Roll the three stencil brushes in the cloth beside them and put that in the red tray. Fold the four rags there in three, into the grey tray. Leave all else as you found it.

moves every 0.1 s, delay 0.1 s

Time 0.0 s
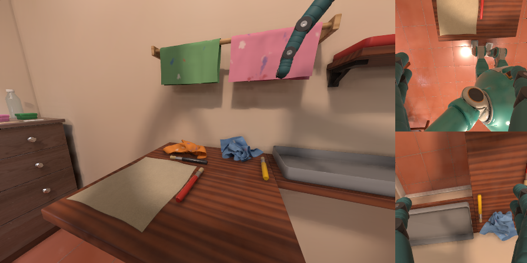C512 R548486298500600501410499545126t500425646i512574647m488574647e607440252 L459428310500600500590499456126t500575645i512426647m488426647e404407275 E527513

hold
E491500
E467500
E434499
E402499
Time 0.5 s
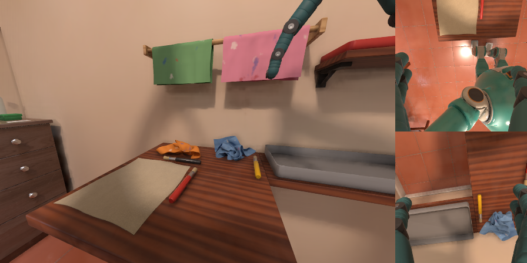C512 R546487299500600501408499540126t500425646i512574647m488574647e608440256 L456428307500600500592499460126t500575645i512426647m488426647e403408270 E522513

E380498
E373498
E383498
E407499
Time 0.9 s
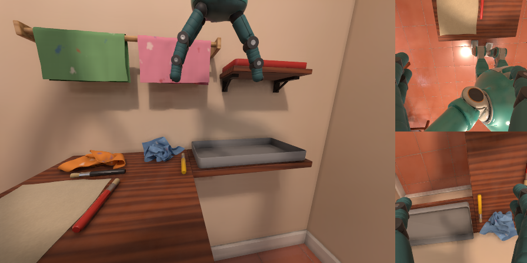C512 R505484314499600501400499495126t500425646i512574647m488574647e579437302 L420425281501600500600499505126t500575645i512426647m488426647e389405224 E493512

E442499
hold
hold
hold
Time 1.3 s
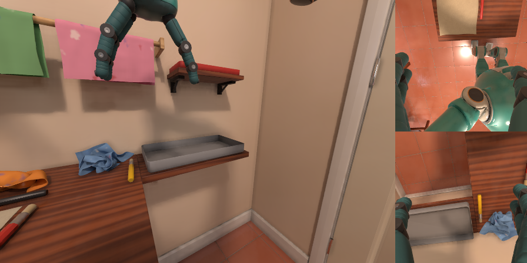C512 R484484310499600500407499462126t500425646i512574647m488574647e557438324 L415426251501600500592499538126t500575645i512426647m488426647e405405187 E478512

hold
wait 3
B500502501
B499507502
B497512503
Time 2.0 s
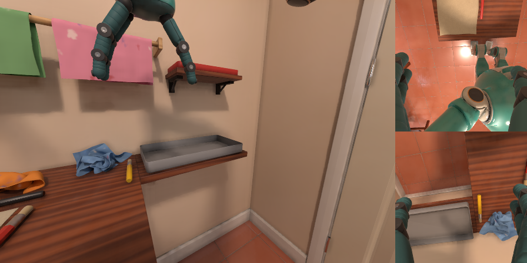C512 R483484310499600500408499461126t500425646i512574647m488574647e556438325 L415426250500600500592500540126t500575645i512426647m488426647e406405186 E478512

B496517505
B496521506
B495525507
B494529508
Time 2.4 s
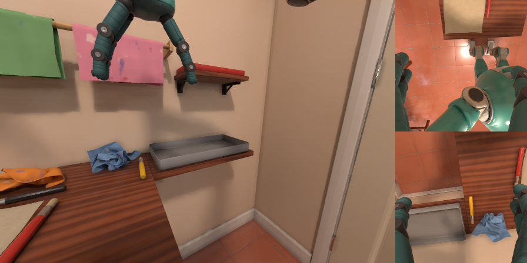C512 R475483313499600500408499462126t500425646i512574647m488574647e550437328 L407425253500600500592500539126t500575645i512426647m488426647e398405190 E478512

B494532509
B494534510
B493535511
B492536511
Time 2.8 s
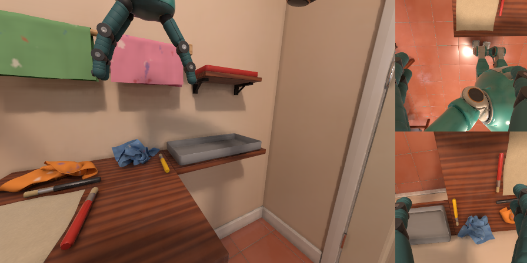C513 R478487310499600500408499462126t500425646i512574647m488574647e554441325 L409428251501600500592499539126t500575645i512426647m488426647e401408188 E478512

B493536510
B493535510
B493534510
B494532509
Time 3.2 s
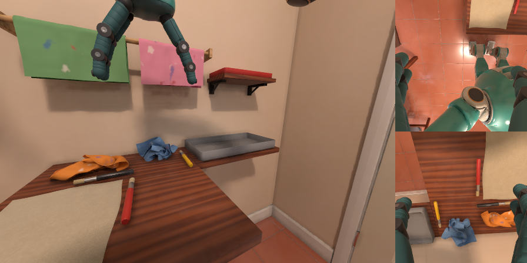C512 R477487309499600500407499463126t500425646i512574647m488574647e553440323 L408428251501600500593499537126t500575645i512426647m488426647e399408188 E478512

B494529508
B495525508
B496521507
B497517505
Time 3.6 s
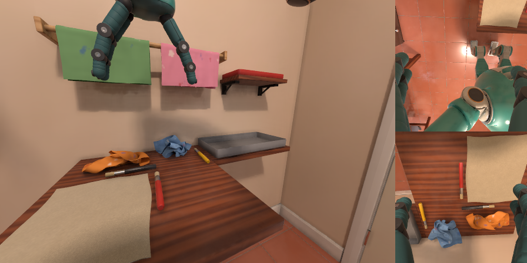C512 R479486310499600500407499463126t500425646i512574647m488574647e554440324 L409428251501600500593499538126t500575645i512426647m488426647e400408188 E478512

B497513503
B498508502
hold
hold
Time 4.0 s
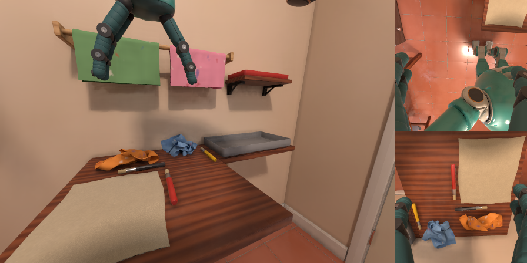C512 R479490309499600500407499462126t500425646i512574647m488574647e553444324 L410432250501600500592499538126t500575645i512426647m488426647e400411187 E478512

hold
E510508
E534525
E562545
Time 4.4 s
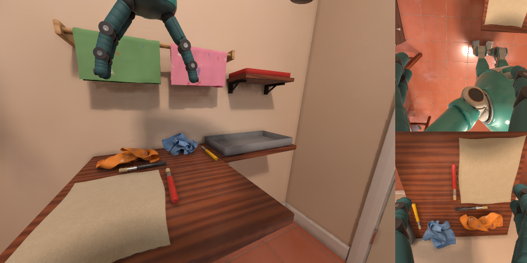C512 R483487313499600500407499463126t500425646i512574647m488574647e557440326 L414428255501600500593499537126t500575645i512426647m488426647e403408191 E479513

E578557
E574554
E550536
hold
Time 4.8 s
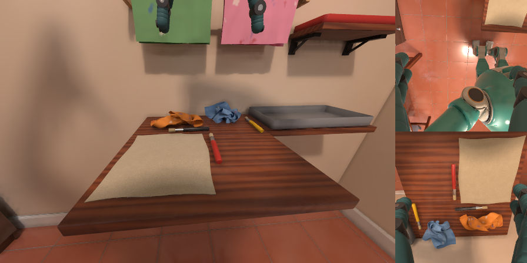C524 R503479317499600501400499492126t500425646i512574647m488574647e578433309 L420421282501600500600499509126t500575645i512426647m488426647e391401223 E497526

hold
hold
hold
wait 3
L499500500500499500500
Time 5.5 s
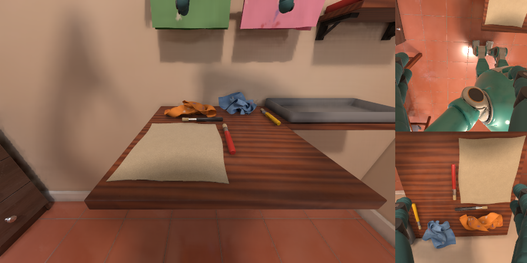C527 R513479314499600501400499501126t500425646i512574647m488574647e586433298 L426421287501600500600499499126t500575645i512426647m488426647e392401232 E500528

L496501501501498499500
L491502502502495498500
L487504502502493497500
L483506503502490496500
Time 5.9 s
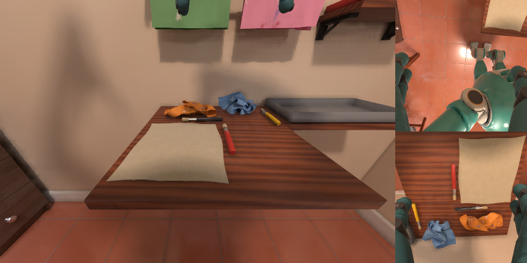C527 R513479314499600501400499501126t500425646i512574647m488574647e586433298 L423422287503600502600497505126t500575645i512426647m488426647e390402231 E500528

L480508505503488495500
L478510506503487494500
L477513508502485493500
L477517511502483492500
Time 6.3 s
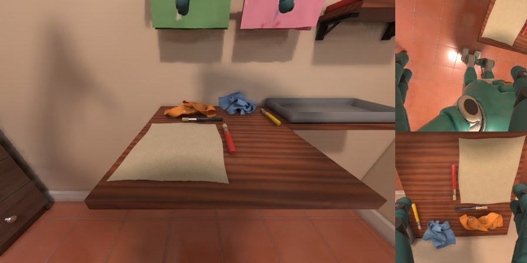C527 R513479314499600501400499501126t500425646i512574647m488574647e586433298 L415425290511599507597488523126t500575645i512426647m488426647e382409230 E500528

L478521514501483491500
L482525516500483491500
L487528520499483491500
L493530523499483490500
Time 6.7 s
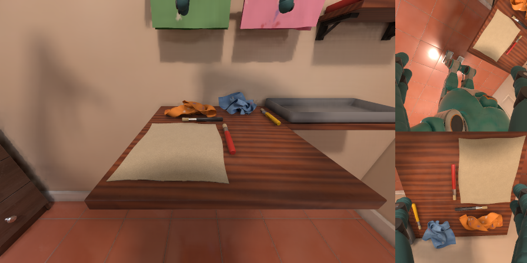C527 R513479314499600501400499501126t500425646i512574647m488574647e586433298 L406435296522597512585475547126t500575645i512426647m488426647e372422233 E500528

L500532527498484490500
L509532530497485491500e490538530
L519532531496486492500e496535535
L529530533495488493500e502532541
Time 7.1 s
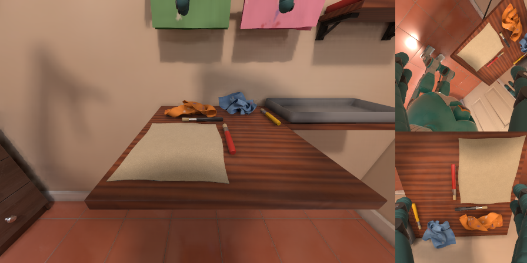C527 R513479314499600501400499501126t500425646i512574647m488574647e586433298 L407449309533593514566466567126t500575645i512426647m488426647e365439245 E500528

L539529535494488494500e509528546
L548530534493488496500
L554531530492487498500
L553530523491487501500e522511541
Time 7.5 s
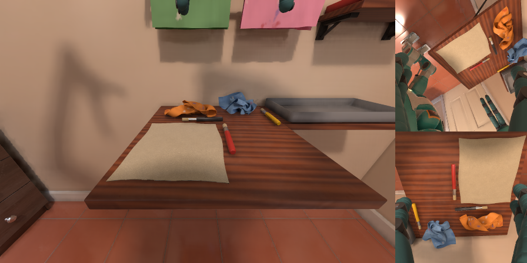C527 R513479314499600501400499501126t500425646i512574647m488574647e586433298 L426463323537592510550471582126t500575645i512426647m488426647e369452265 E500528

L547530517491487504500e521502532
L539530512492487505500e520501527
L533531508493488506500e519500523
L528530506493488507500e519495520
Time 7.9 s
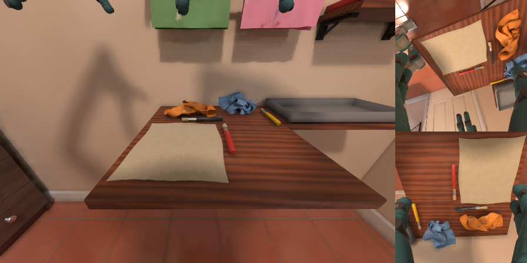C527 R513479314499600500400499501126t500425646i512574647m488574647e585433298 L445477330529595504534486593126t500575645i512426647m488426647e379455281 E500528

L525527504494489508500e517495517
L522526502496489508500e517496516
L519524501497490508500e516496514
L516520501498491507500e514492511
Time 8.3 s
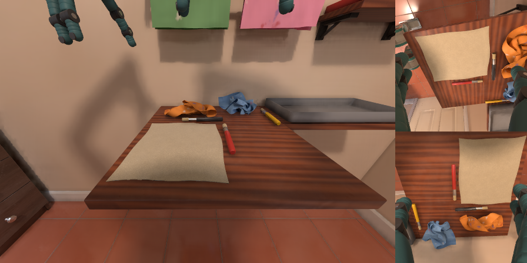C527 R513479314499600501400499501126t500425646i512574647m488574647e586433298 L456489332517599500518497598126t500575645i512426647m488426647e387454290 E500528

L513519500499492507500e514492510
L510516499500493507500e513494509
L508514499500494506500e512495508
L506512499500495505500e509497506
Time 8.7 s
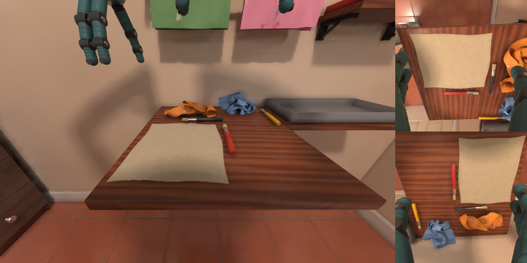C527 R513480314499600501400499501126t500425646i512574647m488574647e586433298 L461497332506600500506500600126t500575645i512426647m488426647e394451294 E500528

L505508500500497504500e508496505
L503506500500498503500e505498503
L501503500e502498501
L500501500500499500500
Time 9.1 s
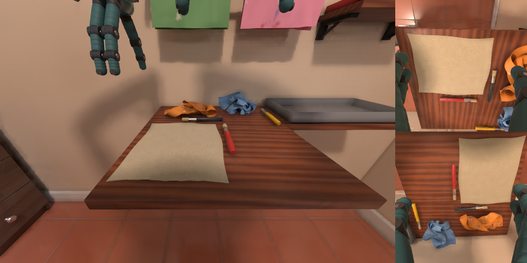C527 R513479314499600501400499501126t500425646i512574647m488574647e586433298 L463500332500600500502500600126t500575645i512426647m488426647e398449297 E500528

L500501500
hold
hold
R500501500t500502500i500498500m500498500 L501500500t500497500i500503500m500503500
R500503501t500511500i500489500m500489500 L502501501t500489500i500511500m500511500
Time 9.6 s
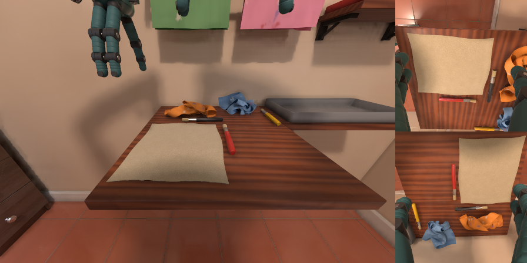C527 R513480314499600501400499501126t500425646i512574647m488574647e586433298 L463501332500600500501500600126t500575645i512426647m488426647e398449297 E500528

R501505501t500512500i500488500m500488500 L505503503501500500500t500488500i500512500m500512500
R502508502t500510499i500489499m500489499 L507505505t500490500i500511500m500511500
R502511503t500507499i500490499m500490499 L509506506t500493500i500511500m500511500
R502513503500501500500t500506500i500489500m500489500 L511507507501500500500t500494500i500511500m500511500
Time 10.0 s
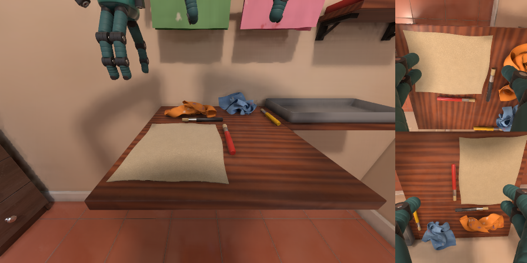C527 R513482315499600501400499501104t500438646i512559647m488559647e586434298 L465503333500600501501499600105t500562646i512440647m488440647e399450298 E500528

R503515504t500506500i500488500m500488500 L513509509502500500500t500494500i500511500m500511500
R503517504t500506500i500488500m500488500 L514510509t500494500i500511500m500511500
R504517504t500508500i500488500m500488500 L515510510502500500500t500493500i500511500m500511500
R504518504t500508500i500488500m500488500 L515510510t500492500i500511500m500511500
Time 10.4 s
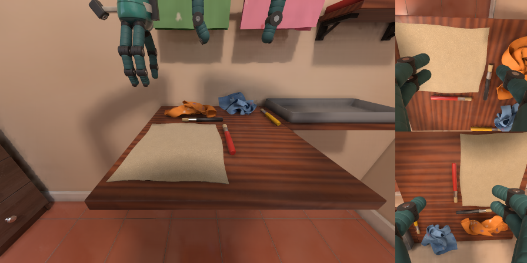C527 R514489316499600500400499502083t500446646i512545646m488545646e587438299 L471507337500600502501498600083t500554646i512454647m488454647e405452301 E500528

R503517504500501500500t500509500i500488500m500488500 L515510510502501500500t500491500i500512500m500512500
R503517504t500509500i500488500m500488500 L515510510t500491500i500512500m500512500
R503518504t500509500i500488500m500488500 L515510510502500500500t500491500i500512500m500512500
R503518504t500510500i500494500m500494500 L515510509t500491500i500511500m500511500
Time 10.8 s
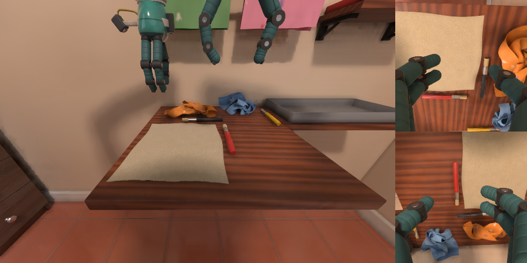C527 R516497318499600500400499503058t500456646i512531647m488531647e589442300 L478511341500600505502495600059t500544646i512468647m488468647e411455304 E500528

R503517505500501500500t500512500i500495500m500495500 L515510509502500500500t500489500i500506500m500506500
R503518504t500512500i500496500m500496500e502505500 L515510510t500488500i500504500m500504500
R503518504i500499500m500499500 L515510510502500500500t500488500
R503517504t500507498i500492498m500492498 L515510510t500493498i500507498m500507498
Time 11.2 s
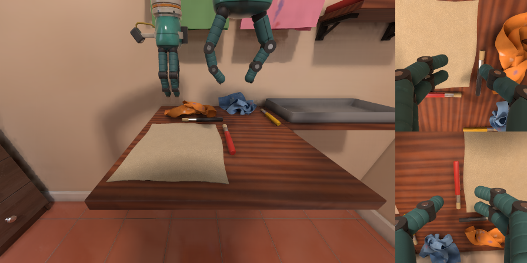C527 R517505320500600500400500504037t500470646i512524647m488524647e590446300 L484516346500600507501493600038t500531646i512476647m488476647e418457307 E500528

R503517504500501500500t500503500i500499500m500499500 L515510509502500500500t500496500i500501500m500501500
R503518504t500507498i500495499m500495499 L515510510t500498500
R503518504t500515495i500490497m500490497 L515510510502500499500
R503518505t500501500i500499500m500499500 L515510510
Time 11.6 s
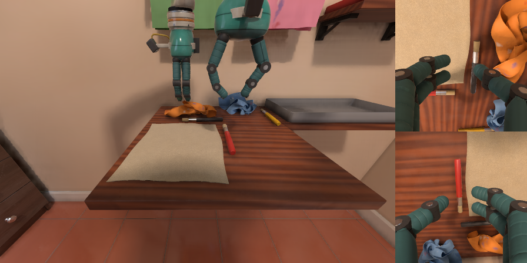C527 R518513322500600500400500505026t500477644i512520646m488520646e590450300 L491520350500600509501491600030t500525646i512478647m488478647e426460309 E500528

R503517504t500496502i500505501m500505501 L515510510502500500500
R504517504500501500500i500507502m500507502 L515510509
R503517504 L515510509502500500500
R503518504 L515510510
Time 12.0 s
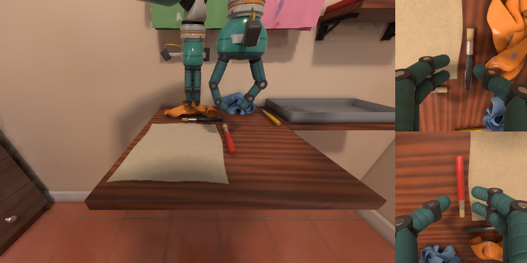C527 R520521324500600500400500506028t500477645i512522646m488522646e591454301 L498525354500599511501489599030t500524646i512478647m488478647e433463310 E500528

R503516504 L513509509502500500500
R503514503 L512507508
R502511502500501499500 L510506506
R501509502 L508505505501500500500
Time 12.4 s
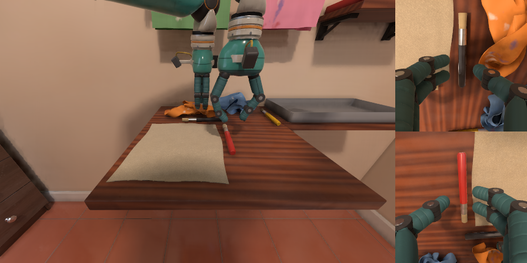C527 R521527325500600500400500506029t500477645i512522646m488522646e592458301 L503528358500599513501487599030t500524646i512478647m488478647e441465310 E500528

R501506502 L504503504
R501503501 L503502502
R500501500
hold
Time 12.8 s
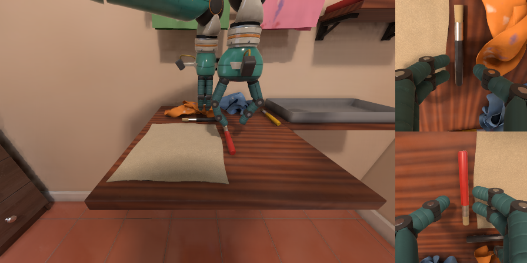C527 R521530326500600500400500507029t500477645i512522646m488522646e591460301 L505530360500599514501486599030t500524646i512478647m488478647e444466310 E500528

R500500500
hold
R500501500
R499503501 L500502500499500500500
R498506502 L500505501498499500500
R498509503e496502502 L500509502496499500500
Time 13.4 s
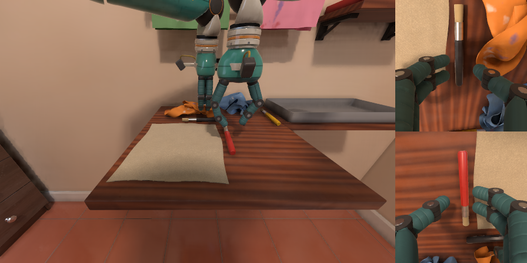C527 R521530326500600500400500507029t500477645i512522646m488522646e591460301 L505530360500599513501487599030t500524646i512478647m488478647e444466310 E500528

R498512504e496503502 L500512503495498500500
R498514503 L500513502494498500500
R499514502 L500513502495498500500
R500514501 L500514501
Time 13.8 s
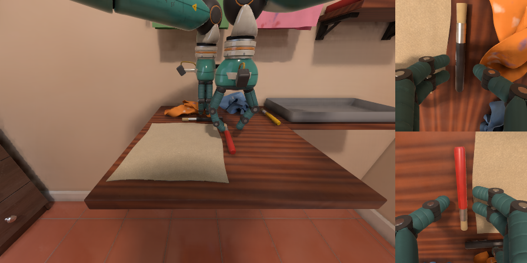C527 R520535327501600500400501507029t500476645i512522646m488522646e589462302 L505534360500600506499494600030t500524646i512478647m488478647e449469309 E500528

R500514501 L500515500
R500511500 L500513500500500500500
R500508500 L500509501
L500504501
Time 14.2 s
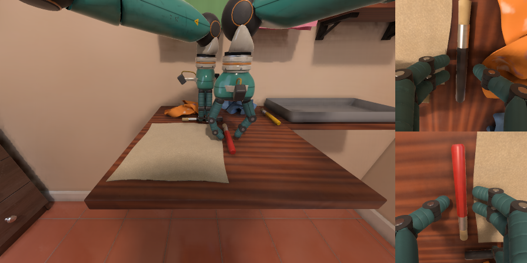C527 R520541328500600500400501507029t500476645i512522646m488522646e589465302 L505541360500600503498497600030t500524646i512478647m488478647e451472309 E500528

hold
R500500500
hold
Rt500503500i500497500m500497500 Lt500495500i500505500m500505500
Rt500504500i500496500m500496500 Li500506500m500506500
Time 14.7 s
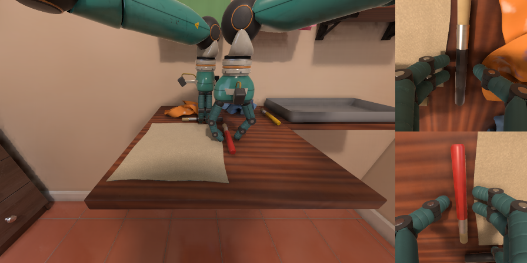C527 R520542328500600500400500507029t500477645i512522646m488522646e589466302 L505542361500600504498496600029t500524646i512478647m488478647e451473309 E500528

Rt500504500i500496500m500496500 Lt500494500i500506500m500506500
Rt500504500i500496500m500496500 Lt500495500i500506500m500506500
Rt500504500i500496500m500496500 Lt500495500i500506500m500506500
Rt500504500i500496500m500496500 Lt500495500i500506500m500506500
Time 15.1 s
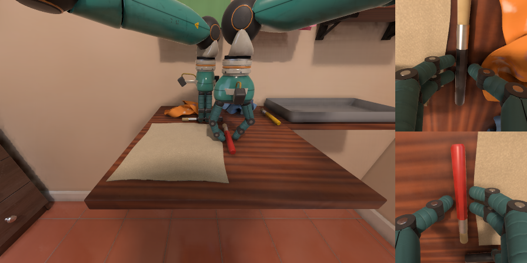C527 R520542328500600500400500507019t500482645i512518646m488518646e589466302 L505542361500600504498496600015t500517646i512485647m488485647e451473309 E500528

Rt500504500i500496500m500496500 Lt500495500i500506500m500506500
Rt500504500i500496500m500496500 Lt500498499i500502499m500502499
Rt500502500i500496500m500495500 Lt500494497i500505497m500505497
Ri500499499m500499499 L500501500
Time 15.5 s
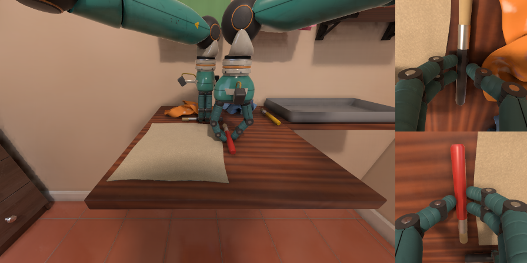C527 R520542328500600500400500507012t500485645i512514647m488514647e589466302 L505542361500600504498496600010t500515646i512488647m488488647e451473309 E500528

Rt500506497i500496498m500496498 Lt500493497i500505498m500505498
Rt500510496i500493497m500493497 Lt500494498
hold
Rt500509496i500492497m500492497
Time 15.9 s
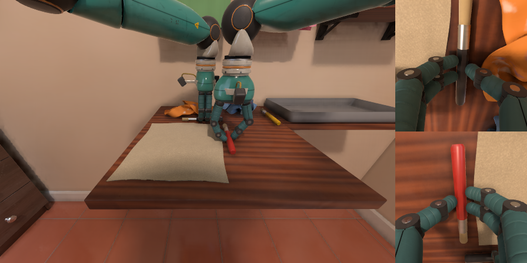C527 R520542328500600500400500507010t500487645i512513646m488513646e589466302 L505542361500600504498496600008t500514645i512489646m488489646e451473309 E500528

hold
hold
hold
hold
hold
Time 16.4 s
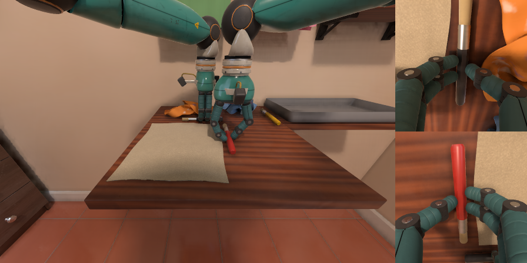C527 R520542328500600500400500507009t500487645i512513646m488513646e589466302 L505542361500600504498496600008t500514645i512489646m488489646e451473309 E500528

hold
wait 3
R499501500
hold
hold
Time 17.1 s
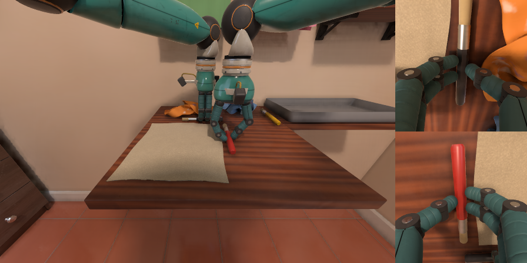C527 R520542328500600500400500507009t500487644i512513646m488513646e588466302 L505542361500600504498496600008t500514645i512489646m488489646e451473309 E500528

Rt500507498i500495498m500494498 L500501500499500500500t500495498i500503499m500503499
R500502500t500502499i500498499m500498499 L500502500t500498500i500501500m500501500
Rt500499500i500501500m500501500 L500503500498500500500t500501500i500499500m500499500
R500503500t500498500i500502500m500502500 L500504500t500502500i500498500m500498500
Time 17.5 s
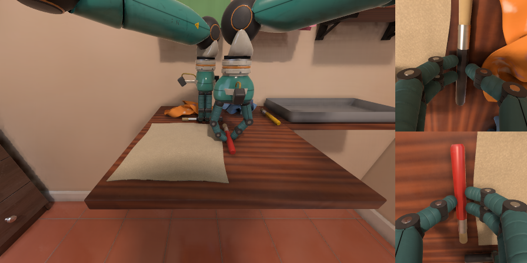C527 R520542328500600500400500507010t500486645i512513646m488513646e588466302 L505542361500600503498497600009t500515646i512488647m488488647e452473309 E500528

R500504500t500497500i500504500m500504500 L500505501498500500500t500504500i500496500m500496500
Lt500504500i500496500m500496500
Rt500498500 Lt500504500i500495500m500494500
Ri500502500m500503500 Lm500494500
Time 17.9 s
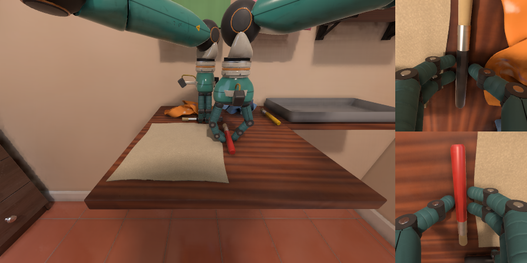C527 R520543328500600500400500507016t500483645i512516646m488516646e588466302 L505543361500600500498500600017t500519646i512484646m488485646e454474308 E500528

Rm500503501 Lm500495500
Li500498500m500496500
Rt500503501i500498501m500499501 Lt500495499i500503500m500502500
Ri500497501m500497501 Li500504500m500504500
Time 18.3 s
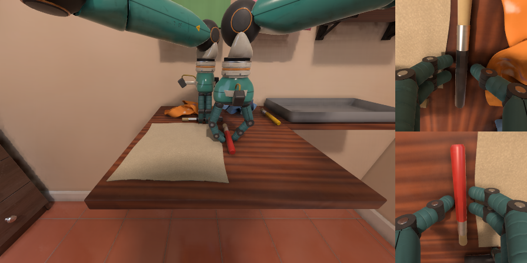C527 R520543328500600500400500507018t500482645i512517646m488517646e588466302 L505543361500600500498500600023t500521646i512482646m488480646e454474308 E500528

Rt500504501 Lt500495500i500505500
Rt500505500i500495500m500495500 Lt500496500i500505500m500504500
Rt500501500i500495500m500495500 Lt500496500i500502500m500504500
Rt500505498i500497499m500497499 Lt500501500i500499500m500504500
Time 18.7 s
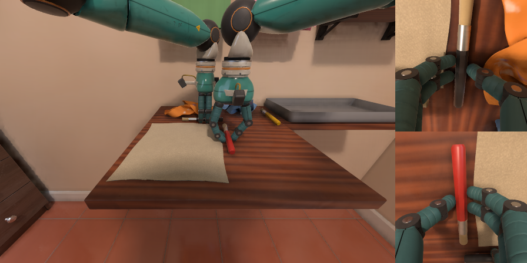C527 R520542328500600500400500507013t500485646i512515647m488515647e588466302 L505543361500600500498500600014t500516646i512485647m488484646e454474308 E500528

Rt500510497i500494498m500494498 Lt500499500i500501500m500499500
Rt500514494i500491496m500491496 Lt500495498i500505499m500502499
Lt500490497i500508498m500505498
L500501500t500488495i500510496m500508497
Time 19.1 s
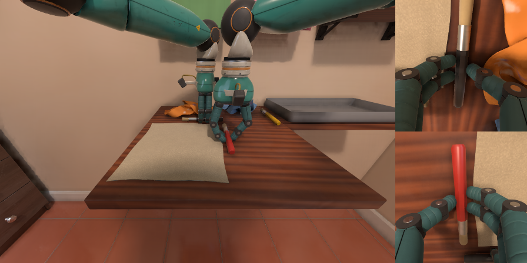C527 R520542328500600500400500507011t500486646i512514647m488514647e588466302 L505543361500600500498500600013t500515645i512486647m488485646e454474308 E500528

hold
hold
Li500509497
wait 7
R500498500 L499498500
R500493500 L499493499
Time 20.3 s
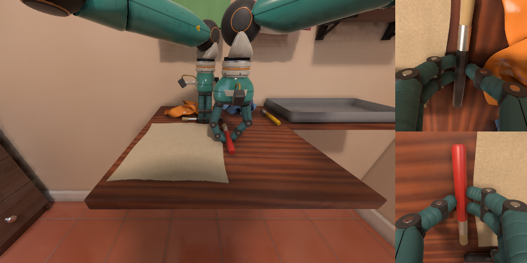C527 R520542328500600500400500507011t500486646i512514647m488514647e588466302 L505543361500600500498500600011t500514645i512486646m488485646e454474308 E500528

R499484499 L498485499
R499479498500499500500 L497480498
R498484497500494500500 L495481496
R497491496500489500500 L493486496
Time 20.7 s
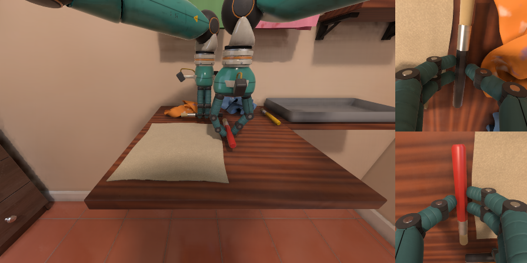C527 R520537327500600500400500506011t500486646i512514647m488514647e589463302 L504537360500600501498499600011t500514645i512486647m488485646e451471309 E500528

R495496495500486500500 L490491496
R494497495500483500500e497495501 L487492495
R493498494500482500500 L483493494499500500500
R492498493499482500500 L480494494
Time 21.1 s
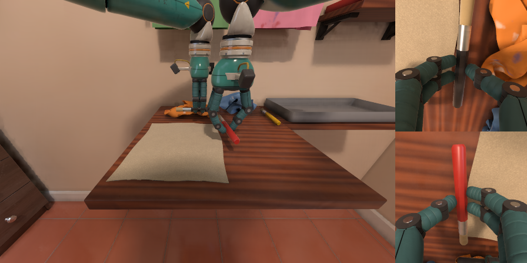C527 R518534325500600500401500485011t500486646i512514647m488514647e588462302 L500532358500600501498499600011t500514645i512486647m488485646e444468310 E500528

R491499493499482500500 L477496494
R490498494500482500500 L475496494
R489498493500482500500 L471496494
R489498493500482500500 L468497494
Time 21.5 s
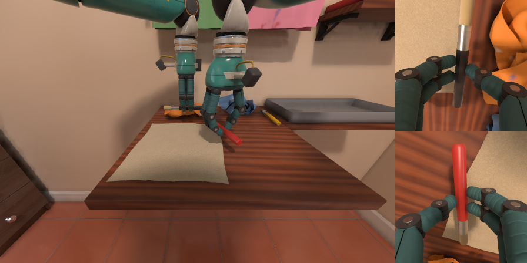C527 R514533322500600500409500459011t500486646i512514647m488514647e585462303 L490530356500600500498500600011t500514645i512486647m488485646e432467309 E500528

R488499493500482500500 L465498493
R488500493500482500500 L465499493
R487500493500482501500e490498503 L469499494
R487499493499482501500 L475499495
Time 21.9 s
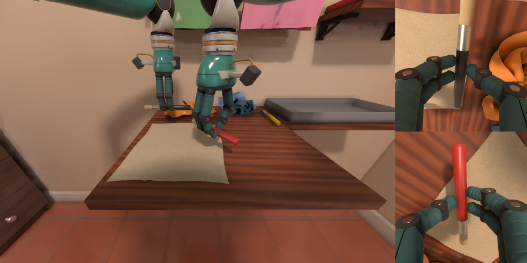C527 R509533319500600500424501435011t500486646i512514647m488514647e581462305 L475529353500600500498500600011t500514645i512486647m488485646e417466307 E500528

R488499493499481500500 L484499497
R487500494500481500500 L493500499
R487500495500482500500 L498501500
R487500495500483500500
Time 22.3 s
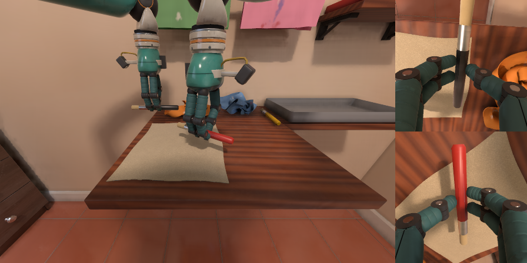C527 R503532316500600500445500416011t500486646i512514647m488514647e577462306 L468529351500600500498500600011t500514645i512486647m488485646e411465304 E500528

R485501494500482500500
R483502494500482500500
R481504495500482500500
R481507496500482500500
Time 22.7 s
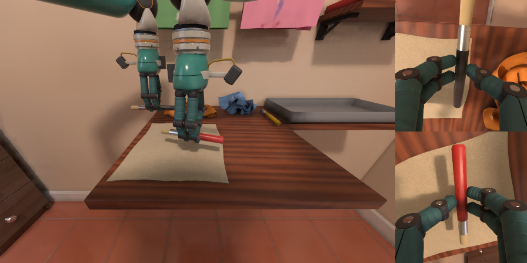C527 R496533314500600500470500405011t500486646i512514647m488514647e570463307 L467529351500600500498500600011t500514645i512486647m488485646e411465304 E500528

R485509496500484500500e486502501
R490510497500486501500
R495511499500490501500
R499514500500495500500 L500500500
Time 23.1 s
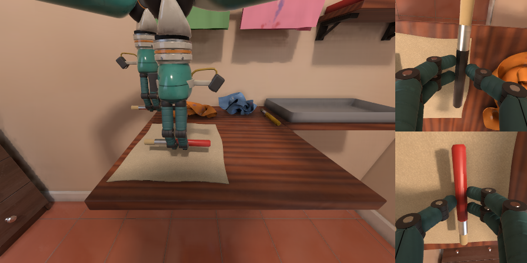C527 R490537312500600500495500400011t500486646i512514647m488514647e564464308 L468529351500600500498500600011t500514645i512486647m488485646e411465304 E500528

R499512500500498500500
R499509500
R500505500
hold
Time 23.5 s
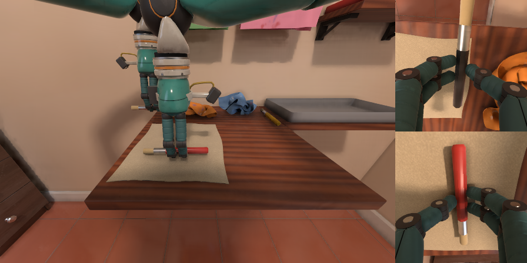C527 R489542312500600500500500400011t500486646i512514647m488514647e563468308 L467529351500600500498500600011t500514645i512486647m488485646e411465304 E500528

hold
hold
Rt500506498i500495499m500495499
Rt500501500i500499500m500499500
R500501500t500498500i500501500m500501500
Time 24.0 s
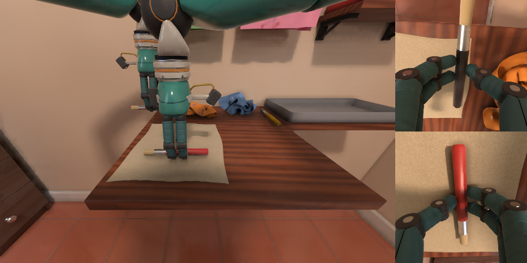C527 R489542312500600500500500400012t500486646i512515647m488515647e563468308 L467529351500600500498500600011t500514645i512486647m488485646e411465304 E500528

Rt500497500i500503500m500503500
Rt500497499i500504499m500504499
Rt500492500i500507500m500508500
Ri500505500m500505500
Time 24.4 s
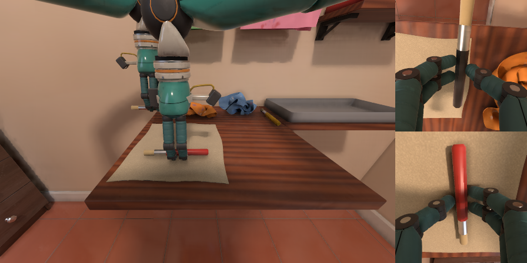C527 R489542312500600500500500400018t500483646i512518647m488518647e563468308 L467529351500600500498500600011t500514645i512486647m488485646e411465304 E500528

Rt500496500
hold
hold
hold
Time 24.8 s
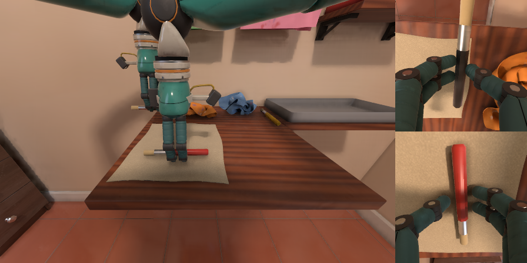C527 R489543312500600500500500400028t500477646i512522647m488522647e563468308 L467529351500600500498500600011t500514645i512486647m488485646e411465304 E500528

hold
hold
hold
R500497500
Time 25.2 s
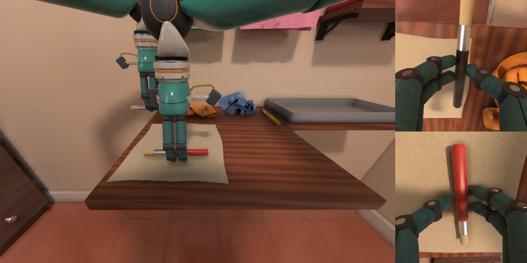C527 R489543312500600500500500400028t500477646i512522647m488522647e563468308 L467529351500600500498500600011t500514645i512486647m488485646e411465304 E500528

R501493500
R501487500
R501482500
R502482501500502500500
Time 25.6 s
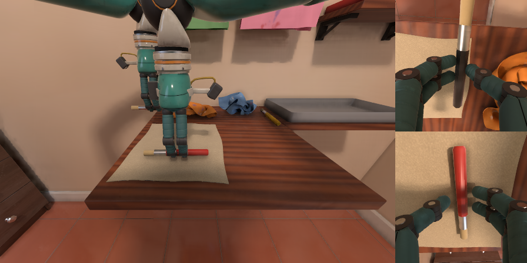C527 R490538312500600500500500400028t500477646i512522647m488522647e563466308 L467529351500600500498500600011t500514645i512486647m488485646e411465304 E500528

R504484501500505500500
R508487502500509500500
R511489503500513500500
R516490504500515500500
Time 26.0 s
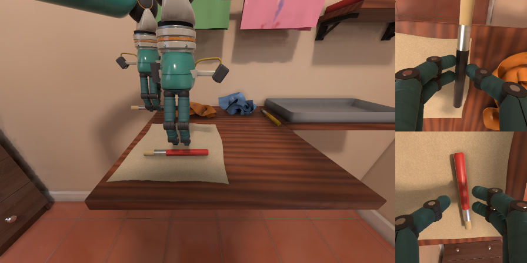C527 R492532313500600500490500401028t500477646i512522647m488522647e566463308 L467529351500600500498500600011t500514645i512486647m488485646e411465304 E500528

R520491507500516500500e519490498
R524492509500516499500 Le500497500
R527492510500516499500
R529493512500516500500 L501499500
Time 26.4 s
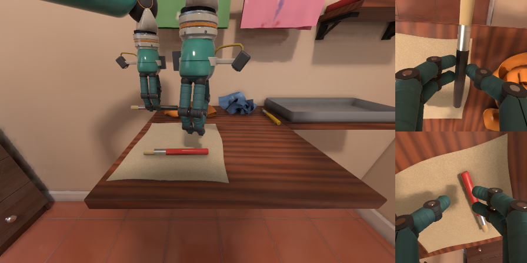C527 R502527316500600501466501406028t500477646i512522647m488522647e574458307 L467528351500600500498500600011t500514645i512486647m488485646e411465304 E500528

R531496513499516500500 L502502496
R532495514500515500500 L504500493
R533495515500515500500 L506499489
R534496516500516500500 L509500484
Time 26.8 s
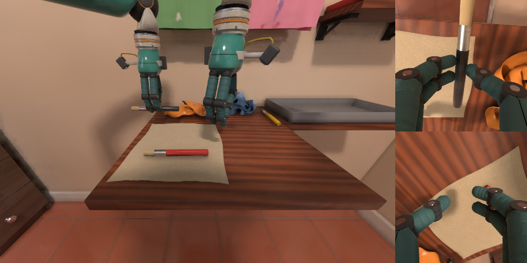C527 R515525322500600500444500417028t500477646i512522647m488522647e586457303 L469529349500600500498500600011t500514645i512486647m488485646e411465304 E500528

R533497516500516500500 L511501481
R532498516500516499500 L512502480
R531499517500516499500 L512502480
R529499517501515500500 L512502481500500499500
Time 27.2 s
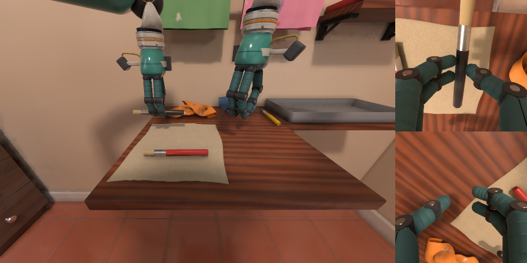C527 R530524329500600500426500433028t500477646i512522647m488522647e597456298 L473529341499600500498500600011t500514645i512486647m488485646e410465304 E500528

R528500517501515500500e513496492 L512502482
R527501518501516500500 L512503483
R525502520502516500500 L512503484
R525503521503515501500 L511503486
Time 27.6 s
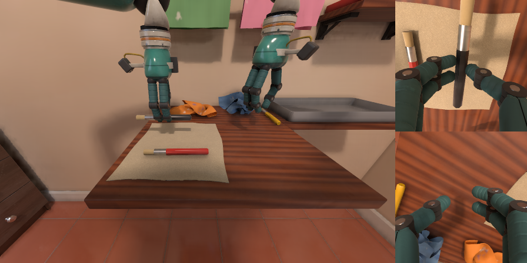C527 R542524337500600501412500453028t500477646i512522647m488522647e603455294 L479530333500600501498499600011t500514645i512486647m488485646e410465304 E500528

R525504522503515501500 L510505486499500500500
R525505524503515500500 L511506487e506500502
R524506526503515500500 L511506489
R524508526503515500500 L510505490
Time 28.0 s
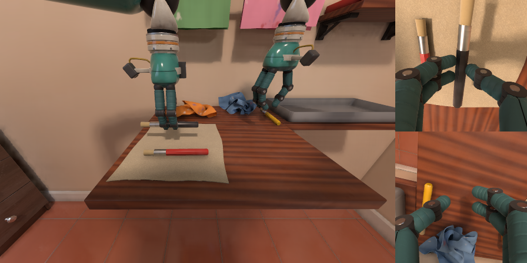C527 R554526347499600506403501475028t500477646i512522647m488522647e607456292 L484532327500600500498500600011t500514645i512486647m488485646e413466305 E500528

R523509526502515500500 L510508490
R520507524502513501500 L510512492
R517507521503511501500 L508516494
R514506517502509500500 L505516497
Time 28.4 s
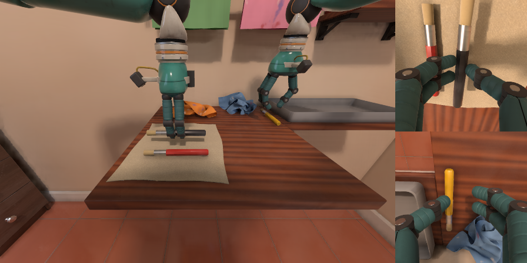C527 R563529358500600508400500496028t500477646i512522647m488522647e606459292 L488537323500600500498500600011t500514645i512486647m488485646e416469306 E500528

R511504514501507500500 L502513499
R507503510501505500500 L500509500
R504502505501503500500 L500506500
R502501502
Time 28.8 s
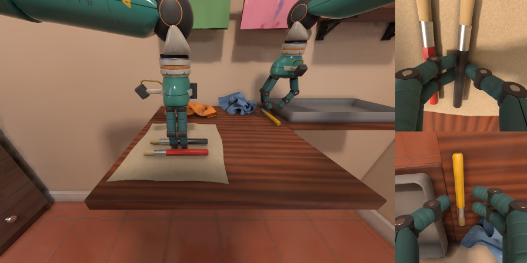C527 R568531364500600510400500505028t500477646i512522647m488522647e604461293 L489542323500600500497500600011t500514645i512486647m488485646e418472306 E500528

hold
hold
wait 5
R500502501499500498500t500503499i500497499m500498499 Lt500495498i500505498m500504499
R500505502498500497500t500506498i500495498m500495498 Lt500499500i500501500m500501500
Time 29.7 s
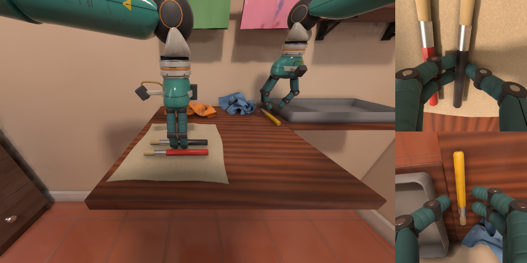C527 R568531364500599510400500506028t500477646i512522647m488522647e604461293 L489543323500600500498500600011t500514645i512486647m488485646e418473306 E500528

R499508502498500496500t500502500i500498500m500498500 Lt500501500i500498500m500498500
R500509502498500496500t500503499i500497499m500497499 Lt500502500i500497500m500497500
R500508502497500496500t500498501i500501501m500501501e488500507 Lt500502500
R500507502497500496500 Li500498500m500498500
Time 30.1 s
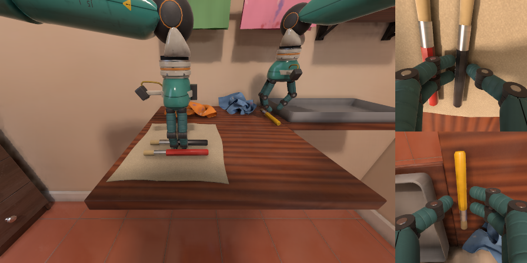C527 R568534365506600507400505506021t500481645i512519646m488519646e601463296 L489543323500600500498500600015t500516646i512484647m488483646e418473306 E500528

Ri500502501 Lt500502500i500498500m500501500
Lm500501500
Lt500502500m500500501
Lm500499500
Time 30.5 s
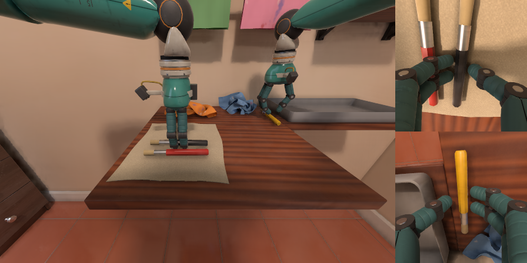C527 R568536365509599505401509506023t500480645i512520647m488520647e598462298 L489543323500600500498500600018t500518646i512482647m488483646e418473306 E500528

hold
hold
hold
R500504500 L500497500
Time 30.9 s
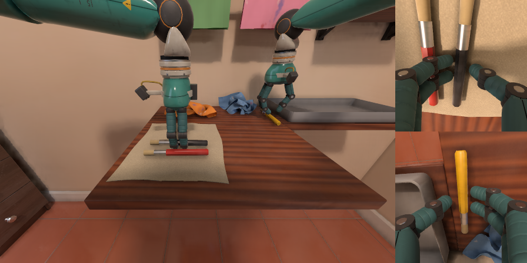C527 R568536365509599505401509506023t500479645i512520647m488520647e598462298 L489543323500600500498500600020t500519646i512482647m488482646e418473306 E500528

R500508501 L500493500
R500510502 L500490500
R500510502 L500490500
R500510501 L500491500
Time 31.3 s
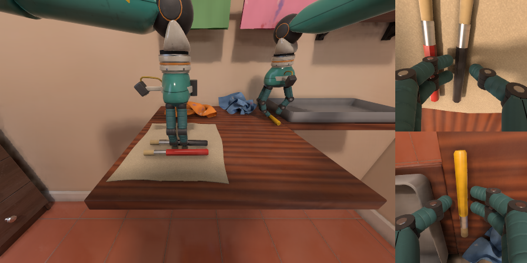C527 R568539366509599505401509506023t500479645i512520647m488520647e597464298 L489540323500600500498500600020t500519646i512482647m488482646e417471306 E500528

R500508500 L500492500
R500505500 L500495500
hold
hold
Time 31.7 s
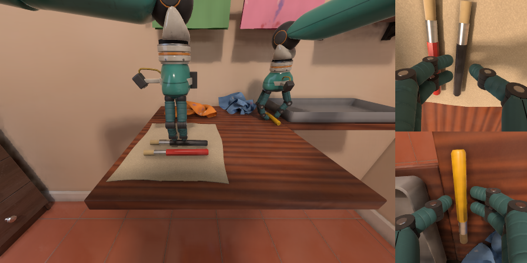C527 R568542366509599505401509506023t500479645i512519646m488520647e596466299 L489537323500600500498500600020t500519646i512482647m488482646e417469306 E500528

hold
Rt500505500i500496500m500495500 L500500500t500508500i500492500m500492500
L499500499t500517500i500484500m500483500
Rt500505500i500496500m500495500 L499500498t500522500i500478500m500478500
Rt500505500i500496500m500495500 L499500497500501500500m500483500
Rt500505500i500496500m500495500 L499500496
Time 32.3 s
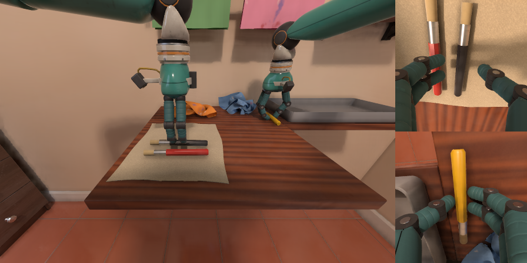C527 R568542366509599505401509506015t500484645i512516646m488515647e596466299 L488537322500600500498500600049t500534646i512468647m488468647e417469306 E500528

Rt500499500m500500499 L499500496500501500500
Rt500504498i500498499m500497498 L500500496
Rt500509496i500496498m500494497 L500500496500501500500
Rt500513495i500494498m500491497 L499500496
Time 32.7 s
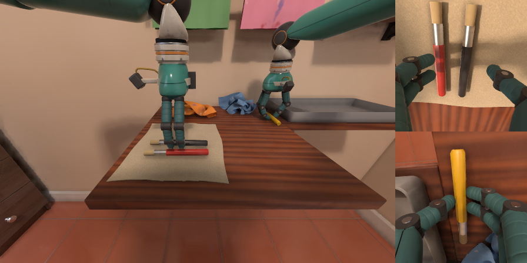C527 R568542366509599505401509506013t500484646i512514646m488514646e596466299 L488536321500600500499500600067t500543646i512459647m488458647e416469306 E500528

Rt500511496i500493498 L499500496500501500500
L500501496
L500501496500501500500
L499500497
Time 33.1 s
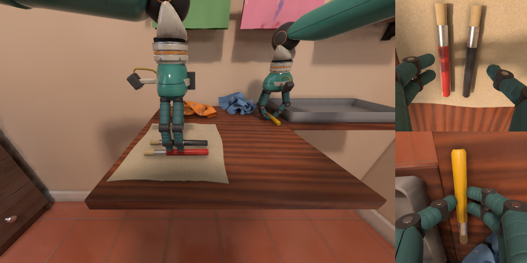C527 R568542366509599505401509506011t500486645i512514646m488514646e596466299 L488537319500600500501500600067t500543646i512459647m488458647e416470306 E500528

hold
hold
hold
R499497500 L501502500
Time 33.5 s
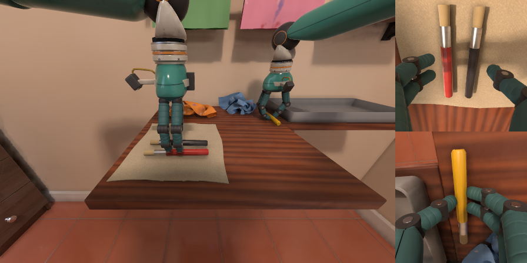C527 R568542366509599505401509506011t500486645i512514646m488514646e596466299 L487537318500600500501500600067t500543646i512459647m488458647e415470306 E500528

R499494499 L501504500
R499490499 L500506499
R499488499 L500507499
R498487499 L501508500
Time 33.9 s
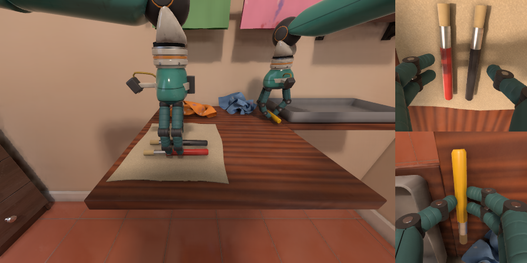C527 R568539366509599505401509506011t500486645i512514646m488514646e597465298 L488539318500600500501500600067t500543646i512459647m488458647e415470306 E500528

R498488498 L501508501
R499490498 L501506500
R499493499 L500504500
R499496500 L500502500
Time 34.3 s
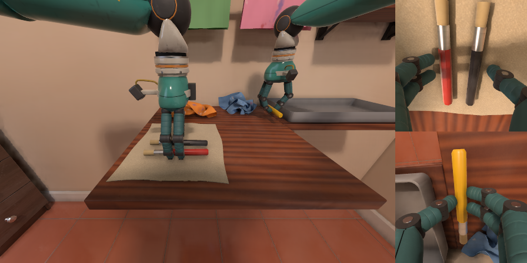C527 R567534365509599505401509506011t500486645i512514646m488514646e598462298 L488542318500600500501500600067t500543646i512459647m488458647e416472306 E500528

L500501500
hold
hold
R498499497500499500500 Lt500492500i500508500m500508500
R495497492500496501500 Lt500488500i500512500m500512500
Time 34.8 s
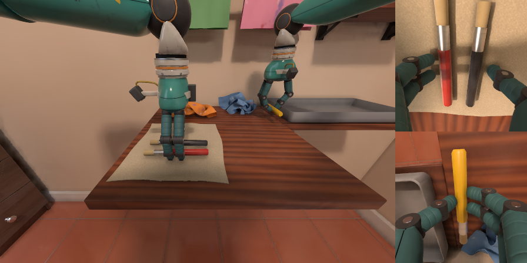C527 R567534365509599505401509506011t500486645i512514646m488514646e598462298 L488542318500600500501500600067t500543646i512459647m488458647e416473306 E500528

R491493486499493502500 Lt500488500i500512500m500512500
R487490481498490502500 Lt500489500i500512500m500512500
R482488475497486503500e510488493 Lt500496499i500503499m500503499
R480488471497484503500e510489493 Lt500497500i500503500m500502500
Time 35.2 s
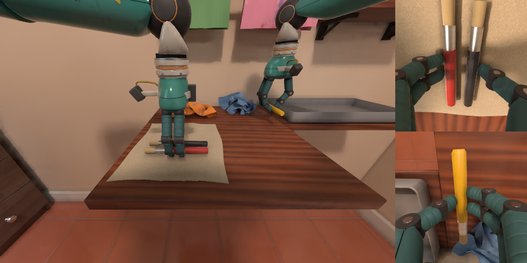C527 R563531359507600504400507495011t500486645i512514646m488514646e601460296 L488542318500600500501500600041t500530646i512471647m488471647e416473306 E500528

R479489472497483504500 Lt500497499i500502499m500502499
R479493473496482504500 Lt500493498i500506499m500505499
R480496475497482502500 Lt500499500i500501500m500500501
R480499477499482501500i500492497 Lt500496499i500503499m500502500
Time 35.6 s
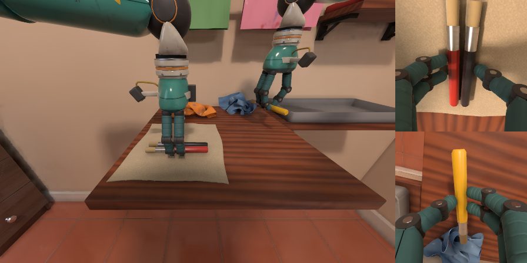C527 R553527347501600501405501470011t500486645i512514646m488514646e605457293 L488542318500600500501500600033t500525645i512475646m488475646e416473306 E500528

R481500479500482501500 Lt500502501i500499501m500501501
R482501479499481500500
R482500480499481500500 Li500499501
R482500481499482500500e495496503
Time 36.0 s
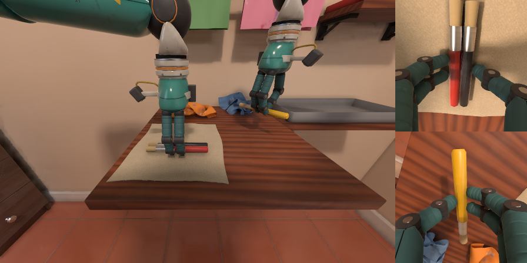C527 R545526337500600500417500444011t500486645i512514646m488514646e605457293 L488542318500600500501500600031t500524645i512476647m488476647e416473306 E500528

R482500482500482500500
R483501483500482501500
R484501484499482501500
R484501485499482500500
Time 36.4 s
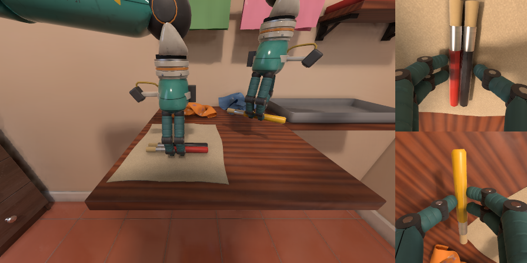C527 R537527329500600500436500423011t500486645i512514646m488514646e603456294 L488542318500600500501500600032t500525645i512476647m488476647e416473305 E500528

R484501487500482500500
R486501489500482500500
R489501491500485500500
R491501494500488500500
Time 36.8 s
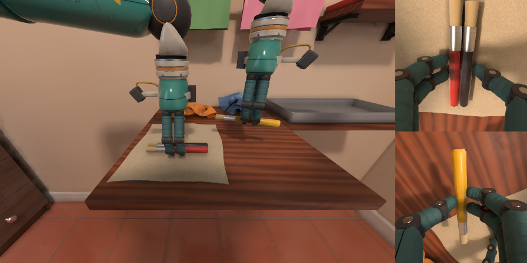C527 R530527323500600500460500409011t500486645i512514646m488514646e600457296 L488542318500600500501500600032t500525645i512476647m488476647e416473305 E500528

R494501496500492500500
R496501498500495500500
hold
hold
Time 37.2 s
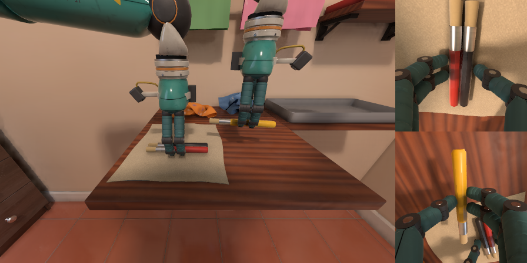C527 R527528321500600500472500404011t500486645i512514646m488514646e598458298 L488542318500600500501500600032t500525645i512476647m488476647e416473305 E500528

hold
L500499500t500504500i500496500m500496500
hold
L500499500i500497500
hold
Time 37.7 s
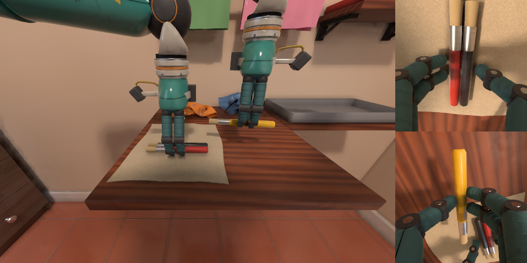C527 R527528321500600500473500404011t500486645i512514646m488514646e598458298 L488542318500600500501500600037t500528645i512473647m488474647e416473305 E500528

hold
hold
L500497500
Rm500493498 L499493500
L498488500
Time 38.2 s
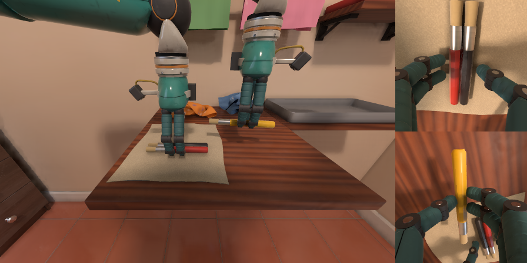C527 R527528321500600500473500404011t500486645i512514646m488514646e598458298 L488541318500600500501500600040t500529645i512472647m488472647e416472305 E500528

L498484500
R499500500500499500500 L497485500
R497500499 L494489499
R490500498500497501500 L491491497
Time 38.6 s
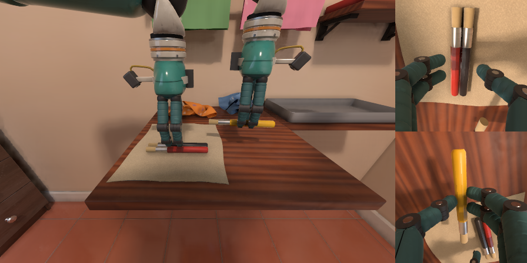C527 R527528321500600500473500404011t500487645i512514646m488514647e598458298 L487535318500600500501500600040t500529645i512472647m488472647e414469305 E500528

R482500498500495501500 L489492496
R476501497500494501500e482500509 L487494495
R473502497500493501500e479500510 L485495493e485492494
R472504497500493502500 L483495490
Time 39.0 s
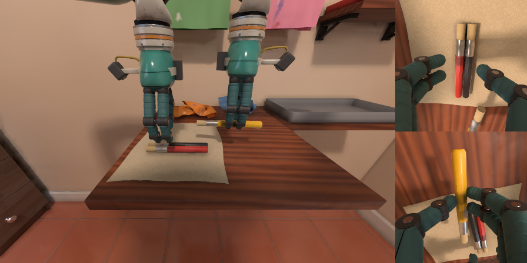C527 R518528320499600500481500402011t500487645i512514646m488514647e592458300 L481532316500600500501500600040t500529645i512472647m488472647e410467304 E500528

R472504497501492502500 L481495489
R473505497501492502500 L479497488
R473505498500493502500 L476497486
R473506498500494501500 L474497485
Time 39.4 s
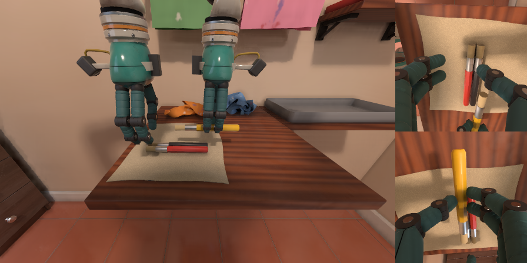C527 R506530319496600500492500400011t500487645i512514646m488514647e583461304 L473530311500600500501500600040t500529645i512472647m488472647e401464300 E500528

R473506498500495501500 L473498484
R475508499500497501500 L474499484
R477510499e477505504 L477499486
R483509499 L483500490
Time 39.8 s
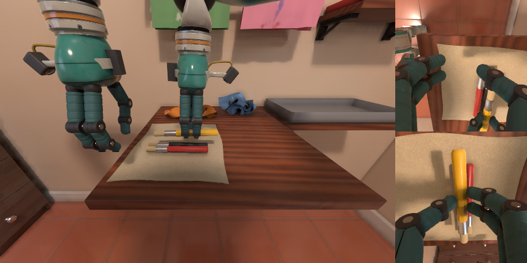C527 R495533318495600500499500400011t500487645i512514646m488514647e572464307 L461529304500600501501499600040t500529645i512472647m488472647e390462292 E500528

R490506499 L489500494
R496503500 L495500497
hold
L500500500
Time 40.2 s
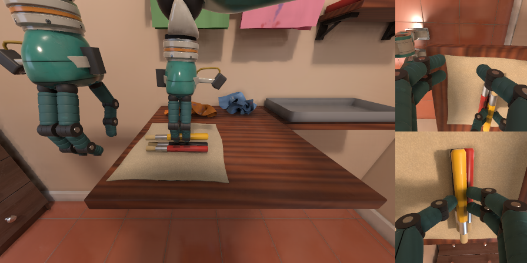C527 R491535318495600500498500400011t500487645i512514646m488514647e567465308 L457528302500600500501500600040t500529645i512472647m488472647e385460288 E500528

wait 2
R500502500
R500503499
R500504499
R500505499500501500500
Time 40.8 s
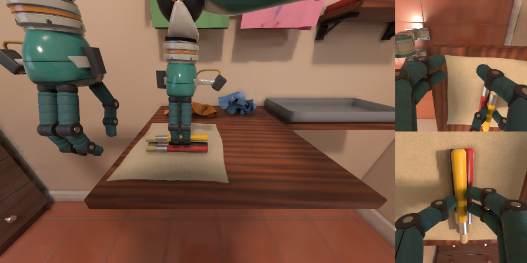C527 R491536318495600500498500400011t500487645i512514646m488514647e567465308 L457528302500600500501500600040t500529645i512472647m488472647e385460288 E500528

R500505499
R499503499
R499502499t500509496i500491496m500492497
R500501500
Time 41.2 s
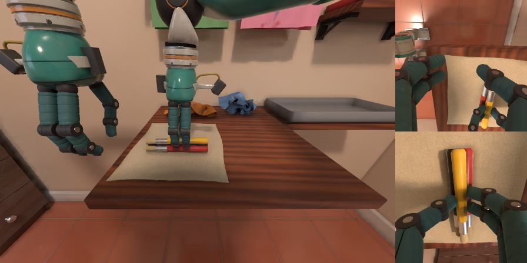C527 R490538317495600500498500400011t500487645i512514646m488514647e567466308 L457528302500600500501500600040t500529645i512472647m488472647e385460288 E500528

hold
hold
Rt500505498i500496499m500496499
Rt500501500i500500501m500500501
Rt500499500i500502500m500502500
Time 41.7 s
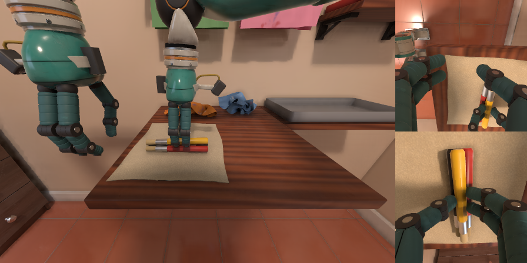C527 R490538317495600500498500400011t500486645i512514646m488514647e567467308 L457528302500600500501500600040t500529645i512472647m488472647e385460288 E500528

Rt500497500i500502500m500503500
Rt500496499i500503499m500504499
Rt500492500i500507500m500507500
Ri500506500m500506500
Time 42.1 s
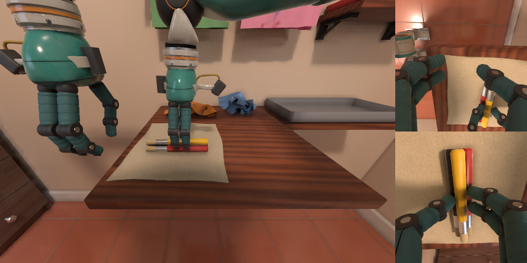C527 R491538317495600500497500400017t500483645i512516646m488517647e567467308 L457528302500600500501500600040t500529645i512472647m488472647e385460288 E500528

hold
Ri500502500
Rt500499500
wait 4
R500496500t500503499i500499500m500497499 L501501500t500495500i500506500m500506500
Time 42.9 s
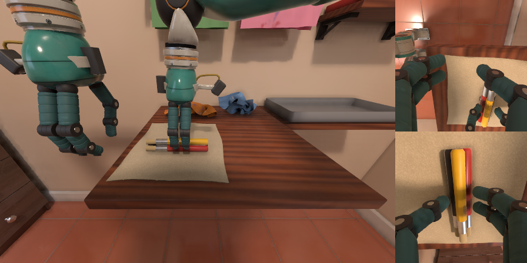C527 R491538317495600500497500400030t500476646i512522646m488523647e567467308 L457528302500600500501500600040t500529645i512472647m488472647e385460288 E500528

R500491500t500506498i500497499m500495498 L502502500
R501486499t500502500i500499500m500498500 L505504499t500495500
R502484498t500499501m500501501 L507505498i500502499m500502499
R505489496500500499500m500502501 L509506498t500494499i500505499m500505499
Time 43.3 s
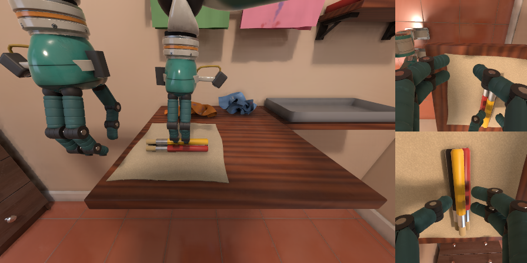C527 R491533317495600500497500400024t500480645i512521646m488520646e567465308 L458530301500600500501500600029t500524645i512478647m488478647e386461289 E500528

R508496492500500498500 L509506499t500499500i500501500m500501500e508502507
R512499487t500499500 L509506499
R515500483500499498500 L509506498
R516501480500499498500 L509507498m500499500
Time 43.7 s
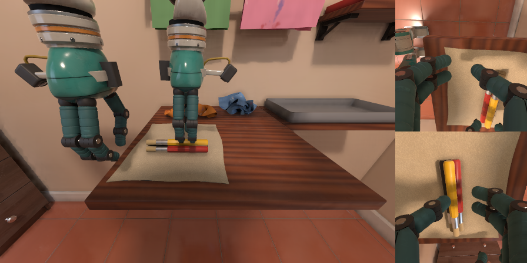C527 R495532312497600500498500400027t500478646i512521646m488521647e570463307 L462533301499600500501500600025t500522645i512479647m488480646e389463292 E500528

R516500480500500498500 L508506499m500499500
R513502482500500498500 L509506499
R509505484 L509506498
R506510485 L508506498
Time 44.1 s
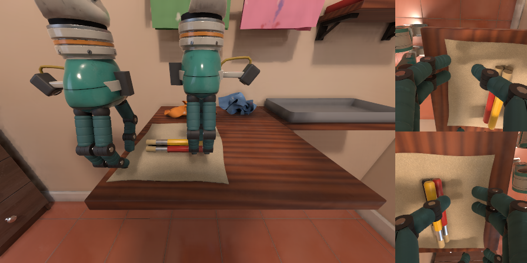C527 R501532304500600501498501400027t500477646i512521646m488521647e575462306 L466536300499600500501500600026t500522645i512479647m488479647e393466294 E500528

R505513487e502503500 L507505499
R504511490e501503500 L506504499
R502507494 L504502499
R500503498
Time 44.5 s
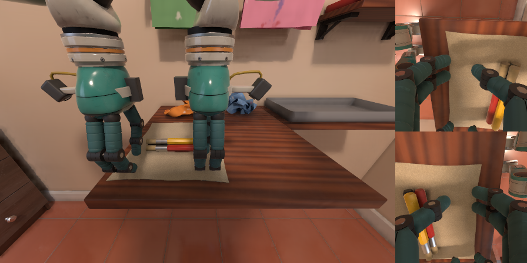C527 R503537299500600500498500400027t500477646i512521646m488521647e577463306 L469537299499600500501500600026t500522645i512479647m488479647e396468297 E500528

hold
R500501500
hold
L500501500
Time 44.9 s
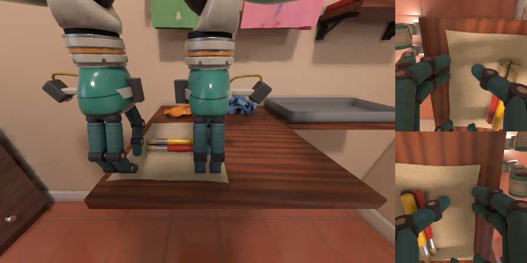C527 R503538299500600500498500400027t500477646i512521646m488521647e577464306 L469537299499600500501500600026t500522645i512479647m488479647e396468297 E500528

R500502500 L500502501
R500504500 L500504501
R500506500 L500506501
R500507500 L500507502
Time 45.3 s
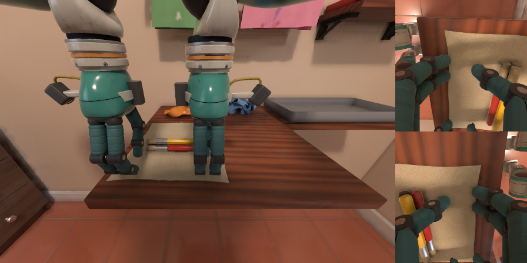C527 R503539299500600500498500400027t500477646i512521646m488521647e576465306 L469539300499600500501500600026t500522645i512479647m488479647e396469297 E500528

R500507500 L500508502
R500507500 L500508502
R500506500 L500507501
R500505500 L500505501
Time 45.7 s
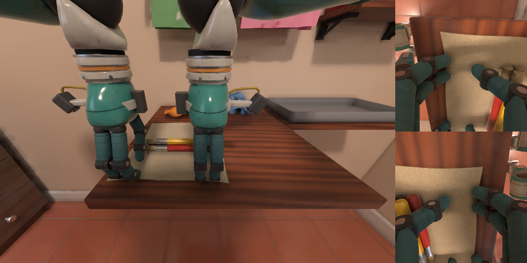C527 R503542299500600500498500400027t500477646i512521646m488521647e576467306 L469542300499600500501500600026t500522645i512479647m488479647e397471297 E500528

hold
hold
R500502502t500504500i500497500m500496500 L500501502t500496500i500504500m500504500
R500502503t500505500i500496500 L500501504i500505500m500505500
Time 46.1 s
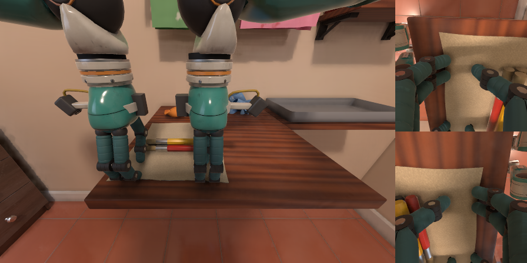C527 R503542299500600500498500400027t500477645i512521646m488521646e576467306 L469543301499600500501500600026t500522645i512479646m488479646e397472297 E500528

R500502504t500505500m500496500 L500501504t500496500
R500502504t500505500i500496500m500496500 L500501504t500496500i500505500m500505500
R500502503t500505500i500496500m500496500 L500501504t500496500i500504500m500504500
R500502503t500505500m500496500 L500501504t500496500i500504500m500504500
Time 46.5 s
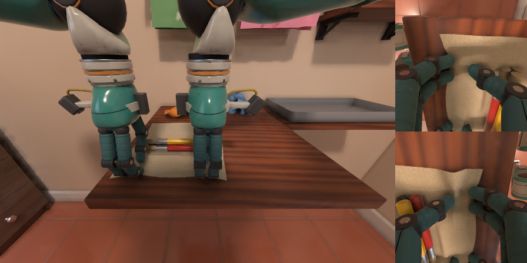C527 R503542300500600501498501400016t500484645i512517646m488516646e576467306 L469543302499600500501500600015t500517645i512485646m488484646e397472297 E500528

R501502504t500505500i500496500m500496500 L500501504t500496500i500504500m500504500
R501502503t500504500m500496500 L500501504t500496500i500504500m500504500
R500502502t500504501i500496501m500496501 L500501503t500496500i500504500m500504500
Rt500504501i500496501 Lt500496500i500504500m500504500
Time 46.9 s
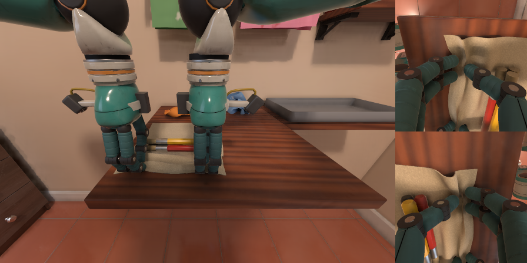C527 R503542302500600501498501400006t500489645i512513646m488512646e577467306 L469543303500600500501500600006t500512645i512489646m488489646e397472297 E500528

Rt500505500i500496500m500496500 Lt500496500i500504500m500504500
Rt500506500i500495500m500495500 Lt500496500i500504500m500504500
Rt500506500i500495500m500495500 Lt500496500i500504500m500504500
Rt500501500i500495500m500495500 Lt500496500i500504500m500504500
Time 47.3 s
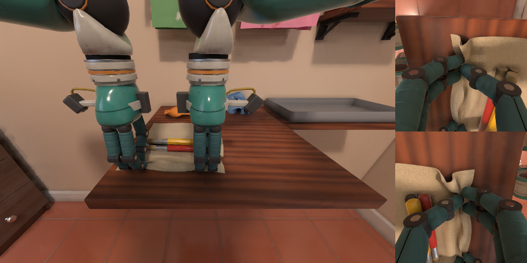C527 R503542302500600501498501400000t500494646i512508647m488508647e576467306 L469543304500600500501500600000t500507645i512494646m488493646e397472297 E500528

Ri500494499m500494499 Lt500495500i500504500m500504500
Ri500493499m500493499 Lt500495500i500505500m500505500
Rt500506498i500496498m500496498 Lt500499500m500505500
Rt500512495i500493496m500492496 Lt500492496i500507497m500506497
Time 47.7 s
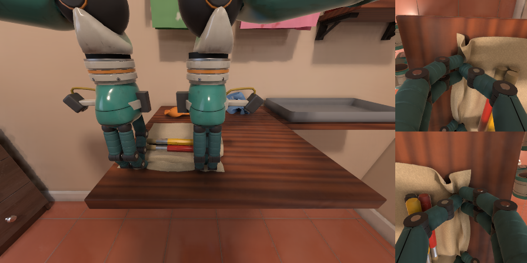C527 R503542302499600501499501400000t500493647i512505648m488506648e576467306 L470542304500600500501500600000t500506647i512495648m488495647e397471297 E500528

Rt500518491i500488494m500487494 Lt500485492i500512494m500511494
Rt500519490i500487493m500486493 Lt500480490i500514493m500513493
hold
Lt500485492
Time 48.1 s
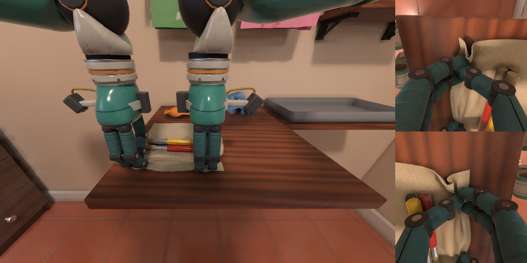C527 R503542302499600501499501400000t500495646i512505647m488506647e576467306 L470543304500600500501500600000t500501645i512499646m488498646e397472297 E500528

Ri500487494
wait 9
R501503499499500499500
R501500500 L499498501499500500500
R500497501498500500500 L499495501498500500500e499493500
R500494502497500500500 L499492502497500500500
R500491503496500500500 L500491503496500500500
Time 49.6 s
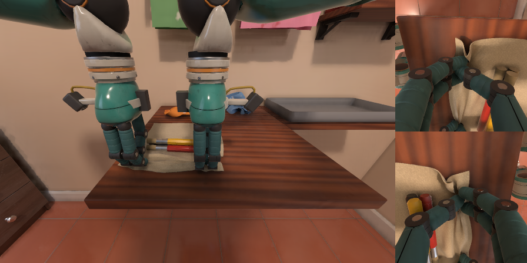C527 R503541302500600499499499400000t500495646i512505647m488506647e576467306 L469542304500600499501501600000t500500644i512500646m488498646e397470297 E500528

R500490504496500500500 L500491503496500500500
R500491505495500500500 L500491504496500500500
R500492505495500500500 L500492505495500500500
R500493505495500500500 L500494505495500500500
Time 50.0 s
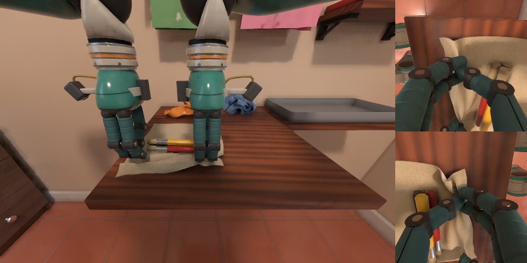C527 R503538303500600493499492400000t500495646i512505647m488506647e577466306 L469538305500600493501507600000t500500644i512500646m488498646e397468297 E500528

R500494506495500500500 L500495505495500500500
R500496506495500500500 L500496506495500500500t500505501i500496501m500498501
R500498505496500500500 L500498506496500501500
L500499504
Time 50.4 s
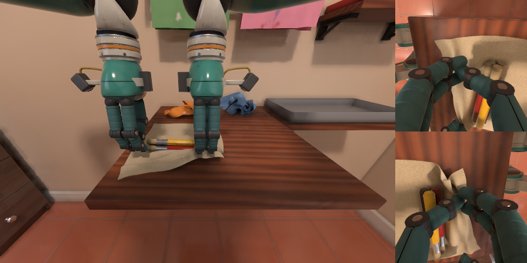C527 R503535306500599485499485401000t500495646i512505647m488506647e577465306 L469535307500599485501515599000t500501644i512499646m488498646e398467298 E500528

R500500501499500500500 L500500501499500500500t500501500i500499500m500500499
Lt500501500i500498500m500499500
hold
hold
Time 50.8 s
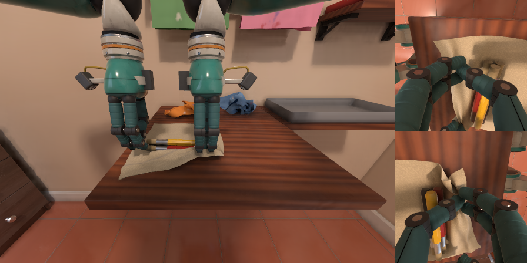C527 R503535306500599483499483402000t500495646i512505647m488506647e577466306 L469535308500599483501517599000t500503644i512498646m488497646e399468298 E500528

Li500499501
hold
Lt500502500i500498501
hold
hold
hold
Lm500499500
hold
Lt500502500
Li500497501
hold
Lt500502500i500496501m500498501
hold
Lt500502500
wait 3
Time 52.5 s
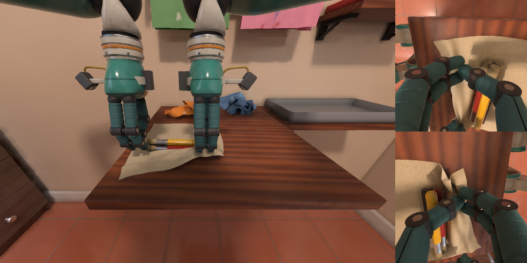C527 R503535306500599483499483402000t500496646i512505647m488506647e577466306 L469535308500599483501517599000t500505643i512495646m488497646e399468298 E500528

hold
Lm500499500
hold
Li500501500
Lt500496498i500504498m500503498
Lt500491495i500509496m500508496
Lt500493497i500507497m500506497
Lt500501501i500501500m500500501
Li500499501m500499501
Lt500501501
hold
hold
Li500501499
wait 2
Li500501500m500501500
Li500502500
Lt500499500
Lt500503501i500498500m500498500
L500500499501500500500t500513502i500488501m500488501
L500501498502500500500t500521501i500480500m500482500
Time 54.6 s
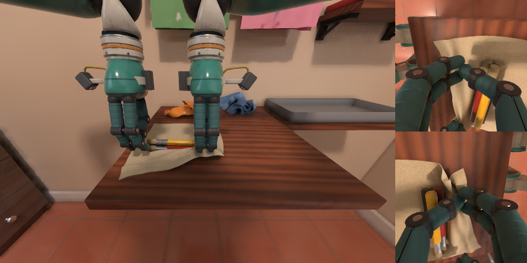C527 R503535306500599483499483402000t500496646i512505647m488506647e577466306 L469535308500599483501517599000t500506644i512496646m488496646e399468298 E500528

L500502497503500500500t500520501i500480500m500480500
L500502496504500500500t500512500i500487500
L500502496504500500500
L500502495503500500500t500501500
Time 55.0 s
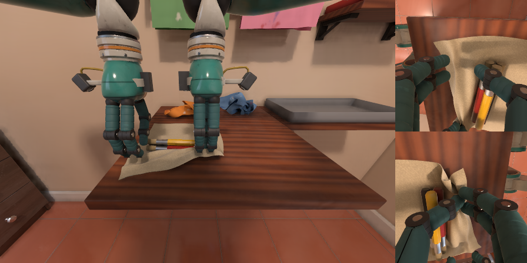C527 R503535306500599483499483402000t500496646i512505647m488506647e577466306 L469536307500599488501512599034t500527645i512476647m488476647e398468298 E500528

L499502496503500500500m500499500
L499502496504500500500
L500502496504500499500t500499500
L500502497503500500500
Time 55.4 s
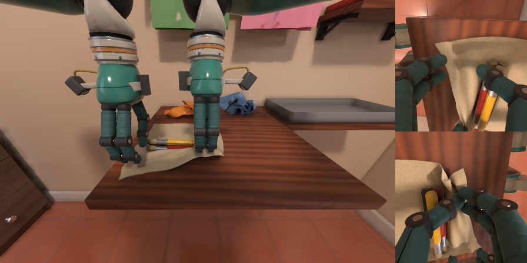C527 R503535306500599483499483402000t500496646i512505647m488506647e577466306 L469537305500600493501507600037t500528645i512474647m488474647e397468297 E500528

L500501498502500500500
hold
L500500499
hold
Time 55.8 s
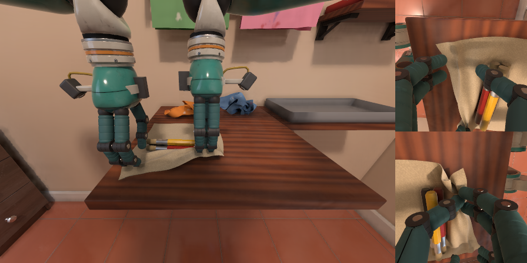C527 R503535306500599483499483402000t500496646i512505647m488506647e577466306 L469537305500600496501504600037t500528645i512474647m488474647e396468297 E500528

hold
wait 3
L500502500
L500505500
L500507500
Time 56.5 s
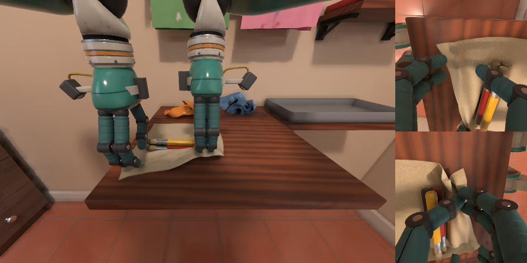C527 R503535306500599483499483402000t500496646i512505647m488506647e577466306 L469538304500600496501504600037t500528645i512474647m488474647e396468297 E500528

L500508499
L500508499
L500508499
L500507500
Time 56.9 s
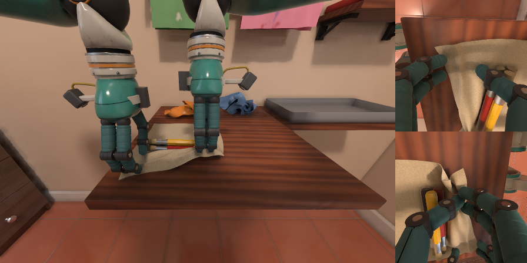C527 R503535306500599483499483402000t500496646i512505647m488506647e577466306 L469542304500600496501504600037t500528645i512474647m488474647e397470297 E500528

L500505500
hold
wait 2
Lt500500501
hold
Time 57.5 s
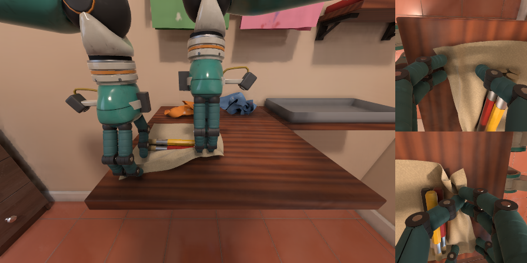C527 R503535306500599483499483402000t500496646i512505647m488506647e577466306 L469543304500600497501503600036t500527645i512474647m488474647e397471297 E500528

hold
L500502500t500497500i500504500m500503500
Lt500495500i500505500m500505500
L500502501t500495500i500506500m500505500
Lt500495500i500506500m500505500
Lt500495500i500506500m500505500
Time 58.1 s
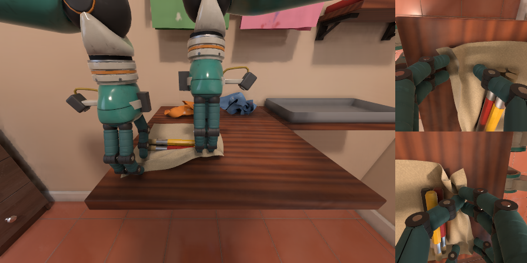C527 R503535306500599483499483402000t500496646i512505647m488506647e577466306 L469543305500600497501503600028t500523645i512478647m488478647e397471297 E500528

L499502500t500495500i500506500m500505500
Lt500495500i500506500m500505500
L500502501t500495500i500506500m500505500
Lt500496500i500506500m500505500
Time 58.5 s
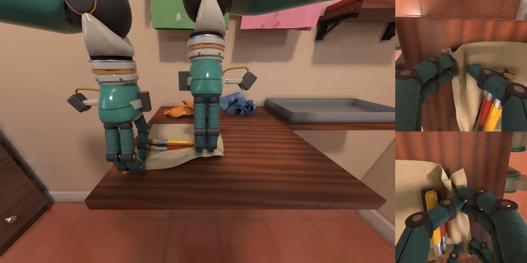C527 R503535306500599483499483402000t500496646i512505647m488506647e577466306 L469543305500600497501503600017t500518645i512485647m488483647e397471297 E500528

Lt500496500i500505500m500505500
L499502500t500496500i500505500m500505500
L499502501t500496500i500505500m500505500
Lt500496500i500505500m500505500
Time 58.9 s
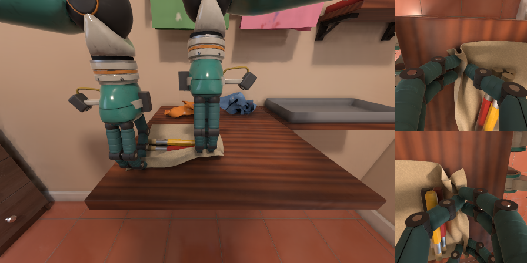C527 R503535306500599483499483402000t500496646i512505647m488506647e577466306 L469543305500600497501503600006t500513645i512492647m488489647e397471297 E500528

L500502501t500496500i500505500m500505500
Lt500496500i500505500m500506500
L500502501t500496500i500505500m500506500
Lt500499500i500501500m500504500
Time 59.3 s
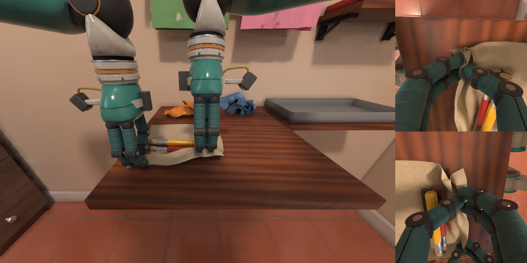C527 R503535306500599483499483401000t500496646i512505647m488506647e577466306 L469543306500600497501503600000t500509646i512496647m488494647e397471297 E500528

Lt500495498i500505498m500504498
Lt500491496i500508496m500507496
Lt500490496i500509496m500508496
hold
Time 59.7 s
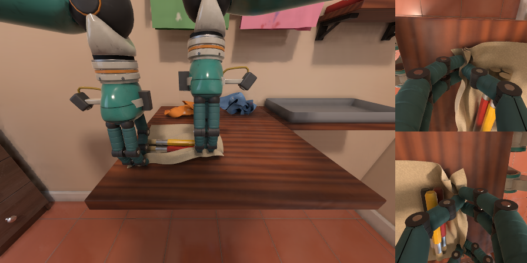C527 R503535306500599483499483402000t500496646i512505647m488506647e577466306 L469543306500600497501503600000t500509646i512496647m488496647e397471297 E500528

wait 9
R500501499501500500500 L499502500
R500502497502500500500
R500504494503500500500
R500506492504500500500 L499502499
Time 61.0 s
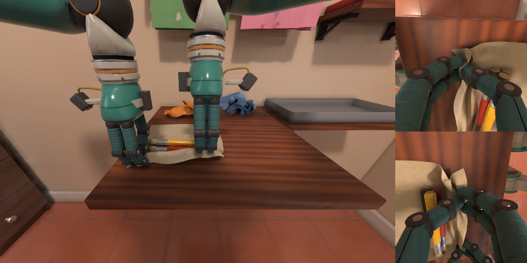C527 R503535306500599484499484401000t500496646i512505647m488506647e577466306 L469543306500600497501503600000t500509646i512496647m488496647e397471297 E500528

R500508493505500500500 L498502499
R500509494505500500500
R500510494505500500500 L498502499
R500510494504500500500 Le499497500
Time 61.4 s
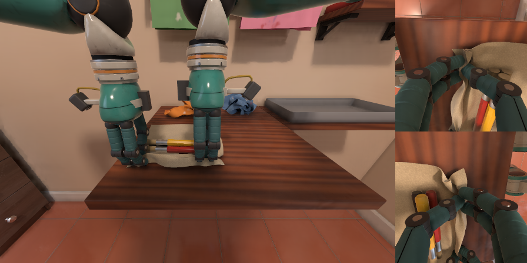C527 R503539303500600491499491400000t500496646i512505647m488506647e577467306 L469543306500600497501503600000t500509646i512496647m488496647e397471297 E500528

R500509496503500500500e498499501 L498501499
R500507497502500500500e498498501
Re499501500
hold
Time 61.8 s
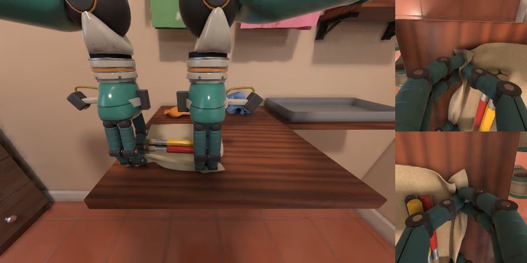C527 R503542301500600496499496400000t500496646i512505647m488506647e576466306 L468542306500600497501503600000t500509646i512496647m488496647e396470297 E500528

hold
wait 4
R501502499t500515491i500489494m500488494 L500501499t500492496i500507497m500506497
R501502498t500503496i500499497m500498497 L499501497t500501498i500497499m500497499
R501502497t500487499i500512499m500511499 L499501497t500513500i500484500m500484500
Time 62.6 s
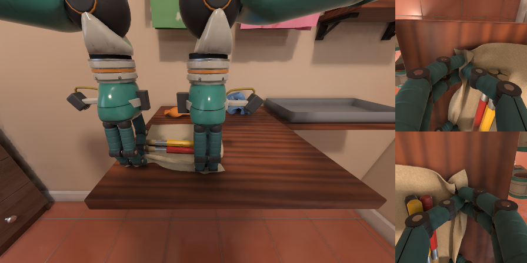C527 R503542301500600496499496400000t500495645i512505646m488506647e576467306 L468543305500600497501503600000t500509646i512496647m488496647e397470297 E500528

R500501497t500480500i500519500m500517500 L499501497t500518500i500478500m500479500
R500500497t500479501i500518501m500518501 L500500497t500518501i500478500m500482500
R500500498t500482501m500510501 L500501498t500514500i500483499
R500501498t500488501i500504501 L499501498t500510500i500494500
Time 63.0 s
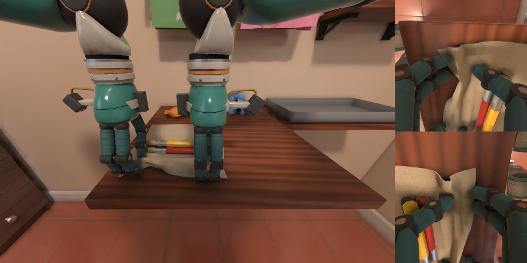C527 R503542299500600496499496400028t500477644i512522646m488522646e576467306 L468543304500600497501503600032t500525645i512476646m488477647e396470296 E500528

R500501498t500492501 L499501498i500500501
R500501498 L500500498i500503501
R500501498500500500500t500497501 L500500497t500501501
R501501498t500499501
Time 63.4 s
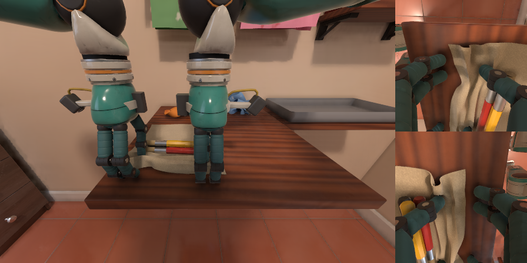C527 R503542298500600497499497400037t500470645i512524647m488524647e576467306 L468543303500600497501503600042t500532645i512473647m488474647e396470296 E500528

R501501498t500501501 L499501498t500498501
R500502498t500502501 L499501497t500497500
Rt500503501 L499501497t500496500
Rt500504500 Lt500496500
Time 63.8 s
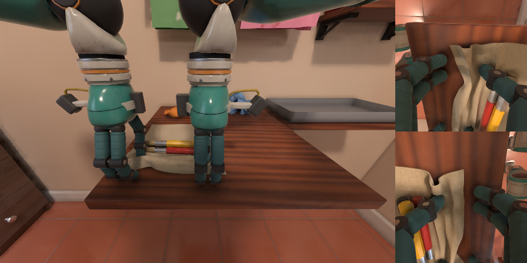C527 R503542298500600497499497400038t500469646i512524647m488524647e577467306 L468543302500600497501503600040t500531646i512474647m488474647e395470296 E500528

Rt500505500 L500501499t500496500
Rt500505500 Lt500496500
Rt500504500
Rt500503499
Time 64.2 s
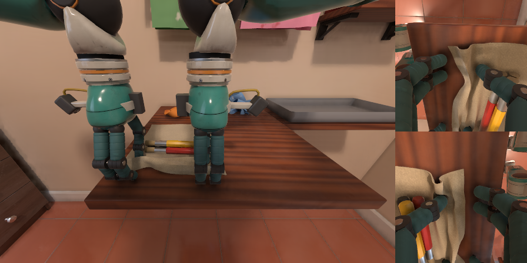C527 R503542298500600497499497400033t500474646i512524647m488524647e576467306 L468543302500600497501503600036t500527646i512474647m488474647e395470296 E500528

Rt500503499
R501501499t500500499i500502500m500502500 L500500500
R501497499500500500500t500498500 L499496499501500500500
R502492499501500500500m500502500 L499491498
R502488499502502500500t500498501 L498487498502502500500t500501500
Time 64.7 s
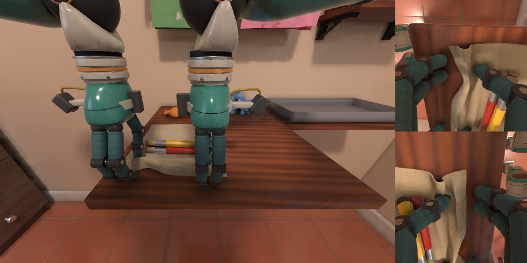C527 R504541297500600498499498400034t500475645i512526647m488525647e577467306 L467541301500600498501502600035t500526646i512474647m488474647e395470296 E500528

R503487499502505500500t500498500 L497487497502504500500
R503491499502510500500 L498491497502510500500
R503496499501514499500 L498495498501515500500
R503498499500517500500 L498497498500517500500
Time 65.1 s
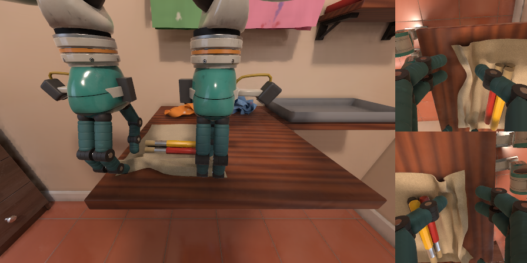C527 R505537297500600501488501401036t500473645i512526647m488526647e578464306 L466537300500600501512499599036t500527646i512474647m488474647e393467295 E500528

R503498499500519500500 L498498498500518500500
R504498498500519500500 L499499498500519500500e500494500
R503498498500519500500 L499499498500520501500
R503498499500519500500 L498498498500519501500
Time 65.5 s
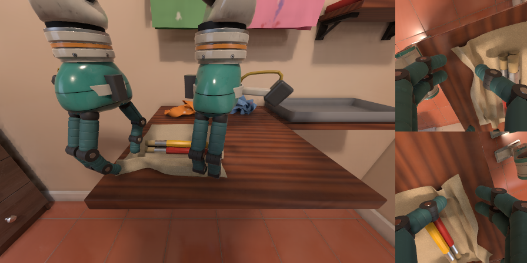C527 R506536296500600500460500408036t500473645i512526647m488526647e580464305 L466536299500600500539500592036t500527646i512474647m488474647e393465294 E500528

R503499499500519500500 L498498499500519500500
R502499499500519500500e502499499 L499499499500519500500
R502499499500519500500 L499499499500519500500
R502499499500519500500 L499499499500519500500
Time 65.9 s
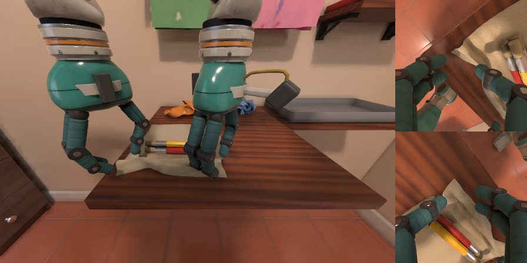C527 R508535296500600500435500424036t500473645i512526647m488526647e581465305 L465535299500600500565500576036t500527646i512474647m488474647e392464294 E500528

R502500499500519500500 L499500498500519500500
R501499499500519500500 L499499499500519500500
R501499499500518500500 L499499500500519500500
R502500499500518500500e501498500 L499500500500519500500
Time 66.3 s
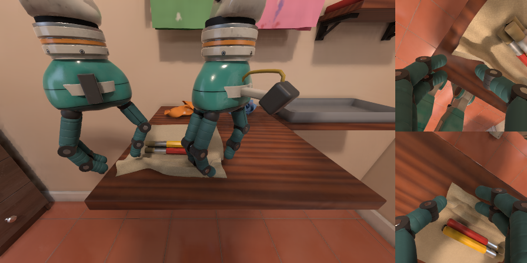C527 R508535295500600500416500446036t500473645i512526647m488526647e582465304 L465535298500600500584500554036t500527646i512474647m488474647e392463294 E500528

R502500499500519500500 L500500499500519500500
R501500499500519500500 L500500499500519501500
R500500500500519500500 L500499500500518501500
R500500500500518500500 L500500500500518500500e500496500
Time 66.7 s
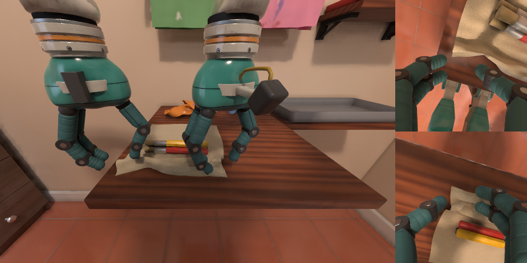C527 R509535295500600500404500472036t500473645i512526647m488526647e583465304 L464535298500600500596500527036t500527646i512474647m488474647e392463294 E500528

R500500500500516500500 L499500500500517500500
R500500500500514500500 L499500500500514500500
R501500500500511500500 L500500500500510500500
R500500500500507500500 L500500500500507500500
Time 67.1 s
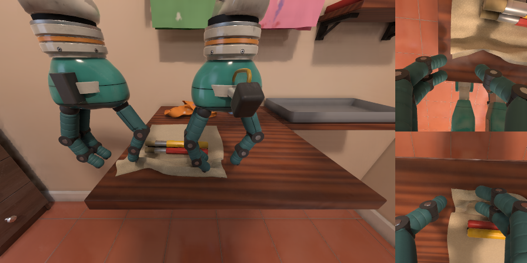C527 R509535295500600500400500495036t500473645i512526647m488526647e583466304 L464535298500600500600500504036t500527646i512474647m488474647e392462294 E500528

R500500500500504500500 L500500500500505500500
R500500500500502500500
hold
hold
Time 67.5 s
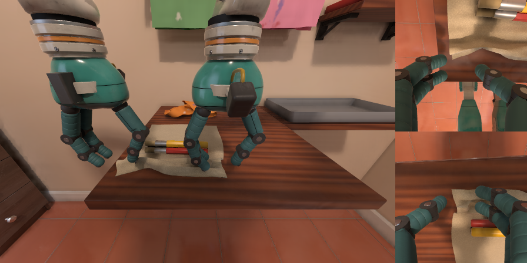C527 R509535295500600500400500501036t500473645i512526647m488526647e583466304 L464535298500600500600500498036t500527646i512474647m488474647e392462294 E500528

R498501501 L501500501500498500500
R496502502500501500500 L502501502500496500500
R495504503500502501500 L504501504500494501500
R494505503500502501500 L505502505500492501500
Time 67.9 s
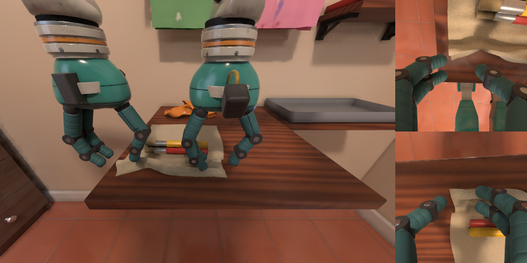C527 R508536296500600500400500502036t500473645i512526647m488526647e582467304 L465535298500600500600500502036t500527646i512474647m488474647e392462294 E500528

R494506503500502501500 L505503505500491501500
R495507503500502501500 L504505505501491501500
R497508502500502501500 L503506504501491500500
R498508500 L502507502500491500500
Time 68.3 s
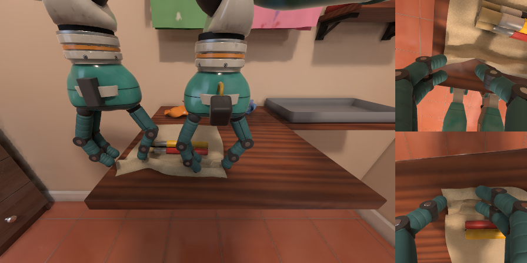C527 R505538297498600500400498505036t500473645i512526647m488526647e581469305 L467537301498600501599502516036t500527646i512474647m488474647e395464296 E500528

R499508500501501501500 L502509501500493501500
R500509500 L501511501500494501500
R501507500500500500500 L500512500e502504501
R500505500 L500511500
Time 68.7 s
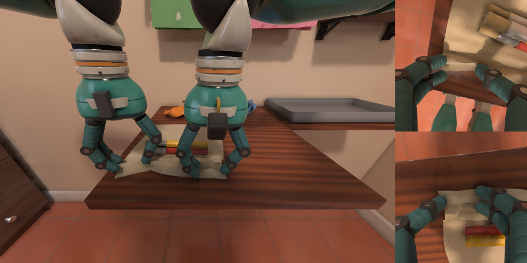C527 R505542297497600500400497507036t500473645i512526647m488526647e581471304 L467541301497600500596503526036t500527646i512474647m488474647e397467297 E500528

L500506500
hold
Rt500500501
Lt500501500
Rt500503501i500496500m500496500 Lt500496500i500505500m500504500
Rt500505500i500495500m500495500 L500502500t500495500i500506500m500505500
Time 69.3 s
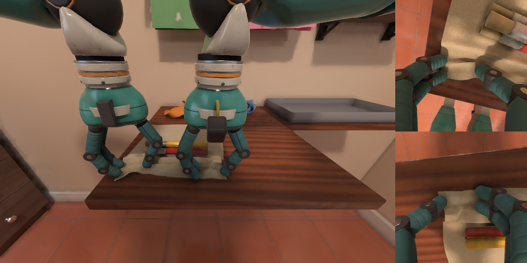C527 R505543297498600500400498506036t500473645i512526647m488526647e580472305 L467543301497600500596502526035t500526645i512474647m488474647e397468297 E500528

R499502500t500505500i500495500m500495500 Li500506500
Rt500505500i500495500m500495500 L500502500t500495500i500506500m500505500
R498502500t500505500i500495500m500495500 L500502500t500495500i500506500m500505500
Rt500505500i500494500m500495500 L500502500i500506500m500505500
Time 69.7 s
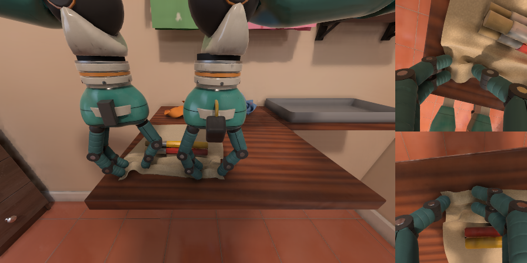C527 R505543297498600500400498506026t500478645i512521647m488520647e580472305 L468543301498600501596502526024t500522645i512482647m488480646e397468297 E500528

R499502500t500505500i500494500m500495500 L500502501t500495500i500506500m500505500
R499502500t500505500i500494500m500495500 L500502501t500495500i500506500m500505500
R499503500t500505500i500493499m500495500 Lt500495500i500506500m500505500
Rt500505500i500493499m500495500 L499502500t500495500i500506500m500505500
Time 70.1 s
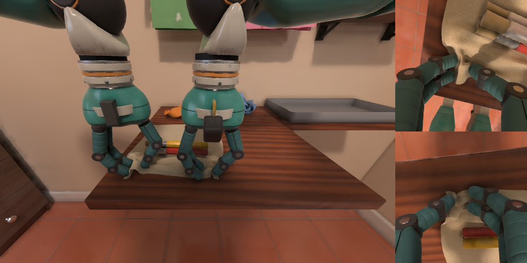C527 R504543297497600500400497506015t500484645i512517647m488514647e579472305 L469543302498600501597502526014t500518646i512488647m488486647e398468298 E500528

R500502500t500505500i500493499m500495500 L500502500t500500499i500506500m500505500
R500502500t500504500i500497499m500494499 Li500506499m500505500
R500503500t500504500i500499499m500494499 Lt500501500i500506499m500505500
R500502500t500504500m500495500 L500502501i500505500m500505500
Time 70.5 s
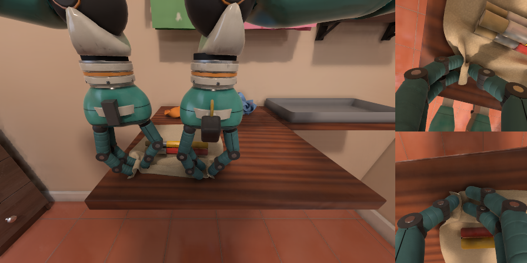C527 R504543297497600500400497506005t500489645i512514647m488508646e579472305 L469543301498600500597502526007t500518645i512495647m488492647e398468298 E500528

R500502500t500504500m500496500 L501502501t500501500i500504500m500505500
R499502500t500504500m500495500 Lm500505500
Rt500504500m500495500 L501502501m500505500
Rt500501499m500498499 Lt500497500i500502499m500501499
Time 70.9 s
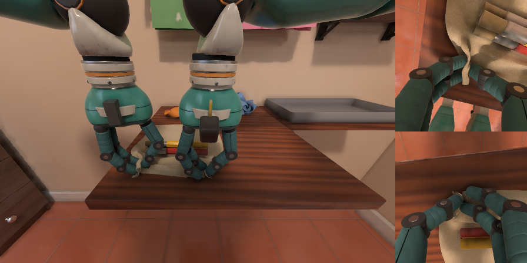C527 R503543297497600500400497506000t500492646i512514647m488505647e579472305 L469543302497600500596503526002t500518645i512500647m488498646e398468298 E500528

Rt500505498i500495499m500495498 Lt500494499i500504498m500502498
Rt500509496i500493498m500493496 Lt500492498i500506497m500503498
Ri500493498m500492497
hold
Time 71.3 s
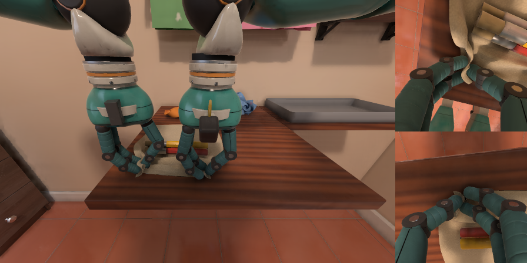C527 R503543297497600500400497506000t500494645i512510645m488505647e578472305 L469543302497600500596502526000t500515645i512500646m488499645e399468298 E500528

Lt500494498
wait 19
R500500501499499499500 L499498500499501500500
R500498503498498499500t500512494i500495498m500489495 L500495501498501499500t500490496i500509496m500506497
R499494505498497499500t500515492i500493497m500486493 L501492503497502499500t500487494i500511494m500509495
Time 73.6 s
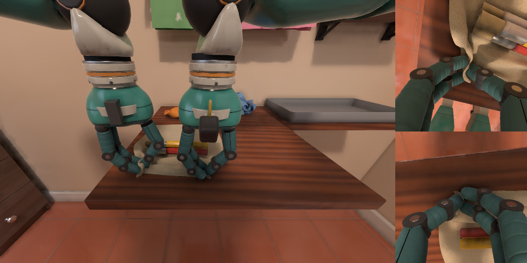C527 R503542297498600500400498506000t500494645i512508645m488505647e578472305 L469543302498600500597502526000t500514644i512501646m488499645e399468298 E500528

R500490506497497498500t500515492i500492497 L501489504497503498500t500486494
R500490507496498499500i500493497 L500489505496503499500i500511494
R500492507496498499500 L499491505495503500500m500508496
R500493507495499499500 L500493505495503500500
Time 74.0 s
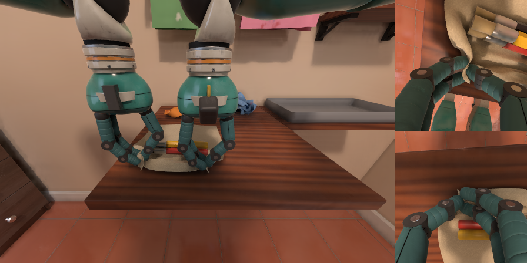C527 R503539300500600495400500502000t500495645i512507644m488505647e578470305 L470539303500600495597501522000t500514644i512501646m488500645e398466298 E500528

R500493506494500500500 L500494506495502500500
R500494506494500501500 L500495506495502500500
R500495506495500501500 L500496506495503500500
R500496505496500500500 L500498505496502500500
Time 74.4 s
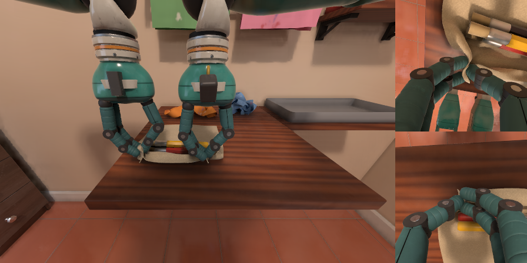C527 R503536302500599487400500501000t500495645i512507644m488505647e578469305 L470536305500599487598503518000t500514644i512501646m488500645e399465298 E500528

R500498503497500499500 L500499503497501500500
L500500502
hold
hold
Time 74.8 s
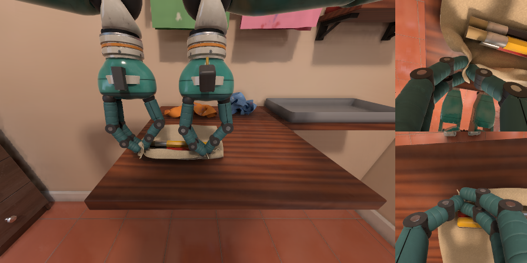C527 R503535304500598483400500501000t500495645i512507644m488505647e577469306 L470535307499598483599503516000t500514644i512501646m488500645e400465299 E500528

hold
hold
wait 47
R500499501499500500500 L500499501499501500500
R500498503497500500500 L500497502498501499500
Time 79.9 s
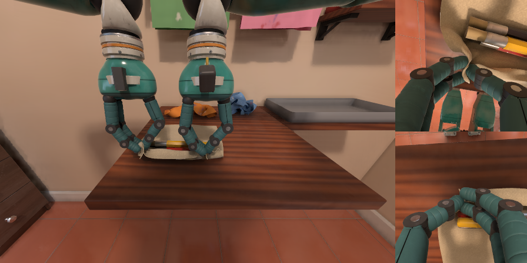C527 R503535304500599483400500501000t500495645i512506644m488505647e577469306 L470535307499598483599503516000t500514644i512501646m488500645e400465299 E500528

R500496505496500500500 L500496505496502499500
R500494507494500500500 L500495507494503500500
R500494509493500500500e497497501 L500495509493503500500
R500495510492500500500 L500495510493504499500
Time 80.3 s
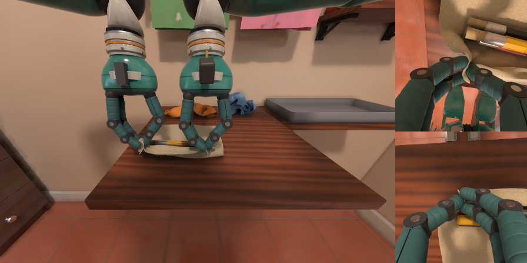C527 R503533306500597477400500501000t500495645i512506644m488505647e577469306 L470533309500597477599503513000t500514644i512501646m488500645e401465300 E500528

R500497510492500500500 L500497511492504499500
R500499511492500500500 L500499511492503500500
R500501512492500500500 L500500512492503499500
R500501512492500500500 L500501513492503499500
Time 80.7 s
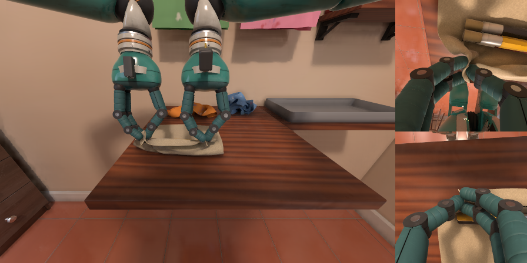C527 R503531310500594465400500501000t500495645i512506644m488505647e574469306 L470532313499594465600503507000t500514644i512501646m488500645e405466302 E500528

R500501513493500500500 L500502513492503499500
R500502513493500500500 L500503513493503499500
R500503511493500500500 L500503512493503499500
R500503509493500500500 L500503509494503499500
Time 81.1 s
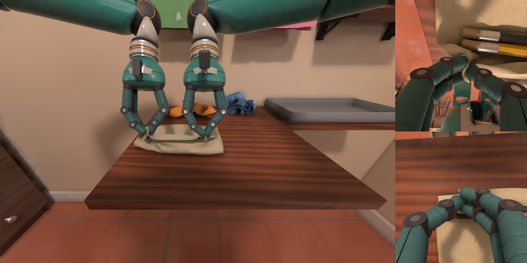C527 R503532315500589454400500501000t500495645i512506644m488505647e570472307 L470532319499589454600502502000t500514644i512501646m488500645e410469304 E500528

R500503507495500500500 L500503506495502499500
R500502504497500500500 L500502504
L500501502499500500500
hold
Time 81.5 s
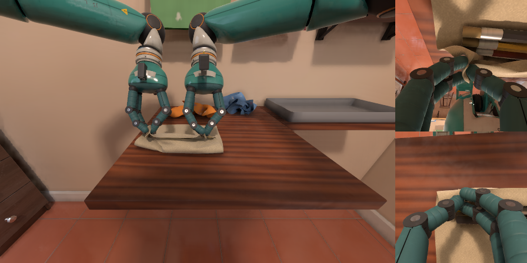C527 R503533318499585447400500501000t500495645i512506644m488505647e565474307 L470533321499585448600500499000t500514644i512501646m488500645e414471305 E500528

hold
hold
hold
hold
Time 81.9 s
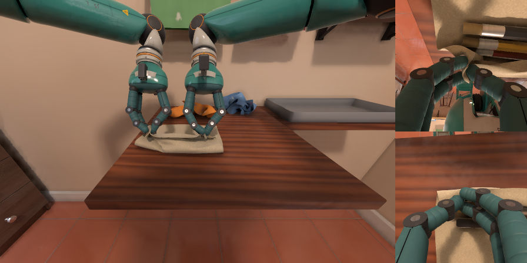C527 R503533318500585447400500501000t500495645i512506644m488505647e565474307 L470533322499585447600500499000t500514644i512501646m488500645e415471305 E500528

hold
hold
hold
hold
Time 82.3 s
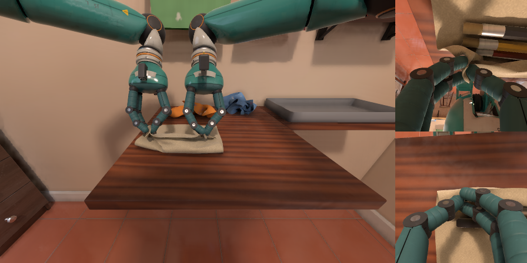C527 R503533318500585447400500501000t500495645i512506644m488505647e565474307 L470533322499585447600500499000t500514644i512501646m488500645e415471305 E500528

hold
hold
hold
hold
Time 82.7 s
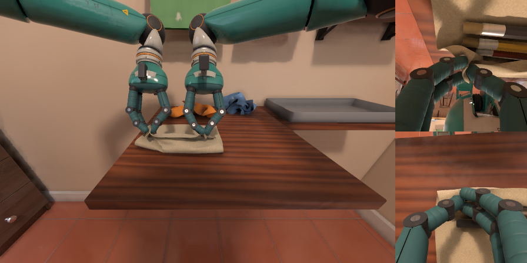C527 R503533318500585447400500501000t500495645i512506644m488505647e565474307 L470533322499585447600500499000t500514644i512501646m488500645e415471305 E500528

hold
hold
hold
hold
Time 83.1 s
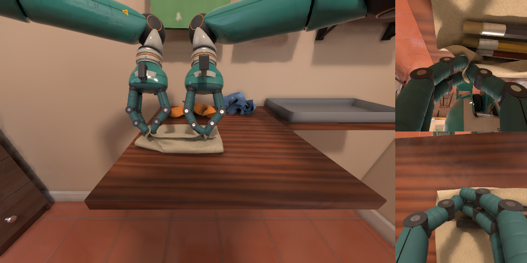C527 R503533318500585447400500501000t500495645i512506644m488505647e565474307 L470533322499585447600500499000t500514644i512501646m488500645e415471305 E500528

hold
hold
hold
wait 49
R500501502499500500500 L500501501499500500500
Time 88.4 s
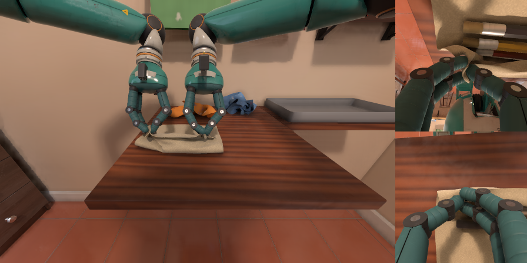C527 R503533318500585447400500501000t500495644i512506644m488505647e565474307 L470533322499585447600500499000t500514644i512501646m488500645e415471305 E500528

R500501504498500500500 L500501503497500500500
R500502506496500500500 L500502506495500500500
R500503507494500500500 L500503508495500500500
R500504507494500500500 L500504508495500501500
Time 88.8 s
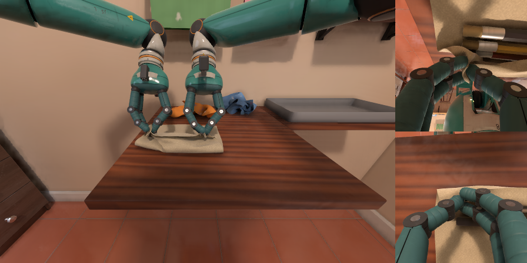C527 R504534320499582443400500501000t500495644i512506644m488505647e563475307 L470534323499582443600500499000t500514644i512501646m488500645e417472306 E500528

R500503508494500500500 L500503508494500501500
R500503508494500500500 L500503508494501500500
R500503508494500500500 L500503508494501500500
R500503507494500500500 L500504507494500500500e520502504
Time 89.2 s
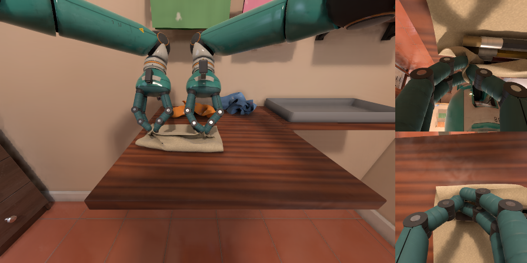C527 R504535323499576436400500501000t500495644i512506644m488505647e555478307 L470535327499577436600500498000t500514644i512501646m488500645e424475307 E500528

R499503506495500500500 L500503507494500501500e521501502
R499502505496500500500 L500502505496500501500e517501502
R500501503497500500500 L500501503497500500500e511500501
R500501501 Le506499501
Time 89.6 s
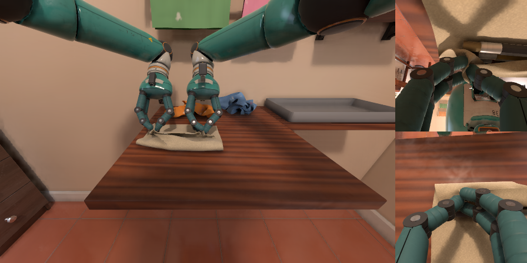C527 R503536326499571430400500501000t500495644i512506644m488505647e545479305 L470536329499571430600500499000t500514644i512501646m488500645e433476309 E500528

hold
hold
hold
hold
hold
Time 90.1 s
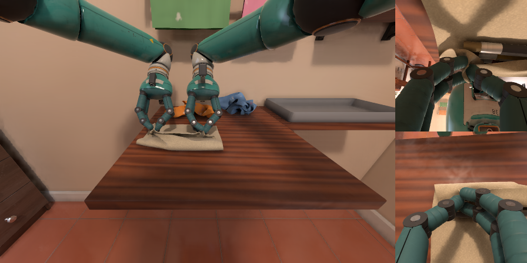C527 R503536326499571430400500501000t500495644i512506644m488505647e543480305 L470536329499571429600500499000t500514644i512501646m488500645e434476309 E500528

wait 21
Lt500487494
Rt500506496i500499499m500493496 Lt500492497i500503497m500501498
Rt500492500i500508502m500507499 Lt500502500i500489500m500488501
Rt500483501i500515502m500516499 Lt500509501i500479501m500480502
Rt500481502i500514502m500517500 Lt500511502i500478501m500479502
Rt500487501 Li500486501m500487501
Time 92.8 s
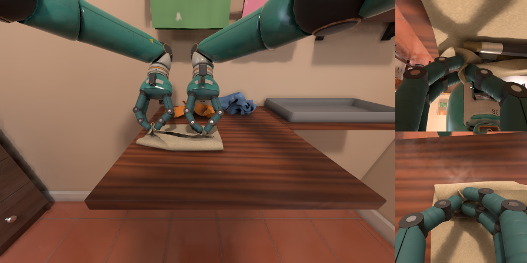C527 R503536326499571430400500501006t500489644i512513646m488510646e543480305 L470536329499571429600500499007t500515644i512492646m488491646e434476309 E500528

Rt500495500m500505500
Lt500501500m500499500
hold
hold
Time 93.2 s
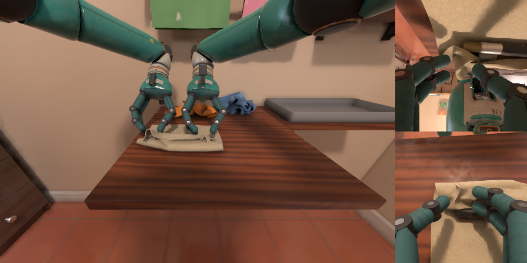C527 R503536326499571430400500501029t500476645i512522647m488522646e543480305 L470536329499571429600500499028t500523646i512478647m488478647e434476309 E500528

hold
hold
hold
hold
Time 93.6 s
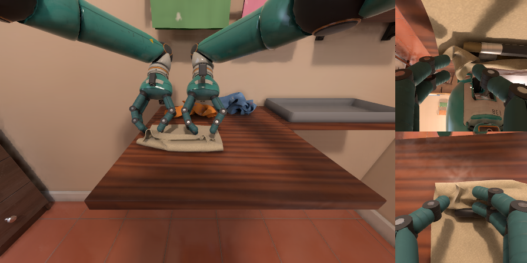C527 R503536326499571430400500501029t500476645i512522647m488522646e543480305 L470536329499571429600500499028t500523646i512478647m488478647e434476309 E500528

hold
hold
R500497500503500500500t500501500i500499500 L500497499503500500500t500498500i500502500m500502500
R500493500506500500500t500507498i500495498m500496499 L500494498506500500500t500493498i500505499m500505499
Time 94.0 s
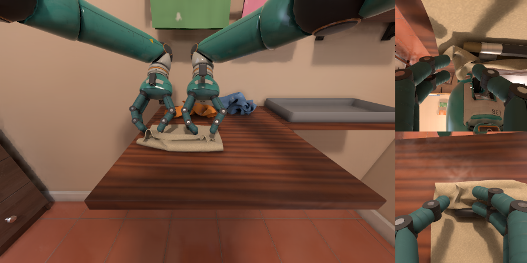C527 R503536326499571430400500501029t500476645i512522647m488522646e543480305 L470536329499571430600500498028t500523646i512478647m488478647e434476309 E500528

R500489498510501500500t500502500i500498500m500499500 L500489497511501501500t500497499i500502499m500502499
R498487495515501501500t500507498i500494499m500494499e541482507 L500487494515501501500t500501500i500501500m500501500
R498490492517501501500t500500501i500500501m500500501e541481504 L501490491517501500500t500502501i500499501m500499501
R498495489517500501500t500498501i500501501 L501495488517500500500
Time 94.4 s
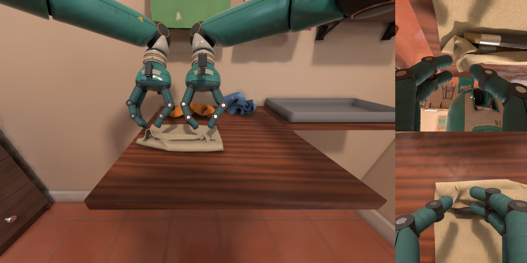C527 R503531325498583444400499502019t500482644i512518646m488518646e557474307 L470532328497583444600502497022t500520645i512481646m488481646e424469308 E500528

R498498486518500501500 L501498485518500500500
R497499483518500501500 L502499482518500499500
R497501480518500501500i500501500 L502500480518500499500
R498502481518500500500 L502501481518500499500
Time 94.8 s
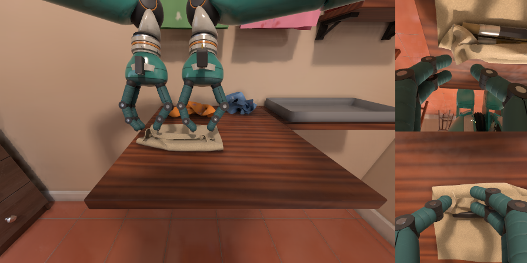C527 R502531319497595469400498502023t500479645i512519647m488520647e570468307 L471531321497595469600503498024t500521645i512480647m488480647e411462304 E500528

R499506485517500500500 L501506485517501499500
R499511489516500500500 L501511489516501499500e489495494
R500513493513500500500 L500513493513500499500
R500511496509500500500 L500511496508500500500
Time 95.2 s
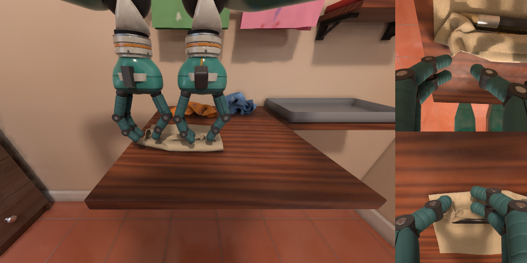C527 R501535314498600495400498502024t500479645i512520647m488520647e576466306 L471535316498600495600502498024t500521645i512480647m488480647e403459301 E500528

R500507498 L500507498504500500500
hold
hold
hold
R500500501
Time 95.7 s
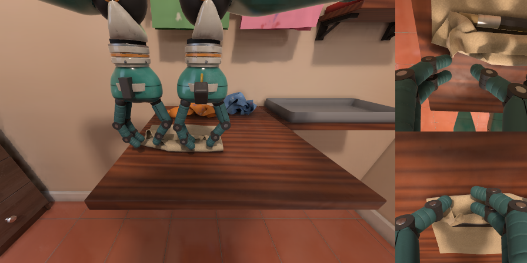C527 R501537313498600500400498502024t500479645i512520647m488520647e576466306 L471537315498600501600502498024t500521645i512480647m488480647e403459300 E500528

R500500502 L500500502
R500500503 L500500504
R500500505 L500500505
R500500507 L500500506
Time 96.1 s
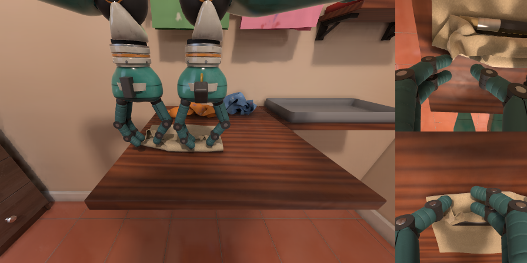C527 R501537314498600500400498502024t500479645i512520647m488520647e576466306 L471537317498600501600502499024t500521645i512480647m488480647e403459301 E500528

R500500508 L500500508
R500500509 L500500510
R500500510e498496501 L500500510
R500500510 L500500510
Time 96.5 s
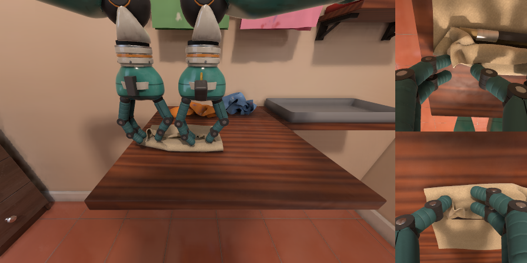C527 R501537318498600500400498502024t500479645i512520647m488520647e576467306 L471537320498600500600502499024t500521645i512480647m488480647e403460301 E500528

R500500511 L501500510
R500500510 L501500510
R500500510 L500500510
R500500510 L500500510
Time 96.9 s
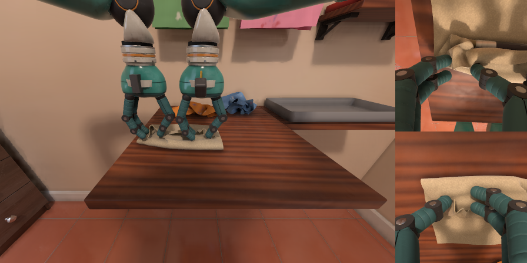C527 R501537322498600500400498502024t500479645i512520647m488520647e575465306 L471537325498600500600502498024t500521645i512480647m488480647e404460302 E500528

R500500510 L500500510
R500500510 L500501510
R500500509 L500501510
R500501509 L500500509
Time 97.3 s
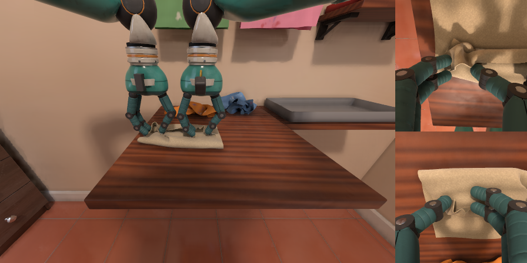C527 R501537327498600500400498502024t500479645i512520647m488520647e574466307 L471537329498600500600502498024t500521645i512480647m488480647e406460302 E500528

R500501509 L500500509
R500500510 L500500510
R500501510 L500501510
R500502510 L500502510
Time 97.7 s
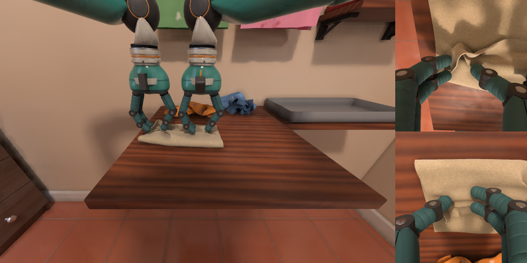C527 R501537331498600500400498502024t500479645i512520647m488520647e573466307 L471537333498600500600502498024t500521645i512480647m488480647e407461303 E500528

R500503509 L500504509e505499502
R500504508 L500504508
R500505507 L500504507
R500506505 L500505505
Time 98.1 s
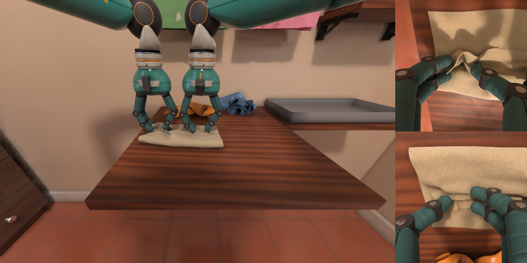C527 R501539335498600500400498502024t500479645i512519646m488520647e571467307 L471539337498600500600502499024t500521645i512480647m488480647e409461304 E500528

R501506503 L500505504
R502507502 L500504503
R502507501i500503502 L500502502
hold
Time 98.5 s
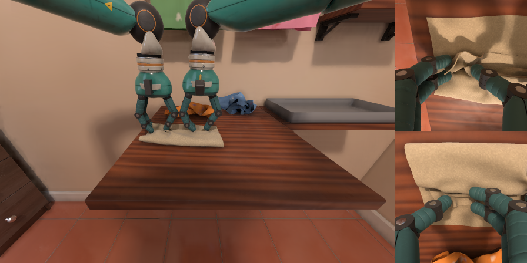C527 R501539337497600500400497502023t500479645i512518645m488520647e571468307 L471541339498600500600502498024t500521645i512480647m488480647e410463304 E500528

hold
Ri500504503
Ri500505503
hold
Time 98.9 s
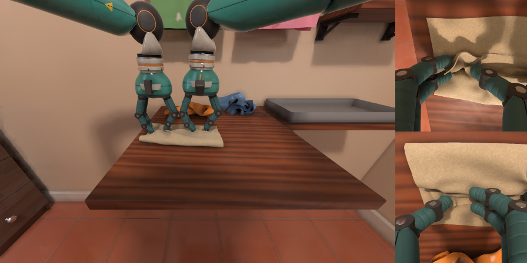C527 R501539337497600500400497502023t500479645i512518645m488520647e571468307 L471541339498600501600502498024t500521645i512480647m488480647e410463304 E500528

Ri500506503
Ri500506504
Ri500506504
Ri500506504
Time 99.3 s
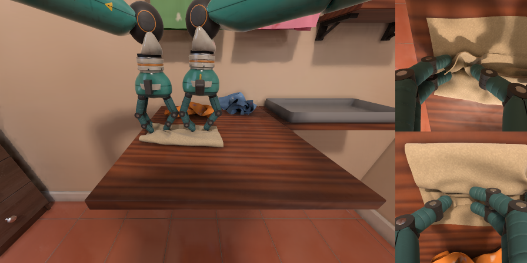C527 R501539337496600500400496502023t500479645i512519646m488520647e571468307 L471541339498600501600502498024t500521645i512480647m488480647e410463304 E500528

hold
Ri500507503
Ri500507503
hold
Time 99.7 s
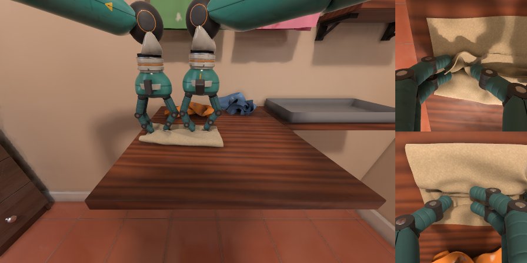C527 R501539337496600500400496502024t500479645i512519646m488520647e571468307 L471541339498600501600502498024t500521645i512480647m488480647e410463304 E500528

hold
hold
hold
hold
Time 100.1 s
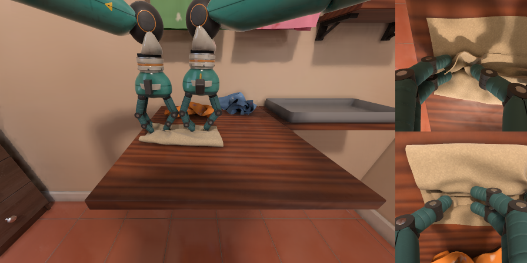C527 R501539337496600500400496502024t500479645i512520646m488520647e571468307 L471541339498600501600502498024t500521645i512480647m488480647e410463304 E500528

hold
Ri500506503
hold
hold
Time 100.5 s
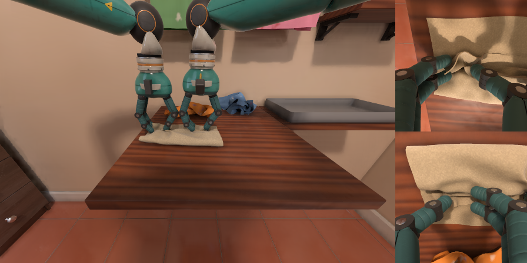C527 R501539337496600500400496502024t500479645i512520646m488520647e571468307 L471541339498600501600502498024t500521645i512480647m488480647e410463304 E500528

hold
hold
Ri500506503
hold
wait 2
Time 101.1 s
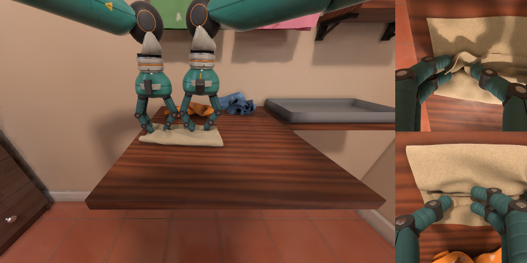C527 R501539337496600500400496502024t500479645i512520647m488520647e571468307 L471541339498600501600502498024t500521645i512480647m488480647e410463304 E500528

hold
R502504499 L500497501
R502500500 L500493501
R501494500 L500488501
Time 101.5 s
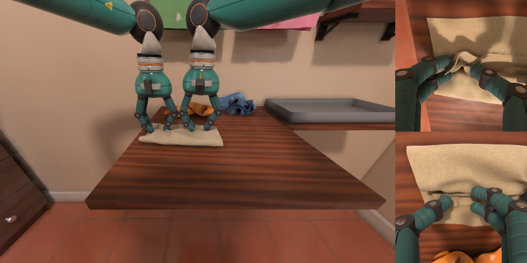C527 R501538337496600500400496502025t500479645i512522647m488520647e571468307 L471540339498600501600502498024t500521645i512480647m488480647e410463304 E500528

R500489500i500503501 L500485501
R500485498i500498499 L499485499
R502485496i500495498 L499486496
R504487492 L498488492
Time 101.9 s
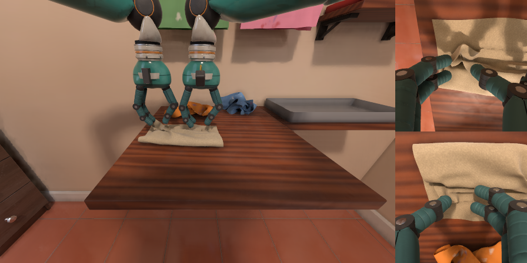C527 R501534336497600500400497502026t500479645i512525649m488520647e571465307 L471534339498600501600502498024t500521645i512480647m488480647e409459304 E500528

R505489490i500497498 L497489489
R504491490e507491499 L497491490
R503494491 L498494492
R502498495 L498498495
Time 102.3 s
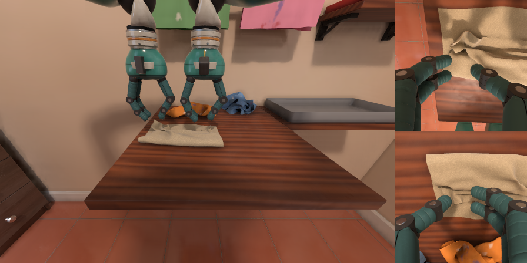C527 R503529332498600500400498502024t500479645i512520646m488520647e575462306 L470529335498600501600502498024t500521645i512480647m488480647e406457302 E500528

hold
hold
hold
hold
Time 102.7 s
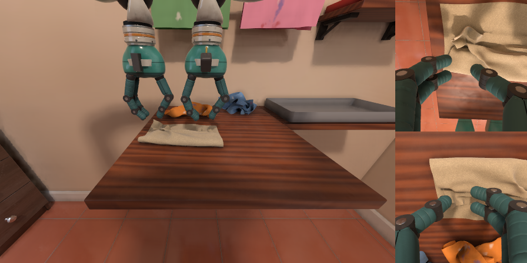C527 R504528331498600500400498502024t500479645i512520646m488520647e575461306 L470528334498600501600502498024t500521645i512480647m488480647e405456302 E500528

L500500500
R499501500t500502500m500498500 L501501500t500498499i500503499m500502499
R498503501t500507498i500496499m500495498 L502503501t500495498i500505498m500505498
R497506502t500502500i500499500m500498500 L503506503t500498499i500502499m500502499
R496509503t500506498i500495499m500495499 L504509503t500496499i500503499m500504499
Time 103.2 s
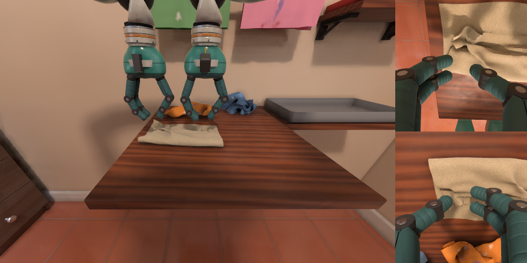C527 R503529331498600500400498502020t500481645i512519646m488518646e575461307 L470529334498600500600502498020t500519644i512482646m488482646e406456302 E500528

R497511503t500498501i500500501m500501501 L504511503t500493498i500506499m500506499
R498512502 L503511502t500492497i500507498m500507498
R498511501 L502511501t500504502i500497501m500497501
R499511500 L500511500
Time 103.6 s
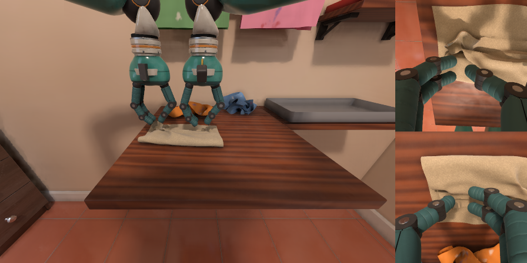C527 R502533332498600500400498502017t500483645i512518646m488516646e573464307 L472533335498600500600502498007t500512642i512488645m488488645e408459303 E500528

R500510500m500501500 L500510500
R500508499 L500508499
R500505499 L500505499
hold
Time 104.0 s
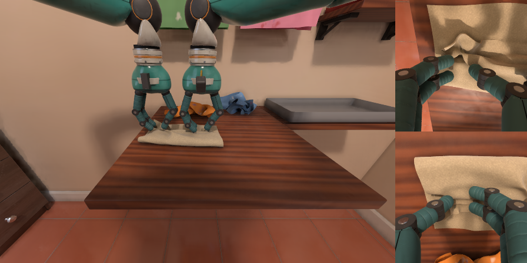C527 R502538332498600500400498502019t500481645i512518647m488518647e573467307 L472538335498600500600502499019t500519645i512483646m488483646e408461303 E500528

L500501500
hold
hold
hold
L500500499
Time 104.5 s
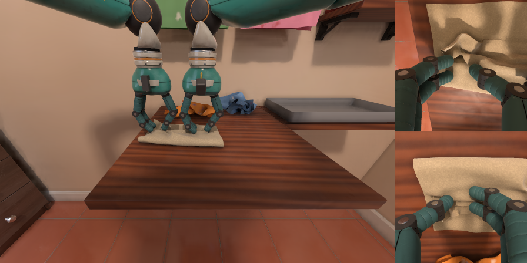C527 R502538332498600500400498502020t500481645i512518647m488518647e573467307 L472538335498600500600502498019t500519645i512483646m488483646e408462303 E500528

R500500498 L500500498
R500500496 L500500496
R500500495 L500500495
R500500494 L500500494
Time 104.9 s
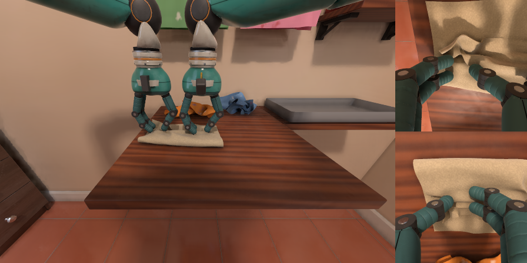C527 R502538331498600500400498502020t500481645i512518647m488518647e573467307 L472538334498600500600502498019t500519645i512483646m488483646e408462303 E500528

R500500493 L500500493
R500500492 L500500492
R500500492 L500500492e498496499
R500500492 L500500492
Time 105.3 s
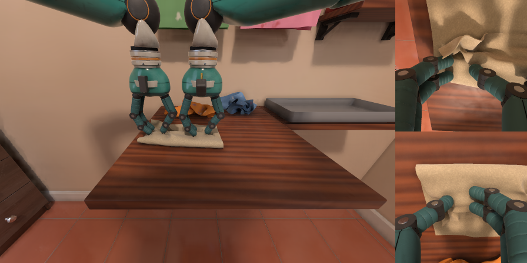C527 R502538328498600500400498502020t500481645i512518647m488518647e574467307 L472538331498600501600502498019t500519645i512483646m488483646e407461303 E500528

R500501492 L500500492
R500501492 L500500492
R500500493 L500500493
R500500492 L500500492
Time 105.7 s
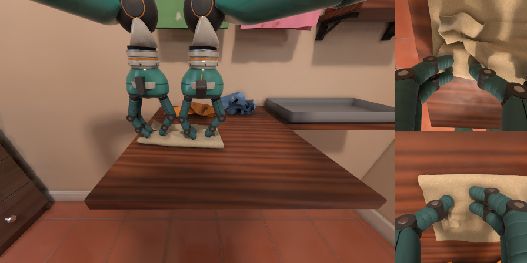C527 R502538325498600500400498502020t500481645i512518647m488518647e575467306 L472538327498600501600502499019t500519645i512483646m488483646e406460302 E500528

R500500492e501496500 L500500492
R500500492 L500500492
R500500493 L499500493
R500500494 L499500493
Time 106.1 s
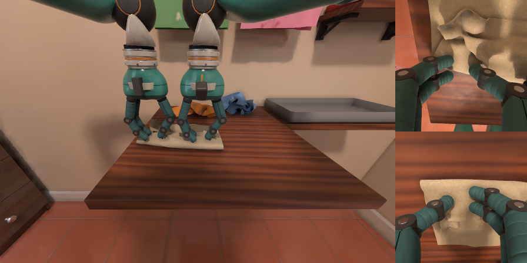C527 R502538321498600500400498502020t500481645i512518647m488518647e575466306 L472538324498600501600502498019t500519645i512483646m488483646e405460302 E500528

R500500494 L500500494
R500500496 L500500496
R500500497 L500500498
L500500499
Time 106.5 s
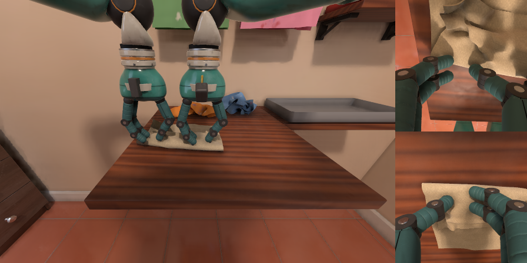C527 R502538319498600500400498502020t500481645i512518647m488518647e576466306 L472538321498600501600502498019t500519645i512483646m488483646e404460302 E500528

hold
hold
hold
R501488502t500496500i500504500m500504500 L499488501t500505500i500495500m500495500
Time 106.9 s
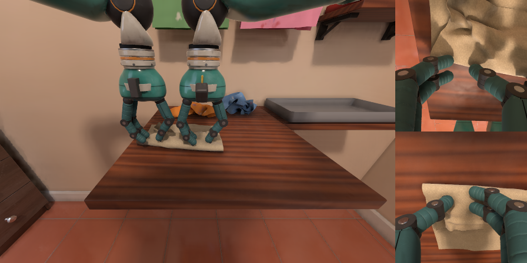C527 R502538319498600500400498502020t500481645i512518647m488518647e576466306 L472538321498600501600502498019t500519645i512483646m488483646e404460301 E500528

R503477505t500491500i500508500m500508500 L498478504t500508500i500491500m500491500
R505480512 L497481513
R507490522t500495500 L496489523
R508495537 L496494537t500502500
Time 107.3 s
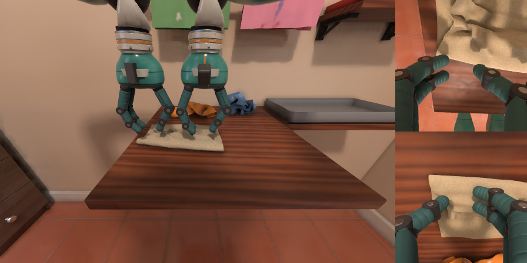C527 R503531321498600500400498502033t500474645i512524647m488524647e577463306 L471532324498600501600502498033t500525645i512476646m488476646e403457301 E500528

R509496547 L496496548e514500507
R508498548 L496498549500500501500e519501509
R506499542 L497499542e518503508
R503500524 L499500525e510502504
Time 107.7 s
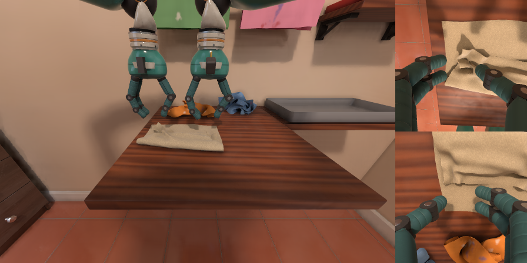C527 R507530340498600499400498502036t500473645i512526647m488526647e575463306 L469530342498600500600502498036t500527645i512474646m488474646e409457304 E500528

R501500508
L500500500
hold
hold
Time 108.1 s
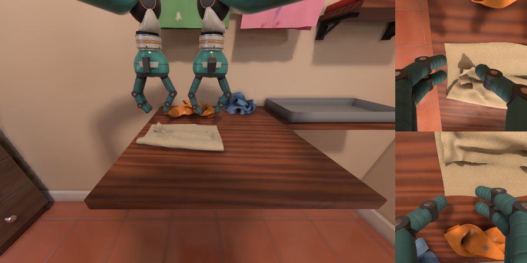C527 R508529346498600500400498502036t500473645i512526647m488526647e573463307 L469530349498600500600502498036t500527645i512474646m488474646e412458305 E500528

hold
hold
L500501500
hold
hold
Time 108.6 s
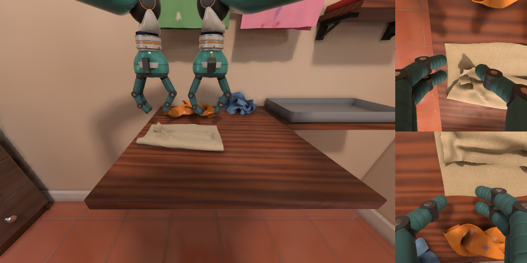C527 R508529346498600500400498502036t500473645i512526647m488526647e573463307 L469530349498600500600502499036t500527645i512474646m488474646e412458305 E500528

hold
R498502498t500501500i500499500m500499500 L502502499t500495500i500504500m500504500
R496505495t500505499i500496499m500496499 L504506497
R495509493t500503500i500496500m500497500 L506510496i500504500m500504500
R495511492t500504499i500497499m500497499 L506511495t500498499i500501500m500501500
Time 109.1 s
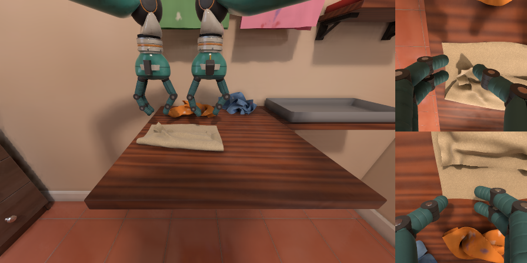C527 R506531345498600500400498502032t500475645i512524646m488524646e572464307 L470532348498600500600502498029t500523645i512477646m488477646e412458305 E500528

R495512492t500509497i500493498m500493498 L505512495t500493498i500505499m500505499
R495513492t500502500i500499500m500499500 L505513495t500498500i500501500m500501500
R496514492t500505499i500495499m500496499e498504500 L504514494t500494499i500504499m500504499
R498514493t500499501i500501501m500501501 L502513494t500503501i500499501m500499501
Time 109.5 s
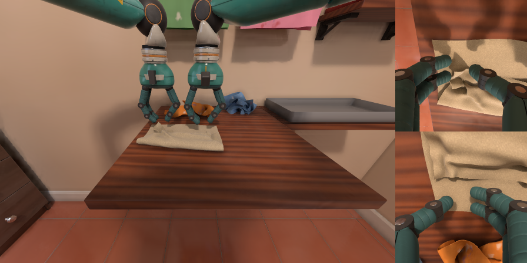C527 R504537341498600500400498502022t500481644i512520646m488520645e572467307 L472537346497600500600503498022t500519644i512480646m488480646e414461306 E500528

R498511495t500497501i500502501m500501501 L501510495t500504501
R499509497 L501507497
L501504499
R500501499
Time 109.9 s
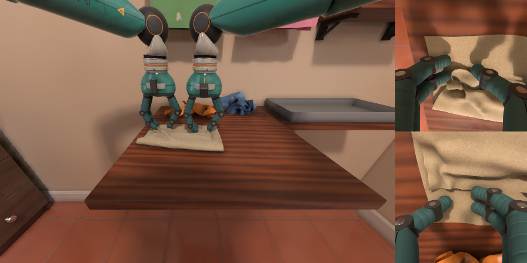C527 R503541339498600500400498502025t500478645i512521646m488521646e571469307 L473542344497600500600503498026t500522645i512479647m488479647e414464306 E500528

hold
R500500500
hold
L499500499
R500500499 L499500498
R500500497 L500500497
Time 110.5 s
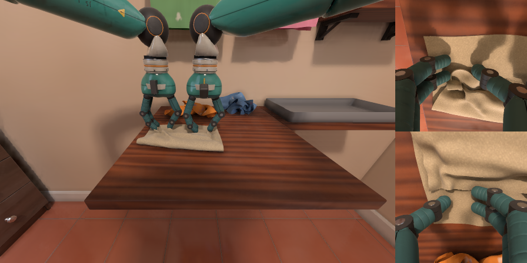C527 R503541339498600500400498502026t500478645i512521647m488521646e571469307 L473542344497600500600503499026t500522645i512479647m488479647e414464305 E500528

R500500496 L500500495
R500500495 L500500493
R500500495 L500500492
R500500494 L500500491
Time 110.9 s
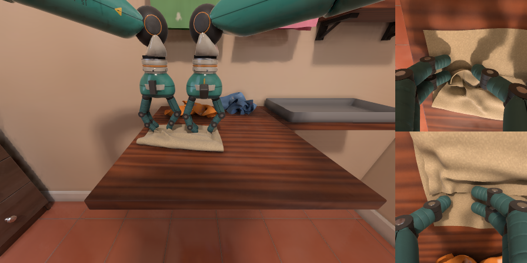C527 R503541337498600500400498502026t500478645i512521647m488521646e572469307 L473542342497600501600503499026t500522645i512479647m488479647e413464305 E500528

R500500494 L500500491
R500500494 L500500491
R500500494 L500500491
R500500494 L500500492
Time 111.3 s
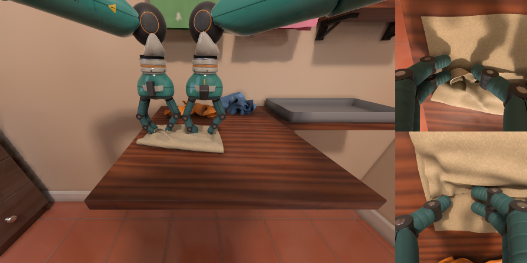C527 R503541335498600500400498502026t500478645i512521647m488521646e573469307 L473542338497600501600503499026t500522645i512479647m488479647e411463304 E500528

R500500494 L500500492
R500500494 L500500491
R500500493 L500500491
R500500494 L500500491
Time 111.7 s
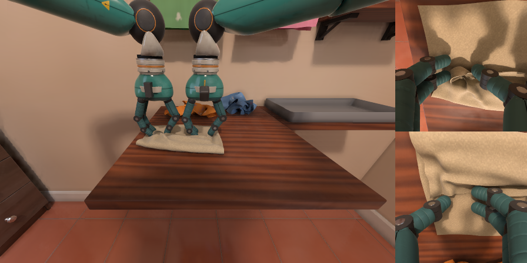C527 R503541332498600500400498502026t500478645i512521647m488521646e574469306 L473542334497600501600503499026t500522645i512479647m488479647e409463304 E500528

R500500494 L500500491
R500500493 L500500491
R500500494 L500500492500500499500
R500500494 L500500492
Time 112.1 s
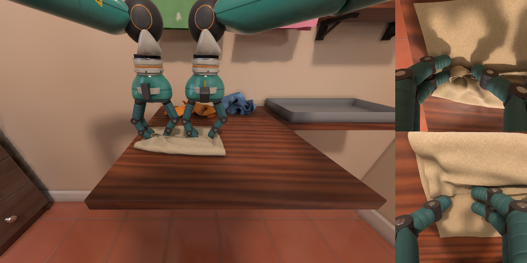C527 R503541329498600500400498502026t500478645i512521647m488521646e575469306 L473542330497600501600503499026t500522645i512479647m488479647e408463303 E500528

R500500494 L500500492
R500500495 L500500493
R500500496 L500500494
R500500497 L500500496
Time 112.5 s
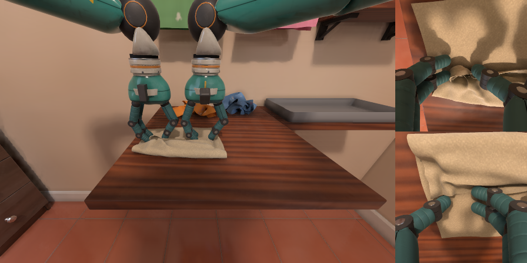C527 R503541327498600500400498502026t500478645i512521647m488521646e575469306 L473542327498600501600502499026t500522645i512479647m488479647e407463303 E500528

L500500498
hold
L500500499
hold
hold
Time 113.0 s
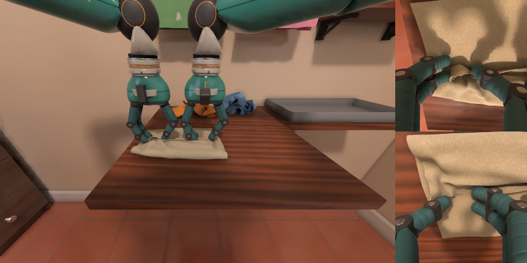C527 R503541326498600500400498502026t500478645i512521647m488521646e576469306 L473542325498600501600502499026t500522645i512479647m488479647e406463302 E500528

R501498502t500496500i500504500m500504500 L499498503t500504500i500496500m500496500
R501496505 L499495505
R501493509e499492501 L499491509
R501491512m500502500 L498490513e502492501
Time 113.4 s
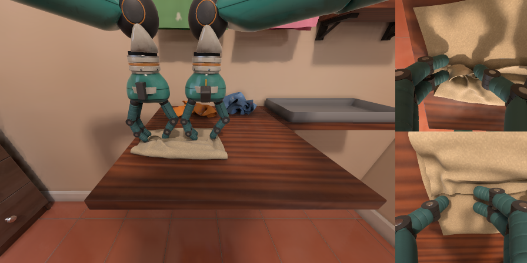C527 R504540327498600500400498502032t500475645i512524647m488524646e576468306 L472540327498600500600502498033t500525645i512476647m488476647e406462302 E500528

R502491514 L497490515
R503492515 L497492516
R503493514 L497493516
R503494515 L497494517
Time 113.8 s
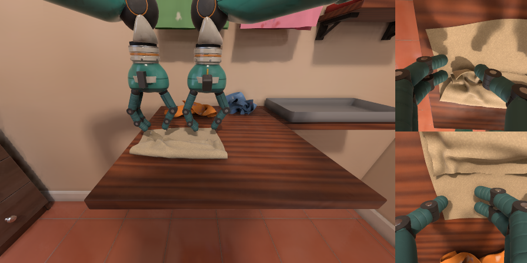C527 R505536334498600500400498502034t500474645i512525647m488525646e575465306 L471536333498600500600502499034t500526645i512475647m488475647e407459303 E500528

R504495515 L496495518500500501500
R505496515 L496496517
R504497512 L497498513
R502498508 L497499509
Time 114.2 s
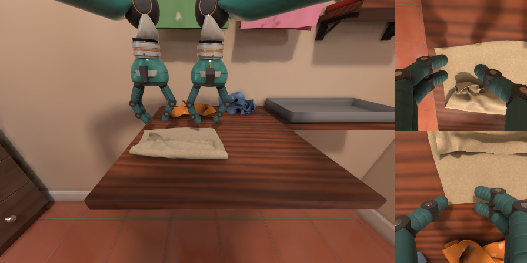C527 R507534340498600500400498502034t500474645i512525647m488525646e574465307 L469534341497600500600503499034t500526645i512475647m488475647e409459304 E500528

L498500505
hold
hold
hold
R499502502t500499500i500501500m500501500 L499500500500498500500t500501500i500499500m500499500
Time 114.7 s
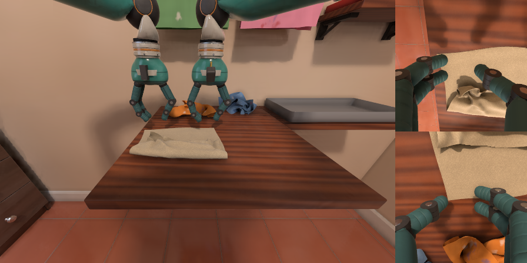C527 R507534341498600500400498502034t500474645i512525647m488525646e574465307 L469534343497600500600503499034t500526645i512475647m488475647e409459304 E500528

R498504504 L497501500500496500500
R497507505 L495504500500495500500
R497509505 L495506500500494500500
R497510504 L496508500500493500500
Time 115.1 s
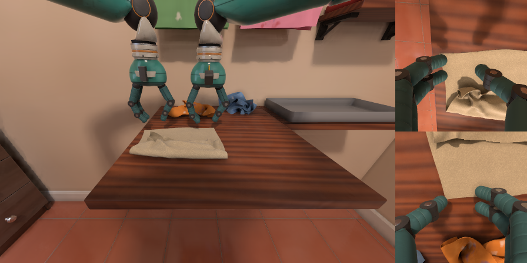C527 R506536343498600500400498502036t500473645i512526647m488526646e572466307 L467535343497600500600503505036t500527645i512474647m488474647e409460303 E500528

R498510503 L497510500500492500500
R499511502 L498512500500494500500
R500511500 L499513500500496500500
R500509500 L500513500
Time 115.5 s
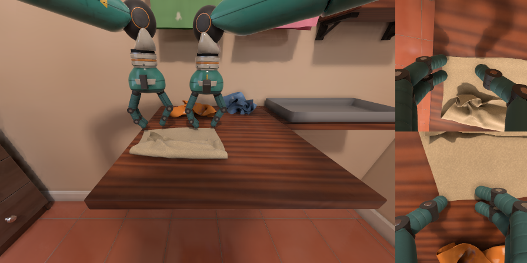C527 R505541344498600500400498502036t500473645i512526647m488526646e570469307 L466539343497600500599503515036t500527645i512474647m488474647e408462303 E500528

R500506500 L500511500
R500503500 L500506500
hold
Rt500499501
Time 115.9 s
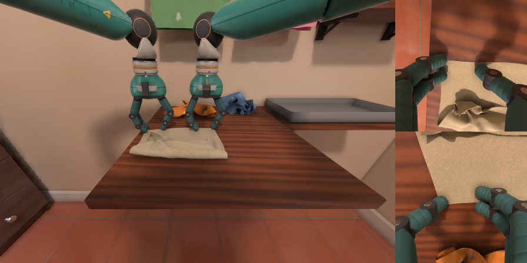C527 R505542345498600500400498502036t500473645i512526647m488526646e570470307 L466543343498600500599502516035t500526645i512474647m488474647e408464304 E500528

hold
Rt500503501i500496500m500496500 Lt500497501i500505500m500505500
R500503500t500504500i500495500 L500503500t500496501i500506500
R499503500t500505500i500495500m500495500 Lt500496500m500505500
Rt500505500i500495500m500495500 Lt500495500i500506500m500505500
R498503500t500505500i500495500m500495500 L499503500t500495500i500506500m500505500
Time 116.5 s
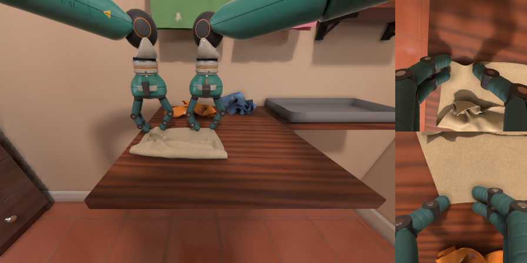C527 R505542345498600500400498502028t500476645i512521647m488521646e570470307 L467542343498600500599502516027t500523646i512480647m488479647e408464304 E500528

Rt500505500i500495500m500495500 L500503500t500495500i500506500m500505500
R498503500t500504500i500495500m500495500 Lt500495500i500506500m500505500
Rt500504500i500494500m500495500 L499503500t500495500i500506500m500505500
R499503499t500504500i500494500m500495500 L499503500t500495500i500506500m500505500
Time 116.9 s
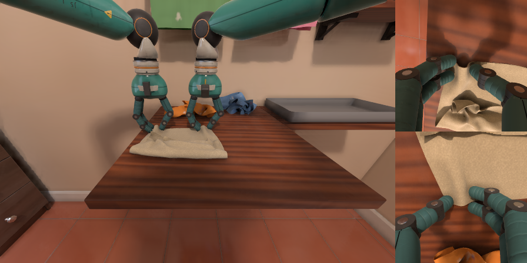C527 R504542345498600500400498502018t500482645i512517647m488516646e569470307 L467542343498600500599502515016t500519646i512487647m488484647e409464304 E500528

R499503499t500504500i500494499m500495500 L499504500500499501500t500499500i500506500m500506500
Rt500504500i500494499m500495500 L499504500i500506500m500506500
R500503500t500504500i500494499m500495500 L499504500i500506500m500506500
R499503500t500504501i500494500m500495500 L500503500i500506500m500506500
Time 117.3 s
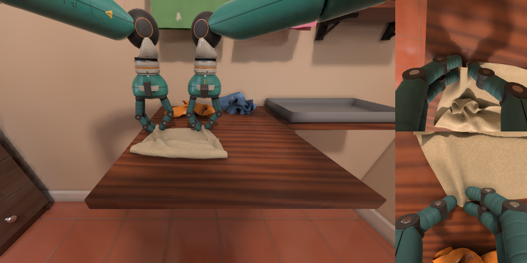C527 R504542345498600500400498502008t500486645i512513647m488510647e569470307 L468542343498600501599502516008t500517646i512493647m488491647e409464304 E500528

Rt500504501m500495500 Li500506499m500505500
R500503500t500504501i500494500m500495500 L500503500m500505500
R500503500t500505500i500493499m500495500 Lt500499500i500502499m500501500
R500504500t500505500i500493499m500495500 L501503501t500495499i500503499m500502499
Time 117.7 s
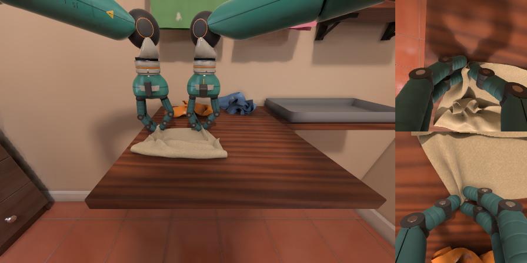C527 R503542345497600500400497502000t500491646i512510648m488505647e569470307 L468542343498600500599502516002t500517645i512499647m488497647e410464304 E500528

Rt500506500i500495499 Lt500492497i500506497m500504497
R501504500t500503498i500496498m500496498 Lt500492497i500506497m500505497
Rt500507497i500493497m500493497 L499503500
Rt500510495i500490496m500490495
Rm500490496
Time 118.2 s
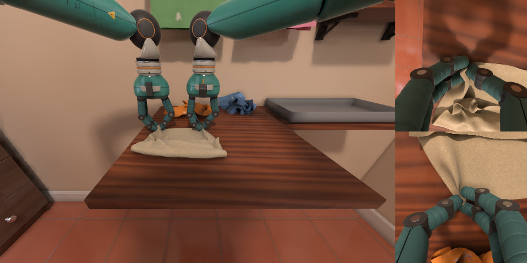C527 R503542345498600500400498502000t500494646i512507647m488504648e568470307 L469543343498600500599502516000t500514644i512501646m488498645e410464304 E500528

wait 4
R501503500500499501500t500514493i500488495m500488494 L498502500500501499500t500490496i500508496m500507497
R501502500500498503500t500517492i500485494m500485493 L498501500500502498500t500486495i500510495m500510496
R502501499500498505500t500517491i500485493 L498500500500503497500i500510495
R502499499500497507500 L498499500501505495500t500486494
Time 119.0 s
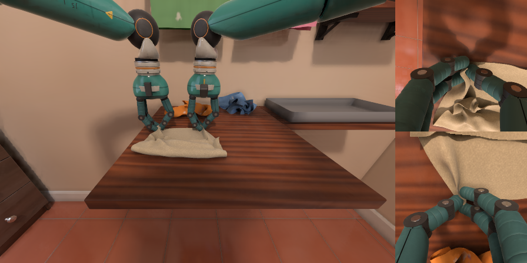C527 R503542345496600501400496500000t500494646i512506647m488502647e570470307 L468543343499600501599500515000t500513644i512502645m488499645e409464304 E500528

R503496499501496509500e520499496 L497497499501506492500i500509495m500510495
R503494498501495512500e524499495 L497496499501508489500
R504492498501494514500 L497495499502510487500
R504493497501494516500 L497495498502510486500
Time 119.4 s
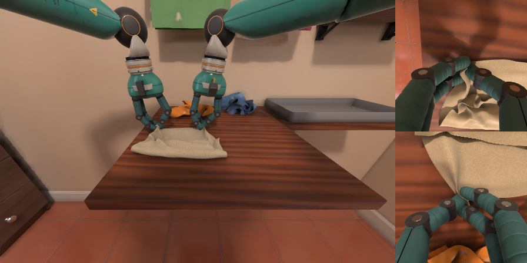C527 R504540344482598501402482494000t500497645i512506647m488495645e578471305 L468542343511599502599489506000t500513644i512503645m488499645e403465301 E500528

R504492497502493516500 L497493498502511486500
R504492496503492515500 L498494498502512486500
R503491496505490513500 L498494498503511486500
R503491495508488511500 L497494498504511486500
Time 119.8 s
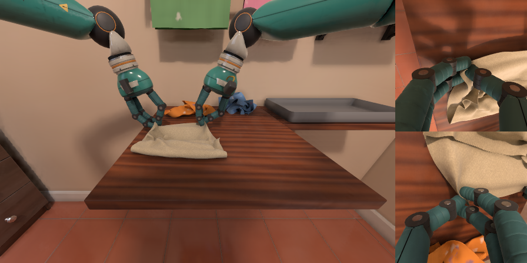C527 R505537342460592502410461483000t500497645i512506647m488495645e591474300 L467539342532595501594468488000t500512644i512504644m488499645e393467295 E500528

R503490494510487509500 L497494497507512488500
R503490494510487509500 L497493496509513490500
R503491493509487509500 L497493494510513490500
R503492492509488509500 L498493494511512490500e485501485
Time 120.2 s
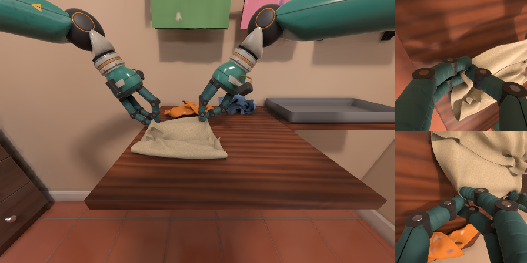C527 R505532340446584505422452461000t500497644i512506647m488496645e599476296 L467536341549587503583454468000t500512644i512505644m488499645e386469289 E500528

R503492492510488508500 L497493494511512491500
R503492492510487508500 L497493493511512491500
R503493492510487508500 L497495492511512490500
R503495491511487507500 L497495492511512491500
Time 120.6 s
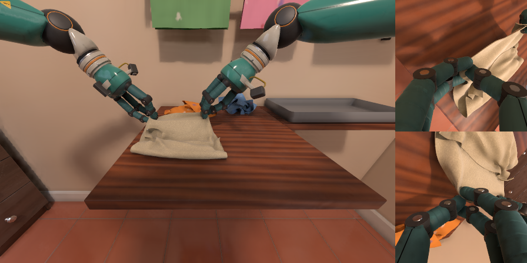C527 R506528337435575506437450440000t500497644i512507647m488496645e606479291 L466533338562578507568451447000t500512644i512507643m488500645e380471282 E500528

R503496490512487504500e511501491 L497495493512512494500i500504498
R503495491513488502500 L498495493513512496500
R503496490514488501500 L498495492514512498500
R502496490514488501500 L498496491515511499500
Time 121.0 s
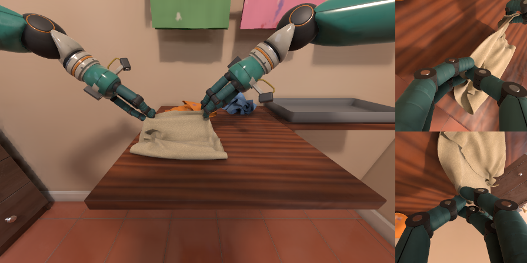C527 R506526332428569506454459421000t500498644i512507648m488496645e610480287 L466530335571570508552456427000t500512644i512508643m488500645e376473277 E500528

R502496489514489500500 L498496490516511500500t500487494
R503497489514489500500 L498496490516511500500
R503497489514488501500 L498497490515511500500
R503498488514489501500 L498497490515511500500
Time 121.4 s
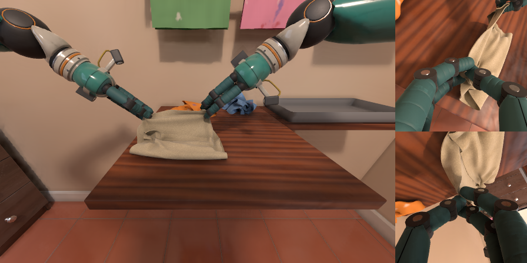C527 R506524328426567509469478408000t500498644i512507648m488496645e613481284 L466528331573567512538475411000t500512644i512508642m488500645e372473272 E500528

R503498489512490500500t500513493 L497497491514510500500
R503499491511491500500 L497498491512508500500
R502500492509493500500 L497499493509506500500
R502500494507494500500 L498499495507505500500
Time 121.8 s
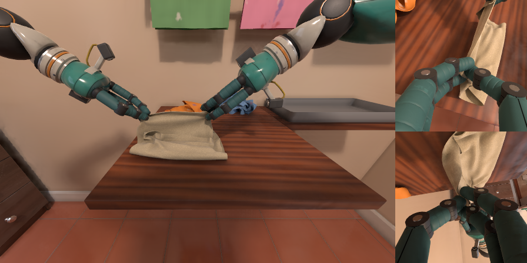C527 R506523323424564510483496401000t500498644i512507648m488496645e616481281 L466527327576564515525494403000t500512644i512508642m488500645e370473268 E500528

R503500496504496500500 L499499497505504500500
R502500498502498500500 L499500498503503500500
R502500499501499499500
hold
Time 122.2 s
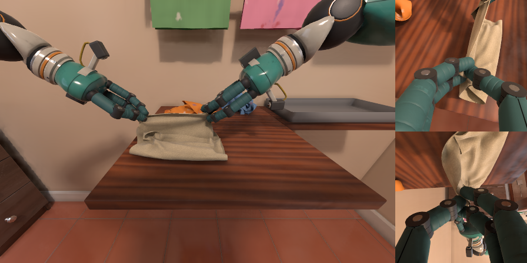C527 R506523321423563510489503401000t500498644i512507648m488496645e617482279 L466526325577562516519502402000t500512644i512508642m488500645e369473266 E500528

hold
hold
R502501499501499499500 L498501499501500501500
R502501497503498499500 L498501498503501501500
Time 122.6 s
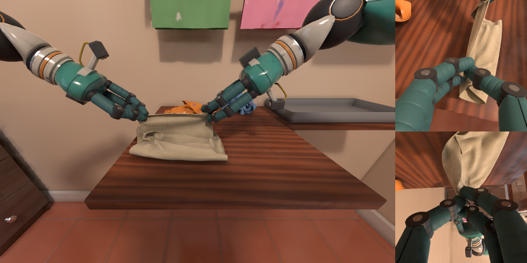C527 R506523321423563510490503401000t500498644i512507648m488496645e617482279 L466526325577562516518502402000t500512644i512508642m488500645e369473266 E500528

R502502495506496499500 L498501496505503501500
R502502493509494499500e504496497 L498501494508504502500e497494496
R501503491512492498500 L499501492511505502500
R502504489514490497500 L499501491513507503500
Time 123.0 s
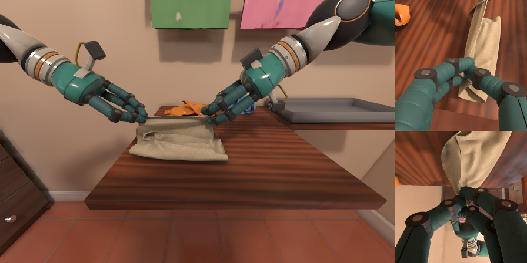C527 R506523319423563511496512401000t500498644i512507648m488496645e618481279 L466527323577562518514510402000t500512644i512508642m488500645e368472265 E500528

R502505488515489497500 L498503491514507503500
R502506488516489497500 L499503491515507503500
R502507489516489497500 L499503491515507503500
R502507489516489497500 L499503491515508503500
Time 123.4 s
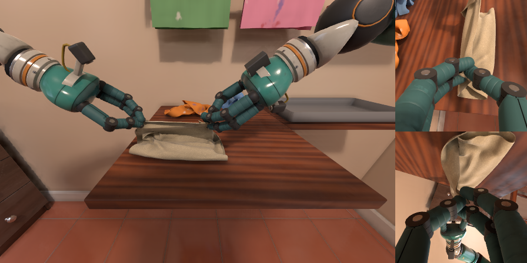C527 R506525314424563514512534407000t500498644i512506648m488496645e620481277 L466528319576560522504531405000t500511644i512508643m488500645e366471262 E500528

R502507490516489498500 L499503492515508503500
R502507490516490498500 L498504492514507503500
R502508491516490497500 L499504492514507503500
R502508491516489496500 L499504492515507504500
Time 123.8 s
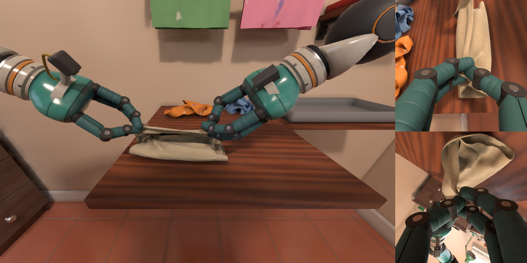C527 R506528309423562517527555421000t500498644i512506648m488496645e621482274 L467529315577558527491551414000t500511644i512508643m488500645e365470259 E500528

R502509492516490496500 L499504493515507504500
R502509492516490496500 L499505493514507504500
R502510492516490496500 L499506493514507504500
R502511493516490496500 L499506493515506504500e499500496
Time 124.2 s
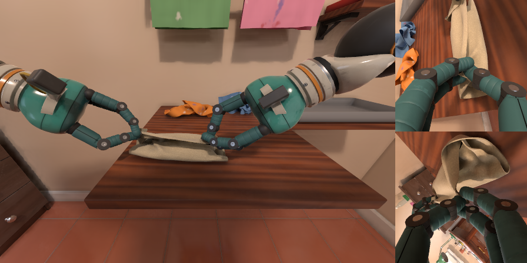C527 R506531306424561520541570442000t500498644i512506648m488496645e622484273 L467531312577556531480567429000t500511644i512508643m488500645e364471256 E500528

R502511493516490496500 L499506494515506504500
R502511494515490496500 L499506494514506504500
R501511495513492496500 L499506495512505504500
R501509497511494497500 L499505497509504503500e499501498
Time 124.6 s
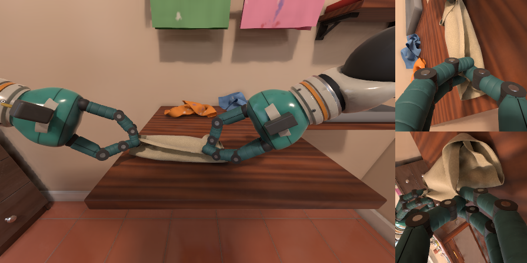C527 R506535303423560523552579467000t500498644i512506648m488496645e623486271 L467534309577553535469580448000t500511644i512508643m488500645e363473254 E500528

R502506497507495498500 L499503498506503502500
R502504499504497498500e500497501 L499502499504502502500
R502503500502499499500e500496502 Lt500488494
hold
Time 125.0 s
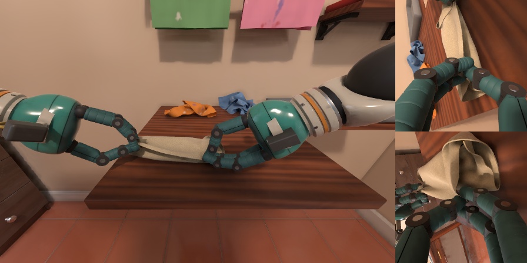C527 R506538302423559525556580481000t500498644i512506648m488496645e623487270 L467535308577552537464583458000t500511644i512507643m488500645e363474253 E500528

hold
hold
R501501500 L498501500501500501500
R501501499501500498500 L498501499
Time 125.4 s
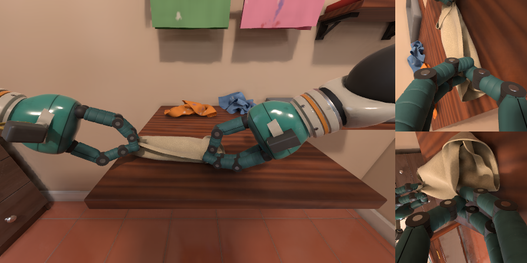C527 R506538302423559525556581482000t500498644i512506648m488496645e623487271 L467535308577552537463583459000t500511644i512507643m488500645e363474253 E500528

R501502498 L499502497501499501500
R502502498501500498500 L499503496502499502500
R502502498501500497500 L498503495502499502500
R501502498501500497500 L498503496502499502500
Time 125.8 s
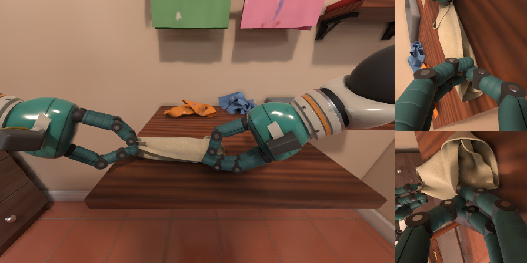C527 R506538301424560525558580483000t500498644i512506648m488496645e622487271 L467536306576553538462584461000t500511644i512507643m488500645e363477251 E500528

R501502497501500497500 L498503496502499502500
R502502497 L498503496502499502500
R501501498501500498500 L498502497502499502500m500510495
R501502499 L498501498
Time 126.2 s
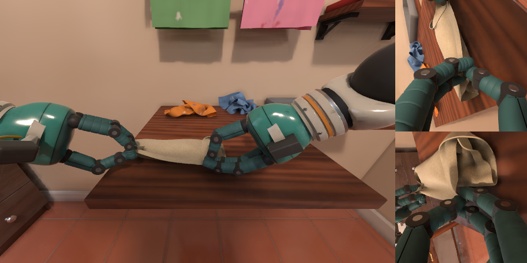C527 R506539299426562526560578485000t500498644i512506647m488496645e622488271 L467537304575553540460584463000t500511644i512507643m488500645e362480247 E500528

hold
hold
R502501501500501499500
hold
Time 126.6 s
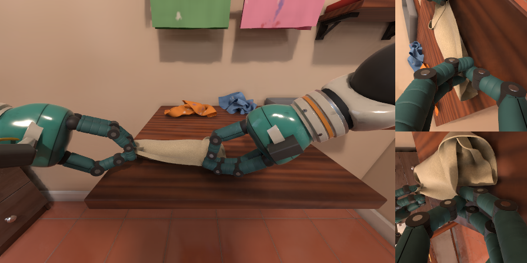C527 R506539299427563526561578485000t500498644i512506647m488496645e622489271 L467538304574553541460584464000t500511644i512507643m488500645e362481246 E500528

hold
Ri500486493m500493496 Li500504498
Rt500507496i500492495m500499498 Lt500492496i500498500m500504497
Rt500495500i500502498m500511501 Lt500500499i500486503m500493500
Rt500486501i500509499m500517501 Lt500506501i500483503m500485501
Rt500485501i500510499m500518502 Lt500508502i500479504m500486501
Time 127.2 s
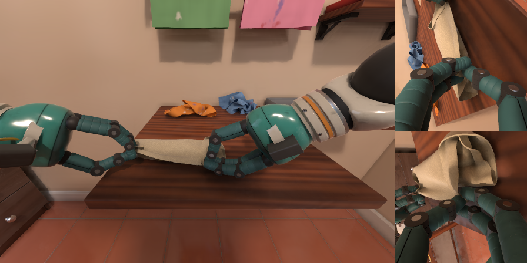C527 R506539299427563527561578485000t500497643i512508647m488499644e622489271 L466538304574554541459584464000t500510643i512502643m488495646e362481246 E500528

Rt500483503i500509500 Li500485502
Rt500494501i500504500 Lt500502501i500492501m500496500
Rt500499501 Lm500499500
Rt500502500i500501501m500503501
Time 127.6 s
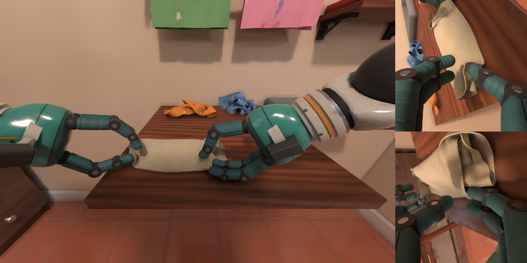C527 R506539299427563527562577485016t500482646i512516646m488514646e622489271 L466538304574554541459584463016t500517645i512484647m488484646e362481246 E500528

hold
Rm500504501
hold
Rm500504501
Rm500504501
Rm500505501
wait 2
R503500499m500505501 L496500499
R507499498 L492499498
R510498497m500505502 L489498497
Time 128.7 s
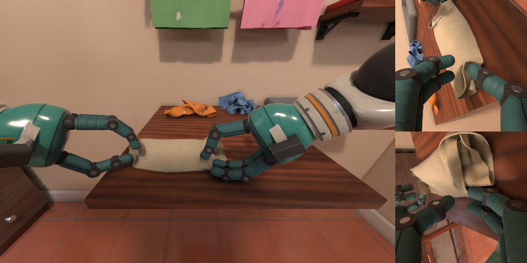C527 R507539299427563527562577485016t500483646i512516647m488516646e622488271 L465538304574554541460584463016t500517645i512484647m488484647e362480246 E500528

R511498497 L487497497
R512498497 L486498497
R512497497m500498499 L487498498
R510497498m500497499 L488498498
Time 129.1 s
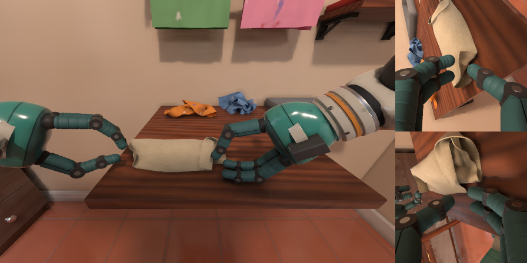C527 R512538298427563527562577485018t500483646i512516647m488520648e626484267 L459536303574554541459584463016t500517645i512484647m488484647e360472244 E500528

R508498498m500497499 L491498498
L495499499
L499500500
hold
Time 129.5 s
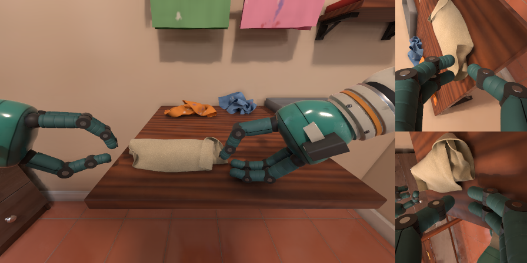C527 R515537297427563527562577485017t500483646i512516647m488517647e628480265 L456536302574554541460584464016t500517645i512484647m488484647e360466243 E500528

hold
Rt500496500i500504500m500503500 L500500500499500500500t500504500i500496500m500496500
R500499501499500500500t500488500i500512500m500512500 L499499500499499500500t500512500i500488500m500488500
R501498501499501500500t500480500i500520500m500520500 L498499500498498500500
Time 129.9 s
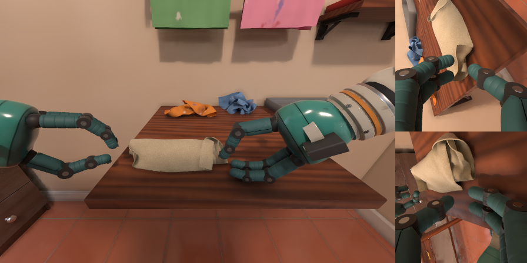C527 R515537297427563527562577485021t500481646i512518647m488518647e628480265 L456536302574554541460584463020t500519646i512482647m488482647e360466243 E500528

R501498500498502499500t500475500i500525500m500525500 L498499500496497499500t500508500
R500498500497502499500t500473500i500527500m500527500 L498498500495496498500
R501497501497503499500t500478500i500524499m500527499 L497497500494495498500
R502498501496504498500i500524499m500527498 L496497500492494499500
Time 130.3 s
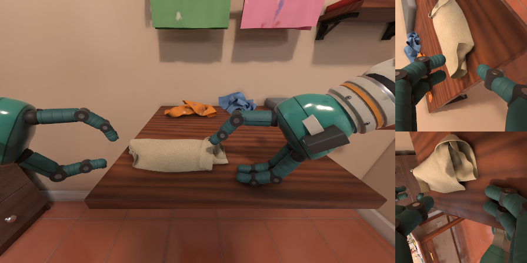C527 R515535297428564526561577481072t500451646i512540647m488539647e628479266 L455535302573555541463582456040t500529646i512472647m488472647e360465242 E500528

R503500500495504498500i500523497m500526496 L495496501491493498500
R503500500494505498500i500521497m500524496 L495496501490491497500
R503499501494506497500i500520497m500523496 L495495501488490497500
R502498501493506497500i500518496m500520496 L494494501487490497500
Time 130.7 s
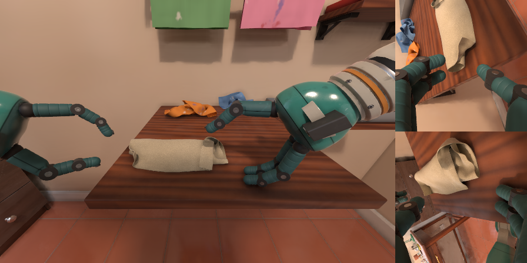C527 R515533298431568526562574472095t500442646i512554647m488555646e628477267 L453533302569559542473575440040t500529646i512472647m488472647e360462241 E500528

R502498502493506498500i500515496 L493494501487489497500
R501497502493507498500i500512497 L493494501486489497500
R501496501493507498500i500507499m500506499 L494493501485489497500
R500495502493506498500i500502500m500497501 L494493502486489497500
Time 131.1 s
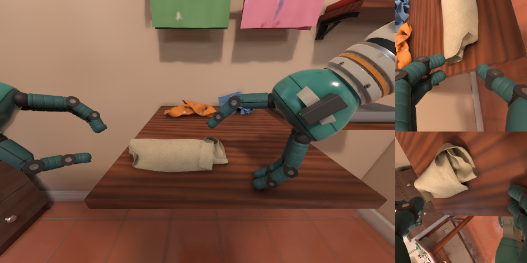C527 R516531298436573525561568459110t500442646i512568644m488571643e626476270 L450530303565564540487562422040t500529646i512472647m488472647e361454242 E500528

R500494502493506498500i500492502m500488503 L494494501486488496500
R499495502493506498500i500489503m500487503 L494493501486488496500
R499496502493506498500i500490502m500490502 L495493501486489497500
R500497503494507497500i500494501 L495493501486489497500
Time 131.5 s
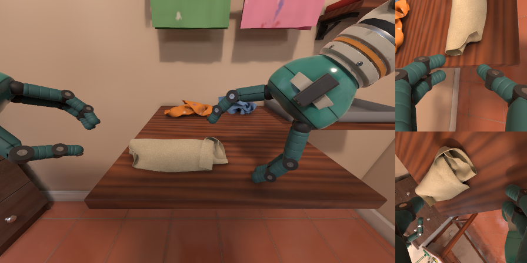C527 R516529299441577523559561446102t500442646i512562646m488560646e624475273 L447527303562569538506544410040t500529646i512472647m488472647e363445243 E500528

R500497503495507496500 L495493502486489497500
R499497502496507496500 L496493502486488497500
R498498502496507496500i500499500 L496493501486488496500
R497498503496507496500 L496493501486489496500
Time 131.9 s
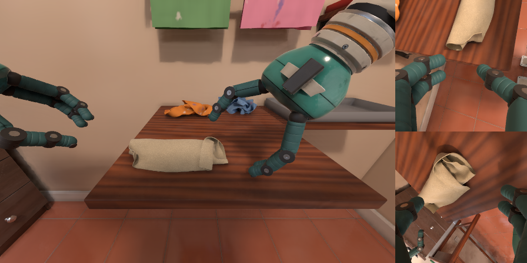C527 R516528300447582523555553436099t500442646i512558646m488557647e621475277 L445524304559574533524523406040t500529646i512472647m488472647e365439243 E500528

R496498503496507496500 L497493502486489497500
R496497502496507496500 L498492502487487497500
R496498502496508496500 L498492501489486498500e503492499
R495498503496508496500 L499492501490485499500e505488500
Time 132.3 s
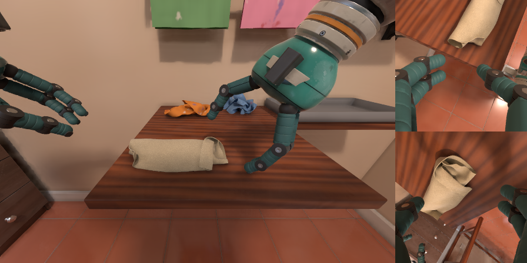C527 R514527301455586523551546427098t500442646i512557646m488557647e616475282 L444521304557577529542502409040t500529646i512472647m488472647e366436243 E500528

R494498503496507495500 L499492501491484499500e508482501
R493498503496507495500 L499492501491483500500e511478502
R493498503496507496500 L499491501492483500500e515475503
R493499503495507496500 L499492501492484500500e518473504
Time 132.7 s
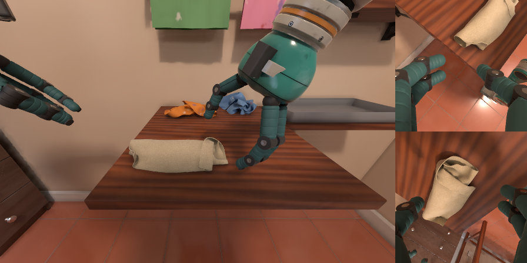C527 R512527302464591522545537419098t500442646i512557646m488557647e609476289 L443517305549581531563491423040t500529646i512472647m488472647e369429243 E500528

R492498503496507496500 L499492501491484500500e519473504
R492499503496508496500 L499491502491483499500
R491498503496508496500 L499491502491483499500
R490499503496507495500 L499491502491484500500e512486500
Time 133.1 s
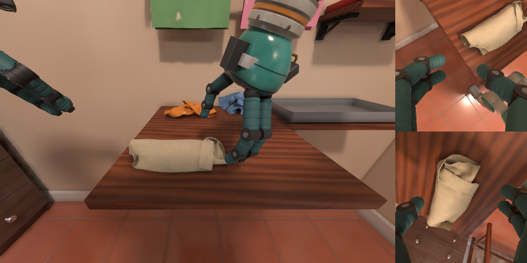C527 R509526304471594519537529412098t500442646i512557646m488557647e602476294 L443513305542585532581482444040t500529646i512472647m488472647e378417245 E500528

R490499504496507495500 L499491502492484500500e505494498
R490499503496507496500 L499490503492483500500e499500498
R489498503496507496500 L499490503492483500500e496503499
R488498504496507496500 L499491502491484500500e496505501
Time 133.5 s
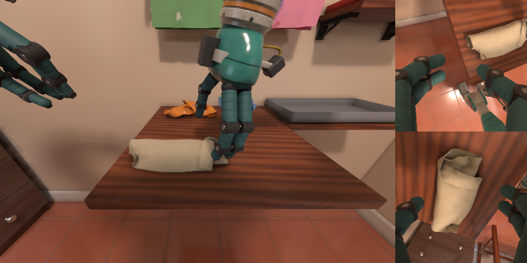C527 R504526305480597515529521406098t500442646i512557646m488557647e592475299 L443509306534589531592476469040t500529646i512472647m488472647e381414244 E500528

R488499504496507496500 L499491502491484500500e499502502
R488500503496507496500 L499490503492483500500e500501503
R488499504496508496500 L499489503492483500500e502498503
R488499504496508496500 L499490503492484500500e502499504
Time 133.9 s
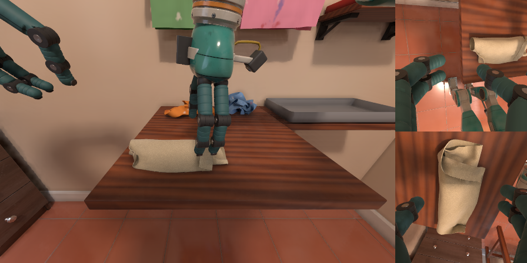C527 R499525307487599511519513403098t500442646i512557646m488557647e583475303 L442505307527593527596473496040t500529646i512472647m488472647e380415245 E500528

R487499504496507496500 L500490503492484500500e504499505
R487500504496506496500 L500490503492485499500e504499505
R488500504497506497500 L499491503492486500500e503499505
R490500503497506497500 L499492502494487500500e504497504
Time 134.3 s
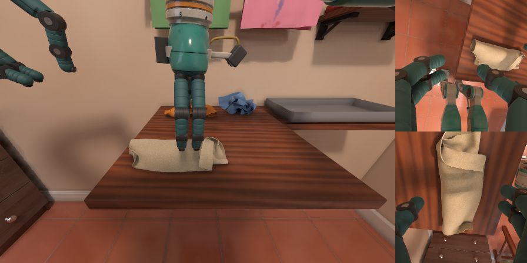C527 R494525308494600505509506401098t500442646i512557646m488557647e573474306 L442500308521595521594474522040t500529646i512472647m488472647e381414247 E500528

R491500502497505497500 L500493502495489500500e503498504
R491499502498504498500 L500494502495491500500e502500504
R493500502499503498500 L500496502496492500500e502501504
R495500502499503498500 L500496501497494500500e502499502
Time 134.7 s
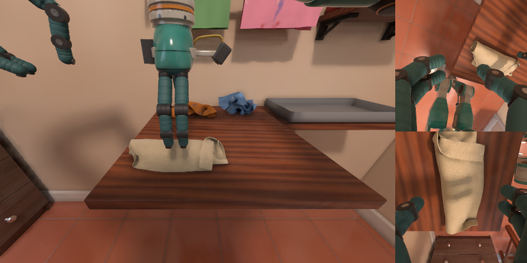C527 R490525309498600502502502400098t500442646i512557646m488557647e567474307 L442498309518597516589477539040t500529646i512472647m488472647e383414249 E500528

R495500501499502499500 L500496501497495500500
R497500501499501500500 L500498501498497500500
R499500501 L500499501499498500500
hold
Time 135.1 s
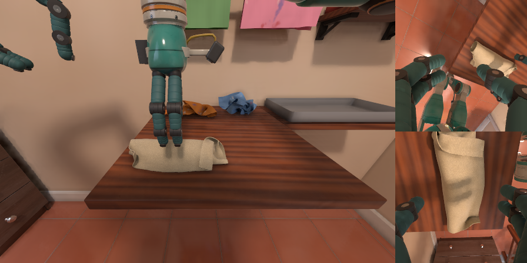C527 R488525310500600500499500400098t500442646i512557646m488557647e564473307 L442496309517598514586478546040t500529646i512472647m488472647e384413250 E500528

hold
hold
R499504500
R499509499
R499514499
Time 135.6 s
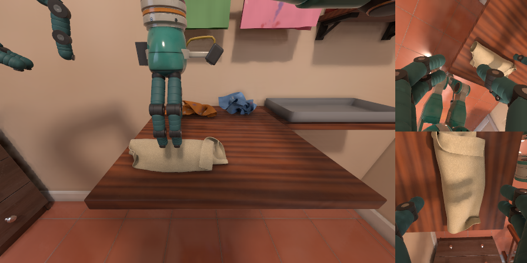C527 R488526310500600500499500400098t500442646i512557646m488557647e563474307 L442496309517598513586478546040t500529646i512472647m488472647e384412250 E500528

R499518499
R499519499
R500519499
R500520499
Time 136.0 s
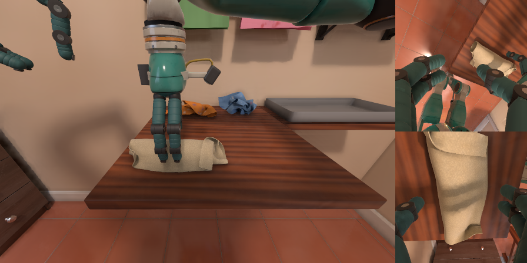C527 R488534310500600500499500400098t500442646i512557646m488557647e563478307 L442496309517598513586478546040t500529646i512472647m488472647e384412250 E500528

R500519500
R500515500
R500510500
R500505500
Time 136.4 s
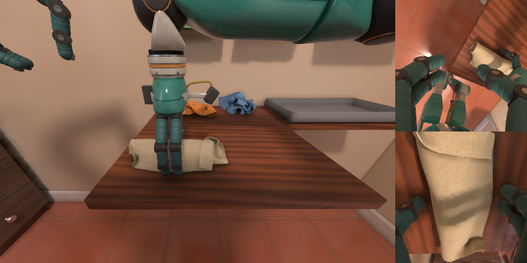C527 R488541309500600500499500400098t500442646i512557646m488557647e563482306 L442496309517598514586478546040t500529646i512472647m488472647e384412250 E500528

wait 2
R500500500
Rt500503499i500495500m500496500
R500500501t500504499i500494500m500495500
Rt500504500i500494500m500495500
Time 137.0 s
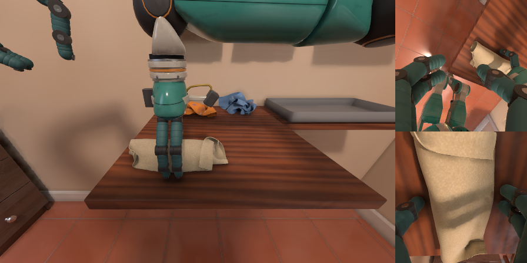C527 R488542310500600500499500400097t500443646i512556646m488556647e563483305 L442496309517598514586478546040t500529646i512472647m488472647e384412250 E500528

R500500501t500503500i500494500m500495500
R500500501i500494500m500495500
R500500501t500502500i500494500m500495500
R500500501t500503500i500494500m500495500
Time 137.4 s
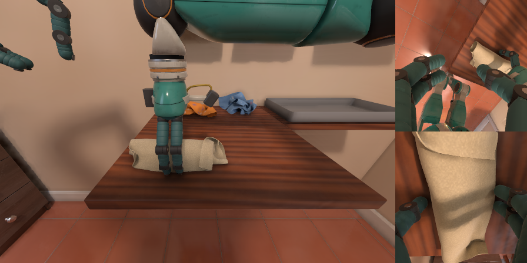C527 R488542310500600500499500400085t500447645i512549646m488550647e563483305 L442496309517598514586478546040t500529646i512472647m488472647e384412250 E500528

R500500501t500504500i500494500m500495500
R500500502t500504500i500495500m500495500
Rt500504500i500495500m500495500
R500500501t500504500i500495500m500495500
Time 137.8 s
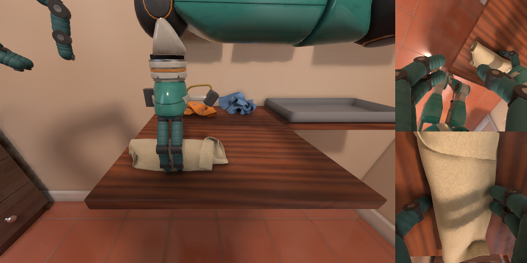C527 R488542311500600500499500400075t500451645i512542646m488544646e563483305 L442496309517598514586478546040t500529646i512472647m488472647e384412250 E500528

Rt500504500i500495500m500495500
Rt500504500i500495500m500495500
Rt500505500i500495500m500495500
Rt500505500i500495500m500495500
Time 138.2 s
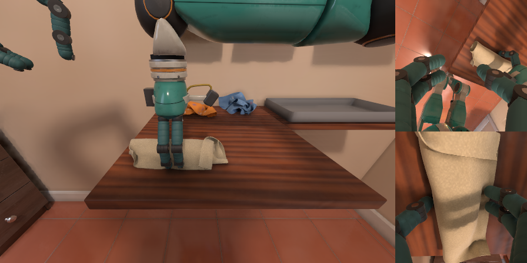C527 R488542311499600500499500400065t500455645i512536646m488539646e563483305 L442496309517598514586478546040t500529646i512472647m488472647e384412250 E500528

Rt500505500i500495500m500495500
Rt500505500i500495500m500495500
Rt500505500i500495500m500495500
Rt500505500i500495500m500495500
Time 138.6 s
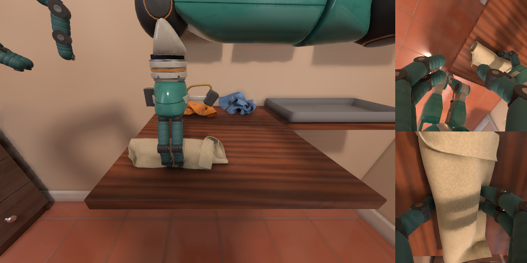C527 R488542311500600500499500400054t500461645i512531646m488533647e563483305 L442496309517598514586478546040t500529646i512472647m488472647e384412250 E500528

Rt500505500i500495500m500495500
Rt500505500i500495500m500495500
Rt500505500m500495500
Rt500501500i500494500m500495500
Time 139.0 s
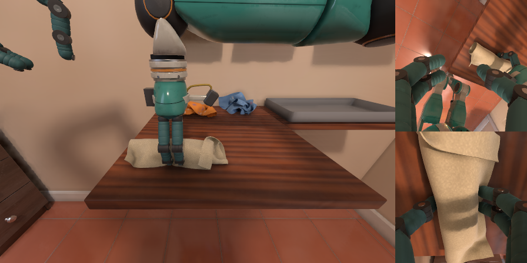C527 R488542311500600500499500400048t500464646i512529647m488529647e563483305 L442496309517598514586478546040t500529646i512472647m488472647e384412250 E500528

Rm500494500
Ri500493499m500494499
Rt500501499i500493499m500493499
Rt500501499i500493499
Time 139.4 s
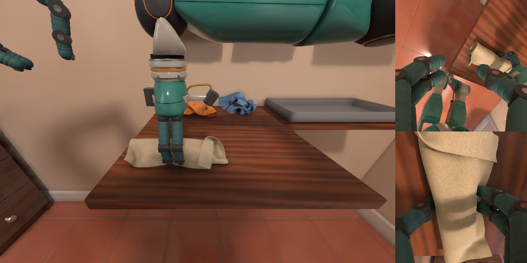C527 R488542311500600500499500400048t500461646i512527647m488526647e563483306 L442496309517598514586478546040t500529646i512472647m488472647e384412250 E500528

Rt500501499i500493499m500494499
Rt500501500m500494500
Rt500501500i500494499m500494499
Rt500501500i500494499m500494499
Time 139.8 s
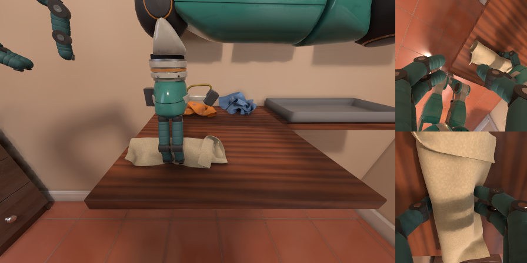C527 R488542311500600500499500400048t500458645i512523647m488523647e563483306 L442496309517598514586478546040t500529646i512472647m488472647e384412250 E500528

Rt500501500i500494499m500493499
Rt500501500i500494500
Rt500501500i500494500m500494500
Rt500501500i500494500m500494500
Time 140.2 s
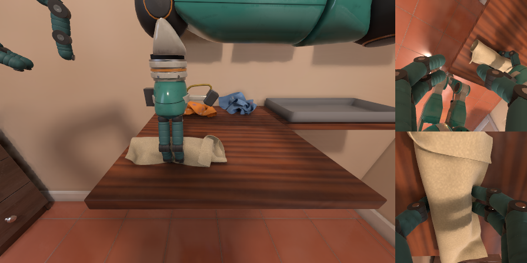C527 R488542311499600500499500400048t500455646i512520647m488520647e563483305 L442496309517598514586478546040t500529646i512472647m488472647e384412250 E500528

Rt500501500i500493499m500493499
Rt500501500i500492499m500492499
Rt500501500i500492499m500492499
Rt500501500i500492499m500492499
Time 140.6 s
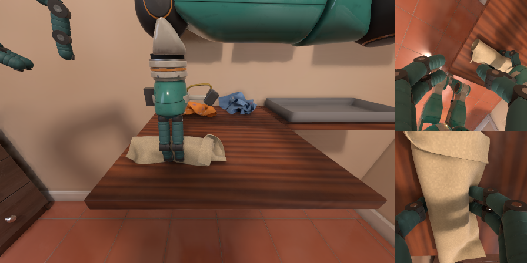C527 R488542311499600500499500400048t500452645i512517648m488516648e563483306 L442496309517598514586478546040t500529646i512472647m488472647e384412250 E500528

Ri500492499m500492499
Ri500492499m500492499
Ri500496498m500496498
Rt500511500i500492496m500492496
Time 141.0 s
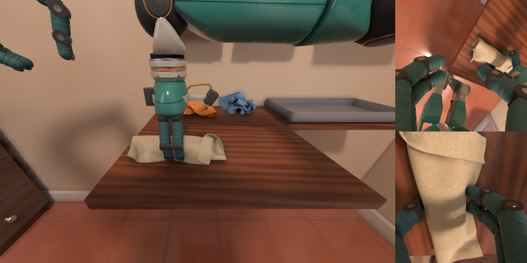C527 R488542311499600500499500400047t500448645i512512648m488512648e563483306 L442496309517598514586478546040t500529646i512472647m488472647e384412250 E500528

Rt500517500i500489495m500489495
Rt500520499i500487495m500487495
Rt500513499i500491497m500491497
Rt500511499i500491498m500491498
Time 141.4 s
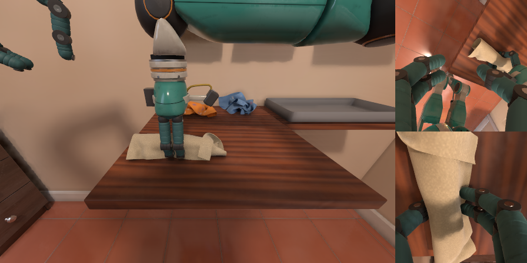C527 R488542311500600500499500400027t500461645i512504644m488504644e563483305 L442496309517598513586478546040t500529646i512472647m488472647e384412250 E500528

Rt500509498i500491498m500492498
Rt500509498i500492498m500492498
Ri500491498m500491498
Rt500510498
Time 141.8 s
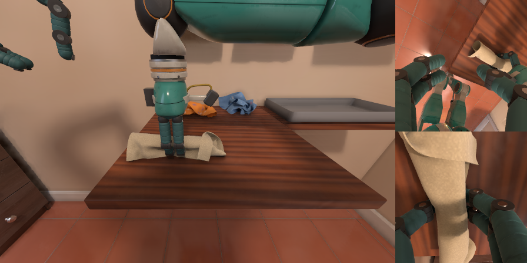C527 R488542311500600500499500400016t500466645i512499644m488499644e563483305 L442496309517598514586478546040t500529646i512472647m488472647e384412250 E500528

Rt500511498
Rt500512498i500492496m500492496
hold
hold
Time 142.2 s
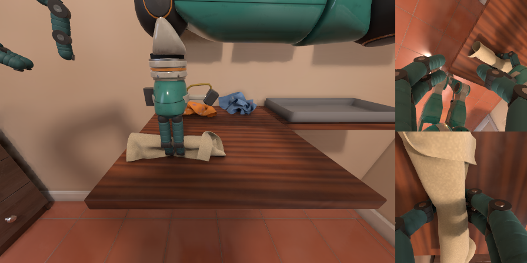C527 R488542311499600500499500400015t500466645i512498646m488498646e563483306 L442496309517598514586478546040t500529646i512472647m488472647e384412250 E500528

hold
hold
hold
hold
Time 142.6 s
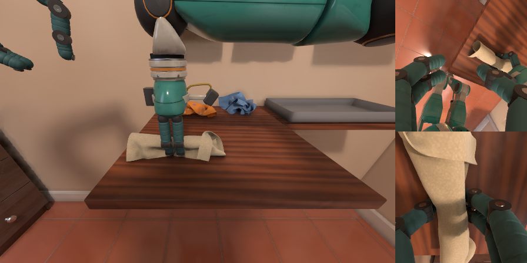C527 R488542311499600501499501400015t500466645i512498646m488498646e563483306 L442496309517598514586478546040t500529646i512472647m488472647e384412250 E500528

hold
hold
hold
hold
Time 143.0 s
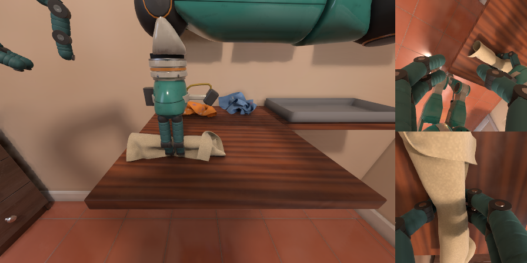C527 R488542311499600501499501400015t500466645i512498646m488498646e563483306 L442496309517598514586478546040t500529646i512472647m488472647e384412250 E500528

hold
hold
hold
hold
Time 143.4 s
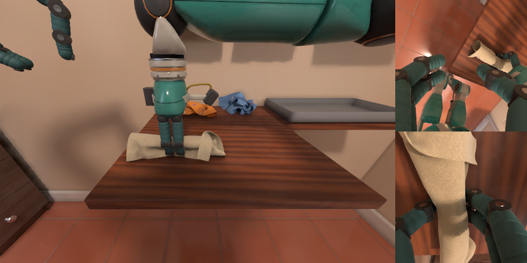C527 R488542311499600501499501400015t500466645i512498646m488498646e563483306 L442496309517598514586478546040t500529646i512472647m488472647e384412250 E500528

R500499500
R500496500
R500489500
R500483500
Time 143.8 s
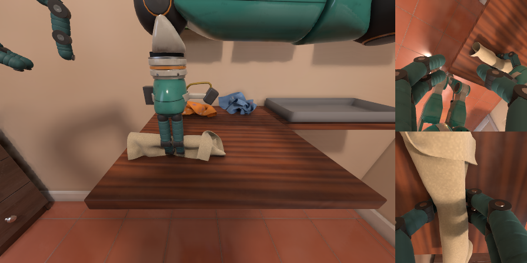C527 R488541311500600500499500400013t500467645i512498645m488497645e563482306 L442496309517598513586478546040t500529646i512472647m488472647e384412250 E500528

R500480500t500509498
R501478500
R503477501
R504478501
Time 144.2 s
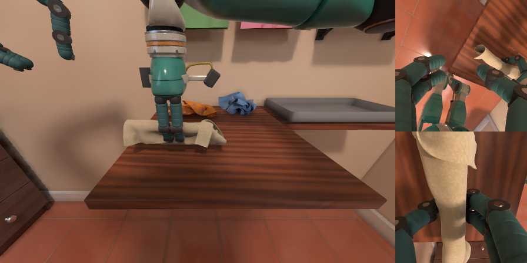C527 R488533311499600500499500400007t500472644i512496644m488495644e563478307 L442496309517598514586478546040t500529646i512472647m488472647e384412250 E500528

R506479501
R508479501
R510480502
R513480502
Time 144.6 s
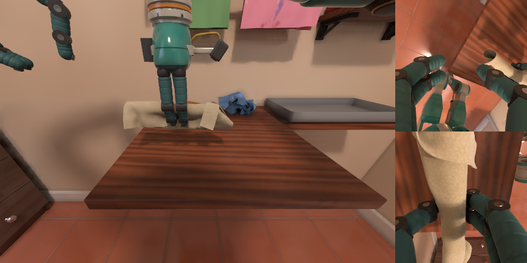C527 R491523311499600500499500400007t500472644i512496644m488495644e566473307 L442496309517598514586478546040t500529646i512472647m488472647e384413250 E500528

R515480503
R516481503
R518482502
R519482503500500499500e517481498
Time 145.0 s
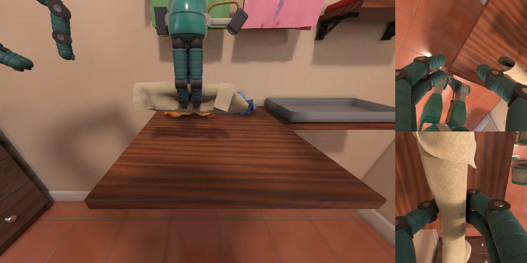C527 R497514312499600500499500400007t500472644i512496644m488495644e571468307 L442496309517598514586478546040t500529646i512472647m488472647e384413250 E500528

R519484503e518476497
R517487503e517482496
R512491502
R507495501
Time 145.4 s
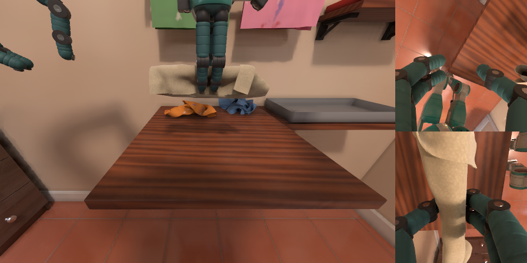C527 R505508313500600501499501400007t500472644i512496644m488495644e579461305 L442496309517598514586478546040t500529646i512472647m488472647e384412250 E500528

R503498500
R501499500
hold
hold
hold
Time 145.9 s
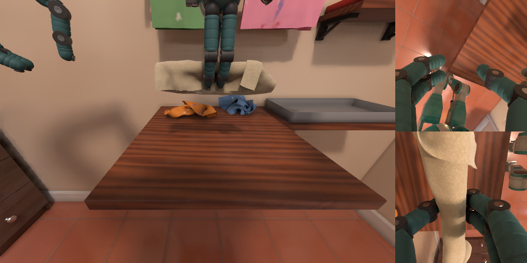C527 R507506313500600500499500400007t500472644i512496644m488495644e581460305 L442496309517598514586478546040t500529646i512472647m488472647e384412250 E500528

R500498500 L500498500
R500491500e499499499 L500491500501500500500e499494497
R500483500e498494497 L500483500e501484496
R500476500501500500500e497487496 L500477499e503476495
R500472500e497483495 L500473499501500500500e503474494
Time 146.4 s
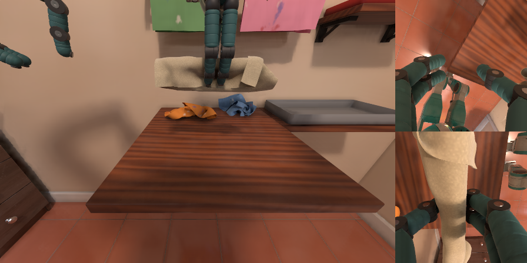C528 R509507314500600501501501400007t500472644i512496644m488495644e582464306 L444497308517597515585478548040t500529646i512472647m488472647e387414247 E500528

R500473500501500500500e498480494 L499472500e504473494
R500477500e499479493 L499476500e507471495
R500479500e499480492 L500480499e508472496
R500479500e499479491 L500480499e508472496
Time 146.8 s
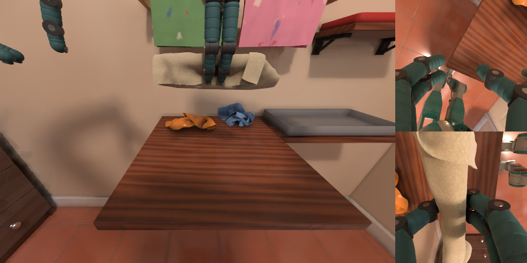C528 R510503311500600502500502400007t500472644i512496644m488495644e582462301 L445493306517597516586477547040t500529646i512472647m488472647e390410243 E500528

R500479500501500500500e499478490 L500479500501500500500e509471495
R500481500e499478488 L500480500e510471495
R500481499e498479487 L499480500e511472496
R500483499e497480485 L499482500e512473496
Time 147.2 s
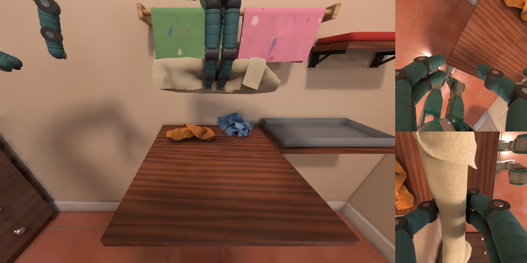C528 R507505308500600503500503400007t500472644i512496644m488495644e579465293 L442495303517597517586477546040t500529646i512472647m488472647e391409237 E500528

R500488500499500500500e497483483 L499488500499500500500e512478499
R500496500498500500500e496490484 L500496501498500500500e508488503
R500504500498500500500e497502492 L500504501498500500500e502499506
R500505500
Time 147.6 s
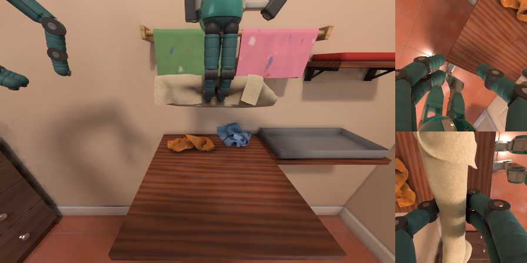C528 R511516307500600501498501400007t500472644i512496644m488495644e581474283 L446506303517597515587478545040t500529646i512472647m488472647e398416238 E500528

hold
hold
hold
hold
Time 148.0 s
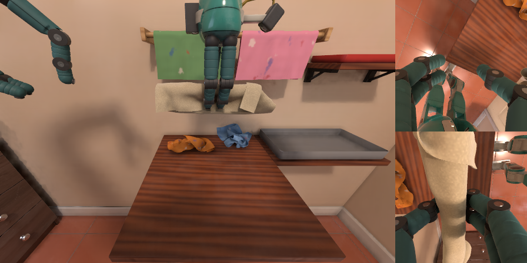C528 R511519306500600500498500400007t500472644i512496644m488495644e581477282 L446509303518597514587478545040t500529646i512472647m488472647e398418239 E500528

R500499501
hold
B500498500
B501494500
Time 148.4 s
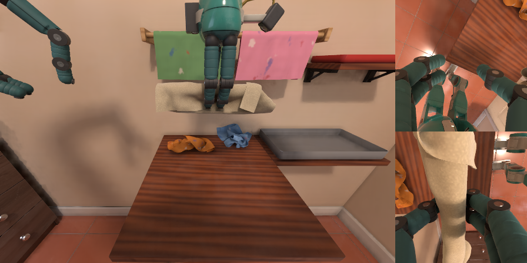C528 R508517303500600500500500400007t500472644i512496644m488495644e578475280 L443507298517597514586478547040t500529646i512472647m488472647e396416233 E500528

B501488500
B502483500
B503479501
B503476501
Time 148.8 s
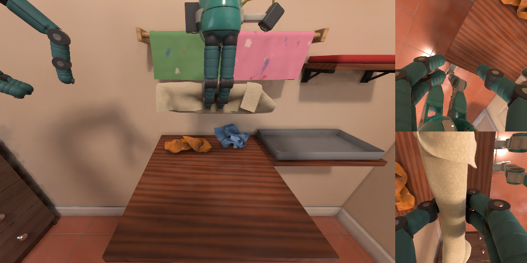C529 R507515311500600501499501400007t500472644i512496644m488495644e577473288 L442505306517597514586478546040t500529646i512472647m488472647e395415242 E500528

B503473500
B504470500
B504467501
B504465501
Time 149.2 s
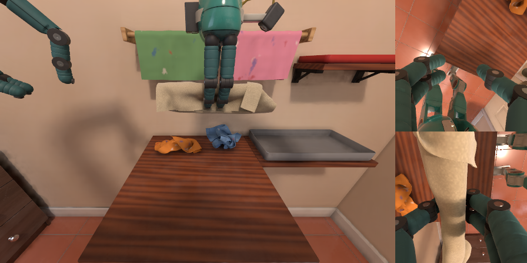C528 R508518305500600501501501400007t500472644i512496644m488495644e578476283 L443508300517597514585478547040t500529646i512472647m488472647e397418235 E500528

B505464500
B505464500
B505464501
B504464501
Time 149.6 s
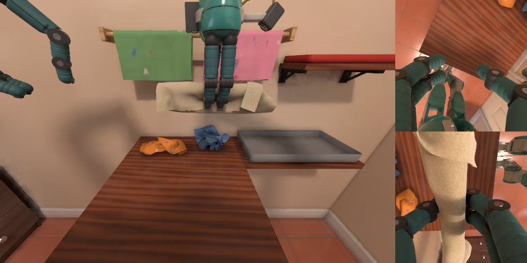C527 R506514309500600501500501400007t500472644i512496644m488495644e576472286 L441504304517597514586478547040t500529646i512472647m488472647e395414239 E500528

B504465500
B504466500
B504468501
B504471501
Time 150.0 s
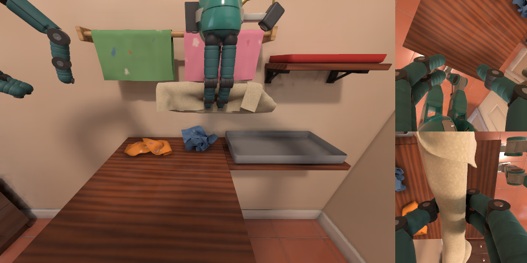C528 R508515309500600501501501400007t500472644i512496644m488495644e577473286 L443505303517597514586478547040t500529646i512472647m488472647e396415238 E500528

B504474500
B503478500
B502482500
B501486500
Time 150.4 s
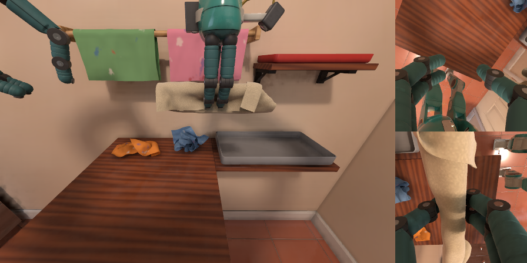C529 R509517308500600501500501400007t500472644i512496644m488495644e579475285 L444507303517598514586478547040t500529646i512472647m488472647e398417238 E500528

B501490500
hold
hold
hold
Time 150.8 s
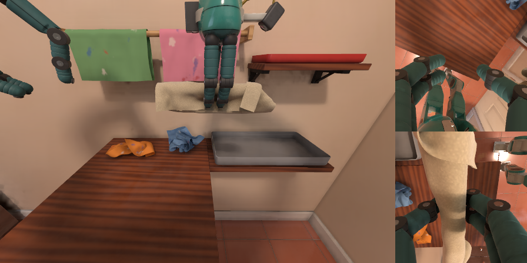C528 R509515307500600501500501400007t500472644i512496644m488495644e578473284 L444505303517598514586478546040t500529646i512472647m488472647e397415238 E500528

hold
hold
hold
hold
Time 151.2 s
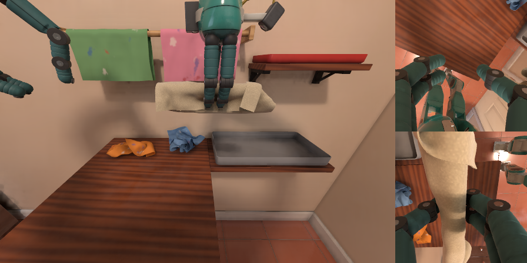C528 R507515310500600501502501400007t500472644i512496644m488495644e578473288 L442505303517597515585478548040t500529646i512472647m488472647e397415237 E500528

hold
E492497
E471489
E448480
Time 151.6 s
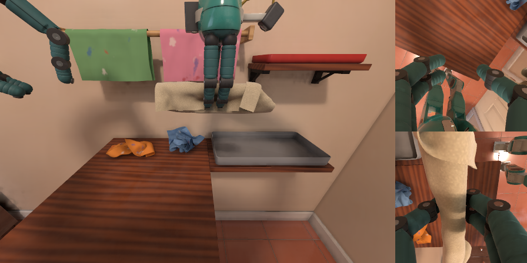C528 R507515310500600501502501400007t500472644i512496644m488495644e577473288 L442505303517597515585478548040t500529646i512472647m488472647e397415237 E500528

E439476
E453481
hold
hold
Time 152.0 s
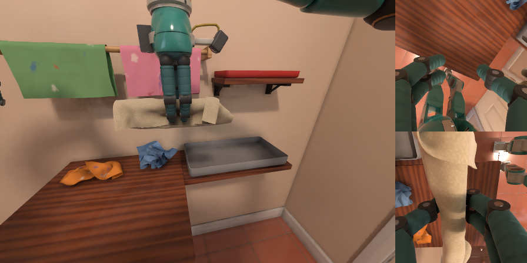C523 R491517306500600501521501402007t500472644i512496644m488495644e564475299 L429507287514597518574478564040t500529646i512472647m488472647e397417213 E487523

hold
hold
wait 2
R503496501
R508490503501500500500e509487501
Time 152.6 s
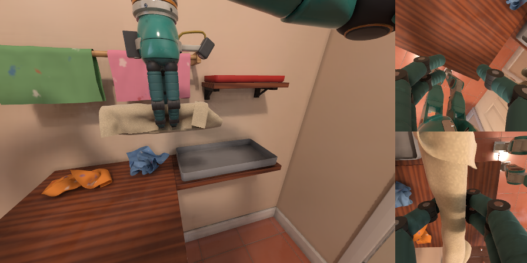C523 R485517308500600501527501404007t500472644i512496644m488495644e558475305 L423507286513597518570478568040t500529646i512472647m488472647e396417210 E485522

R515482505503500501500e518473501
R521474508504500501500e525466499
R528468512504500501500e530470497
R533465516505500502500e532477495
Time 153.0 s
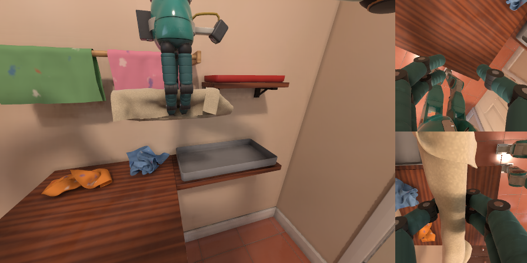C523 R491510311499600505527505404007t500472644i512496644m488495644e565465306 L423507286513597518570478568040t500529646i512472647m488472647e396417210 E485522

R534466518506501502500e533482493
R534468519506501501500e532477490
R534473520505500501500e533476488
R535477522505500501500e532483487
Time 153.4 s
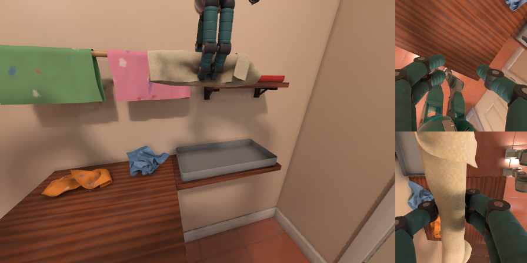C523 R505495319496599513526514404007t500472644i512496644m488495644e580456302 L423507286513597518570478568040t500529646i512472647m488472647e396417210 E485522

R535481523506500501500
R535484524506500501500
R535489526506500501500
R535489529507500502500
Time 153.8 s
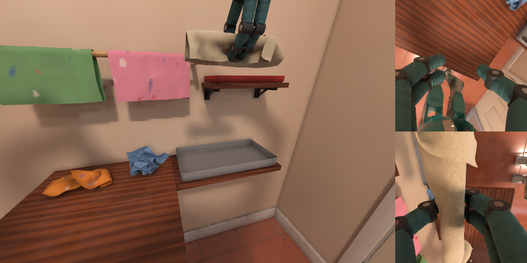C522 R518488329494598521525522406007t500472644i512496644m488495644e591452296 L421509286513597518570478568040t500529646i512472647m488472647e393419211 E485522

R534489532507500502500
R534491534507500501500
R534493536506500501500
R533494537506500502500
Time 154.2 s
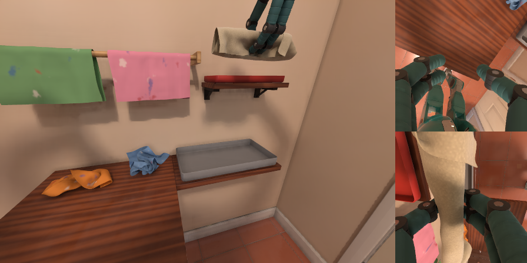C522 R534483343492595531525532409007t500472644i512496644m488495644e601453291 L421509286513597518570478568040t500529646i512472647m488472647e393419211 E485522

R530496534506500502500
R525498529506501501500
R517499520
R509499512502500500500
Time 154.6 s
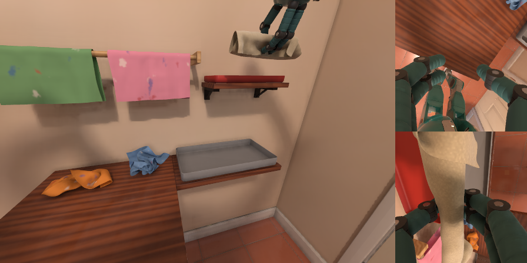C522 R547482358489592539523540411007t500472644i512496644m488495644e605454288 L421509286513597518570478568040t500529646i512472647m488472647e393419211 E485522

R503499505
R501500501501500500500
hold
hold
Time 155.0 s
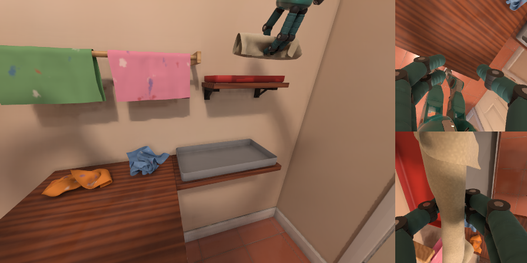C522 R549481362489591541523542412007t500472644i512496644m488495644e606454288 L421509286513597518570478568040t500529646i512472647m488472647e393419211 E485522

hold
R499500505
R497500512
R495501522
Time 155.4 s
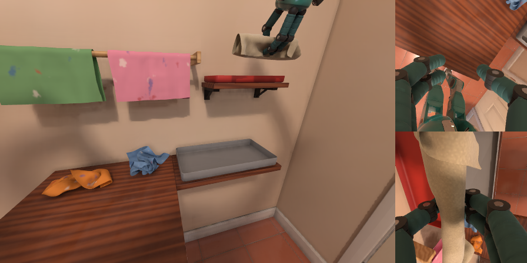C522 R549481363489591541523542412007t500472644i512496644m488495644e605455289 L421509286513597518570478568040t500529646i512472647m488472647e393419211 E485522

R493501529
R492502532
R493503532
R494504529
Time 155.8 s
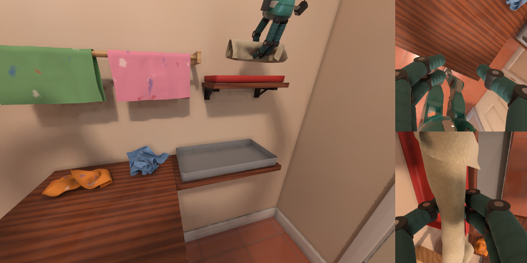C522 R546482376489591540523542412007t500472644i512496644m488495644e596456295 L421509286513597518570478568040t500529646i512472647m488472647e393419211 E485522

R494505526
R494506523
R494509521
R495517520
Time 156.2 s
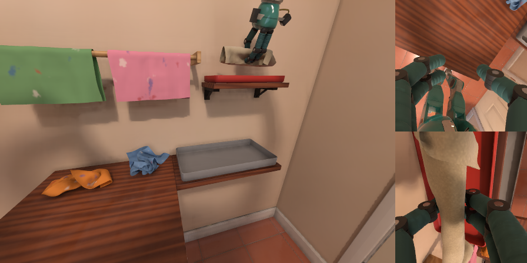C522 R543485387489591540523542412007t500472644i512496644m488495644e583456300 L421509286513597518570478568040t500529646i512472647m488472647e393419211 E485522

R496523517
R498526511
R499524504
R500517497
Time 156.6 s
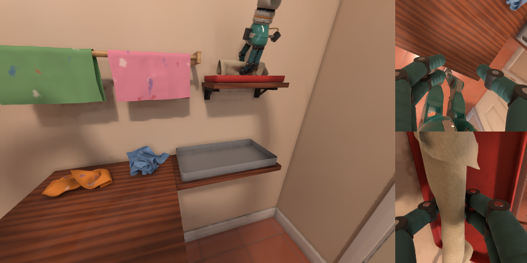C522 R542495393490591541523542412007t500472644i512496644m488495644e576460302 L421509286513597518570478568040t500529646i512472647m488472647e393419211 E485522

R502510494
R502504495
hold
hold
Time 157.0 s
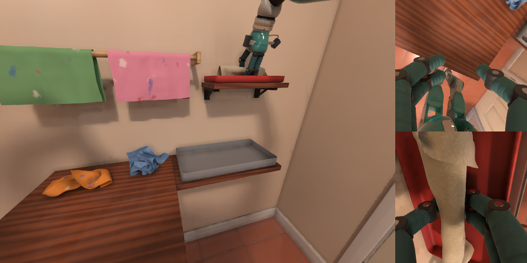C522 R542499392489590541523543413007t500472644i512496644m488495644e580463302 L421509286513597518570478568040t500529646i512472647m488472647e393419211 E485522

hold
hold
hold
hold
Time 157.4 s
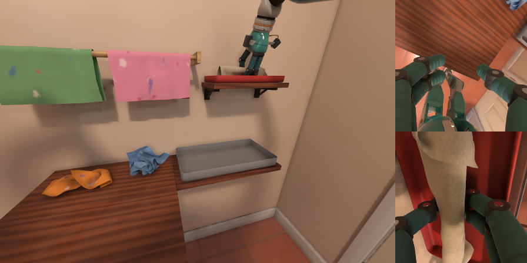C522 R542499392489590541523543413007t500472644i512496644m488495644e580463302 L421509286513597518570478568040t500529646i512472647m488472647e393419211 E485522

Ri500495498m500496498
Rt500503499i500506501m500507501
Rt500495501i500527504m500527504
Rt500490501i500539502m500540502
Rt500489502i500533501
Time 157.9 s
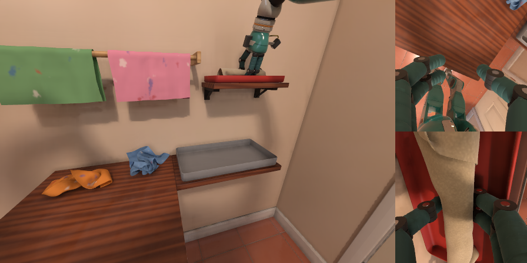C522 R542499392489590541523543413022t500470644i512508646m488508646e581463302 L421509286513597518570478568040t500529646i512472647m488472647e393419211 E485522

R501503499499500500500t500493501i500529500m500528500
Ri500526500m500525500
R501507500i500525500m500525500
Ri500524500m500524500
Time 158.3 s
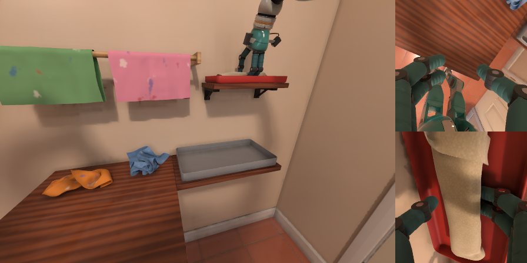C522 R542497392489590542523543413052t500461646i512530644m488530644e580463302 L421509286513597518570478568040t500529646i512472647m488472647e393419211 E485522

Ri500522501m500522501
Ri500521501m500520501
Rm500519502
Ri500519502
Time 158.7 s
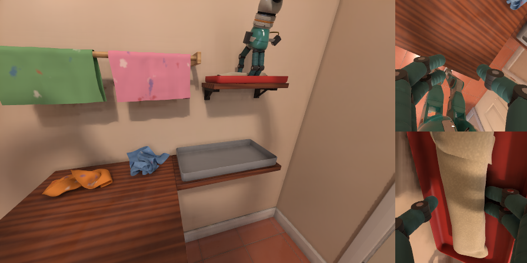C522 R546491387489590541523543413060t500461646i512538644m488538644e583457298 L424504282513597518570478568040t500529646i512472647m488472647e397414207 E485522

R501511502498500499500m500518502
R501510503496500499500i500517502m500517502
R501510504496500498500i500516502m500516502
R500509503496500498500
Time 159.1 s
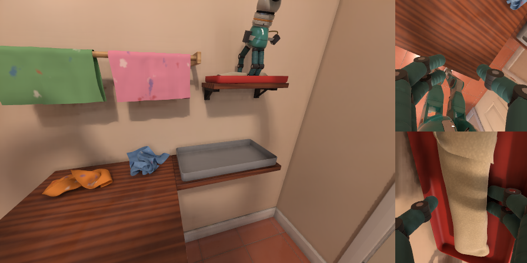C522 R545491388489592537524539411064t500461646i512541646m488541646e579456298 L424504282513597518570478568040t500529646i512472647m488472647e397414207 E485522

R500510502496500499500i500513502m500513502e488491501
R501508502497501499500i500512502m500512502e491486499
R502507502i500511502m500511502e496493499
Ri500509501m500510501
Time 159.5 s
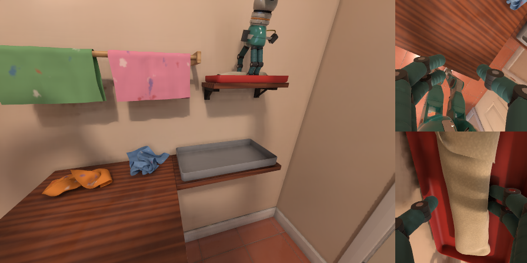C522 R543494393491594532525533409065t500461646i512543648m488543648e570454304 L423508286513597518570478568040t500529646i512472647m488472647e396417211 E485522

Ri500508500m500508500
Ri500506500m500506500
Ri500505500m500505500
Ri500504500m500505500
Rm500504500
Ri500503500m500503500
R501506502i500502500m500502500
R502500501i500501500
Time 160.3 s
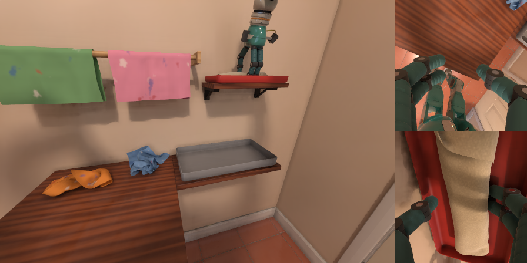C522 R542495392492594532524533409065t500461646i512543647m488542647e567455303 L421509286513597518570478568040t500529646i512472647m488472647e393419211 E485522

R502493500i500501500m500501500
R502482496i500500499m500500499
R502474491i500496499m500496499
R502474489502500501500m500496500
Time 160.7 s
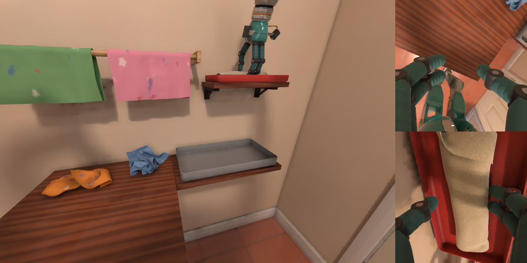C523 R544490392491594532524533409065t500461646i512543647m488543647e572451303 L423507286513597518570478568040t500529646i512472647m488472647e396417210 E485522

R502476487504500501500i500496500m500496500
R502477485505500501500i500498500
R500479483505500501500
R499484484504500501500e523491490
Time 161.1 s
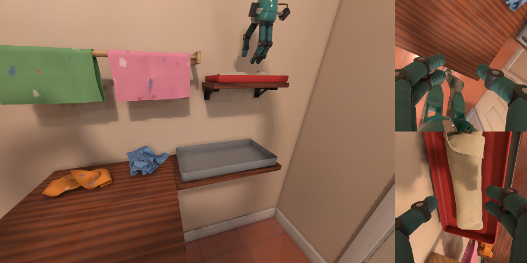C523 R545478386490592538524539411061t500461646i512539647m488539647e583446300 L423507286513597519570478568040t500529646i512472647m488472647e396417210 E485522

R499490488503500501500e516493492
R500496494
hold
hold
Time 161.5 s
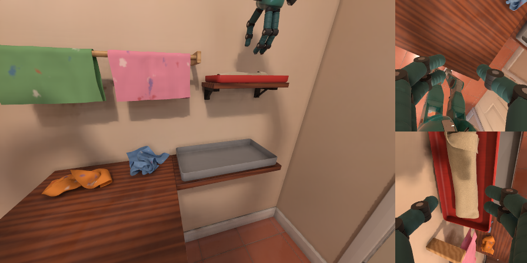C523 R545472381489590543523544413061t500461646i512539647m488538647e590443296 L423507286513597519570478568040t500529646i512472647m488472647e396417210 E485522

hold
R499500500 B500501500
B501505500
B503512500
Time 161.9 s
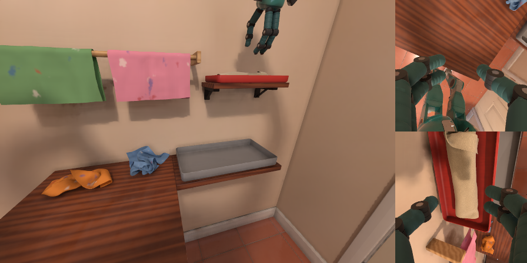C523 R545473381489590542523543413061t500461646i512539647m488538647e590444296 L423507286513597518570478568040t500529646i512472647m488472647e396417210 E485522

B504520500
B506526499
B506529499
B506528500
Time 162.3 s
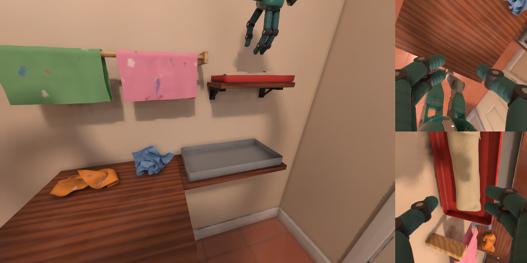C522 R545471375489590542523543413061t500461646i512539647m488538647e589442291 L423505281513597518570478568040t500529646i512472647m488472647e395415206 E485522

B505524500
B504518500
B503511500
hold
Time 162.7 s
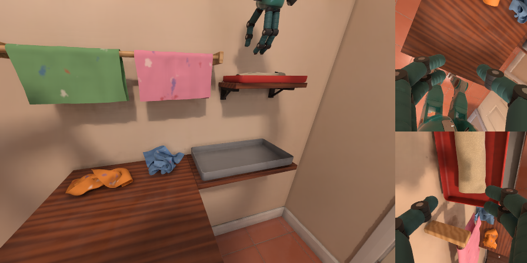C522 R543476378490590542522543413061t500461646i512539647m488538647e588447293 L421511285513597518571478567040t500529646i512472647m488472647e393420210 E485522

hold
hold
hold
hold
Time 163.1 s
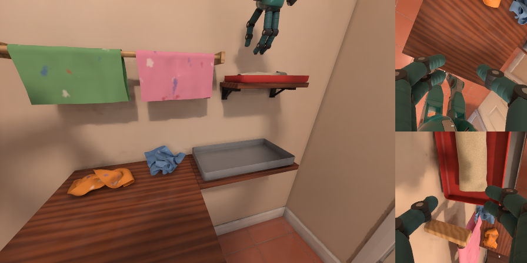C522 R547472377489590542523543413061t500461646i512539647m488538647e592443292 L425506282513597518570478568040t500529646i512472647m488472647e398416207 E485522

hold
hold
hold
E506502
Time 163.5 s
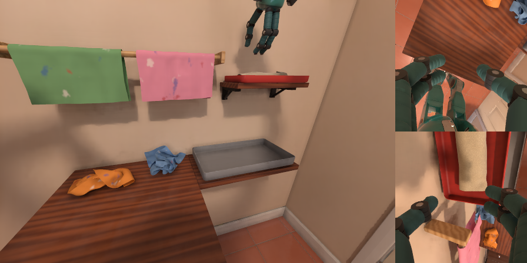C522 R547472377489590542523543413061t500461646i512539647m488538647e592443293 L425507282513597518570478568040t500529646i512472647m488472647e398416207 E485522

E521507
E538511
R500500500 E542512
hold
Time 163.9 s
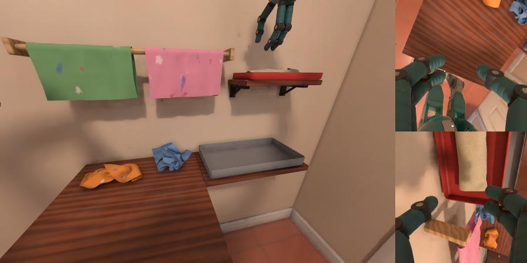C523 R553472376491590542519543412061t500461646i512539647m488538647e594443289 L427506288514597518573478564040t500529646i512472647m488472647e396416214 E489523

hold
hold
hold
hold
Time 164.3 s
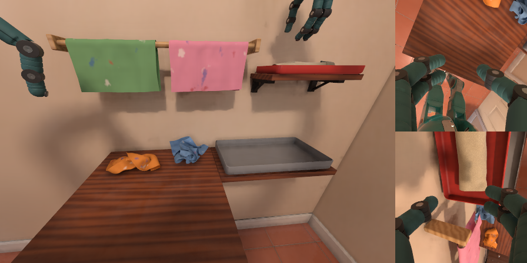C525 R571472367497590543508543410061t500461646i512539647m488538647e601443276 L435507295516597516581478555040t500529646i512472647m488472647e395416225 E495525

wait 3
L500499500500499499500
L500497501501496496500
L500494502502491492500
L500491503502487488500e489503488
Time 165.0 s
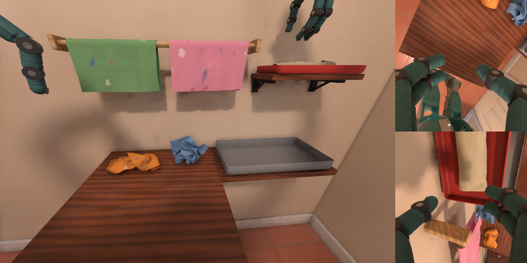C525 R571472367497590543507543410061t500461646i512539647m488538647e601443275 L435506295519597518577474558040t500529646i512472647m488472647e394417225 E495525

L499488504502484484500e486505485
L499486506502481480500e482508482
L498483507502478476500e479512479
L496479510502475473500e476516476
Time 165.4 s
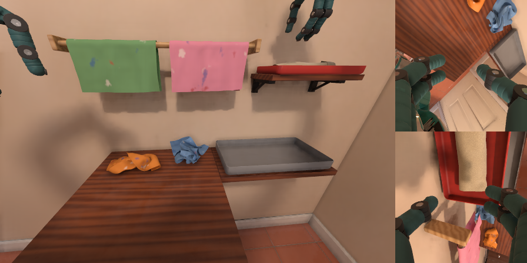C525 R571472367497590543507543410061t500461646i512539647m488538647e601443275 L435500298538588528550455574040t500529646i512472647m488472647e387420218 E495525

L494477512502472469500e473523475
L491473514501470465500e473526473
L487475514498470462500e474531476
L482477516496470459500e475537478
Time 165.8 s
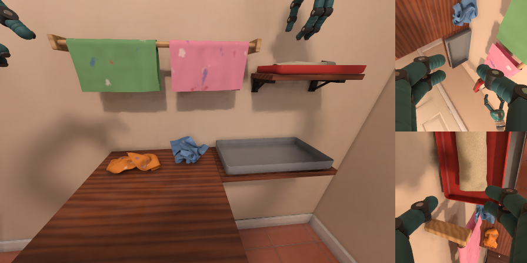C525 R571472366497590543507543410061t500461646i512539647m488538647e601443275 L432488304558563551488444582040t500529646i512472647m488472647e376428207 E495525

L479480517494470456500e476542480
L477487517492470454500e478547484
L477495516489472453500e480552488
L480504515486475451500e485555495
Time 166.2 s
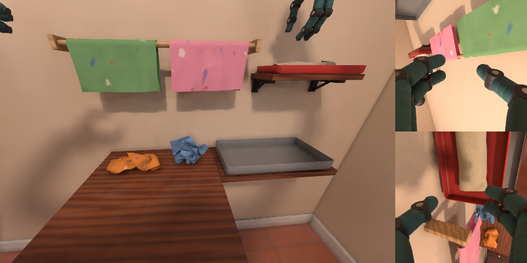C525 R571472367497590543507543410061t500461646i512539647m488538647e601443275 L422480312560528575426484565040t500529646i512472647m488472647e366446198 E495525

L486513515483479451500
L494525514480482452500
L505530514478486455500
L514534513478490462500
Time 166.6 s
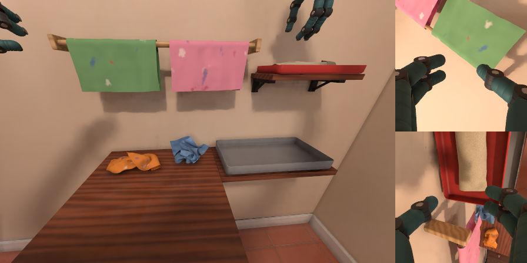C525 R571472367497590543507543410061t500461646i512539647m488538647e601443275 L417487318547511588425558533040t500529646i512472647m488472647e361470198 E495525

L521533513482494474500e506543520
L526530511485499485500e508538521
L532527508487503492500e509529523
L536525505488505495500e509523523
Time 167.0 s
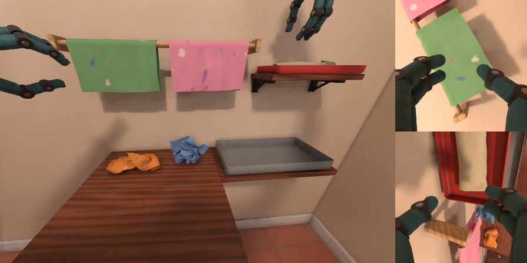C525 R571472367497590543507543410061t500461646i512539647m488538647e601443275 L426502324546518587450586509040t500529646i512472647m488472647e363490206 E495525

L538522501489507496500e510518523
L538518498490508497500e509514521
L535514496491508498500e509511519
L530511495493508498500e508509516
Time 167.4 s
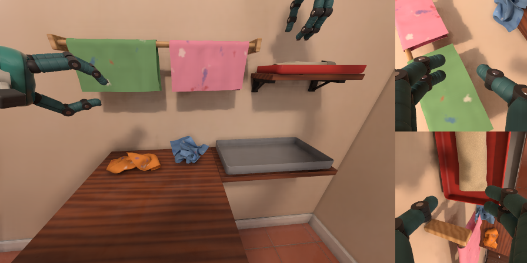C525 R571472367497590543507543410061t500461646i512539647m488538647e601443275 L443511324556528578456590500040t500529646i512472647m488472647e368499216 E495525

L524507495495507499500e506506512
L518506496496505499500e504504509
L510502498498503499500e503501505
L503501499
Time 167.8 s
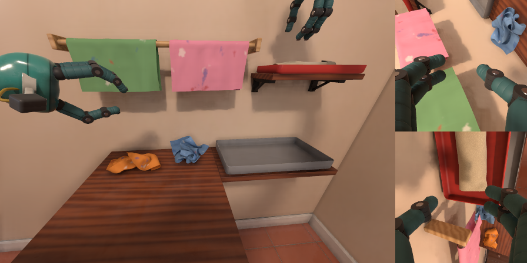C525 R571472367497590543507543410061t500461646i512539647m488538647e601443275 L453514322563532570458591497040t500529646i512472647m488472647e371502222 E495525

hold
hold
hold
hold
hold
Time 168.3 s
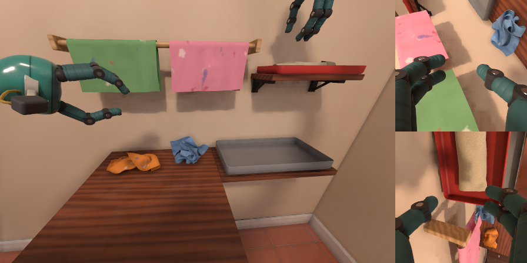C525 R571472367497590543507543410061t500461646i512539647m488538647e601443275 L453515322564532570458591497040t500529646i512472647m488472647e371503222 E495525

L501499500
hold
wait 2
R500500499t500509500i500492500m500492500 Lt500495500i500505500m500505500
R500500497501501501500t500512500i500488500m500488500
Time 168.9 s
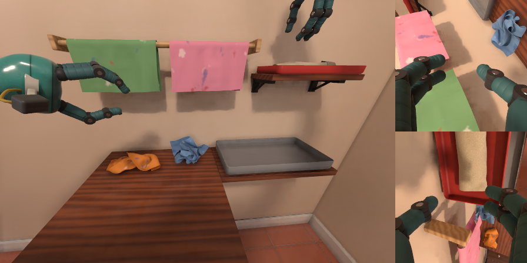C525 R571472367497590543507543410061t500461646i512539647m488538647e601443275 L454515322564532570458591497040t500529646i512472647m488472647e371503222 E495525

R501500495501502502500t500512500i500488500m500488500 Lt500495500i500505500m500505500
R501500493502503502500t500506500i500488500m500489500 Li500502500m500501500
R501500490503505503500t500506500i500495500m500494500 Lt500493498i500505499m500505499
R501501486503506504500t500502500i500499500m500499500 Lt500497499i500502499m500502499
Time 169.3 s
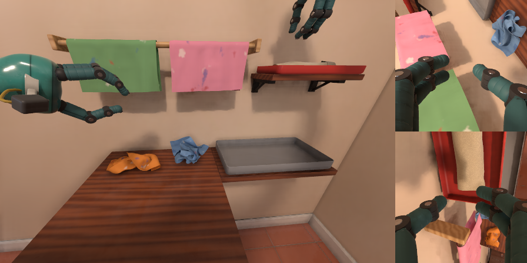C525 R572472364496589545504545411035t500473646i512526647m488525647e604443273 L454515322564532570458591497030t500524646i512477647m488477647e371503222 E495525

R502501483504506505500t500506498i500498499m500497499 Lt500492498i500506499m500506499
R502501481505507506500t500502500i500498500m500498500 Lt500502501i500500501m500500501
R502501478505509507500t500505499i500496499m500496499 Li500499501
R502502476505510508500t500508497i500494498m500493498
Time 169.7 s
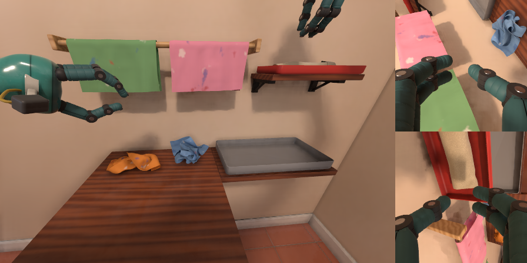C525 R572472357494586551492551414027t500478645i512522646m488522646e613444266 L454515322564532570458591497020t500518644i512481646m488481646e371503222 E495525

R502502475506510509500t500499500i500499500m500500501
R501502475507511510500i500501501m500502501
R501502477507513510500
R501503480507513510500
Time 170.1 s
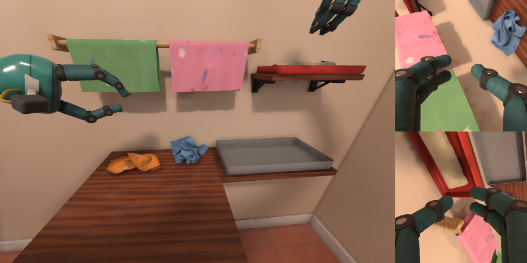C525 R573473347492579560471556423023t500480645i512520646m488519647e624445255 L454515322564532570458591497025t500522645i512480647m488480647e371503222 E495525

R500504485507512511500
R500504491505511512500
R499504495500508514500
R499505498496505517500
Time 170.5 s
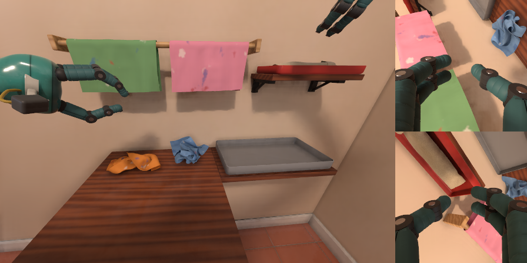C525 R573474340492572569448556436026t500478645i512521646m488521647e629445246 L454515322564532570458591497025t500522645i512480647m488480647e371503222 E495525

R499507499495504518500
R498509498495504517500
R497509498495503517500
R497510498495503518500
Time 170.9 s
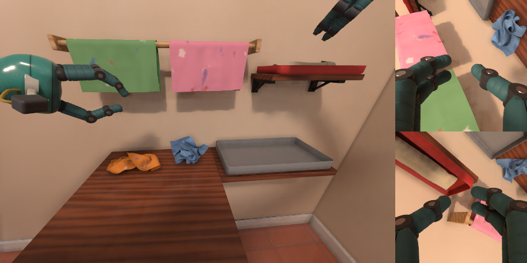C525 R572477339478572566431536437026t500478645i512521646m488521647e631446243 L454515322564532570458591497025t500522645i512480647m488480647e371503222 E495525

R497512499495504518500
R496513498495504518500
R495514498495503518500 L500500501501501500500
R494515498495503517500 L501500501
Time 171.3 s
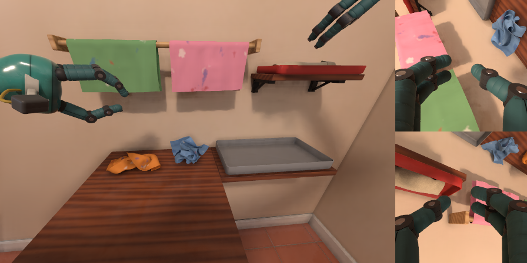C525 R570482338462569562421511439026t500478645i512521646m488521647e633448240 L454515322564532570458591497025t500522645i512480647m488480647e371503222 E495525

R494516499495503517500e502502497 L502500503503500501500
R494516499495503518500 L503501504505500501500
R494516498495503518500 L503502505506500500500
R493517498494503517500 L504502506507500501500
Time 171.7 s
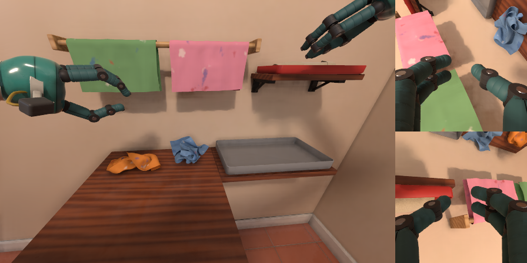C525 R567489338447561559419484443026t500478645i512521646m488521647e634450238 L454515323564529571457590502025t500522645i512480647m488480647e372504223 E495525

R492517498495504517500 L505502508508500501500
R492517498495504518500 L506502510510500501500
R492517498495503518500 L506503510511500501500
R492516499495503518500 L506503510511500501500
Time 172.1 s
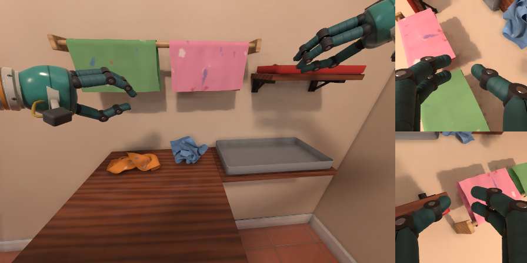C525 R564496337435550557424459450026t500478645i512521646m488521647e635454237 L457515327564521574456589513025t500522645i512480647m488480647e375509224 E495525

R492516499495503518500 L507503510511500501500
R492515499495503517500e504532500 L507503510511500501500
R492515499495504517500e504539498 L507503510511501501500
R493514499495504518500e503543496 L506503510511501502500
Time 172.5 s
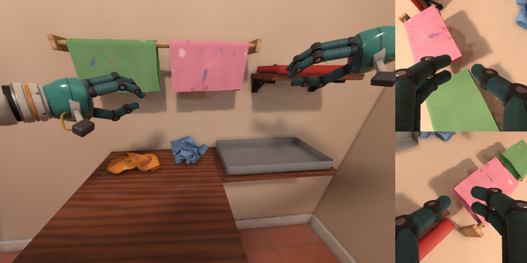C525 R560503336426536557436436458026t500478645i512521646m488521647e637464238 L459517331564510576454584528025t500522645i512480647m488480647e379514226 E495525

R492514499495504518500e501546495 L506504510511500502500
R492513499496503517500e498548494 L506504510511500501500
R492511500502502513500e495551492 L507503510511500501500
R493511501508501509500e490556491 L506502510511500501500
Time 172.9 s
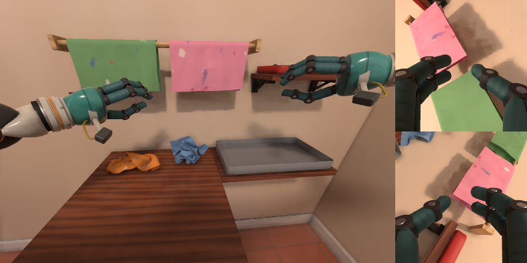C525 R557508336422520559453418466026t500478645i512521646m488521647e637484236 L462518336564498577452577542025t500522645i512480647m488480647e382516230 E495525

R493511504514501505500e483561492 L506504510511501501500
R492509507518500503500e474564495 L506502511511501501500
R491510511519500502500e465564499 L506504511510500501500
R491509515519500502500e457559504 L507504511511500501500
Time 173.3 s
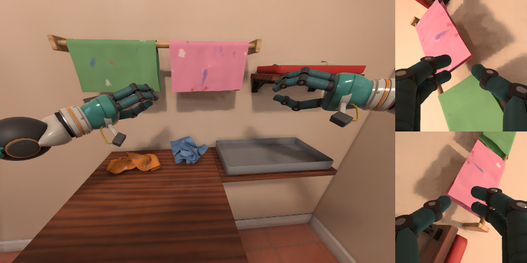C525 R554512338421501562461422451026t500478645i512521646m488521647e630510233 L465519340565486575451568555025t500522645i512480647m488480647e386516236 E495525

R491508518519500502500e452550510 L507503510511500501500
R490508520518500502500e449541515 L506503510511500501500
R490509520517500501500e450530519 L506504511511501501500
R490508521517500501500e453519523 L506503511511501501500
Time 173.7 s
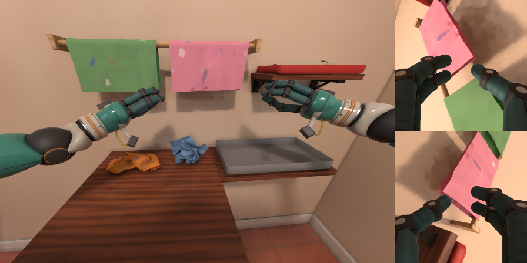C525 R550516345422482559463438431026t500478645i512521646m488521647e609532237 L468520345566475571450557566025t500522645i512480647m488480647e392518241 E495525

R491506521516500502500e456510526 L507503511510500502500
R492506519514501502500e460504526 L507504511510500502500
R493504517513501501500e466498525 L506502511511500501500
R495504515511500501500e471493526 L506503510510500501500
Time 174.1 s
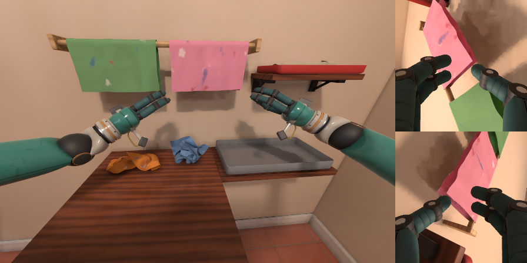C525 R546518354422466553464455418026t500478645i512521646m488521647e590537248 L470521350567466566449544574025t500522645i512480647m488480647e399519248 E495525

R497504514509500500500e472492525 L506504509509500501500
R497501512508501500500e471490523 L505502508508500501500
R500496510508502500500e469489522 L503502505505500500500
R501495507506501500500e466488520 L502500503503500500500
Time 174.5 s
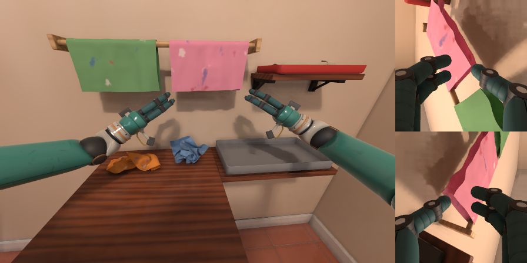C525 R544520360423458548464468412026t500478645i512521646m488521647e577534259 L473522353568458560449532580025t500522645i512480647m488480647e408520254 E495525

R495505502500499500500e465489517 L502502503502500500500
R493508499498498501500e476492510 L501501503502500500500
L501500502502500501500
R501502500
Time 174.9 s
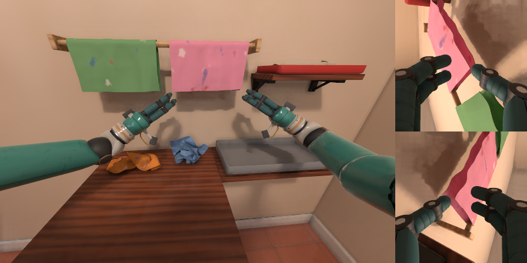C525 R542520361423455545465471411026t500478645i512521646m488521647e563529266 L473522355568455558449528581025t500522645i512480647m488480647e412520256 E495525

hold
hold
hold
hold
hold
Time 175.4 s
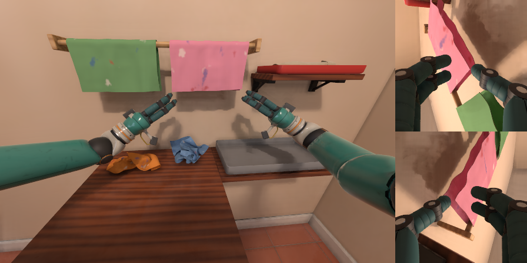C525 R542520361423455545465471411026t500478645i512521646m488521647e563529266 L474522355568455558449527582025t500522645i512480647m488480647e412520256 E495525

R501500501
hold
R501499500
hold
hold
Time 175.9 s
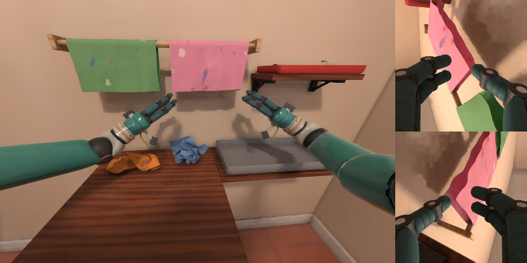C525 R543520361423455545465471411026t500478645i512521646m488521647e564529266 L473522355568455558449527582025t500522645i512480647m488480647e412520256 E495525

R499499501 L500499502
R499498503500501499500 L500498503
R497496505499502499500 L500496506499499500500
R496494506499503499500 L500494508499498500500
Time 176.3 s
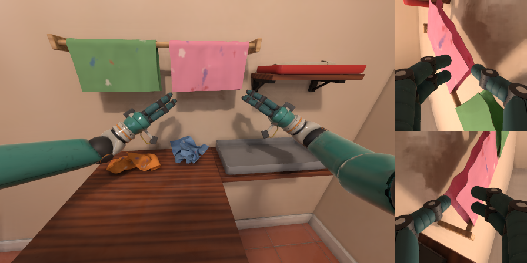C525 R543520362423456546464471411026t500478645i512521646m488521647e563529267 L473522356568455558449527582025t500522645i512480647m488480647e413519257 E495525

R495493506499503498500 L501492508499498500500
R495493506499503498500 L502493507499498500500
R495492503500503498500 L502492505499498501500
R495492501 L502492503
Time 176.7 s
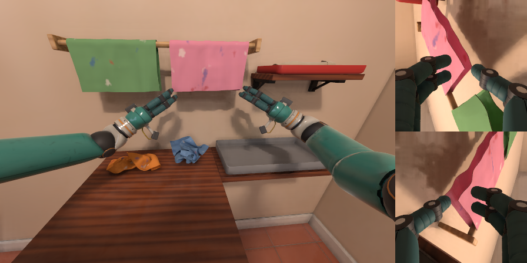C525 R541517365424458550460471413026t500478645i512521646m488521647e561529266 L474519359566456560446528580025t500522645i512480647m488480647e413518258 E495525

R494492499 L503492501500499500500
R494493500 L505493500
R493493500 L506492500
R492492499 L507492501
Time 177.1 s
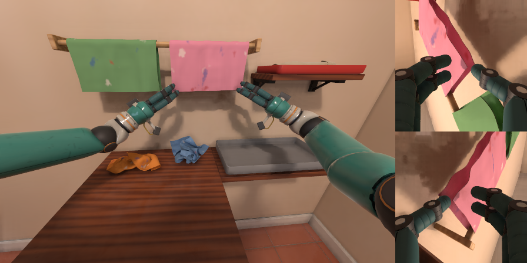C525 R538514365424459551458471414026t500478645i512521646m488521647e558530265 L475516360566457562445528579025t500522645i512480647m488480647e412518258 E495525

R492492499 L508492501
R493493499 L508493500
R495495500 L506494500
R497497500 L504497500
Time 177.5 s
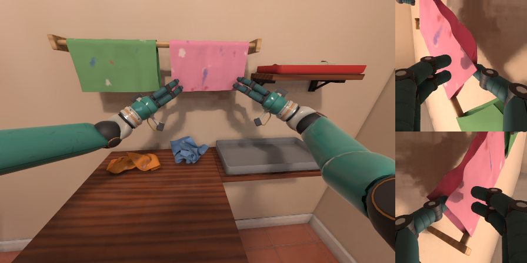C525 R535510364424459551458471414026t500478645i512521646m488521647e555531264 L479512360566457562445529579025t500522645i512480647m488480647e413517258 E495525

R498499500
hold
L500500500
hold
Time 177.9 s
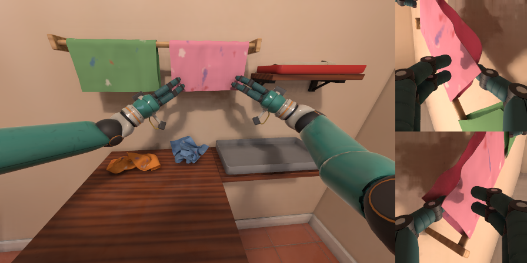C525 R534509364424459551458471414026t500478645i512521646m488521647e554531264 L480512360566457562445529579025t500522645i512480647m488480647e413517258 E495525

hold
L498501499
L497502498
L496502496
L497502495
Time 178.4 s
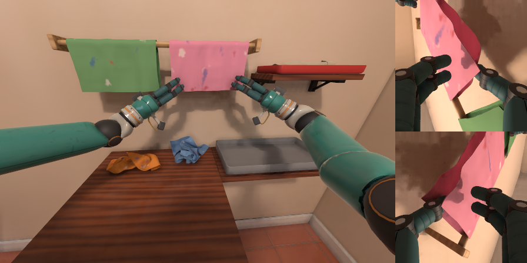C525 R534509364424459551458471414026t500478645i512521646m488521647e554531264 L479512360566457562445529579025t500522645i512480647m488480647e412517258 E495525

L499501495
L502499495
L503498496
L503498497
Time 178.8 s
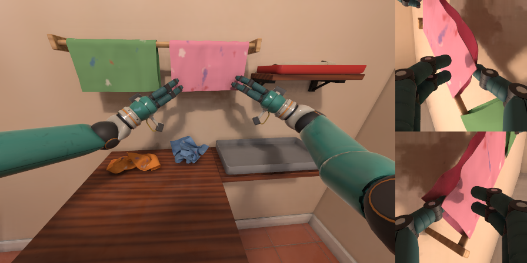C525 R534509364424459551458471414026t500478645i512521646m488521647e554531264 L479512358566457562445529579025t500522645i512480647m488480647e410518256 E495525

hold
hold
hold
Rt500504500i500495500m500495500 Lt500495500i500505500m500506500
hold
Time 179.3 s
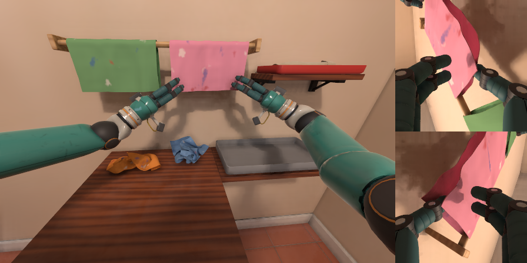C525 R534509364424459551458471414026t500478645i512520646m488521647e554531264 L479512357566457562445529579025t500522645i512480647m488480647e410519256 E495525

Rt500504500i500495500m500495500 Lt500495500i500505500m500506500
Rt500504500i500495500m500495500 Lt500495500i500505500m500506500
Rt500504500i500495500m500495500 Lt500495500i500505500m500506500
Rt500504500i500495500m500495500 Lt500495500i500505500m500506500
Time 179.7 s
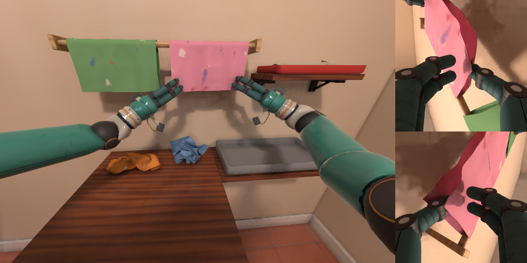C525 R534509364424459551458471414014t500483645i512514647m488514647e554531264 L479512357566457562445529579011t500515645i512486647m488487647e410519256 E495525

Rt500504500i500495500m500494500 Lt500495500i500506500m500506500
Rt500504500i500495500m500494500 Lt500495500i500506500m500506500
Rt500504500i500495500m500494500 Lt500495500i500506500m500506500
Rt500504501i500495500m500494500 Lt500495500i500506499m500506499
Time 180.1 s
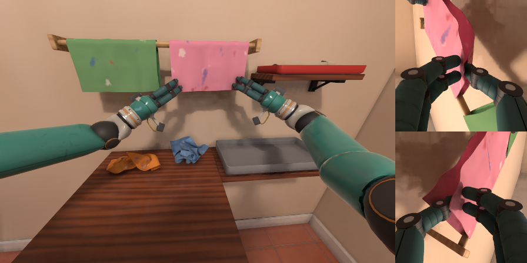C525 R534509364424459551458471414003t500488645i512508647m488508647e554531264 L479512357566457562445529579000t500509645i512492647m488494647e410519256 E495525

Rt500504501i500495500m500494500 Lt500495500i500506499m500505499
Rt500505500i500495500m500495500 Lt500494500i500506500
Rt500507499i500494499 Lt500495497i500504498m500506497
Rt500504498i500497498m500496498 Lt500488494i500510495m500512495
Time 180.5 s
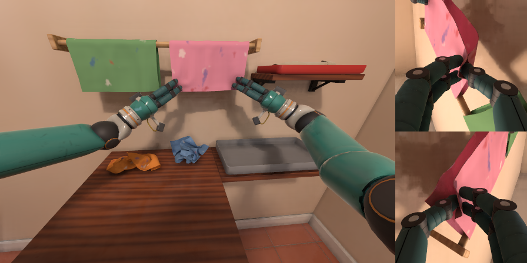C525 R534509364424459551458471414000t500491647i512505648m488504648e554531264 L479512357566457562445529579000t500507647i512495648m488495648e410519256 E495525

Rt500510495i500492496m500491495 Lt500482490i500515492m500516492
Rt500516492i500487494m500486493 Lt500481490i500515493m500516493
Rt500519490i500484493m500484492
Lm500515493
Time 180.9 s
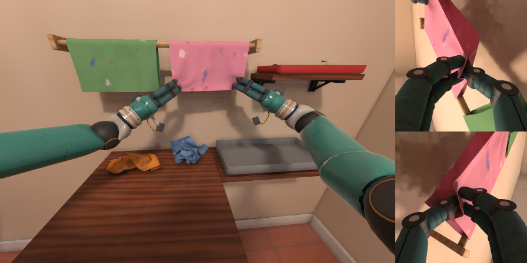C525 R534509364424459551458471414000t500492646i512504647m488503647e554531264 L480512357566457562445529579000t500506646i512497647m488498647e410519256 E495525

hold
Rt500518491
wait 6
R500501496 L500500497
R500501492 L501500494
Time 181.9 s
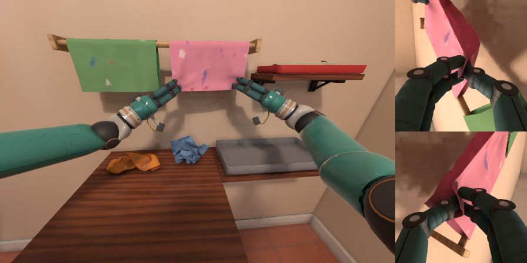C525 R534509364424459551458471414000t500493646i512504647m488502647e554531264 L480512357566457562445529579000t500506646i512497647m488498647e410519256 E495525

R500502489 L501501493
R500502487 L501501492
R500503488 L501501493
R500502491 L501501494
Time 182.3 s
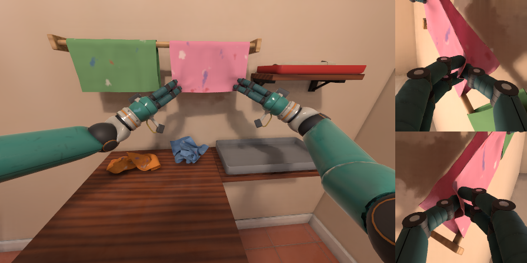C525 R534510360424459551458471414000t500493646i512504647m488502647e552534260 L480512354566457562445529579000t500506646i512497647m488498647e409520254 E495525

R500501495
L500500499
R500500500
hold
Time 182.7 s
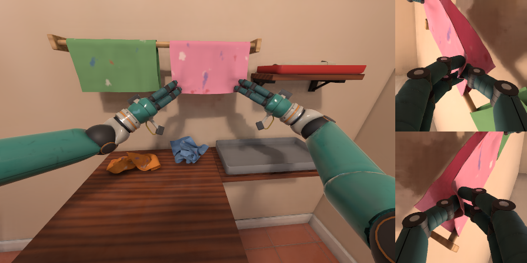C525 R534511357424459551458471414000t500493646i512504647m488502647e551535258 L480512352566457562445529579000t500506646i512497647m488498647e408521252 E495525

hold
hold
hold
hold
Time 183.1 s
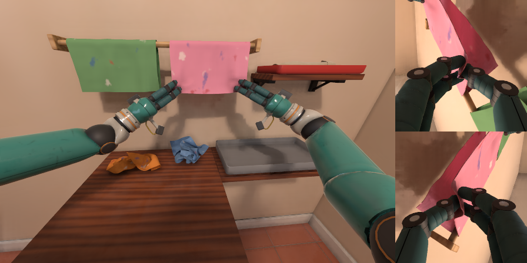C525 R534511357424459551458471414000t500493646i512504647m488502647e551535258 L480512352566457562445529579000t500506646i512497647m488498647e408521252 E495525

hold
hold
hold
hold
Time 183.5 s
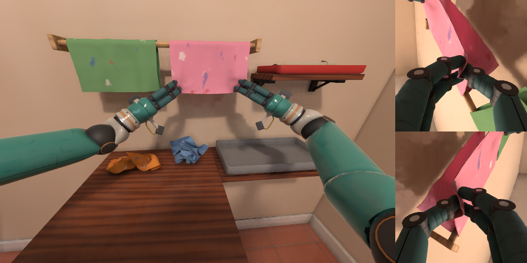C525 R534511357424459551458471414000t500493646i512504647m488502647e551535258 L480512352566457562445529579000t500506646i512497647m488498647e408521252 E495525

hold
hold
R500500497498500500500 L500500496499500500500
R500500492497500500500 L500499492497500500500
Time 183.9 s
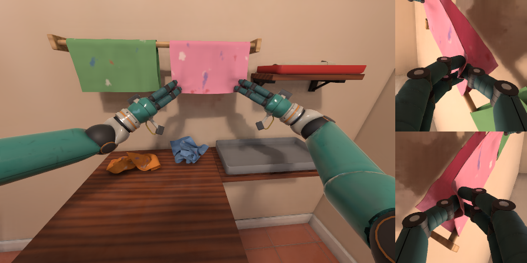C525 R534511357424459551458471414000t500493646i512504647m488502647e551535258 L480512352566457562445529579000t500506646i512497647m488498647e408521252 E495525

R500500485496500499500 L500498486495499500500
R500500479493500499500 L499498480493499500500
R500500473491500499500e486513476 L499498473491499499500
R500499470490500499500 L499497469490500499500
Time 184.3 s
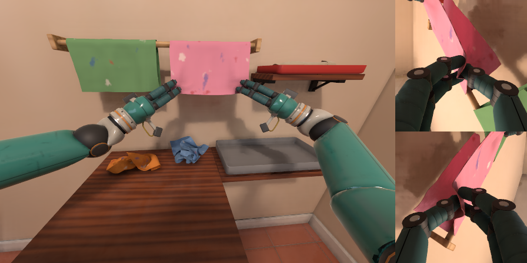C525 R534511351424463554458465416000t500493646i512504647m488502647e548539252 L480512347565462565445534576000t500506646i512497647m488498647e403524246 E495525

R500499469489500499500 L499497468489500500500
R500499469489500499500e496513471 L499496469489500500500
R500500469489500499500e506515469 L499498470489500500500
R500500469489500500500e513515468 L499498470489499500500
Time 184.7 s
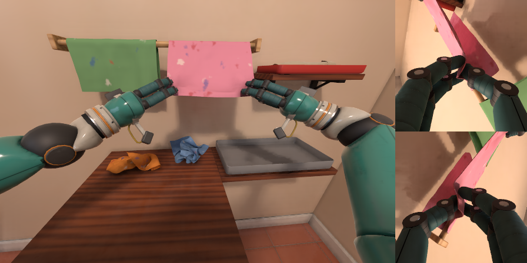C525 R534511338424474559456453423000t500493646i512504647m488502647e544545240 L480511333565473571445547569000t500506646i512497647m488498647e398530232 E495525

R499500470489499500500e513512471 L499498470489499499500
R499500471489499499500e514510473 L498499471488500498500
R499500472488500499500e515509474 L497500473488500499500e511516471
R499501472488500499500e517508474 L497500473489500499500
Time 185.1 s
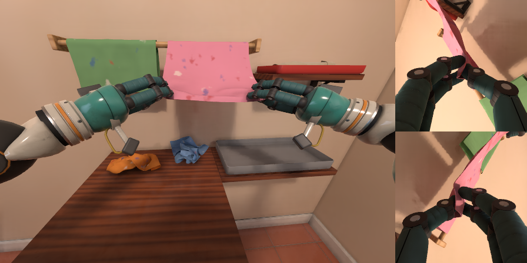C525 R534511325423485563456441432000t500494645i512504647m488502647e549551226 L480511320564485575445559559000t500506646i512497647m488498647e400539218 E495525

R498501472488500499500e513506478 L498499472489500499500
R498500472488499499500e506504482 L498499473488500499500
R498500473488499499500 L496501474488500499500
R498500474489500499500 L496500475489500499500
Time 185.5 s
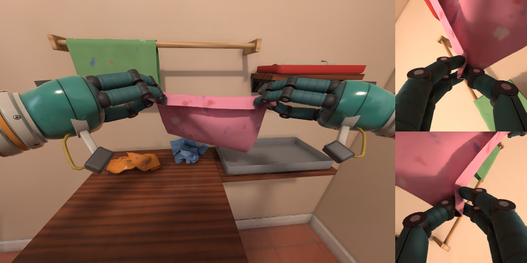C525 R533512312423499564455430445000t500494645i512504648m488502647e554553216 L480511307564498576446570547000t500506646i512497647m488498647e405544206 E495525

R498501478490500499500e509502486 L497501478490500499500
R498501482492500499500e517502488 L498501482491500499500
R499501488494499499500e514502492 L498501488494500499500
R500500493496499500500e506501497 L499501493497500500500
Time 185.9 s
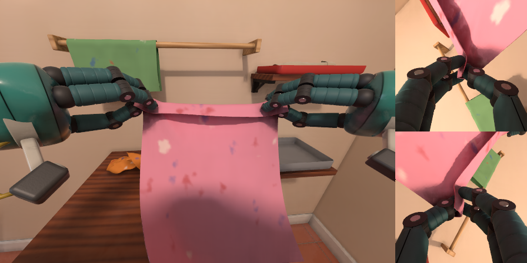C525 R532512302424509564454423456000t500494645i512504648m488502647e558554210 L479512297565509576447577536000t500506646i512497647m488498647e406546200 E495525

R500499497 L499500496
L499501499499500500500
L500500500
hold
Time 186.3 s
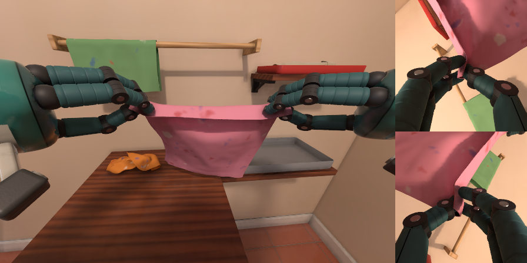C525 R532512300423512563454421458000t500494645i512504648m488502647e559554209 L478512295564511576447578533000t500506646i512497647m488498647e406546198 E495525

hold
hold
hold
hold
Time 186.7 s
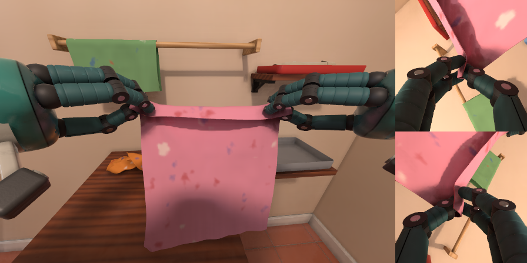C525 R532512300423512563454422458000t500494645i512504648m488502647e559554209 L478512295565511576447578533000t500506646i512497647m488498647e406546199 E495525

hold
hold
hold
hold
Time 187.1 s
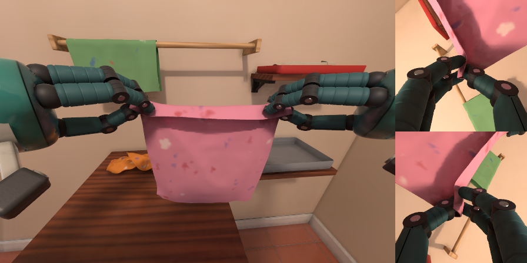C525 R532512300423512563454422458000t500494645i512504648m488502647e559554209 L478512295565511576447578533000t500506646i512497647m488498647e406546199 E495525

hold
hold
hold
hold
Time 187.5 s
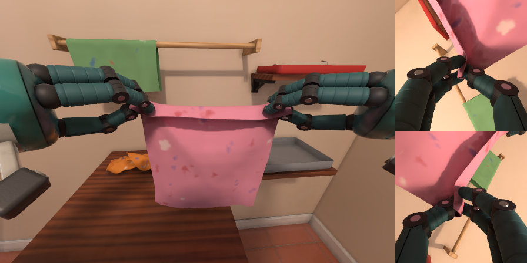C525 R532512300423512563454422458000t500494645i512504648m488502647e559554209 L478512295565511576447578533000t500506646i512497647m488498647e406546199 E495525

hold
hold
hold
hold
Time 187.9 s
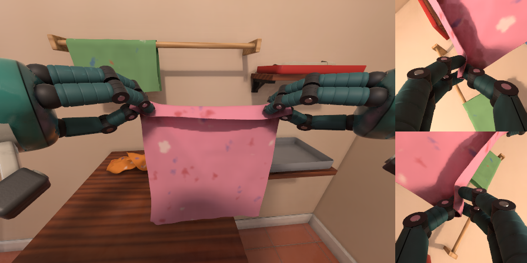C525 R532512300423512563454422458000t500494645i512504648m488502647e559554209 L478512295565511576447578533000t500506646i512497647m488498647e406546199 E495525

hold
hold
hold
hold
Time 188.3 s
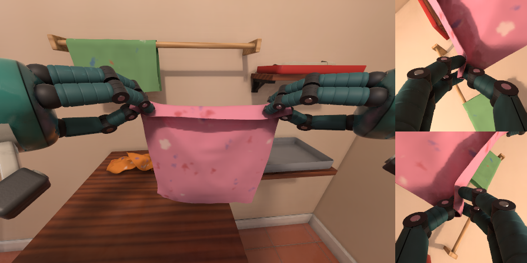C525 R532512300423512563454422458000t500494645i512504648m488502647e559554209 L478512295565511576447578533000t500506646i512497647m488498647e406546199 E495525

hold
hold
hold
hold
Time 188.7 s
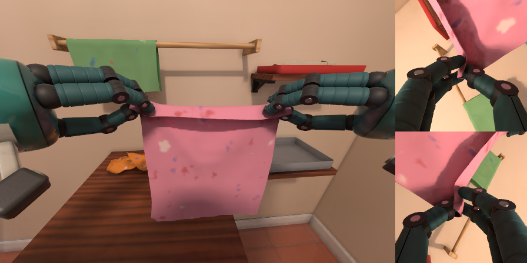C525 R532512300423512563454422458000t500494645i512504648m488502647e559554209 L478512295565511576447578533000t500506646i512497647m488498647e406546199 E495525

hold
hold
hold
hold
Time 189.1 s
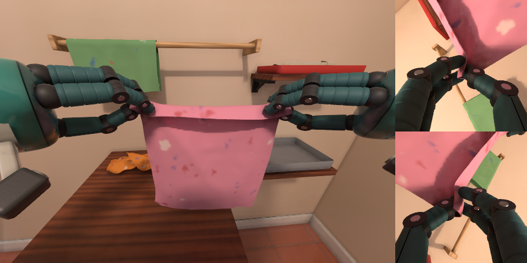C525 R532512300423512563454422458000t500494645i512504648m488502647e559554209 L478512295565511576447578533000t500506646i512497647m488498647e406546199 E495525

hold
hold
hold
hold
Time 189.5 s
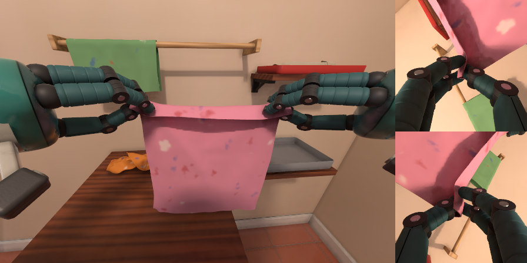C525 R532512300423512563454422458000t500494645i512504648m488502647e559554209 L478512295565511576447578533000t500506646i512497647m488498647e406546199 E495525

hold
hold
hold
hold
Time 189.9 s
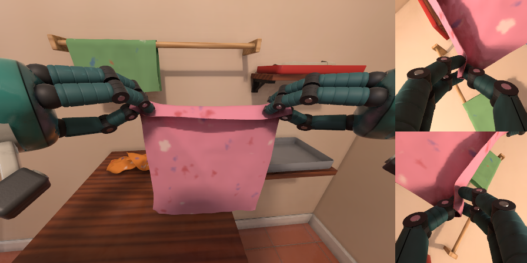C525 R532512300423512563454422458000t500494645i512504648m488502647e559554209 L478512295565511576447578533000t500506646i512497647m488498647e406546199 E495525

hold
hold
R498500503499500500500 L497499503499500500500
R495499507498500500500 L495499507498500500500
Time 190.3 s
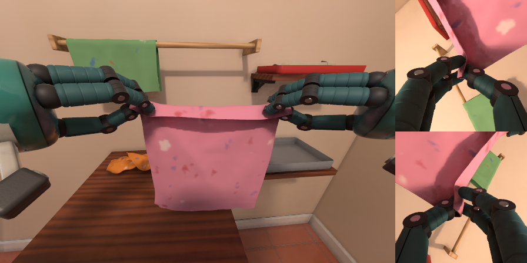C525 R532512300423512563454422458000t500494645i512504648m488502647e559554209 L478512295565511576447578533000t500506646i512497647m488498647e406546199 E495525

R492498514496500499500 L491499514496500500500
R489498520494501499500 L487499520494500500500
R486498524493501499500 L486498524493501499500
R485498527492500499500e495494533 L485498527492500499500
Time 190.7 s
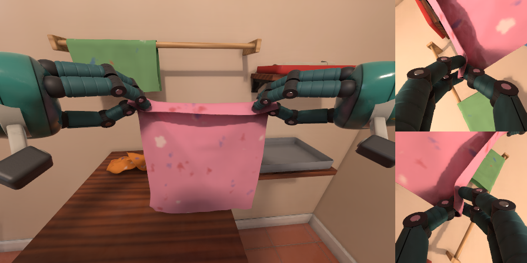C525 R528512306423516562454420463000t500494645i512504648m488502647e559554217 L475512301565515575448580529000t500506646i512497647m488498647e402543205 E495525

R486498528492500499500e494492534 L486498528492500500500
R488499528492500499500e496491532 L487499528492500500500e493488528
R489499528492500499500 L488499528492500499500e495488527
R489499528492501499500 L489500529492500499500e496487527
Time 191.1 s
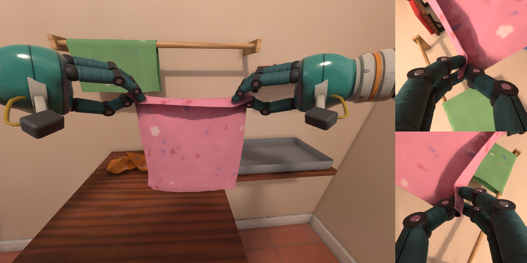C525 R522511318423524560453416472000t500494645i512504648m488502647e557550231 L468511313565523572449584519000t500506646i512497647m488498647e398537217 E495525

R490499529492501499500 L490500529492500500500e497486527
R492500530492500499500 L490500529492500500500e499485526
R493501530493500499500 L491501530492500500500
R493501530493501499500 L493502530493500500500
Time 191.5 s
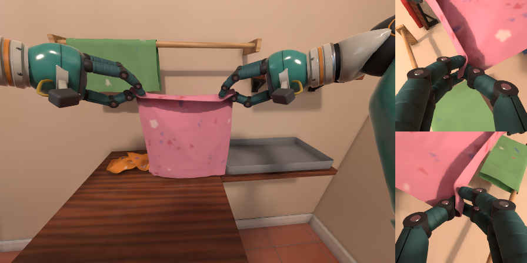C525 R517511331423532556452414483000t500494645i512504648m488502647e556544245 L464511326566531569450586509000t500506646i512497647m488498647e396531229 E495525

R493502528493501500500 L493503528493500500500
R495501525494500500500 L494501525494500500500
R497501518495500499500 L496501518495500500500
R499501511497501499500 L498501511497500500500
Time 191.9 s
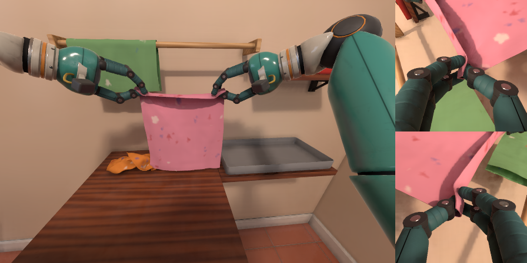C525 R514512343424538552451413492000t500494645i512504648m488502647e556538255 L460512338566538565451587500000t500506646i512497647m488498647e397525239 E495525

R500503504498501500500 L499503504498499500500
R500505499498500500500 L500505499498499500500
R500510496497500500500 L500509496497500500500
R501514494495500499500e497504495 L500514494495500499500
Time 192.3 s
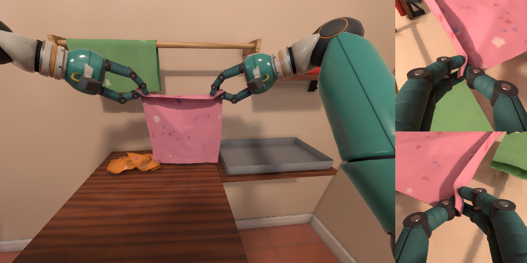C525 R514513346424541551451413496000t500494645i512505648m488502647e556536257 L460513341566540564451587496000t500505646i512497647m488498647e398524242 E495525

R501519491493500499500 L500520492493500499500
R501523488492500499500 L501523489492500499500
R502526485492500499500 L501525486492500500500
R502527483492500499500 L502528482492500500500
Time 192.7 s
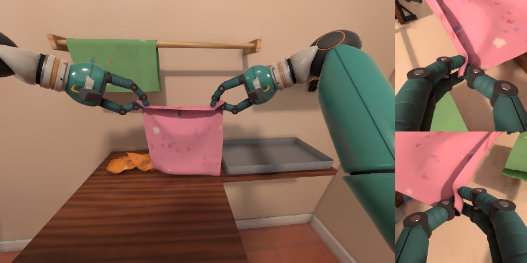C525 R514521342425546547450414504000t500494645i512505648m488502647e556539254 L460521337566545560452587488000t500505646i512497647m488498647e398526239 E495525

R502527480493500500500 L501528480493500499500
R502527478494500500500 L501527479494500499500
R502527476494500499500e497512477 L502526477494500500500
R502526476494500499500e496511477 L502526476494501500500
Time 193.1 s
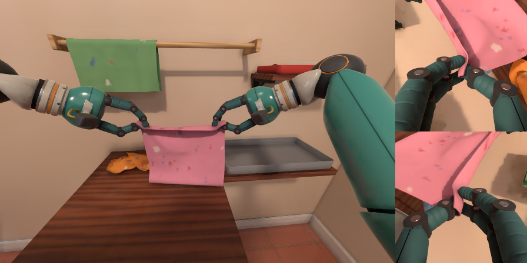C525 R515534333425551542449415513000t500494645i512505648m488502647e556544245 L461534329567551555453585478000t500505646i512497647m488498647e397530232 E495525

R502525475494500499500e498510477 L502526475494501499500
R502525474494499499500 L502525474494500499500
R503524473494499500500 L502524474494500500500e501510478
R503524473494500500500 L502524473494500500500
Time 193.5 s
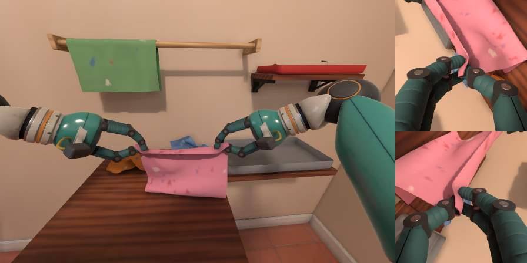C525 R516545322426556537448417521000t500494645i512505648m488502647e555549235 L462545317567555550453583471000t500505646i512497647m488498647e396534222 E495525

R502523473494500499500 L502523473494500499500
R502523473494500499500 L502523473494500499500
R503523473494500500500 L502523474494500500500
R503523473493499500500e497504476 L502523474494500500500
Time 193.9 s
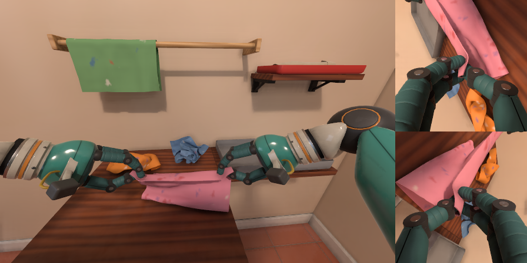C525 R517556310426559532448420528000t500494645i512505648m488502647e555552223 L463556305568559545454581463000t500505646i512497647m488498647e396538212 E495525

R502522473493499499500 L502522473494501499500
R502521472494500499500 L502522472494501499500
R503521472494500499500e511503474 L502521472494500500500
R503521471494500499500e515502474 L502520472494500500500
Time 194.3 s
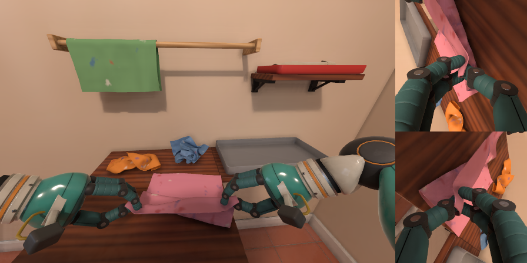C525 R518566298427563526447423536000t500494645i512505648m488502647e555554212 L464566293568562539454578456000t500505646i512497647m488498647e396539202 E495525

R503520471494500500500 L503520472493500500500
R503518471494500500500 L502519472493500499500
R502516473494499500500 L502517473494500499500
R502514476494499500500 L502514475495500500500
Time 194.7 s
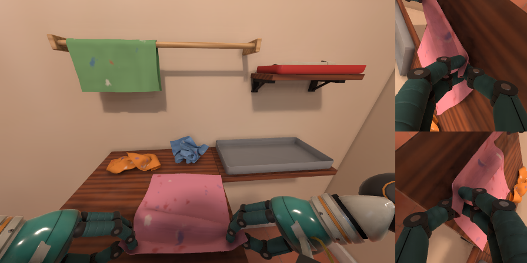C525 R519575285427565521447427543000t500494645i512505648m488502647e558554200 L465575280569565533455573449000t500505646i512497647m488498647e396540193 E495525

R502511480495500499500e507499484 L502510480496500500500
R502508484497500499500e513499487 L501508485497501500500
R501505489498500500500e510499491 L500506490498501500500
R501503494 L500503494498500500500
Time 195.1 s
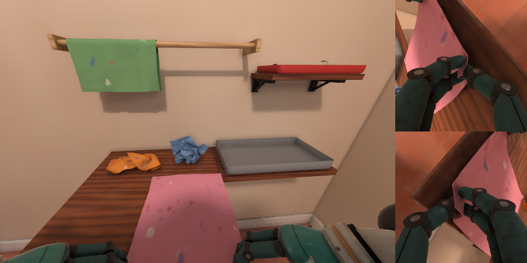C525 R520580276428567516446430547000t500494645i512505648m488502647e562553192 L466580271569567528455570445000t500505645i512497647m488498647e396539187 E495525

L500501497
R500500499
hold
hold
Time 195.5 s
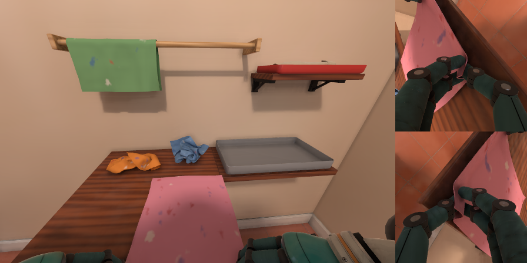C525 R520580274427567515446431548000t500494645i512505648m488502647e562553191 L466581269569567527455569443000t500505645i512497647m488498647e396539186 E495525

hold
Rt500516492i500485493m500486493 L500499500
R501499500t500509495i500492495m500493496 Lt500490494i500507496m500507495
Rt500496499i500504498m500506499 L500499500t500504498i500494499m500494498
R500499500t500488500i500512499m500515499 L500498500t500513500i500486500m500485499
R500498499t500486501i500513500m500516500 L500498499t500515501i500485500m500484500
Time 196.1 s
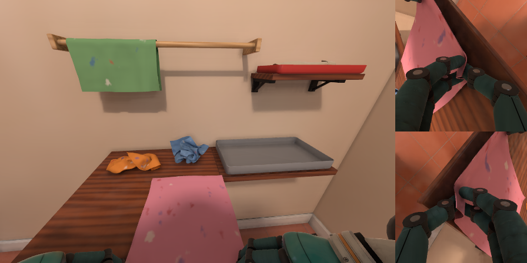C525 R520580274427567515446431548000t500494645i512506647m488503647e563553191 L466580269569567527455569443000t500506645i512496646m488497646e395539186 E495525

Rt500489501m500513500 Lm500487501
R503499499499500500500t500496500i500505500m500506500 L497499498t500504500i500495500m500494500e501500496
R507499498i500501500m500501500 L494499497m500499500
R510499498499499500500 L491500496499500499500
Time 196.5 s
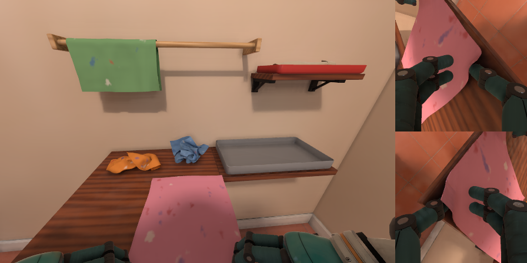C525 R521580274427567515446431548021t500480646i512518647m488519646e563553191 L466580269569567527455569443021t500520645i512482646m488482646e395539185 E495525

R511500497498499500500 L489500495498500500500
R512499497 L489499495498500500500
R512499497499500500500 L489499496
R510500497 L490500496499500500500
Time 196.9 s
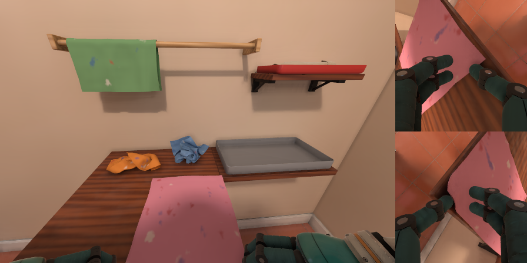C525 R525579272427567513446432549020t500481645i512518647m488518646e566553191 L462579267569568526455568442020t500519645i512482646m488482646e393537183 E495525

R508500498499500500500 L492500496499500500500
hold
R501500500 L499500500
hold
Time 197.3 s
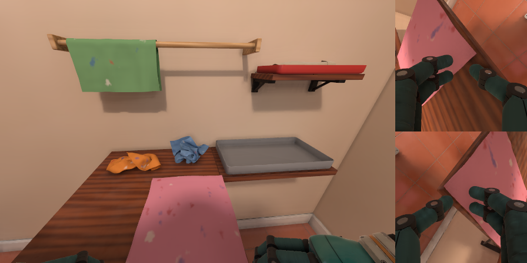C525 R529579272427568512446433550020t500481645i512518647m488518646e568553190 L458579265569568525456567441020t500519645i512482646m488482646e391535181 E495525

hold
R500499500t500495500i500505500m500505500 L500499501500501500500t500505500i500495500m500495500
R501499501500498499500t500492500i500508500m500508500 L500499501501502501500t500508500i500492500m500492500
R501498502501496498500 L499499501501504502500
R502497502503494498500 L499497502502506502500
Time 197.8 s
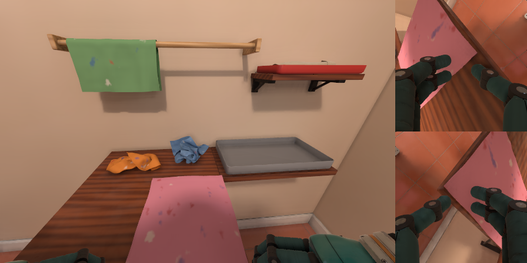C525 R529579272428568512445433549028t500477645i512522647m488522646e569553191 L458579266569568525454568442028t500523645i512478646m488478646e391535182 E495525

R502496503504492498500 L499496503503508503500
R502495505504490498500 L499496503503510504500
R503494506504487497500 L499495504504512504500
R503494506505486496500e528497522 L499494505505514505500
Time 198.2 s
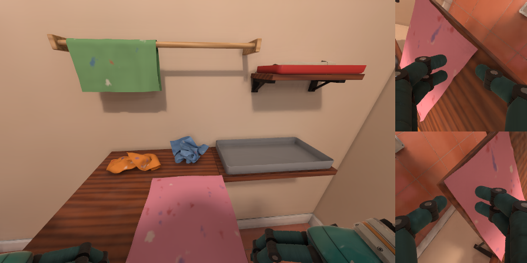C525 R530577273429570507437432539036t500473645i512526647m488526646e573553196 L458578267569570519445567451036t500527645i512474646m488474646e388533187 E495525

R502493506506485496500e538493524 L499493506505516505500
R502493506507483495500e532492526 L499493506506517506500
R502494507507483495500e524492528 L499494506506517506500
R502494507506483496500e525490528 L499494507505517506500
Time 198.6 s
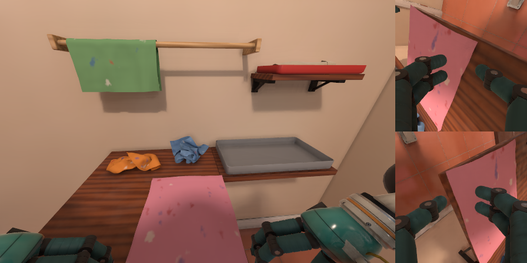C525 R531574275434575497426435516036t500473645i512526647m488526646e586551206 L457575269566574509430566471036t500527645i512474646m488474646e385531197 E495525

R501495507506483496500e521490528 L500495507505517506500
R501495507507483496500e519488528 L500495507506517506500
R500497506506483495500e519486528 L499497506506517506500
R500497507506483495500 L499497506506517506500
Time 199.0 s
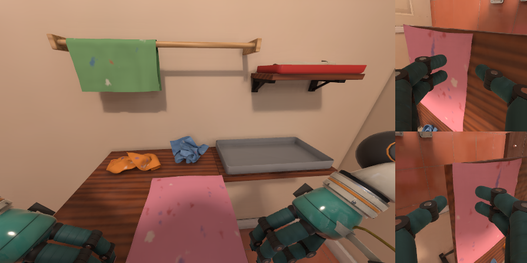C525 R531572278441580488421440490036t500473645i512526647m488526646e595546219 L457572272560580499420560496036t500527645i512474646m488474646e384528208 E495525

R499498507507483496500 L500498507506517506500
R499499507507483496500e508488524 L501499507506517506500
R498499507506483495500e511484527 L501499507506517506500
R498499507506483495500 L502500507506517506500
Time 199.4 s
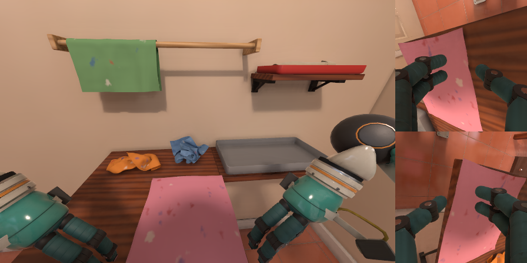C525 R531572281451585483423448463036t500473645i512526647m488526646e600541230 L457572274552585492418552523036t500527645i512474646m488474646e384526218 E495525

R498500507507483496500 L502500507505516506500
R497500506507483496500 L502500507506516506500
R496500506506483495500 L503500507506517506500
R495500507506484495500e502485525 L504500507506517506500
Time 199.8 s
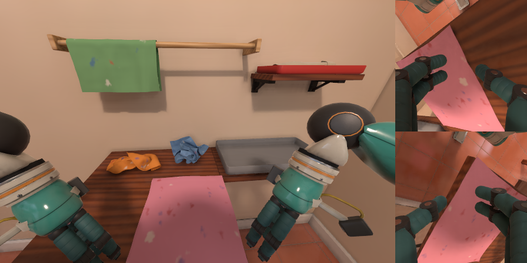C525 R530572284462590481433459439036t500473645i512526647m488526646e601536240 L457572277541590488423542548036t500527645i512474646m488474646e386523227 E495525

R495500507507484495500e503484524 L504500508506517507500
R495500507507483496500 L505500507506517506500
R494500506506483496500 L505499507506517506500
R494500506506483495500 L506500507506517506500
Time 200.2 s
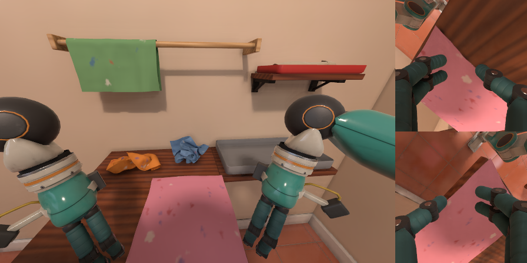C525 R528572287474595482448471420036t500473645i512526647m488526646e600531250 L459572281529595487435530570036t500527645i512474646m488474646e390521235 E495525

R493500507507483495500 L506501508506517506500
R493501507507483496500 L506501508506516506500
R492502506506483496500 L506501507506516506500e512498514
R492502506506483495500 L507501507506517506500e512499513
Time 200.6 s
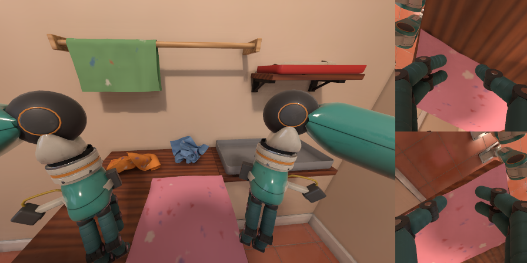C525 R526572290485598486469482406036t500473645i512526647m488526646e596528257 L461572284517598490453517587036t500527645i512474646m488474646e394519243 E495525

R492501506507484495500 L507502507506516506500
R492502505506486496500 L507502507505515505500
R493502505505487497500 L506501506504513504500
R494502504504489497500 L505501505504511504500
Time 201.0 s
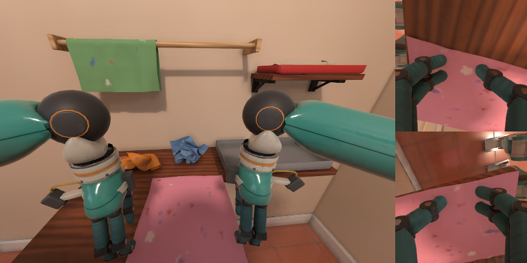C525 R522573292495600494492493401036t500473645i512526647m488526646e592525262 L464573287507600495475507597036t500527645i512474646m488474646e399518248 E495525

R495501503504491498500 L504502504503508503500
R496501502503493498500 L503501503503506502500
R497500502502496499500 L502501502502505502500
R498500501501498499500 L502500501501503501500
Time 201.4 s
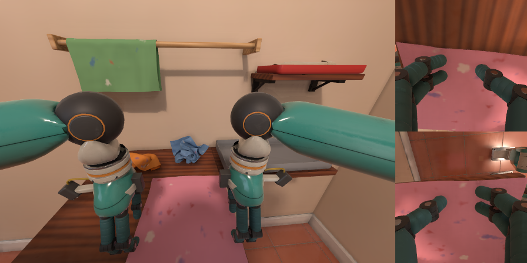C525 R520574294499600499507499400036t500473645i512526647m488526646e589523265 L465574289501600499489501599036t500527645i512474646m488474646e401517251 E495525

L501500500
R500500500500499500500 L500500500
hold
hold
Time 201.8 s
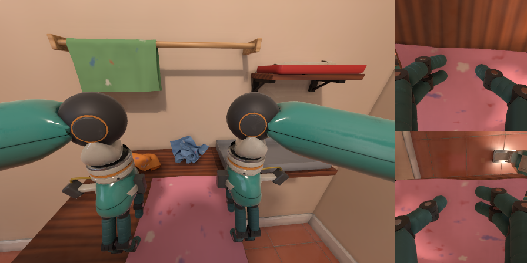C525 R520574294500600500509500400036t500473645i512526647m488526646e589523265 L466574289500600500491500600036t500527645i512474646m488474646e401517252 E495525

R500502497 L500502498
R500504494 L501505496
R500507492499500500500 L502508494499500500500
R501509491498500500500 L502509494
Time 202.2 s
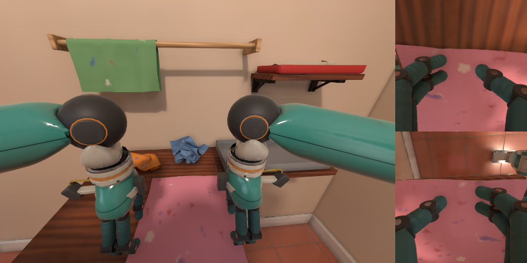C525 R520575293500600500509500400036t500473645i512526647m488526646e589524265 L466575289500600500491500600036t500527645i512474646m488474646e401517251 E495525

R500510491 L502510495499500500500
R500510493499500500500 L501511496498500500500
R500511496 L500511497
R500511499499500500500 L501511499
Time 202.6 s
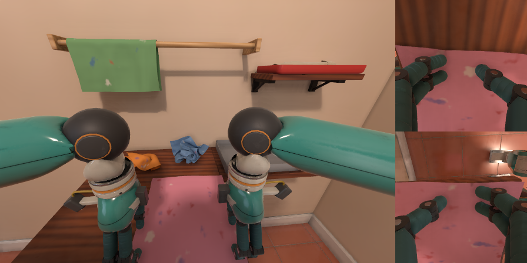C525 R520579289500600498509498400036t500473645i512526647m488526646e590526263 L466579286500600498491502600036t500527645i512474646m488474646e402519250 E495525

R500509500 L501509500
R500507500 L500506500
L500503500
hold
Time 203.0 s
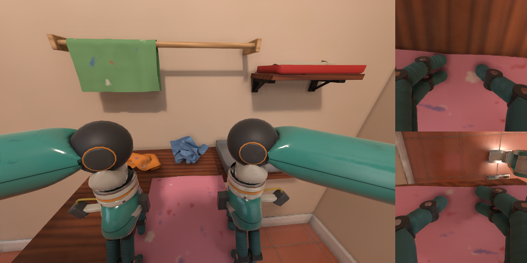C525 R520583289500600497509497400035t500474645i512526647m488526646e589527262 L467583286500600497491503600036t500527645i512474646m488474646e403520250 E495525

Rt500499501
hold
L499500500
L499501500
L500502501
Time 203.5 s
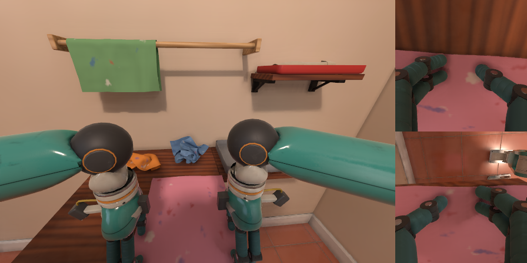C525 R520583289500600498509498400035t500474645i512526647m488526646e589527262 L466584286500600497491503600036t500527645i512474646m488474646e403521249 E495525

Rt500498501
L500502500
Lt500500501i500501501
hold
Rt500503501i500495500m500496500 Lt500497501i500503501m500504501
Rt500504500m500495500 Lt500495500i500505500m500504500
Rt500505500i500495500 Lt500494500i500505500m500505500
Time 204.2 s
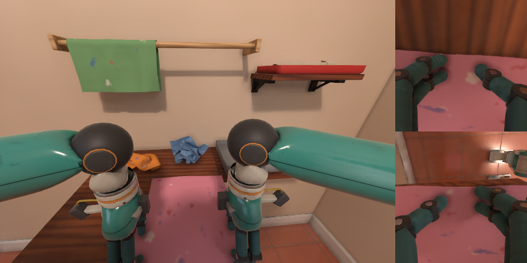C525 R526582291500600498509498400033t500474646i512524647m488524646e595526264 L472583289500600498492502600034t500526646i512475647m488476647e408520253 E495525

Rt500505500i500495500m500495500 Lt500494500i500505500m500506500
R501502499t500505500i500495500m500495500 Lt500494500i500505500
Rt500505500i500495500 Lt500494500i500505500m500505500
Rt500505500i500495500m500495500 Lt500494500i500505500m500506500
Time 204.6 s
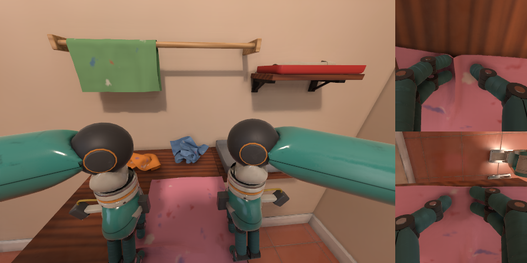C525 R520583289500600498509498400022t500480645i512518647m488518646e589527262 L467584286500600498491502600021t500519646i512480647m488481647e403521250 E495525

Rt500504500i500495500m500495500 Lt500495500i500505500
Rt500504500i500494500m500495500 Lt500495500i500505500m500505500
Rt500504500i500494500m500495500 Lt500495500i500505500m500506500
Rt500504500i500494499m500495500 Lt500495500i500505500
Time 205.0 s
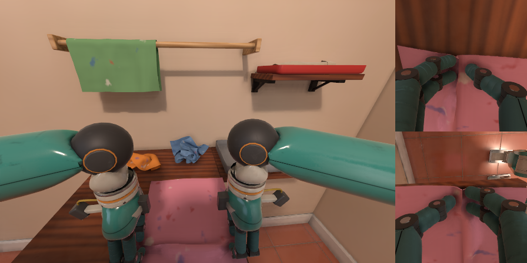C525 R520583289500600497509497400011t500485645i512512647m488513646e589527262 L467584286500600498491502600009t500513646i512486646m488487647e403521250 E495525

Rt500504501i500494500m500495500 Lt500495500i500505500m500506500
Rt500504501i500495500m500495500 Lt500495500i500505500m500506500
Rt500504500i500495500m500495500 Lt500494500i500505500m500506500
Rt500505500i500494500m500495500 Lt500494499i500505500m500507499
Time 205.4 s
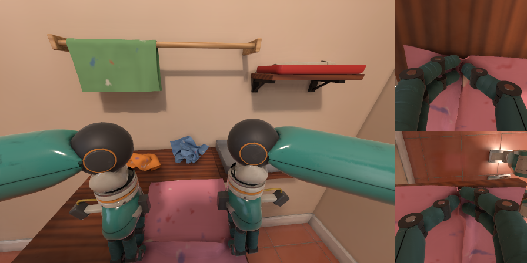C525 R520583289500600497509497400000t500490646i512506647m488507647e589527262 L467584286501600498491502600001t500509646i512491647m488492648e403521250 E495525

Rt500505500m500495500 Lt500499499i500506500m500502499
Rt500500499m500494500 Li500506500
Rt500505498i500495498m500495498 Li500507499
Rt500509496i500492496m500493496 Lt500494498i500503498m500505498
Rt500512496i500491496m500492496 Lt500490496i500504497m500508497
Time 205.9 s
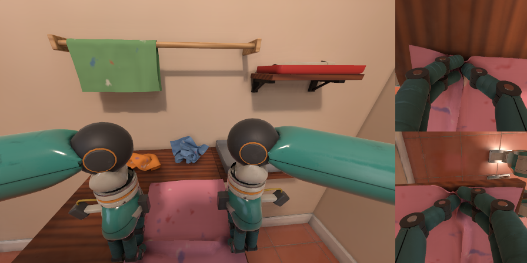C525 R526582291500600497509497400000t500490646i512503648m488504648e595526264 L472583289501600497492503600000t500509646i512496647m488493647e408520253 E495525

Lt500488496i500506497m500509497
Lt500489496i500506497
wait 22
R501500500500501500500t500514493i500488494m500488494 L500500500t500486493i500509496m500512495
R501495501501501500500t500518491i500485493m500486493e500501498 L499496501501500500500t500483491i500511494m500515493
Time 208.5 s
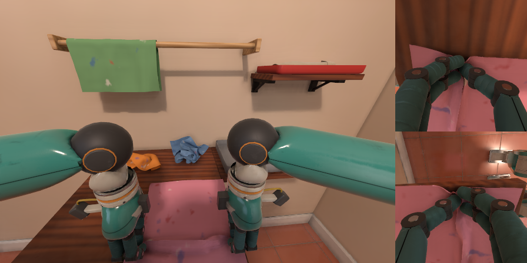C525 R526581291500600497509497400000t500491646i512503648m488505648e595526264 L472583289501600498492502600000t500507646i512496646m488493647e408520253 E495525

R500487504504500500500m500485493 L499488503504500500500
R499480506506500500500 L499480505506500501500i500511495
R500475509507500500500i500486493 L499475507507500501500
R499472511508500501500 L499471510508500501500
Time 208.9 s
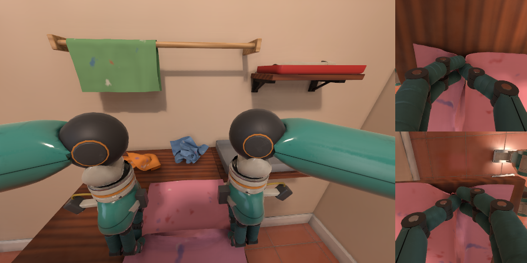C525 R520577290500600503509503400000t500492646i512502647m488505647e590526262 L466578287500600503491497600000t500506646i512497646m488493647e401519250 E495525

R499471513509500501500 L499470512509500501500
R499471515510500501500 L499471513509500501500
R498472516510500501500 L498472514509499500500
R499472516510500500500e502484512 L498472515510500500500e497492504
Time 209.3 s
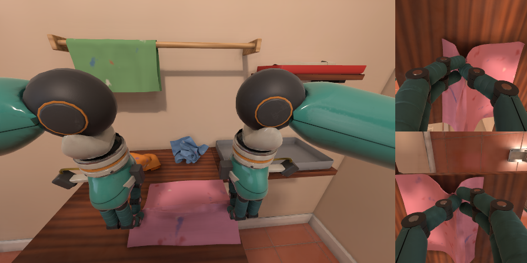C525 R519564297498599517509517402000t500492646i512502647m488504647e591521266 L466565293499599516492484598000t500506646i512497646m488493647e399513253 E495525

R499472516510500500500e504479514 L498472515510500501500
R499472516509500501500e503481512 L499472514510500501500
R499472515509500501500 L499471514510500501500
R499472514509500501500 L498471513509500501500
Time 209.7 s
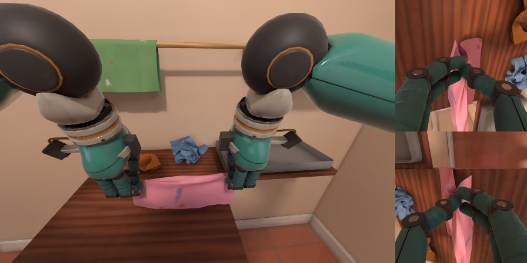C525 R519551304497595531508531405000t500492646i512502647m488504647e592513272 L465552300498595531492468595000t500506646i512497646m488493647e398509255 E495525

R499470514510500501500e501483510 L498470513509500501500
R499471513509500500500e503475512 L499471512509500501500
R499471513509500500500e503475511 L499471512509500501500
R499470513509500501500 L498470512510499501500
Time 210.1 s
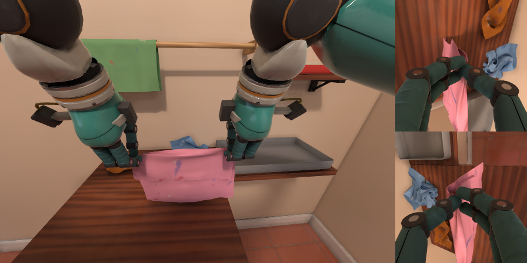C525 R518538310496590544508545411000t500492646i512502647m488504647e593505276 L465539306496590544492456589000t500506646i512497646m488494647e398503258 E495525

R500476510508500501500 L498476509508499500500
R500479508506500501500 L499479508506500500500
R500485506504500500500 L499485505505500501500
R500491504503500500500 L500491503
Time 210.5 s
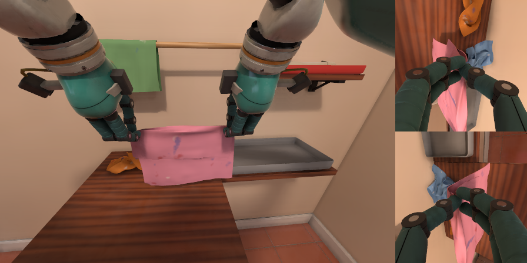C525 R518527315495583555507555417000t500492646i512502647m488504647e593498279 L464528311496583555492445583000t500506646i512497646m488494647e397498260 E495525

R500497502 L500497501501500500500
hold
hold
hold
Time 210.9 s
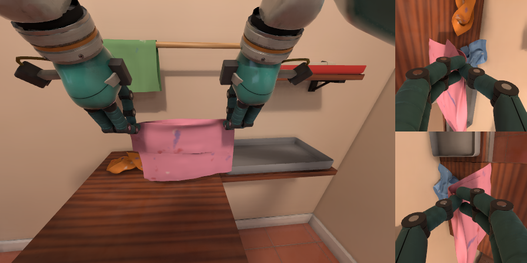C525 R518524316495582557507557418000t500492646i512502647m488504647e593497279 L464525311495582557493442581000t500506646i512497646m488494647e397496261 E495525

hold
hold
L500501500
hold
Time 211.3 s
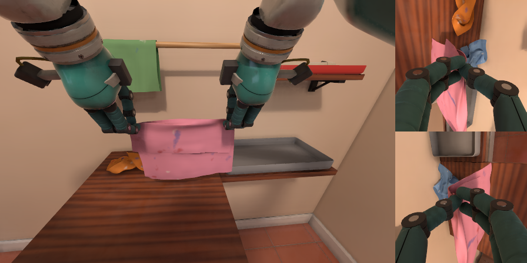C525 R518524316495582557507557418000t500492646i512502647m488504647e593497279 L464525311495582557493442581000t500506646i512497646m488494647e397497261 E495525

hold
hold
hold
hold
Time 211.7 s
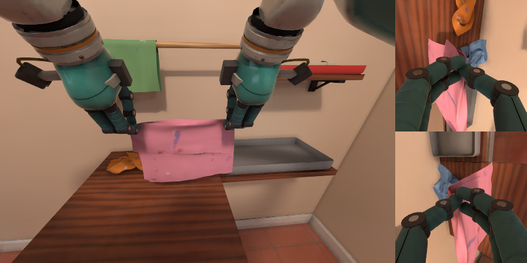C525 R518524316495582557507557418000t500492646i512502647m488504647e593497279 L464525311495582557493442581000t500506646i512497646m488494647e397497261 E495525

hold
hold
hold
hold
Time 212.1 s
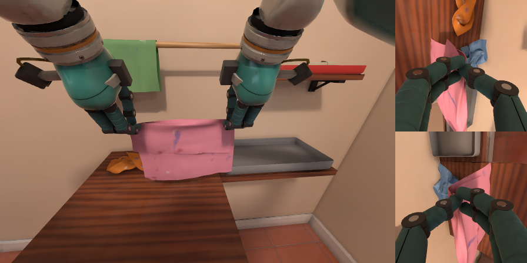C525 R518524316495582557507557418000t500492646i512502647m488504647e593497279 L464525311495582557493442581000t500506646i512497646m488494647e397497261 E495525

hold
hold
hold
hold
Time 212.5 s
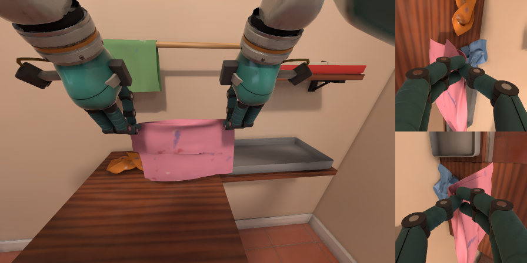C525 R518524316495582557507557418000t500492646i512502647m488504647e593497279 L464525311495582557493442581000t500506646i512497646m488494647e397497261 E495525

hold
hold
hold
hold
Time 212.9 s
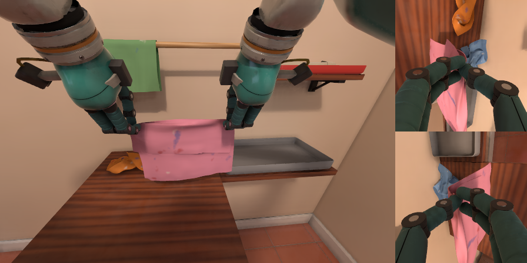C525 R518524316495582557507557418000t500492646i512502647m488504647e593497279 L464525311495582557493442581000t500506646i512497646m488494647e397497261 E495525

hold
hold
hold
hold
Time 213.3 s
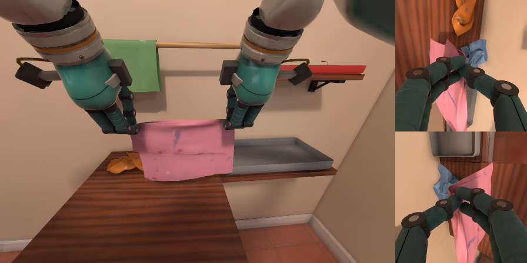C525 R518524316495582557507557418000t500492646i512502647m488504647e593497279 L464525311495582557493442581000t500506646i512497646m488494647e397497261 E495525

hold
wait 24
B500498500
B500495500
L500500500 B500491500
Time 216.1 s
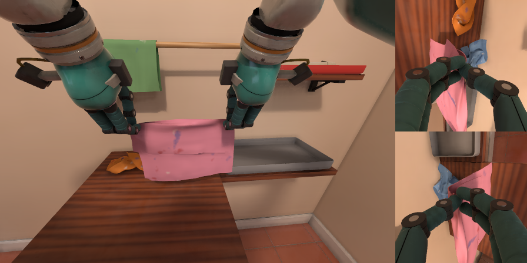C525 R518524316495582557507557418000t500492646i512502647m488504647e593497279 L464525311495582557492442581000t500506646i512497646m488494647e398497261 E495525

B500487500
B500483500
B500480500
B501477500
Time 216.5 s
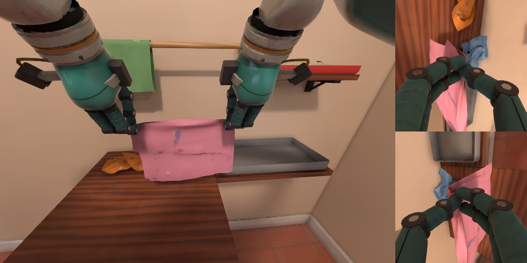C525 R519523318495582557508557418000t500492646i512502647m488504647e595496281 L466524313495582557492442581000t500506646i512497646m488494647e399496262 E495525

B501473500
B500470501
B500468501
B501467500
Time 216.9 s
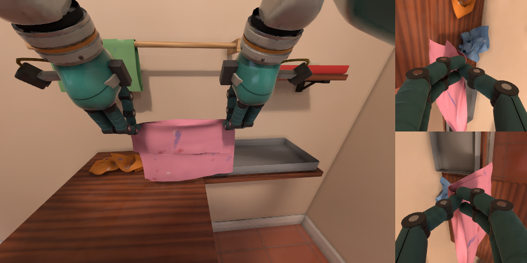C525 R516526320495582557507557418000t500492646i512502647m488504647e591498283 L462527315495582557493443582000t500506646i512497646m488494647e395498265 E495525

B501465500
B500464500
B500462500
B501462500
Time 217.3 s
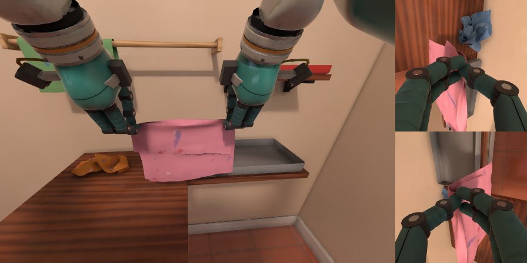C525 R520527320495582557508557418000t500492646i512502647m488504647e596500283 L467528315495582557492443581000t500506646i512497646m488494647e400500264 E495525

B501462501
B501463501
B500464500
L500500500 B500466500
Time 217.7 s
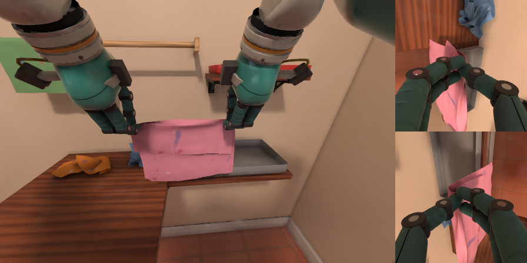C525 R519524321495582557507557418000t500492646i512502647m488504647e594497283 L465525316495582557493443581000t500506646i512497646m488494647e398496265 E495525

B500467500
B501469500
B501472500
B500475501
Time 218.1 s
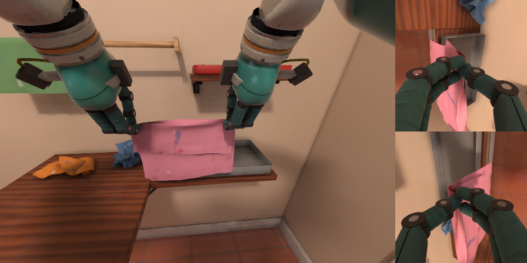C525 R516524315495582557507557418000t500492646i512502647m488504647e591496278 L462525311496582557493442582000t500506646i512497646m488494647e395496261 E495525

B500477501
B500481500
B500485500
B500489500
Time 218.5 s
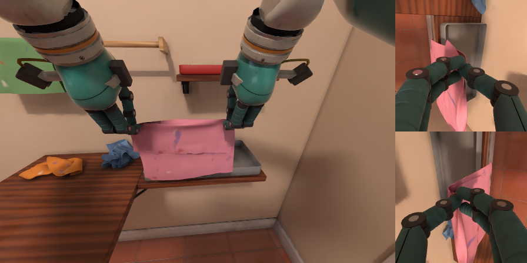C524 R520527317495582557507557418000t500492646i512502647m488504647e595499279 L466528312495582557493442581000t500506646i512497646m488494647e399499262 E495525

B501492500
hold
hold
hold
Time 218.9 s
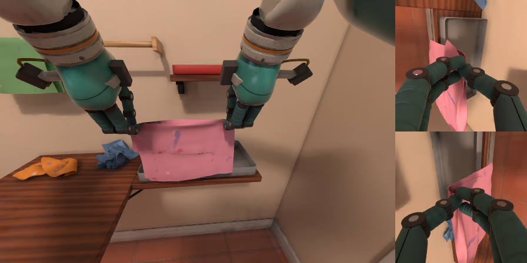C525 R518526319494582557508557418000t500492646i512502647m488504647e593498282 L464527314495582557492442581000t500506646i512497646m488494647e397498263 E495525

hold
hold
hold
hold
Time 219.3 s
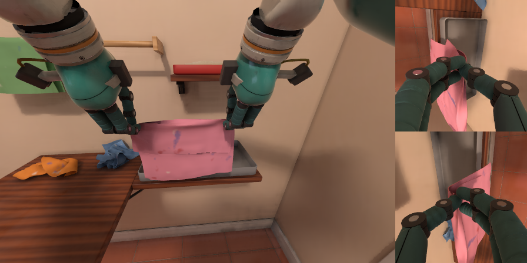C525 R520526317495582557506557418000t500492646i512502647m488504647e595499279 L466527313496582557493442582000t500506646i512497646m488494647e398498263 E495525

hold
hold
hold
hold
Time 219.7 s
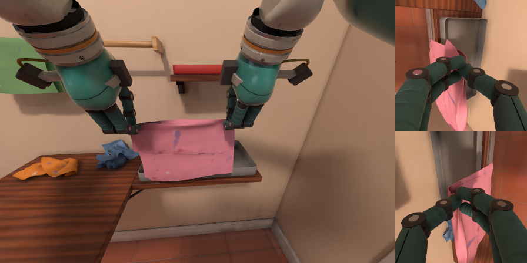C525 R519526317495582557506557418000t500492646i512502647m488504647e594499279 L466527313496582557493442582000t500506646i512497646m488494647e398498263 E495525

L500500500
hold
hold
hold
hold
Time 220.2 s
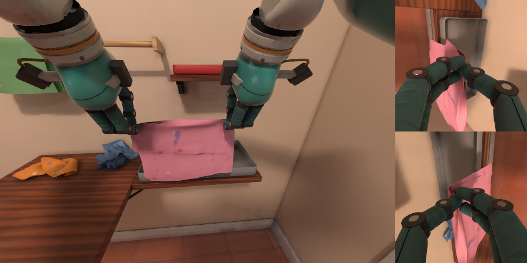C525 R518526319494582557508557418000t500492646i512502647m488504647e593498282 L464527314495582557492442581000t500506646i512497646m488494647e398498263 E495525

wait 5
R501500502 L500500501
R501500504 L501500504
R503500506501500500500 L503500507501500500500
R504501509502500500500 L504500510502500500500
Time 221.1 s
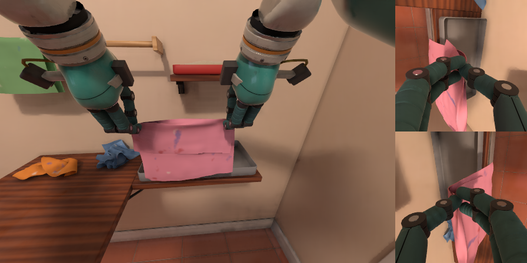C525 R518526320494582557508557418000t500492646i512502647m488504647e593498282 L464527315495582557492442581000t500506646i512497646m488494647e398498263 E495525

R505502513503500500500 L505501513503500500500
R506502516503500500500 L505502516503500501500
R507503519503500500500 L506503519503500501500
R507504521504500501500 L507503521504500500500
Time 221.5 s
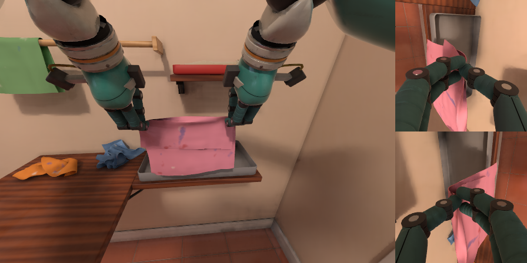C525 R520526326494579560508561421000t500492646i512502647m488504647e596498281 L466527321494579561493439579000t500506646i512497646m488494647e400498265 E495525

R506505521504500501500 L506504521504500500500
R505505521504500500500 L505505521503500500500
R505507520503500500500 L505507520503501500500
R504509520502500500500 L504509520
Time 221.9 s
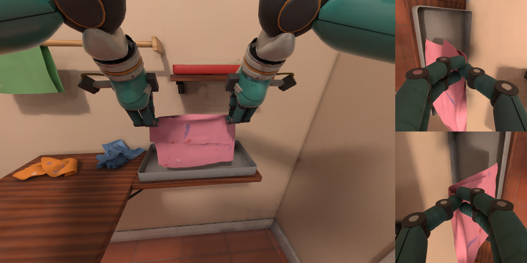C525 R523528336494576565507565424000t500492646i512502647m488504647e598498280 L469529331494576564493435576000t500506646i512497646m488494647e404498267 E495525

R503512519 L503512519502500500500
R503515519502500500500 L503514518
R502517518 L501516518501500500500
R500517517 L500516518
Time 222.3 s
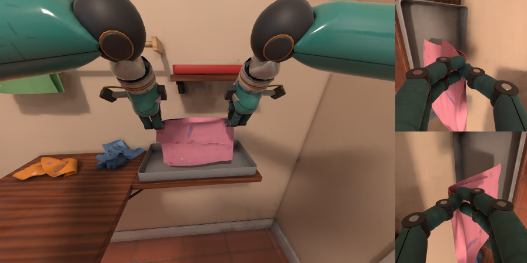C525 R524534344494575566507567426000t500492646i512502647m488504647e598499279 L470535339494575566493434575000t500506646i512497646m488494647e407500268 E495525

R499517516 L499517516
R499517516 L499517516
R499517516 L499518516
R499517516 L499518516
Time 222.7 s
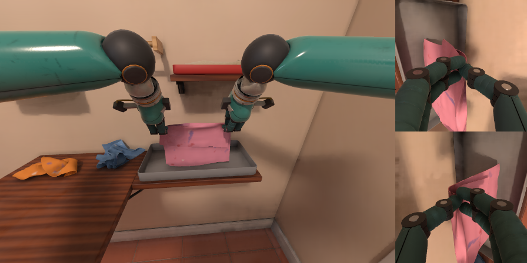C525 R526542350495575567506567426000t500492646i512502647m488504647e596502277 L472543346495575566494433574000t500506646i512497646m488494647e411503268 E495525

R499517516 L499517516
R498517516 L499516517
R499516517 L499516517
R499515517 L499516517
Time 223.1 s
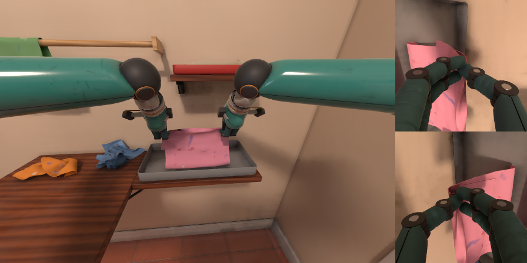C525 R523550359494575566507567426000t500492646i512502647m488504647e591504280 L469550354494575566493433574000t500506646i512497646m488494647e414504269 E495525

R499515517 L499515517
R498516517 L499515517
R498516517 L499515518
R498515517 L499515517
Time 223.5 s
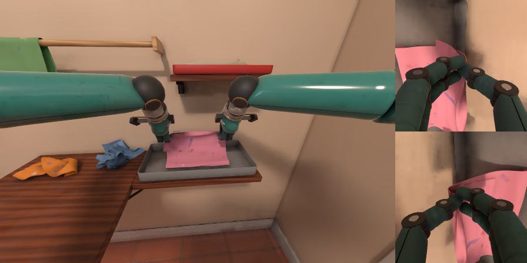C525 R522556367494574566507567426000t500492646i512502647m488504647e585506282 L468557362494575566493433574000t500506645i512497646m488494647e419506270 E495525

R499513516 L499513516
R499511514 L499511514
R499509511 L499509511500500501500
R500507508 L499507508
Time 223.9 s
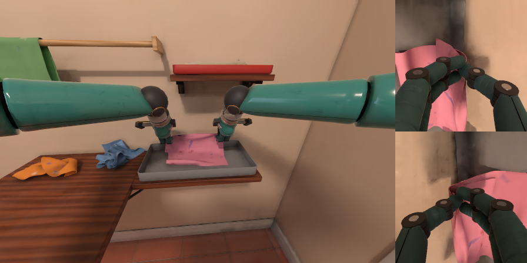C525 R522562374494574567507567426000t500492646i512502647m488504647e579507283 L468563369494575566493433574000t500506645i512497646m488494647e426507272 E495525

R500505505 L500505505
R500502503 L499503504
R499501502 L500501502
hold
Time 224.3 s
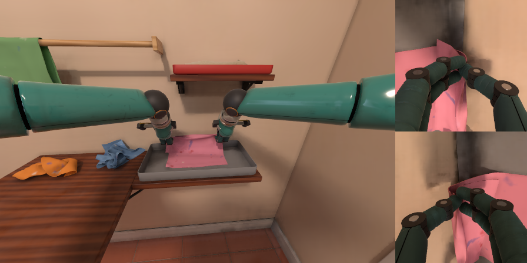C525 R521564376494574567507567426000t500492646i512502647m488504647e576508283 L467565371493574566493433574000t500506645i512497646m488494647e429507273 E495525

hold
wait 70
R501498499 L500498499
R501496498 L500496498
R500495497 L500495497
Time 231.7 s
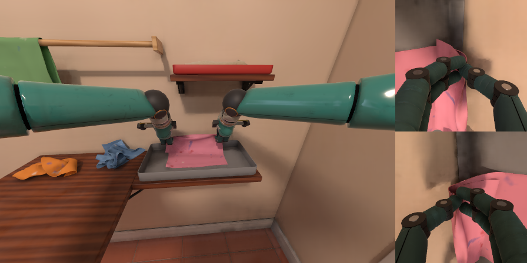C525 R521564376494574567507567426000t500492646i512502647m488504647e576508283 L468564371493574566493433574000t500506645i512497646m488494647e429507273 E495525

R500494495 L500495495
R501497492499500500500 L500497492499500500500
R501501490498500500500 L500500490498500499500
R501505488497500500500 L501505489498500499500
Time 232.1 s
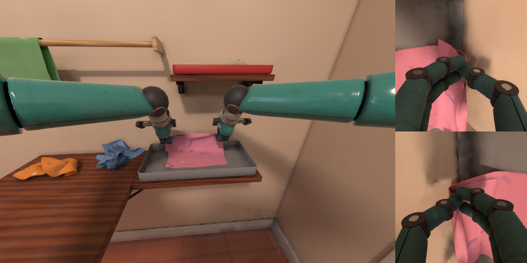C525 R522561374494575566507567426000t500492646i512502647m488504647e579507283 L468562369494575566493434574000t500506645i512497646m488494647e426506272 E495525

R501507487497500500500 L501507488498500500500
R501508488497500500500 L501508488497500500500
R501508489497500500500 L500508488497500500500
R501509489497500500500 L501508489497500500500
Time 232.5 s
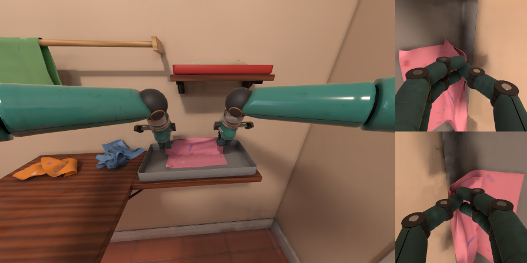C525 R522564368494577563507563423000t500492646i512502647m488504647e581508282 L468565363494577563493436577000t500506645i512497646m488494647e424508271 E495525

R501509489497500500500 L501509490496500500500
R501509490497500500500 L501510490496500500500
R501510491496500499500 L501510490496500499500
R501510490496500499500 L501510491496500499500
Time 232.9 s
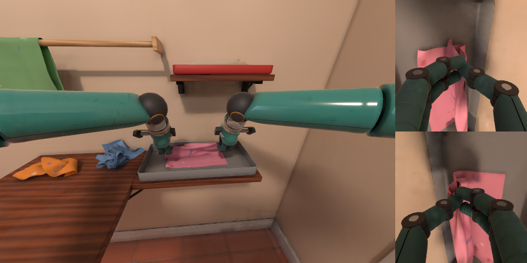C525 R523568363494580560507560420000t500492646i512502647m488504647e583510281 L469569359494580559493440580000t500506645i512497646m488494647e423509270 E495525

R500510490496500500500 L500509491497500500500
R501510491496500500500 L501510491496500500500
R501510492496500500500m500486493 L501510491495500500500
R500508492496500500500 L501508492496500500500
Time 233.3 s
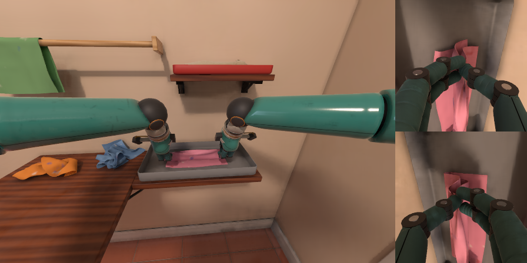C525 R523573359495584555508555417000t500492646i512502647m488504647e583511280 L469574354495584555492445583000t500506645i512497646m488494647e423511269 E495525

R500507494496500499500 L500507493497500500500
R500505496 L500505496498500499500
R500503498499500500500 L500503498498500499500
L500501499499500500500
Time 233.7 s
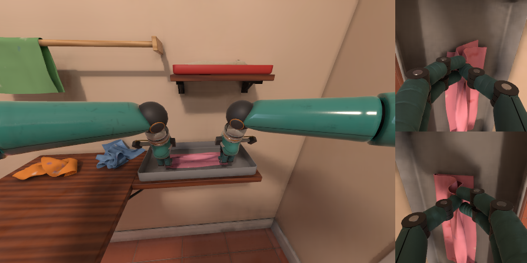C525 R523576356496586550508550414000t500492646i512502647m488504647e583512279 L469577351495586550492449586000t500506645i512497646m488494647e423512268 E495525

R501500500
hold
hold
R500499501 L500499502
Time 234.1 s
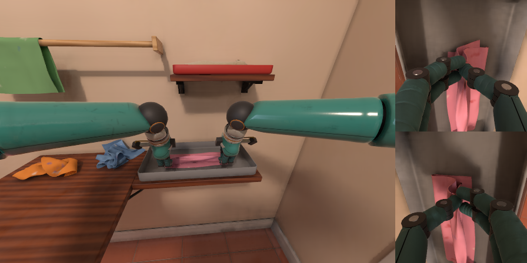C525 R523577356495587550508550414000t500492646i512502647m488504647e583512279 L469577351495587550492450586000t500506645i512497646m488494647e423512268 E495525

R500498503501500500500 L500498503501500500500
R499496506502500500500 L500496506503500500500
R499495509503500500500 L499495508504500500500
R499493511504500501500 L499494511504500500500
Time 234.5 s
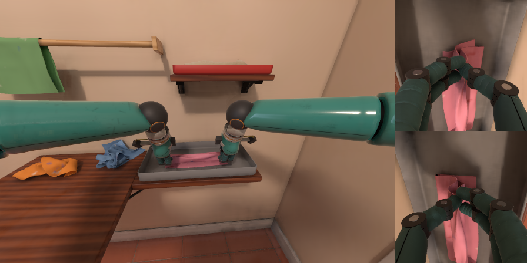C525 R523575358495586552508552415000t500492646i512502647m488504647e582512280 L469576353495585552492448585000t500506645i512497646m488494647e423512269 E495525

R499492512505500501500 L498493512504500501500
R499491512505500500500 L499492512505500501500
R499492512505500500500 L499492512505500500500
R499491512505500500500 L499490512505500500500
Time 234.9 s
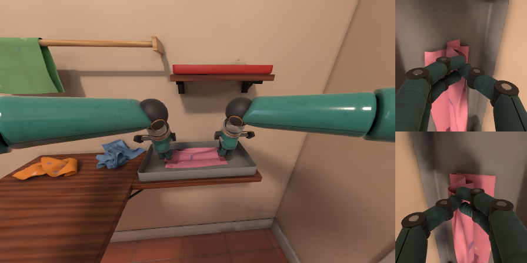C525 R522572363495582557508558419000t500492646i512502647m488504647e581511281 L469573358495581558493442581000t500506645i512497646m488494647e424511269 E495525

R499489512505500501500 L499489512505500500500
R499489511505500501500 L499489511504500501500
R500490511505500500500 L499490511504500501500
R499492512504500500500 L500493512505500500500
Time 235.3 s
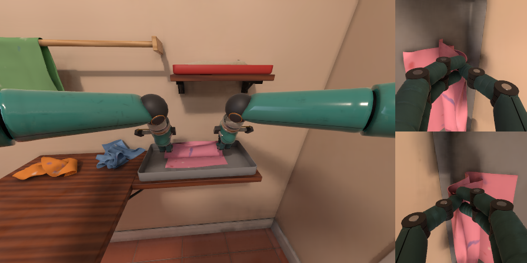C525 R522567368494577563507564423000t500492646i512502647m488504647e581510281 L468568364494577563493437577000t500506645i512497646m488494647e425509271 E495525

R499495512504500500500 L499496512505500500500
R499499513504500500500 L499499513503500500500
R499502513 L500501513502500500500
R499504513502500501500 L499503513502500500500
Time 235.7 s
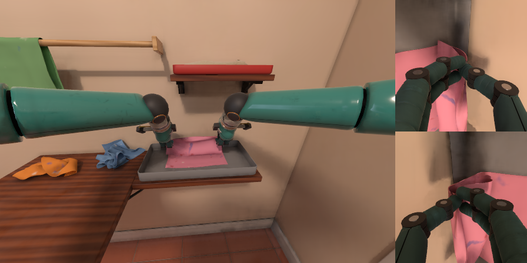C525 R524566372495574568506568427000t500492646i512502647m488504647e579509279 L470567368495574567494433574000t500506645i512497646m488494647e428509271 E495525

R499505511502500501500 L499505511502500500500
R499504507 L500504507
R500502505501500500500 L500502504501500501500
L500501502
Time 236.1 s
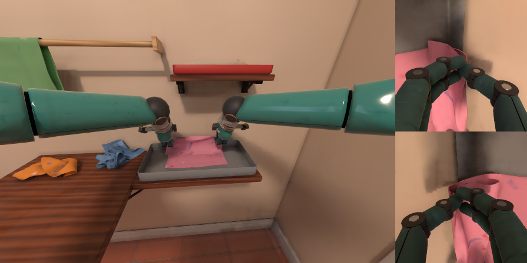C525 R521567378493572569507569428000t500492646i512502647m488504647e574509283 L467568373494572569493431572000t500506645i512497646m488494647e431508272 E495525

hold
hold
hold
hold
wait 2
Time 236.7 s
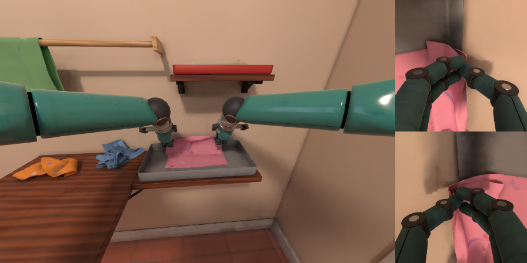C525 R521567379493572569507570428000t500492646i512502647m488504647e574509283 L467568374493572569494431572000t500506645i512497646m488494647e432508273 E495525

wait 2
R500499498 L500499498
R500497496499500500500 L500497496499500500500
R500495493498500500500 L500495493498500499500
R501494490497500499500 L501494490497500499500
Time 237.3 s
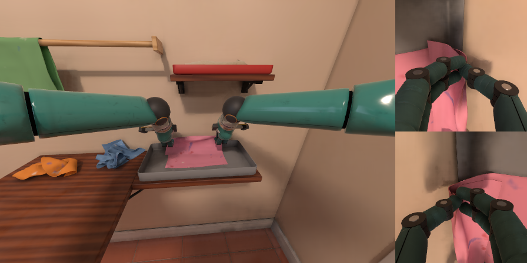C525 R521567378493572569507569428000t500492646i512502647m488504647e575509283 L467568373493572569493431572000t500506645i512497646m488494647e431508272 E495525

R502498487496500499500e508502497 L500498487496500500500
R501504486495500500500 L501504486495500500500
R501511486495500500500 L501511485495500500500
R501514486495500499500 L501515486495500500500
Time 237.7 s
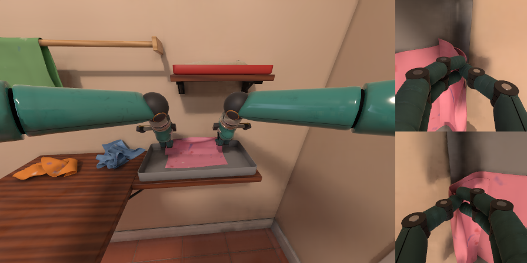C525 R522566372494576564507565424000t500492646i512502647m488504647e578510282 L468567368494576565493435576000t500506645i512497646m488494647e427508272 E495525

R502516486494501499500 L501516487494500499500
R501514488494500500500 L501514488494500499500
R501512489493500500500 L501512489493500500500
R501511489493500499500 L501511489493500500500
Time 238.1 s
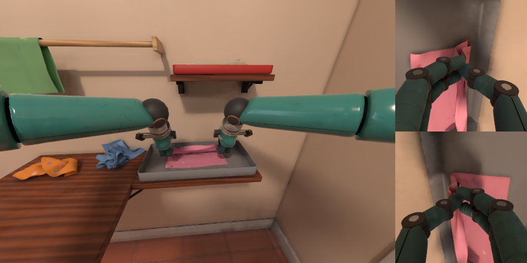C525 R522573366495581558507558419000t500492646i512502647m488504647e579511281 L468573361495581558492442581000t500506645i512497646m488494647e427510270 E495525

R500510490493500499500 L501510490493500499500
R501510490492500499500 L500510490492500499500
R501508491492500500500 L500508492492500500500
R500506492492500500500 L501507492492500500500
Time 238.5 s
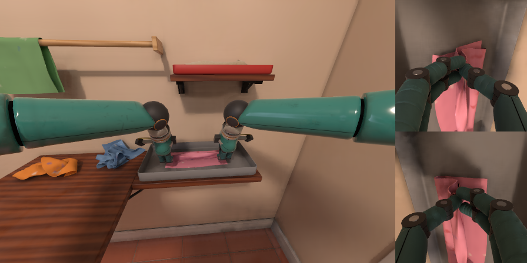C525 R523578361496587548508549413000t500492646i512502647m488504647e577512281 L469578357496587549492451587000t500506645i512497646m488494647e428511270 E495525

R501505493492500499500 L501506492492500499500
R501504494493500499500 L500504494493500499500
R501503495494500499500 L500503495494500500500
R500502496495500500500 L500502496494500500500
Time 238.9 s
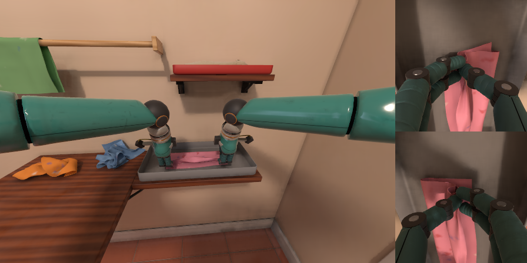C525 R523580358497592538509538408000t500492646i512502647m488504647e575511282 L469581353497592538491462592000t500506645i512497646m488494647e430510271 E495525

R500502497496500500500 L500501497
L500501499498500500500
R500500499499500500500
L500500500
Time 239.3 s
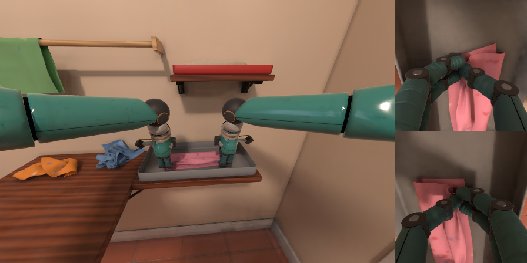C525 R523581356497594533509533406000t500492646i512502647m488504647e574511282 L469582352497594533491467594000t500506645i512497646m488494647e432509272 E495525

hold
R500500501
hold
hold
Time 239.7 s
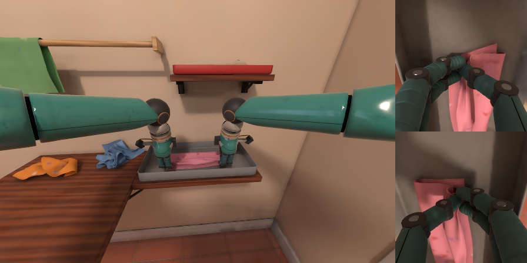C525 R523581357497595532509533406000t500492646i512502647m488504647e574511282 L469582352497595532491467594000t500506645i512497646m488494647e432509272 E495525

R500499498498500500500 L500499498497500500500
R500498496495500499500 L500497496495500500500
R500497496494500499500 L501496496495500499500
R500497496494500500500 L500498496495500499500
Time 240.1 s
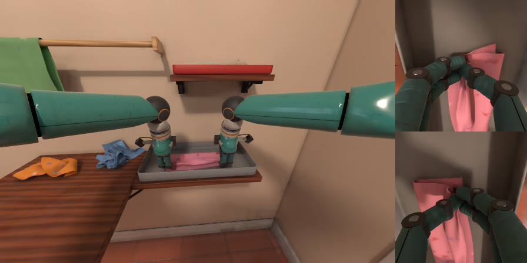C525 R523580355497596528509528404000t500492646i512502647m488504647e573510283 L469581350497596528491472596000t500506645i512497646m488494647e433509272 E495525

R501499497 L500499497496500500500
L500499499
R500500499 L501499500
hold
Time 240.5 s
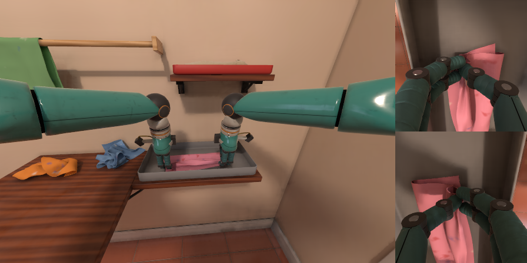C525 R523580354497597524509524403000t500492646i512502647m488504647e572509283 L469580349498597524491476597000t500506645i512497646m488494647e434508273 E495525

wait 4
Rt500514492i500489494m500489494 Lt500487493i500508496m500512494
R501499500t500503496i500501497m500500497 L500499500t500499497i500497499m500501497
R501498500499500500500t500490499i500514499m500512499 L500498500499500500500t500512500i500486501m500490499
R500498500t500486500i500518500m500516500 Lt500516501i500482501m500486500
R499498500499500500500t500485502i500518501m500516501 L500499500t500516501i500484501m500486501
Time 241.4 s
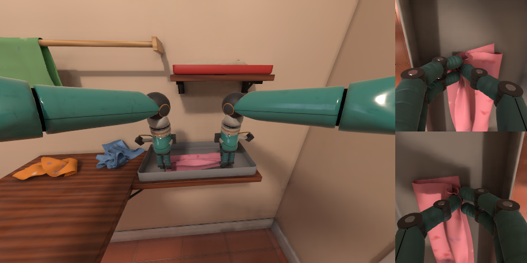C525 R523579354497597523509524403004t500488644i512509646m488509645e572509283 L470580349498597523491477597005t500511645i512490646m488489646e434507273 E495525

Rt500492501i500510501m500509501 L499499499499500500500t500508500i500492500m500492500
R500497498t500498500i500503500m500503500 L499497498i500497500m500497500
R500494496 L500494496
R501490493 L501490493501500500500
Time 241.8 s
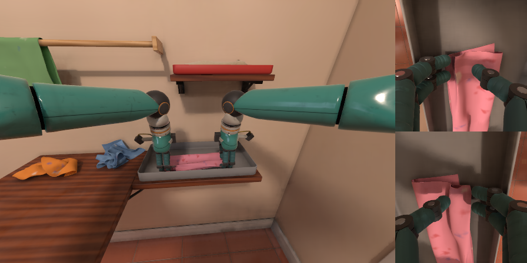C525 R526579351498597523507523403027t500478645i512521647m488521646e573509281 L472579348498597522493478597027t500523645i512479646m488479646e435507273 E495525

R501486491501500500500 L500487491
R501484490 L500484489501500500500
R502483489502500500500 L501483488502500500500
R501482488503500500500 L501483488503500500500
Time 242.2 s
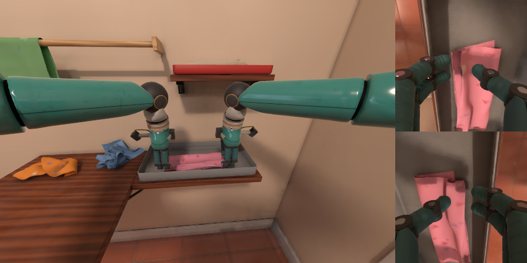C525 R524572350497597524509524403026t500478645i512521647m488521646e578507283 L470572345498597524491476597027t500523645i512479646m488479647e427507272 E495525

R501483488504500500500 L501483487504500500500
R501483488505500500500 L501483487505500500500
R501483487505500500500 L501483487506500500500
R501483487506500501500 L501483488506500500500
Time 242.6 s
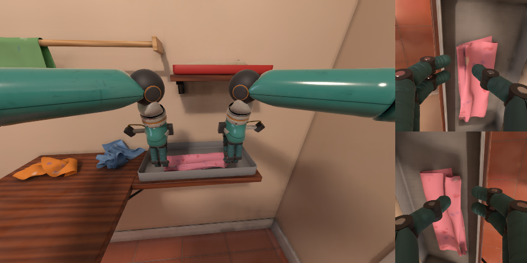C525 R524564344497595531509531405026t500478645i512521647m488521646e586506282 L470565339497595531492469595027t500523645i512479646m488479647e419506270 E495525

R501484487506500501500 L500484487505500501500
R501484488505500500500 L501485487505500501500e490502495
R501485489505500500500 L501486489505499500500
R500490491 L501490492504500500500
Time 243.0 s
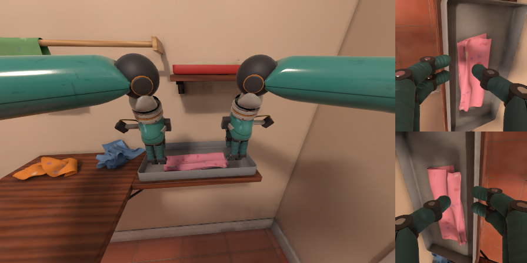C525 R525557339496592539509540409026t500478645i512521647m488521646e592505280 L471558334496592539492461592027t500523645i512479646m488479647e413506268 E495525

R500494495502500500500 L500493495502500500500
R500497498
L500499500500500500500
hold
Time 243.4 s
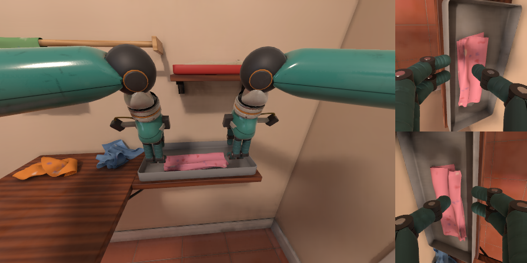C525 R525554337496591542509542410026t500478645i512521647m488521646e595504279 L471555332496591542492458590027t500523645i512479646m488479647e411506267 E495525

hold
hold
hold
R499500500
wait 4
B500503500
B500505500
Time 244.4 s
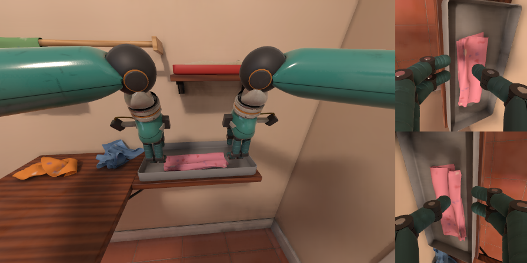C525 R525554337496591542509542410026t500478645i512521647m488521646e594504279 L471555332496591542492458590027t500523645i512479646m488479647e411506267 E495525

B500508500
B500511500
B500513500
B499515500
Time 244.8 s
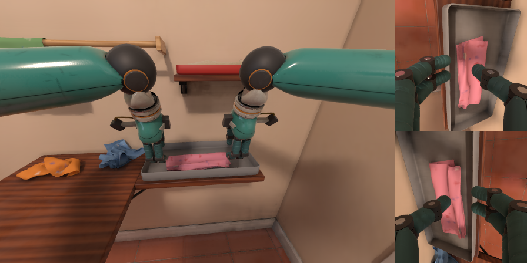C524 R526555335497591542508542410026t500478645i512521647m488521646e595506276 L472556330497591542493458590027t500523645i512479646m488479647e411507266 E495525

B499518500
L500500499 B500521500
R499500500 B500523500
B499525500
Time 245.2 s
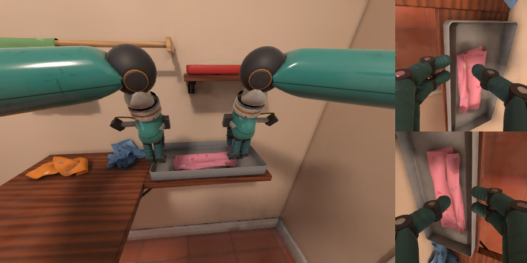C525 R518554337496591542509542410026t500478645i512521647m488521646e587505280 L464555332496591542492458590027t500523645i512479646m488479647e404506268 E495525

B499527500
B500528500
B500530500
B499532500
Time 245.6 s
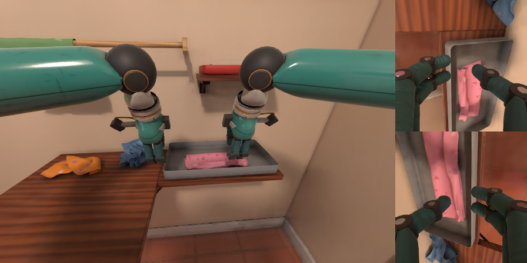C525 R523551336496591542508542410026t500478645i512521647m488521646e593502278 L470552331496591542492458590027t500523645i512479646m488479647e409503267 E495525

B499534500
B499535500
B499536500
B499537500
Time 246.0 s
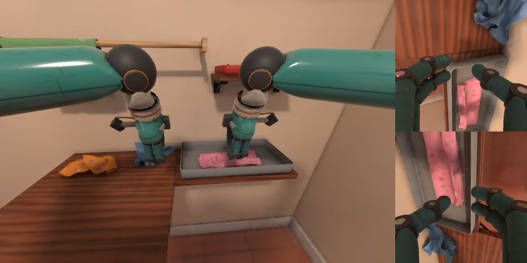C525 R528554335497591542507542410026t500478645i512521647m488521646e596504275 L474554331497591542494458590027t500523645i512479646m488479647e412505268 E495525

B500538501
B500538501
B499538500
B499539500
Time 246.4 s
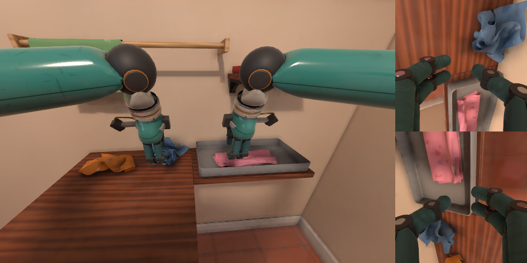C524 R522551337496591542509542410026t500478645i512521647m488521646e592501279 L469552331496591542492458590027t500523645i512479646m488479647e409503267 E495525

B499540500
B499539500
B499539500
B499538500
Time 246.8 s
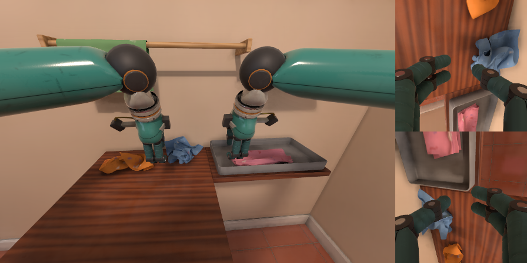C525 R522551339497591542508542410026t500478645i512521647m488521646e591501280 L468552334497591542492458590027t500523645i512479646m488479647e408503270 E495525

B499538500
B500537500
B500536500
B499535500
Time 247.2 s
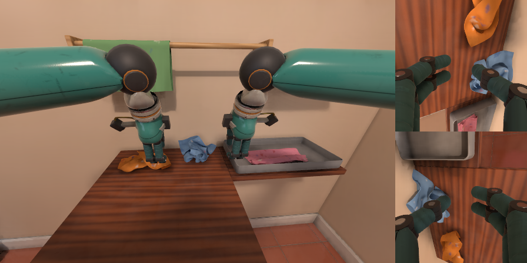C525 R522554337496591542510542410026t500478645i512521647m488521646e592505280 L468555331496591542490458590027t500523645i512479646m488479647e409506266 E495525

B499533500
B499532500
B499530500
B500528500
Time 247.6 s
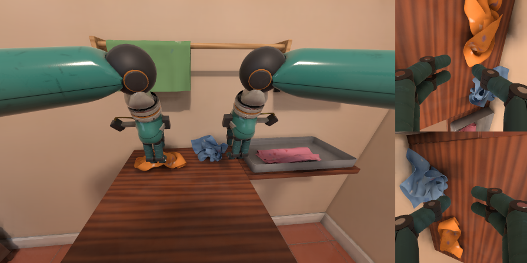C524 R526551336497591542508542410026t500478645i512521647m488521646e595501278 L472552331497591542492458590027t500523645i512479646m488479647e412503267 E495525

B500526500
B499525500
B499523500
B500520500
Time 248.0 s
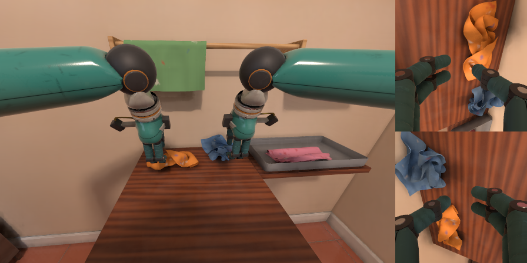C525 R523551337497591542507542410026t500478645i512521647m488521646e592501278 L470552333497591542493458590027t500523645i512479646m488479647e409503269 E495525

B500517500
B500515500
B500513500
B500510500
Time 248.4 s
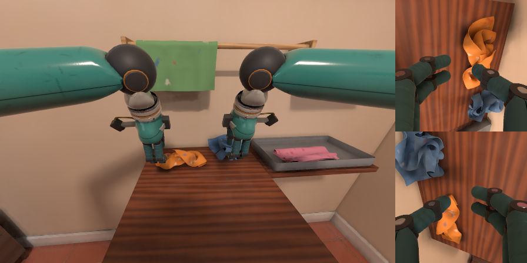C525 R526552337497591542508542410026t500478645i512521647m488521646e595502279 L472553332496591542492458590027t500523645i512479646m488479647e412503267 E495525

B499507500
B499505500
hold
hold
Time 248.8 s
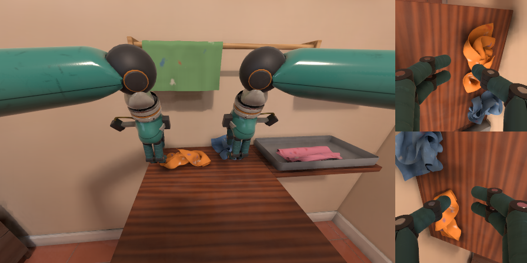C524 R524551337497591542507542410026t500478645i512521647m488521646e593502279 L470552333497591542493458590027t500523645i512479646m488479647e409503269 E495525

hold
R500500501500500501500 L500500501500500499500
R500499501500500502500 L499499501500500498500
R500497502500501504500 L498497501500499496500
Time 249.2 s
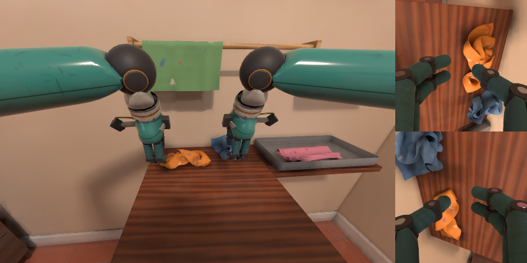C524 R524551338496591542507542410026t500478645i512521647m488521646e593502279 L470552333497591542493458590027t500523645i512479646m488479647e409503269 E495525

R500496503499501507500 L497496502501499493500
R501495504499501510500 L496495504501499490500
R502494505499502511500 L495494505501499489500
R501493506499502514500 L495493506501498486500
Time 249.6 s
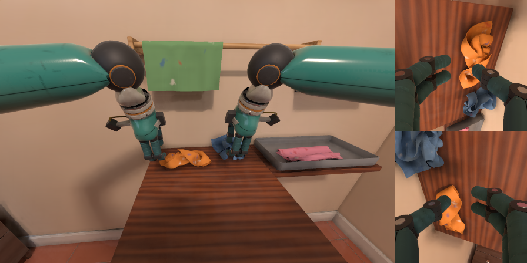C524 R524550339488590541502542409026t500478645i512521647m488521646e596502277 L469550335506590543487458590027t500523645i512479646m488479647e405504267 E495525

R501492508499502516500 L494493507501498484500
R501492508499503517500 L493492507501498483500
R501491508499503518500 L493491507501498482500
R501491509499502518500 L493491508501497482500
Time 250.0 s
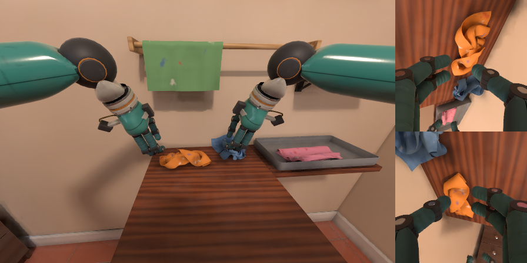C524 R524546342469586540489539409026t500478645i512521647m488521646e601503273 L467547338525586545475461589027t500523645i512479646m488479647e398506262 E495525

R501492508499502518500 L493491508501497482500
R501492508499503519500 L493492508502498482500
R501492508498503519500 L493492507502498482500
R501491508498502518500 L493492507501497482500
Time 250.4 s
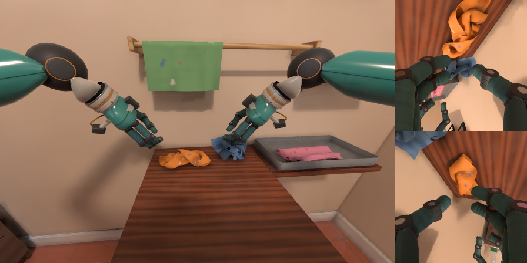C524 R524542346448575541475532409026t500478645i512521647m488521646e606507267 L465543341545575548462468587027t500523645i512479646m488479647e393509255 E495525

R500491508499502518500 L493491508501498481500
R500492508499503518500 L493492508502498481500
R500492508499503518500 L494492507502497482500
R500492508499502518500 L494492507501497482500e505517489
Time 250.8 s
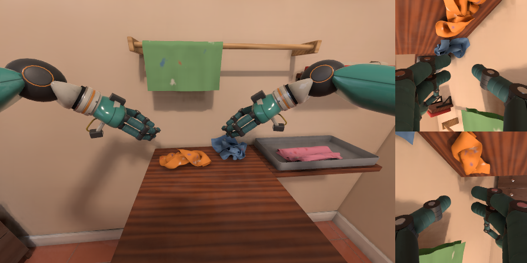C524 R524537349431559541464521409026t500478645i512521647m488521646e607511263 L462538345563559551451479584027t500523645i512479646m488479647e391513250 E495525

R500492508499503519500 L494492508501498482500
R499492508499503519500 L495493508502498482500
R500492508499502518500 L495492508502497482500
R500492508498503518500 L494492507501497482500
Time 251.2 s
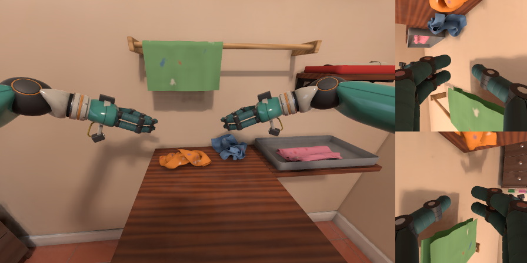C524 R524533353419538544456508411026t500478645i512521647m488521646e603519260 L460534348574539555443492582027t500523645i512479646m488479647e394520246 E495525

R499492508498503518500 L494491507501498482500
R499493508499503518500 L495492508502498482500
R499492508499503518500 L495492508502497482500
R499492508499503518500 L495492507501497481500
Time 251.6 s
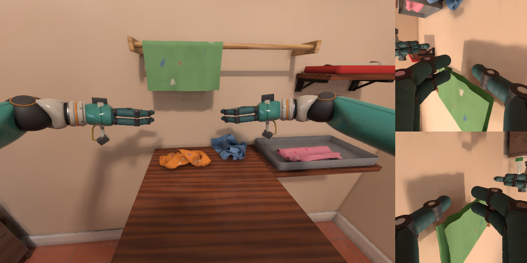C524 R523529357413516546452494412026t500478645i512521647m488521646e596526258 L457530352579516559440506580027t500523645i512479646m488479647e400527244 E495525

R499492508499502519500 L495492508501498482500
R499492508499502519500 L495492508502498482500
R499492508499503518500 L495491508502497482500
R499492507498503517500 L496492507501497482500
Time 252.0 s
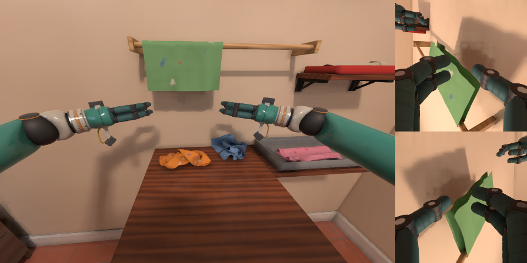C524 R523525360413492549453479414026t500478645i512521647m488521646e586532257 L455526355578493562441522578027t500523645i512479646m488479647e409532244 E495525

R499492507498503516500 L496492507501498483500
R499493507499503515500 L497493507501498486500
R498495506499502513500 L497495506501498488500
R499495504500501510500 L497496504501498490500
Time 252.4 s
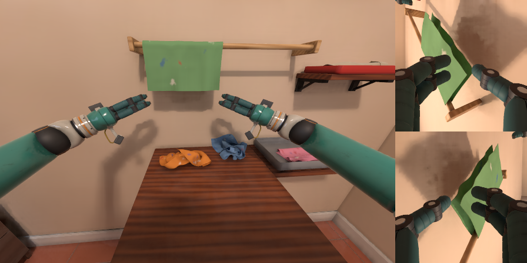C524 R523521364420472553457465417026t500478645i512521647m488521646e576535258 L452522358572473564445535576027t500523645i512479646m488479647e418534247 E495525

R499496503500501508500 L498496503501499492500
R499498502499501505500 L499497502501499495500
R500498501499501503500e491501500 L500498502500499497500e508501502
Le506501501
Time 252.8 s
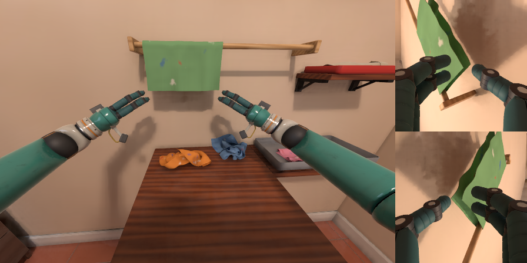C524 R523519365425463555460459418026t500478645i512521647m488521646e571536258 L451520360566463565448540576027t500523645i512479646m488479647e422535248 E495525

L500500500
hold
R500500501
hold
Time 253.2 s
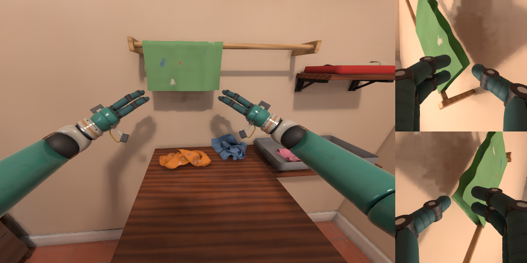C524 R523519365425463555460459418026t500478645i512521647m488521646e570536258 L451520360566463566448541575027t500523645i512479646m488479647e424535248 E495525

R500500500
hold
R499499501 L500499501
R499498502 L501498503
R498495503 L502496505
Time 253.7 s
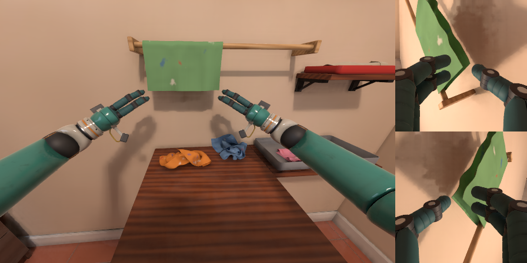C524 R523519366425463555460459418026t500478645i512521647m488521646e569536258 L451520360566463566448541575027t500523645i512479646m488479647e424535248 E495525

R497493504 L503495506
R495492504 L503493506
R495492503 L504493504
R494492502 L505493502
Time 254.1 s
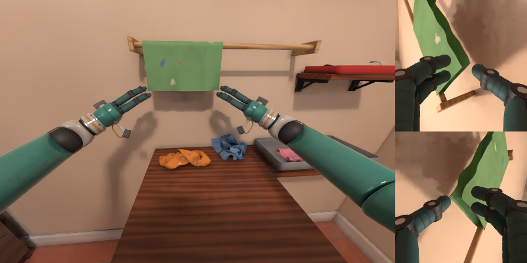C524 R521516367425462555460459418026t500478645i512521647m488521646e569535260 L453517363566463566448541575027t500523645i512479646m488479647e424533250 E495525

R494493500 L505493501
R494492499 L506493501
R494493500 L506493500
R493493500 L507492500
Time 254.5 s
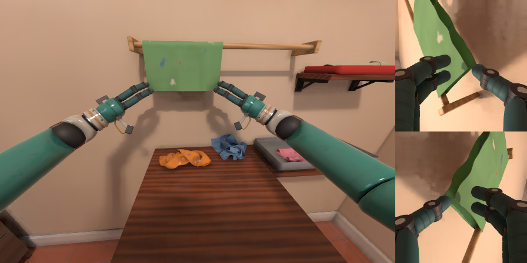C524 R519512367425463555460459418026t500478645i512521647m488521646e568535260 L455514363566463566448541575027t500523645i512479646m488479647e425533251 E495525

R492492499 L507493501
R492493499 L507493501
R493494499 L506493500
R495496500 L505496500
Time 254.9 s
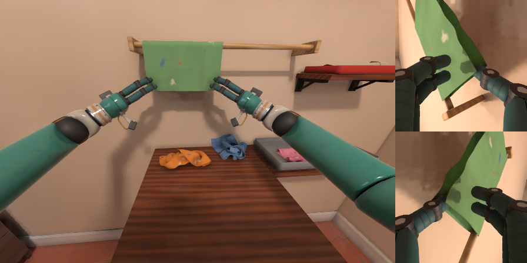C524 R515509367425463555460459418026t500478645i512521647m488521646e567535260 L458511364566463566448541575027t500523645i512479646m488479647e426533251 E495525

R497497500 L503498500
R498499500 L502498500
L501499500
R500500500
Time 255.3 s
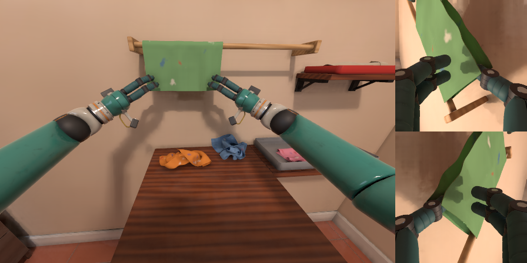C524 R514508367425463555460459418026t500478645i512521647m488521646e567535260 L460510363566463566448541575027t500523645i512479646m488479647e427534251 E495525

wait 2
Rt500503500i500496500m500497500 Lt500497500i500504500m500504500
Rt500504500i500495500m500496500 Lt500496500m500505500
Rt500504500i500495500m500496500 Lt500496500i500504500m500505500
Rt500504500i500495500m500496500 Lt500496500i500504500m500505500
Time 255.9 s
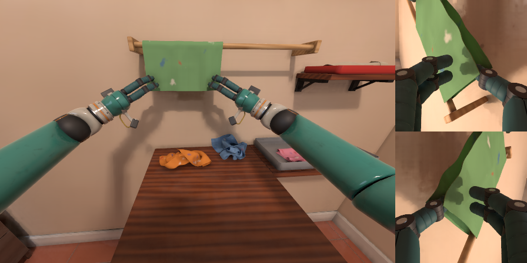C524 R514508367425462555460459418020t500481645i512517647m488518646e567535260 L459510364566463566448541575020t500520645i512482646m488482647e427534251 E495525

Rt500504500i500495500m500496500 Lt500496500i500504500m500505500
Rt500504500i500495500m500496500 Lt500496500i500504500m500505500
Rt500504500i500495500m500496500 Lt500496500i500504500m500505500
Rt500504500i500495500m500496500 Lt500496500i500504500m500505500
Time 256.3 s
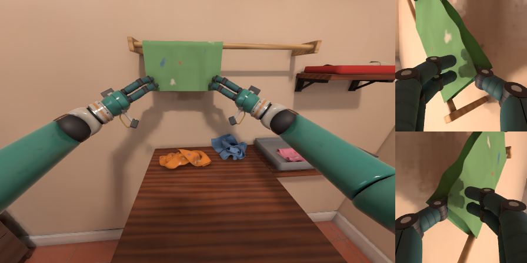C524 R514508367425462555460459418010t500486645i512512647m488514646e567535260 L459510364566463566448541575011t500515645i512486646m488488647e427534251 E495525

Rt500504500i500495500m500496500 Lt500496500i500505500m500505500
Rt500504500i500495500m500496500 Lt500496500i500505500m500505500
Rt500504500i500495500m500496500 Lt500496500i500505500m500505500
Rt500504500i500495500m500496500 Lt500496500i500505500m500506500
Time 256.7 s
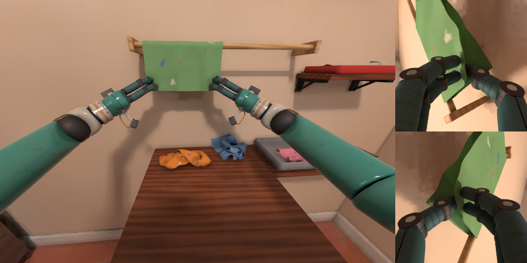C524 R514508367425462555460459418000t500490645i512506647m488509646e567535260 L459510364566463566448541575000t500510645i512492647m488493647e427534251 E495525

Rt500504500i500494499m500495500 Lt500496500i500505500m500506500
Rt500505500i500495499m500495500 Lt500495500i500505500
Rt500504500m500494500 Lt500494500i500505500
Rt500502499i500497499m500496499 Lt500495498i500504498m500506497
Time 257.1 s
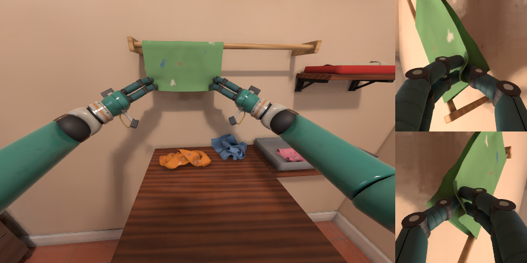C524 R514508367425462555460459418000t500492647i512505648m488506648e567535260 L459510364566463566448541575000t500509647i512495648m488496649e427534251 E495525

Rt500509496i500491496m500493497 Lt500488494i500510495m500512494
Rt500515492i500486493m500489494 Lt500482491i500515493m500516492
Rt500519490i500483492m500486493 Lt500481490i500516493m500517492
hold
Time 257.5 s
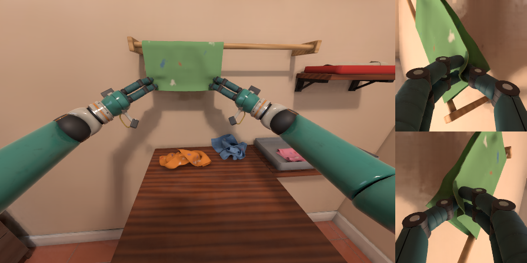C524 R514508367425462555460459418000t500493646i512504648m488504647e567535260 L459510364566463566448541575000t500508646i512496647m488496648e427534251 E495525

hold
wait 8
R500500498 L500500498
R500501495499500499500 L500500495499500501500
R501502490497501498500 L501500490497499502500
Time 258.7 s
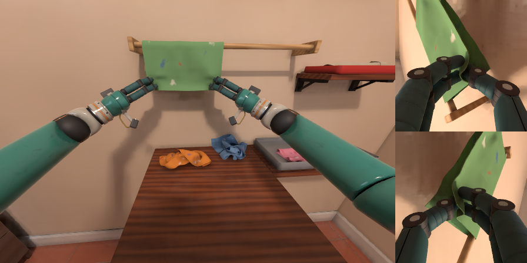C524 R514508366425463555460459418000t500493646i512504648m488504647e567535260 L460510363566463566448541575000t500508646i512496648m488496648e427534250 E495525

R502502485496501497500 L501500485496499502500
R502502479495501496500e523509481 L501500479495499502500
R503502476494501496500e529507479 L502500475494499503500e477510474
R502501474494500497500e529506479 L503499473494499502500e475507473
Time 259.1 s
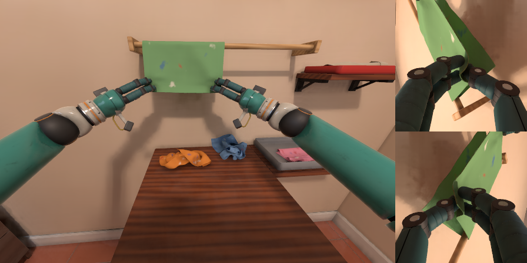C524 R515509359425471559456455422000t500493646i512504648m488504647e573538253 L460510356566470569446545571000t500508646i512496648m488496648e422538243 E495525

R502500473494500499500e527504480 L503499473494500500500e478506475
R503500473494500500500e528501480 L503500473494500499500e478503476
R503500473494500500500 L502500472494500499500
R503499472494500499500 L502499472494501499500
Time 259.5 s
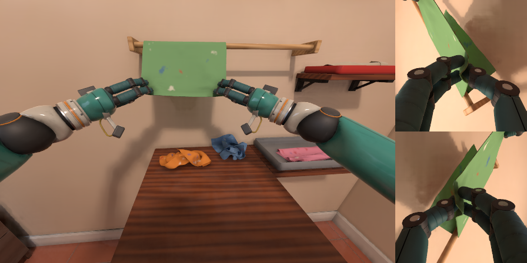C524 R516510347425477562455449427000t500493646i512504648m488504647e586540244 L461510344565478572445551566000t500508646i512496648m488496648e411541231 E495525

R503500472494500499500 L503500472494501499500
R503499473494499500500e539482491 L503499473494500500500
R502500474493499500500e544472497 L503499474493500500500
R502501478492500499500e533477496 L502500477493500499500
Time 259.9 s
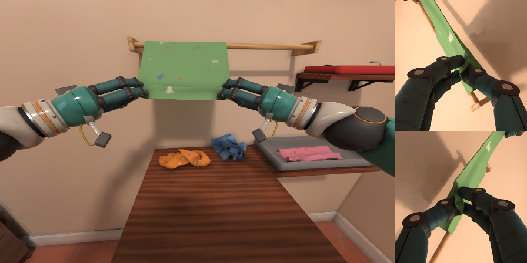C524 R517510335424484563455442432000t500493646i512504648m488504647e602535238 L463510332565484574445557561000t500508646i512496648m488496648e398538222 E495525

R501499481493500499500e513494490 L502500481494501499500
R501499483494500500500e495512482 L502500483494501499500
R502499481493500500500e487520477 L502499481492500499500e504509483
R503500477491500500500e486520474 L502499477491500499500e512515478
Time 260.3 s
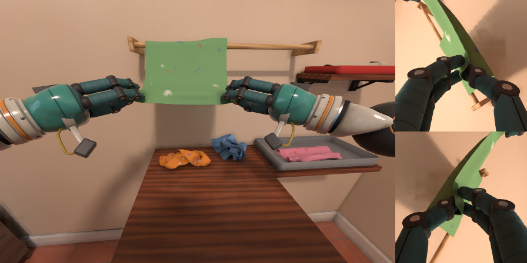C524 R518510326424491564455436438000t500493646i512504648m488504647e609532233 L464510323566491575446564555000t500508646i512496648m488496648e388531217 E495525

R503500474490500499500e489516474 L501500474490500499500
R503500473490500499500e492511477 L501500473490500499500
R503501474490500499500 L502500474490500499500
R502501475490500499500 L502500475490499499500
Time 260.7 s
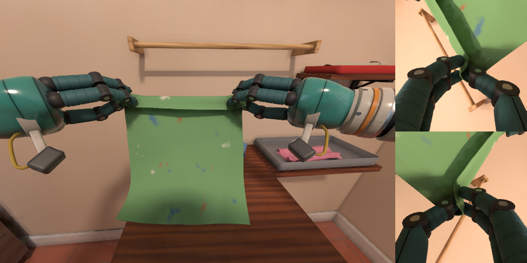C524 R519510315424502565454428448000t500493645i512504648m488504647e604539222 L464511311566502575447572545000t500508646i512496648m488496648e393538207 E495525

R502500478491500499500 L501501478492499500500
R502501481493500500500 L501501482493500500500
R501501487495500500500 L501500487495501499500
R501500492 L501500492497500499500
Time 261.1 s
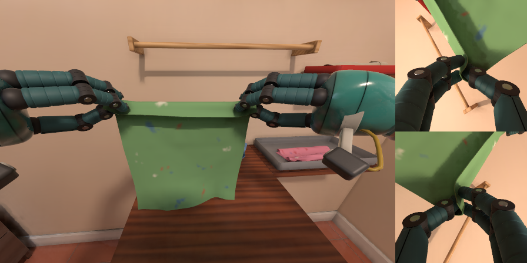C524 R520511306424510564454422457000t500493645i512504648m488504647e603540215 L465511302565510575447577535000t500508646i512496648m488496648e396540200 E495525

R501500496499500500500 L500501496498500500500
hold
R500500500
hold
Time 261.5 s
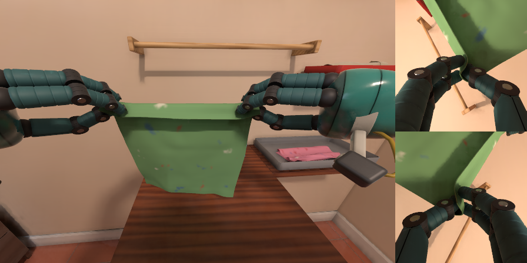C524 R520511304424511564453422459000t500493645i512504648m488504647e604540214 L465511300566512575448578534000t500508646i512496648m488496648e396540199 E495525

hold
hold
hold
hold
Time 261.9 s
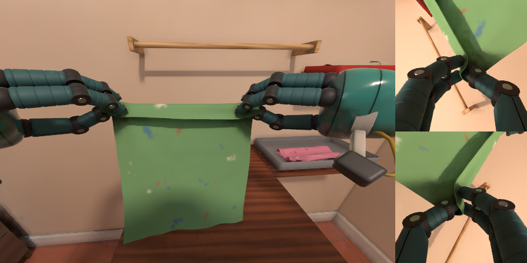C524 R520510304424511564454422459000t500493645i512504648m488504647e604540214 L465511300566512574448578534000t500508646i512496648m488496648e396540199 E495525

hold
hold
hold
hold
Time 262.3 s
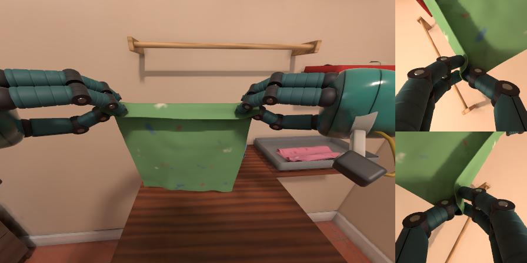C524 R520510304424511564453422459000t500493645i512504648m488504647e604540214 L465511300566512574448578534000t500508646i512496648m488496648e396540199 E495525

hold
hold
hold
hold
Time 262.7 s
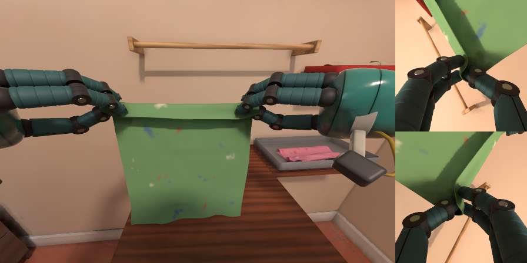C524 R520510304424511564453422459000t500493645i512504648m488504647e604540214 L465511300566512574448578534000t500508646i512496648m488496648e396540199 E495525

hold
hold
hold
hold
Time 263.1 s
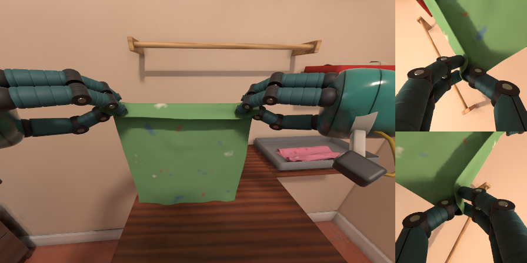C524 R520510304424511564453422459000t500493645i512504648m488504647e604540214 L465511300566512574448578534000t500508646i512496648m488496648e396540199 E495525

hold
hold
hold
hold
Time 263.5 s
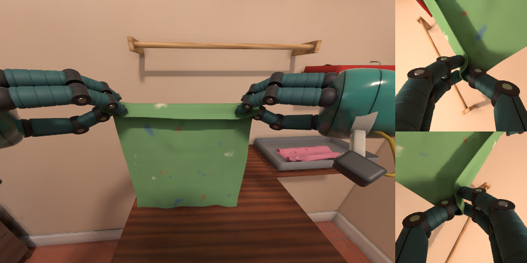C524 R520510304424511564453422459000t500493645i512504648m488504647e604540214 L465511300566512574448578534000t500508646i512496648m488496648e396540199 E495525

hold
hold
hold
hold
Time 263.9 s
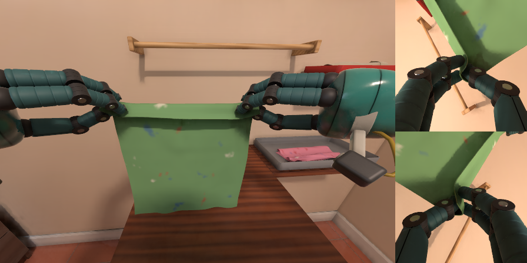C524 R520510304424511564453422459000t500493645i512504648m488504647e604540214 L465511300566512574448578534000t500508646i512496648m488496648e396540199 E495525

hold
hold
hold
hold
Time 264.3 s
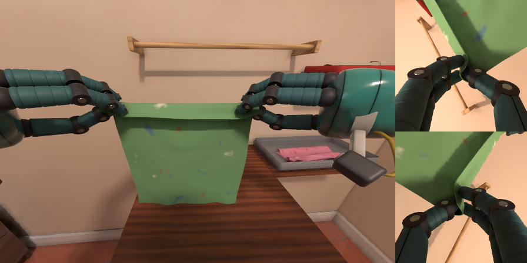C524 R520510304424511564453422459000t500493645i512504648m488504647e604540214 L465511300566512574448578534000t500508646i512496648m488496648e396540199 E495525

hold
hold
hold
hold
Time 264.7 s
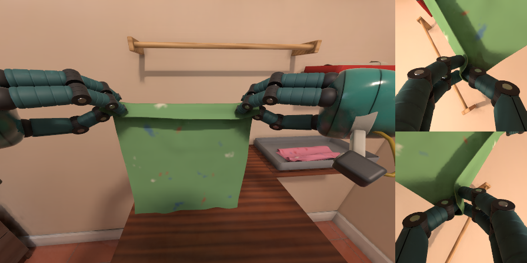C524 R520510304424511564453422459000t500493645i512504648m488504647e604540214 L465511300566512574448578534000t500508646i512496648m488496648e396540199 E495525

hold
hold
hold
hold
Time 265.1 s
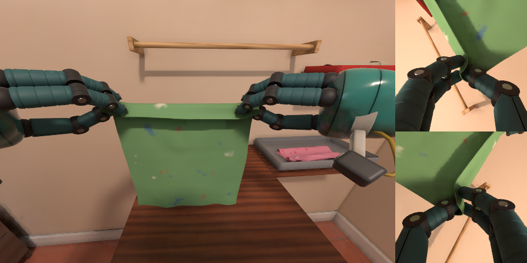C524 R520510304424511564453422459000t500493645i512504648m488504647e604540214 L465511300566512574448578534000t500508646i512496648m488496648e396540199 E495525

hold
hold
hold
hold
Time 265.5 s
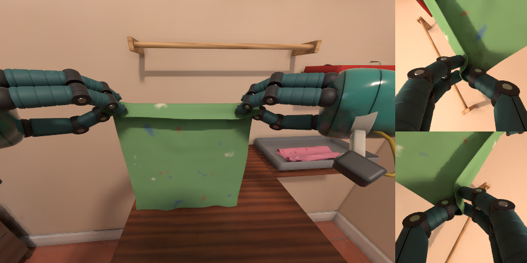C524 R520510304424511564453422459000t500493645i512504648m488504647e604540214 L465511300566512574448578534000t500508646i512496648m488496648e396540199 E495525

hold
hold
hold
hold
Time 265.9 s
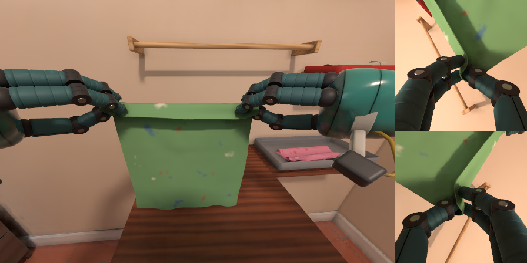C524 R520510304424511564453422459000t500493645i512504648m488504647e604540214 L465511300566512574448578534000t500508646i512496648m488496648e396540199 E495525

hold
hold
hold
hold
hold
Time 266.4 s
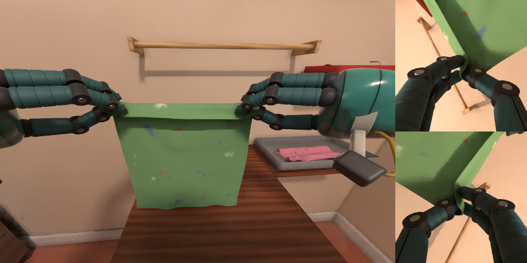C524 R520510304424511564453422459000t500493645i512504648m488504647e604540214 L465511300566512574448578534000t500508646i512496648m488496648e396540199 E495525

hold
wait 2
R500500503499500499500 L500499503499500500500
R500499507497500499500 L500499507498500500500
R501498515495500500500 L500498514496500500500
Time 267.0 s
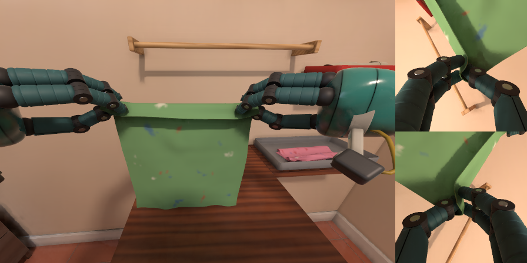C524 R520510305424512564453422459000t500493645i512504648m488504647e604540215 L465511301566512574448579533000t500508646i512497648m488496648e396540200 E495525

R501498521494500500500e497498525 L501498521494500499500
R501497525493500499500e496496530 L501498525492500499500
R501497527492500499500e497493532 L500498527491500500500
R501498528491500499500 L500498527492500500500
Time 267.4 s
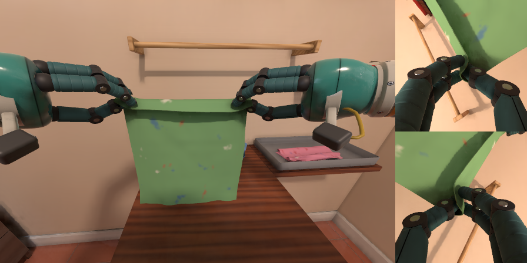C524 R520509314424519562453418467000t500494645i512504648m488504647e603539225 L466510311566519573449582525000t500508646i512497648m488496648e396539211 E495525

R500499527491500499500 L500499527492500500500
R500499527492500500500 L500499528491500500500e504492532
R501499528492501500500 L500499528492500499500e505492531
R501500527492501499500 L500500527492500499500e504490529
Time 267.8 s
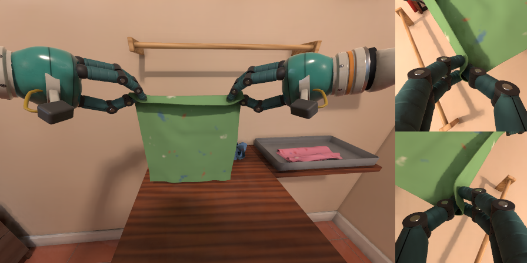C524 R520509327424527559452415478000t500494645i512504648m488504647e602535239 L466510323566528570449585515000t500508646i512497647m488496648e397536226 E495525

R500500527493500499500 L500501527492500500500
R500499527493500499500 L500500527493500500500
R501502527493500499500 L500503527493499500500
R501502526493500499500 L500502525493499500500
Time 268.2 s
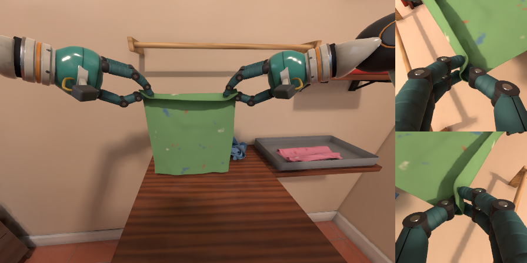C524 R520510339425535556451414488000t500494645i512504648m488504647e600529251 L466511335566535566450586505000t500508646i512497647m488496648e399530238 E495525

R500501522494500499500 L500501522494500500500
R500501516496501500500 L500501516496500500500
R500501510497501500500 L500501510498500500500
R500502503 L500503504498500500500
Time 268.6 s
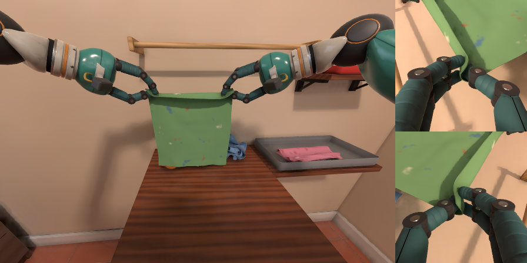C524 R520511347425539553451413495000t500494645i512504648m488504647e597524259 L466511344566540563450587498000t500508646i512497647m488496648e401526247 E495525

R501505499498500500500 L500505500498500500500
R501510497497500500500 L500509497497500500500
R500514496495500499500 L500514495495500499500
R500520494493500499500 L500519494493500499500
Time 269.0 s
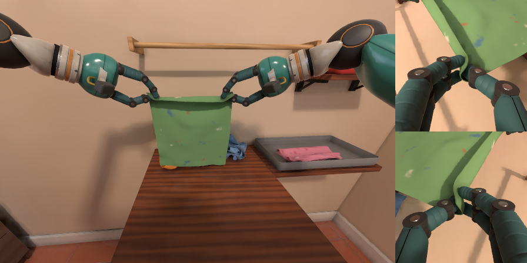C524 R520514347425542551451413498000t500494645i512504648m488504647e597524259 L466514343567542561450587494000t500508646i512497647m488496648e402525247 E495525

R501523491492500499500 L500523492492500500500
R501526488492500499500e499509490 L500527489492500500500
R501528485492500499500 L501528485492500499500
R502528483493500500500 L501528482493500499500
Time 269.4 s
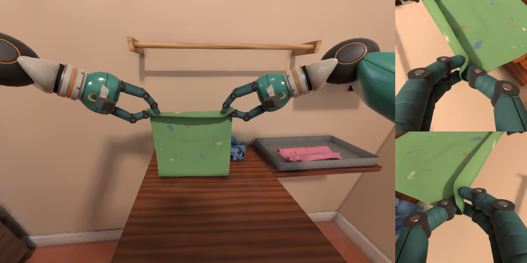C524 R521525343426549546449414509000t500494645i512504648m488504647e597527256 L466525339567548556451586484000t500508646i512497647m488496648e402528244 E495525

R502527481494500500500 L501527481494500500500
R502526479494500499500 L502526479494500500500
R502526478494500499500 L502526478494500500500e501512480
R502526476494500500500 L502526477494500500500e502512479
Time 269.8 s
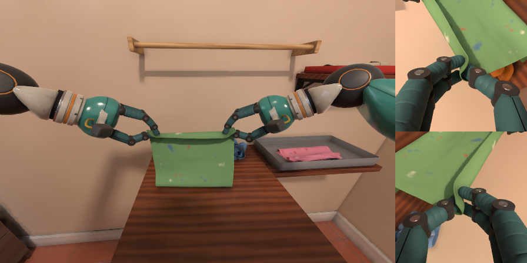C524 R521537334426553541449416517000t500494645i512504648m488504647e598531249 L467537330567553551452584476000t500508646i512497647m488496648e401532237 E495525

R502525475494500500500 L502525476494500499500
R502524475494500499500 L502524475494500499500
R502524474494500499500 L502524474494500500500
R503523474494500499500 L502523475494500500500
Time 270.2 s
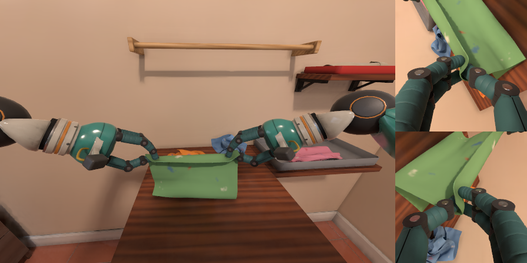C524 R522548323426557536448418525000t500494645i512504648m488504647e600535240 L468549319568557546453582468000t500508646i512497647m488496648e401537227 E495525

R503523474494500500500 L502523475494500499500
R502523474494499500500 L502523475494500499500
R502523475494499499500 L501523475494500500500
R502522475494500499500 L501522474494500500500
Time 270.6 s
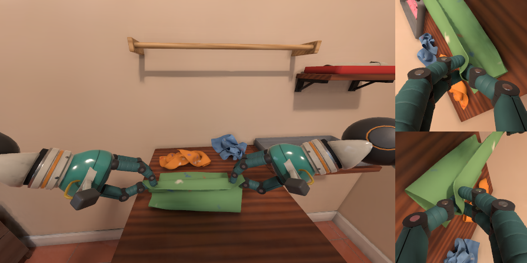C524 R523559311426560531448421532000t500494645i512504648m488504647e602538230 L469559308568561541453579461000t500508646i512497647m488496648e400540218 E495525

R502521473494500500500e501506478 L502522474494501499500
R502521472494500500500e501505478 L502521474494501499500
R503521473493500499500e502503479 L502520473494500500500
R503519473494500499500 L502518473494500500500
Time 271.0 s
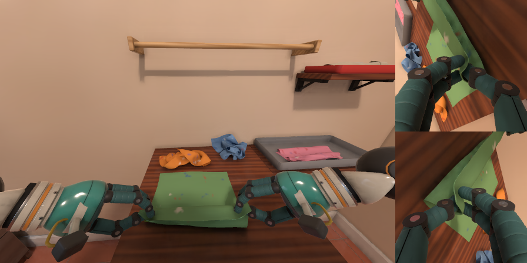C524 R524568299427563525448424539000t500494645i512504648m488504647e603539221 L469569296569564535454576454000t500508646i512497647m488496648e400542209 E495525

R502519472494500499500 L502518472494500499500
R502516474494500500500 L502516473494500500500e502502479
R502513476495499500500 L502512476495500500500
R502510480496499499500 L502509481496500500500
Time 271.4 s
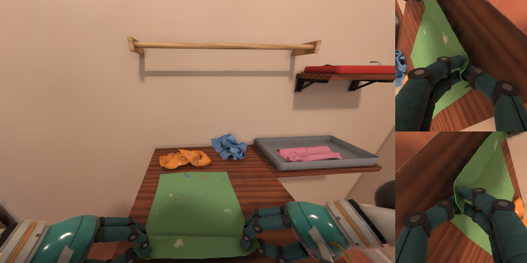C524 R525576288427566519447428546000t500494645i512504648m488504647e604540212 L470576283569566530454571447000t500508646i512497647m488496648e400543199 E495525

R502508485496500499500 L501507485496500500500
R501505490 L500504489
R500503494499500500500 L500502493
R500501497 L500501497499500500500
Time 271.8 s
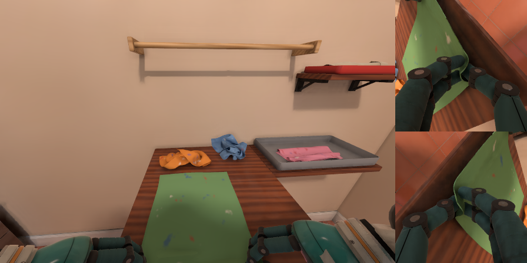C524 R525579281428567516447431548000t500494645i512504648m488504647e605539207 L471579277569567527454569444000t500508646i512497647m488496648e400542194 E495525

hold
hold
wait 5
Rt500514493i500486493m500490495 L500499500t500484492i500512494m500514493
Rt500504496i500497496m500500497 Lt500495496i500501497m500503496
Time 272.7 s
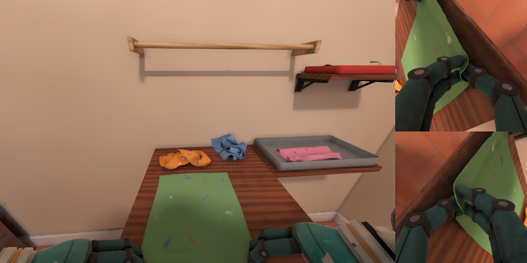C524 R525579281428567516447431548000t500494645i512504648m488504647e605539206 L471579277569568526454569444000t500508646i512497647m488496648e400542194 E495525

R501499500t500492499i500509498m500510499 Lt500507499i500490499m500490498
Rt500487500i500513499m500514500 Lt500511500i500486500m500486499
R500500500t500486501i500514500m500513501 Lt500513500i500486500m500485499
Rt500493501i500508501m500507501 Lt500507500i500492500m500492500
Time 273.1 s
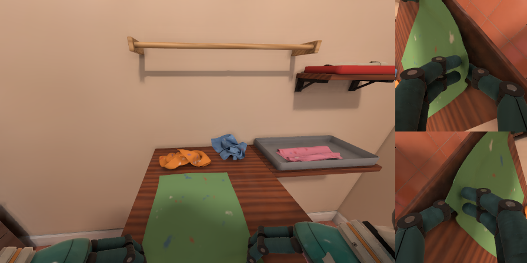C524 R525579281428567516447431548007t500487644i512511646m488511646e606539206 L471579277569568526454569444006t500513645i512489646m488490646e400542194 E495525

Ri500503500 Lt500502500i500497500
hold
Rt500499501 L500499500
R500499499
Rt500498501 L500499499
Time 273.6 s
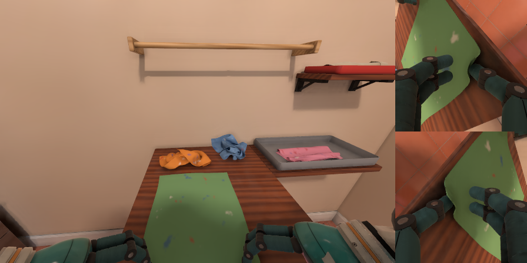C524 R525579281428567516447431548020t500482645i512518646m488518647e605539206 L471579277569568526454569444021t500519646i512482647m488482646e400542194 E495525

R500499500 L500499499
R502499500499500500500 L498499499
R505499499 L495499498
R508499498499500500500t500501500 L493499497499500500500
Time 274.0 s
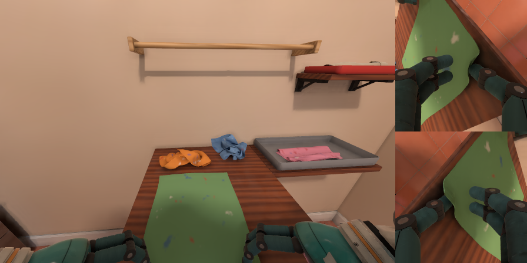C524 R526578281428567516446431549021t500480646i512518646m488518647e606539206 L471578276569568526454569444021t500519646i512482647m488482646e400542193 E495525

R510499497t500501500 L490499496
R511499497499500500500 L489499495499500499500
R512499497498500500500 L489499495498500499500
R511499497 L490499495
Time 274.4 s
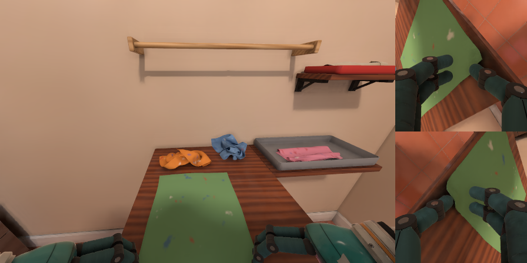C524 R530578279428568515446432550020t500481646i512518646m488518647e608537205 L466578275569568526455568443021t500519646i512482647m488482646e397540191 E495525

R509500498499500500500 L491500496499501500500
R506500498 L494500498
R503500499
hold
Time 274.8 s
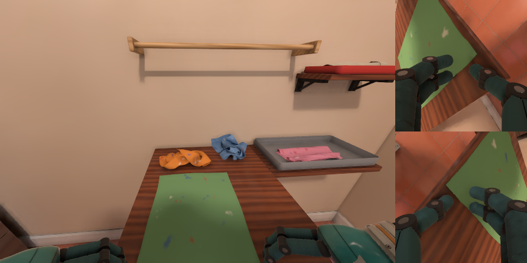C524 R534578278428568514446433551020t500481646i512518646m488518647e611535204 L463577273570568524454567442021t500519646i512482647m488482646e394538190 E495525

hold
R500499501500499500500t500496500i500504500m500504500 Lt500505500i500496500m500496500
R500499501501498499500t500492500i500508500m500508500 L500499500501502501500t500508500i500492500m500492500
R501498501502496499500 L499498500501504502500i500493500
R501497501502494499500 L498497500502506502500
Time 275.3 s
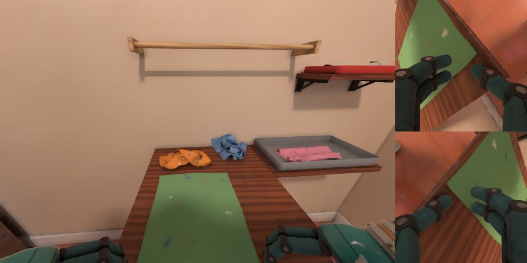C524 R534578279428568513445433550027t500478646i512522646m488521647e611535204 L463577273569568524453567443028t500523646i512478647m488478646e394538190 E495525

R501496501503492498500 L498496501503508503500
R502494502504490497500 L498495502503510504500e495497513
R502493503504487496500 L499493502504513504500
R501493503505485496500 L498493503505514505500
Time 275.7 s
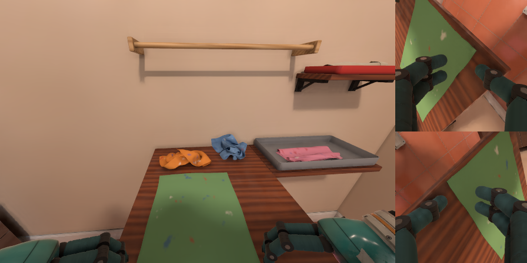C524 R535576279429570508438432540036t500473646i512526646m488526647e613533209 L462575273569570518444567451036t500527646i512474647m488474646e392537195 E495525

R501493503506484496500 L498493503505515506500
R501492503506484495500 L499492503505517506500
R501492504506483495500e501495522 L499493504506517506500
R500493505507483495500 L499493504506517506500
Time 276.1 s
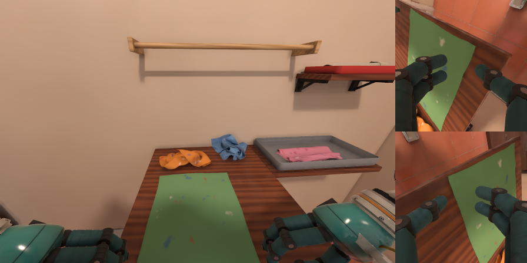C524 R535573280433575498426435518036t500473646i512526646m488526647e616530218 L461572274566575508429565472036t500527646i512474647m488474646e388534204 E495525

R500494505507483495500 L499494504505517506500
R500495505506483496500 L500495505505517506500
R499496504506483496500 L500496504506517506500
R499497504506483495500 L500497504506517506500
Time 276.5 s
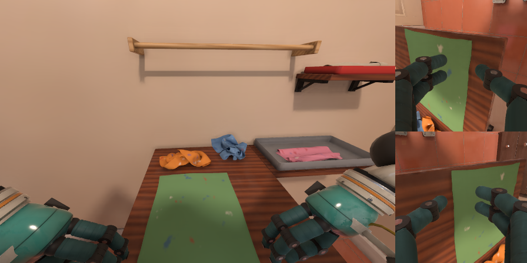C524 R535570282441580489421440491036t500473646i512526646m488526647e615528228 L461570276560580498420560497036t500527646i512474647m488474646e386530215 E495525

R499498505506483495500 L500498505506517506500
R499499505507483495500 L501499505505517506500
R499499505507483495500 L501500505505517506500
R498499505506483495500 L502500505506517505500e505497519
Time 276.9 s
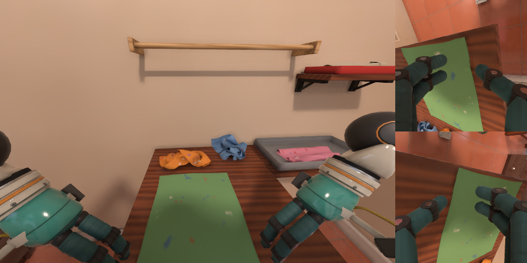C524 R535569284451586484422448464036t500473646i512526646m488526647e614525237 L461569278551586491418551524036t500527646i512474647m488474646e386527225 E495525

R497500505506483496500 L502500506506517506500e506497519
R496500505506483496500 L503500506506517506500e506496520
R496499507507484495500 L503498507506517506500e506494520
R496500506507484495500 L504500506506517506500
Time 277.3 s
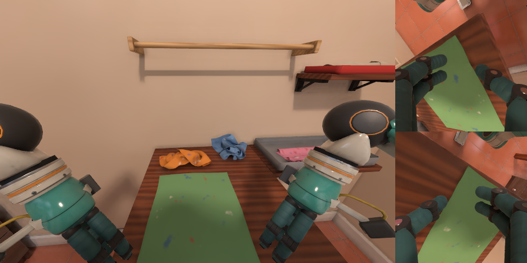C524 R534569286462590481432458440036t500473646i512526646m488526647e611523246 L461569280540591487423541549036t500527646i512474647m488474646e389525233 E495525

R495500506507483495500 L504500507506516506500
R494501506506483495500 L505501507506516506500
R494500507506483495500 L505500507506517506500
R493500507507483495500 L505500507506517506500
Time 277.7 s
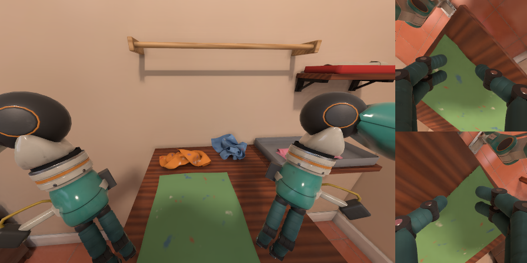C524 R532569289474595482447471421036t500473646i512526646m488526647e607521254 L463569283528595487436529571036t500527646i512474647m488474646e392522242 E495525

R493501507507483495500 L506501508505517506500
R493501507506483496500 L506501508505517506500
R492501507506483496500 L507501508506517506500
R492501507507484495500 L507502508506517506500
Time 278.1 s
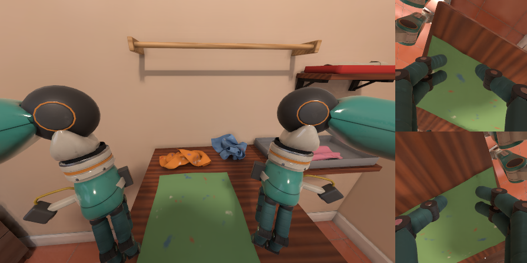C524 R529570292485598487468482407036t500473646i512526646m488526647e602519261 L465569287516598489455518587036t500527646i512474647m488474646e396519249 E495525

R492502507506484495500 L507502508506516505500
R492502506506485496500 L506501508506514505500
R493502506505487497500 L506501507505513505500
R494501505504489497500 L505501506504511504500
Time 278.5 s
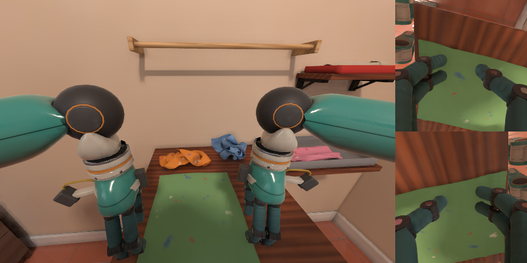C524 R526570295495600494491493401036t500473646i512526646m488526647e597517266 L468570291506600495476506597036t500527646i512474647m488474646e401517255 E495525

R496501504503491498500 L504502505503508503500
R497501503503494498500 L504502503502507502500
R498502502502496499500 L503501502501505501500
R498501501501497499500 L501500502501503501500
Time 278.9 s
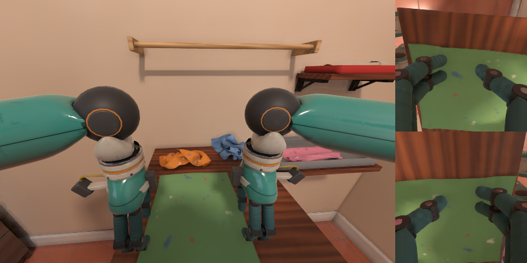C524 R524571297499600499505499400036t500473646i512526646m488526647e594516269 L470571293501600499490501600036t500527646i512474647m488474646e404515259 E495525

hold
L500500500
hold
hold
R500502500 L501502500
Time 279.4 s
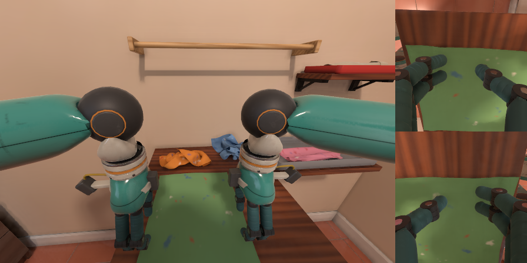C524 R524571297500600500507500400036t500473646i512526646m488526647e594516270 L470571293500600500493500600036t500527646i512474647m488474646e404515259 E495525

R500504500 L501504500
R501506499 L501507499499500500500
R501508499499500500500 L501510499
R501510499 L502511499499500500500
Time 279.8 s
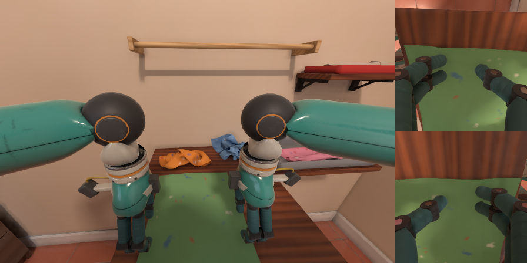C524 R524573297500600500507500400036t500473646i512526646m488526647e594516269 L470573293500600499493501600036t500527646i512474647m488474646e405516259 E495525

R501510499499500500500 L502511500499500500500
R501510500499500500500 L501510500499500500500
R500510500499500500500e497506496 L500511500
R500510500499500500500 L500511500499500500500
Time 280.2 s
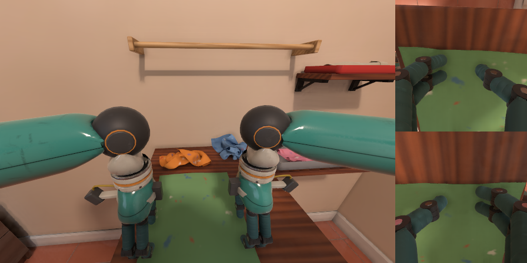C524 R524578297500600498507498400036t500473646i512526646m488526647e593517268 L471578293500600498493502600036t500527646i512474647m488474646e406517258 E495525

R500509500 L500510500
R500507500 L501508500
R500505500 L500505500
L500502500
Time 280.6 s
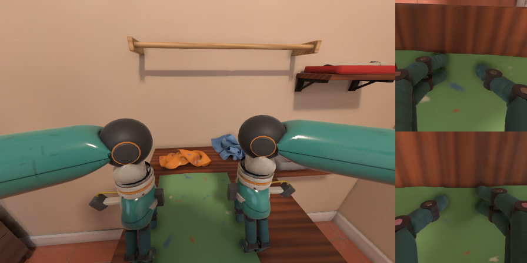C524 R524581297500600497507497400036t500474646i512526646m488526647e592520267 L471582293500600497493503600036t500527646i512474647m488474646e407519258 E495525

Rt500499500 L500501500
hold
Rt500498500
Rt500503500i500496500m500496500 Lt500496500i500504500m500503500
Rt500504500m500495500 Lt500495500i500505500m500504500
Ri500495500m500495500 Li500505500
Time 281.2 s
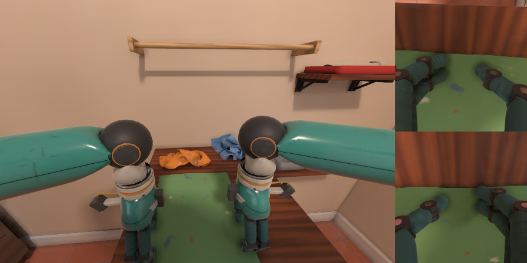C524 R524581297500600498507498400033t500474645i512525646m488524647e592520267 L471582293500600497493503600034t500526646i512476647m488475646e407519258 E495525

Rt500504500i500495500m500495500 Lt500495500i500505500m500504500
Rt500504500i500495500m500495500 Lt500495500i500505500m500504500
Rt500504500i500495500m500495500 Lt500495500i500505500m500504500
Rt500504500i500495500m500495500 Lt500495500i500505500m500504500
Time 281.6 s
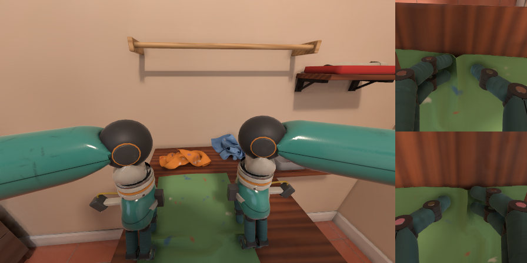C524 R524581297500600498507498400024t500478645i512519646m488519647e592520267 L471582293500600497493503600023t500521646i512481647m488480646e407519258 E495525

Rt500504500i500495500m500495500 Lt500495500i500505500m500504500
Rt500504500i500495500m500495500 Lt500495500i500505500m500504500
Rt500504500i500495500m500495500 Lt500495500i500505500m500504500
Rt500504500i500495500m500495500 Lt500495500i500505500m500504500
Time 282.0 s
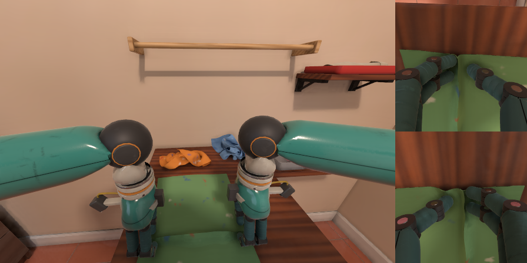C524 R524581297500600498507498400015t500481645i512513646m488513647e592520267 L471582293500600497493503600013t500516646i512487647m488484646e407519258 E495525

Rt500504500i500495500m500495500 Lt500495500i500505500m500504500
Rt500504500i500495500m500495500 Lt500494500i500505500m500504501
Rt500505500i500495500m500495500 Lt500494500i500505500m500504501
Rt500505500i500495500m500495500 Lt500494500i500505500m500505500
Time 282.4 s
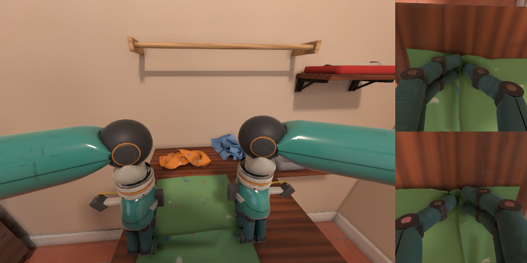C524 R524581297500600498507498400005t500485645i512507646m488508647e592520267 L471582293500600497493503600003t500510646i512492647m488488647e407519258 E495525

Rt500505500i500495500m500495500 Lt500493499i500506499m500506499
Rt500505500i500495500m500494500 Lt500497499i500507499m500507499
Rt500506500i500495500 Lm500507499
Rt500505498i500496498m500496498 Li500502499m500508499
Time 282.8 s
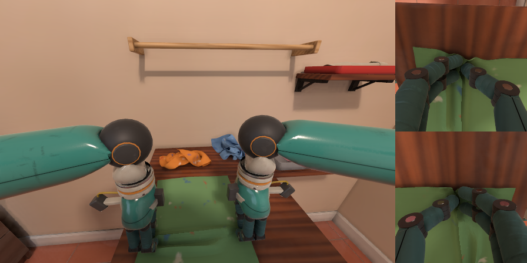C524 R524581297500600497508497400000t500488646i512504648m488504648e592520267 L471582293500600497493503600000t500509647i512494648m488491648e407519258 E495525

Rt500509496i500493496m500493496 Lm500505499
Rt500511495i500491496m500491496 Lt500493497i500505498m500505498
Lt500489496i500508497m500507497
Lt500488495i500509497m500508496
hold
Li500508496
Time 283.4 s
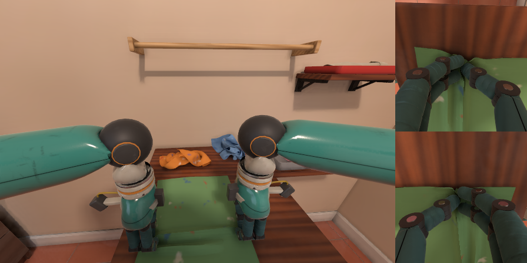C524 R524581297500600497507497400000t500489646i512504647m488502647e592520267 L471582293500600497493503600000t500508647i512496647m488493648e407519258 E495525

hold
hold
hold
Li500508497
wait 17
R501500500500500500500t500515494i500488495m500489495 L499499500501500500500t500485493i500511495m500512495
R501495500502500500500t500518491i500485493m500487493 L499494500502500500500t500482490i500514493m500514493e498501497
R501487501504500500500m500487493 L499487502503500500500m500514493
R500480503505500501500 L500479503505500500500t500483491
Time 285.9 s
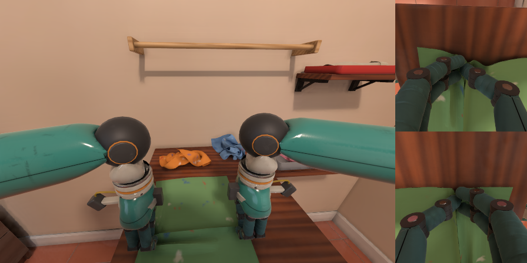C524 R524579297500600500508499400000t500491646i512501647m488502647e593519267 L471580293500600499493501600000t500507646i512497647m488494647e407519257 E495525

R500475505507500501500 L500474504508499501500
R500471506509500500500 L499471506509499501500
R499470509509500500500 L499470509509500501500
R499471512509500501500 L498471512509500501500
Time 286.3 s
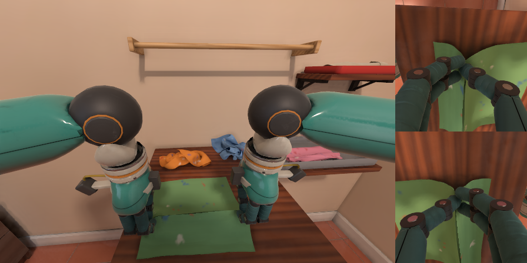C524 R524568300499599511508511401000t500491645i512501647m488502647e596515268 L471568296499599511492489599000t500507646i512497647m488494647e404516259 E495525

R499471515510500501500 L499472514510500500500
R499472516510500501500 L499471515510500501500
R499472516510500500500e500491506 L498471516510500501500
R499472516510500500500e500491506 L498472516510500501500
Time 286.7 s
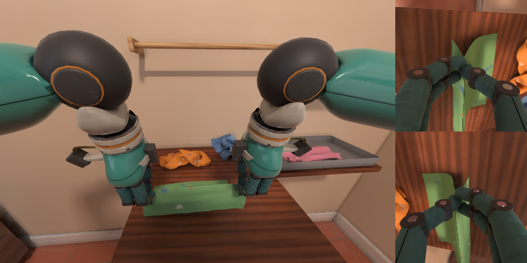C524 R524555307498596526507526404000t500491645i512501647m488502647e597510271 L470555303498597526493474596000t500507646i512497647m488494647e403510262 E495525

R499471515510500501500e500489507 L498472514509500501500
R500471514509500501500 L499471514509500501500
R499471514509500501500 L499471514510500501500
R499471514509500500500 L499471513509500500500
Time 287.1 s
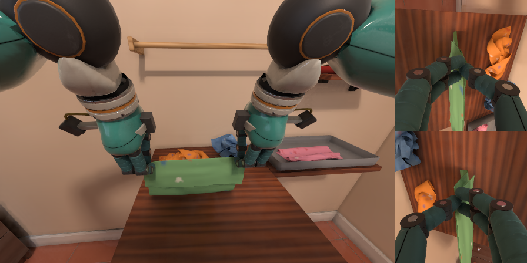C524 R523541313497592540507540409000t500491645i512501647m488502647e597505274 L470542310497592540493460591000t500507646i512497647m488494647e402504265 E495525

R499471513509500500500 L498471512509500500500
R499472512509500501500 L498472512509500501500
R500475511508500501500 L499475511508500501500e501491505
R500480510506501500500 L499479509506500501500
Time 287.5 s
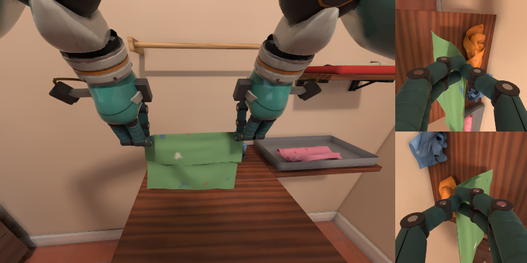C524 R523528319496585552507553415000t500492645i512501647m488502647e597499277 L469529315496585552494448585000t500507646i512497647m488494647e401498268 E495525

R500487507504501500500 L499486506504500500500
R499491504503500500500 L499491504503500500500
hold
hold
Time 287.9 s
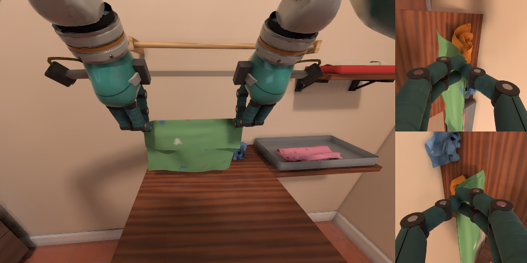C524 R523522322496582557506557418000t500492645i512501647m488501647e597496279 L469523318496582557494443582000t500507646i512497647m488494647e401495269 E495525

R501501500
hold
hold
hold
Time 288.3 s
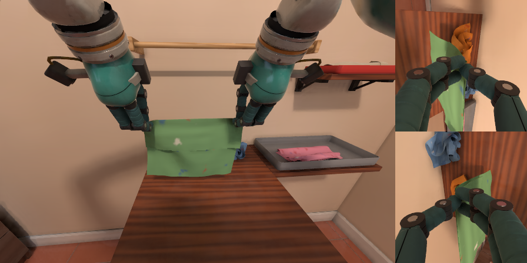C524 R523523322496582557506557418000t500492645i512501647m488501647e597496279 L469523318496582557494443582000t500507646i512497647m488494647e401495269 E495525

hold
hold
hold
hold
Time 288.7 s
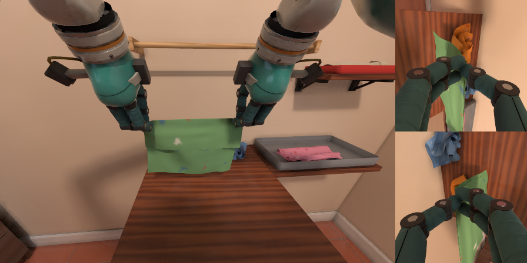C524 R523523322496582557506557418000t500492645i512501647m488501647e597496279 L469523318496582557494443582000t500507646i512497647m488494647e401495269 E495525

hold
hold
hold
hold
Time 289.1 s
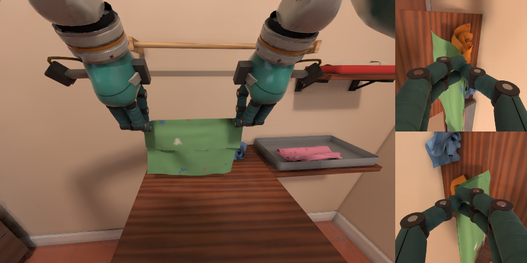C524 R523523322496582557506557418000t500492645i512501647m488501647e597496279 L469523318496582557494443582000t500507646i512497647m488494647e401495269 E495525

hold
hold
hold
hold
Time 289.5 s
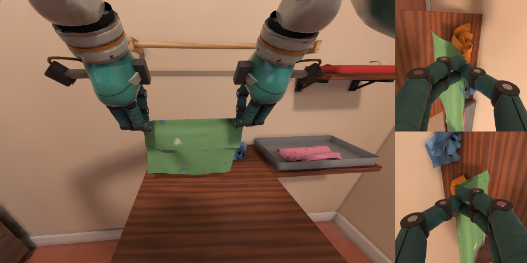C524 R523523322496582557506557418000t500492645i512501647m488501647e597496279 L469523318496582557494443582000t500507646i512497647m488494647e401495269 E495525

hold
hold
hold
B500498500
B500496500
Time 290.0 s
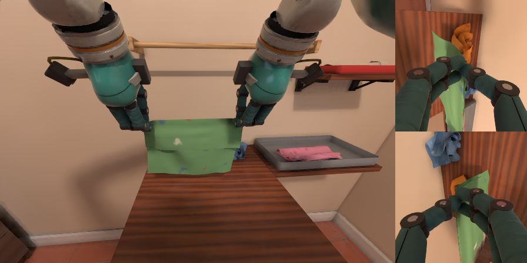C524 R523523322496582557506557418000t500492645i512501647m488501647e597496279 L469523318496582557494443582000t500507646i512497647m488494647e401495269 E495525

B500493500
B500490500
B500488500
B500486500
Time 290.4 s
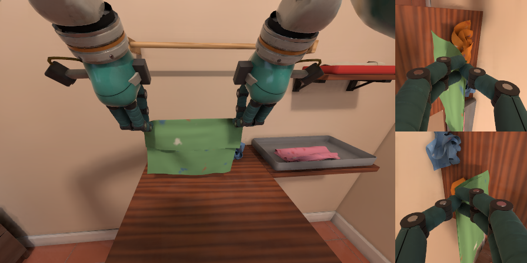C525 R526523321495582557507557418000t500492645i512501647m488501647e600496279 L472524317495582557493443582000t500507646i512497647m488494647e405495267 E495525

B500483500
B501480500
B501478499
B500476499
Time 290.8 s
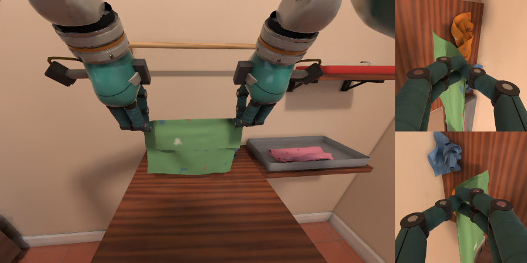C525 R524524322496582557506557418000t500492645i512501647m488501647e596498279 L470525318496582557495443582000t500507646i512497647m488494647e401497270 E495525

B500474500
B501473500
B501471500
L500500501 B500469500
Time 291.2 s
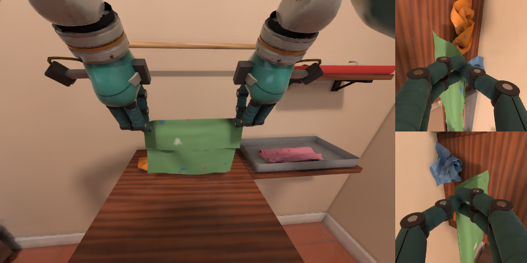C525 R526523321496582557507557418000t500492645i512501647m488501647e599496278 L472524316496582557494443582000t500507646i512497647m488494647e404496267 E495525

B500467500
B501466499
B501464499
B501463500
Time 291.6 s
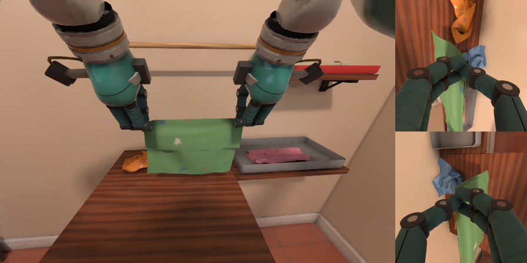C524 R529522326496582557506557418000t500492645i512501647m488501647e601496283 L475523323496582557495443582000t500507646i512497647m488494647e405495274 E495525

B500463500
B500462499
B501461499
B501461500
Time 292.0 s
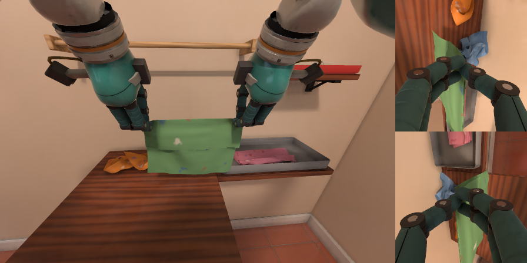C525 R526523321496582557507557418000t500492645i512501647m488501647e599497278 L473524316496582557494443582000t500507646i512497647m488494647e404496267 E495525

B501461500
B501461500
B500461500
B500461499
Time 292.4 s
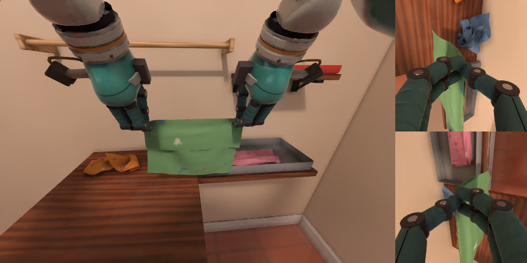C525 R526525322495582557507557418000t500492645i512501647m488501647e598499279 L472526317495582557494443582000t500507646i512497647m488494647e403498267 E495525

B501461499
B501462500
B501463500
B500464500
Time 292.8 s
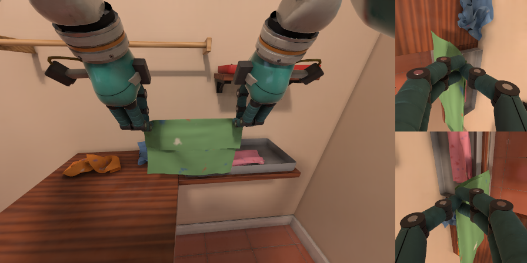C524 R527523320496582557506557418000t500492645i512501647m488501647e598497277 L473524317496582557495443582000t500507646i512497647m488494647e403496268 E495525

B500466499
B501467499
B501468500
B501469500
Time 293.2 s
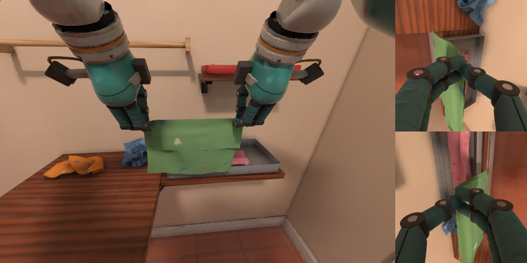C525 R528527326495582557507557418000t500492645i512501647m488501647e600500284 L474527321495582557493443582000t500507646i512497647m488494647e405499271 E495525

B500471500
B500474500
B500476500
B501477499
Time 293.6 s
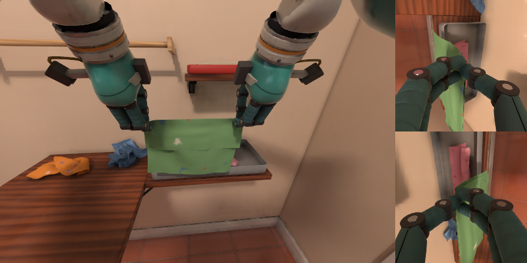C525 R524523321495582557508557418000t500492645i512501647m488501647e597497280 L470524316495582557493443582000t500507646i512497647m488494647e402496266 E495525

B501479499
B500482500
B500485500
B500487500
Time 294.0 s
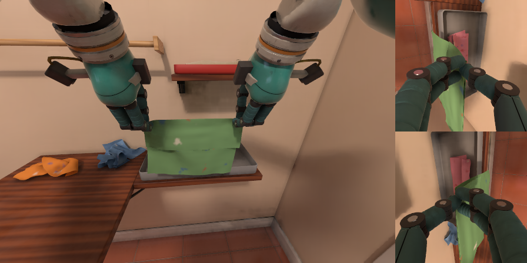C525 R526526319496582557506557418000t500492645i512501647m488501647e599499276 L472527315496582557495443582000t500507646i512497647m488494647e404498266 E495525

B500489500
B500492500
B500495500
B500497500
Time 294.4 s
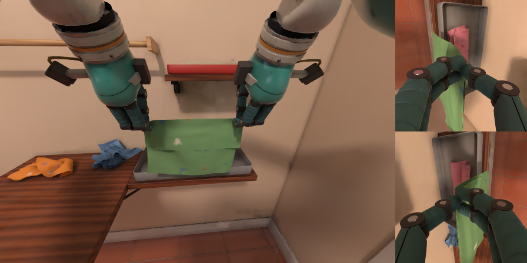C525 R523524321495582557507557418000t500492645i512501647m488501647e597498279 L469525316495582557493443582000t500507646i512497647m488494647e402497266 E495525

hold
hold
hold
hold
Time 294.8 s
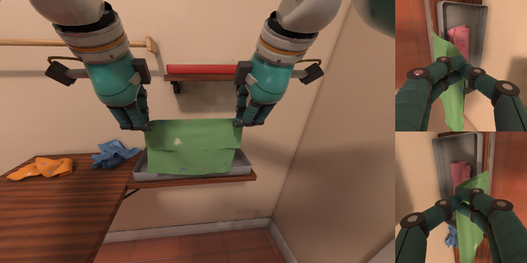C525 R523524321495582557507557418000t500492645i512501647m488501647e597498279 L469525316495582557493443582000t500507646i512497647m488494647e402497266 E495525

hold
R500500500 L500500500
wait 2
R500500502 L500500501
R499500503501500500500 L499500503501500500500
R499500506 L498500507
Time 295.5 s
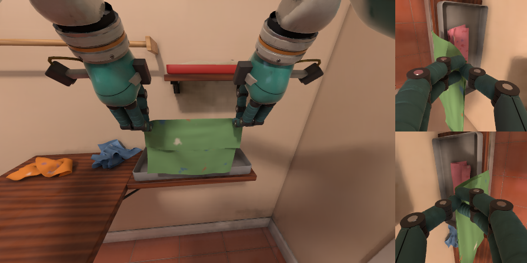C525 R523524321495582557507557418000t500492645i512501647m488501647e597498279 L469525316495582557493443582000t500507646i512497647m488494647e402497266 E495525

R498501510502500500500 L497501510502500500500
R497502513503500500500 L497501513503499500500
R497502516503499501500 L496503515503499500500
R497503519504499501500 L496503518504500501500
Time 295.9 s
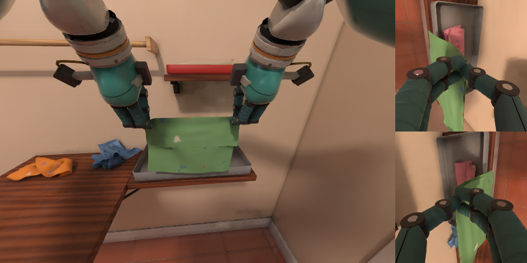C525 R522525325495580560507560420000t500492645i512501647m488501647e596498280 L468525320495580559493440580000t500507646i512497647m488494647e402496266 E495525

R497504520504500500500 L496505520505500501500
R497505521504500500500 L497506521504500500500
R497506522504500501500 L498507521503500500500
R498508521 L498508521503500500500
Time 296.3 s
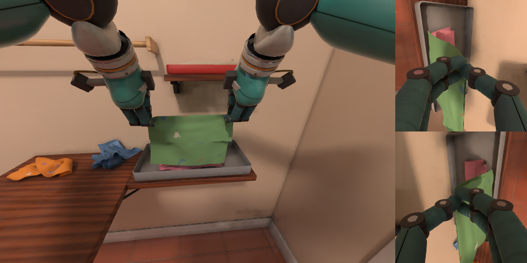C525 R520526334494577564508564424000t500492645i512501647m488501647e595498280 L466527329494577564493436576000t500507645i512497647m488494647e402497266 E495525

R499510520502500500500 L498510520
R498512520 L498512520501500500500
R498513520 L499513519501500500500
R499514519 L499514519
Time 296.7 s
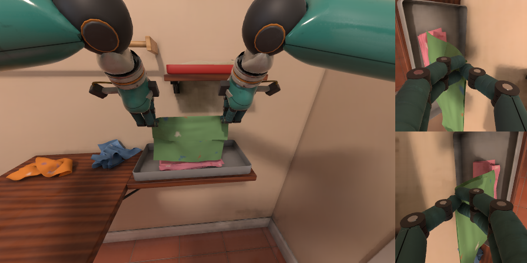C525 R519531343494575566507566425000t500492645i512501647m488501647e593499281 L465532338493575566493434575000t500507645i512497647m488494647e404498267 E495525

R499514518 L499515518501500500500
R499515517 L498515517
R499515517501500500500 L498515517
R499516517 L499515517
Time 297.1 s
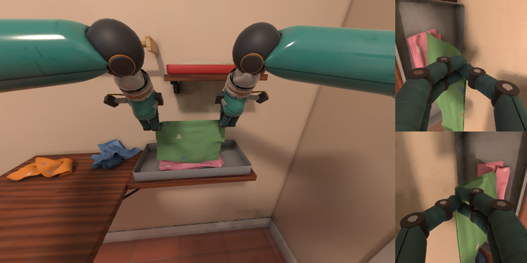C525 R518537352494575566507566426000t500492645i512501647m488501646e590501281 L464538347493574567493433574000t500507645i512497647m488494647e406500267 E495525

R499517516 L499516516
R499516516m500487494 L499516516
R498516517 L498516517
R498515517501500500500 L498515517501500500500
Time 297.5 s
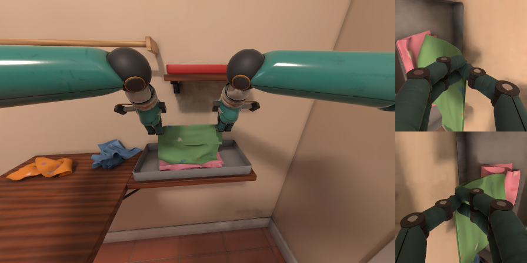C525 R518544359494574566507567426000t500492645i512501647m488501646e586503282 L464545354493574567493433574000t500507645i512497647m488494647e410502268 E495525

R498516516 L499515516
R499516516 L499516516
R499516516 L499516517
R499516516 L499516516
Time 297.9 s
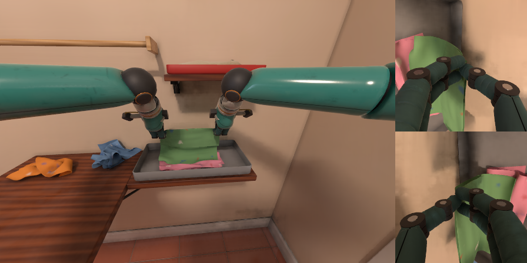C525 R517551367494574567507567426000t500492645i512501647m488501647e581505283 L463552361493574567493433574000t500507645i512497647m488494647e415503270 E495525

R499516515501499500500 L499516515
R499515514 L499514514
R499513512 L499512512501500500500
R499510509 L500510509
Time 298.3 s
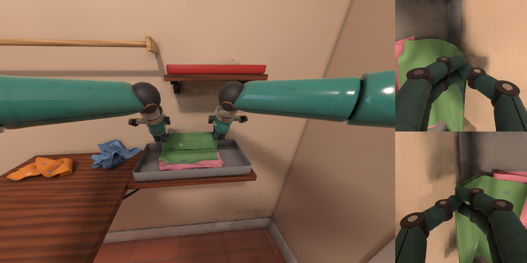C525 R516558374493574567508568427000t500492645i512501647m488501647e575506283 L462559368493574567492432573000t500507645i512497647m488494647e421505271 E495525

R499508507 L499508507
R499505505 L500505505
R500503503 L500504503
hold
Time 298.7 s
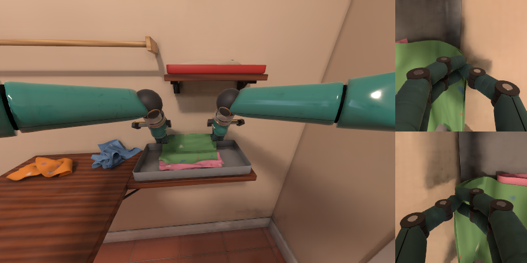C525 R516562377493573568508568427000t500492645i512501647m488501647e571507284 L462563372493573568492432573000t500506645i512497647m488494647e425505272 E495525

hold
hold
hold
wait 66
R500499499 L500498499
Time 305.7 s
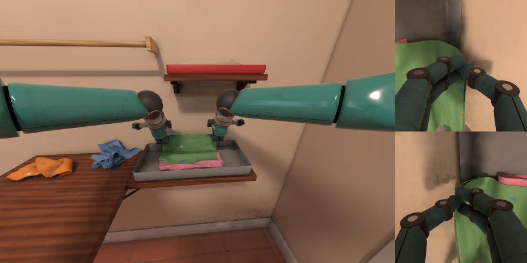C525 R516562377493573568508568427000t500492645i512501647m488501647e571507284 L462563372493573568492432573000t500506645i512497647m488494647e425506272 E495525

R500496497 L500496496
R501493493 L500493493
R501490490 L500490490
R501486487 L500486487
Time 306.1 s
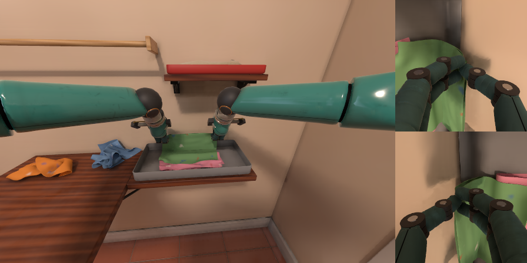C525 R516560375493573568508568427000t500492645i512501647m488501647e573507284 L462561370493573568493432573000t500506645i512497647m488494647e423505271 E495525

R502484485 L501484484
R502484484 L501484484499500500500
R502484484499501500500 L501484484
R502483484e511499497 L501483484
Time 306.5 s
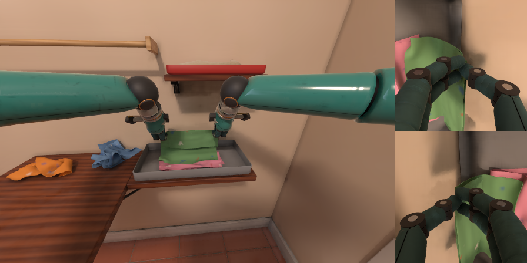C525 R517553368493573568508568427000t500492645i512501647m488501647e579505283 L463554363493574567493432573000t500506645i512497647m488494647e417504270 E495525

R501483484499500500500 L501483484
R501483485 L501483485499500500500e490498497
R501483485 L501483485
R501481485 L501482485
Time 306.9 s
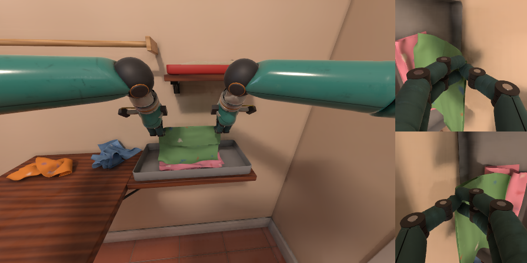C525 R517546361493574567507567426000t500492645i512501647m488501647e584504282 L464546356494574567493433574000t500506645i512497647m488494647e412503269 E495525

R501478486 L501479485
R502479486 L501479485
R501481485 L501481485
R501487484 L501487485
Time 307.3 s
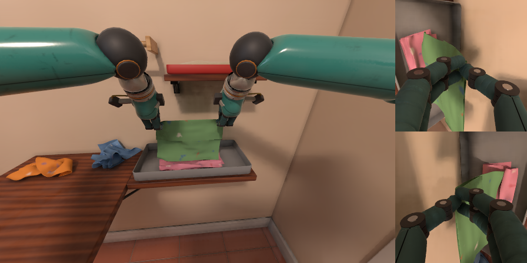C525 R518537354493574567507567426000t500492645i512501647m488501647e588501282 L464537349494574567493433574000t500506645i512497647m488494647e408500268 E495525

R502493483 L501493483
R502498483 L501498482
R502499485 L501499484
R501500489 L501500489
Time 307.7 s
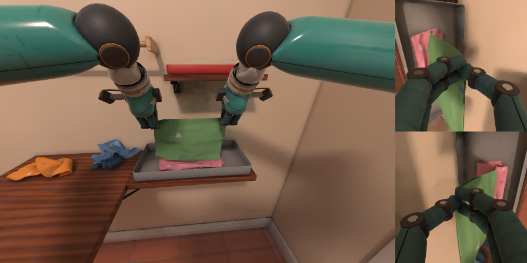C525 R519534347493574567507567426000t500492645i512501647m488501647e592501281 L465535342494574567493433574000t500506645i512497647m488494647e405499267 E495525

R501501493 L500501493
R500502497 L500502498
R500503501 L500503501
R500505504 L500505504
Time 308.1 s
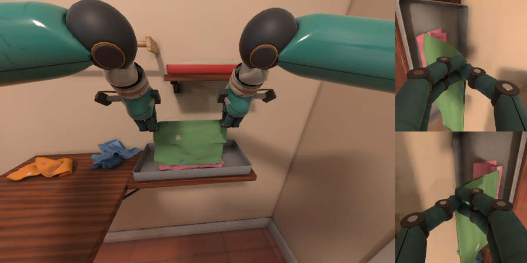C525 R519534344494574567507567426000t500492645i512501647m488501647e593501280 L465535339493574567493433574000t500506645i512497647m488494647e404500266 E495525

R500508507 L499507507
R499510510 L499509510
R498510512 L499510512
R499509515 L499509514
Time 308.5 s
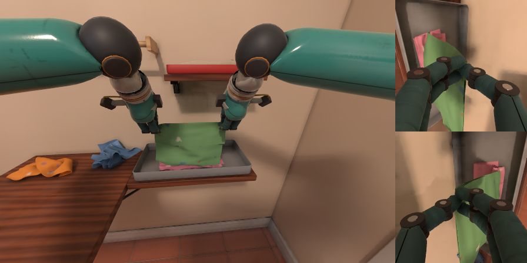C525 R518538348494574567507567426000t500492645i512501647m488501647e592502280 L465538343493574566493433574000t500506645i512497647m488494647e405501266 E495525

R499508516 L499508516
R499508516 L499508517
R499508516 L498508517
R499508516 L498509516
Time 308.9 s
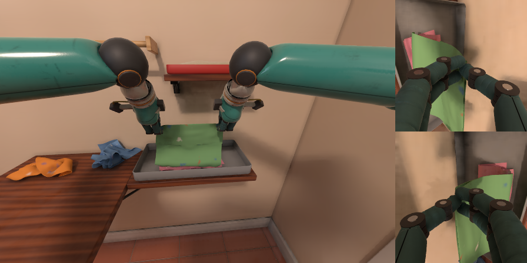C525 R518542355494574567507567426000t500492645i512501647m488501647e589503281 L464542350493574566493433574000t500506645i512497647m488494647e408501267 E495525

R499510515 L499510514
R499511514 L499510514
R499510514 L499510514501500500500
R499511514 L499511514
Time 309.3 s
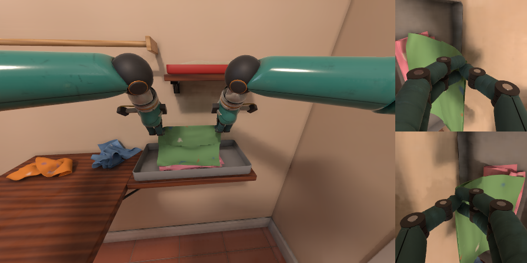C525 R517546362494574567507567426000t500492645i512501647m488501647e585503282 L463547357493574567493433574000t500506645i512497647m488494647e411502269 E495525

R499512514 L499512514
R499513513501500500500 L499512513
R499513513 L499513513
R499514512 L499513513501500500500
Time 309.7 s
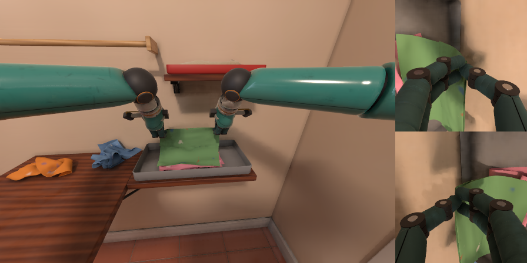C525 R517551368494574567507568427000t500492645i512501647m488501647e581504283 L463552362493574567493433574000t500506645i512497647m488494647e415503270 E495525

R498513512 L499513512
R499514511 L499514511
R499513510 L499514511
R500512509501500500500 L499512509
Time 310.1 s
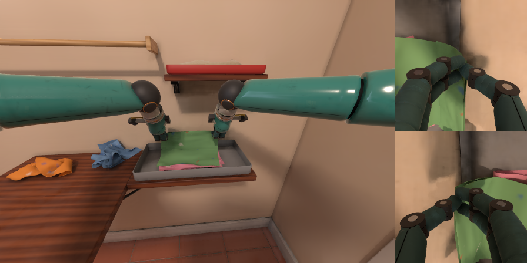C525 R516557373494574567507568427000t500492645i512501647m488501647e576506283 L462558368493574567493432573000t500506645i512497647m488494647e420505271 E495525

R499509507 L500509506
R500506504 L500506504
R500503503 L500504503
hold
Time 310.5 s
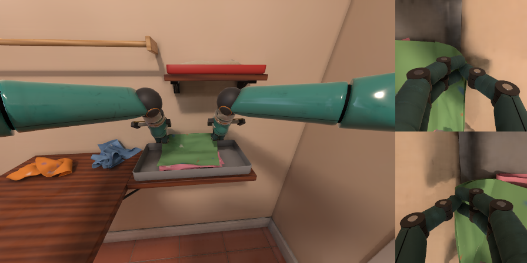C525 R516561376494573568507568427000t500492645i512501647m488501647e572507283 L462562371493573568493432573000t500506645i512497647m488494647e424505271 E495525

R500501500
hold
R500500500
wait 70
R500500498 L500500498
R500499496499500500500 L500500496
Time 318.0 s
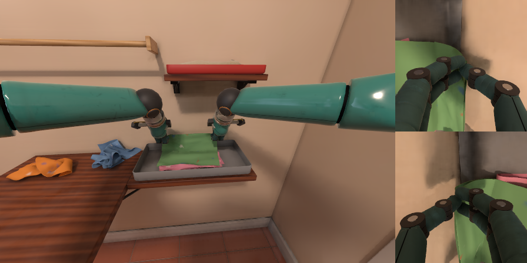C525 R516561376493573568507568427000t500492645i512501646m488501647e572507284 L462562371493573568493432573000t500506645i512497647m488494647e424506272 E495525

R501499493 L500500493499500500500
R501500490498500500500 L501500490498500500500
R502504487496500500500 L501503487497500500500
R502507487495500500500 L501506487496500500500
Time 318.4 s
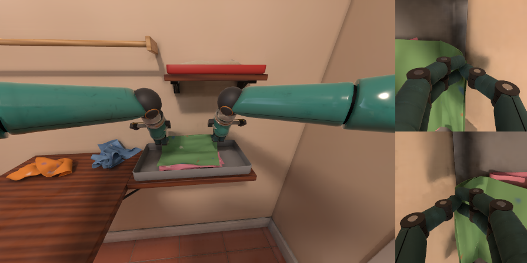C525 R516561372493575566507566426000t500492645i512501646m488501647e574507283 L462562367493575566493434574000t500506645i512497647m488494647e422506271 E495525

R501511487495500499500 L501511487495500499500
R501514487496500499500 L501514488495500499500
R501514488495500500500 L500514488495500500500
R501512489494500500500 L501512489495500500500
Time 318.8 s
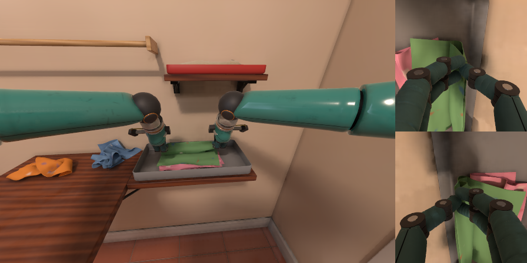C525 R517567366494579561508561421000t500492645i512501646m488501647e576509282 L463567361494579561492439579000t500507645i512497647m488494647e420508269 E495525

R501511489494500499500 L501511489494500499500
R501511489494500499500 L501511489493500499500
R501509490494500500500 L501509490493500500500
R501509491493500500500 L501509491493500500500
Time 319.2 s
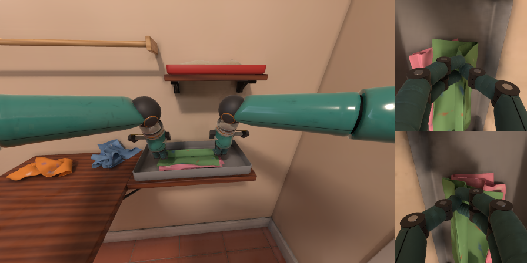C525 R517571362495584553508554416000t500492645i512501646m488501647e576510281 L463572356495585553492447584000t500507645i512497647m488494647e420509269 E495525

R501509492493500499500 L500509492493500499500
R500508492493500499500 L500508493493500499500
R500507493493500499500 L500507494493500500500
R501506494493500500500 L501507495494500500500
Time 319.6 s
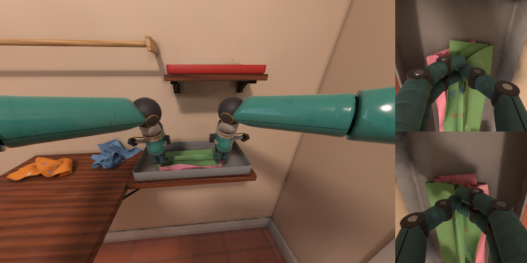C525 R517575358496590544509544411000t500492645i512501646m488501647e575510281 L464576352496590544491456589000t500507645i512497647m488494647e422509269 E495525

R501506495494500500500 L501506495494500500500
R500505496496500499500 L500504496495500500500
R500503497497500499500 L500502499497500499500
R501502498498500500500 L500502500
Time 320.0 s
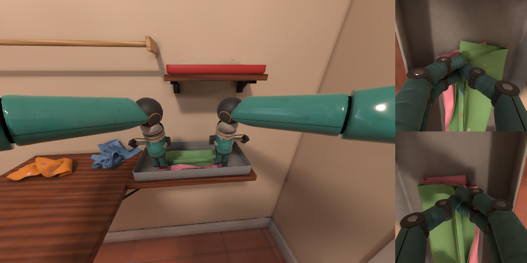C525 R518578355496593537509537408000t500492645i512501646m488501647e573510282 L464578350496593537491463593000t500507645i512497647m488494647e424509270 E495525

L500501499499500500500
hold
hold
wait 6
R501500500499500500500t500513493i500491495m500491495 Lt500487493i500510495m500511495
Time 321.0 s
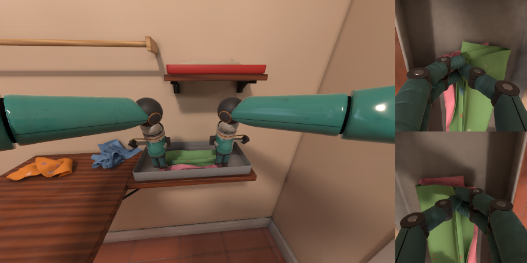C525 R518578355496593536509536407000t500492645i512501646m488501647e573510282 L464579350497593536491464593000t500507645i512497647m488494647e424509270 E495525

R501499500t500501498i500505499m500505499 L500499500t500500497i500497498m500499497
R500498500499500500500t500486500i500520500m500520500 L500498500499500500500t500515500i500482500m500485499
Rt500481501i500522500m500522500 L500498500498500500500t500520500i500477500m500481500
R500498499498500500500t500482501i500521500m500521500 L500498499t500519501i500480501m500482501
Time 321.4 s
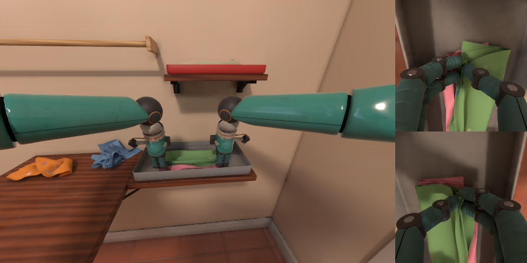C525 R518578355496594535509535407009t500485645i512511646m488511646e572510282 L464578350497594535491465593009t500514645i512488646m488487646e424509270 E495525

R499498499t500491500i500511500m500511500 L500499499499500500500t500509500i500490500m500491500
R499498500499500500500t500497500m500507500 L500499499499500500500
R500499499 L500499499499500500500i500499500m500499500
R500497498 L501497498499500500500
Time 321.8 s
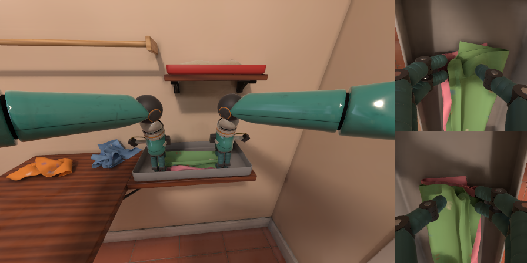C525 R518577355496594533509533406036t500472645i512526646m488526646e572509282 L464578350497594533491467594035t500527645i512474646m488475646e425508270 E495525

R500494497m500502501 L501494497
R501489494m500501501 L500489494501500500500
R501485492501500500500 L500486490
R501483489502500500500m500499500 L500484488502500500500
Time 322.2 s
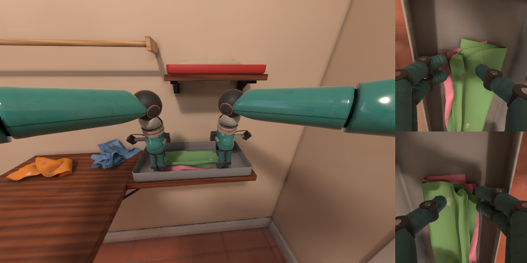C525 R518573353496594533509533406037t500472645i512526646m488528647e574508282 L464574348496594533491466594036t500527645i512474646m488475646e423507270 E495525

R501483488503500500500 L501483488503500500500
R501483488503500500500 L501482488503500500500
R501483488503500500500m500499500 L501482488503500500500
R501483488503500500500 L501482487503500500500
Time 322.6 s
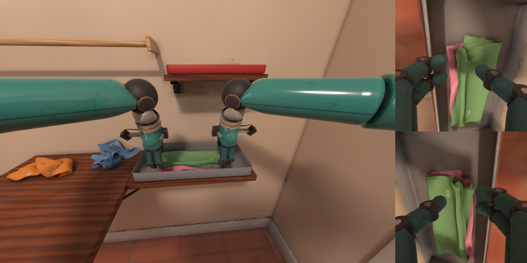C525 R519566348496593537509538408037t500472645i512526646m488527647e581507281 L465566342496593537491462592036t500527645i512474646m488475646e416506268 E495525

R501483487503500500500 L501483487503500500500
R501482487503500501500 L501483487503500500500
R501483488503500500500 L501483487503500500500
R501484488502500500500e508500497 L501484488503500500500
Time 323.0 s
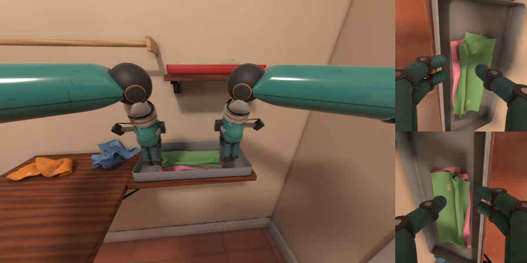C525 R519558342496591542509542410037t500472645i512526646m488526647e587506280 L465559337496591542491458590036t500527645i512474646m488475646e410505267 E495525

R501485489502500500500 L500486489502500501500
R501490492502500500500 L501490491501500501500
R500493495 L501493495501500500500
L500497498
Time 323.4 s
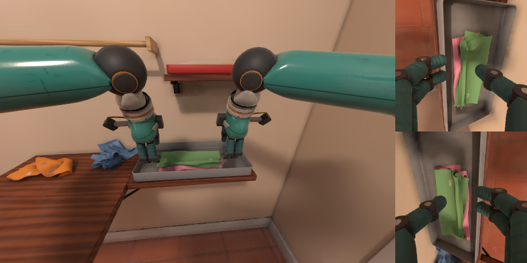C525 R520552338496589545509545411037t500472645i512526646m488526647e590505279 L466553332496589545492455589036t500527645i512474646m488474646e407503266 E495525

R500499500
hold
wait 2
B500502500
B500506500
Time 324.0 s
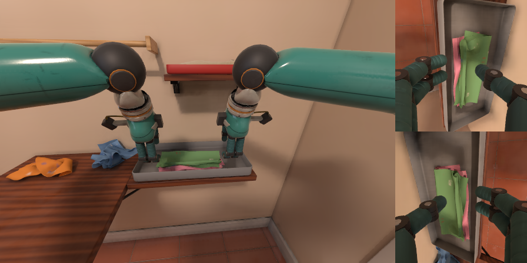C525 R520552338496589545509545411037t500472645i512526646m488526647e590505279 L466552332496589545492455589036t500527645i512474646m488474646e406503266 E495525

B500509500
B500511500
B500513500
B500516500
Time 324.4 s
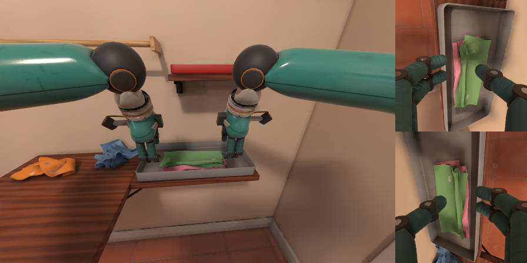C525 R520553338496589545509545411037t500472645i512526646m488526647e591506279 L466554332496589545492455589036t500527645i512474646m488474646e406504266 E495525

B500519500
B500521500
B499523500
B499526500
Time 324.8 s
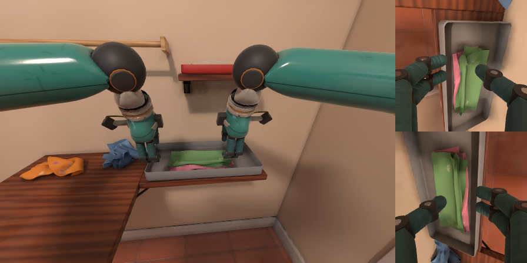C525 R520552338496589545508545411037t500472645i512526646m488526647e590506279 L466553334496589545493455589036t500527645i512474646m488474646e406504268 E495525

B500528500
B500529501
B500531501
B500533500
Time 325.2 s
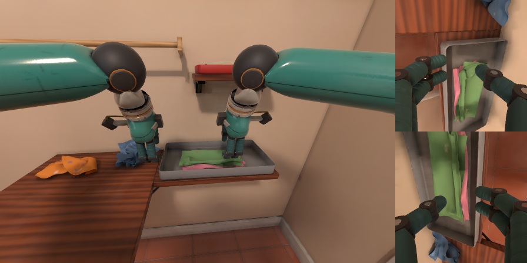C525 R516556335496589545509545411037t500472645i512526646m488526647e587510277 L462557330496589545492455589036t500527645i512474646m488475646e402508263 E495525

B500534500
B500535500
B499537500
B499538500
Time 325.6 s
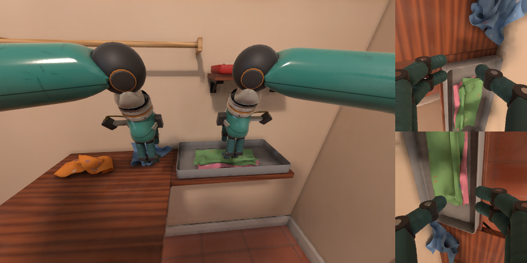C525 R517551339495589545509545411037t500472645i512526646m488526647e588504281 L463552334495589545491455589036t500527645i512474646m488474646e404503267 E495525

B500538500
B500539500
B500539500
B500539501
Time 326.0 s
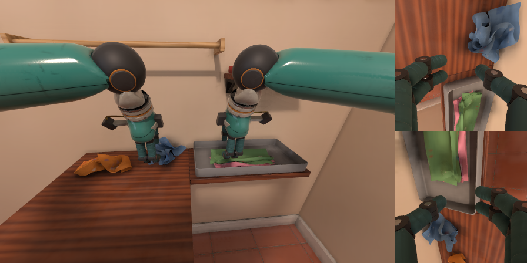C525 R518551338496589545508545411037t500472645i512526646m488526647e588504279 L464551333496589545493455589036t500527645i512474646m488475646e403502268 E495525

B499539501
B499539500
B500538500
B500538500
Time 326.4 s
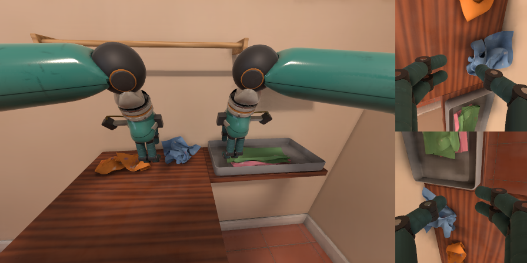C525 R517550337496589545509545411037t500472645i512526646m488526647e588503278 L463551331496589545492455589036t500527645i512474646m488475646e403501265 E495525

B500537500
B500536500
B500534500
B499533500
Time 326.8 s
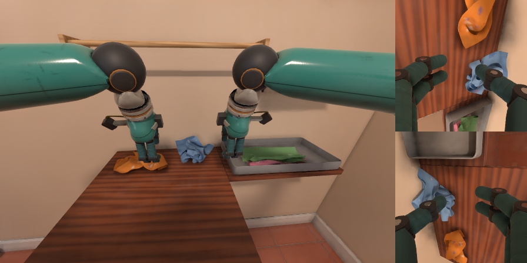C525 R517550337496589545509545411037t500472645i512526646m488526647e587504278 L463551331496589545492455589036t500527645i512474646m488474646e403502265 E495525

B499531500
B500530501
B500528501
B500526500
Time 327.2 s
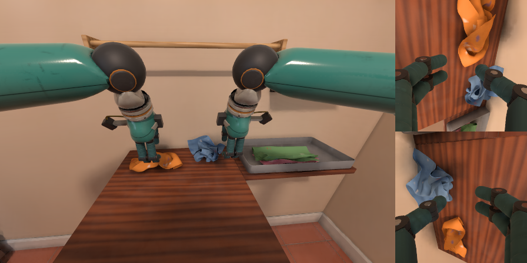C525 R522555341496589545509545411037t500472645i512526646m488526647e592509282 L467556335496589545492455589036t500527645i512474646m488474646e408507269 E495525

B500524500
B500521500
B500519500
B500516500
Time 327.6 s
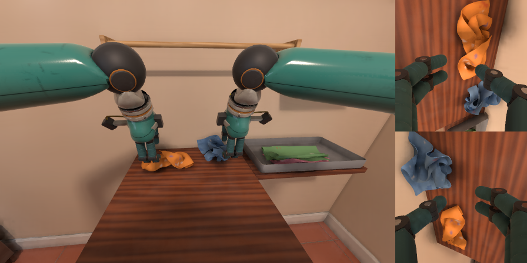C524 R521553340496589545509545411037t500472645i512526646m488526647e592506282 L467554335496589545492455589036t500527645i512474646m488474646e407504269 E495525

B500514500
B500511500
B500509500
B500506500
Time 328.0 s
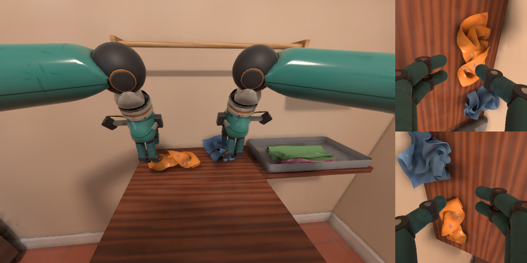C525 R519552339497589545507545411037t500472645i512526646m488526647e589505279 L465553335497589545494455589036t500527645i512474646m488474646e404503269 E495525

hold
hold
hold
L500500500500499499500t500499500i500501500
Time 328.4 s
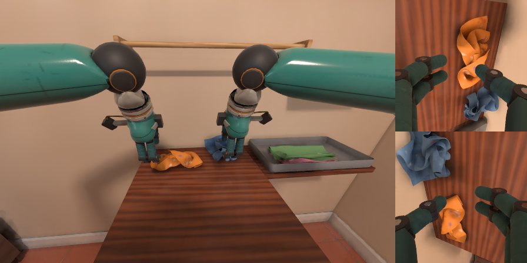C525 R517554337496589545509545411037t500472645i512526646m488526647e587507278 L463555331496589545491455589036t500527645i512474646m488475646e403505264 E495525

Lt500494499i500504499m500504499
L498500501499497498500t500499500i500501500m500501500
L498500501498495496500t500494498i500505499m500505499
L498500502498494495500t500500501i500501501m500501501
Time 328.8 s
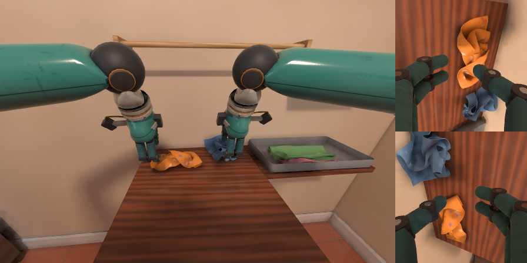C525 R517554337496589545509545411037t500472645i512526646m488526647e587507278 L462555331496589544488455589031t500524645i512476646m488476646e403506264 E495525

L497500503497493494500t500496500i500503500m500503500
L497500503497491492500t500502501i500499501m500499501
L497500503496490491500
L496501504496489490500
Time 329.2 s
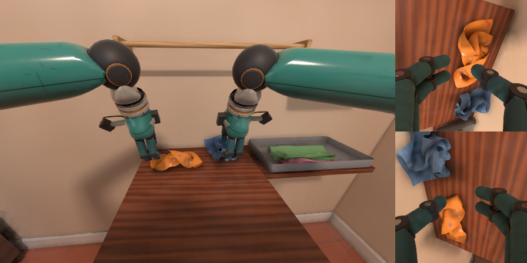C525 R517554337495589545509545411037t500472645i512526646m488526647e587507278 L461555332500591541474461588026t500522645i512478646m488478646e402507263 E495525

L496501505496487489500
L496502505495486489500
L496502505495487489500
L496502506495487489500
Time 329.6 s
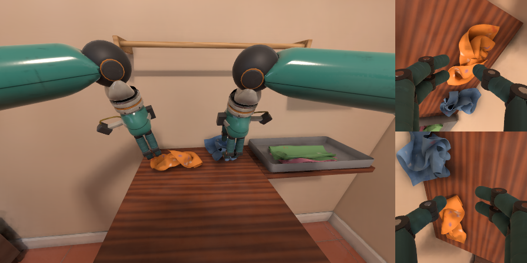C525 R517554337495589545509545411037t500472645i512526646m488526647e587507278 L460555334508593535452473583029t500524645i512477647m488477647e402509262 E495525

L496502506495486488500
L497502506496486488500
L497503507496487489500
L497502507495487489500
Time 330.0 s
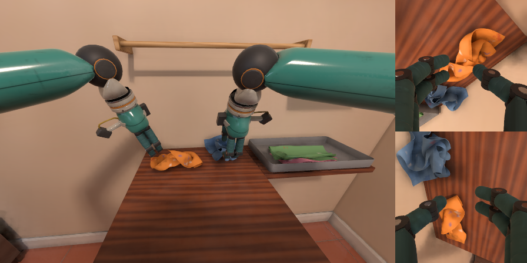C525 R517554337495589545509545411037t500472645i512526646m488526647e587507278 L458556336518593531432489572030t500524645i512477647m488477647e402512260 E495525

L497502507495486488500
L497503507495486488500
L497504508495487489500
L498503508496487489500
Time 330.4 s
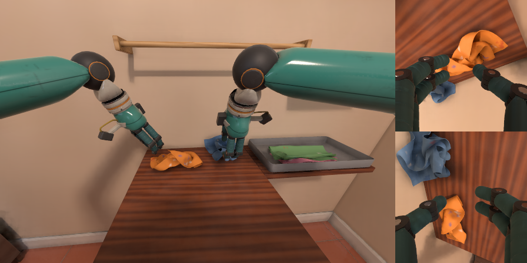C525 R517554337495589545509545411037t500472645i512526646m488526647e587507278 L457557339528591529418507557030t500524645i512477647m488477647e403514259 E495525

L498503507496486488500
L497504508495486488500
L497504508495487489500
L499503508496487489500
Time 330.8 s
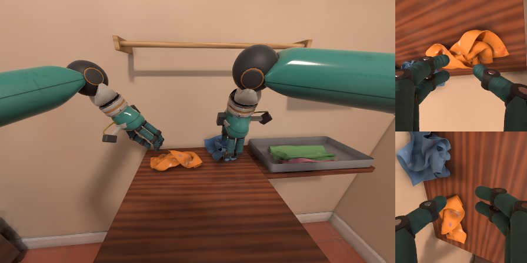C525 R517554337495589545509545411037t500472645i512526646m488526647e587507278 L456559343538588530411526537030t500524645i512477647m488477647e404517258 E495525

L499504508496486489500
L498504508495486488500
L498504509495487488500
L499505509496487489500
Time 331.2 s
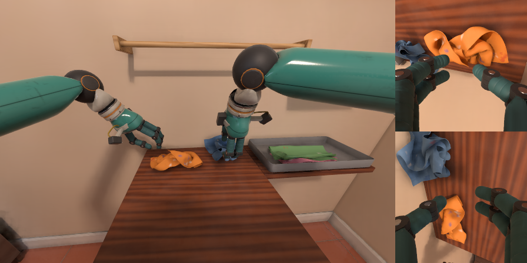C525 R517554337495589545509545411037t500472645i512526646m488526647e587507278 L455560347546582533411544516030t500524645i512477647m488477647e406520257 E495525

L500505509496486489500
L500506510495486488500
L500507511495487488500
L500507512496487489500
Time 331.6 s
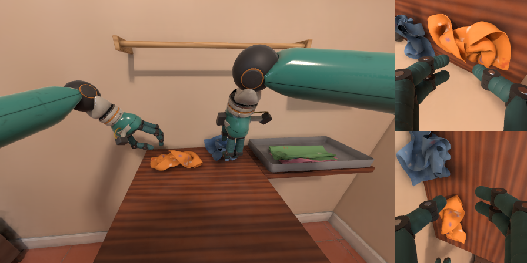C525 R517554337496589545509545411037t500472645i512526646m488526647e587507278 L455562351553576538420559495030t500524645i512477647m488477647e408522256 E495525

L500507512496486489500
L500508512495486489500
L501508511495487489500
L501507511496488490500
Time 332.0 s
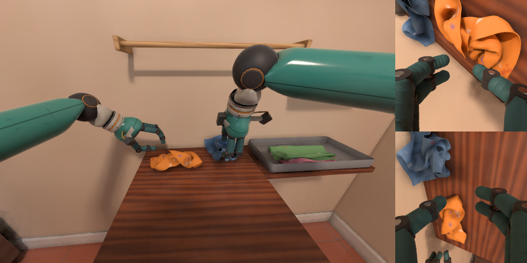C525 R517554337496589545509545411037t500472645i512526646m488526647e587507278 L455566356558569544434571475030t500524645i512477647m488477647e412524257 E495525

L501507511497489491500
L501506510497490492500
L501506508497491493500
L501505506498493495500
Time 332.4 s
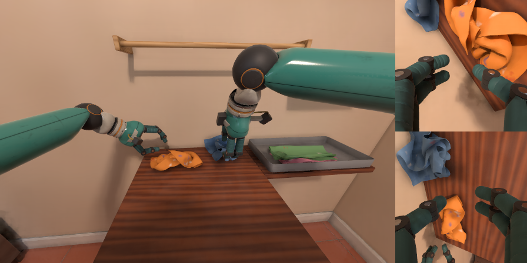C525 R517554337496589545509545411037t500472645i512526646m488526647e587507278 L456569361559563550451578460030t500524645i512477647m488477647e417525258 E495525

L500503505499495496500
L500502503499497497500
L501501502
L500500501500499499500
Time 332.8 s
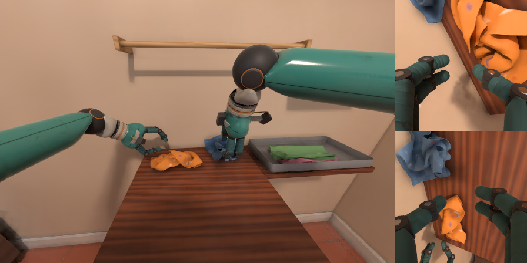C525 R517554337496589545509545411037t500472645i512526646m488526647e587507278 L456570363559560553460580455030t500524645i512477647m488477647e419525258 E495525

hold
hold
hold
L502501498
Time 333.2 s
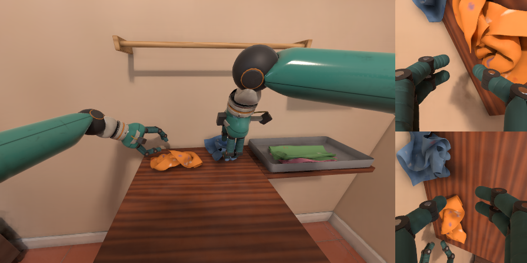C525 R517554337495589545509545411037t500472645i512526646m488526647e587507278 L456570364559560554461580454030t500524645i512477647m488477647e419525258 E495525

L505501496
L508500494
L510500493
L510502494
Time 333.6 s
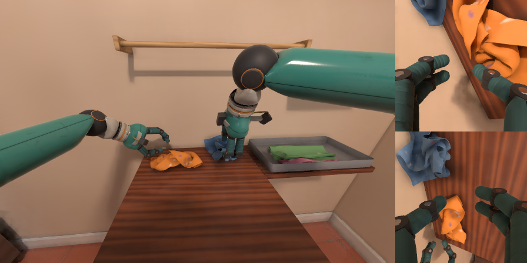C525 R517554337495589545509545411037t500472645i512526646m488526647e587507278 L458570362559560554461580455030t500524645i512477647m488477647e419527257 E495525

L510502496
L510503499
L511504501
L510506503
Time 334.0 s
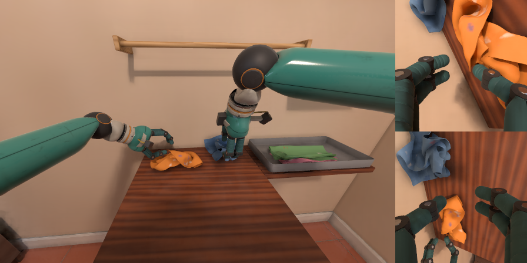C525 R517554337496589545509545411037t500472645i512526646m488526647e587507278 L463572361559560554461580454030t500524645i512477647m488477647e420529255 E495525

L509508503
L507507503
L505505503
L502502503
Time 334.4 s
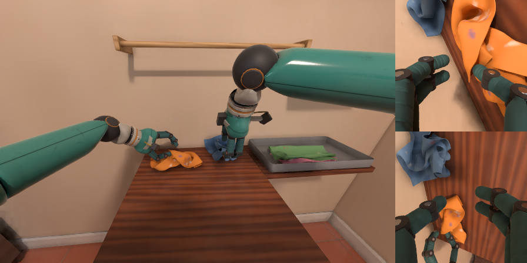C525 R517554337496589545509545411037t500472645i512526646m488526647e587507278 L466575362559560554461580455030t500524645i512477647m488477647e423528257 E495525

hold
hold
hold
L501502500
L502503501
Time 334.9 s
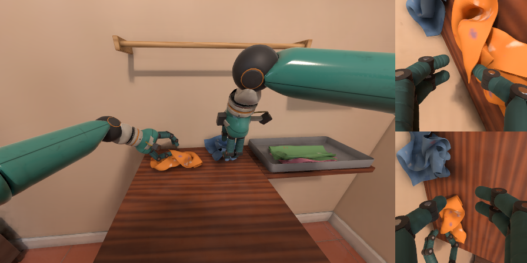C525 R517554337495589545509545411037t500472645i512526646m488526647e587507278 L467575363559560554461580454030t500524645i512477647m488477647e424528258 E495525

L503503502
L503503502
hold
hold
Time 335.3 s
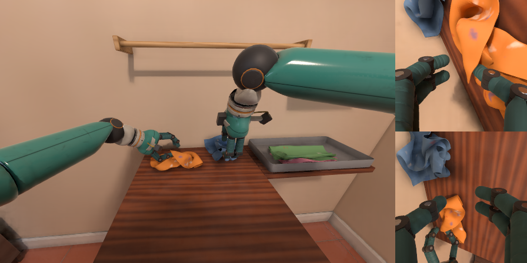C525 R517554337496589545509545411037t500472645i512526646m488526647e587507278 L468576363559560554461580454030t500524645i512477647m488477647e426527259 E495525

hold
Lt500496501i500505500m500505500
hold
Lt500495500i500506500m500505500
Lt500494500i500506500m500505500
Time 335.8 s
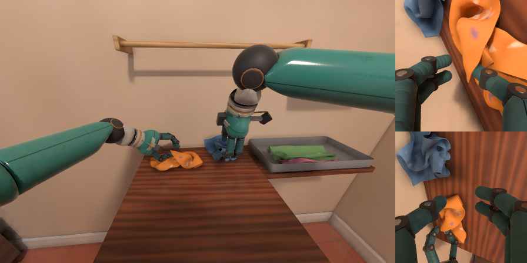C525 R517554337495589545509545411037t500472645i512526646m488526647e587507278 L468576363559560554461580454022t500521646i512481647m488481647e426527259 E495525

Lt500494500i500506500m500505500
Lt500495500i500506500m500505500
Lt500494500i500506500m500505500
Lt500494500i500506500m500505500
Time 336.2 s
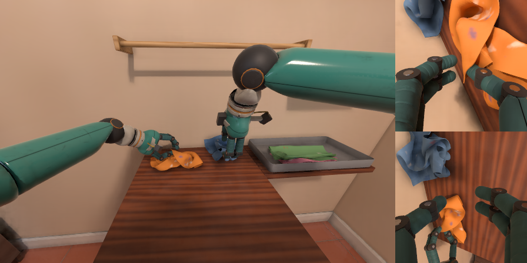C525 R517554337495589545509545411037t500472645i512526646m488526647e587507278 L468576363559560554461580454010t500514646i512488647m488487647e426527259 E495525

Lt500494500i500506500m500506500
Lt500494500i500506500m500506500
Lt500494500i500506500m500506500
Lt500494500i500506500m500506500
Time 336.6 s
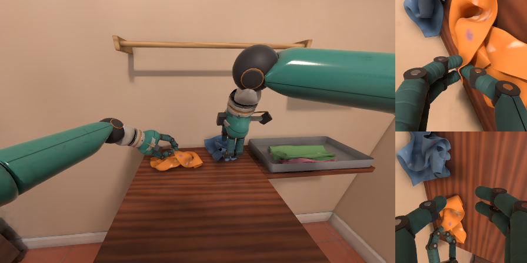C525 R517554337495589545509545411037t500472645i512526646m488526647e587507278 L468576363559560554461580454000t500508646i512494648m488492647e426527259 E495525

Lt500496499i500506499m500507499
Lt500492497i500507497m500506498
Lt500485493i500513494m500511495
Lt500479489i500517491m500515492
Lt500479489m500516492
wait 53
L500497499
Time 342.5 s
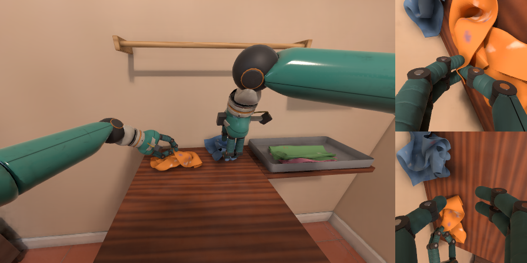C525 R517554337495589545509545411037t500472645i512526646m488526647e587507278 L468576363559560554461580454000t500506647i512496648m488495648e426527259 E495525

L500493499
L501488498
L501481496
L501474494
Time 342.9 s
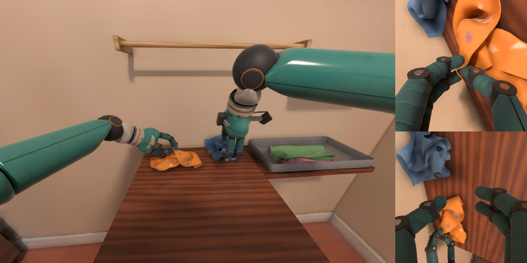C525 R517554337495589545509545411037t500472645i512526646m488526647e587507278 L468573363559560554461580454000t500506647i512496648m488495648e425528258 E495525

L500468493
L501465492500499500500
L501463490
L501464488500497500500
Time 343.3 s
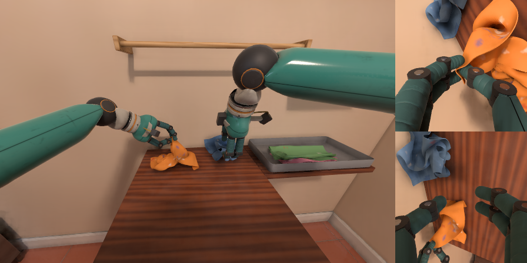C525 R517554337495589545509545411037t500472645i512526646m488526647e587507278 L468560360559560554461580454000t500506647i512496648m488495648e419529255 E495525

L501464486500495500500
L501464485500495500500
L501465484500495499500
L502466483500495499500
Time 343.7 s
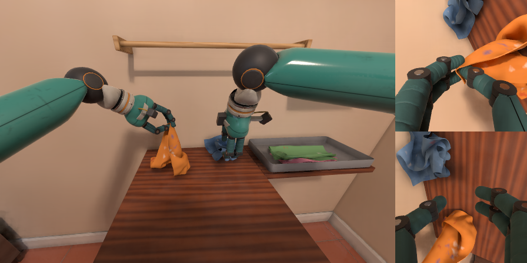C525 R517554337495589545509545411037t500472645i512526646m488526647e587507278 L469544354555560558463580452000t500506647i512496648m488495648e414529252 E495525

L502465482500495500500
L502464482500494500500
L501464482500494500500
L501465482500495500500
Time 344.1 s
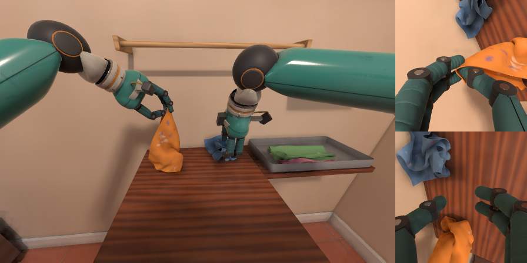C525 R517554337495589545509545411037t500472645i512526646m488526647e587507278 L470528346550560562468580449000t500506647i512496648m488495648e411529251 E495525

L502465483500495500500
L502465484500495499500
L502464485500494499500
L501465485500494500500
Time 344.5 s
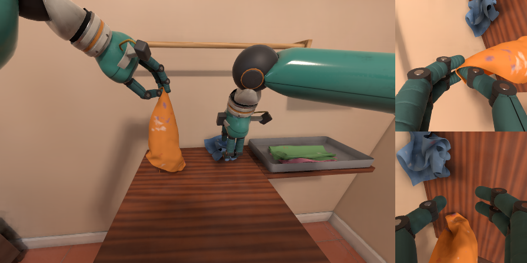C525 R517554337495589545509545411037t500472645i512526646m488526647e587507278 L471513338545560566472580447000t500506647i512496648m488495648e410526254 E495525

L502464485500494500500
L502466485499494500500
L502469486499495500500
L501473489500496500500
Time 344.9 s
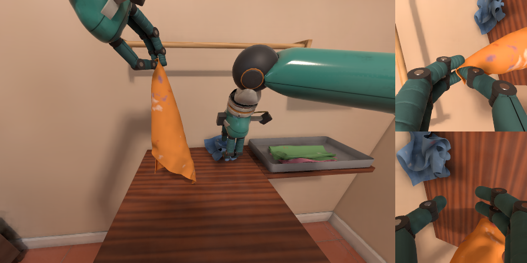C525 R517554337496589545509545411037t500472645i512526646m488526647e587507278 L471497332539560570477580444000t500506647i512496648m488495648e412519261 E495525

L501479492500497500500
L501486495500498500500
L500492497500498500500
L500496499
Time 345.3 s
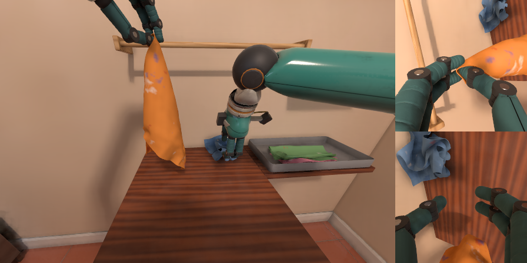C525 R517554337496589545509545411037t500472645i512526646m488526647e587507278 L472487328535560572480580443000t500506647i512496648m488495648e414513265 E495525

hold
hold
hold
hold
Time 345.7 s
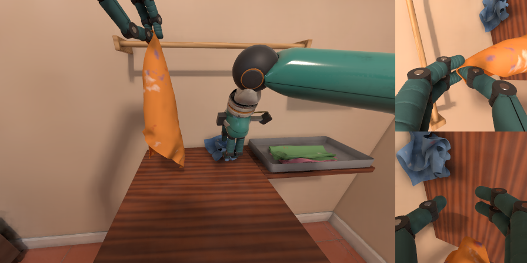C525 R517554337495589545509545411037t500472645i512526646m488526647e587507278 L472486328534560572481580443000t500506647i512496648m488495648e414512266 E495525

hold
hold
hold
hold
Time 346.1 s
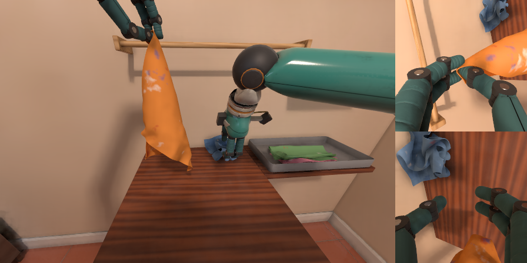C525 R517554337495589545509545411037t500472645i512526646m488526647e587507278 L472486328534560572481580443000t500506647i512496648m488495648e414512266 E495525

hold
hold
hold
hold
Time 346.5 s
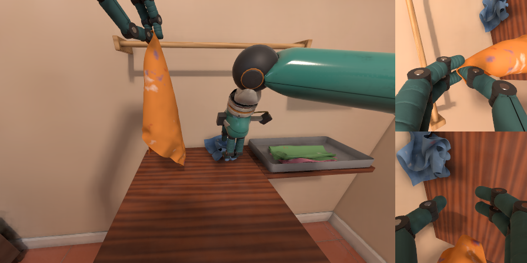C525 R517554337495589545509545411037t500472645i512526646m488526647e587507278 L472486328534560572481580443000t500506647i512496648m488495648e414512266 E495525

hold
hold
hold
hold
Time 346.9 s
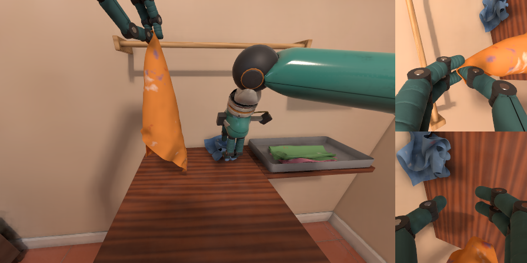C525 R517554337496589545509545411037t500472645i512526646m488526647e587507278 L472486328534560572481580443000t500506647i512496648m488495648e414512266 E495525

hold
hold
hold
hold
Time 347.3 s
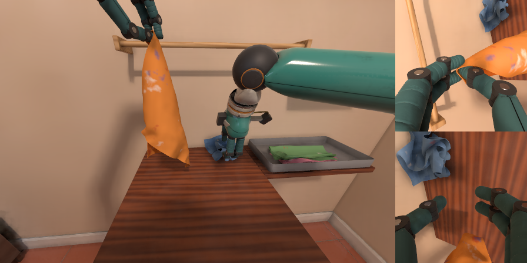C525 R517554337495589545509545411037t500472645i512526646m488526647e587507278 L472486328534560572481580443000t500506647i512496648m488495648e414512266 E495525

hold
hold
hold
hold
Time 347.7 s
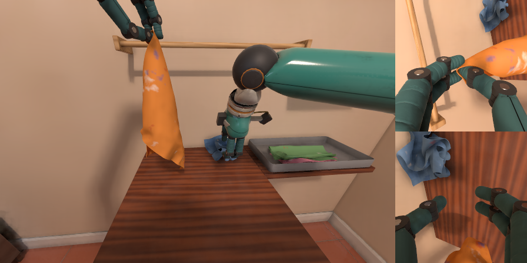C525 R517554337495589545509545411037t500472645i512526646m488526647e587507278 L472486328534560572481580443000t500506647i512496648m488495648e414512266 E495525

hold
hold
hold
hold
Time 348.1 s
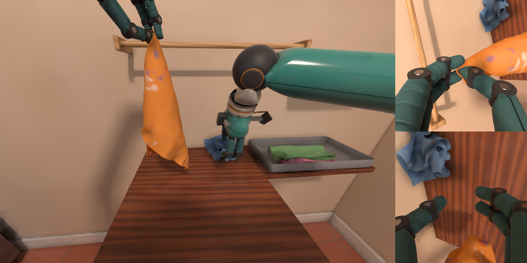C525 R517554337495589545509545411037t500472645i512526646m488526647e587507278 L472486328534560572481580443000t500506647i512496648m488495648e414512266 E495525

hold
hold
hold
hold
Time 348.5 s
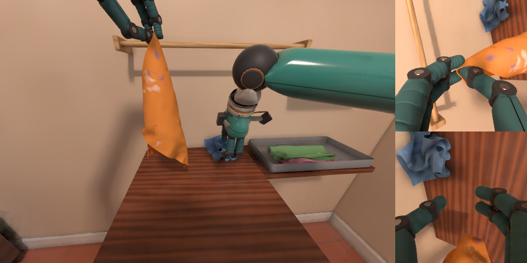C525 R517554337495589545509545411037t500472645i512526646m488526647e587507278 L472486328534560572481580443000t500506647i512496648m488495648e414512266 E495525

hold
hold
hold
hold
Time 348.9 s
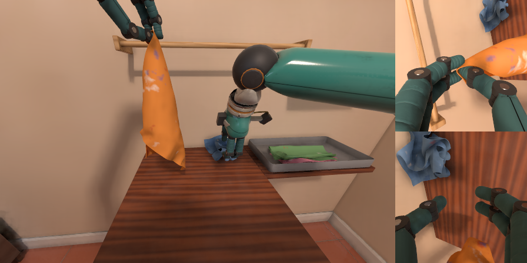C525 R517554337495589545509545411037t500472645i512526646m488526647e587507278 L472486328534560572481580443000t500506647i512496648m488495648e414512266 E495525

hold
hold
hold
hold
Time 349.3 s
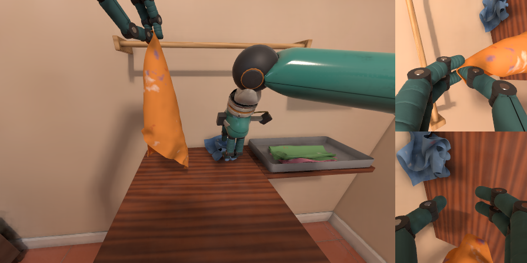C525 R517554337495589545509545411037t500472645i512526646m488526647e587507278 L472486328534560572481580443000t500506647i512496648m488495648e414512266 E495525

hold
hold
hold
hold
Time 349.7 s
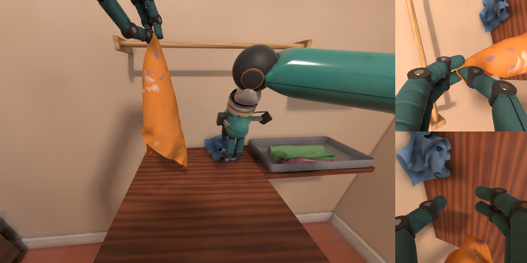C525 R517554337495589545509545411037t500472645i512526646m488526647e587507278 L472486328534560572481580443000t500506647i512496648m488495648e414512266 E495525

hold
hold
hold
hold
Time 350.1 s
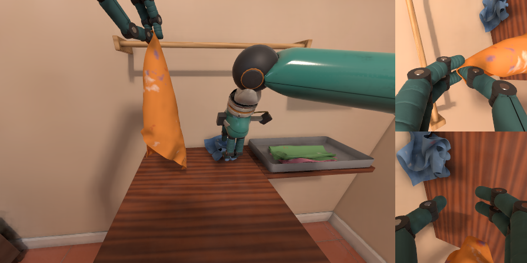C525 R517554337495589545509545411037t500472645i512526646m488526647e587507278 L472486328534560572481580443000t500506647i512496648m488495648e414512266 E495525

hold
hold
hold
hold
hold
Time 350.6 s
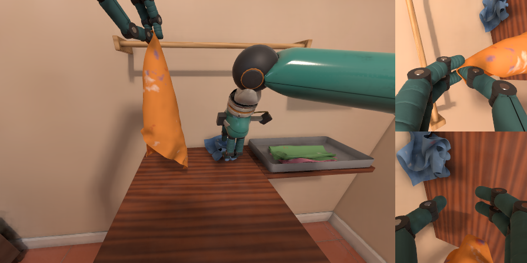C525 R517554337495589545509545411037t500472645i512526646m488526647e587507278 L472486328534560572481580443000t500506647i512496648m488495648e414512266 E495525

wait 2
R500500500501499500500 L500500500500500501500
R500500499501498499500
R500499498502497498500 L501500501501501503500
R499498498504495497500 L501500502501501504500
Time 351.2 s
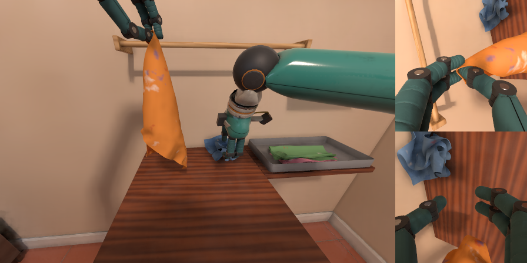C525 R517554336496589546511546412037t500472645i512526646m488526647e588507278 L472486328534560572479580443000t500506647i512496648m488495648e414512266 E495525

R499498498506493496500 L502500503501501506500
R499499497507492495500 L502500503501502507500
R500498496508490494500 L502499503502502508500
R499498496510488493500 L503499503502502510500
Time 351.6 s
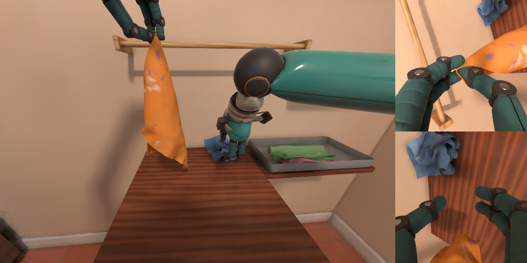C525 R516553335496584554524553419037t500472645i512526646m488526647e589507278 L472486329530562572470578445000t500505647i512496648m488495648e414509267 E495525

R499497496511487493500 L504499504502502511500
R499498495511487492500 L503500505502502511500
R500498495511487492500 L503500505502502511500
R499497495510487493500 L503499504502503511500
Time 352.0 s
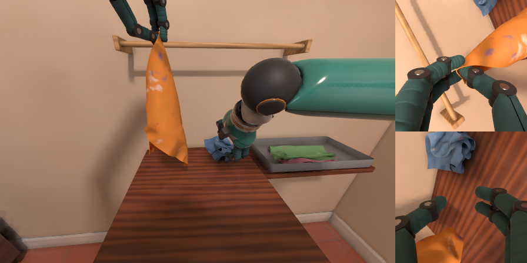C525 R516552334493575566545561435037t500472645i512526646m488526647e592506277 L474486331521564574456574448000t500505647i512497648m488495648e414504270 E495525

R499497495511487492500 L504499504502503512500
R499497496511487492500 L504500504502502512500
R500498496511487492500 L503499505502502511500
R499498496511486493500 L503499505502502511500
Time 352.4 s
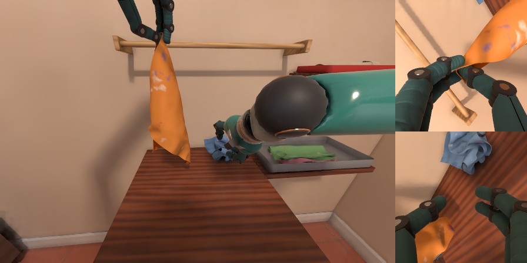C525 R515550332487564576564564457037t500472645i512526646m488526647e596504275 L475486333513565575442566452000t500505647i512497647m488495648e415499273 E495525

R499498495511486493500 L503500504502502511500
R500497495511487492500 L503500504503503511500
R500497496511487492500 L503500504502503511500
R499497496511487492500 L504499504502502511500
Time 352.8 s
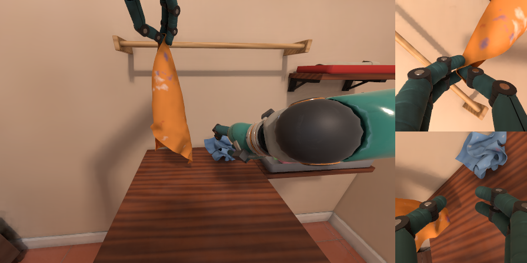C525 R515549330478552582577561483037t500472645i512526646m488526647e600503273 L476486335505564577429556457000t500505647i512497647m488495648e416494274 E495525

R500498496511487492500 L504499505502502511500
R500498496510486492500 L504500505502503512500
R500498496510486493500 L503500504502503512500
R499497496511487493500 L503500504503502511500
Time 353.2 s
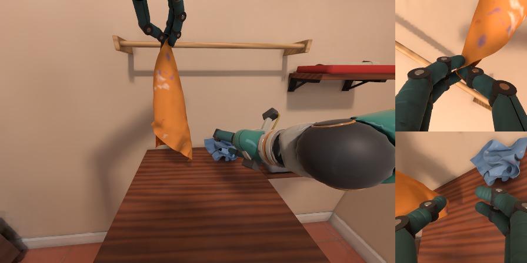C525 R514547328466542584585552509037t500472645i512526646m488526647e605501271 L477486337496562578419544461000t500505646i512497647m488495648e418489276 E495525

R500497496511487492500 L503500504503502511500
R500497496511486492500 L504499504502503511500
R500497496511486492500 L504499504502503511500
R500498496511487493500 L504500504502502511500
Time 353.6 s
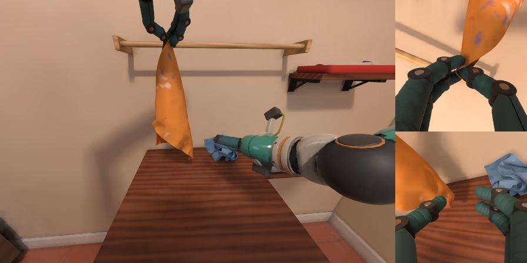C525 R514546326453532582586538535037t500472645i512526646m488526647e609498268 L478485339489558581411531466000t500505646i512497647m488495648e420485277 E495525

R500497497511487493500 L503501504502502511500
R499497497511487492500 L503500505502502511500
R499497497511487492500 L503500505502502511500
R500497497510487493500 L503500504502503510500
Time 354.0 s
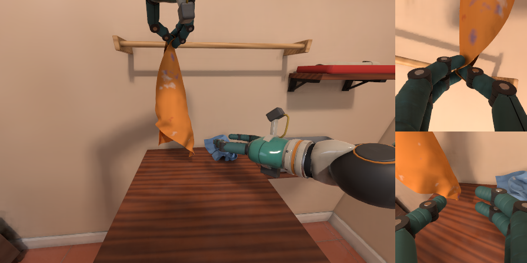C525 R513545324440525577580520556037t500472645i512526646m488526647e613496266 L480486341482553583406516469000t500505646i512497647m488495648e422482279 E495525

R500498497508489494500 L502500503502502509500
R500498498507491495500 L502500503502502508500
R500498499506493496500 L502500502501501506500
R500498499505494497500 L501500502501501505500
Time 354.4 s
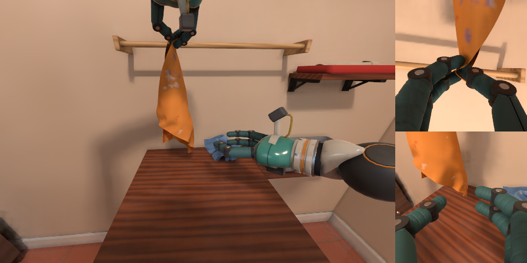C525 R513544323431521569572505570037t500472645i512526646m488526647e616494264 L480485343478549585404504473000t500505646i512497647m488495648e424479279 E495525

R500499499503496498500
R500500499502498499500 L500500501500500502500
hold
L501500500
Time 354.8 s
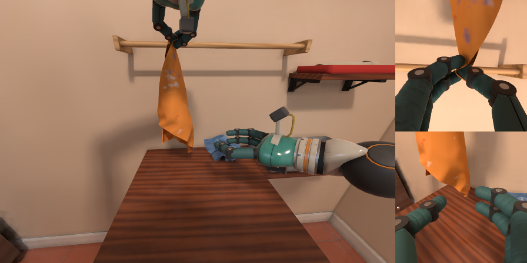C525 R513543323428520567568500573037t500472645i512526646m488526647e617493263 L481485343476547585404500473000t500505646i512497647m488495648e425478279 E495525

hold
hold
hold
hold
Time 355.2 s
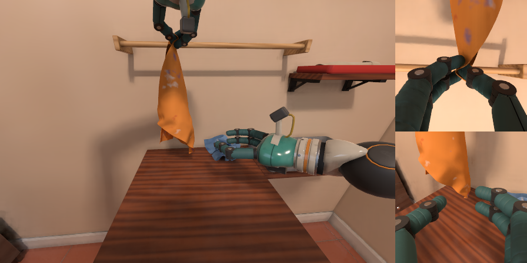C525 R513543323428520567568500573037t500472645i512526646m488526647e617494263 L481485343476547585404500473000t500505646i512497647m488495648e425478279 E495525

R499499500
hold
R499500500
hold
hold
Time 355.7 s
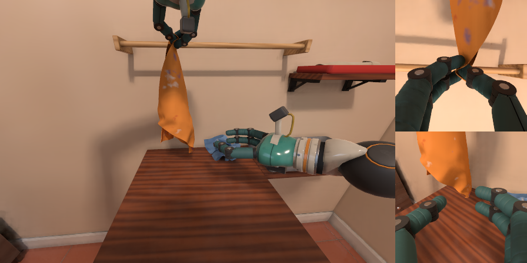C525 R513543323428520567568500573037t500472645i512526646m488526647e616493263 L481485343476547585404500473000t500505646i512497647m488495648e425478279 E495525

hold
hold
hold
hold
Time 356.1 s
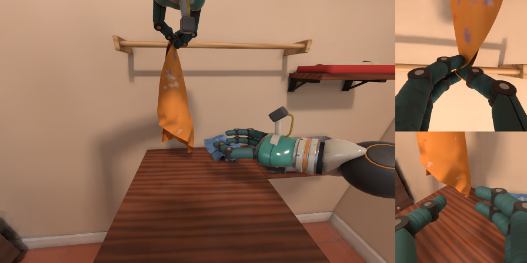C525 R513543323428520567568500573037t500472645i512526646m488526647e616494263 L481485343476547585404500473000t500505646i512497647m488495648e425478279 E495525

hold
R497502498501501500500t500505500i500496501m500495500
R494505495502503501500
R488509492504506504500t500502500i500499500m500499500
R483511490506508505500t500505499i500496499m500496499
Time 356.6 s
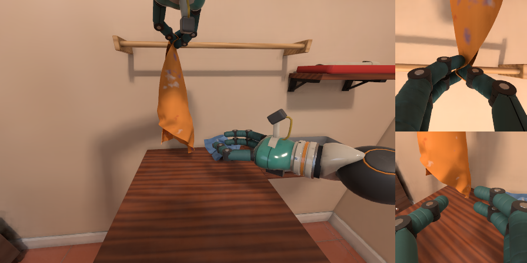C525 R511544322429518568569499572031t500476645i512524647m488523647e615496264 L481485343476547585404500473000t500505646i512497647m488495648e425478279 E495525

R478513489507510506500t500501500i500499500m500499500
R476513490508511506500t500504499i500496499m500496499
R475512492508511507500t500499500i500499500m500500501
R474510494508511507500m500501500
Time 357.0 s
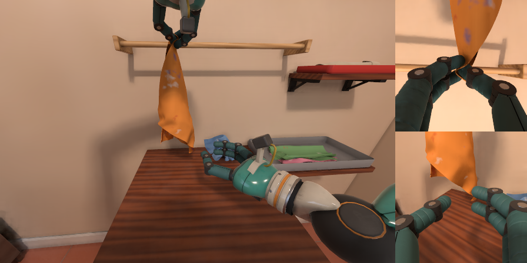C525 R503549317439505579579499561025t500479645i512521646m488521646e606513264 L481485343476547585404500473000t500505646i512497647m488495648e425478279 E495525

R474508495508511506500m500501500
R474506496508512506500
R473504499508512507500
R473502501508511507500
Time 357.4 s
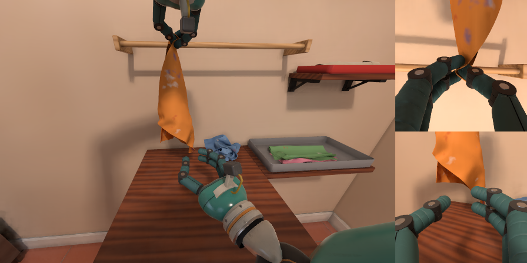C525 R492552316453489588588501547026t500478645i512521646m488521647e589531260 L481485343476547585404500473000t500505646i512497647m488495648e425478279 E495525

R472501506508511507500
R472500511508511506500
R473500514507510506500
R476499515506509505500
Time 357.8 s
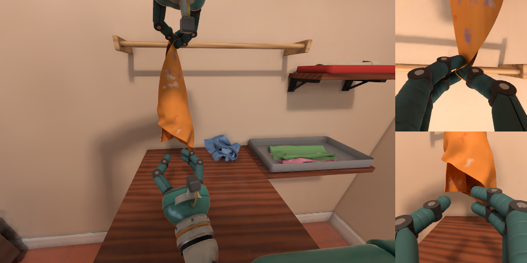C525 R480552318471474592595506532026t500478645i512521646m488521646e566540257 L481485343476547585404500473000t500505646i512497647m488495648e425478280 E495525

R482499511504506504500
R489500507502504502500
R495500503
hold
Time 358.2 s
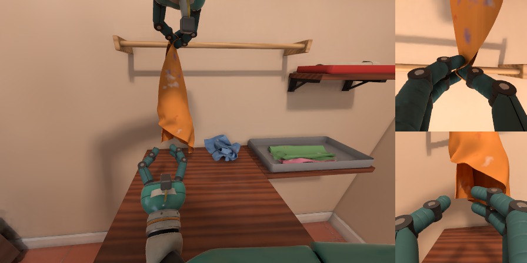C525 R472552323482466592597510522026t500478645i512521646m488521646e550541255 L481485343476547585404500473000t500505646i512497647m488495648e425478279 E495525

R500500500500500500500
hold
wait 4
R500499503
R499498507
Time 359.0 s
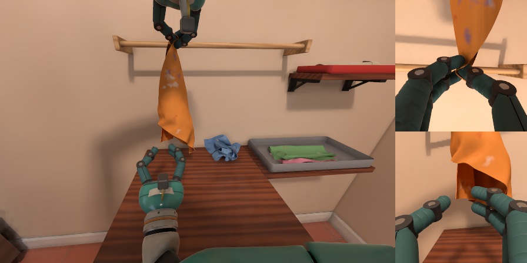C525 R471552323483466592597510522026t500478645i512521646m488521646e549541255 L481485343476547585404500473000t500505646i512497647m488495648e425478279 E495525

R497498510
R496497512
R497496513
R496495514
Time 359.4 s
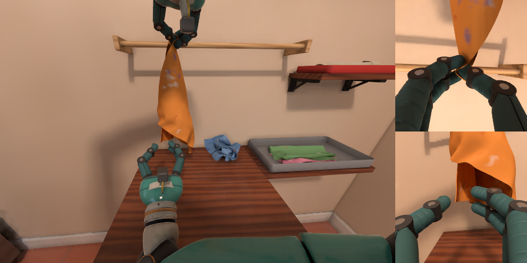C525 R470551327483466592597510522026t500478645i512521646m488521646e547540257 L481485343476547585404500473000t500505646i512497647m488495648e425478279 E495525

R496496513
R497497513
R497497511
R498498507
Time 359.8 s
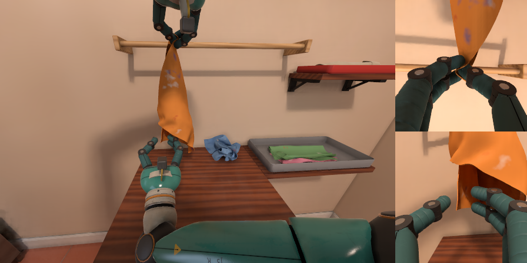C525 R469549333483465592597510522026t500478645i512521646m488521646e544537259 L481485343476547585404500473000t500505646i512497647m488495648e425478279 E495525

R499499503
hold
hold
hold
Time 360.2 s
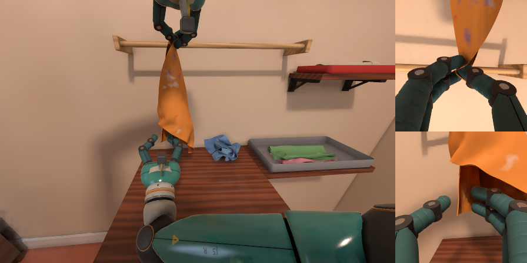C525 R468548335483466592597510522026t500478645i512521646m488521646e543537260 L481485343476547585404500473000t500505646i512497647m488495648e425478279 E495525

Rt500504500i500496500m500495500
hold
Ri500495500m500495500
Rt500504500i500495500m500495500
Ri500495500m500495500
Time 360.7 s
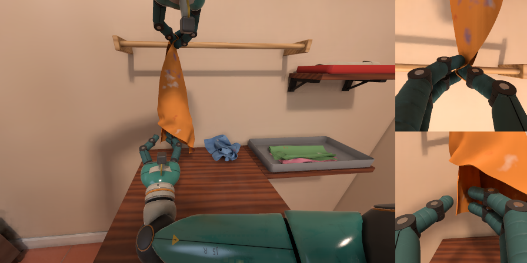C525 R468548335483466592597510522018t500482645i512516646m488516647e543537260 L481485343476547585404500473000t500505646i512497647m488495648e425478279 E495525

Rt500504500i500495500m500495500
Rt500504500i500495500m500495500
Rt500504500i500495500m500495500
Rt500504500i500495500m500495500
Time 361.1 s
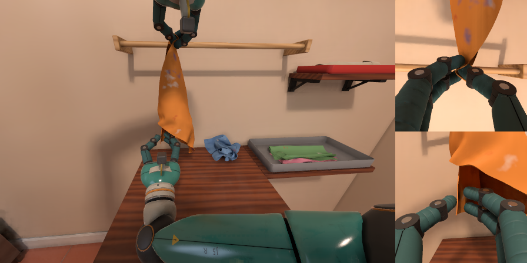C525 R468548335483466592597510522007t500486645i512510647m488510647e543537260 L481485343476547585404500473000t500505646i512497647m488495648e425478279 E495525

Rt500504501i500495500m500495500
Rt500504501i500495500m500495500
Rt500504500i500495500m500495500
Rt500506500i500495500m500495500
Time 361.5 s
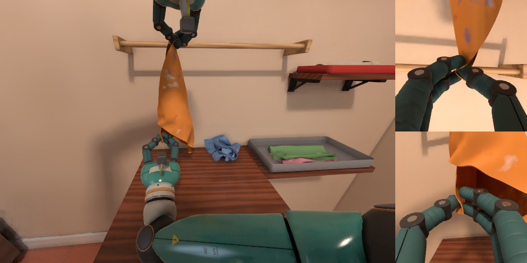C525 R468548335483466592597510522000t500491646i512505647m488505647e543537260 L481485343476547585404500473000t500505646i512497647m488495648e425478279 E495525

Rt500506499
Rt500503499i500498499m500498499
Rt500509495i500492496m500492496
Rt500515492i500487494m500487494
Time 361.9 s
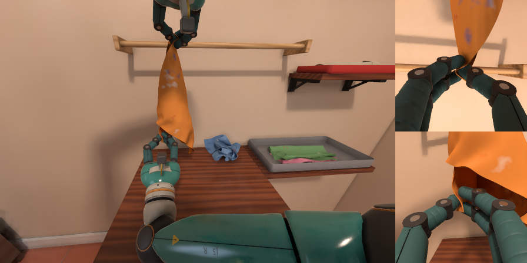C525 R468548335483466592597510522000t500491647i512504648m488504648e543537260 L481485343476547585404500473000t500505646i512497647m488495648e425478279 E495525

Rt500519490i500484492m500484492
hold
Ri500485493
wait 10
L500500500500500499500
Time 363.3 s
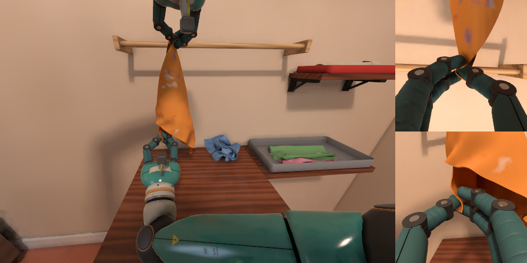C525 R468548335483466592597510522000t500492646i512503647m488501647e543537260 L481485343476547585404500473000t500505646i512497647m488495648e425478279 E495525

L500500500499499497500
L500501500499498496500
L500501500499497494500
L500501499498497493500
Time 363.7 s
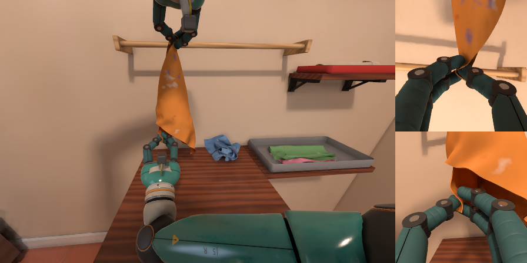C525 R468548335483466592597510522000t500492646i512503647m488501647e543537260 L481486343477549584404504471000t500505646i512497647m488495648e425478279 E495525

L499501499498496491500
L499501500498495490500
L500501500497495489500
L500501500497495487500
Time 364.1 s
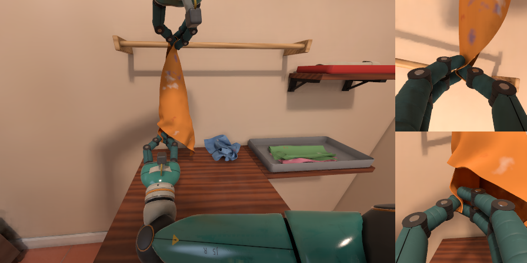C525 R468548335483466592597510522000t500492646i512503647m488501647e543537260 L481486343479555581408516465000t500505646i512497647m488495648e426481279 E495525

L499502499496494485500
L499502499496493484500
L500501500496492484500
L500501500496492484500
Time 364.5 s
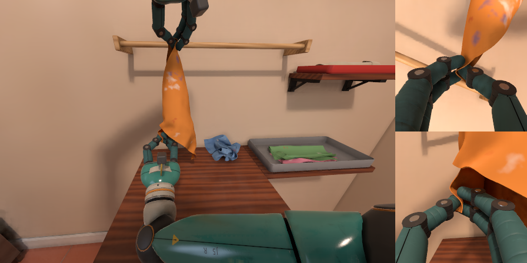C525 R468548335483466592597510522000t500492646i512503647m488501647e543537260 L481487343485563576418535455000t500505646i512497647m488495648e427484279 E495525

L499501499496493484500
L499501499496493484500
L499501500496491484500
L499500500496490485500e503504500
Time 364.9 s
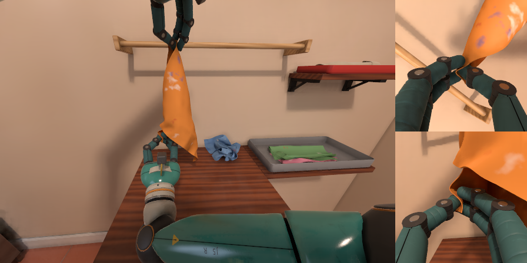C525 R468548335483466592597510522000t500492646i512503647m488501647e543537260 L481488342493571570435550443000t500505646i512497647m488495648e428488279 E495525

L499500499495490485500e498497500
L499500499495490485500e493491501
L499499500496490486500e490488501
R499500498 L499501500495490486500e489489500
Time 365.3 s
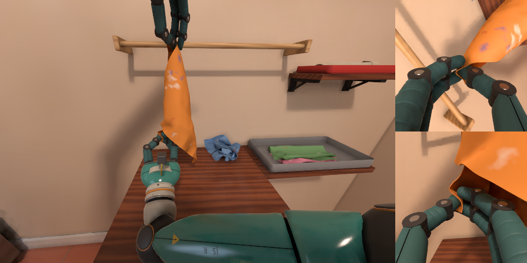C525 R468548335483466592597510522000t500492646i512503647m488501647e543537260 L481488342499576565457558431000t500505646i512497647m488495648e427488278 E495525

R499499497 L499500499495489485500e488488500
R499499496 L498501499495489485500e487489499
R499500495 L498501499495490485500e489494499
R499498494 L498499499495490485500
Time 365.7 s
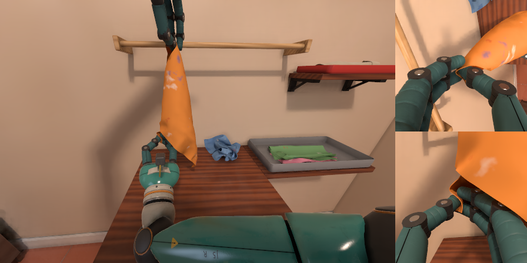C525 R468548334483466592597510522000t500492646i512503647m488501647e543537259 L480488341506580559483559421000t500504646i512497647m488495648e422483278 E495525

R500499493499500500500 L498501500495490486500
R501498494499499499500 L498500500495489486500
R501498494499499499500 L498500499494488487500e499502499
R501499494498498498500 L498501499492488488500e495494500
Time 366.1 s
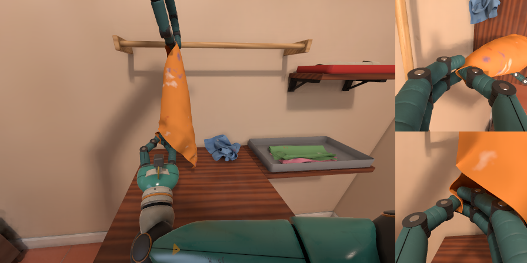C525 R468547331482467593597510523000t500492646i512503647m488501647e545538259 L480488341514582555509554416000t500504646i512497647m488496648e421485278 E495525

R500499493498498498500e510499503 L498500500492488489500
R501499494498499498500 L498501500492488489500e497496500
R501498495498499498500 L498500499492488489500e494494499
R501499494497498498500 L496500499492487489500
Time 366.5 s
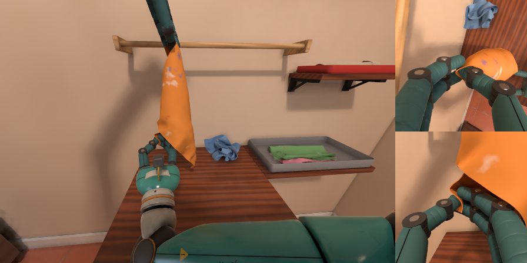C525 R468547328479471593597507524000t500492646i512503647m488501647e549538260 L479488340519586548534540415000t500504646i512497647m488496648e419483278 E495525

R502499494 L497500499492487489500
R502499494498499499500 L498501499492488489500e496500499
R502499494498498498500 L497501499492488489500e491496498
R502499495498498498500 L496500500492487489500
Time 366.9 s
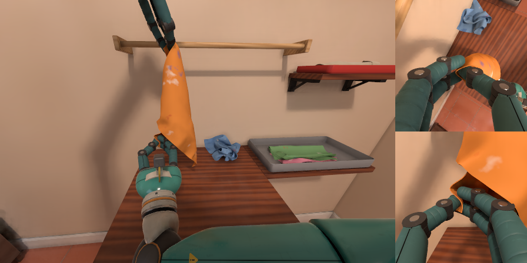C525 R469546325476475594596506526000t500492646i512503647m488501647e553538260 L478489340526587542555522420000t500504646i512497647m488496647e418483277 E495525

R501499495498499498500 L496501500492487489500
R502499495498499498500 L497501499492488489500
R503499495498498498500 L496501500492487489500
R503499495497498498500 L496501500492487490500
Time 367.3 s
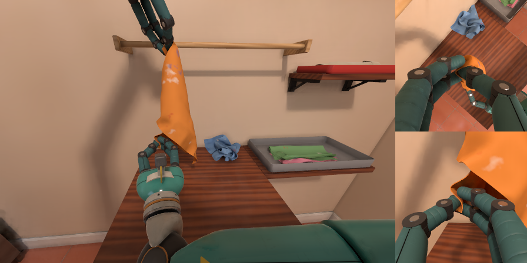C525 R470546323473478594596504529000t500492646i512503647m488501647e557539260 L476489339533587537572502431000t500504646i512497647m488496647e416484277 E495525

R503499496 L496501500491487491500
R503499496498499499500 L496501500491486491500
R503500496498498498500 L495501500491486492500e494499499
R504500496498498498500 L495501500491487492500e490495498
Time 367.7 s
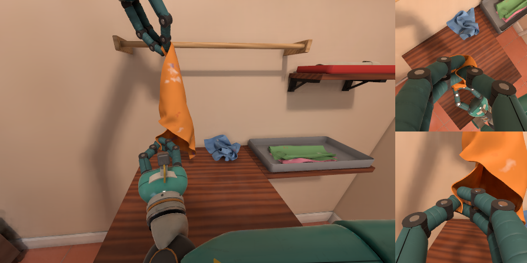C525 R471546321470482594595503531000t500492646i512503647m488501647e561538260 L475489339538587532584483448000t500504646i512497647m488496647e416486276 E495525

R504499497498499498500 L495501500492488492500e493498498
R504499497497499498500 L496501499493489493500
R505500497497499498500 L496502500493490494500
R505499498498498499500 L496501500494491495500
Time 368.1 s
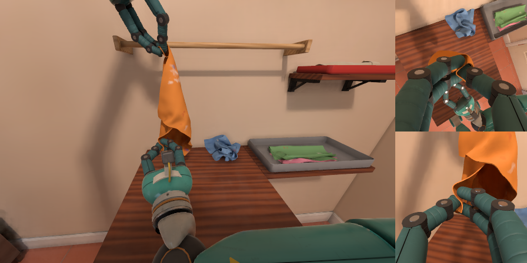C525 R473546320468487594594501533000t500492646i512503647m488501647e565538260 L473490339542586529589468467000t500504646i512497647m488496647e414486275 E495525

R505499499498499499500 L496501500495492495500
R504500499499499499500 L497501500495493496500
R503500498499499499500 L498500500496495497500
R503500499499499499500 L499499500498496498500
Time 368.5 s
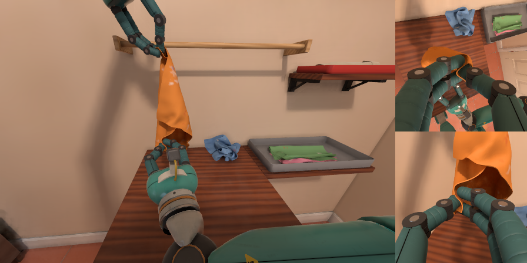C525 R475546319466490593594500535000t500492646i512503647m488501647e568537260 L471490339545585527589460480000t500504646i512497647m488496647e413487275 E495525

L499500500498497499500
hold
R500500500 L500500500500500499500
hold
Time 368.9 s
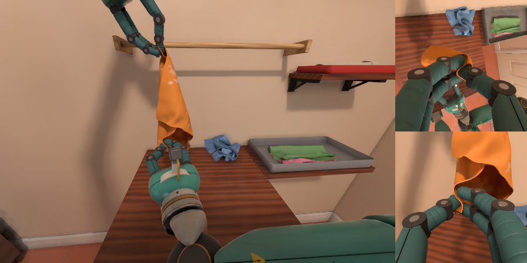C525 R475546319465491593594500535000t500492646i512503647m488501647e569537260 L471490339545585527589458484000t500504646i512497647m488496647e413487275 E495525

hold
hold
hold
hold
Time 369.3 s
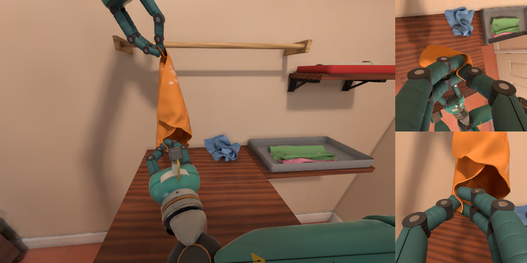C525 R475546319465491593594500535000t500492646i512503647m488501647e570537260 L471490339546585527589457483000t500504646i512497647m488496647e413488275 E495525

hold
hold
R498498500499500499500 L502500500500501501500
R495496501499499499500 L505501501500502502500
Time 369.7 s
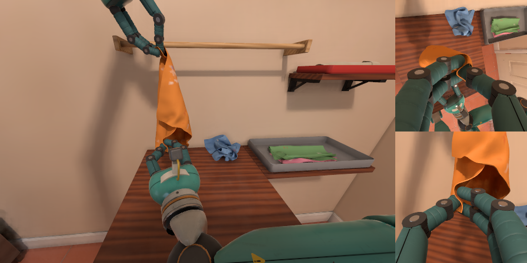C525 R475546319465491593594500535000t500492646i512503647m488501647e570537260 L471490339546585527589457483000t500504646i512497647m488496647e413488275 E495525

R491493501499498500500e496494509 L510501503500503504500
R488491502499497500500e493489514 L514501505501505505500
R485489503499497499500e492485517 L517501505501506506500
R484488502498496499500e491484517 L518501505502507507500
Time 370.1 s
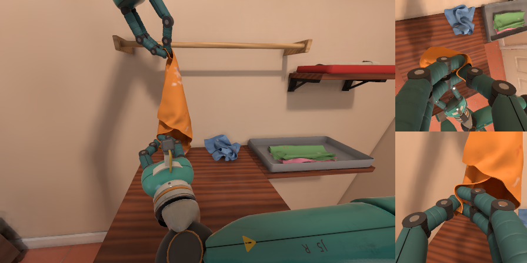C525 R471542320462492592592499538000t500492646i512503647m488501647e568534264 L476491341542587525590463477000t500504646i512497647m488496647e417485277 E495525

R484489502498496499500e491485516 L517502505502507507500
R485489503498497499500e491485515 L517501505501507507500
R485488503498497499500e490485514 L518501505501507507500
R484488502498496500500e491485513 L518501505502507507500
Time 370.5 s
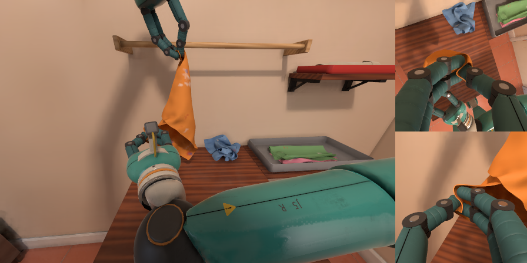C525 R464537320457496590590499543000t500492646i512503647m488501647e563528271 L483491343535591522590473467000t500504646i512497647m488496647e425479279 E495525

R484488502498496500500e491485513 L518502505502506507500
R484488503498496499500e490484512 L518501504501506506500
R485489502498496499500e490482513 L517501504501507506500
R487490502499497499500e489480513 L515501505502506506500
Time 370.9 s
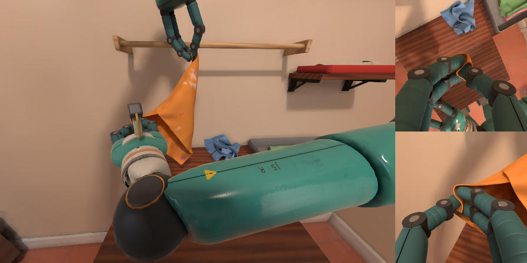C525 R456532321452498588588500548000t500492646i512503647m488501647e559521277 L491492345528594520589483457000t500504646i512497647m488496647e434474281 E495525

R490493501499498500500e491483511 L511502503501504505500
R494495501499499500500e494487508 L507499502501503503500
R497498501 L503500501
hold
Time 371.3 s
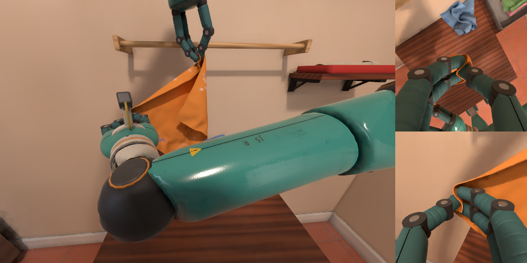C525 R453529322449500586586500551000t500492646i512503647m488501647e555514281 L495493346523595520587489452000t500504646i512497647m488496647e441470281 E495525

hold
hold
hold
hold
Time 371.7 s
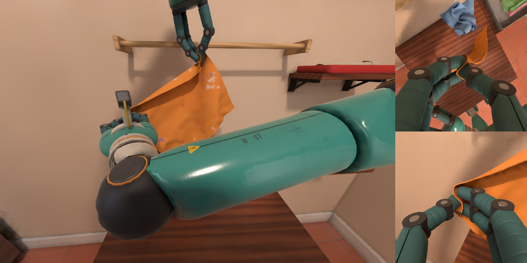C525 R453529322449500586586500551000t500492646i512503647m488501647e555513282 L495492346523595520587489452000t500504646i512497647m488496647e441470281 E495525

hold
hold
hold
hold
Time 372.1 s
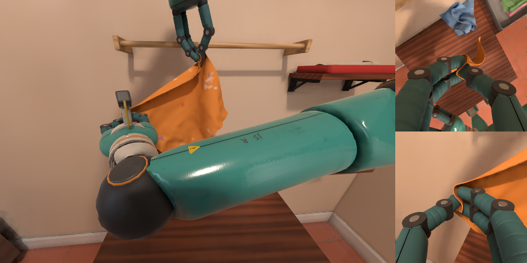C525 R453529322449500586586500551000t500492646i512503647m488501647e555513281 L495492346523595520587489452000t500504646i512497647m488496647e441470281 E495525

hold
hold
hold
hold
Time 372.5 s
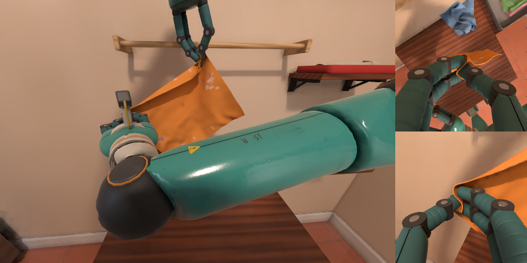C525 R453529322449500586586500551000t500492646i512503647m488501647e555513281 L495492346523595520587489452000t500504646i512497647m488496647e441470281 E495525

hold
hold
hold
hold
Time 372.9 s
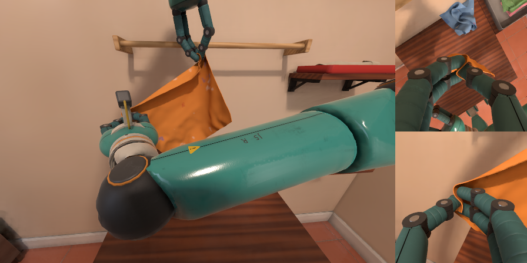C525 R453529322449500586586500551000t500492646i512503647m488501647e555513281 L495492346523595520587489452000t500504646i512497647m488496647e441470281 E495525

hold
hold
hold
hold
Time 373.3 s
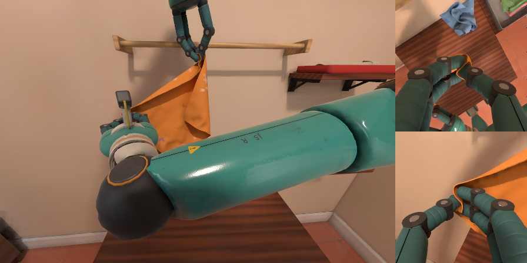C525 R453529322449500586586500551000t500492646i512503647m488501647e555513281 L495492346523595520587489452000t500504646i512497647m488496647e441470281 E495525

hold
hold
hold
hold
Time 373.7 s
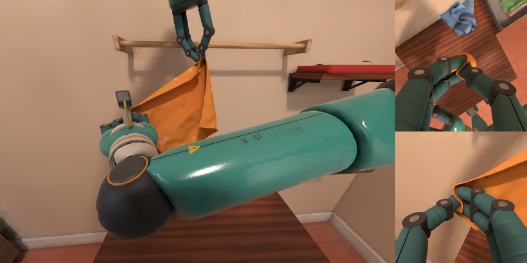C525 R453529322449500586586500551000t500492646i512503647m488501647e555513281 L495492346523595520587489452000t500504646i512497647m488496647e441470281 E495525

hold
hold
hold
hold
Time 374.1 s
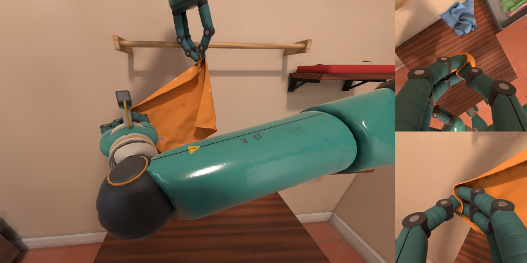C525 R453529322449500586586500551000t500492646i512503647m488501647e555513281 L495492346523595520587489452000t500504646i512497647m488496647e441470281 E495525

hold
hold
hold
hold
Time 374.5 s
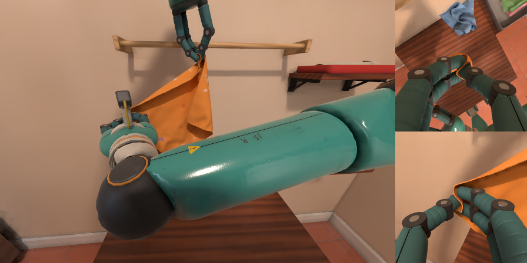C525 R453529322449500586586500551000t500492646i512503647m488501647e555513281 L495492346523595520587489452000t500504646i512497647m488496647e441470281 E495525

hold
hold
hold
hold
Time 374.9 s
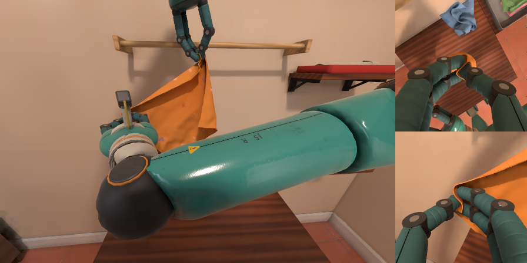C525 R453529322449500586586500551000t500492646i512503647m488501647e555513281 L495492346523595520587489452000t500504646i512497647m488496647e441470281 E495525

hold
hold
hold
hold
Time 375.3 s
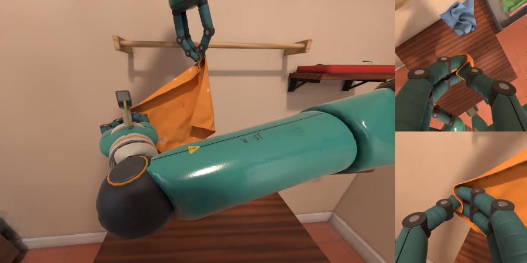C525 R453529322449500586586500551000t500492646i512503647m488501647e555513281 L495492346523595520587489452000t500504646i512497647m488496647e441470281 E495525

hold
hold
hold
hold
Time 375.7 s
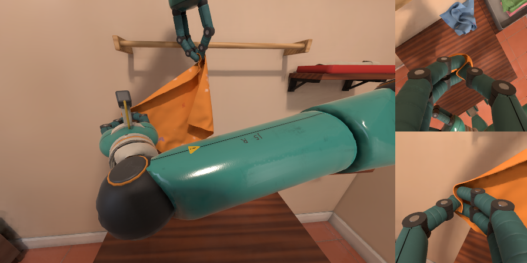C525 R453529322449500586586500551000t500492646i512503647m488501647e555513281 L495492346523595520587489452000t500504646i512497647m488496647e441470281 E495525

hold
hold
hold
hold
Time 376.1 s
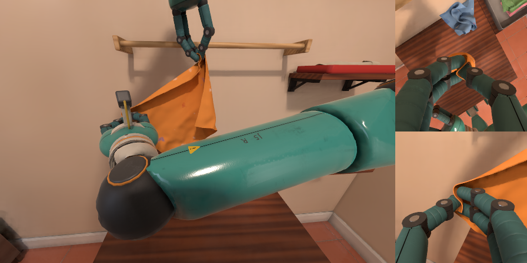C525 R453529322449500586586500551000t500492646i512503647m488501647e555513281 L495492346523595520587489452000t500504646i512497647m488496647e441470281 E495525

hold
hold
hold
hold
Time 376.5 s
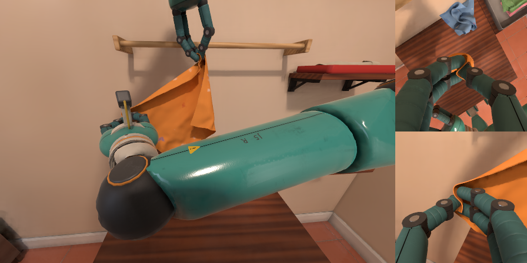C525 R453529322449500586586500551000t500492646i512503647m488501647e555513281 L495492346523595520587489452000t500504646i512497647m488496647e441470281 E495525

hold
hold
hold
hold
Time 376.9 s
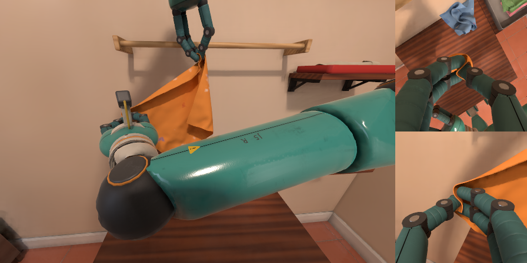C525 R453529322449500586586500551000t500492646i512503647m488501647e555513281 L495492346523595520587489452000t500504646i512497647m488496647e441470281 E495525

hold
hold
hold
hold
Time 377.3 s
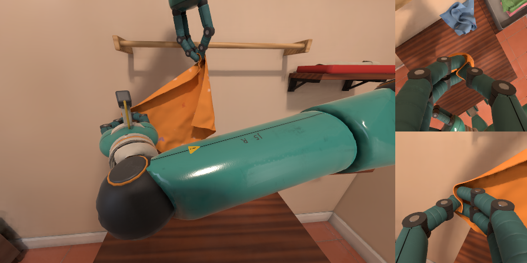C525 R453529322449500586586500551000t500492646i512503647m488501647e555513281 L495492346523595520587489452000t500504646i512497647m488496647e441470281 E495525

hold
hold
R502501499500499500500e503495502
R505502497500497499500e506490505 L499500500500499499500
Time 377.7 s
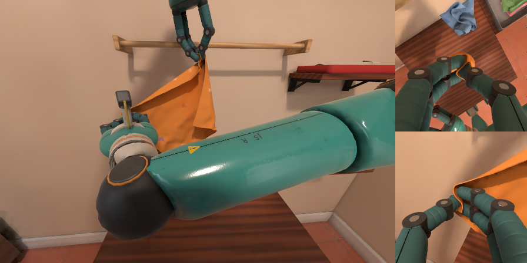C525 R453529322449500586586500551000t500492646i512503647m488501647e555513281 L495492346523595520587489452000t500504646i512497647m488496647e441470281 E495525

R510503495499496498500e511485508 L497500500499498498500
R514505493498494497500e515480510 L495501500499497498500
R519506491498492496500e520472512 L493500499499496498500
R523508488498490495500e522465512 L491500499499496497500
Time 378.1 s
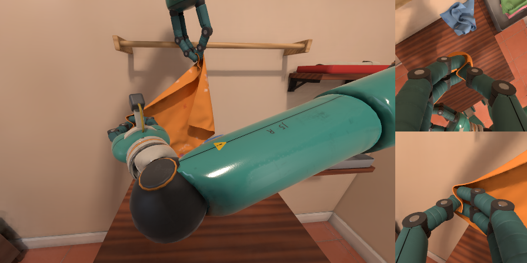C525 R458531319443503582582498557000t500492646i512503647m488501647e560507285 L494493346525595521588486455000t500504646i512497647m488496647e440471281 E495525

R528509487497488494500e525459511 L490500499499495496500
R530508488496486493500e531461506 L488500499499493496500
R530507490496486493500e536467501 L486501499499493496500
R529505493497485492500e537471496 L486500499499493495500
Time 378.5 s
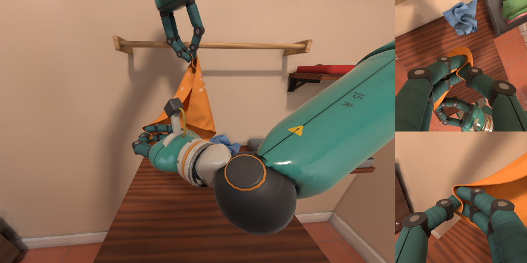C525 R470535313429513569569493572000t500492646i512503647m488501646e571491289 L489493346528593522591481463000t500504646i512497647m488496647e435474281 E495525

R527502498500486492500m500487494e534473494 L486500499499493495500
R524499501504487492500e529475493 L486500499499493495500
R522498502507488491500e525479492 L484501499498492495500
R521496503509489491500 L483501498498493495500
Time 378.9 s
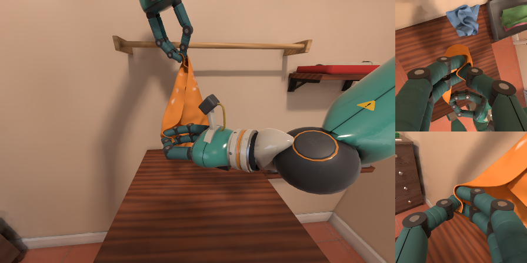C525 R481536312419521554552484584000t500492646i512502647m488500647e586479287 L483493345533591524593473474000t500504646i512497647m488496647e428478280 E495525

R521494504509489491500 L483502496498493495500
R520493504509489491500 L482505494498493494500
R518491504510489491500 L480507492498494494500
R518491504510489491500 L480509490498494494500
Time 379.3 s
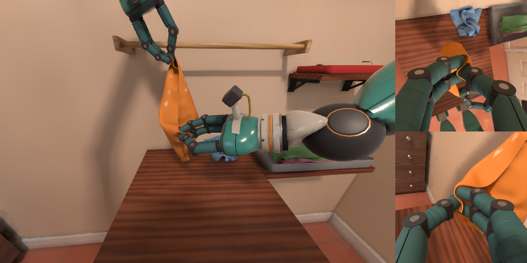C525 R490534313414525544534465587000t500492646i512502647m488500647e596471283 L475494343538589525592465484000t500504646i512497647m488496647e420483278 E495525

R517491504510489491500 L480511489498494494500
R516490504510489491500 L481512488497494494500
R516490505510489491500e518491487 L483512488497494494500
R516490505510489491500 L485512490498493495500
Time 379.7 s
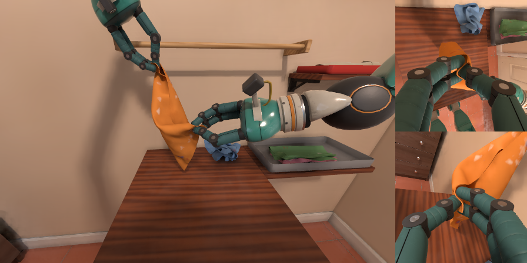C525 R498530315411531534514448584000t500493646i512502647m488500647e603464278 L467499338544586526590456494000t500504646i512497647m488496647e411493273 E495525

R517491505510490490500 L487513491497493495500
R516490506510492490500 L488511492496494495500
R515492507510494489500 L488513492496494495500
R514492508511496488500 L489514492496494495500e488513488
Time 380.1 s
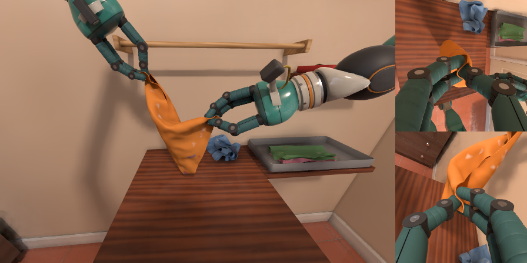C525 R505526318413540528494435576000t500493646i512502647m488500647e607457273 L461504334547584527586450505000t500504646i512497647m488496647e405500268 E495525

R513491511512497487500 L491514493496494495500
R513491513512497487500 L491514493496494495500
R512492515511498488500 L492515493496494495500
R511492516511498488500 L493515494496495495500
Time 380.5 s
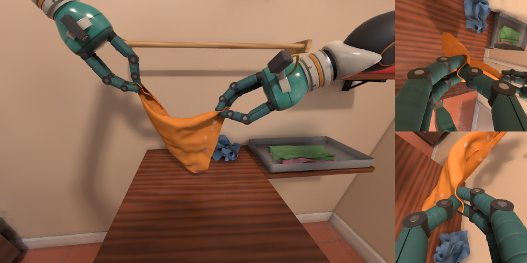C525 R511522323420550532478425562000t500493646i512502647m488500647e607448271 L457510330551582527581444516000t500504646i512497647m488496647e400507262 E495525

R510492515510498489500 L494514494496495495500
R508494513508498491500 L496512495497495496500
R506496510507499493500 L497509496498496497500
R505496508505499494500 L498507497498498498500
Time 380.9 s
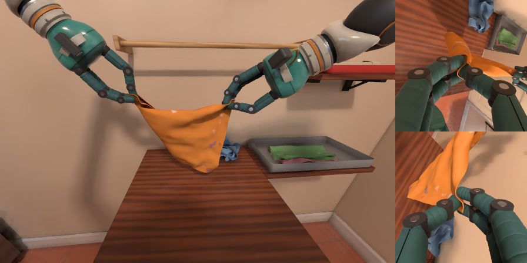C525 R516519330427557538465421551000t500493646i512502647m488500647e604441270 L455516328555579527576440525000t500504646i512497647m488496647e398513258 E495525

R504497506503499496500 L499505498498499499500
R501498504502500498500 L500504499499499499500
R501500501501500499500 L500502500
R501500500
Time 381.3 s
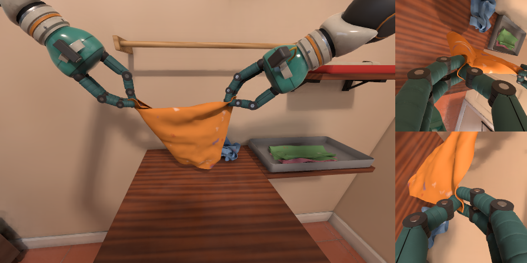C525 R517518332430559540460421547000t500493646i512502647m488500647e603438270 L454518327556579526574439528000t500504646i512497647m488496647e398515256 E495525

hold
hold
hold
hold
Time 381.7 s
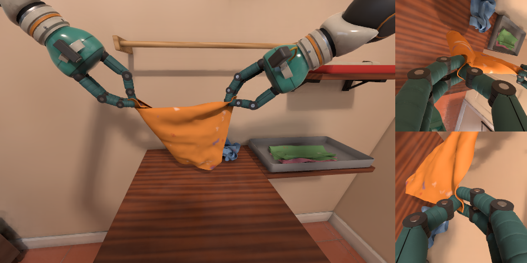C525 R517518332430559540460421546000t500493646i512502647m488500647e603438270 L454518327556579526574439527000t500504646i512497647m488496647e398515256 E495525

hold
hold
hold
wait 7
R498493500 L500501500
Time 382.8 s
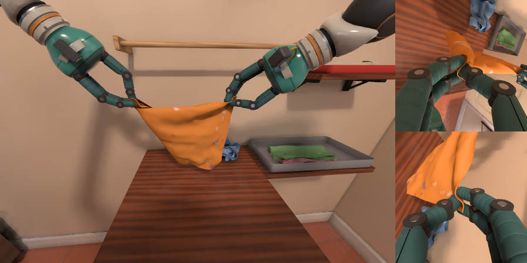C525 R517518332430559540460421546000t500493646i512502647m488500647e603438270 L454518327556579526574439527000t500504646i512497647m488496647e398515256 E495525

R496485500 L501502500
R494476500 L501502499
R493470500 L501503499
R492467500 L501503499
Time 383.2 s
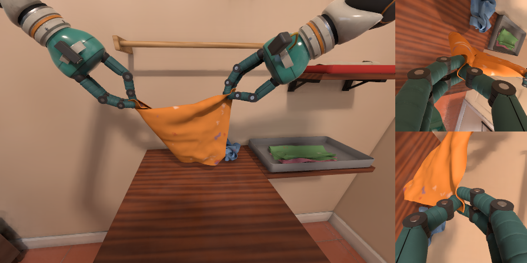C525 R516512332430559540460421546000t500493646i512502647m488500647e600432268 L454519327556579526574439527000t500504646i512497647m488496647e398515256 E495525

R492467500 L502503499
R492467500e483473488 L502503499
R492468500e490479487 L501503499
R495475500e495486490 L501503499
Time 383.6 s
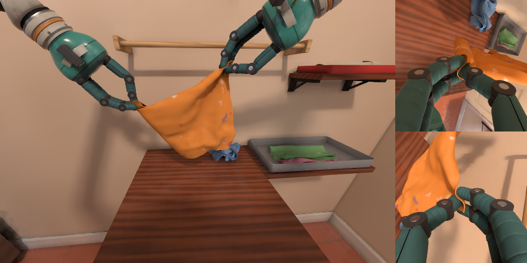C525 R512497332429559540460421546000t500493646i512502647m488501647e592418263 L455520327556579526574439527000t500504646i512497647m488496647e398516255 E495525

R496481500e498491492 L501501500
R498492500e500497497
R499497500
hold
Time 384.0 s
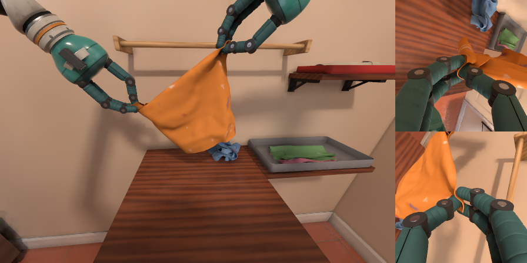C525 R510489332430559540460421546000t500493646i512502647m488500647e591414260 L456521327556579526574439527000t500504646i512496647m488496647e398517255 E495525

hold
hold
hold
hold
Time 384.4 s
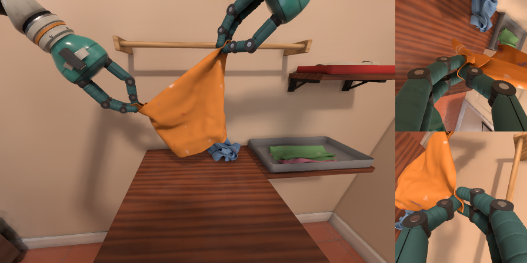C525 R510489332430559540460421546000t500493646i512502647m488500647e591414260 L456521327556579526574439527000t500504646i512496647m488496647e398517255 E495525

hold
hold
hold
hold
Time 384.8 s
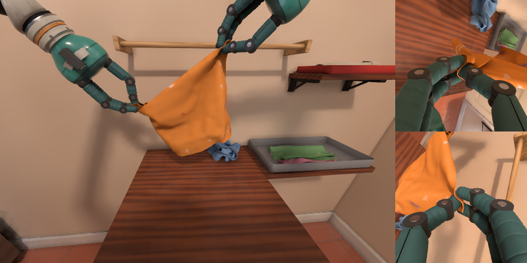C525 R510489332430559540460421546000t500493646i512502647m488500647e591414260 L456521327556579526574439527000t500504646i512496647m488496647e398516255 E495525

hold
hold
hold
hold
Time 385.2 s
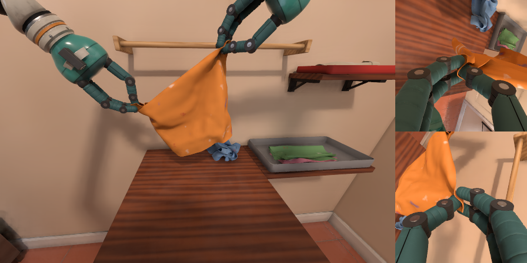C525 R510489332430559540460421546000t500493646i512502647m488500647e591414260 L456521327556579526574439527000t500504646i512496647m488496647e398516255 E495525

hold
hold
hold
hold
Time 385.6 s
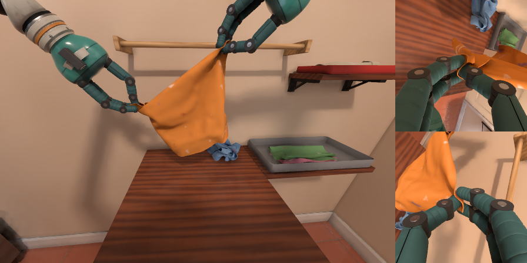C525 R510489332430559540460421546000t500493646i512502647m488500647e591414260 L456521327556579526574439527000t500504646i512496647m488496647e398516255 E495525

hold
hold
hold
hold
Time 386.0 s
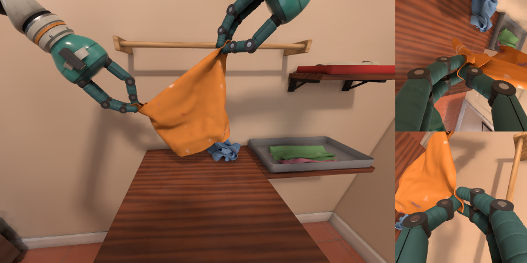C525 R510489332430559540460421546000t500493646i512502647m488500647e591414260 L456521327556579526574439527000t500504646i512496647m488496647e398516255 E495525

hold
hold
hold
hold
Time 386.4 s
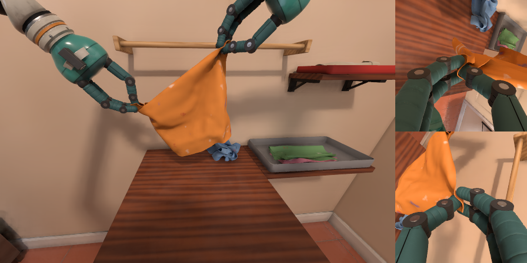C525 R510489332430559540460421546000t500493646i512502647m488500647e591414260 L456521327556579526574439527000t500504646i512496647m488496647e398516255 E495525

hold
hold
hold
hold
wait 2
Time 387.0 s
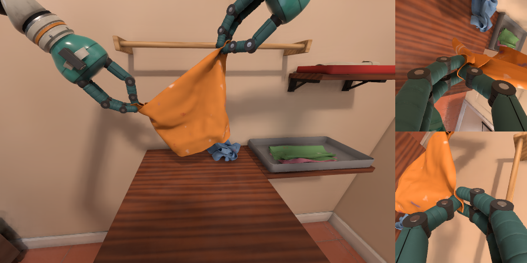C525 R510489332430559540460421546000t500493646i512502647m488500647e591414260 L456521327556579526574439527000t500504646i512496647m488496647e398516255 E495525

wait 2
R502502500
R504505500 L499500500
R508510501
R511514501 L498499500
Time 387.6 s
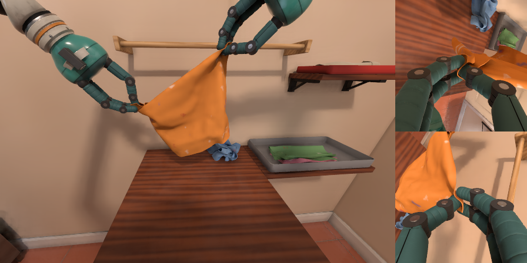C525 R511490332430559540460421546000t500493646i512502647m488500647e592415260 L455521327556579526574439527000t500504646i512496647m488496647e398516255 E495525

R511517501 L498498500
R509518501 L498498500
R508520501
R507520500 L498499500
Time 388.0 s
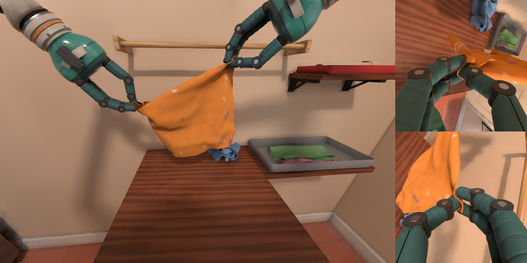C525 R515497332430559540460421546000t500493646i512502647m488500647e596421262 L455520327556579526574439527000t500504646i512496647m488496647e398516255 E495525

R506520500 L498499500
R506521500 L498498500
R505521501
R504521501 L499498500
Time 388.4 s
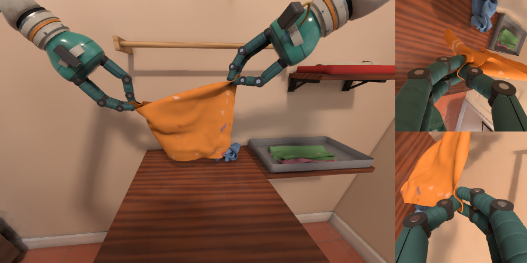C525 R518507332430559540460421546000t500493646i512502647m488500647e601429265 L454520327556579526574439527000t500504646i512496647m488496647e398516255 E495525

R503521500 L498499499
R503520500 L498499499
R502515500 L499499500
R500509500
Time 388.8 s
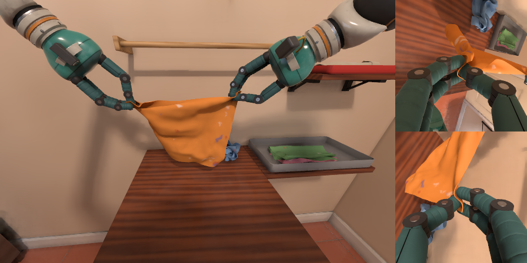C525 R520516333430559540460421546000t500493646i512502647m488500647e605437268 L453519326556579526574439527000t500504646i512496647m488496647e397516254 E495525

R500504500
hold
hold
hold
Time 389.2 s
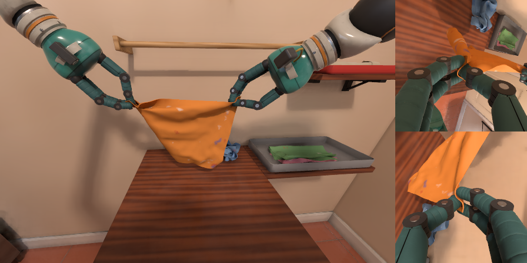C525 R520518333430559540460421546000t500493646i512502647m488500647e605440269 L453519327556579526574439527000t500504646i512496647m488496647e397515255 E495525

hold
hold
hold
hold
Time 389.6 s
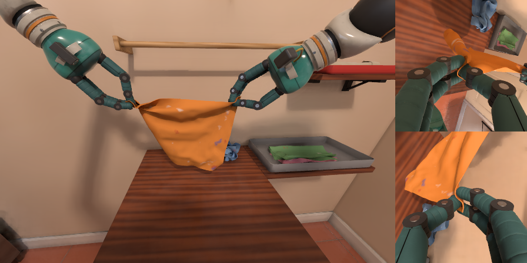C525 R520518333430559540460421546000t500493646i512502647m488500647e605440269 L453519327556579526574439527000t500504646i512496647m488496647e397515255 E495525

hold
hold
hold
hold
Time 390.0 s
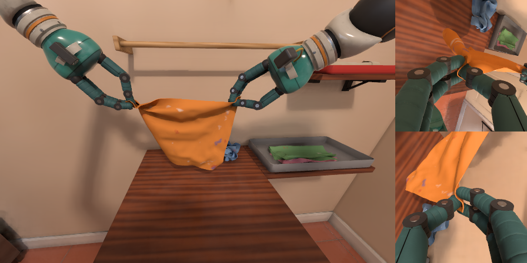C525 R520518333430559540460421546000t500493646i512502647m488500647e605440269 L453519327556579526574439527000t500504646i512496647m488496647e397515255 E495525

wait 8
R498498500 L498500500
R495496501 L496501500
R491492502 L494503501
R488489503 L492504502
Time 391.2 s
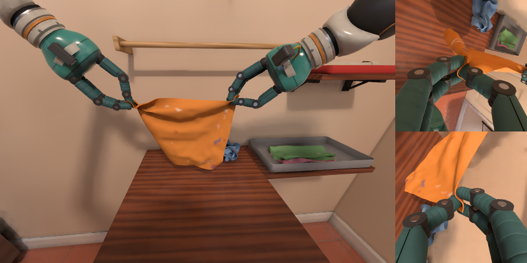C525 R518517333430559540460421546000t500493646i512502647m488500647e605439269 L452519327556579526574439527000t500504646i512496647m488496647e397515254 E495525

R486486504 L489504503
R484484505 L488505503
R482483506 L487507503
R480483507 L486508504
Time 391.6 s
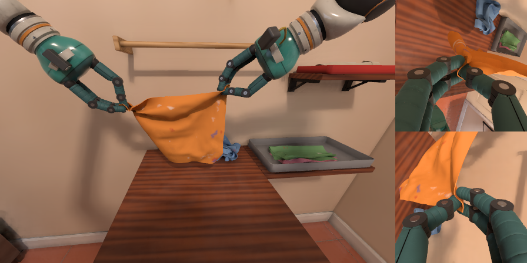C525 R512511335430559540460421546000t500493646i512502647m488500647e599434270 L447521328556579526574438527000t500504646i512496647m488496647e395516253 E495525

R479483507 L485509504
R480484507 L486509505
R481486507 L487510505
R483488508 L487510505
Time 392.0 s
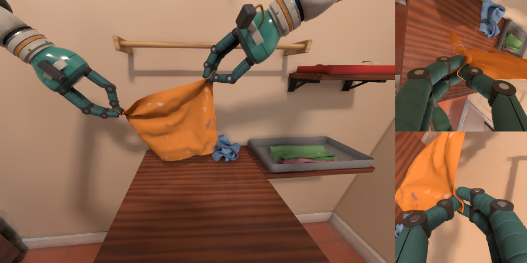C525 R503504338430559540460421546000t500493646i512502647m488500647e590428272 L441525330556579526574438527000t500504646i512496647m488496647e394516251 E495525

R485492508 L488511505
R487496509 L490512506
R491501508 L493513506
R495506508 L495513506
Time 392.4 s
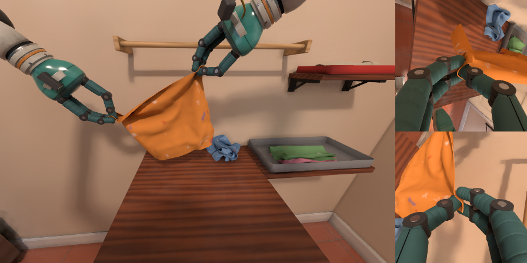C525 R496501341430559540460421546000t500493646i512502647m488500647e582425274 L436530332556579526574438527000t500504646i512496647m488497647e393516250 E495525

R499510508 L497512505
R501514507 L500512505
R505517506 L502513504
R507520505 L504513504
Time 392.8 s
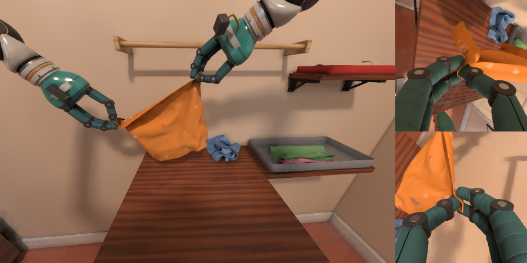C525 R496506345430559540460421546000t500493646i512502647m488500647e580429277 L435536334556579526574438527000t500504646i512496647m488497647e394518250 E495525

R510522504 L505513503
R511523502 L507512501
R513523500 L508511499
R514523498 L510511498
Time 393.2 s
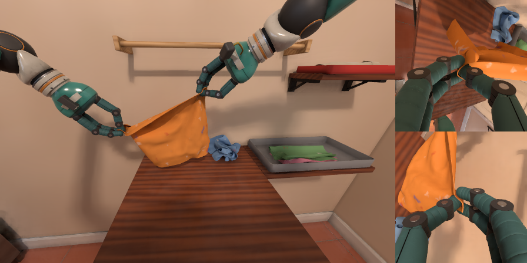C525 R500516346430559540460421546000t500493646i512502647m488500647e584437280 L438542335556579526574438528000t500504646i512496647m488497647e396520250 E495525

R515523495500499499500 L511511495
R516523493499499497500 L512510493
R515521491499499496500 L512509492
R516520490499499496500 L512509490
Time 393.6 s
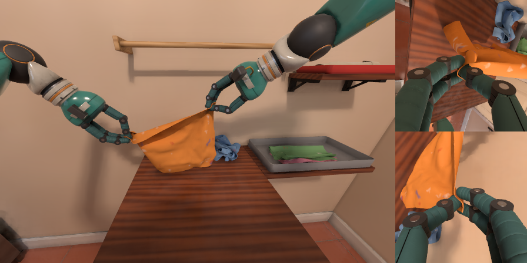C525 R507526344431561539458422547000t500493646i512502647m488500647e590444280 L443546333556579527574439528000t500504646i512496647m488496647e397523248 E495525

R516520488499500497500 L512510488
R516521486499500497500 L513509486
R516521484499499496500 L513510485
R514519483499499497500 L512510485
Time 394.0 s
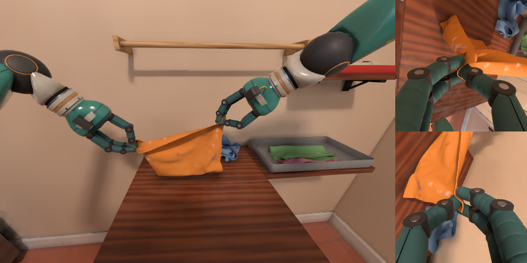C525 R514535338434565538453425547000t500493646i512502647m488500646e595449279 L448551328555579527574439528000t500504646i512496647m488496647e398528244 E495525

R513521482499500498500 L510510484
R512522481 L509511483
R511521481 L509511482
R510522479 L509512482
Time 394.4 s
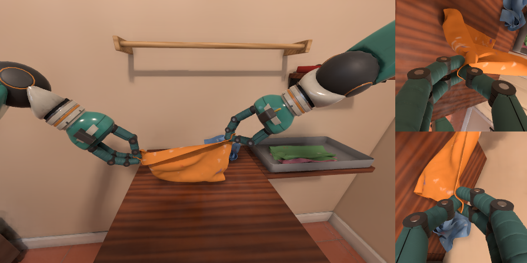C525 R520545330436567537451427548000t500493646i512502647m488500647e603456276 L453555320555579526574439528000t500504646i512496647m488496647e399532239 E495525

R508523477e523532486 L507513481
R508523478m500487493e523535484 L506514480
R508522477 L505513480
R507522476 L505513480
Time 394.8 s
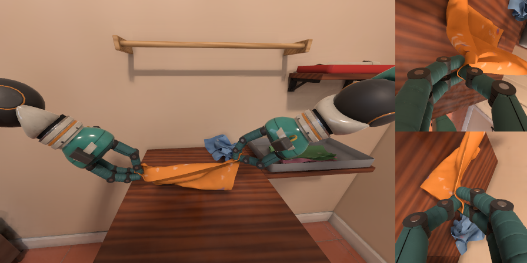C525 R524554321436567537451427548000t500494646i512502647m488501647e613469271 L456561312555579526574439528000t500504646i512496647m488496647e399537231 E495525

R506523476e517535479 L505515479500500499500
R505523476e516535477 L504516478
R505522474e513532476 L504516477
R504521474e512530475 L504516477
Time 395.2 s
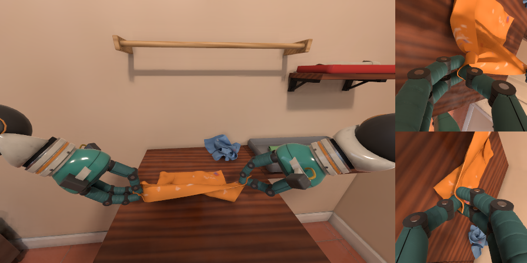C525 R526564310436567536451427548000t500494646i512502647m488501647e620483262 L458568302556579526574438528000t500504646i512496647m488497647e398541222 E495525

R504521474e510529475 L504517477
R504521475e509527476 L504517477
R504518477e507524476 L504514478
R504517478e506522476 L503515478
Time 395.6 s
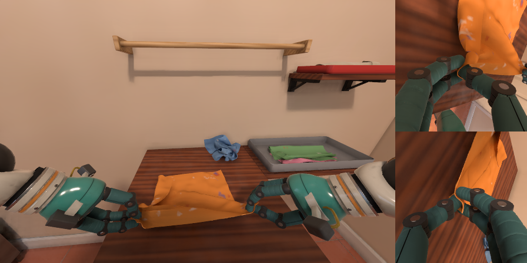C525 R528574299435567536451427548000t500494646i512502647m488501647e625496251 L460575292556579526574439528000t500504646i512496647m488497647e398544211 E495525

R503515480501500500500e505519477 L503513481
R502514481e503516481 L502513483
R502511485e502511485 L502510486
R501509488e501509488 L501508488
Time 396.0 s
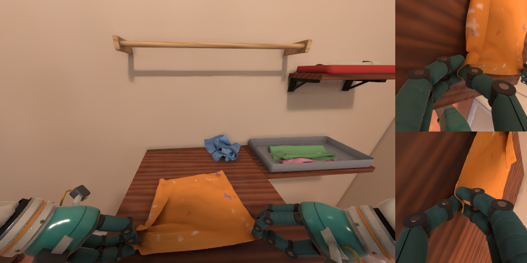C525 R530580290435567537451427547000t500494646i512502647m488501647e627504242 L461581284556579526574438528000t500504646i512496647m488497647e399546202 E495525

R501507491e501507491 L501506491
R501504495e501505493 L501504495
R500502498e500503496
Re500501499 L500500500
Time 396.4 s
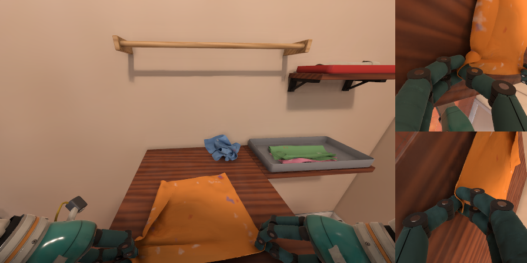C525 R530582287435567537451427547000t500494646i512502647m488501647e628507237 L462583281556579526574439527000t500504646i512496647m488497647e399546198 E495525

hold
hold
hold
hold
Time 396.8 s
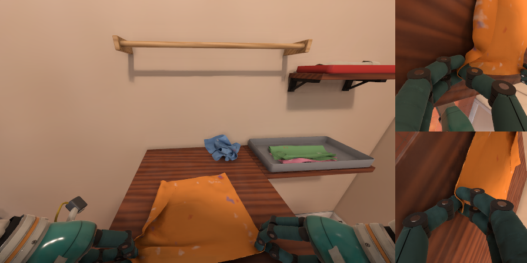C525 R530583287435567537451427547000t500494646i512502647m488501647e628508237 L462583280556579526574439528000t500504646i512496647m488497647e399546198 E495525

hold
Lt500485492i500513494m500511494
L500499500t500497496i500502497m500501497
L500498500t500510499i500490499m500490499
L500498500t500515500i500486500m500486500
L500498500t500516501i500485500m500486500
Lt500509500i500492500m500492500
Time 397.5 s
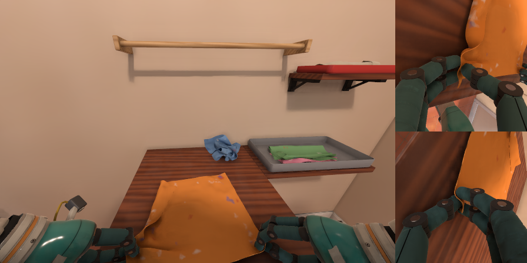C525 R530583287435567537451427548000t500494646i512502647m488501647e628508237 L462583280556579526574439528005t500512645i512489646m488489646e399546198 E495525

L497499499t500502500i500497500m500497500
L493499497
L490500496m500501500
L489500496
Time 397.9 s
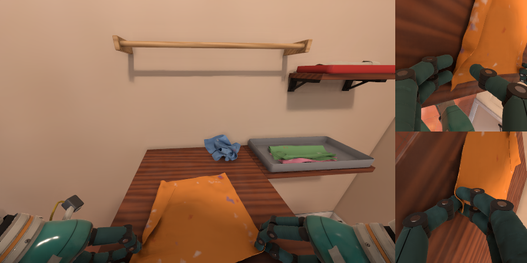C525 R530583287435567537451427548000t500494646i512502647m488501647e628508237 L460582280556579526574439528021t500519645i512481647m488481646e398546197 E495525

L488499496
L488499496e490494494
L490499497
L492499498
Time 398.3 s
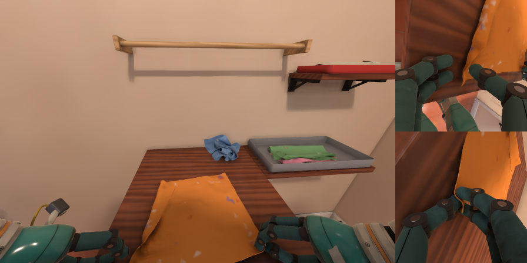C525 R530583287435567537451427548000t500494646i512502647m488501647e628508237 L455582278556579526574439528020t500519645i512481647m488482646e394544194 E495525

L495500498
hold
hold
hold
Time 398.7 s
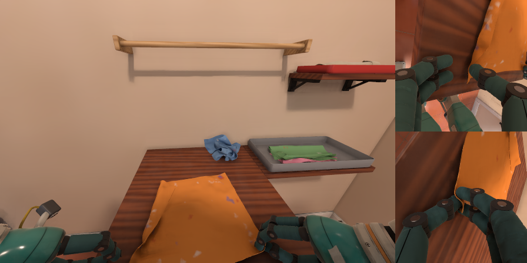C525 R530583287435567537451427548000t500494646i512502647m488501647e628508237 L453582277556579526574439528020t500519645i512481647m488482646e393543193 E495525

L500499501500501501500t500495500i500505500m500504500
L500498501501502501500
L500497501501505502500t500495500i500505500m500505500
L500496501501508503500t500495500i500505500m500505500
L500494503502510504500t500495500i500505500m500505500
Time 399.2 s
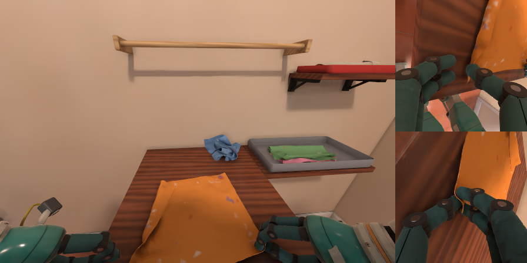C525 R530583287435567537451427548000t500494646i512502647m488501647e628508237 L453581277555580525576440524012t500514645i512486647m488486646e392542195 E495525

L501493503503512505500t500495500i500505500m500505500
L501492504503514506500t500495500i500505500m500505500
L501491504503516507500t500495500i500505500m500505500
L501491505503517507500t500499500i500501500m500501500
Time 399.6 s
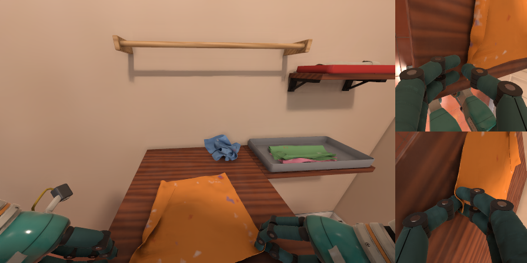C525 R530583287435567537451427548000t500494646i512502647m488501647e628508237 L453578279553583518583445507000t500508645i512491647m488492647e389540202 E495525

L502492506503517507500t500495498i500505498m500504498
L502493506503517507500t500490495i500509496m500508496
L502494506503517507500t500485492i500512494m500512494
L502495506503517507500t500489494i500509496m500509496
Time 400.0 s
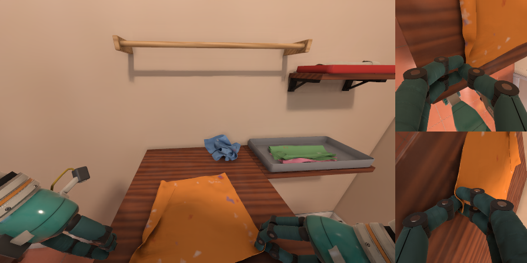C525 R530583287435567537451427548000t500494646i512502647m488501647e628508237 L454574281547588509587455483000t500504644i512496646m488495645e387536214 E495525

L503496506503517507500t500497499i500503499m500503500
L503497507503517507500t500501501i500500501m500500501
L504497507503517507500
L505498508503517507500t500499500i500501500
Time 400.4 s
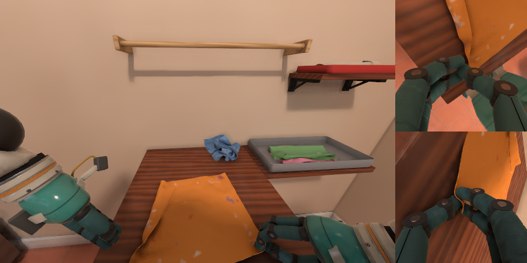C525 R530583287435567537451427548000t500494646i512502647m488501647e628508237 L455573284539592502584465458000t500504644i512496646m488496646e387532224 E495525

L507499508503516507500i500502499
L509499509503516507500
L511498510504517507500
L512498510504517507500
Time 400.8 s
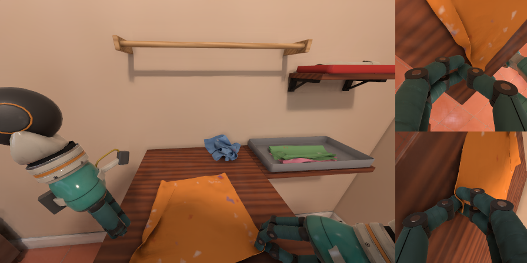C525 R530583287435567537451427548000t500494646i512502647m488501647e628508237 L457572287529596497573476437000t500504645i512496646m488495646e391529235 E495525

L513499510503517508500
L515499511503517507500
L516499511503517507500
L517499511503516507500
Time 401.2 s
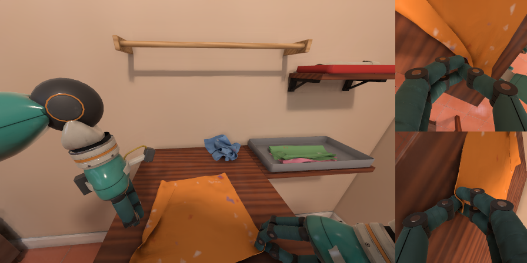C525 R530583287435567537451427548000t500494646i512502647m488501647e628508237 L463571292517598496556487418000t500504645i512496646m488495646e398526246 E495525

L517499512504516507500
L516499512504515506500
L515499510503513505500
L513500508502511505500
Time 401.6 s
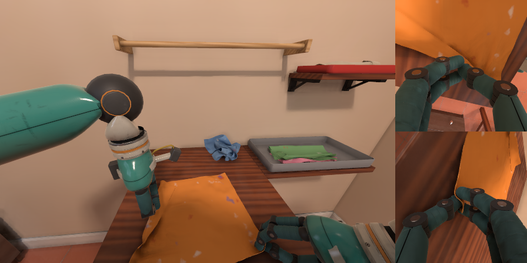C525 R530583287435567537451427548000t500494646i512502647m488501647e628508237 L470571297506600498535496407000t500504645i512496646m488495646e406522256 E495525

L510500506501509504500
L506500504501506502500
L504500503501503501500
hold
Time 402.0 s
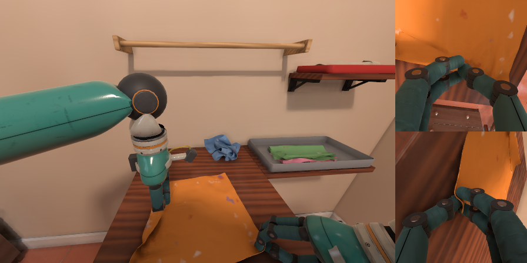C525 R530583287435567537451427548000t500494646i512502647m488501647e628508237 L474571300500600499522499402000t500504645i512496646m488495646e412520260 E495525

hold
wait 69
Ri500487493m500488493
R500499500t500509495i500495496m500496496
R501499499t500496499i500507499m500508499
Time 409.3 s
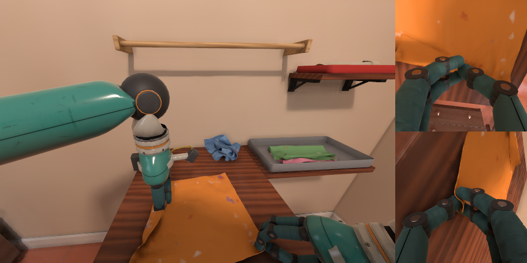C525 R530583287435567537451427548000t500494645i512502647m488501647e628508237 L475571301500600500521500402000t500504645i512496646m488495646e413520261 E495525

Rt500488500i500515500m500516500
R500500500t500486501i500515500m500516500
hold
Rt500496500i500505500m500505500
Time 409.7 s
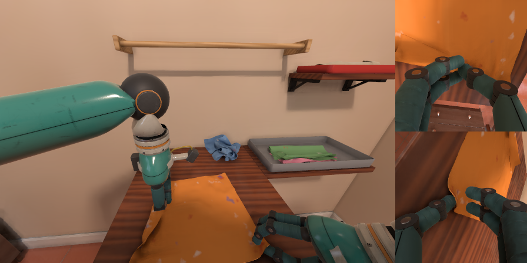C525 R530582287435567537451427547016t500483645i512516646m488516646e628507237 L475571301500600500521500402000t500504645i512496646m488495646e413520261 E495525

Ri500501500m500501500
hold
R500499500
hold
R501499500
R502499499
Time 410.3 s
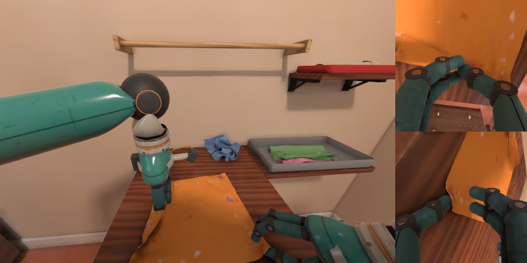C525 R530582287435567537451427548021t500481645i512518646m488518646e628507237 L475571301500600500521500402000t500504645i512496646m488495646e413520261 E495525

R504499498
R506499498
R508499498
R511499497
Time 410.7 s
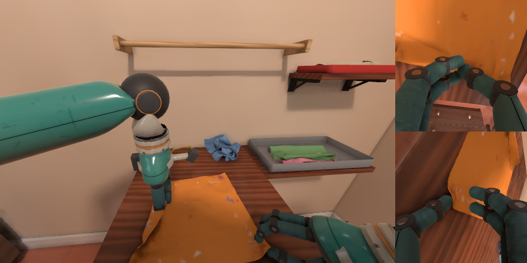C525 R532582286435567537451427548021t500481645i512518646m488518646e629506236 L475571301500600500521500402000t500504645i512496646m488495646e413520261 E495525

R512499497
R511499497
R509499497
R507499498
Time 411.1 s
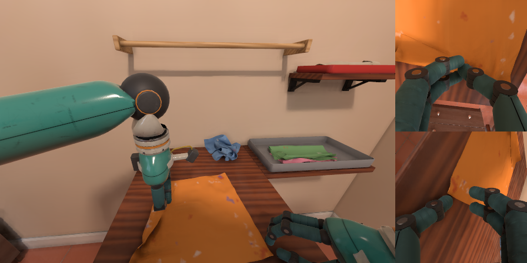C525 R537581285435567537451427547021t500481645i512518646m488518646e631502234 L475571301500600500521500402000t500504645i512496646m488495646e413520261 E495525

R504500499
hold
hold
hold
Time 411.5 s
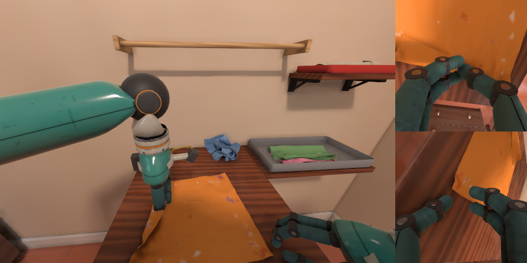C525 R539581284435567537451427548021t500481645i512518646m488518646e632501233 L475571301500600500521500402000t500504645i512496646m488495646e413520261 E495525

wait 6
R500499501499500500500t500494500i500507500m500506500 L501500500500501500500t500499500i500501500
R500498502498501500500t500492500i500508500m500508500 Lt500506500i500494500m500494500
R500496503497503500500 L501499499500503500500t500517501i500484501m500484501
R499494504495504500500 L501499498500504500500t500520500i500483500m500482500
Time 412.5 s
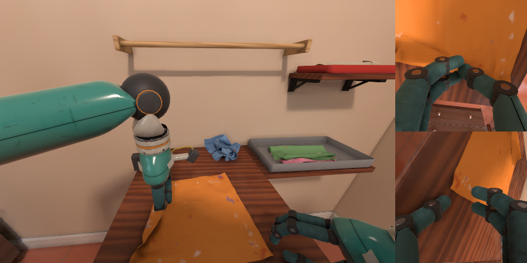C525 R539581285436567536452427549030t500476645i512523646m488522646e632500234 L475571301500600500520500402000t500505645i512495646m488495646e413519261 E495525

R499492507494506499500 L502499498500505500500t500517500i500484500m500484500
R499490509492507499500 L503499497500507500500
R498488511490509499500 L504499497500509500500t500504500
R497487512489510499500 L505499496500510500500
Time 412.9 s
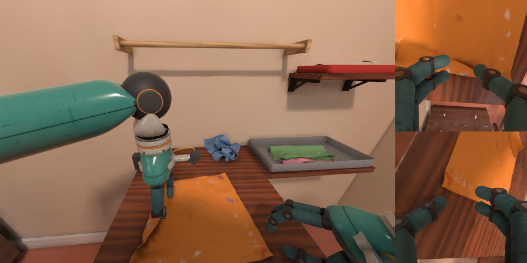C525 R538577288439571535456433559036t500473645i512526646m488526646e631497238 L476571300500600500512500401033t500526645i512476647m488476646e413519261 E495525

R496487513487511499500 L506499495500511500500
R495487514486513499500 L506499496500512500500
R494487515486513499500 L506499496500512500500
R494489516486513499500 L507500496500512500500
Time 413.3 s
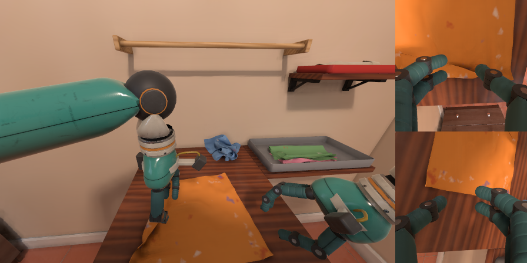C525 R537572293446579531467447578037t500473645i512526646m488526646e629494245 L478570298500600500496500400036t500527646i512474647m488474646e414518262 E495525

R495492516486513499500 L507500496500512500500
R494494515486513499500 L507499496500512500500
R493496515488513497500 L508499495500512500500
R492499516490514495500 L508500495500512500500
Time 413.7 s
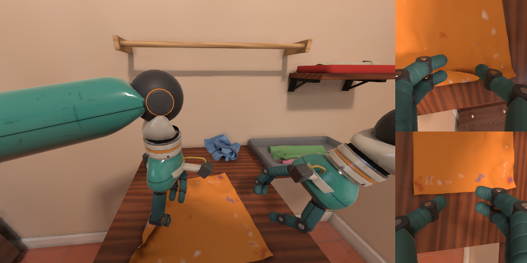C525 R534568299453585523483466592037t500473645i512526646m488526646e625493253 L481570296500600500477500403036t500527646i512474647m488474646e415517263 E495525

R490500516491515494500 L508500496500512500500
R487500515492516493500 L508499496500512500500
R484500515492516493500 L508500495500512500500
R483500515492516493500 L508500495500512500500
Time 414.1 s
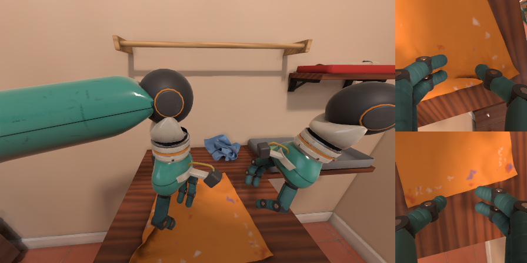C525 R530568306466592520503480598037t500473645i512526646m488526646e616498262 L485570294500600500460500409036t500527646i512474647m488474646e417516265 E495525

R482501515492516492500 L508500496500512500500
R481501516492515492500 L508500496500512501500
R481501516493515493500 L509500496500512501500
R481501515493516493500 L509500496500512500500
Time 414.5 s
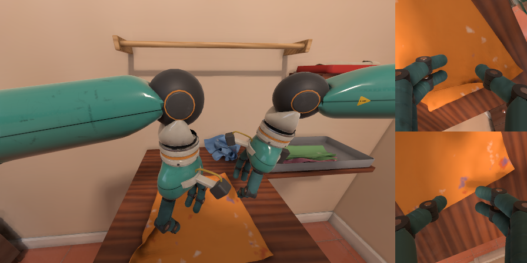C525 R522568313481597514525491596037t500473645i512526646m488526646e601501273 L488570292500600500443500418036t500527646i512474647m488474646e419515266 E495525

R481501514492516493500 L509501495500512500500
R482501514492516493500 L510501495500512500500
R484501514493516493500 L510501496500512500500
R486501514494516494500 L510501496499512500500
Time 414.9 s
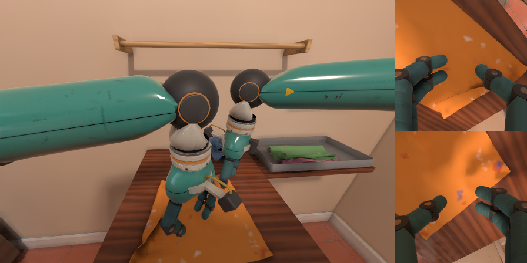C525 R514568319494600505547498588037t500473645i512526646m488526646e585502282 L493570290500600500429500430036t500527646i512474647m488474646e423514267 E495525

R487502513497517497500 L511502495499512500500
R487503513499518499500 L512502496500512500500
R488503513500519500500 L512502496500512500500
R489503512501519500500 L512502496500512500500
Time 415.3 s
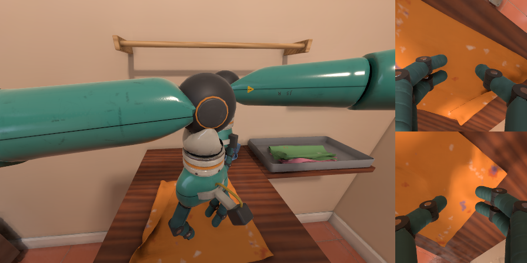C525 R508569324500600499568500573037t500473645i512526646m488526646e572503285 L498571289500600500417500444036t500527646i512474647m488474646e427514269 E495525

R489504511501519500500 L511503496500512500500
R489505511500519500500 L512503496500512500500
R490505510500517500500 L512503496500511500500
R491504509501516500500 L510503496500510500500
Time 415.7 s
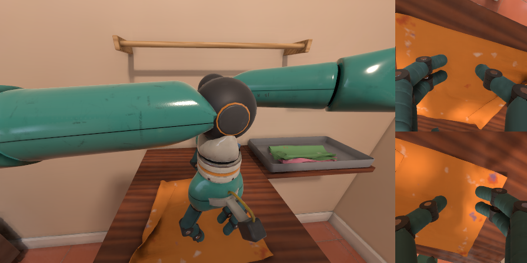C525 R503571329500600499587500550037t500473645i512526646m488526646e564504286 L503572287500600500408500460036t500527646i512474647m488474646e431513270 E495525

R493504508501514500500 L509502497500509500500
R494504507500511500500 L508502497500507500500
R495503505500509500500 L507502498500506500500
R496502504501507500500 L505501498500505500500
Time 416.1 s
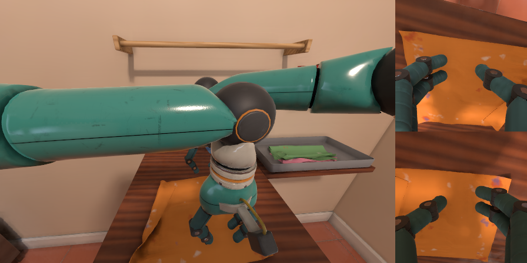C525 R500573333500600500595500530037t500473645i512526646m488526646e558504286 L507573286500600500404500473036t500527646i512474647m488474646e435513270 E495525

R498501503501505500500 L503500499500503500500
R499501501500503500500 L502500500
L501501500500501500500
hold
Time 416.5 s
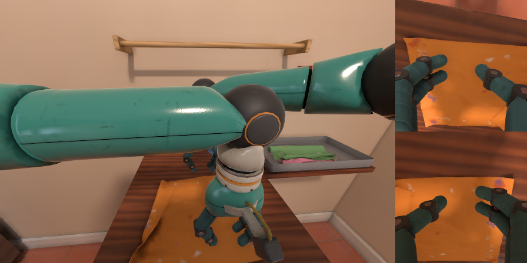C525 R499574334500600500598500522037t500473645i512526646m488526646e556504286 L509574285500600500402500478036t500527646i512474647m488474646e436512270 E495525

hold
R500500500
hold
R500502500 L500502500
R500504500 L501504499500500499500
R500508499500500499500 L502508498
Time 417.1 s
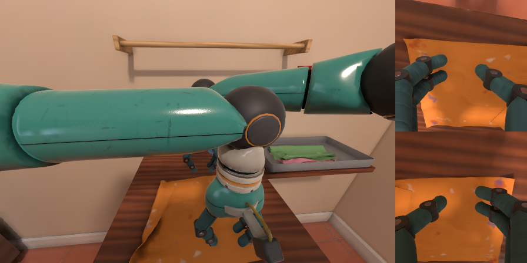C525 R499574334500600500598500522037t500473645i512526646m488526646e555504286 L509574285500600500402500479036t500527646i512474647m488474646e437512270 E495525

R500510499 L502510498501500499500
R501511499500500499500 L501512498
R501511499 L501512498500500499500
R500511499501500499500 L501512499500500498500
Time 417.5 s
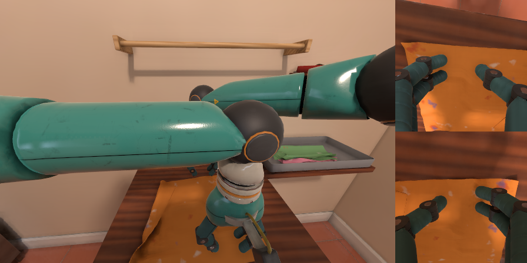C525 R499578334501600500598499522037t500473645i512526646m488526646e554506285 L509578284501600500402501479036t500527646i512474647m488474646e437515269 E495525

R500511499 L501512499
R500511499500500499500 L500512499
R500510500 L501511500
R500508500 L500508500
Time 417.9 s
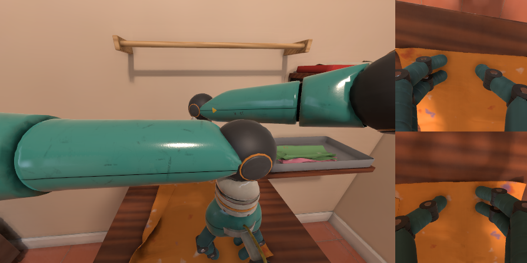C525 R499583333503600501598497522037t500473645i512526646m488526646e552508284 L510584284503600500402503479036t500527646i512474647m488474646e437517267 E495525

R500505500 L500506500
R500503500
hold
Rt500499501
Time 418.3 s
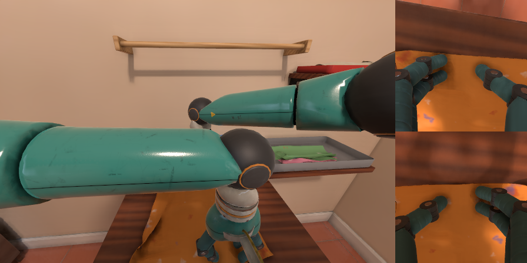C525 R499585334503600501597497522036t500474645i512526646m488526646e551508284 L510586284502600501402502479036t500527645i512474647m488474646e437518267 E495525

hold
Rt500502501i500496500m500496500 Lt500496500i500504500m500504500
Rt500504501 Li500505500m500505500
Ri500495500m500495500 Lt500495500i500505500
Rt500504500i500495500m500496500 Lt500496500i500505500m500505500
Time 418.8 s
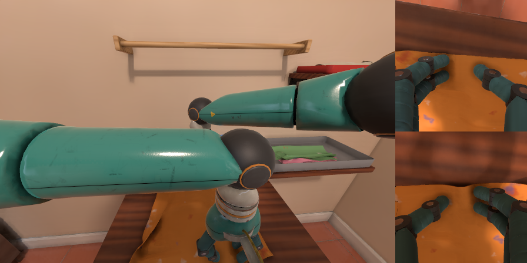C525 R498585333502600501597498522030t500476645i512523646m488523646e551508284 L510586284502600500402502479030t500524645i512478647m488478646e437518267 E495525

Rt500505500i500496500m500496500 Lt500496500i500505500m500505500
Rt500505500i500496500m500496500 Lt500496500i500505500m500505500
Rt500504500i500495500m500496500 Lt500496500i500505500m500505500
Rt500504500m500496500 Lt500496501i500505500m500505500
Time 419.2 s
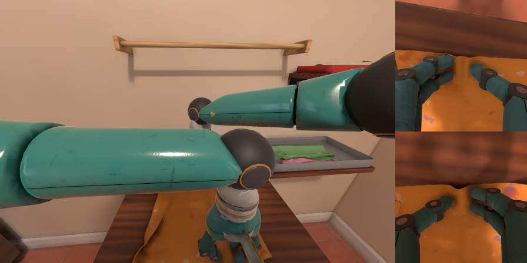C525 R498585333502600501597498522021t500481645i512518646m488518646e551508284 L510586284502600500402502479020t500520645i512483647m488483646e437518267 E495525

Rt500504500i500495500m500496500 Lt500496501i500505500m500505500
Ri500495500m500496500 Lt500496500i500505500m500505500
Rt500504500i500495500m500495500 Lt500495500i500505500m500505500
Rt500503501i500495500 Lt500495500i500505500m500505500
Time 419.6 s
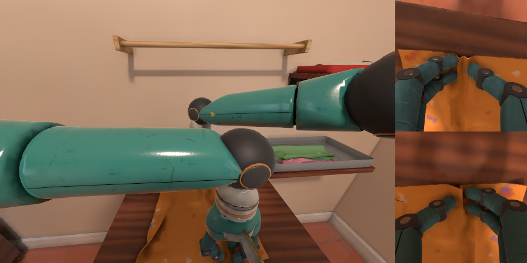C525 R499585334502600501597498522011t500485645i512513646m488514646e551508284 L510586284502600501402502479010t500516645i512488647m488489647e437518267 E495525

Rt500503501i500495500m500495500 Lt500495500i500505500m500505500
Rt500503501i500495500m500495500 Lt500495500i500506500m500505500
Rt500504500i500495500m500495500 Lt500495500i500506500m500505500
Rt500504500i500495500m500495500 Lt500495500i500506500m500506500
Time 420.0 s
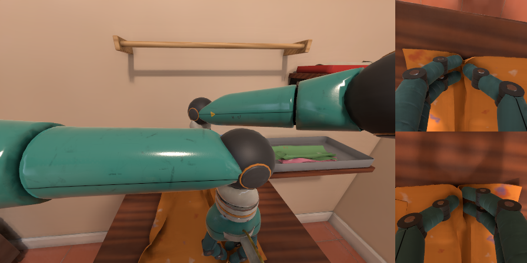C525 R499585334502600501597498522002t500489645i512507647m488508647e551508284 L510586284503600501402503479000t500510645i512494647m488494647e437518267 E495525

Rt500504500i500495500m500495500 Lt500495500i500506499m500506500
Rt500499500i500494500m500494500 Lt500496498i500505498m500503498
Ri500498499m500493499 Lt500491497i500508497m500506497
Rt500505498i500495498m500496498 Lt500489495i500510496m500508496
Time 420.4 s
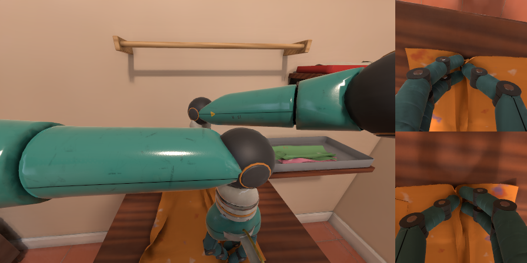C525 R499585334503600501597497522000t500489646i512505648m488505648e551508284 L510586284503600501402503479000t500509646i512495648m488496647e437518267 E495525

Rt500510497i500494497m500495497 Li500510496
Rt500512496i500492496m500494496
hold
Rt500510496
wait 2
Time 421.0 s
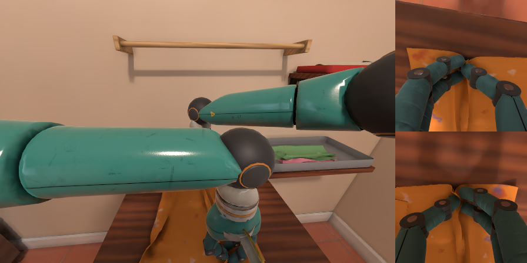C525 R499585334503600501597497522000t500490646i512505647m488506647e551508284 L510586284503600501402503479000t500509646i512496648m488497647e437518267 E495525

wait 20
R501501500t500514494i500488495m500489495 L499500500t500485493i500512494m500511495
R500498500500500501500t500517492i500486494m500486494 L499497500500500501500t500482491i500515492m500514493
R500492500499500502500i500486493 L499492501500500502500
R499485501499501503500t500516492m500487494 L499486501499500503500
R498480501499501504500 L499480500499500504500e505486508
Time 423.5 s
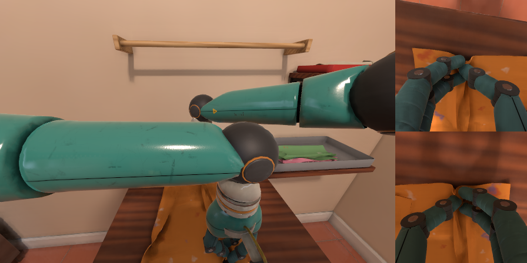C525 R499582333501600500598499522000t500492645i512505647m488504647e553508284 L510583284501600500402501479000t500505645i512497647m488503644e437517268 E495525

R498476501499502505500 L497476501499501505500
R497470504499506505500e510493503 L491472503499505505500
R497465509499509506500e507490503 L485469504499508505500
R497464510499511506500 L479468506499510506500
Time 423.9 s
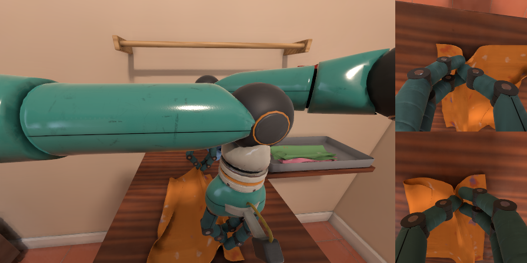C525 R497570335493600499599507515000t500492645i512505647m488504647e557504286 L507571285494600499402494484000t500504644i512497647m488503644e438511271 E495525

R499465509499513506500 L475468507499511507500
R501471505500514506500 L476472507500512507500
R503475502501514506500 L479475507501514506500e489473510
R504478499501514505500 L480478506501515506500i500514493e489467510
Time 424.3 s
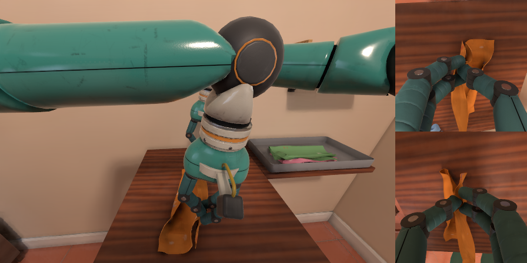C525 R497555338484599502599516496000t500492645i512505647m488504646e562500287 L497558288485599502401485502000t500504644i512497647m488503644e433501275 E495525

R506480498501515505500 L480479505501515506500e488470507
R508480499501515505500 L480480505501515506500e489468505
R509483498501514505500 L480482505501515506500e489469504
R510484498502514505500 L481482506501514505500
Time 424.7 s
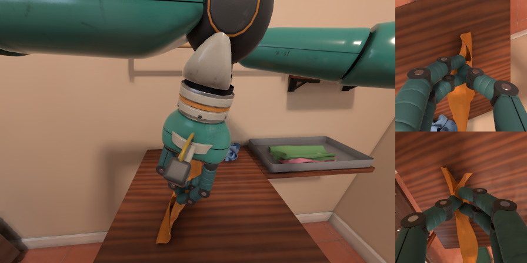C525 R500546338478597508594524474000t500492645i512504647m488504646e570499287 L488548290478597508406477524000t500504644i512497647m488503644e428487279 E495525

R510486498501515505500 L482484505501514505500
R510486498501515505500 L484484506501515505500
R509487498501515505500 L484486507501515506500
R508489497502514505500 L485488507502515506500
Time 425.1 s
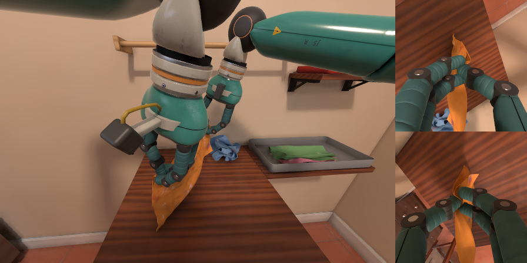C525 R504539337473595516583532455000t500492645i512504647m488504646e579499285 L480541293474595515415470544000t500504644i512497647m488503644e422478279 E495525

R507490496502514504500 L487489507502515505500
R506490495502515503500 L489489508503515504500
R505490494503515503500 L489490508503515503500
R505491493504515502500 L489490508504515503500
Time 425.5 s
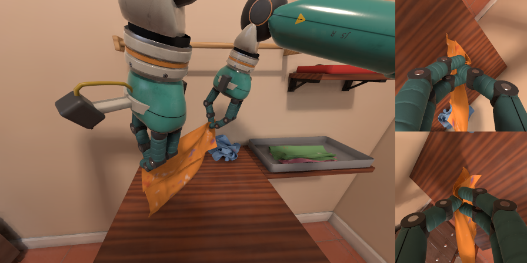C525 R507534335472592526569538439000t500492645i512504647m488504646e585500283 L474536296472592526430462561000t500503644i512497647m488503644e418472278 E495525

R505491492504515502500 L489491508504515502500
R505492491504515502500 L490491509504515502500
R505493489503515502500e504507496 L490492510504515503500
R504492488503514502500 L491492511504515502500
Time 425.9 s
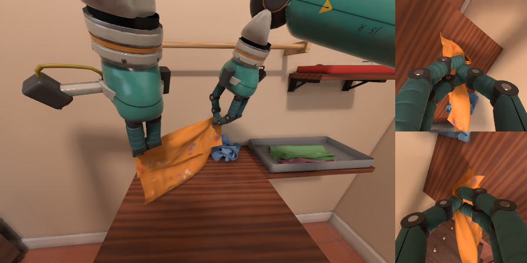C525 R510530332476589538552545427000t500492645i512504647m488504646e589501281 L469531300476590537447456572000t500504644i512497647m488503644e411468276 E495525

R504493487504514502500 L491492511504515502500
R504493486504515502500 L491493511504515502500
R504495485503515502500 L492495511504515502500
R503496485503514502500 L493495511504515502500e483500491
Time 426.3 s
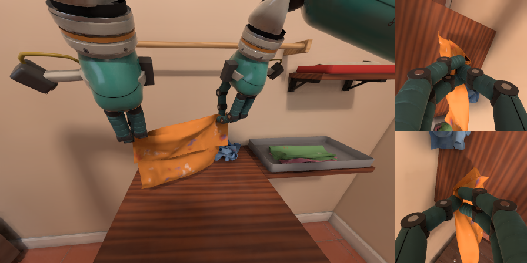C525 R512527326483586548533551420000t500492645i512504647m488504646e590503279 L465528306483586548466450580000t500503644i512497647m488503644e404464272 E495525

R503497486503513502500e499498501 L494496511503514502500e485501491
R503497488503512501500e501491503 L495497510503512502500e488500493
R502497489503510501500e501487504 L497498509503510502500
R502500491502508501500e501490503 L498500507502508501500
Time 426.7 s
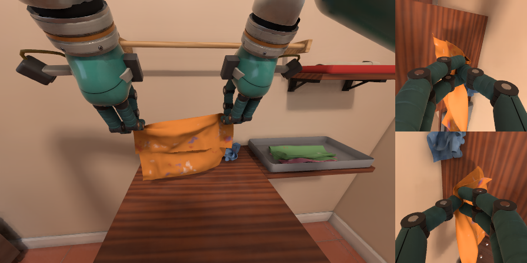C525 R513525321491583555516556418000t500492645i512504647m488504646e589502280 L463526311491583555485445582000t500504644i512497647m488503644e397464269 E495525

R501499493501506501500e500493503 L498499505502506500500
R501500495500504500500e500494503 L499500503501504500500
R501500497500502500500e501493502 L499500502
Re501495501 L500500501500501500500
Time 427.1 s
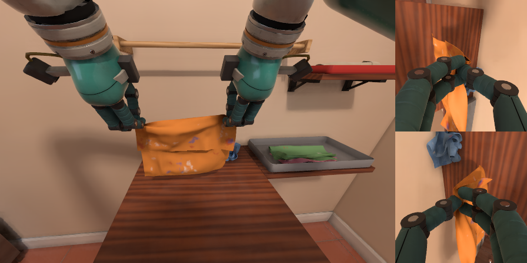C525 R514525318494582557509557418000t500492645i512504647m488504646e590499281 L462526313495582557492443582000t500504644i512497647m488503644e394463267 E495525

hold
hold
hold
hold
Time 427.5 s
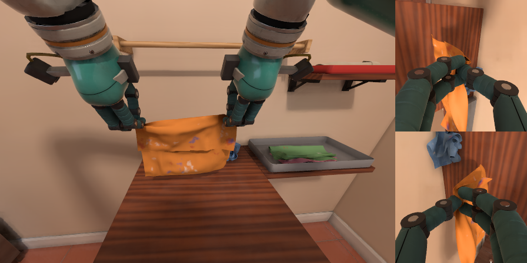C525 R514525318494582557508557418000t500492645i512504647m488504646e590498281 L462526313495582557492443582000t500504644i512497647m488503644e394463266 E495525

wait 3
R499501497e500497501 L500500498
R499501494499500500500e501493502 L499501494499500500500
R499501488497501500500e501489503 L498501488497500500500
R498502483495500500500e500486504 L498502484495500500500
R498504481494500499500e500485504 L498504481495500500500
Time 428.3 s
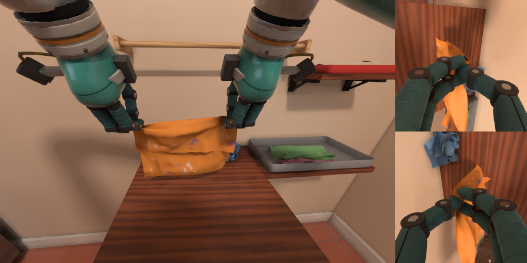C525 R514526315495583555508556417000t500492645i512504647m488504646e590495282 L462526310495583555492445583000t500504644i512497647m488503644e393463266 E495525

R498505479494500499500e499486504 L497506479494500500500
R497505478494500500500e498488504 L497506478494500500500
R497507479494500500500e497494503 L497507479494500500500
R497507480494500499500e496494503 L497507480494500499500
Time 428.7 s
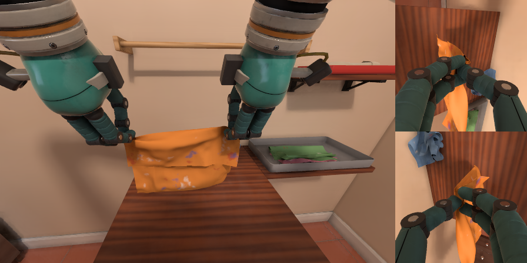C525 R513528305495588548509548413000t500492645i512504647m488504646e590489284 L461529301495588548492452587000t500504644i512497647m488503644e392463265 E495525

R497507480494500499500e496492504 L497507480494500499500
R496508480494500500500e495497503 L497508480494500500500
R497510480494500500500e495504502 L497510481494500500500
R497510481494500499500e494506501 L497510482494500500500
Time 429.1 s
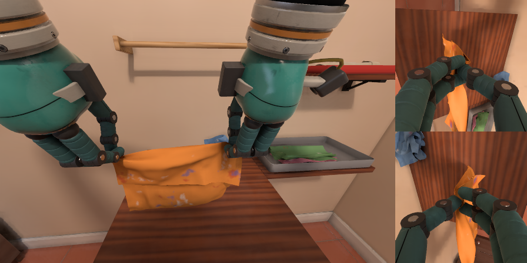C525 R512531296496591540509541409000t500492645i512504647m488504646e588487285 L460532291496592540492460591000t500504644i512497647m488503644e390464264 E495525

R496512481494500499500e494502502 L497512481494500499500
R496512483495500500500e495496503 L497511483495500499500
R497511485495500500500e496499502 L497511485495500500500
R498508490496500500500 L497508490
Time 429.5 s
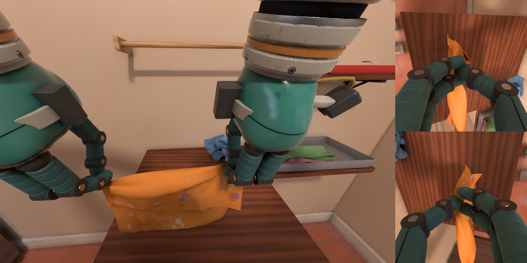C525 R510537288497594533509533406000t500492645i512504647m488504646e585488286 L459537283497595532491468594000t500504644i512497647m488503644e388467262 E495525

R498505494 L498505494498500500500
R499504497499500500500 L499505497
R500504499 L500504499
R501507499 L501506499
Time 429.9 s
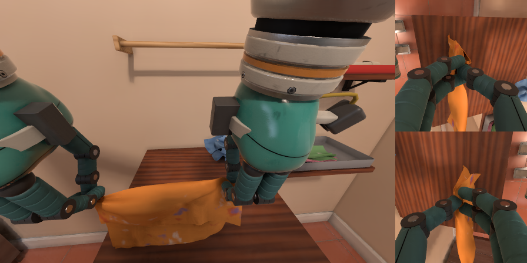C525 R509539285497596529509529405000t500492645i512504647m488504646e584489286 L458540280497596529491471595000t500504644i512497647m488503644e387468262 E495525

R501510499 L501510498
R500513499 L500513498
R499515499 L500515500
R499518502502500500500 L500518503502500500500
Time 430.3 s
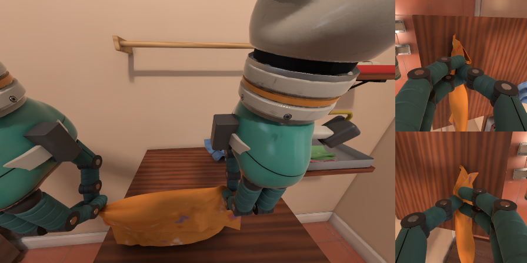C525 R510543284497596529509529405000t500492645i512504647m488503646e584492285 L458544279497596529491471595000t500504644i512497647m488503644e388471262 E495525

R500520506504500500500 L500520506504500500500
R499520512504500500500 L500520512505500500500
R499519517505500501500 L499519518505500500500
R499519520505500501500 L498518519505500500500
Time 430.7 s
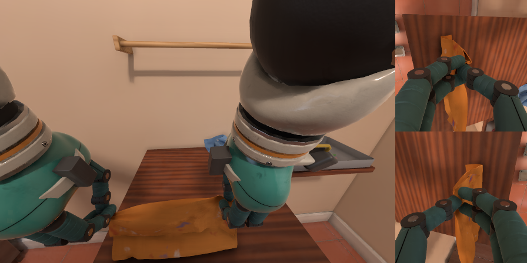C525 R509552287497594533509533406000t500492645i512504647m488504646e584496284 L458553282496594533491467594000t500504644i512497647m488503644e389478263 E495525

R499518520505500501500 L499517519505500500500
R498517519506500500500 L499517519506500500500
R498516520506500500500e498504499 L499516520506500500500
R498516520505500501500e499503499 L498516520505500500500
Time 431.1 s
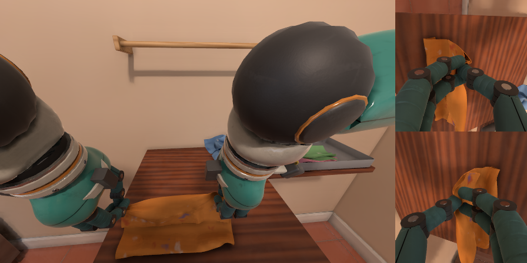C525 R508560296496591541509541409000t500492645i512504647m488504646e585500283 L457560291496591541491459591000t500504644i512497647m488503644e390483263 E495525

R498514521505500501500 L499514521505500500500
R499514521505500501500 L499514521505500500500
R499512522505500501500 L498512522505500500500
R498511522504499500500 L498511523504500500500
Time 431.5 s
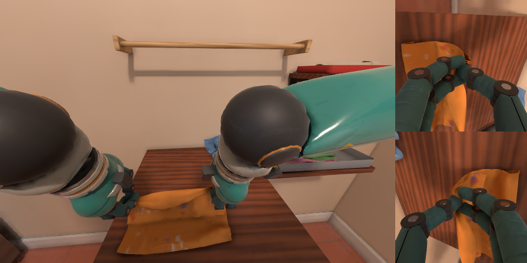C525 R507566306495588547508548412000t500492645i512504647m488504646e584502282 L456567301495588547491453588000t500504644i512497647m488503644e391488263 E495525

R498509523503499500500 L498510523503500501500
R498508524502500501500 L498509524
R498508524502500501500 L499508524502500500500
R498508524502500500500 L499507524503500500500
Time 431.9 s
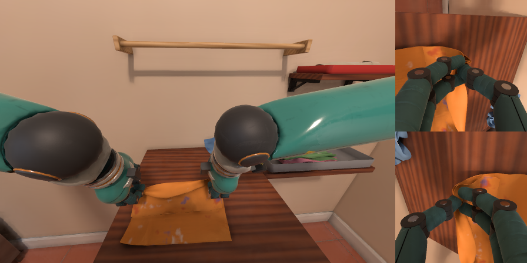C525 R507571316495586551508551415000t500492645i512504647m488504646e583504282 L455572311495586551492449586000t500504644i512497647m488503644e393490264 E495525

R498508525502500500500e492499503 L498508524
R498507526500500500500e491497504 L498507525500501500500
R498507526498500500500e490497504 L498507526498500500500
R497506526495500500500 L497507527494500500500
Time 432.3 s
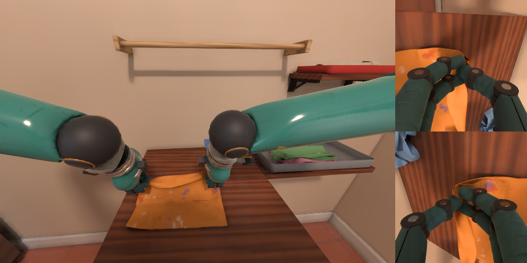C525 R505574327495585552508553415000t500492645i512504647m488504646e579503283 L454575322495585553492447584000t500504644i512497647m488503644e397491266 E495525

R498506528492500499500 L498507528491500499500
R498506527491500499500 L498506527491500499500
R498506525491500500500 L498507524491500499500
R498505520491500500500 L498505520491500500500
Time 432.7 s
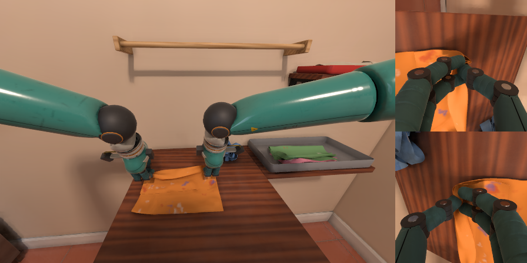C525 R504577339496590543509543410000t500492645i512504647m488504646e572502285 L453578334496590543491457590000t500504644i512497647m488503644e403490270 E495525

R499505516492500499500 L498505516492500500500
R499505513493500499500 L499505513492500499500
R499505510494500499500 L499505510493500499500
R500504506495500500500 L499504506495500500500
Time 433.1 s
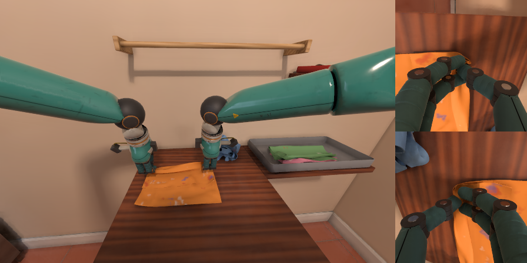C525 R503580346497595531509531405000t500492645i512504647m488503646e564502287 L452581341497595531491469595000t500504644i512497647m488503644e411492273 E495525

R500503504496500500500 L500503504496500500500
R500501503 L500502503
R499501502499500500500 L500502501499500500500
hold
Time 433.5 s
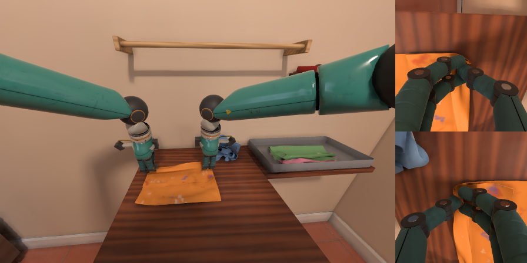C525 R503581348497597525510525404000t500492645i512504647m488503646e559502287 L452582343498597525491475596000t500504644i512497647m488503644e415493274 E495525

R500500500
hold
hold
R501497499 L500497499
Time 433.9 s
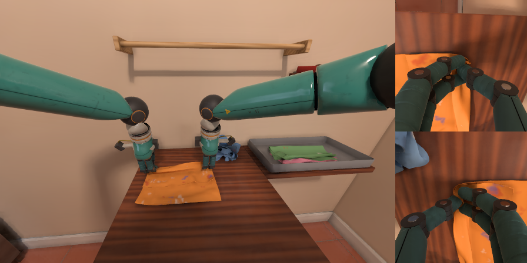C525 R503581348497597525509525404000t500492645i512504647m488503646e559502287 L452582343498597524491475596000t500504644i512497647m488503644e415494274 E495525

R501493498501500500500 L500492498501500500500
R500486496503500500500 L500485495503500500500
R500480492504500500500 L500480492505500500500
R501474489505500500500 L500475490506500501500
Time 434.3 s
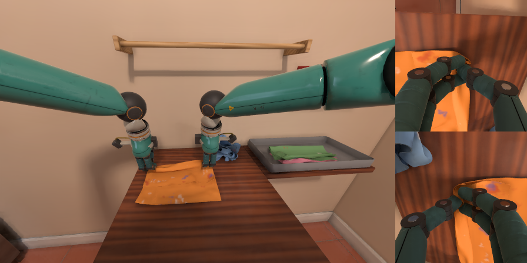C525 R503577347497596528510528404000t500492645i512504647m488503646e562500287 L452578342497596527491472596000t500504644i512497647m488503644e412491274 E495525

R501471488506500501500 L501471488506500501500e481477497
R502470486506500501500 L501470486506500500500e482476496
R502470485506500501500 L501470485506500500500
R501470484506500500500 L501470484506500500500
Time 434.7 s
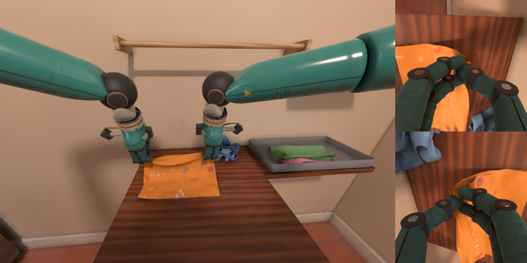C525 R504564341496593537509537407000t500492645i512504647m488503646e572494288 L453565336496593537491463593000t500504644i512497647m488503644e404482272 E495525

R501472482506500500500 L501472483506500500500
R501472482506500501500 L502471482506500500500
R502471482505500501500 L502471482506500501500
R501472482505500500500e509484501 L501472482505500501500
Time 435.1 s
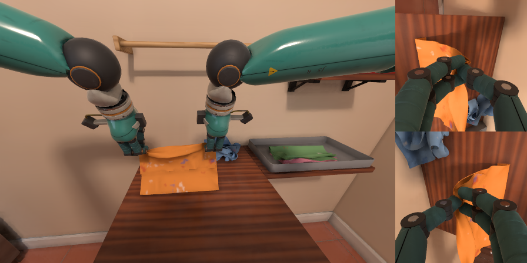C525 R505551334495589545509546411000t500492645i512504647m488503646e579489288 L453552329496589546491454588000t500504644i512497647m488503644e396474269 E495525

R501472483505500500500 L501472482505500500500
R501472482504500500500 L501471483504500500500
R501471483504501500500 L501471483504500501500
R501472483503501500500 L502472482503500501500
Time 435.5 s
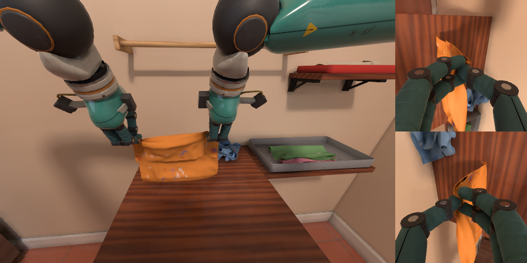C525 R506538326495585552508552415000t500492645i512504647m488504646e583482288 L454539321495585552492448585000t500504644i512497647m488503644e392467265 E495525

R502472483503500500500 L502473483503500500500
R502476484503500500500 L501475485503500500500
R501480487502500500500 L501481487502500500500
R500486492501500500500 L500486492
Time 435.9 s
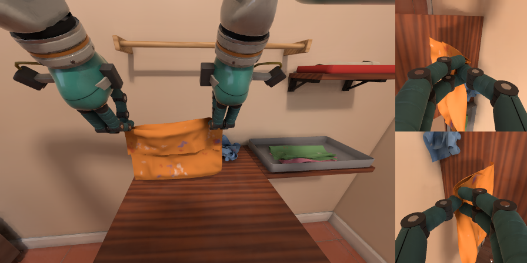C525 R506527319494582556508557418000t500492645i512504647m488504647e585477288 L455527314495583556492444582000t500503644i512497647m488503644e389461263 E495525

R500492496 L500492495501500500500
R500497498 L500497498
L500499500
R500499500
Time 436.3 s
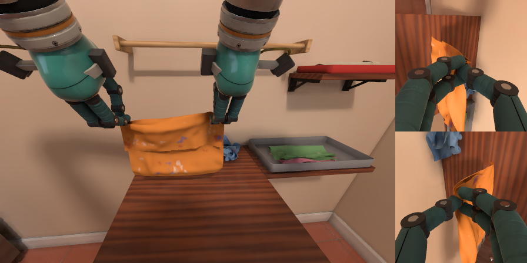C525 R507523317494582557508557418000t500492645i512504647m488504647e585475288 L455524312495582557492442581000t500503644i512497647m488503644e388458261 E495525

hold
hold
hold
hold
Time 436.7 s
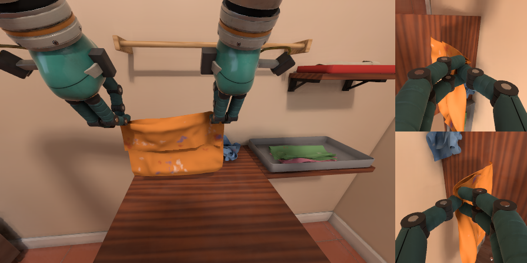C525 R507523317494582557508557418000t500492645i512504647m488504647e585475288 L455524312495582557492443581000t500503644i512497647m488503644e388458261 E495525

hold
hold
hold
B500498500
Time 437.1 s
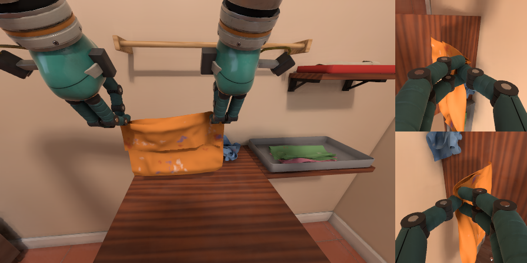C525 R507523317494582557508557418000t500492645i512504647m488504647e585475288 L455524312495582557492443581000t500503644i512497647m488503644e388458261 E495525

B500496500
B500493500
B500490500
B500487500
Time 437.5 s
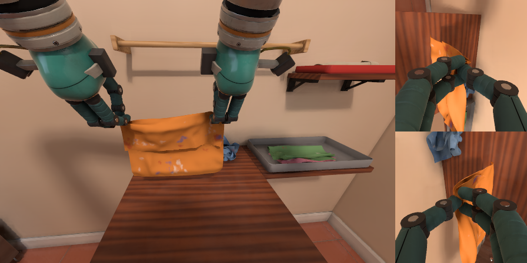C525 R510521319496582557506557418000t500492645i512504647m488504647e587473288 L458522316496582557494443582000t500503644i512497647m488503644e390456267 E495525

B500485500
B500483500
B500480500
B500478500
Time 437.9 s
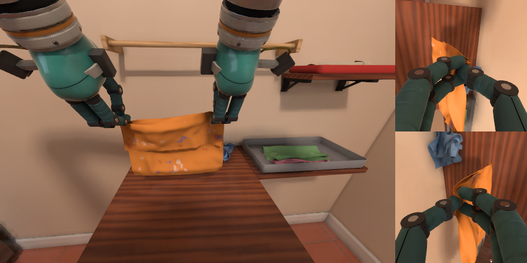C525 R513521317495582557508557418000t500492645i512504647m488504647e591473288 L462522312495582557492443581000t500503644i512497647m488503644e394456262 E495525

B501476500
B501474500
B500472500
B500471501
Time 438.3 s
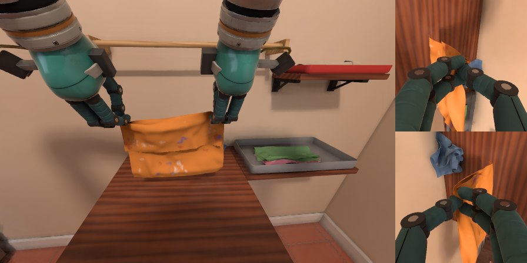C524 R515519318495582557507557418000t500492645i512504647m488504647e592471288 L464520313495582557493443582000t500503644i512497647m488503644e395454263 E495525

B500469501
B500467500
B500466500
B501465500
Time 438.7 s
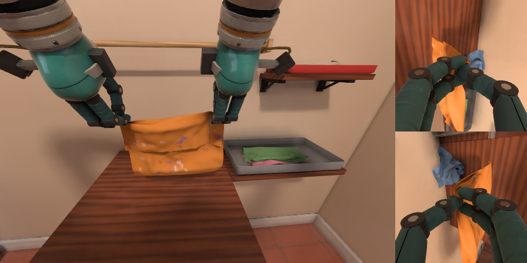C525 R512523319494582557509557418000t500492645i512504647m488504647e589474290 L461523313494582557491443581000t500503644i512497647m488503644e393458261 E495525

B501464500
B500463500
B500461500
B500461500
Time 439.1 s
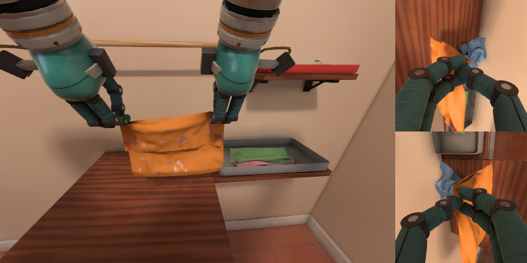C525 R512520317495582557507557418000t500492645i512504647m488504647e588472287 L461521313496582557493443582000t500503644i512497647m488503644e391455263 E495525

B500461500
B501461500
B501461501
B500461501
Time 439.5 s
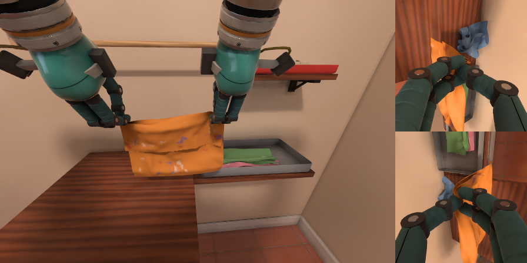C525 R513523320496582557506557418000t500492645i512504647m488504647e588474289 L461524317496582557494443582000t500503644i512497647m488503644e391458267 E495525

B500461500
B500461500
B500462500
B501463500
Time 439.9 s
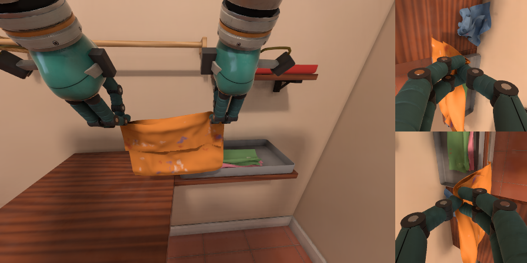C525 R517522317496582557506557418000t500492645i512504647m488504647e593473285 L466522313496582557494443582000t500503644i512497647m488503644e395457264 E495525

B501464500
B500464500
B500466500
B500468500
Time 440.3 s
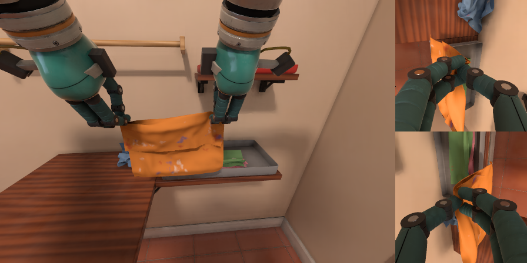C525 R510526316495582557508557418000t500492645i512504647m488504647e586477286 L458527311495582557493443582000t500503644i512497647m488503644e389461260 E495525

B500469500
B500470500
B501472501
B501475501
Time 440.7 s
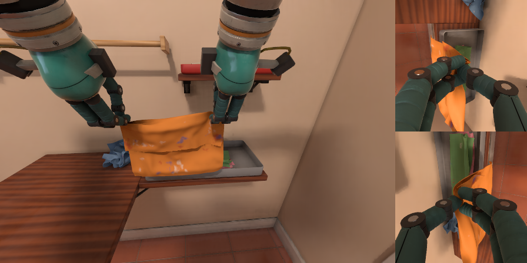C525 R513522319495582557507557418000t500492645i512504647m488504647e589473288 L461523315496582557494443582000t500503644i512497647m488503644e392457265 E495525

B500477500
B500479500
B500481500
B500483500
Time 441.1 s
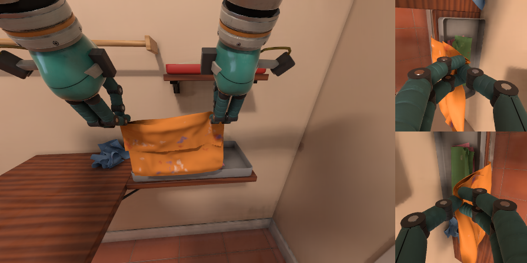C525 R511521318495582557508557418000t500492645i512504647m488504647e588472288 L459522313495582557492443581000t500503644i512497647m488503644e391456263 E495525

B500485500
B500488500
B500491500
B500493500
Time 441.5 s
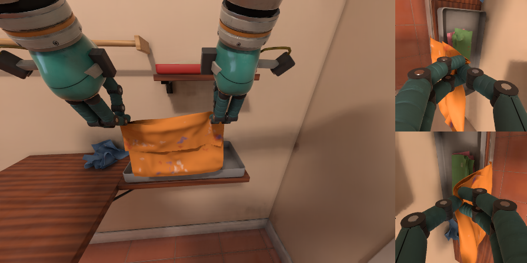C525 R514523317495582557507557418000t500492645i512504647m488504647e591474287 L462524313495582557493443582000t500503644i512497647m488503644e394458262 E495525

B500495500
hold
hold
hold
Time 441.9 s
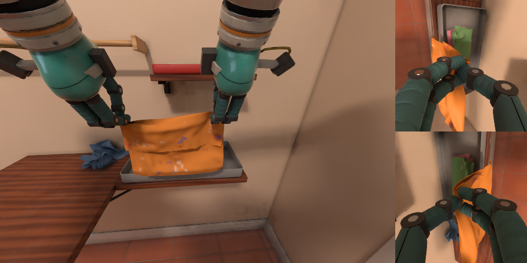C525 R512522319495582557507557418000t500492645i512504647m488504647e589473289 L460523315495582557493443582000t500503644i512497647m488503644e392457265 E495525

hold
hold
hold
hold
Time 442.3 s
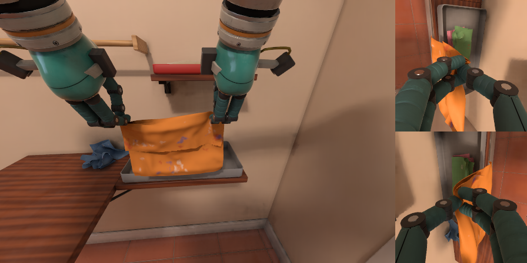C525 R512522319495582557507557418000t500492645i512504647m488504647e590473289 L460523315495582557493443582000t500503644i512497647m488503644e393457265 E495525

hold
R500500501 L500500501
R500500503 L500500503
R500500506501500500500 L500500506501500500500
R500501508502500500500 L500501508502500500500
R499502510502500500500 L499501511502500500500
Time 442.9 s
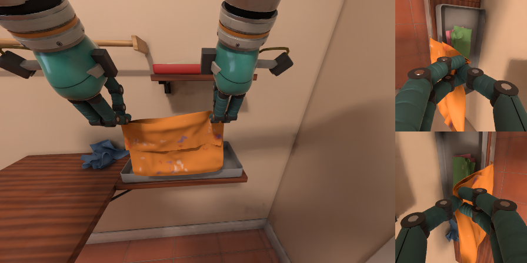C525 R512522321495582557507558419000t500492645i512504647m488504647e590473289 L460523316495581558493442581000t500503644i512497647m488503644e393457265 E495525

R499502513502500500500 L499501514502500500500
R500503516503500501500 L500502516503500500500
R500505518504500501500 L500504517503500501500
R499506519504501500500 L499504518504500501500
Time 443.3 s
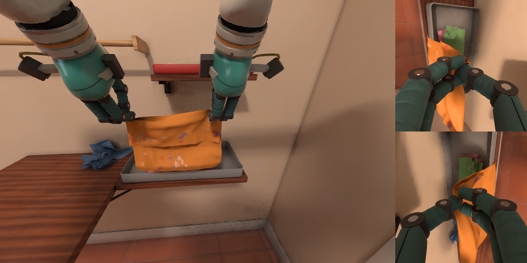C525 R511523326495580560507560421000t500492645i512504647m488504647e590474289 L459523322495579561493439579000t500503644i512497647m488503644e394458266 E495525

R499507518504500500500 L499504518504500500500m500508496
R499509517504500500500 L499506517503501500500
R499510516503500501500 L499507517503501500500t500500501i500497501m500497501
R498511515502500501500 L499511516502500500500t500500501
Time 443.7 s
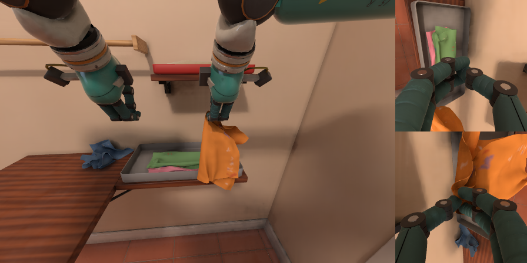C525 R511526335495576565507565424000t500492645i512504647m488504647e589477289 L459525330495576564494435576000t500502643i512503645m488502645e395461267 E495525

R499514514 L499514514i500497500
R499516514501500500500 L499516514501500500500t500502501i500497501m500498501
R499515514 L499516514t500504501i500496501m500497501
R499514515501500500500e495504501 L499515514i500496501m500497501
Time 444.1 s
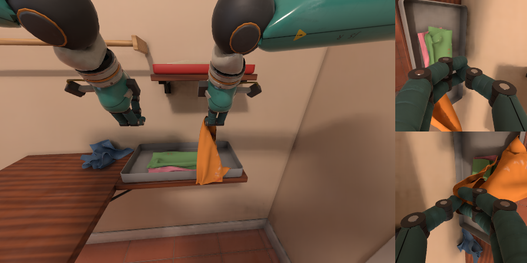C525 R510532341495575566506566425000t500492645i512504647m488504647e587481290 L458531337494575566494434575000t500502644i512499646m488499646e397465269 E495525

R499514515 L499513515t500504501m500496501
R499512516 L499511517t500504500m500497501
R499510517 L499510518
R499508519 L498508518t500503500i500497501m500498501
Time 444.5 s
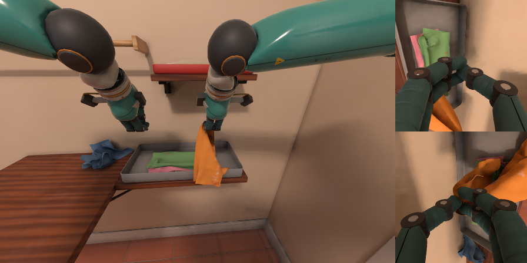C525 R510538348495574567506567426000t500492645i512504647m488504647e585483290 L458537344494575566494434574000t500503644i512499645m488498645e400469271 E495525

R498508519 L499508518
R498509518 L499509518i500496501m500497501
R499510517 L499511517t500503501
R499511516 L499512516501500500500
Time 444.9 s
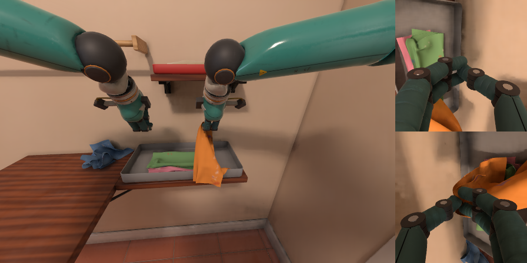C525 R509542357495575566506567426000t500492645i512504647m488504647e581485291 L457541352494575566494433574000t500503643i512499645m488499645e403472273 E495525

R499511516501500500500 L499512516i500495502m500496502
R499512516 L499512516t500504501
R499513515 L499512515
R499514515501500500500 L498514515i500495502m500496502
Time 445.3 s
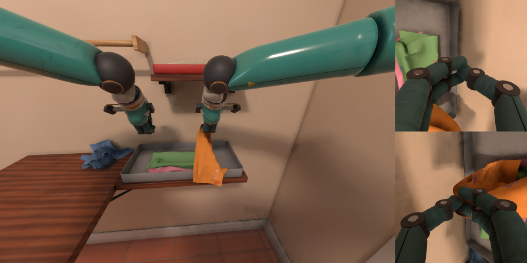C525 R508547364495574567506567426000t500492645i512504647m488504647e577488291 L457546360494574567494433574000t500503643i512499645m488499645e407476275 E495525

R499515514 L499515514501500500500t500504501i500494502m500495502
R499515513 L499514513
R499514513 L500513513t500505501
R499513511 L500513511t500503500
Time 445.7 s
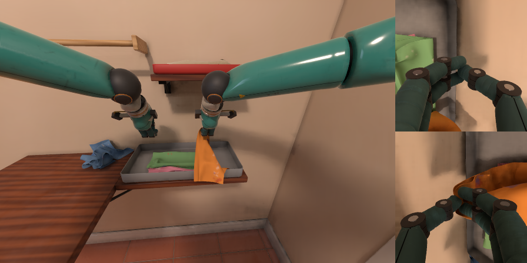C525 R508553370495574567506567426000t500492645i512504647m488504647e572492291 L456553366494574567494432573000t500505643i512496646m488496646e412481277 E495525

R499512509501500500500 L499512509t500498499i500502499m500502499
R499509507 L499509507t500490496i500508496m500507496
R500507505 L499507505t500486494i500512495m500512495
R500505503 L501505503
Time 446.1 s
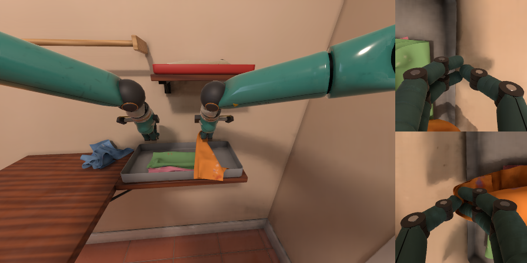C525 R507558374495573568506568427000t500492645i512504647m488504647e568495290 L455558370494574567494432573000t500505642i512496645m488496645e416485278 E495525

R500503502 L500503502t500495498i500504498m500504498
R500501501 Lt500502502i500499501m500499501
L500501500t500503502i500498501m500498501
Lt500502501
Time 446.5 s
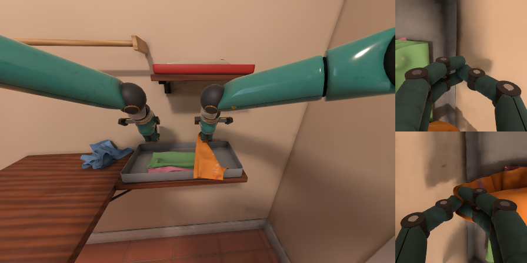C525 R507560375495573568506568427000t500492645i512504647m488504647e566496290 L455559371494573568494432573000t500504643i512497646m488497646e417486278 E495525

hold
hold
R500499498 L500499497t500508502i500493501m500493501
R500497496 L500498494t500521502i500479501m500479501
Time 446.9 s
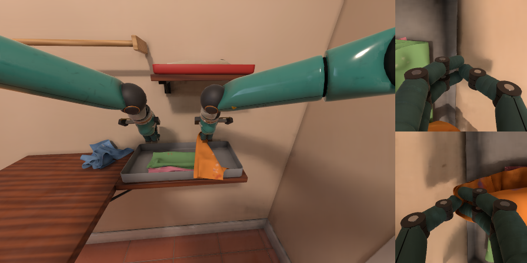C525 R507560375495573568506568427000t500492645i512504647m488504647e566496290 L456559371494573568494432573000t500506643i512495646m488495646e417486278 E495525

R501495494 L500496489t500528502i500474501m500472501
R501492491 L501494484t500522500i500477500m500477500
R501489487e513491501 L502493478
R501487484 L503492474t500504499i500494499m500495499
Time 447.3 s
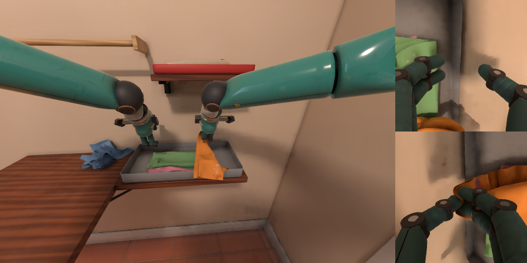C525 R508557372494573568506568427000t500492645i512504647m488504647e569495290 L456557365494573568494432573047t500533646i512470647m488469648e413485277 E495525

R502484481 L503491471499500500500e484489495
R502482480 L503492470498500499500e484489494
R502481480 L502493471498501495500t500499501i500501500m500501500e480493490
R501481480 L502494473499501490500e476496486
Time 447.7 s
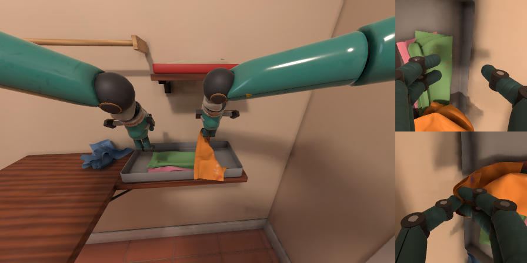C525 R509550363494573568506568427000t500492645i512504647m488504647e576490291 L458553352496575567493433574052t500535645i512466647m488466647e406480274 E495525

R500481479499500500500 L502495474499501487500
R501481479 L502496474498502486500
R501481480 L502495475498502486500
R501481481499500500500 L503495476498502486500
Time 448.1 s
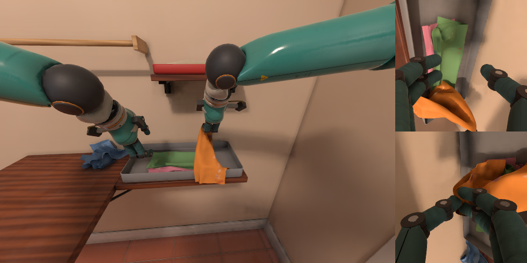C525 R509541354494573568506568427000t500492645i512504647m488504647e582486290 L459551341511575565482437575050t500534646i512467647m488467647e395480267 E495525

R501480481 L503495476498502487500
R500480480 L503495477498501487500
R501480480499500500500 L503497477498501486500
R501480481e505486500 L503497478499502486500
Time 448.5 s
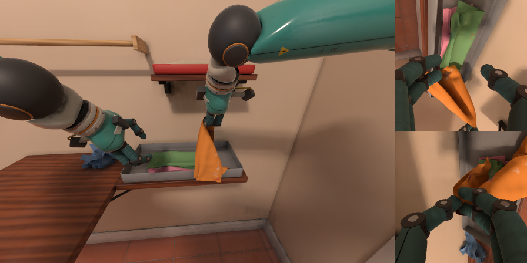C525 R510533345494574567506567426000t500492645i512504647m488504647e586482290 L461549330528572563471444577050t500534646i512467647m488467647e386480259 E495525

R501480481499500500500 L503497479499502486500
R500479481498500500500 L503497480499502486500
R501479482497500499500 L503497481498502486500
R501478483497500499500 L503497482498501487500
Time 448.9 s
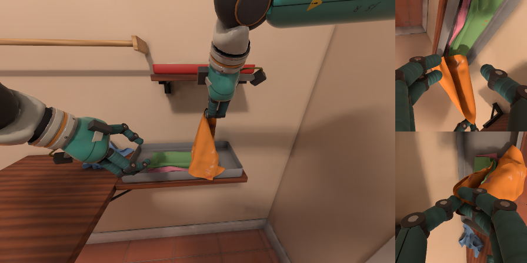C525 R510523337494575566506566425000t500492645i512504647m488504647e588476290 L462548321544566561462452579050t500534646i512467647m488467647e378483250 E495525

R501479482497500500500 L503498483499501487500
R500479481497501500500 L504499483499502486500
R500481480496501500500 L503499486499502486500
R500482480496500500500 L503499488499501487500
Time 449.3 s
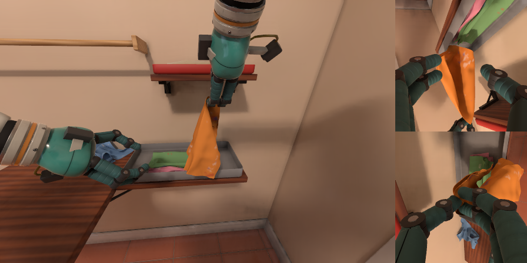C525 R510514328495578562506562422000t500492645i512504647m488504647e589471290 L464546313558556559455462581050t500534646i512467647m488467647e373486241 E495525

R500485481497500499500 L503500490499501488500
R499487482497500499500 L504500491499501489500
R498490485e497490500 L502500494499501491500
R499493488498500500500e498492500 L502501495499501493500
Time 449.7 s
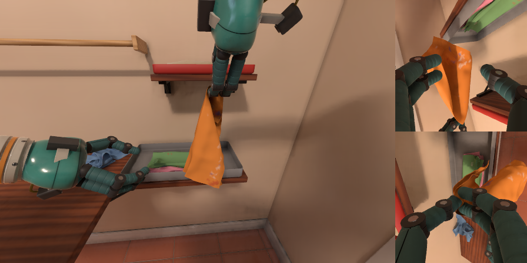C525 R510508320495581559507559419000t500492645i512504647m488504647e588467290 L466546309568547557450472582050t500534646i512467647m488467647e371492235 E495525

R500496492 L501500497499501495500
R500498495 L501501498
R499498498499500500500 L500500500500500499500
hold
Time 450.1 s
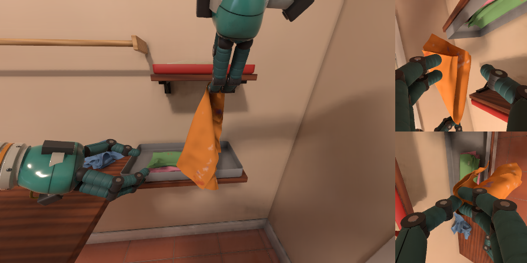C525 R510506317495582558507558419000t500492645i512504647m488504647e588464290 L466546308571543556449475583050t500534646i512467647m488467647e371493233 E495525

hold
hold
hold
hold
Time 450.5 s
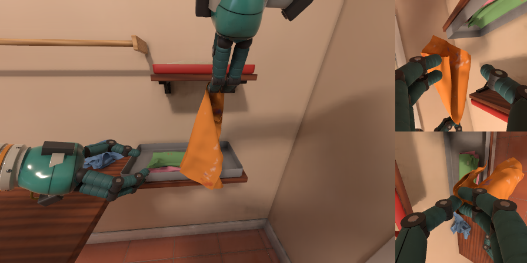C525 R510506317495582557507557418000t500492645i512504647m488504647e587464290 L466546308571543556449476583050t500534646i512467647m488467647e371494232 E495525

hold
hold
hold
hold
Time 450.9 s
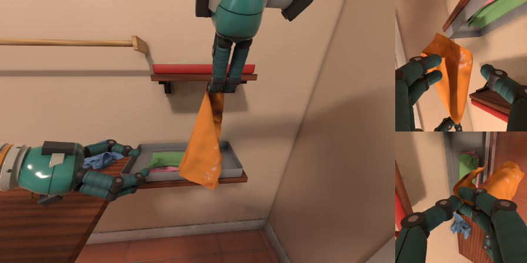C525 R510506317495582557507557418000t500492645i512504647m488504647e587464290 L466546308571543556449476583050t500534646i512467647m488467647e371494232 E495525

hold
hold
hold
hold
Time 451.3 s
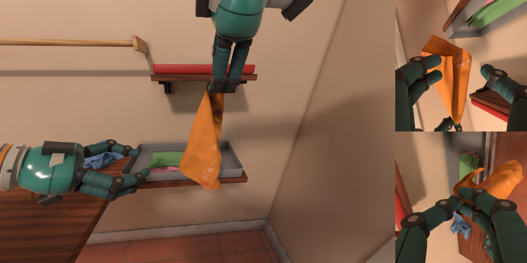C525 R510506317495582557507557418000t500492645i512504647m488504647e587464290 L466546308571543556449476583050t500534646i512467647m488467647e371494232 E495525

hold
hold
hold
hold
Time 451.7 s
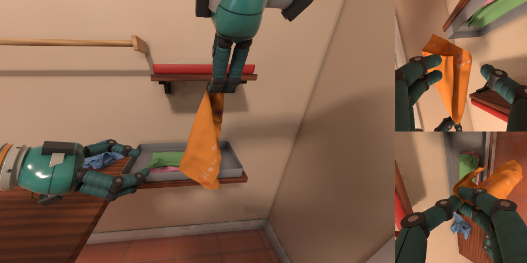C525 R510506317495582557507557418000t500492645i512504647m488504647e587464290 L466546308571543556449476583050t500534646i512467647m488467647e371494232 E495525

hold
hold
hold
hold
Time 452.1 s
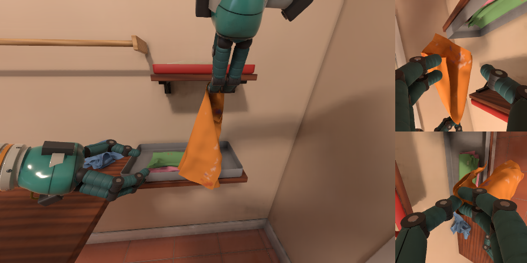C525 R510506317495582557507557418000t500492645i512504647m488504647e587464290 L466546308571543556449476583050t500534646i512467647m488467647e371494232 E495525

hold
hold
hold
hold
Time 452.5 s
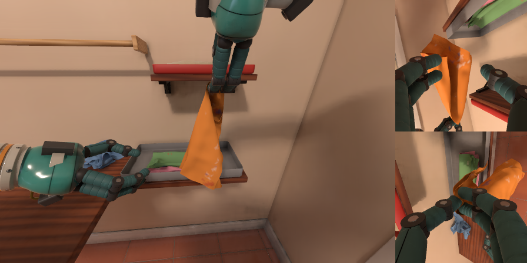C525 R510506317495582557507557418000t500492645i512504647m488504647e587464290 L466546308571543556449476583050t500534646i512467647m488467647e371494232 E495525

hold
hold
hold
hold
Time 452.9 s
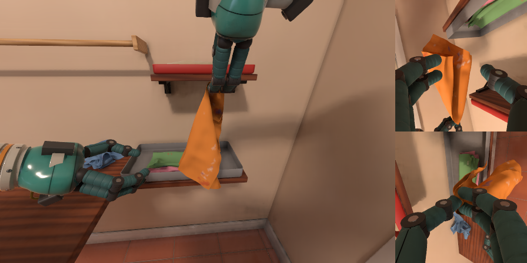C525 R510506317495582557507557418000t500492645i512504647m488504647e587464290 L466546308571543556449476583050t500534646i512467647m488467647e371494232 E495525

hold
hold
hold
hold
hold
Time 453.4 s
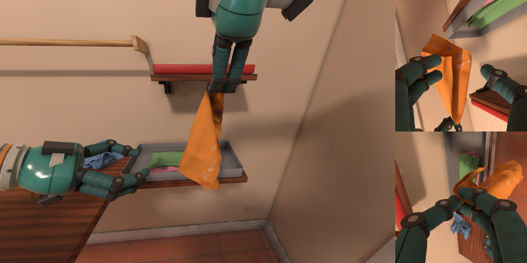C525 R510506317495582557507557418000t500492645i512504647m488504647e587464290 L466546308571543556449476583050t500534646i512467647m488467647e371494232 E495525

hold
hold
hold
hold
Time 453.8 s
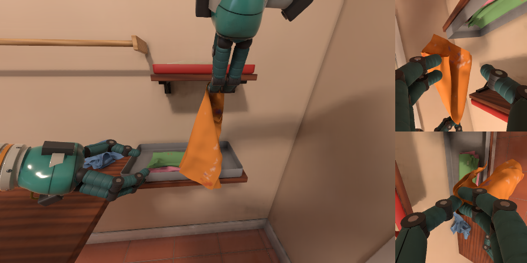C525 R510506317495582557507557418000t500492645i512504647m488504647e587464290 L466546308571543556449476583050t500534646i512467647m488467647e371494232 E495525

hold
hold
L502500501499502499500
L505500501498504499500
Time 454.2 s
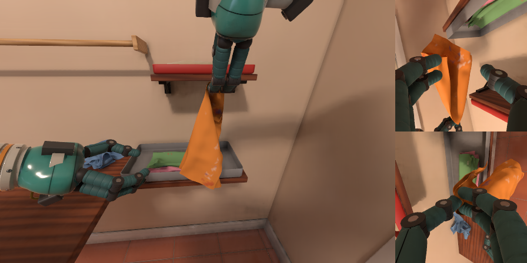C525 R510506317495582557507557418000t500492645i512504647m488504647e587464290 L466546308571543556449476583050t500534646i512467647m488467647e371494232 E495525

L507501502497506498500
L510502503495509497500
L511502504494511497500
L511501505493512497500
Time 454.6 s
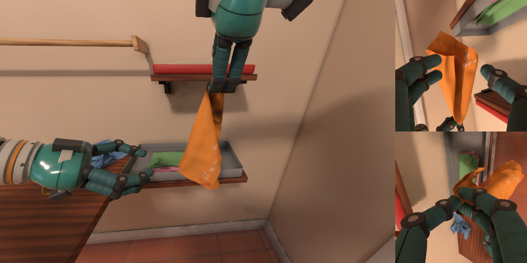C525 R510506317495582557507557418000t500492645i512504647m488503647e587464290 L470547309577542547456481588050t500534646i512467647m488467647e373487241 E495525

L511502504493512497500
L511502504493511497500
L512502504493511497500
L512501505494512496500
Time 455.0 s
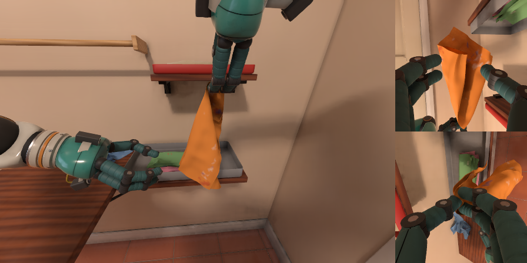C525 R510506317495582557507557418000t500492645i512504647m488503647e587464290 L475547310586541529471492596050t500534646i512467647m488467647e381476255 E495525

L512501505494512496500
L512502505493511497500
L512502504493511497500
L511501504494510497500
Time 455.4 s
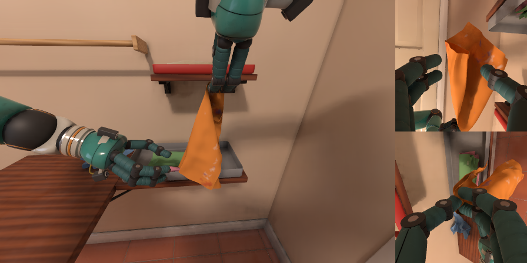C525 R510506317495582557507557418000t500492645i512504647m488503647e587464290 L481547312592538509489503599050t500534646i512467647m488467647e392475265 E495525

L508501503496507498500
L505500502498504499500
R500500499 L502500501499502499500
hold
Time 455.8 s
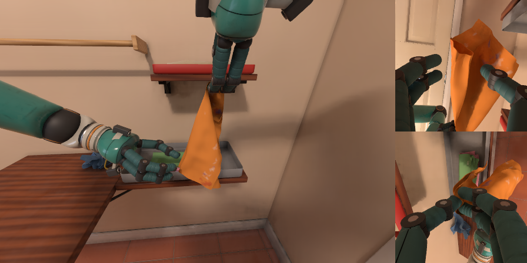C525 R510506317495582557507557418000t500492645i512504647m488503647e587464290 L484547313594534496500510600050t500534646i512467647m488467647e399476270 E495525

L500501500500500500500
hold
hold
hold
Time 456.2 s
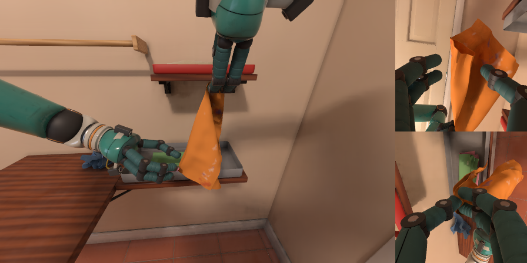C525 R510506316495582557507557418000t500492645i512504647m488503647e588464290 L485547313594534496501510599050t500534646i512467647m488467647e400477271 E495525

hold
L501500500500501500500
L502501501499503500500
L504501502498505500500
L506502502498506499500
L506502502498506499500
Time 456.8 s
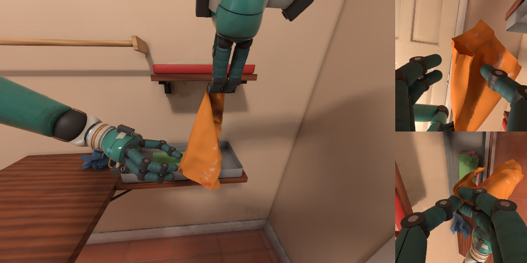C525 R510506316495582557507557418000t500492645i512504647m488503647e588464290 L485548314594534491505511599050t500534646i512467647m488467647e402478272 E495525

L506502502497506500500
L507501503497506500500
L507502502498507499500
L506502502498507499500
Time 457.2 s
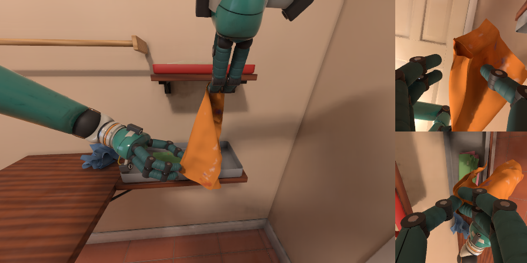C525 R510506316495582557507557418000t500492645i512504647m488503647e588464290 L488548314593532481515515598050t500534646i512467647m488467647e409480276 E495525

L506502502497506500500
L505501502498504500500
L503501501499503500500
hold
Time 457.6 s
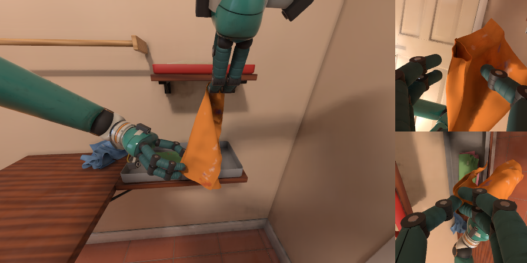C525 R510506316495582557507557418000t500492645i512504647m488503647e587464290 L491549315591531471524518595050t500534646i512467647m488467647e416484278 E495525

hold
Lt500495500i500504500m500504500
Lt500494500i500505500m500505500
Lt500494500i500505500m500505500
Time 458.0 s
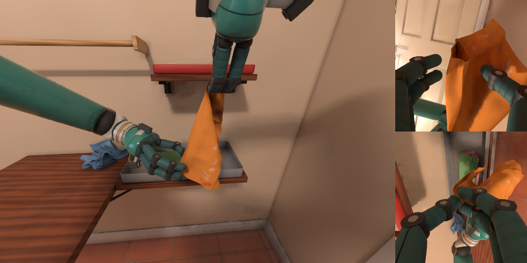C525 R510506316495582557507557418000t500492645i512504647m488503647e588464290 L491549315590531470525519595048t500533646i512468647m488468647e417485278 E495525

Lt500494500i500505500m500505500
Lt500494500i500505500m500505500
Lt500494500i500505500m500505500
Lt500494500i500505500m500505500
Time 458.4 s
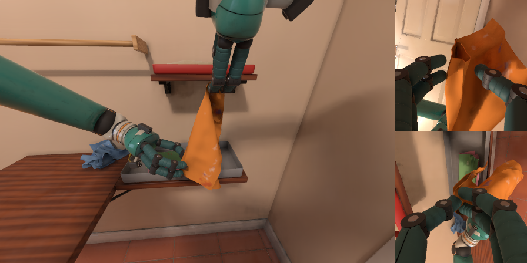C525 R510506316495582557507557418000t500492645i512504647m488503647e588464290 L491549315590531470525518595034t500525646i512474647m488474647e417485278 E495525

Lt500494500i500505500m500505500
Lt500494500i500505500m500505500
Lt500494500i500505500m500505500
Lt500494500i500505500m500505500
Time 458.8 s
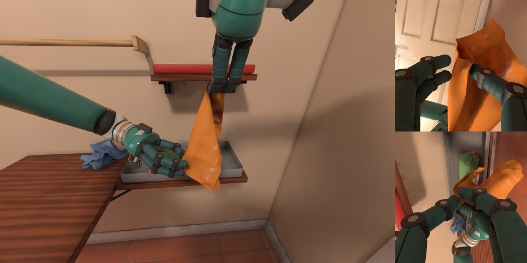C525 R510506316495582557507557418000t500492645i512504647m488503647e588464290 L491549315590531470525518595021t500518646i512480647m488480647e417485278 E495525

Lt500494500i500505500m500506500
Lt500494500i500505500m500506500
Lt500494500i500505500m500506500
Lt500494500i500505500m500506500
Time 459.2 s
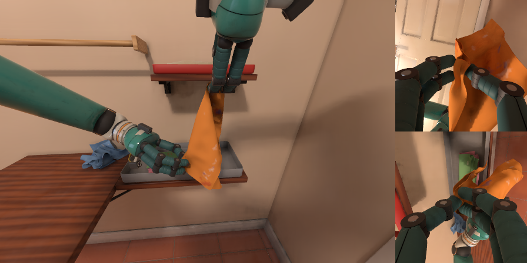C525 R510506316495582557507557418000t500492645i512504647m488503647e588464290 L491549315590531470525518595008t500511646i512486647m488486647e417485278 E495525

Lt500494500i500505500m500506500
Lt500494500i500506500m500506500
Li500506499m500507499
Lt500497498i500508499m500509498
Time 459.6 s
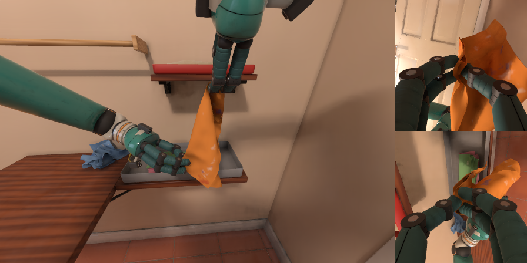C525 R510506316495582557507557418000t500492645i512504647m488503647e588464290 L491549315590531470525518595000t500506647i512489648m488491648e417485278 E495525

Li500508499m500509498
Li500509499m500504498
Lt500492497i500505498m500505498
Lt500487495i500508496m500509496
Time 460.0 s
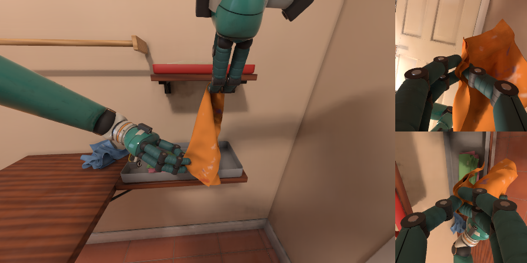C525 R510506316495582557507557418000t500492645i512504647m488503647e588464290 L491549315590531470525518595000t500509647i512493649m488494648e417485278 E495525

Lt500482492i500511494m500513495
Lt500481491i500513494m500514494
Lt500482491
hold
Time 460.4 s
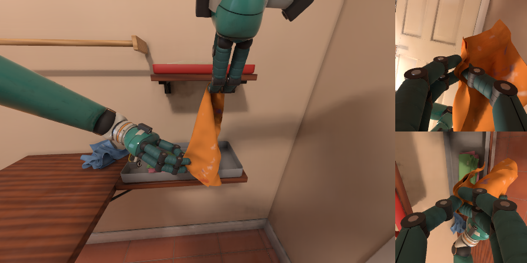C525 R510506316495582557507557418000t500492645i512504647m488504647e587464290 L491549315590531470525518595000t500507647i512493648m488494648e417485278 E495525

hold
hold
hold
hold
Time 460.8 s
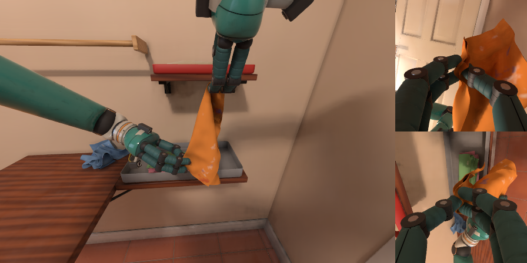C525 R510506316495582557507557418000t500492645i512504647m488504647e587464290 L491549315590531470525518595000t500507647i512493648m488494648e417485278 E495525

hold
hold
hold
hold
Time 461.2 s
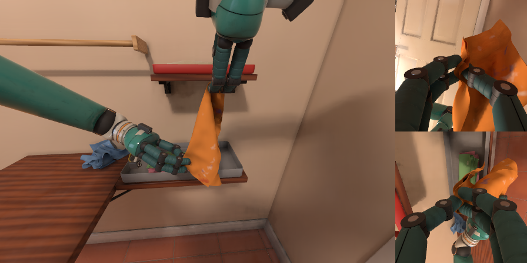C525 R510506316495582557507557418000t500492645i512504647m488504647e587464290 L491549315590531470525518595000t500507647i512493648m488494648e417485278 E495525

hold
hold
hold
hold
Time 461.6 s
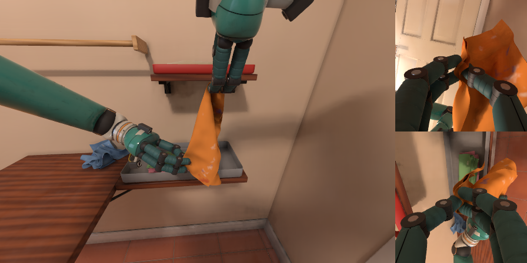C525 R510506316495582557507557418000t500492645i512504647m488504647e587464290 L491549315590531470525518595000t500507647i512493648m488494648e417485278 E495525

hold
hold
hold
hold
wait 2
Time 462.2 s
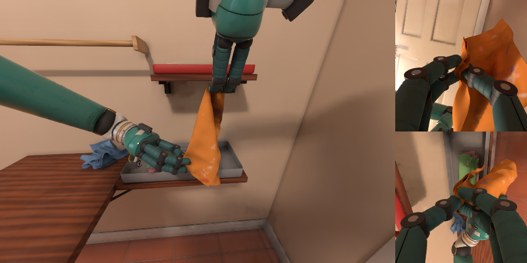C525 R510506316495582557507557418000t500492645i512504647m488504647e588464290 L491549315590531470525518595000t500507647i512493648m488494648e417485278 E495525

hold
hold
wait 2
L501500500t500480489i500515492m500516492
Lt500479489e495508497
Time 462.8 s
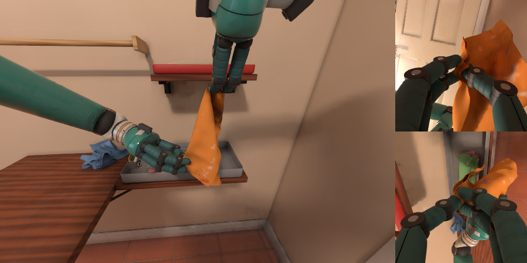C525 R510506316495582557507557418000t500492645i512504647m488504647e588464290 L491549315590531470525518595000t500507647i512493648m488494648e417485278 E495525

Le490514494
Le489516493
L500499500500500499500e491516493
Le493517492
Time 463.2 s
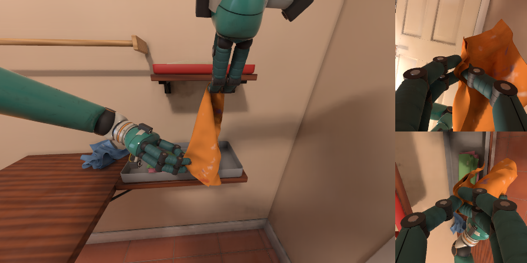C525 R510506316495582557507557418000t500492645i512504647m488503647e588465290 L491549315590531470525519595000t500507647i512493648m488494648e414489276 E495525

Le494517492
L500499501e495517492
Le496518492
L501500501501500500500e497518492
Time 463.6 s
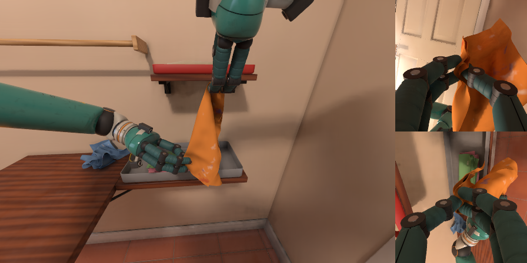C525 R510506316495582557507557418000t500492645i512504647m488503647e588464290 L491549315590530470525519595000t500507647i512493648m488494648e411497273 E495525

Le499518492
Le500518492
L500499501e501518492
Le503518491
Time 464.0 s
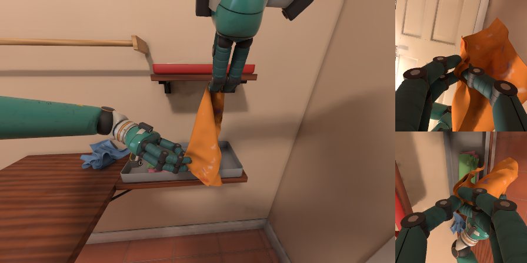C525 R510506316495582557507557418000t500492645i512504647m488503647e588464290 L491549315590531470526518595000t500507647i512493648m488494648e411504269 E495525

Le504517491
L500499500501499501500
L498500500501499502500e496505495
R500502500 L494498500503498503500e490501494
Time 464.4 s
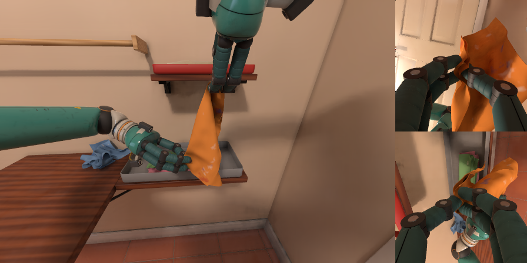C525 R510506316495582557507557418000t500492645i512504647m488503647e588464290 L491549315590532470525518595000t500507647i512493648m488494648e411511266 E495525

R501503500 L492497499504497505500
R501503500 L489494499506496508500
R501505500 L487494498507495510500
R501505500 L485493498508495511500
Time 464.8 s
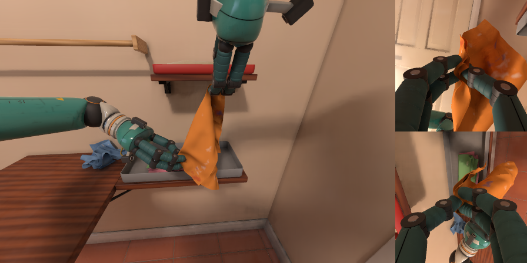C525 R510507317495582557507557418000t500492645i512504647m488503647e588465290 L487548315588543478518513597000t500507647i512493648m488494648e405509263 E495525

R501505500 L485492499508495512500
R501505500 L485492499508494513500
R501506500 L486491498509494513500
R501506500 L486490498509494513500
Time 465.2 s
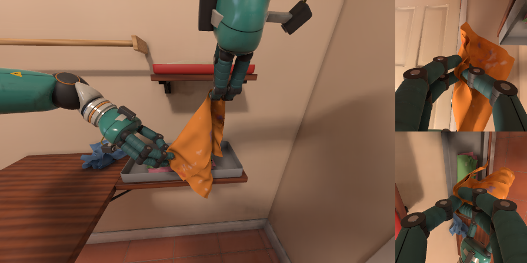C525 R511510317495582557507557418000t500492645i512504647m488503647e588466290 L480545314579561491508504600000t500507647i512493648m488494648e393500260 E495525

R501506500 L487490498509494513500
R501505500 L488491498509494513500
R501505500 L488490499509494512500
R501506501 L489488499508495512500
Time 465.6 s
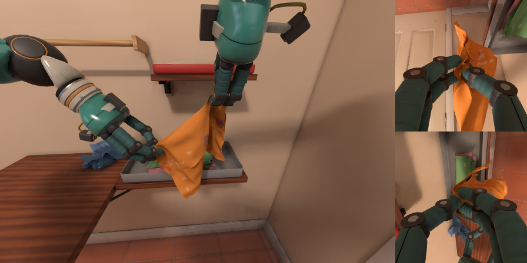C525 R511512317495582557507557418000t500492645i512504647m488503647e589468290 L474541314565575508499490600000t500507647i512493648m488494648e385488257 E495525

R501506501 L490488498508495513500
R501505501 L490488499509494513500
R501505501 L490488499509494513500
R500506501 L491487499509494513500
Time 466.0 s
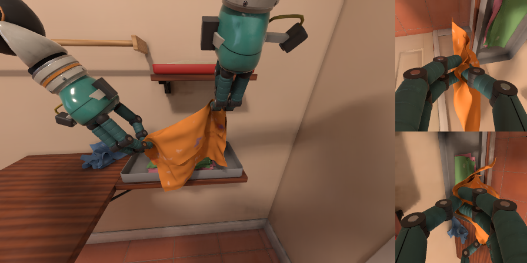C525 R512515317495582557507557418000t500492645i512504647m488503647e589470290 L469536314548585523494477597000t500507647i512493647m488494648e382477256 E495525

R500506501 L492487499509494513500
R500506501 L492487499508494513500
R500505500 L492487499508494513500
R500505500 L494488500509494513500
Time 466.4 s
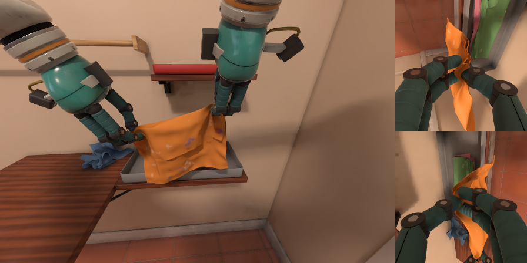C525 R512517317495582557507557418000t500492645i512504647m488503647e590471289 L465530313528588538491463592000t500507647i512493647m488494648e383471257 E495525

R500506501 L495488500509494513500
R500506501 L496488500508494512500
R500505501 L496489500508494511500e512490511
R500504500 L497492500506496509500
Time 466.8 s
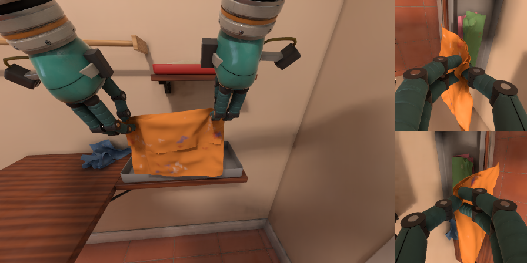C525 R512520318495582557507557418000t500492645i512504647m488503647e589473289 L462525314507586551492450586000t500507647i512493647m488494648e387467261 E495525

R500503500 L498493500505497507500
L499496500504497505500
L499497500502498504500
R500500500
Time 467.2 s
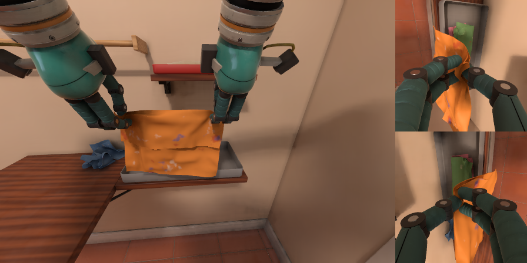C525 R512521318495582557507557418000t500492645i512504647m488503647e589474289 L461522314496582557493443582000t500507647i512493647m488494648e391465264 E495525

hold
hold
hold
hold
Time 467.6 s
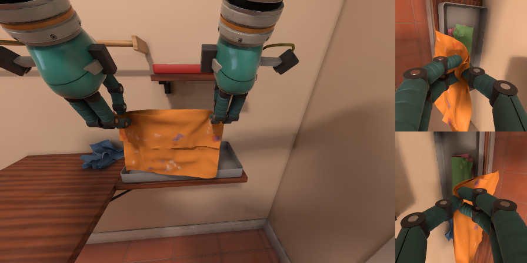C525 R512521318495582557507557418000t500492645i512504647m488503647e589474289 L461522314495582557493443582000t500507647i512493647m488494648e392464265 E495525

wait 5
R500500502 L500500501
R500500503501500500500 L500501503501500500500
R500500506 L499502505
R500501508501500500500 L499503507501500500500
R499501511502500500500 L499503510502500500500
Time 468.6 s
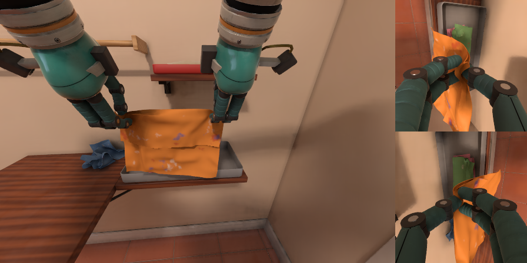C525 R512521319495582558507558419000t500492645i512504647m488503647e590474289 L461522315495582557493442581000t500507647i512493647m488494648e392465265 E495525

R499502514503500500500 L500505513503500500500
R499503516503500500500 L499507515503500500500
R498505518503500501500e499500501 L499508516503500500500
R498505519504500501500 L499509518504500500500
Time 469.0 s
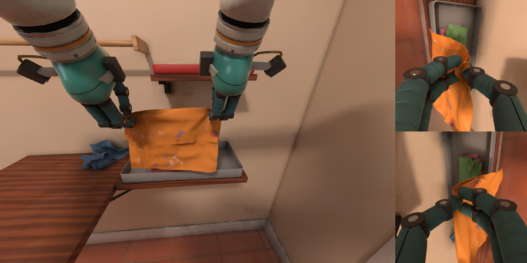C525 R511522325495580560507561421000t500492645i512504647m488503647e589475289 L460525320495580560493440579000t500507647i512493647m488494648e392467266 E495525

R499505519504500500500 L499510518504500500500
R499507519503500500500 L499510518504500500500e504505502
R498508518503500500500 L499511517503500500500
R498510517 L499512517
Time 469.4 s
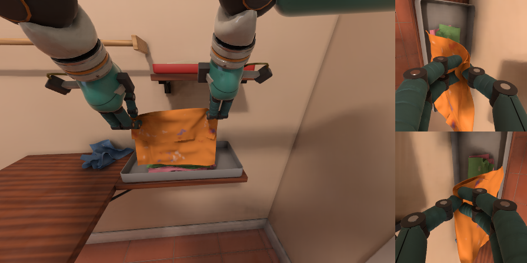C525 R510524334495576564506565424000t500492645i512504647m488503647e588475290 L459529328494576564493435576000t500507647i512493647m488494648e394470267 E495525

R499513516501500500500 L499515516501500500500
R499514516501500501500 L499514516
R499514516 L499514515501501500500
R499515515501500500500 L499514515
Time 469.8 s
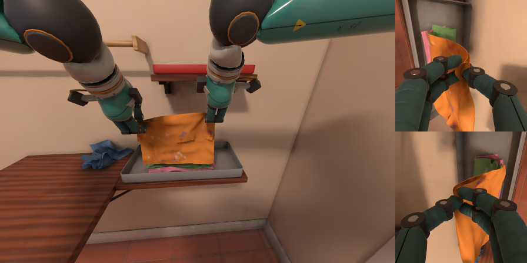C525 R510530341495575566506566425000t500492645i512504647m488503647e587479290 L459535336494575566493434575000t500507647i512493647m488494648e396475268 E495525

R499515515 L499515515501500500500
R499513516 L499513516
R499511518 L499511517
R499510519 L499510519
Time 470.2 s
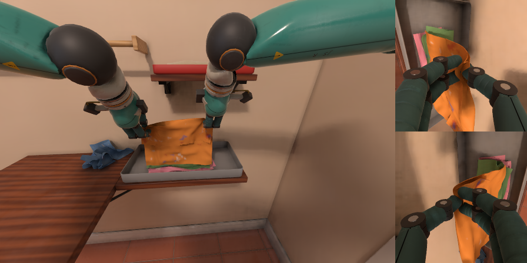C525 R509536348495575566506567426000t500492645i512504647m488503647e584483290 L458541343494574567494433574000t500507647i512493647m488494648e399479270 E495525

R498510518 L498510519
R498510518 L499510518e509503506
R499510517 L499510517
R499512516 L499512517
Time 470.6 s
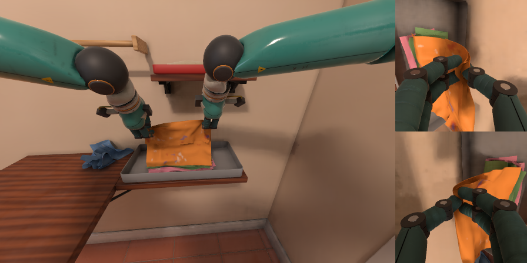C525 R508541357495575566506567426000t500492645i512504647m488503647e581485291 L458546351494574567494433574000t500507647i512493647m488494648e402481272 E495525

R499512517501500500500 L499512517
R499513516 L499513516
R499513515501500500500 L499514516501500500500
R498514515 L499514515
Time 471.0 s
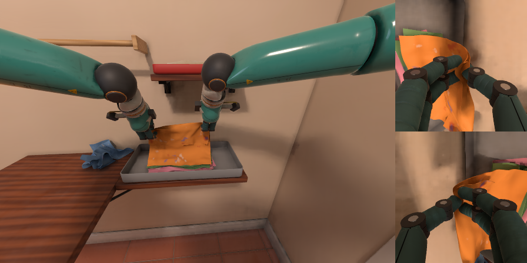C525 R508546364495574567506567426000t500492645i512504647m488503647e576488291 L457551359495574567494433574000t500507647i512493647m488494648e407484274 E495525

R499515515 L499514515
R499516513e489505500 L499514515
R499516512501500500500 L499515513501500500500
R499513511 L499514511
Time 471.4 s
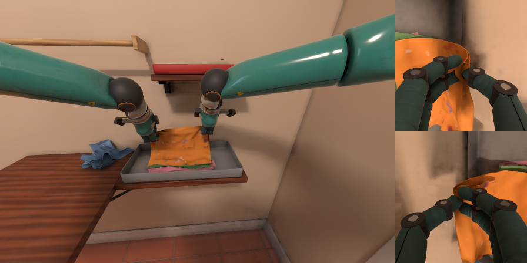C525 R507553371495574567506567426000t500492645i512504647m488503647e571491291 L457557366495574567494433574000t500507647i512493647m488494648e412489275 E495525

R500512509 L499512509
R500509507 L500509507
R499508505 L500507505
R500505503 L500505503
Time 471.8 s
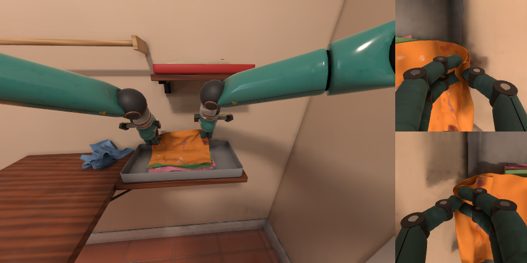C525 R507558375495574568506568427000t500492645i512504647m488503647e567494291 L456563370494573568494432573000t500507647i512493647m488494648e416492276 E495525

R500503502 L499503502
hold
L500501501
hold
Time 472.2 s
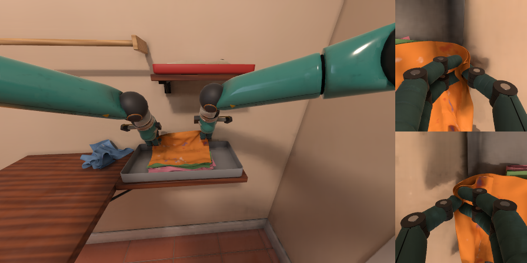C525 R507559376495573568506568427000t500492645i512504647m488503647e565495291 L456564371494573568494432573000t500507647i512493647m488494648e418493276 E495525

hold
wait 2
R500500499 L500499499
R500499498 L500499498
R500499496 L500499497499500500500
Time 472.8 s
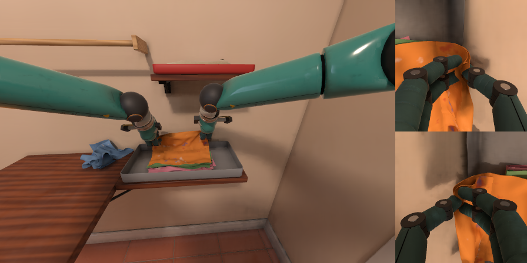C525 R507559376495573568506568427000t500492645i512504647m488503647e566495291 L456564371495573568494432573000t500507647i512493647m488494648e418493276 E495525

R501499494499500500500 L500499495
R501501492498500500500 L500499494499500500500
R501502491498500500500 L501501493499500500500
R501504490497500500500 L501503493499500500500
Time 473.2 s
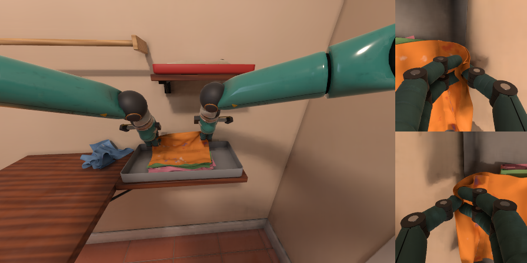C525 R507559373495574567506567426000t500492645i512504647m488503647e568495291 L456564369495574567494433574000t500507647i512493647m488494648e416493276 E495525

R501506490497500500500 L501505492498500500500
R501508491497500500500 L500507493
R501510491497500500500 L500509493499500500500e499501499
R501511491497500500500 L501509493
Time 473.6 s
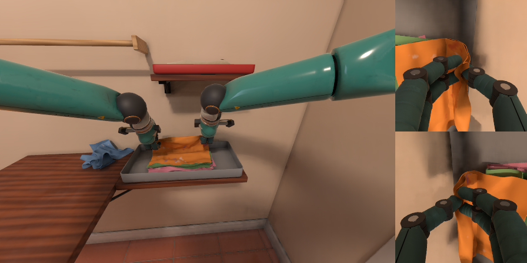C525 R507562369495577564506564423000t500492645i512504647m488503647e569496290 L456566366494576565494435575000t500507647i512493647m488494648e415494275 E495525

R500510491497500499500 L501508494499500500500
R500509491497500499500 L500508493498500500500
R500508492496500500500 L500507494498500500500
R501508492495500500500 L500507494497500500500
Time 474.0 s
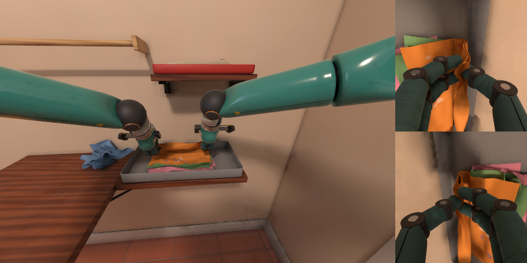C525 R508566365495580560506560420000t500492645i512504647m488503647e570497290 L457570362495577564494436576000t500507647i512493647m488494648e415495275 E495525

R501508492495500500500 L501507493496500500500
R501508492495500500500 L501506494496500500500
R501507492495500499500 L501506494496500499500
R500506493496500499500 L500506494496500499500
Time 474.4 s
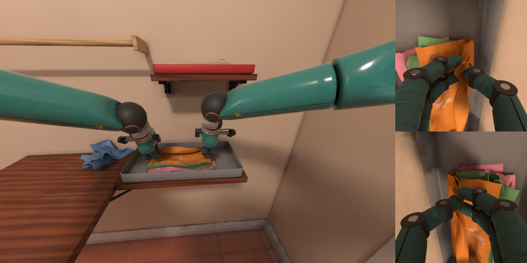C525 R508570361495584554506554416000t500492645i512504647m488503647e570498289 L457573360495580560493440580000t500507647i512493647m488494648e415495275 E495525

R500506494496500500500 L500506494496500500500
R500507494495500500500 L500505495496500500500
R500506494495500500500 L501504496497500500500
R500505495495500499500 L500504497497500500500
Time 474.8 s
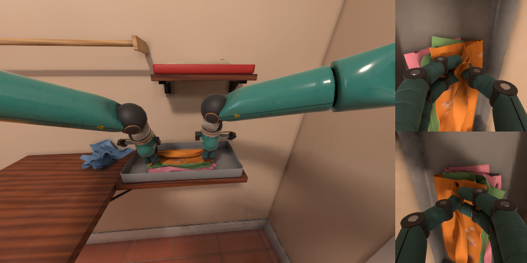C525 R508573358496588548507548413000t500492645i512504647m488503647e569499289 L457575357495583555493445583000t500507647i512493647m488494648e415496275 E495525

R501505495496500499500 L500504497496500500500
R500504496497500500500 L500503497497500500500
R501503498497500500500 L500502498498500500500
R501502499
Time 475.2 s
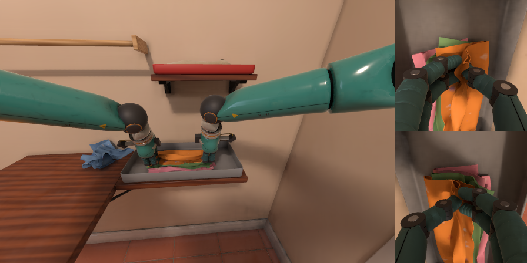C525 R508575356497590543507543410000t500492645i512504647m488503646e568499289 L457577356495586551493449586000t500507647i512493647m488494648e416496275 E495525

R500501499499500500500 L500500499499500500500
hold
L500500500
hold
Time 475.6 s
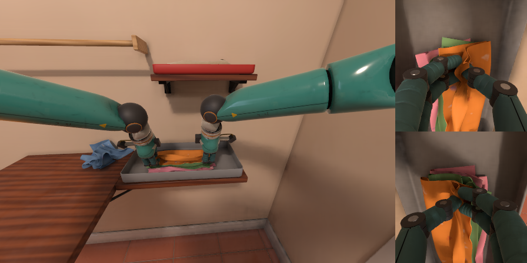C525 R509576355497591541507541409000t500492645i512504647m488503646e568500289 L457577355496587550493450586000t500507647i512493647m488494648e416496275 E495525

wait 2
R500500499 L500500499499500500500
R500500498 L500501497498500500500
R501501498 L500501496497500499500
R501501498 L500501496496500499500
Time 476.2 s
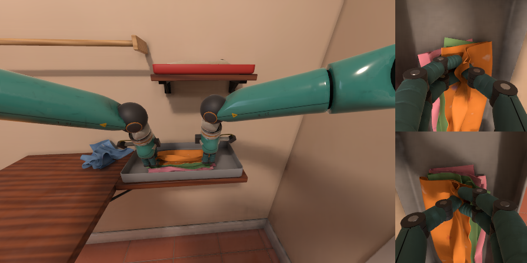C525 R508576355496591541507541409000t500492645i512504647m488503646e568500289 L457578354496588548493452587000t500507647i512493647m488494648e416496275 E495525

R501501498 L500501496497500500500
R500501498 L501500497497500500500
L500501498498500500500
R500500499
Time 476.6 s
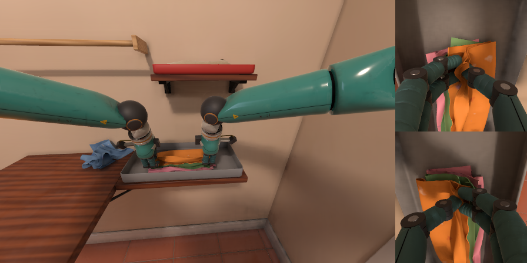C525 R509576354497591541507541409000t500492645i512504647m488503646e569500289 L457578353496590544492456590000t500507647i512493647m488494648e416495275 E495525

hold
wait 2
Ri500487494m500489494 L500499500
R500499500499500500500t500509495i500494496m500495496 L500499499499500500500t500487493i500509496m500509495
R500498500t500497499i500506499m500507499 L500498500t500502497i500497498m500497498
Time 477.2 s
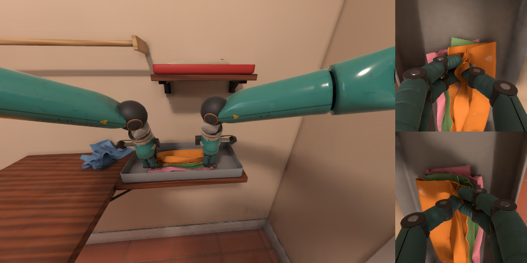C525 R509576354497591541507541409000t500492645i512504647m488503646e569500289 L457578352496590544492456590000t500507647i512493647m488494648e416495275 E495525

R500498500499500500500t500489500i500514500m500514500 L500498500499500500500t500512498i500489499m500488499
R500498500498500500500t500487501i500514501m500515501 L500498500499500500500t500514499i500488500m500487500
R500498500 L500498500498500500500m500489500
R500498500499500500500m500505500 Lt500505500m500495500
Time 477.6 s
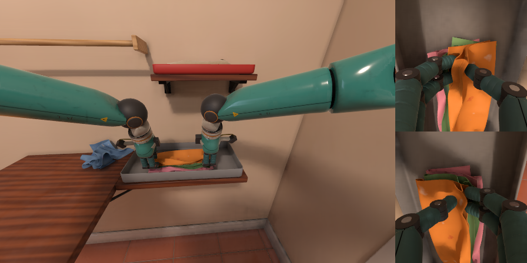C525 R509576353497592538507539408014t500484645i512515646m488515646e569499289 L458577352496591542492458590014t500516645i512485646m488485646e416495275 E495525

Rt500499500i500501500m500501500 L501499500t500501500i500499500m500499500
R500497499 L500497499
R500495498 L500494497
R500490496 L500490495
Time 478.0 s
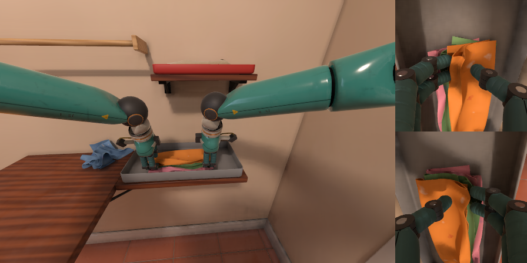C525 R509575353497593538507538408023t500479645i512519647m488519646e569499289 L458577352497591541492459591023t500521645i512481647m488481646e416494276 E495525

R500487494 L501487492
R500485492501500500500 L500484490501500500500
R501484491503500500500 L500484488502500500500
R501483490503500500500 L501483488502500500500
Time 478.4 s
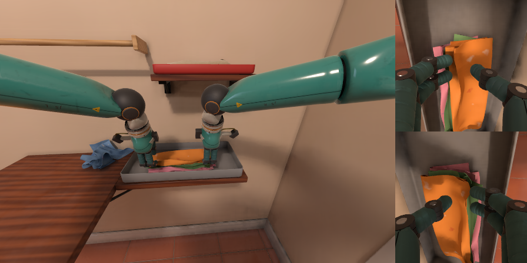C525 R509569351497592538507539408023t500479645i512519647m488519646e572496290 L458571349496591541492458591023t500521645i512481647m488481647e412491275 E495525

R501484489502500500500e511489501 L501483487501500500500e489487498
R501484489502500500500 L501484487501500500500e490486498
R500485488 L500484487
R501485488501500500500 L501485487
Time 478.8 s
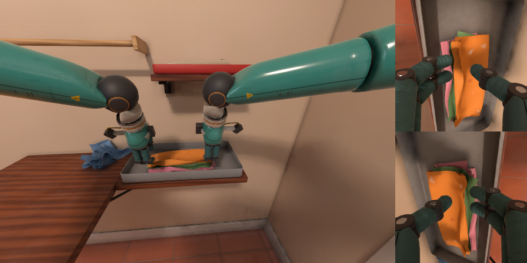C525 R509562346496590543507543410023t500479645i512519647m488519646e578492290 L458563343496590544493456589023t500521645i512481647m488481647e407485273 E495525

R501485488 L501484487500500500500
R501485488501500500500 L501484486
R500486487 L501485485501500500500
R501487488 L501487486
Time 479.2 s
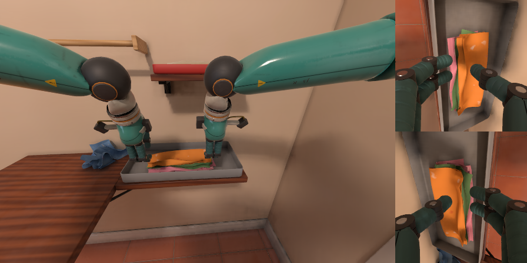C525 R510555341496590544507544411023t500479645i512519647m488519646e581489290 L459556337496590544493455589023t500521645i512481647m488481647e402481272 E495525

R501488489501500500500 L501489488
R501491492 L501492491
R500495495 L501495495
L500497498
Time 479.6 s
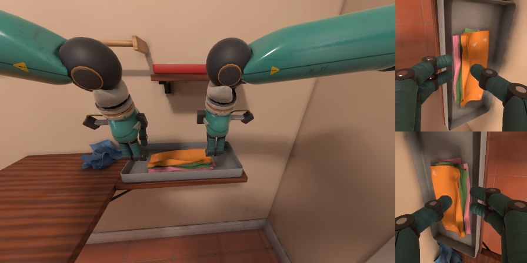C525 R510550336496589545507546411023t500479645i512519647m488519646e584487290 L459552332496589545493455589023t500521645i512481647m488481647e399479270 E495525

R500500500
hold
hold
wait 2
B500502500
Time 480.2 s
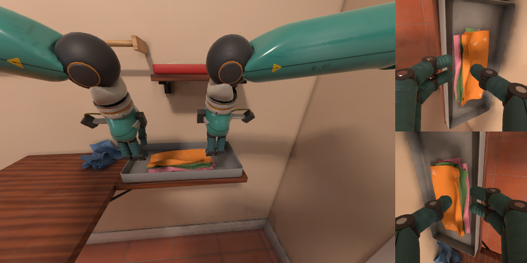C525 R510550335496589545507545411023t500479645i512519647m488519646e584486290 L459551331496589545493455589023t500521645i512481647m488481647e399478270 E495525

B500506500
B501510500
B501513500
B502517500
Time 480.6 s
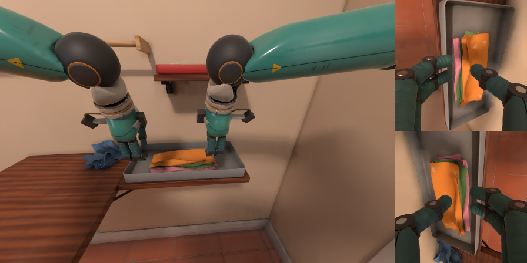C525 R511551333496589545507545411023t500479645i512519647m488519646e586488287 L460552329496589545493455589023t500521645i512481647m488481647e401480268 E495525

B502520500
B502523500
B502526499
B502529499
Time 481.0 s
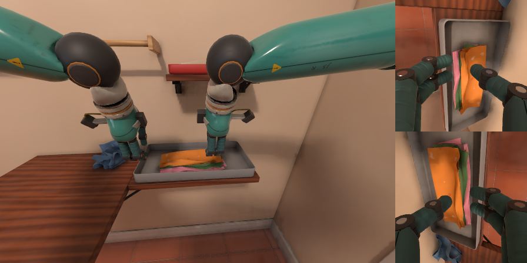C525 R507549334496589545508545411023t500479645i512519647m488519646e583486289 L456550329496589545492455589023t500521645i512481647m488481647e398478268 E495525

B503531500
B503533500
B503535500
B503536500
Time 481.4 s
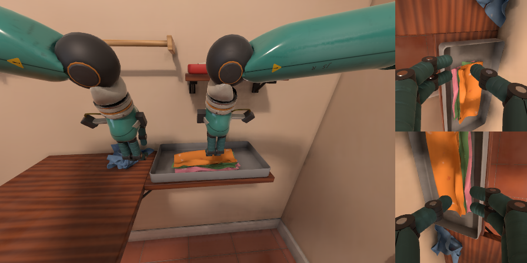C525 R510547334496589545507545411023t500479645i512519647m488519646e586483288 L459548330496589545493455589023t500521645i512481647m488481647e401475269 E495525

B503537500
B503538499
B503538499
B503538500
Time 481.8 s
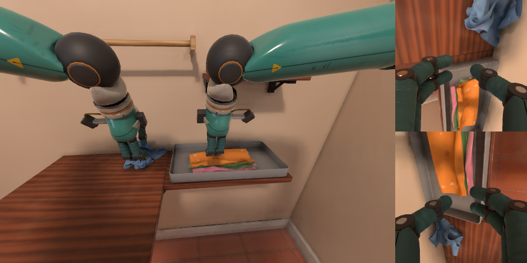C525 R508549333497589545506545411023t500479645i512519647m488519646e584486286 L457550329497589545493455589023t500521645i512481647m488481647e398478268 E495525

B503537500
B503536499
B503534499
B503532500
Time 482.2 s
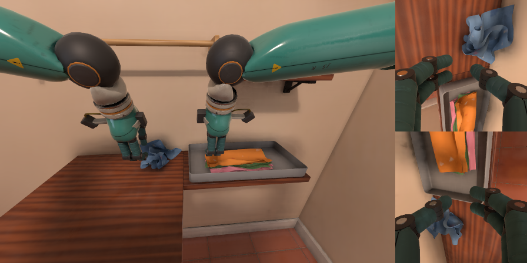C525 R507550332496589545507545411023t500479645i512519647m488519646e583487287 L456551328496589545492455589023t500521645i512481647m488481647e398479267 E495525

B503531500
B503528500
B502526500
B502523500
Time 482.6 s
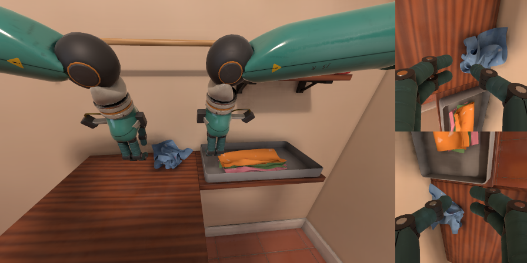C524 R508547335496589545509545411023t500479645i512519647m488519646e584483290 L457548330496589545491455589023t500521645i512481647m488481647e399475268 E495525

B502519500
B501515500
B501512499
B501509499
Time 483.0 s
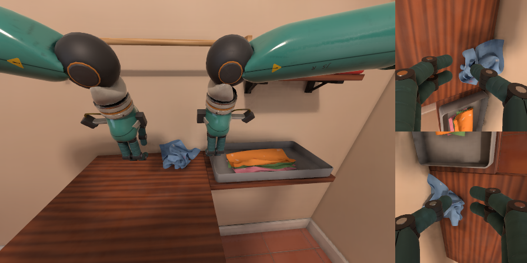C525 R506550333496589545507545411023t500479645i512519647m488519646e580487287 L455551329496589545493455589023t500521645i512481647m488481647e395479268 E495525

hold
hold
hold
hold
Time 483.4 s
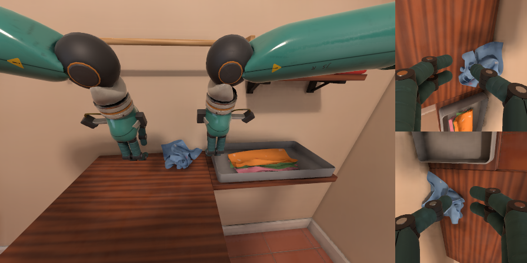C525 R513550332497589545506545411023t500479645i512519647m488519646e586486285 L462550328497589545494455589023t500521645i512481647m488481647e401478268 E495525

hold
hold
hold
hold
R499500501t500493500i500508500m500508500 L498500500t500508500i500492500m500492500
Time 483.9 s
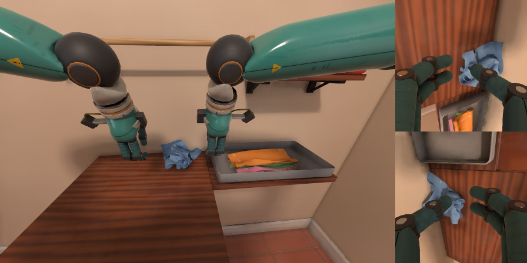C524 R512550332497589545506545411023t500479645i512519647m488519646e586486285 L461550328497589545494455589023t500521645i512481647m488481647e401478268 E495525

R496501502t500484500i500516500m500516500 L496500500499500500500i500491500m500491500
R492502503499500500500t500480500i500521500m500520500 L492501500498500500500t500507500
R489503505m500515500 L489501500497500500500
R487505508499500500500 L488501500497500500500
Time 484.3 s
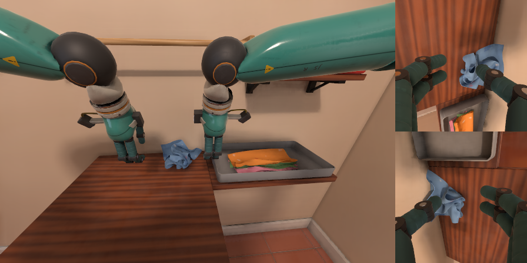C524 R510550333497589545506545411056t500463646i512536647m488535647e584487285 L459551328497590543494457590038t500528645i512473647m488473647e400478267 E495525

R484507509498500500500 L487501500497500499500
R483508509498500500500 L487501499497500500500
R483508510498500500500 L487501499497500500500
R485509511498499500500 L487501500497499500500
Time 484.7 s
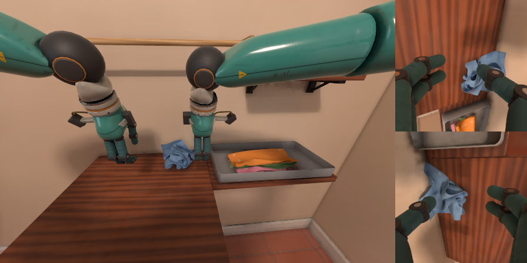C524 R503553337497591542506542409065t500458645i512541647m488540647e576488287 L453551327497592539494461592040t500529645i512472647m488472647e397477265 E495525

R485509511498499500500 L487502500496499500500
R486510511 L487502499496500500500
R487510511499500499500 L486501500497500500500
R488511511498500499500 L488501500497500500500
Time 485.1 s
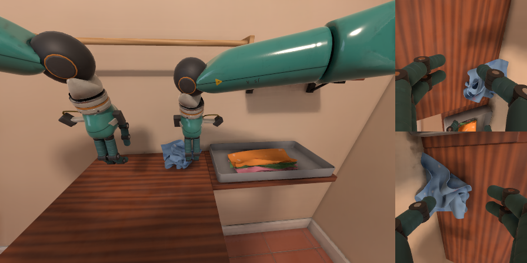C524 R497558342497592539507539408066t500458645i512541647m488541647e567491287 L447552327497594534493466594040t500529645i512472647m488472647e394476263 E495525

R489511511498500500500 L490501500497500500500
R489512512498500500500 L492501500
R489513513498500500500 L496500500
R489514513498500500500
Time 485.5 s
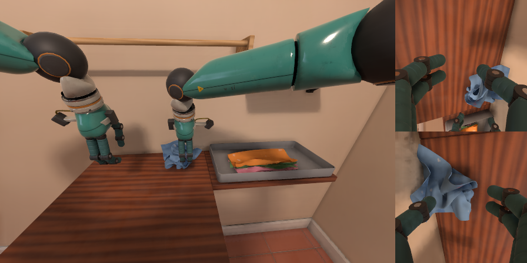C524 R491563347497593536507536407066t500458645i512541647m488541647e557493287 L443552327497595531493469595040t500529645i512472647m488472647e392476262 E495525

R491514513
R493515512499500500500 L500500500
R496517509499500500500
R498517506499500500500
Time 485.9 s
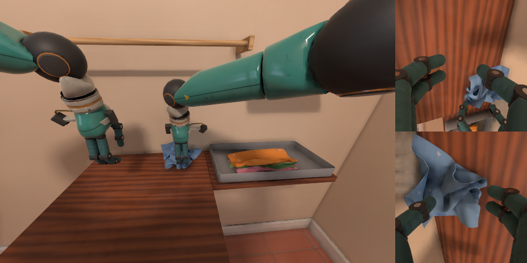C524 R488570352498594533507533406066t500458645i512541647m488541647e544495284 L443552327497595531493469595040t500529645i512472647m488472647e392476261 E495525

R499517505
R499516504
R500513502
R501509501
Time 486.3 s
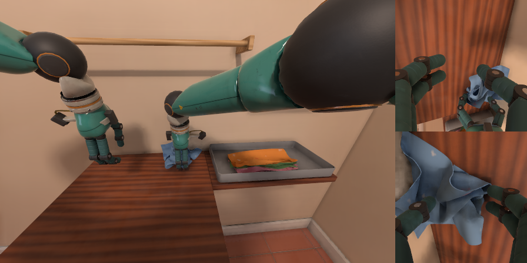C524 R487577354497595532508532406066t500458645i512541647m488541647e533498279 L443552327497595531493469595040t500529645i512472647m488472647e392476261 E495525

R500506500
R500503500
hold
hold
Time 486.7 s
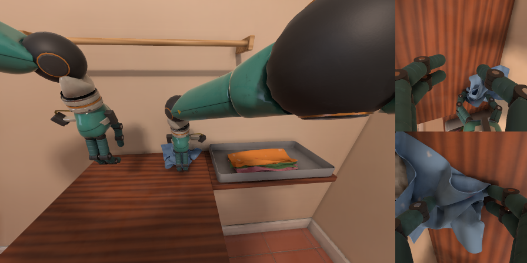C524 R488579354497595532507532406066t500458645i512541647m488541647e529499277 L443552327497595531493469595040t500529645i512472647m488472647e392476261 E495525

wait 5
Rt500509500i500492500m500492500
Rt500512500i500488500m500488500
Rt500512500i500488500m500488500
R501501500t500512500i500488500m500488500
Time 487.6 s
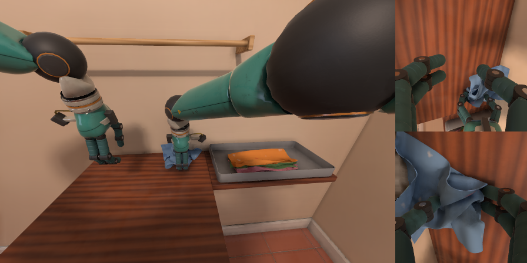C524 R488579354497595532507532406049t500467646i512533647m488533647e529499277 L443552327497595531493469595040t500529645i512472647m488472647e392476261 E495525

R501501500499500500500t500512500i500487500m500488500
R500501499t500511500i500487500m500488500
R499501498t500504499i500496499m500497499
R501502499t500507498i500495498m500495498e493500497
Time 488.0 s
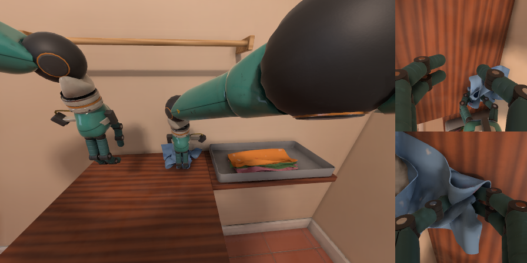C524 R487579354497595531507531405022t500480646i512519647m488519647e528499276 L443552327497595531493469595040t500529645i512472647m488472647e392476261 E495525

R501502499499500500500t500506498i500496498m500495498e487498494
Rm500495499e491498496
hold
hold
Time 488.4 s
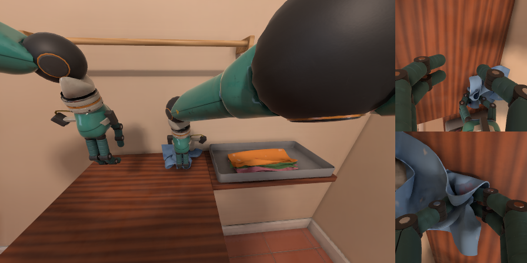C524 R488580353497595530507530405013t500485644i512515645m488515645e525499275 L443552327497595531493469595040t500529645i512472647m488472647e392476261 E495525

Rt500502500i500499500
R501500499e496500498
R501501499i500499500m500499500e497500498
R500501499499500500500i500498500m500498500e500500501
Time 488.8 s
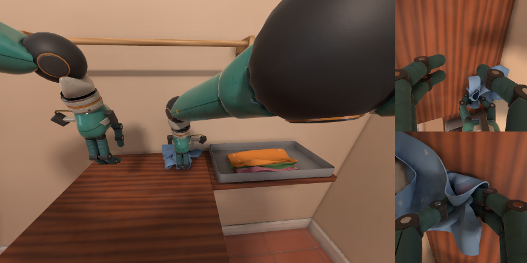C525 R488580353497595531507531405012t500486644i512515645m488515645e524499274 L443552327497595531493468595040t500529645i512472647m488472647e392476261 E495525

Rt500502499e502501502
hold
Rt500501500
hold
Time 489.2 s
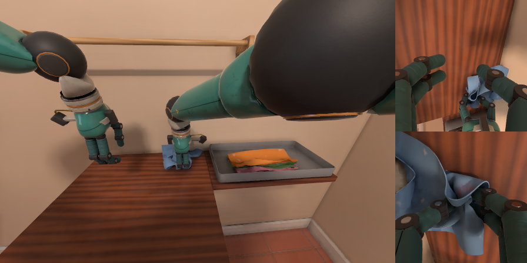C525 R488580353497595530507530405010t500487644i512514645m488514645e524499275 L443552327497595531493468595040t500529645i512472647m488472647e392475261 E495525

Rt500500501i500501501m500500501
R500500500t500499501m500501501
Re507501503
R499500498e519501510 L499500500
R500500494e527501513 L498500499499500500500
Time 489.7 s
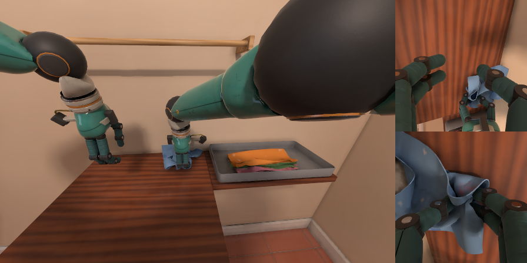C524 R488580353497595530507530405012t500486645i512515646m488514646e526499275 L443552327497595531493469595040t500529645i512472647m488472647e392475261 E495525

R501500490499500500500e528501512 L497500499
R500500486498500500500e526500511 L496500500
R499501483e523501509 L495501499
R498500481498500500500e520500507 L494499499
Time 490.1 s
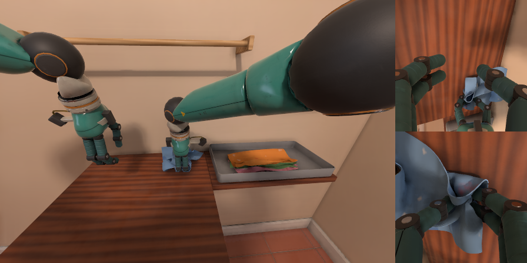C524 R488581348498596528507528404012t500485645i512515646m488514646e537499280 L442552327497595530493470595040t500529645i512472647m488472647e391475261 E495525

R498499480498500500500 L494499499499500500500
R498500480497500500500 L493501499
R497500481 L493500499
R496500480498500500500 L493499499
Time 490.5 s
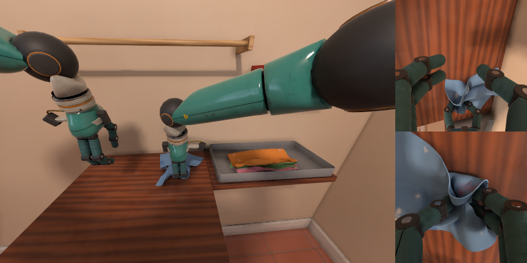C524 R487580339498597526507526404012t500485645i512515646m488514646e545499283 L439552326497596529492470595040t500529645i512472647m488472647e390475260 E495525

R496500480 L494500499499500499500
R496500480 L494500499
R495501480 L493500499499500500500
R494501481 L493500499
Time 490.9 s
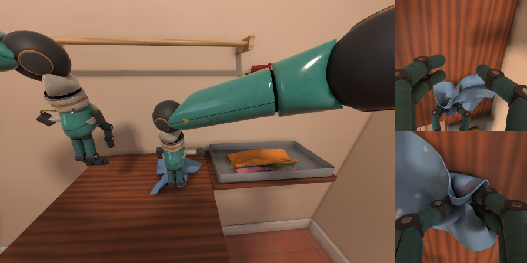C524 R485580330498597525507525403012t500485645i512515646m488515646e549499284 L436552326498596529492471596040t500529645i512472647m488472647e388475258 E495525

R494500481 L494500499
R494500481 L494500499499500500500
R493500481 L494500499
R492500480 L493500499
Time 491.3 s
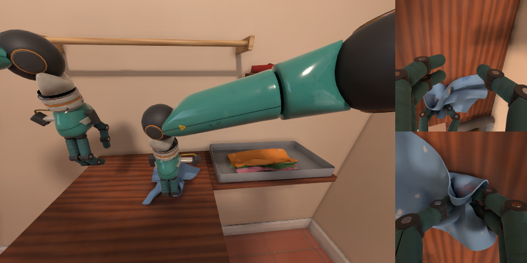C524 R482580322498597525507525403012t500485645i512515646m488515646e550499284 L433552325498596527493473596040t500529645i512472647m488472647e387474257 E495525

R491500481 L493500499
R491501482 L494500499499500500500
R491501482 L494501499
R492500484 L494500500
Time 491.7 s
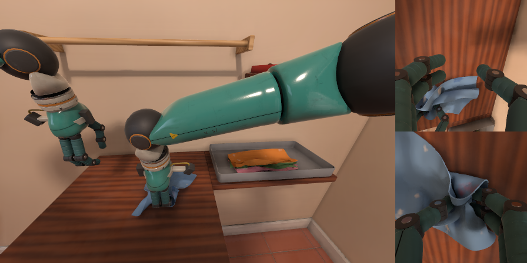C524 R479580314498597525507525403012t500485645i512515646m488515646e549500283 L431552325498596526493473596040t500529645i512472647m488472647e386474256 E495525

R493500487 L495500500
R494500490 L497500500
R496500494 L498500499499500500500
R498500497
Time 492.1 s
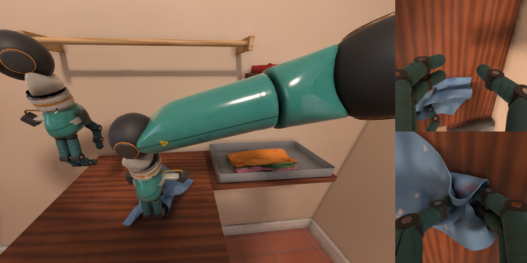C524 R476580308498597525507525403012t500485645i512515646m488515646e548501283 L429552325498596526492474596040t500529645i512472647m488472647e385474255 E495525

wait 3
Rt500499500i500501500m500501500
R500499500t500495500i500505500m500505500
Rt500490500i500509500m500509500
R500499499t500490500i500509500m500510500
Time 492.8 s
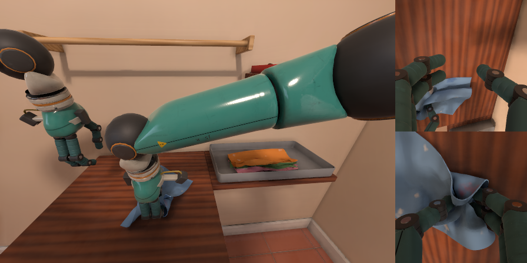C524 R475580308498597525507525403015t500484645i512516646m488516646e547501282 L428552324498597526492474596040t500529645i512472647m488472647e385474255 E495525

R500499499t500493500
R500498499
R500496499m500501500
R500493499i500501500
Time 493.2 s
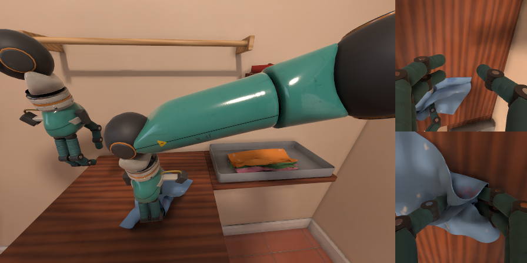C524 R475580307498597525507525403034t500474645i512525646m488525646e547501283 L429552324498597526492474596040t500529645i512472647m488472647e385474255 E495525

R501486499499500500500
R502479500498500500500
R504473505496500500500
R507472509494501499500
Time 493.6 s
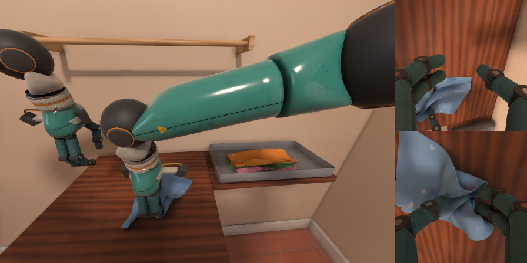C524 R476574307498597524507524403035t500474645i512525646m488526646e549498284 L429552324498597526492474596040t500529645i512472647m488472647e385474255 E495525

R508482511494506500500
R508494511495513501500
R507500510496516501500
R507500510497516501500
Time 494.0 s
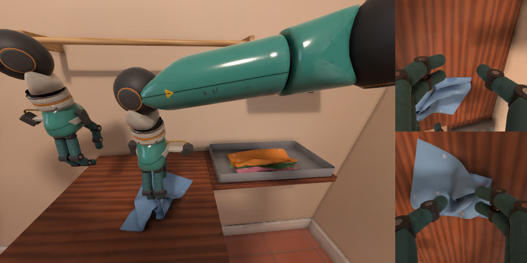C524 R479566311499599516498516401035t500474645i512525646m488526646e551494286 L428552324498597526492474596040t500529645i512472647m488472647e385474255 E495525

R507500510497516501500
R506500510497516501500
R506501509497515501500
R506501509497515501500
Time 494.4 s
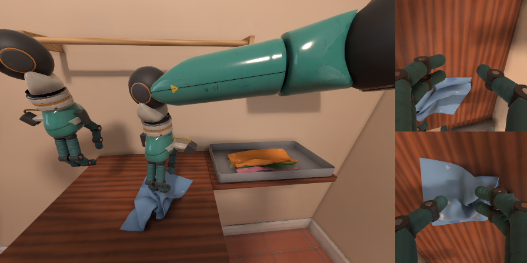C524 R482566315501599511473510404035t500474645i512525646m488526646e552494286 L429552324498597526492474596040t500529645i512472647m488472647e385474255 E495525

R506500510496516501500
R505500509496516501500
R505500509497516501500
R506500510497516501500
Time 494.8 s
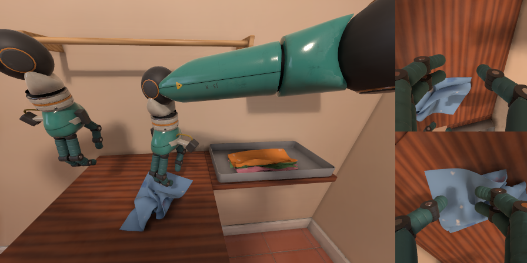C524 R485566319501600505451505413035t500474645i512525646m488526646e551495285 L429552324498597526492474596040t500529645i512472647m488472647e385474255 E495525

R507500510497516501500
R506501510498516501500
R506504510499516501500
R506506510500516501500
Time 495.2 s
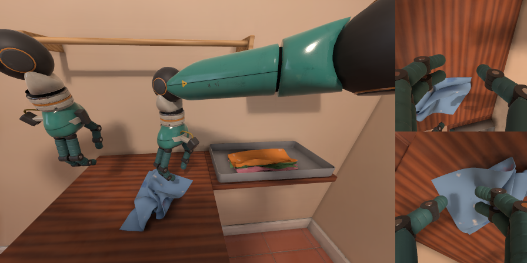C524 R487566324500600500431500428035t500474645i512525646m488526646e551495285 L429552324498597526492474596040t500529645i512472647m488472647e385474255 E495525

R506509510500516501500
R506510510500515501500
R506511509500515501500
R505511509500514501500
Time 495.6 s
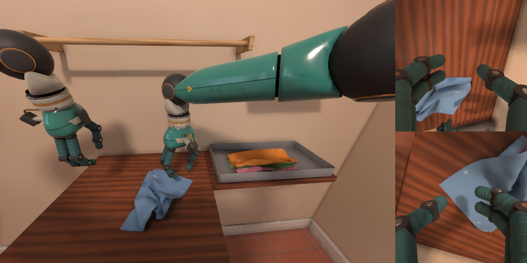C524 R490569328499600500416499446035t500474645i512525646m488526646e550497284 L428552324498597526492474596040t500529645i512472647m488472647e385474255 E495525

R504510507500511500500
R503507505500508500500
R502505504500506501500
R501503503
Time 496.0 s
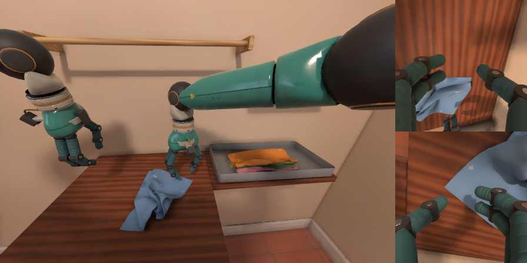C524 R492574331498600500408498462035t500474645i512525646m488526646e549499283 L428552324498597526492474596040t500529645i512472647m488472647e385474255 E495525

R501501501500501500500
R500500500
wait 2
R500501499
R499503498
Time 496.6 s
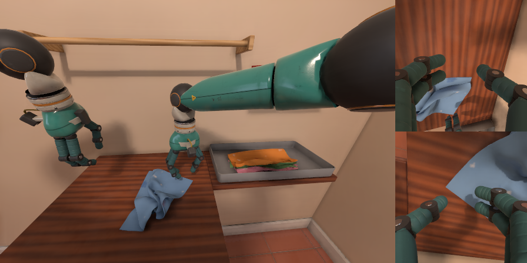C524 R492574332497600500406497465035t500474645i512525646m488526646e549499283 L429552324498597526492474596040t500529645i512472647m488472647e385474255 E495525

R499506498
R499508497
R499509497
R499509497
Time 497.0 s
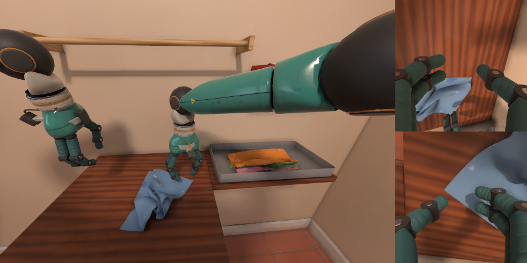C524 R492577331497600500406497465035t500474645i512525646m488526646e548501283 L428552324498597526492474596040t500529645i512472647m488472647e385474255 E495525

R500508498
R500508499
R500509500
R500509500
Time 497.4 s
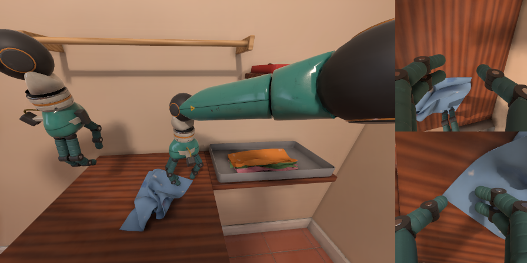C524 R491580330497600500406497465035t500474645i512525646m488526646e547502282 L429552324498597526492474596040t500529645i512472647m488472647e385474255 E495525

R500506500
R500504500
hold
hold
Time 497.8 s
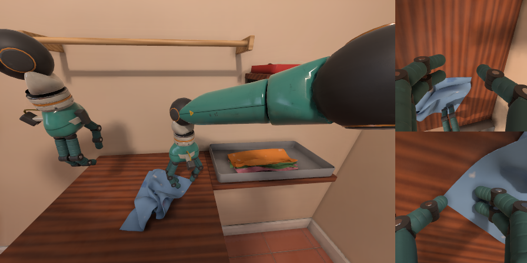C524 R491583330497600500406497465035t500474645i512525646m488526646e546503281 L429552324498597526492474596040t500529645i512472647m488472647e385474255 E495525

Rt500503500i500496500m500496500
Rt500504500
Ri500496500m500496500
Rt500504500i500496500m500496500
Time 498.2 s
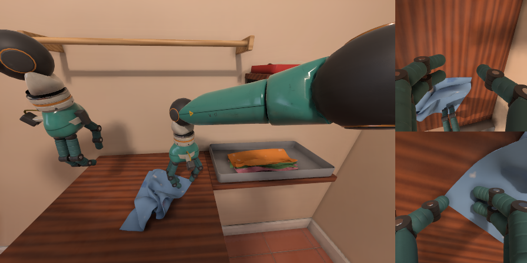C524 R491583330498600500406498465029t500476645i512522646m488522646e546503281 L428552324498597526492474596040t500529645i512472647m488472647e385474255 E495525

Rt500504500i500496500m500496500
Ri500496500m500496500
Rt500503500i500496500m500496500
Rt500503501i500496500m500496500
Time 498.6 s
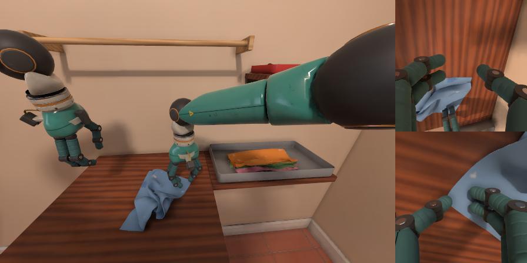C524 R491583330498600500406498465021t500480645i512518646m488518646e546503281 L429552324498597526492474596040t500529645i512472647m488472647e385474255 E495525

Rt500503501i500496500m500496500
Rt500503500i500496500m500496500
Rt500504500i500496500m500496500
Rt500504500i500496500m500496500
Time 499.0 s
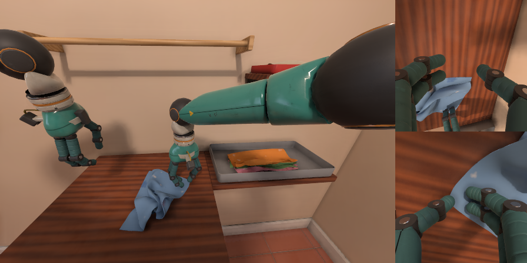C524 R491583330497600500406498465013t500484645i512513646m488513646e546503281 L428552324498597526492474596040t500529645i512472647m488472647e385474255 E495525

Rt500504500i500495500m500495500
Rt500504500i500495500m500495500
Rt500504501i500495500m500495500
Ri500495500m500495500
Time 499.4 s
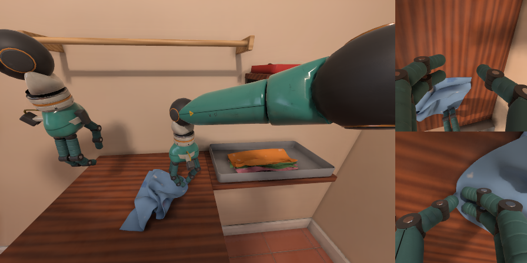C524 R491583330497600500406497465003t500489645i512508646m488508647e546503281 L429552324498597526492474596040t500529645i512472647m488472647e385474255 E495525

Rt500504500i500495500m500495500
Rt500505500i500495500m500495500
Rt500505500i500495500m500495500
Rt500504500
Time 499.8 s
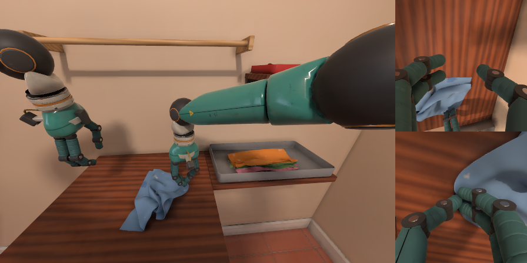C524 R491583330497600500406497465000t500493645i512503647m488503647e546503281 L428552324498597526492474596040t500529645i512472647m488472647e385474255 E495525

Rt500505500
Rt500503498i500497498m500496498
Rt500507497i500494497m500494497
Rt500509495i500492496m500492496
Rt500508496i500492497
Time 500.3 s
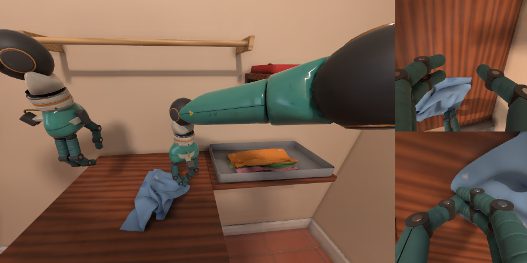C524 R491583330497600500406497465000t500496645i512501647m488500646e546503281 L428552324498597526492474596040t500529645i512472647m488472647e385474255 E495525

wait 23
R501500500
R501498500
R502495500
R501493500
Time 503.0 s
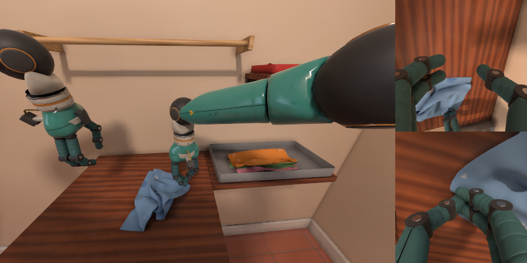C524 R492582330497600500406497465000t500496645i512501647m488500646e546503281 L429552324498597526492474596040t500529645i512472647m488472647e385474255 E495525

R501494500
R500496500
R500498500
R500499500
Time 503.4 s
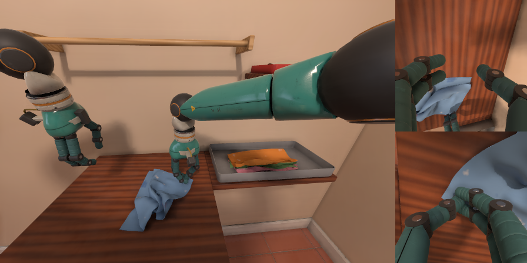C524 R492580330497600500406497465000t500496645i512501647m488500646e548502282 L428552324498597526492474596040t500529645i512472647m488472647e385473255 E495525

Rt500499500i500503500m500504500
hold
Ri500503500
Rt500502500i500499499m500499500
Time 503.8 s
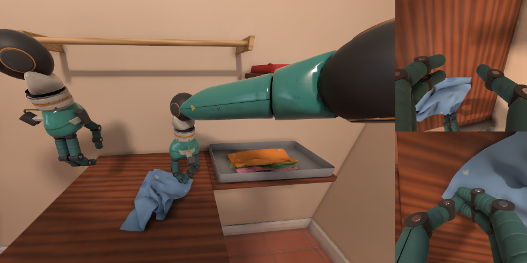C524 R492580330497600500406497465000t500496645i512503647m488503646e548502282 L428552324498597526492474596040t500529645i512472647m488472647e385474255 E495525

Rt500501500i500499499m500499500
hold
Rt500499500i500501500m500501500
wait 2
Ri500499500
Ri500500499
R500499500t500493501i500506501m500506501
R501498500t500483501i500516501m500516501
R501497500t500478501i500518501m500518500
R501496500i500516500m500517500
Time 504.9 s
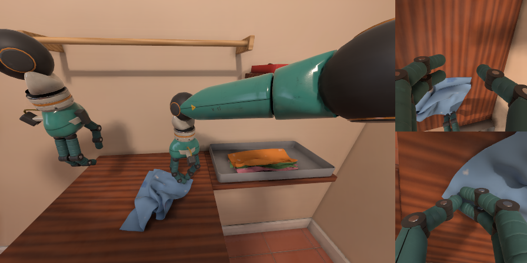C524 R492579330497600500406497465003t500489646i512509647m488509647e548502282 L429552324498597526492474596040t500529645i512472647m488472647e385474255 E495525

R501496500m500510499
R501496500m500505500
R501496501
R501495501
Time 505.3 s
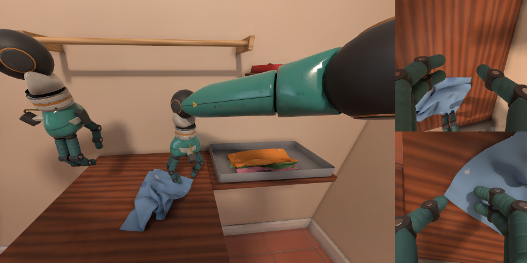C524 R493578330497600500406497465034t500473646i512525647m488525647e550501283 L429552324498597526492474596040t500529645i512472647m488472647e385474255 E495525

R501495500
R501496500
R501497500
R501498500
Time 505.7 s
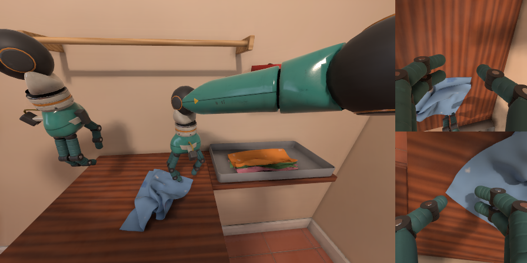C524 R493576330497600500406497465035t500473646i512525647m488525647e551500283 L429552324498597526492474596040t500529645i512472647m488472647e385474255 E495525

hold
hold
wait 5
R499501499500500499500
R499501499501500497500
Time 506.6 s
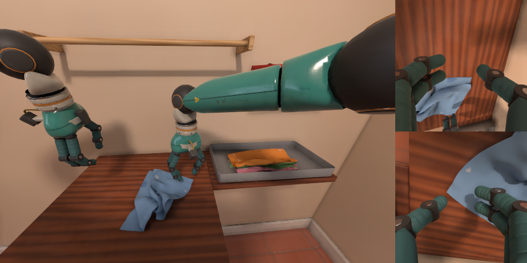C524 R493575330497600500406497465035t500473646i512525647m488525647e551500284 L429552324498597526492474596040t500529645i512472647m488472647e385474255 E495525

R498501500502500496500
R498502500502500495500
R498503500502500494500
R498504499502500493500
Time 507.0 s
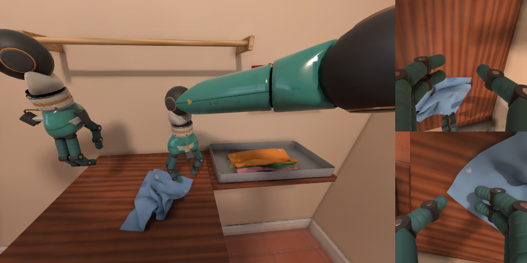C524 R493576330504600502407505465035t500473646i512525647m488525647e548500283 L429552324498597526492474596040t500529645i512472647m488472647e385474255 E495525

R498505499502500493500
R498506500503500494500
R499508500503500494500
R499509500502500495500
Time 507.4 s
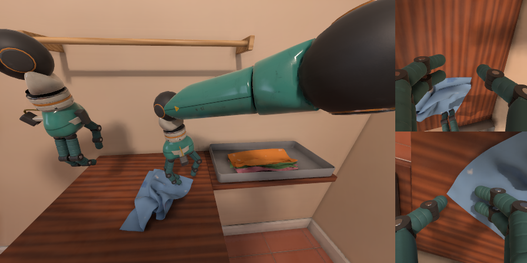C524 R492578330514599506407515465035t500473646i512525647m488525647e541500281 L429552324498597526492474596040t500529645i512472647m488472647e385474255 E495525

R499509499502500496500
R499508500501500497500
R500505500
hold
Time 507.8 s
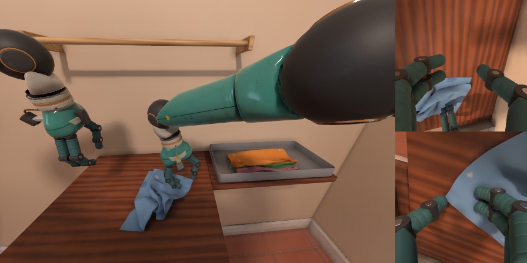C524 R492582330519598507408521465035t500473646i512525647m488525647e534501278 L429552324498597526492474596040t500529645i512472647m488472647e385474255 E495525

Ri500501500
Rm500501500
hold
R501501499i500501500
R502501498
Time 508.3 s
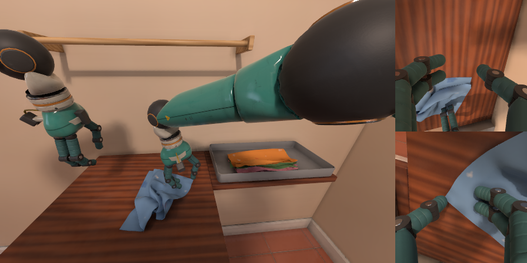C524 R492582330519598508408521465035t500473646i512525647m488525647e534501278 L428552324498597526492474596040t500529645i512472647m488472647e385474255 E495525

R504501497500501500500
R507501495
R509501493500502500500i500501500m500501500
R511501491
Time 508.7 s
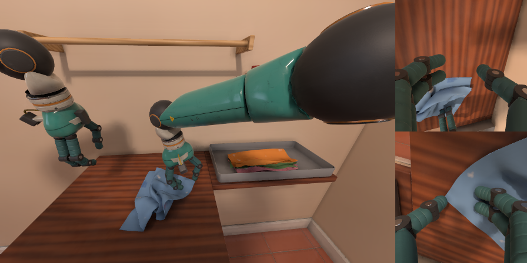C524 R494582328519598508408521467035t500473646i512525646m488525646e538501280 L429552324498597526492474596040t500529645i512472647m488472647e385474255 E495525

R512501490500502499500
R513501490500502499500
R513501489500502500500
R512501489500502500500
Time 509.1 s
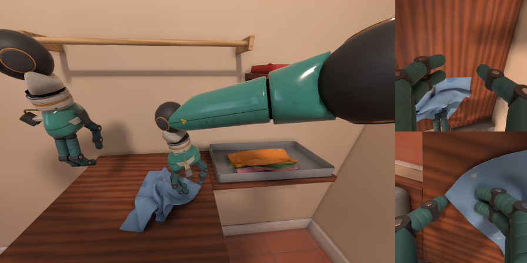C524 R499582324520598508407521469035t500473646i512525646m488525646e547502282 L428552324498597526492474596040t500529645i512472647m488472647e385474255 E495525

R512501489499502500500
R512501489499502500500
R512501489500502500500i500502501
R512501489500502500500m500501501
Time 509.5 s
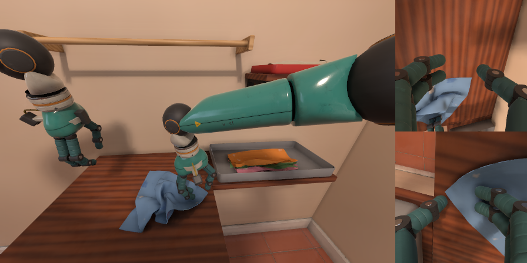C524 R504582319520598507406521472035t500473646i512525646m488525646e556503283 L429552324498597526492474596040t500529645i512472647m488472647e385474255 E495525

R512501489499503499500
R512502489499503499500i500501501
R512502489500503500500
R513502488500504500500
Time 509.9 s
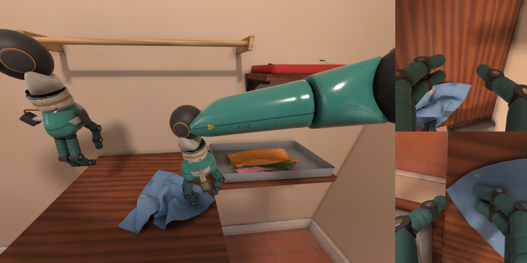C524 R509582315520598506405521476036t500473646i512526647m488525647e563503283 L428552324498597526492474596040t500529645i512472647m488472647e385474255 E495525

R513502488499504499500
R512502489499503499500m500501500
R512502489500503500500
R512502488500504500500
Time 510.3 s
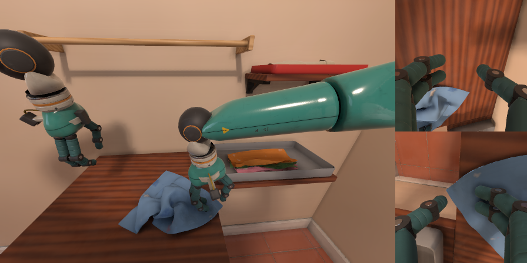C524 R514582310520598505404521481035t500473646i512525647m488525647e569504283 L428552324498597526492474596040t500529645i512472647m488472647e385474255 E495525

R511502488499504499500
R510502489499503499500
R509502491500502500500
R507502493500502500500
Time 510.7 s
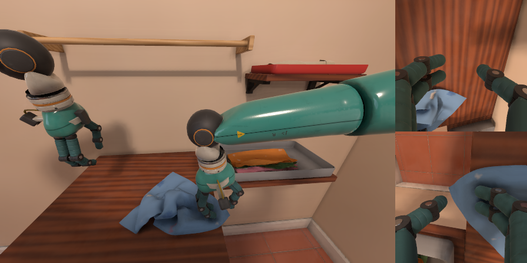C524 R518582305520598504403520486036t500473646i512525647m488526647e575505281 L428552324498597526492474596040t500529645i512472647m488472647e385474255 E495525

R505502495
R503502497
hold
hold
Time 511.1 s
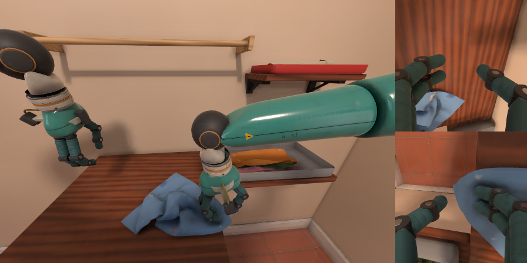C524 R520582303520598503403520487036t500473646i512525647m488526647e578505281 L428552324498597526492474596040t500529645i512472647m488472647e385474255 E495525

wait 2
R502500499500500500500t500496500i500506500m500504500
R504498499500500502500t500488500i500516500m500514500
R506495500499500504500t500485499i500522499m500521499
R507492501499500506500i500518499m500513500
R509493501499500509500t500494500i500505500m500505500
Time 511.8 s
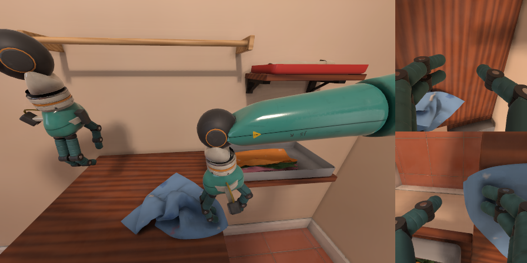C524 R521581303517599503402517487058t500463646i512538647m488537647e581504280 L429552324498597526492474596040t500529645i512472647m488472647e385474255 E495525

R509496500499501512500i500498500
R510499500498501514500m500499500
R511500501498501515500
R511501500498501515500
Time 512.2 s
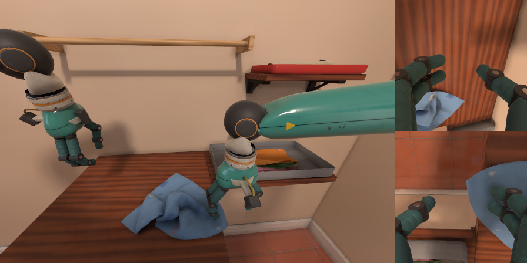C524 R525579303500600501401500488069t500457646i512543646m488543647e594504276 L429552324498597526492474596040t500529645i512472647m488472647e385474255 E495525

R510501500498501515500i500499500
R510501501498501516500
R509501501498500516500
R509501500499500515500
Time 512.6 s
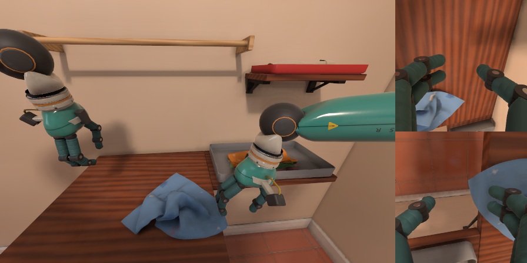C524 R529579303476597498403476490068t500457646i512543646m488542647e606505268 L428552324498597526492474596040t500529645i512472647m488472647e385474255 E495525

R508502500499501515500
R507502500498501516500
R506502501498501516500
R505503501498501515500
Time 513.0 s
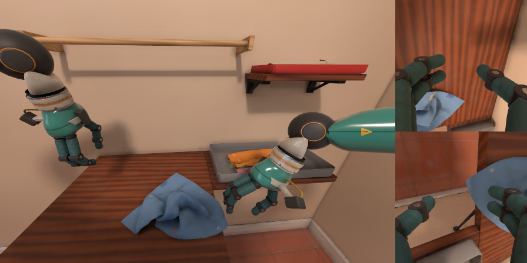C524 R532580303454589496412454491068t500457646i512542646m488542647e615507260 L428552324498597526492474596040t500529645i512472647m488472647e385474255 E495525

R504503500498501515500
R503503500499501516500
R502504500499501516500
R501506499499501515500
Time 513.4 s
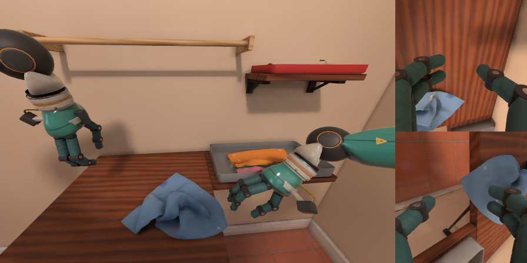C524 R533580303434575495425434493068t500457646i512542646m488542647e618512253 L429552324498597526492474596040t500529645i512472647m488472647e385474255 E495525

R501507499499501515500
R501509499499501515500
R500510500499501515500
R499510500499501516500
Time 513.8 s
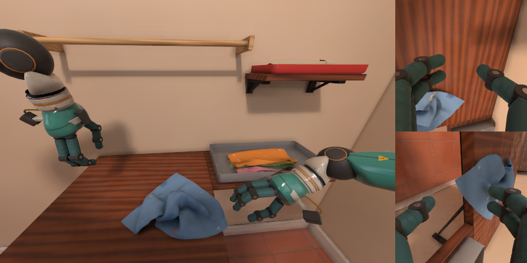C524 R533583303419558495442418496068t500457646i512542646m488542647e616521246 L428552324498597526492474596040t500529645i512472647m488472647e385474255 E495525

R498510499499501515500
R498509499499501514500
R497507499500501512500
R495506499500501510500
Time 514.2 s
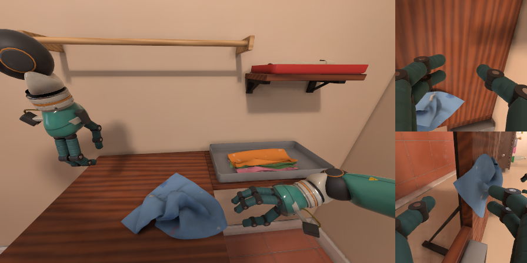C524 R532586303407537495463407498068t500457646i512542646m488542647e609530243 L428552324498597526492474596040t500529645i512472647m488472647e385474255 E495525

R493504500499500508500
R493503500499500505500
R494502500500500503500
R497501499
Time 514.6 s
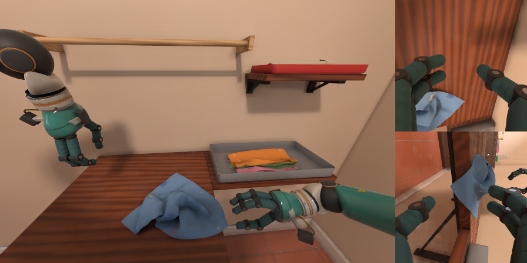C524 R529588303403525496475403499068t500457646i512542646m488542647e603534243 L428552324498597526492474596040t500529645i512472647m488472647e385474255 E495525

hold
hold
hold
Rt500508500i500491500m500492500
Rt500512500i500488500m500488500
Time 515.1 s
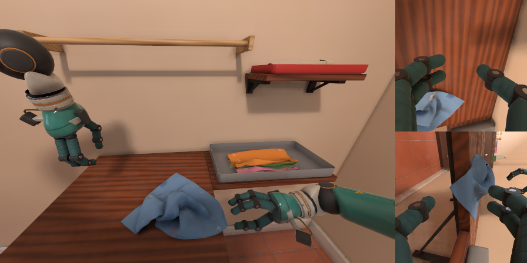C524 R529588303403524496476403498068t500457646i512542646m488542647e602535243 L429552324498597526492474596040t500529645i512472647m488472647e385474255 E495525

R500500499t500512500i500488500m500488500
R500500499500501501500t500503499i500498500m500498500
R500501499500501502500t500506498i500495499m500495499
R500501499500501502500t500502500i500499500m500499500
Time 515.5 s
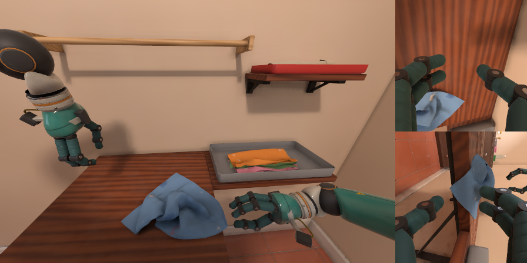C524 R529588302403523497477403498046t500468645i512532647m488532647e602535242 L429552324498597526492474596040t500529645i512472647m488472647e385474255 E495525

R500500498500501502500t500505500i500497500m500496500
R499501498500501503500t500500501
R499501498500501503500t500502500i500498500
R499501498500501503500t500499500
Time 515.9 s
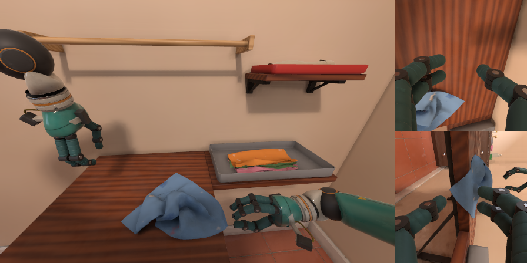C524 R528588302402519498481402499039t500472645i512529646m488528646e601536241 L429552324498597526492474596040t500529645i512472647m488472647e385474255 E495525

R500501498500501503500t500499500
R499502498500502503500
R498502499500502503500
R498501499500501503500
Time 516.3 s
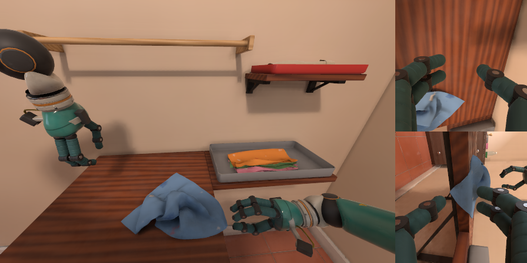C524 R528589301401515500485401499039t500471645i512528646m488528646e600538240 L429552324498597526492474596040t500529645i512472647m488472647e385474255 E495525

R499501499500501503500
R499502499500501502500
R498502499500501502500
R497502499500501503500
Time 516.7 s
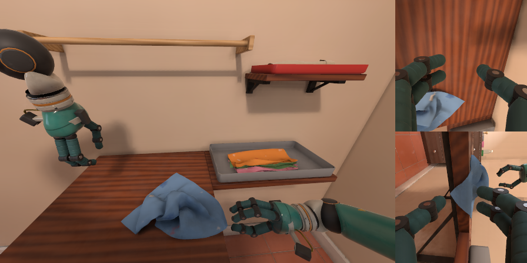C524 R527589301401511502489401499039t500471645i512528646m488528646e598539239 L429552324498597526492474596040t500529645i512472647m488472647e385474255 E495525

R496502499500501503500
R495502500500502503500
R493502499500502503500
R492503498500502502500
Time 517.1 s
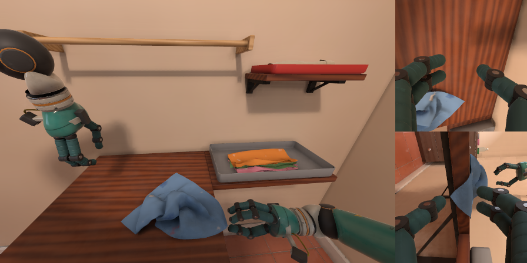C524 R526590300400506504494400499039t500471645i512528646m488528646e595541239 L429552324498597526492474596040t500529645i512472647m488472647e385474255 E495525

R492502499500502502500
R493500499
R495496500
R497493500
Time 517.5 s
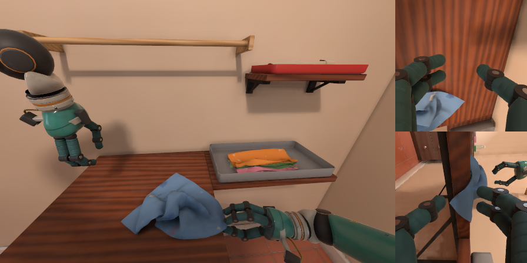C524 R522590300400504506496400499039t500471645i512528646m488528646e593542238 L429552324498597526492474596040t500529645i512472647m488472647e385474255 E495525

R499492499
R501493499
R504493500
R505494501
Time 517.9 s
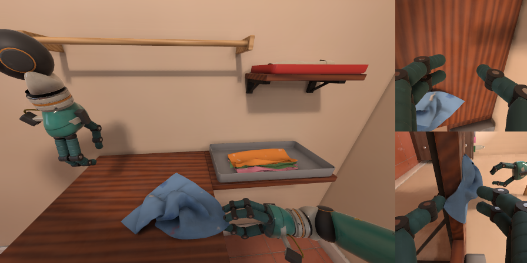C524 R522587300400504506496400499039t500471645i512528646m488528646e596542237 L428552324498597526492474596040t500529645i512472647m488472647e385474255 E495525

R504494501
R502495501
R502496501
R501496501
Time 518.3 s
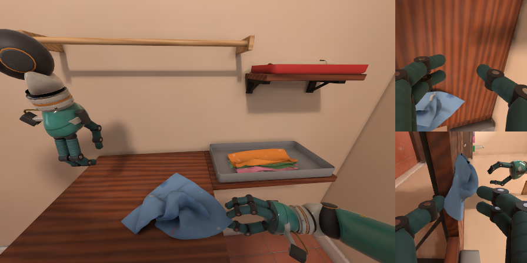C524 R524584300400504506496400499039t500471645i512528646m488528646e598541236 L428552324498597526492474596040t500529645i512472647m488472647e385474255 E495525

R501497500
hold
hold
hold
R499500501t500505500i500496500m500495500
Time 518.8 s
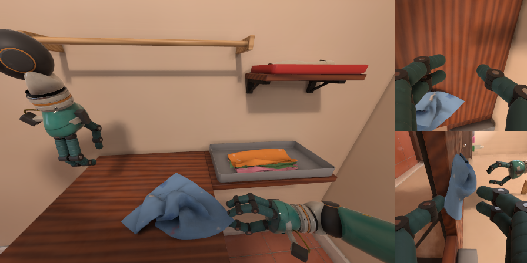C524 R524583300400504506496400500039t500471645i512528646m488528646e599540236 L429552324498597526492474596040t500529645i512472647m488472647e385474255 E495525

R498499501
R496499500i500496500m500495500
R496500500t500505500i500496500m500495500
R496500500i500496500m500495500
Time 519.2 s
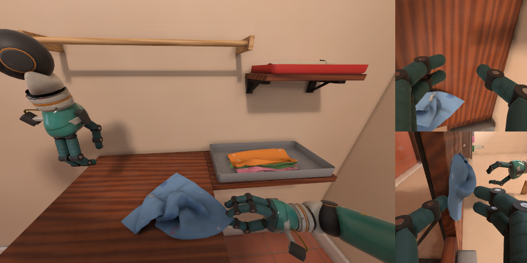C524 R523583300400504506496400499030t500476645i512524646m488523646e599540236 L429552324498597526492474596040t500529645i512472647m488472647e385474255 E495525

R496500501t500504500i500496500m500495500
R496500501t500504500i500496500m500495500
R496501501t500504500i500496500m500495500
R497501501t500504500i500496500m500495500
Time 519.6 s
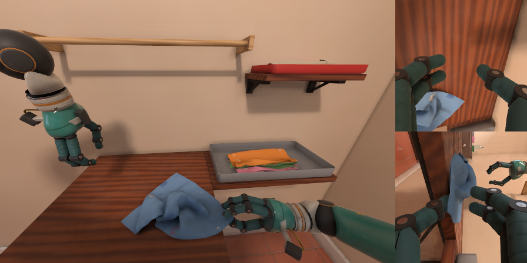C524 R521583301400504506496400499020t500482645i512519646m488517646e598541236 L429552324498597526492474596040t500529645i512472647m488472647e385474255 E495525

R498500501t500504500i500496500m500495500
R499500500t500504500i500496500m500495500
Rt500504500i500496500m500495500
Rt500504500i500496500m500495500
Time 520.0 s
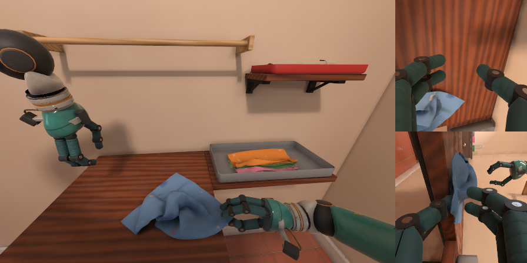C524 R520583301400504506496400500010t500486645i512514646m488511647e597541237 L429552324498597526492474596040t500529645i512472647m488472647e385474255 E495525

Rt500505500i500496500m500495500
Rt500505500i500496500m500495500
Rt500505500i500496500m500495500
Rt500505500i500496500m500495500
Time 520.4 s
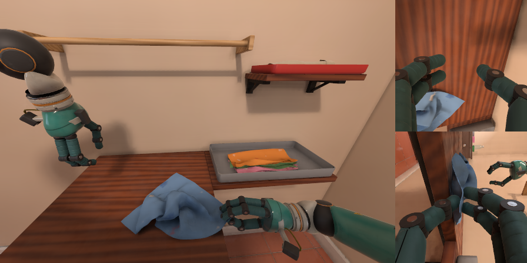C524 R520583301400504506496400499000t500491645i512510646m488505647e597541237 L429552324498597526492474596040t500529645i512472647m488472647e385474255 E495525

Rt500505500i500496500m500495500
Rt500506499i500495500
Rt500502499i500495500
Ri500494500
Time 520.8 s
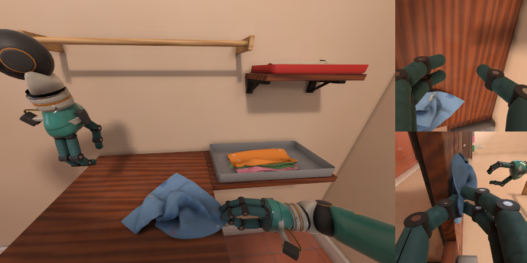C524 R520583301400504506496400499000t500493647i512507647m488505649e597541237 L428552324498597526492474596040t500529645i512472647m488472647e385474255 E495525

Rt500504498i500498499m500495498
Rt500510496i500495497m500491496
Rt500516493i500491495m500487494
Rt500519490i500487493m500484492
Rt500518491i500487494m500485492
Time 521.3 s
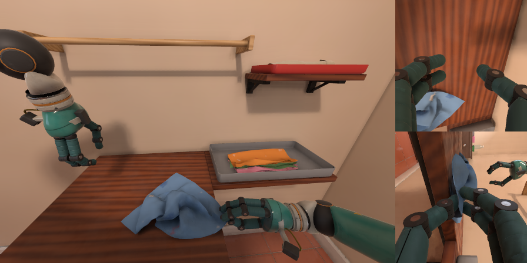C524 R520583301400504506496400499000t500493646i512506647m488504648e597541236 L429552324498597526492474596040t500529645i512472647m488472647e385474255 E495525

hold
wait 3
R500498500m500485492 Lt500505500i500495500m500495500
R500496500t500518490i500487493 L500500500500500499500
R501493499500500499500 L500500499500500498500
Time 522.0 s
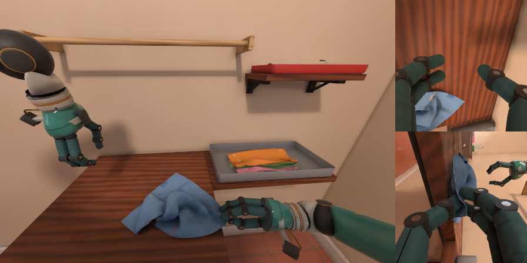C524 R520583301400504506496400499000t500494646i512506647m488503648e597541236 L429552324498597526492474596044t500531645i512470647m488470647e385474255 E495525

R502490498500499498500 L500499498501500497500
R501486497500499498500t500518491 L501499497501500497500
R500483497500499497500 L501499496500500496500
R499480496500499495500i500486494 L501499495500500494500
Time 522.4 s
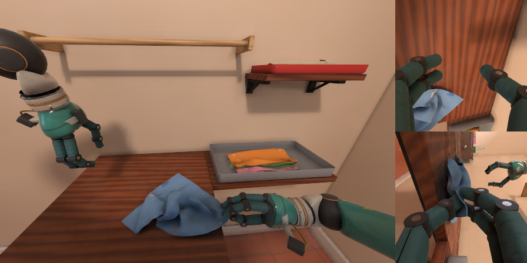C524 R521578300400507505493400499000t500494646i512506647m488503648e602539235 L429552324502596526491474596049t500534645i512467647m488468647e383474253 E495525

R496477495500499493500 L501499495501500494500e493496492
R489475493499499491500 L501499494501500493500
R483473492499498490500 L501498494501499492500
R480472492500498489500 L502499493501500491500
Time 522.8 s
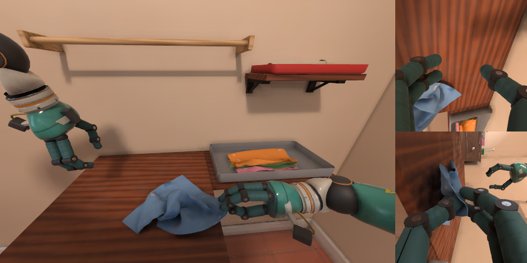C524 R517568297402519503481402500000t500494646i512506647m488503648e611533234 L429551321512595528488474596049t500534645i512467647m488467647e380472250 E495525

R479472492501499489500 L502499493500500491500
R481474492503499490500e512472521 L501499493500500492500
R485475493505499490500e510471521 L501498493501500492500
R488477493507500491500 L502498493501500491500
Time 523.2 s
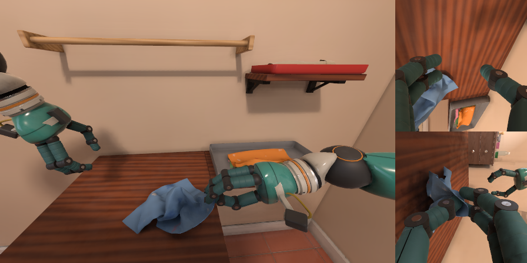C524 R509556294406535502465407497000t500495646i512506647m488503648e618521243 L431550318524593529485474595049t500534645i512467647m488467647e377473244 E495525

R489478492508500492500 L502499493501500491500
R489479491509500492500 L502499494501500492500
R490479491509500492500 L501498494501500492500
R491480491509500492500 L501499493501500491500
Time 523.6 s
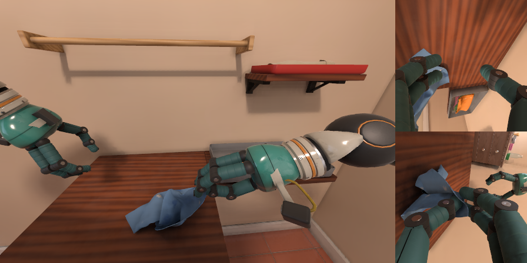C524 R504547290412547508452413485000t500495646i512506647m488503648e622507252 L432550315535589530481475595049t500534645i512467647m488467647e374473239 E495525

R491480491509500492500 L501499493501500491500
R491481493509500491500 L502498493501500492500
R491481494509500491500 L502498493501500492500
R491480495509500492500e488511507 L502499493500500491500
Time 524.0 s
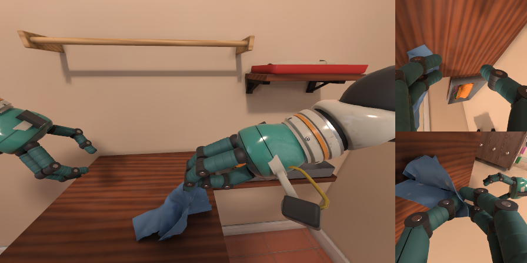C524 R500539287419556516441423474000t500495646i512506647m488503648e621501257 L433549312546583532478476595049t500534645i512467647m488467647e371474234 E495525

R490479496509501492500e484515508 L502499493500500491500
R490478497509501491500e480513512 L501499494501499492500
R490475498510501491500e476509516 L501498493501499492500
R489475500509501492500e470510519 L502499493501500491500
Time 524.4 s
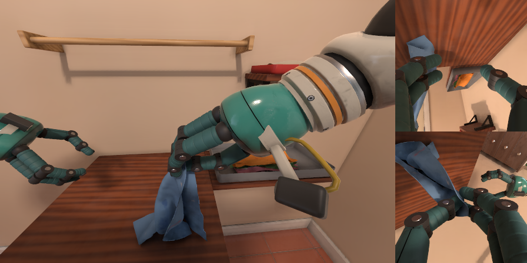C524 R497529285427564525432436464000t500495646i512506647m488503647e614506262 L433548310556576533474478594049t500534645i512467647m488467647e369476230 E495525

R488473503509501492500e464509521 L502499493501500491500
R487471505509502491500e458506523 L502499493501500491500
R486469507509502491500e455499524 L501498494501500492500
R487469509509502491500e459486526 L501500494501500492500
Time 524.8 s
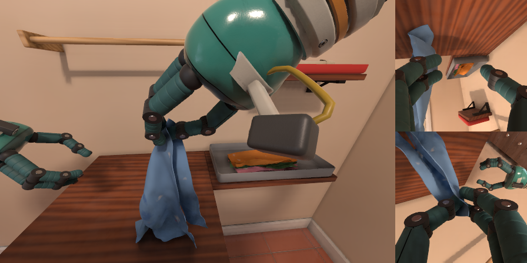C525 R491517287436568536424451458000t500495646i512506647m488503647e599509271 L435547306566567534471480594049t500534645i512467647m488467647e367479225 E495525

R488470510509502491500e465473527 L502499494501500491500
R489470510509501491500 L502499493501500491500
R490472509509501491500 L502499493501500492500
R492474509508499491500 L503499493501500492500
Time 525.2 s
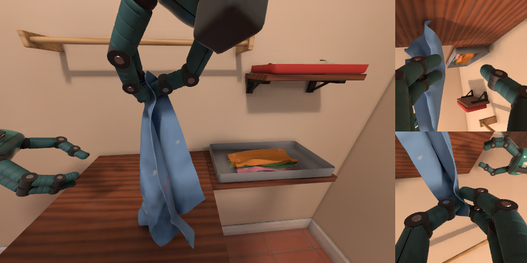C525 R487503292447571547417468454000t500495646i512506647m488503647e583500282 L435546304574558535469483594049t500534645i512467647m488467647e366483220 E495525

R493476509507496492500 L503499493501500491500
R494477509506495492500 L502499493501499491500
R495478508506494492500 L501499494501499492500
R496481508506494492500 L502499494501500493500
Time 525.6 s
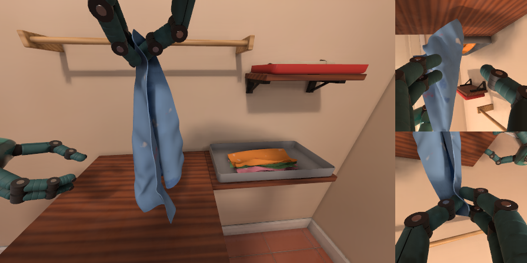C524 R484493296453572551417484447000t500495646i512506647m488502647e575487287 L437546301580547537466485593049t500534645i512467647m488467647e366488216 E495525

R497484508505495493500 L502499495501500493500
R497487506504496494500 L501499496501500494500
R498489505503496495500 L501499497500500495500
R499492504502496496500 L501500497500500496500
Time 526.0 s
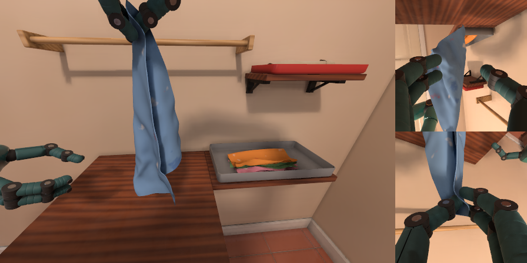C524 R483486299457573553420496440000t500495646i512506647m488502647e572478289 L437545299584539537465488593049t500534645i512467647m488467647e366492212 E495525

R500493504502498497500 L501500498500500497500
R500496503502499498500
R499498501501499499500 L500500499500500499500
hold
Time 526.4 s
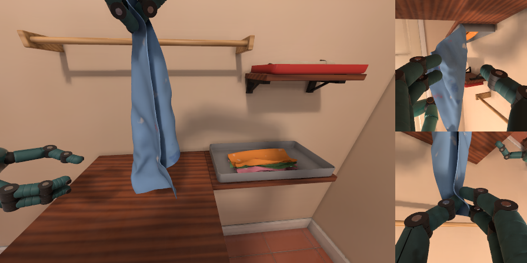C524 R482484300458574553422501437000t500495646i512506647m488502647e571475290 L438545298586536537465489593049t500534645i512467647m488467647e366494211 E495525

R500499500
hold
hold
hold
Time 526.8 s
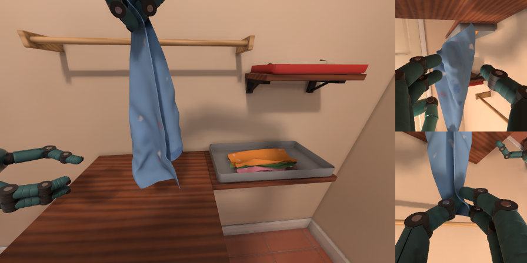C524 R482483300458574553422501437000t500495646i512506647m488502647e571474290 L438545298586535537464489593049t500534645i512467647m488467647e367495211 E495525

hold
hold
hold
hold
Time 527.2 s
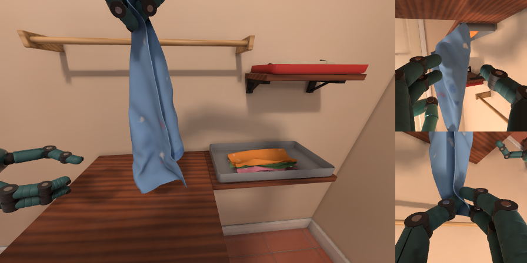C524 R482483300458574553422501437000t500495646i512506647m488502647e571474290 L438545298586535537464489593049t500534645i512467647m488467647e367495211 E495525

hold
hold
hold
hold
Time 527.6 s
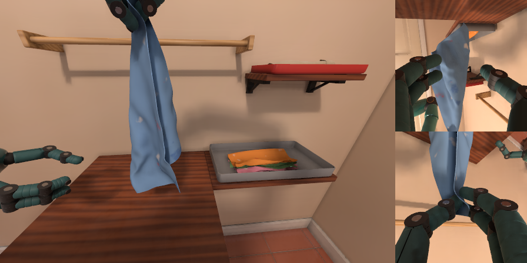C524 R482483300458574553422501437000t500495646i512506647m488502647e571474290 L438545298586535537464489593049t500534645i512467647m488467647e367495211 E495525

hold
hold
hold
hold
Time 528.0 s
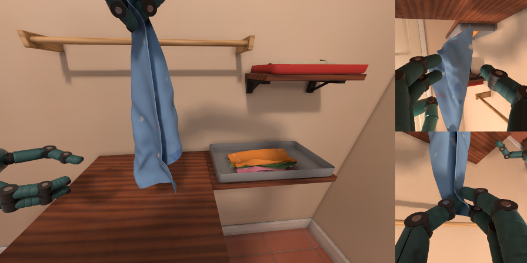C524 R482483300458574553422501437000t500495646i512506647m488502647e571474290 L438545298586535537464489593049t500534645i512467647m488467647e367495211 E495525

hold
hold
hold
hold
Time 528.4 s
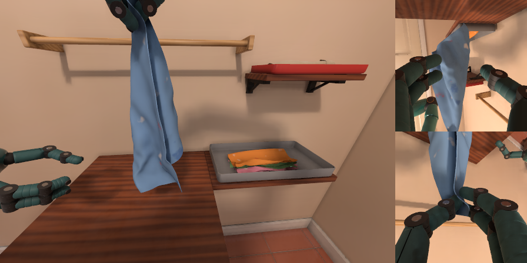C524 R482483300458574553422501437000t500495646i512506647m488502647e571474290 L438545298586535537464489593049t500534645i512467647m488467647e367495211 E495525

hold
hold
hold
hold
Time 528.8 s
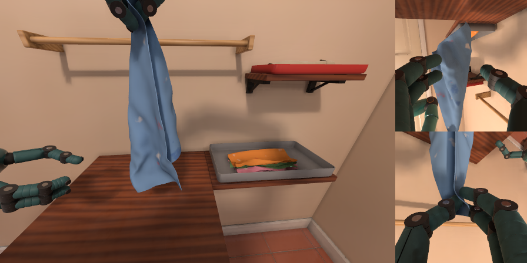C524 R482483300458574553422501437000t500495646i512506647m488502647e571474290 L438545298586535537464489593049t500534645i512467647m488467647e367495211 E495525

hold
hold
hold
hold
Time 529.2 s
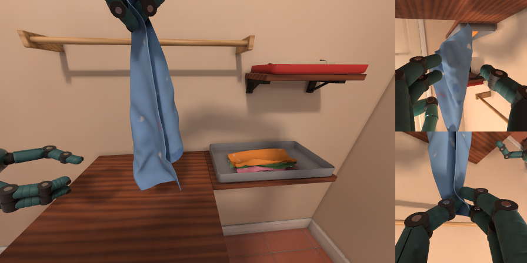C524 R482483300458574553422501437000t500495646i512506647m488502647e571474290 L438545298586535537464489593049t500534645i512467647m488467647e367495211 E495525

hold
hold
hold
hold
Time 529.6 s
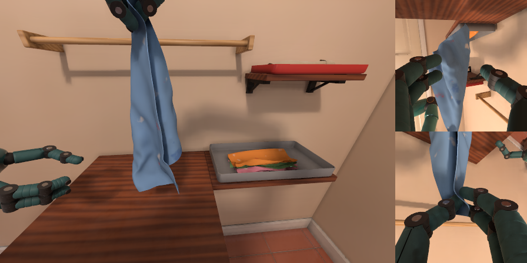C524 R482483300458574553422501437000t500495646i512506647m488502647e571474290 L438545298586535537464489593049t500534645i512467647m488467647e367495211 E495525

hold
hold
hold
hold
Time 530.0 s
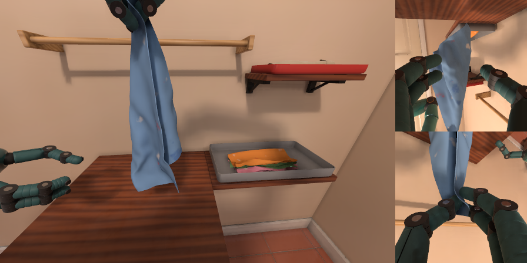C524 R482483300458574553422501437000t500495646i512506647m488502647e571474290 L438545298586535537464489593049t500534645i512467647m488467647e367495211 E495525

hold
hold
hold
hold
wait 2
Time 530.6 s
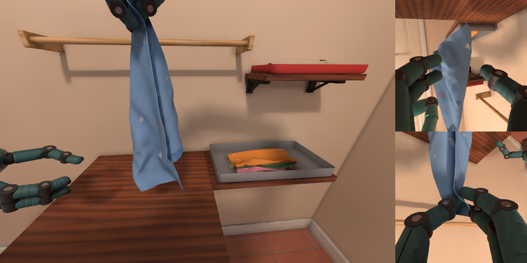C524 R482483300458574553422501437000t500495646i512506647m488502647e571474290 L438545298586535537464489593049t500534645i512467647m488467647e367495211 E495525

hold
hold
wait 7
R500500500501499499500
R500500500501498499500
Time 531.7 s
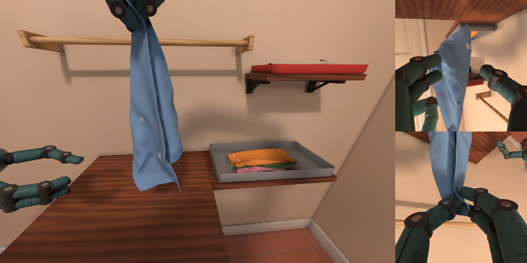C524 R482483300458574553422501437000t500495646i512506647m488502647e571474290 L438545298586535537464489593049t500534645i512467647m488467647e367495211 E495525

R500500500501497498500
R500500500501496497500
R500500501502495496500
R500500501503493495500
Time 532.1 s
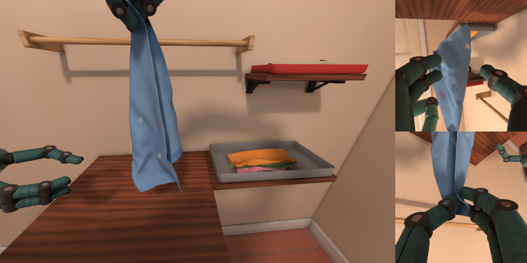C524 R482483300458574552426505433000t500495646i512506647m488502647e571474290 L438545298586535537464489593049t500534645i512467647m488467647e366495211 E495525

R500499501504492494500
R500499501505490493500
R500499500505488492500
R500499500506487491500
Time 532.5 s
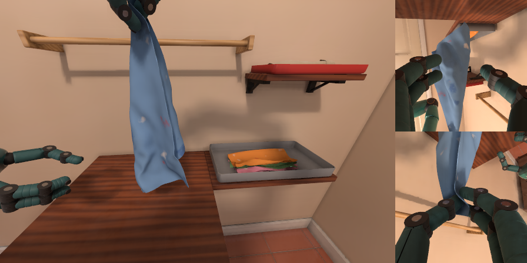C524 R482483300458575551437517424000t500495646i512506647m488502647e572472290 L438545298586535537464489593049t500534645i512467647m488467647e367495211 E495525

R500500501506487490500
R500500501506486489500
R500499501507486490500
R500499501507485490500
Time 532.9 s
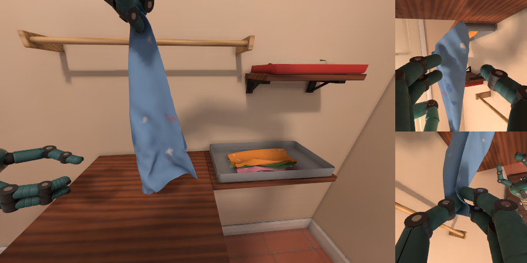C524 R482483301460577550458533415000t500495646i512506647m488502647e573468290 L438545298586535537464489593049t500534645i512467647m488467647e367495211 E495525

R500500501506485489500
R499499501506486489500
R499499501506486490500
R500500501507486490500
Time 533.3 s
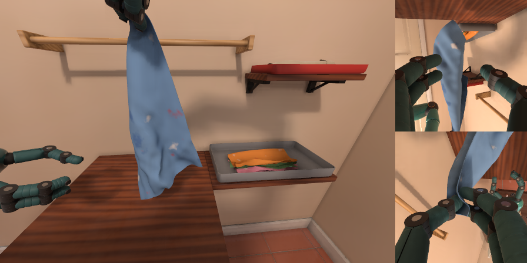C524 R482483301461579548484546413000t500495646i512506647m488502647e573465289 L438545298586535537464489593049t500534645i512467647m488467647e366495211 E495525

R500500500507485490500
R500500500506485490500
R500500501507485490500
R500500502507485491500
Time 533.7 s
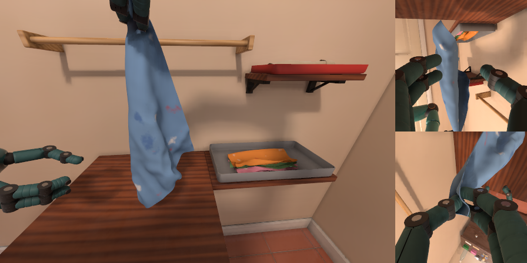C524 R482483301463580548511555417000t500495646i512505647m488502647e573462289 L438545298586535537464489593049t500534645i512467647m488467647e366495211 E495525

R500500501507485491500
R500500500507485491500
R500500500507485491500
R500500501507485491500
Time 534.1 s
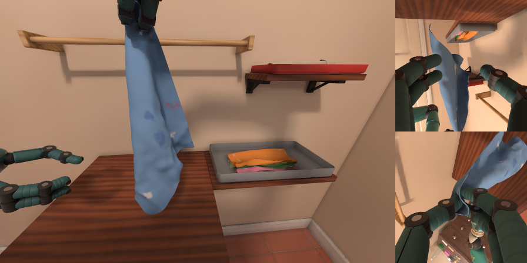C524 R482483302463580548537560429000t500495646i512505647m488502647e574459289 L438545298586535537464489593049t500534645i512467647m488467647e366495211 E495525

R500499501507485491500
R500499501508485491500
R500500501508485491500
R500500501507485491500
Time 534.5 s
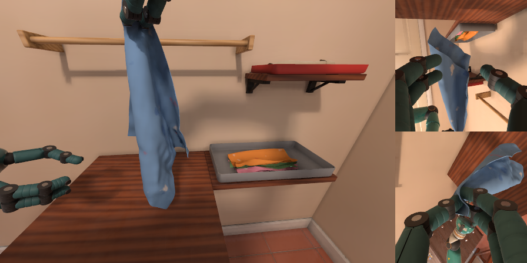C524 R482483302463580548560560447000t500495646i512505647m488502647e574457288 L438545298586535537464489593049t500534645i512467647m488467647e367495211 E495525

R500500501507485491500
R500500500507485491500
R500500500507485491500
R500500500507485491500
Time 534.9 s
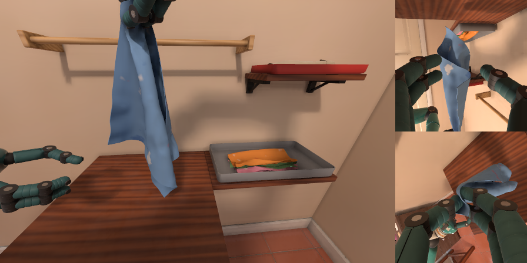C524 R482483302463580548578554469000t500495646i512505647m488502647e575455288 L438545298586535537464489593049t500534645i512467647m488467647e366495211 E495525

R500500500507484491500
R500500500507484491500e503493498
R500500500507485491500
R500500500507485491500
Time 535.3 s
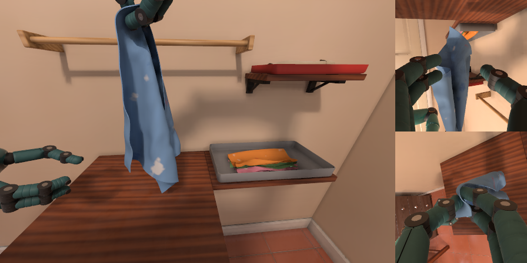C524 R482483303463580548590544495000t500495646i512505647m488502647e576453287 L438545298586535537464489593049t500534645i512467647m488467647e367495211 E495525

R500500500507485491500
R500500500507485492500
R500500500507486492500
R500500500506486492500
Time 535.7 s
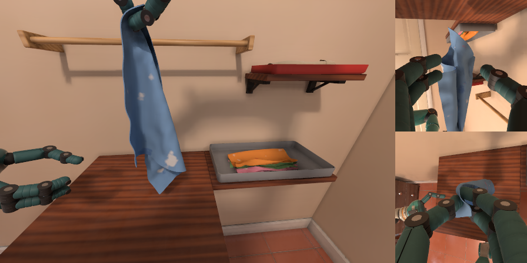C524 R482483303463580548593531520000t500495646i512505647m488502647e576451287 L438545298586535537464489593049t500534645i512467647m488467647e367495211 E495525

R500499500506487492500
R500500500505489493500
R500500500504491495500
R500500500504492496500
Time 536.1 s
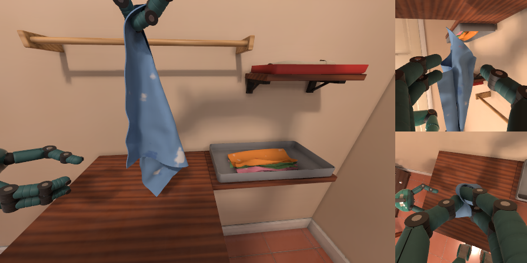C524 R482483302463580548590518539000t500495646i512504647m488502647e577450287 L438545298586535537464489593049t500534645i512467647m488467647e367495211 E495525

R500500500503494496500
R500500500502495497500
R500500500502497498500
R500500500501498499500
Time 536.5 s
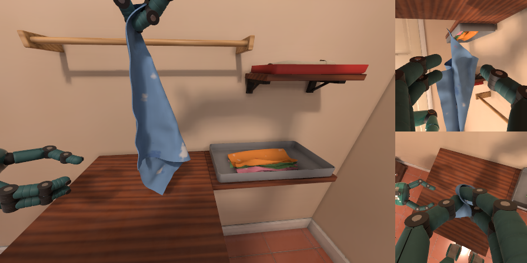C524 R482483303463580548587512548000t500495646i512504647m488502647e577449286 L438545298586535537464489593049t500534645i512467647m488467647e367495211 E495525

R500500500
hold
hold
hold
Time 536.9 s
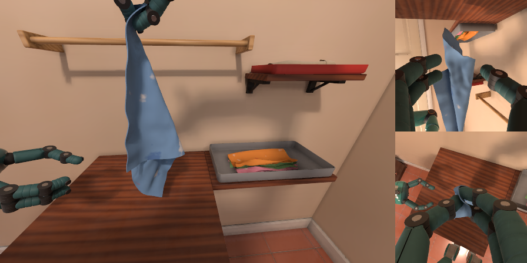C524 R482483303463580548587511549000t500495646i512504647m488502647e577449286 L438545298586535537464489593049t500534645i512467647m488467647e367495211 E495525

hold
hold
hold
hold
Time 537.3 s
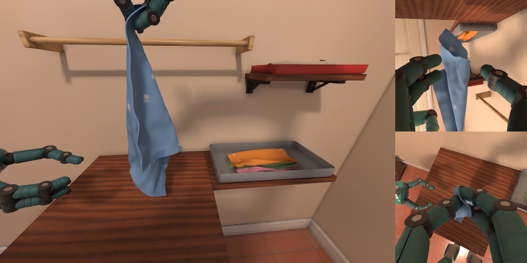C524 R482483303463580548587511549000t500495646i512504647m488502647e577449286 L438545298586535537464489593049t500534645i512467647m488467647e367495211 E495525

hold
hold
hold
hold
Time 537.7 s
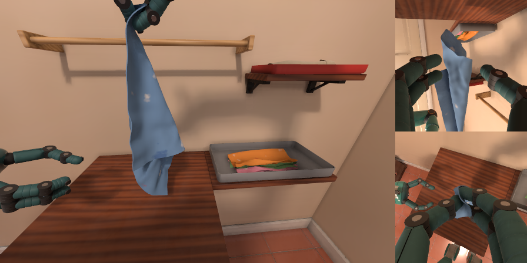C524 R482483303463580548587511549000t500495646i512504647m488502647e577449286 L438545298586535537464489593049t500534645i512467647m488467647e367495211 E495525

hold
hold
hold
hold
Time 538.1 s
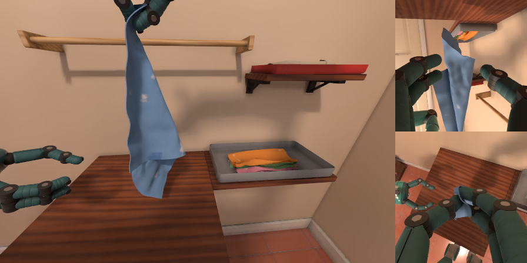C524 R482483303463580548587511549000t500495646i512504647m488502647e577449286 L438545298586535537464489593049t500534645i512467647m488467647e367495211 E495525

hold
hold
hold
hold
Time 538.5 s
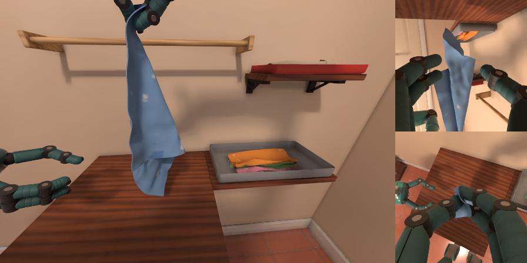C524 R482483303463580548587511549000t500495646i512504647m488502647e577449286 L438545298586535537464489593049t500534645i512467647m488467647e367495211 E495525

hold
hold
hold
hold
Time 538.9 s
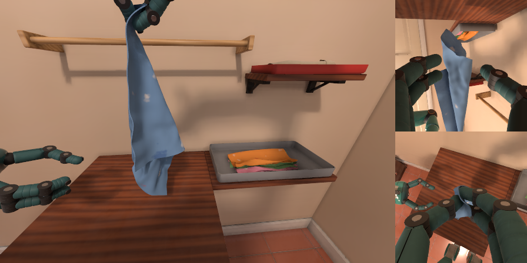C524 R482483303463580548587511549000t500495646i512504647m488502647e577449286 L438545298586535537464489593049t500534645i512467647m488467647e367495211 E495525

hold
hold
hold
hold
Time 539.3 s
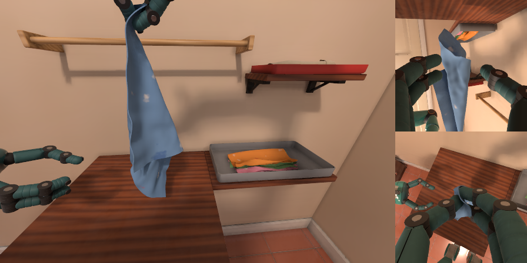C524 R482483303463580548587511549000t500495646i512504647m488502647e577449286 L438545298586535537464489593049t500534645i512467647m488467647e367495211 E495525

hold
hold
hold
hold
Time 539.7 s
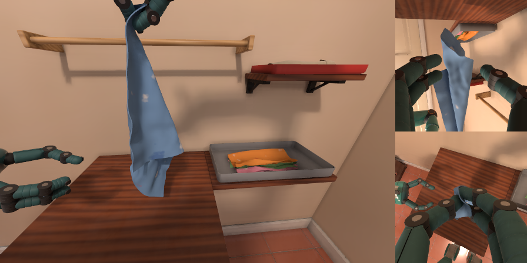C524 R482483303463580548587511549000t500495646i512504647m488502647e577449286 L438545298586535537464489593049t500534645i512467647m488467647e367495211 E495525

hold
hold
hold
hold
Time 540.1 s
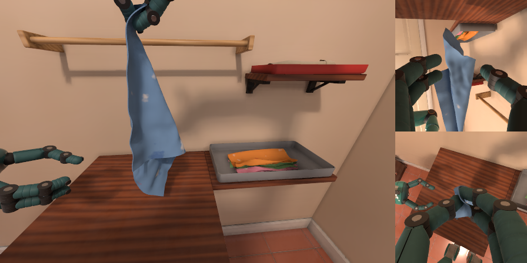C524 R482483303463580548587511549000t500495646i512504647m488502647e577449286 L438545298586535537464489593049t500534645i512467647m488467647e367495211 E495525

hold
hold
hold
hold
hold
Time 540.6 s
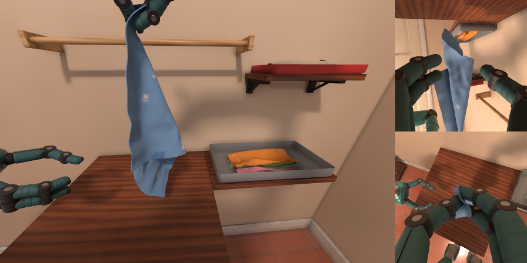C524 R482483303463580548587511549000t500495646i512504647m488502647e577449286 L438545298586535537464489593049t500534645i512467647m488467647e367495211 E495525

hold
hold
hold
hold
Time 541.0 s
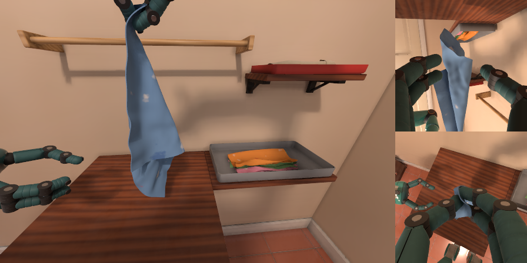C524 R482483303463580548587511549000t500495646i512504647m488502647e577449286 L438545298586535537464489593049t500534645i512467647m488467647e367495211 E495525

hold
hold
hold
hold
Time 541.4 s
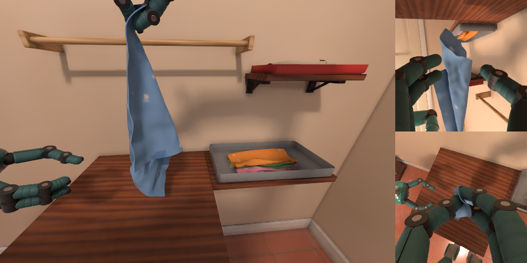C524 R482483303463580548587511549000t500495646i512504647m488502647e577449286 L438545298586535537464489593049t500534645i512467647m488467647e367495211 E495525

L501500498501499499500t500498500i500501500m500501500
L503500495502498498500t500496499i500504499m500504499
L506500490503496496500t500497500i500504500m500503500
L508500486504495493500t500496500i500503500m500503500
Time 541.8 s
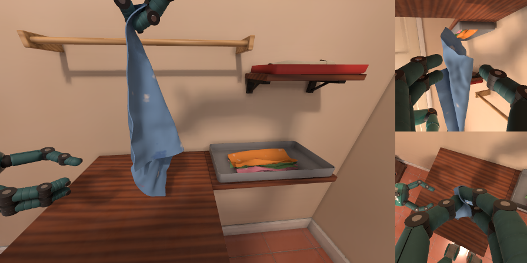C525 R482483303463580548587511549000t500495646i512504647m488502647e577449286 L438545296586533540462488592045t500531645i512469646m488469646e366495209 E495525

L511500483505493491500t500490498i500507499m500507499
L513500482506491490500t500498500i500502500m500502500e506523469
L515499483507491490500t500502501i500500501
L515499485507491490500i500498501m500498501
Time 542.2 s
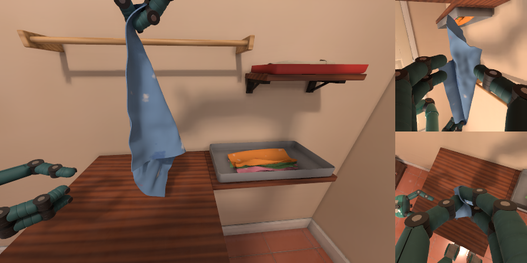C524 R482483303463580547587511549000t500495646i512504647m488502647e577449286 L444545289584518551451487586035t500526644i512474646m488474646e368503198 E495525

L515499487507491490500i500499500
L516500489507491489500
L517499492507491489500
L517499495507491490500
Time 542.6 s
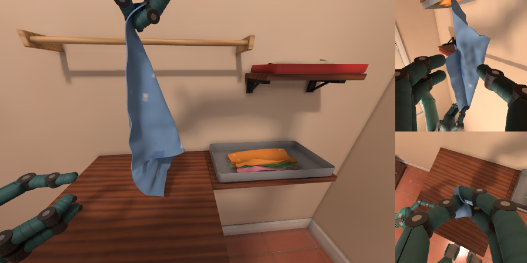C524 R482483303463580548587511549000t500495646i512504647m488502647e577449287 L451544284578499563437487577040t500529646i512472647m488472647e376518184 E495525

L517498497507491490500
L518498500507491490500
L519498501506491490500
L520497502506492490500
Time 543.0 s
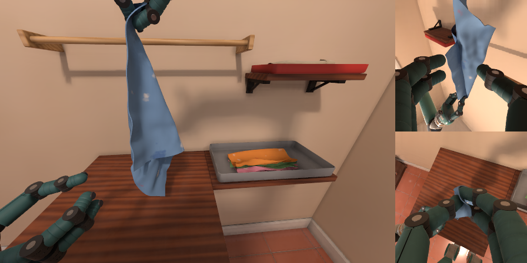C524 R482483303463580548587511549000t500495646i512504647m488502647e577449287 L458543283567481572426490566040t500529646i512472647m488472647e392533174 E495525

L521497502507492490500
L521497503507491490500
L520496503506492491500
L517496503504494493500
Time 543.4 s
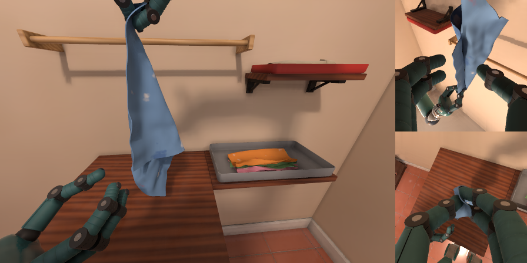C524 R482483303463580548587511549000t500495646i512504647m488502647e577449287 L467542284552464577417496555040t500529646i512472647m488472647e413545169 E495525

L511498502503496495500
L506499501502498497500
L503500501
hold
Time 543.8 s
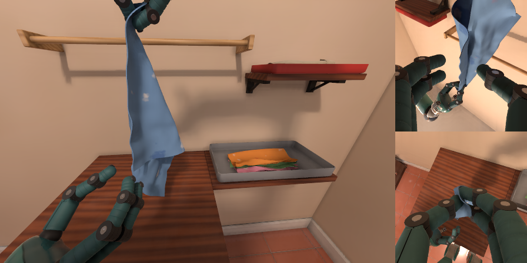C524 R482483303463580548587511549000t500495646i512504647m488502647e577449287 L471540285546458578414500550040t500529646i512472647m488472647e425549169 E495525

L500500500500500500500
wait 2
L501499502
L502498503
L503496506
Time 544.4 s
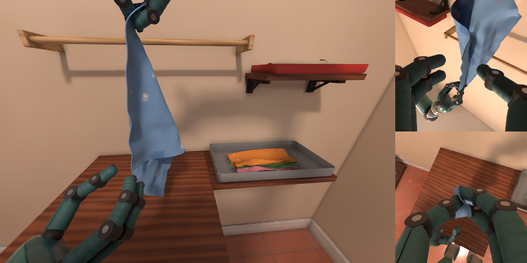C524 R482483303463580548587511549000t500495646i512504647m488502647e577449287 L471540285546458578414500550040t500529646i512472647m488472647e426549169 E495525

L504495508
L504495508
L504495508
L505494509
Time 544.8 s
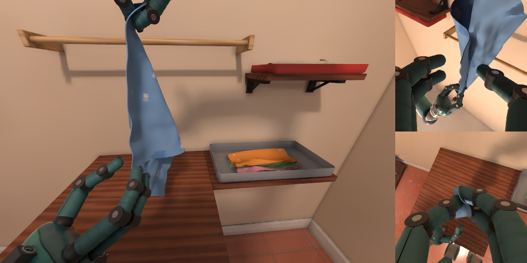C524 R482483303463580548587511549000t500495646i512504647m488502647e577449287 L473539288546458578414500550040t500529646i512472647m488472647e426550172 E495525

L505494509
L504494509
L504495508
L504496506
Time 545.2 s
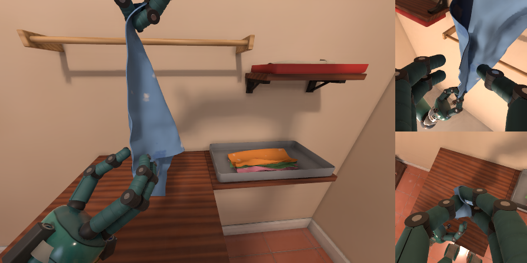C524 R482483303463580548587511549000t500495646i512504647m488502647e577449287 L475536292546458578414500551040t500529646i512472647m488472647e427551176 E495525

L503497504
hold
hold
hold
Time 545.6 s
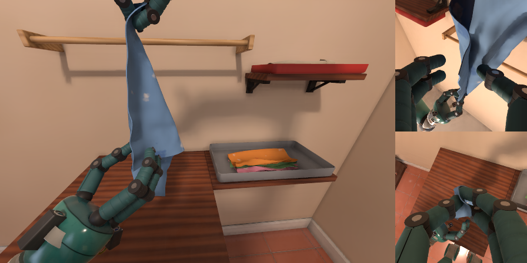C524 R482483303463580548587511549000t500495646i512504647m488502647e577449287 L476535294546458578414500551040t500529646i512472647m488472647e428551178 E495525

Lt500495500i500505500m500505500
hold
Lt500495500i500505500m500505500
Lt500495500i500505500m500505500
Lt500495500i500505500m500505500
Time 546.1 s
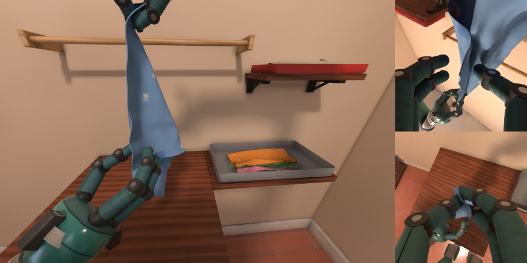C524 R482483303463580548587511549000t500495646i512504647m488502647e577449287 L476535294546458578414500551030t500524646i512477647m488477647e428551178 E495525

Lt500495500i500505500m500505500
Lt500495500i500505500m500505500
Lt500495500i500505500m500505500
Lt500495500i500505500m500505500
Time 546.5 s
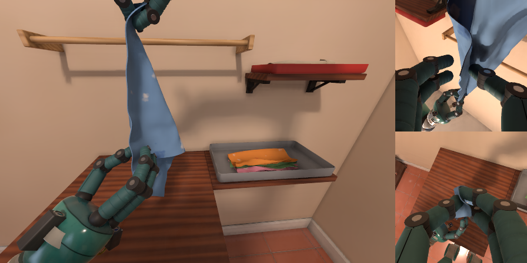C524 R482483303463580548587511549000t500495646i512504647m488502647e577449287 L476535294546458578414500551018t500518646i512483647m488483647e428551178 E495525

Lt500495500i500505500m500505500
Lt500495500i500505500m500505500
Lt500495500i500505500m500506500
Lt500495500i500505500m500506500
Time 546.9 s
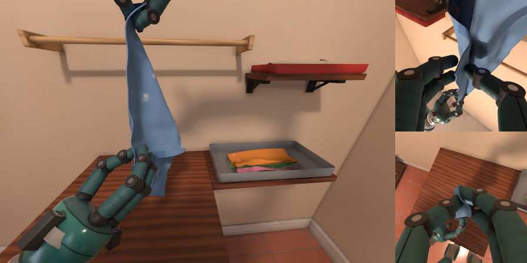C524 R482483303463580548587511549000t500495646i512504647m488502647e577449287 L476535294546458578414500551006t500512646i512489647m488489647e428551178 E495525

Lt500495500i500505500m500506500
Lt500495500i500505500m500506500
Lt500494499i500506499m500507499
Lt500498499i500507499m500507499
Lt500494498i500505498m500505498
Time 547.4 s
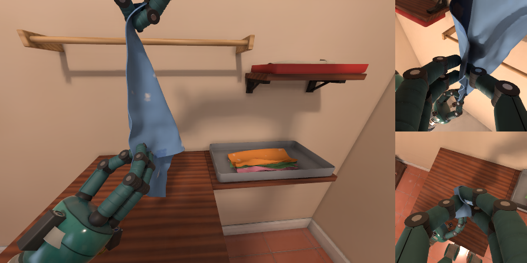C524 R482483303463580548587511549000t500495646i512504647m488502647e577449287 L476535294546458578414500551000t500509647i512492648m488494648e428551178 E495525

Lt500488495i500510496m500509496
Lt500482491i500513493m500513493
Lt500480490i500515492m500515492
hold
Lm500514493
hold
hold
hold
hold
hold
hold
hold
hold
hold
hold
hold
hold
hold
hold
hold
hold
hold
hold
hold
hold
hold
hold
hold
hold
hold
hold
hold
hold
hold
hold
hold
hold
Li500516493
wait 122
R500500500499502501500 L499500500498500501500
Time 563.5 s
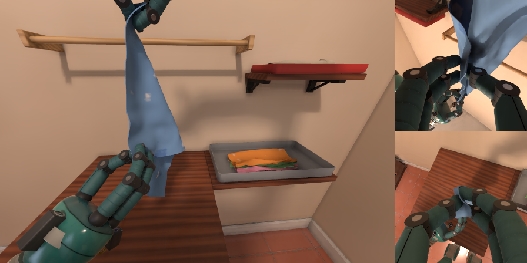C524 R482483303463580548587511549000t500495646i512504647m488502647e577449287 L476535294546458578414500551000t500509647i512492648m488496647e428551178 E495525

R500500500498504502500 L498499500496501502500t500480490i500517492
R500500500498505503500 L498498500496502503500
R501500500498505503500 L497499500496502503500
R501500501498505503500 L497498500496501503500
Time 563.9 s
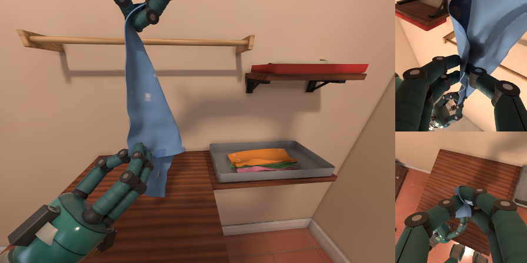C524 R482483303463580548589515543000t500495646i512504647m488502647e577449287 L476534294549463579415500552000t500509647i512492648m488496647e423550178 E495525

R501500501498505503500 L496498501496501503500
R502500500498504502500 L495498501495502503500
R502501500498504502500 L495497501495502503500
R502501501498505503500 L494497501496502503500
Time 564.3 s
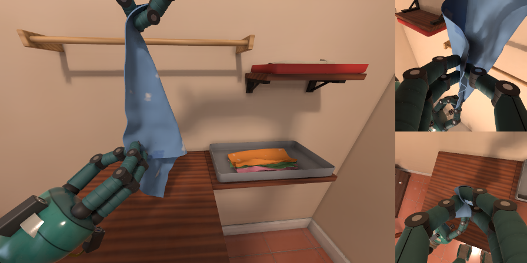C524 R483483303463580548591520536000t500495646i512504647m488502647e577450287 L474534294552472580416499554000t500509647i512492648m488496647e416548178 E495525

R502500501497505503500 L494497501496502502500
R502500501497505503500 L493496501496501502500
R503501501498505503500 L492496501495501503500
R503501501498505503500 L492495501495502503500
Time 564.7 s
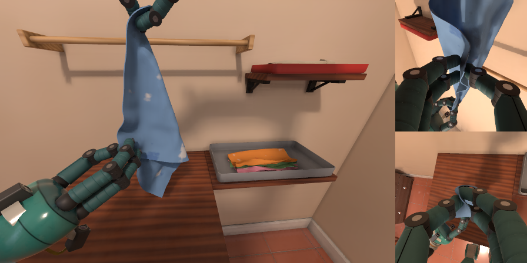C524 R484483303463580548592526528000t500495646i512505647m488502647e578451287 L471532295555479581417500556000t500509647i512492648m488496647e407545181 E495525

R503500501498505503500 L492495502496502503500
R503501501498504503500 L492495502496501503500
R504501501498504503500 L492495502496501503500
R504501501498505503500 L492495502496502503500
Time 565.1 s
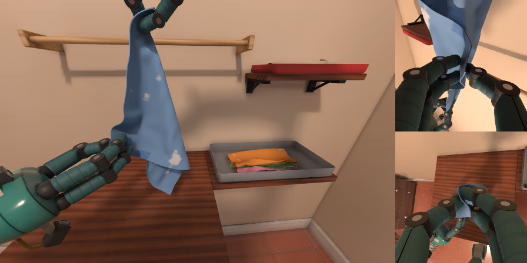C524 R485484304463580548593531521000t500495646i512505647m488502647e580452287 L467530296558487581419500558000t500509647i512492648m488496647e397539184 E495525

R504501501498505502500 L491494502496502503500
R504501501497505502500 L491494502495501502500
R504501501497505503500 L492494502495501503500
R505501501496507506500 L492493502496502505500
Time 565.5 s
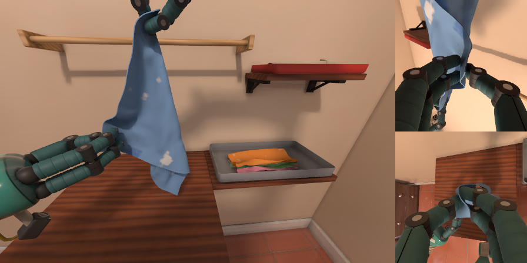C524 R487484304463580548593535513000t500495646i512505647m488502647e581453286 L464528297560495580420500560000t500509647i512492648m488496647e387532188 E495525

R505501501495509508500 L492493503496502506500
R506501502494510509500 L492493503496502507500
R506501502494510509500 L492493502496502508500
R505502502494509509500 L493492502496502508500
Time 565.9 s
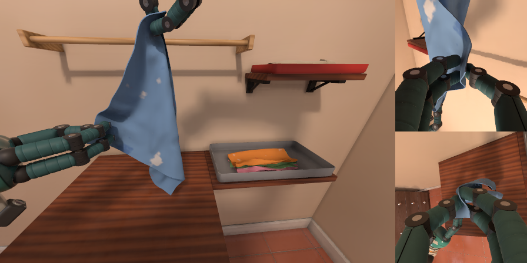C524 R489484305460579547588547497000t500495646i512505647m488502647e585455286 L460525298562506578422496563000t500509647i512492648m488496647e377521194 E495525

R505502502494509509500e511505497 L493492503496501507500
R506503502494510509500 L493492504496501507500
R506503502494510509500 L493491504496502508500
R506503503494510509500 L494492505495502508500
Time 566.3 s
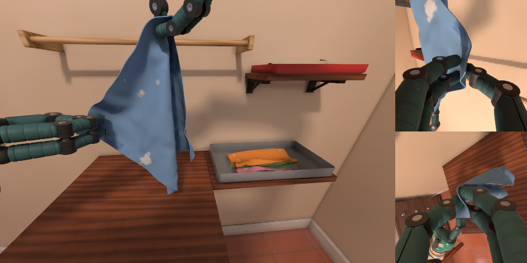C524 R492485305456577546580557480000t500496646i512505647m488502647e589458285 L457521299562518576424491565000t500509647i512492648m488496647e369506201 E495525

R506503503494509509500 L494491505495502508500
R506504503494509509500 L494491505496502508500
R505504504494510509500 L494491505496502507500
R505504505494510509500 L495492506496502507500
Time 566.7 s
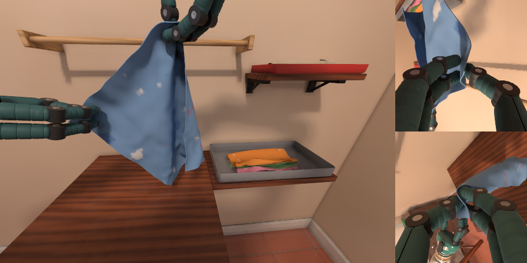C524 R494487307452575546567565464000t500496645i512505647m488502647e594463283 L454518302562530573427486567000t500509647i512492648m488496647e364487209 E495525

R505504505494510509500 L495491507496502508500
R505505506494509509500 L495491508495502508500
R505506507494509508500 L495491508496502508500
R505507508493510509500 L495490509497502509500
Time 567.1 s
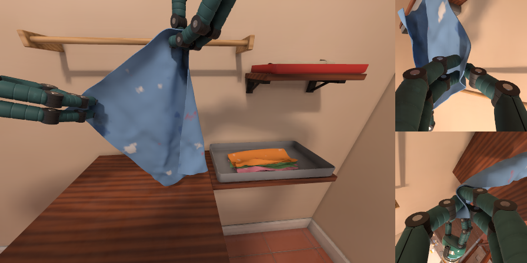C524 R496489309449572546551569449000t500496645i512505647m488502647e598468282 L452514305559542569431483570000t500509647i512492648m488496647e364470215 E495525

R504507508492510509500 L495490509498503509500
R504508509492509509500 L496490510499504509500
R504508509492509509500 L497491511499504509500
R504508509492509509500 L497491511499504509500
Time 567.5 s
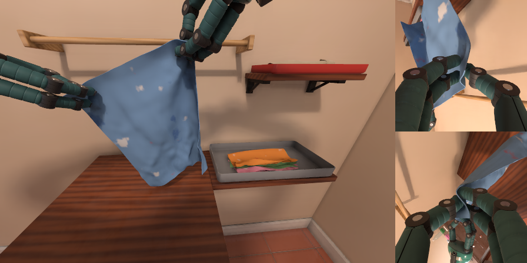C524 R498492313445570545533568434000t500496645i512505647m488502647e601473281 L449509309556551565437476573000t500509647i512492648m488496647e367458220 E495525

R503507510492509509500 L498491510499504509500
R503507510492509510500 L498491510499504509500
R503508509492509510500 L498492510499504509500
R503508509492509509500 L498492510500504509500
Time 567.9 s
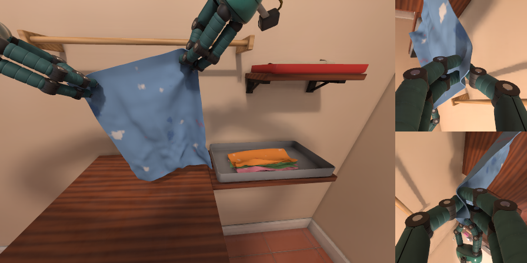C524 R499495317441568544514562423000t500496645i512505647m488502647e603479279 L448505314553559561445469577000t500509647i512493648m488496647e369452224 E495525

R502507508492509509500 L498493509500504508500
R502506508492509509500 L498493508499504508500
R502506507492509509500 L498494508499504509500m500514493
R502504506491510509500 L499495507500504509500
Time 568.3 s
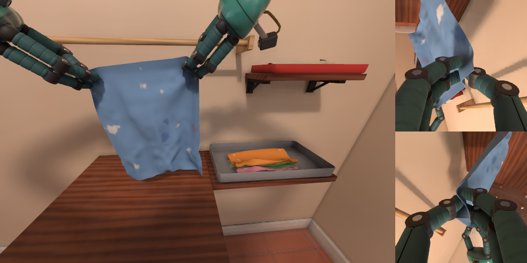C524 R500498321438565544495553415000t500496645i512505647m488502647e605485277 L448502317549566557454463581000t500507646i512496646m488496647e371451228 E495525

R502504505491510509500 L499496506500504509500
R502503503492509509500 L499497504499503509500
R502502502493509509500e503507495 L499498502499503508500
R501500501496506506500 L498499502500502505500
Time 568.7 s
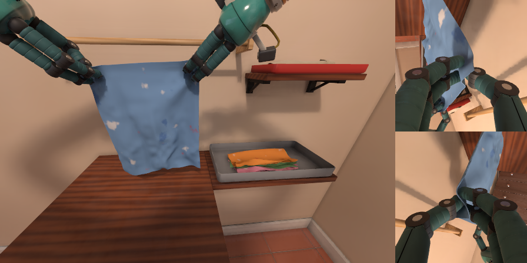C524 R500500323436562545476539411000t500496645i512505647m488502647e605490275 L448501319543572554465458584000t500507646i512496646m488496647e373449233 E495525

R501500500
hold
hold
hold
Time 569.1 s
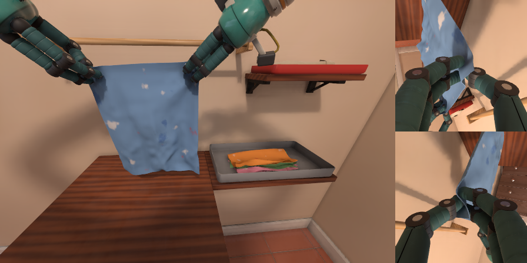C524 R500500323435560546471536411000t500496645i512505647m488502647e606491275 L448501320542574553467457584000t500507646i512496646m488496647e374449234 E495525

L499500499
hold
hold
hold
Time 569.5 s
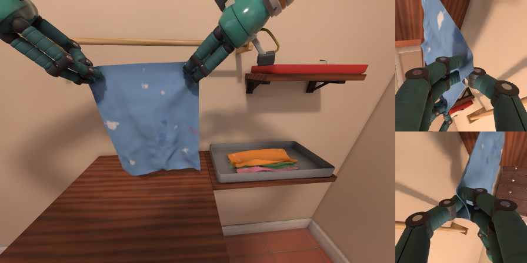C524 R500500323435560546471536411000t500496645i512505647m488502647e606491275 L448501320542574553467457584000t500507646i512496646m488496647e374449234 E495525

hold
hold
hold
hold
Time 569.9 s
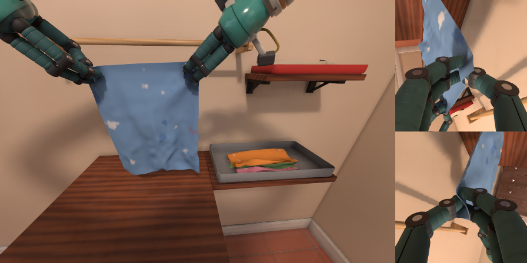C524 R500500323435560546471536411000t500496645i512505647m488502647e606491275 L448501320542574553467457584000t500507646i512496646m488496647e374449234 E495525

hold
hold
hold
hold
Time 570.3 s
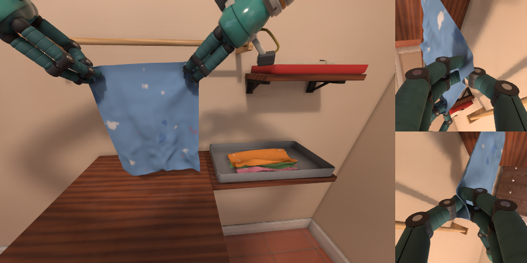C524 R500500323435560546471536411000t500496645i512505647m488502647e606491275 L448501320542574553467457584000t500507646i512496646m488496647e374449234 E495525

hold
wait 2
L498501501
R501500504 L498501504
R501500509 L498501508
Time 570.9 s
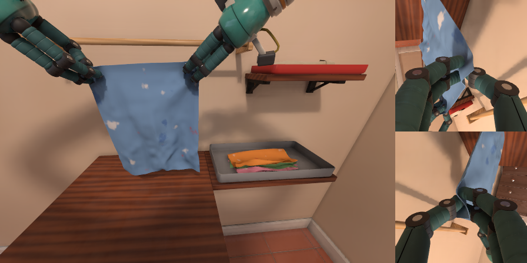C524 R500500323435560546471536411000t500496645i512505647m488502647e606491275 L448501320542574553467457584000t500507646i512496646m488496647e374449234 E495525

R500502515 L497503515
R500503521 L497505521
R500505524 L496506523
R500506524 L496507523
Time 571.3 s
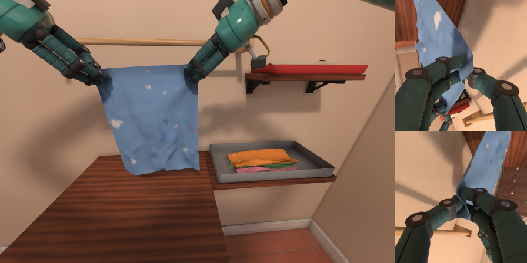C524 R500502331435561546471536411000t500496645i512505647m488502647e604491276 L447502327542574553467457584000t500507646i512496646m488496647e376450238 E495525

R500508522 L497509522
R500509521 L497510521
R500510521 L496511520
R500512520 L496512519
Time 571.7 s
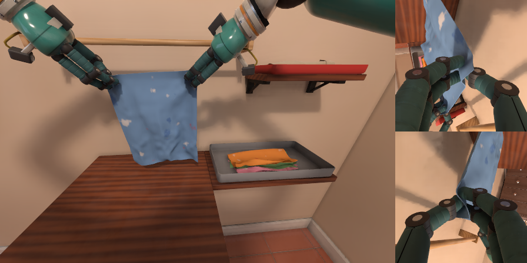C524 R499505340435561545471536411000t500496645i512505647m488502647e600493278 L447506337542574553467458585000t500507646i512496646m488496647e379454245 E495525

R500514518 L497514518
R501515516 L497516516
R501512512 L497513512
R501508507 L497509507
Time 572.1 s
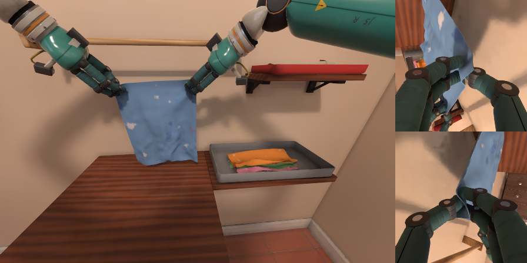C524 R498511347435561545471536411000t500496645i512505647m488502647e596495279 L446512344542574553467458584000t500507646i512496646m488496647e382458250 E495525

R502505502500500499500 L498505502
R502504499501499499500 L499504498
R502504496502499499500 L499505495501500501500e498497497
R502506494502498498500 L498507493501501501500e497497496
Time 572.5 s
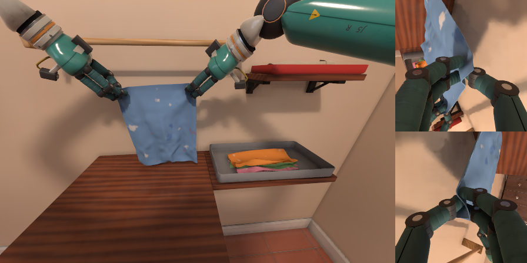C524 R498513348435561545472537411000t500496645i512505647m488502647e596496279 L446514344542574553467457584000t500507646i512496646m488496647e383460251 E495525

R503508491502497497500 L499509491501502502500
R502511488503496497500 L499511488502502502500
R502513486504496497500 L499513485502502502500
R503515484505495496500 L499516483502502503500
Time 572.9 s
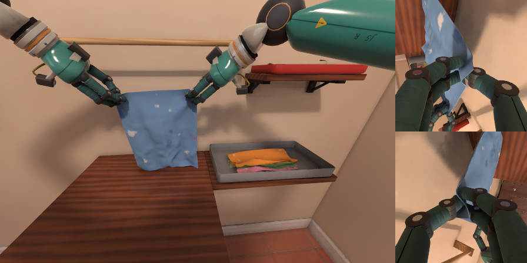C525 R499517343435561544478541411000t500496645i512505647m488502647e598497277 L446518340541574554472454584000t500507646i512496646m488496647e381459250 E495525

R503517482505494495500 L500518482503503504500
R503519481505493495500 L500519480503503504500
R503519480505493496500 L501520479503503503500
R503519480505493496500e511504492 L501520480503504503500
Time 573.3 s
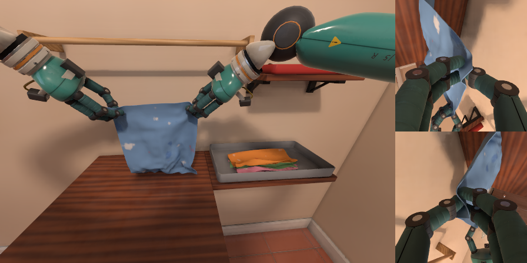C524 R499525336435562543488548413000t500496645i512504647m488502647e601501274 L447526332539574555478449583000t500507646i512497646m488496647e379460246 E495525

R503520480505494495500 L500520480503504504500
R503520480506494495500 L501520479503503504500
R503520480506493495500 L501520479503503503500
R503520481505493495500 L501520480503504503500
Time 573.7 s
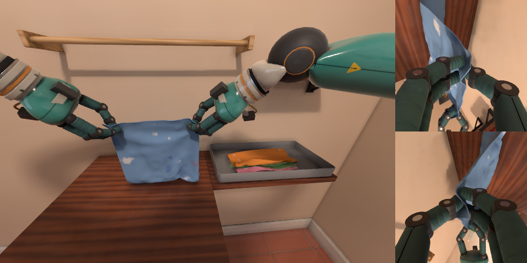C525 R500534327435563542500555417000t500496645i512504647m488503647e605504270 L447535324538574556486444582000t500507646i512497646m488496647e376464243 E495525

R502520481505493495500 L501519481503504504500
R502519481505493496500 L501520480502503504500
R503520480505493496500 L501520480503503503500
R503520480506493495500 L501519480503504503500
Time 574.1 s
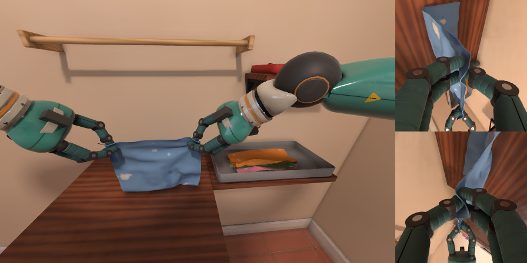C524 R501542319435564540512561422000t500496645i512504647m488503647e608507266 L448543315537574557494441580000t500507646i512497646m488496647e374469240 E495525

R502520481506493495500e505504493 L501519481503504504500
R502520481505494495500 L501519481503504504500
R503520481505494495500 L502520480503504504500
R502520481505493495500 L502520481503504504500
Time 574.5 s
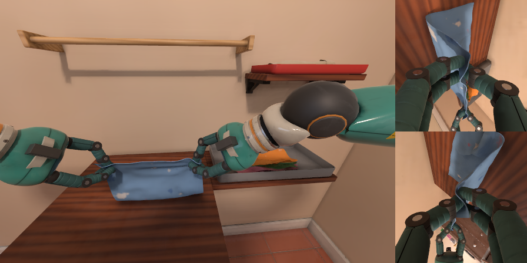C524 R502551310436566539524566429000t500496645i512504647m488503647e610510262 L448552307536573558503437578000t500507646i512497646m488496647e372476236 E495525

R502520481506493495500 L502519481503504504500
R502520481506493496500 L501519481504504504500
R502520481505493496500 L501519481504504504500
R502519481505493495500 L501519480503504504500
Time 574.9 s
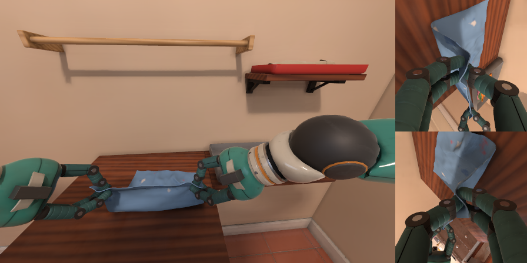C524 R503560302436567538536570438000t500496645i512504647m488503647e611514258 L449561298535572560512433574000t500507646i512497646m488496647e371483233 E495525

R502518480506493495500e502505493 L501518480503504504500
R502518479506493495500 L502518480503503504500
R503517480505493495500 L502517480503503504500
R503517479504494496500 L502517479503503504500
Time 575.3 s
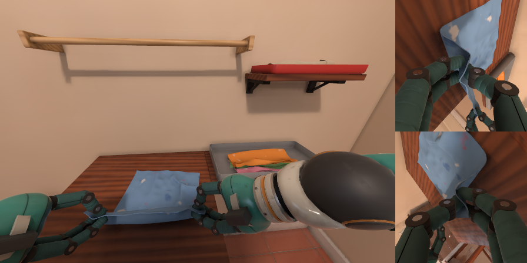C524 R503569293437568537547571449000t500496645i512504647m488502647e612517254 L449569289533572561520431570000t500507646i512497646m488496647e371490228 E495525

R502516478504495497500e502514484 L502515478502503503500
R502515477504495497500e501518478 L501515478502503503500
R502513479504496497500e501518476 L501514478502503503500
R502512481504496497500e500517476 L502511480502502502500
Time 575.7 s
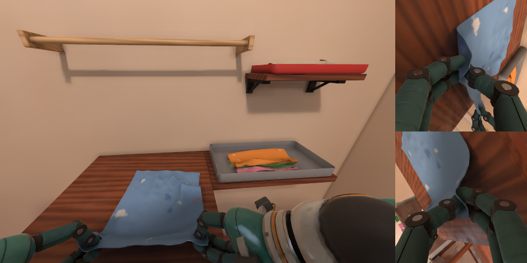C525 R504575283438569537555572457000t500496645i512504647m488502647e613523247 L450576280533571562528430566000t500507646i512497646m488496647e370497223 E495525

R502511482503497497500e500518473 L502510483502501502500
R502508485502497498500e498519470 L501508485501501502500
R501506488502498499500e497517472 L500506488501502501500
R501505491502498499500e497513477 L500505491
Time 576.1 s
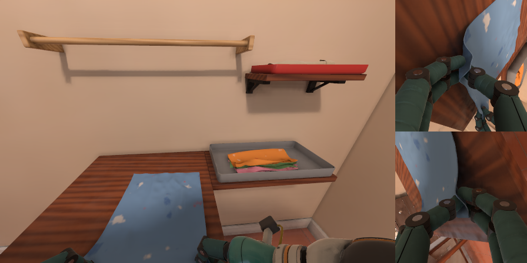C524 R505580276439570536559571463000t500496645i512504647m488502647e613531235 L451580272532571563531430564000t500507646i512497646m488496647e370501219 E495525

R501503494501499499500e497509484 L500504494
R501502496e498505490 L500502496500500501500
Re499503495
hold
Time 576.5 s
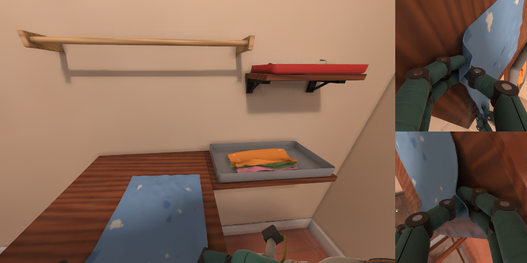C524 R505581274439570536560571464000t500496645i512504647m488502647e612535228 L451582270532571563533430563000t500507646i512497646m488496647e370502217 E495525

hold
hold
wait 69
Le500502494
Le500507485
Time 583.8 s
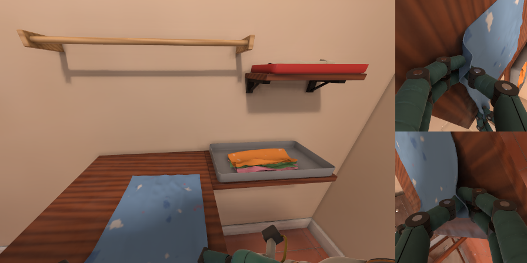C524 R505581274439570536560571464000t500496645i512504647m488502647e612536227 L451582270532571563533430563000t500507646i512497646m488496647e370502217 E495525

Le500511479
Le501513477
L499499501501500500500e502513476
L499499501e503513476
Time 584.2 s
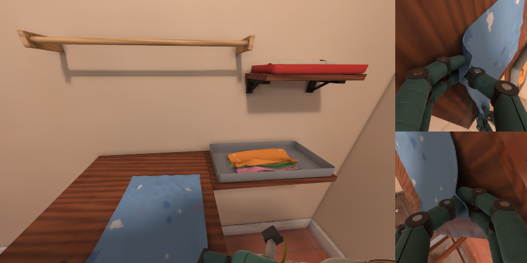C524 R505581274439570536560571464000t500496645i512504647m488502647e612536227 L451582270533571562533430563000t500507646i512497646m488496647e370507209 E495525

Le505514476
Le506514476
Le507514476
L499500500e508514477
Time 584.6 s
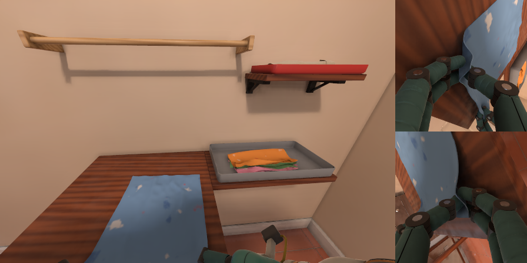C524 R505581274439570537560571464000t500496645i512504647m488502647e612536227 L451582270533571563533429563000t500507646i512497646m488496647e372513199 E495525

L499500501e510515477
R501500500500499499500t500515491i500489494m500486493 Lt500482491i500510495e510514478
Rt500507495i500496497m500494496 L499499500t500490494i500504497m500506496
Rt500494498i500507499m500507498 Lt500504498i500492500m500494499
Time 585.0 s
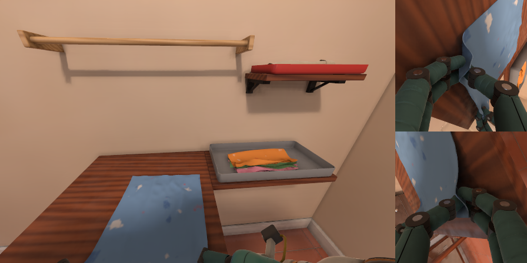C524 R505581274439571536561571464000t500496645i512504646m488502647e612535228 L451582270533571562532429563000t500507646i512497646m488496647e376519189 E495525

R501499500t500486500i500514500m500515499 L499500500t500512499i500485500m500487499
Rt500484501i500515501m500517500 Lt500513500i500485501m500486500
hold
Rt500496501i500504501m500505501 Lt500504501i500496501m500495501
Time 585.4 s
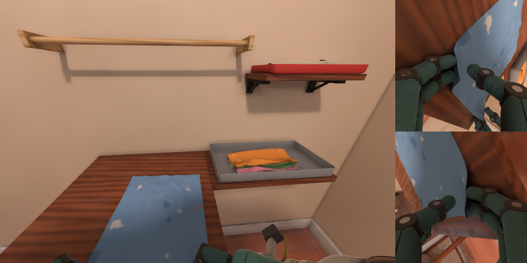C524 R505581274439571536561571464017t500482645i512516646m488516646e612535228 L451582270533571563533429563018t500518645i512483646m488484646e376519188 E495525

Ri500501500 Li500499500
Rt500501500 Lt500499500
Ri500501500 L500499499
R501500500i500501500 Lm500501500
R501499499m500501500 L499499499
hold
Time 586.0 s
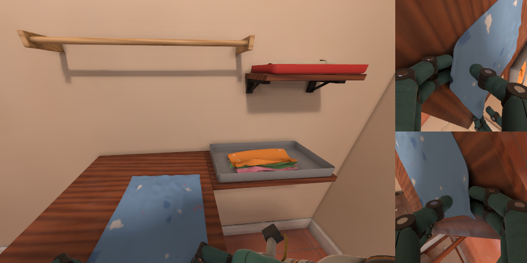C524 R505581274439571536561571464021t500480645i512518646m488518647e612535228 L451582269533571563533429563021t500520646i512481646m488481647e376519188 E495525

R501499500 L500499499
R501499500 L500499499
R503499498 L499499498
R506499496 L497499495
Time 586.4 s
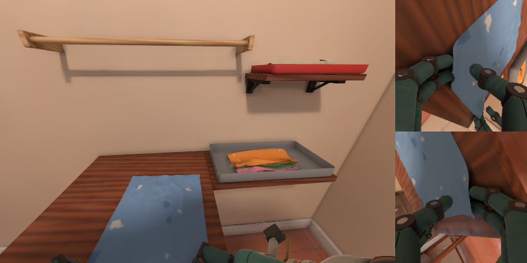C524 R506580273439571536561571464022t500480645i512519646m488519647e612535228 L451581269533571563533429563021t500520646i512481646m488482647e376518188 E495525

R511498494e508499484 L495499490
R514497492500501500500e509500477 L494498488
R513495492499502499500 L493496487499499501500
R510492494497504498500 L494494489498498501500
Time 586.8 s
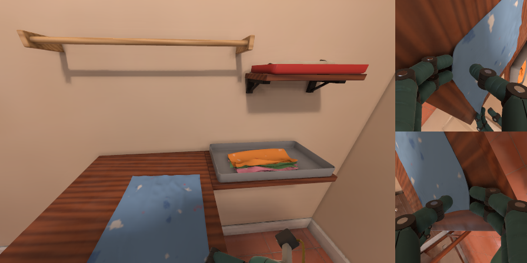C525 R510580271439571536561571464022t500480645i512519646m488519647e616534222 L449581265533571563533429563021t500520646i512481646m488482647e375516184 E495525

R506487496495507497500 L495489492495496501500
R504484497493509496500 L497484494492495501500
R502484499492510495500 L498483496491494502500
R500487499493510495500 L499485499492494502500e500503509
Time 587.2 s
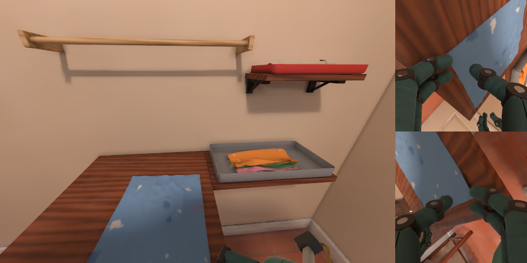C524 R514574269446576536560565453022t500480645i512519646m488519647e615535220 L446576261529576559530435569021t500520646i512481646m488482647e372511184 E495525

R500492501495508496500 L501490501494496501500e511518493
R499496502496505497500 L501495501495497501500e522531478
R498497502497504498500 L502496503497497501500e539545467
R499498501497504498500e493501511 L500497504497497501500e560556459
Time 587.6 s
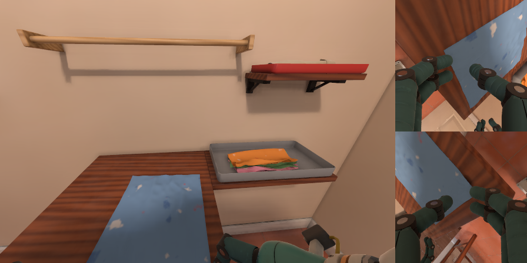C525 R514570269455582535557557441022t500480645i512519646m488519647e610538223 L446571261523582553527443577021t500520646i512481646m488482647e376518182 E495525

R498497503496506497500 L497498502495496502500e573556466
R496496508494508496500 L498497503493495502500e560543492
R496496509494507497500 L500497504493496502500
R498499504496504498500
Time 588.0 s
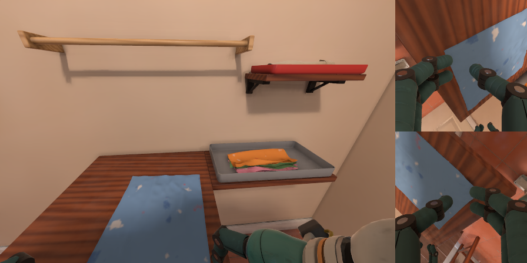C524 R513569271461586534554551432022t500480645i512519646m488519647e604540229 L446570262520586547523449583021t500520646i512481646m488482647e402540170 E495525

R499499501
L501500500500499500500
hold
hold
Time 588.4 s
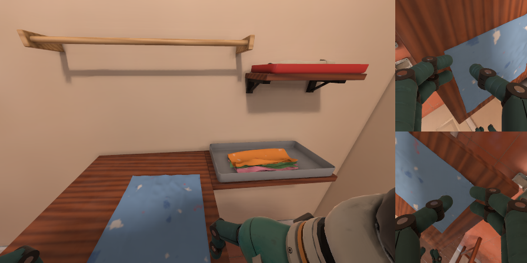C524 R513569271464588532552547429022t500480645i512519646m488519647e602541231 L447569263517588545522452585021t500520646i512481646m488482647e404541173 E495525

hold
R497498506497504498500t500496500i500503500m500503500 L501498505496498501500t500503500i500497500m500497500e496502519
R494497512494508496500t500490500i500509500m500509500 L502496511493495501500t500510500i500491500m500490500e491503538
R492497515493510495500t500491500e477499528 L502496515491494501500t500509500e490502545
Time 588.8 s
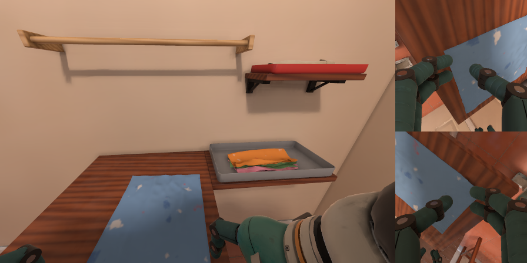C524 R512568272466589531551546427023t500480645i512519646m488520647e600542232 L447569263516589543521454586022t500520646i512481646m488481647e403542177 E495525

R493499513492510495500e481493532 L503499514490494502500e492501546
R493497513492510495500e483490532 L504497515491494502500e493498546
R494499512492510495500e483489530 L503498515491494502500e495496544
R494500512493510495500e485489527 L503498516491495501500e496494542
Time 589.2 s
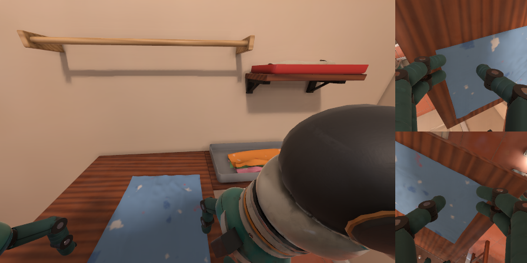C525 R509568278477594525542533415040t500471646i512527647m488528647e591540245 L448568269510594532513467593039t500529646i512473647m488472647e400542196 E495525

R494501512493510495500e486488525 L503499516491495501500e497492539
R494502513492510496500e486487524 L503501516491494502500e499491537
R494503513492510496500e486487522 L503502516491494502500e500490536
R495505512492510495500e486487521 L503504517491495502500e501489534
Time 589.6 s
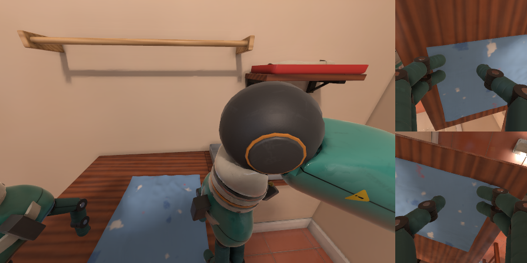C524 R507568283487598517530520407040t500471646i512528647m488528647e584534256 L449568276505598520505480598040t500529646i512472647m488472647e399539214 E495525

R495505513493510495500e487486520 L503505518492495501500e502489532
R494505513493509496500e488485518 L504506518493495501500e502488529
R495505511494508497500e490486516 L504506516493495501500e502488526
R496505509495506497500e492488512 L503505513494496501500e502489521
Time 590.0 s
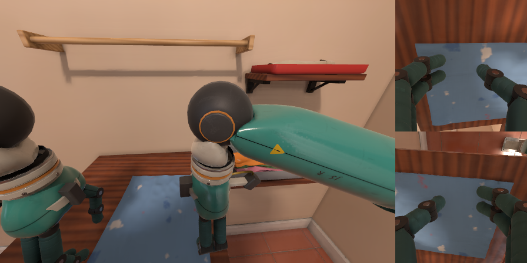C524 R505570289496600507516507402040t500471646i512528647m488528647e578528265 L450570284502600508497492600040t500529646i512472647m488472647e400534228 E495525

R497505506496505498500e493492509 L502504510496497501500e502492516
R498502504498503499500e496493507 L501502507498498500500e500493511
R499501503499502499500e498494506 L500502504498499500500e498494507
R500500502e499496504 L500501502
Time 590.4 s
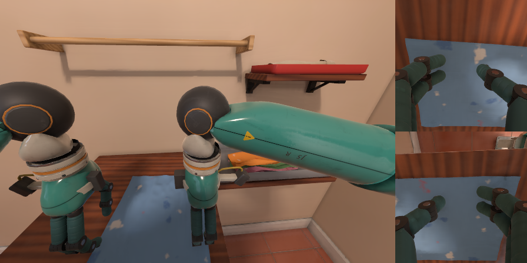C525 R503572291500600501509501400040t500471646i512528647m488528647e575524269 L451572288500600501492499600040t500529646i512472647m488472647e401530236 E495525

hold
hold
hold
R500502499 L500502500e498497500
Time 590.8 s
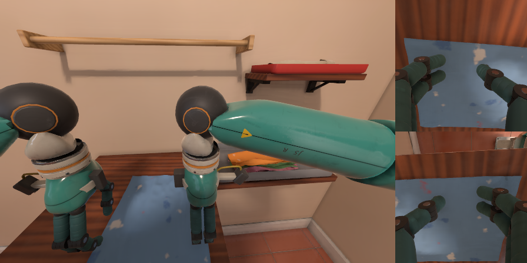C524 R503572292500600501508501400040t500471646i512528647m488528647e575523270 L451572289500600500492500600040t500529646i512472647m488472647e400529237 E495525

R500505498499501500500 L499505500500501500500e495495501
R500507497 L499508499499502500500e495495501
R500510496499502500500 L499511498e496497501
R500510496 L499511499499502500500e497498499
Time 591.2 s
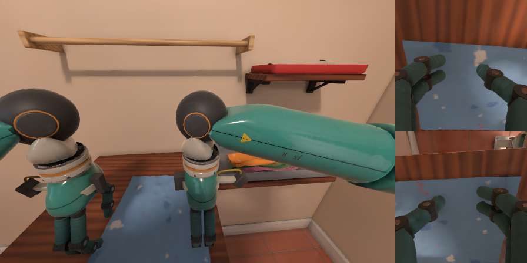C524 R503574291500600500507500400040t500471646i512528647m488528647e575524270 L451574289500600499493501600040t500529646i512472647m488472647e399528237 E495525

R500511496499502500500 L499512499499502500500
R500510498499502500500 L500511499499502500500
R501512498 L500512499499502500500
R500511499499501500500 L500512500
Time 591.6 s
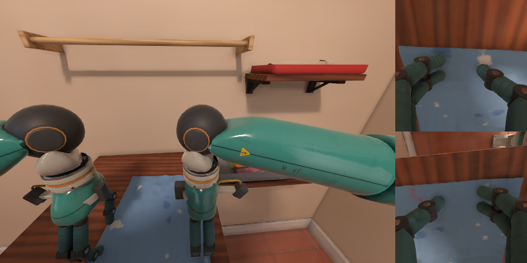C524 R503579290500600498504498400040t500471646i512528647m488528647e575526268 L450579288500600498496502600040t500529646i512472647m488472647e399528237 E495525

R500510500 L500512500
R500508500 L500509500
R500506500 L500506500
hold
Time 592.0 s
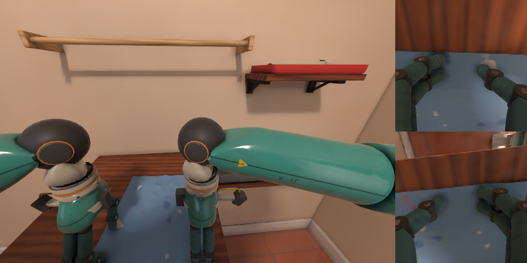C524 R504583290500600498503498400040t500471645i512528647m488528647e575527267 L450584288500600497497503600040t500529646i512472647m488472647e399529236 E495525

hold
Rt500503501i500496500m500496500 Lt500496500i500504500m500505500
Rt500504501i500495500m500495500 Lt500495500i500505500
Rm500495500 Lm500505500
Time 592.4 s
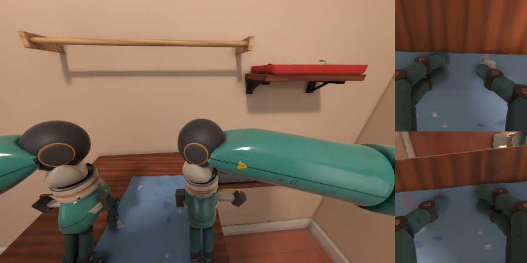C524 R503583290500600498503498400038t500472645i512527647m488527647e575527267 L450584288500600498497502600038t500528645i512473646m488473647e399529236 E495525

Rt500505500i500495500m500495500 Lt500495500i500505500m500505500
Rt500505500i500495500m500495500 Lt500495500i500505500m500505500
Rt500505500i500495500m500495500 Lm500505500
Rt500505500i500495500m500495500 Lt500496500i500505500m500505500
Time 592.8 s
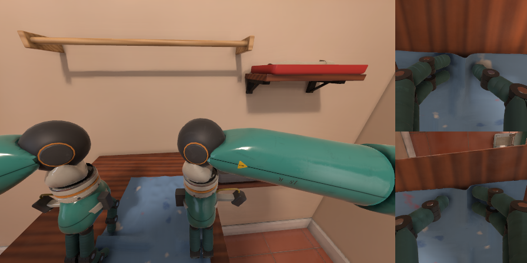C524 R503583290500600499503499400028t500476646i512521647m488521647e575527267 L450584288500600498497502600027t500522645i512479646m488478647e399529236 E495525

Rt500505500i500495500m500495500 Lt500496500i500504500m500505500
Rt500505500i500495500m500495500 Lt500496500i500504500m500505500
Rt500505500i500495500m500495500 Lt500496500i500504500m500505500
Rt500504500i500495500m500495500 Lt500496500i500504500m500505500
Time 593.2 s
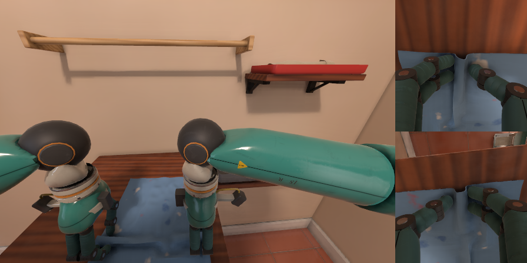C524 R503583290500600499503499400017t500481645i512516647m488515647e575527267 L450584288500600498497502600017t500518645i512484646m488484647e399529236 E495525

Rt500504500i500495500m500495500 Lt500496500i500504500m500505500
Rt500504501i500495500m500495500 Lt500496500i500504500m500505500
Rt500504501i500495500m500495500 Li500504500m500505500
Rt500504501i500495500m500494500 Lt500496500i500504500m500505500
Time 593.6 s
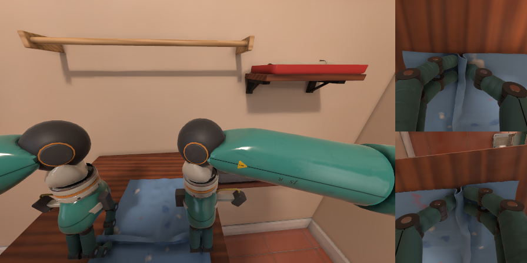C524 R503583290500600498503498400007t500486645i512510647m488510647e575527267 L450584288500600497497503600007t500513645i512488646m488489647e399529236 E495525

Rt500505500i500495500m500494500 Li500504500m500505500
Rt500505500i500494500m500494500 Lt500497500i500504500m500505500
Rt500500499i500494500 Lt500496500i500504500m500505500
Rt500502499i500497499m500497499 Li500505500m500506500
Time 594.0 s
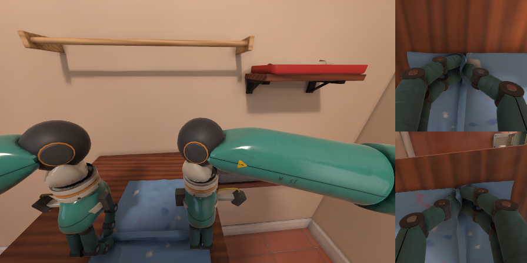C524 R503583290500600498503498400000t500490646i512506648m488505648e575527267 L450584288500600497497503600000t500510645i512493647m488494647e399529236 E495525

Rt500507497i500495497m500494497 Lt500501500i500505500m500501500
Rt500511496i500493496m500492496 Li500506499m500501499
Rt500511496 Lt500496498i500503498m500504498
Lt500492497i500504497m500507497
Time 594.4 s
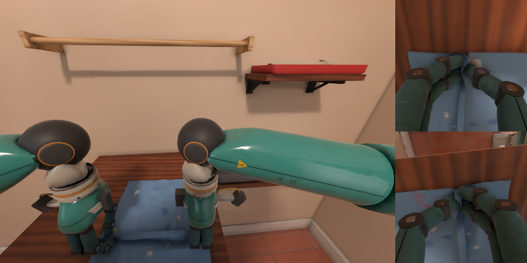C524 R503583290500600498503498400000t500489646i512505647m488504647e574527267 L450584288500600497497503600000t500511646i512496647m488494647e399529236 E495525

Lt500489496i500506496m500509496
Li500507497
hold
Lm500508497
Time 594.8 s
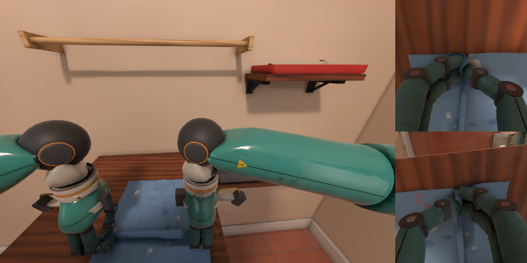C524 R503583290500600498503498400000t500490646i512505647m488504647e575527267 L450584288500600498497502600000t500510645i512494647m488496647e399529236 E495525

hold
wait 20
R501502499500500500500t500514494i500489495m500488494 L499501500t500487494i500510495m500511495
R501499499t500517492i500487494m500486493 L500498500501500500500t500484493i500512495m500513494
R501494500502500500500 L500493501502500500500
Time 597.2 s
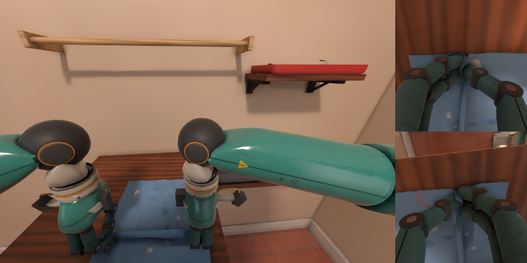C524 R503583290500600498503498400000t500490645i512504647m488504647e575527267 L450584288500600498497502600000t500510645i512494647m488496647e399529236 E495525

R500489501503500500500 L500488501503500500500m500513494
R500484501504500500500 L500483501504500500500i500513494
R500480502505500500500 L500481502505500500500
R500478504506500500500 L500479504506499500500
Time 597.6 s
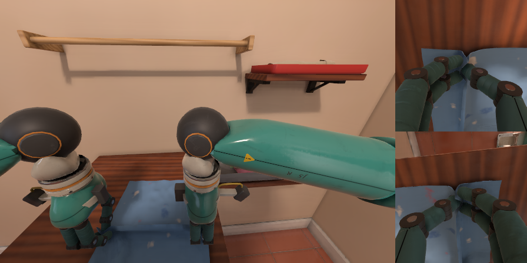C524 R504577290500600504503504400000t500491645i512504646m488504647e576526267 L451578289500600503497497600000t500509646i512494647m488496647e397528236 E495525

R499477506507499500500e503487510 L499477505507499500500
R499477508508499500500e504481515 L499477507507499500500
R499477510508499500500e503482513 L500477509507499501500
R499478511507498500500e502486510 L499478510508498501500t500484492
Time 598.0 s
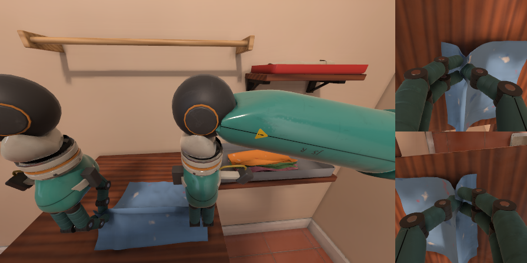C524 R503567294499599515504516401000t500491645i512504646m488504647e577520272 L450568292499599514496486599000t500509646i512494647m488496647e395525237 E495525

R499478512507498501500e502482511 L499477511508498500500
R499479512507499501500e503478513 L499478510508499500500
R499477512508499500500e502480511 L500477510508499501500
R500478511508499500500e501485508 L500478509508498501500
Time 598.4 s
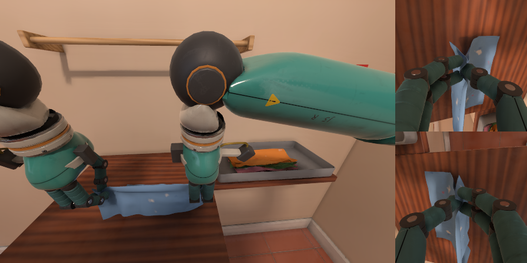C524 R503557299498596527506527404000t500491645i512504646m488504647e578512277 L450557297498596526494474596000t500509646i512494647m488496647e394522239 E495525

R500477509508499501500e502481509 L500477508508498500500
R500477507507499501500e503476511 L500476506508499500500e495490506
R501476507507499500500e502479509 L501476505507500501500e493483509
R503476506507500500500e502484506 L503477504507500501500e495484510
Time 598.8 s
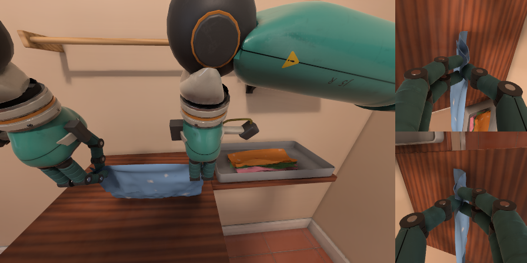C524 R503546303497592538507538408000t500491645i512504646m488504647e579503281 L450547300497592538492462592000t500509646i512494647m488496647e393518241 E495525

R504475506507500501500e504480506 L504476504507500500500e495483510
R505476505507500501500e506475507 L505476503507501500500e495481511
R506476505507500501500e506478505 L506476503507501501500e498483511
R507477504506500500500e506484503 L508477503506500501500e501483513
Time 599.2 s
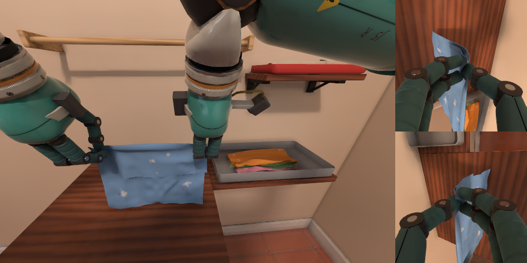C524 R505535306496588548507548413000t500491645i512504646m488504647e581494284 L452536302496588548493452587000t500509646i512494647m488496647e390510246 E495525

R509478503506500500500e508480503 L509478503505500500500e501479514
R510481502505500500500e511475502 L510481502504500500500e501478515
R512483502503500500500e512480500 L511483502504500500500e504479515
R511486502502500500500e511488499 L511486502503500500500e505483514
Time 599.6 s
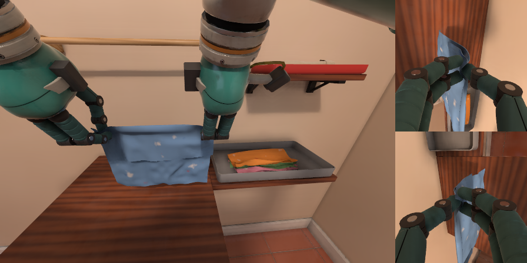C524 R509525307496583555507556417000t500491645i512504646m488504647e585485286 L456526304496584555493445583000t500509646i512494647m488496647e391502252 E495525

R509489501502500500500 L510490501502500500500e505487511
R506493501 L507494500e503489508
R504496501501500500500 L504496500e501491505
R502499500 L501499500500500500500e500495502
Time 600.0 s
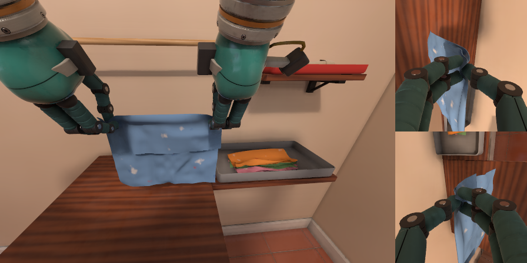C524 R513521308496582557507557418000t500491645i512504646m488504647e589480285 L460522304495582557493443582000t500509646i512494647m488496647e393495257 E495525

L500499501
hold
hold
hold
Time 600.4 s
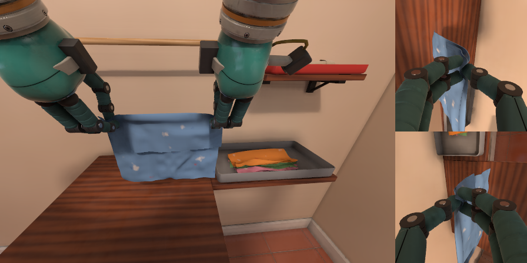C524 R513521308496582558507558419000t500491645i512504646m488504647e590480285 L460522304495582557493443582000t500509646i512494647m488496647e393494258 E495525

hold
hold
hold
B500499500
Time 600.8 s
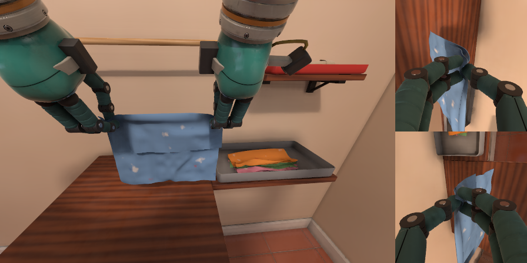C524 R513521308496582558507558419000t500491645i512504646m488504647e590480285 L460522304495582557493443582000t500509646i512494647m488496647e393494258 E495525

B500496500
B499492500
B499489500
B498485500
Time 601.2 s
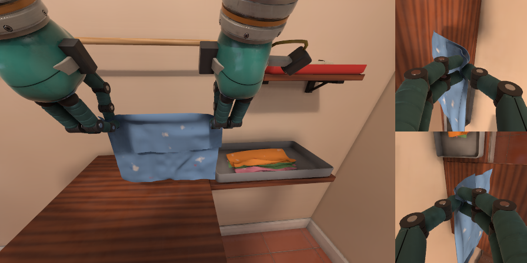C525 R508521309495582557508558419000t500491645i512504646m488504647e584481287 L455522306495582557493443582000t500509646i512494647m488496647e388495258 E495525

B498481500
B498478500
B498475500
B497473500
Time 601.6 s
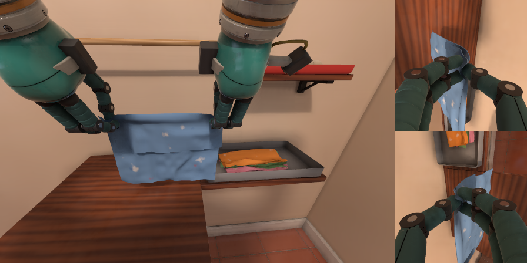C525 R510524310495582558507558419000t500491645i512504646m488504647e586484287 L458525306495582557493443582000t500509646i512494647m488496647e389498259 E495525

B497470500
B497468499
B497466499
B496465500
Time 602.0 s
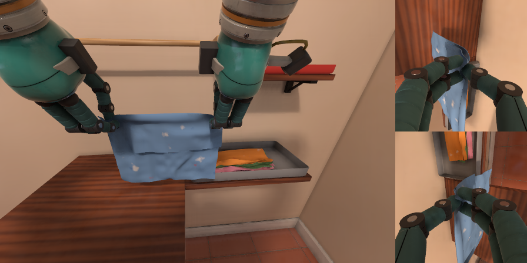C525 R511522311495582558508558419000t500491645i512504646m488504647e586482289 L459523307495582557493443582000t500509646i512494647m488496647e390495260 E495525

B496464500
B496463500
B497462500
B497462500
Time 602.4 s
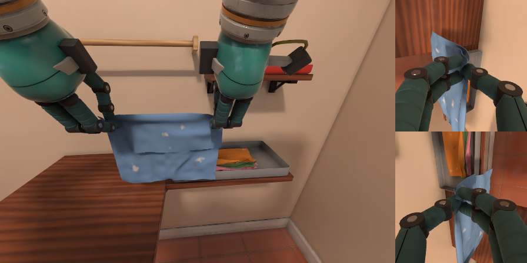C526 R513517310495582557509558419000t500491645i512504646m488504647e589477288 L461518305494582557492443582000t500509646i512494647m488496647e392491257 E495525

B496462500
B496463500
B496464500
B497466499
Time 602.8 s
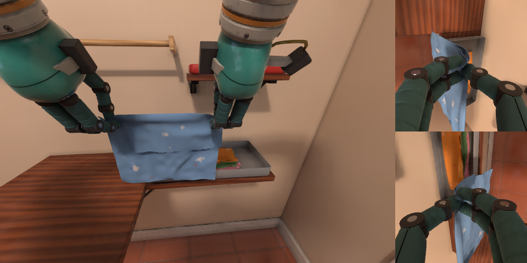C526 R513523308495582558508558419000t500491645i512504646m488504647e588483286 L460524304495582557493443582000t500509646i512494647m488496647e391497257 E495525

B497468499
B497470500
B497472500
B498475500
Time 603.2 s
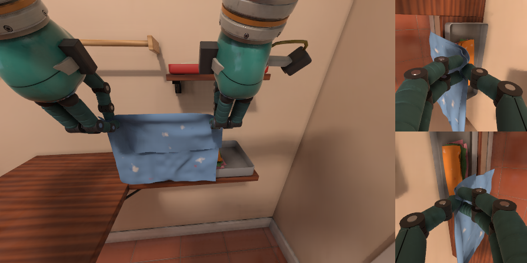C525 R512522310495582557508558419000t500491645i512504646m488504647e587481289 L459522306494582557492443582000t500509646i512494647m488496647e391495259 E495525

B498478500
B498481500
B498484500
B499488500
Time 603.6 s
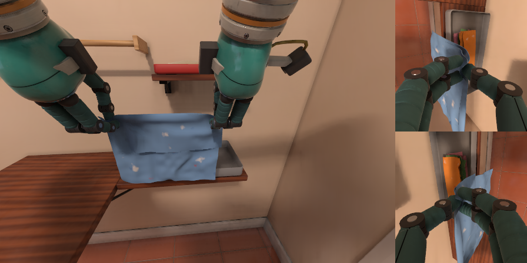C525 R513523309495582557508558419000t500491645i512504646m488504647e589482287 L461523305495582557493443582000t500509646i512494647m488496647e393496258 E495525

B499492500
B500496500
hold
hold
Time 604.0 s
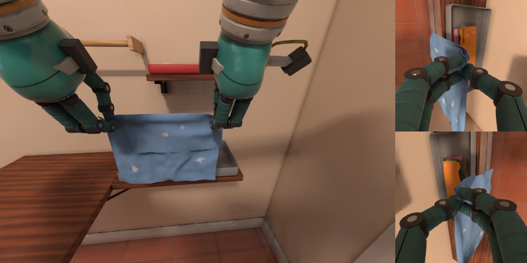C524 R508519310495582558507558419000t500491645i512504646m488504647e585478288 L456519307495582557493443582000t500509646i512494647m488496647e388492260 E495525

hold
hold
hold
hold
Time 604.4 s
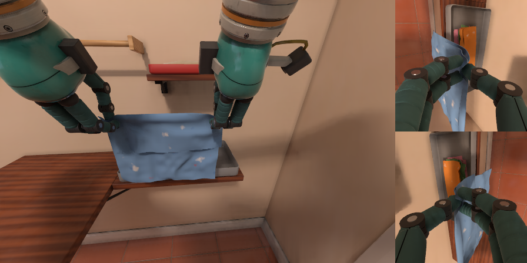C524 R509519310495582558507558419000t500491645i512504646m488504647e585478288 L456519307495582557493443582000t500509646i512494647m488496647e389492260 E495525

hold
hold
hold
R500500501 L500500501
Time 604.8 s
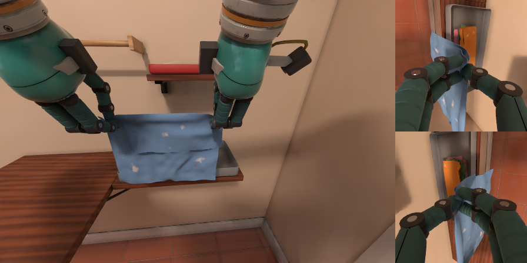C524 R509519310495582558507558419000t500491645i512504646m488504647e585478288 L456519307495582557493443582000t500509646i512494647m488496647e389492260 E495525

R500500503 L500500503
R499500506501500500500 L500500506501500500500
R499500508 L499500508
R498501511501500500500 L499500511502500500500
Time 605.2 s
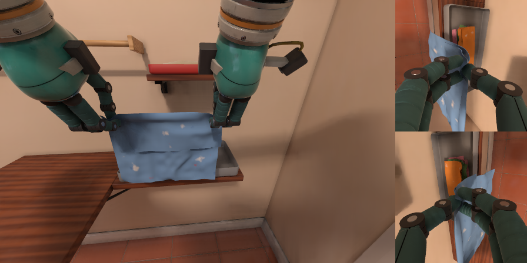C524 R508519312496581558507558419000t500491645i512504646m488504647e585478288 L456519309495582558493442581000t500509646i512494647m488496647e389492260 E495525

R498501514502500500500 L499501514
R498501517502500501500 L499502516502500500500
R498501519502500501500 L498502518503500500500
R498502520503500500500 L498502520503500500500
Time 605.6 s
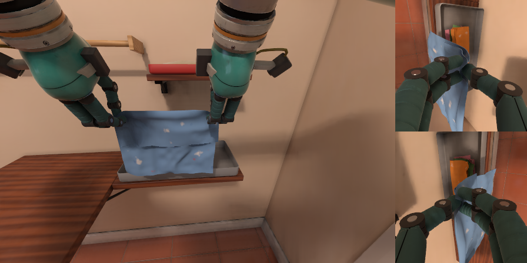C524 R507519319495580560507560420000t500491645i512504646m488504647e585478288 L455520315495580560493440580000t500509646i512494647m488496647e389491261 E495525

R497503521503500500500 L498503521503500501500
R497503521503500501500 L499504521503500501500
R498503521503500501500 L499504520503500500500
R499504520503499500500 L498504519503500500500
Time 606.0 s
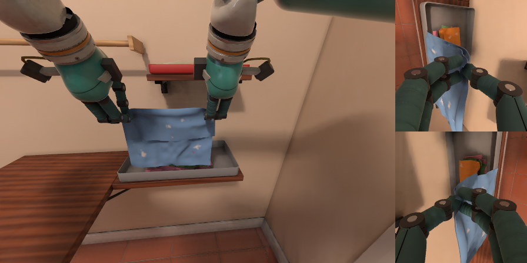C524 R506520328495577563506563423000t500491645i512504646m488504647e584479288 L454521325494577563494437577000t500509646i512494647m488496647e390492261 E495525

R499505520503500500500 L498506519503500500500
R498507519502500501500 L499508519
R498509519502500501500 L498511518502500500500
R498512518 L499513517
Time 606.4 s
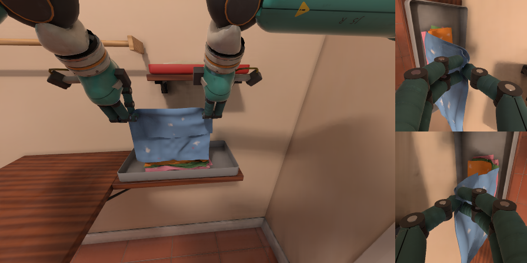C524 R506523337494575566506566425000t500491645i512504646m488504647e584481288 L453524333494575566493434575000t500509646i512494647m488496647e391493262 E495525

R498514517501500500500 L499515516
R499514517 L499514517
R499514516e496503501 L499514516
R498514517 L499513517
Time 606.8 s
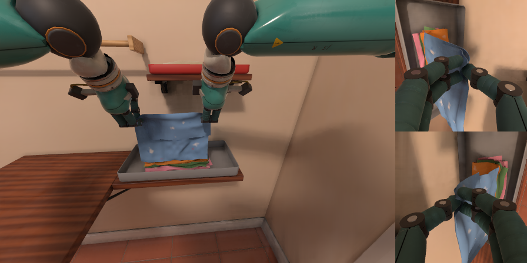C524 R505529345494575566506567426000t500491645i512504646m488504647e581484288 L453531341494575566493433574000t500509646i512494647m488496647e394495263 E495525

R498512518 L498511518
R499510519 L498509519
R499510519 L499510519
R499511519 L499511519501500500500
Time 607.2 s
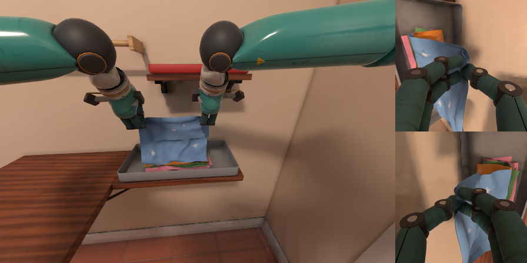C524 R504534353494575566506567426000t500491645i512504646m488504647e578485289 L452536349494575566493433574000t500509646i512494647m488496647e397496265 E495525

R498512518501500500500 L499512518
R498512517 L498512517
R499512517501500500500 L498513516501501500500
R499513517 L499514516
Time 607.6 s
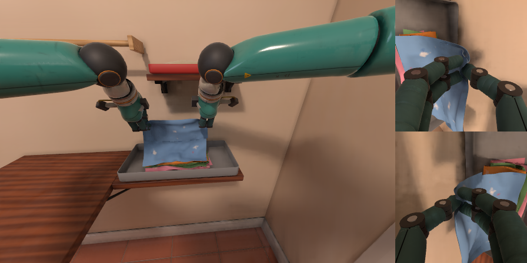C524 R503539361495574567506567426000t500491645i512504646m488504647e574487289 L451541357494574567493433574000t500509646i512494647m488496647e401498267 E495525

R499515516502500500500 L499515516501500500500
R498515515 L500515516
R499516515 L499515515501500500500
R499515514 L499515513
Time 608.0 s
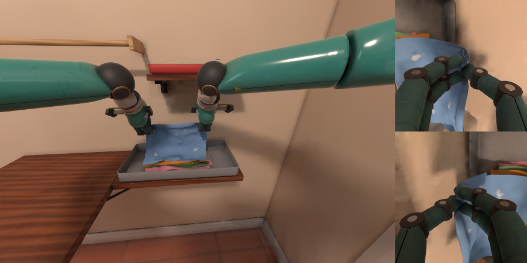C524 R503546369494573568506568427000t500491645i512504646m488504647e569491289 L451548364494573568494432573000t500509646i512494647m488496647e405500268 E495525

R499515513501499501500 L499515512501500500500
R499513511 L499513511
R499512509501500500500 L499511509501500501500
R499509507 L500509506
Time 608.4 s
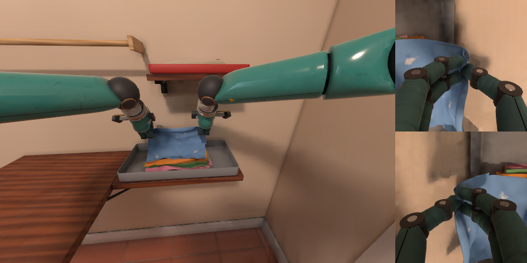C524 R502552374493572569506569428000t500491645i512504646m488504647e565494289 L450554369494573569494431572000t500509646i512494647m488496647e410502270 E495525

R499507505 L500508504501500500500
R500504503 L500506503
R500503502 L500504502
R500502501
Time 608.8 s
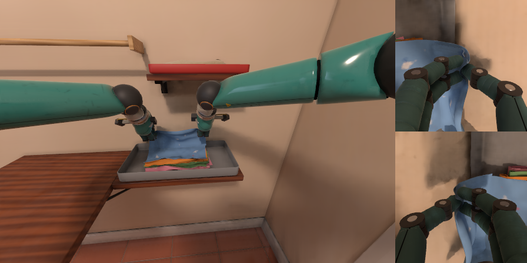C524 R502555376494572569506569428000t500491645i512504646m488504647e562495288 L450557371494572569494430572000t500509646i512494647m488496647e412503270 E495525

hold
hold
hold
R500500499
R500499498 L500499499499500500500
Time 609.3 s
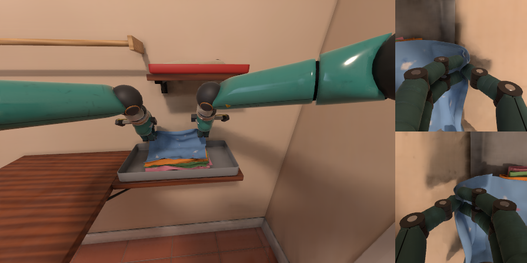C524 R502555376494572569506569428000t500491645i512504646m488504647e561496288 L450557371494572569494430571000t500509646i512494647m488496647e413503270 E495525

R501499497499500500500 L500499497498500500500
R501499495498500500500 L500499496498500500500
R501500493497500500500 L500500494498500499500
R500501492497500499500 L500501493497500499500
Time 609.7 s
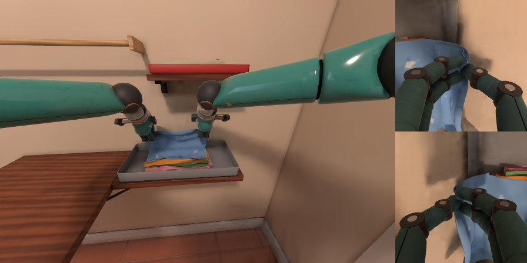C524 R502555374494574567506568427000t500491645i512504646m488504647e562495288 L450557370494573568494432573000t500509646i512494647m488496647e412503270 E495525

R501503492498500499500 L501503492497500500500
R501505491498500500500 L501505492498500500500
R501507491498500500500 L501507491498500500500
R501508491498500500500 L501508491498500500500
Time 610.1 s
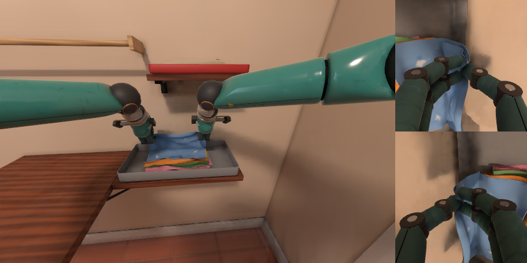C524 R503557370494576565507565424000t500491645i512504646m488504647e564496288 L451558366495576565494435576000t500509646i512494647m488496647e411503269 E495525

R501509492498500500500 L500509491498500500500
R501510492497500500500 L500510491498500500500e499507495
R500509492 L501509492498500500500e500507496
R500508492498500500500 L502508492497500499500
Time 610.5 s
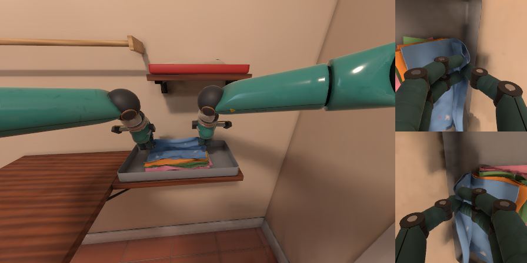C524 R503561367494578562507562422000t500491645i512504646m488504647e565497287 L451563362494578562494437578000t500509646i512494647m488496647e410505268 E495525

R501509492496500499500 L501508492496500499500
R500507492496500499500 L500506492496500500500
R500506492496500500500 L500506492496500500500
R501507492495500500500 L501507492496500500500
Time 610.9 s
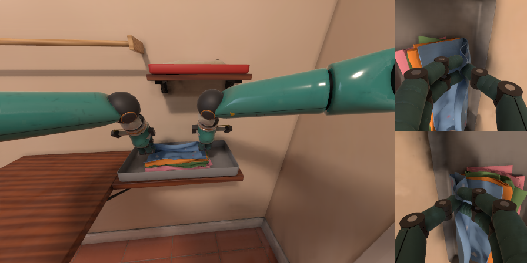C524 R503564363495581558507558419000t500491645i512504646m488504647e566498287 L451566359495581558493442581000t500509646i512494647m488496647e409507267 E495525

R501507493496500500500 L501506493496500500500
R500507493496500500500 L501506493495500499500
R500507493495500499500 L500507493495500499500
R501507493495500499500 L500506493496500500500
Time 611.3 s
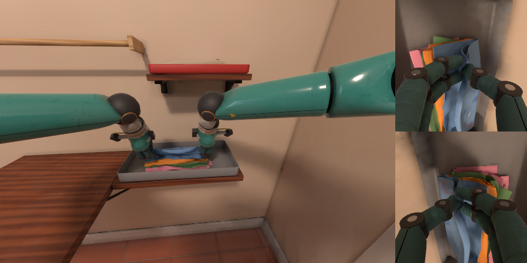C524 R503567360495585553507553415000t500491645i512504646m488504647e566499286 L452569355496585552493447585000t500509646i512494647m488496647e409507267 E495525

R501506493496500500500 L501506494496500500500
R501506494496500500500 L501505494496500500500
R501505496497500499500 L500504495497500500500
R500504496498500499500 L500503497497500500500
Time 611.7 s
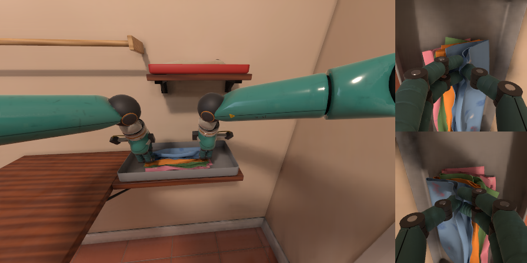C524 R504570357495588547508547412000t500491645i512504646m488504647e565500286 L452571352496588547493452588000t500509646i512494647m488496647e410507267 E495525

R500502498498500500500 L500502498
R500501499 L501501499
hold
hold
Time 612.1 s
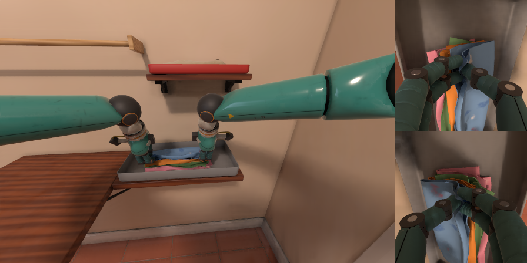C524 R504571356496589545508545411000t500491645i512504646m488504647e565500286 L452572351496589546493454589000t500509646i512494647m488496647e410507267 E495525

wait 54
R500501499 L500500499
R501501498501500500500 L500500498
R501501497 L500501497
R500501497501500500500 L500501497501500500500
L500501497
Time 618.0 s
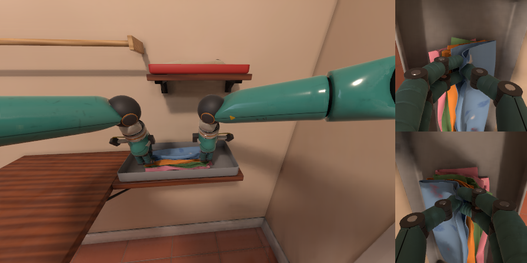C524 R504571355496589546508546412000t500491645i512504646m488504647e566501286 L452572351496589546493454589000t500509646i512494647m488496647e410508266 E495525

R500500498 L500501498501500500500
hold
hold
hold
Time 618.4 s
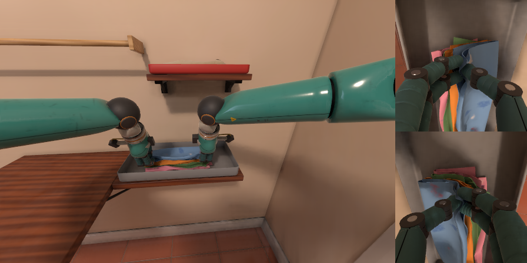C524 R504572354496588546508547412000t500491645i512504646m488504647e566501286 L452573350496588547493453588000t500509646i512494647m488496647e409508266 E495525

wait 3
Rt500515493i500489495 Li500512494
Rt500509496i500495497m500493496 L500499500499500500500t500491495i500506496m500506496
R500499500499500500500t500498498i500507499m500506498 Lt500502499i500495499m500494499
R500498500t500490500i500514500m500514499 L500498500499500500500t500510500i500488500m500486500
R500498500499500500500t500488501i500515501m500515500 L500498499498500500500t500512501i500487501m500485501
R500498500498500500500 L500498499m500489501
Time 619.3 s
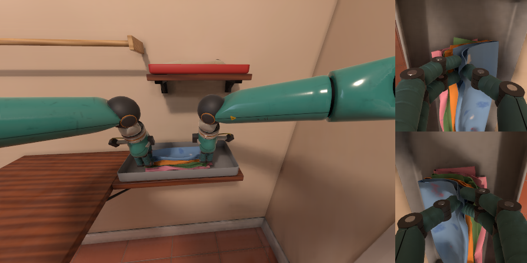C524 R504571354496589546508546411003t500489644i512509646m488508646e566501286 L452572350496589546493454588004t500512645i512490646m488491646e409508266 E495525

R501498500i500505500m500505500 L500498500499500500500t500504500m500495500
R500498499t500499500i500501500m500501500 Li500499500
R500497499 L500497499
R500495498 L501495497t500499500
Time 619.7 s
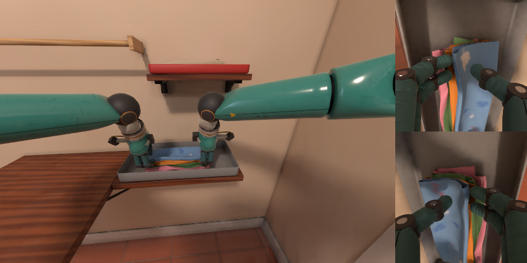C524 R504570354496590544508544411023t500480646i512519647m488519646e566500286 L452571350496590544493456589023t500521645i512481647m488481647e409507266 E495525

R501491495e505492502 L500491495
R501487493e507491503 L500487493
R501484491 L501484491
R501485489500500500500 L501484489
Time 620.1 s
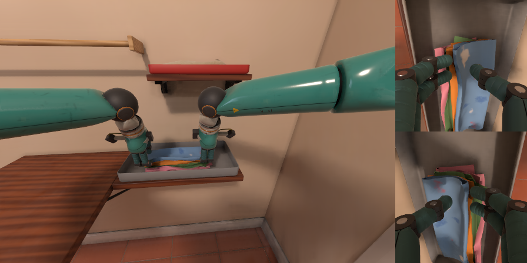C525 R507570350495589544509545411022t500480645i512519647m488519647e572501286 L455571345495589544492455589022t500520645i512481647m488481647e410509263 E495525

R501482490501500500500 L501482490501500500500
R501483488501500500500 L501483489
R501484488 L501485488
R501485488 L501485487
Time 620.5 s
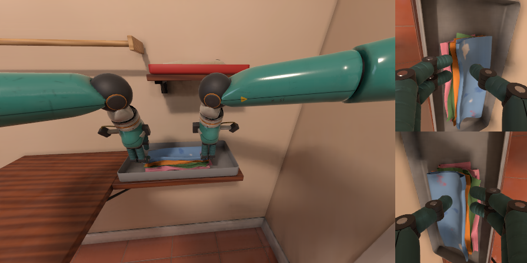C524 R505559347496589545508546411022t500480645i512519647m488519647e573494287 L453560343496589545493455589022t500520645i512481647m488481647e402504265 E495525

R501485488 L501484487
R501485487 L501485487500500500500
R501484487 L501485488
R501485487 L501485487
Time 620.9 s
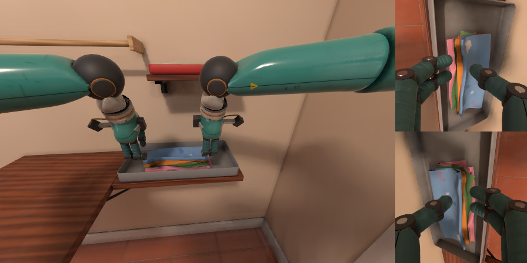C524 R505552342496589546508546411022t500480645i512519647m488519647e577492287 L453553337496589545493455589022t500520645i512481647m488481647e398501263 E495525

R501486488 L500486488
R501488488 L501488488
R501492491 L501492492
R500495495 L500495495
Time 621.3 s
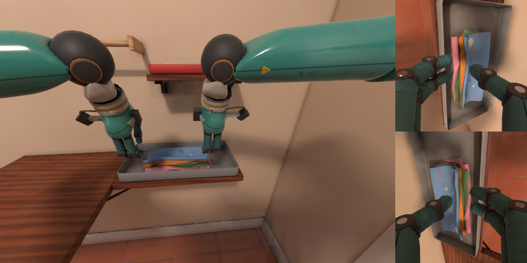C524 R506546336496589546508546411022t500480645i512519647m488519647e580489287 L454547331496589545493455589022t500520645i512481647m488481647e395499263 E495525

hold
hold
hold
R501500499t500492500i500508500m500508500 L500499499t500509500i500492500m500492500
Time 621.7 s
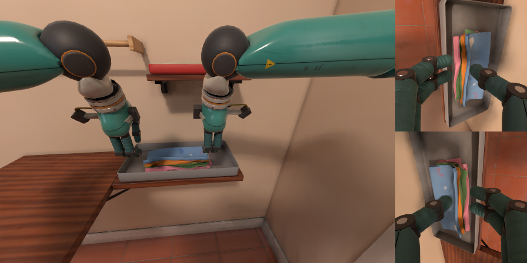C524 R506545335496589545508546411022t500480645i512519647m488519647e580488287 L454546330496589545493455589022t500520645i512481647m488481647e395499262 E495525

R502499497t500483500i500517500m500517500 L499499497t500517500i500483500m500484500
R504498494t500476500i500524500m500524500 L498498494t500524500i500476500m500477500
R505497492499500500500t500474500i500526500m500527500 L497497491t500526500i500474500m500474500
R505496490t500476500i500524500m500524500 L496496489499500499500t500524500i500476500m500475500
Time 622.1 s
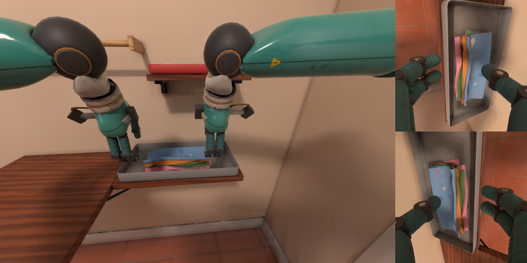C524 R507544333496589545508545411061t500460646i512538647m488538647e582488287 L453545328496589545493455589060t500539646i512462647m488463647e394498262 E495525

R507496489499500500500i500516499 L495496487i500484499
R508496487498500500500m500508499 L495495486499500500500
R508496486 L494495486498500500500
R507495487499500500500 L494495486
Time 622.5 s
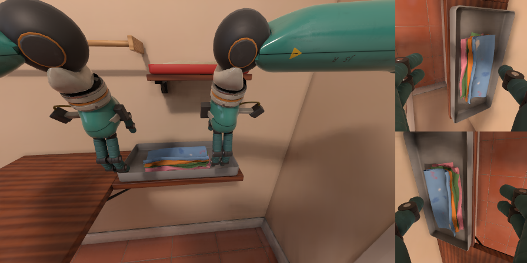C524 R510542327496590543508544410099t500441646i512557647m488557647e585488286 L451543322496590544493456589099t500559646i512443647m488442647e390498259 E495525

R507495487499500499500 L495495485
R508495487498500499500 L495495486499499500500
R508496486 L494495486498500500500
R508496487e509494498 L494495486498500500500
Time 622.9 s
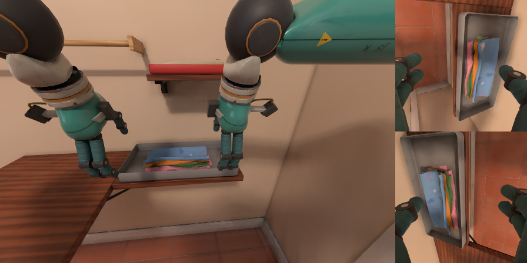C524 R513540322496591542508542410100t500441646i512558646m488558646e589486285 L449540316496591542492458590100t500559646i512442647m488442647e387496256 E495525

R507495487498500500500 L495495485
R507495487 L495495485499500500500
R508495487 L495495486498500500500
R508496487499500500500 L495495486
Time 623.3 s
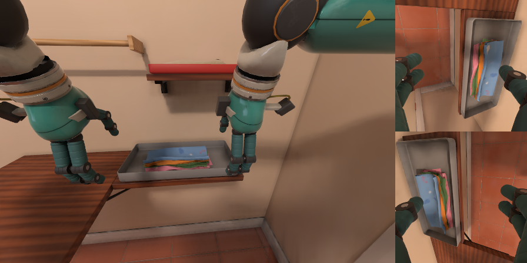C524 R517538316496591540508541409100t500441646i512558646m488558646e593484283 L446538309497591540492459591100t500559646i512442647m488442647e383494253 E495525

R508496487498501500500 L495495486499500500500e493499492
R507495486 L494495486498500500500
R507495487499500499500 L494496486
R506497489 L496496488499500500500
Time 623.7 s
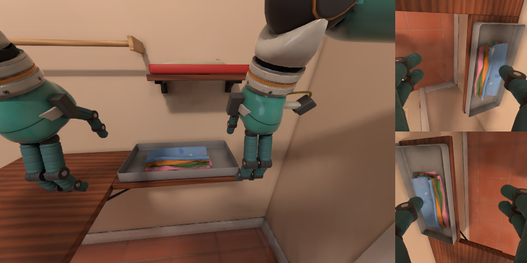C524 R520536309496592539508539408100t500441646i512558646m488558646e597483282 L444536303497592538492461592100t500559646i512442647m488442647e380493250 E495525

R505497492499500500500 L497497491
R504498495 L498498494
R502499497499500500500 L498499496
R500499498
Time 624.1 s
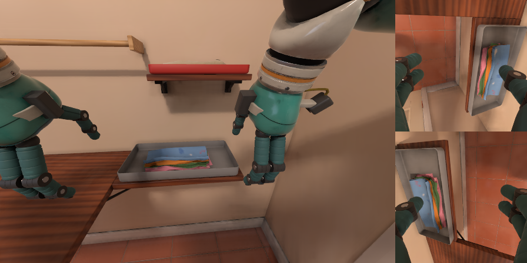C524 R522535306497592538508538408100t500441646i512558646m488558646e599482281 L443535299497592538492462592100t500559646i512442647m488442647e377492248 E495525

hold
R500500500
hold
hold
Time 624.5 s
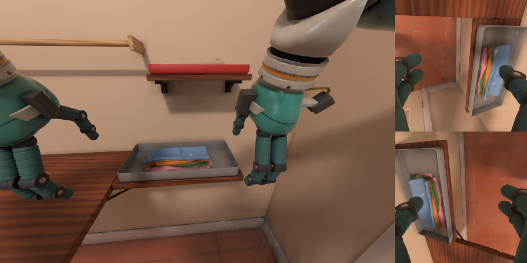C524 R522535306497593537508538408100t500441646i512558646m488558646e599482281 L442535299497593538492462592100t500559646i512442647m488442647e377492248 E495525

hold
hold
hold
hold
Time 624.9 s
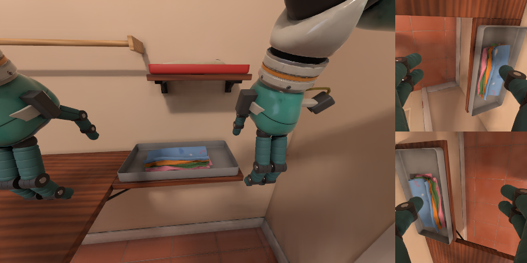C524 R522535306497593537508538408100t500441646i512558646m488558646e599482281 L442535299497593538492462592100t500559646i512442647m488442647e377492248 E495525

done
